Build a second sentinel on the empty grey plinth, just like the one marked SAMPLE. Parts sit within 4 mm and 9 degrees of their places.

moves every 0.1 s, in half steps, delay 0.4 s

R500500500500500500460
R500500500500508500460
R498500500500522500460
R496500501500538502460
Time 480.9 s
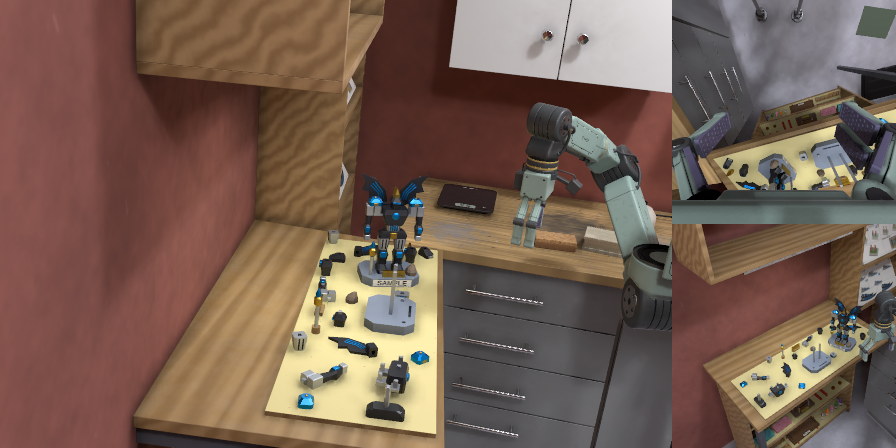C521 R614652643500600500456500410120e673629699

R494500499498552502460
R488500500498562502460e513484490
R480502503498566502460e492498499
R474502502499568504461e475512506
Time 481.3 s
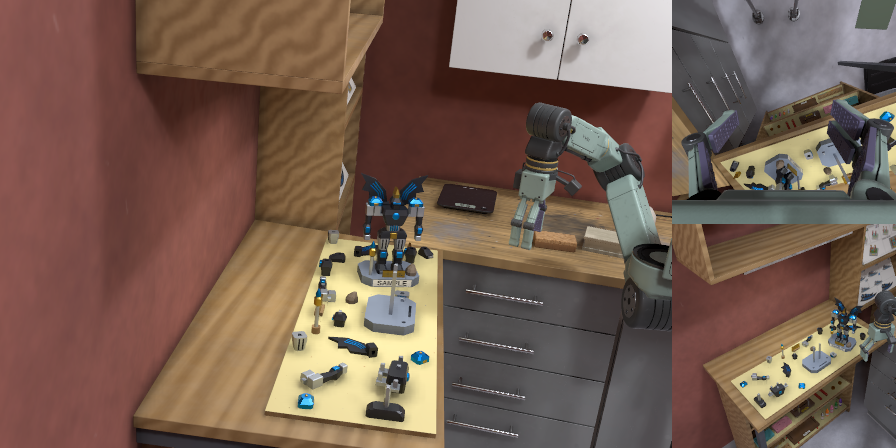C521 R613652642500600500447500416101e674627698

R472502502499568504500e477510506
R466504501497568505500e478504501
R462504502497568505500e476504502
R458504504497568505500e474504500
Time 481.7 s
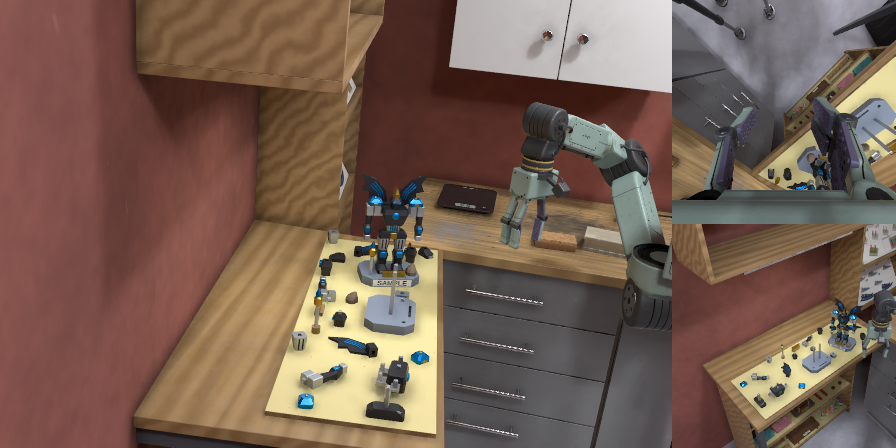C521 R610652643498600500414498449065e677624696

R456504505497568505500e472504500
R454504505495568505500e468508501
R450506506495568505500e465508499
R449506508495570505500e464510500
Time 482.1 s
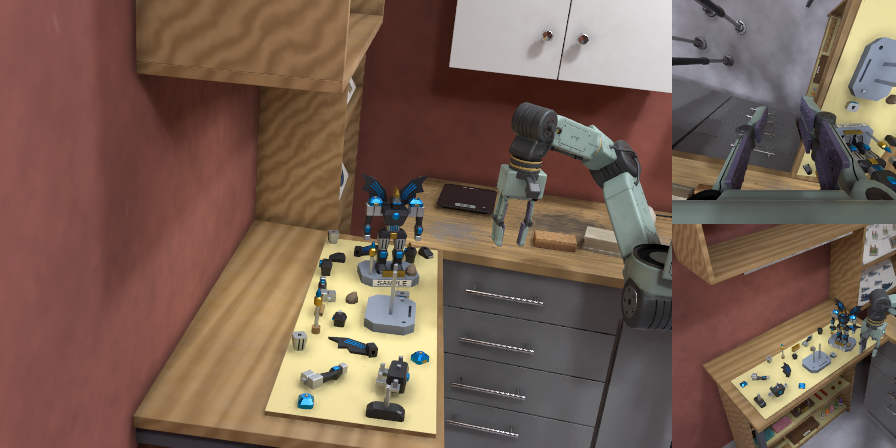C521 R602653643495600499400495498040e671626697

R446506506494568503500e460514500
R444508507492568503500e463508496
R440508507492570503500e463508494
R441506509492570503500e464504491
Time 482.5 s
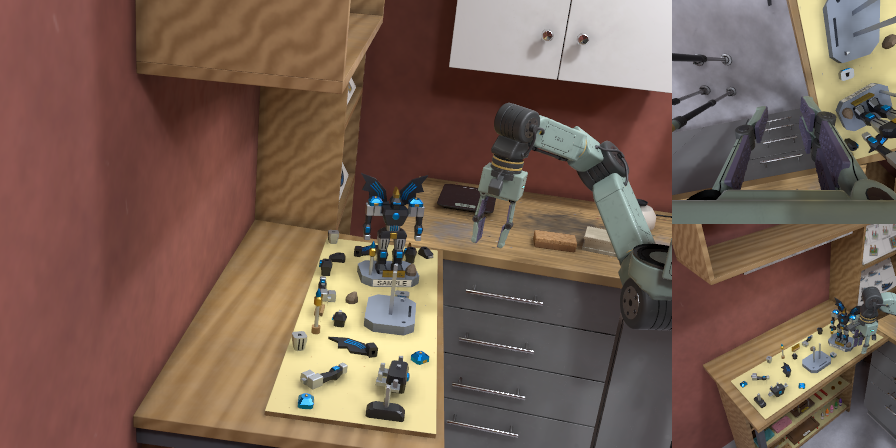C521 R592654645492600499412493548040e664627696

R441508509494568503500e458510492
R439508510494568503500e458508490
R437510510492568501500e461502486
R439510510492568501500e457510486
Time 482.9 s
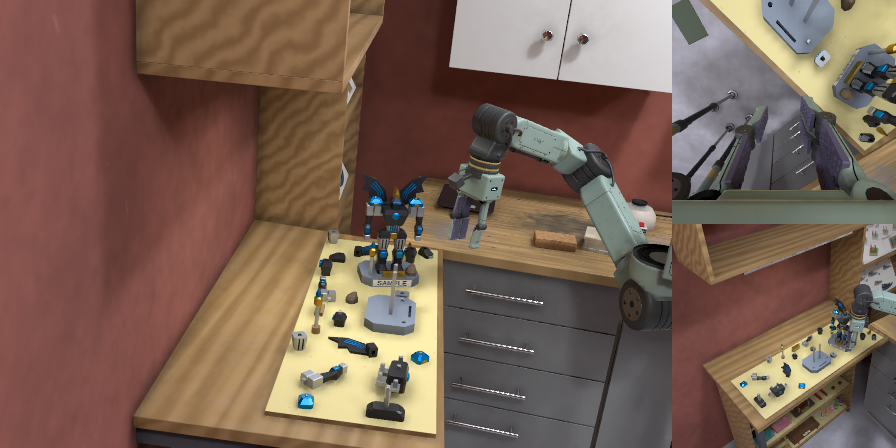C521 R580655646490599498448496585040e655629695

R439510510492568501500e459508484
R437510510492570501500e460502480
R437508510494568501500e454510479
R438510508494568499500e452512477
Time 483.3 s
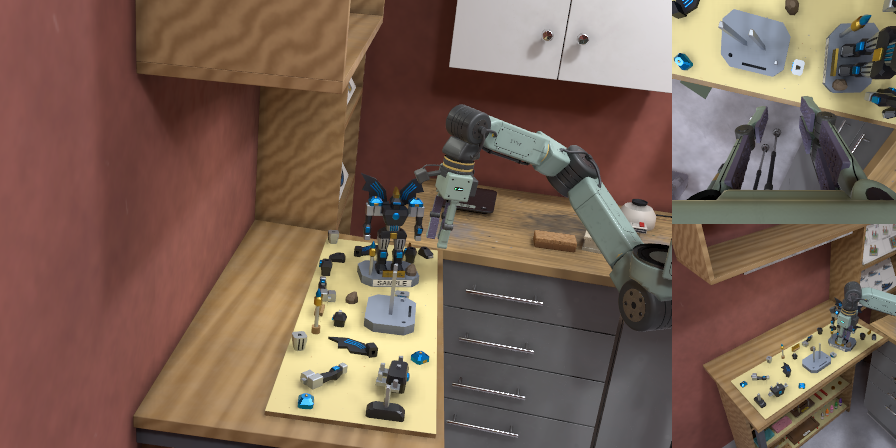C521 R566657648489599499496501600040e646630693

R440512507494568499500
R443510509494568499500
R444510507494568499500
R446512504493568497500
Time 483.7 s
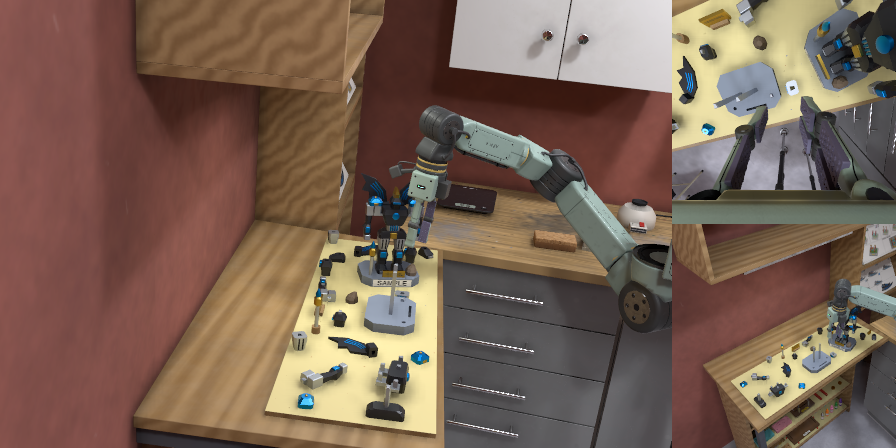C521 R553659650489599499546506589040e636632688

R446512504495570497500
R452512501497568496500
R455512499497568496500
R459514496497568496500
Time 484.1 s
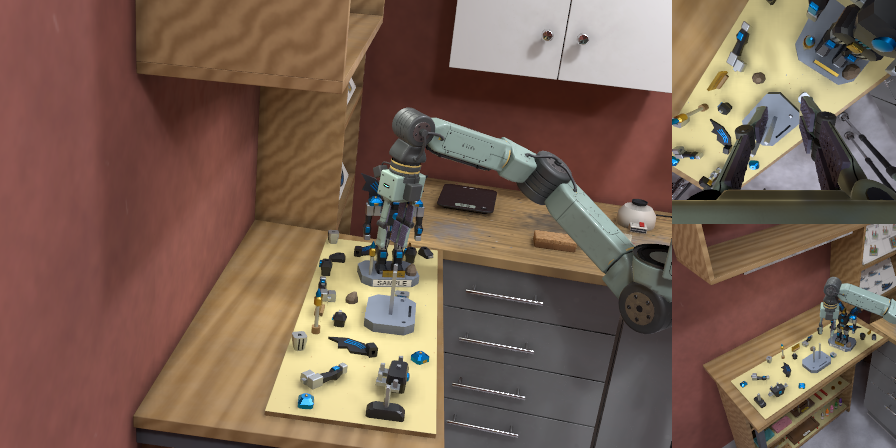C521 R540662652491600499584508554040e627632682

R465518493497568496500
R472522490497566496500
R478526487499564494500
R485536484499560496500
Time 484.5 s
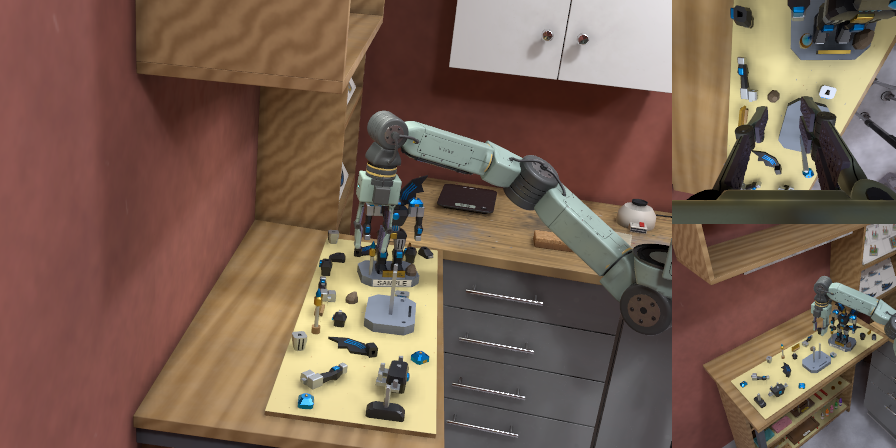C521 R530665652495600500600505505040e618632672

R493550481500556498500
R498556486500546498500
R499552494500528498500
R500536498500514500500
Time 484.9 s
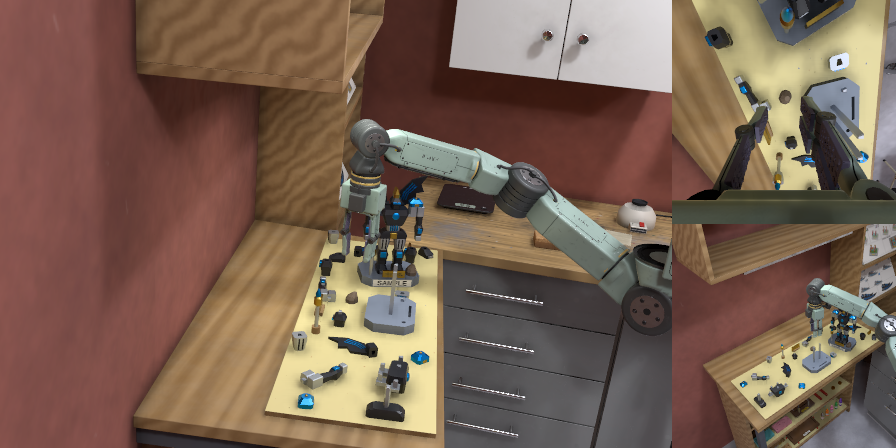C521 R524670649499600500591501457040e611634665

R502514500
hold
hold
R498502500
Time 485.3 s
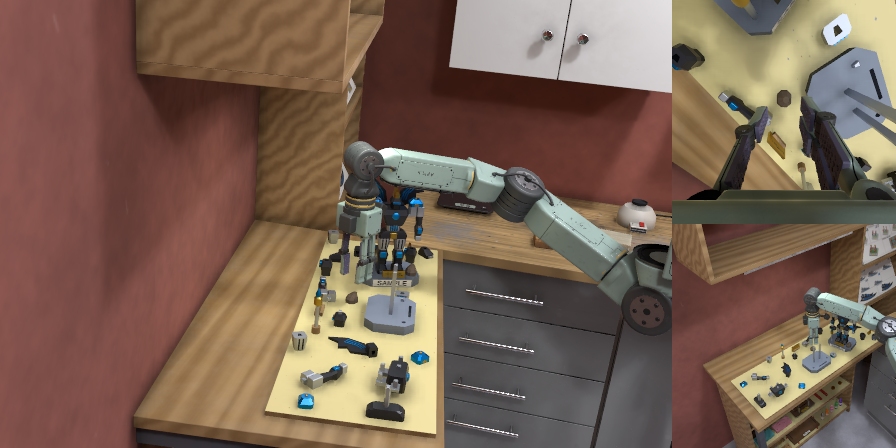C521 R524681647500600500575500434040e610638666

R498516500
R500530500500498498500
R500538502
R500542502500500500500
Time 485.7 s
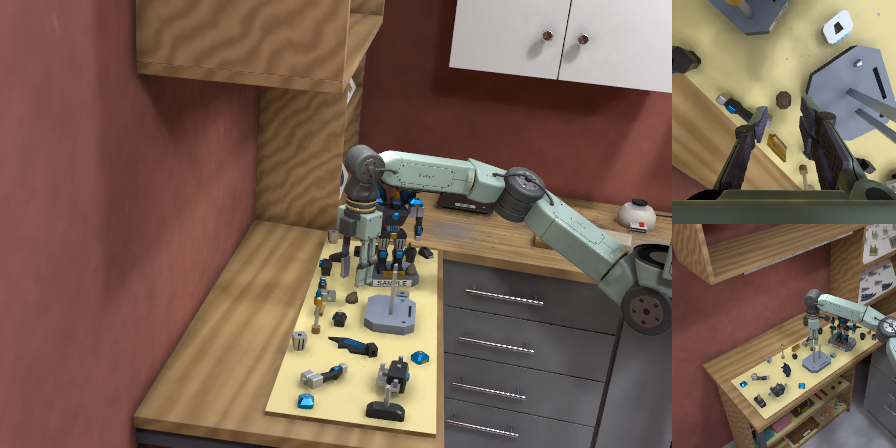C521 R524682647500600500574500433040e610638667

R500540500
R500532498
R500520500
hold
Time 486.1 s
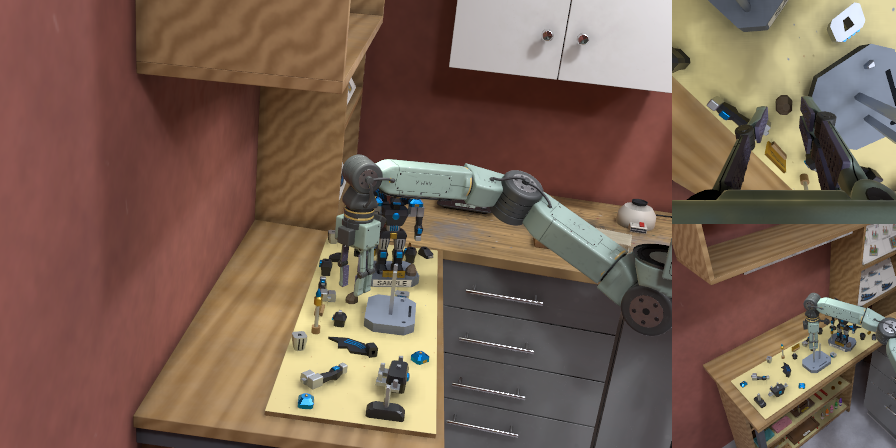C521 R524689647501600500575499433040e610640669

hold
R500500500
R500500500500500500477
hold
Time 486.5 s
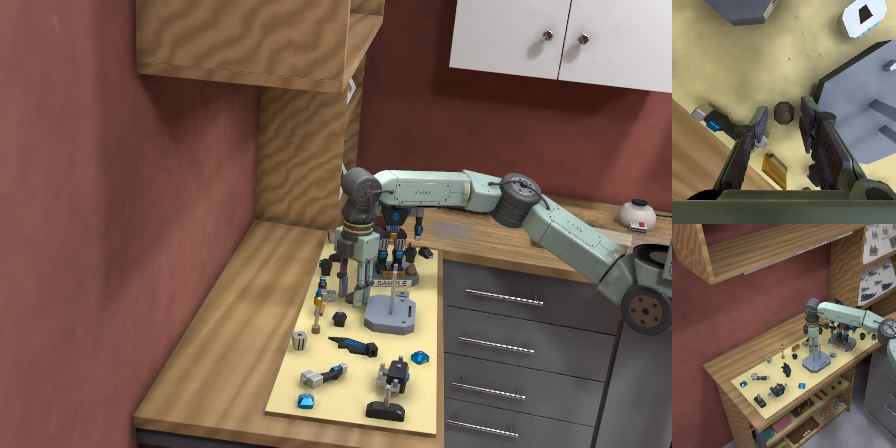C521 R524694647500600500575500433040e610643671

hold
hold
hold
hold
R500498500
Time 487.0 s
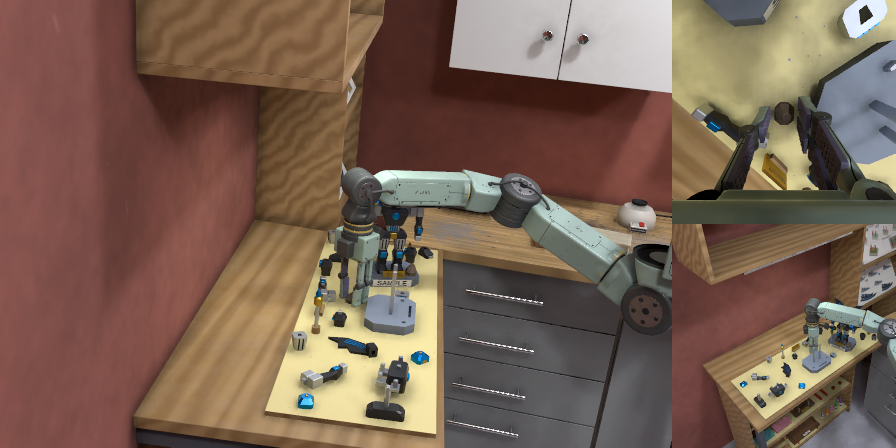C521 R524694647500600500575500433029e610643671

R500486500
R500472500500496500490
R502466500500486500500
R506468499500474500500
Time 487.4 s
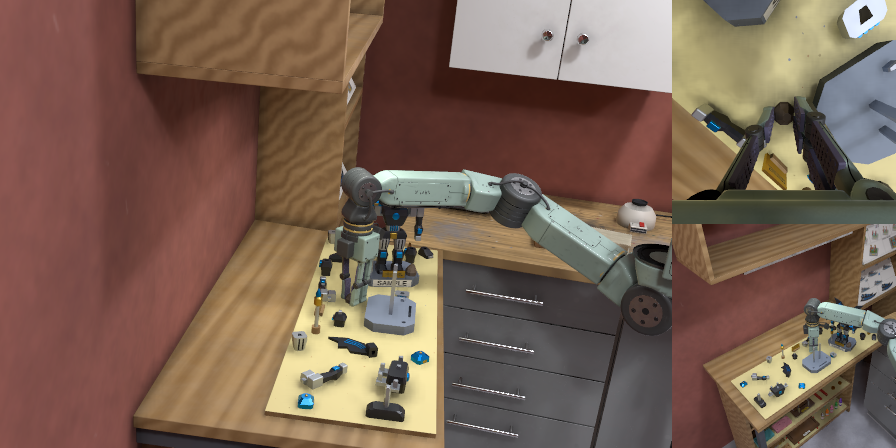C521 R524694647500600500575500433023e610643671

R510464500502460502500
R516456501502450502500
R525452504502442502500
R533454507502436502500
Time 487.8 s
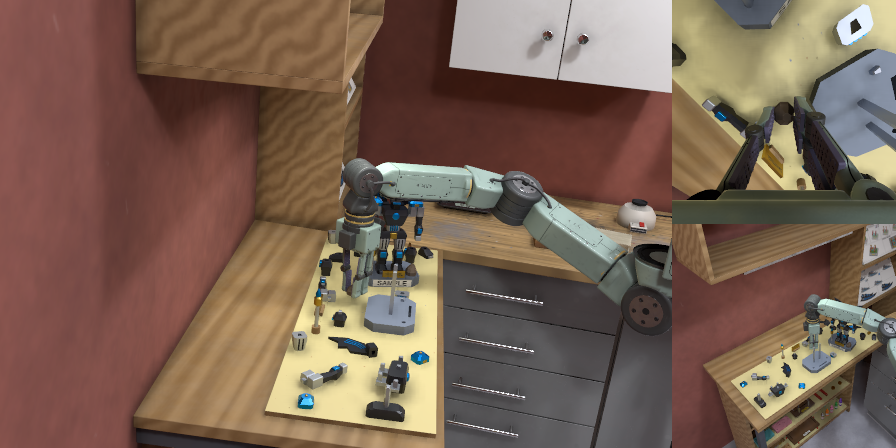C521 R524689647500600500579500439023e610641670

R540458510502432502500
R546464511504432501500
R551470512504432501500
R552476510504432501500e540498538
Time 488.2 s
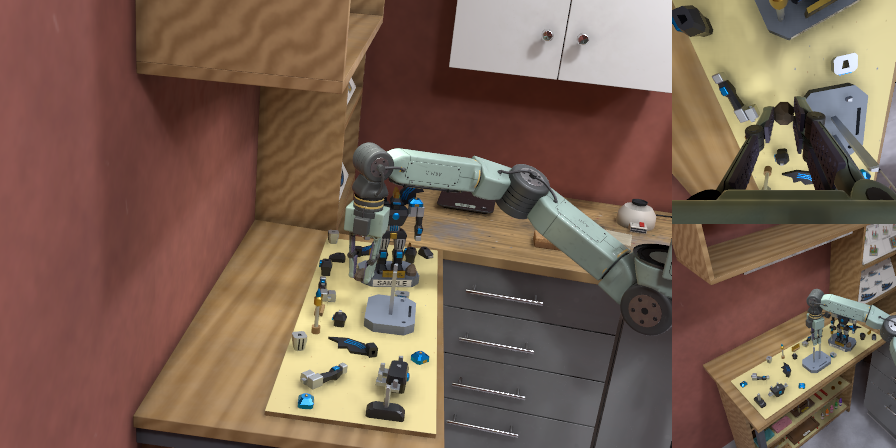C521 R528679648498600501597502474023e614637671

R554484510504432499500
R554492508504434497500
R552498506503432495500
R549506501501432496500
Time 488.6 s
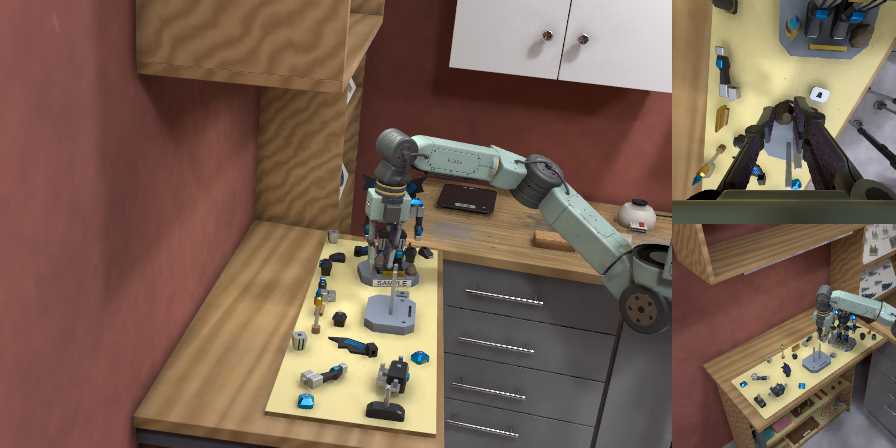C521 R539672650495600503597504525023e622633678

R541518492501432494500
R529526481501434492500
R509536468499436492500
R490542459497444492500
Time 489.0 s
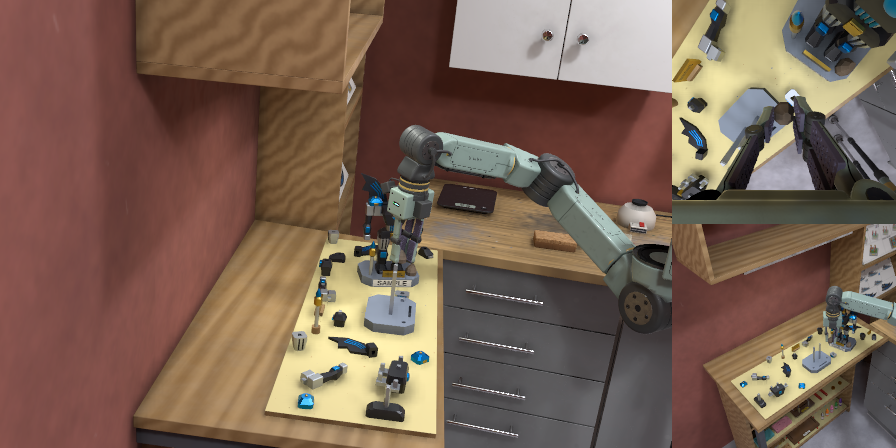C521 R550670652494600503572502569023e631634686

R480542461497454494500
R479532471500468498500
R490528485500484500500
R497526496
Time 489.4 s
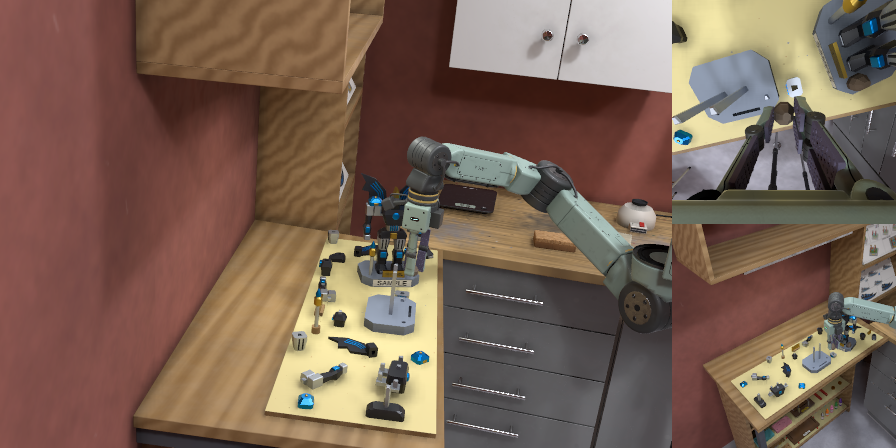C521 R554677647498600501532500595023e632639690

R500518500498498500500
R500506500
hold
hold
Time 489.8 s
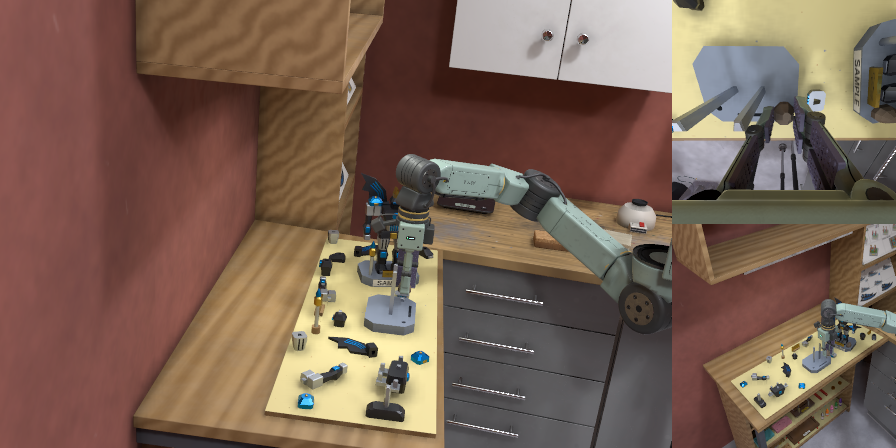C521 R551684641500600501512499599023e625644688

R500500500
R498504500502502500500
R498508500502504500500
R498510500
R500510502
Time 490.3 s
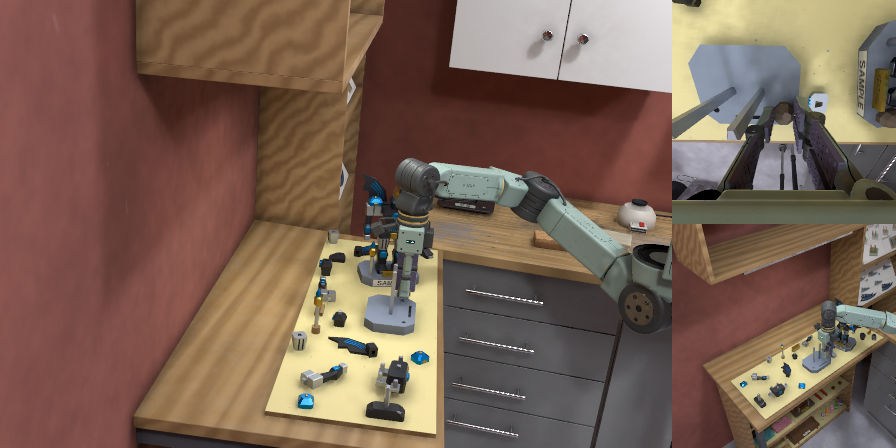C521 R551685641500600500511500599023e626645688

R500510502
R500510500
R500510500
R500510500
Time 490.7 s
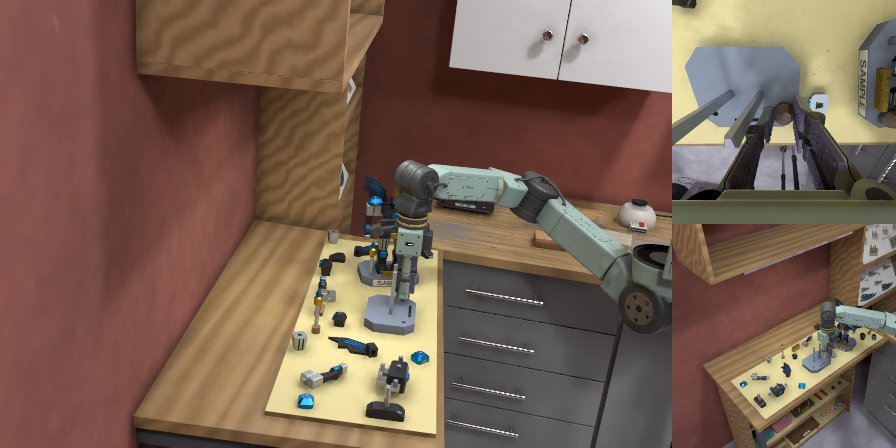C521 R551687641500600501513499599023e625646688

hold
hold
hold
hold
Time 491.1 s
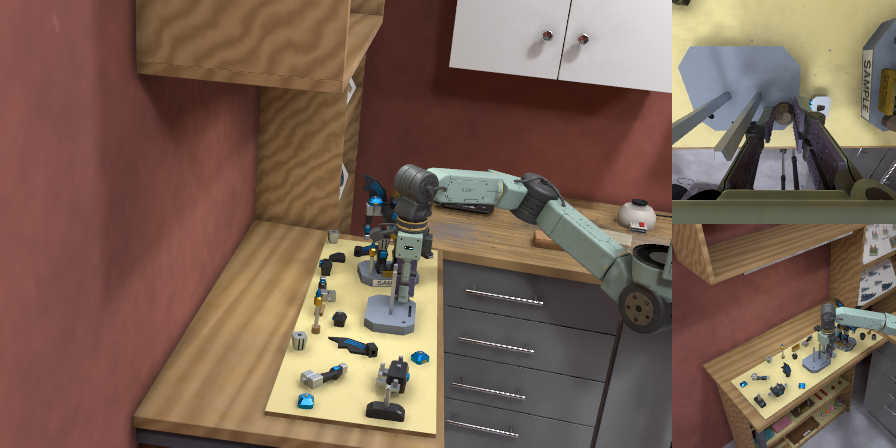C521 R551689642500600501513499599023e625647689

R500502500500500500516
hold
hold
hold
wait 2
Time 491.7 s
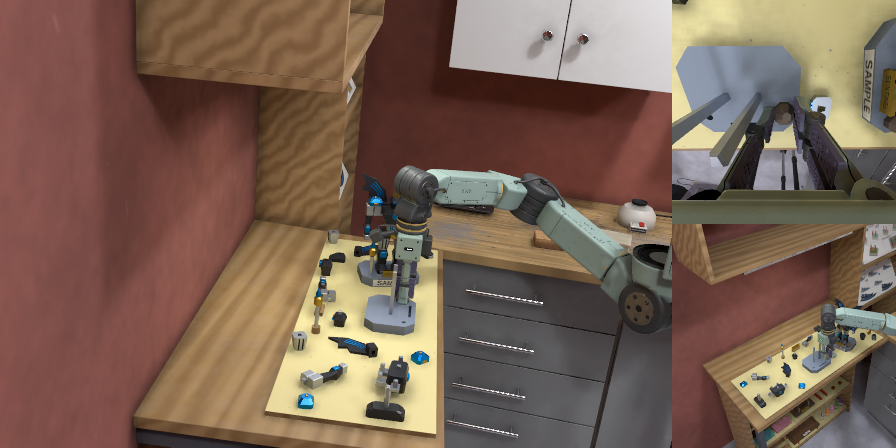C521 R551690642500600501513499599025e625647689

R500488500
R500466500
R500458500500496500500
R502466500500492500500
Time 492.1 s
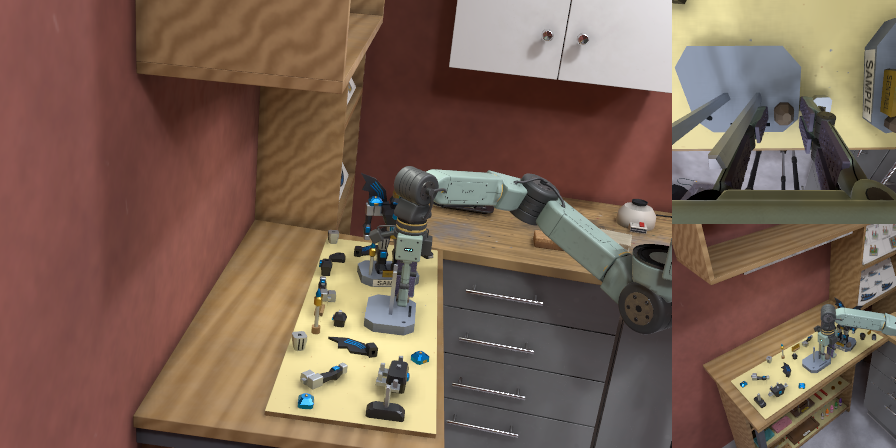C521 R551690642500600501513499599039e625647689

R509476507502482500500
R521478515504468501500
R535480529504454501500
R551480545506442499500
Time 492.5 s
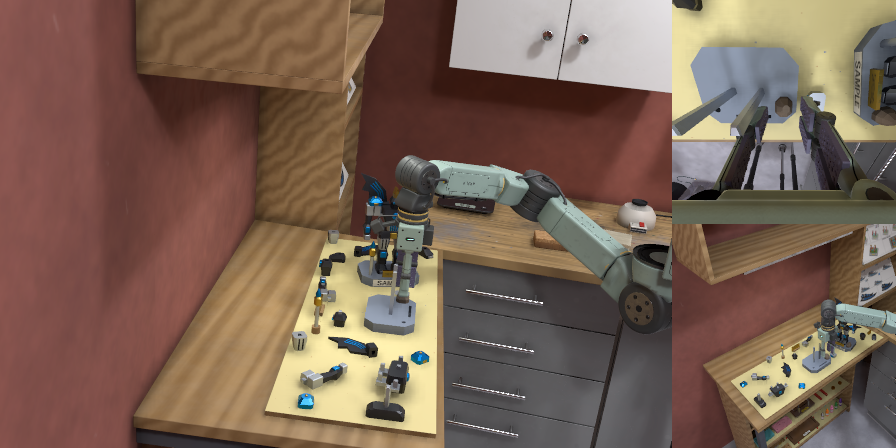C521 R551683642500600501511499599039e625644688

R562484559506434497500
R567488566508432497500e571494540
R564492571509432495500e575496537
R561496578509430495500e578492530
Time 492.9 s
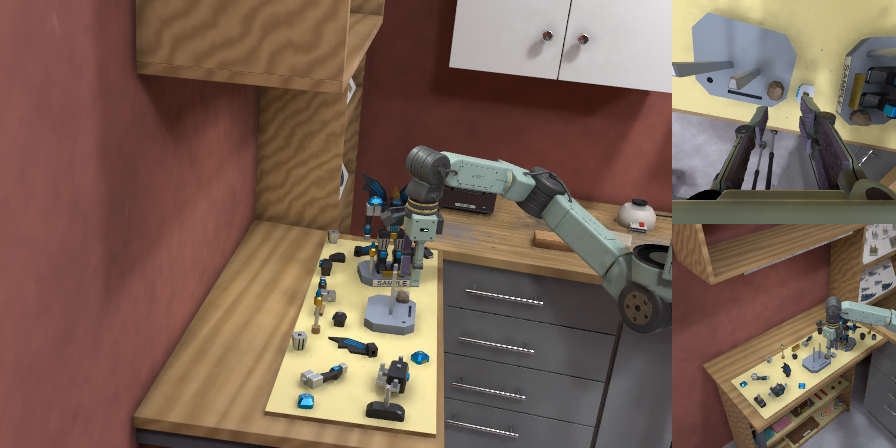C521 R557678646499600503484497599039e629643690

R553502581509432493500e577494526
R548504586509430493500e570502523
R540506585509432491500e563498516
R533508592511430490500e561504515
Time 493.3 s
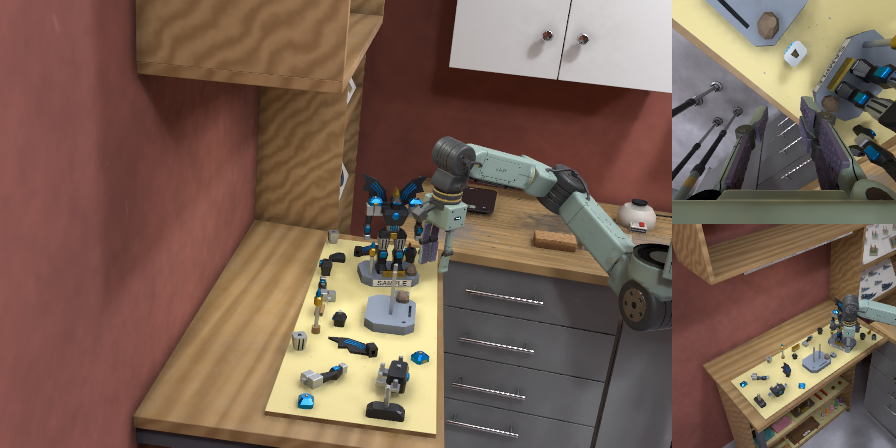C521 R570676661498600508438492578039e644643699

R520506592509432491500e552500510
R509506598507432491500e544500507
R496502604507432493500e526510508
R480500608505430493500e507524509
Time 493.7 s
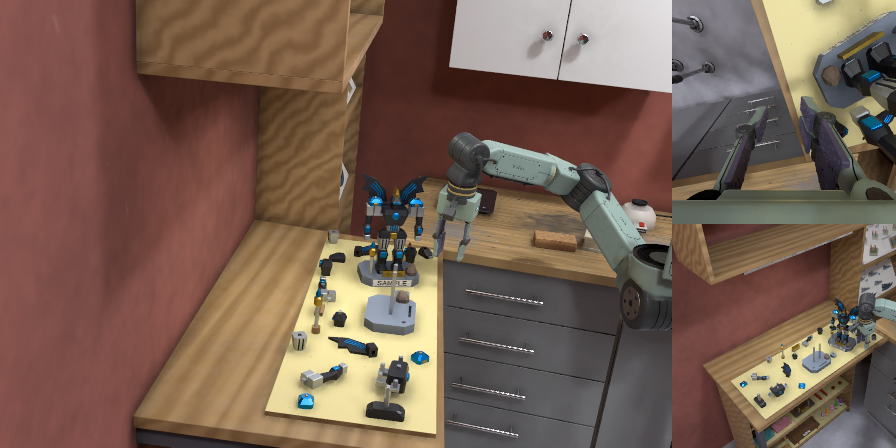C521 R580677679497599514407492537039e660643704

R467500602503434495500
R458500583502444498500
R463504558502458498500
R476518530504474499500
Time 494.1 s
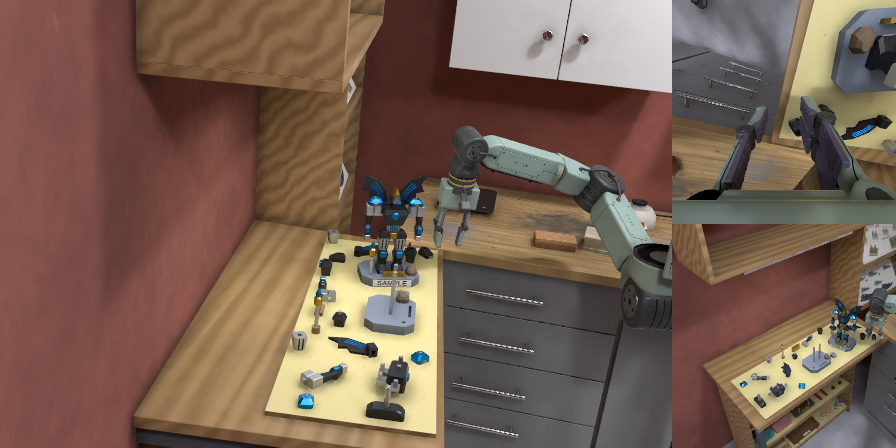C521 R581678701495599516401497486039e669644706

R487522510504486499500
hold
R498502498
hold
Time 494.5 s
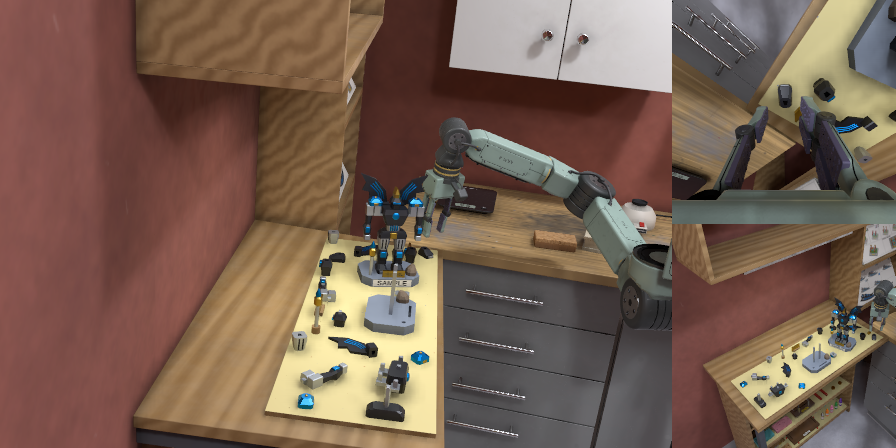C521 R573679717492599514413500451039e664648707

hold
R500516498498500502500
R500532498
R500540500
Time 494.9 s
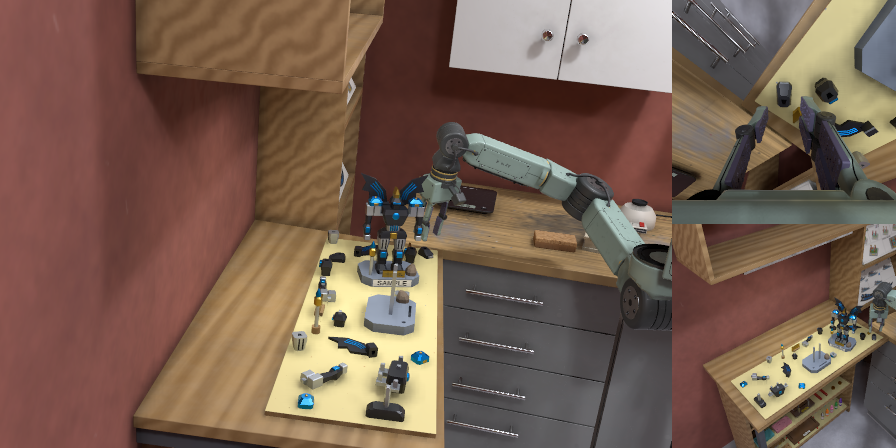C521 R573681718491598515415501447039e663650707

R500542500
R500540500
R500536500
R500520500
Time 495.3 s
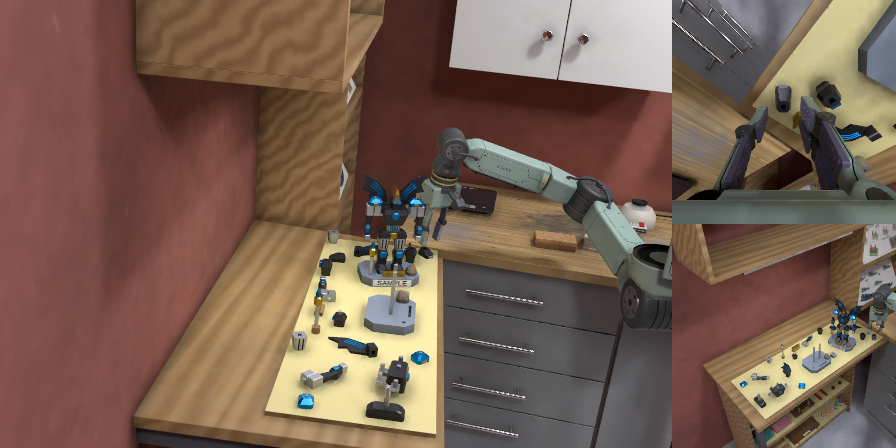C521 R573685718491598515415500447039e664652708

hold
hold
R500500500500500500478
hold
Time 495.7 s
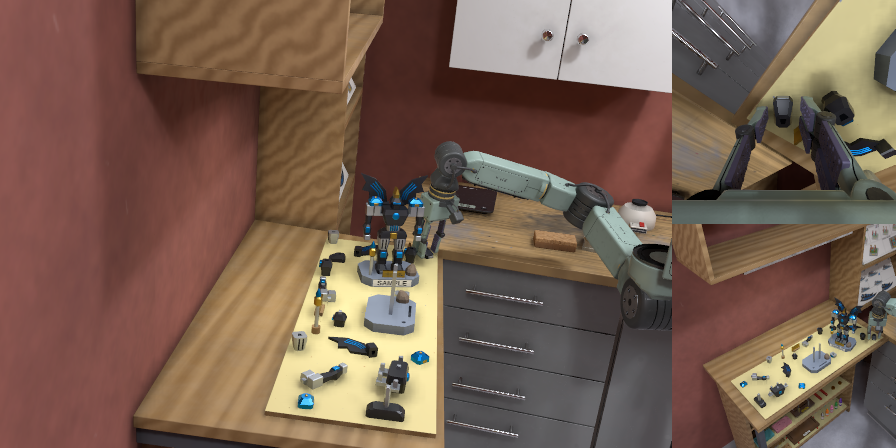C521 R572693718491598514415500447039e666656709

hold
hold
hold
hold
hold
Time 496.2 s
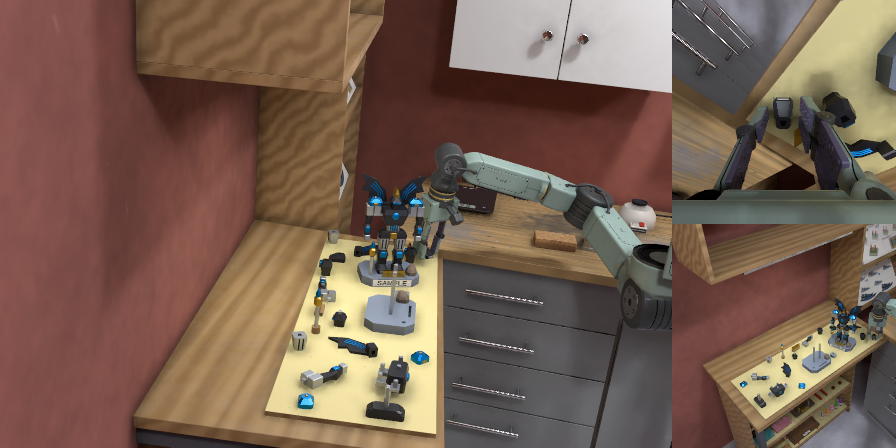C521 R573694718490598515415500447035e666656709

hold
R500498500500500500490
R500488500
R500476500
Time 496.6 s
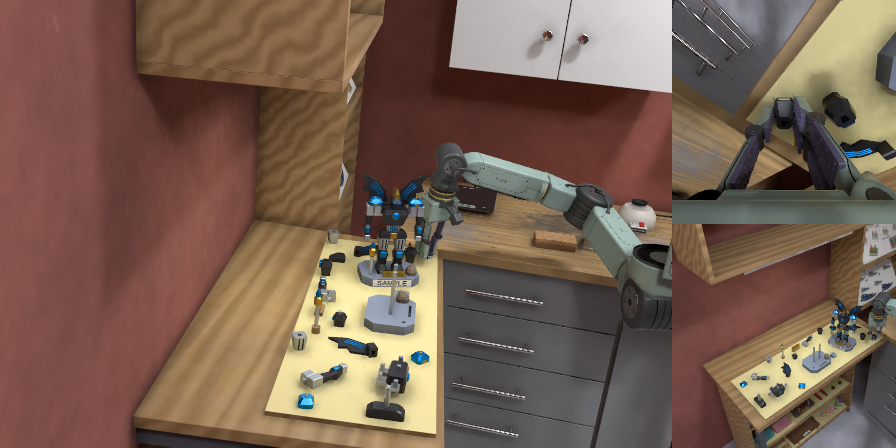C521 R573694718490598515415500447023e666656709

R502470498500498500500
R503474495500496500500
R504486497
R502496500
hold
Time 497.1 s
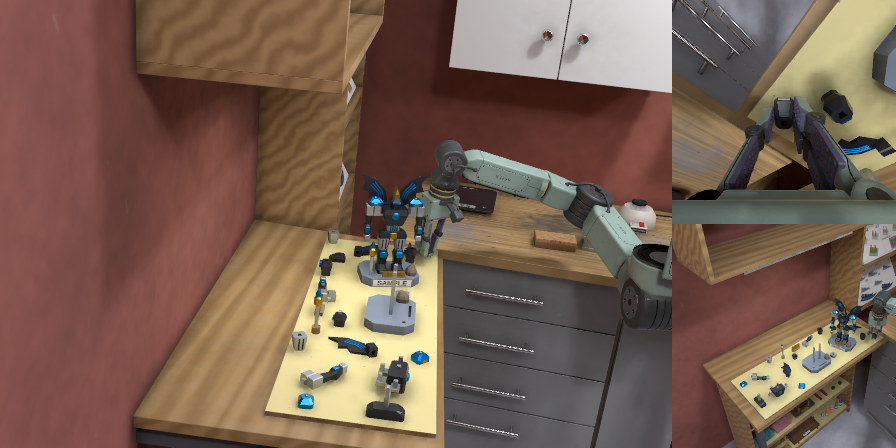C521 R573691718491598515415500447023e665655709

hold
R500496500
R500484500e500486500
R500472500e500472500
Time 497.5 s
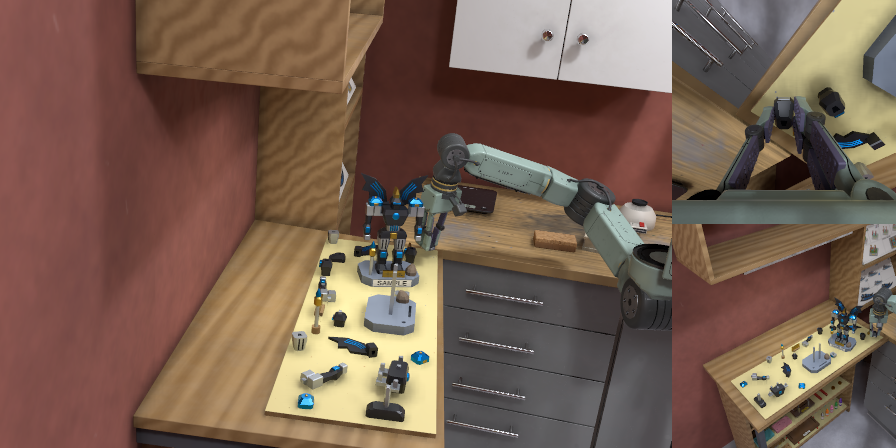C521 R573688717490598514416500446023e666653709

R500470500e500470500
R500484500e500484502
hold
hold
hold
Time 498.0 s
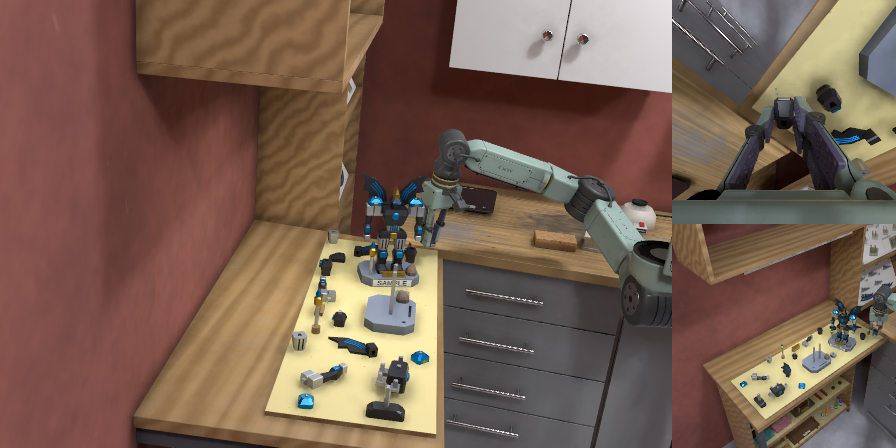C521 R573684717490598514416500446023e665650709

hold
R510484486502494500500
R519470467504486499500
R527462441506478497500
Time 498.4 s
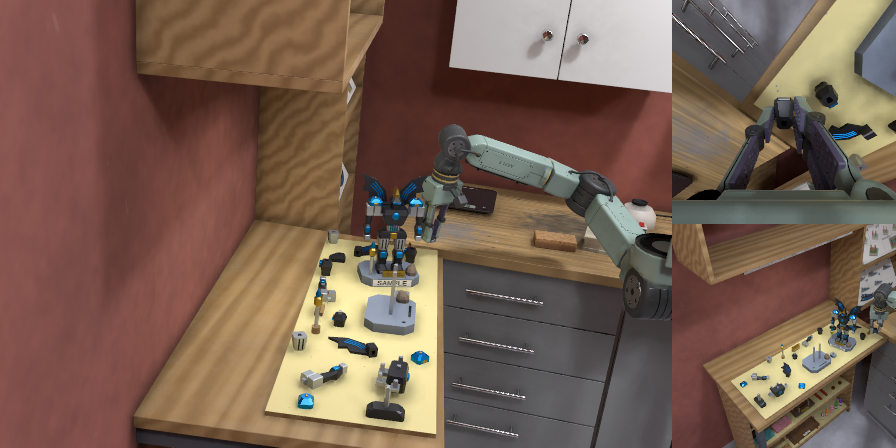C521 R573682717490598514416500446023e666648709

R529464416506470497500e525462490
R520468398506468497500e518448483
R508468385503466495500e495454483
R494468382501468496500
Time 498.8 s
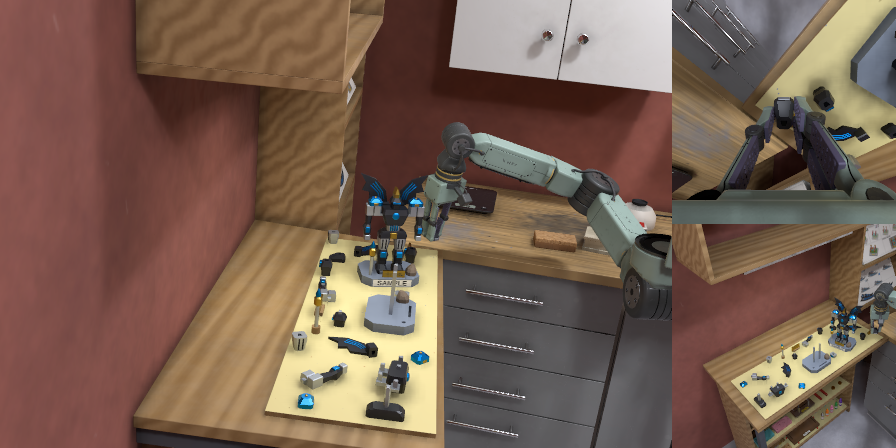C521 R575679714489598516419500442023e667647709

R481470379501470496500
R470470383499470496500
R461470383498470498500e419486476
R454470388496474499500e413492471
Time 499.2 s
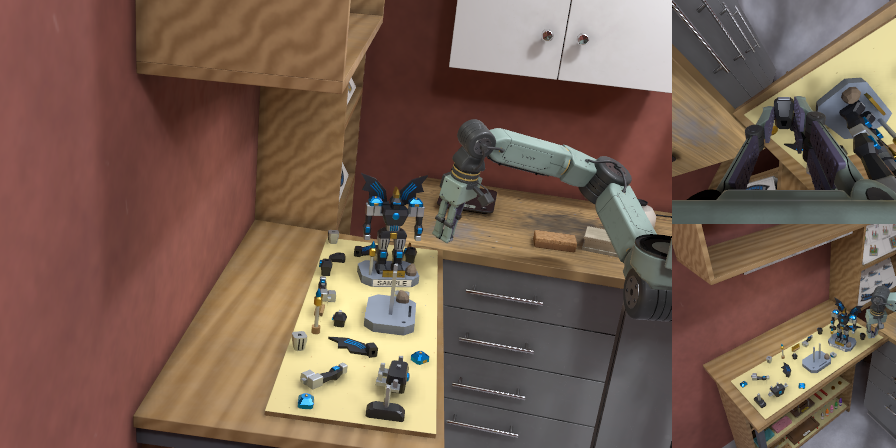C521 R580672693487598518434505425023e671638706

R447470391496476499500
R439470392496476499500
R436472399494476501500
R430474402492476503500
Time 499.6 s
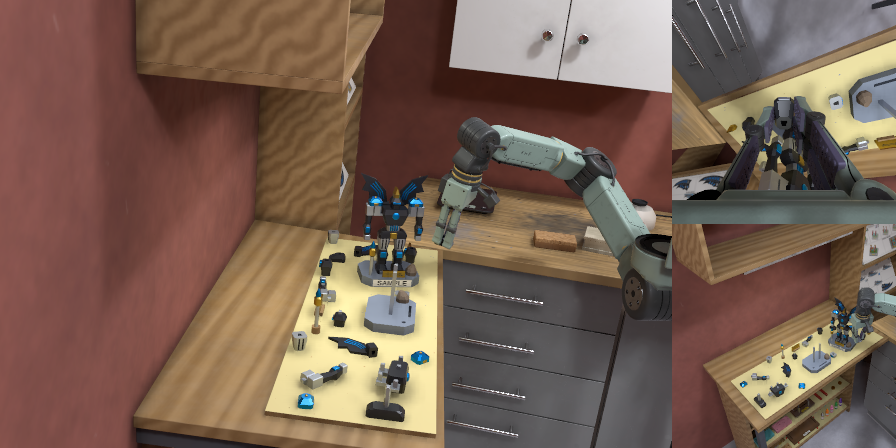C521 R574665667486598515453507412023e657632701

R429480408494478503500
R433494419494478503500
R444510440494482503500
R464526465496488503500
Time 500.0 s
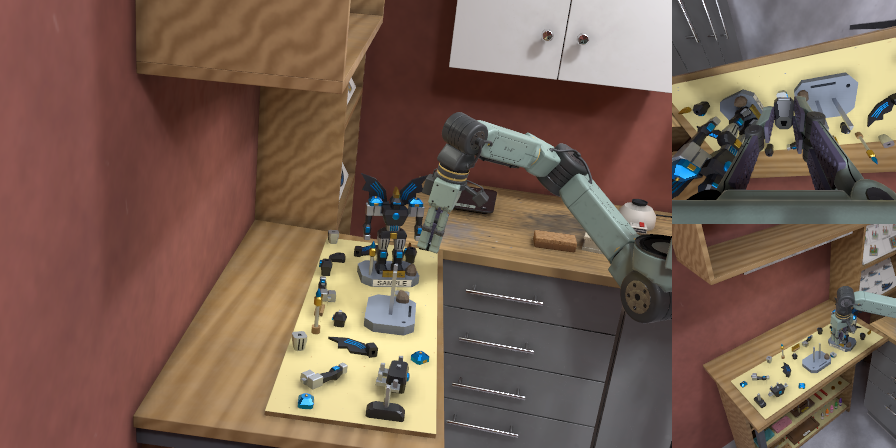C521 R561659644485598510470505405023e637629691

R484534486498494502500
R496526501
hold
hold
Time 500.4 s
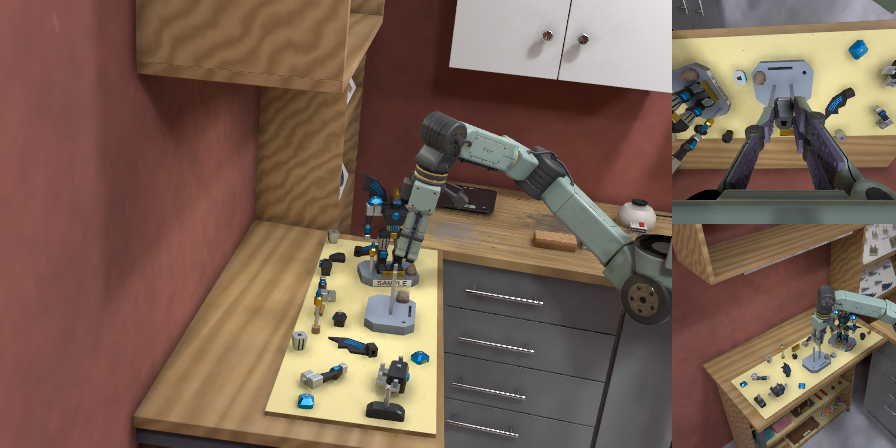C521 R548657627484599503485500401023e622629679

hold
R500500500
R502504500
R502510498502498502500
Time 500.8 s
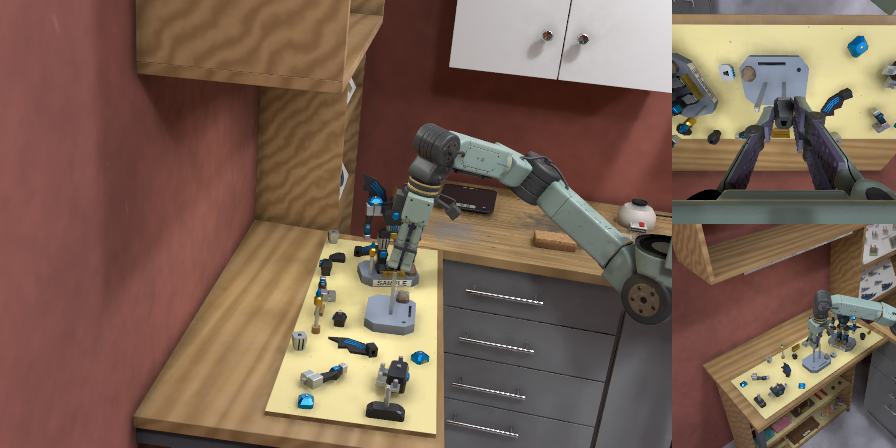C521 R546662625483598502488500401023e621632680

R500512500
R500510500500500500500
R500510500
R500510500
hold
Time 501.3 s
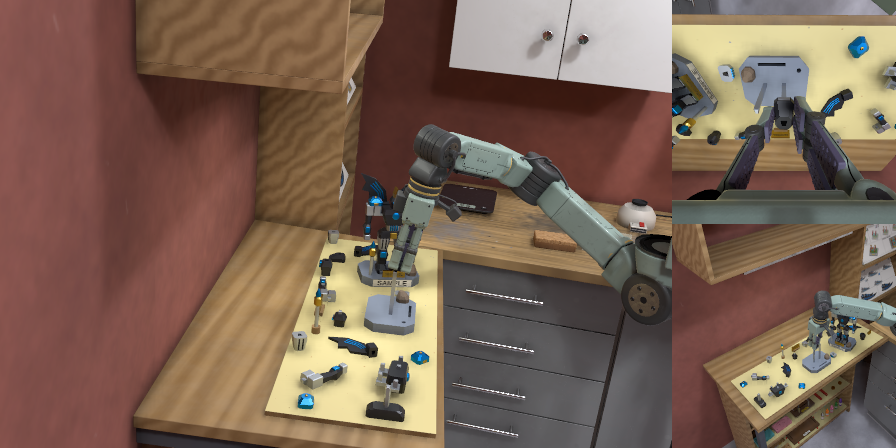C521 R546663625482598502488500401023e621632680

R500502500
hold
hold
R500522500
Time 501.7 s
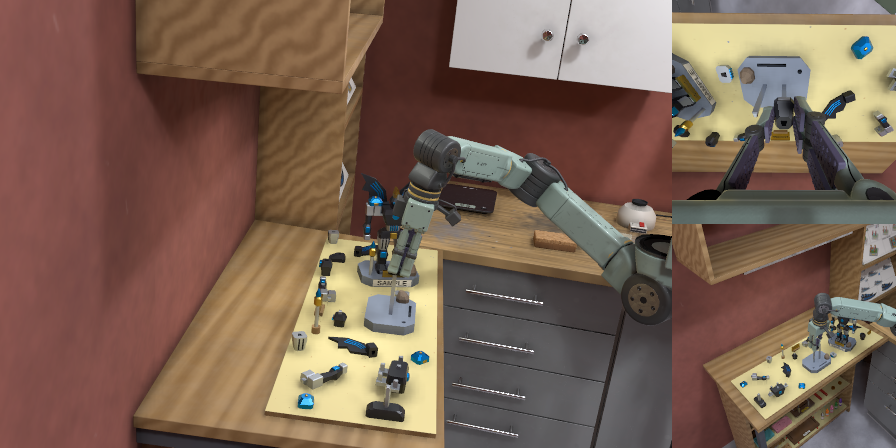C521 R546665625482598502488500401023e621633681

R500544500
R500556500
R500558500
R500560500
R500560500
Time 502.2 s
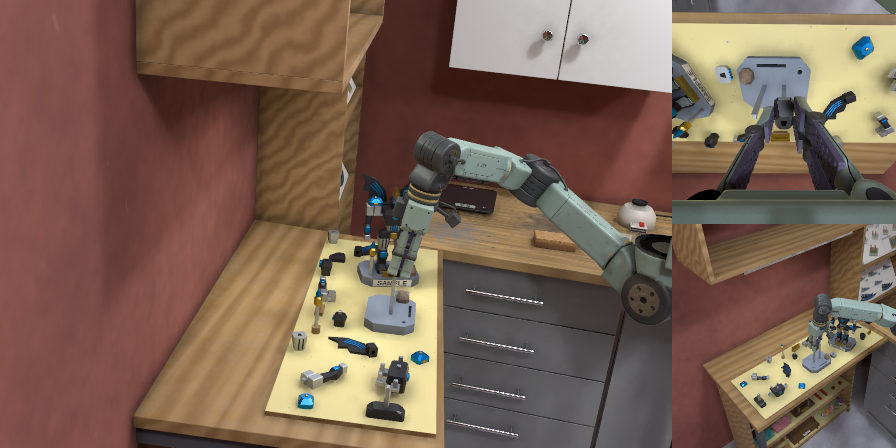C521 R546667625482598502488500401023e621634681

R500554500
R500542500
R500522500
R500506500
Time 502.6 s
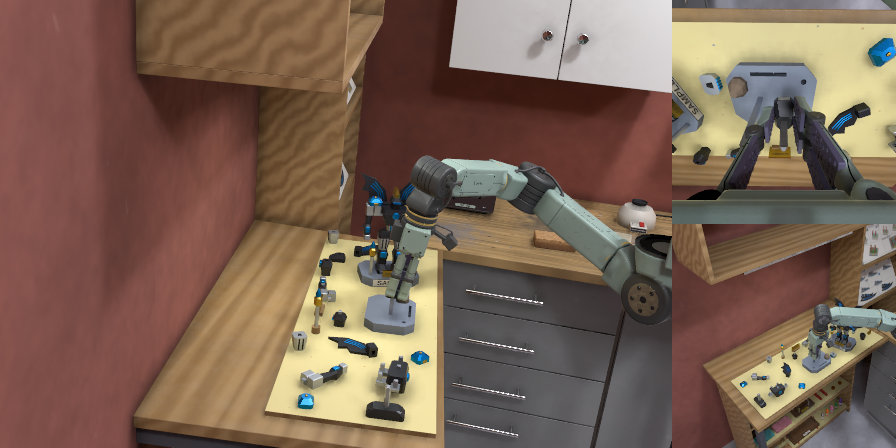C521 R546680625482598502488500401023e621639684

hold
hold
R500500500500500500510
R500500500500500500508
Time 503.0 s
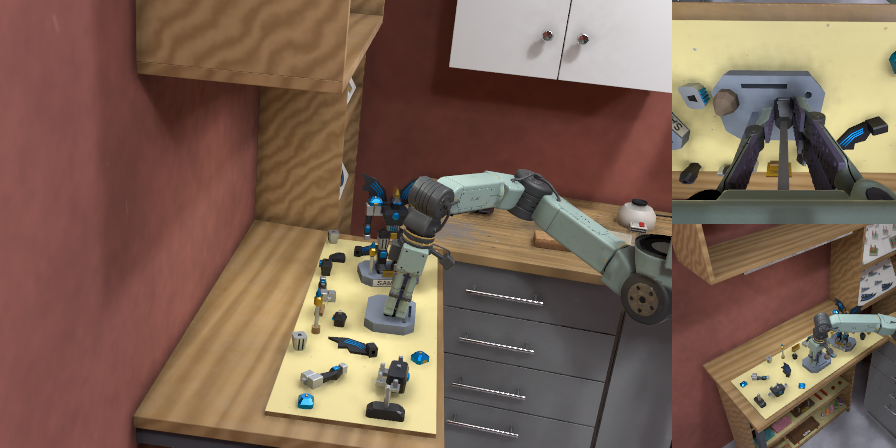C521 R546689625482598502488500401023e621644686

hold
hold
R502490500
R506472499
R508460499500502500500
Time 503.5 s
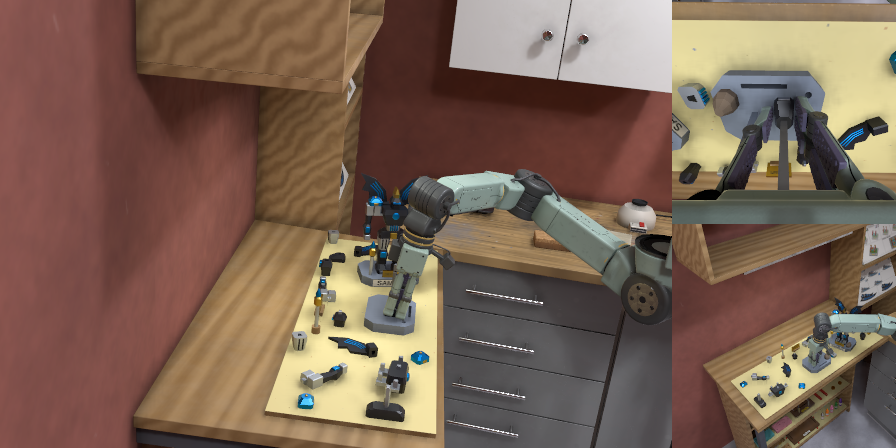C521 R546689625482598502488500401030e621644686

R508462499500506498500
R509464495498512498500
R516460487495518497500
R522450484495526497500
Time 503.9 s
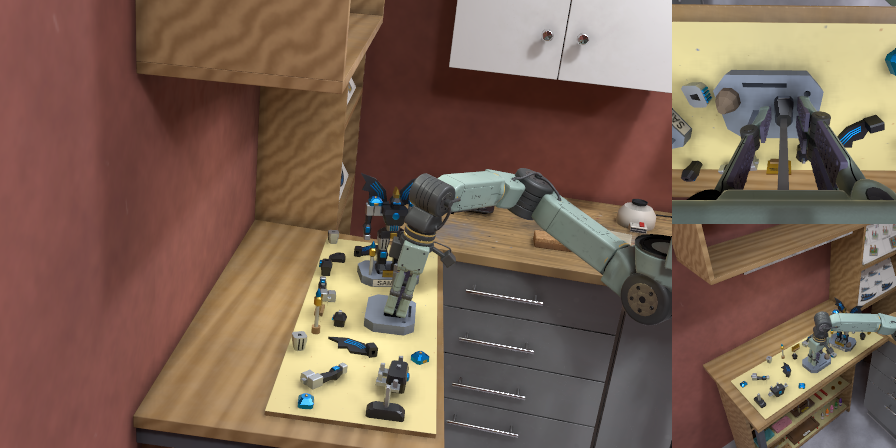C521 R546686625482598502488500401031e621642686

R526436482493532495500
R524430488491536491500
R516432500488538490500
R503442520488538488500
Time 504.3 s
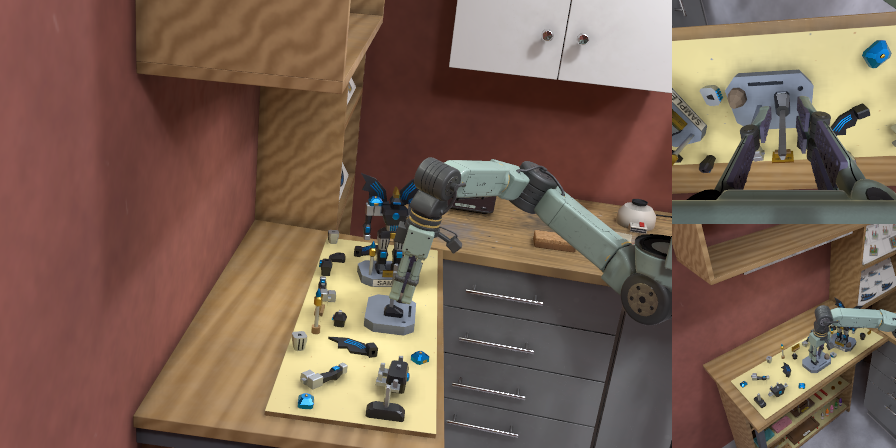C521 R549677624484599502480499402031e622638684

R490452542490538485500
R482468551492532485500
R481484547492524489500
R487494534495516495500
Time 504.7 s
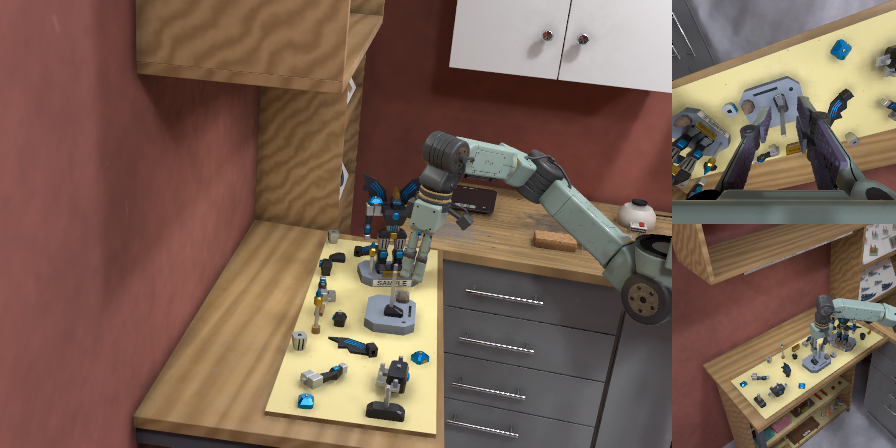C521 R554663622489599499455494411031e623630681

R494500515
hold
hold
R500500500
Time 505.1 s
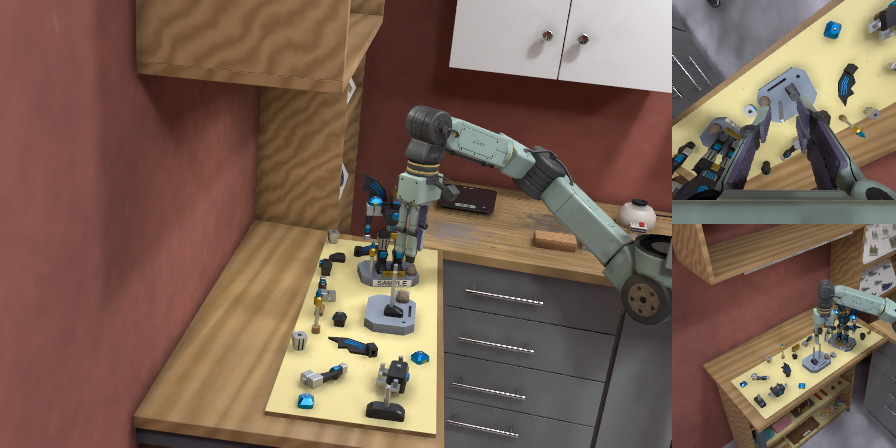C521 R551655631498600493434494425031e623628679

B501500500
B508499500
B522496500
R496504503500500498500 B537494500
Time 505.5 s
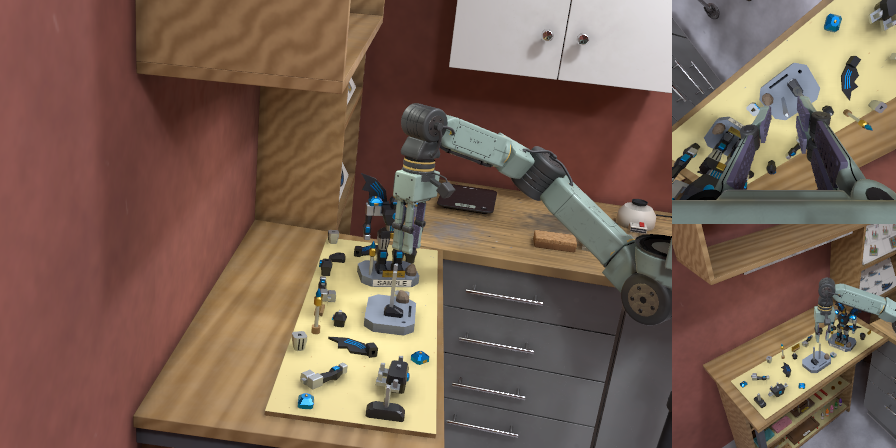C521 R550655633498600493432494427031e623629679

B550492500
B555492501
B556491501
B553492500
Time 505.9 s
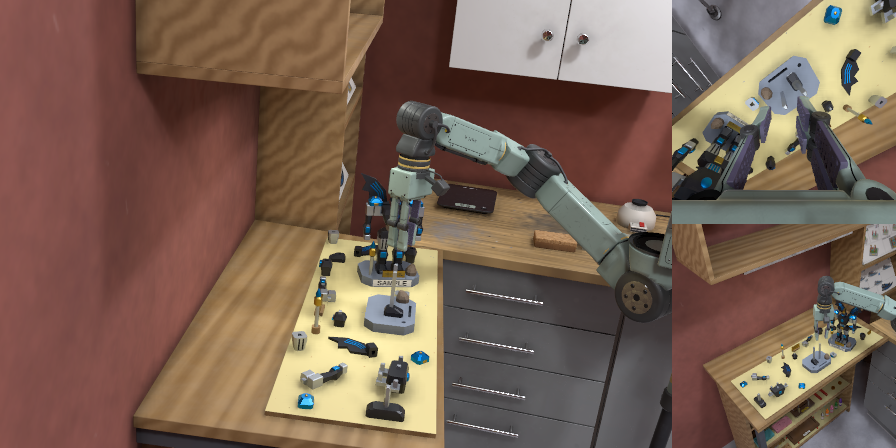C521 R545655636498600493432494427031e620628682

B544493500
B530495500
B515498500
hold
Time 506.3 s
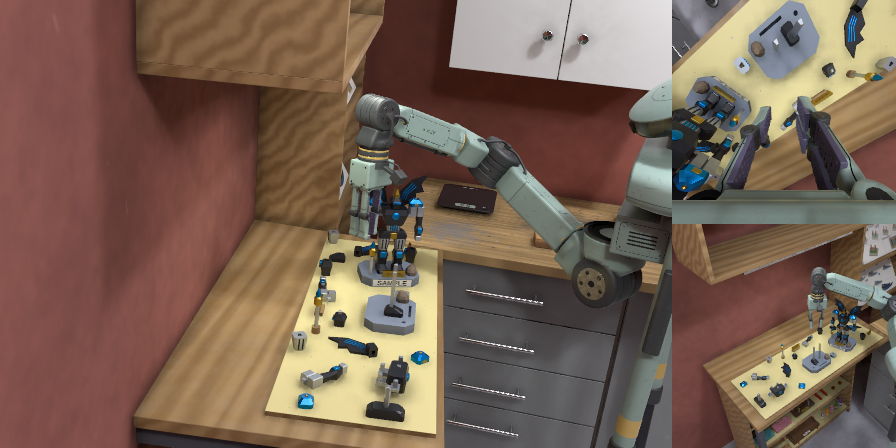C521 R525655650499600493432494427031e601629694

hold
hold
hold
hold
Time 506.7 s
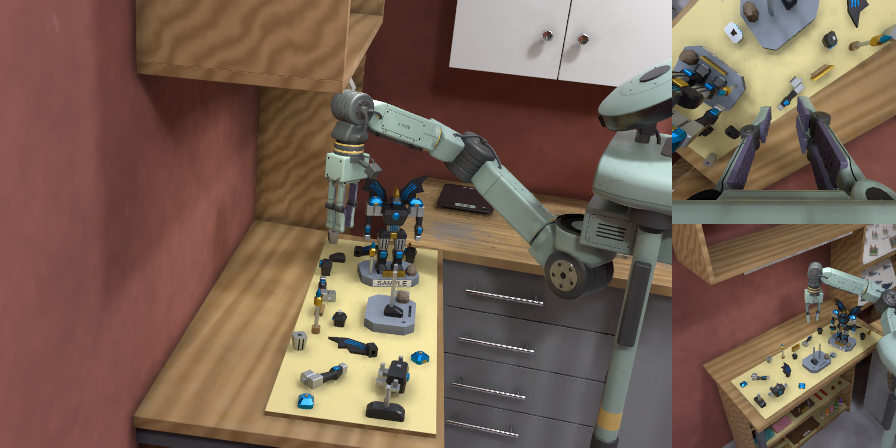C521 R515656657499600493432494427031e589629703

hold
R493498523498508498500
R485500547497514494500
R476506568496522490500
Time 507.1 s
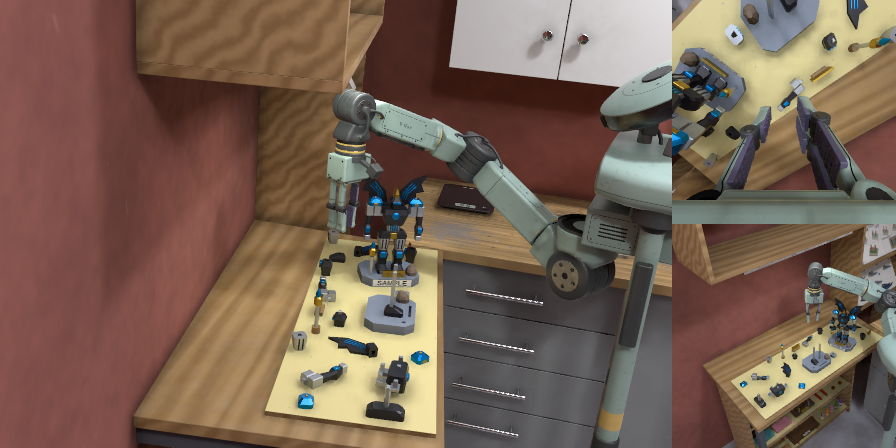C521 R516656656499600493432494427031e589628702

R472512579496526488500
R470520592498532488500
R471528602500536490500
R478538607505542493500
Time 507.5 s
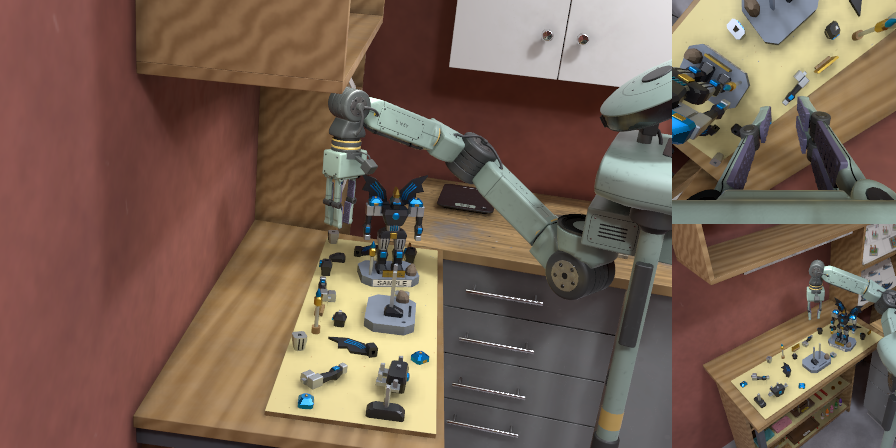C521 R514655663501600491427495432031e589629703

R490544605510548496500
R508550594512554500500
R527556581515558504500
R541556554515552508500
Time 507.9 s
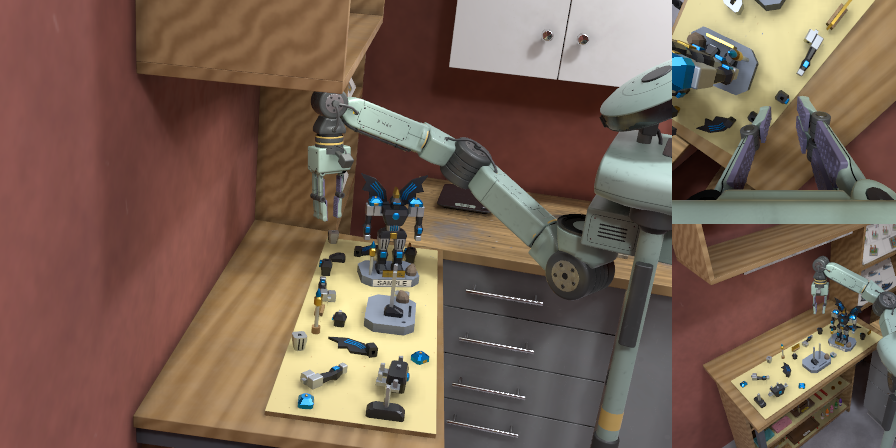C521 R508660683507599489412501452031e586632702

R547556529513544508500
R532550509507528505500
R515542504502514502500
R502524500
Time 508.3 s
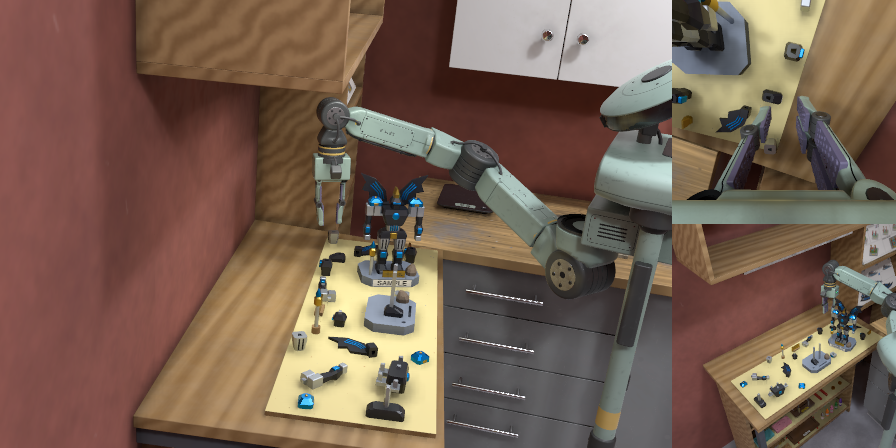C521 R510672702503600496400503490031e593635710

hold
R502500500
hold
R500502500500500500525
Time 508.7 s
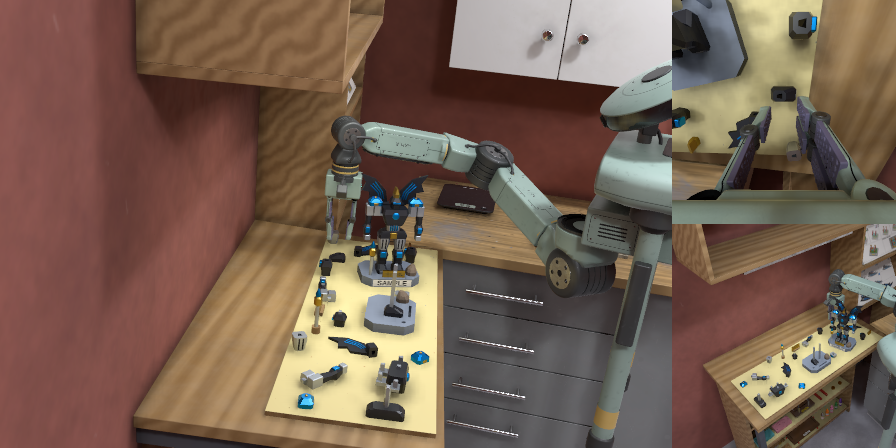C521 R516682704499600500400499509031e604637719

R500508498500500498500
R499518496
R499532496
R500542498
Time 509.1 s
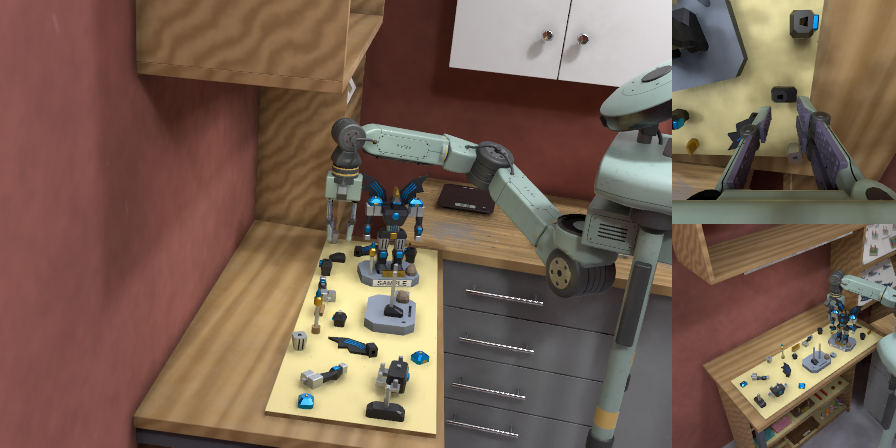C521 R516682704500600500400500508031e604638719

R500546500
R500544500
R500528500
hold
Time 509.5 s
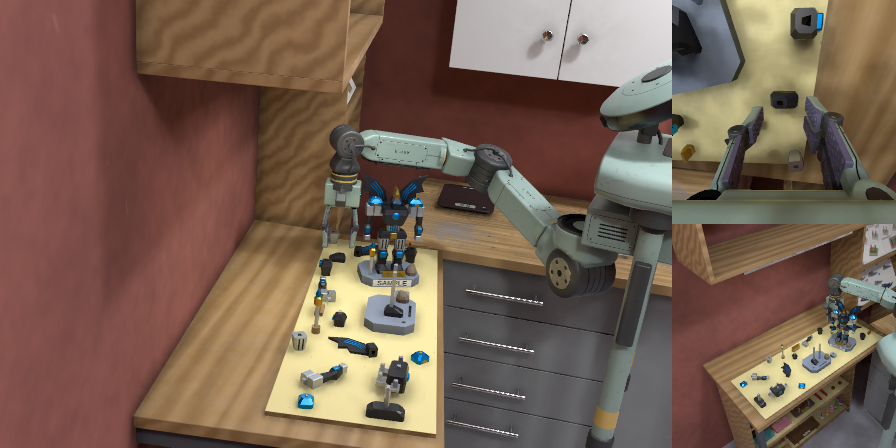C521 R516687703501600500400501508055e604640719

hold
hold
hold
R500500500500500500477
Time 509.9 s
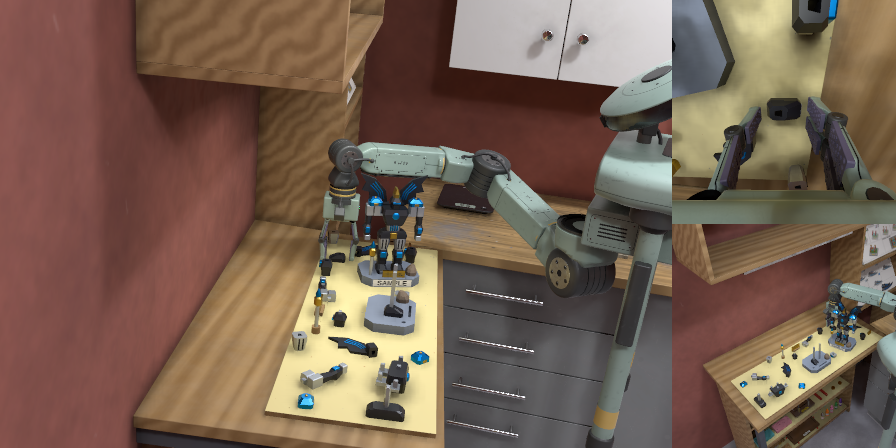C521 R516695703500600500400500509056e604643721

hold
hold
hold
hold
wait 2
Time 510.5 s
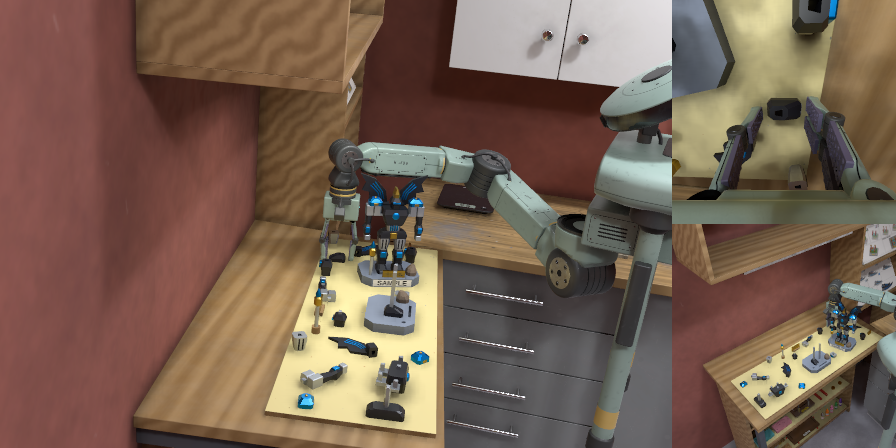C521 R516695703500600500400500509049e604643721

R500500500500500500492
R500498500
R500486500500502500500
R500474500500506500500
R500478500500514500500
R498488498500524500500
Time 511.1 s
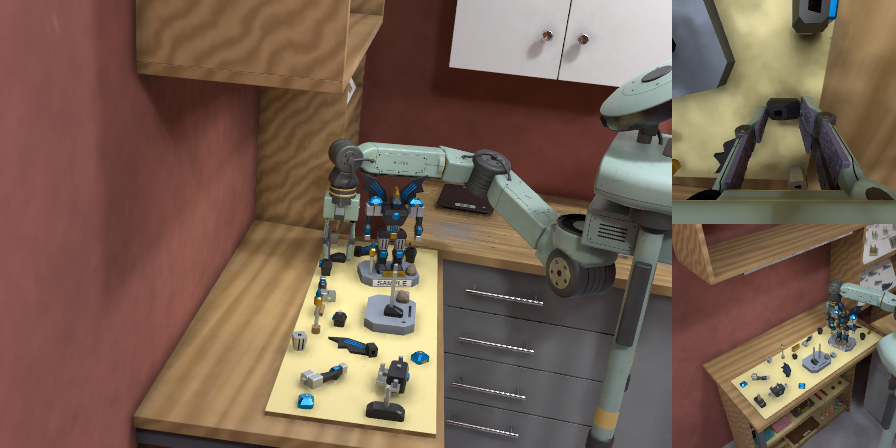C521 R516695703500600500400500509040e604643721

R492490499500536500500
R488486498502546500500
R481482495502558502500
R476480492503562504500e482474478
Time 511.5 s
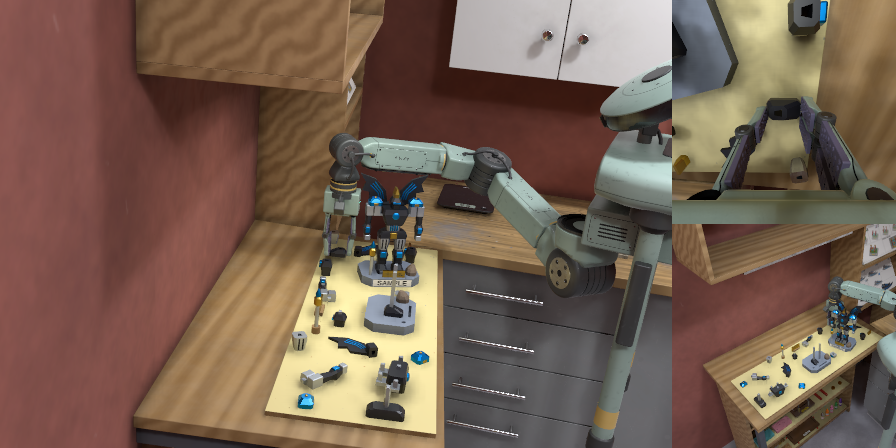C521 R516691703500600500401500514040e604641720

R472476488503566504500
R470474486503568504500
R471476482501566504500e474490478
R471474480501568506500e473500482
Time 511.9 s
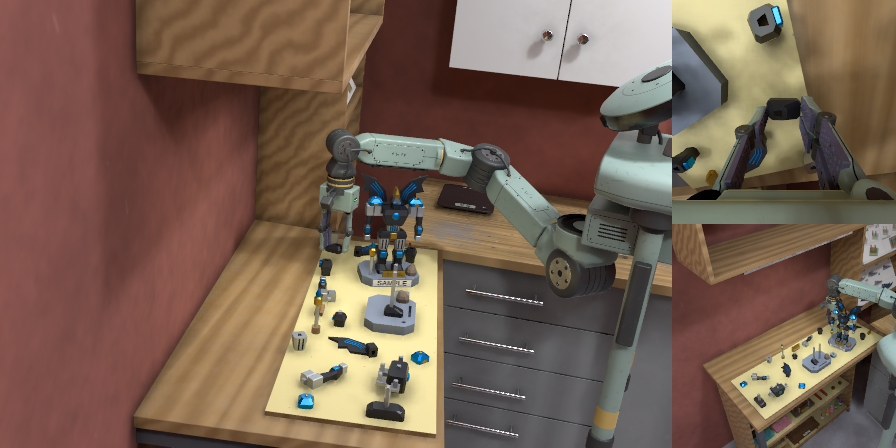C521 R514688703500600501411500546040e602639718

R472472476503568506500e474494478
R475472471503570506500
R478470465501570506500e478488475
R482470462501568508500e479498481
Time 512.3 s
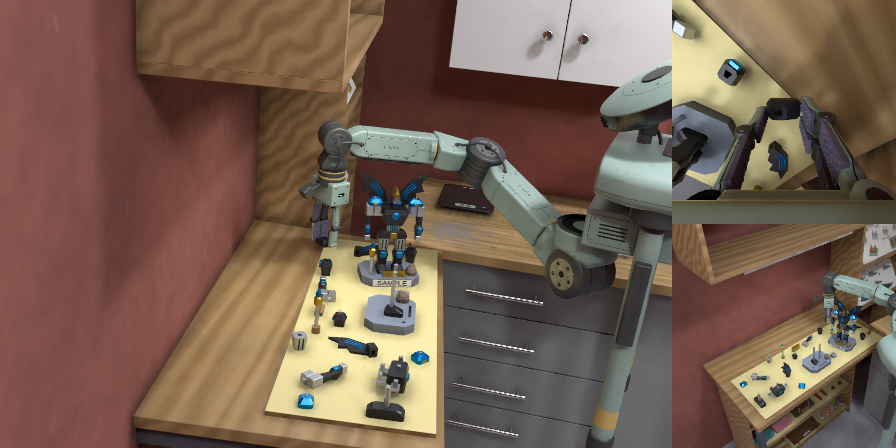C521 R507683700499600502444497583040e597634712

R490472459501568506500
R495470452499570506500
R500470449497568505500e487490482
R506470444495568505500e490494485
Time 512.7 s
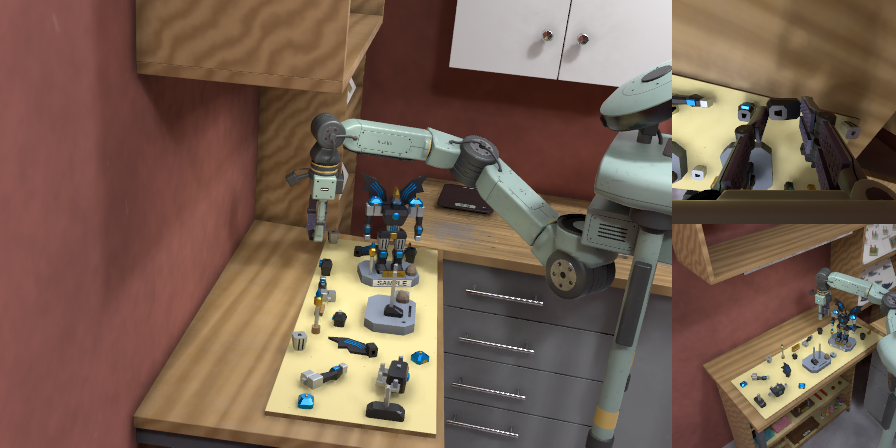C521 R502676693496600505493495600040e591632707

R513472441495570505500e496484484
R520470436496570503500e496486484
R526470431494568501500e494492489
R530474431492568499500e498486488
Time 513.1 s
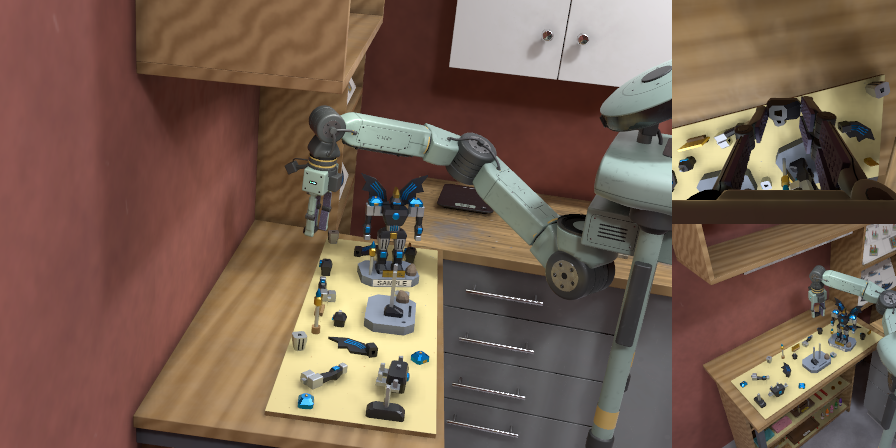C521 R501670684495600507542496591040e589630703

R535476428492570499500e498488490
R539478427494568499500e497494492
R540484433493560497500e501490492
R539490439493556497500e499494494
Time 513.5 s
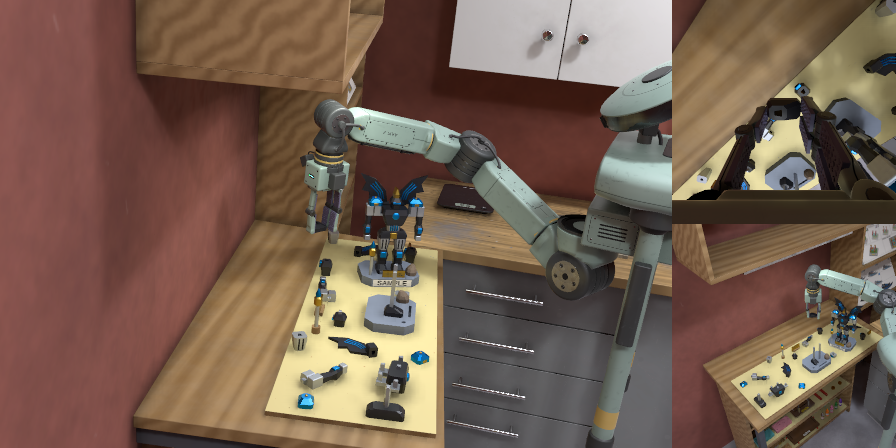C521 R505664670495600506581501558040e588627700

R528500459495544497500e494510501
R516508475497530496500e494512503
R506508489498516498500
hold
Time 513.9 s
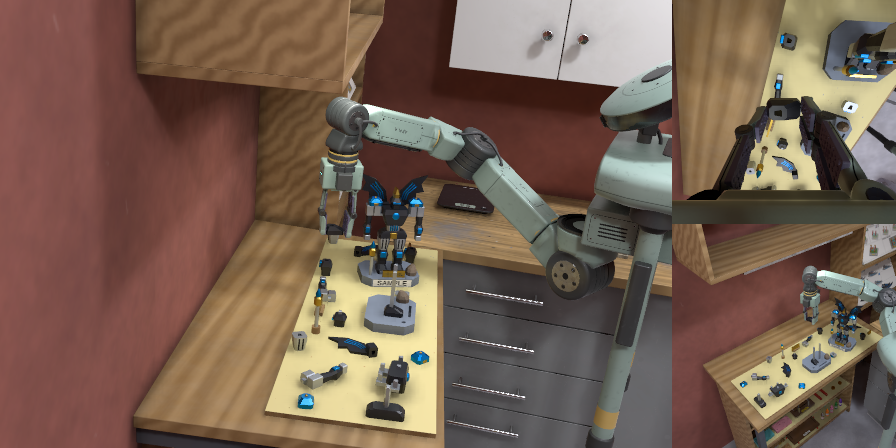C521 R513659655498600502599502512040e588625698

hold
hold
B498500500
B490501500
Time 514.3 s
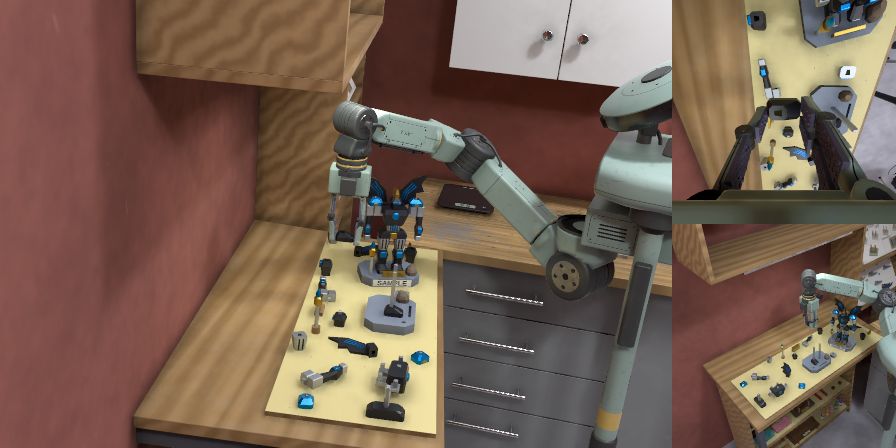C521 R517660648500600501599500488040e587626698

B477501500
B461502500
B451503500
B447503500
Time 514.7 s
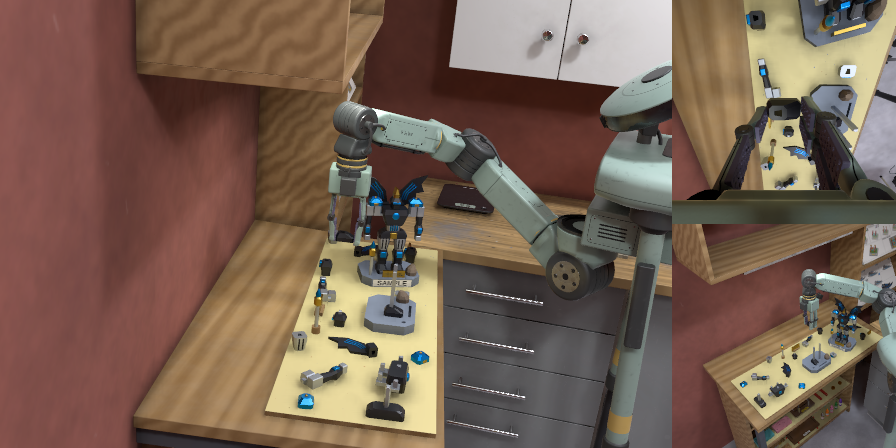C521 R517660648500600500599500488040e588626698

B449503501
B459502501
B474501500
R496504503 B490500500
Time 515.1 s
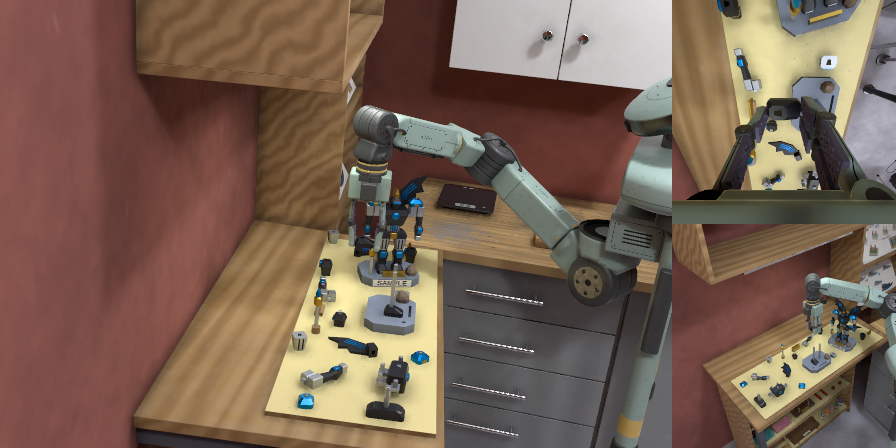C521 R530660641500600500599500488040e600626691

hold
hold
hold
hold
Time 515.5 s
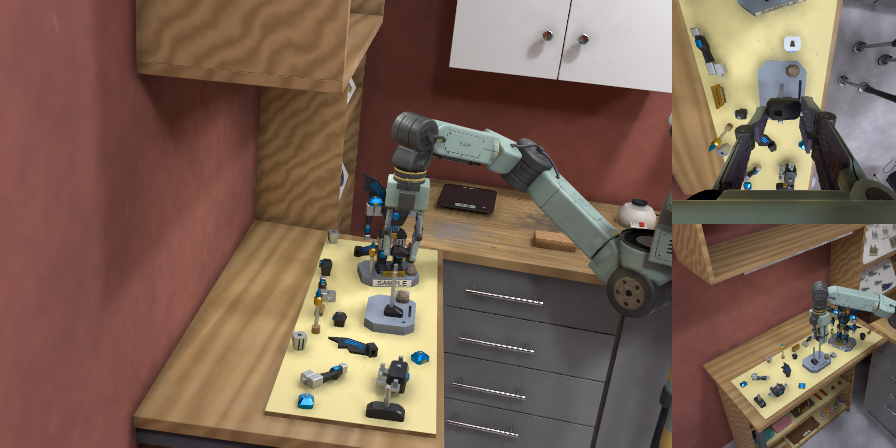C521 R546659632499600501599501488040e616626682

hold
hold
R500512502
R500520502500502500500
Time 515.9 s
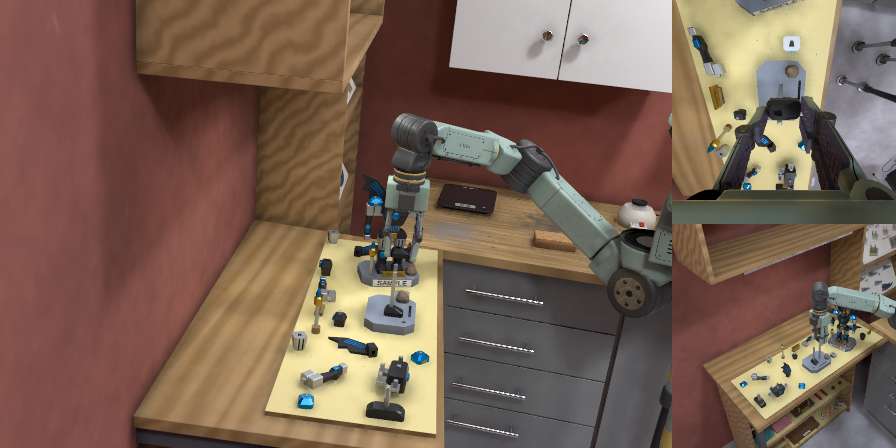C521 R546660632500600500599500488040e616626683

R500516502
hold
hold
hold
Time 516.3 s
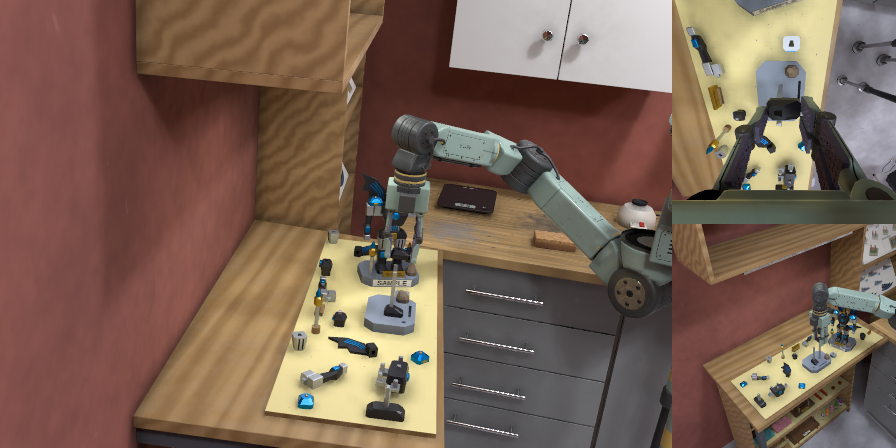C521 R546661632500600500599500488040e616626683

R498502500
R498506500
R498510502
R500512502
R500512500
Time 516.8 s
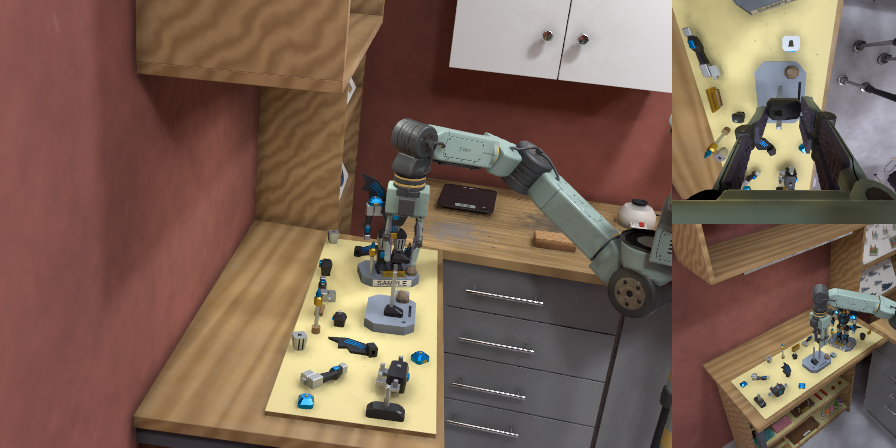C521 R546663633500600500599500487040e616627684

R500510500
R500508500
hold
hold
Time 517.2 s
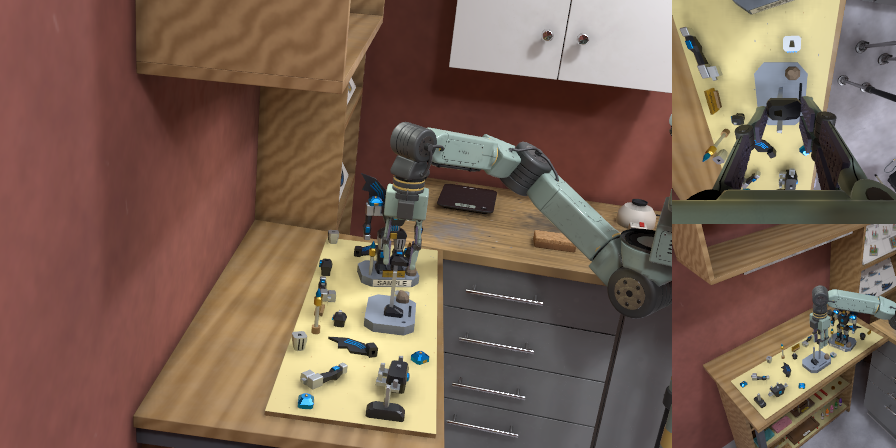C521 R546665633500600500599500487040e616628684

hold
R500522500
R500544500
R500556500
R500558500
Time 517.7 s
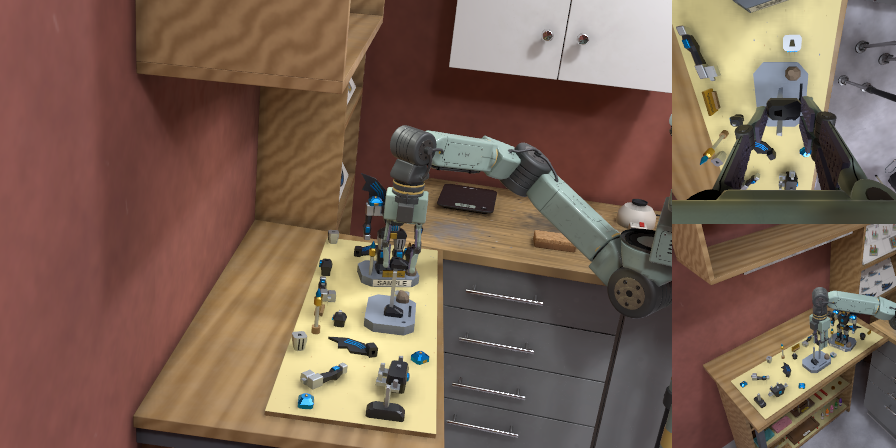C521 R546666633500600500599500487040e616628685

R500560500
R500560500
R500552500
R500540500
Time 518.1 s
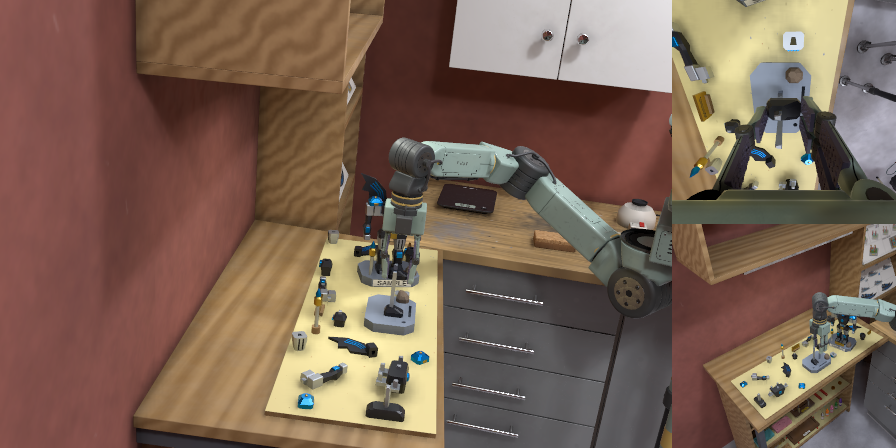C521 R546674633500600500599500487040e616631687

R500522500
R500508500
hold
hold
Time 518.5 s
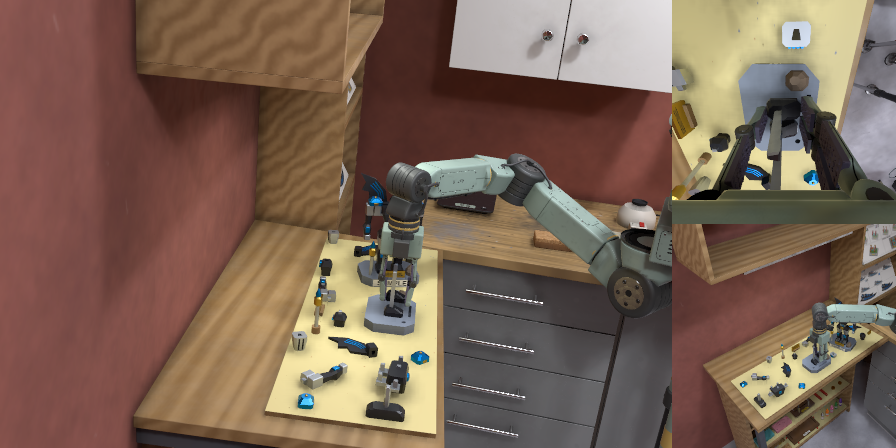C521 R546687633500600500599500487040e616636689

R500500500500498500513
hold
hold
hold
hold
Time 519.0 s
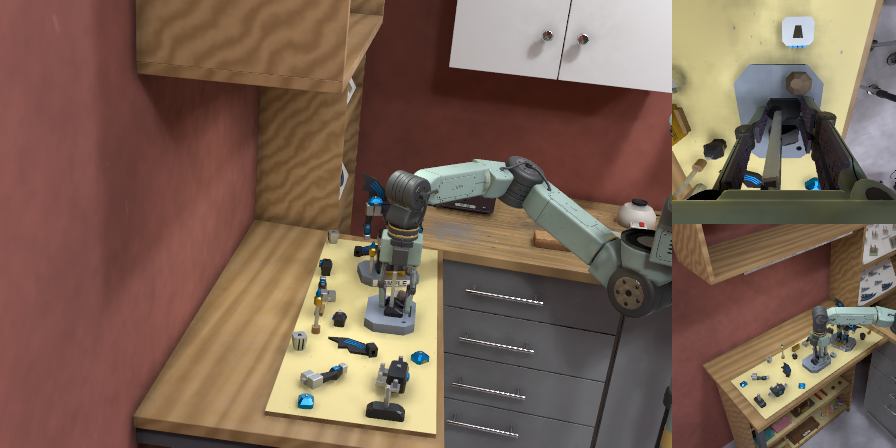C521 R546690633500600500599500487040e615638690

hold
R500488500
R500466500
R498440500e500482490
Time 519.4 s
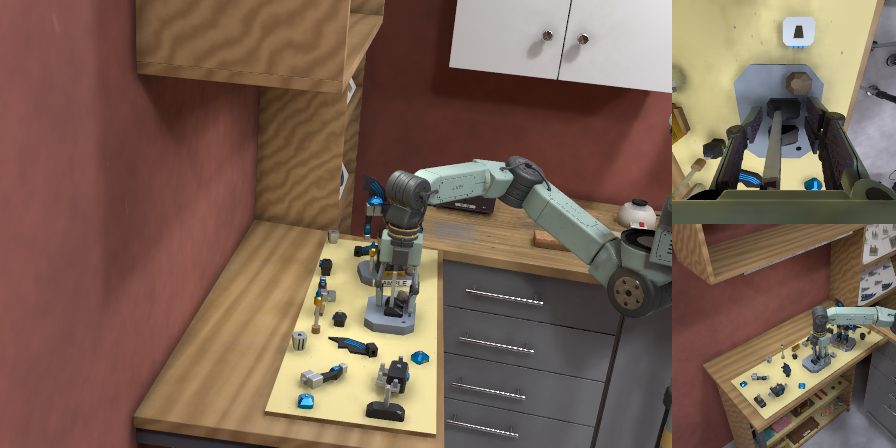C521 R546690633500600500599500488053e615638690

R496418501
R490404503498498500500
R483394505
R465394511498496500500
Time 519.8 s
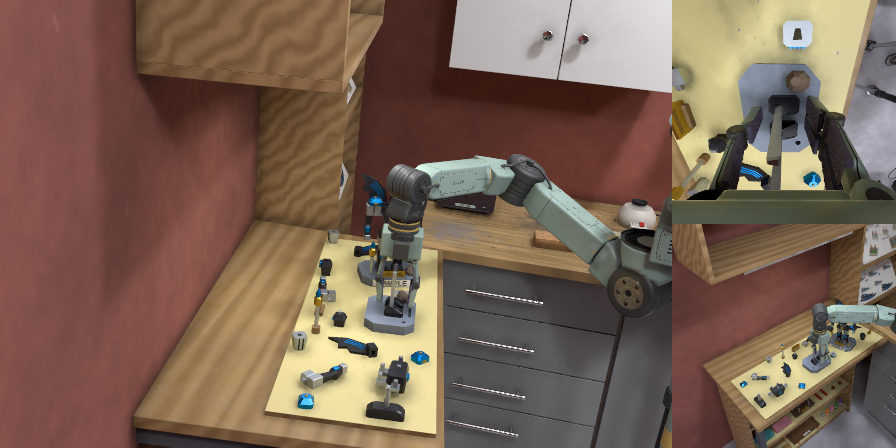C521 R546685633500600500599500488053e616636689

R448408518496494501500
R435440526496494501500
R426486532498494502500
R424534530500498502500
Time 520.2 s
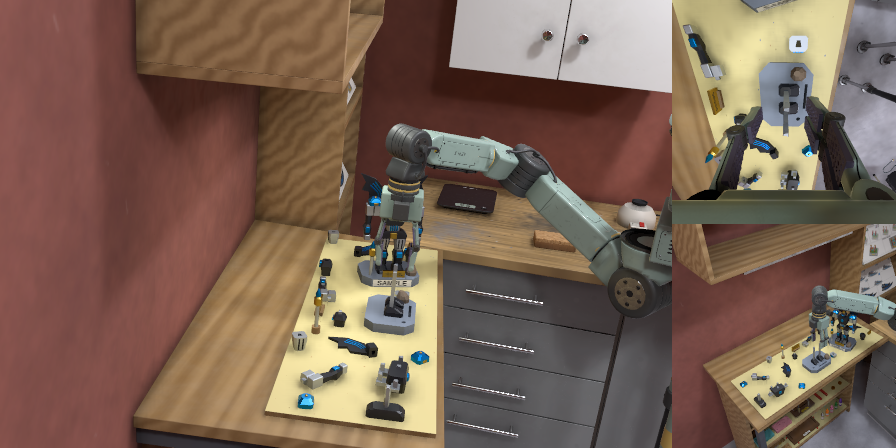C521 R543663634499600499599501489053e615629684

R426574519502502502500
R427592501504504501500
R430592478504506501500
R435576461504506501500
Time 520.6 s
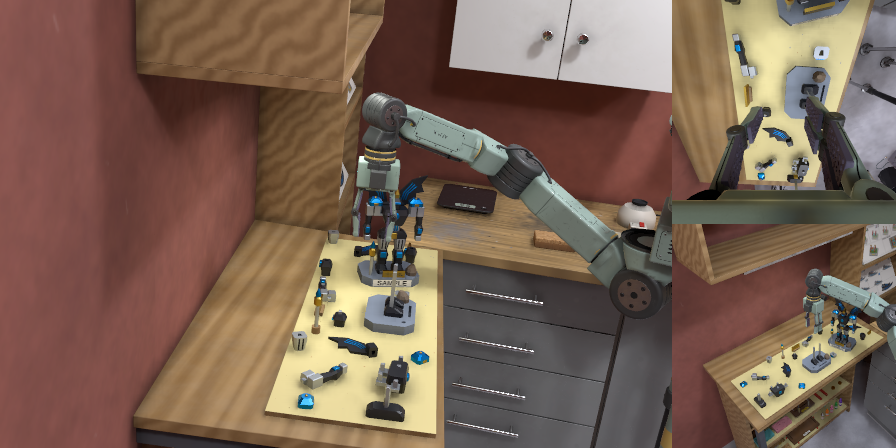C521 R529653639499600496600501494053e608626673

R445552458505504503500
R458536464505502503500
R474534478
R488526490
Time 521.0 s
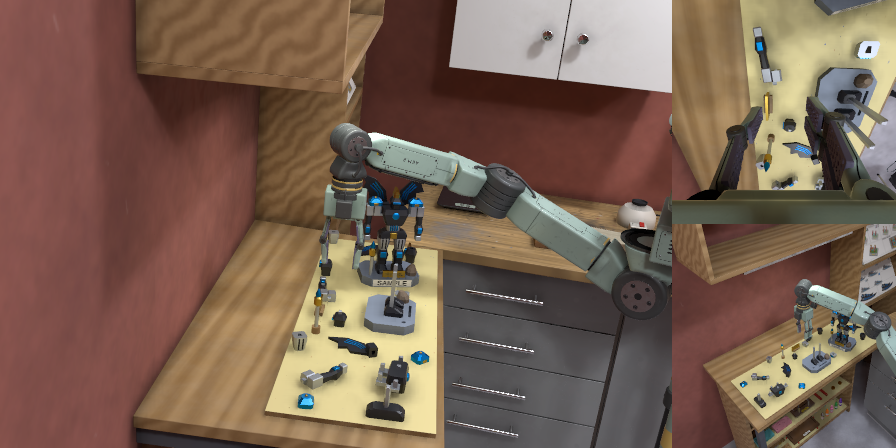C521 R514671638500600497600500490053e598636664

hold
hold
hold
hold
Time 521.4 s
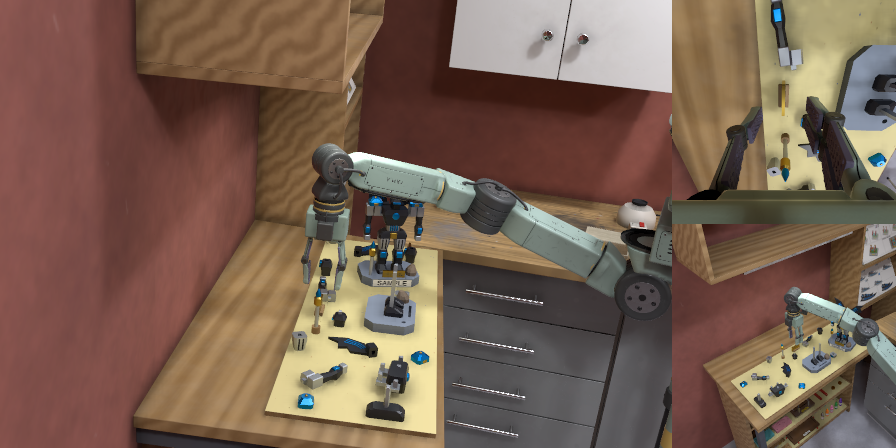C521 R506679631499600500599501489053e592641653

R500508500500502500468
R500514500
R498520500
R500524500
R500532500
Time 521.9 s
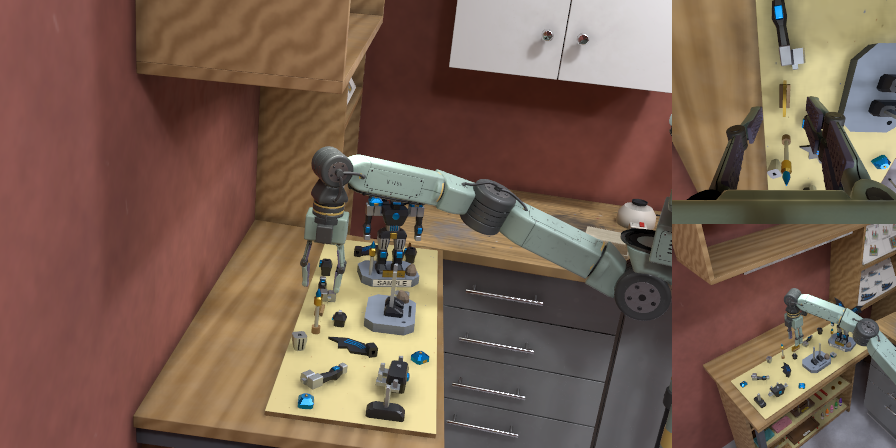C521 R506680631498600500599502489053e592641653

R500538502
R500526500
R500508500
hold
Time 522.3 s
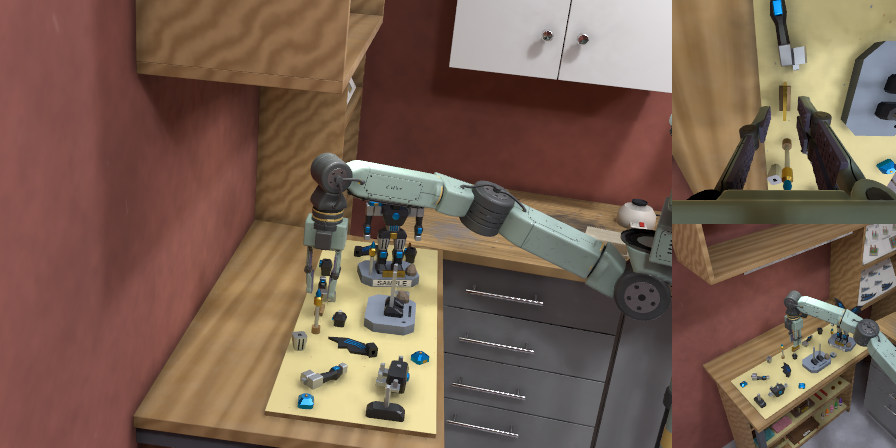C521 R506684631498600500599501488028e592643655

hold
hold
hold
R500500500500500500479
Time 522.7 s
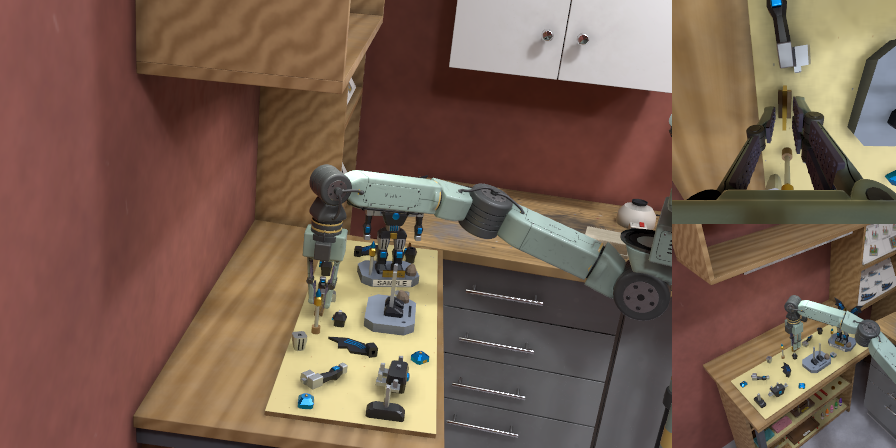C521 R506689631498600500599502488021e592645658

hold
hold
hold
hold
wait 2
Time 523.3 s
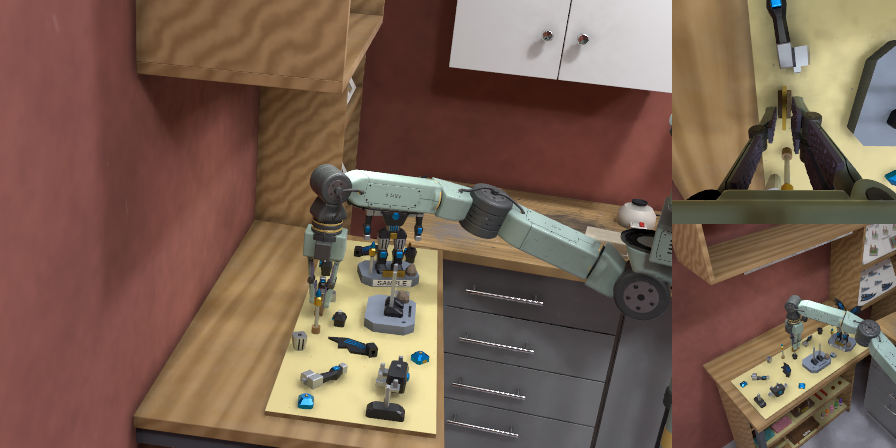C521 R506689631498600500599502488014e592645658

hold
R500488500
R500466500
R507450491500502498500
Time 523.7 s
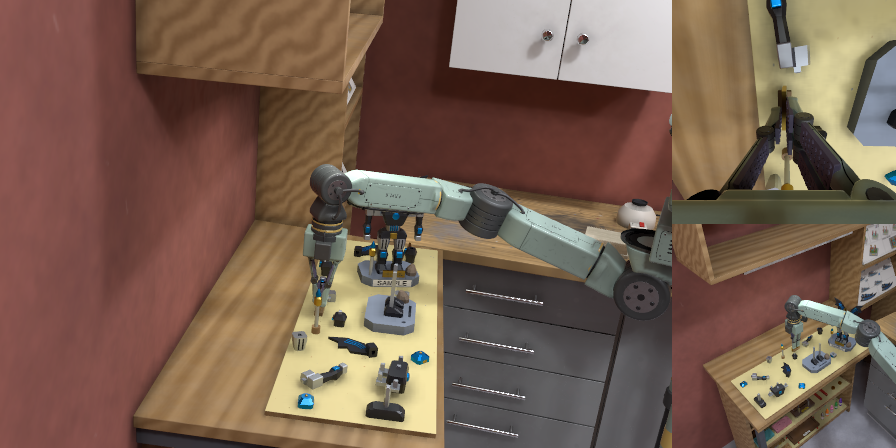C521 R506689631498600500599502488004e592645658

R521446477
R540450459498502498500
R562450444496504499500
R581456433491506497500
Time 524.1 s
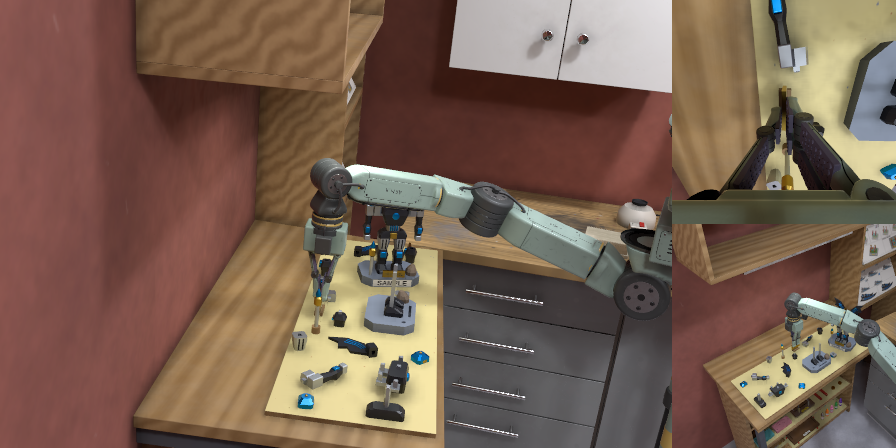C521 R506684631499600500599501488004e592644656

R594464429489508496500
R605476435489508494500e532486554
R613488448491508493500
R613500475493506493500
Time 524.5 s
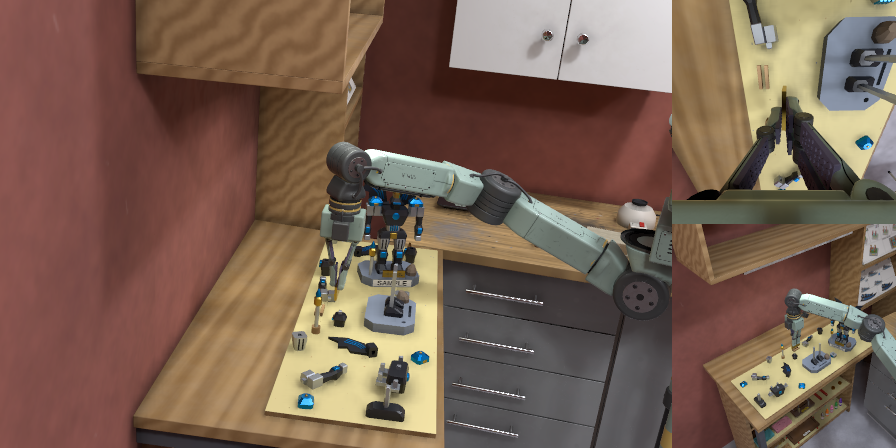C521 R517674622499600498599501485004e595637659

R606514508
R582524544501496496500
R552530577508488497500
R521530582510488498500e531518546
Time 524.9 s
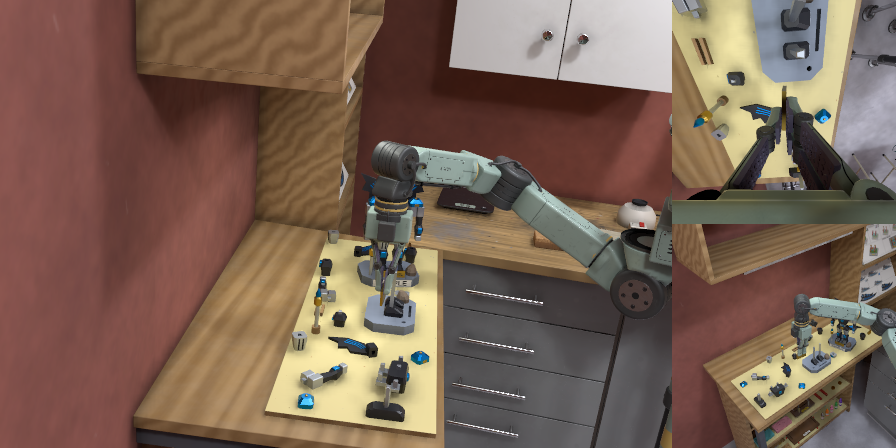C521 R540669609501600492598498480004e603633671

R500528569510490498500
R493530548508494499500
R495532523
R499526506
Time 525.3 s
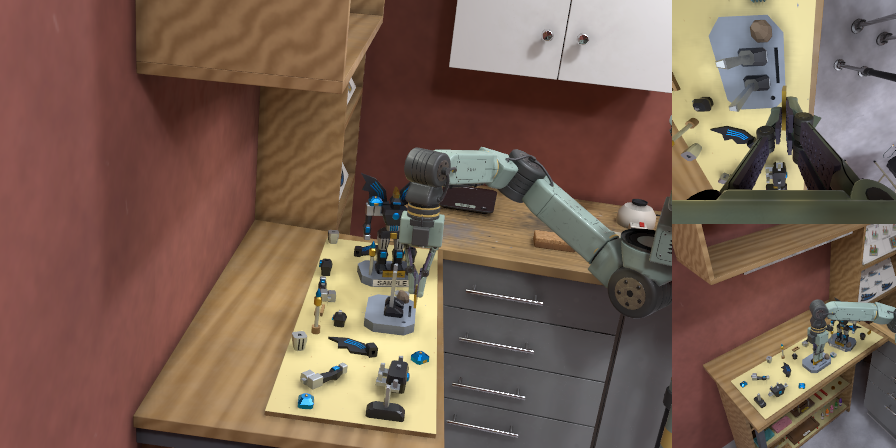C521 R555674620502600495599497484004e614633685

hold
R500502500500498500500
hold
hold
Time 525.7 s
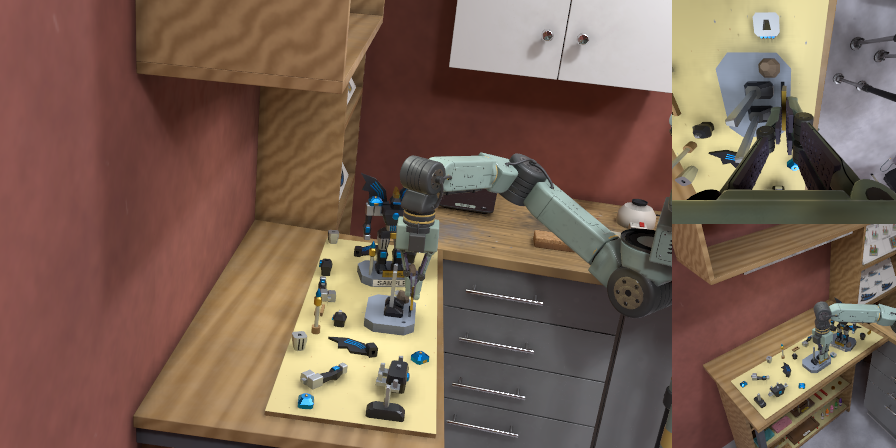C521 R554681629503600499599497487004e617636690

R500502500
R500506500
R500508500
R500506502502500498500
R500506502
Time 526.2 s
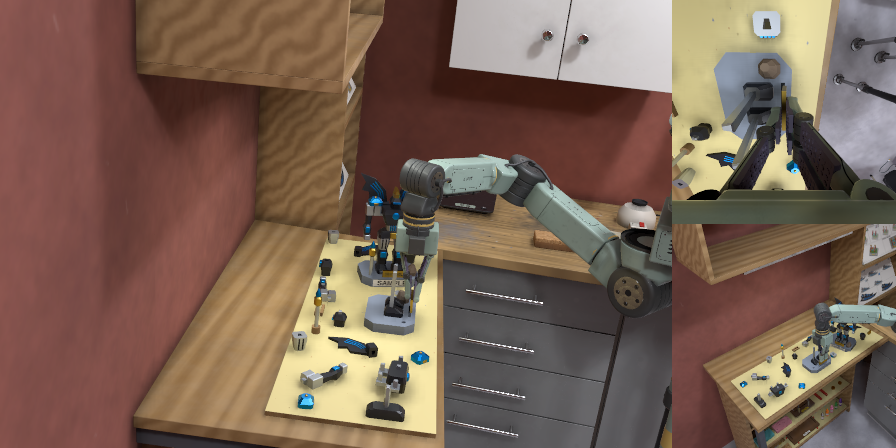C521 R554682629503600499599497488004e617637690

R498510500
R500512500
R500512500
R500500500
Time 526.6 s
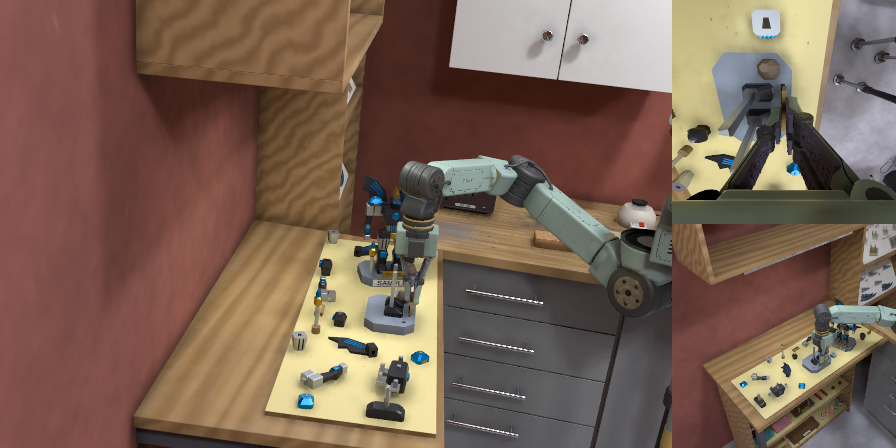C521 R554683629504600499599496488004e616637690

hold
hold
hold
hold
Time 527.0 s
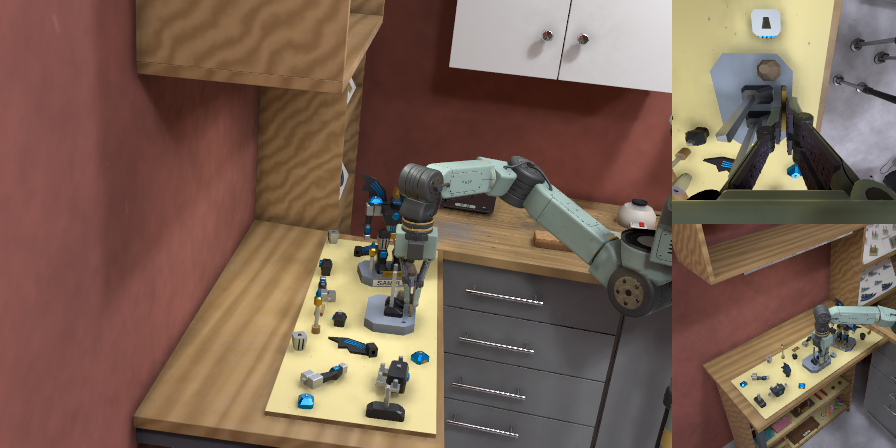C521 R554684629503600499599497488004e616638691

hold
R500498500
R500496500
hold
R500498500
hold
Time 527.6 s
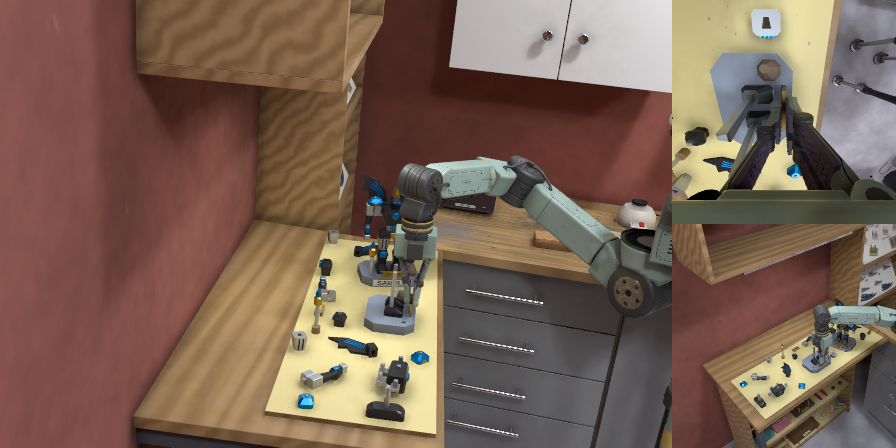C521 R554684629504600500599496488004e616638690

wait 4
R500504500
R500508500
R500512500
R500512502
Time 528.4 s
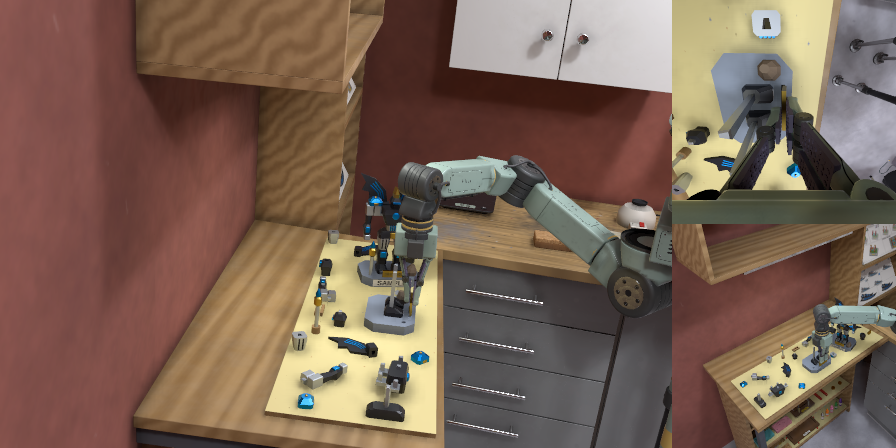C521 R554684629504600500599496488004e616637690

R500500500
hold
hold
hold
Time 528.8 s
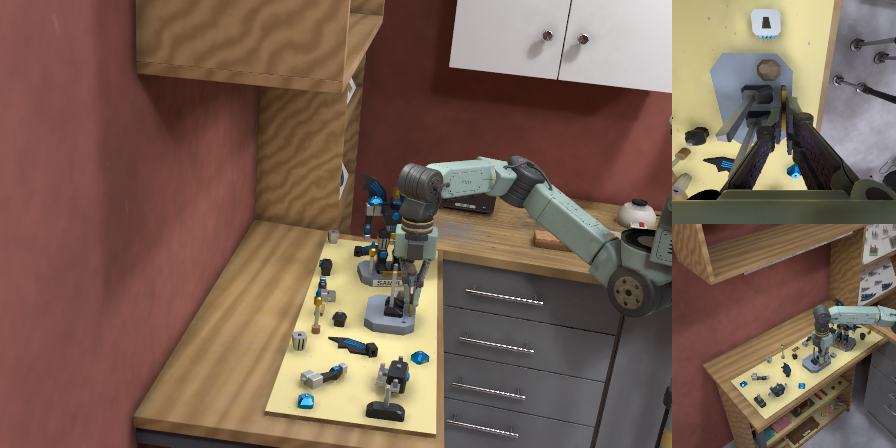C521 R554684629504600499599496488004e616638691

hold
hold
R500498500
R500496500
hold
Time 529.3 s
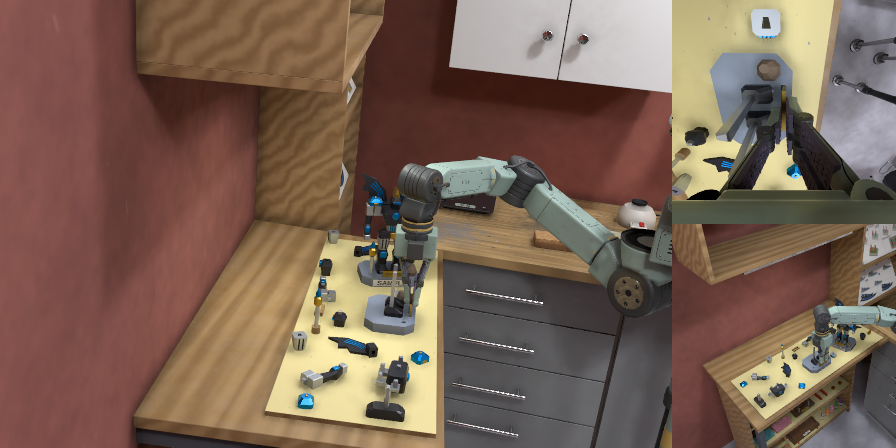C521 R554684629504600500599496488004e616637690

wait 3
R500500502500500502500
R500502502
R500506500
R500510500
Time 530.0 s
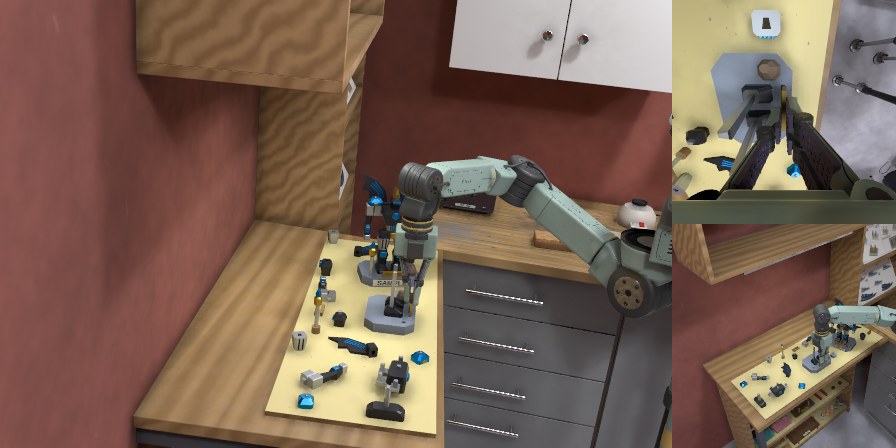C521 R554684629504600500599496488004e616637690

R500510500
R500516500
R500500500
hold
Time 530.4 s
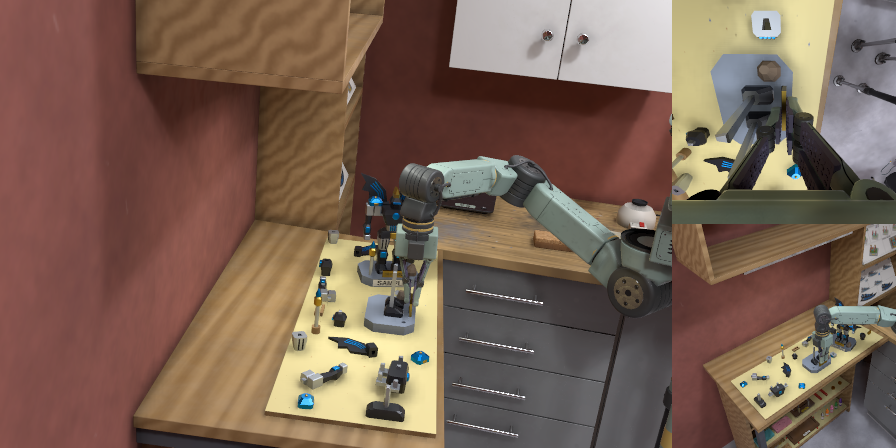C521 R554684629503600500599497488004e617637691

hold
hold
hold
hold
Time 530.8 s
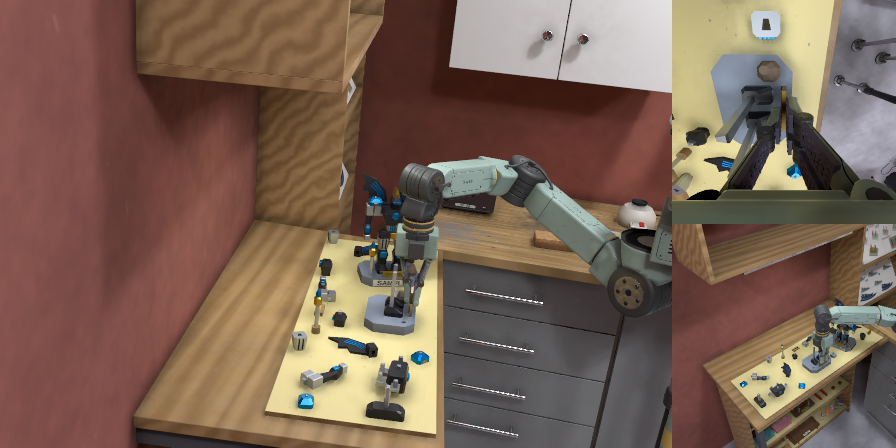C521 R554684629503600500599497488004e617637691

R500498498
R500496498
hold
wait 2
R500500500500500502500
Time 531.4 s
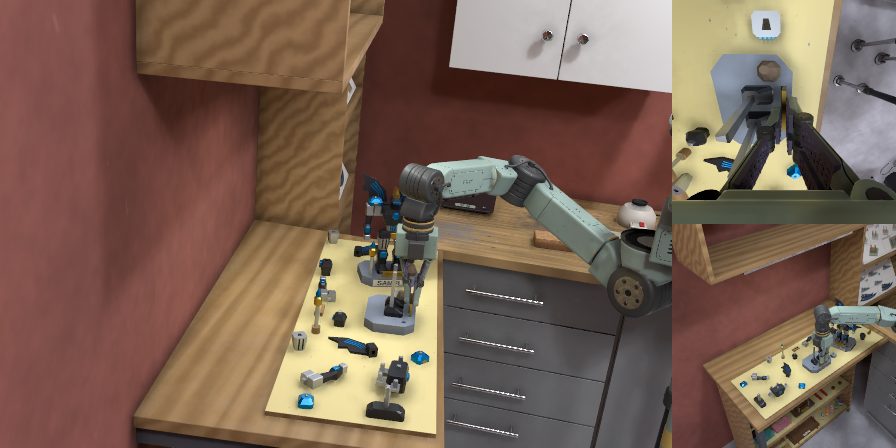C521 R554684629503600500599497488004e617637691

R500500500501500506500
R500500502501502508500
R502500500499502508500
R502502500499500508500
R500506500501500504500
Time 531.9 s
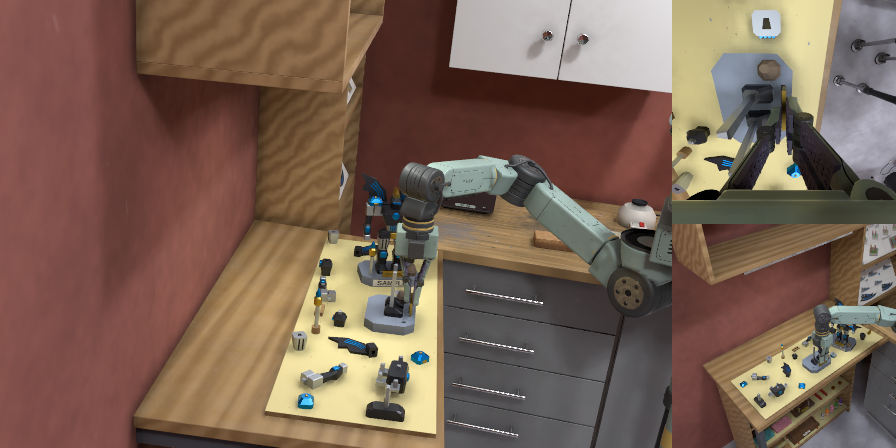C521 R554684629503600500599497488004e617637691

R500510500
R500512500
R500510500
R500510500
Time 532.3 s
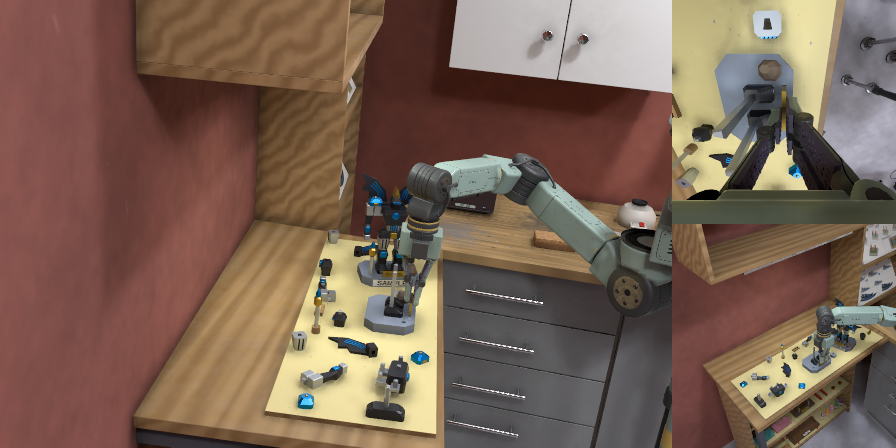C521 R554684629496600500599504488004e619636692

R500510500
R500510500
R500508500
hold
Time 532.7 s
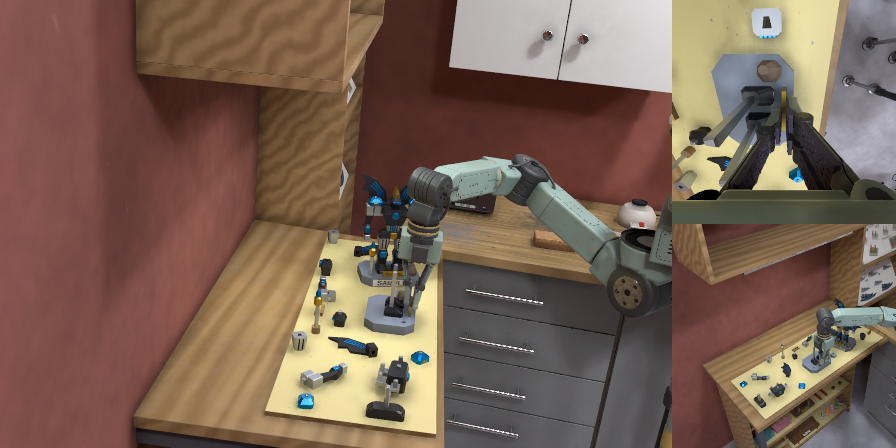C521 R554686629496600501599504487004e619637693

hold
R500500500
hold
hold
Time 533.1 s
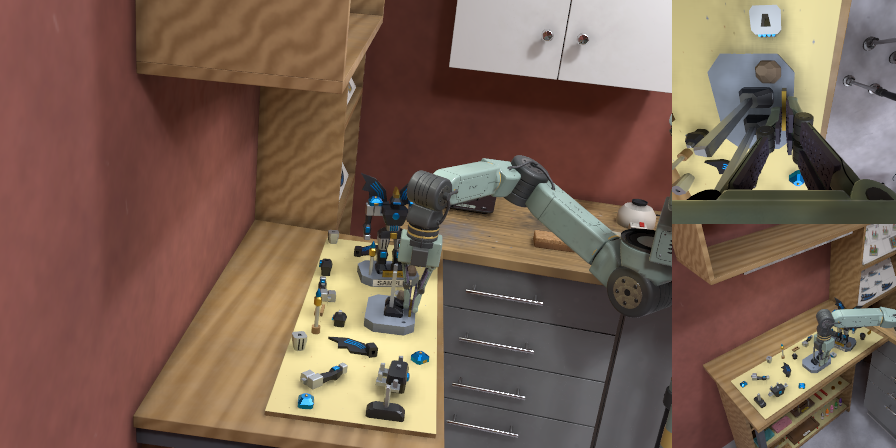C521 R554688629496600500599504487004e619638693

hold
R500500500500500500510
R500500500500500500504
R500494500
R500478500
R503466504
R505466509502500500500
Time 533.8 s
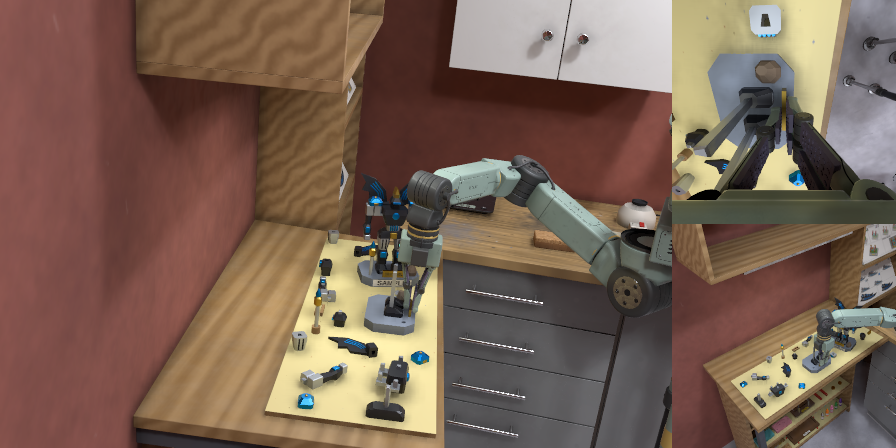C521 R554688629496600500599504487006e619638693

R510464523504498501500
R513458543509496503500
R505454558513494504500
R484452567515490506500
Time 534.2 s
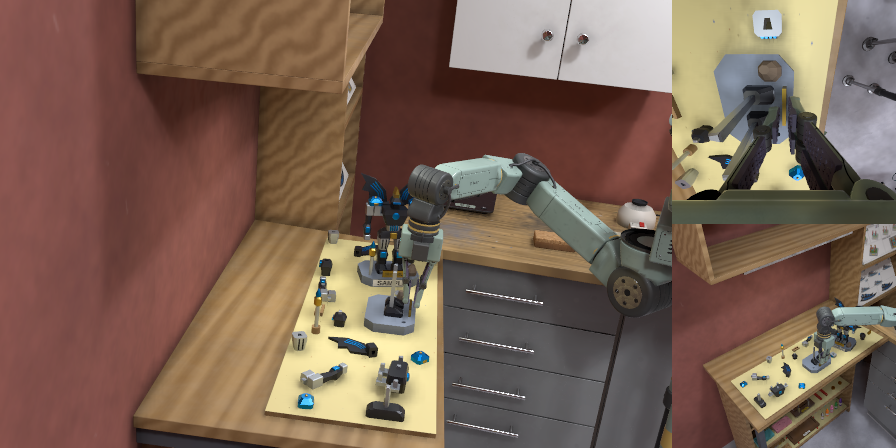C521 R554684629496600500599504487010e619636692

R458454569519488507500
R429466563524490509500
R407478557525492506500
R395492553525494504500e444502452
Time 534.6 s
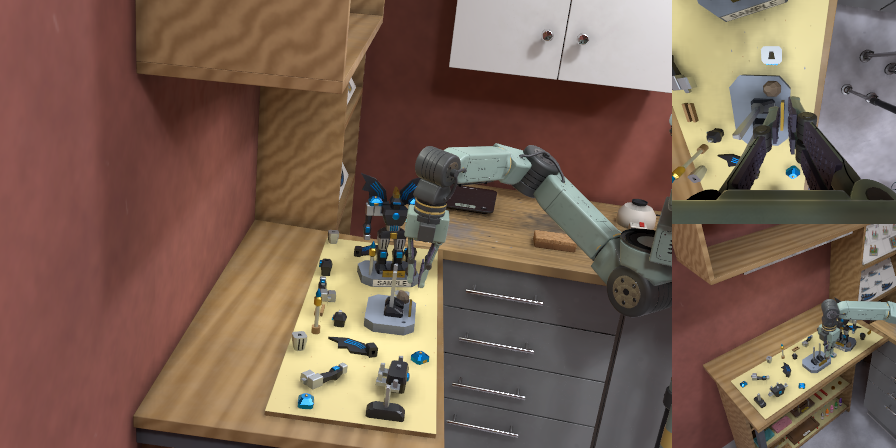C521 R556675638494600506599507490010e625631694

R392502551525498502500
R395514554522502499500
R402522558521506495500
R413532566523508490500
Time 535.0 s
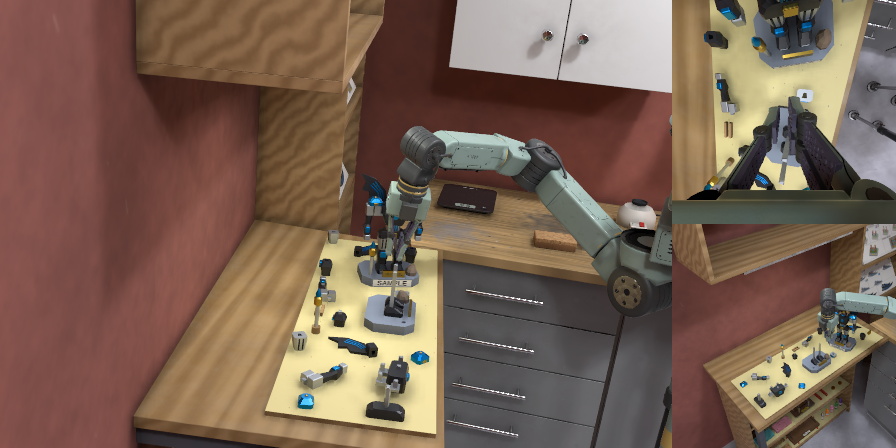C521 R542667652488597521599512500010e622627689

R432538569521510489500
R455538565519508489500
R476536552515506492500
R489534534512504496500
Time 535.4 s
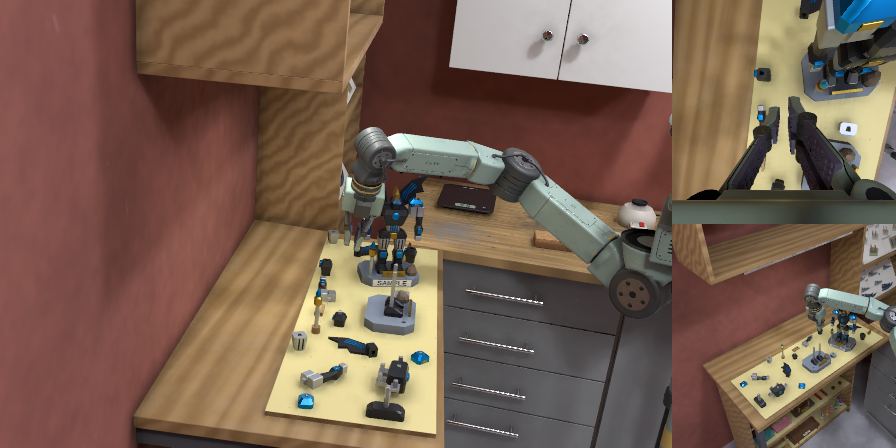C521 R520669664491593536600509500010e607631675

R495528517508502499500
R497518505
hold
hold
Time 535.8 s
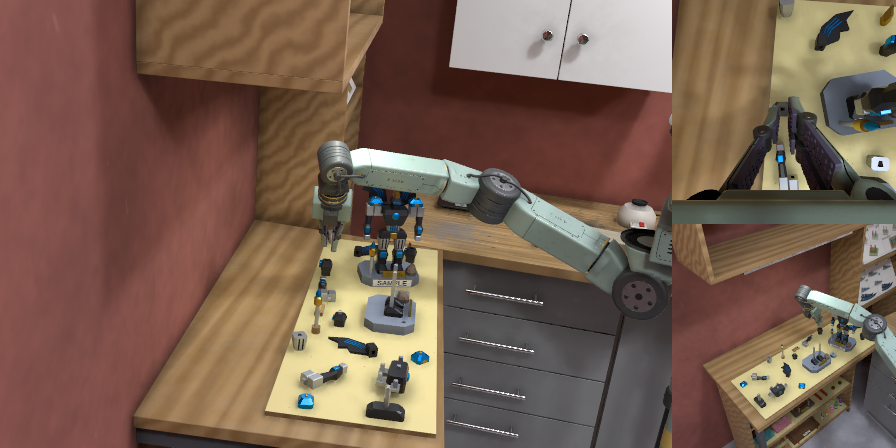C521 R509676677503588547600500495010e596639662

hold
R500502500500500500537
R502506500
R502510500500500502500
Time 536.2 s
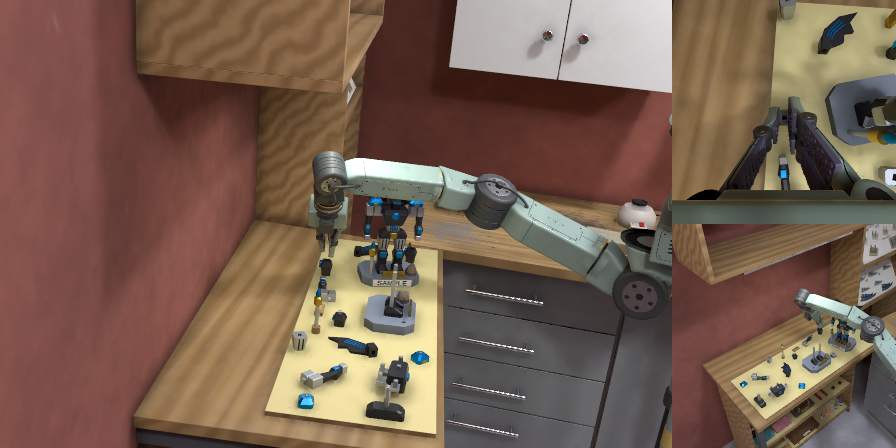C521 R509680679504587550600499494010e595641662

R500514500
R500520500
R500530498
R500536500
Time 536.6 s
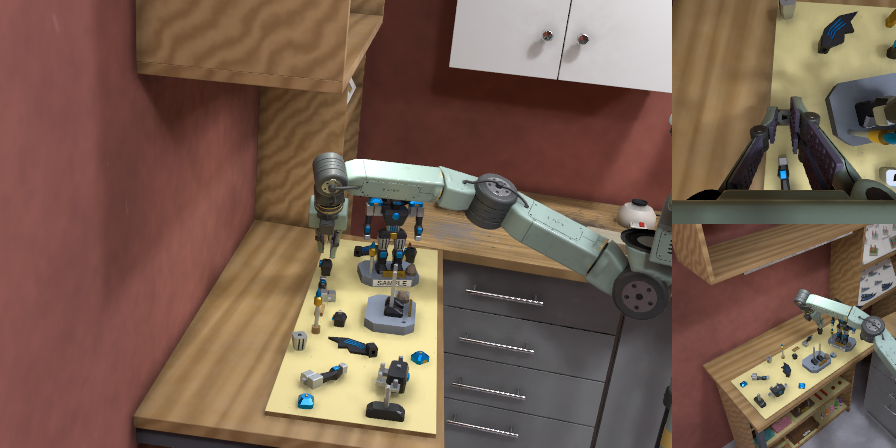C521 R509681679503587550600500494018e595641662

R500536500
R500524500
hold
hold
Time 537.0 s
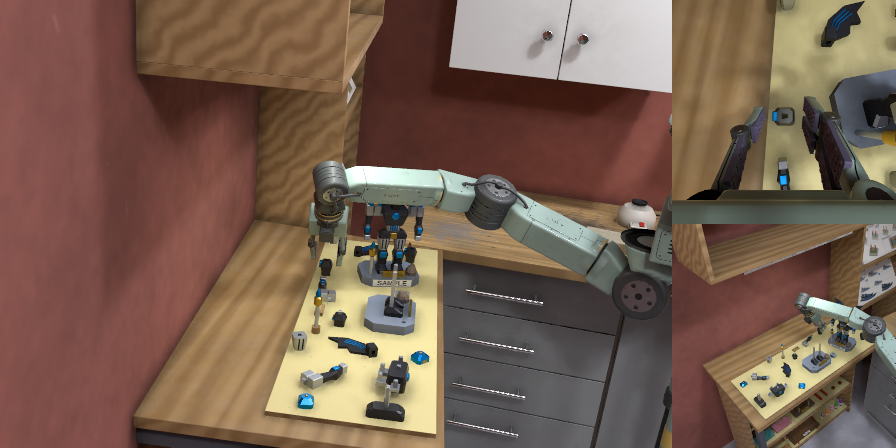C521 R509686679503587550600500494047e596642665

hold
R500500500500500500477
hold
hold
hold
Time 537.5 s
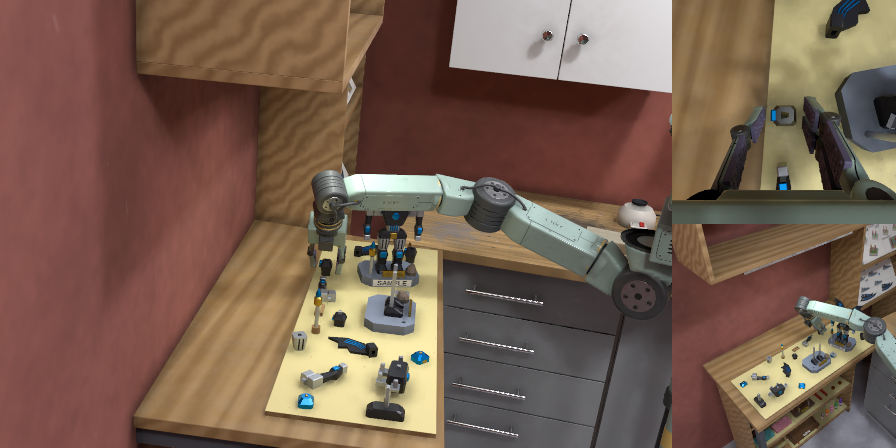C521 R509690679503587550600500494047e596644666

hold
hold
hold
R500500500500500500491
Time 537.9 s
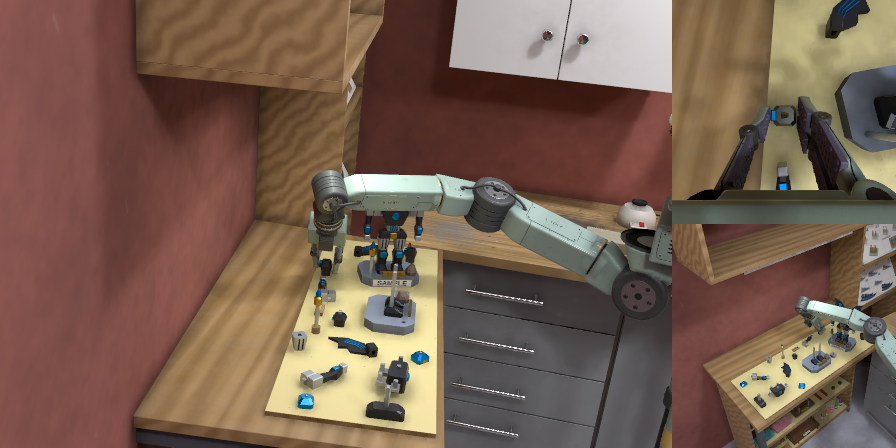C521 R509690679503587550600500494030e596644666

R500490500500498498500
R500474500498496498500
R503464495495490495500
R507464491490478489500
R511464482485464484500
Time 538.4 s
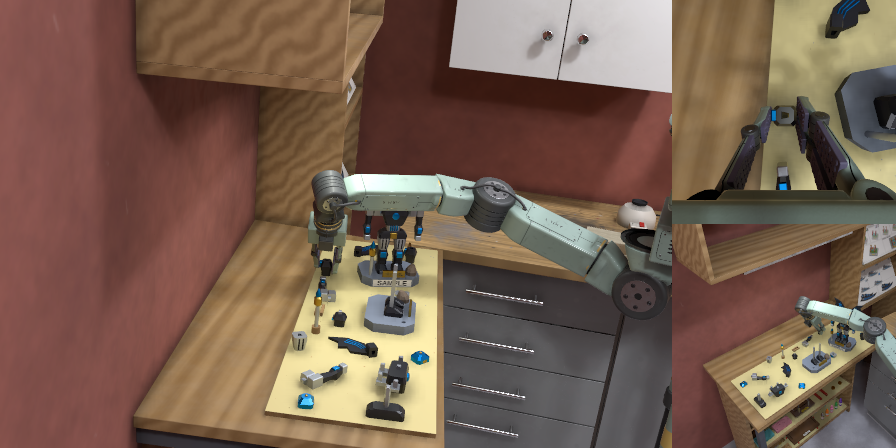C521 R509690679503587550600500494030e596644666

R516464475483454478500
R523462466478444477500
R525466464476442477500
R527466462477440479500
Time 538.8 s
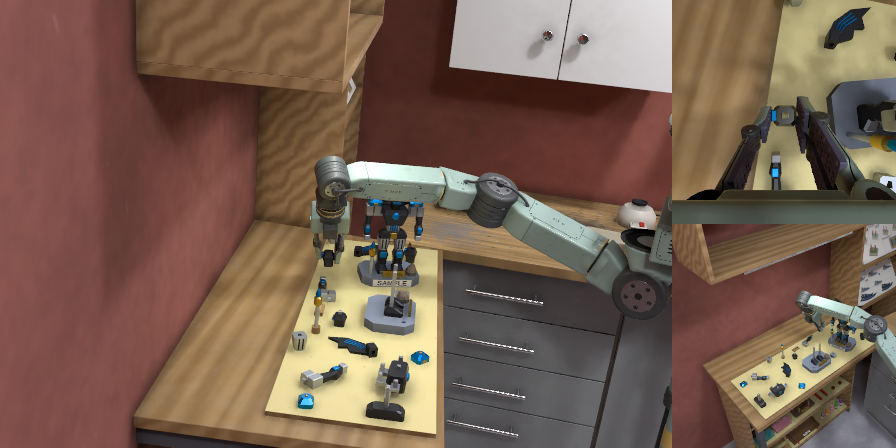C521 R510683678502589546600494506030e596642665

R526468460477438483500
R528470457478436485500
R528470459478436487500
R528472459476436489500
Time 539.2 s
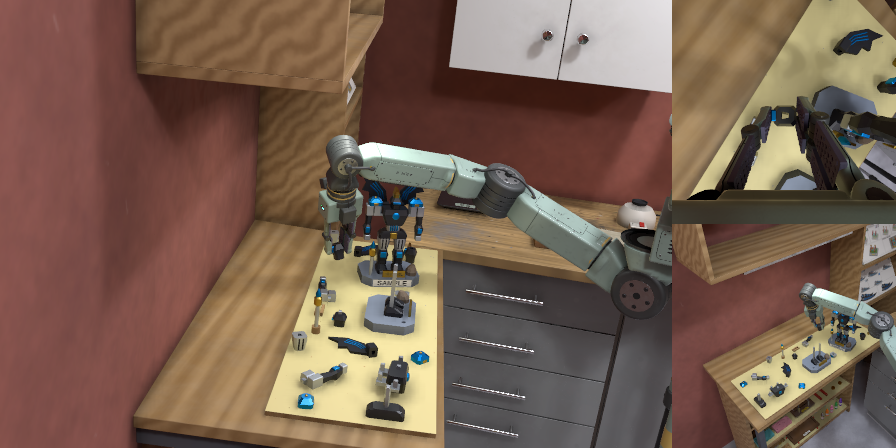C521 R515675671501595532586483547030e600637669

R528474459477436493500
R528474457477436495500
R528474457479436497500
R528476459480436499500
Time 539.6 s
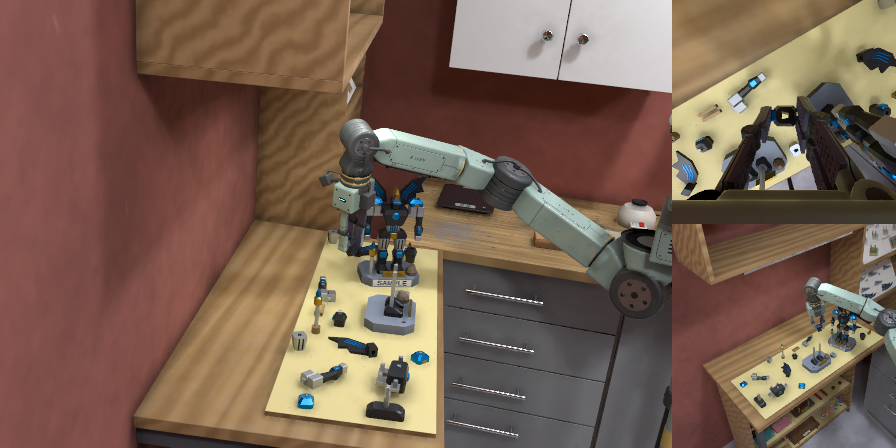C521 R521669662499599516552487584030e604634674

R526476460478436503500
R528476457479434507500
R528478457479434509500
R528478459479436511500
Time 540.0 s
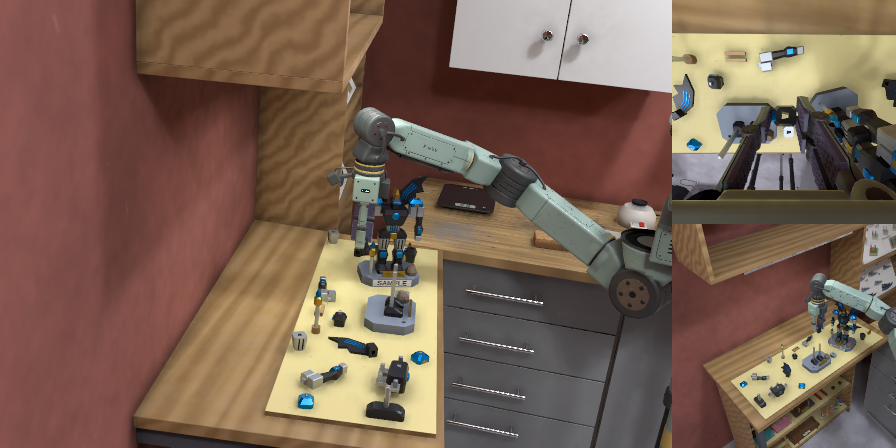C521 R527663652498600500506500600030e608634679

R526480460480436513500
R526482460480438515500
R526484460481438519500
R526486462481438521500e511518521
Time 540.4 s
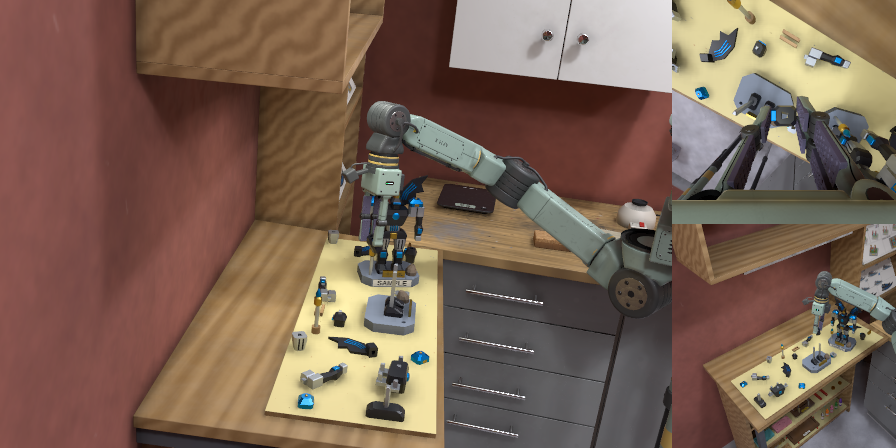C521 R533658643496598483458514590030e611636684

R527490462479440523500e509522521
R523498466482444525500
R518508473484448525500
R511518480487460520500
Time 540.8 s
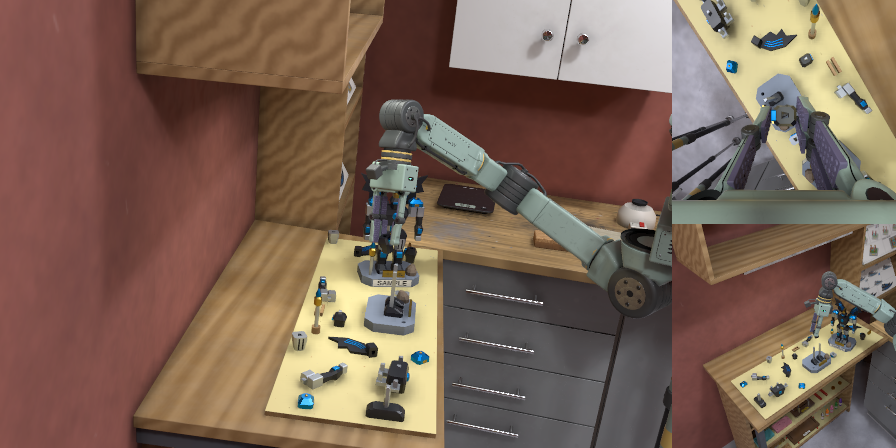C521 R539654635495594467420516558030e612641688

R506530489492476511500
R501528496495490507500
R500514500
R500502502500500500500
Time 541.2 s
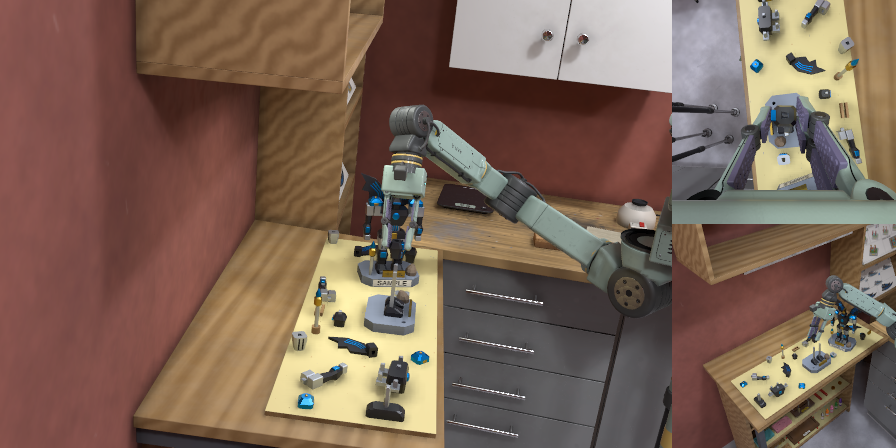C521 R543654628494588453402504520030e613648693

hold
hold
R500502500
R500506500
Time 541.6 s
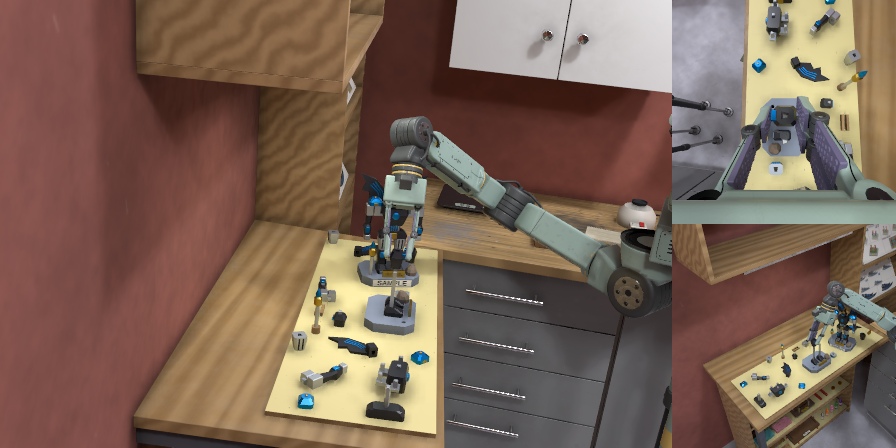C521 R544658627494586450401500512030e614655695

R500508498
R500506498
R500506498502498500500
R500508500
R500510500
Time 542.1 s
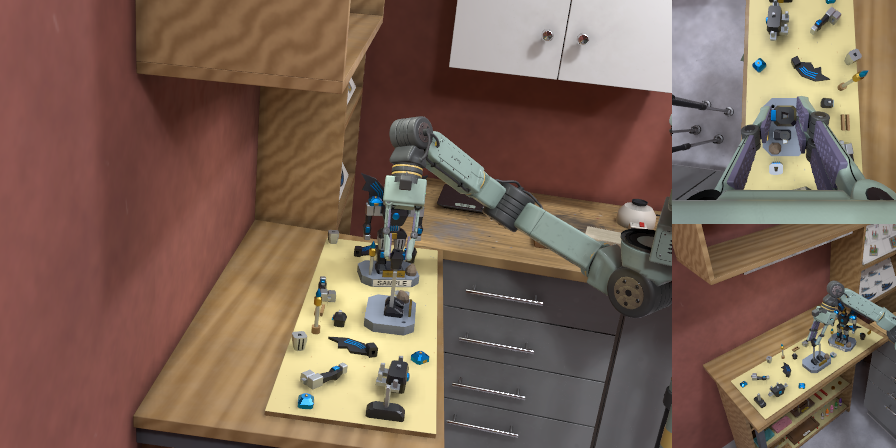C521 R544659627494586450401501512030e614655695

R500512500
R500508500
hold
hold
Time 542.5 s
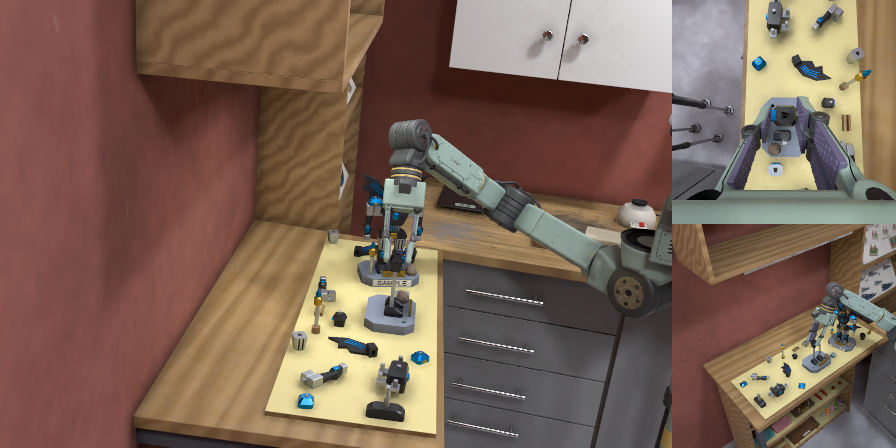C521 R544660627495587451401501512030e613655695

R500516500
R500534500498500500500
R500548500
R500550500
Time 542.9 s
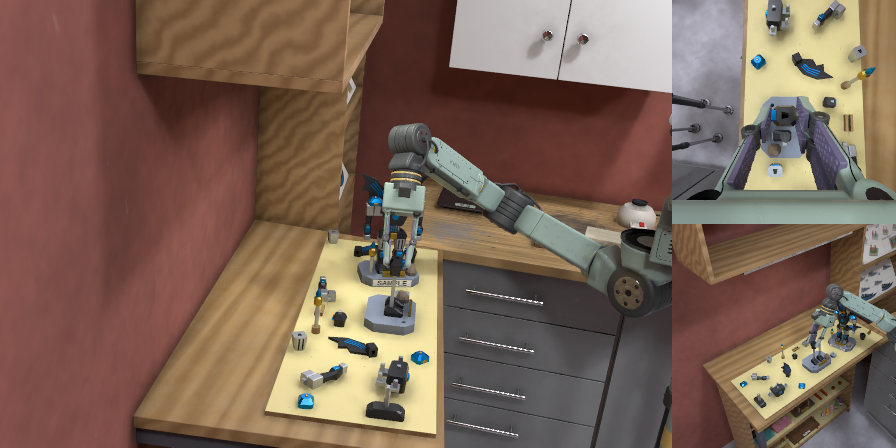C521 R544662627495587451401501512030e614656695

R500550500
R500548500
R500542500
R500530500
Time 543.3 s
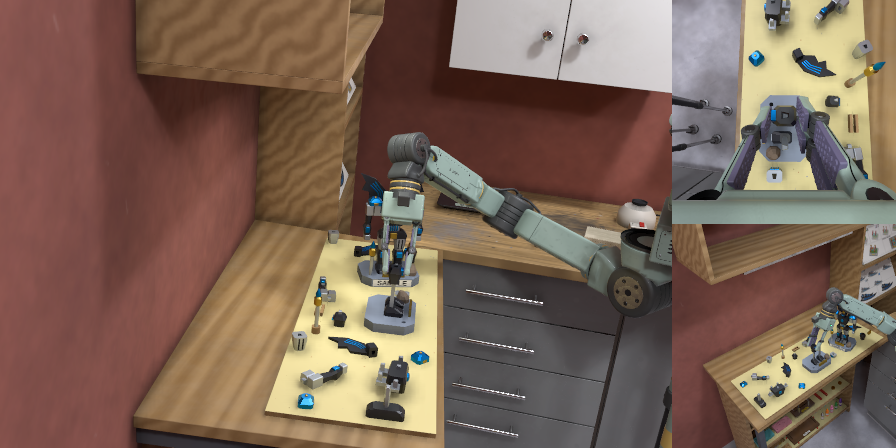C521 R544668627495586450401501512030e615661697

R500516500
R500506500
hold
hold
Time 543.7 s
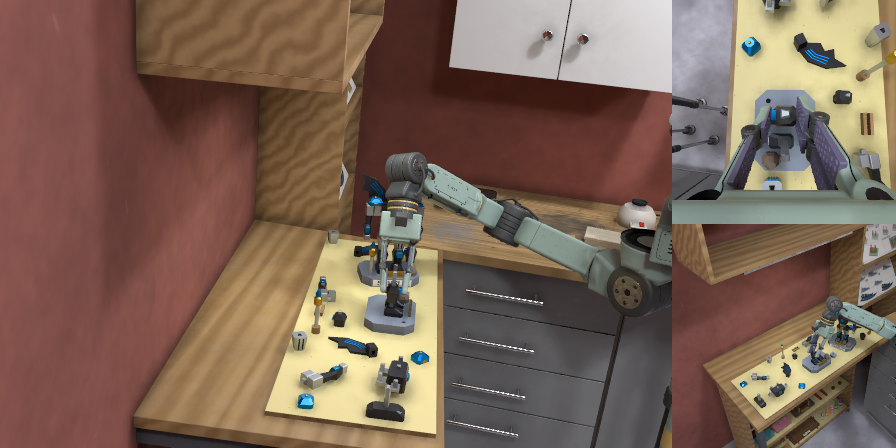C521 R544679627495586450401501512030e616667699

R500500500498500500517
hold
hold
hold
hold
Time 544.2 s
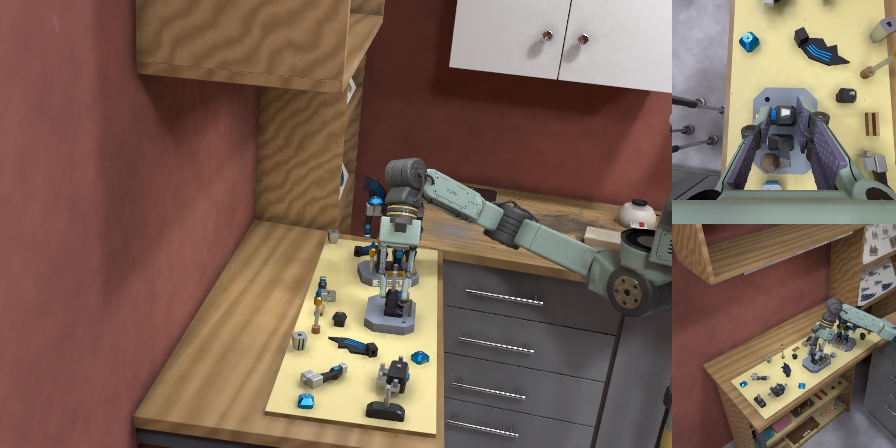C521 R544681627495586450401501512030e616668699

hold
R501490506
R502470516
R504450528502508498500
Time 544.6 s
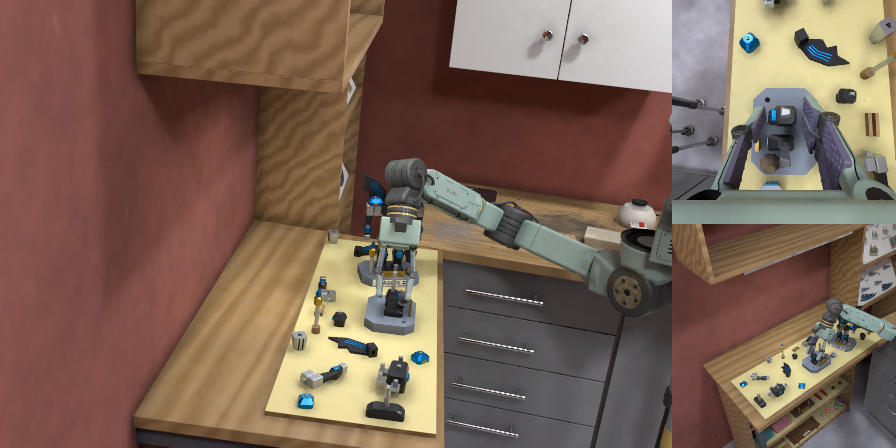C521 R544681626495586449401501511047e616669699

R506438538505522493500
R503428546506536489500
R502418552506544489500
R499412557507548491500
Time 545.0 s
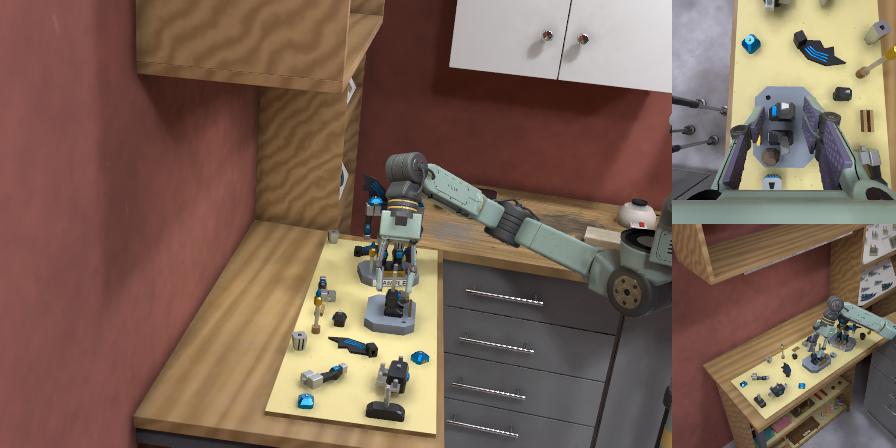C521 R544677629494586449401501512047e617667699

R496406565507554491500
R493408572505560491500
R490408578503564491500
R488416581500566490500
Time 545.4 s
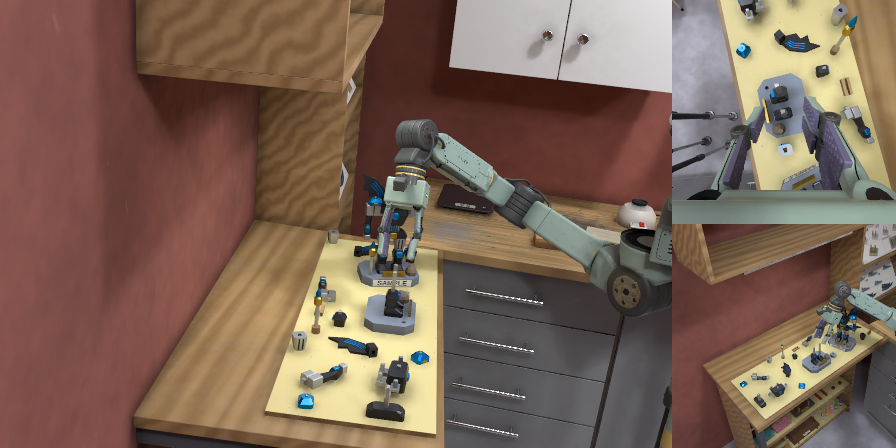C521 R545660639488589456408507539047e621655701

R488428579498566490500
R488438579495566491500
R488448579492566489500
R489462576492566489500
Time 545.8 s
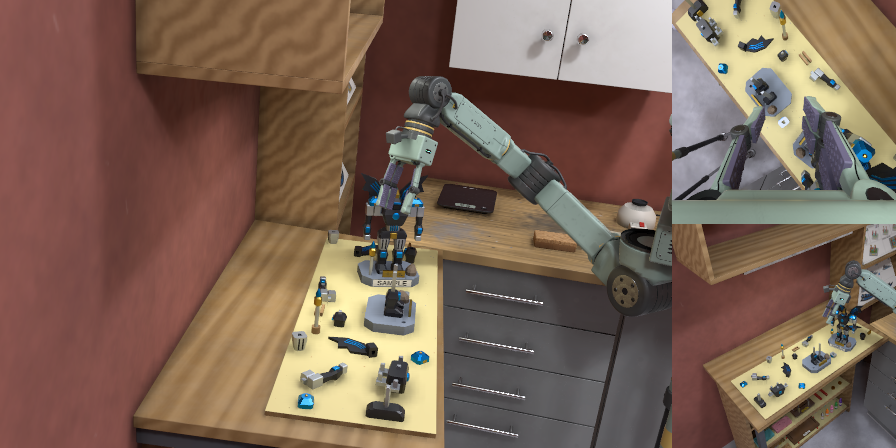C521 R543640655476591467436511576047e627638699

R490474578490566487500
R495486576488564488500
R499498573488564486500
R505512572487566484500
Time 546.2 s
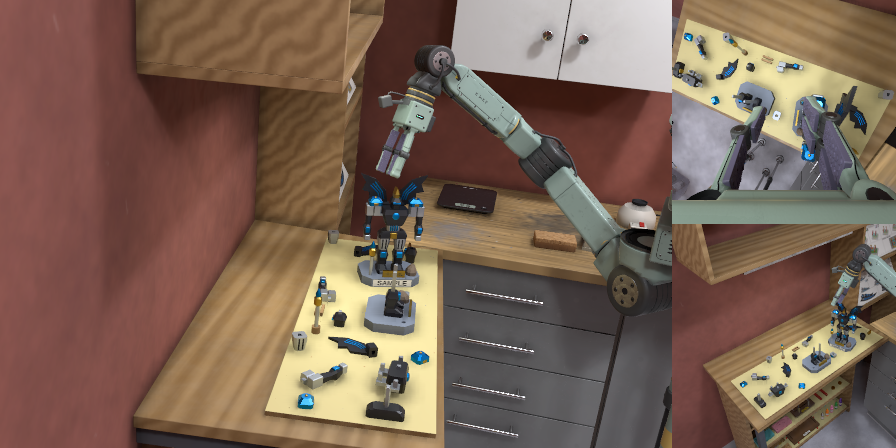C521 R540627672470592476481519596047e630626695

R512524567485564482500
R520536562485562482500
R525546557485562480500
R532560554485564478500
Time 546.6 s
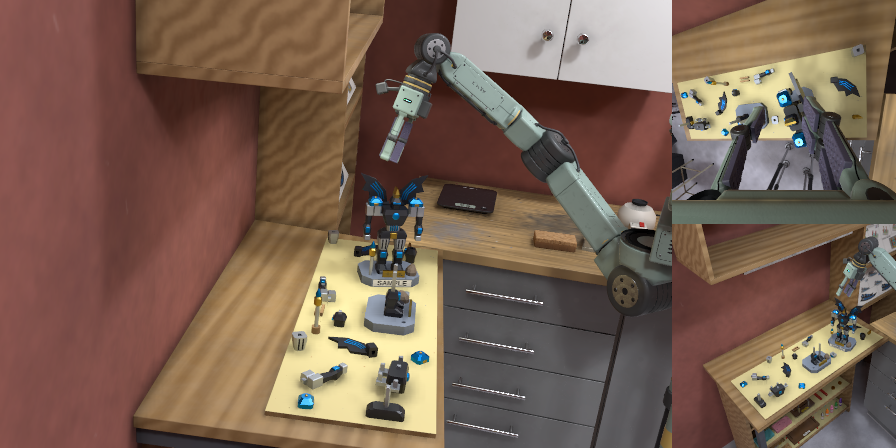C521 R540625689470594482530528591047e631621691

R539572547485562478500
R546580537486560478500
R551592531486562476500
R550600521488562474500
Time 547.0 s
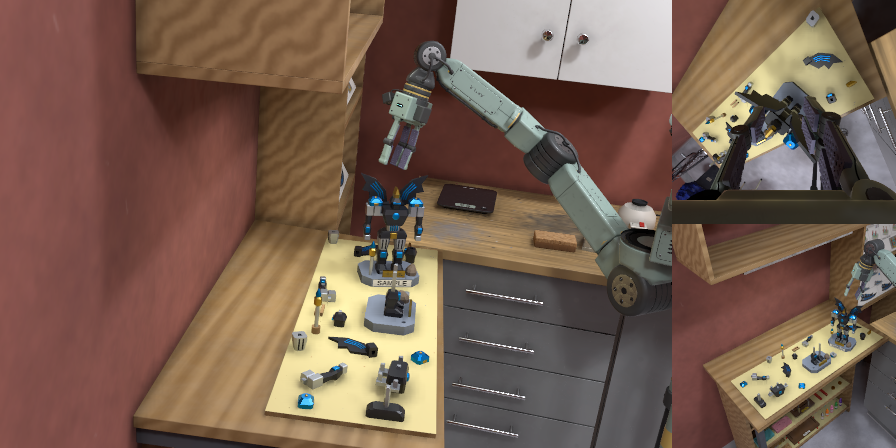C521 R544633702475596484572529563047e633623694

R548608509490560473500e546538535
R538604498492556477500
R525598490495552481500
R512580486496540484500
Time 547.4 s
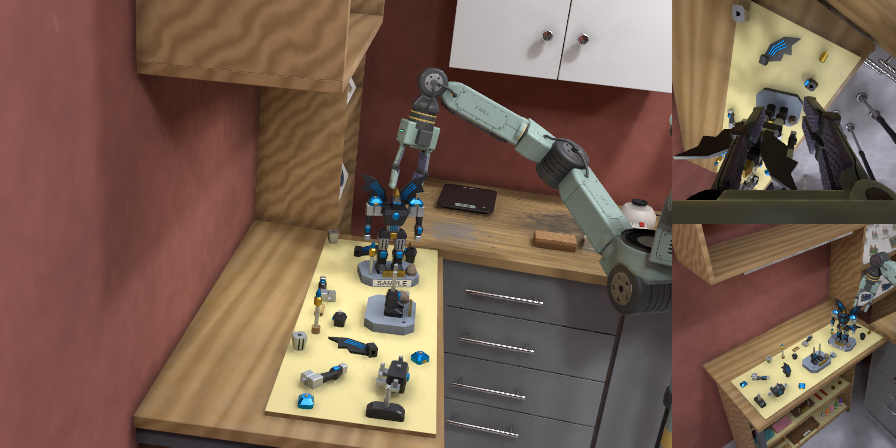C521 R554652710485597483596519520047e643629703

R502564490498526490500
R499540496499514496500
R500516498500506500500
hold
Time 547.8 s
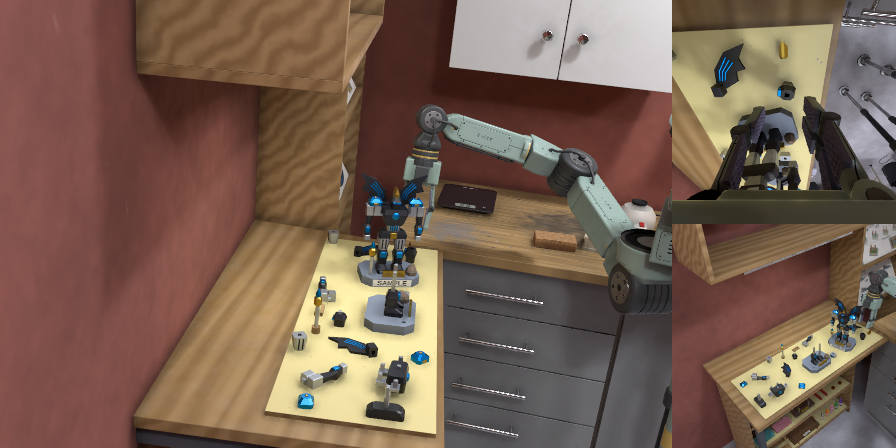C521 R561674709494598483598503480047e652636710

hold
hold
hold
R498518502
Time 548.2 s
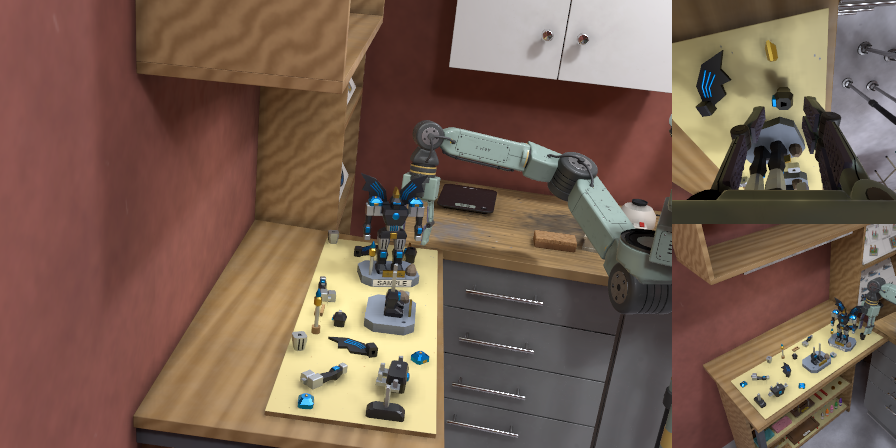C521 R562681708495598483595500470047e653639711

R496538503502498500500
R498544502
R500538500
R500524500
R500506500
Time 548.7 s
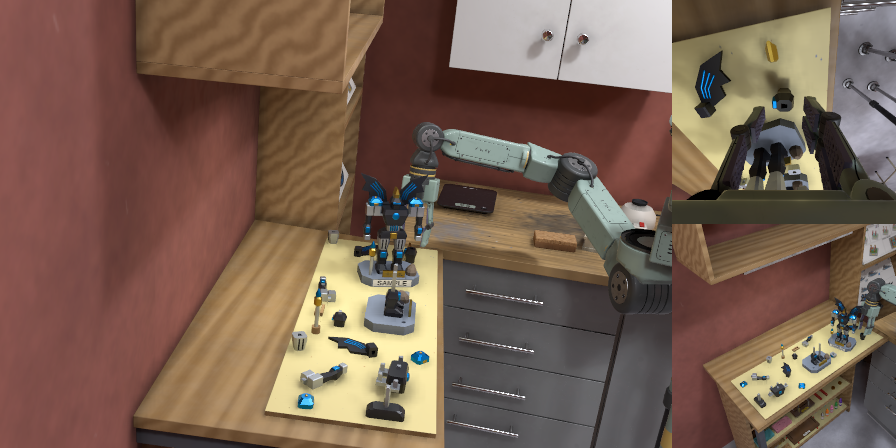C521 R561684708495598483596500470047e653639711

hold
hold
R500500500500500500477
hold
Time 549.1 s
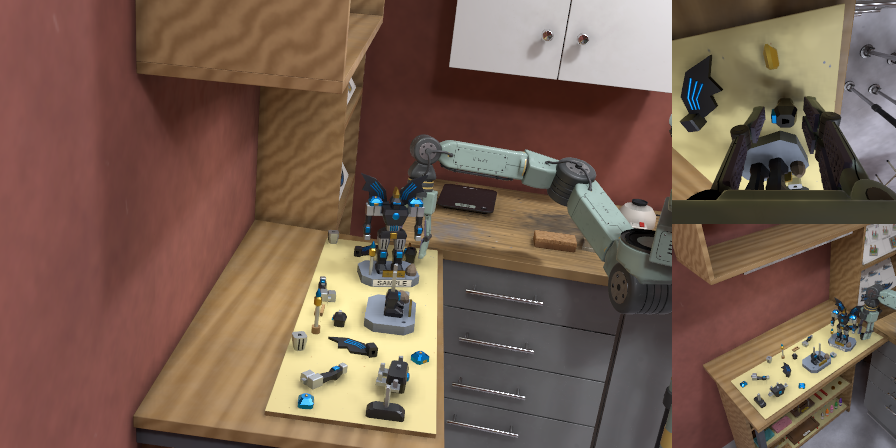C521 R561691708495599484596500471047e654642713

hold
hold
hold
hold
hold
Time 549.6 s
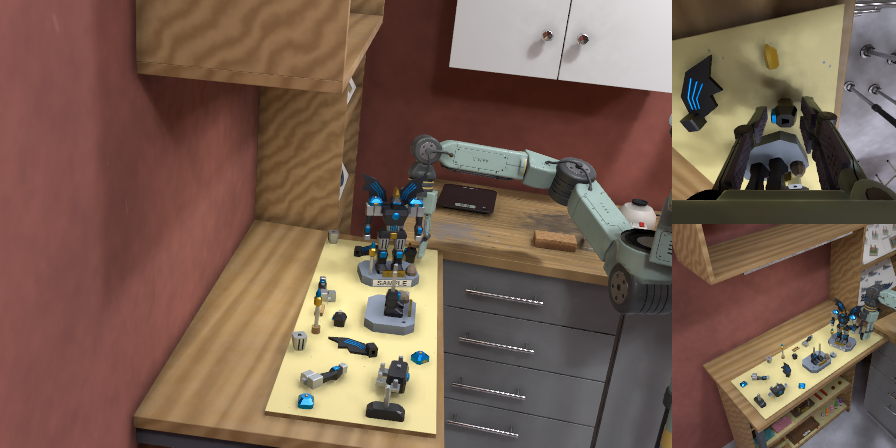C521 R561690708495599484596500471037e654642713

R500500500500500500491
R500492500
R500478502500498500500
R504472501500492500500
R510478498502482502500
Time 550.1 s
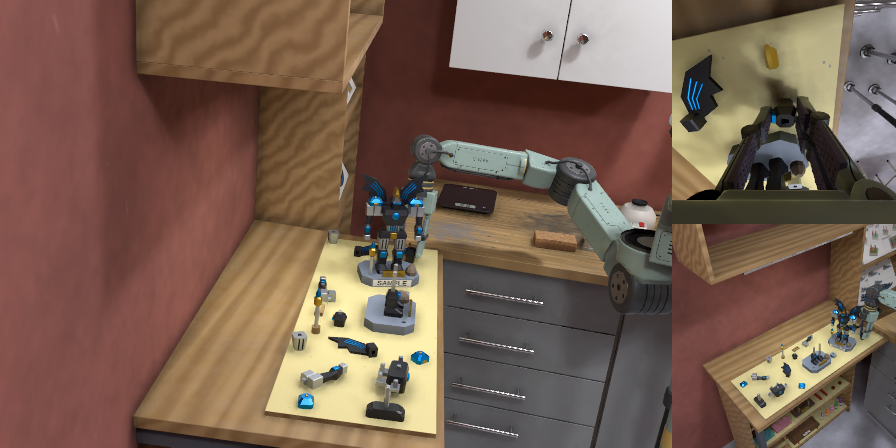C521 R561690708495599484596500471030e654642713

R522486497505470503500
R538488496505456505500
R548486495505448507500
R553488490505444509500
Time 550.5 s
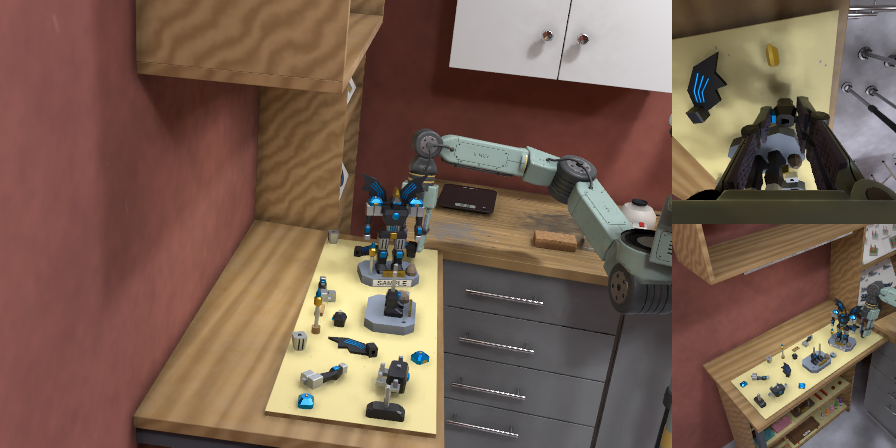C521 R562686708495599484597500475030e653641712

R554488484505442509500
R554490482506438511500
R551490478506436511500
R544492473504436514500e546532511
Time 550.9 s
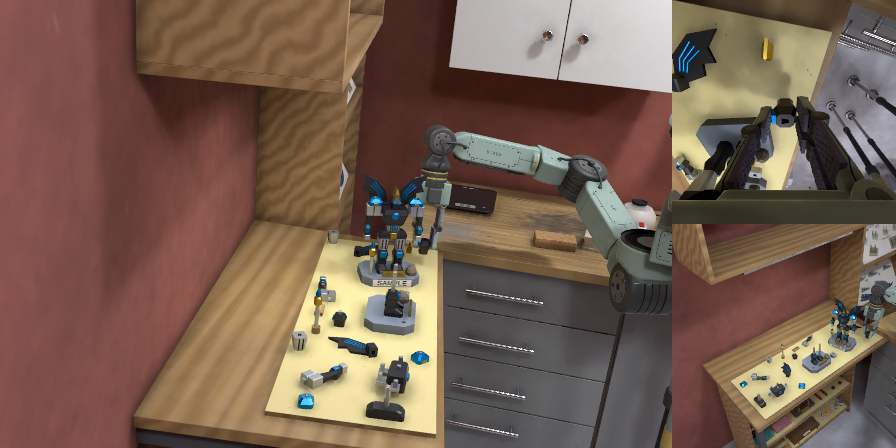C521 R570683707495599487599506509030e660640713

R535492466504436514500
R529490463504436516500
R522488458504436516500
R513488453507438517500
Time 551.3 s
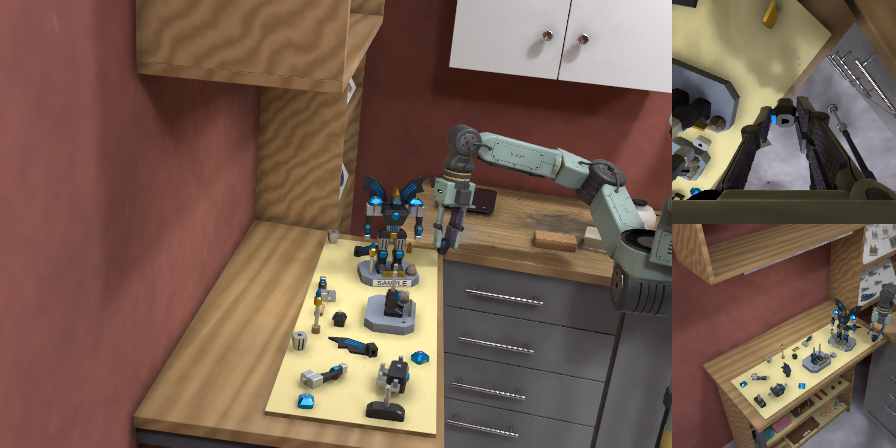C521 R581681703492599489584513553030e672643715

R502486449509436517500
R494484444509438517500
R482480438509438517500
R474478433513436516500
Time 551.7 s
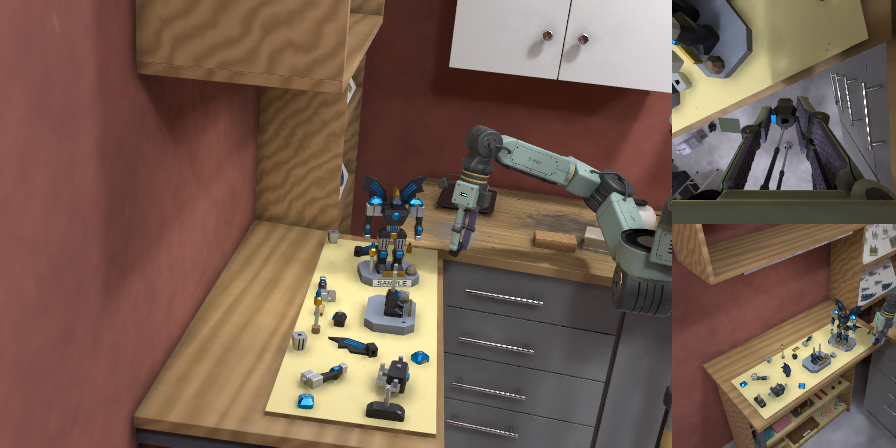C521 R587679694485598487548518586030e679649717

R465476430514436514500
R457474428516440510500
R448470427519440507500e418458482
R440468424523438503500e412434469
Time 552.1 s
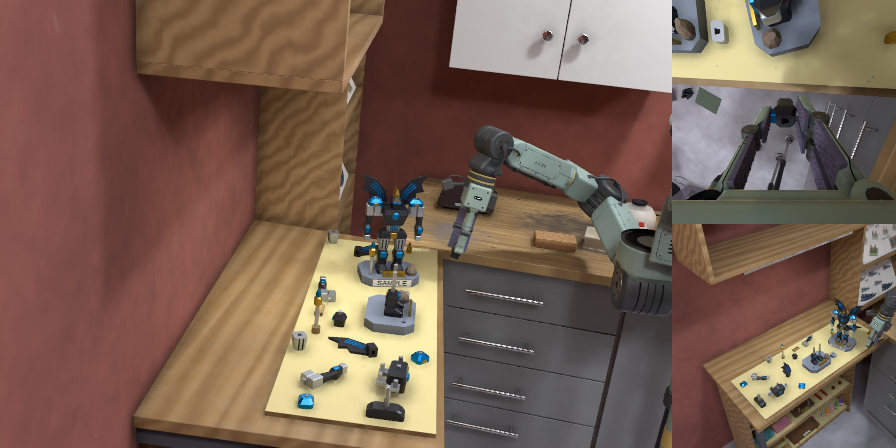C521 R585675682478597486501514599030e677653718

R438466425522438499500e400434457
R434464423523438494500e387444447
R432466427525442490500
R431468430526442486500
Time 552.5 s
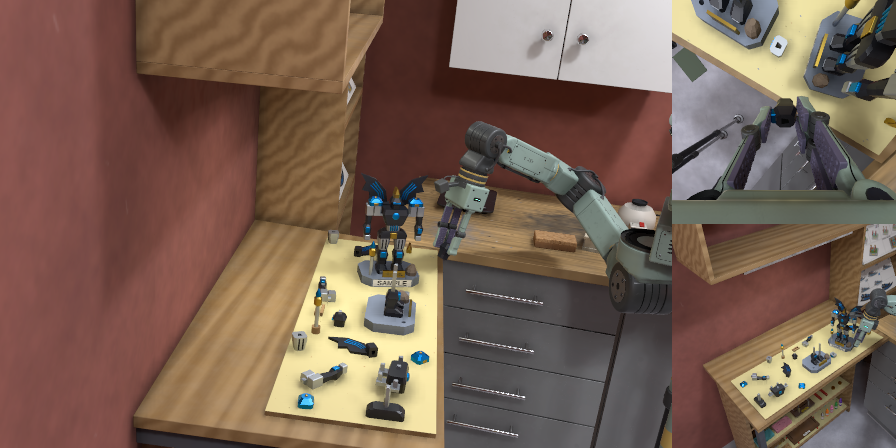C521 R575669666478597489455500589030e661648716

R429468430526442482500
R430470436523444480500
R442476448519450481500
R455484460516458483500
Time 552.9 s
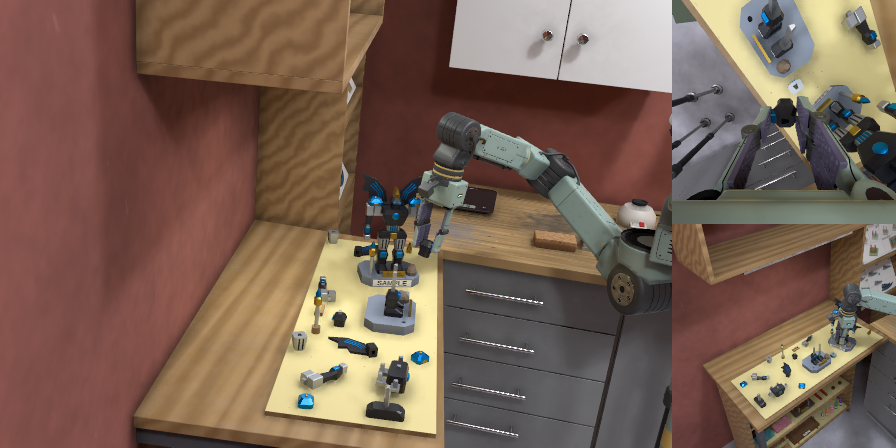C521 R561661650488599499420491560030e638636704

R472498476511472490500e468486450
R486518490505484495500e491496483
R496520501
R500512502
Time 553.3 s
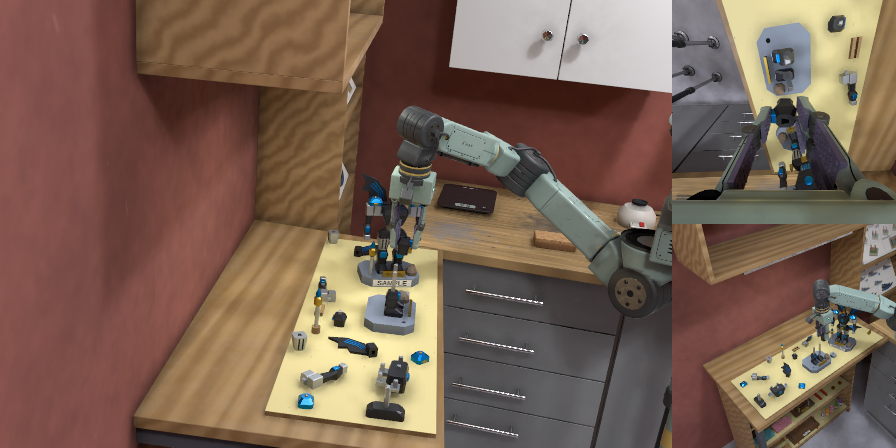C521 R547655637501599512403498522030e615628683

hold
hold
hold
R500502500
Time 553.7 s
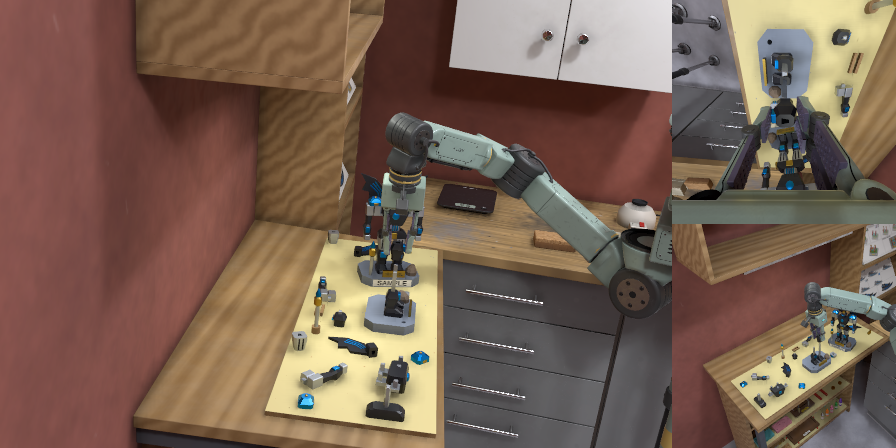C521 R544658635503599516401501512030e610627676

R500506500
R502508500500500502500
R502508500
R502508498
R500510498
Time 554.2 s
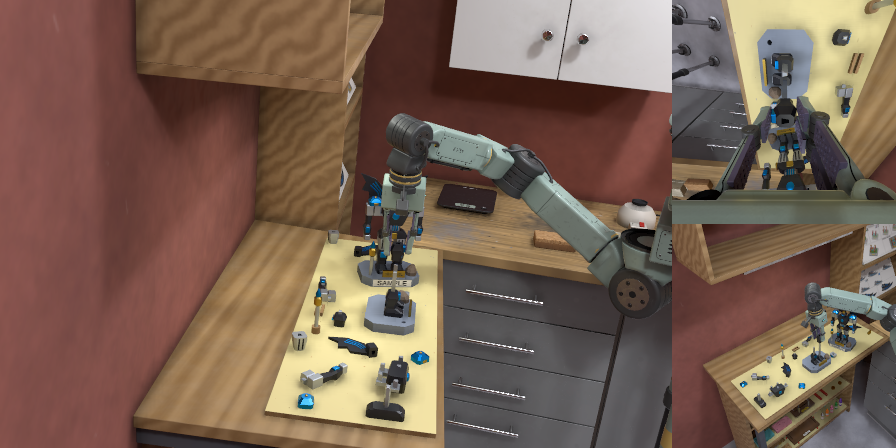C521 R545658634503599516401501512030e610627677

R500510500
R500510502
R500508500
hold
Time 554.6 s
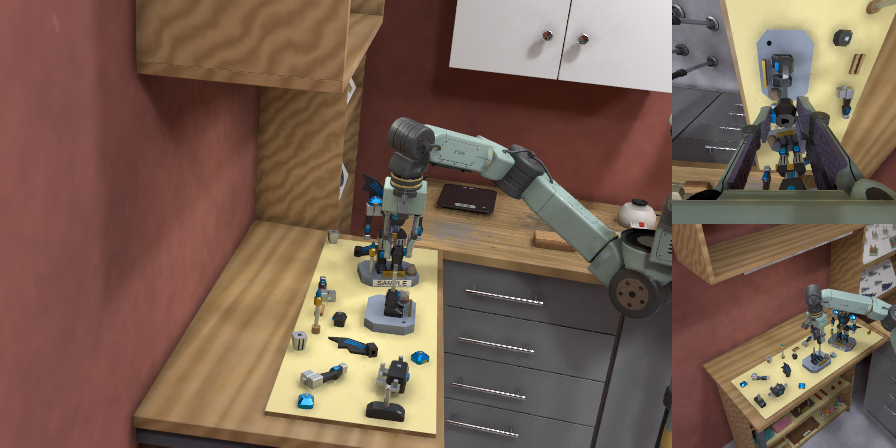C521 R545660634502599516401500512030e611628678

hold
hold
R500516500
R500536500
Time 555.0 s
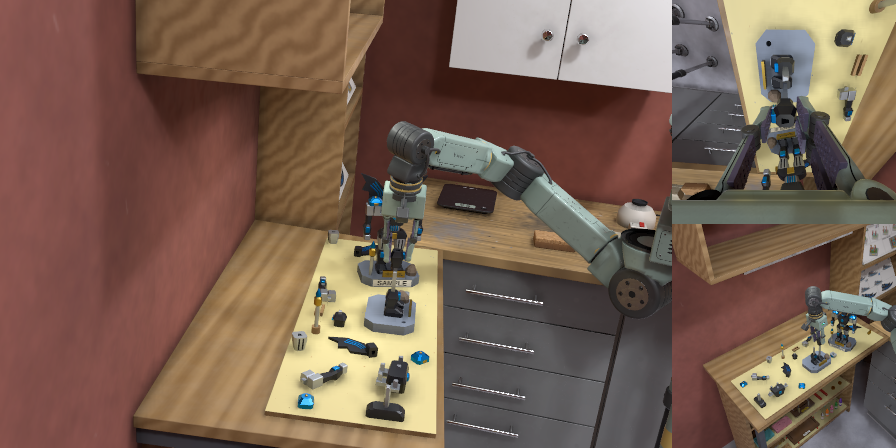C521 R545662634502599516401500512030e611629678

R500546500
R500548500
R500550500
R500548502
R500542500
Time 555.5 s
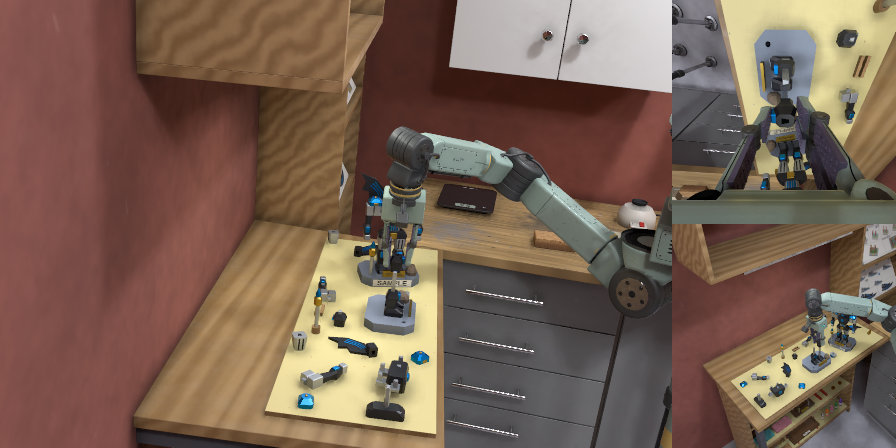C521 R545666634502599516401500512030e610631680

R500530500
R500518500
hold
hold
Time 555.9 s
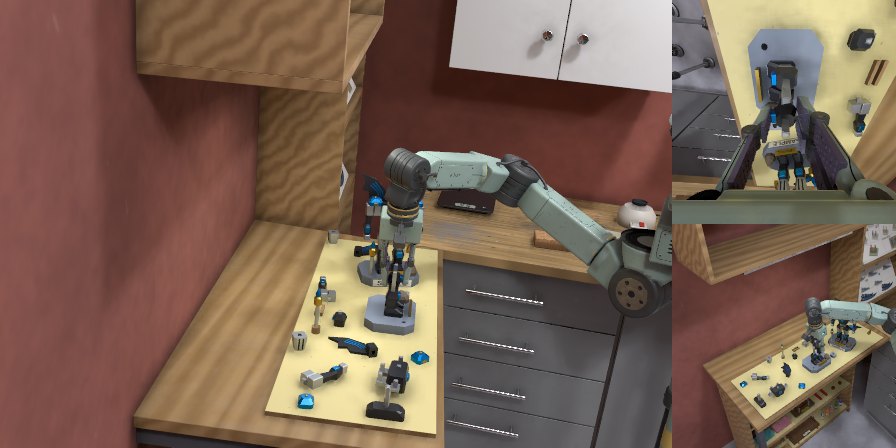C521 R545677634502599516401500512030e610635683

R500500500500500500513
hold
hold
hold
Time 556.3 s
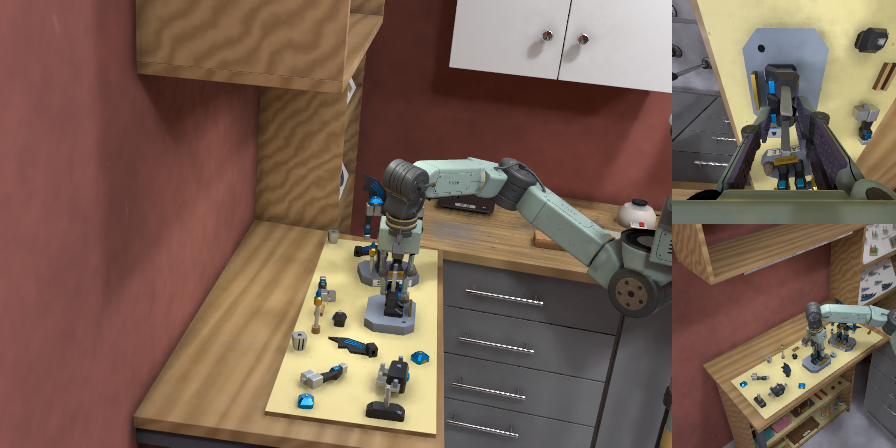C521 R545681634502599516401500512030e610637683

R500496500
R499478496
R499458492
R498440488500504502500
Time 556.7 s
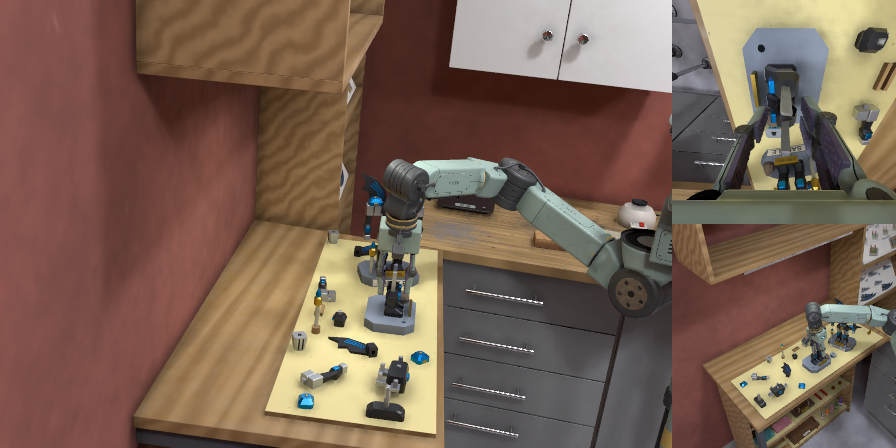C521 R545681634502599516401500512043e610637683

R498430486499510504500
R495420479494520511500
R489412469490532516500
R477424457487544520500
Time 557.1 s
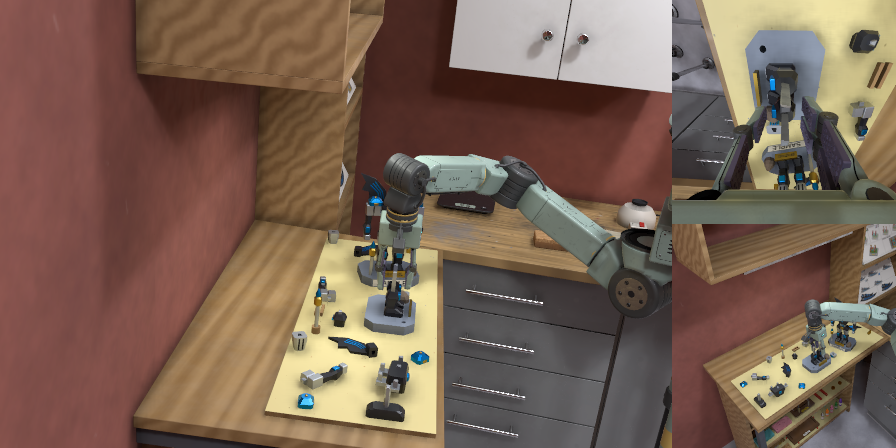C521 R545676634502599516401500512043e610635682

R461446445483552523500
R443478434481556521500
R430502426479554519500e461516455
R421522421480550517500e448536449
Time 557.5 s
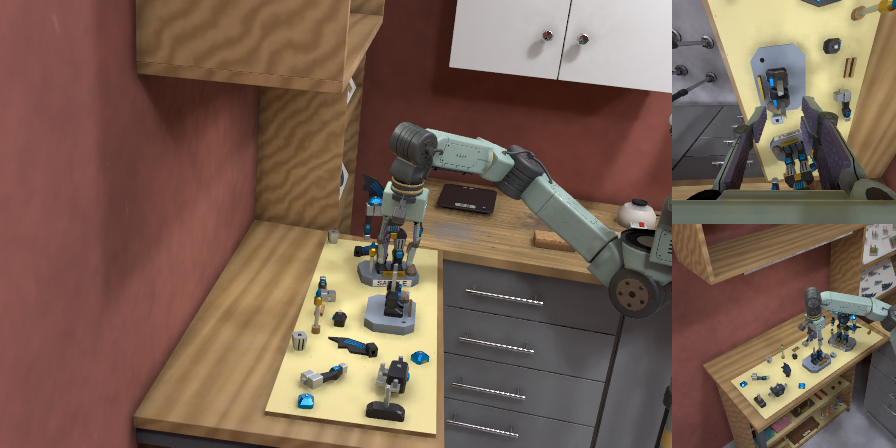C521 R543659629497599512404494526043e611627677

R418534426484542513500e451536443
R414544430485538510500
R415550436487534508500
R415556446487530506500
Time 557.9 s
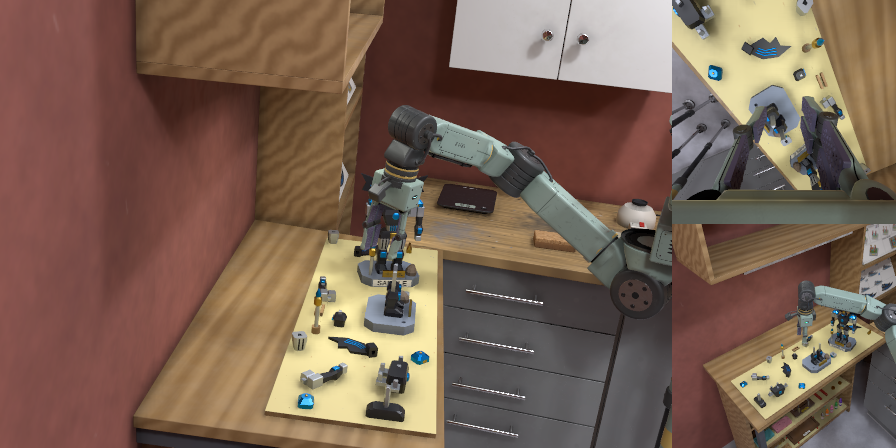C521 R532653615485599502424487563043e606625668

R419560458488528504500
R431564474490526502500
R446566488490522503500
R465560497492514503500
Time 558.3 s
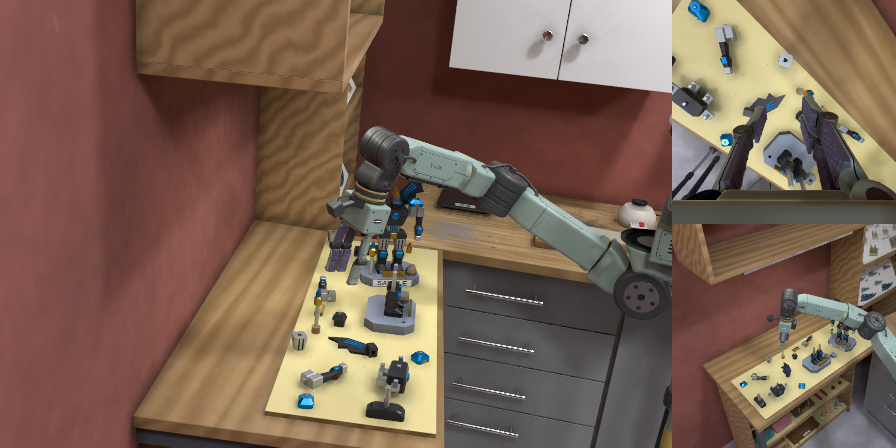C521 R515661600479598497446491584043e596632653

R486548502496508503500
R496528503
hold
hold
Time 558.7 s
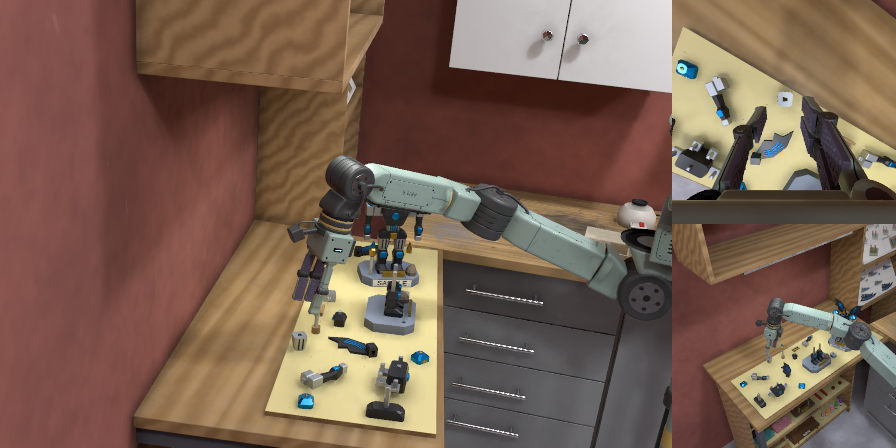C521 R500674593477597493464498593043e589641640

hold
R500522498498500500500
R497542496498502500500
R498548498
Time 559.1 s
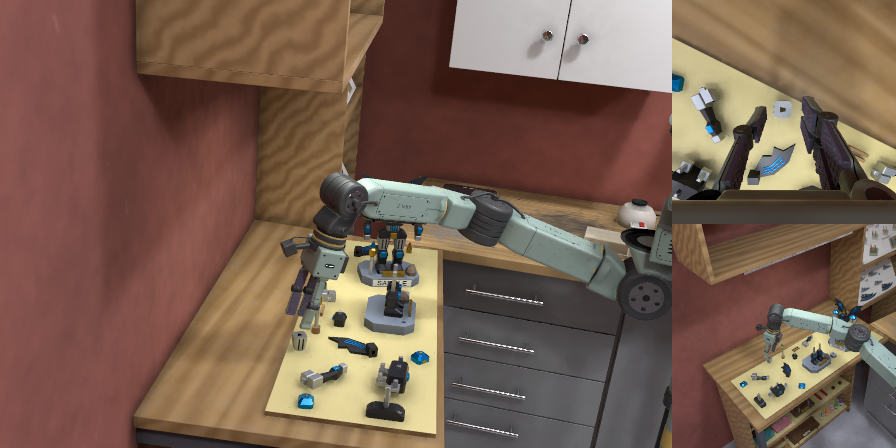C521 R498681593476597492467499595043e589644642

R500540498
R500522500
R500508502
hold
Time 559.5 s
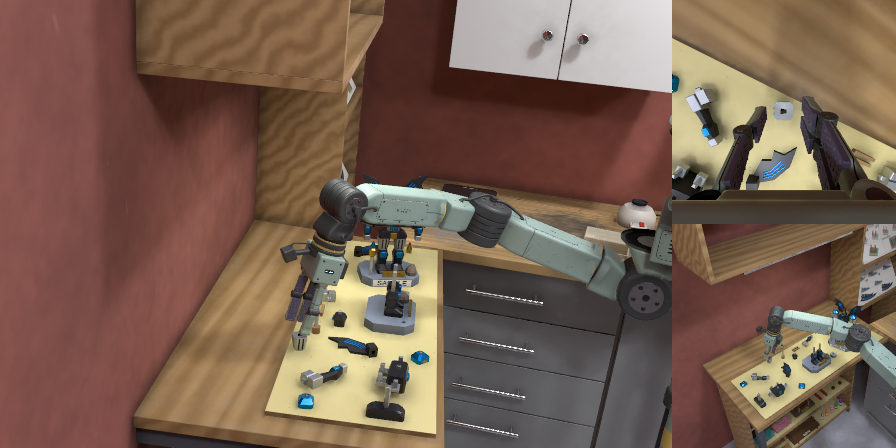C521 R498685593475597492468500595043e588646644

R500500500
R500500498500500500476
hold
hold
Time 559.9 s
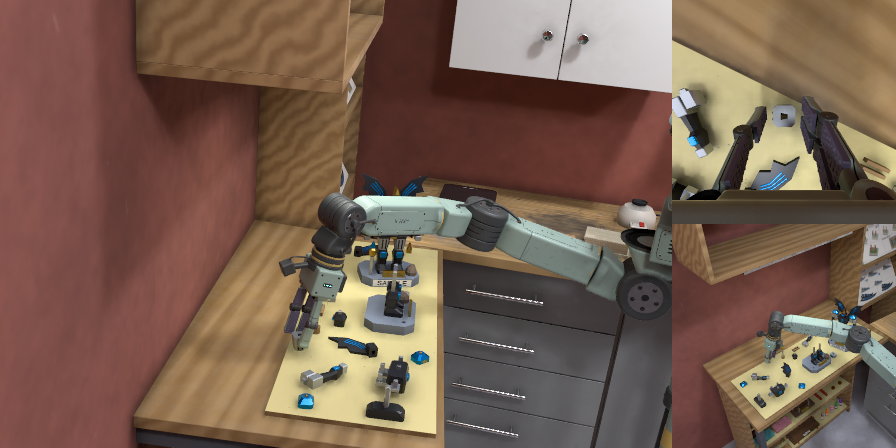C521 R498690593475597492468500595043e588648646

hold
hold
hold
hold
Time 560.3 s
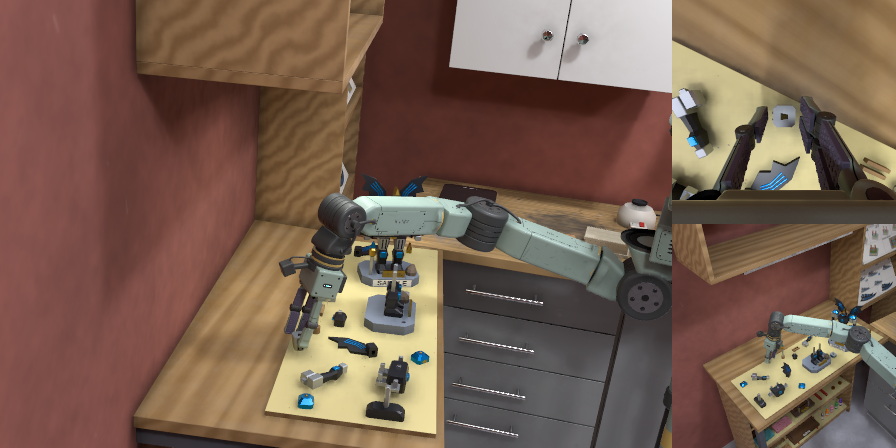C521 R498691593475597492468500595036e588648646

R500500502500500500491
R500496502
R500482500500498500500
R506464497500496498500
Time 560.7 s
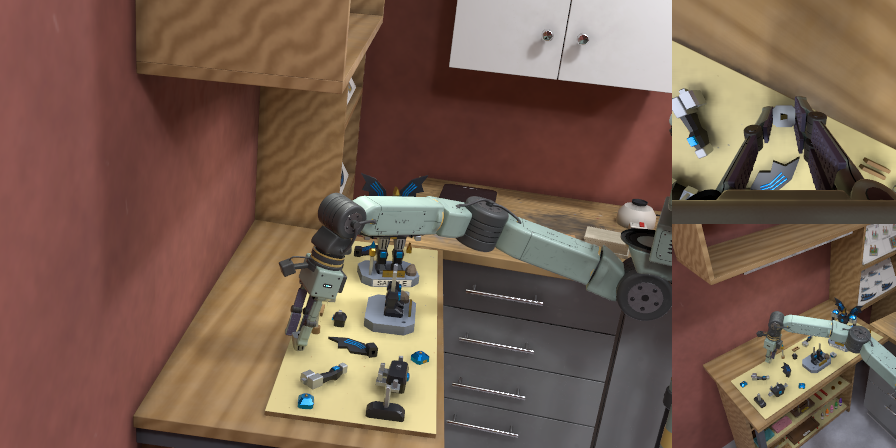C521 R498691593475597492468500595025e588648646

R522454499500488498500
R540446500498480498500
R562440511495468495500
R580432520495458495500
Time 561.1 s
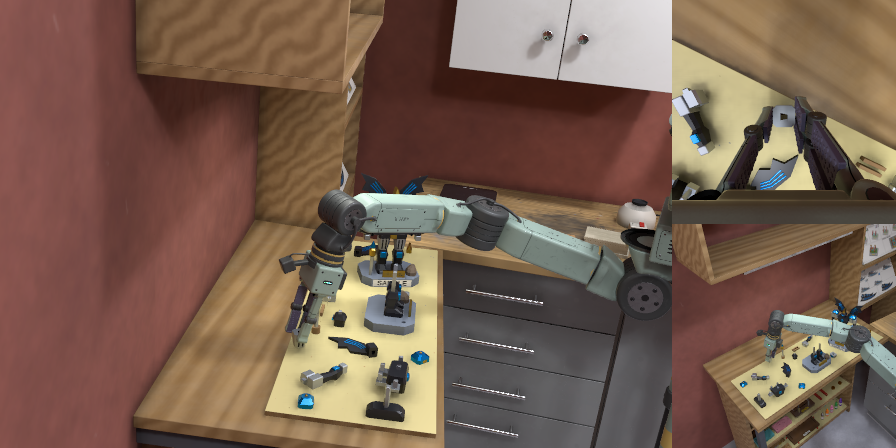C521 R498688593476597491467500595025e588648645

R587432539495448495500
R587434555497442496500
R584438572498440498500
R577444581500440500500
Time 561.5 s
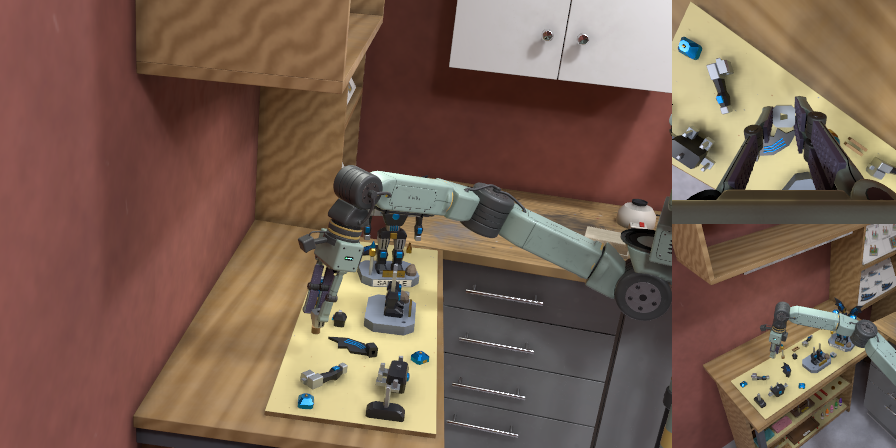C521 R508676594479597485450503587025e591642651

R574452584502438500500
R571458582502440502500
R563472569500446502500
R548490551500458502500
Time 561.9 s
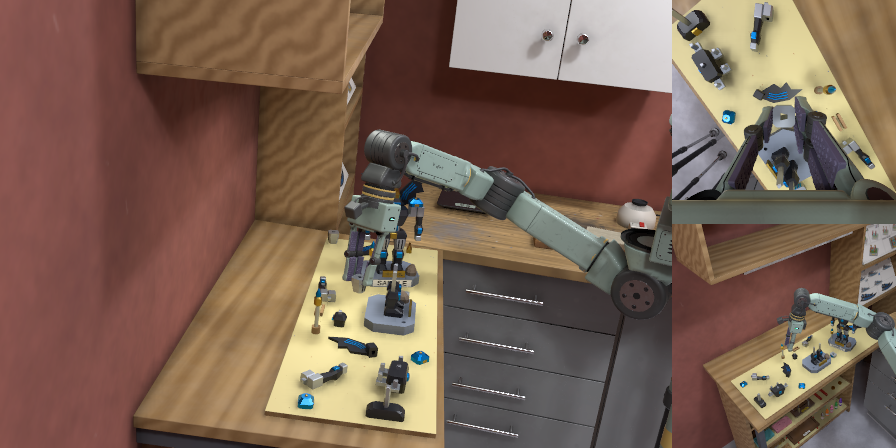C521 R526662607487596477419504559025e599638669

R529514528500472500500
R512530510500486500500
R505526503
hold
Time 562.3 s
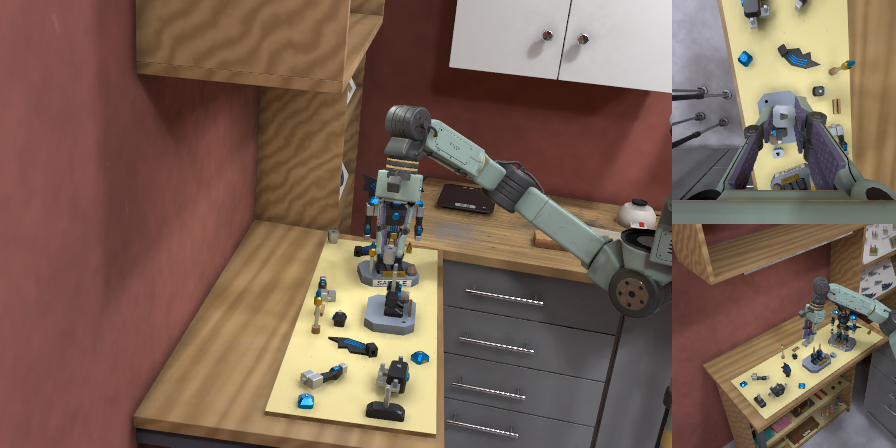C521 R541654623495596474402500522025e608639683

R500500500
hold
hold
R500504500
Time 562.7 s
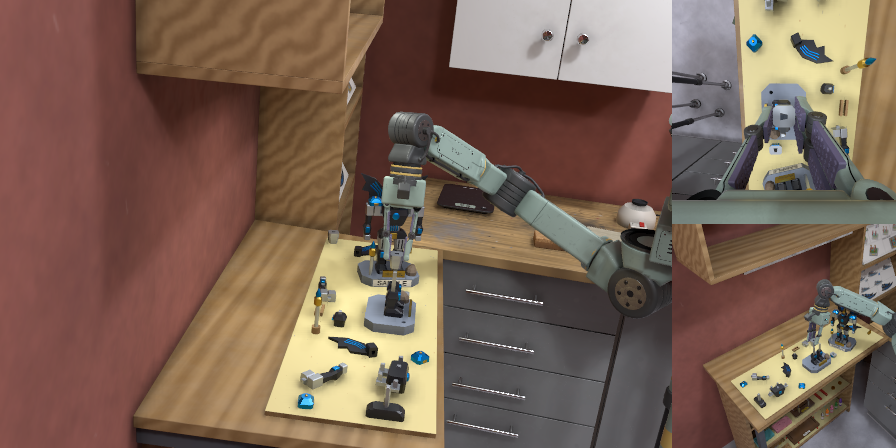C521 R543659626497596474401500512025e610642687

R500506500
R500508502
R500508502
R500508500
R500508500
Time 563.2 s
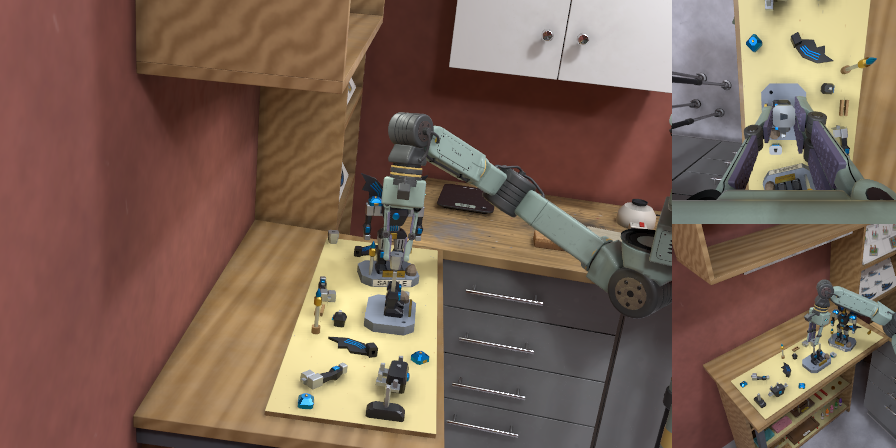C521 R543659626497596474401500512025e610643687

R500510500
R500510500
hold
hold
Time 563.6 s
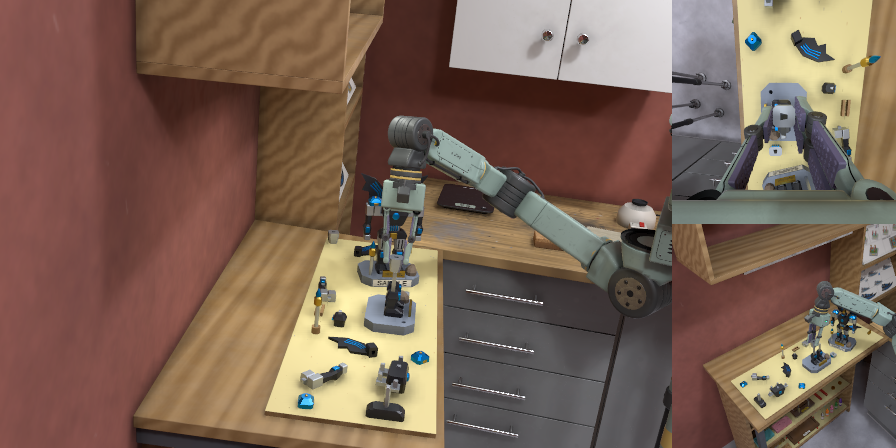C521 R543661626497596474401500513025e611644688

hold
R500522500
R500542500502498502500
R500548500
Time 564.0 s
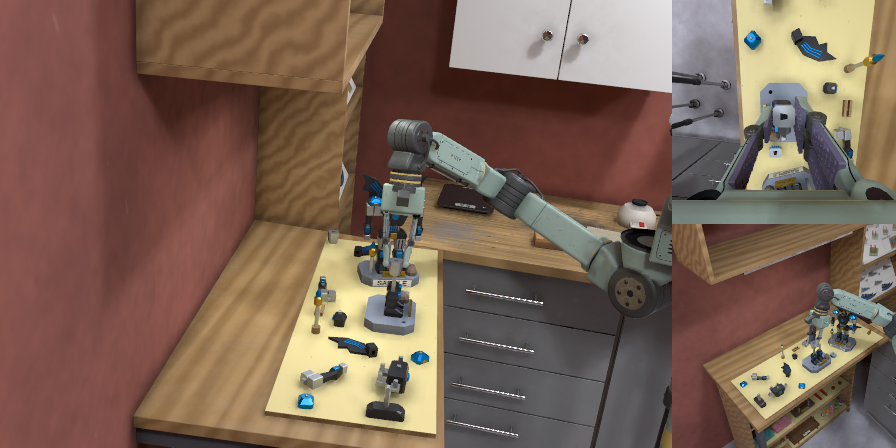C521 R543662626497596474401500513025e611645689

R500538500
R500524500
hold
hold
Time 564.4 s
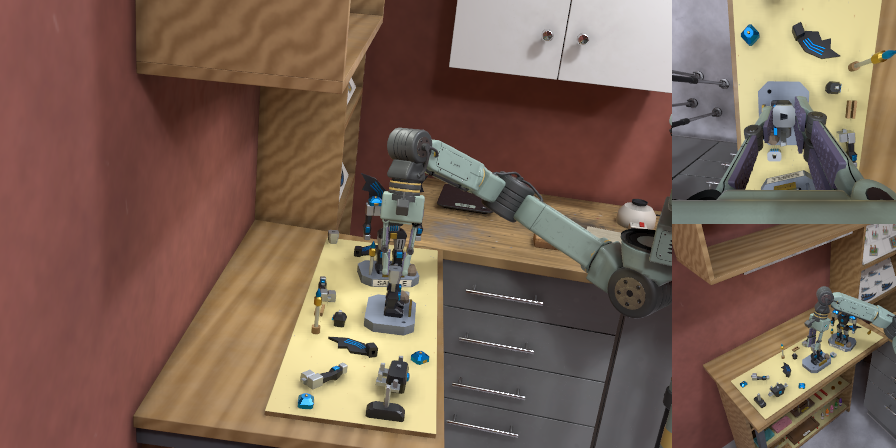C521 R543668626497597475401500512025e611647690

R500502500500500500517
hold
hold
hold
R500498500
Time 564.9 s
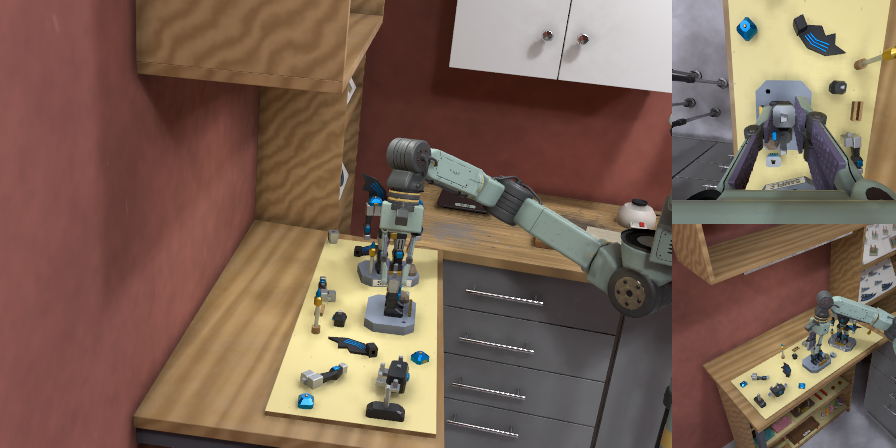C521 R543672626496597474401499512025e611650691

hold
R500496502
R501478506
R500454514
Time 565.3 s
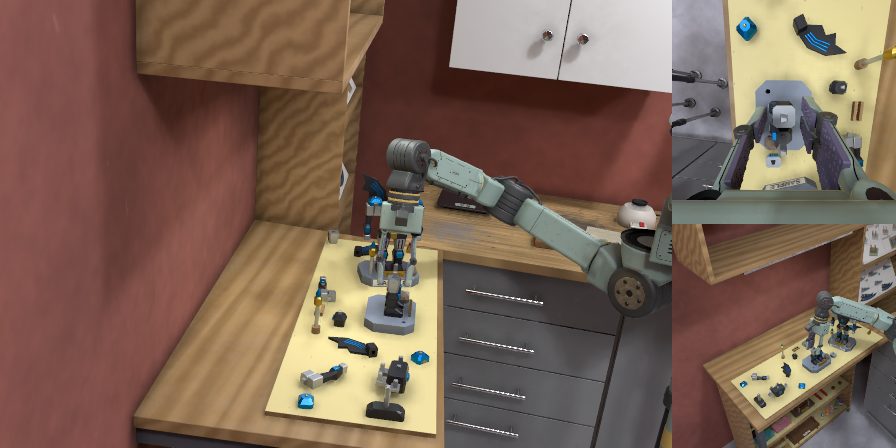C521 R543672626496597474401499512042e611650691

R502430524500500502500
R503416536503500504500
R505406556503498506500
R503408572503498508500
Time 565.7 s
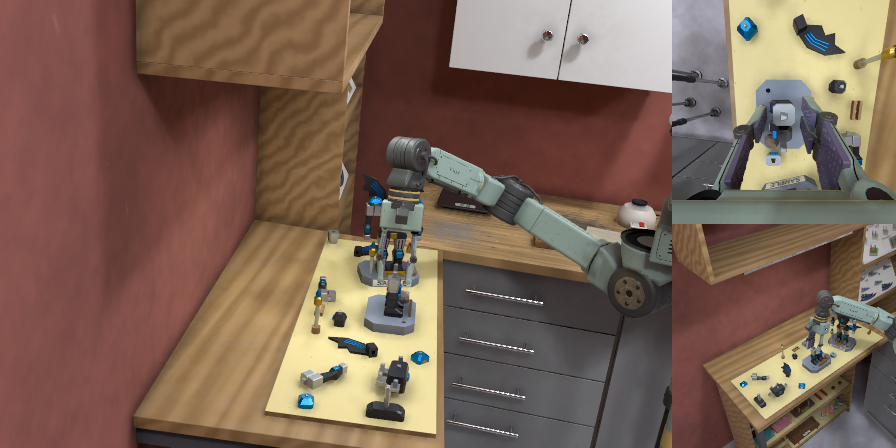C521 R543670627496597474401499512042e612649691

R501418587506498511500
R501426597508496513500
R500440603508496513500
R499448611508496513500
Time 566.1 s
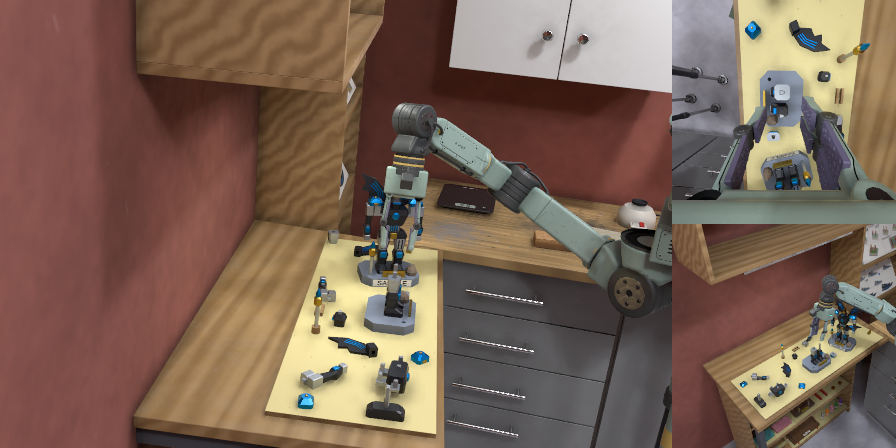C521 R544653635494597475401497511042e614640690

R498460618508496513500
R496470618510496513500
R492482621512498510500
R490494623515498506500
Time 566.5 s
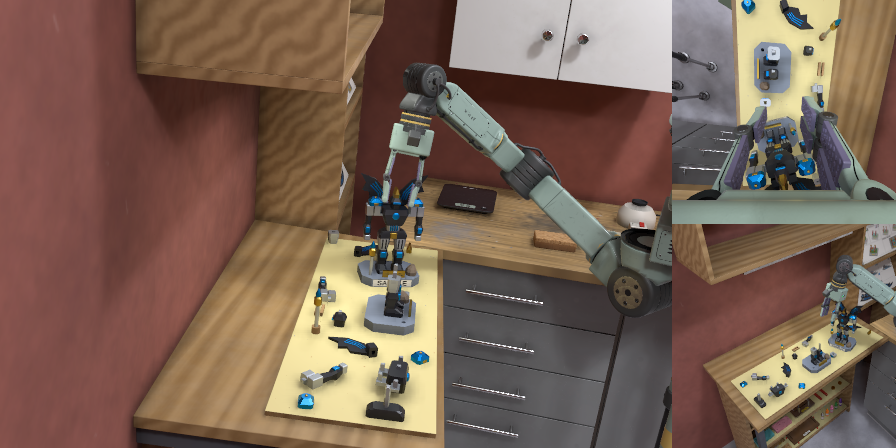C521 R544637655486597479401487508042e621632691

R488512623516496502500
R486526620518496499500
R483544612519496495500
R481562602519496491500
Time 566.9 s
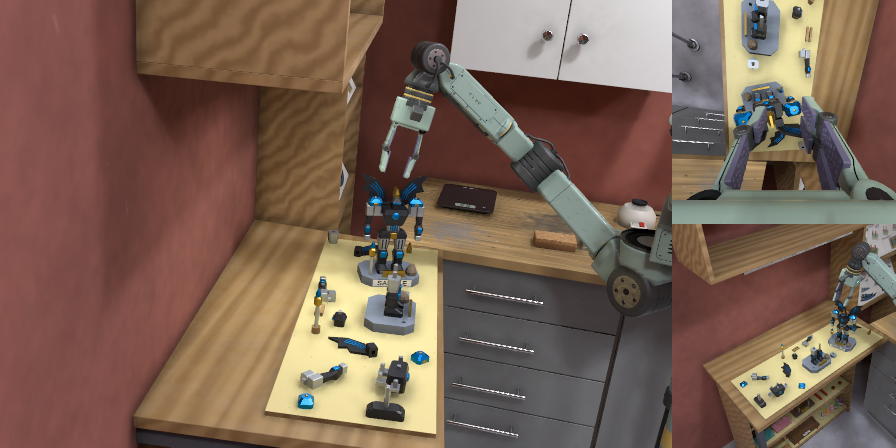C521 R543629681478596484402478504042e626628693

R479582588520496487500
R479598574522496485500
R478610556520496483500
R480616541518496483500
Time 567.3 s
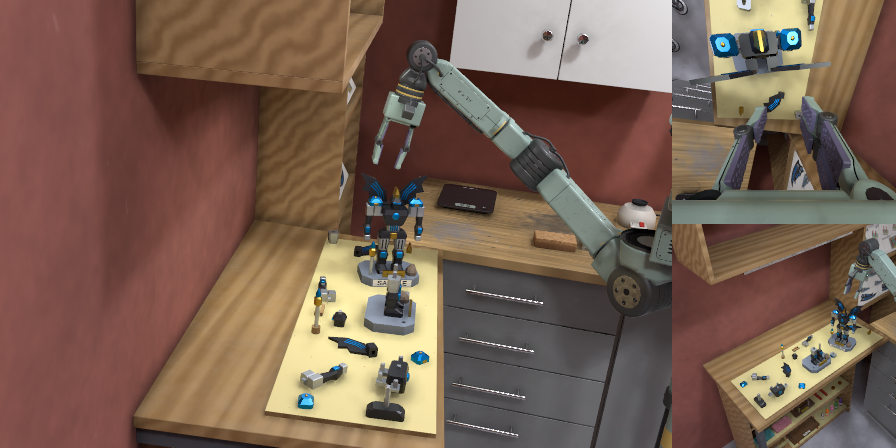C521 R540634707479598495402479499042e624627691

R484614525516496485500
R488602514513496490500
R493582507507496495500
R496558503504498497500
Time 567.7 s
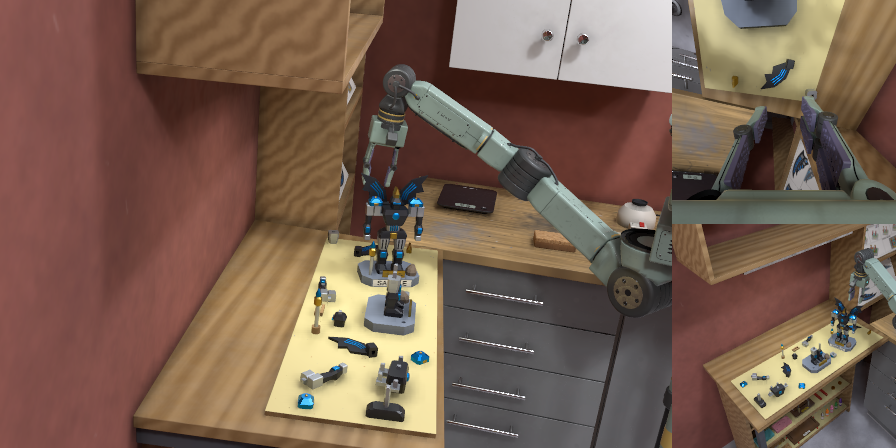C521 R536654723490599507401491493042e618634690

R500528498
hold
R500500500
hold
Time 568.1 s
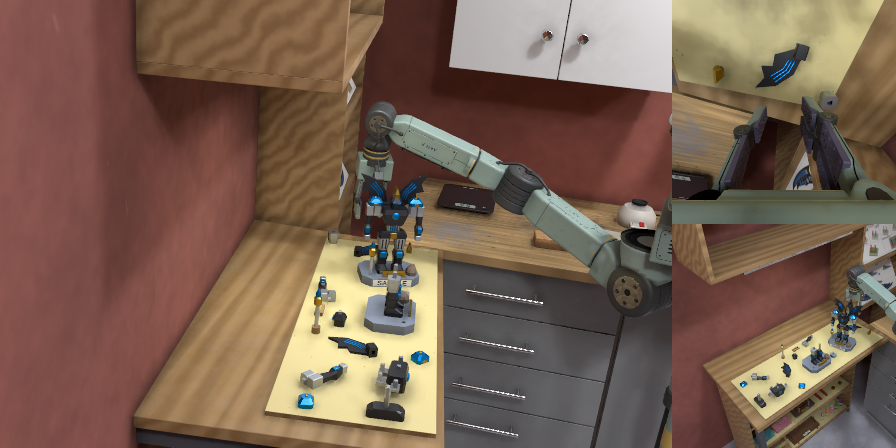C521 R534676727498599516401500490042e618644695

B501500500
B509503500
B523508500
B536513500
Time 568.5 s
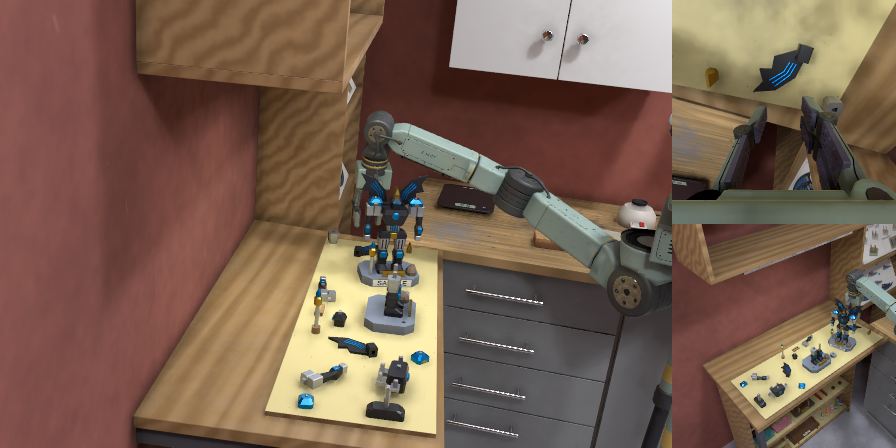C521 R534679727498599517401500490042e619646697

B542514500
B537512500
B524508500
hold
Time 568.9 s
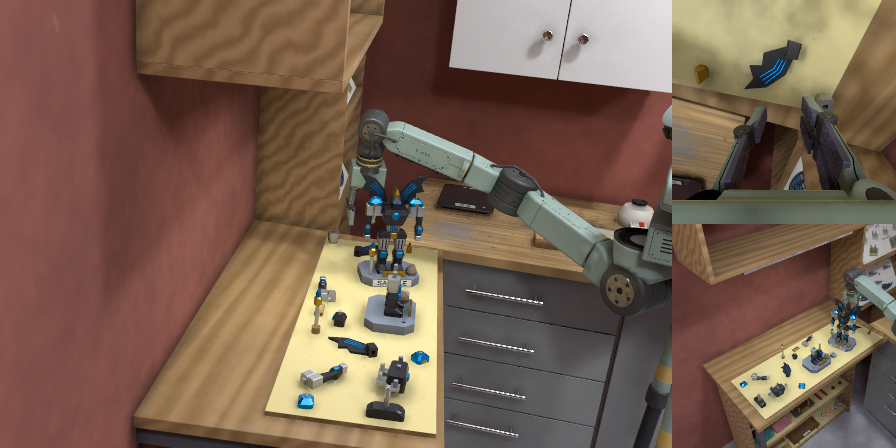C521 R528679727498599517401499490042e615646697

hold
hold
hold
hold
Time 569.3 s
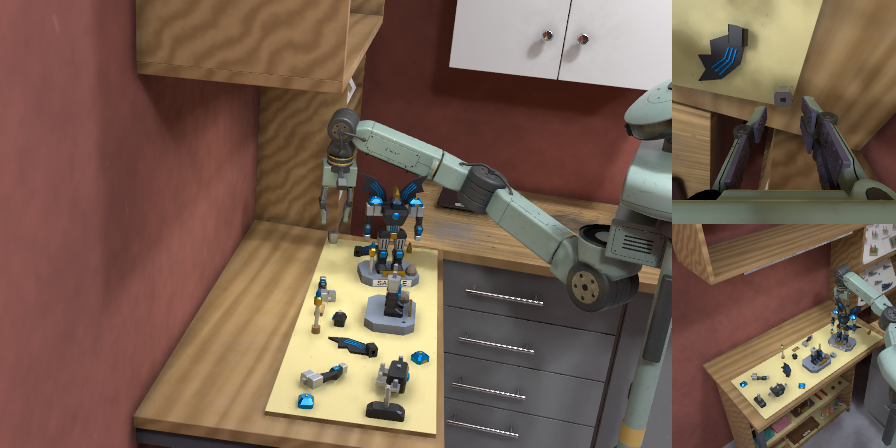C521 R512680729499599517401500490042e598646699

hold
hold
hold
R498524500
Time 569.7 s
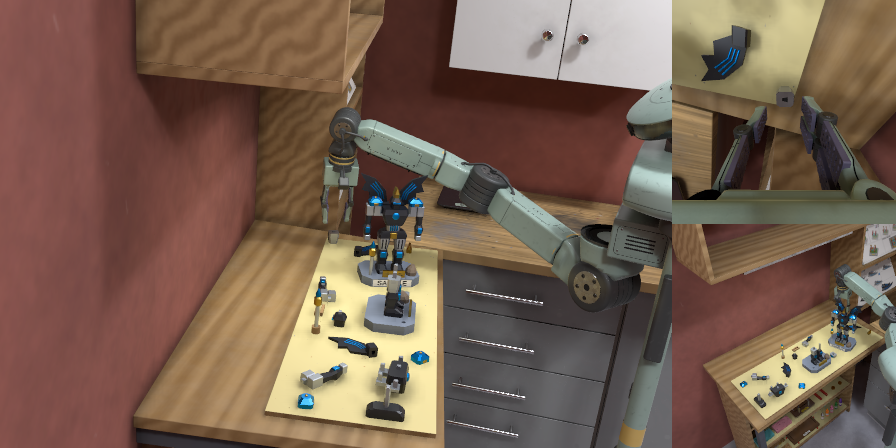C521 R514679729498599517401500490042e599646699

R498546498
R498554500502500500500
R500546500
R502528500
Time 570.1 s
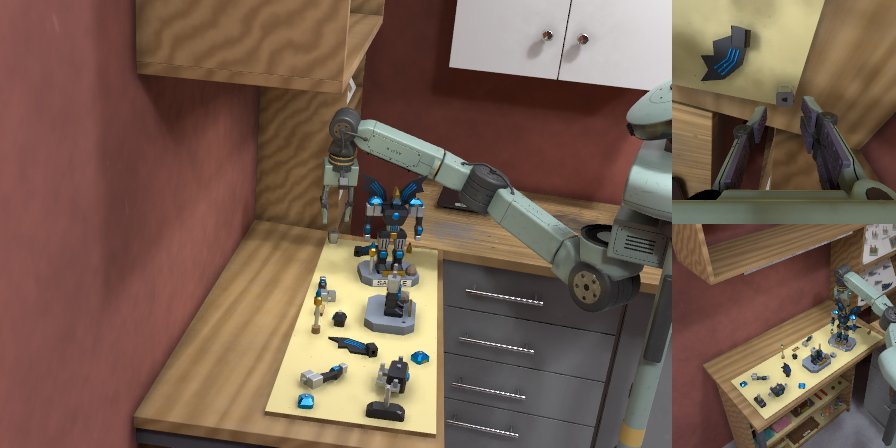C521 R513680729498599517401500490042e599646699

R500510500
hold
hold
R500500500500500500477
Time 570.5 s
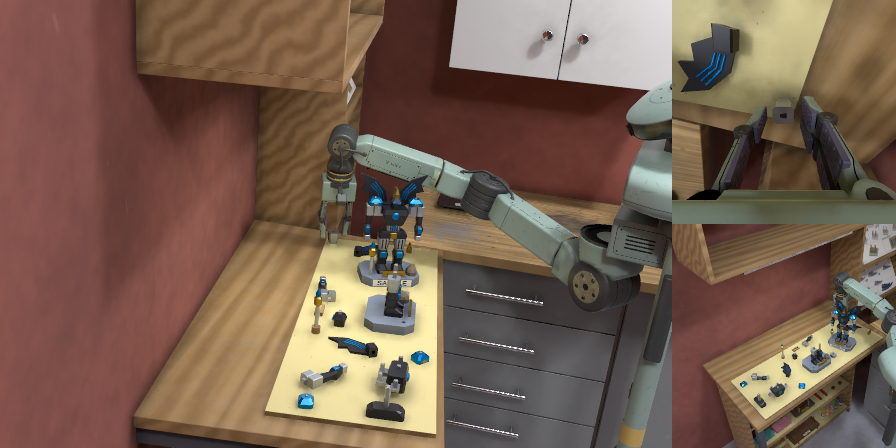C521 R513690729498598518401500490042e600651702

hold
hold
hold
hold
hold
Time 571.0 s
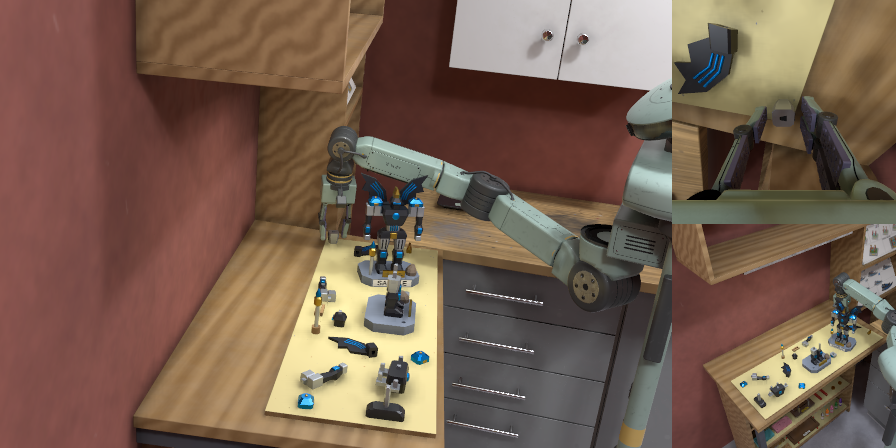C521 R513691729498598518401500490042e601652703

hold
hold
R500498500500500500492
R500484500
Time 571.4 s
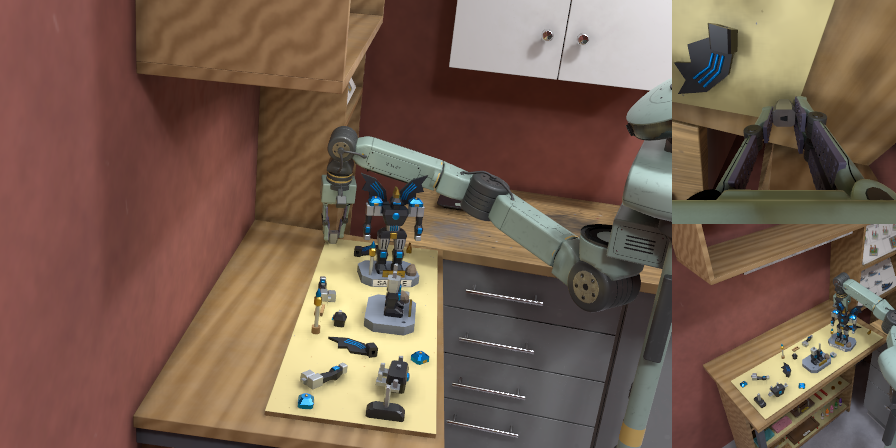C521 R513691729498598518401500490025e601652703

R502470500498504500500
R508464497497514505500
R515460492497526507500
R528444486495538509500
R541424478492548513500
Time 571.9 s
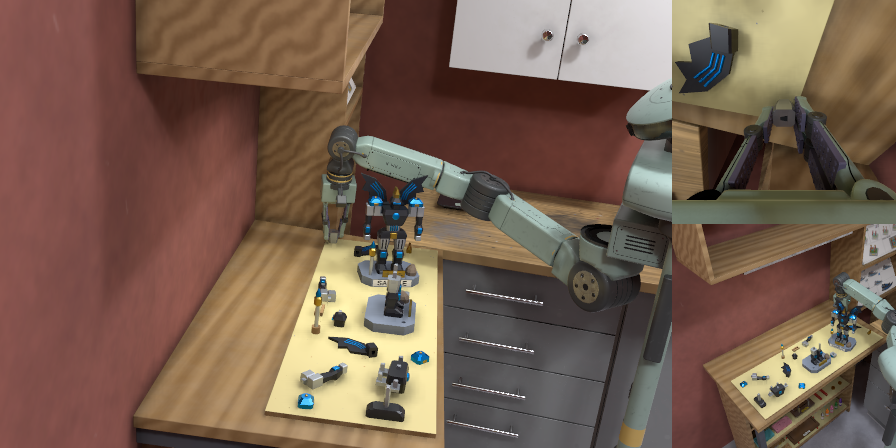C521 R513689729498598518401500490025e600651702

R550412470488554516500
R553406466486558516500
R553406462486560516500
R552408458485560519500
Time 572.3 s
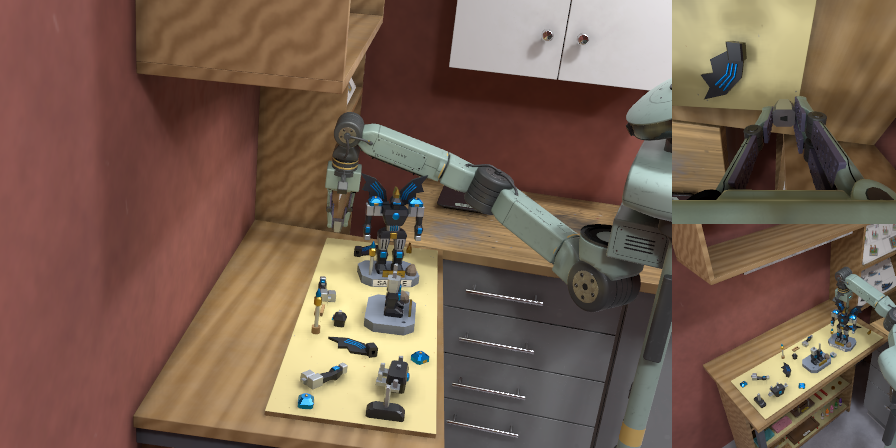C521 R516680727497599516400495508025e604647703

R550412454483562519500e544472509
R548418454480562515500
R541426451478562514500
R535434448478562514500
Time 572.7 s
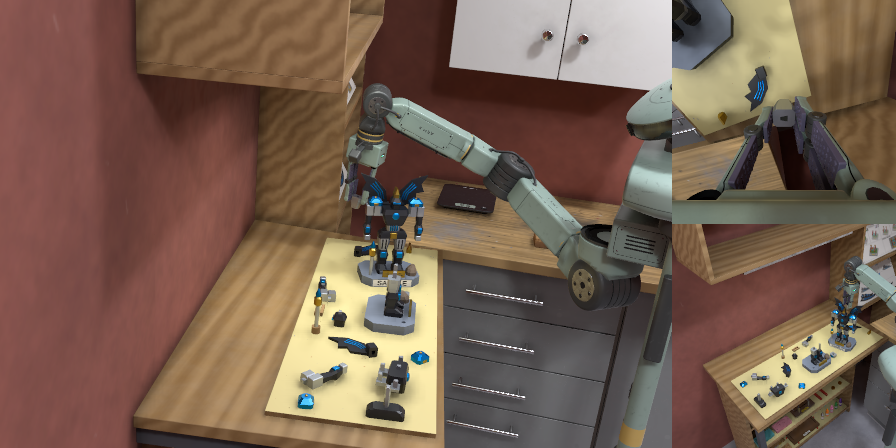C521 R527660720489599511414485549025e615639707

R530440447476562512500
R528446443475562510500
R523458442475560506500
R519466440474560504500
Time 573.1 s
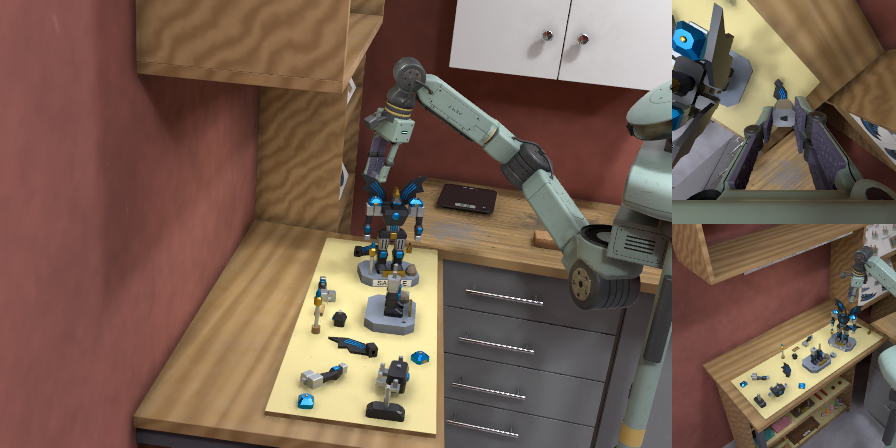C521 R538642710480598505448485584025e625633709

R514474435474562502500
R512482431474562500500
R507494428473562496500
R503502427472562492500
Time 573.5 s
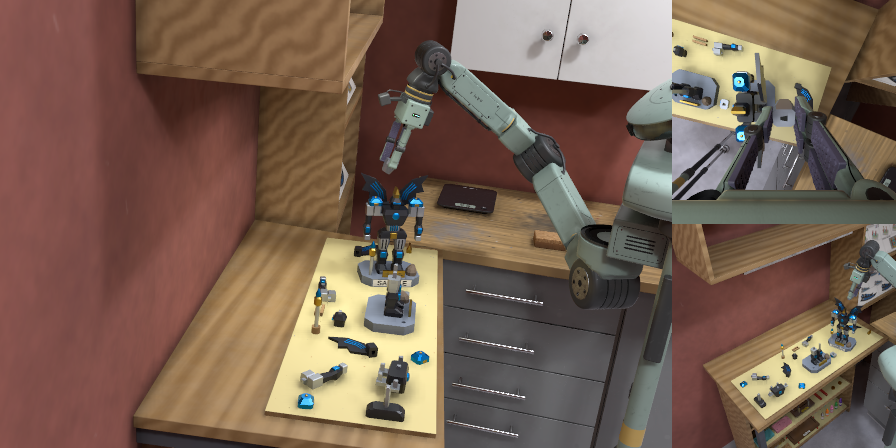C521 R544631698473596499492499600025e631627708

R501514425476560488500
R500522419476560486500e480494491
R498532417477560483500e467506495
R493542414479562479500e456510493
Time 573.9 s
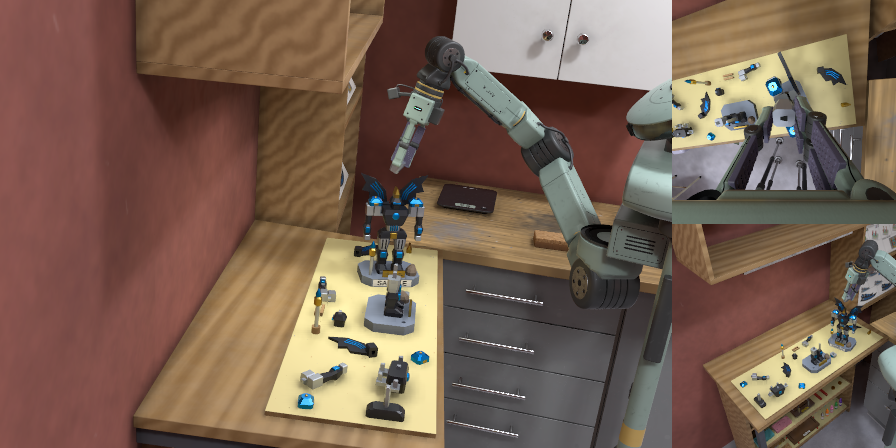C521 R546627683471596494537517591025e634623706

R493550414482558476500e450512491
R494558410484560474500e440522491
R493566414488558476500e446520490
R493572414488558476500e444526488
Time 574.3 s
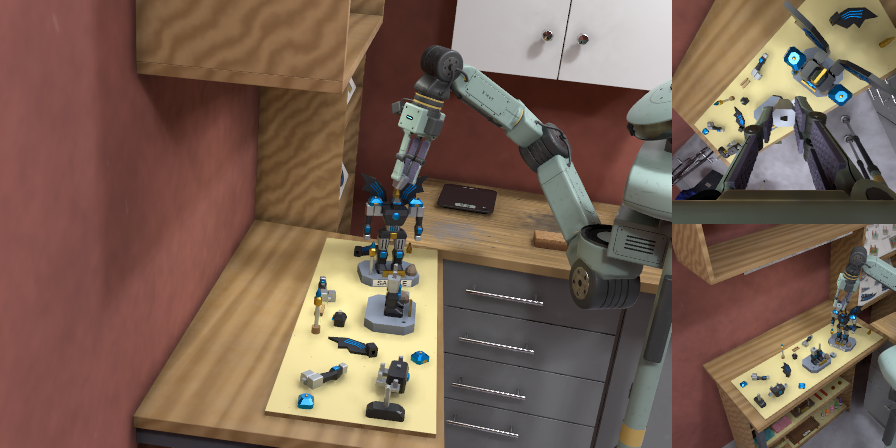C521 R547631666477597489575525562025e630621703

R495564430490552477500e456522491
R498554450493542483500
R500544472497528490500
R500532490497512496500
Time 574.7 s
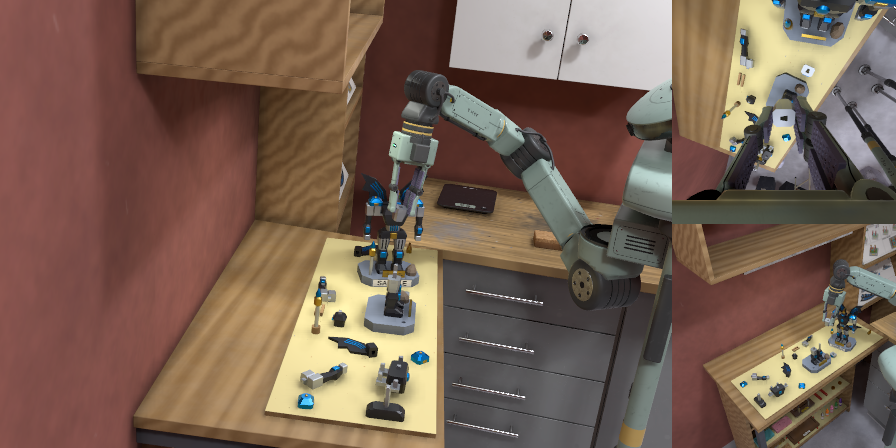C521 R545644647490598485597513521025e619624701

R500518500
hold
hold
hold
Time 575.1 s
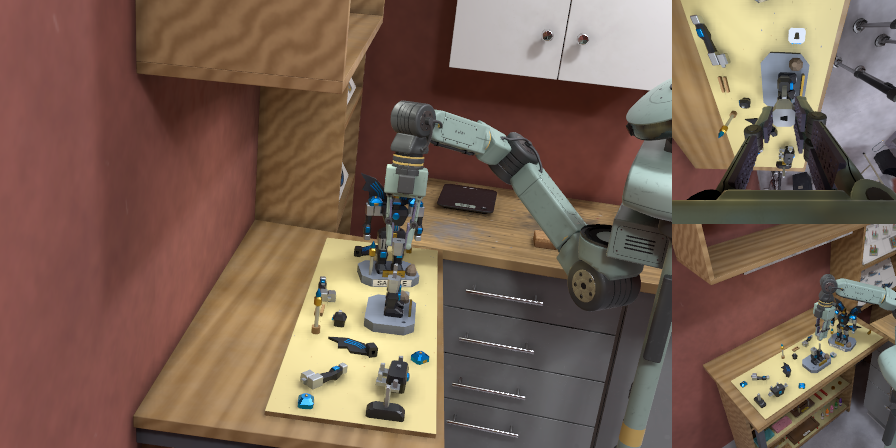C521 R545656635498598483599501489025e613626699

R500500500500502500500
R500504500
R500506500
R498506500
R500508500
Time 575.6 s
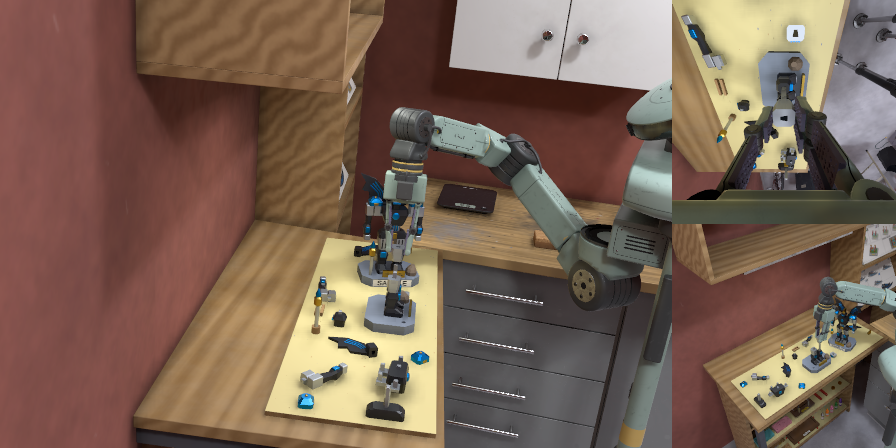C521 R545659635498598482599500488025e613627700

R500510500
R500510502
R500510500
R500506500
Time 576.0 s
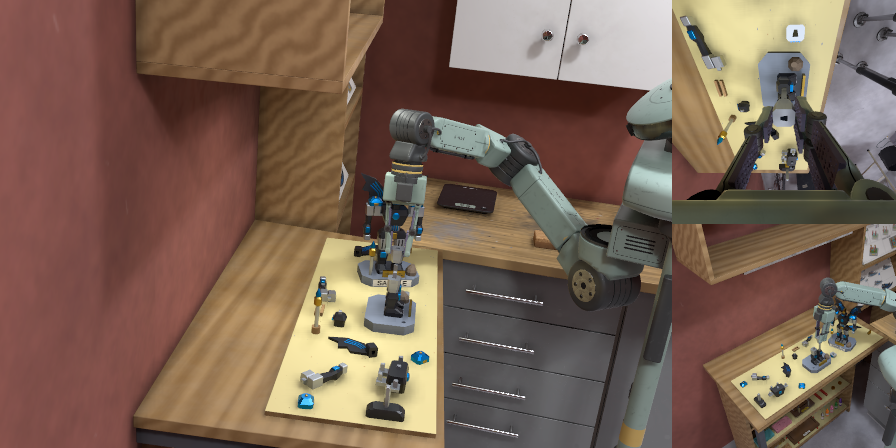C521 R544660635498598482599500487025e613628700

R500502500
hold
hold
R500522500
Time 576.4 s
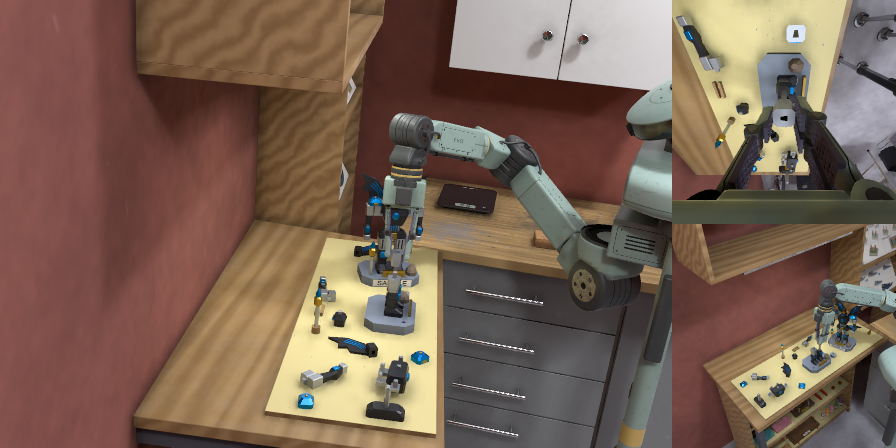C521 R545662635498598482599500487025e613629701

R500544500
R500550500
R500540500
R500522500
hold
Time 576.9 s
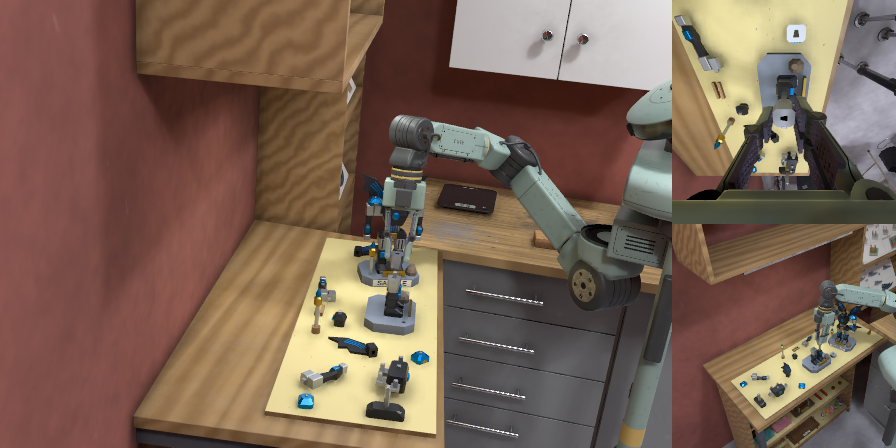C521 R545664635498598482599500487025e613629701

hold
R500502500500500500513
hold
hold
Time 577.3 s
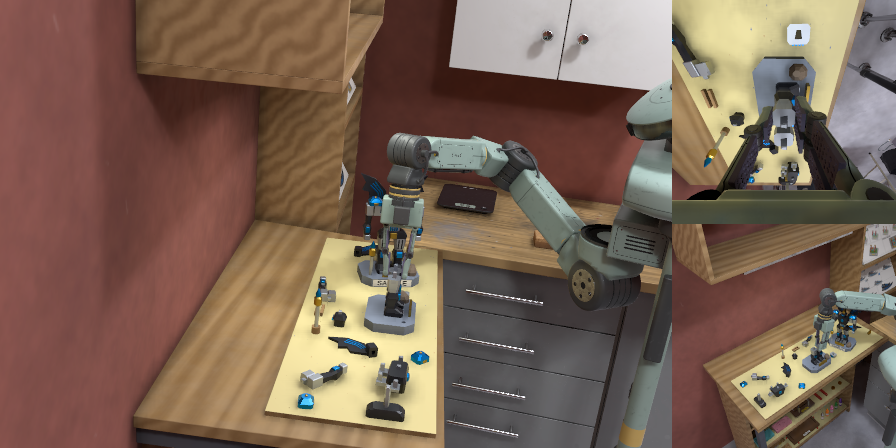C521 R545672635498598482599500487025e613632703

hold
hold
hold
R500488502e498502500
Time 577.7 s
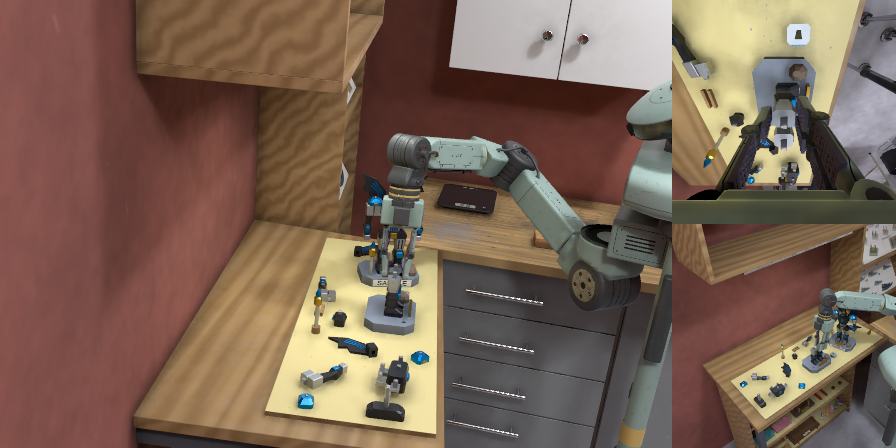C521 R545672635498598482599500487033e613633703

R501466506
R497454507502496502500
R490456503505490503500
R475462496507480503500
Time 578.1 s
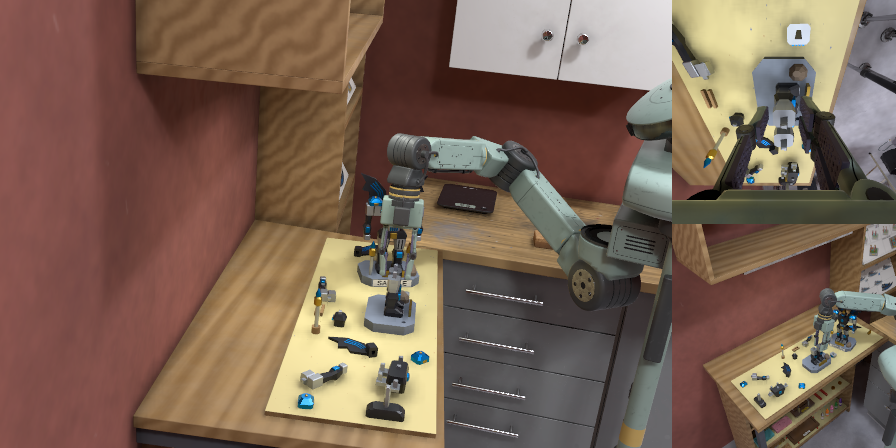C521 R545672636498598482599500487038e613633703

R452468487509470505500
R426476479513460506500
R406484468517452505500
R393494460519446505500
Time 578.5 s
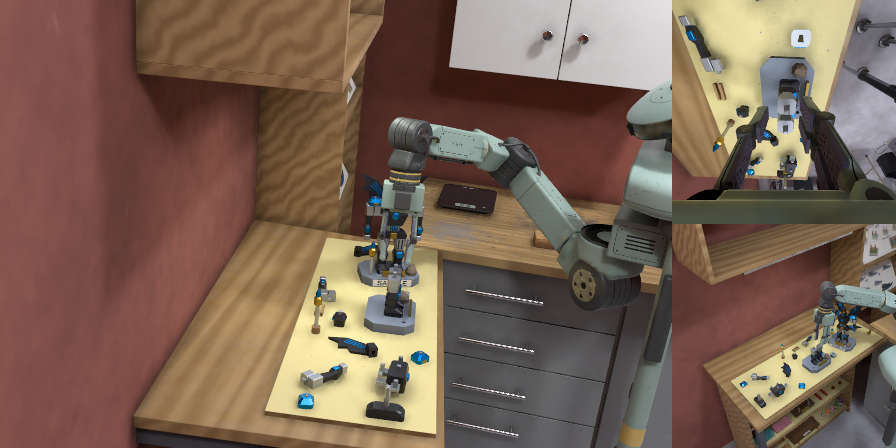C521 R543663636497599484600502493038e613630701

R384502455519446505500
R382510453517448505500
R388514452515450508500
R391518452516452510500
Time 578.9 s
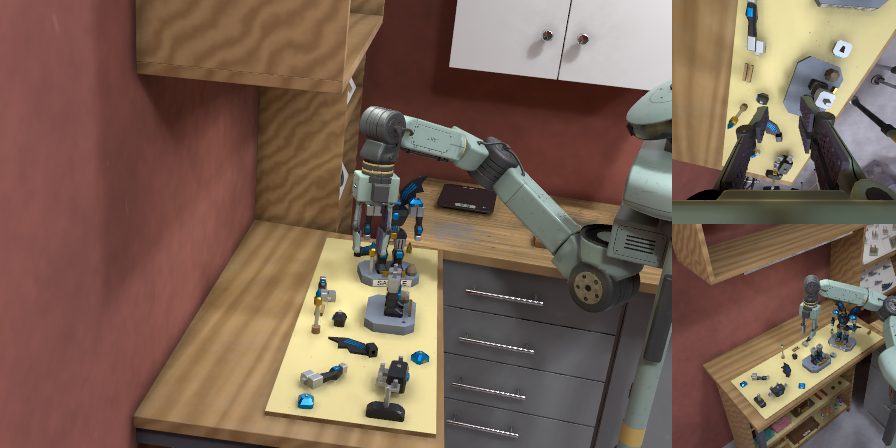C521 R526658631498600493597504525038e599628689

R402522454514460512500
R421524459512466512500
R441524469512472510500
R465520481507484507500
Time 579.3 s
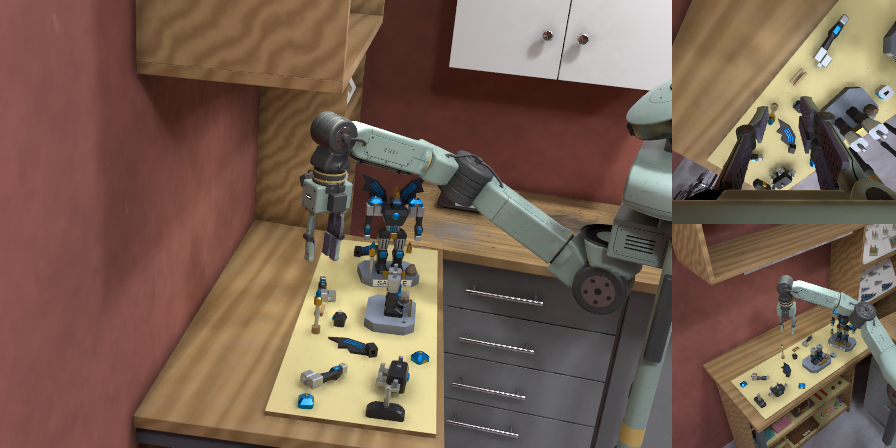C521 R502660621496600503580502560038e580630664

R484510490503492506500
hold
hold
hold
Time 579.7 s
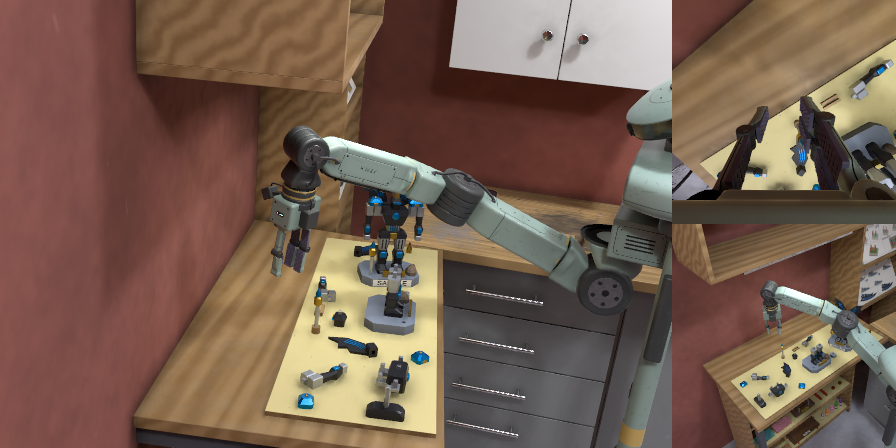C521 R487665613489599509564500577038e572634643

B495499500
B484495500
R502498500 B470490500
B460487500
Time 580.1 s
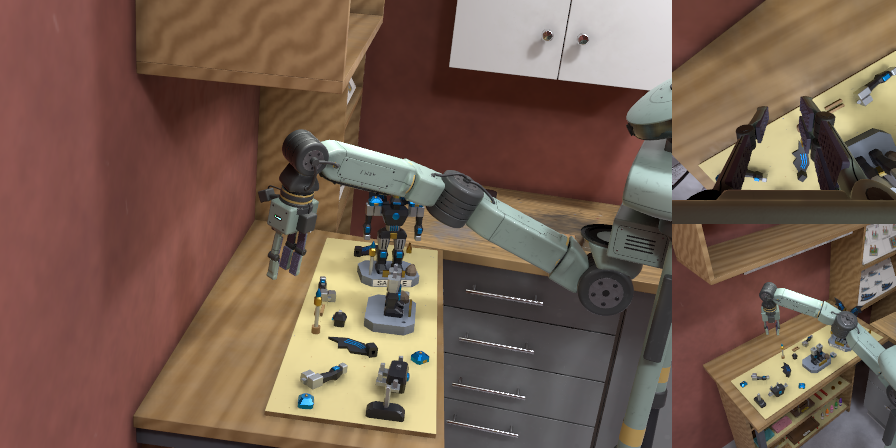C521 R486666613487599510562501578038e572634642

B460488500
B469491500
B486496500
hold
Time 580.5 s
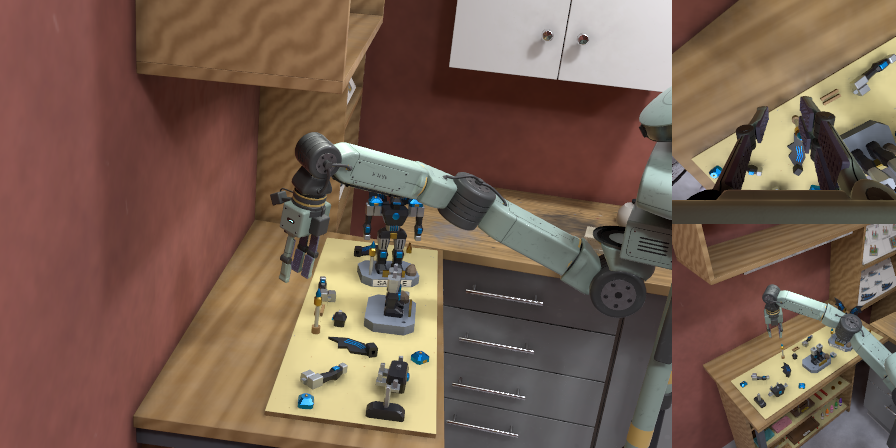C521 R495666611487599509562501578038e578634641

hold
hold
hold
hold
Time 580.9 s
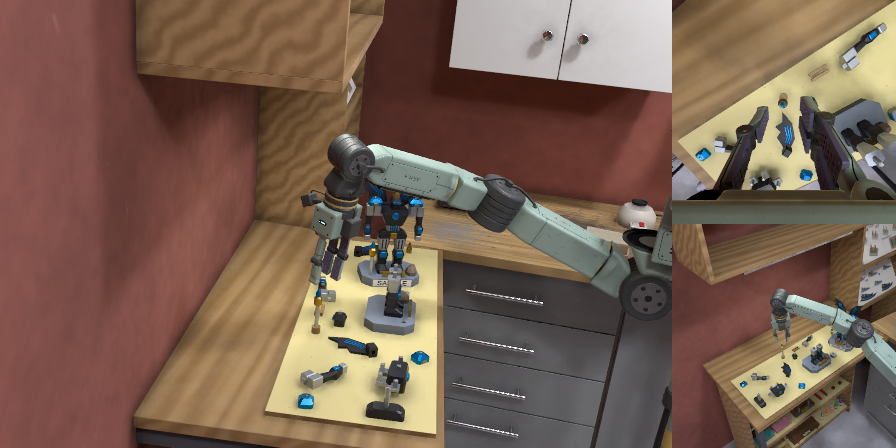C521 R506665609486599510562501578038e592634639

hold
R500516498502496500500
R500530498502494500500
R498526498502496500500
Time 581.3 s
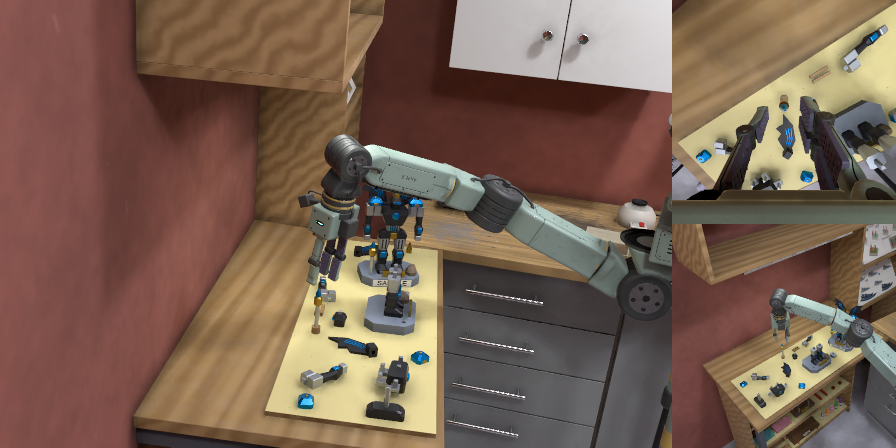C521 R505666609487599510562501578038e591634639

hold
hold
hold
R501518504500500500494
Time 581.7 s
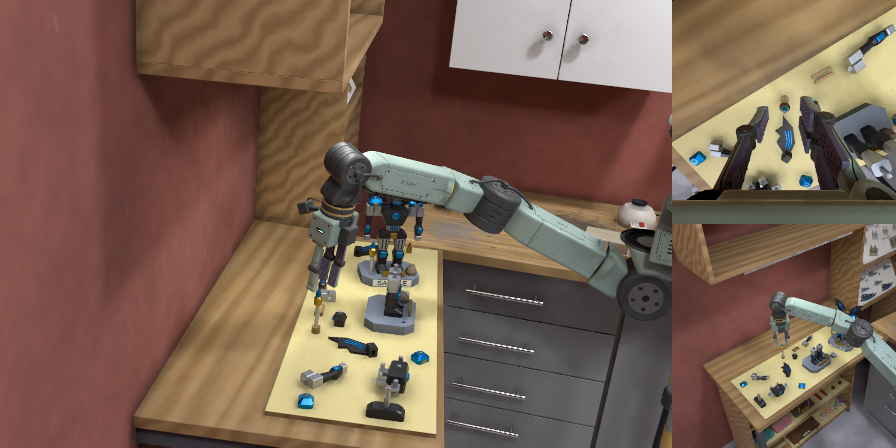C521 R505670609487599510560500580038e591636641

R501536504
R501542504498498502500
R500536500
R500520500500500500500
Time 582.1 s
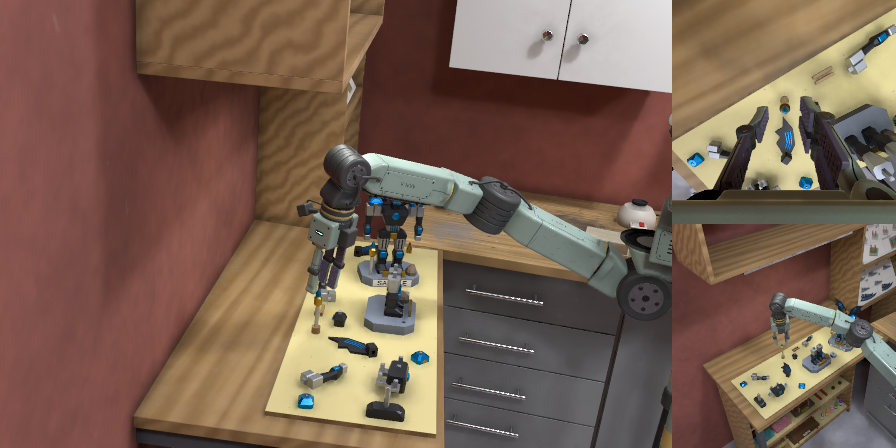C521 R505670609487599511560500580038e591636641

R500508500
hold
hold
hold
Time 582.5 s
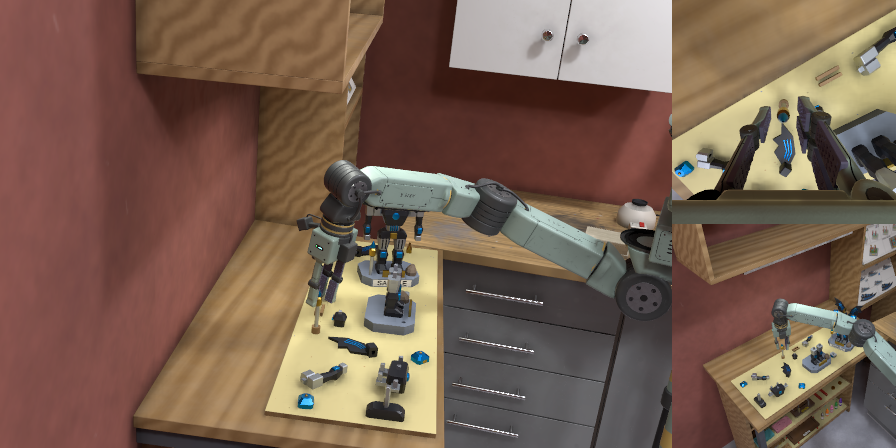C521 R505678610485598510559501580032e591639647

hold
R500498500500500500477
hold
hold
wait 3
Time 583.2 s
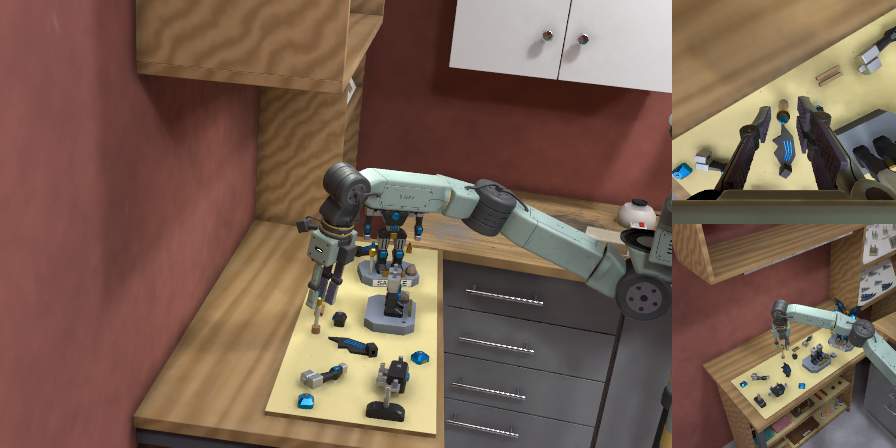C521 R505679610486598510560500580032e591639647

hold
R500500500500500500494
R500488500500500500504
R500466500
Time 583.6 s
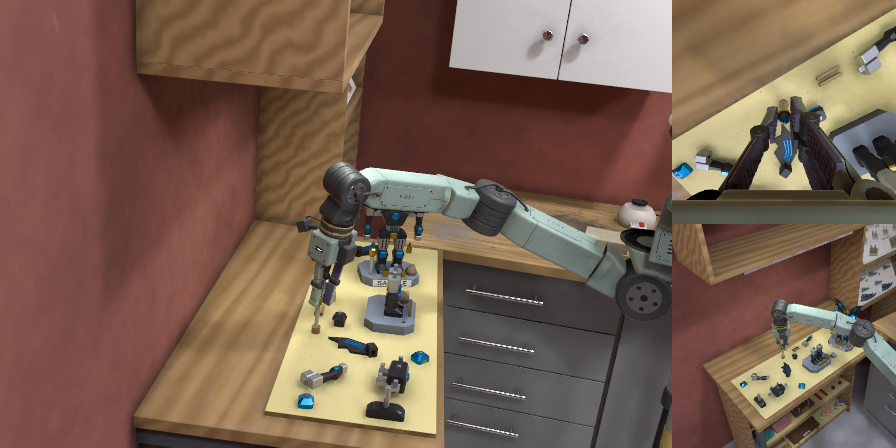C521 R505679610486598510560500580014e591639647

R512448502
R535442505
R567446512
R595458516
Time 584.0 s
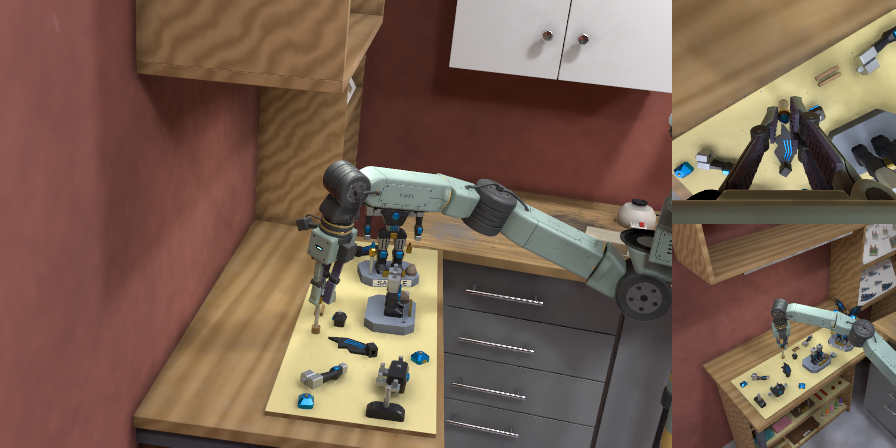C521 R505677610486598510560500580014e591639646

R614472519
R620484520
R614496519
R600506517
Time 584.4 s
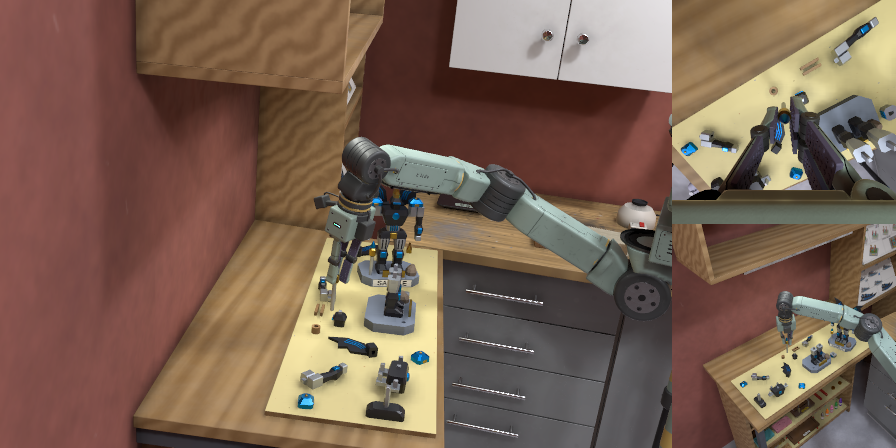C521 R515665611485598511560501580014e595632651

R579516514
R552526508
R529534504
R512538500
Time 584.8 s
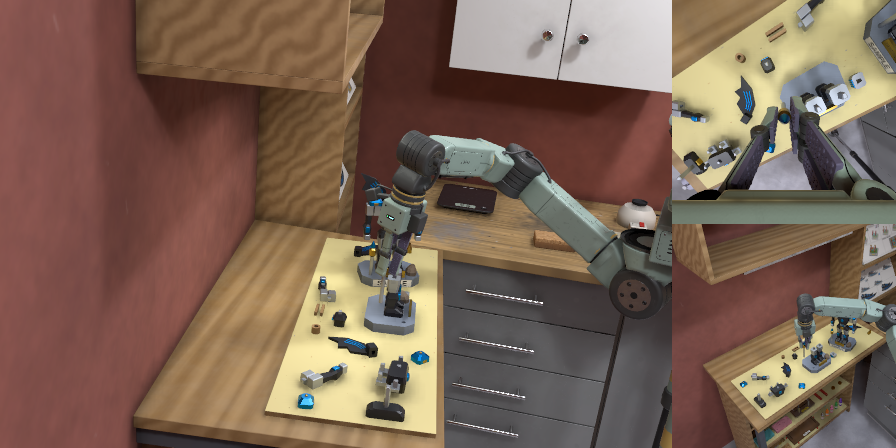C521 R540662616484598511560501580014e607626671

R502530500
R500516500
hold
hold
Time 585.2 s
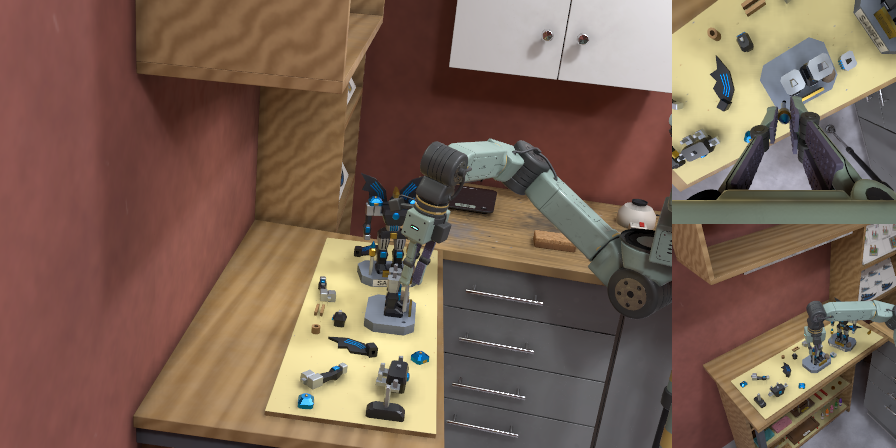C521 R550668617486598511560500580014e614626680

hold
hold
R500502500
R498506500502500498500
R498506500
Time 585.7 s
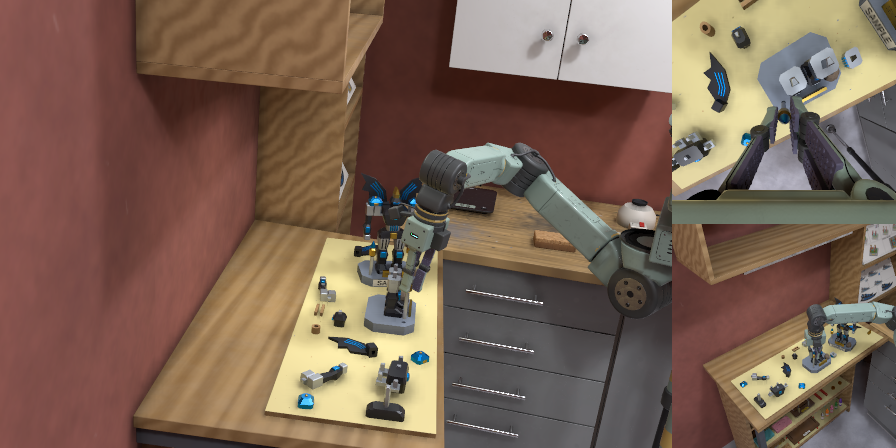C521 R550671617486598510560500580014e613628681

R500506498
R500508500
R500512500
R500512500
R500512500
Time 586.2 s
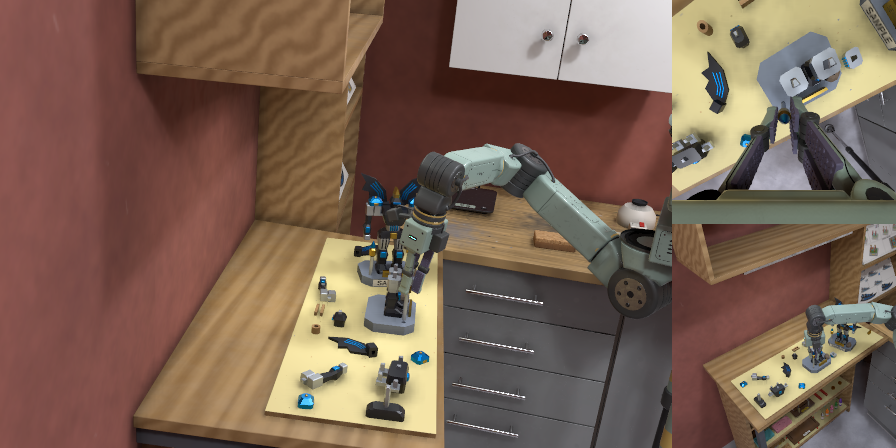C521 R550672617487599511560499580014e613628680

R500510500e494510503
R500510500
R500510500
R500510500
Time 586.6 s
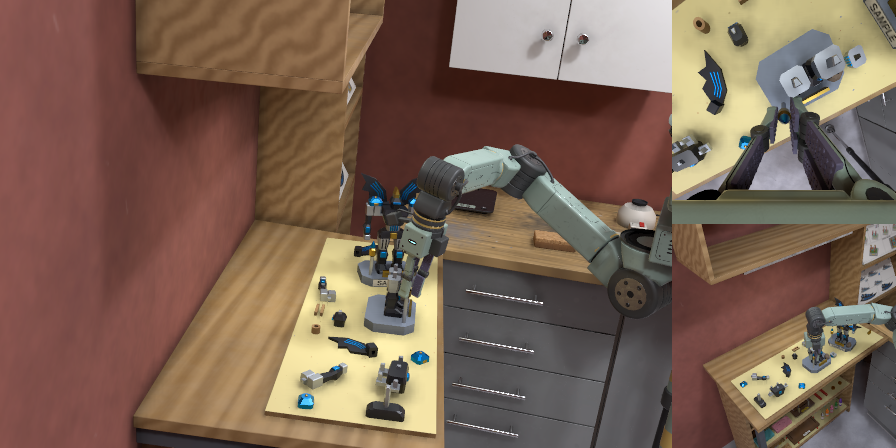C521 R550675617487599511560499580014e613629681

hold
hold
R500502500500500500532
hold
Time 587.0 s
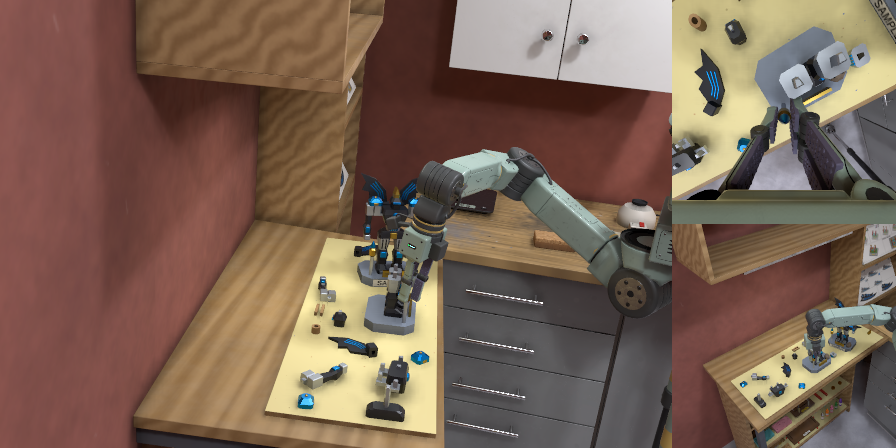C521 R550677617487599511560499580014e612630681

hold
hold
hold
hold
hold
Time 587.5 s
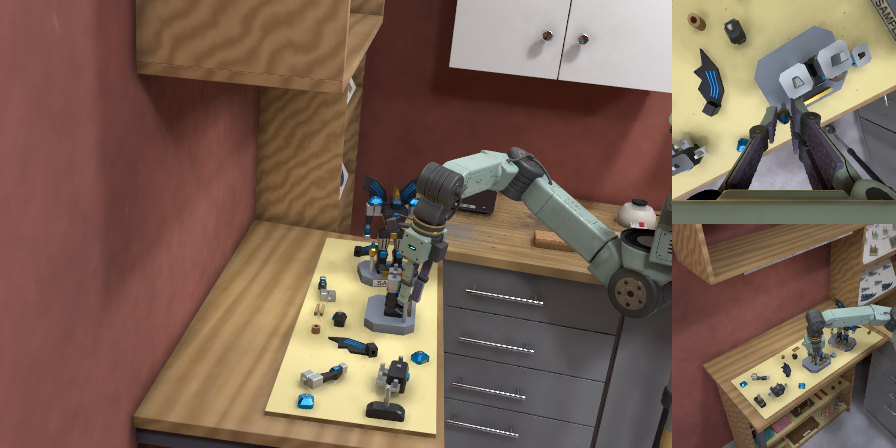C521 R550677617487598511560499580019e612630681

hold
R500496500
R502478498
R505458495
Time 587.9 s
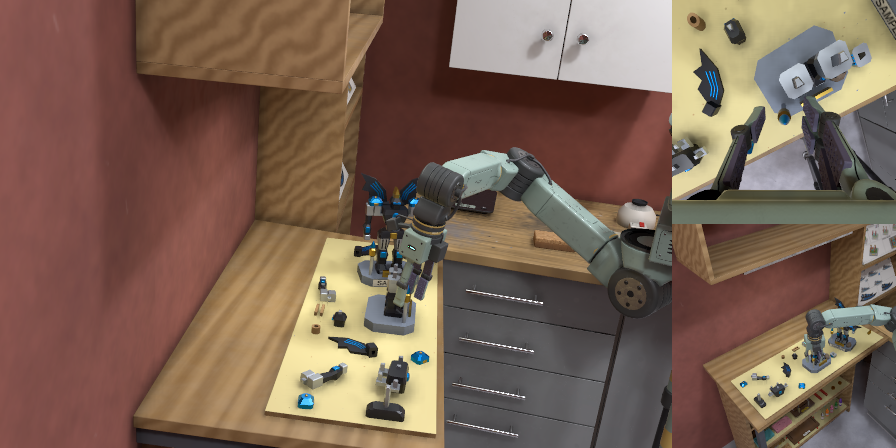C521 R550677617487598511560499580046e612630682

R507446493
R506446489500498498500
R502456475500494498500
R498468458499490496500
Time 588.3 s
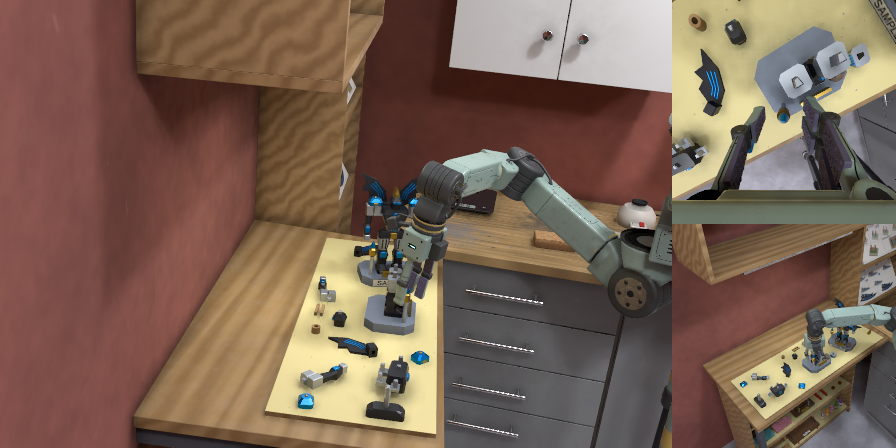C521 R550675617487598511560499580046e612630681

R490480433499486494500
R482488410499482494500
R478496394499480494500
R477502386497478494500
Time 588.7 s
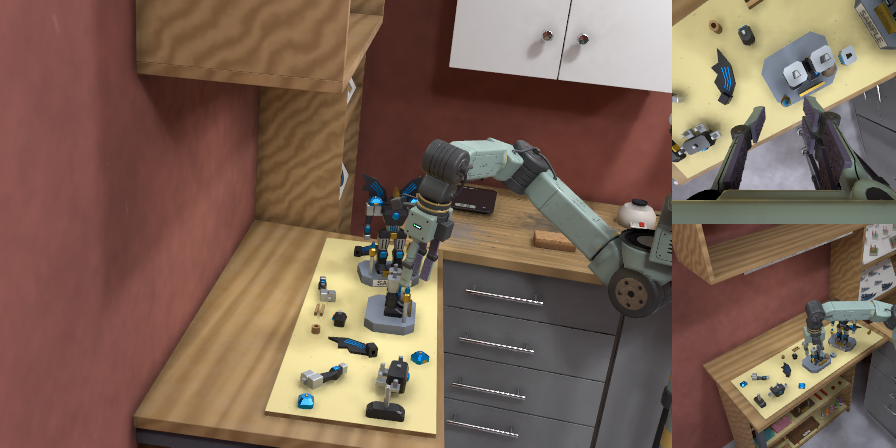C521 R551665614487599511558499581046e612625677

R474510385497478494500
R475512387497480494500
R474516385495478495500
R475518387495478495500
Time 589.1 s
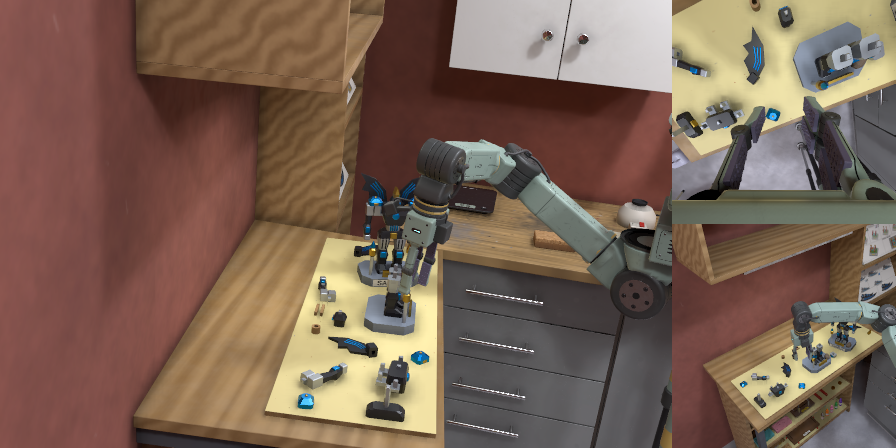C521 R548661596491599509548497588046e604624662

R473522389495480495500
R475528390495480497500
R477536404495480497500
R480540422495482497500
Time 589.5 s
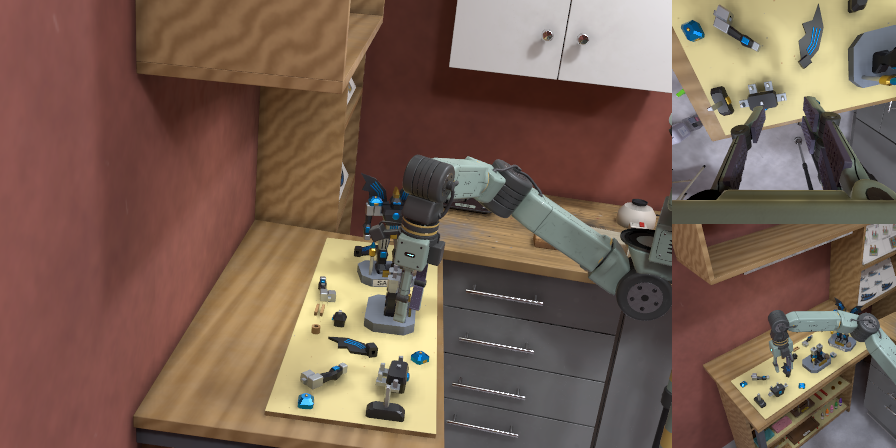C521 R543664571495600505532496595046e595628640

R487544453496488499500
R495542479498494500500
R497526496
hold
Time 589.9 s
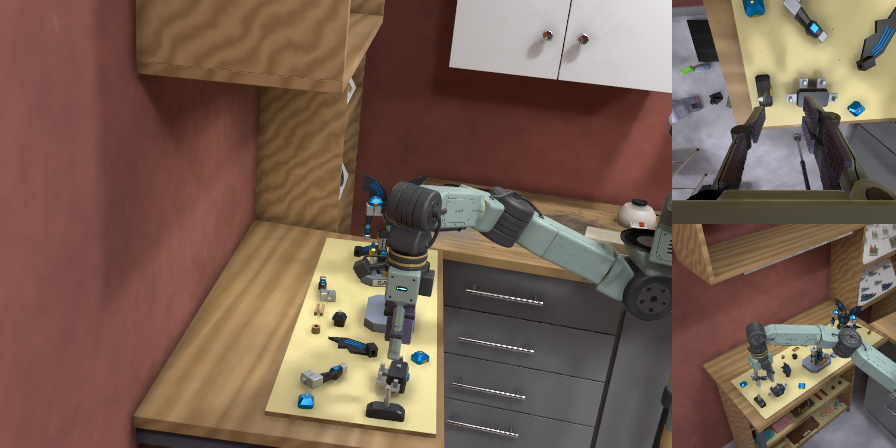C521 R538669548500600502517498598046e592634615

hold
R500500500
R500504500
R498520500498500502500
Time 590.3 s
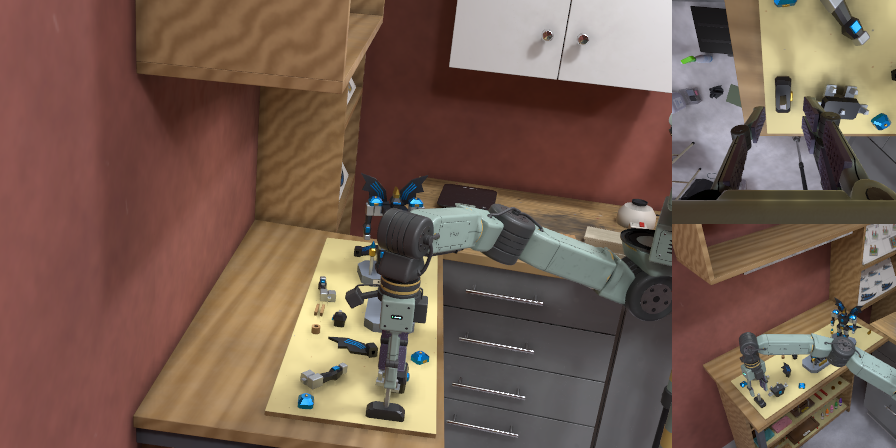C521 R536677542501600501512499599046e591639609

R496540501
R496552503
R500556500
R500554500
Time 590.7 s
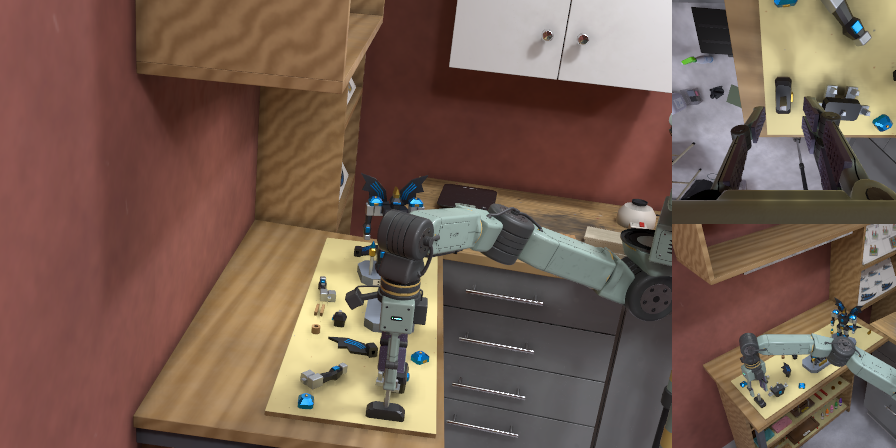C521 R536678541500600500512499599046e591639609

R500550500
R500530500
hold
hold
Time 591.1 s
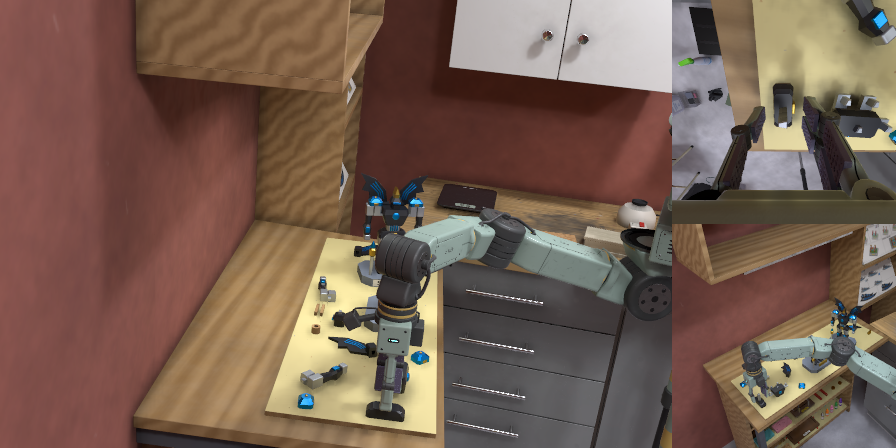C521 R536689542500600500512500599046e589643613

hold
R500500500500500500477
hold
hold
hold
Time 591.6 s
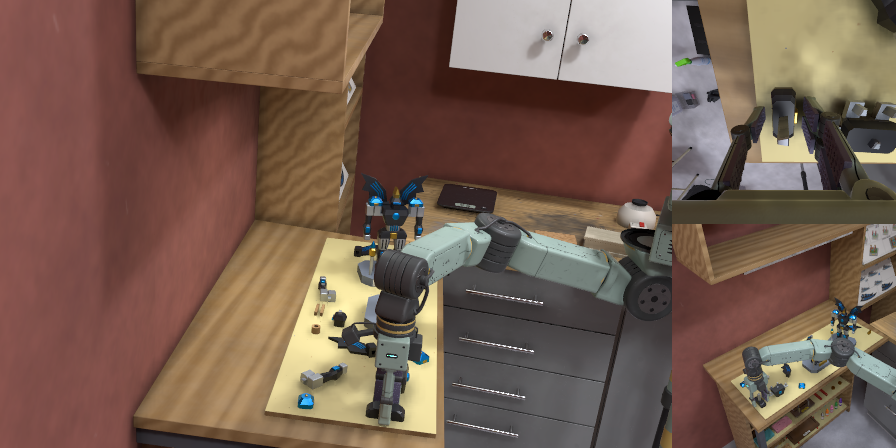C521 R536694542500600500512500599046e587646615

hold
hold
hold
hold
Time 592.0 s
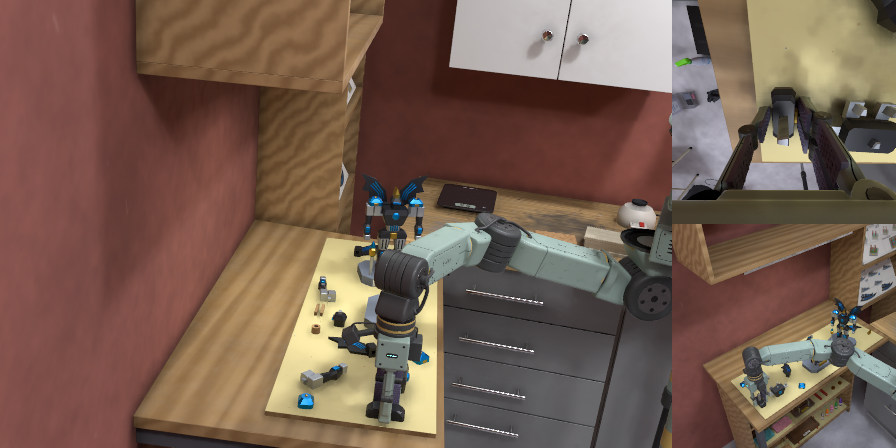C521 R536694542500600500512500599031e587646615

R500490500500500500490
R498470500500502500500
R494446503500514500500
R489430508500528498500
R484424525500540498500
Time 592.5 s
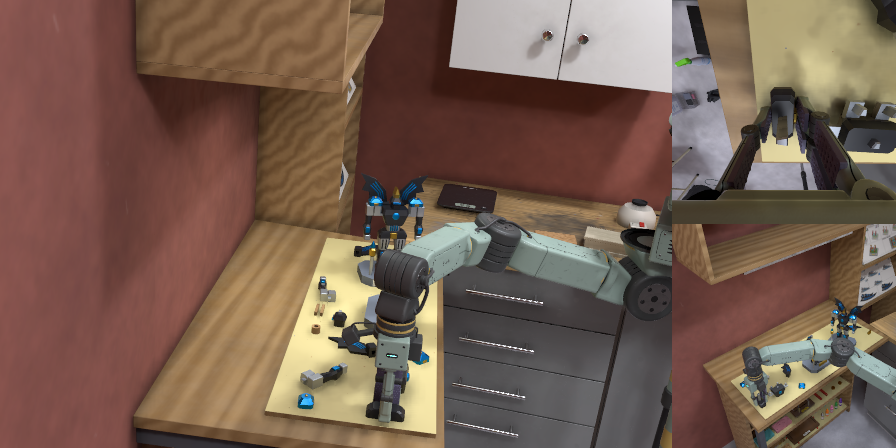C521 R536694542500600500512500599030e587646615

R482428551500548498500
R486436579500552498500
R490446597500552498500
R498456608500550498500
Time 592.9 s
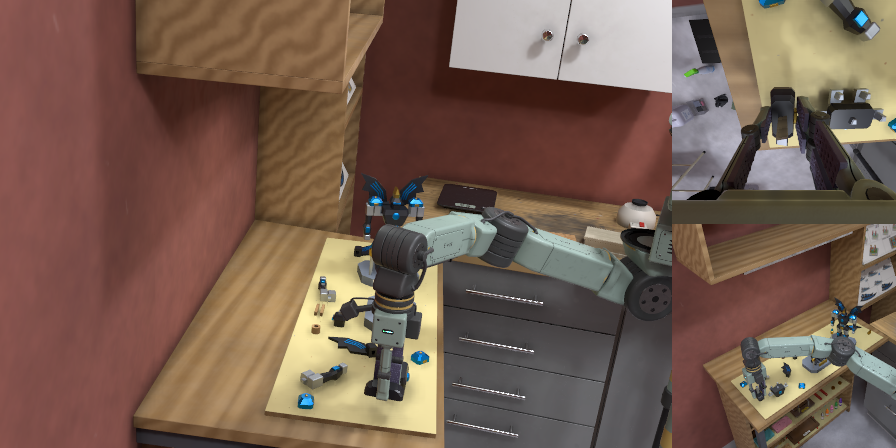C521 R534682543501600500526500597030e589642612

R503464615502550498500e509480598
R507470614502548498500
R510474616502546498500
R515478613502544500500
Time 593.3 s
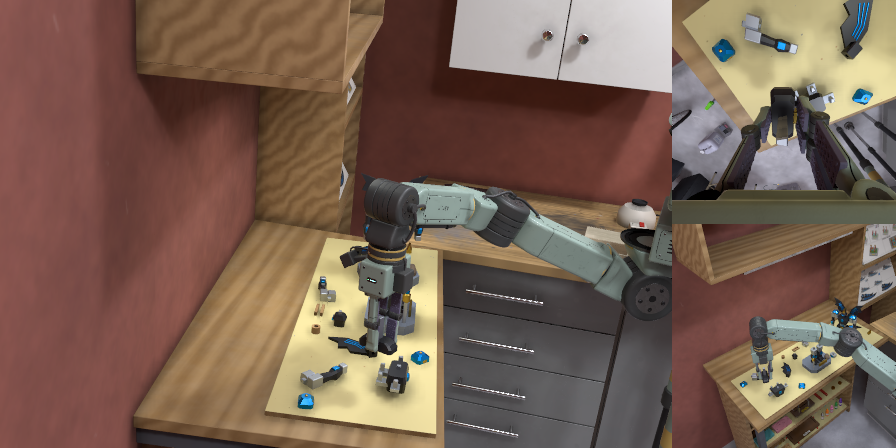C521 R531669561501600499560500580030e591635621

R518482615502544500500
R522484616502546500500
R524484616502546498500
R525488611502544498500
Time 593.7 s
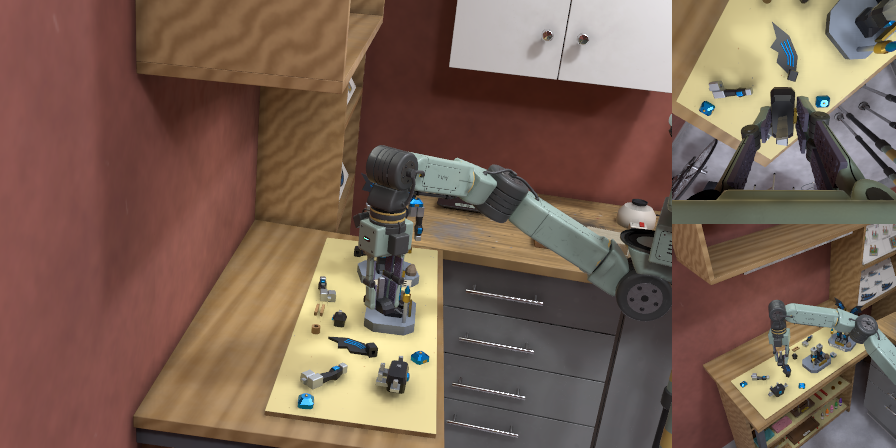C521 R533663585501600499584500554030e594630643

R529492609502546500500e547500580
R528498593500542500500e537514571
R524504575500536500500e533510556
R516512550502526500500e526506537
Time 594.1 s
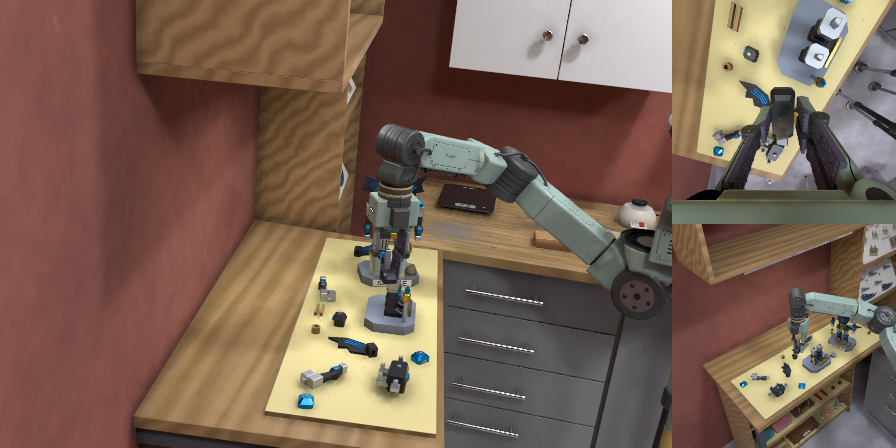C521 R538659610500600500598500522030e603625663

R507522521502514500500
R501522504
R500514500
hold
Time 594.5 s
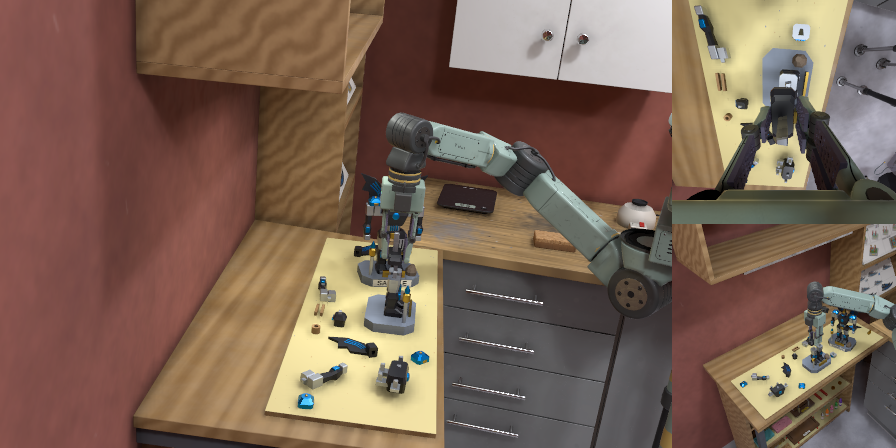C521 R543659629499600500600501492030e612626678

hold
hold
R500500500500502500500
R502504500
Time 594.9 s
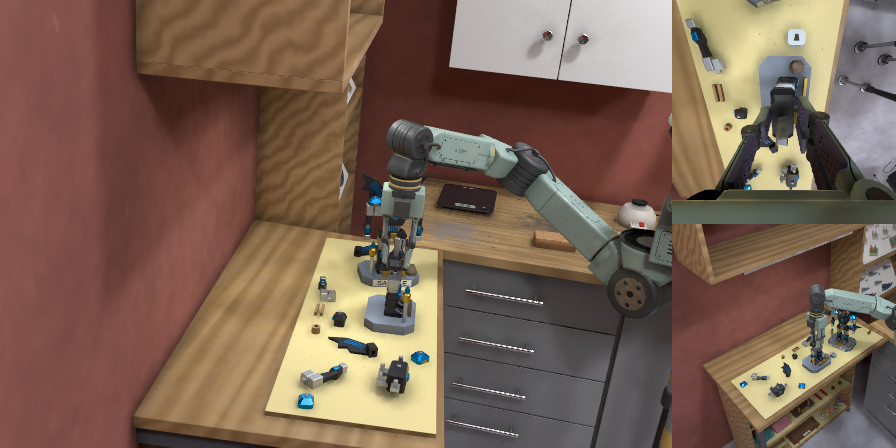C521 R544663630500600500599500489030e614627681

R504508499500502498500
R502512500
R500512500
R500510500
R500510500
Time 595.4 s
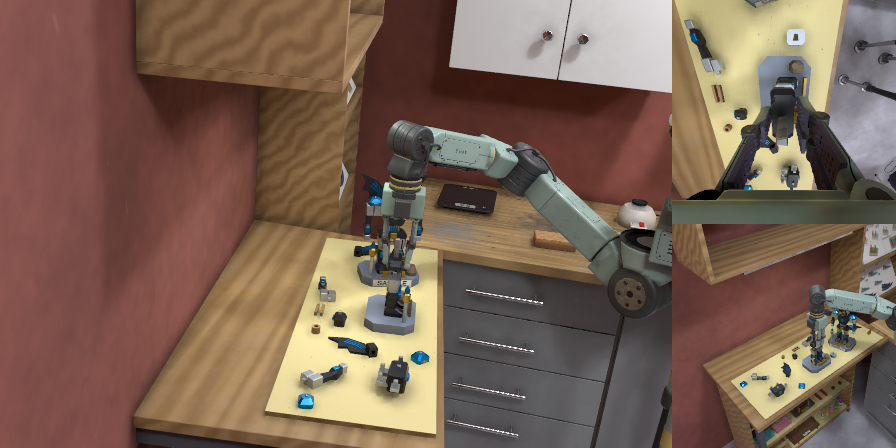C521 R544663630500600500599500488030e614627681

R500512500
R500512500
R500510500
R500508500
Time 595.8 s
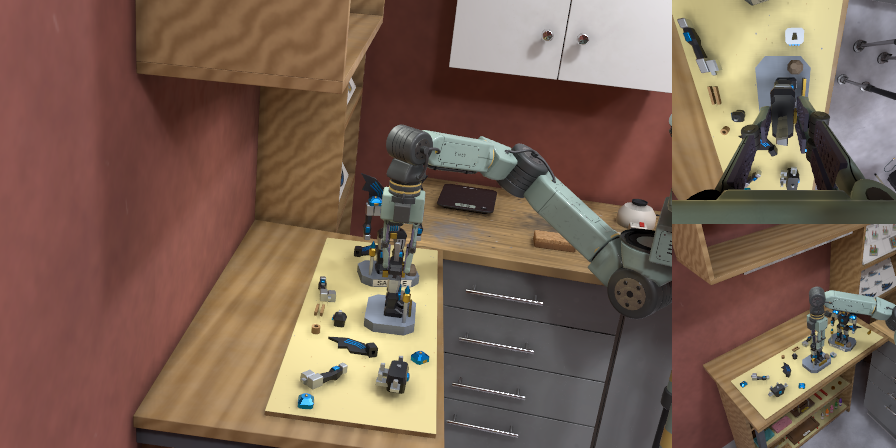C521 R544666630501600500599499487030e614628682

hold
hold
R500500500500500500512
hold
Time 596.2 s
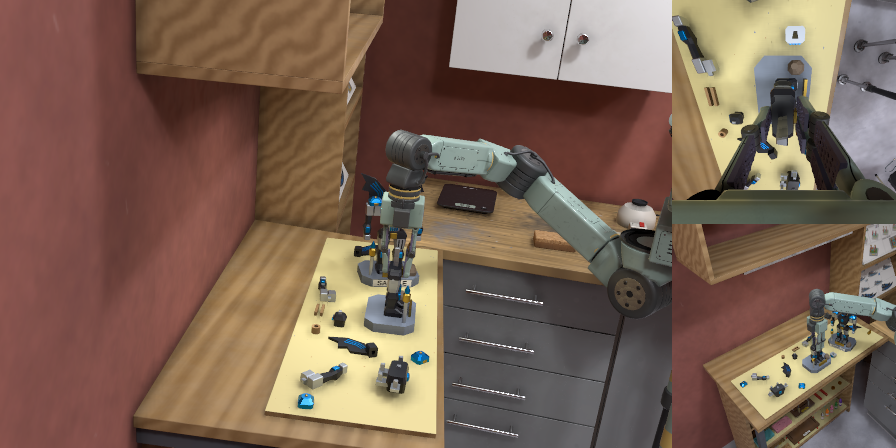C521 R544668630501600500599499487030e614629683

hold
hold
R500496500
R500476500
R500454500
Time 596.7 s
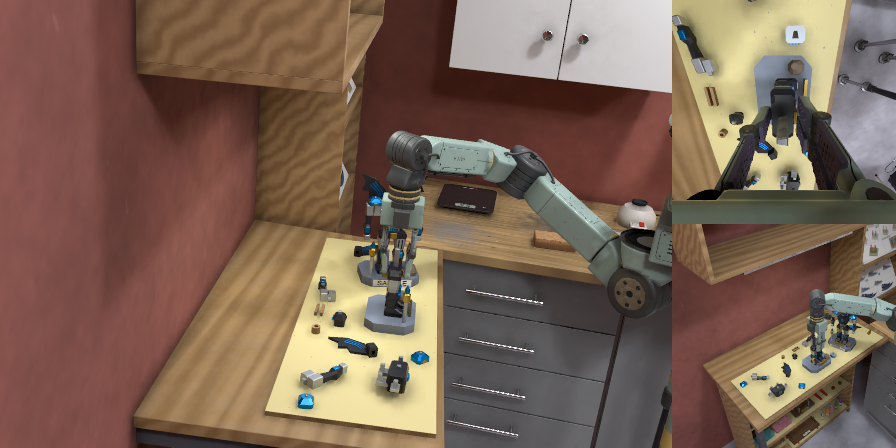C521 R544668630500600500599500487036e614630683

R500444500498498500500
R500444500498494502500
R499458506499482506500
R498478514498470510500
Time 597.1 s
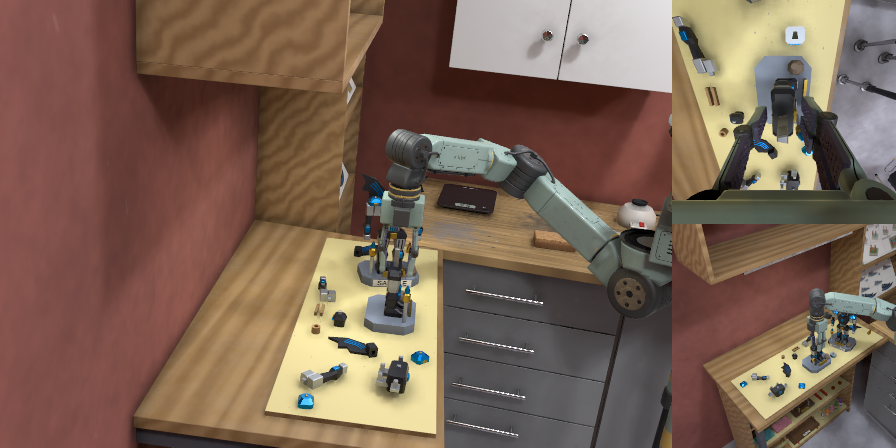C521 R544666630501600500599500487042e614629682

R496490529496458513500
R496496543496450513500
R500506555500442512500
R503514562502438510500
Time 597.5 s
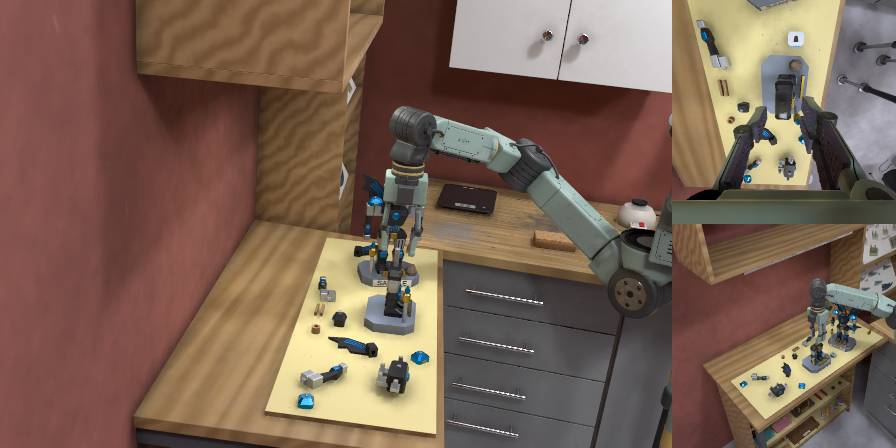C521 R544655631498600499600502494042e615625680

R510524563505436505500
R517534560509434503500e519546542
R524544551510434498500
R526550538510434497500
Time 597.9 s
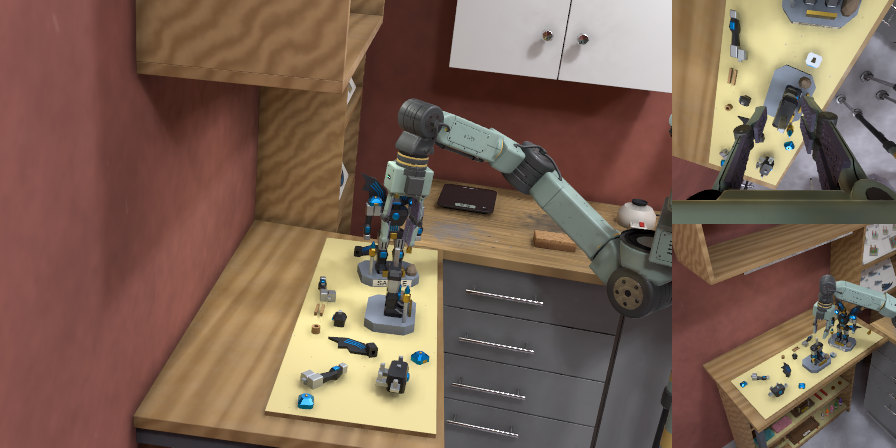C521 R544654639490599495595511530042e620629688

R528558524511434492500e521514521
R526562508511436490500e516508514
R516556498507440491500e503510506
R505552493505448491500e498502498
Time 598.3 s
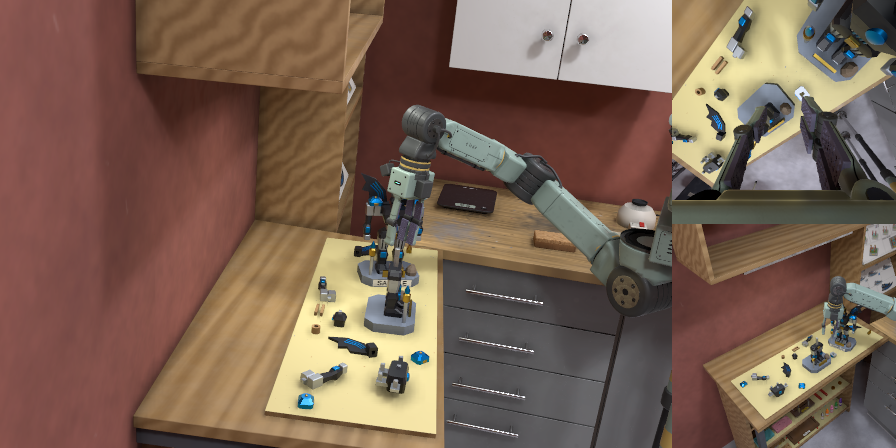C521 R547661652490599495569511571042e624638697

R499546494503462495500e496502499
R497536496502478498500
R498522500500490500500
hold
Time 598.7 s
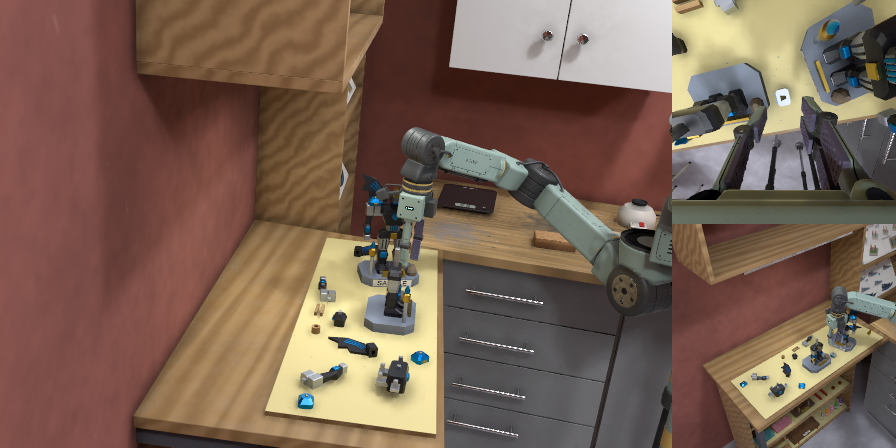C521 R552674655497600498529502596042e627642701

hold
hold
R500524498500502498489
R500546498
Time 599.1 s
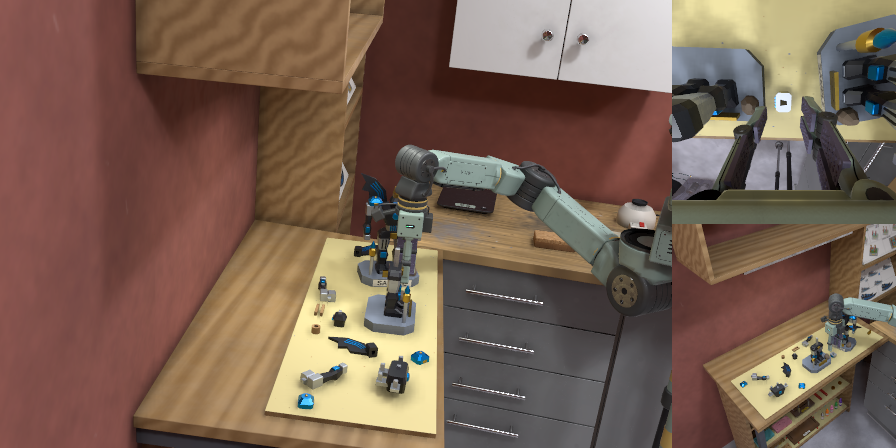C521 R552682654500600500509500600042e626643701

R500556498500502500500
R500548500
R502528500
hold
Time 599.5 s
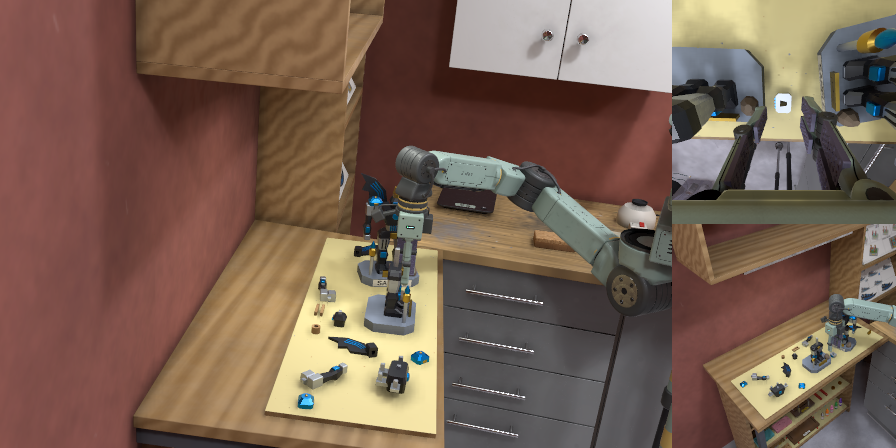C521 R552684654500600500510500600042e626644701

R500500500
hold
R500500500500500500486
hold
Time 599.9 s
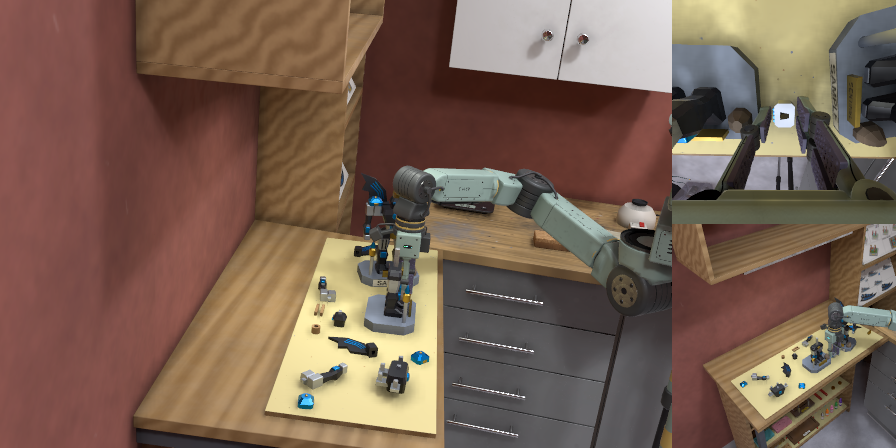C521 R552694654500600500511500599031e626648703

hold
hold
hold
hold
R500496500500500500492
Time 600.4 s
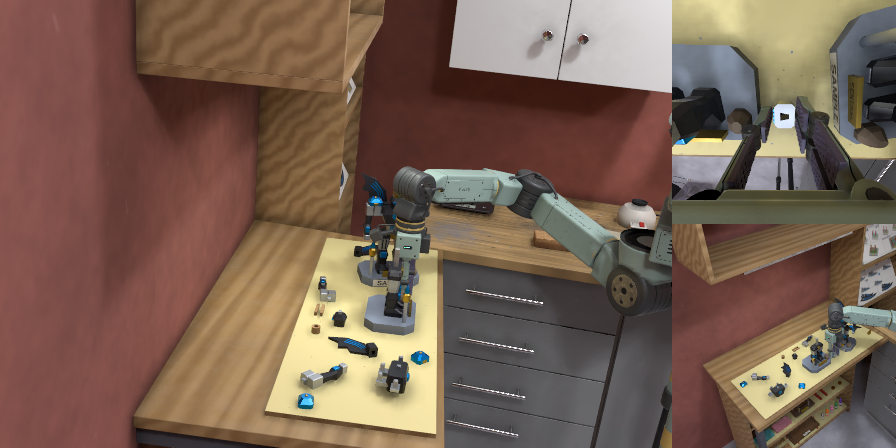C521 R552694654500600500511500599026e626648703

R500482500500498500500
R500464502500492500500
R502448502500480500500
R504436501500468502500
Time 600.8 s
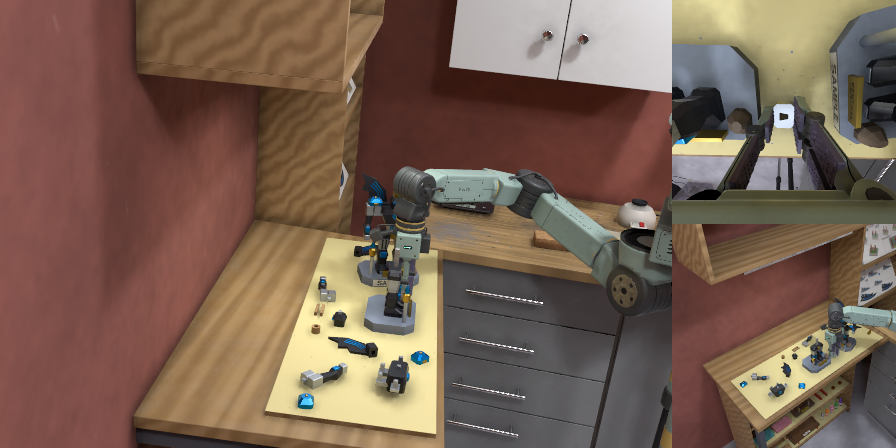C521 R552694654500600500511500599022e626648703

R508424501501454506500
R510418498502442510500
R507420491502436512500
R501424482502432512500
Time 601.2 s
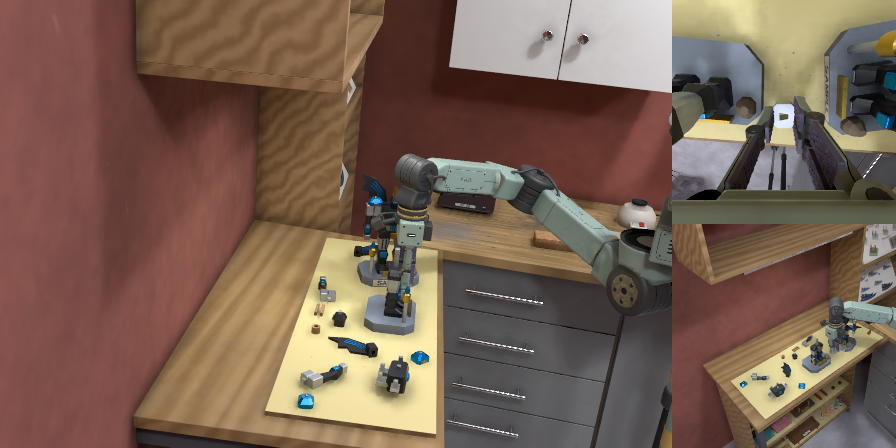C521 R552685654500600500500500600022e626645702

R493432469503432508500
R488438459507430505500
R480446450508432501500e461468455
R473452443507434495500e459458444
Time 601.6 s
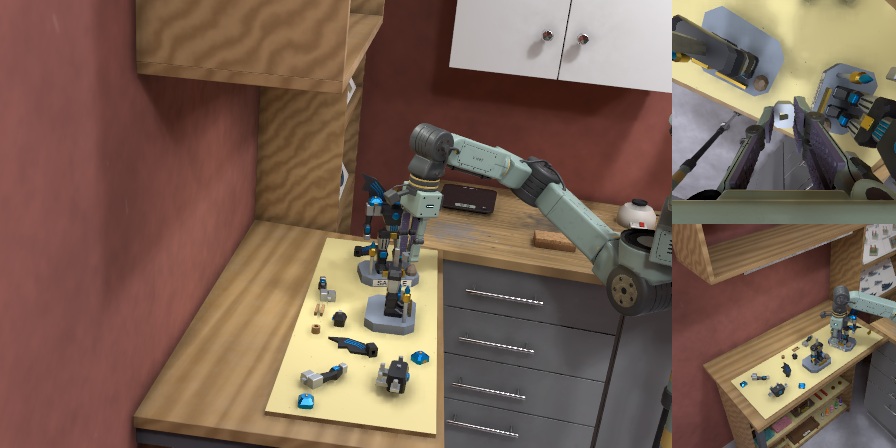C521 R554668653492600499458498591022e628640701

R471458442507436491500
R471466444504444489500
R472478450504450489500e454482434
R478490461503460491500e472480448
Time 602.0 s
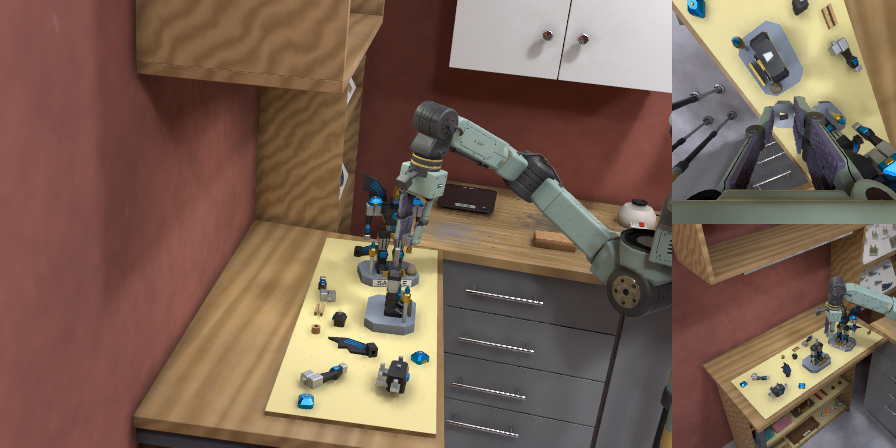C521 R551655644491600499419493558022e622635695

R488508477501474496500e486492476
R495522493500488500500
R498518500
hold
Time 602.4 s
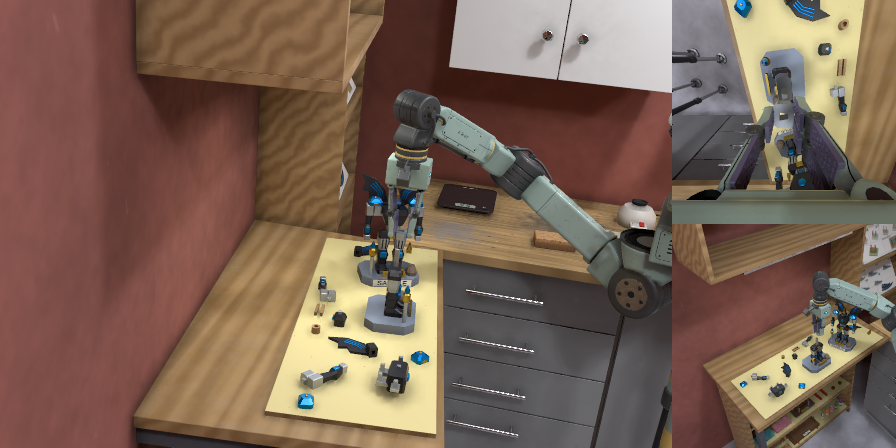C521 R545648632500600500402500521022e611629680

R500500500
hold
hold
hold
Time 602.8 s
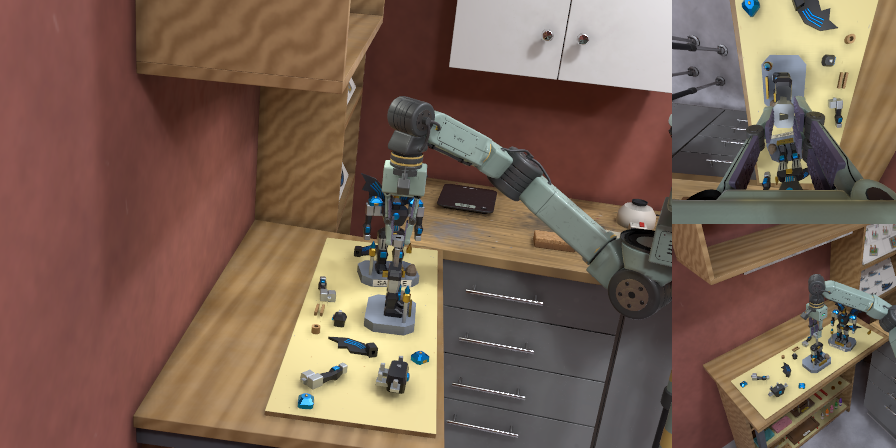C521 R544651630501600500401501512022e610629677

R502502500
R502506500
R502510500
R500510500
R500510500
R500510500500500498500
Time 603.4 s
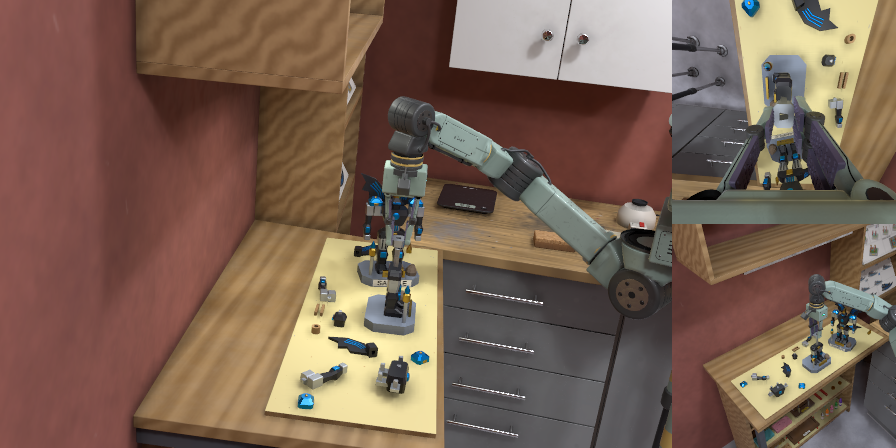C521 R544652630501600500401500513022e610629677

R500508500
hold
hold
hold
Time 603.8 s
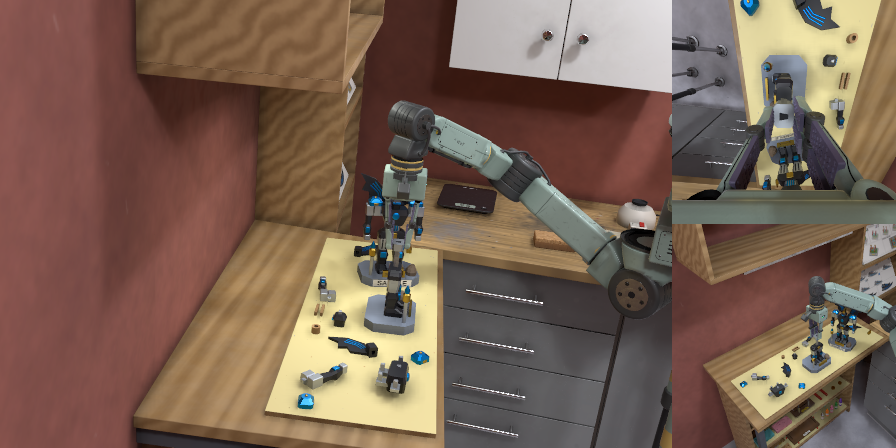C521 R544654630501600500401501513022e610630678

R500520500
R500540500500500502500
R500544500
R500534500
R500518500
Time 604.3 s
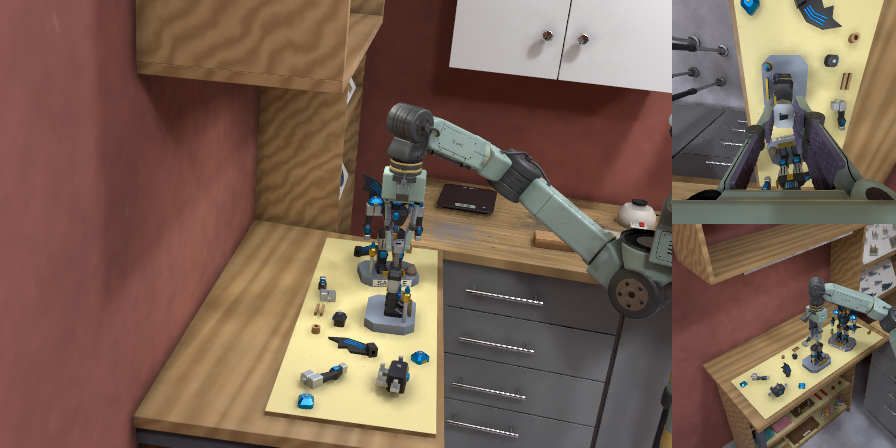C521 R544655630501600500401501513022e610631679

R500506500
hold
hold
R500500500500498500540
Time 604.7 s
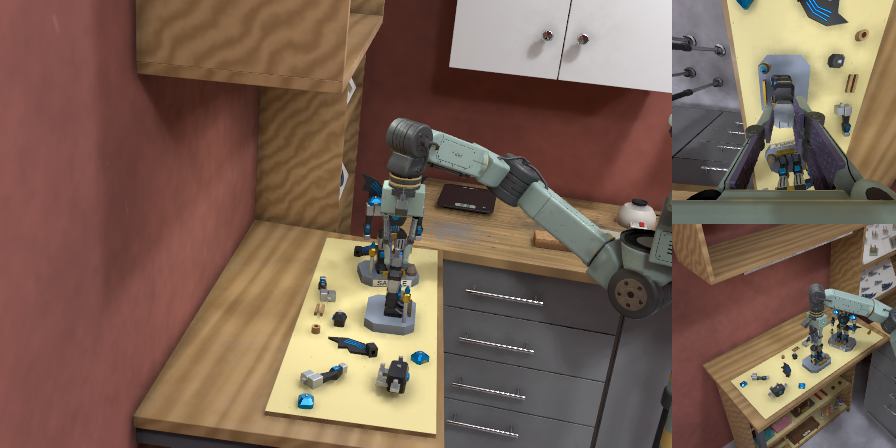C521 R544663630500600500401500513022e610634682

R500500500500498500540
R500500500500500500540
R500500500500500500540
R500500500500500500540
R500500500500500500540
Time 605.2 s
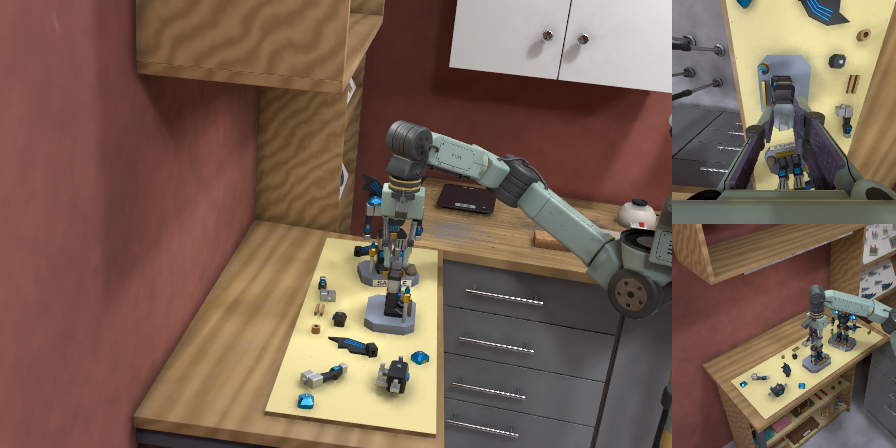C521 R544663630500600500401500512023e610635682

R500500500500500500540
R500500500500500500540
R500500500500500500540
R500500500500500500537
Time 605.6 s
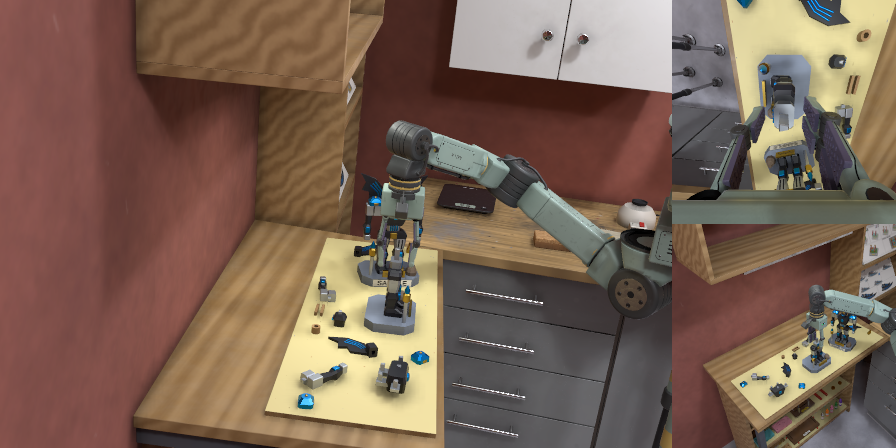C521 R544663630500600500401500512052e610635682

hold
hold
hold
hold
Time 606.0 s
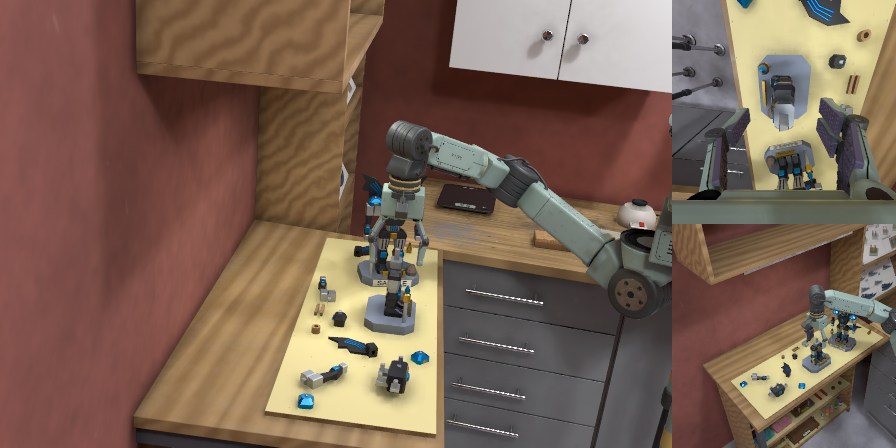C521 R544663630500600500401500512087e610635682

R500490500
R500470500
R499456496498496502500
R500456488497488505500
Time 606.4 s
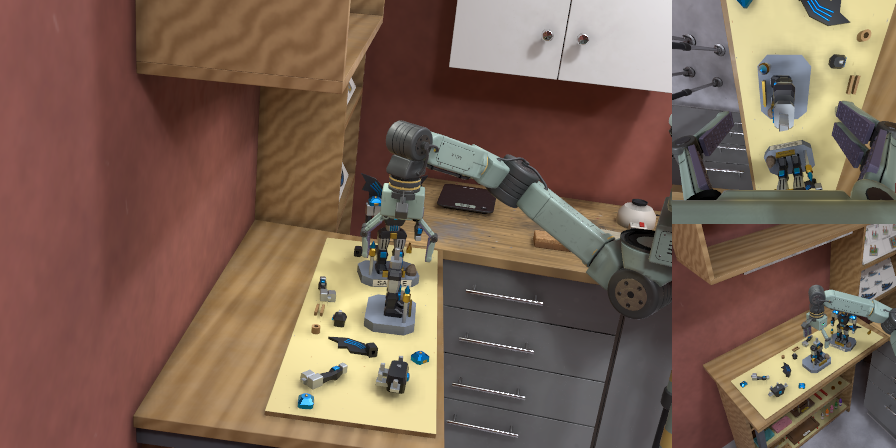C521 R544663630500600500401500512115e610635682

R503464477495478507500
R502474463495472507500
R503486443495466509500
R504500422498456512500
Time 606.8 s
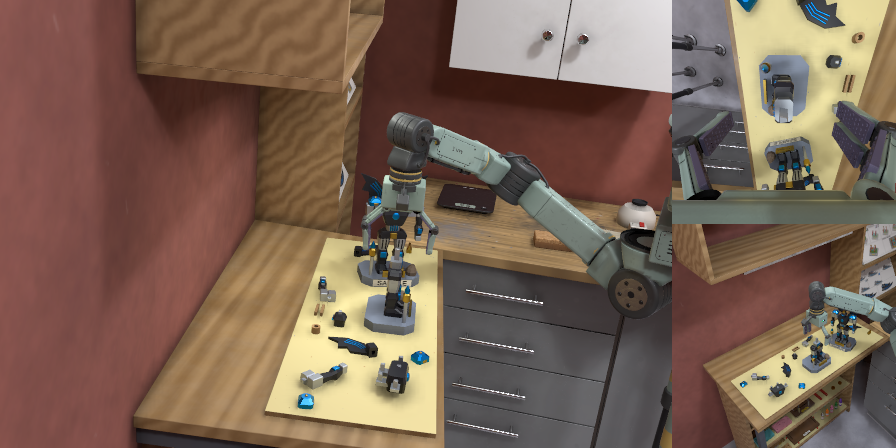C521 R544658630500600500401500511115e610632680

R504516406502446516500
R502530396506440515500
R502540394508440513500
R502548394512438512500
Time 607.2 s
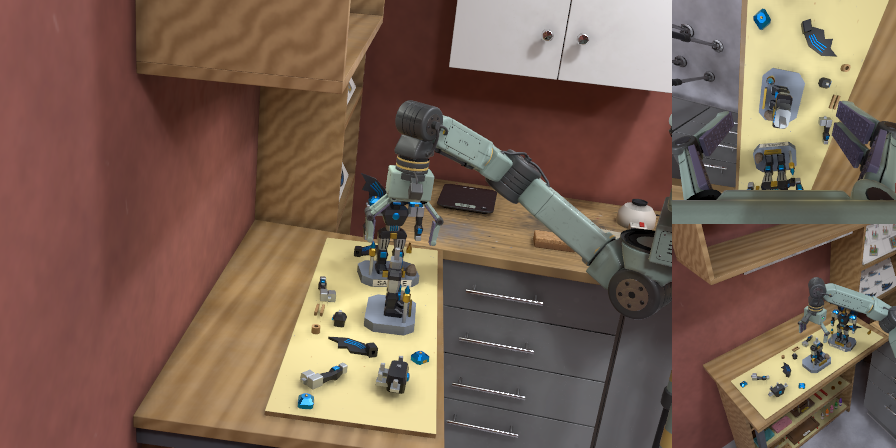C521 R544652622495600496401495491115e609631678

R500552397516438512500
R500554397518440509500
R499554399518440509500
R498554405519440507500
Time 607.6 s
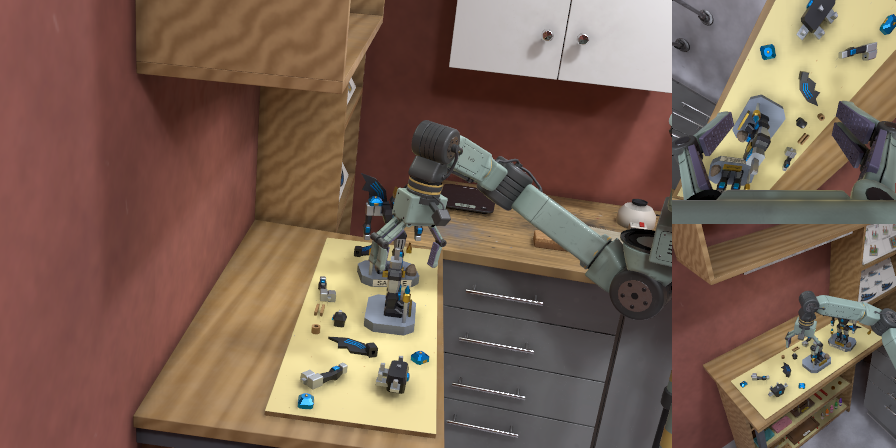C521 R545658601486599495415486450115e602634670

R498550419517446507500
R496544436515454506500
R496538460511468504500
R499536480505480503500
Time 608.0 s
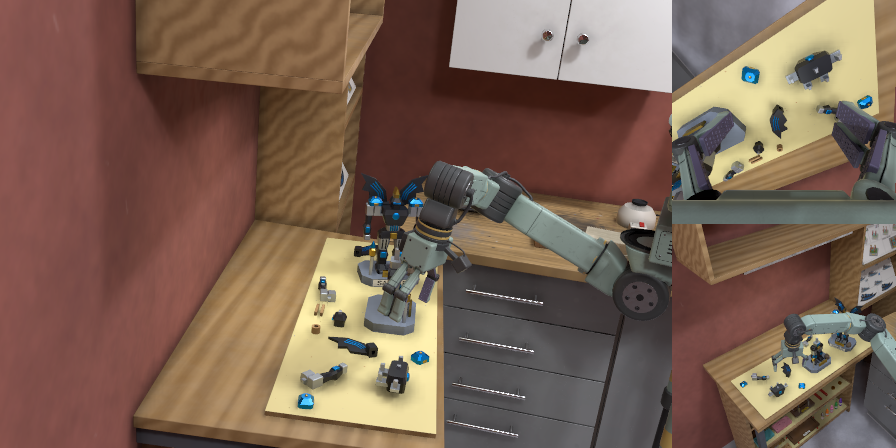C521 R545669579480598501447490416115e594637656

R499526492500490502500
R500512500
hold
hold
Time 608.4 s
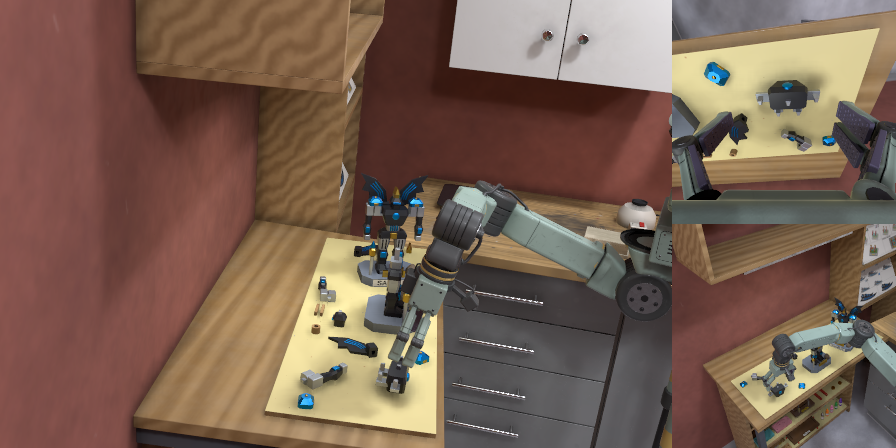C521 R545679564475597505479499402115e590639644

hold
R496524501502502500500
R494546501502504500500
R496552501
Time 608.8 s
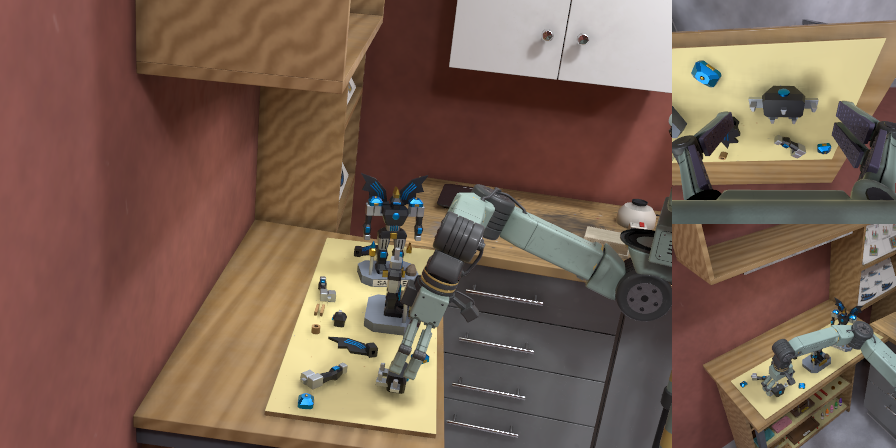C521 R545682563474597504483500401115e590641645

R500546502
R502526500
R500510500
hold
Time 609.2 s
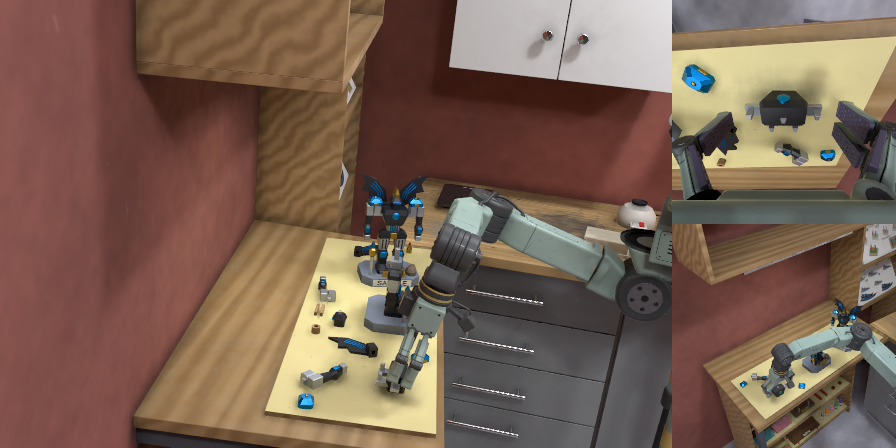C521 R544689563475597505481500402115e589643645

hold
hold
R500500500500500500478
hold
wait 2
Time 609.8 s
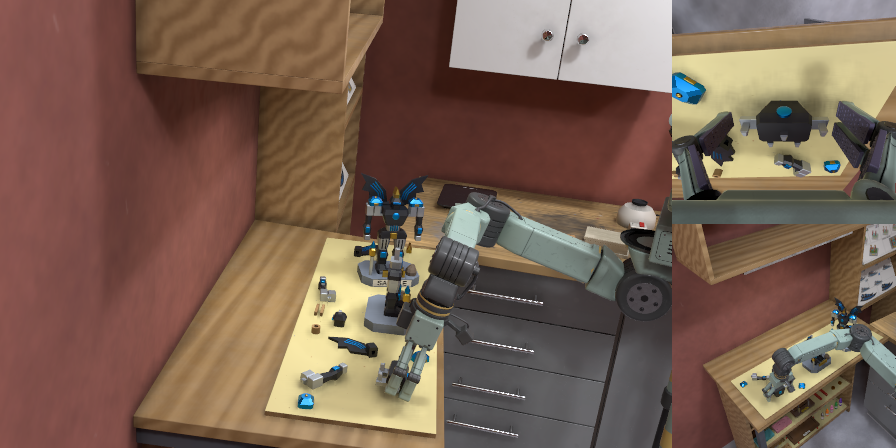C521 R544693564475597505481500402115e588646646

hold
hold
R500496500
R500480502500500500490
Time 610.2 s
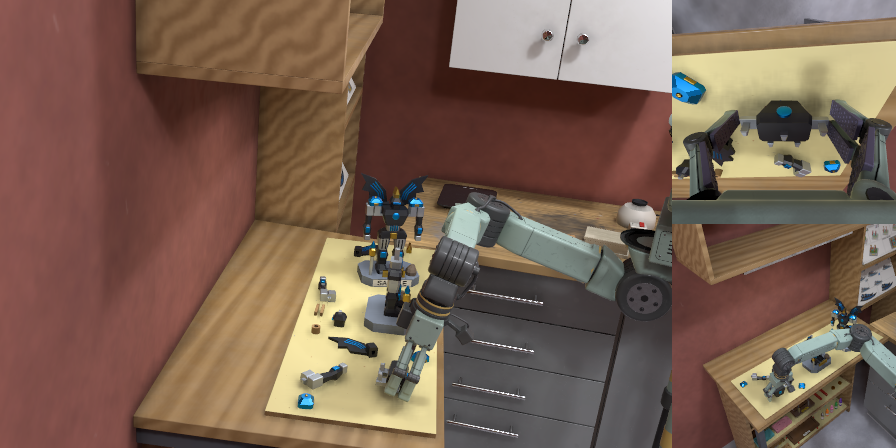C521 R544693564475597505481500402100e588646646

R501458506
R501440522
R502432542e515476530
R504428566500498500500
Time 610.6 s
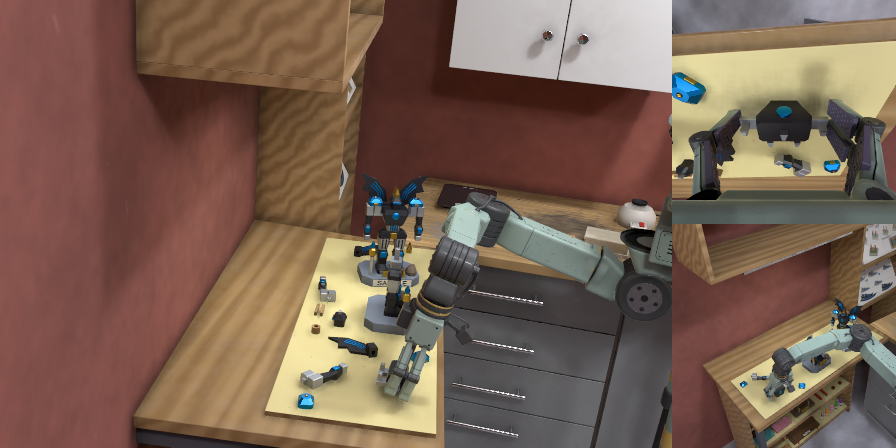C521 R544693564475597505481500402099e588646646

R506426582502498500500
R508426592
R509428596502498500500
R505428598
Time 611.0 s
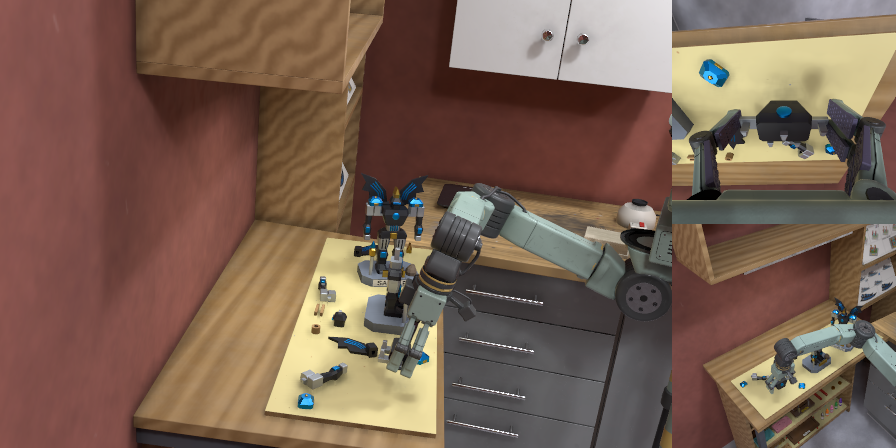C521 R544682569474596505481500402099e590641649

R505432600502498500500
R503436601
R502438605500498500500
R499448601
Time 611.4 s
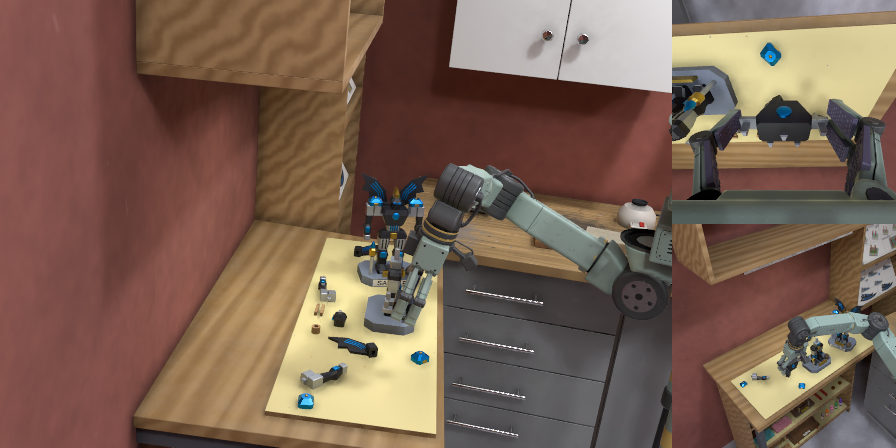C521 R546666587474596505483500401099e598635663

R497458602500498500500e533504546
R495478588500496498500
R492500570
R494520539
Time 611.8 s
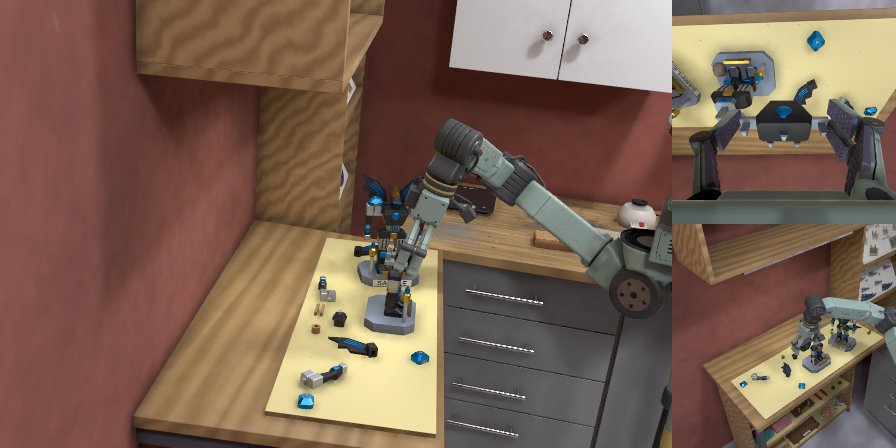C521 R547652609474596504485500401099e607631676

R498530514
R500522502
hold
hold
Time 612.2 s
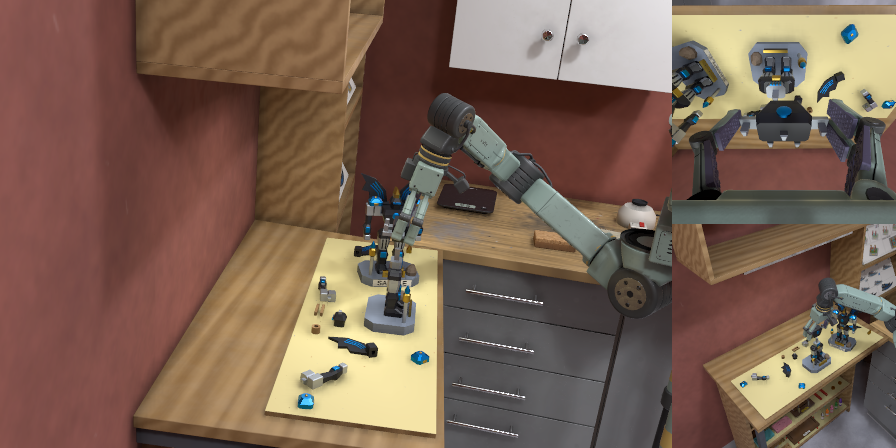C521 R545647628474597503487499401099e613633685

hold
R500504500500498500500
R502508498
R502510498
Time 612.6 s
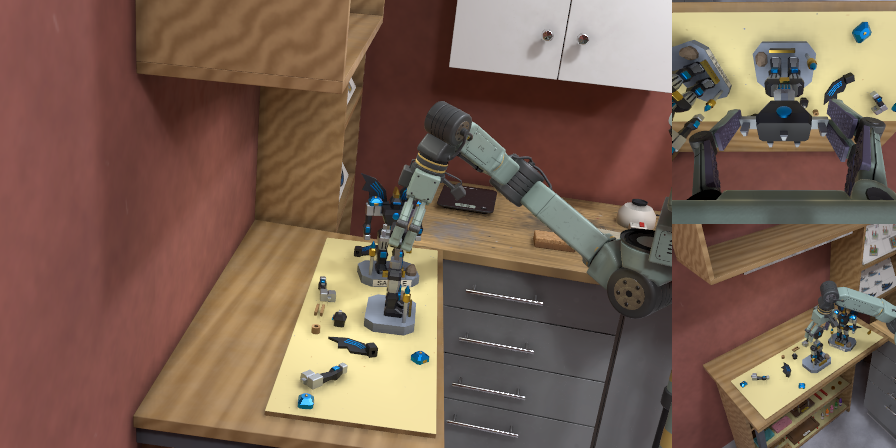C521 R545651630474597503487500401099e614636687

R500510500
R500510502
R500508500
R500508500e505498503
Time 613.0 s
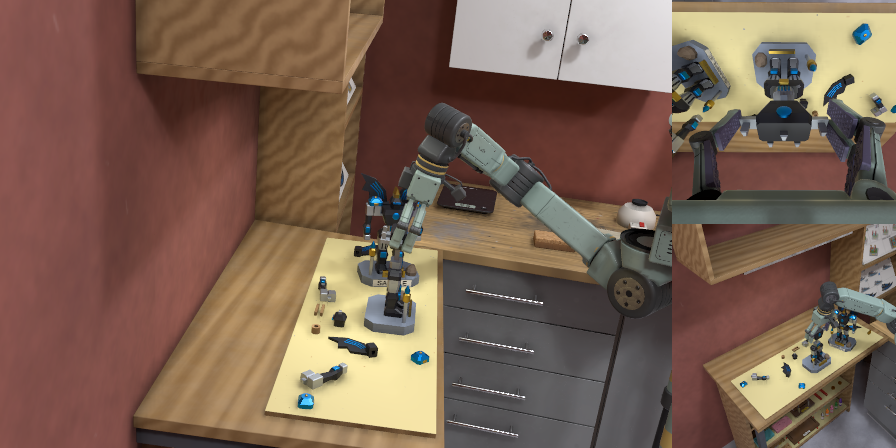C521 R545652630474597503488500401099e614636687

R500508500e511490504
R500510500e513488506
R500510500e511490504
R500508500e509496505
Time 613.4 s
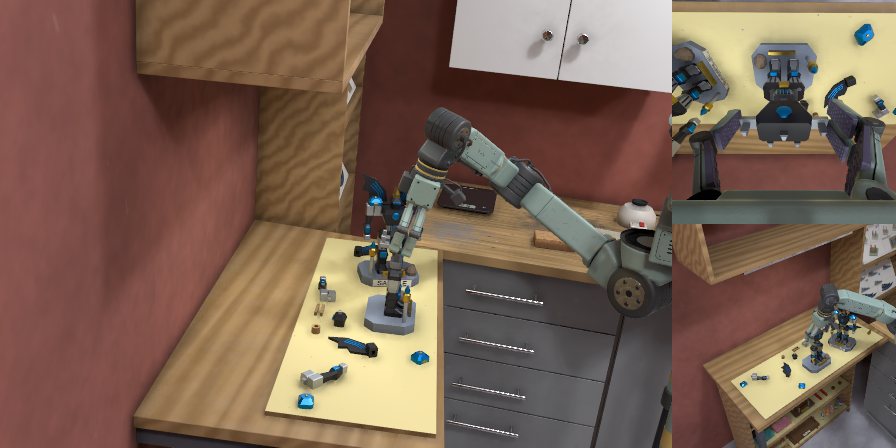C521 R545654630474597503488500401099e614637688

R500508500
R500510500
R500510500
R500508500
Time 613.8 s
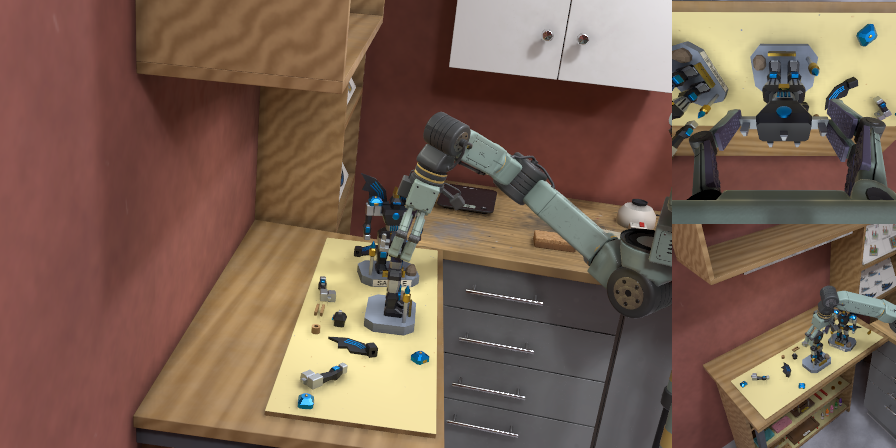C521 R545656630474597503488500401099e616635689

R502508500
hold
R500502500
hold
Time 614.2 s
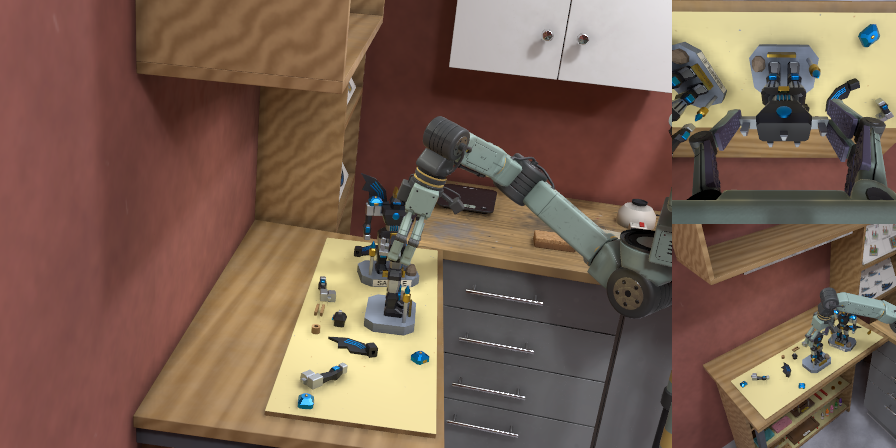C521 R545658630474597503488500401099e616636689

hold
R500502500500500500512
hold
hold
hold
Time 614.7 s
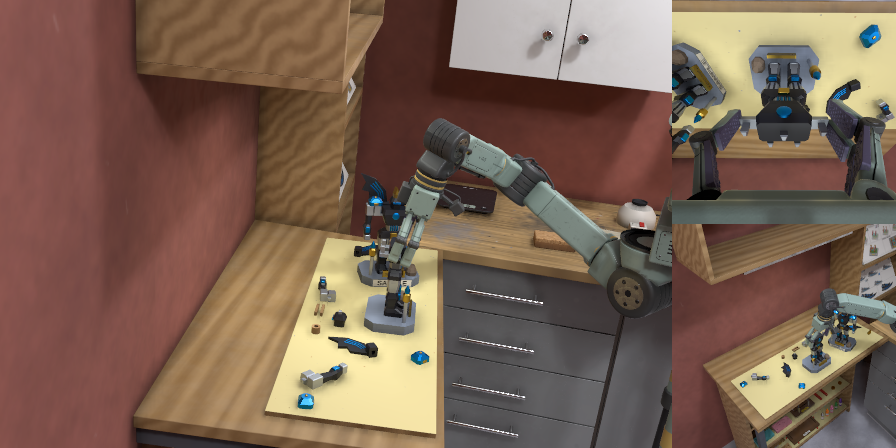C521 R545659630474597503488500401099e616636690

hold
hold
R502488500
R508470499
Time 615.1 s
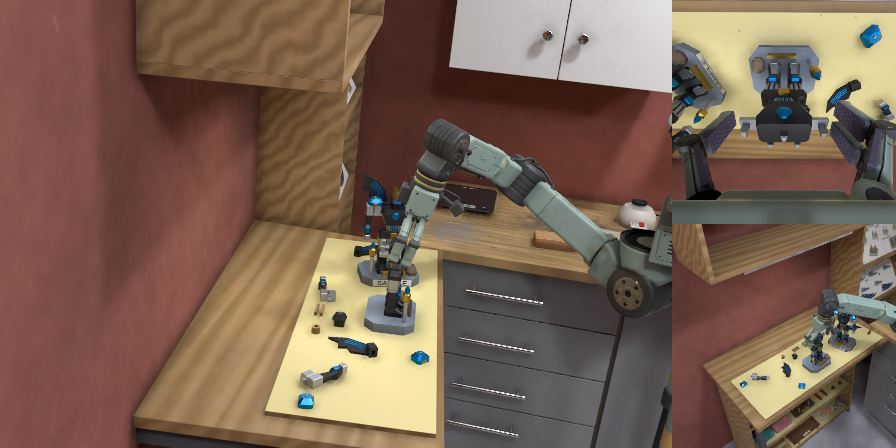C521 R545660630474597503488500401111e616636690

R512456498
R509452495
R496458484500500498500
R479466469500502498500
R460476447499502496500
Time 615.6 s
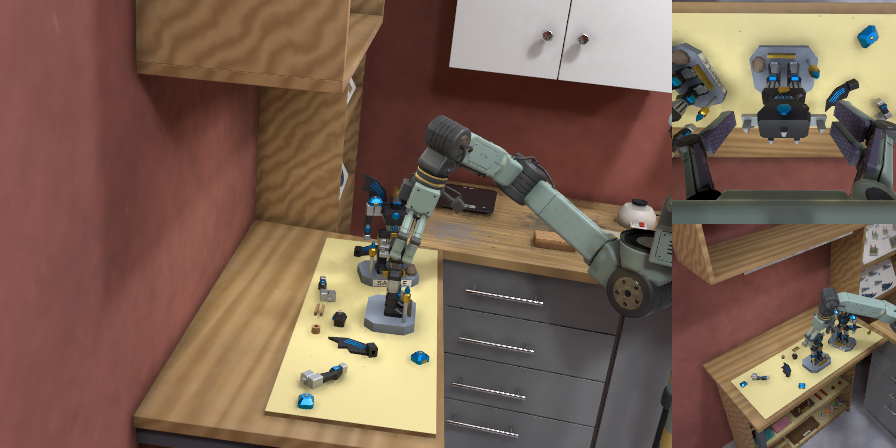C521 R546657630474597503488500401111e617635689

R443486432499502496500
R434500423499502494500
R431514419499506494500
R434536423499512492500
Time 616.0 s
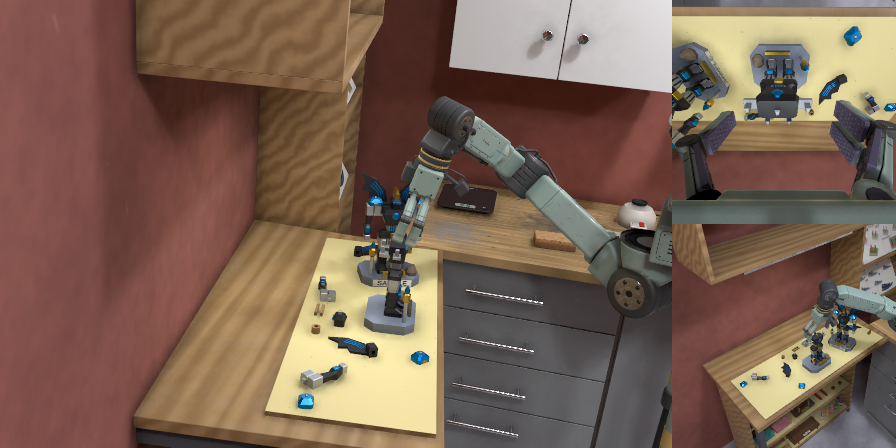C521 R545647626475597503487500401111e615630684

R448560437498518488500
R461584455496526484500
R475602471494534485500
R485606482492536485500
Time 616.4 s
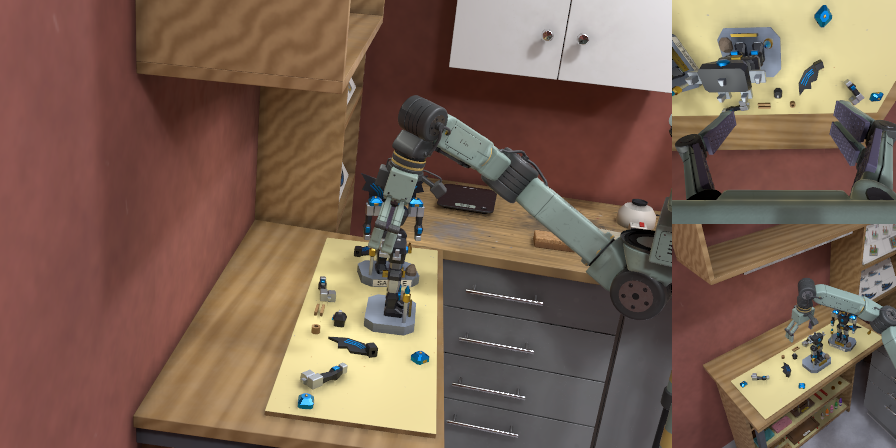C521 R532647610480598503484499401111e603627664

R488594488494528487500
R490576489497520490500
R495558493497510496500
R498536498498504500500
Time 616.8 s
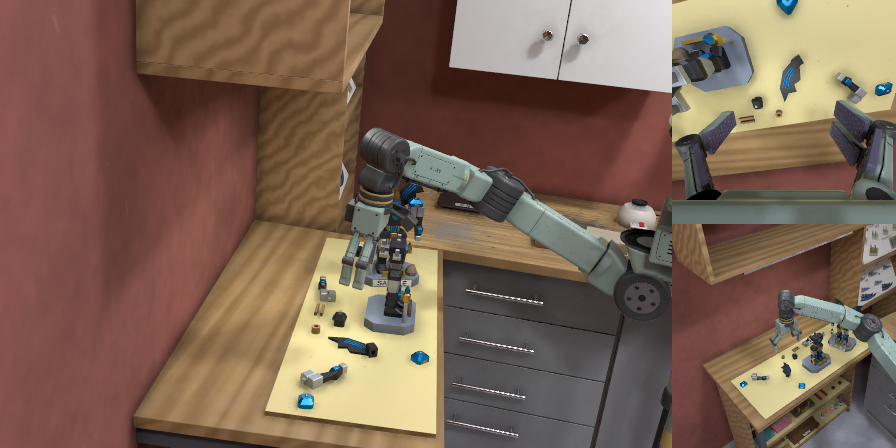C521 R523663600492600503466500406111e594635651

hold
R500502500500500500500
hold
hold
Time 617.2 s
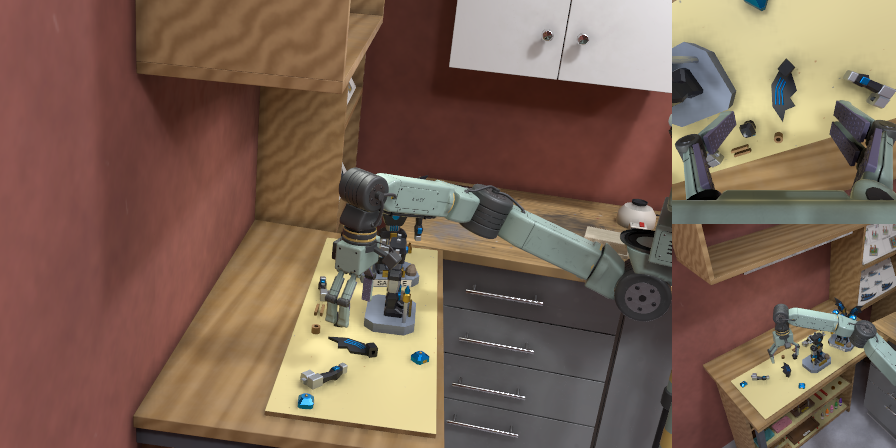C521 R522680597500600500452500412111e590643651

R500502500500500500460
R500506500500500500460
R500508502500500500460
R500508502500500500460
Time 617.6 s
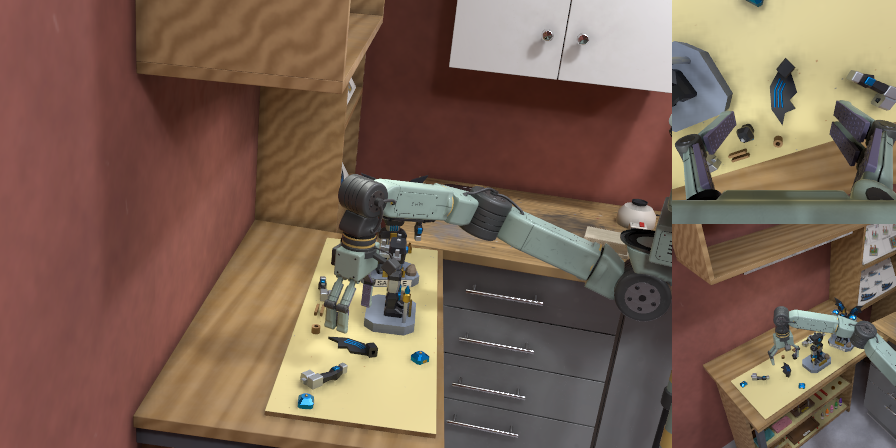C521 R521682597500600500451500413111e590644652

R502510500500502500460
R502512500500502500467
R500522500
R500534500
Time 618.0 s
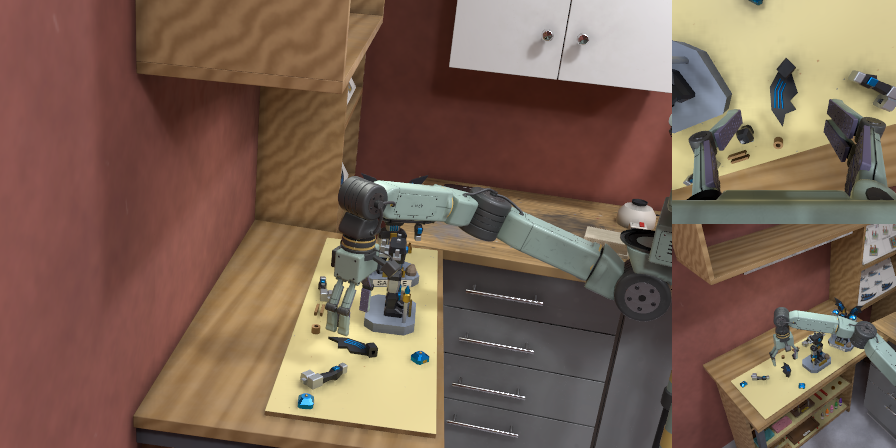C521 R521683598500600500451500413095e590645652

R500544500
R500544500
R500528500
hold
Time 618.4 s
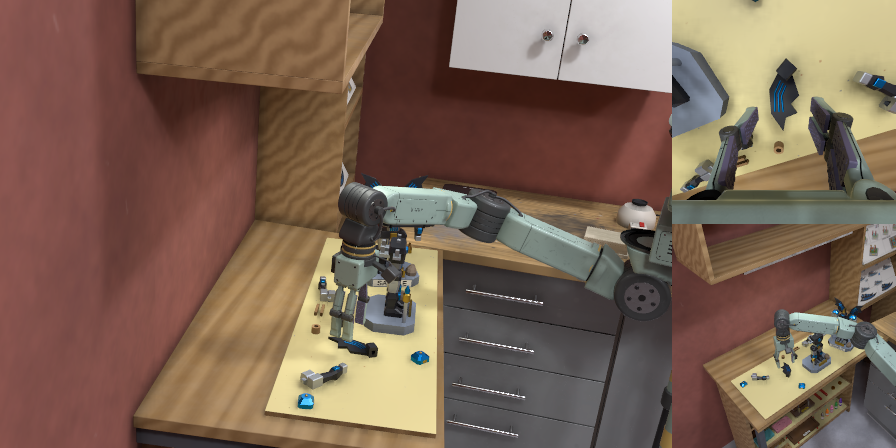C521 R522687598500600500450500413059e590646653

hold
hold
hold
hold
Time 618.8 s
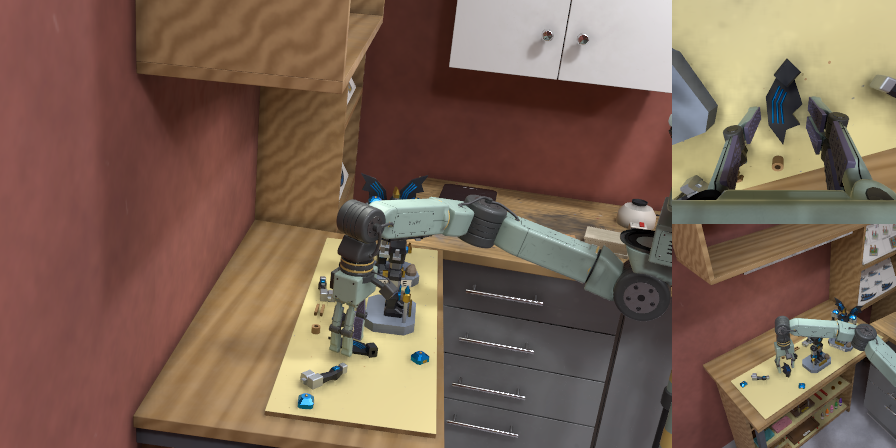C521 R522695598500600500450500413058e589650655

R500500500500500500478
hold
hold
hold
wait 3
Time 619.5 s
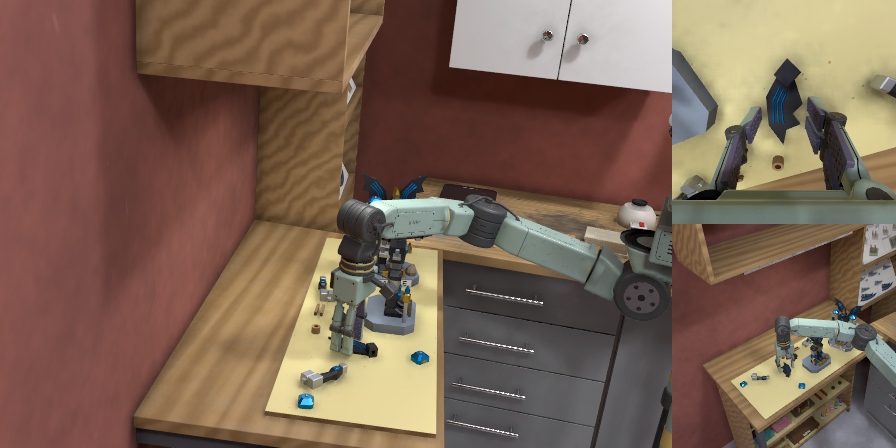C521 R522695598500600500450500413052e589650655

R500500500500500500492
R500490500
R500472500501498504500
R498452500504492514500
R495438505508486525500
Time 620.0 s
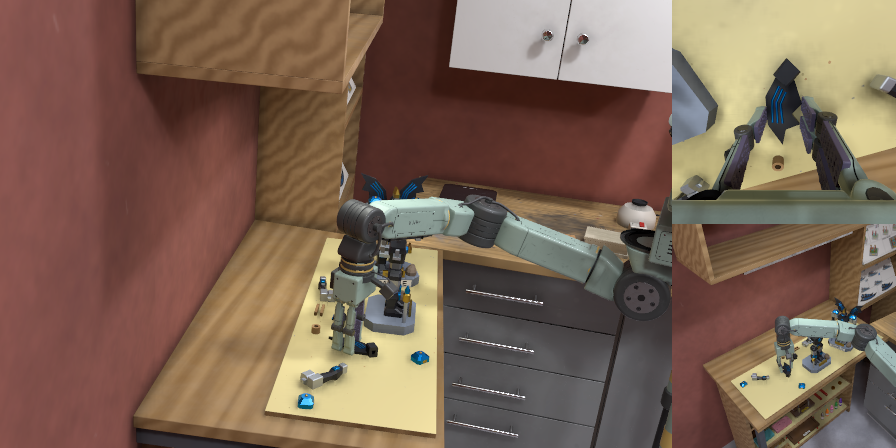C521 R522695598500600500450500413041e589650655

R495424509514480538500
R496412513519474546500
R500402516526472551500e538444537
R505406517530472550500e532468540
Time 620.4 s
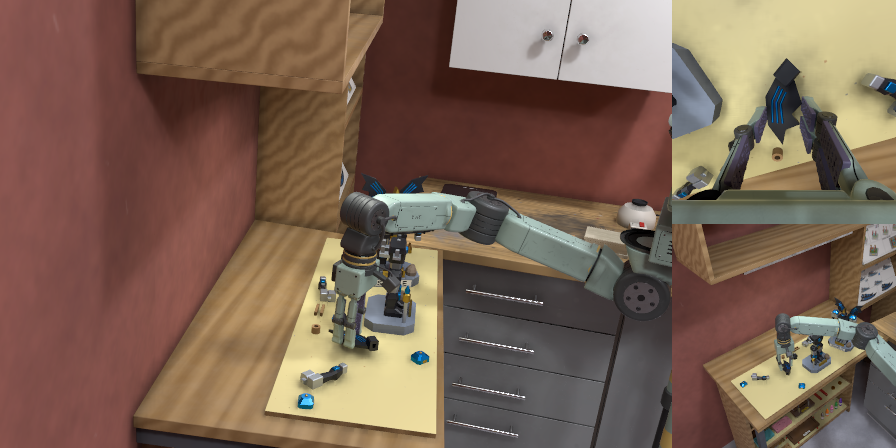C521 R521689598495600501453499412041e590647656

R509414519534470549500e526486540
R514420522538470547500e529490542
R518424526539470545500e531494546
R522430527539470545500e532504550
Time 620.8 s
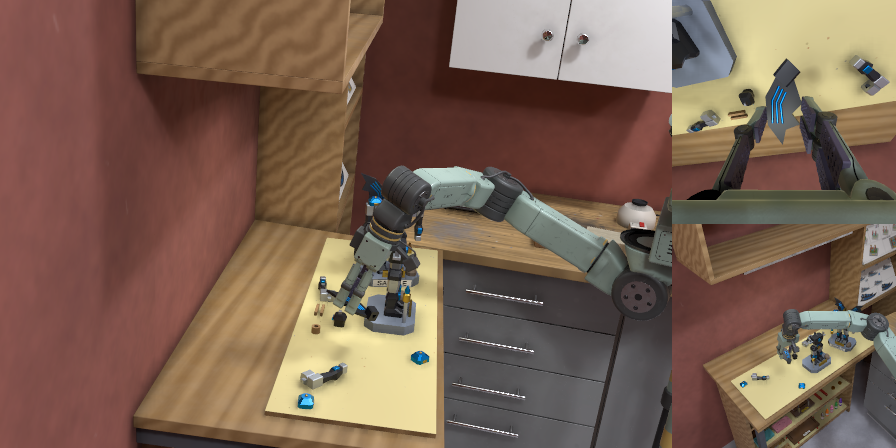C521 R521671600462592511470499405041e598636663

R527440530541472544500e529520556
R531446534541472546500e542514564
R534454535541474544500e559500568
R538466539541476544500e573496570
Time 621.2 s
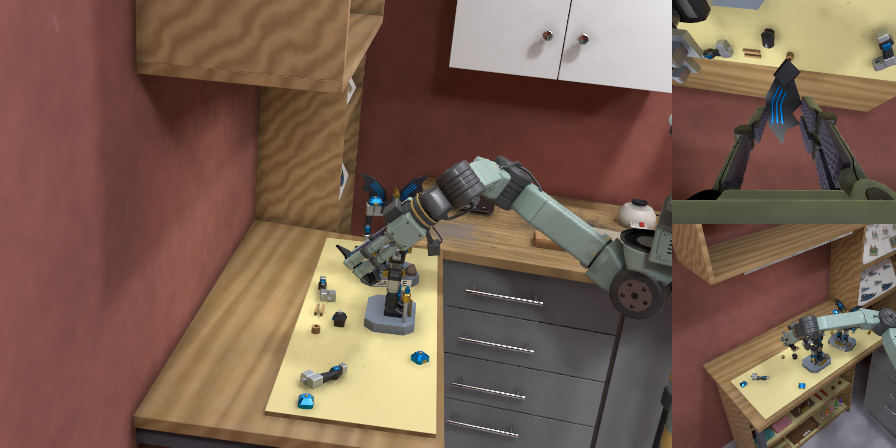C521 R524652605429568520490518402041e604633673

R536482537539482543500e568502562
R527496532534488537500e556506550
R517510522524492527500e535510531
R507524509512496512500
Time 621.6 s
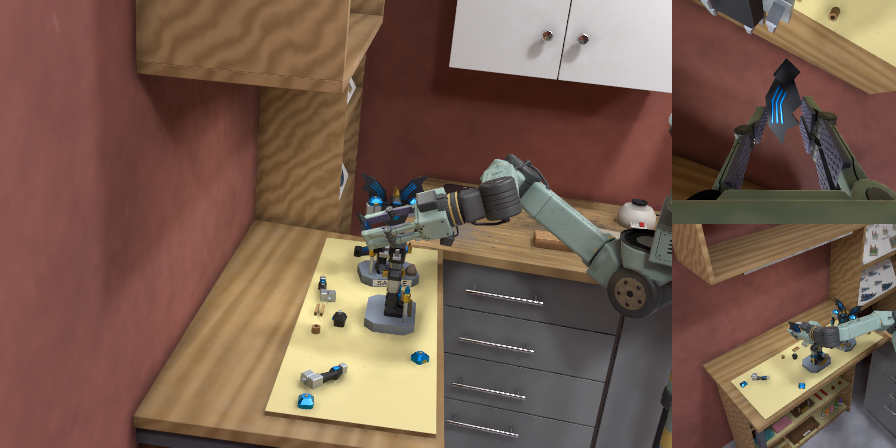C521 R530640612408534518499545411041e613635686

R502524502505500505500
R500512500
hold
hold
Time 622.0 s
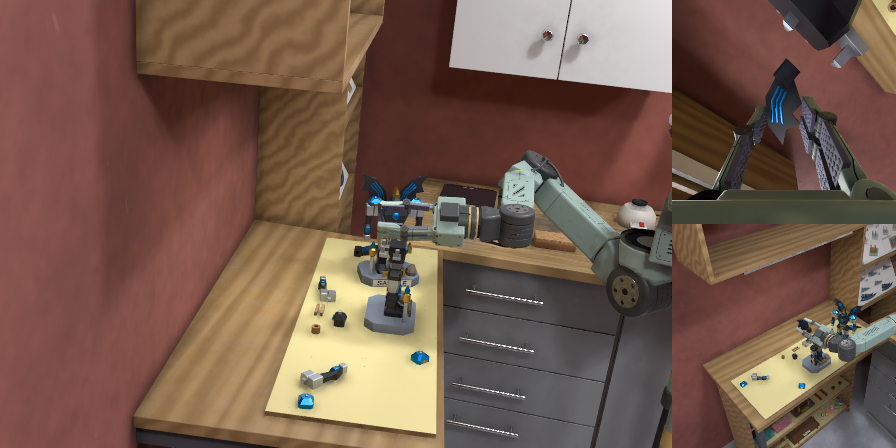C521 R537639619401504512493564424041e625636697

hold
hold
R498500500
hold
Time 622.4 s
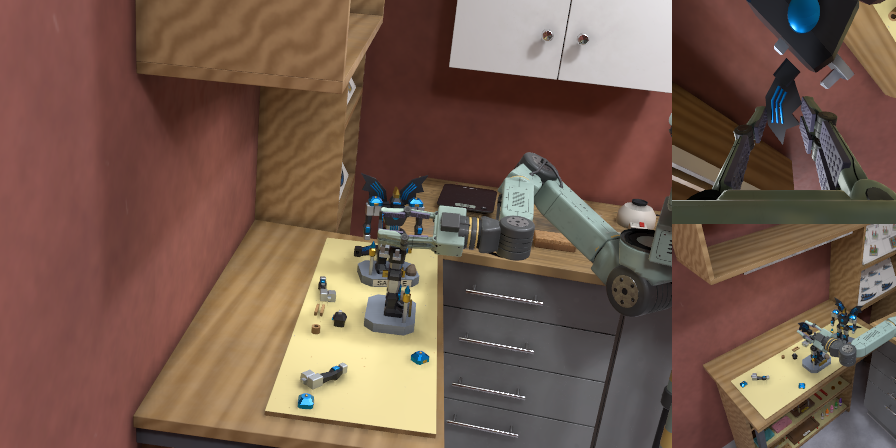C521 R537642619401501512492566425041e625637697

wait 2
R500502500
R502504500
R502506500
R502506500
R502508500
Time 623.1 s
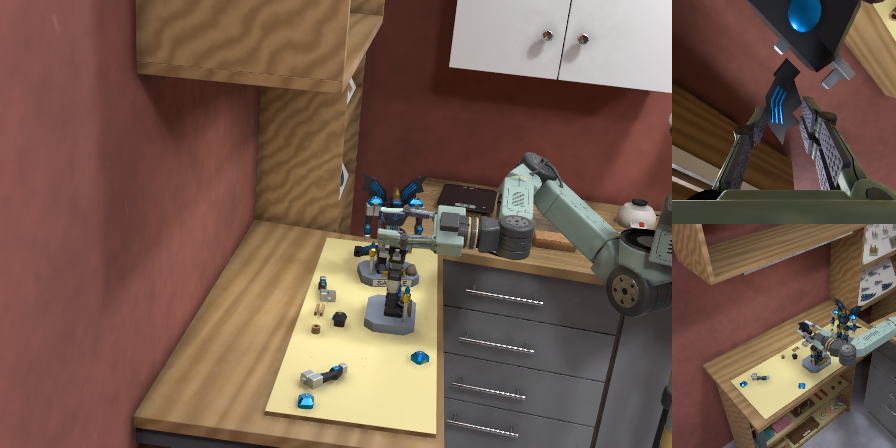C521 R537642619401501512492566425041e625637697

R502510500
R500512500
R500512498
R500512498
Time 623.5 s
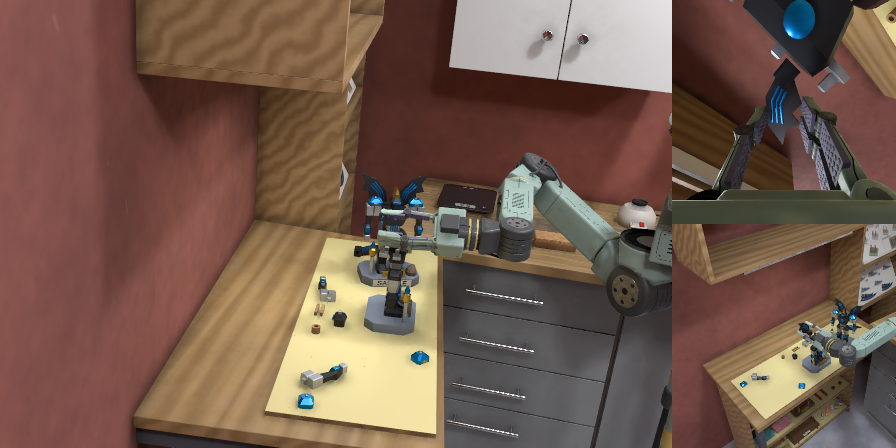C521 R537643619401501512492566425041e625637697

R500510500
R500510500
R500512500
R500510500
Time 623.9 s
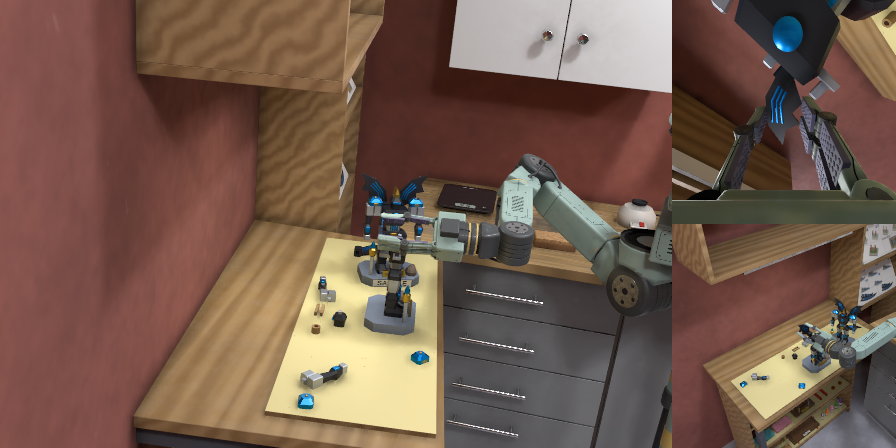C521 R537646619401501512492566425041e624638697

hold
hold
R500502500498500500517
hold
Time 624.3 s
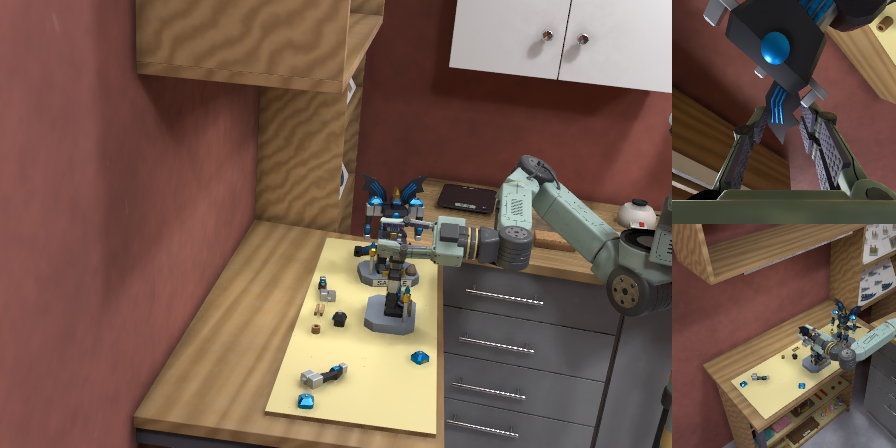C521 R537648619401501512492566425041e624639697

hold
hold
hold
hold
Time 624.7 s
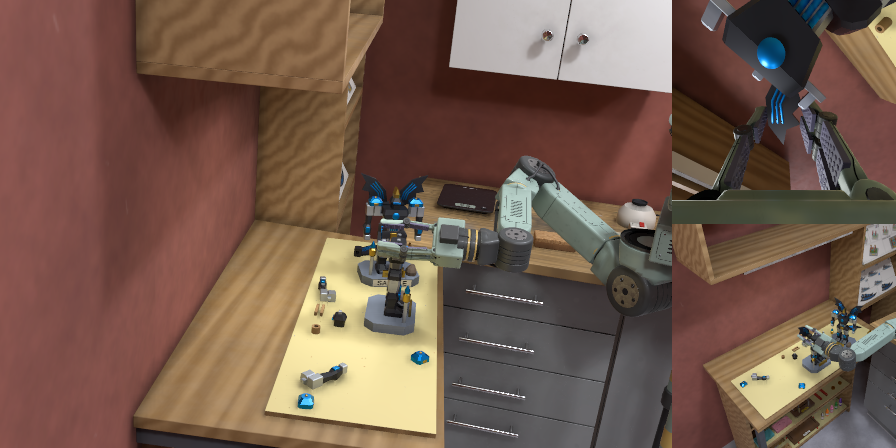C521 R537648619401501512491566425044e624639697

R512500500
R532500497
R540498496498500500500e507502505
R532498495494500499500
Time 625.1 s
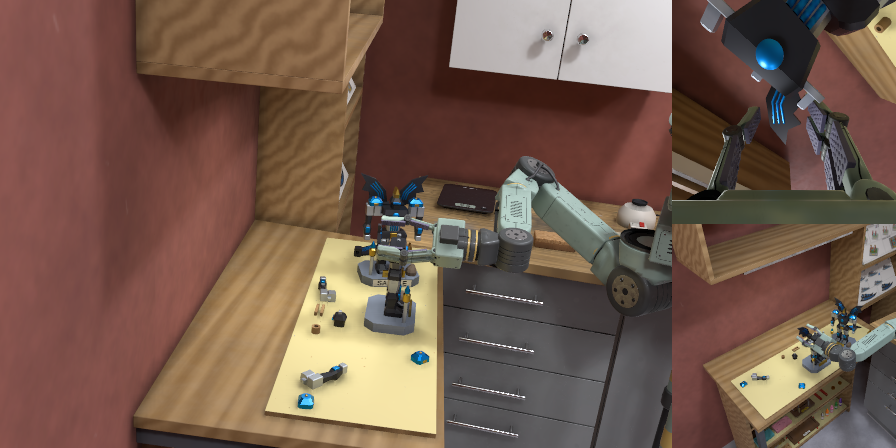C521 R537648619401501512491565425058e624639697

R518500499486500498500
R508498501477502497500
R505494503469504495500
R503490504463504496500
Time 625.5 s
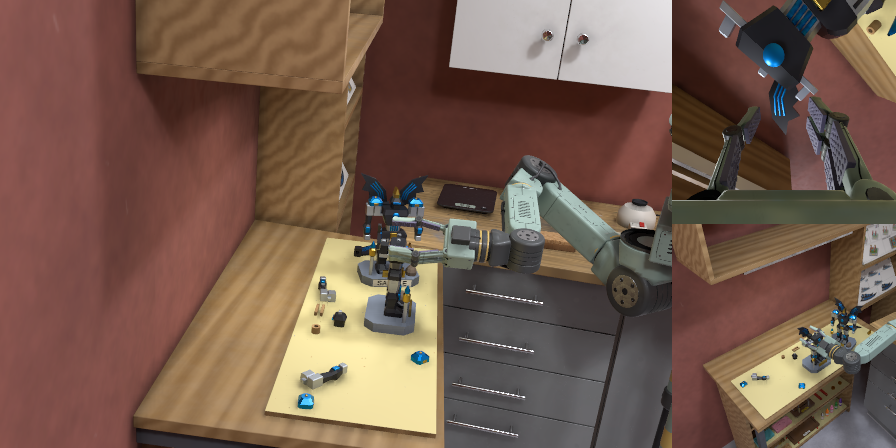C521 R543648618401501512492565424058e625639698

R505486505457506494500
R505484509455508495500
R504478516450512493500e493508497
R505474519444516492500e495496495
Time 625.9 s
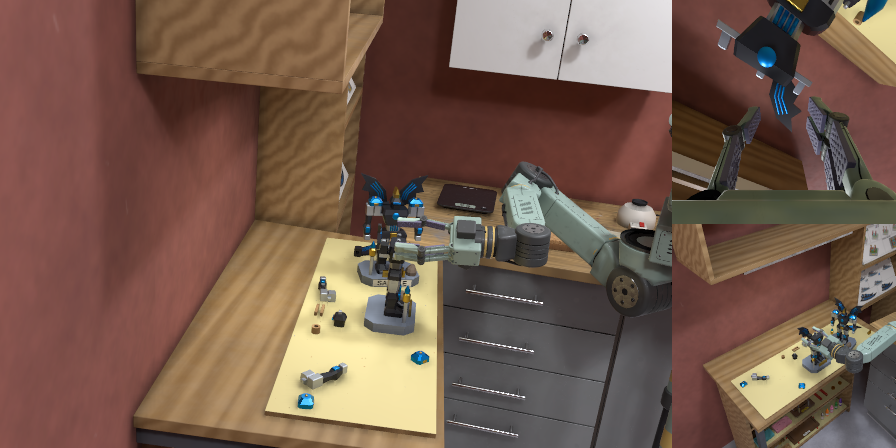C521 R545647618401507513492549413058e624643699

R507470521440520493500e501482496
R506470525437522496500e509472495
R505468530439526495500e508474497
R505466534439528495500e510474497
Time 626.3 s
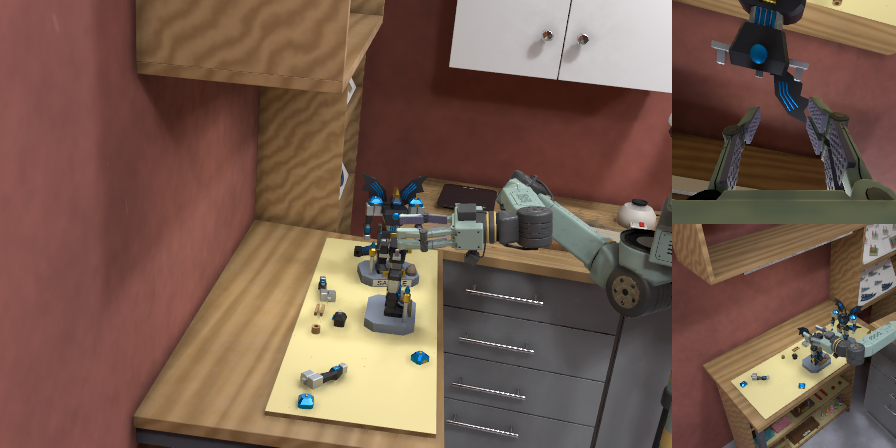C521 R546643621403517516487516402058e621648699

R505470536439530497500e510478497
R504470538439534499500e512474498
R504472538443536499500e512472496
R504472542443536499500e520470499
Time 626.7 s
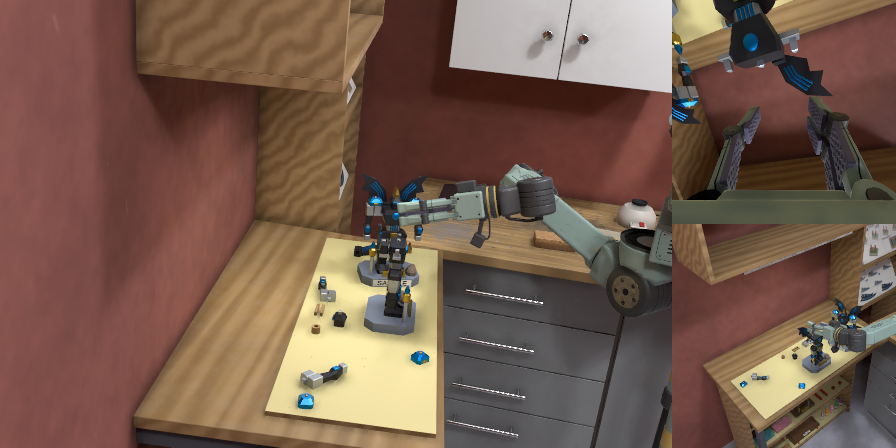C521 R548637627407530522470472409058e622644699

R505474544443538501500e520474501
R503476544446540502500e512482498
R503480544448542504500e520474499
R501482546448544506500e518480501
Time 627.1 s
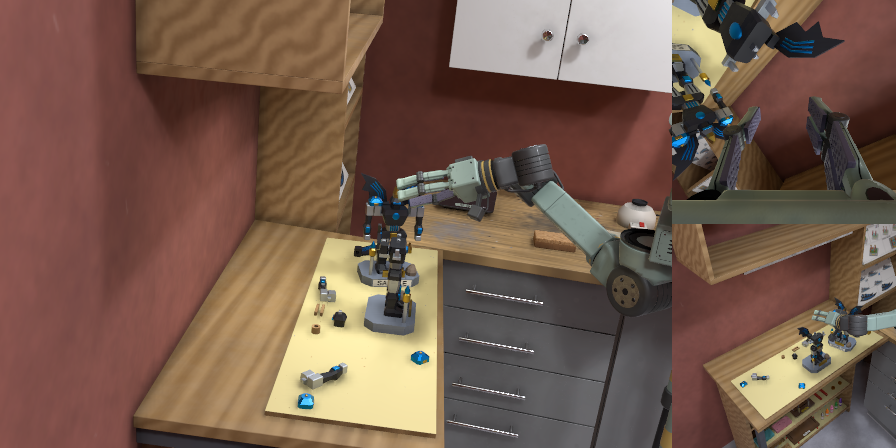C521 R549630635414543528450438440058e625639698

R501482548450544506500e508490501
R502486550450544506500e518482501
R502488550453546507500e520480501
R502490552453550507500
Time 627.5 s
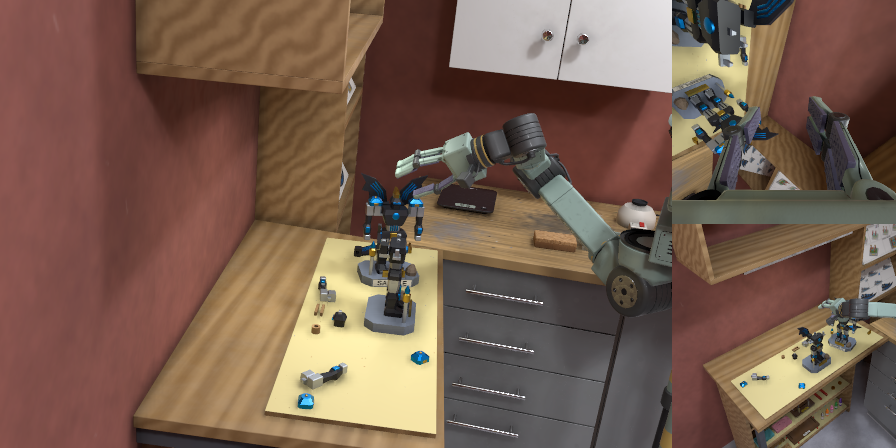C521 R549625645423554533440421487058e629634698

R500492553453550507500e512490500
R498496555455550509500e523484503
R500498553459550508500e517490504
R500500553457552509500e505500503
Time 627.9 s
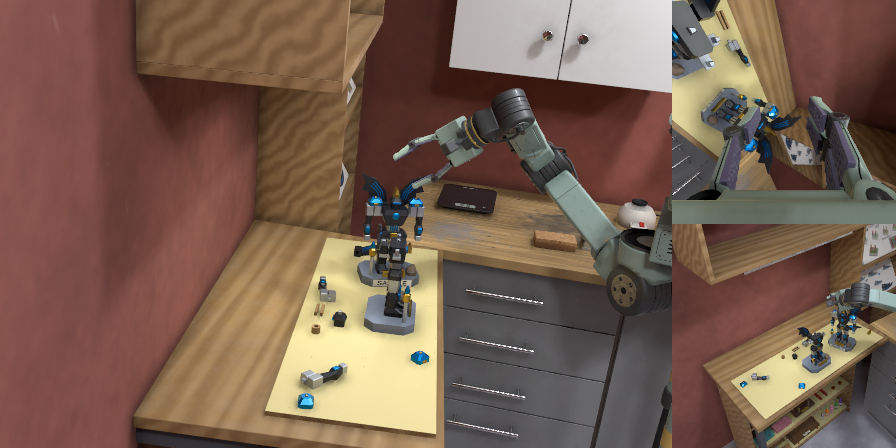C521 R550622655432564536447423536058e633630699

R498504553459552508500e499508504
R499508557461554508500e510498502
R498510555463554510500e521488503
R499510557463556510500
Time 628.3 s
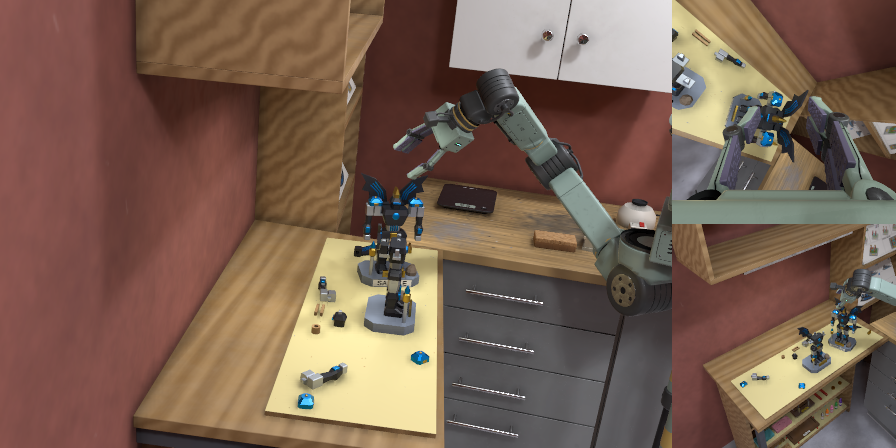C521 R549622667442573537473440576058e635628699

R496516555463556510500
R494522555463556508500
R494524555465556507500
R494526555467558507500
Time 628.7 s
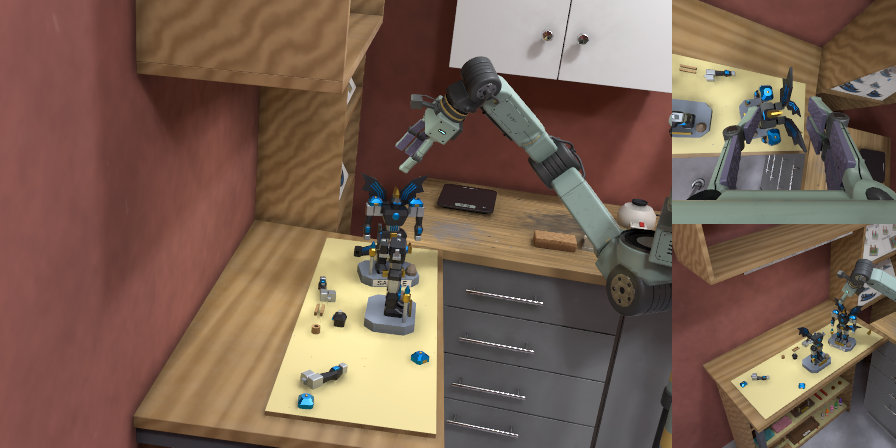C521 R549623679452580535511466593058e637628700

R494530552468558505500e498506502
R492536552468558505500e502500502
R490540554468560505500
R490544552468560505500
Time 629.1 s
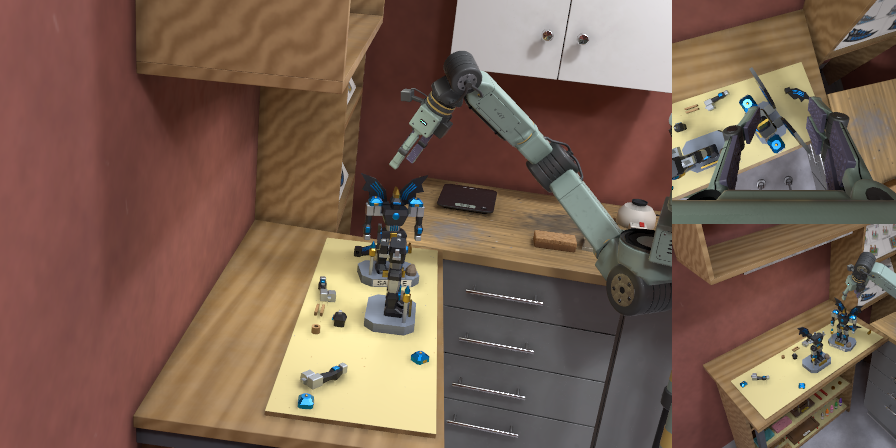C521 R548628691462587530551493585058e637630701

R489548548472560502500
R489550546474560500500
R487556545473562498500
R484564541475562498500e479520497
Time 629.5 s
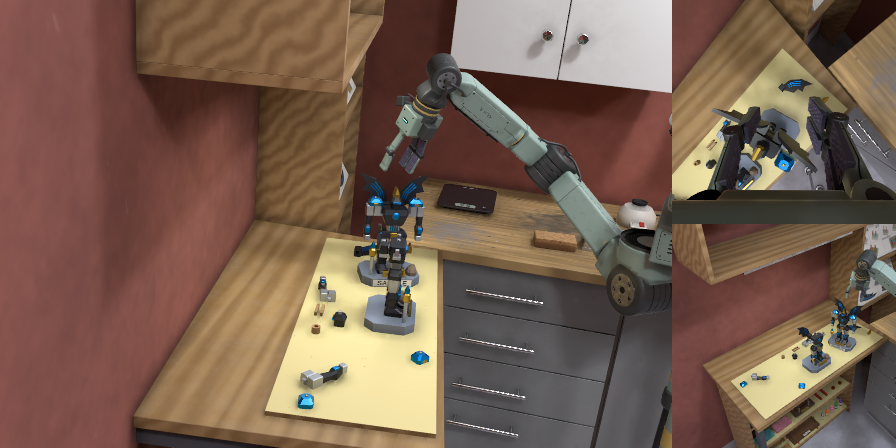C521 R546636703471593523583513554058e636631701

R483570537477562495500e479516495
R484572531479562495500e479520497
R482578527481564493500
R481584521482564491500
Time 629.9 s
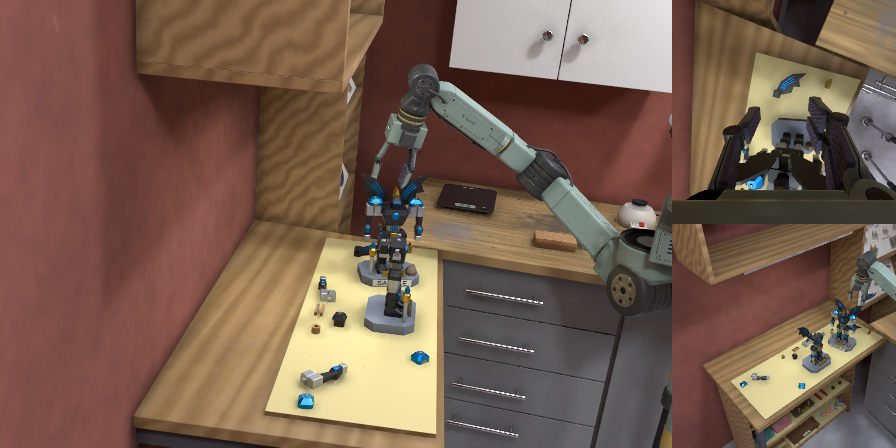C521 R543648713481597514598519507058e632636701

R482582513484560490500
R484576504490554489500
R490562502495544491500e478514491
R494548499497530494500
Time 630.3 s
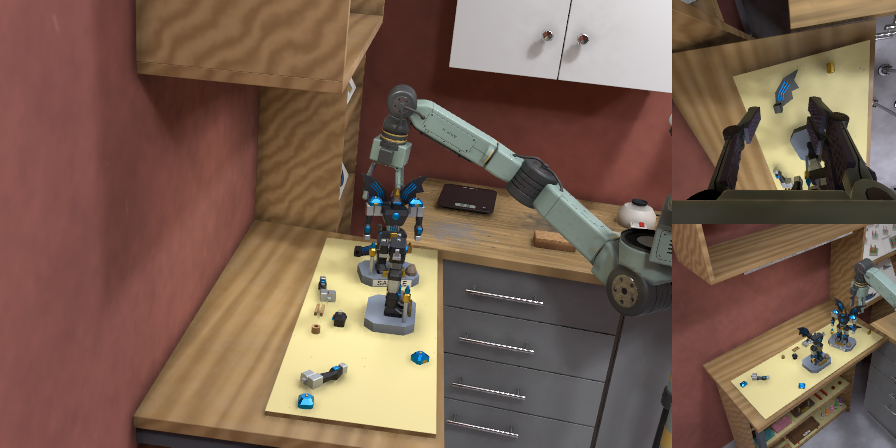C521 R539664719490599505590511458058e626641700

R498528500500514498500
R502514500500504498500
hold
R500498500500500500500
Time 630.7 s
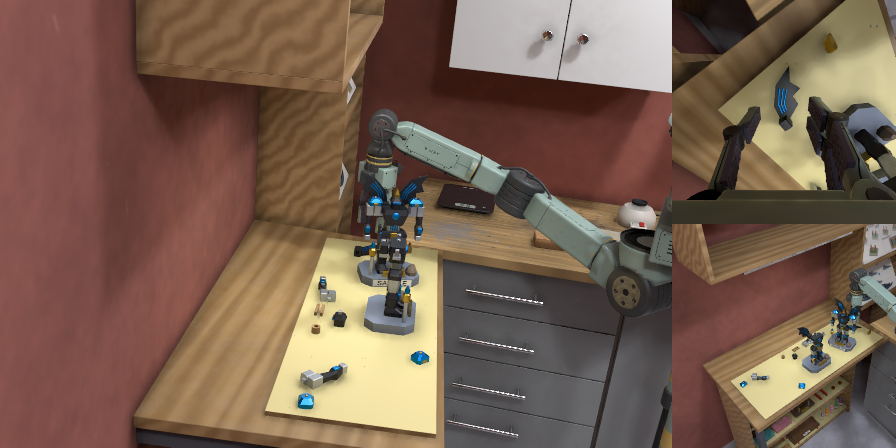C521 R536680720499600500569501428058e620647698

hold
hold
R506512501500502500500
R510528502
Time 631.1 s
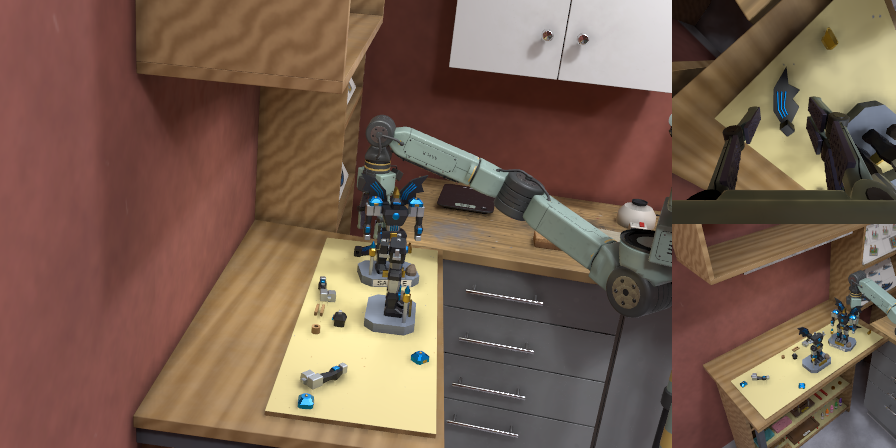C521 R536683720500600500566500425058e620648698

R509538503
R502542500
R500540498500500500500
R500536500
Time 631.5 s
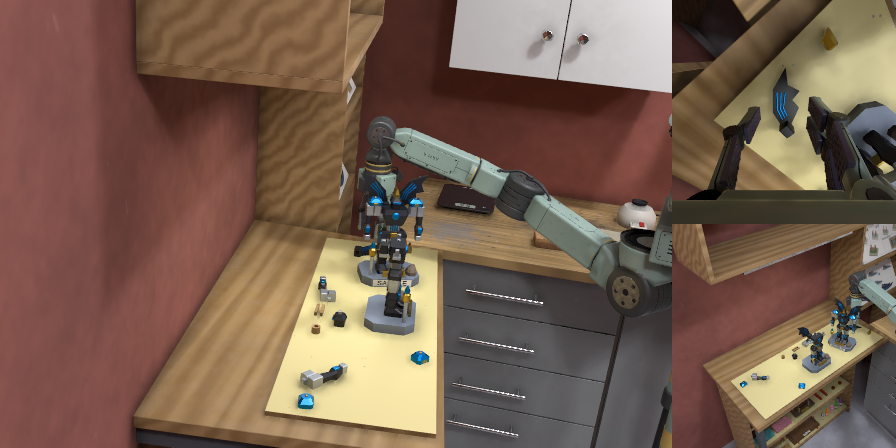C521 R537684720500600500566500424058e620649699

R500522502
hold
hold
R500498498500500500477
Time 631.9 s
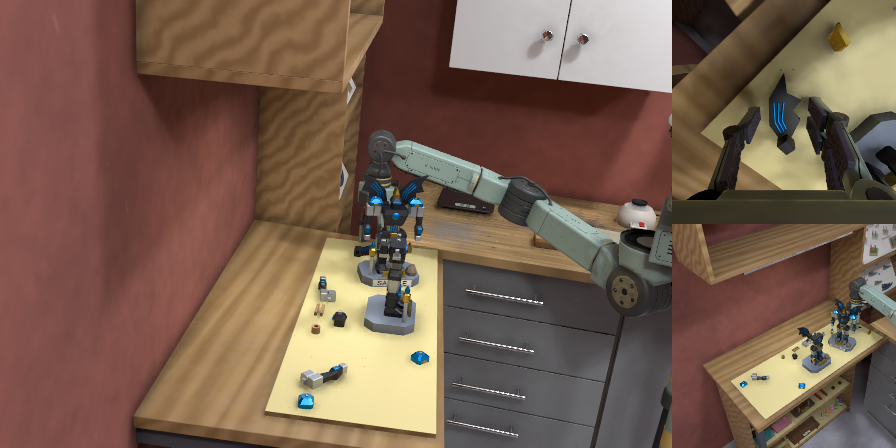C521 R538693720500600500565500424058e623653702

hold
R500500500
hold
hold
hold
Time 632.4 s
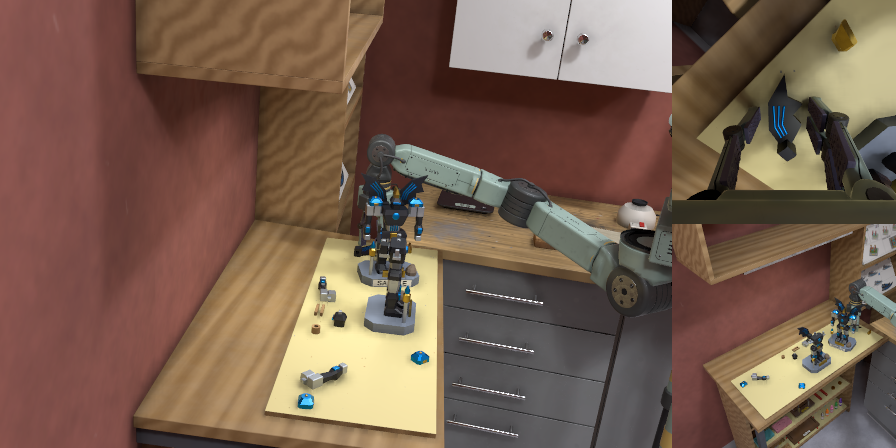C521 R538695721500600500565500424056e624655703

hold
R500500500500500500492
R500498500
R500486500
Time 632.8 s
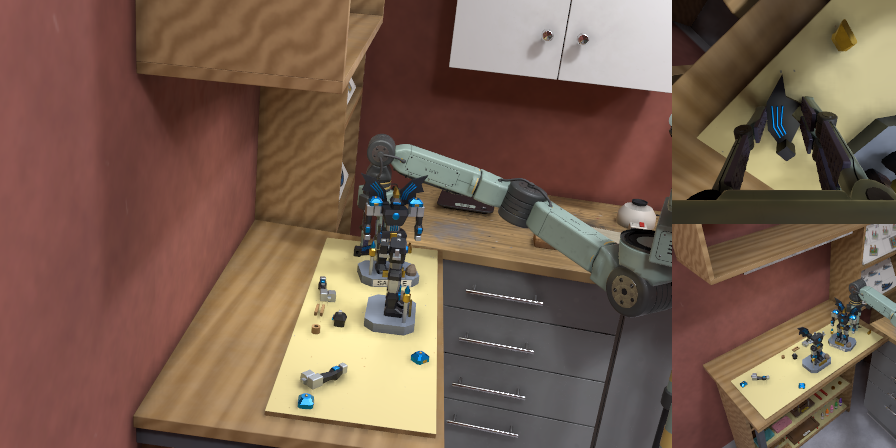C521 R538695721500600500565500424041e624655703

R500474500500498502500
R502468498503492510500
R502466498507484517500
R501446496508476525500
R501422492511470531500
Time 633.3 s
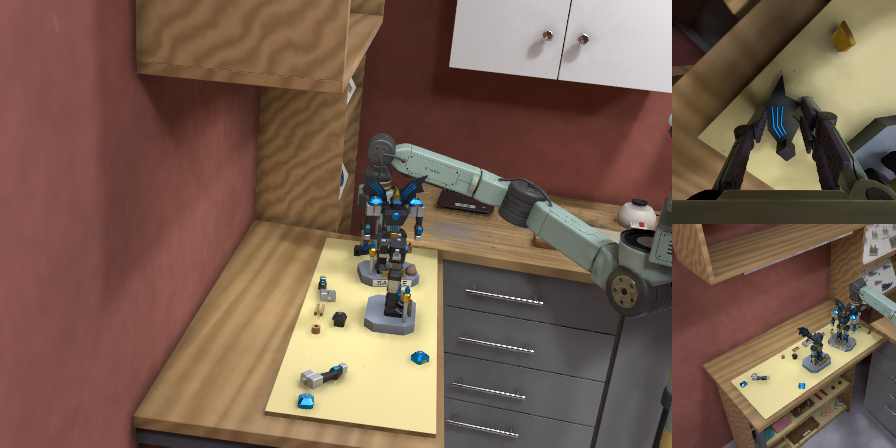C521 R538693721500600500565500424041e624654702

R502398488518464538500
R502386488522462539500
R500384488524462537500
R498386488526462537500
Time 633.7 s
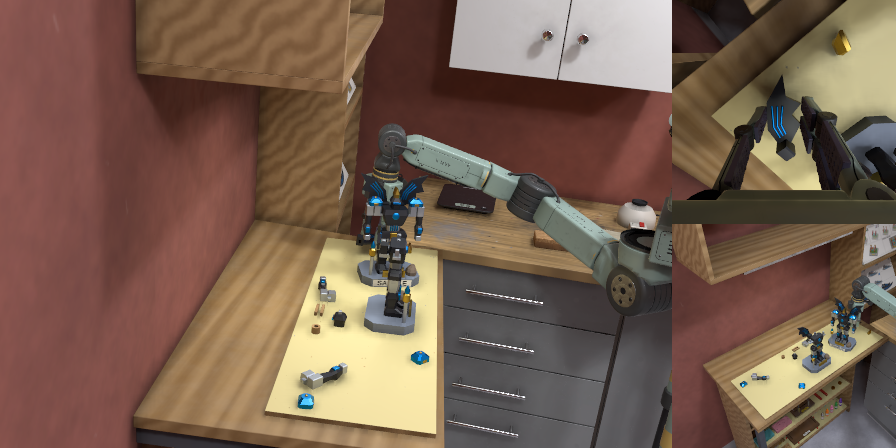C521 R538685720488599504573511432041e631651706

R496386488530460538500e548496513
R494390489532460540500
R490398487536462539500
R490412485538464539500
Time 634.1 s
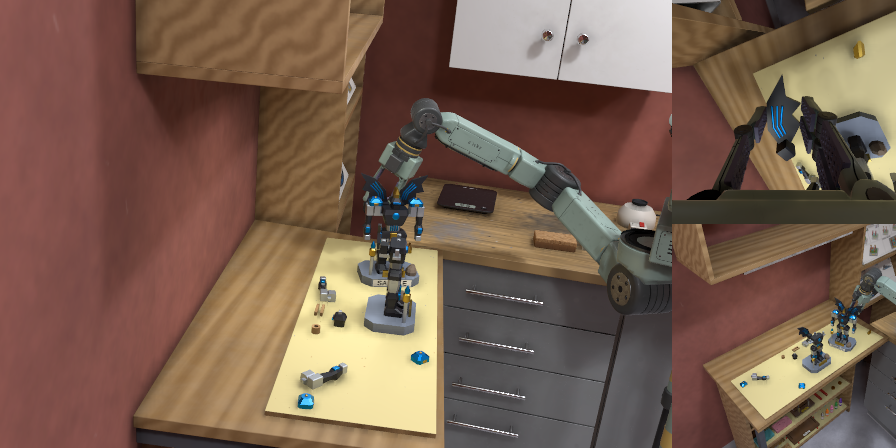C521 R538661717459591511581542458041e645645711

R487428484538468537500
R487446484533474531500
R487464484528480526500
R490478487521488519500
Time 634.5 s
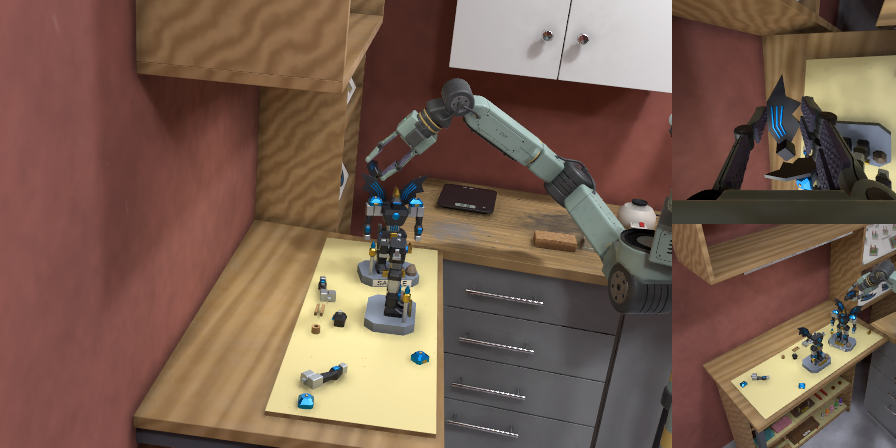C521 R537638715432572515572569495041e654644713

R493488493512494510500
R497498496
hold
hold
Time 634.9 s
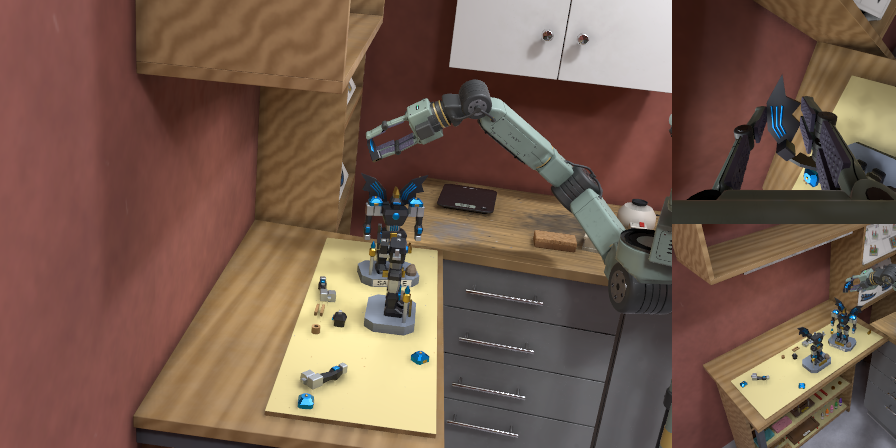C521 R535625711414550515552581527041e659648715

R500500500
B497504500
B490511500
B483519500
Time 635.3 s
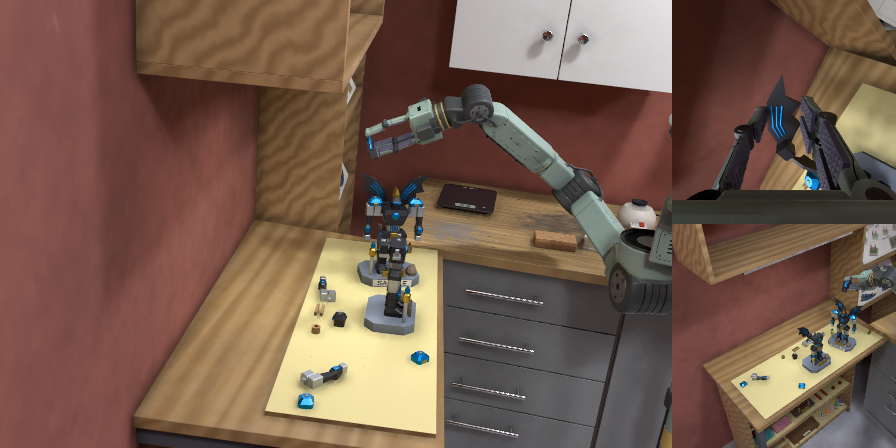C521 R534624710412545515547582533041e660649716

B476527500
B472532500
B468536500
B466538500
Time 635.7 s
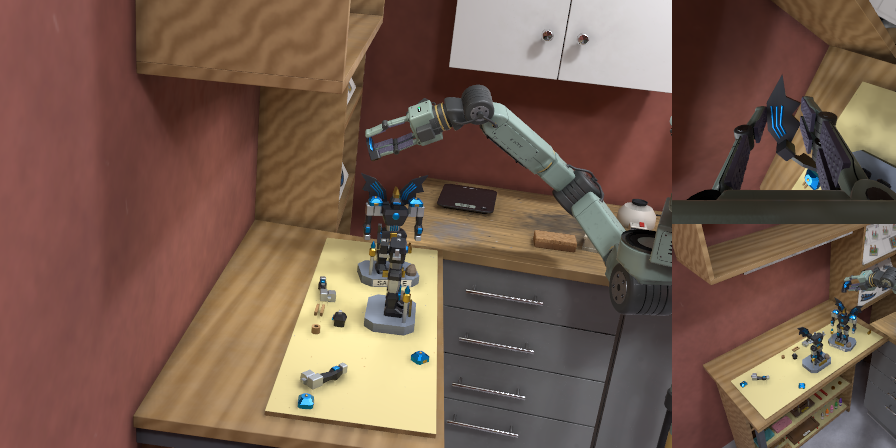C521 R534624708412545515547582532041e660649713

B465539500
B467537500
B470534500
B474530499
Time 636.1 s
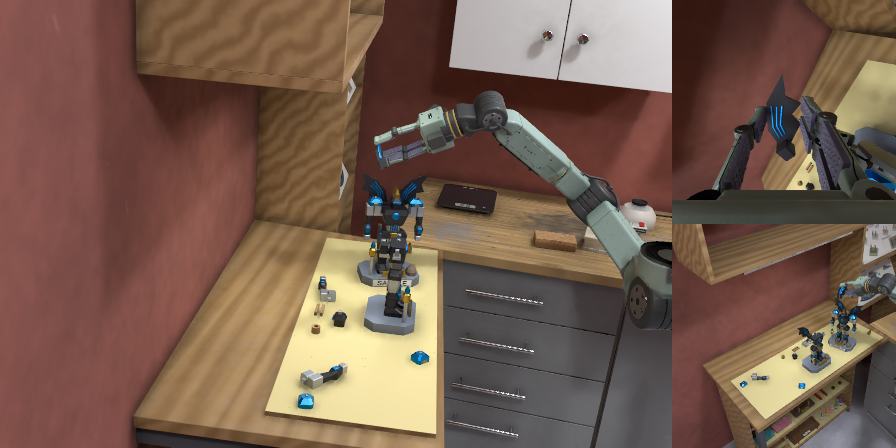C521 R539624691412545515547582532041e665649696

B479524500
R498502502500498500500 B485517500
R500500502 B492509500
hold
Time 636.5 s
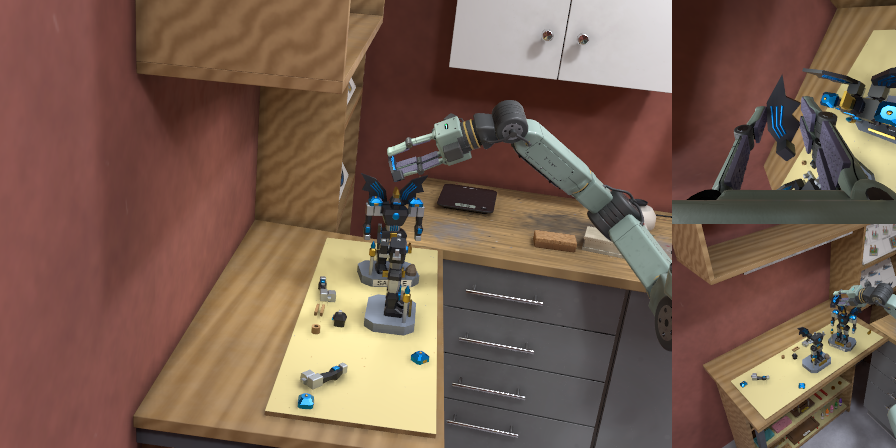C521 R545624669412545516547582532041e671649675

hold
hold
hold
hold
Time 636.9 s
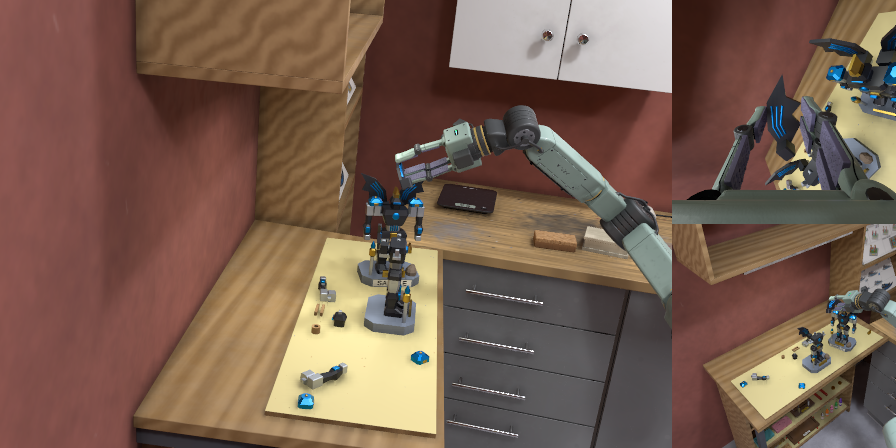C521 R548624659412545515547582533041e674650665

R495496493507496507500
R489494483517492516500
R484496472528488522500
R478504463535486529500
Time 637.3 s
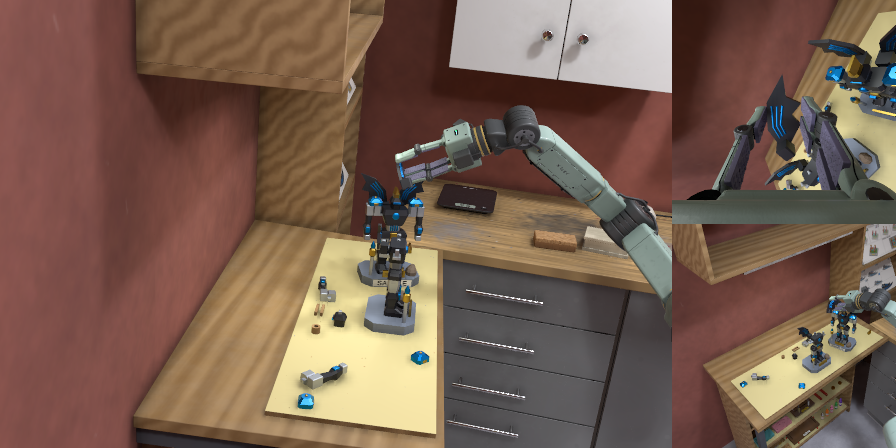C521 R548624660412545515547582533041e674650665

R475526453540486534500
R475550443544488534500
R480566446537492531500
R486572460526496522500
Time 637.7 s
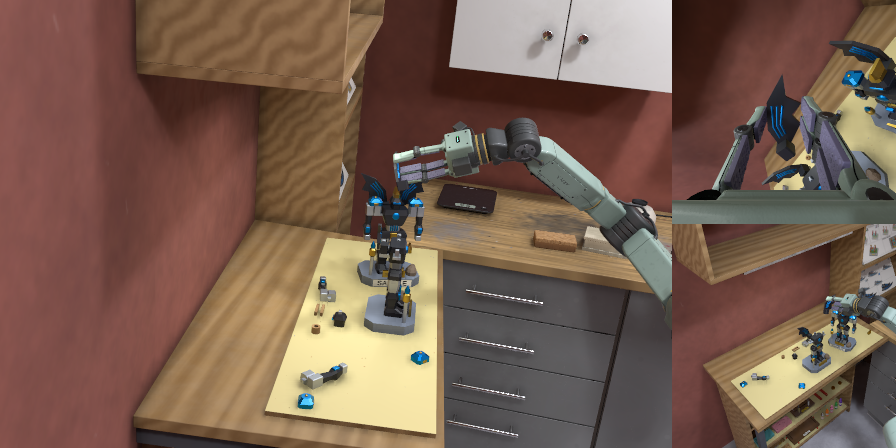C521 R545623655406531515534581548041e675653666

R493560479514498512500
R498548490507498505500e503546495
R500526498
R500508502
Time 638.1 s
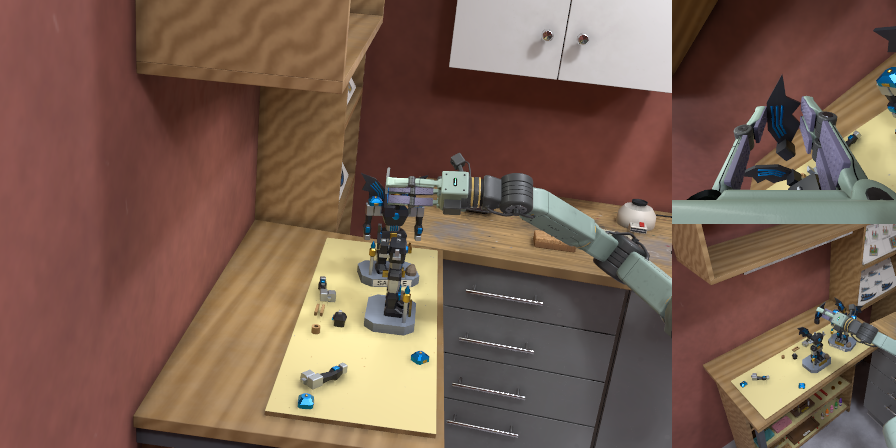C521 R541634644401504513512569571041e675671668

hold
hold
hold
hold
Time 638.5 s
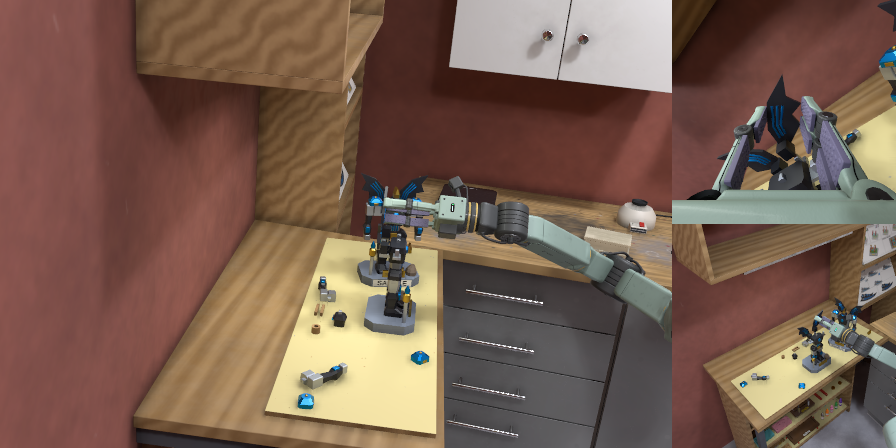C521 R540642642401500512509566575041e675683667

R500500502
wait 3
R500502500
R500504500
R498506502500502498500
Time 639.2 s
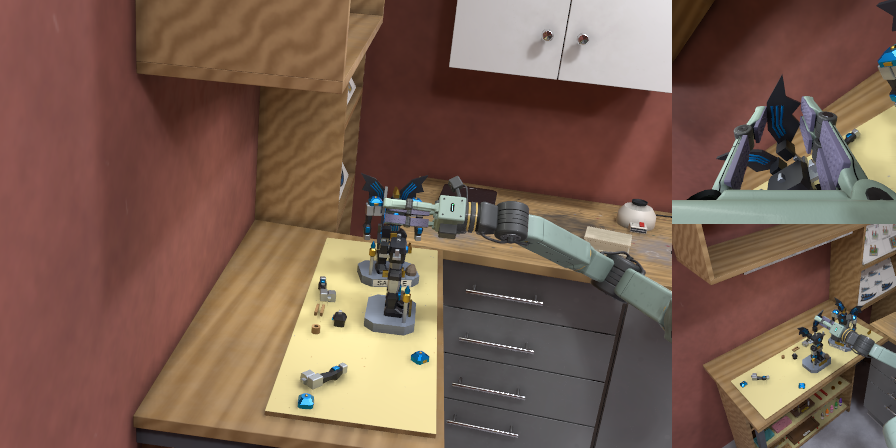C521 R540642643401500512509566574041e675683667

R498506502
R498506500
R500508500
R500512500
R500512500
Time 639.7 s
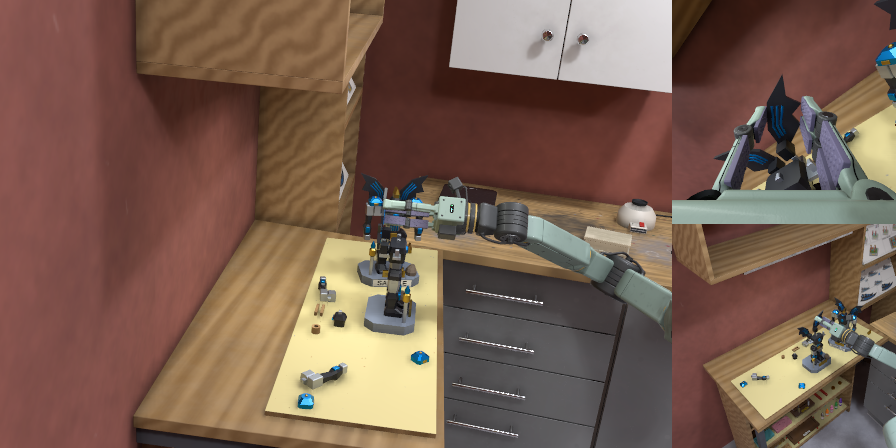C521 R540643643401501513510566574041e675683667

R500510500
R500510500
R500510500
R500512500
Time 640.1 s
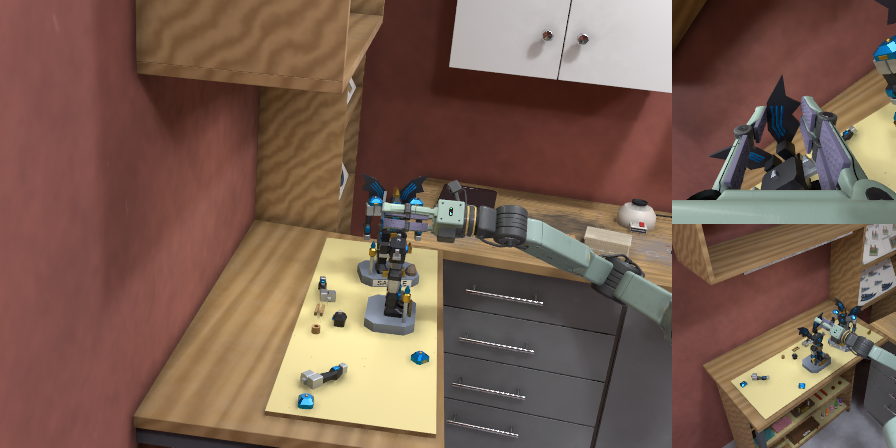C521 R540645643401501513510566574041e675685667

R500508500
R500504500
hold
hold
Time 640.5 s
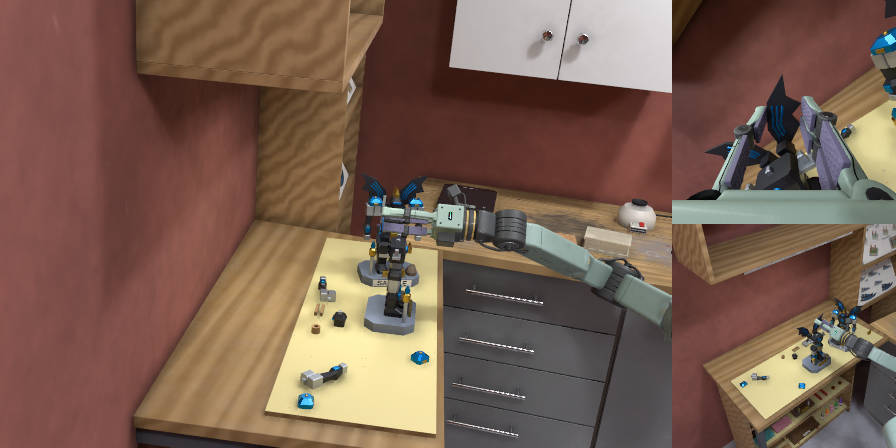C521 R540647643401501513510566574041e675687667

R500502500500500498513
hold
R500500500502500500500
hold
hold
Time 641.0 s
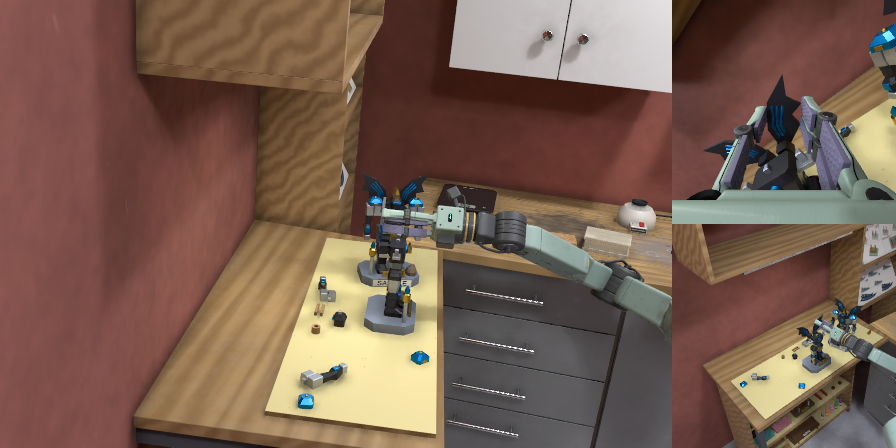C521 R540648643401501513510566574041e675688666

hold
R512500498e512498502
R532500497e533498505
R548498495502502498500e539496504
R554496494503508493500e539488506
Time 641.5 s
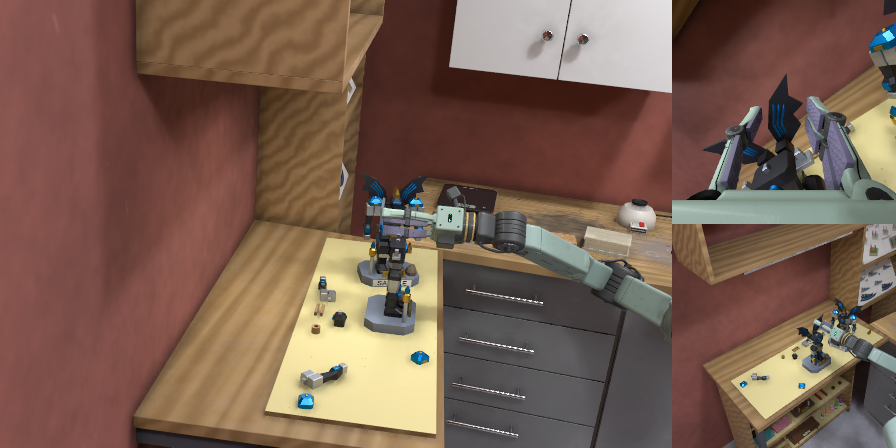C521 R540648643401502513511566575054e675688666

R551490490506514489500e523466507
R546482485509522480500e503434510
R536474474500530474500e469400507
R526468458483536470500e428374495
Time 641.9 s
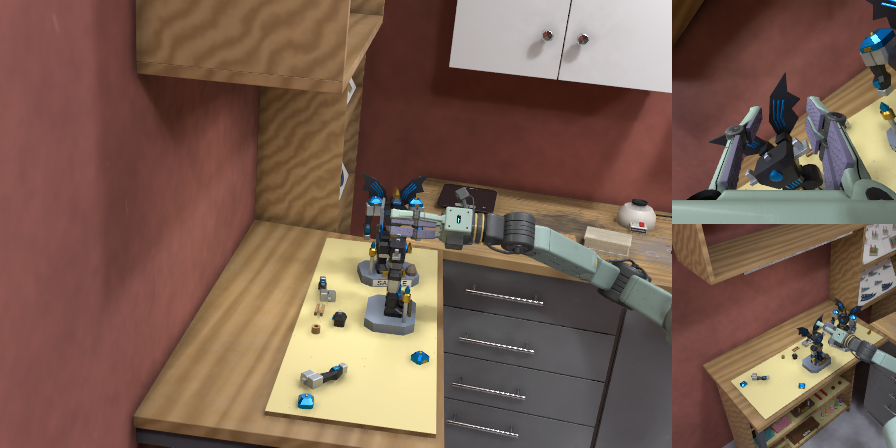C521 R546648642401502513511565575054e681687667

R511474442465536469500e400378481
R497486430451532473500
R486504425444530478500
R478516422440528481500e390456454
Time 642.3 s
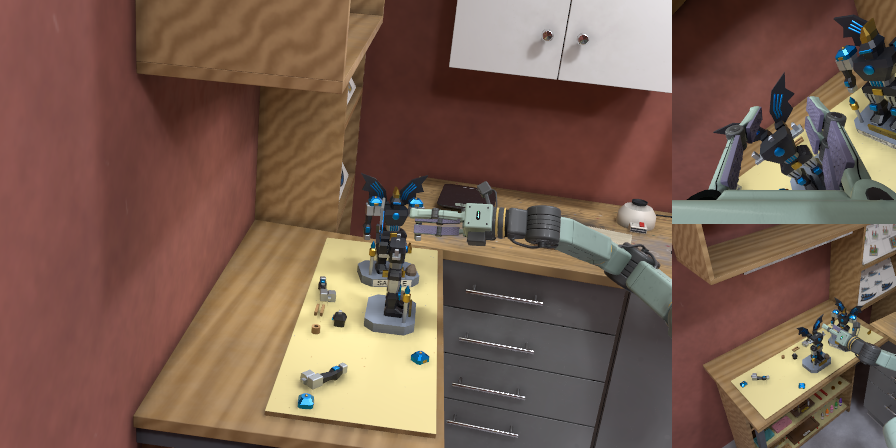C521 R556645639405514529531560573054e681674669

R473526419440524481500e414456455
R467534418440524481500e432450454
R461540417442526481500e434458451
R455544416444526478500
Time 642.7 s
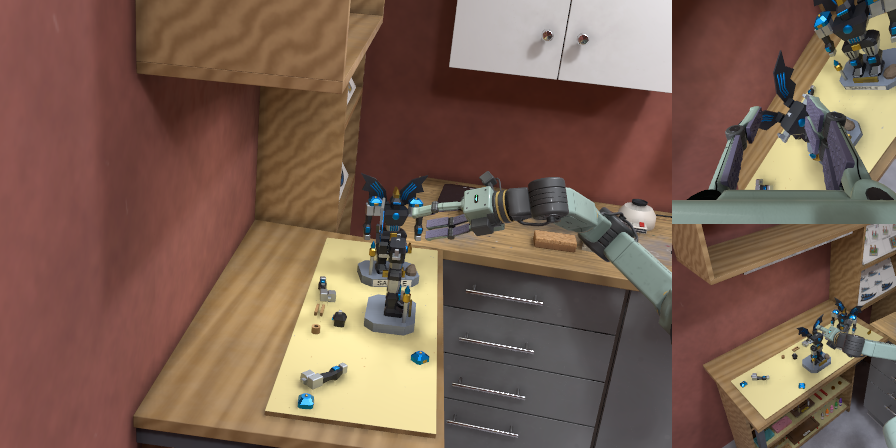C521 R557642625419543540558570541054e659655663

R448548413444526476500
R442550412446528476500
R436550413451528473500
R430550414457528470500
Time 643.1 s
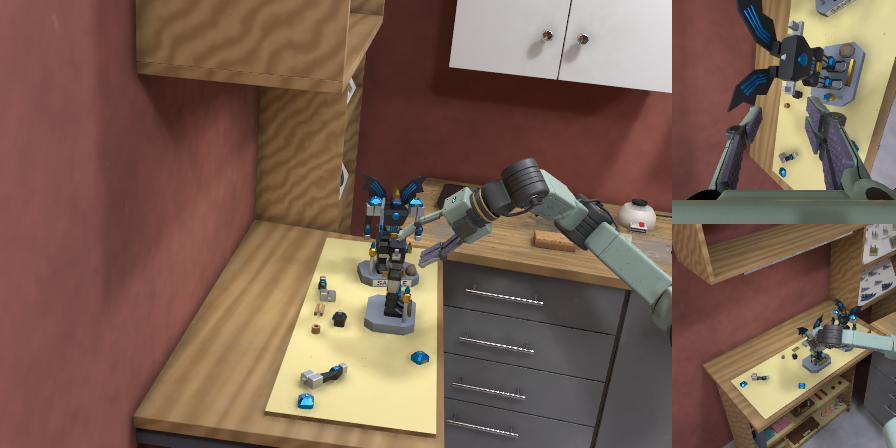C521 R550649608434569529572569497054e642646653

R427550422463528471500
R424550425467530471500
R427552436473528470500
R433556448479526471500
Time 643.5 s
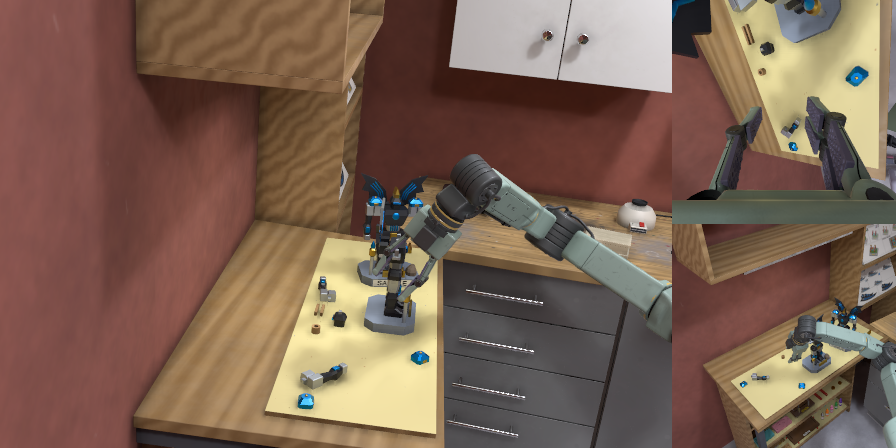C521 R537660589454589509578545457054e623649638

R453554469487520480500
R477550485495512491500
R491536497499506496500
R496516503
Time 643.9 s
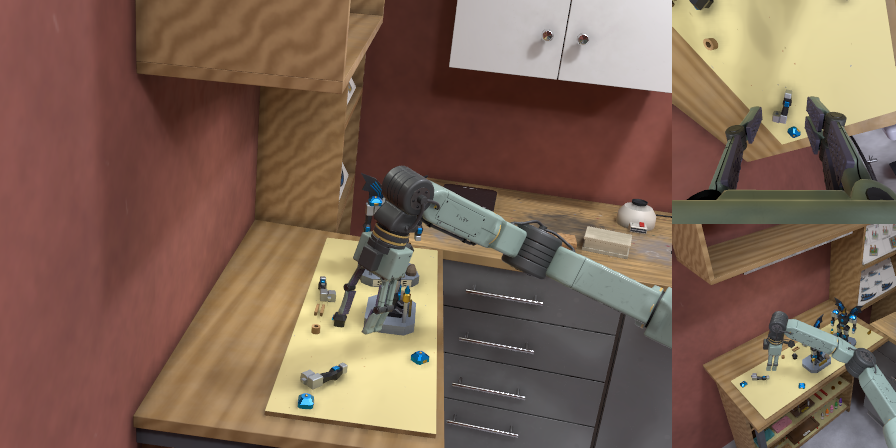C521 R522671573478597493573512433054e607650615

hold
hold
hold
R498510502498500502481
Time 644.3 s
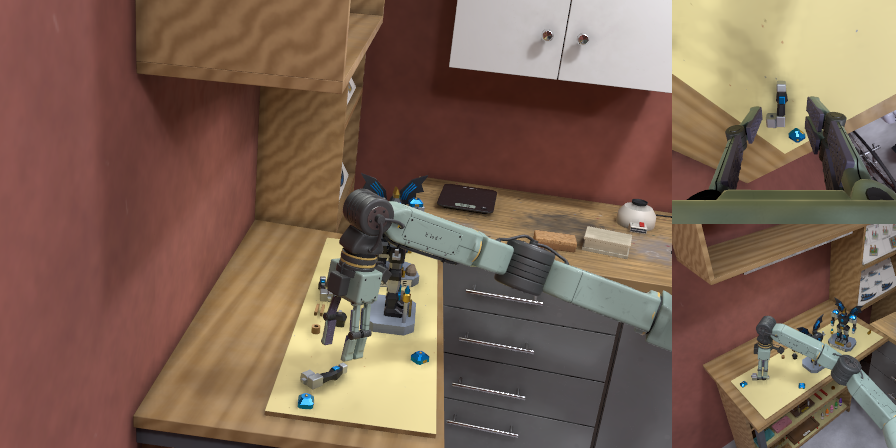C521 R516681568489599489566499425054e602653603

R500522502
R501536504498500502500
R500544500
R498544500
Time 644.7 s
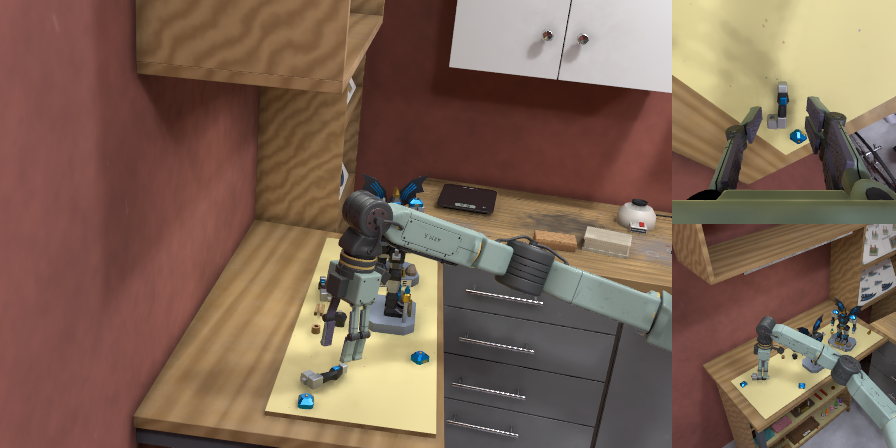C521 R515681568488599489566500425054e602653603

R500538500
R500524500
hold
hold
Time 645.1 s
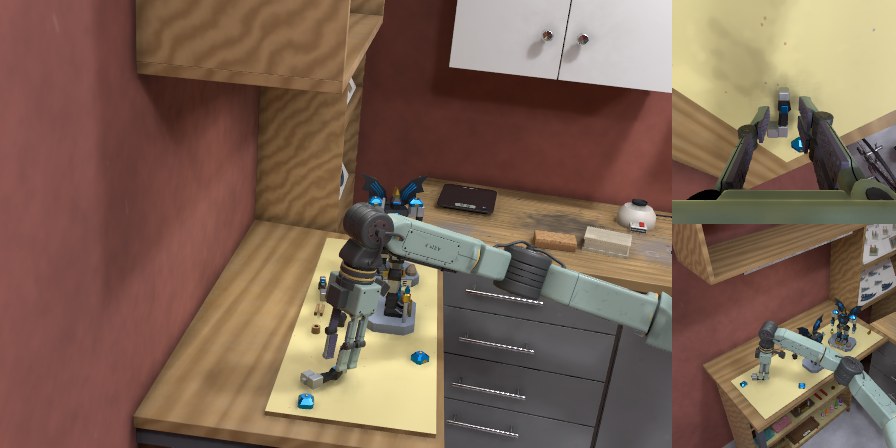C521 R515688568486598488566500425035e603658607

hold
R500500500500500500477
hold
hold
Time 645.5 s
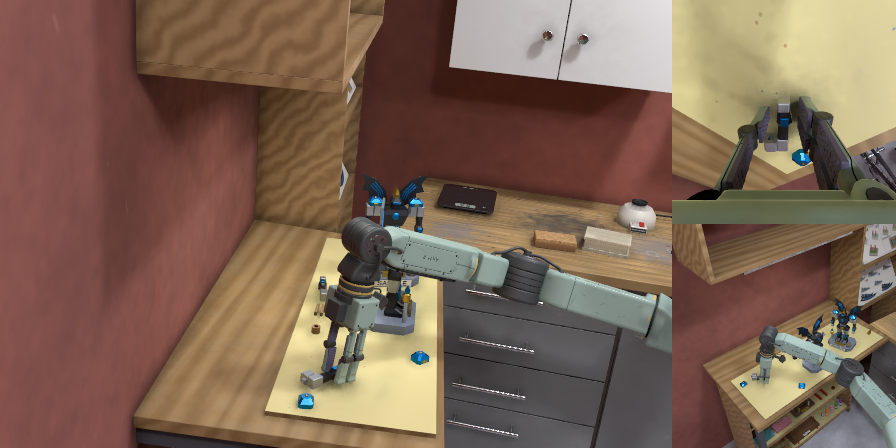C521 R515694568486598488566500425035e603661609

hold
hold
hold
hold
R500500500500500500492
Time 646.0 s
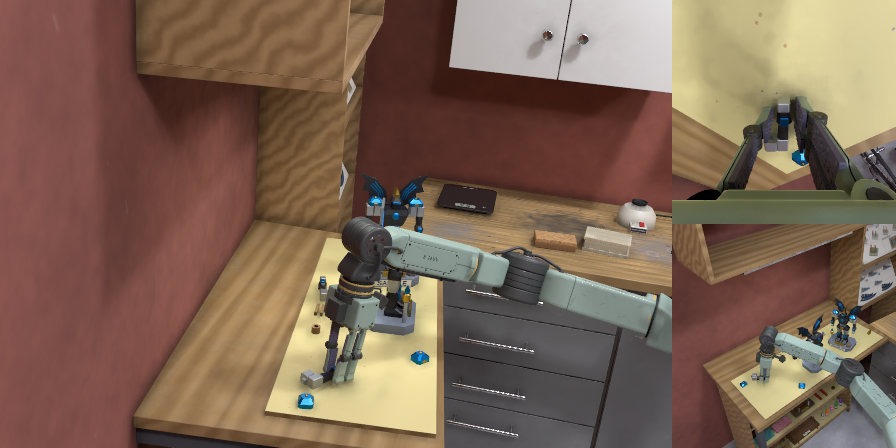C521 R515694568486598488566500425023e603661609

R500488500
R500470502
R507458509497496509500e510494523
R519456521493490521500e529518570
R532460540487486534500e552534615
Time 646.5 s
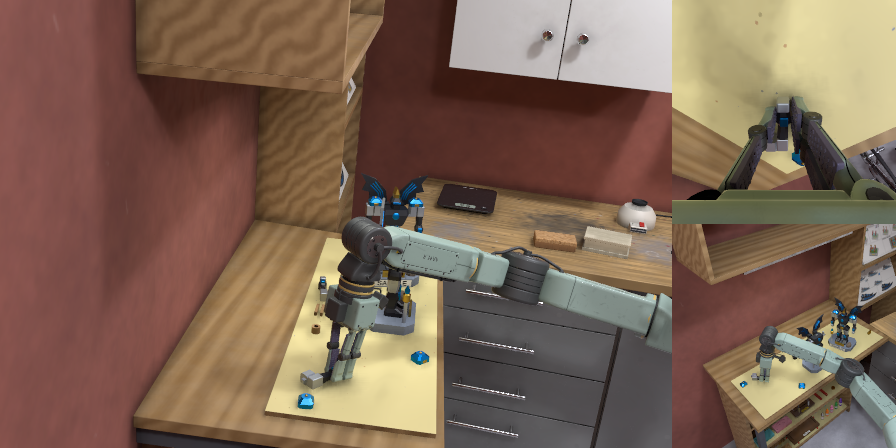C521 R515694568486598488566500425018e603661609

R546464552483484545500e578556638
R558464560479488550500
R569464570476496552500
R569460568475504548500
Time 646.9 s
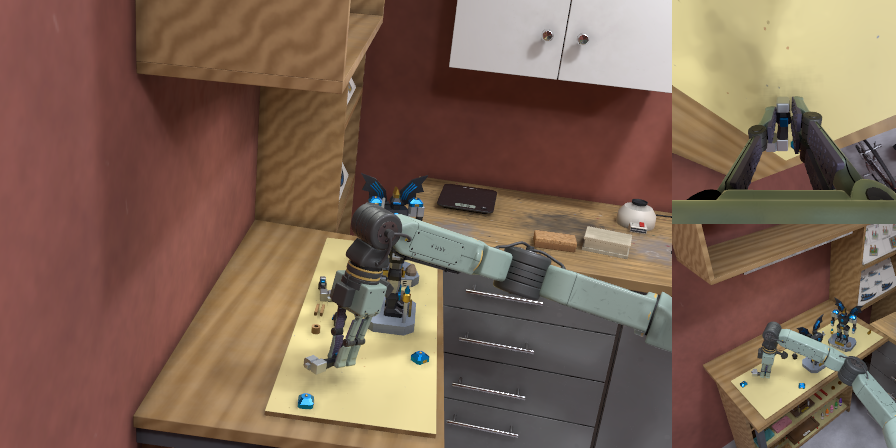C521 R517686570479597486569504427018e605661615

R559468554478510540500e582612548
R547476543481514531500e539644490
R543480540480518527500e518652457
R545480542480526529500e505654426
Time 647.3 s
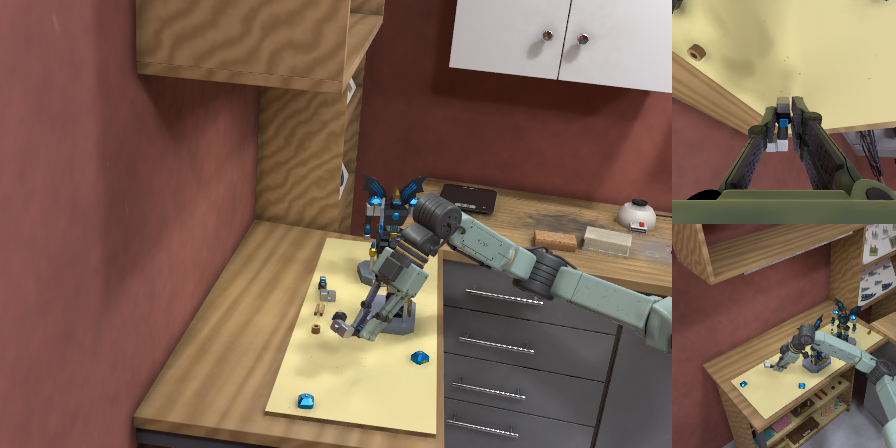C521 R529678583448580471569520431018e626675644

R547476545478532530500e497648401
R545480546477536532500e497630387
R546482548475542536500e503620376
R541484544474546538500e515604372
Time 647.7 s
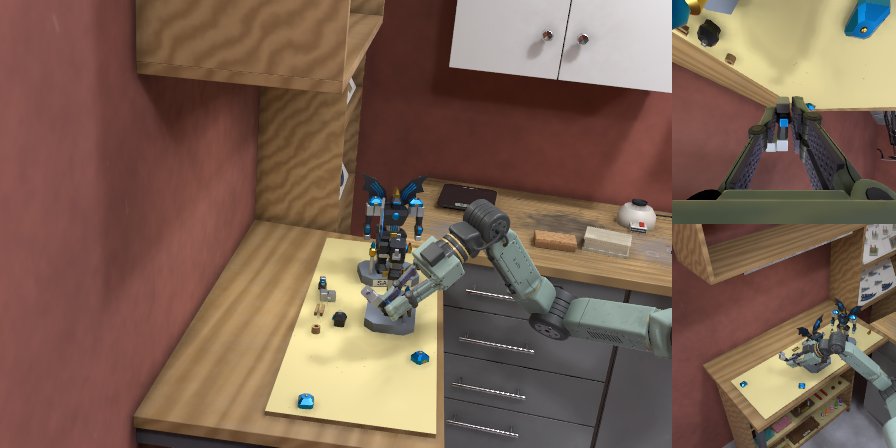C521 R540672594426558466556525421018e637703647

R533486542474544542500e531594372
R522490535478540544500e546582380
R507496529483532545500e558572390
R491498520486524543500e555554409
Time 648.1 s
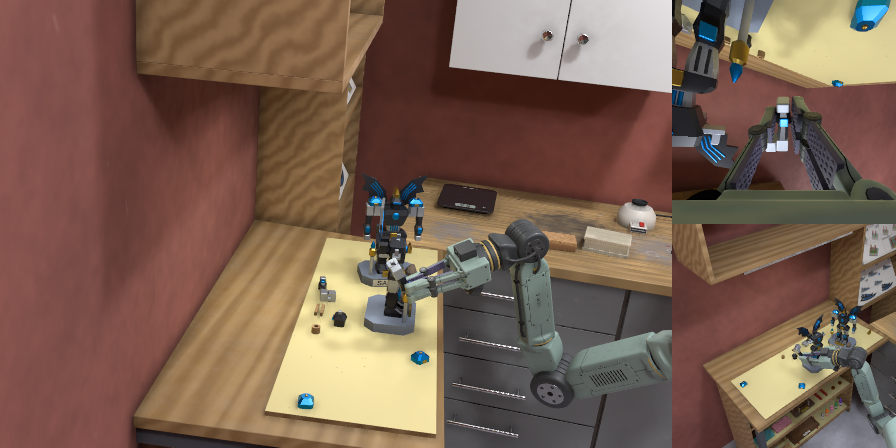C521 R551666604407532480527520406018e638731624

R474500512491514532500e532532430
R459502508493508521500e502510437
R450502506e479496444
R454504503e471490458
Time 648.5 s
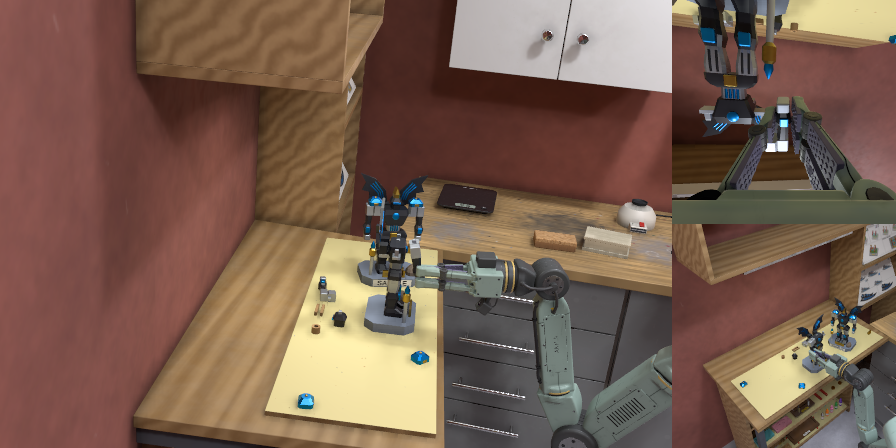C521 R556664612400500505495507400018e647749599

R474502500500500500500e480492477
R492502499
hold
hold
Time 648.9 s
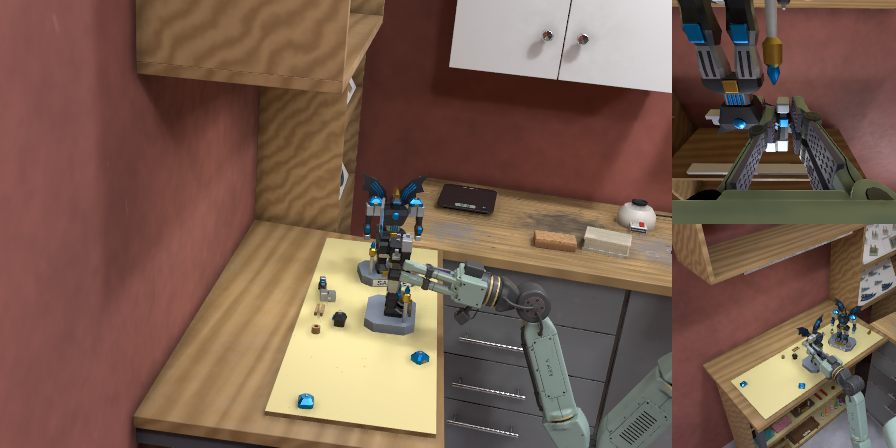C521 R549663615402484512488500401018e648752586

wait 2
R500500498
Re498500490
R500500498
hold
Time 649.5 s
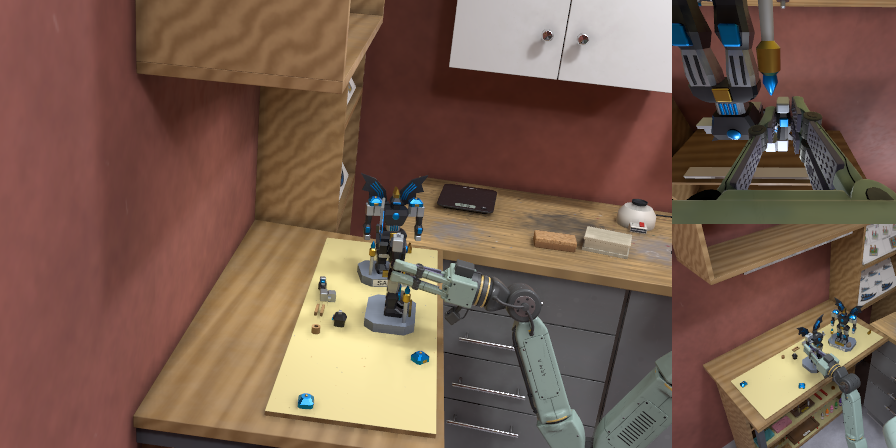C521 R545664615402484512488500401018e646751583

hold
hold
R500502500
R500504500
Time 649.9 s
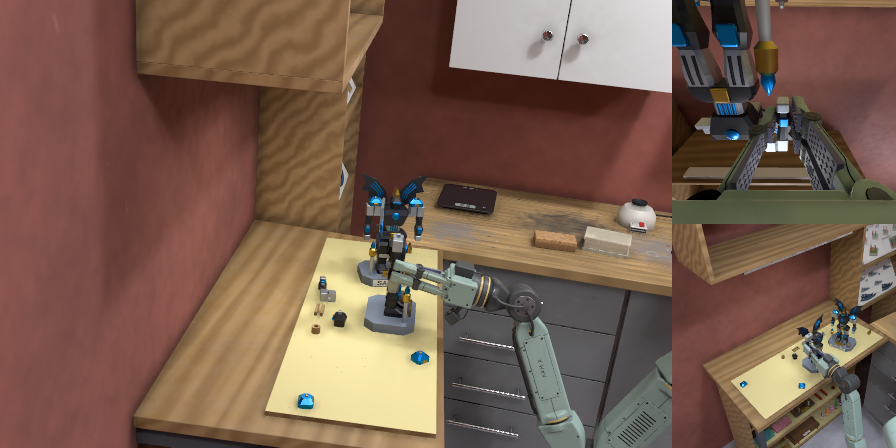C521 R545664615402484512488500401018e646751582

R498506500
R498508498
R500510498
R500510500
R500510502
R500512500
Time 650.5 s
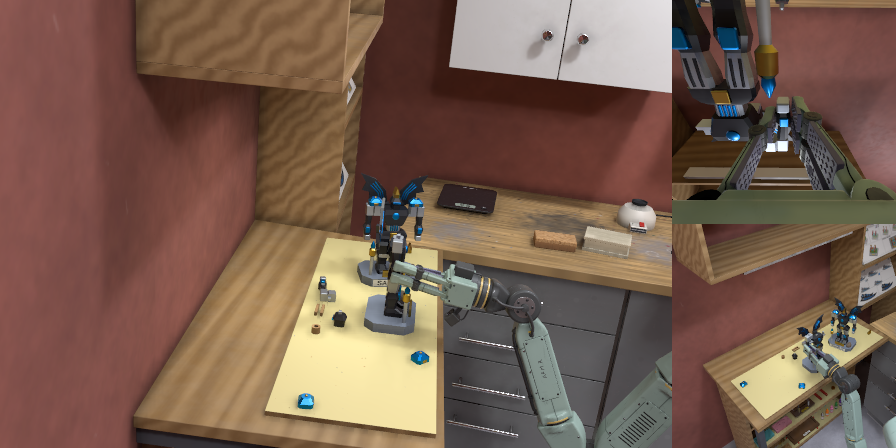C521 R545664615402484512488500401018e646751582

R500512500
R500510500
R500510500
R500510500
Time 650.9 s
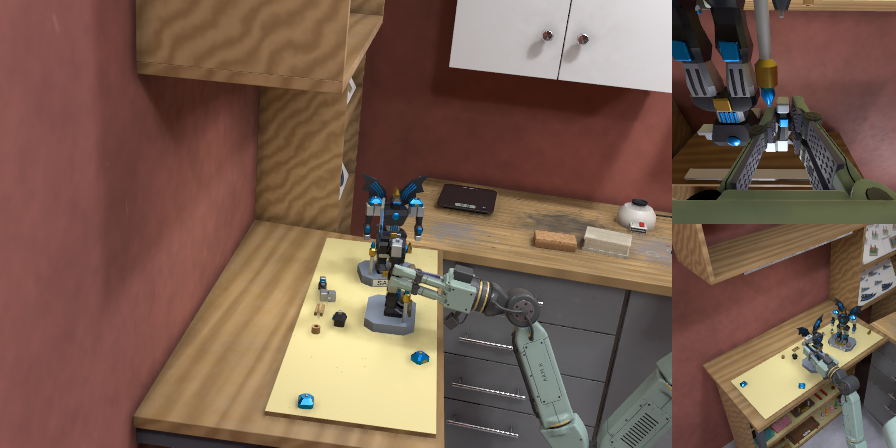C521 R545667615402484512488500401018e648752582

hold
hold
R500500500500500500510
R500500500500500500509
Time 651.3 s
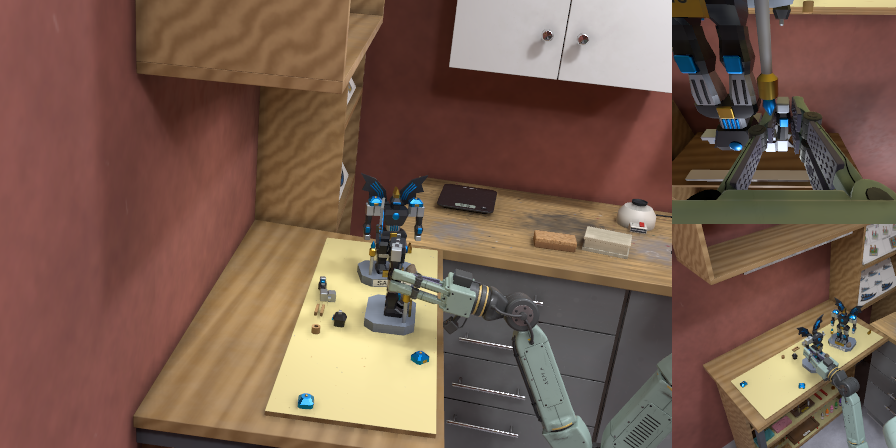C521 R545669615402484512488500401018e650753582

hold
hold
hold
R516504498
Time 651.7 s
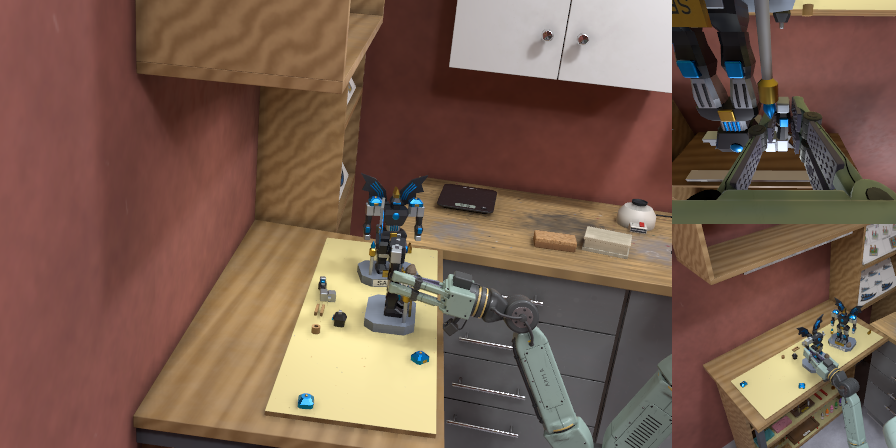C521 R545670615402483512488500401018e651753582

R538506494
R548508495504500497500
R546506497509500495500
R543504504517502491500
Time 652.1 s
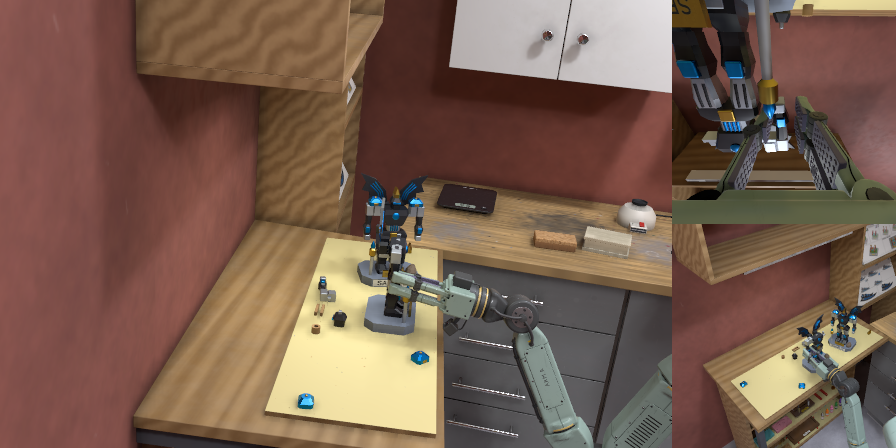C521 R545670615402483512488500401027e651753582

R540500510524502488500
R536492521534500483500
R534484535541500479500
R530474550551500476500
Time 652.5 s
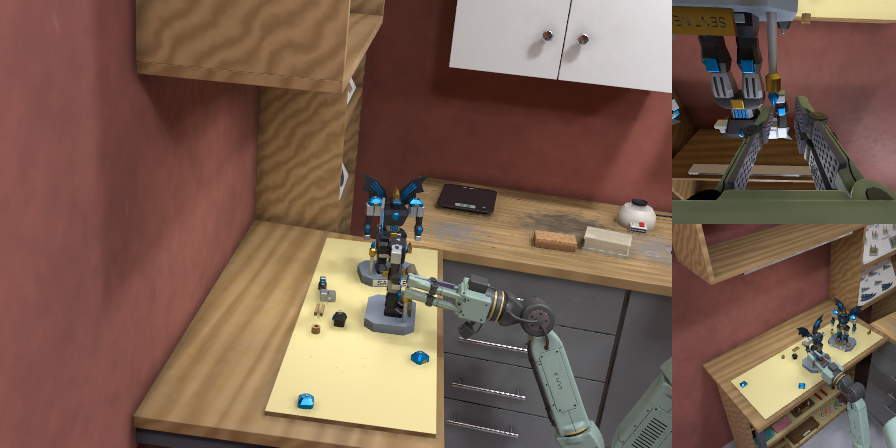C521 R554671614402485512487504401027e657756582

R524464563559498473500
R519456570562494472500e400430574
R515452571562490472500
R511448571565486474500
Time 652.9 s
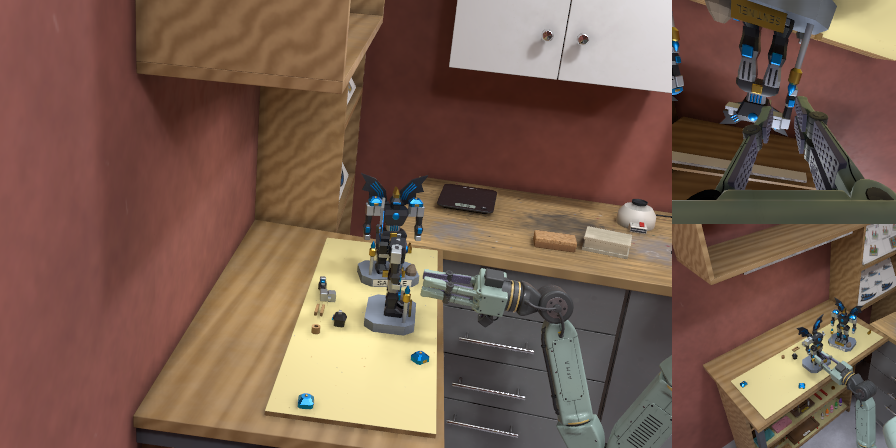C521 R562670618401494510488529405027e654754586

R511448569563484476500e467418616
R511444569564480480500e503420635
R510444565564478482500e532420641
R509446559564474484500e549420632
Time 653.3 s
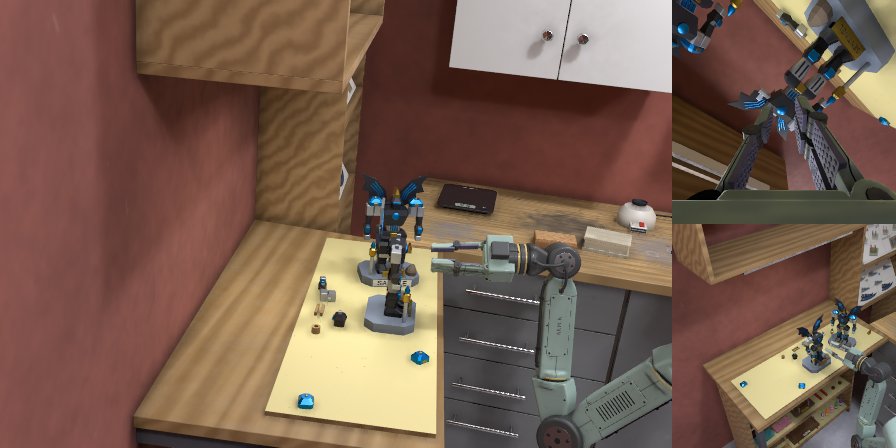C521 R566661633401509507502569428027e635741601

R510448555562472484500e561420620
R510450549559470489500e571416608
R509450543559466491500e566416589
R508454537560462493500e559416570
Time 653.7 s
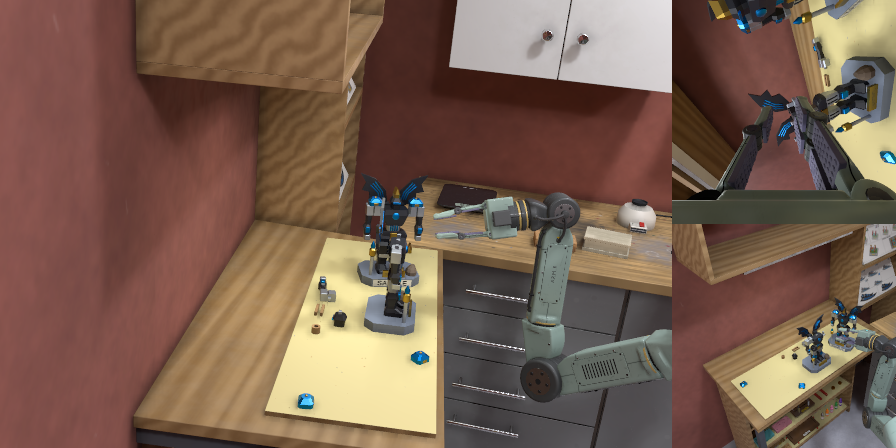C521 R568649647403523501522593470027e633723628

R505458532556462495500e546420552
R504460528556460497500e541420542
R503466522556460497500e527424530
R500470516554458498500e530430524
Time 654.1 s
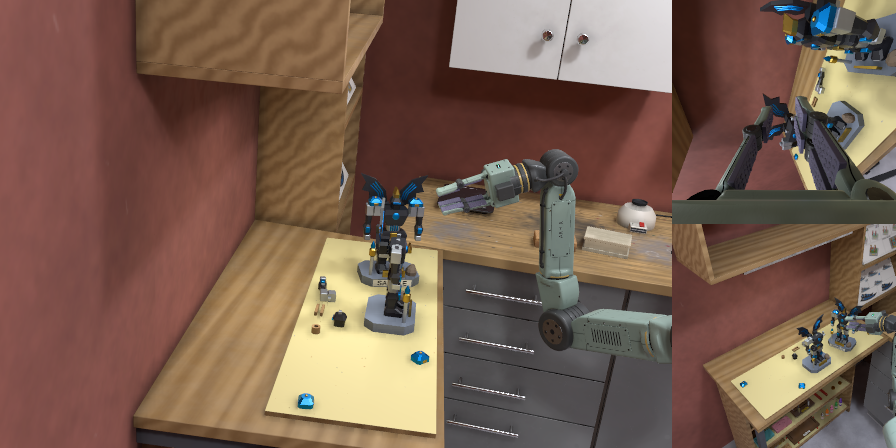C521 R571638658407535493533592520027e647704652

R498476510553456500500e523428519
R497480509555454500500e524428514
R494486503552454498500
R492492499550454498500e515424506
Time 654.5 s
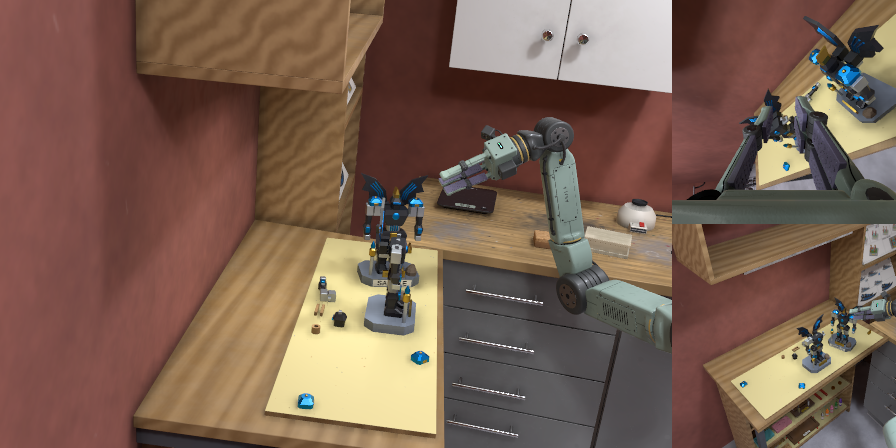C521 R572630664412544482523573565027e655687661

R489498496550452496500e521420503
R489502496550452494500e509424495
R484508490548450495500e496426488
R480516489543450493500e496428484
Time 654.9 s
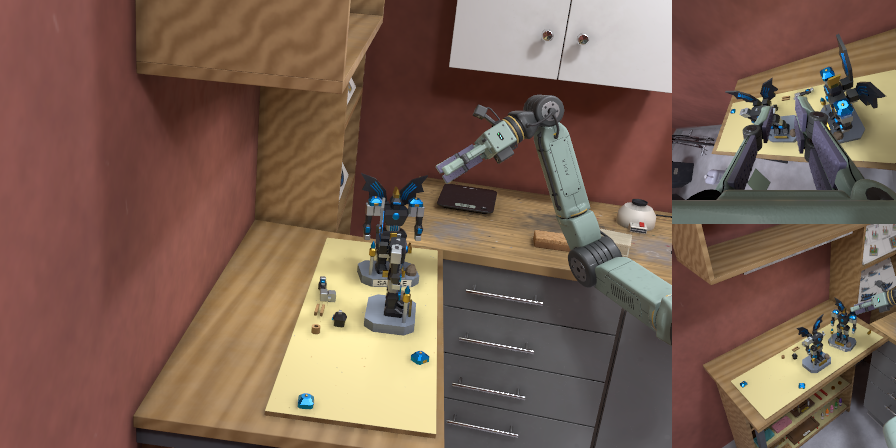C521 R571625666420554473497541591027e659671664

R478520489541452492500e489430479
R480520489535458491500e476444477
R482520491527464492500e470464478
R487514494517478495500e476482486
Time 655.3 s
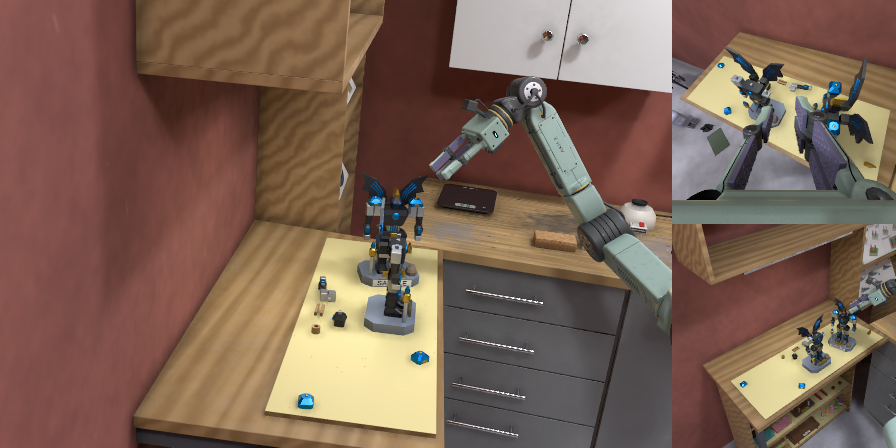C521 R568626665434568468462508592027e661655663

hold
hold
hold
R500500500500500500500 B502500500
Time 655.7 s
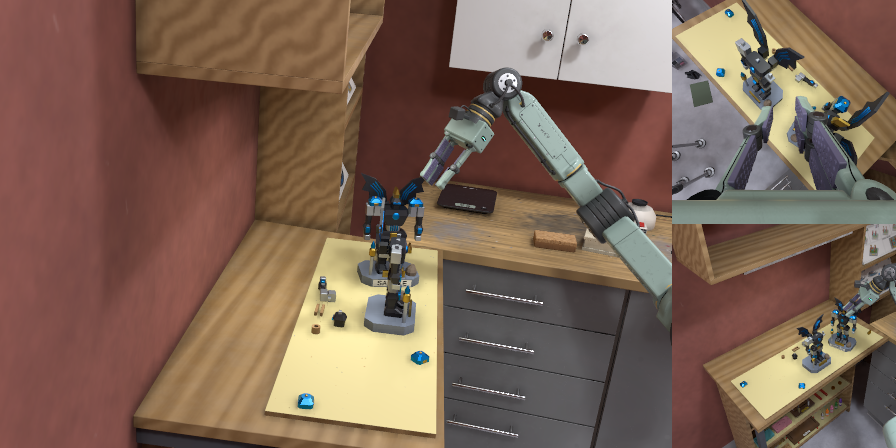C521 R564630662449580468435489575027e657643659

B510503500
B524508500
R496504501 B538514500
R494508501500500498500 B548517500
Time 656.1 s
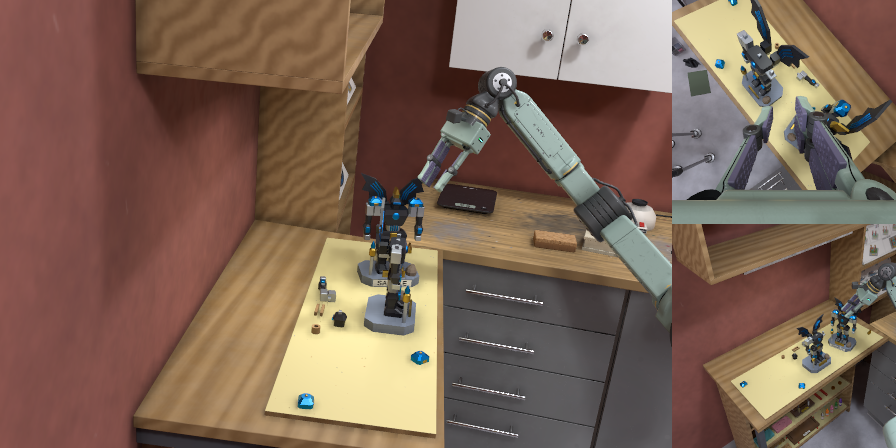C521 R563631662451581469432487572027e656642658

R498502500 B553519500
B552518501
B548517501
B538514500
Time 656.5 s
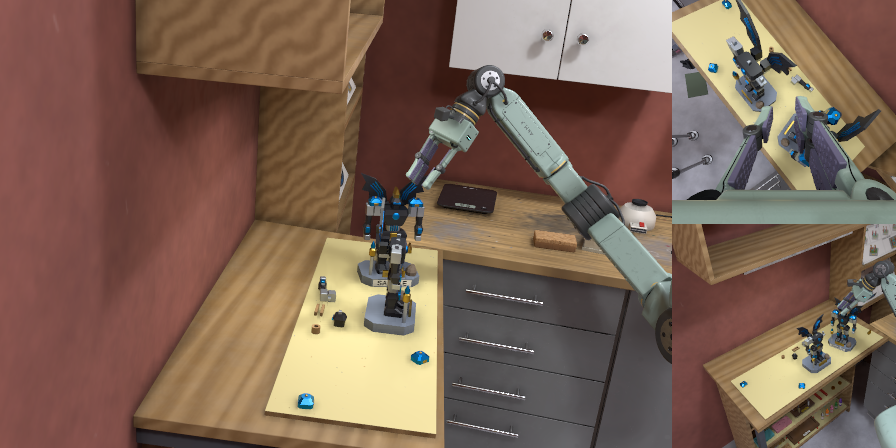C521 R554631663451581469432487572027e646642659

B524509500
hold
hold
hold
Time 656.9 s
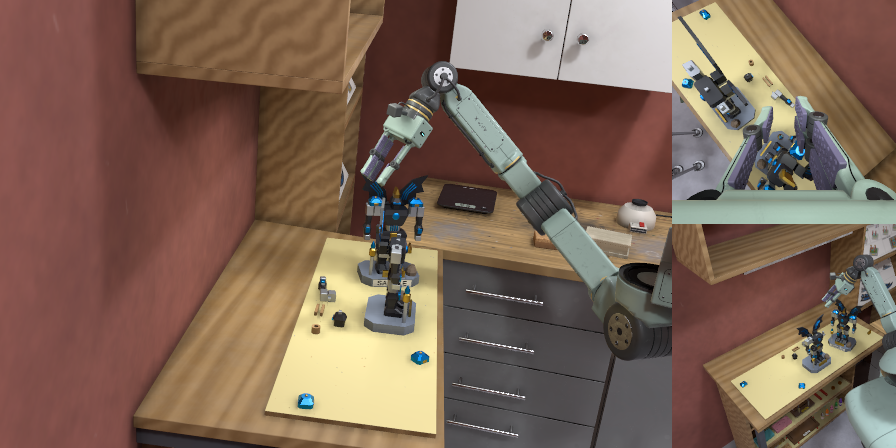C521 R530631666451582468432487572027e622642662

hold
hold
hold
hold
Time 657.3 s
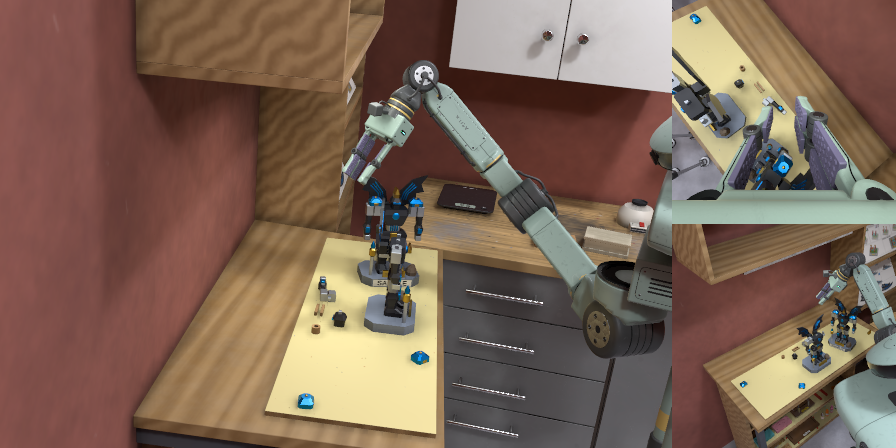C521 R523631666452582468432487572027e615642662

R494508501506492497500
R486518500513480494500
R479530493519470491500
R476538487524464486500
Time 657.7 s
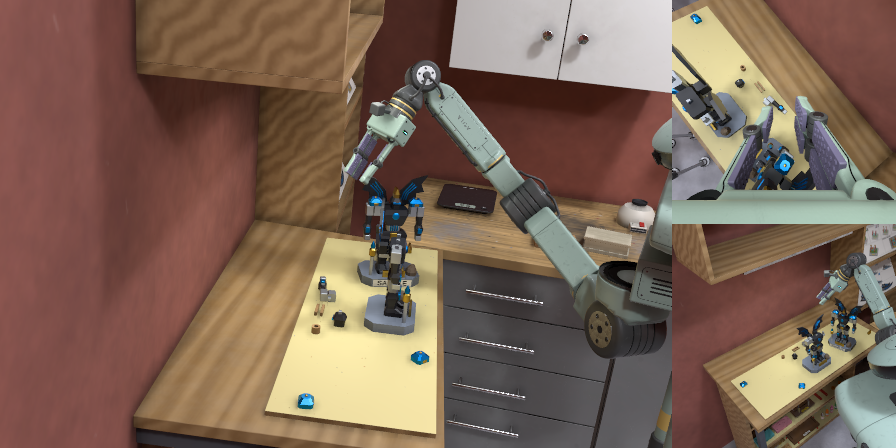C521 R524631666451581468432487572027e616642662

R468554487526458482500
R463568483527452480500
R461584484525452478500
R461594486521454479500
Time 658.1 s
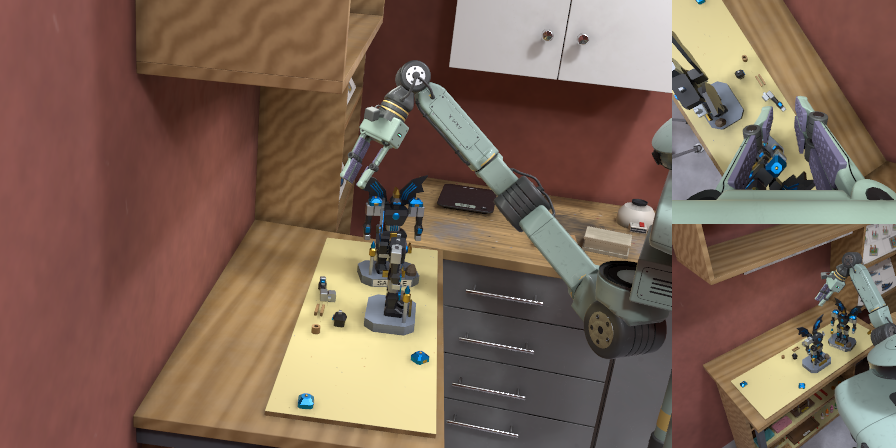C521 R521635666459586469423485561027e611640659

R466600489515460481500
R472604490512464486500
R481594495509474491500e488530502
R490582498503482493500e499524508
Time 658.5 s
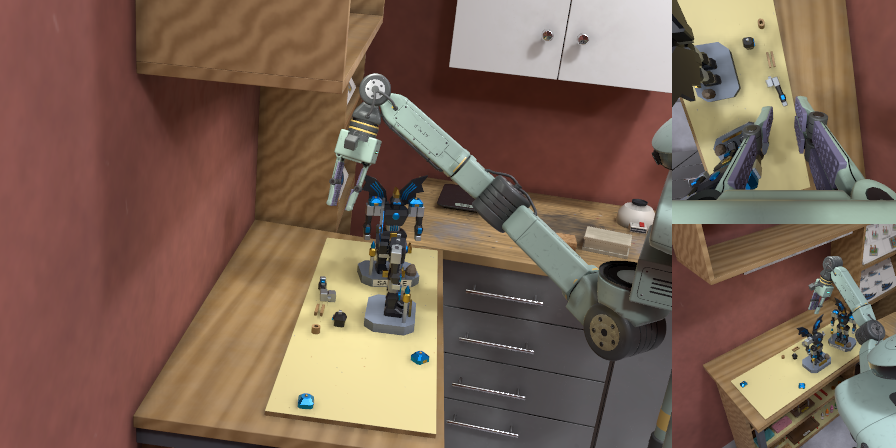C521 R513649663482595476405489529027e596639650

R496562499501490496500e506518511
R498548500500494498500e510514513
R500524500
hold
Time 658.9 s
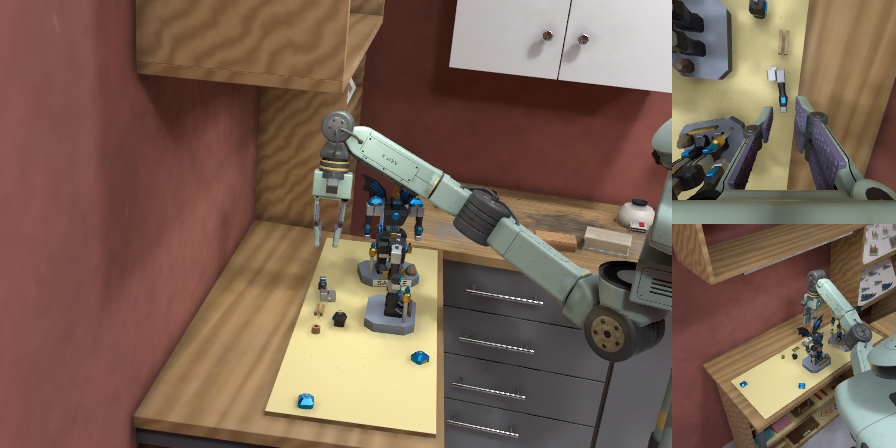C521 R507671660498598482400498502027e588645646

hold
hold
hold
hold
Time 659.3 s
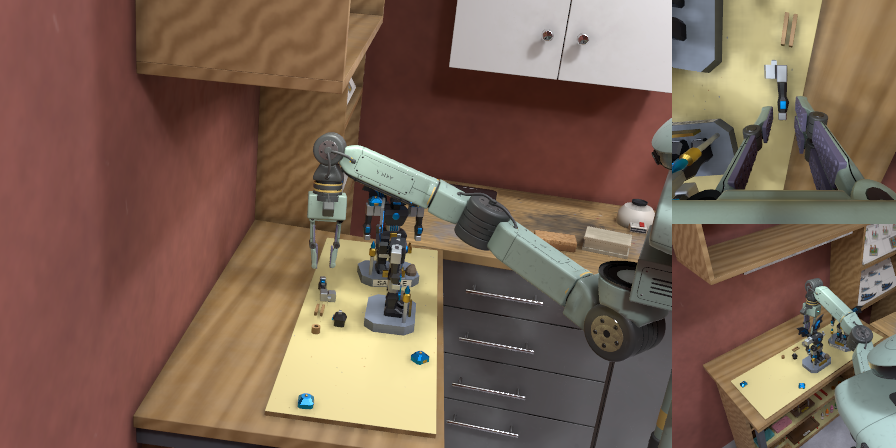C521 R507681660501598483400501497027e589648648

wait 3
R504514499500500502508
R504530497
R504542499
R500546500
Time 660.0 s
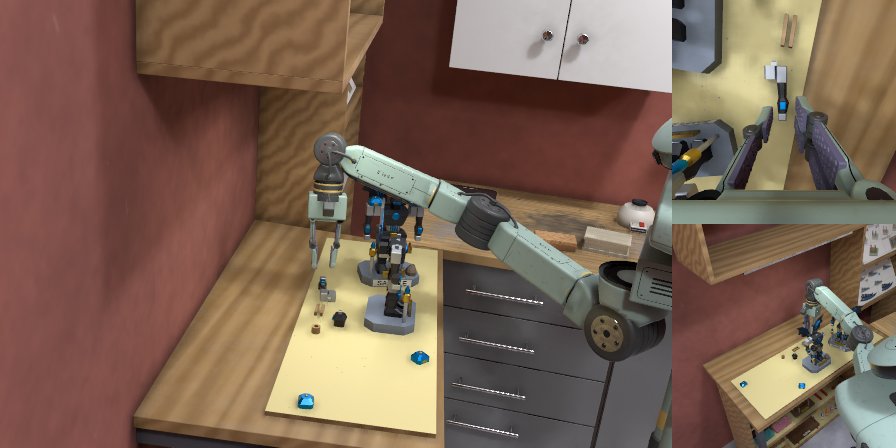C521 R507681660501598483400500497027e589648648

R500542500
R500534498
R500518500
R500506500
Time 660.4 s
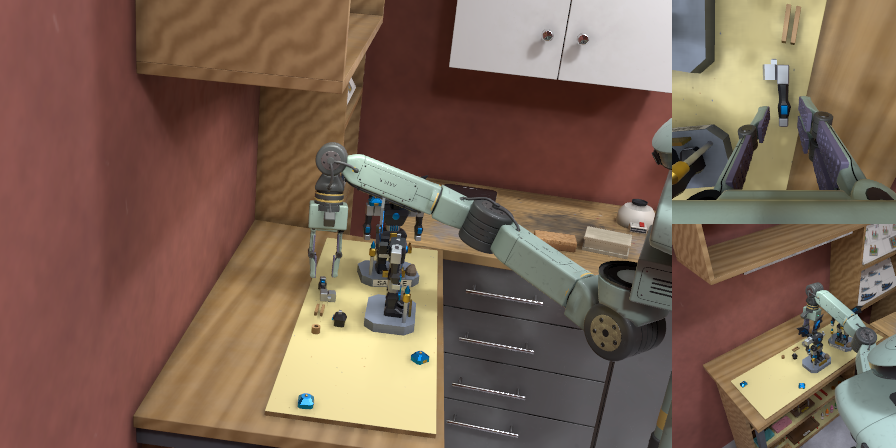C521 R508688660500599483400500497035e592651651

hold
hold
R500500500500500500477
hold
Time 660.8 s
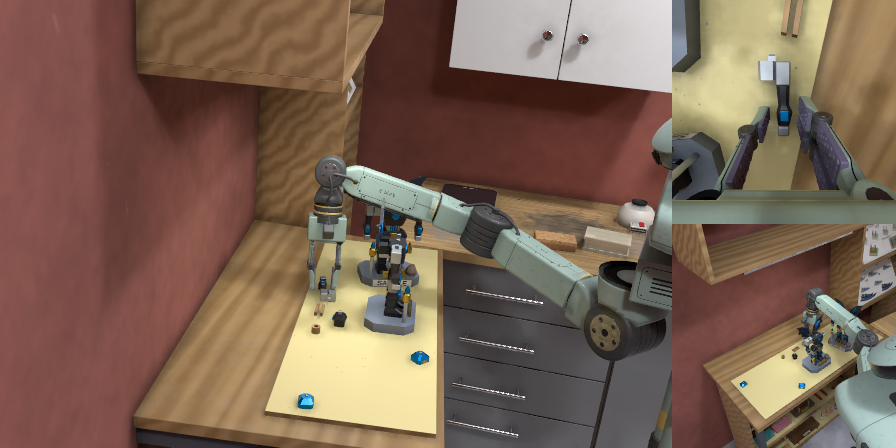C521 R508694660500599483400500497035e593655653

hold
hold
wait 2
R500498500
R500482500500502502492
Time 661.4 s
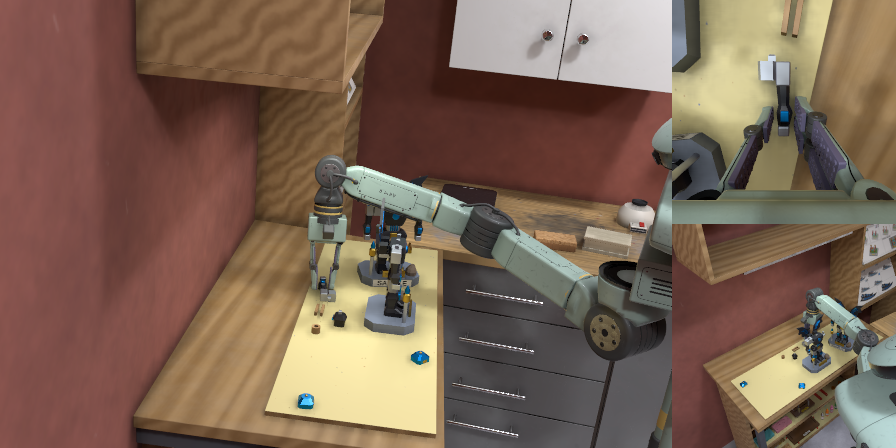C521 R508694660500599483400500497021e593655653

R500464500501506504500
R500446502502514512500
R502432500501524520500
R506412499498532527500
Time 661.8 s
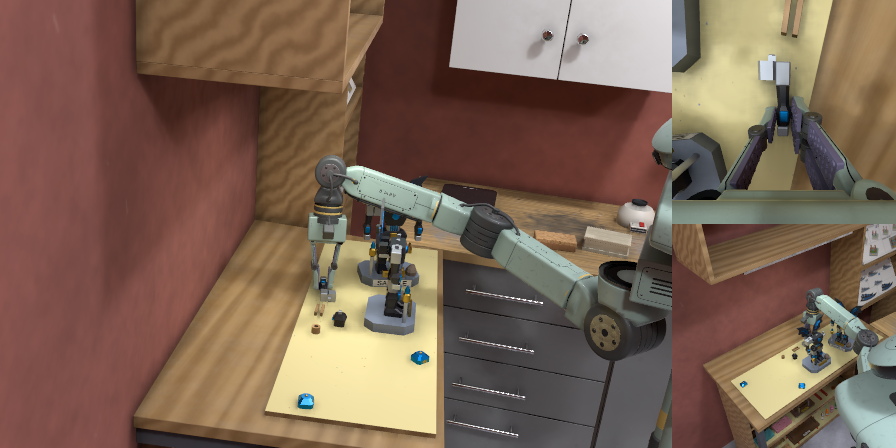C521 R508693660500599483400500497018e593655653

R508394499495534531500
R510388497491534534500
R511384492489536536500
R517386489485536537500
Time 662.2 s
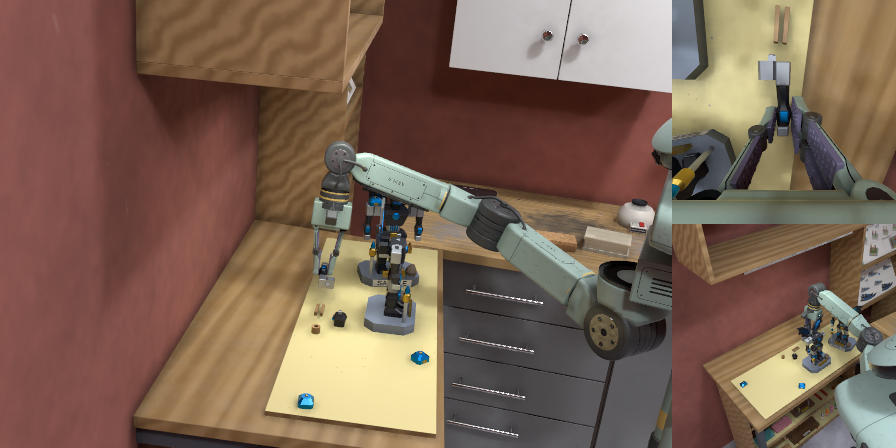C521 R508683660490598484401491507018e598651656

R520386487480536539500
R524394482472536543500
R526406482468534543500
R528428484470530539500
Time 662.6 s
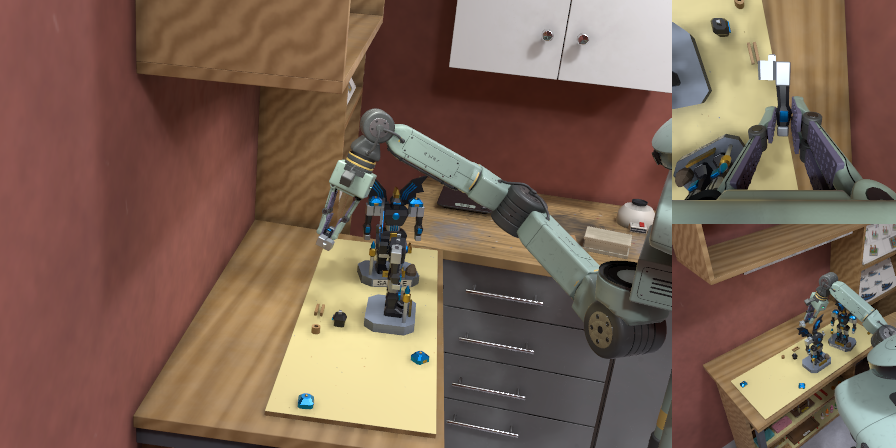C521 R510659659463592486411469533018e613644662

R530450483471526535500
R526470486474518528500
R521484491479512521500
R510496497490506512500
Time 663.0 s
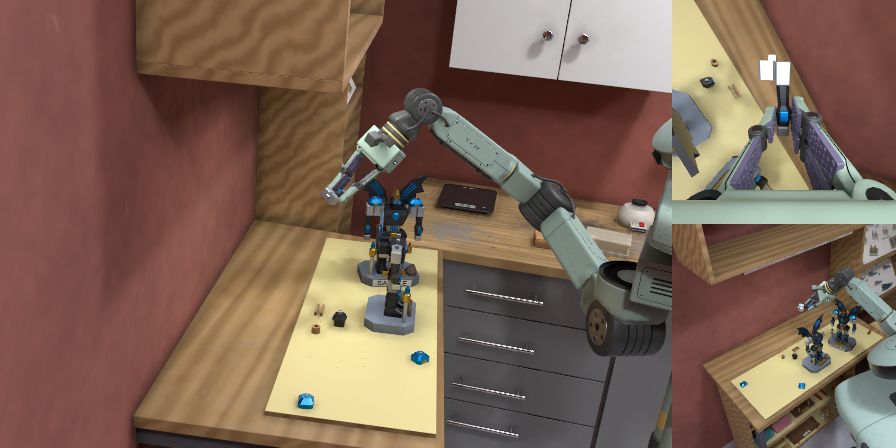C521 R515636655433573485436454562018e629644667

R504500499497502505500
hold
hold
hold
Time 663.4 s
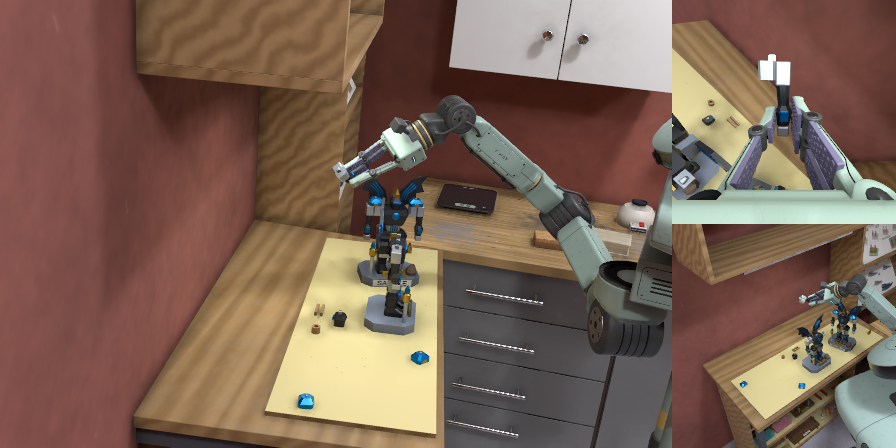C521 R520628653417554485457456579018e642651671

hold
R498502500
hold
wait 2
B495501500
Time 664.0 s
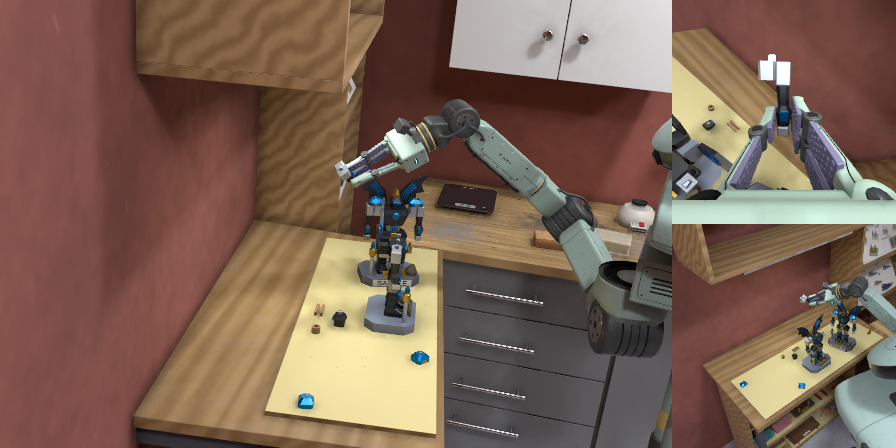C521 R521628652416552485458456580018e643652671

B483503500
B468507500
B458510500
B456510500
B463508500
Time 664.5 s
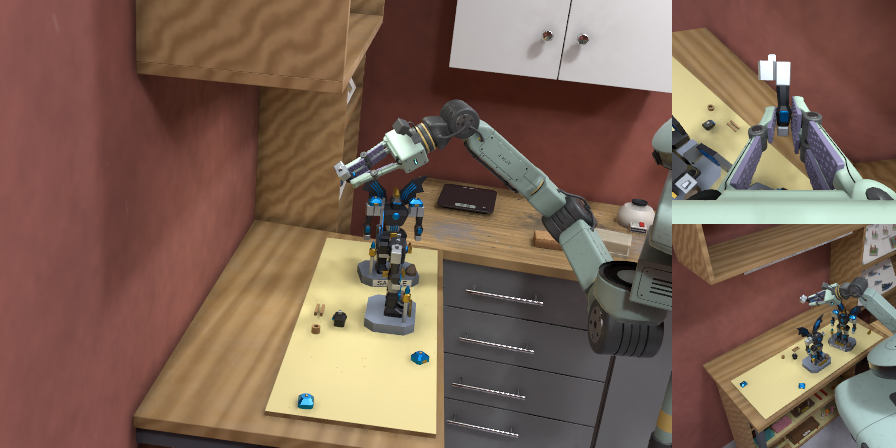C521 R521629652416552485458456580018e643652671

R498502502 B477505500
hold
hold
hold
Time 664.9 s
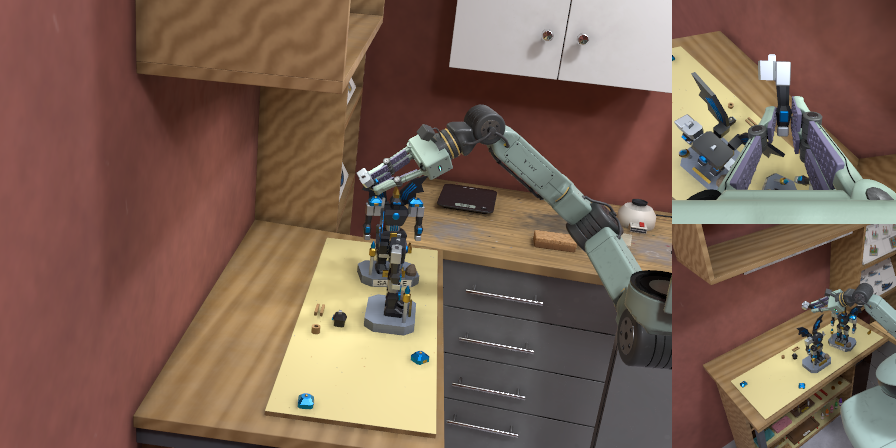C521 R534628642416552485459456580018e656652661

hold
hold
hold
hold
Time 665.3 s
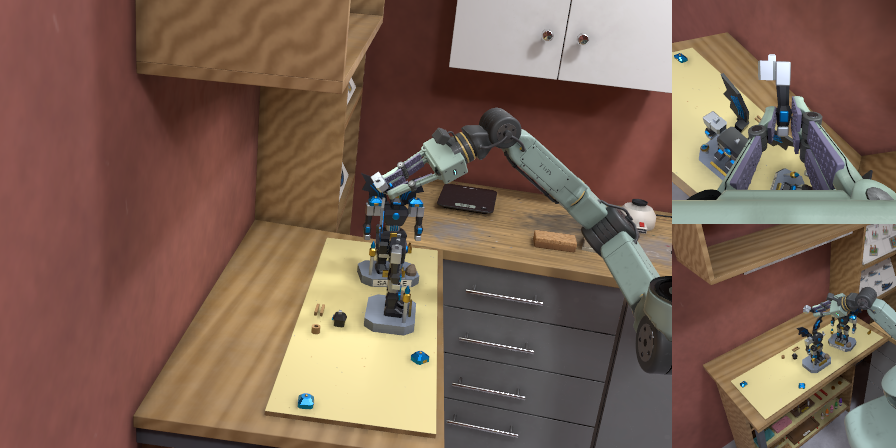C521 R538629638416552485458456580018e661652657

hold
R512498496491506509500
R525500492483514519500
R540512494474520528500
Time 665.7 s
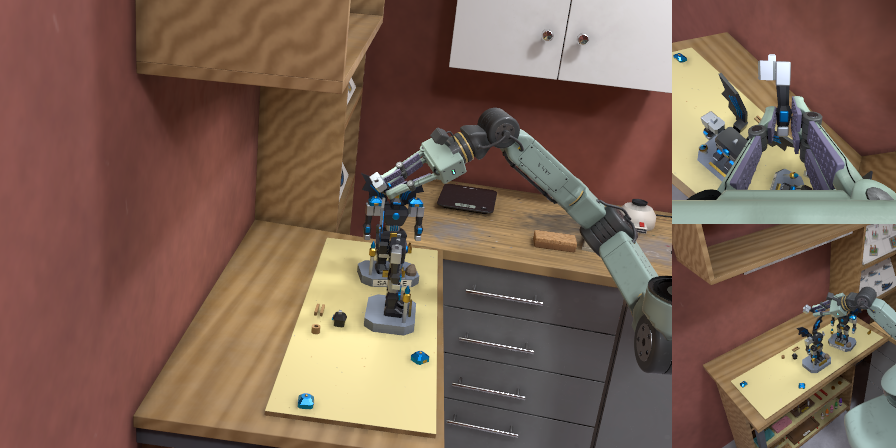C521 R538629638416552485458456580018e661652657

R550530494467524533500
R559558499464526540500
R565580504464526542500e595664475
R560592509468524539500
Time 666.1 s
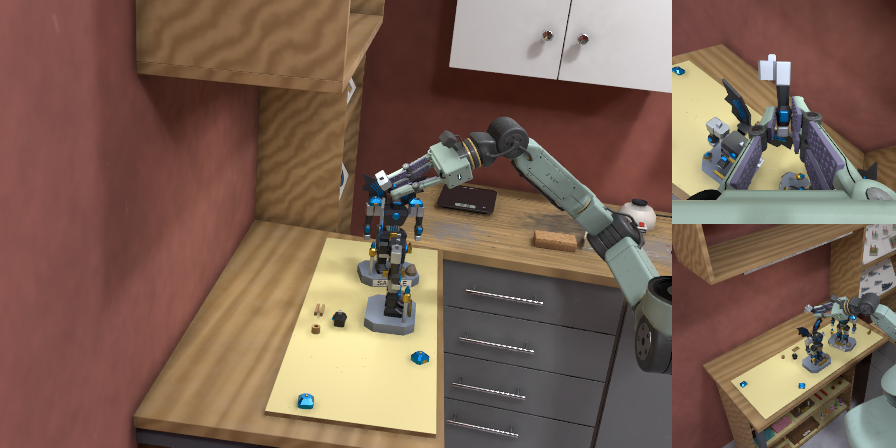C521 R542629637411543487468460586018e665656658

R549594515473520534500e555678437
R529592520479518532500e531668423
R514586524482516527500
R487562520487510520500
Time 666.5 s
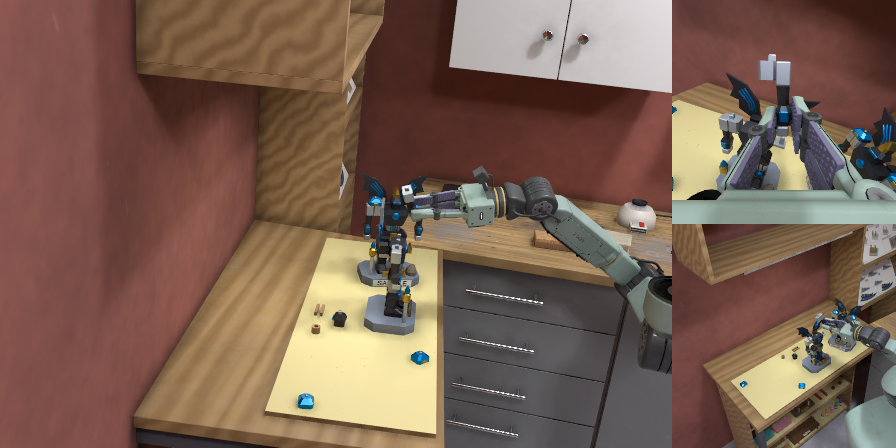C521 R555642638401512499496479598018e686682656

R462534516490504514500
R449516512495502507500
R448506506
R464500503
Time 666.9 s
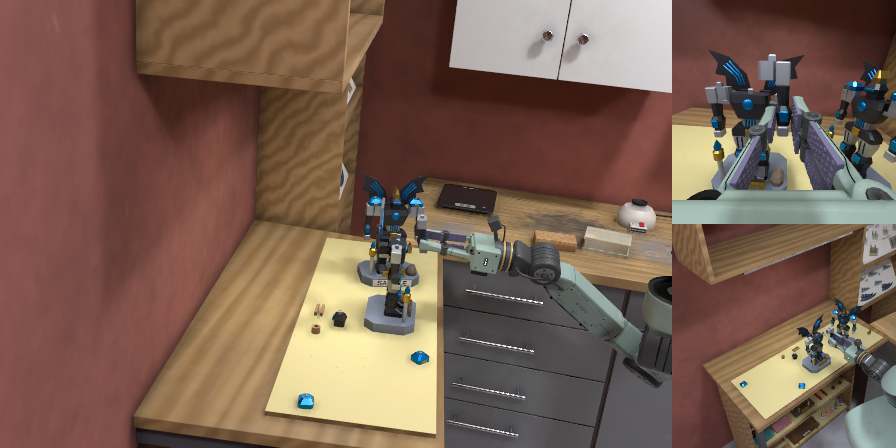C521 R560661642401490511511496599018e693720640

hold
hold
hold
hold
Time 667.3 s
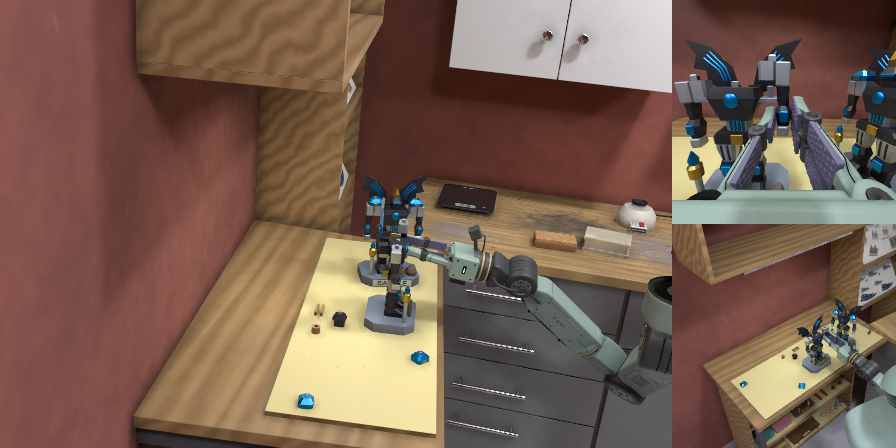C521 R550664644402486512512499599018e682729636

R500502502502500498500
R499506504503502495500
R499508504504502497500
R500510502
R500512500
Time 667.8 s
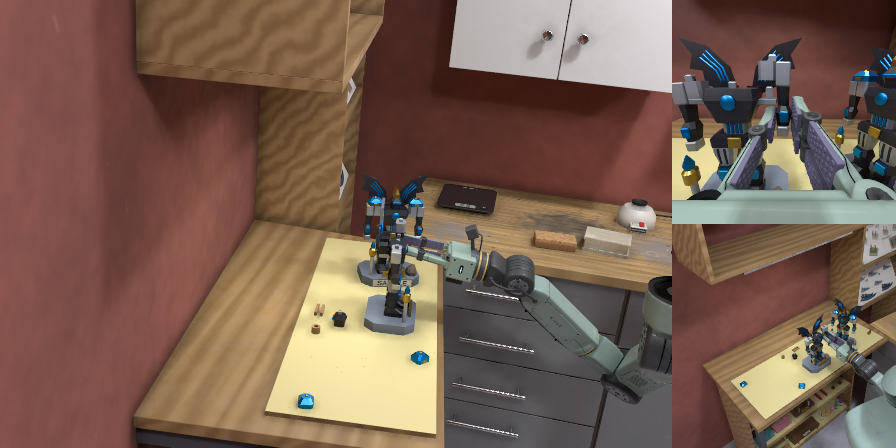C521 R550664644402486513513499599018e680729636

R500510500
R500510502e510498498
R502512502e512498498
R502512500e507502495
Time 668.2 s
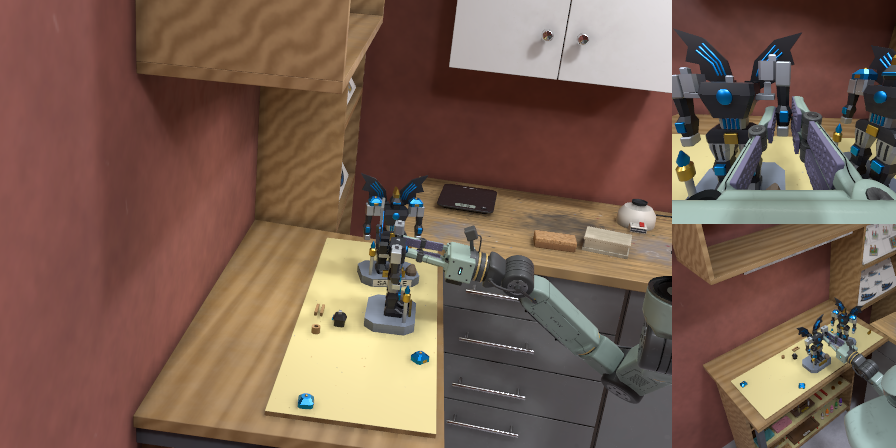C521 R549666645402487513514497599018e681729636

R500510500e503506493
R500506500e502502498
Re502502500
hold
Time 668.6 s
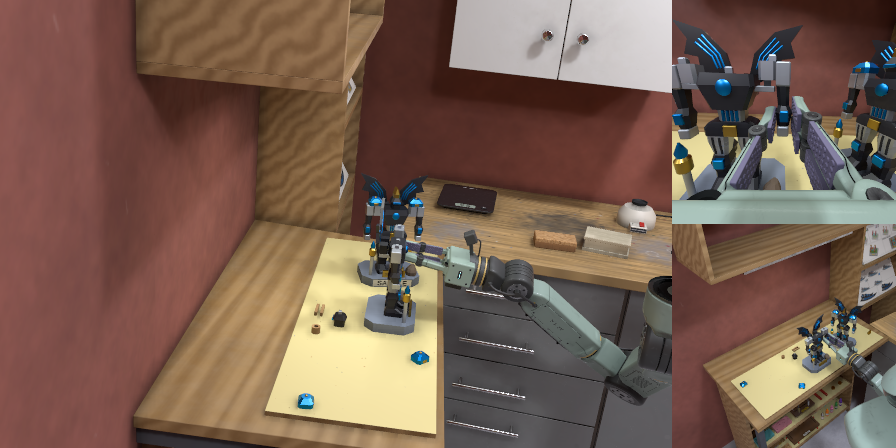C521 R550668645402487513514497599018e683730635

hold
R500502500500498500510
R500502500500498500509
hold
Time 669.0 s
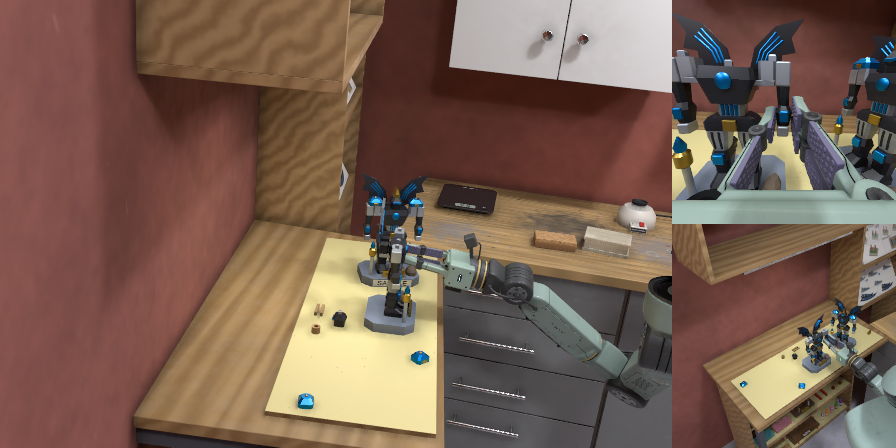C521 R550669645402487513514497599018e683730635

hold
R508500499
R526504496
R540506494500502498500
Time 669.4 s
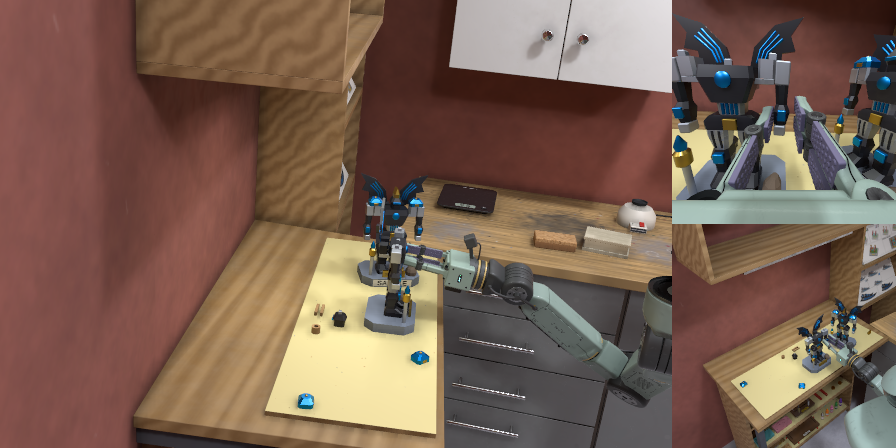C521 R550670645402487512513497599027e684730635

R540504494497502492500
R531500493492502485500
R525496490486504474500
R519492481480506463500e499424561
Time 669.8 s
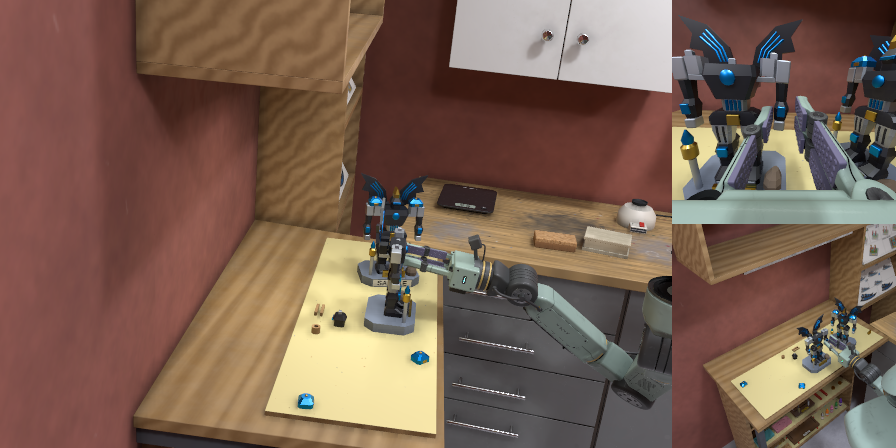C521 R553670645402487513513497599027e686730634

R519490467475510453500e484386583
R519492453472516448500e463358591
R517496439469520444500
R514502429469522444500
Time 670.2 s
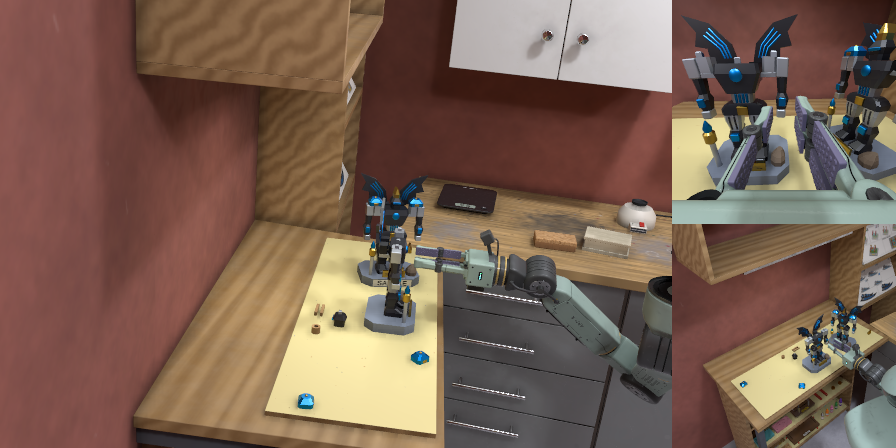C521 R560670643401503516516503599027e691727635

R508506420471524444500
R501508411471526444500
R493512402470528446500e376328499
R487516399472528446500e395318473
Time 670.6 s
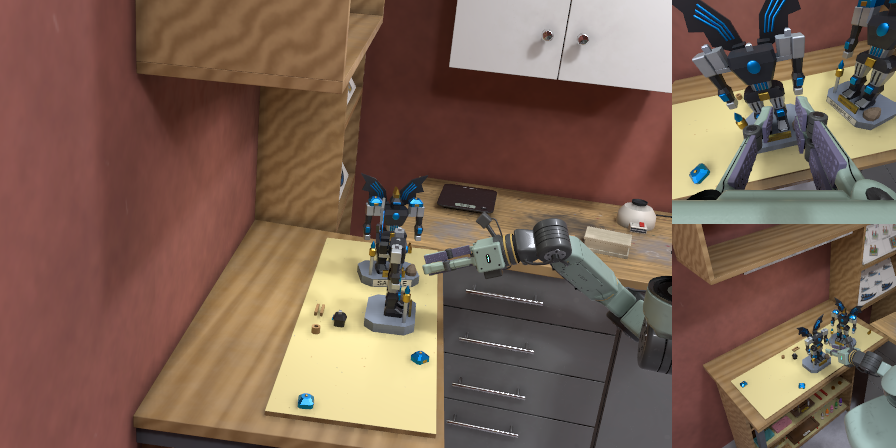C521 R564669631413544522531515594027e684699653

R478520394472530446500e382348453
R468522396474530447500
R462526411479528453500
R466528436484522464500
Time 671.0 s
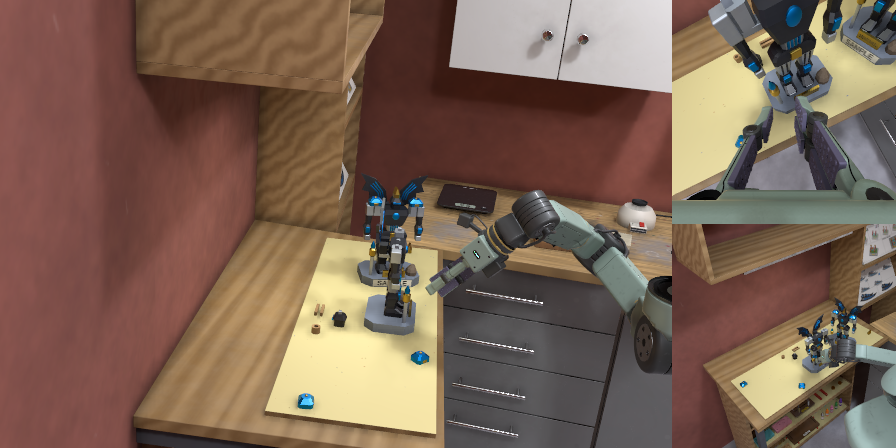C521 R564671612443578523555516582027e659664659

R478534463490514475500
R490532487494506487500
R496518499
hold
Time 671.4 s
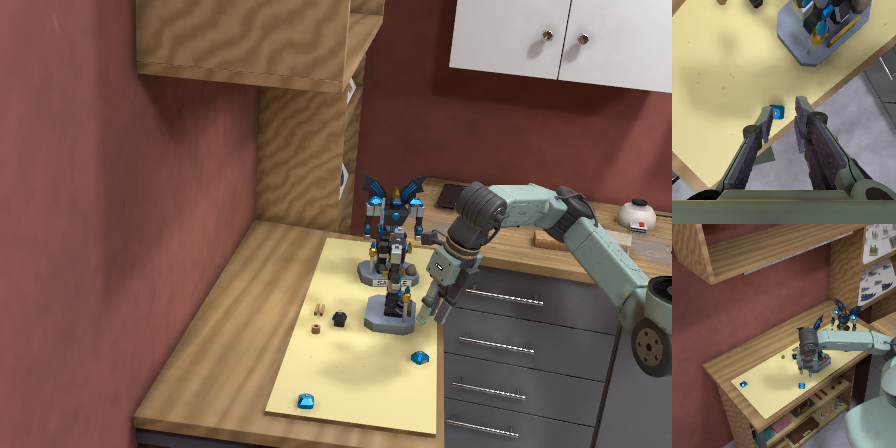C521 R558676591481597517576504565027e632640647

hold
R500500500500500500500
R500502500500502500520
R502508500
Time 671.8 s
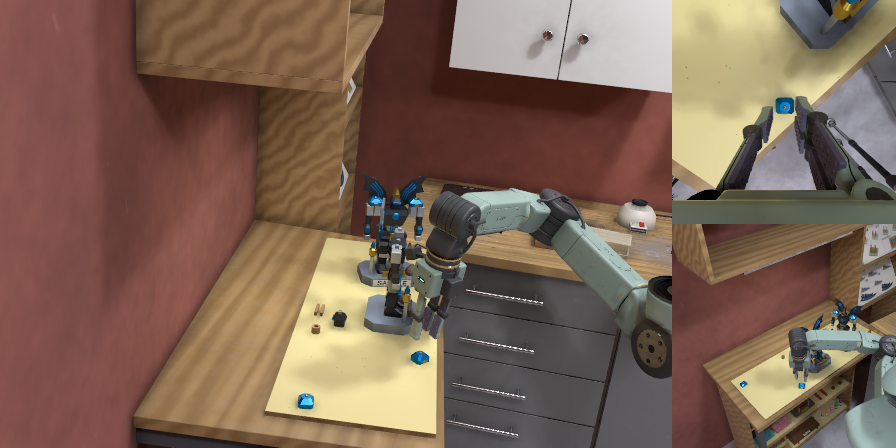C521 R555681588490599514579499561027e623641643

R504518499
R504534501
R502544502
R500546500
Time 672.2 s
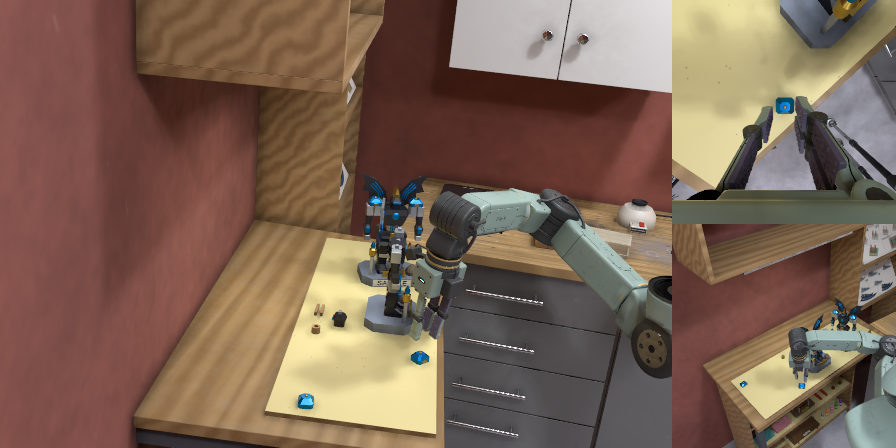C521 R556681588490599514579499561029e623641643

R500540500e499526508
R500526500
R500510500
hold
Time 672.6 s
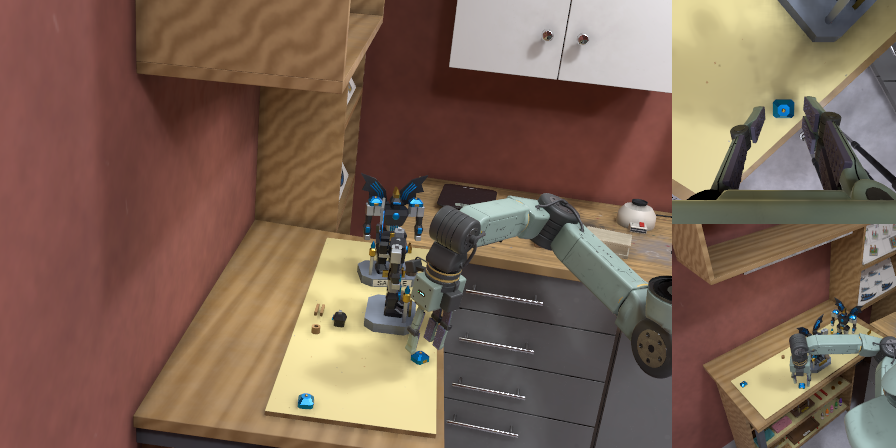C521 R556689588490599514579499561047e624644644

hold
hold
hold
hold
R498498500
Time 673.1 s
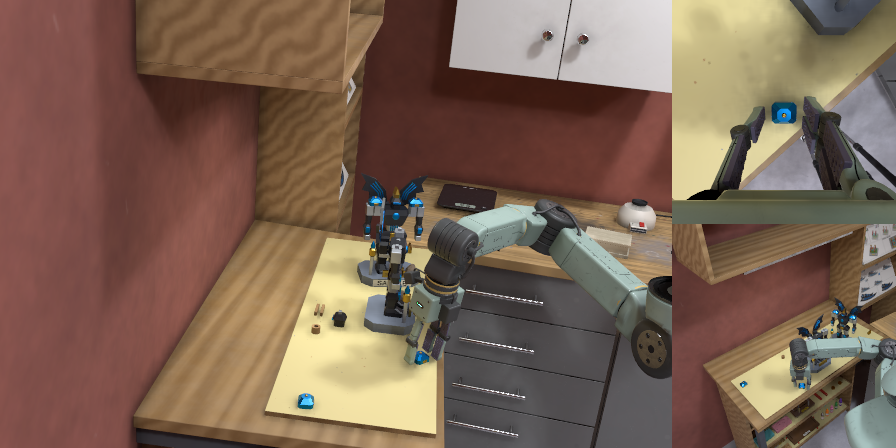C521 R556694588490599514579499561047e623647645

hold
hold
hold
R500500500500500502477
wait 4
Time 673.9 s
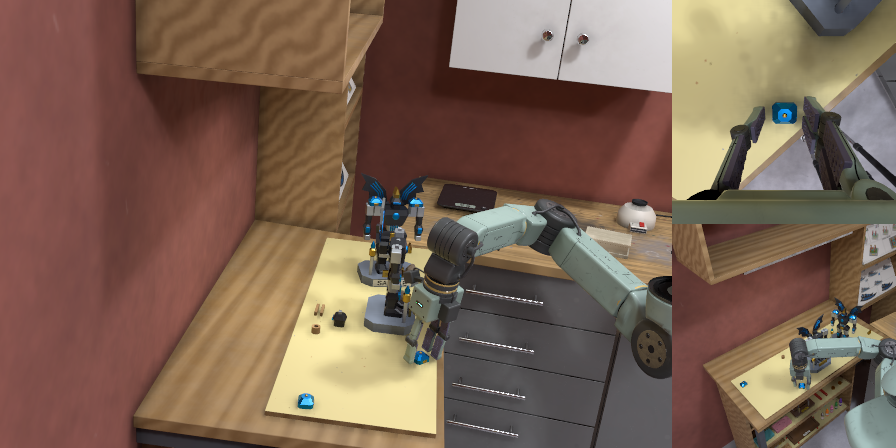C521 R556693588490599514579499561047e623647645

hold
hold
R500500500500500500491
R500494502
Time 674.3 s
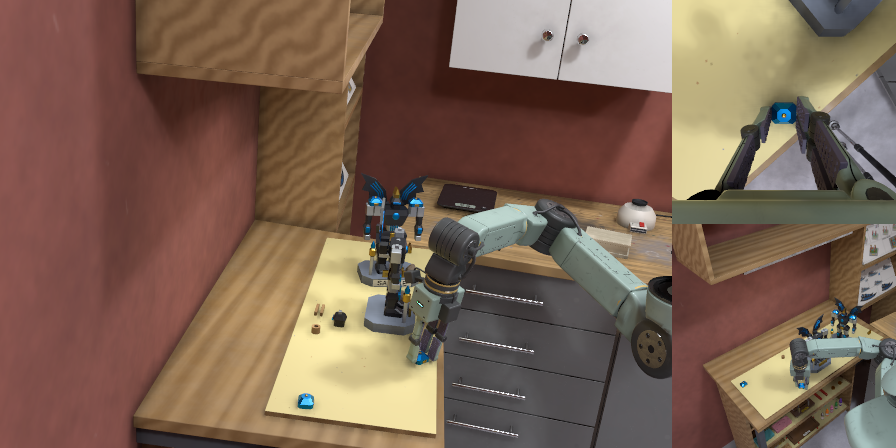C521 R556693588489598514579500561030e623647645

R500476502500498500500
R501454506500494500500
R504436514502488500500
R506422525502482500500
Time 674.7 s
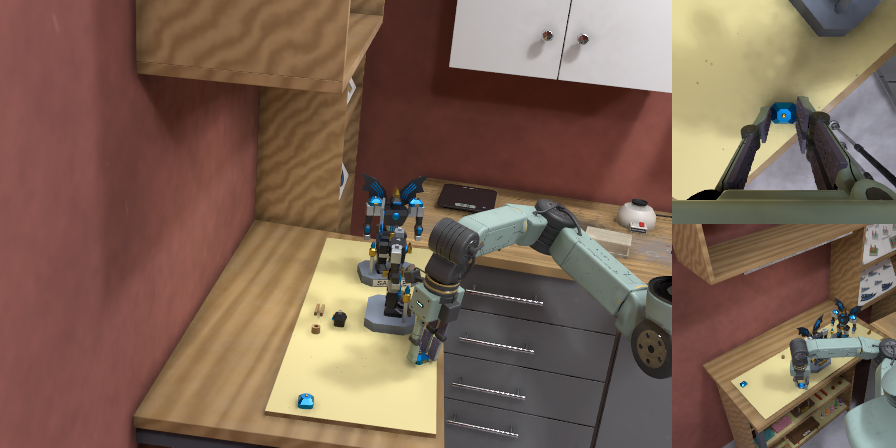C521 R556693588489598514579500561030e623647645

R511408535504474499500
R515398544504468501500e544450499
R514392551506462501500e548448499
R506396556506456497500
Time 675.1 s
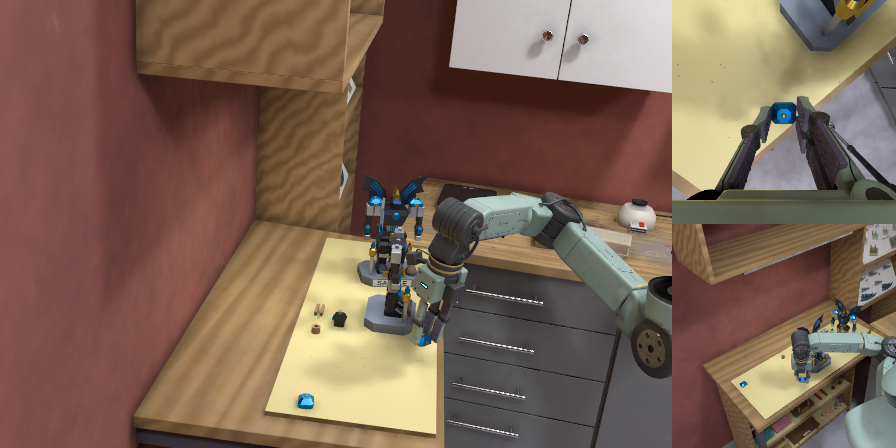C521 R556682591488598514575500566030e625643645

R485406563503450495500
R463418564503450493500
R446436559503456495500
R439452550503464495500
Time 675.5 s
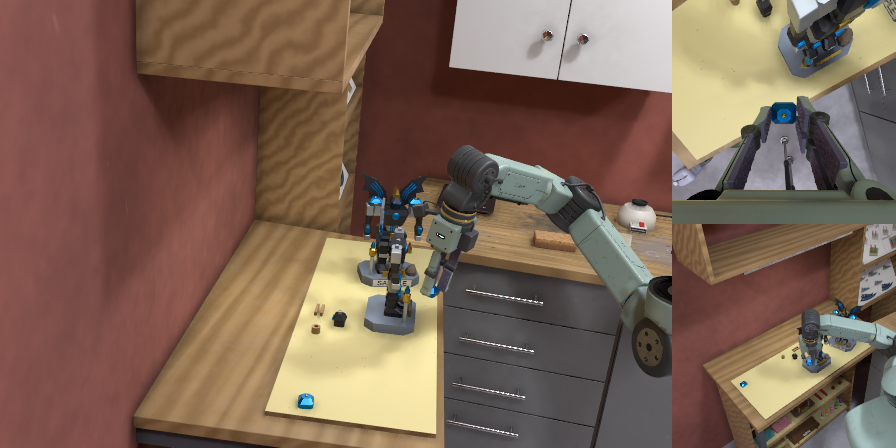C521 R559660601484598514556497583030e634634645

R445474539502474498500
R459494524502482500500
R477514512
R490524503
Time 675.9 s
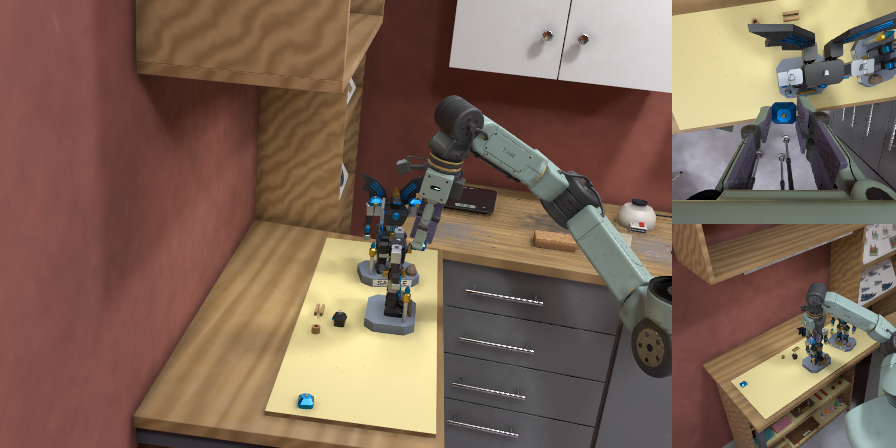C521 R551643614485598509524495597030e631630642

R498516502500500500500
R500504500500498500500
hold
hold
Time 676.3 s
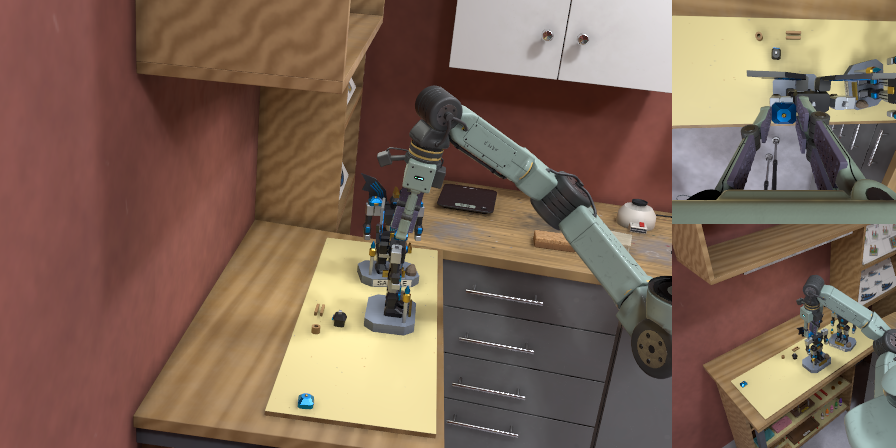C521 R544643618485598508513494599030e625630638

R498502500
R496504499
R493506497502500498500
R493506497
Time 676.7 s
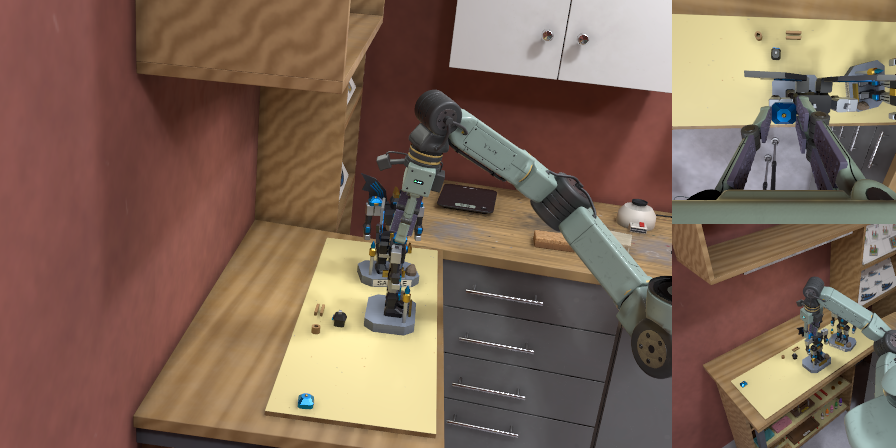C521 R544644618484598508512494599030e626631639

R493506497502500498500
R498508498
R500510500
R500510502
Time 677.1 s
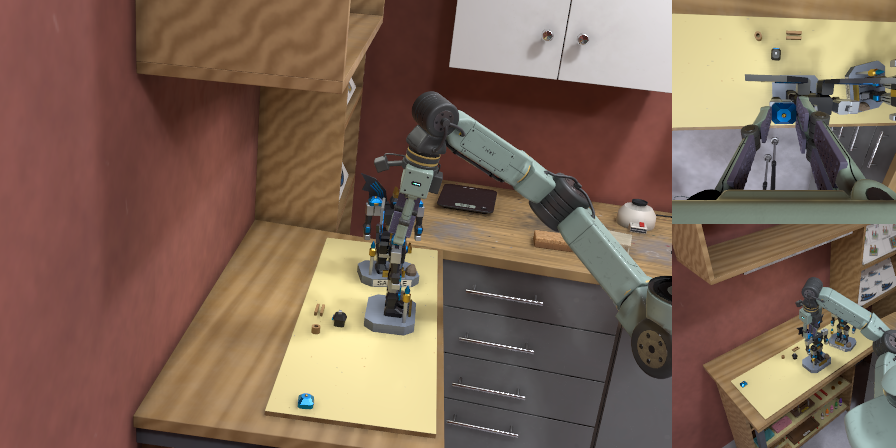C521 R543645618485599509512493599030e625631639

R500510502
R500510502
R500508500
R500504500
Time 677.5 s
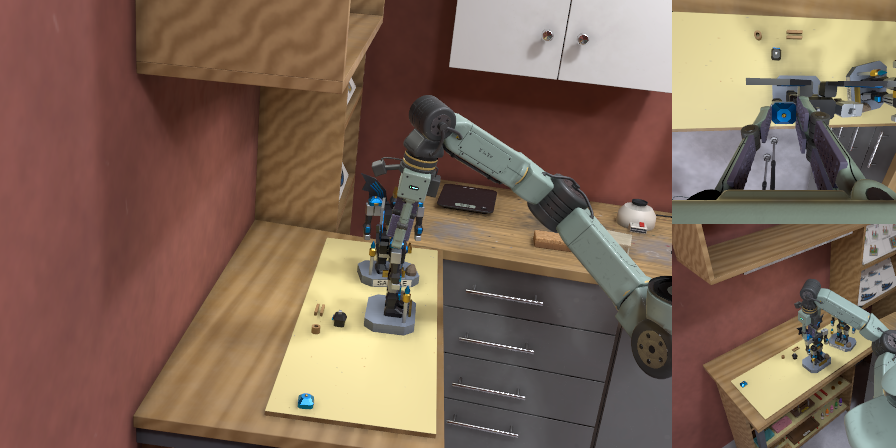C521 R542646617486599509512493599030e624631639

hold
hold
R500502500500500500517
hold
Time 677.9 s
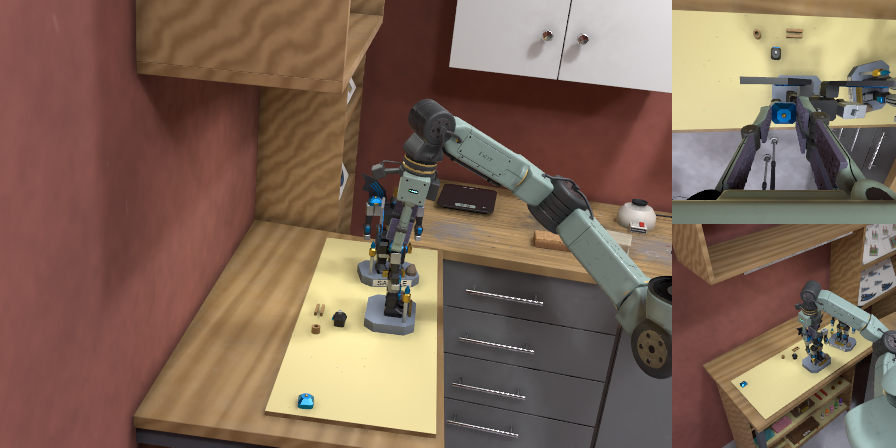C521 R542648618486599509512493599030e624633639

R500500500
hold
hold
hold
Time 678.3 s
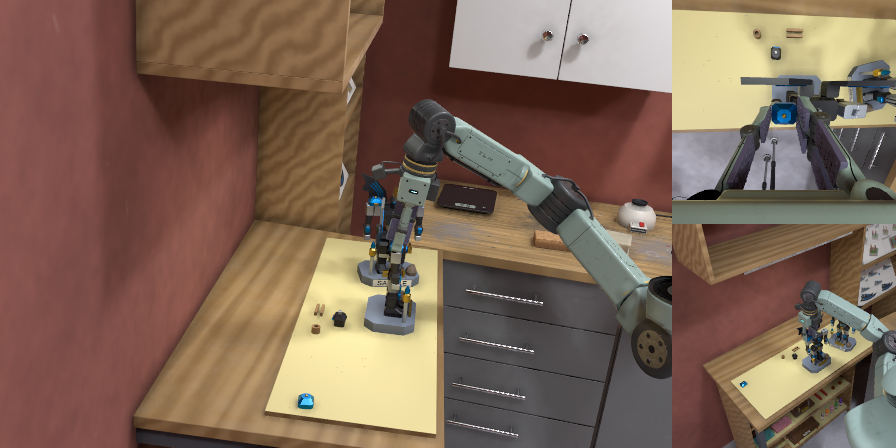C521 R542648618486599509512493599034e624633639

R500492500
R504474497
R507462493
R510462486498498502500
R510472472497498505500
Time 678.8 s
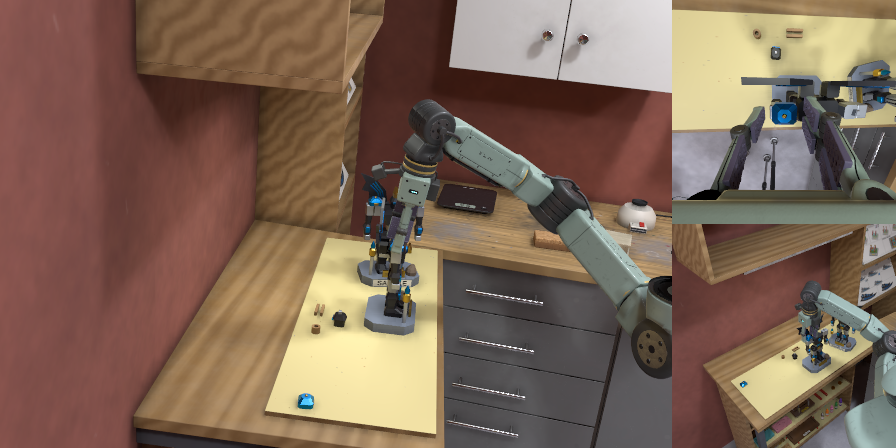C521 R542648618486599509512493599047e625633639

R511486452497498507500
R506504430495498509500
R492522410494498511500e484518500
R479536404493498509500e467522493
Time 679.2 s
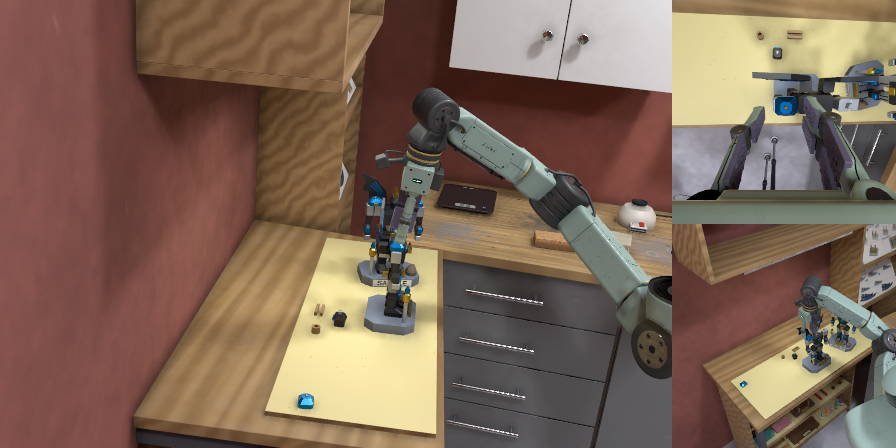C521 R544642616485599508512493599047e625629638

R463544404495496507500
R450550409
R441550416496496501500
R433550419
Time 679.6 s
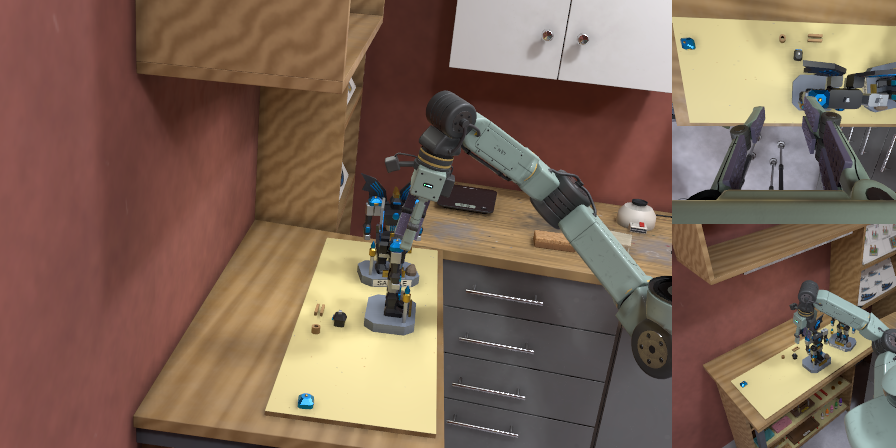C521 R544642602479598505511497599047e624630637

R426550424498496498500
R422548429500496498500
R418550427500496498500
R422548429499496496500
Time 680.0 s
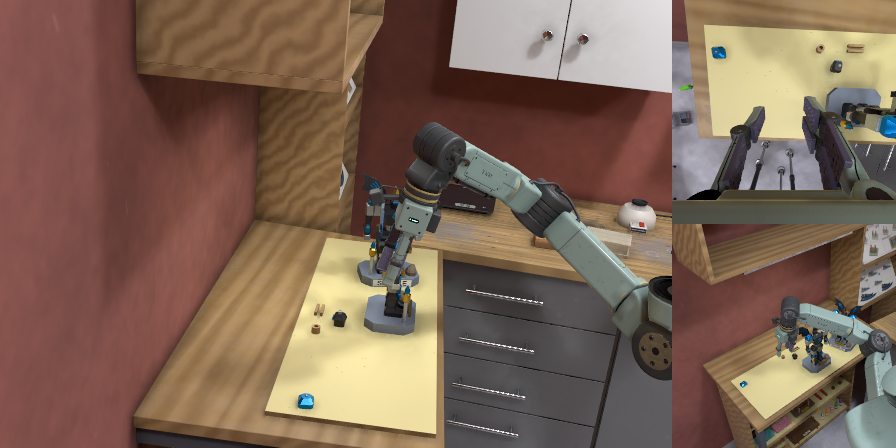C521 R535652582476597502508500600047e613633631

R426550426501496496500
R434550427501496496500
R447552433
R466552449500498498500
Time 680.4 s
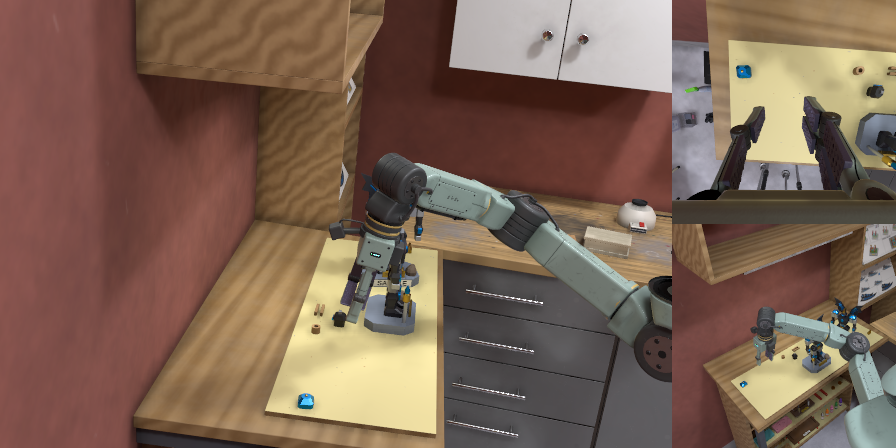C521 R518663566478598501505500600047e598636617

R481548470
R492538489
R497518496
R500504500
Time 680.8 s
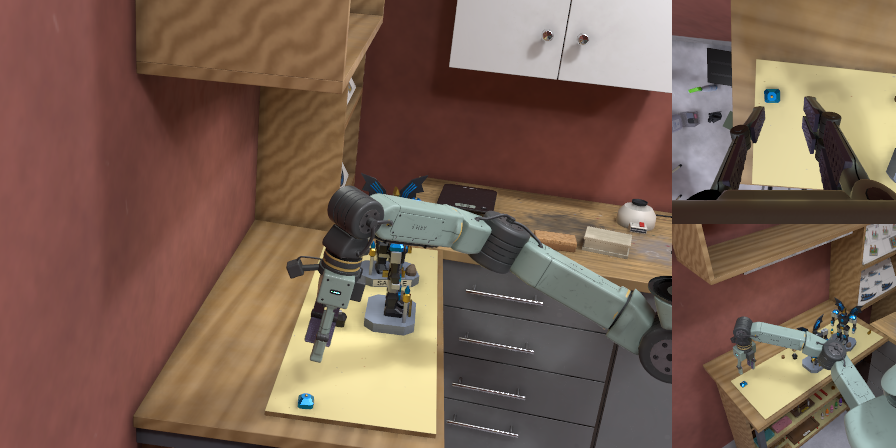C521 R505674550483598501503500600047e586641599

hold
hold
R502524502500498500500e498518510
R505548503
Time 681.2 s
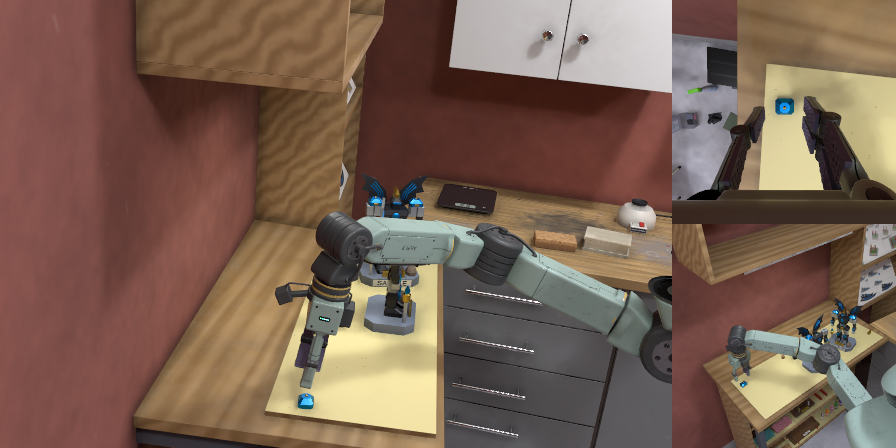C521 R502682546483599501502500600047e584644596

R503558504
R500550502
R500530500
hold
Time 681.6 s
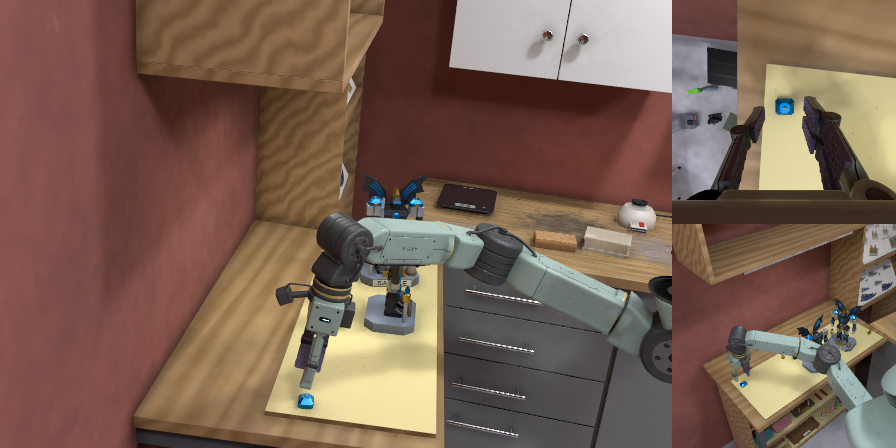C521 R502683546483599501502500600047e584646597

hold
hold
R500500500500500500477
R500500500
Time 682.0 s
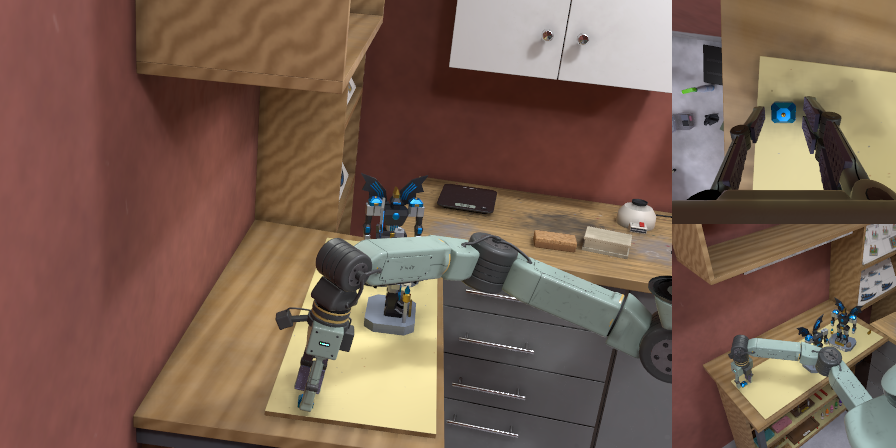C521 R503694546483599501501500600047e583651600

hold
hold
hold
hold
hold
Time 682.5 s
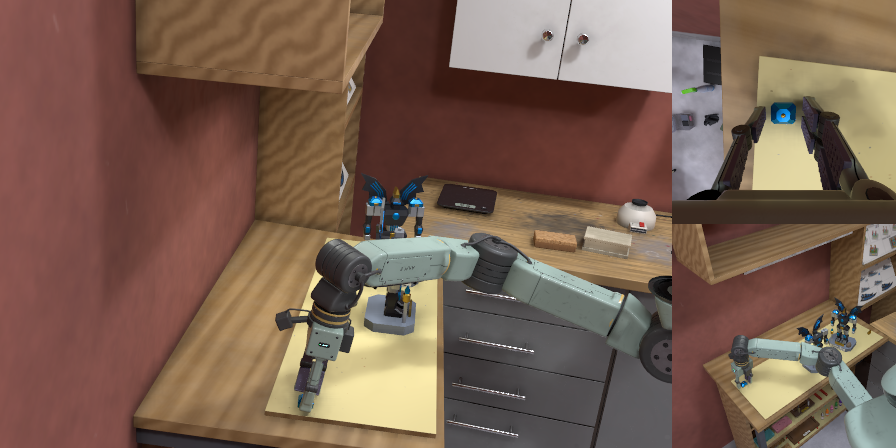C521 R503694546483599501501500600042e583651600

R500500500500500500491
R500488500
R502468502
R510452511
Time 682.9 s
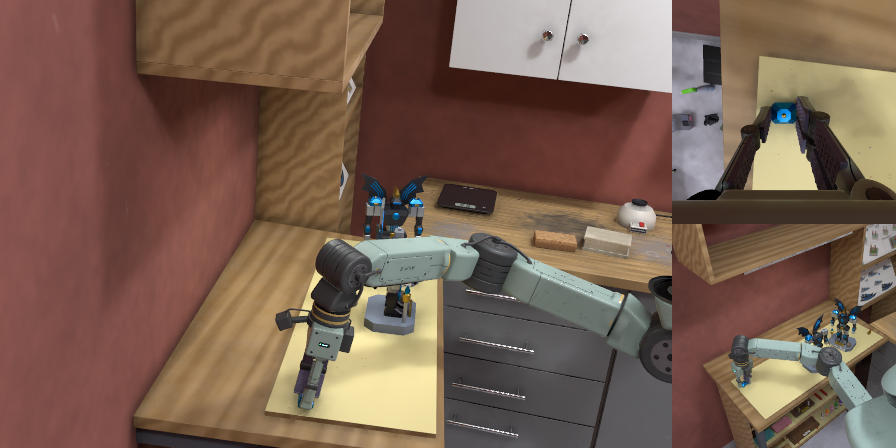C521 R503694546483599501501500600030e583651600

R522442527498502500500
R539436545496504501500
R553432559
R565430569498502498500
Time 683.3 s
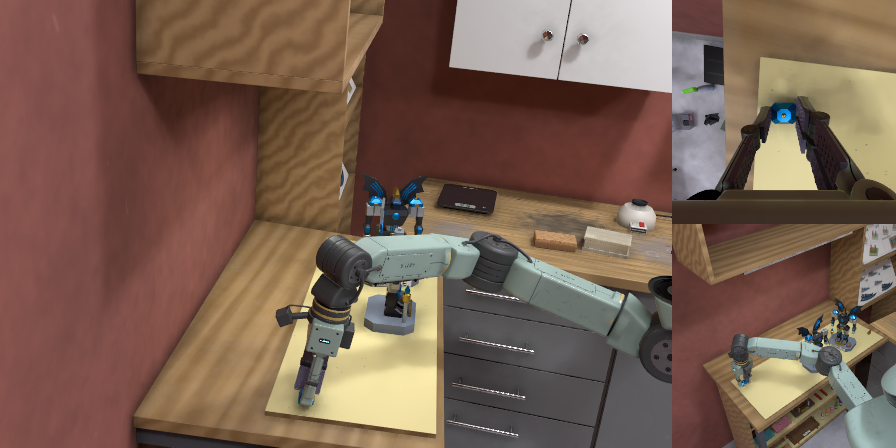C521 R503691546483599501501500600030e584649600

R570430574498504498500
R572434576498504498500
R575438578498502498500e561484566
R575440578497502496500
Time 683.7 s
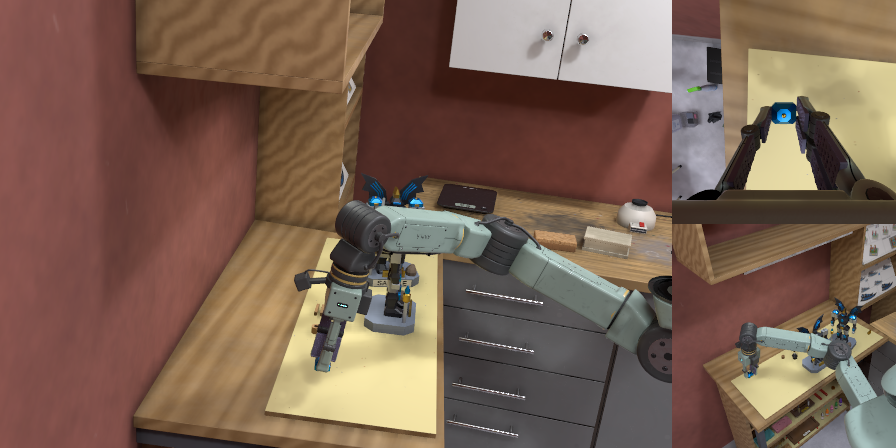C521 R510677555482598499503501600030e590643609

R573442578497502496500
R573442580498502498500
R573442584498502498500
R572444586500504498500
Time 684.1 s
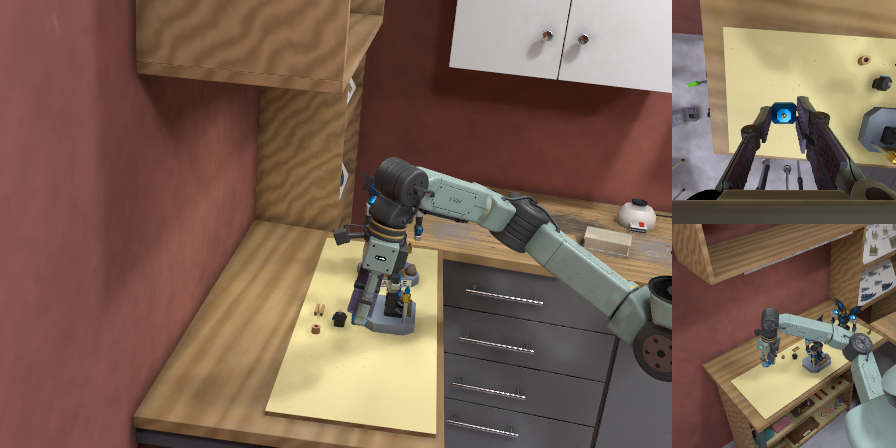C521 R526663571481598498505503600030e603638624

R566446589500504498500e572480534
R556450591499504496500e572470523
R542458591e559476515
R522474576500502498500
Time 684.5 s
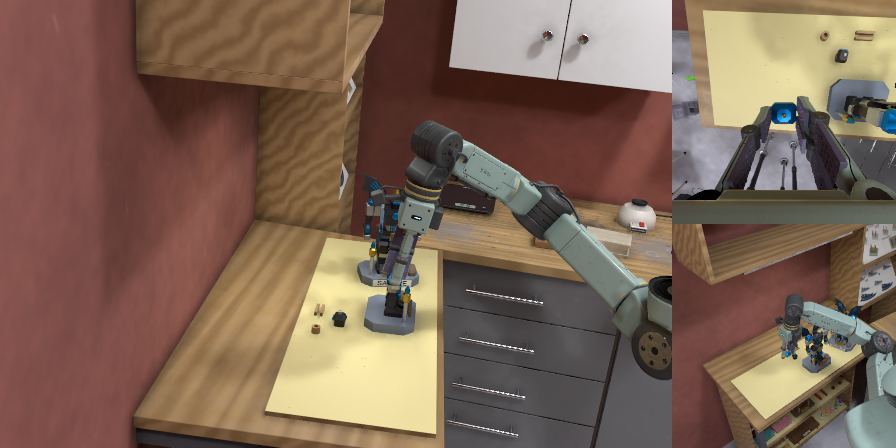C521 R541650588482598496507505600030e617634636

R503492560500504498500
R494500539
R497502519502502500500
hold
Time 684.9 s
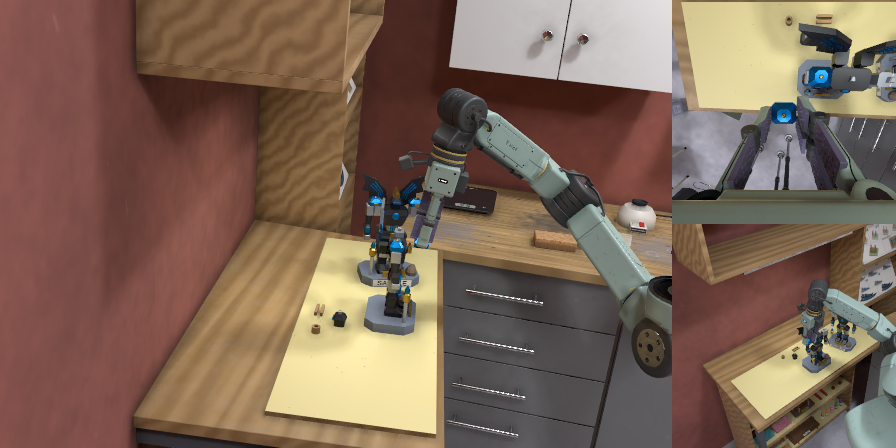C521 R553640608483598496510506599030e632630642

hold
hold
B503497500
B509490500
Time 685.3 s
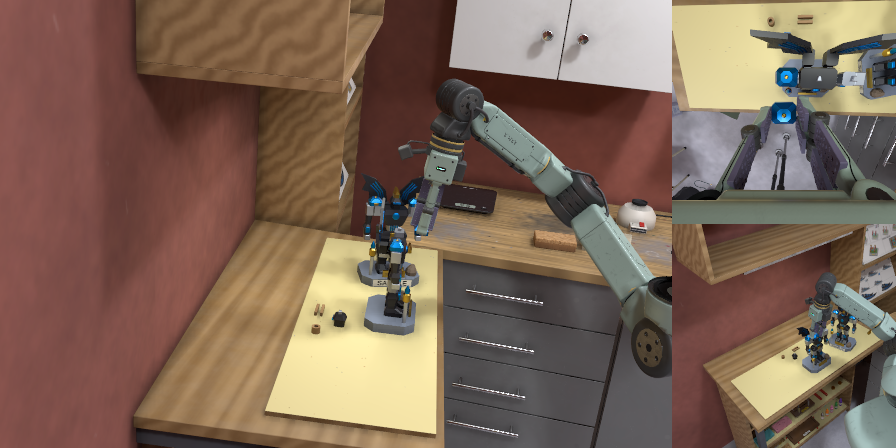C521 R554639617484599496512506599030e634630643

B517481500
B524473500
B529468500
B529468500
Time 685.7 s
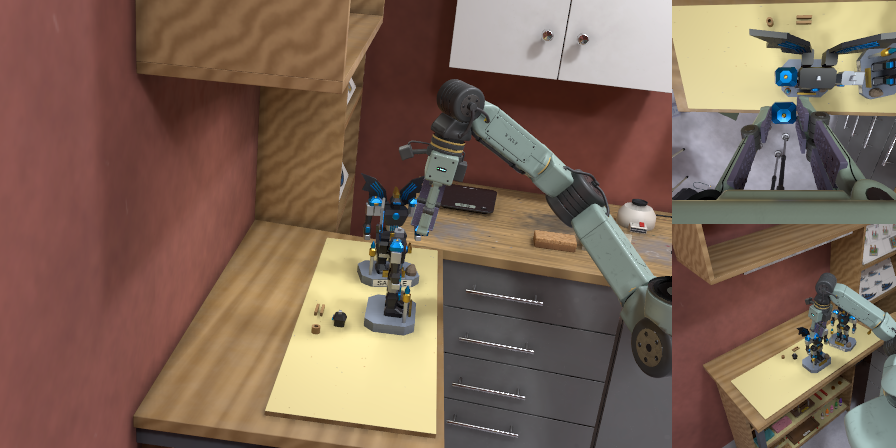C521 R554639617483599497512505599030e634630643

B524473500
B517481500
B508492500
hold
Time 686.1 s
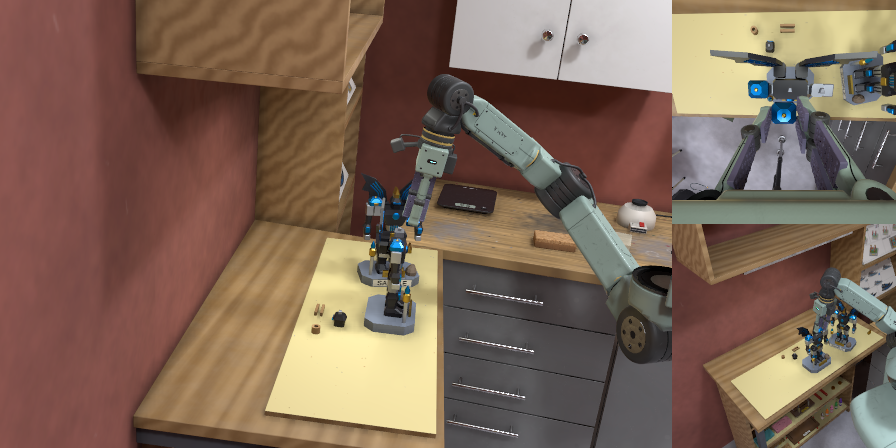C521 R550639630483599497512505599030e630630657

hold
hold
hold
hold
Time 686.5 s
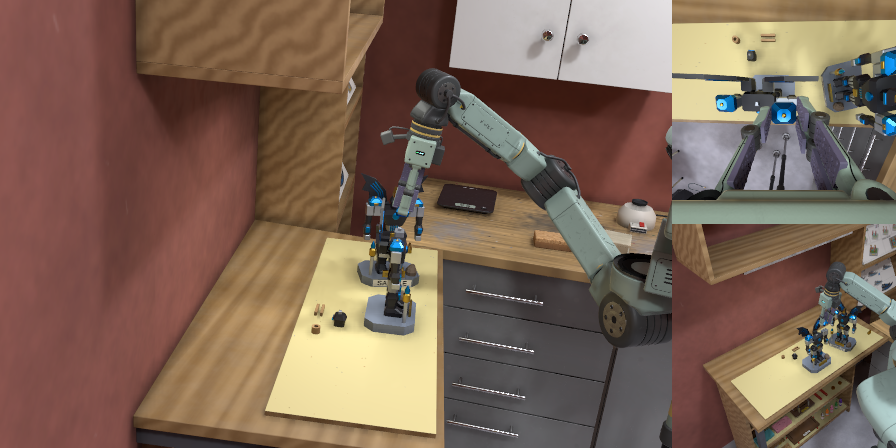C521 R546639642483599496512506599030e627630668

hold
R499508504
R497520509
R497526507
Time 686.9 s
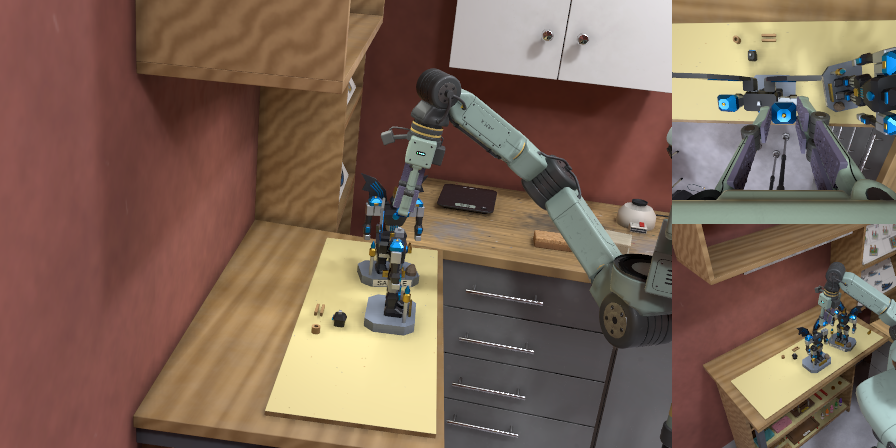C521 R546639641483599497512505599030e627630667

R498524502
R500516500
hold
hold
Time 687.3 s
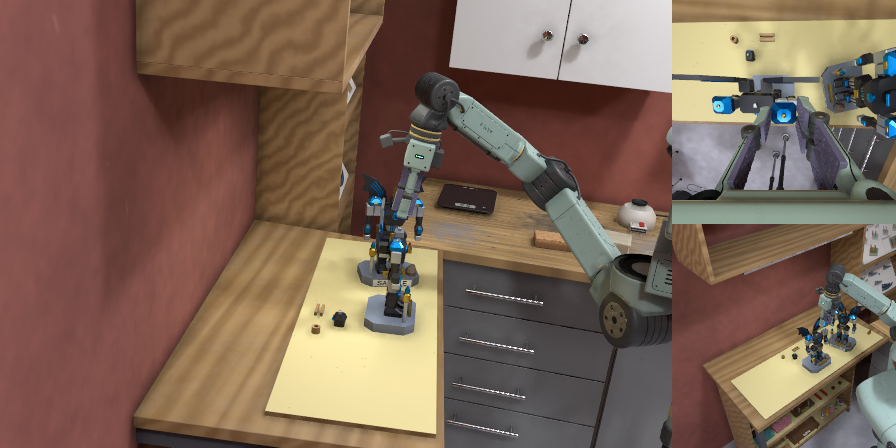C521 R546641642483599497512505599030e627631668

hold
R498502500
R498506502498502498500
R498510502497502496500
R500510500
R500510498
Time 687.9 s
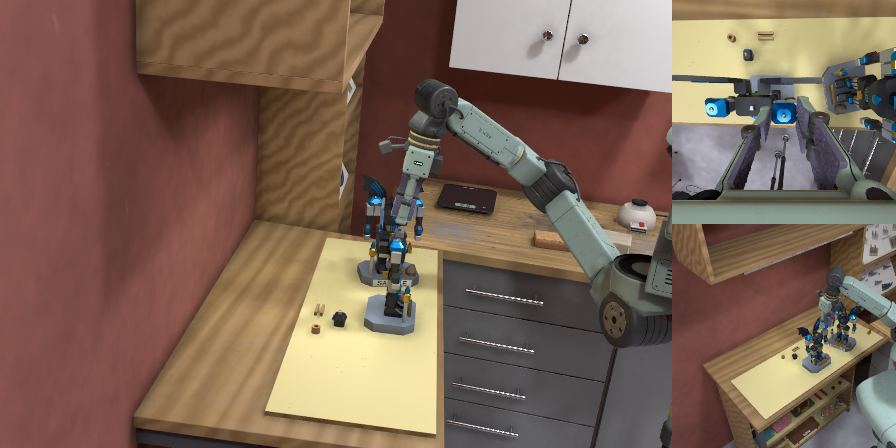C521 R546644643483599497512505599030e628633670

R500510498
R500510500
R500510500
R500508500
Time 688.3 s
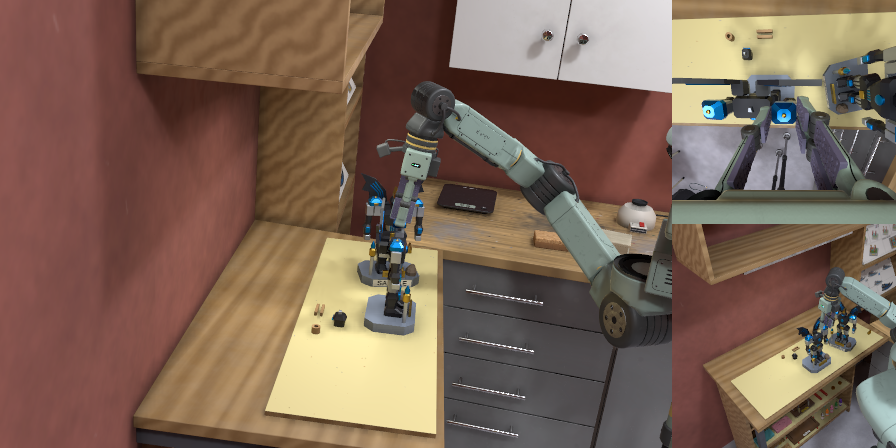C521 R546646643485599496513506599030e627634670

hold
hold
R500502500500500500512
hold
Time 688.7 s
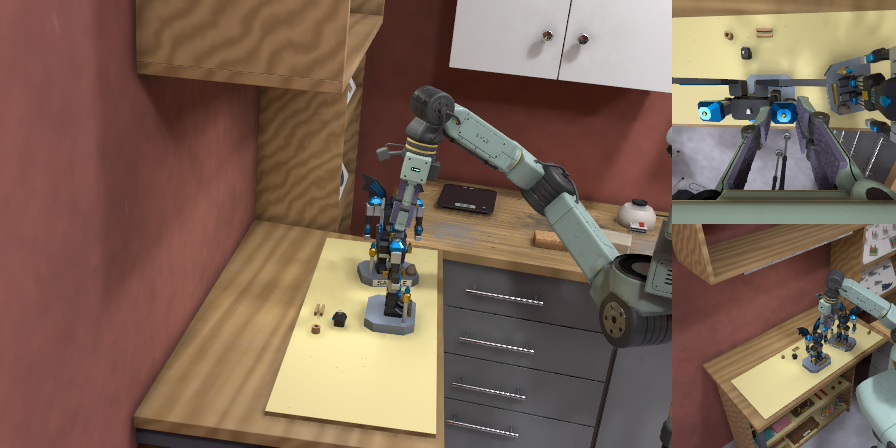C521 R546648643485599496513506599030e628635670

R500500500
hold
R500496500
R504480501
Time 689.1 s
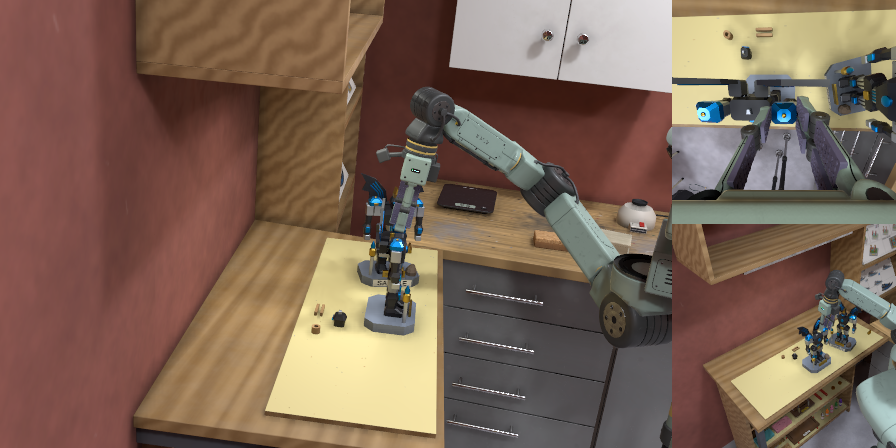C521 R546648643485599496513506599032e628635671

R506458499500500502500
R505440493504502512500
R499430482506504523500
R485422466509508533500
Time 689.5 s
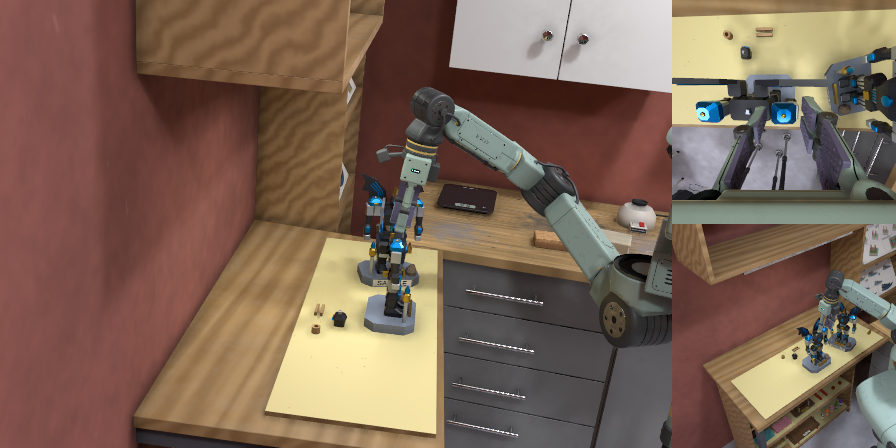C521 R546648643485599496513506599042e628635671

R468422450510510537500
R447448443508508527500
R431484446504506512500
R420528455499504496500e428498462
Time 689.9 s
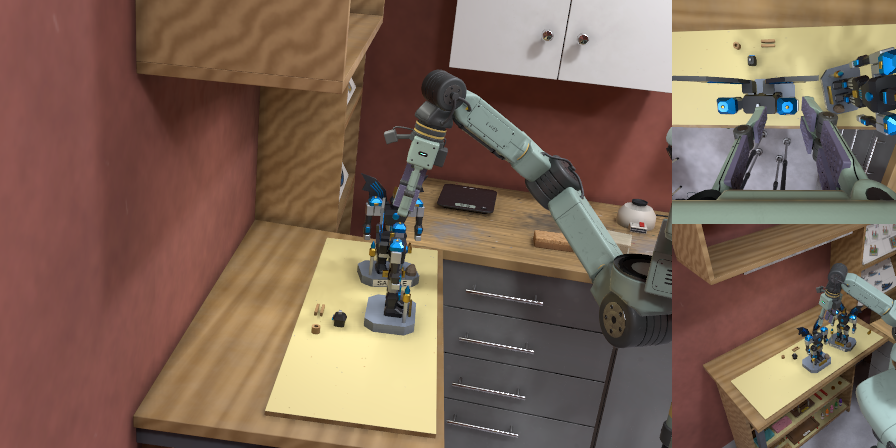C521 R546637641476597498514505599042e630629668

R420562466497502482500
R428586477496500472500
R437596483495498468500
R448604488495498464500
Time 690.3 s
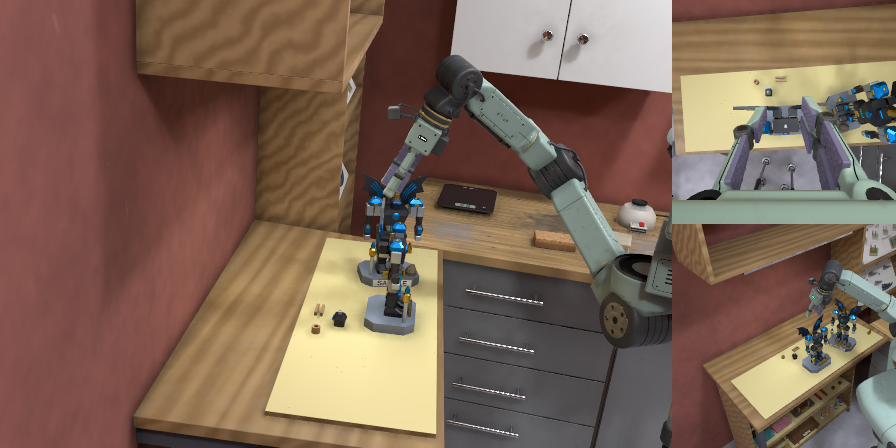C521 R536625630459591505519503598042e626622662

R456608490494498462500
R468610491494496460500
R480610491494496458500
R496600488494496460500
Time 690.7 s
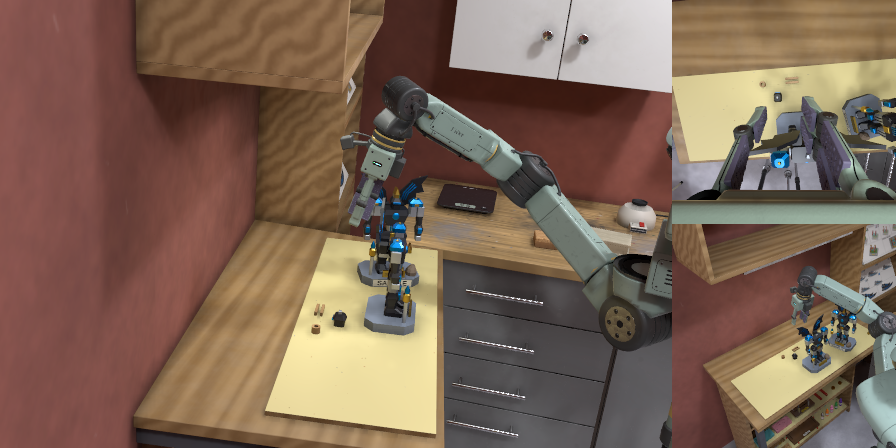C521 R520642624476597503520502598042e608626653

R508588487495498464500e463528467
R513564490499498478500e484512486
R509542495500500488500e493514497
R506524497e498510502
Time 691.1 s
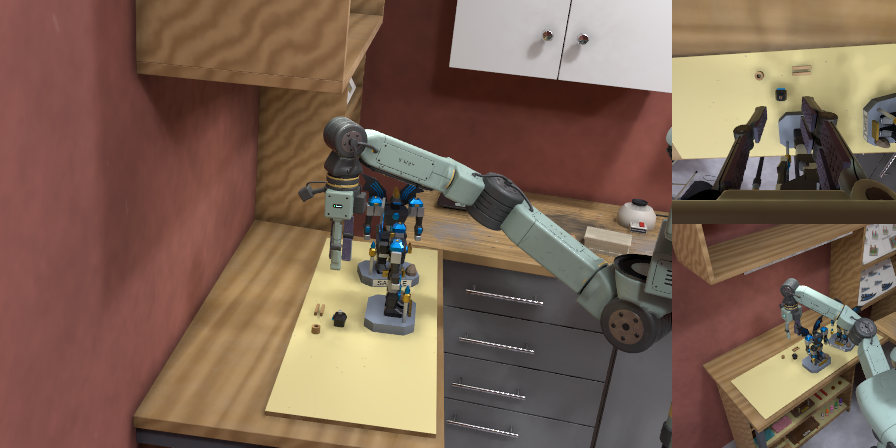C521 R513665622506600498518501598042e591636643

hold
hold
hold
R502522502
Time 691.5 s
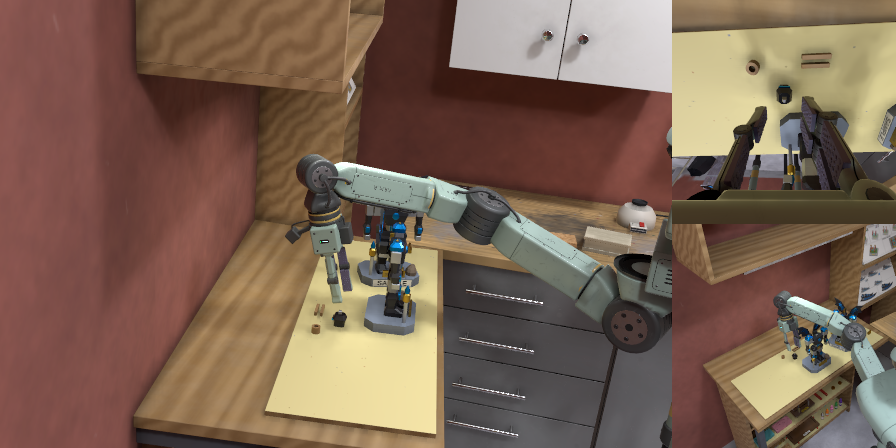C521 R515680619525597496517500599042e586642639

R504544501
R504554501
R502548500
R500528500e503504508
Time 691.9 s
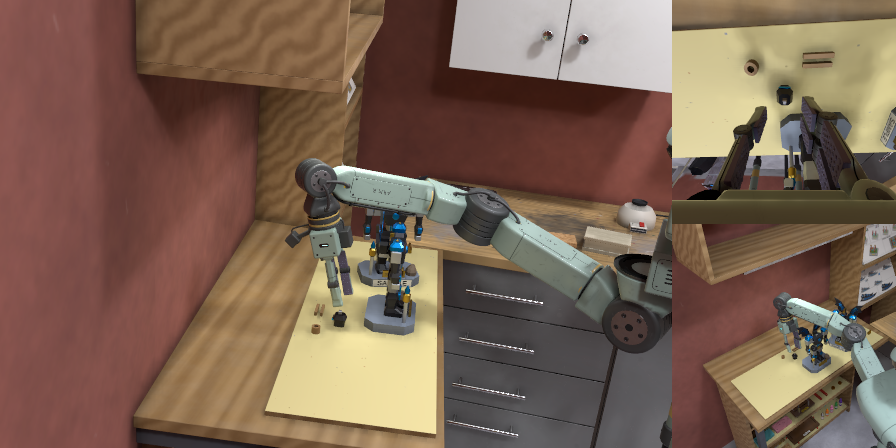C521 R515681619526597496517500599042e586642639

hold
hold
hold
R500500500498500500476
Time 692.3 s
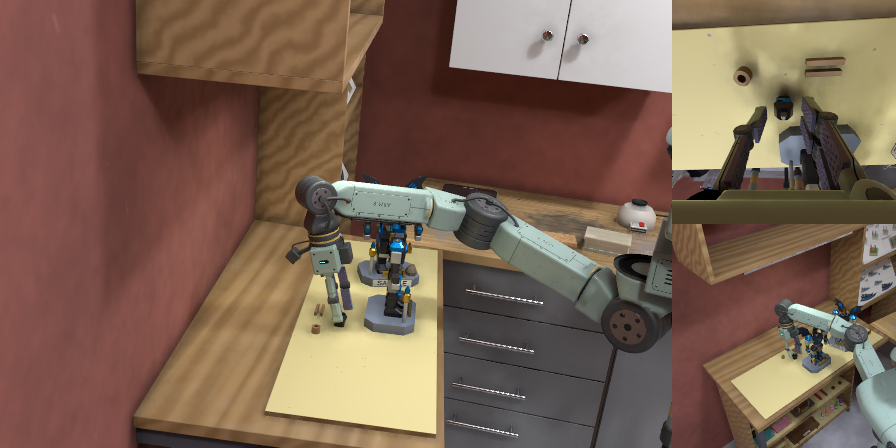C521 R516691619526597496517499599042e587646643

R500500500
R500500500500500500500
hold
hold
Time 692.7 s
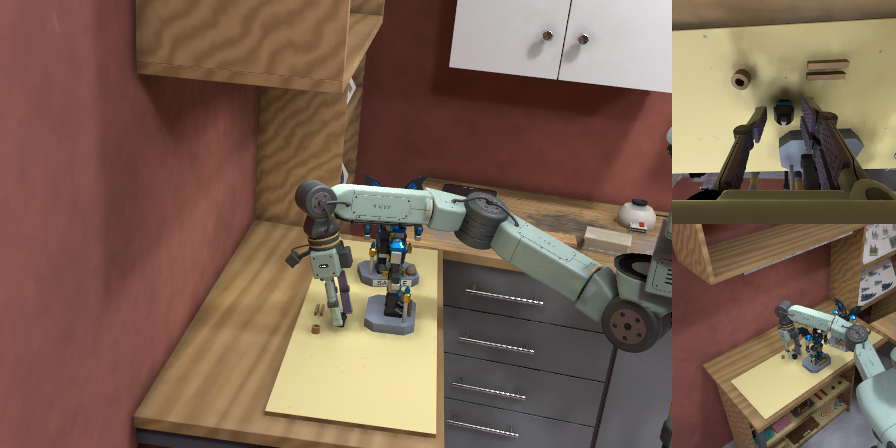C521 R516692619526597496517500599042e587646643

hold
hold
hold
hold
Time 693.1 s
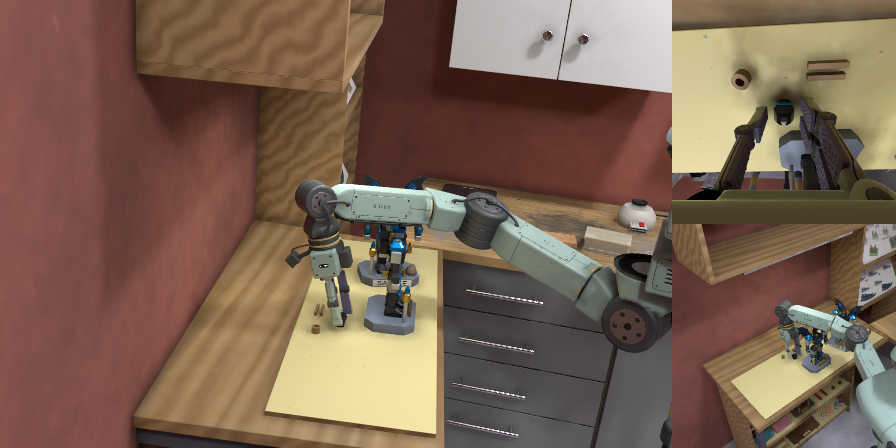C521 R516692619526597495517500599038e587646643

R500500500500500500491
R500498500
R500486500500498500500
R500474500498494502500
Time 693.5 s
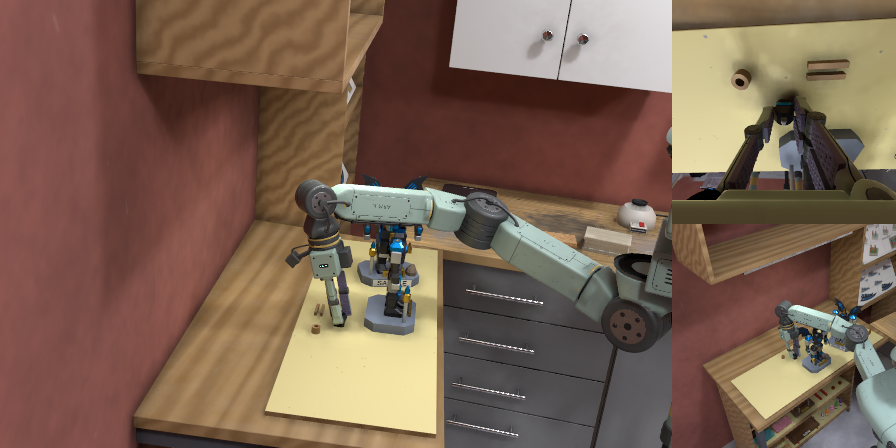C521 R516692619526597496517500599024e587646643

R498474500497486505500
R498480502495476505500
R498480502493464507500
R498472502491452509500
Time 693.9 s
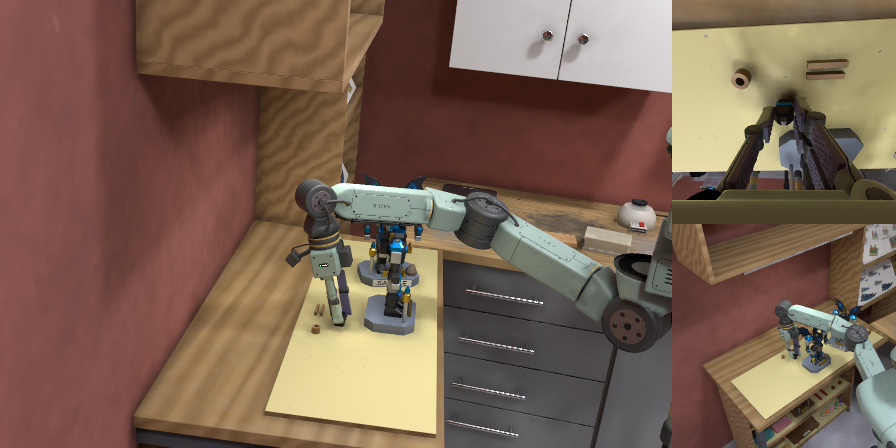C521 R516691619526597496517500599024e587645643

R497464505490444512500
R497460507490438512500
R495456507490436514500
R495456507492436513500
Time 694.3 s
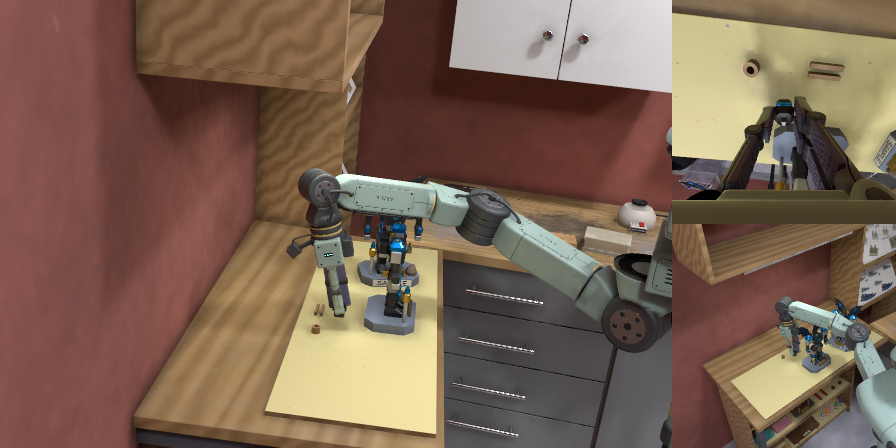C521 R516686620522597496499504600024e588643643

R495456509496438513500
R494454513498436514500
R496450515500434514500
R498450512500436514500
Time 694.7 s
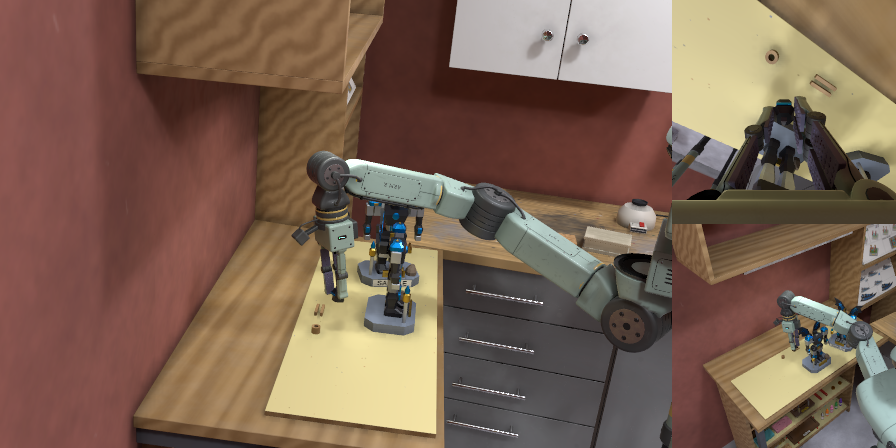C521 R515677621515599497455509589024e590640644

R500450514502436514500
R502448516506436513500
R504444516508434515500
R508446515510434515500
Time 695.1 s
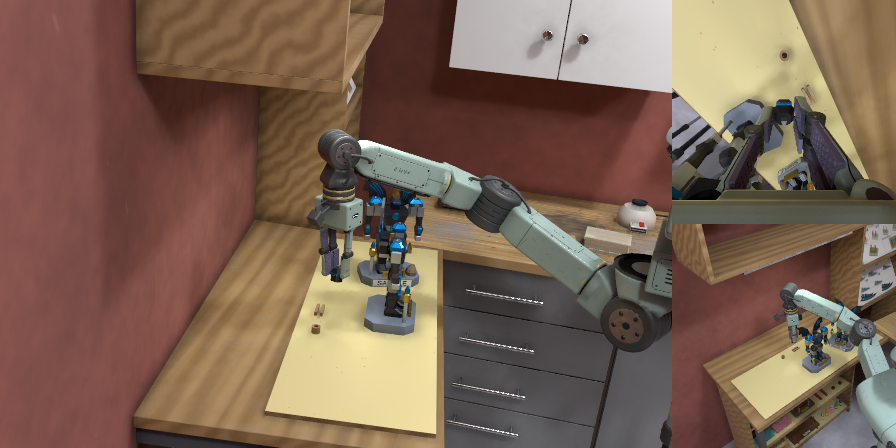C521 R514667623505600500418504558024e593636645

R513444516512434514500
R519446515514434512500
R524448513516436510500
R530448514515436508500
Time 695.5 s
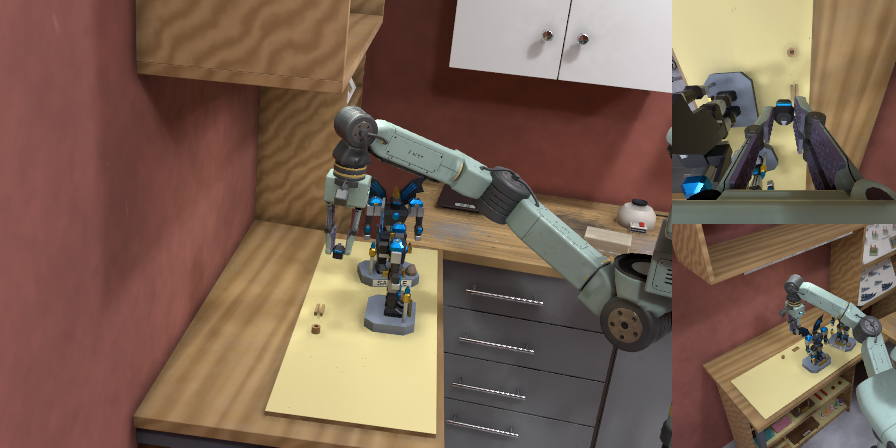C521 R514656626494600503401493512024e597632647

R538452512517434506500
R544460510517436504500
R549468505514438502500
R557478503512438498500
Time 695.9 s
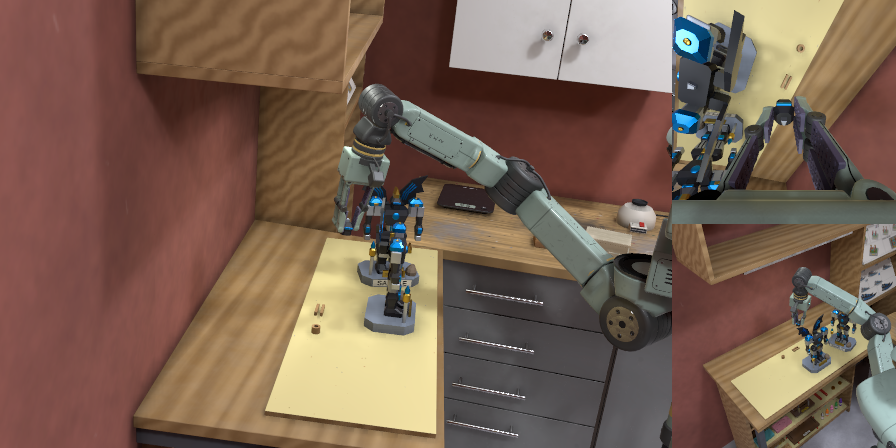C521 R518644630481598507408485463024e604627651

R565492500511440494500
R566508496509442493500
R558528493507448493500
R545542493505456493500
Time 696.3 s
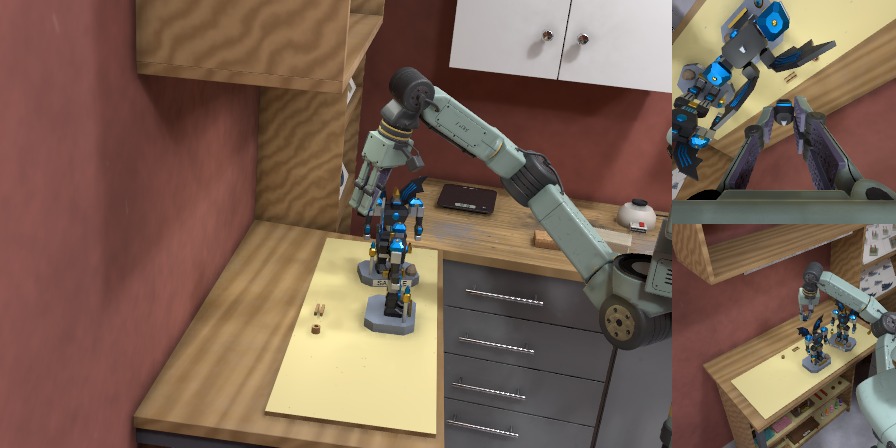C521 R527635632474596508437489423024e613625657

R526546496501474494500e522526523
R510542498499488496500e524508514
R502524500e515498506
R502508498
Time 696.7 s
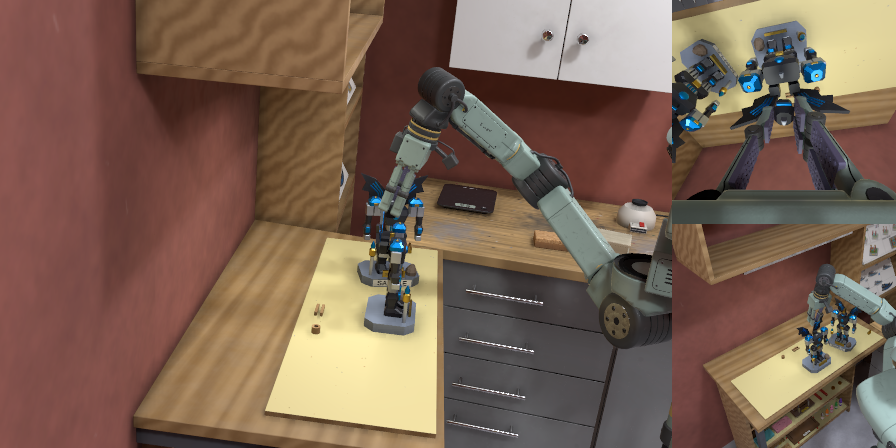C521 R541636631474596504475497403024e621629665

R500502500500500500500
hold
hold
R500502498
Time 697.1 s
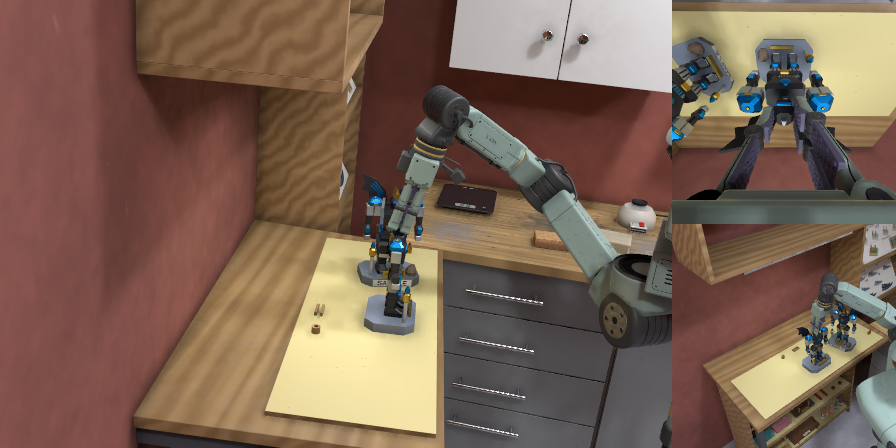C521 R544644631476597502488499401024e626632668

R500504498502500500500
R500506498
R500508498502500500500
R500508500
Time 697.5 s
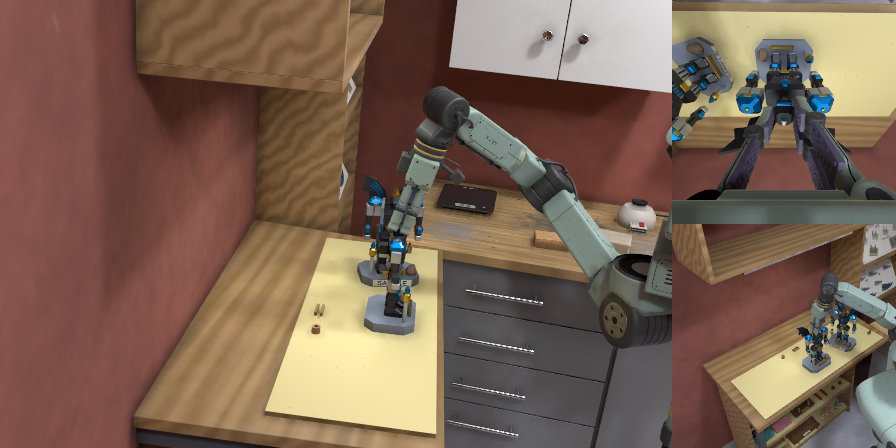C521 R544644631476597502488499401024e626632668

R500508500
R500510500
R500510500
R500510500
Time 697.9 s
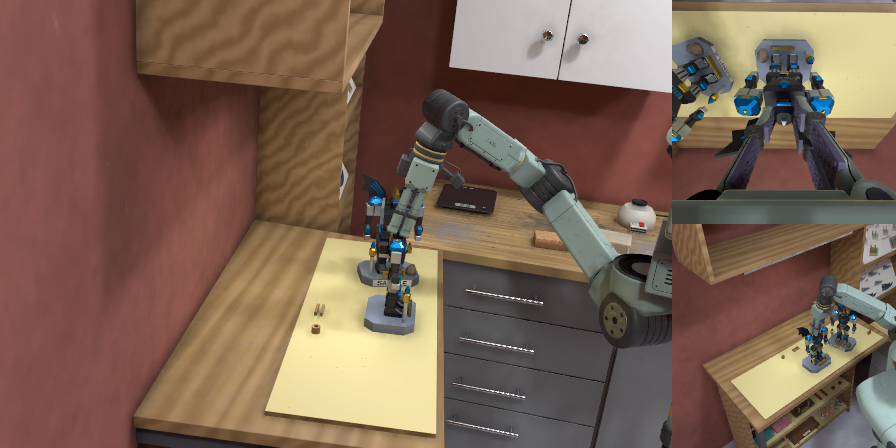C521 R544646630476597503488500401024e626632668

R500510500
hold
hold
R500504502500500498510
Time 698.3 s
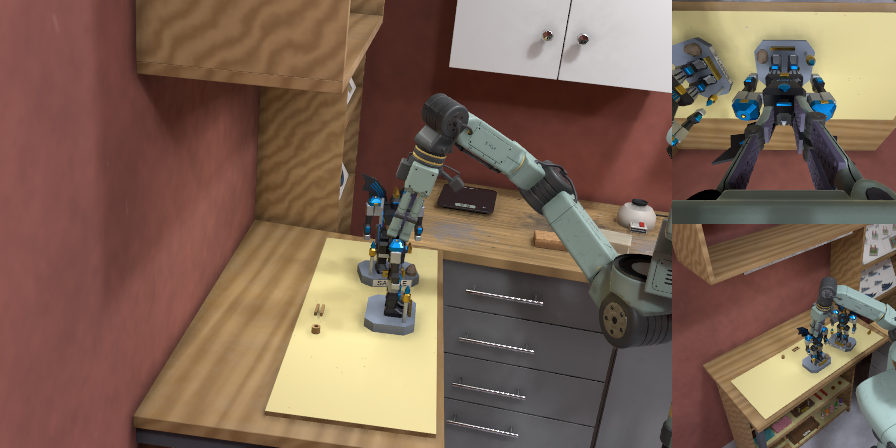C521 R544648630476597503488500401024e626633669

R500504500500500498509
hold
R500500500
R500496500
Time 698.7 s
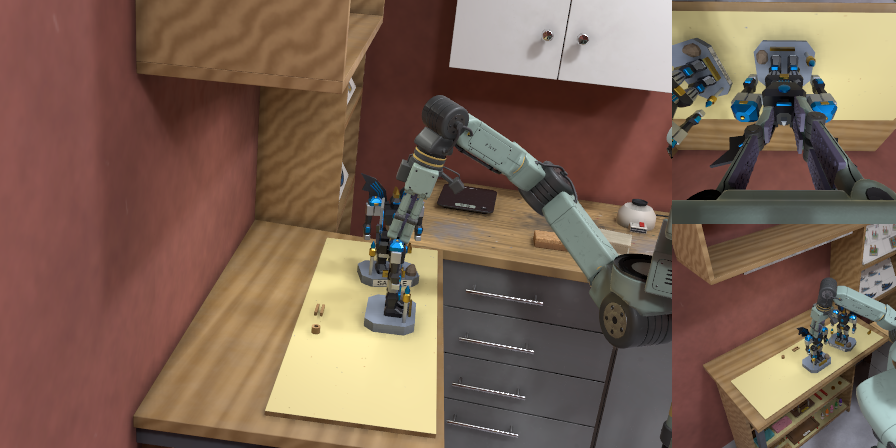C521 R544648630476597503488500401024e626634669

R506478499
R510460498
R512458500500506500500
R512470502498514500500
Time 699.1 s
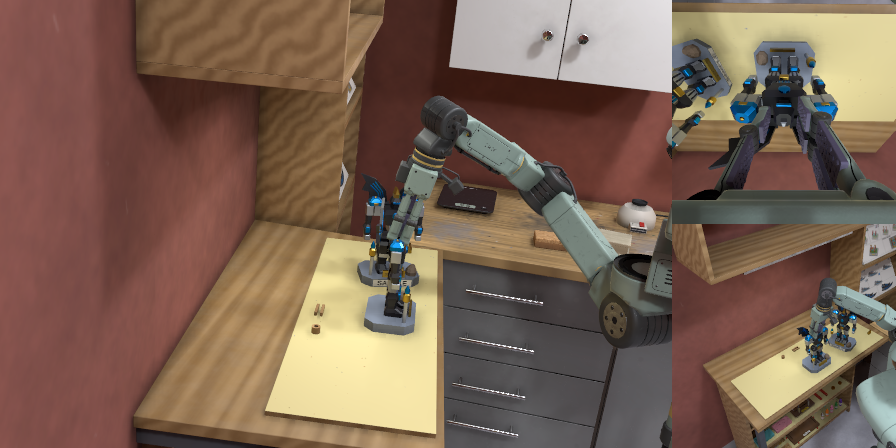C521 R544649630477597503488500401033e626634669

R518484509494528501500
R527492520492540501500
R539500532488552504500
R549504543486562504500
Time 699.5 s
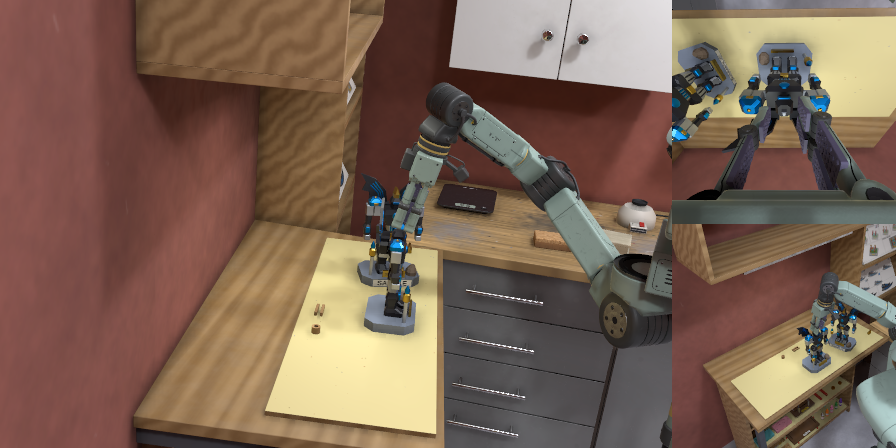C521 R546641630476597503485500401033e626630668

R552508551484566504500
R555512554485568506500
R553514557485566506500
R549514559483568507500
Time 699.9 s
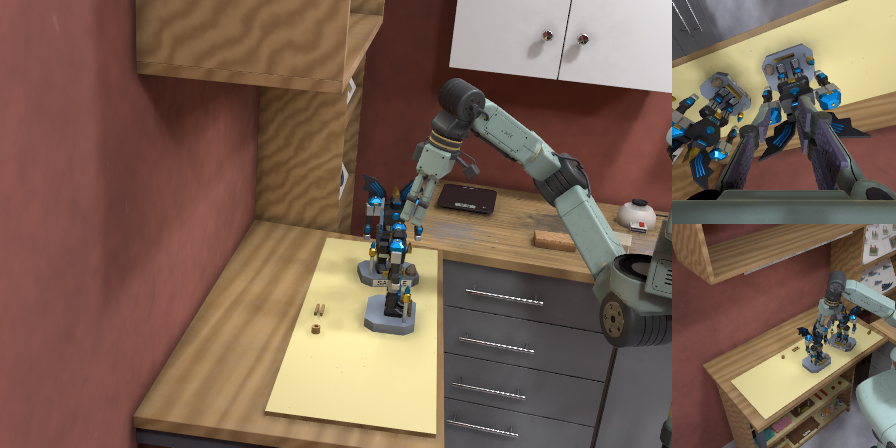C521 R553640635476597504454492412033e633629669

R546514562483568507500
R544516562483568507500
R540516563483566507500
R536516563483566507500
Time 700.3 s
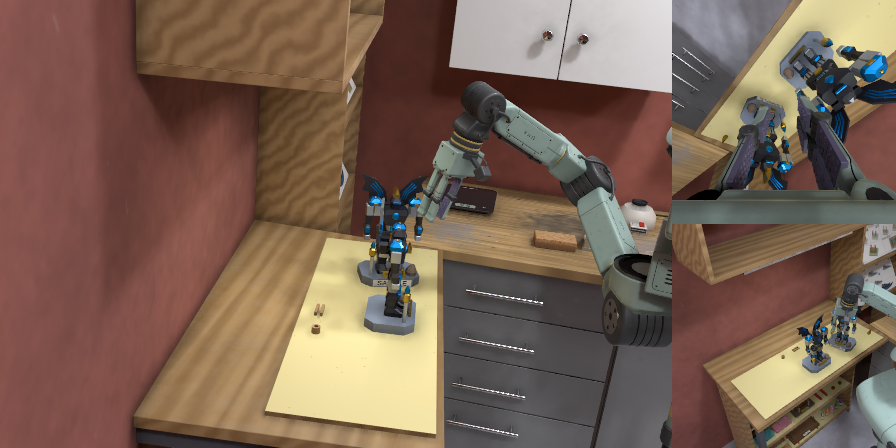C521 R565643647474596506418481446033e650630674

R534518564483568507500e560502493
R530518562483566507500
R526516563483568507500
R521518561483566507500
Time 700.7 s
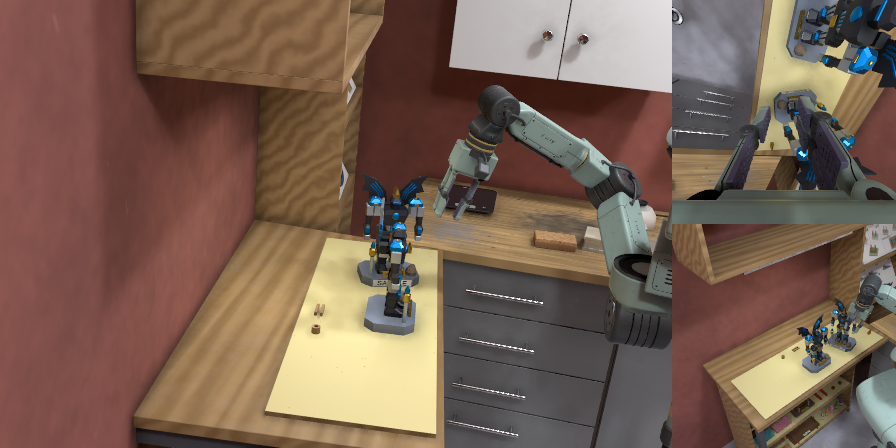C521 R574646661472596507404472496033e665633675

R520518562483568507500
R518520562483568505500
R511518559483568505500
R507518558483568505500
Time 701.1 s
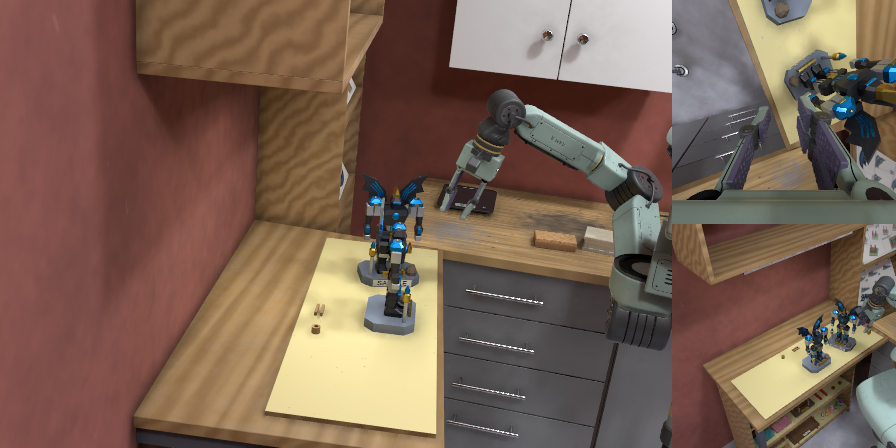C521 R580650674471595509416470546033e676634674

R502518556484566504500e493514509
R500520555484566504500e486518512
R494522555484568502500
R492520552486568502500
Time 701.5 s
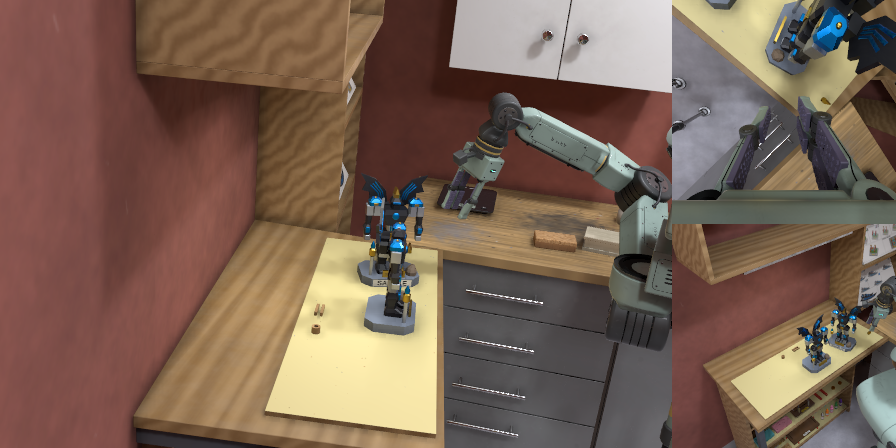C521 R583654688472596510452477585033e681633672

R487520548488568502500
R485522547490568500500
R481522545490568500500
R476522542490568500500e451514513
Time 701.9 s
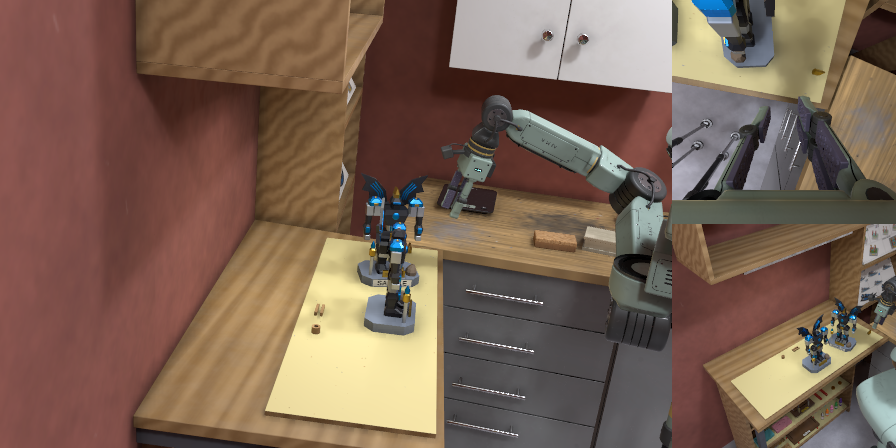C521 R582658700476596511500488599033e679635674

R472524541492570499500e444518517
R467526537494570499500e441508509
R465526534496568499500
R462526530498568498500
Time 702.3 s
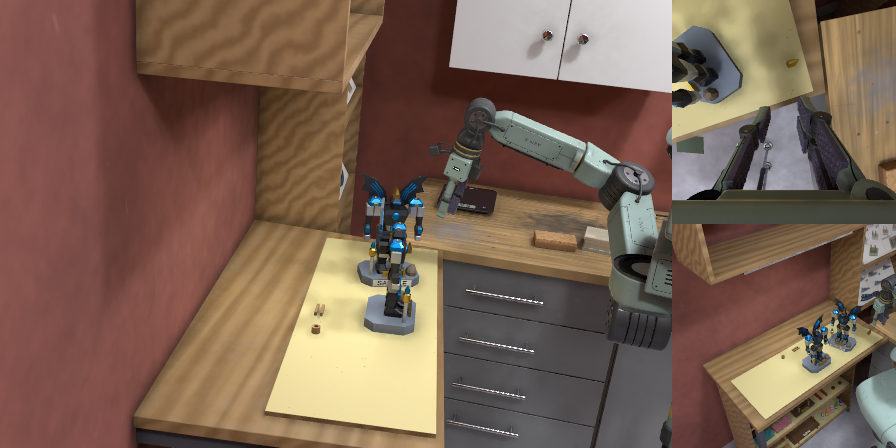C521 R579663710483598514549497587033e672632674

R460530526500568498500
R459532520500568498500
R460534514502564500500
R465536511502556502500
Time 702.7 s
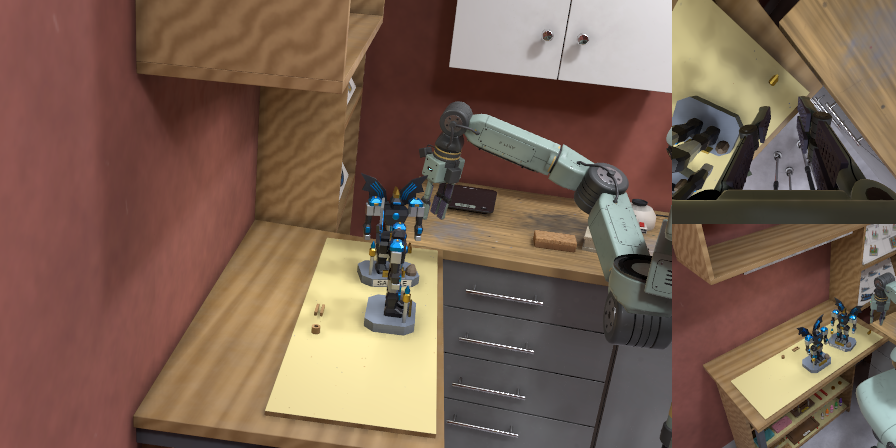C521 R571669718491599515586500551033e659634676

R481534505502540502500
R492530501502522502500
R496518501502510502500
R498508500
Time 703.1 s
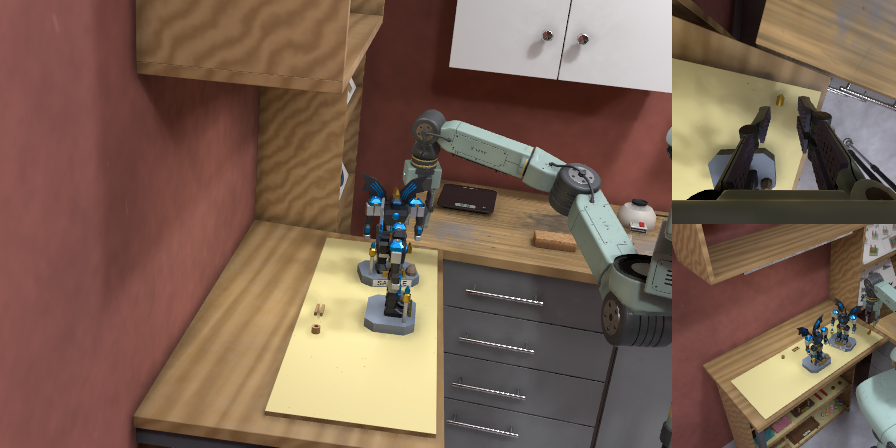C521 R563676722501599516600499504033e644635675

hold
hold
hold
hold
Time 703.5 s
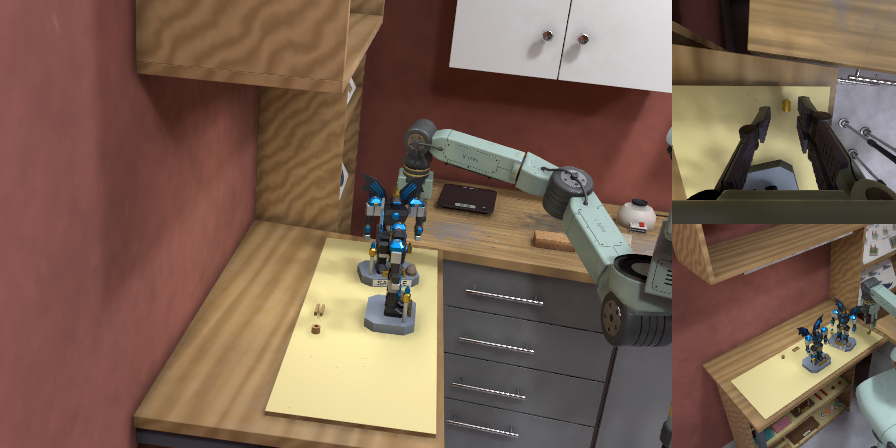C521 R561681723502598517599500488033e640638676

hold
R502500498
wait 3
R504524501500500500497
R508546501
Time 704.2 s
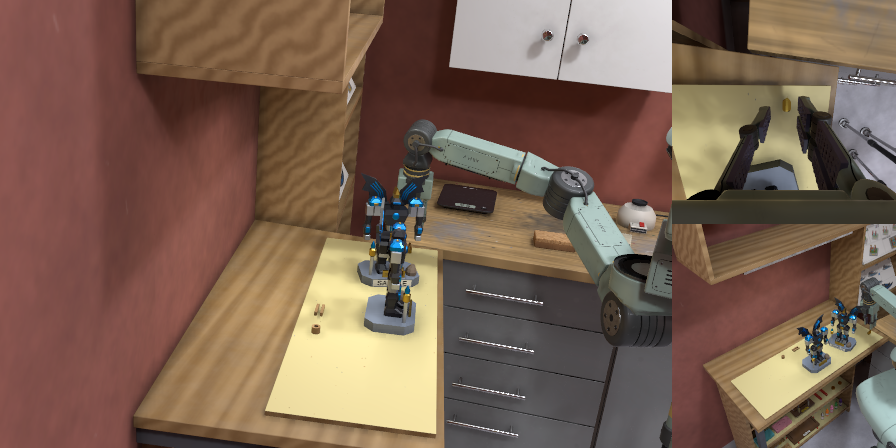C521 R561681722502598517599500488033e641638676

R506558501498502498500
R502552500
R500532498500500500500
hold
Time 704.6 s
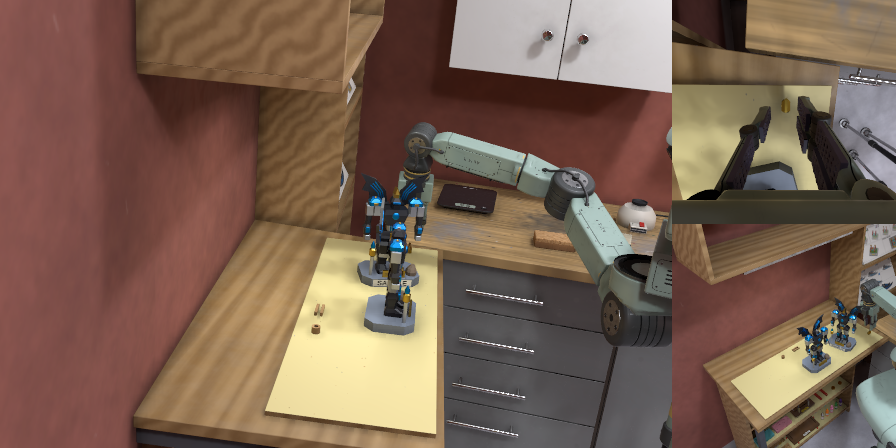C521 R561685722502598518599500488031e641638676

hold
hold
R500500500500500500478
hold
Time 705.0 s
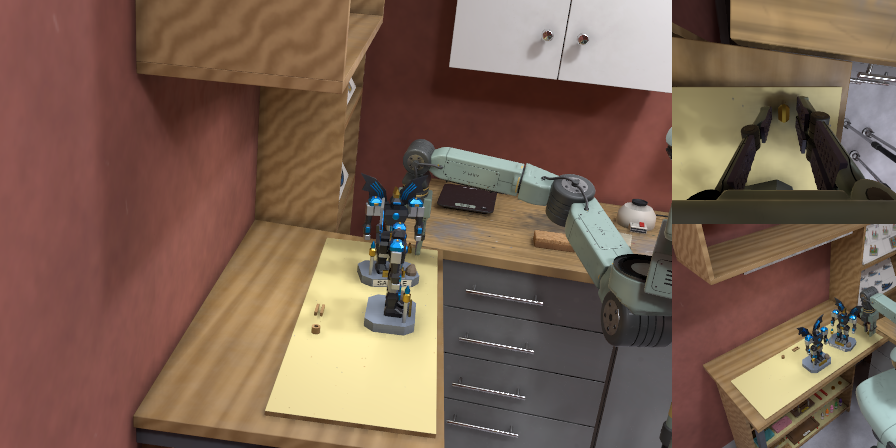C521 R562694722503599517599499487030e643643678

R500500500
hold
hold
hold
hold
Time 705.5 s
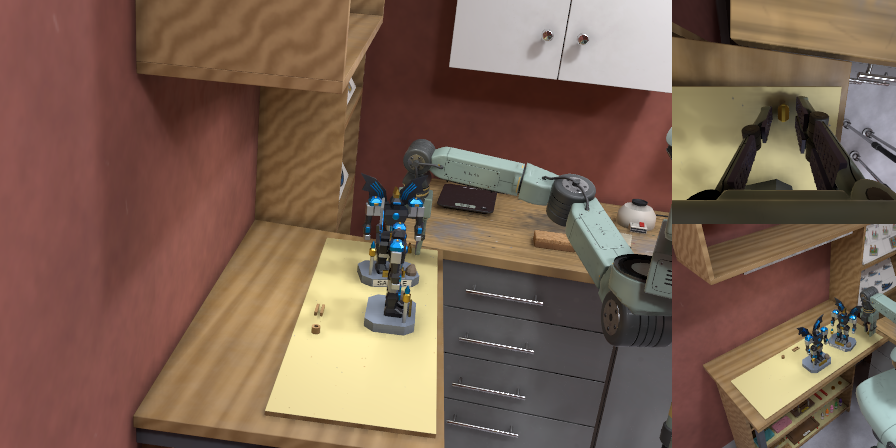C521 R562693722503599517599499487026e644642678

hold
R500496500
R500478500500496500500
R504456497498490500500
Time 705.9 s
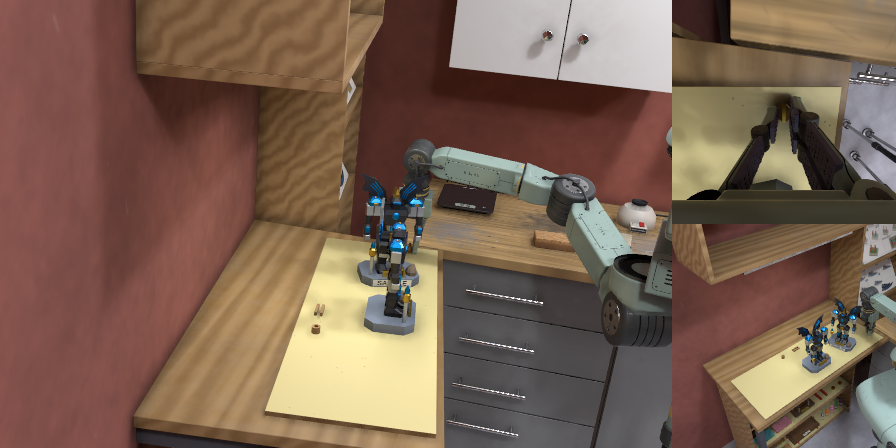C521 R562693722503599517599499487013e644642678

R520442485495474505500
R538438470492456511500
R553438447491444518500
R562442426491440522500
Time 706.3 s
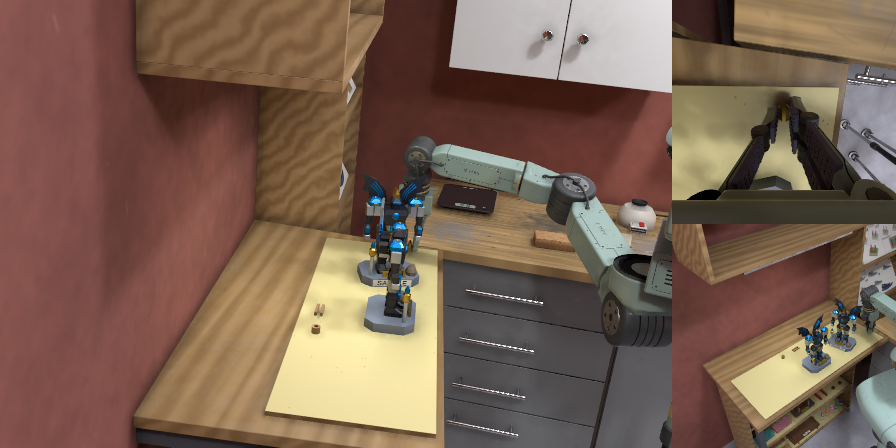C521 R562690722502599517599499490013e644642678

R555446409495440519500
R541446399496440517500
R522448391500444510500e554508494
R507448388505448507500
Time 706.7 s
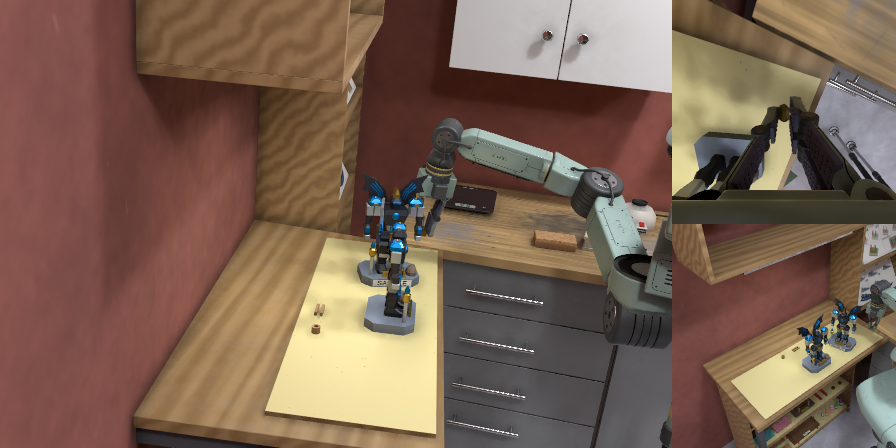C521 R571677714488599511597509523013e657637677

R491448386507452503500
R477446386508456499500
R463448390507460495500
R456450395507462495500
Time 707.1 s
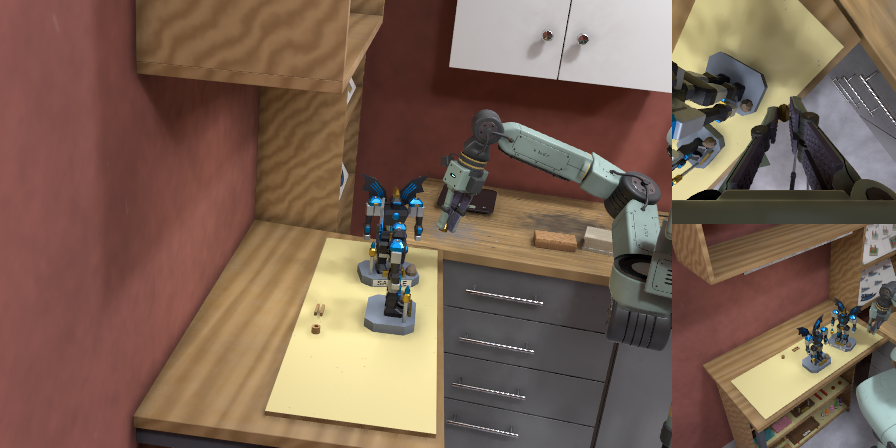C521 R578665692474597503578519560013e677638676

R447450401507464495500
R441450402507466493500e401470489
R435454407507470493500e387480487
R432456411507472493500e389474474
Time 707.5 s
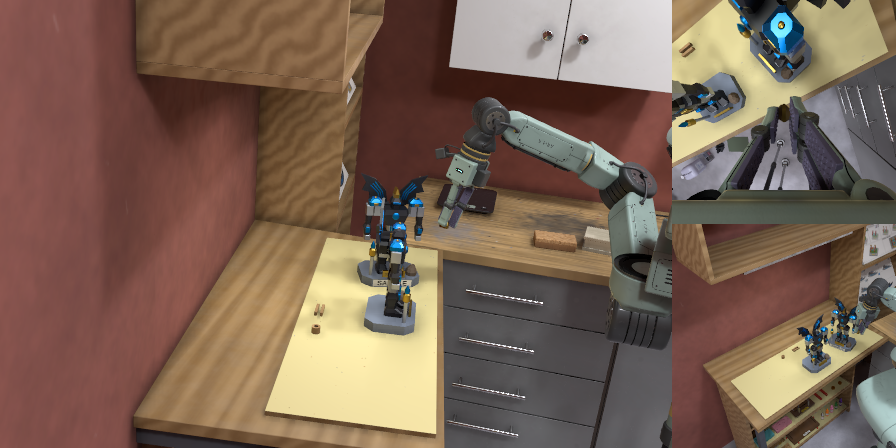C521 R573654668475597502555513582013e673632674

R433458417507472493500
R434464423507474495500
R440474438506478497500e410494467
R453486455504482497500e424510479
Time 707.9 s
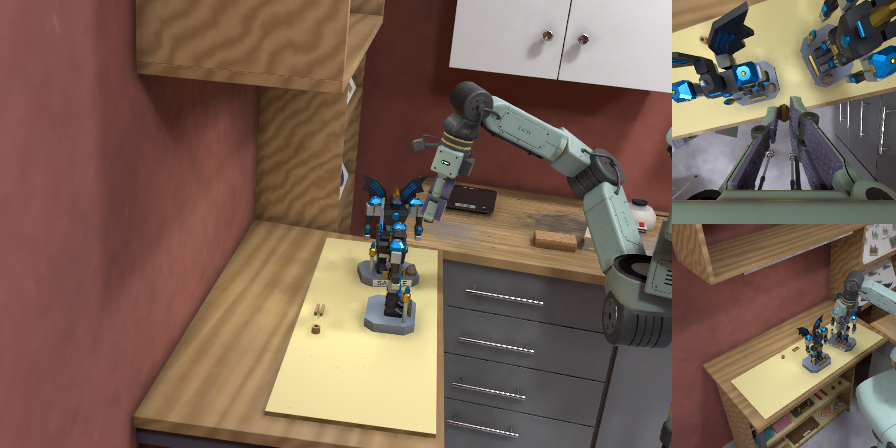C521 R560643648480598501534506594013e652625671

R472508476e459514494
R491522491500496500500
R500516498
hold
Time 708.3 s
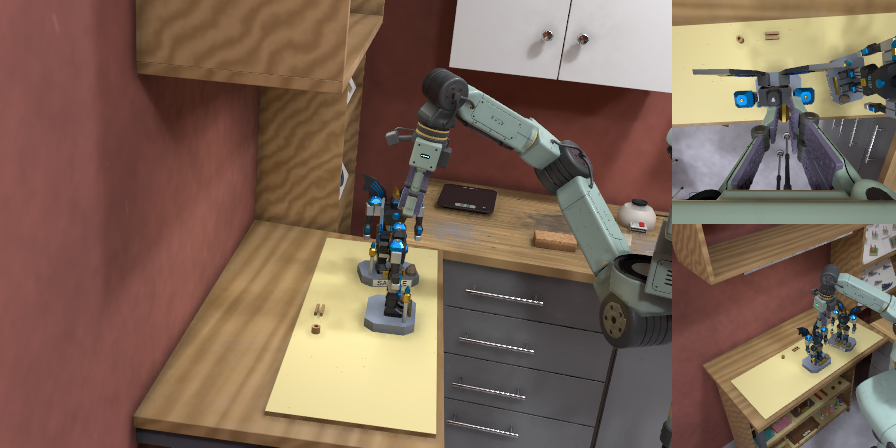C521 R547636632484599502516500599013e631620663

R500500500
hold
hold
R498504500502498500500
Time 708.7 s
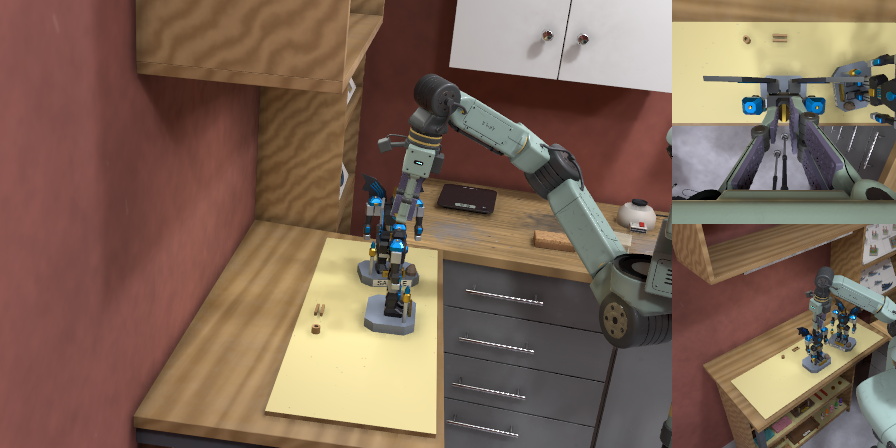C521 R544639630484599502513500599013e626622662

R496508501504498499500
R496510501
R500510500
R502510500
R500508500
R500508500
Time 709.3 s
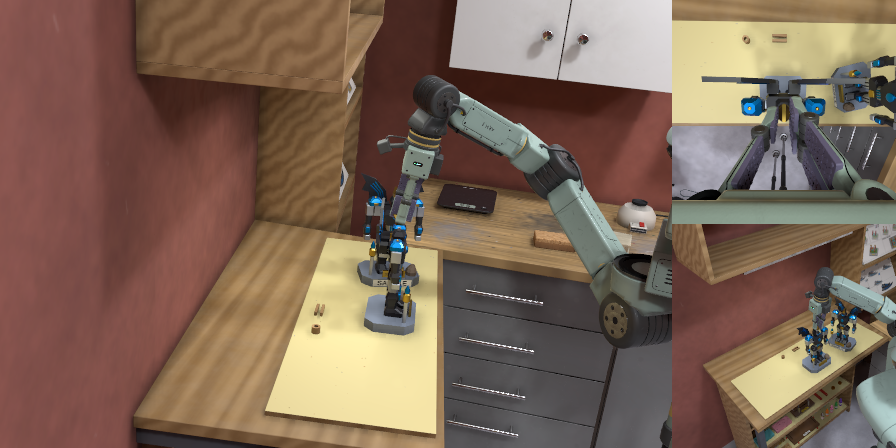C521 R544640630484599503512498599013e626622662

R500510500
hold
hold
hold
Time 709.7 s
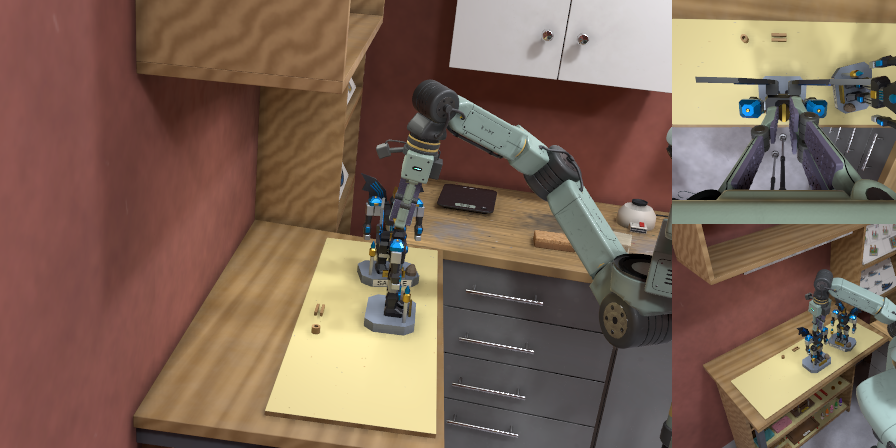C521 R544642630484599504512498599013e626623663

R500500500500500498540
R500500500500500498540
R500500500500500500540
R500500500500500500540
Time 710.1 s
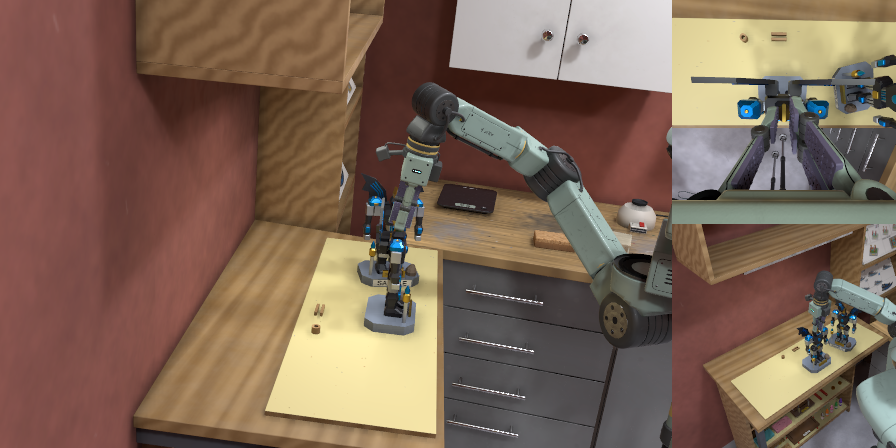C521 R544643630484599504512498599013e626624663

R500500500500500500540
R500500500500500500540
R500500500500500500540
R500500500500500500540
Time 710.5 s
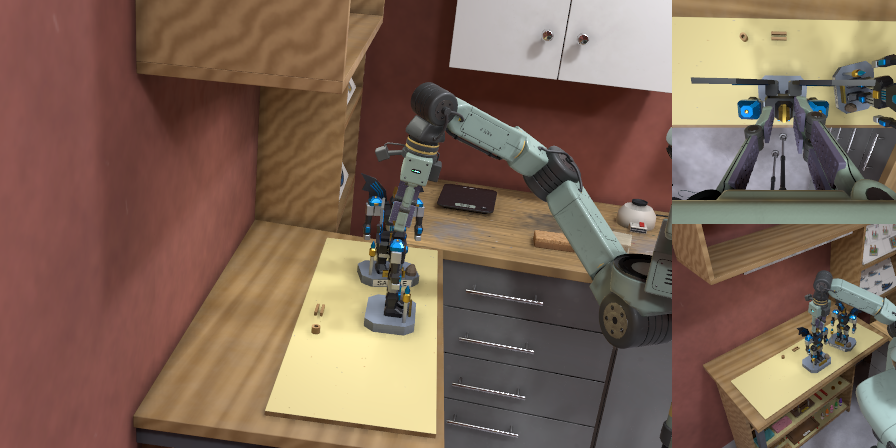C521 R544643630485599504512498599028e626624663

R500500500500500500540
hold
hold
hold
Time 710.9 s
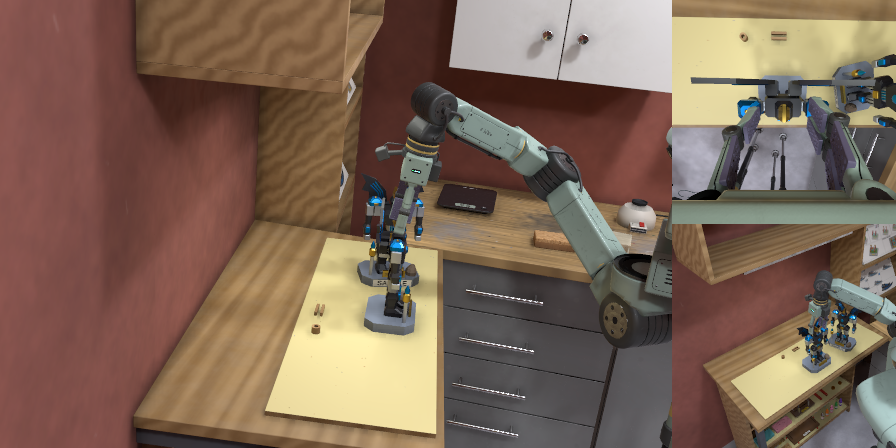C521 R544643630485599504512498599064e626624663

hold
hold
R500496500
R504480499
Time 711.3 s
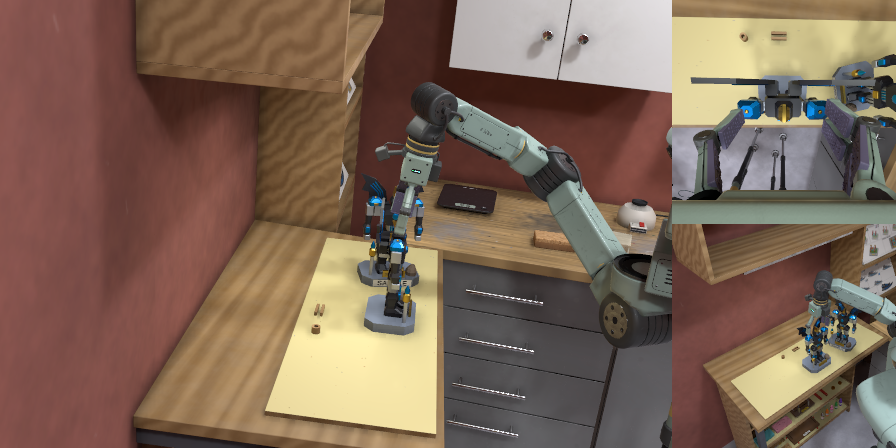C521 R544643630485599504512498599099e626624663

R508464499500500502500
R512464498497500507500
R518474497493498509500
R536486497492498511500
R558496493494498511500
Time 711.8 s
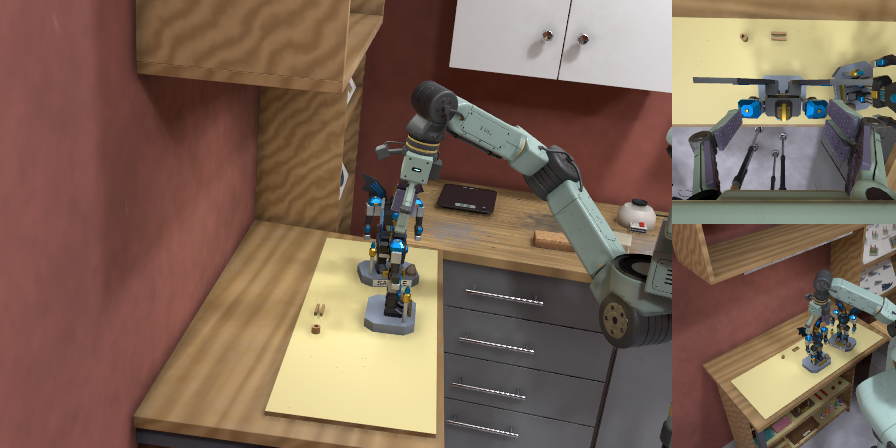C521 R544642630485599504512498599099e626623663

R584508491497498505500
R597518487
R593528488503502491500
R585532489506502487500
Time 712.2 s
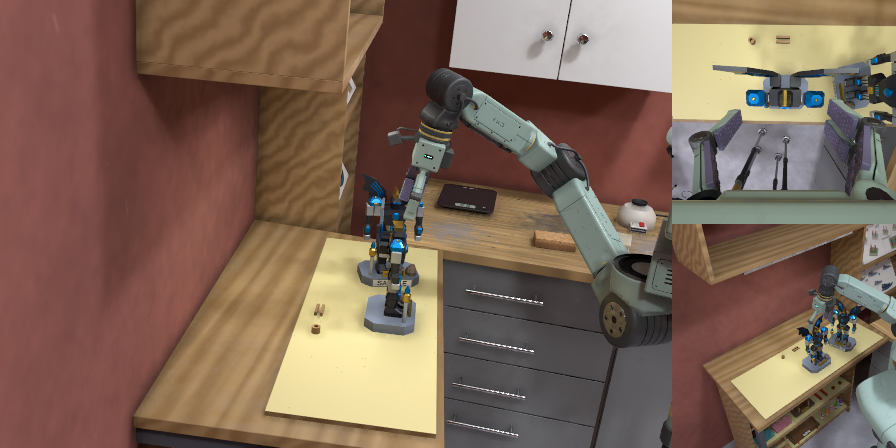C521 R549636630479598500511503599099e631622665

R567526490508502487500
R548516495506502489500
R526508498
hold
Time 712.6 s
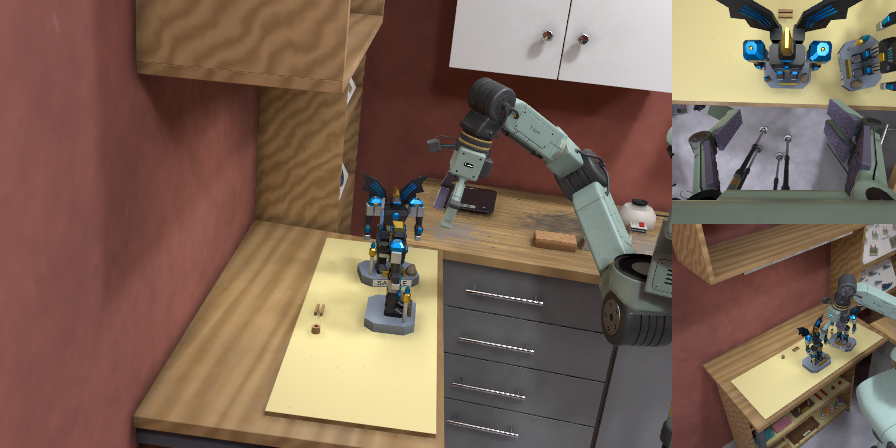C521 R568639627477597499511503599099e646626671

hold
R500500500500500498500
hold
hold
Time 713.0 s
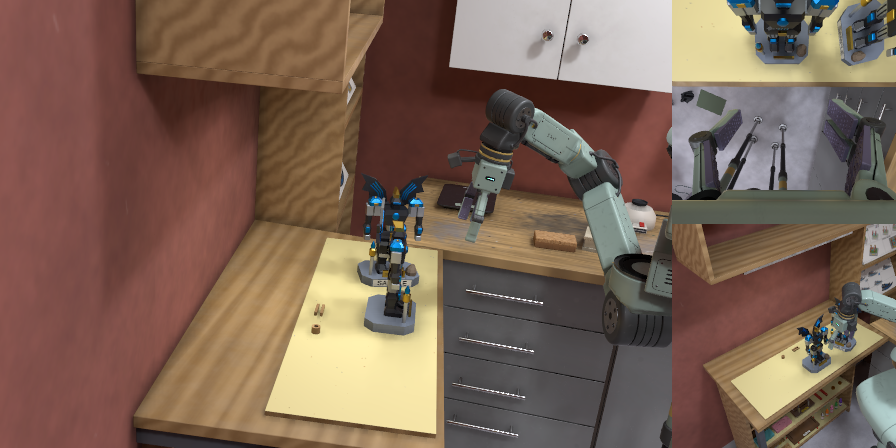C521 R579643626484599504512498599099e652626671

hold
hold
hold
hold
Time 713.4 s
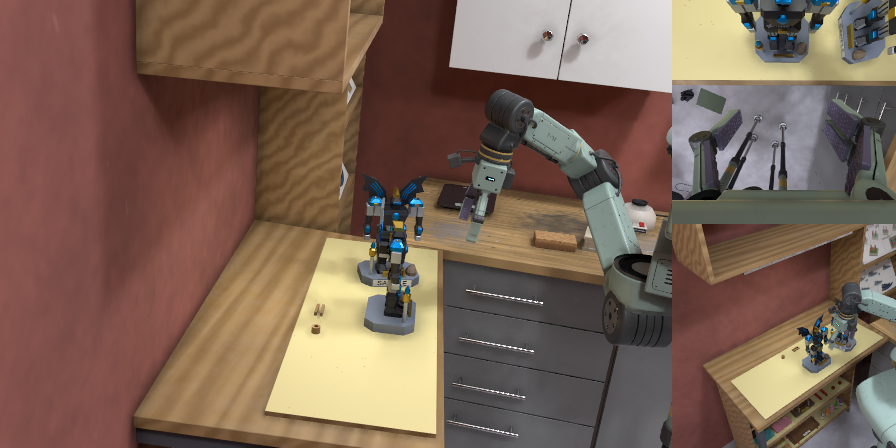C521 R579643626484599504512498599099e652626671

hold
hold
hold
hold
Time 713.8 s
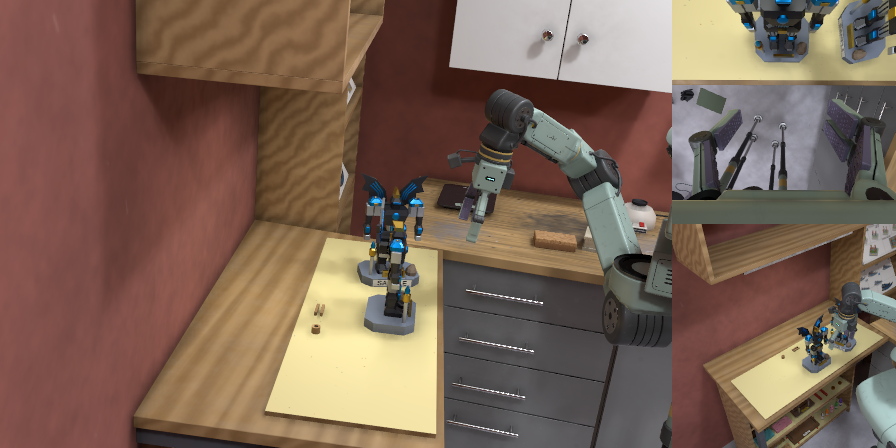C521 R579643626485599504512498599099e652626671

hold
hold
hold
hold
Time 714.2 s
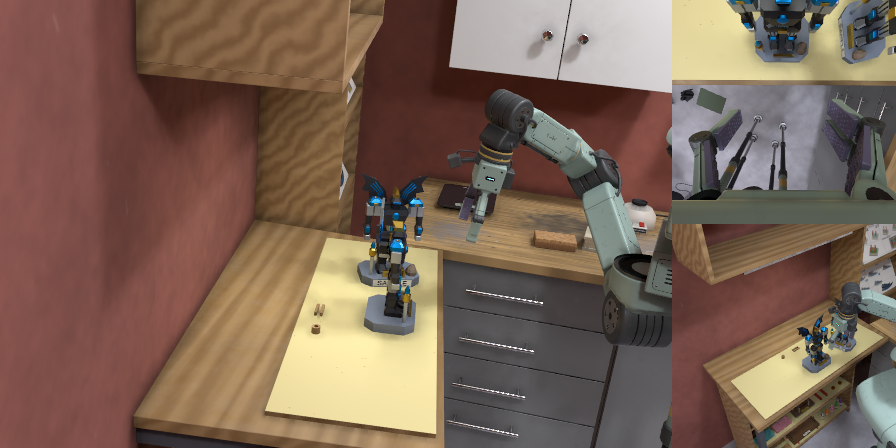C521 R579643626485599504512498599099e652626671

done
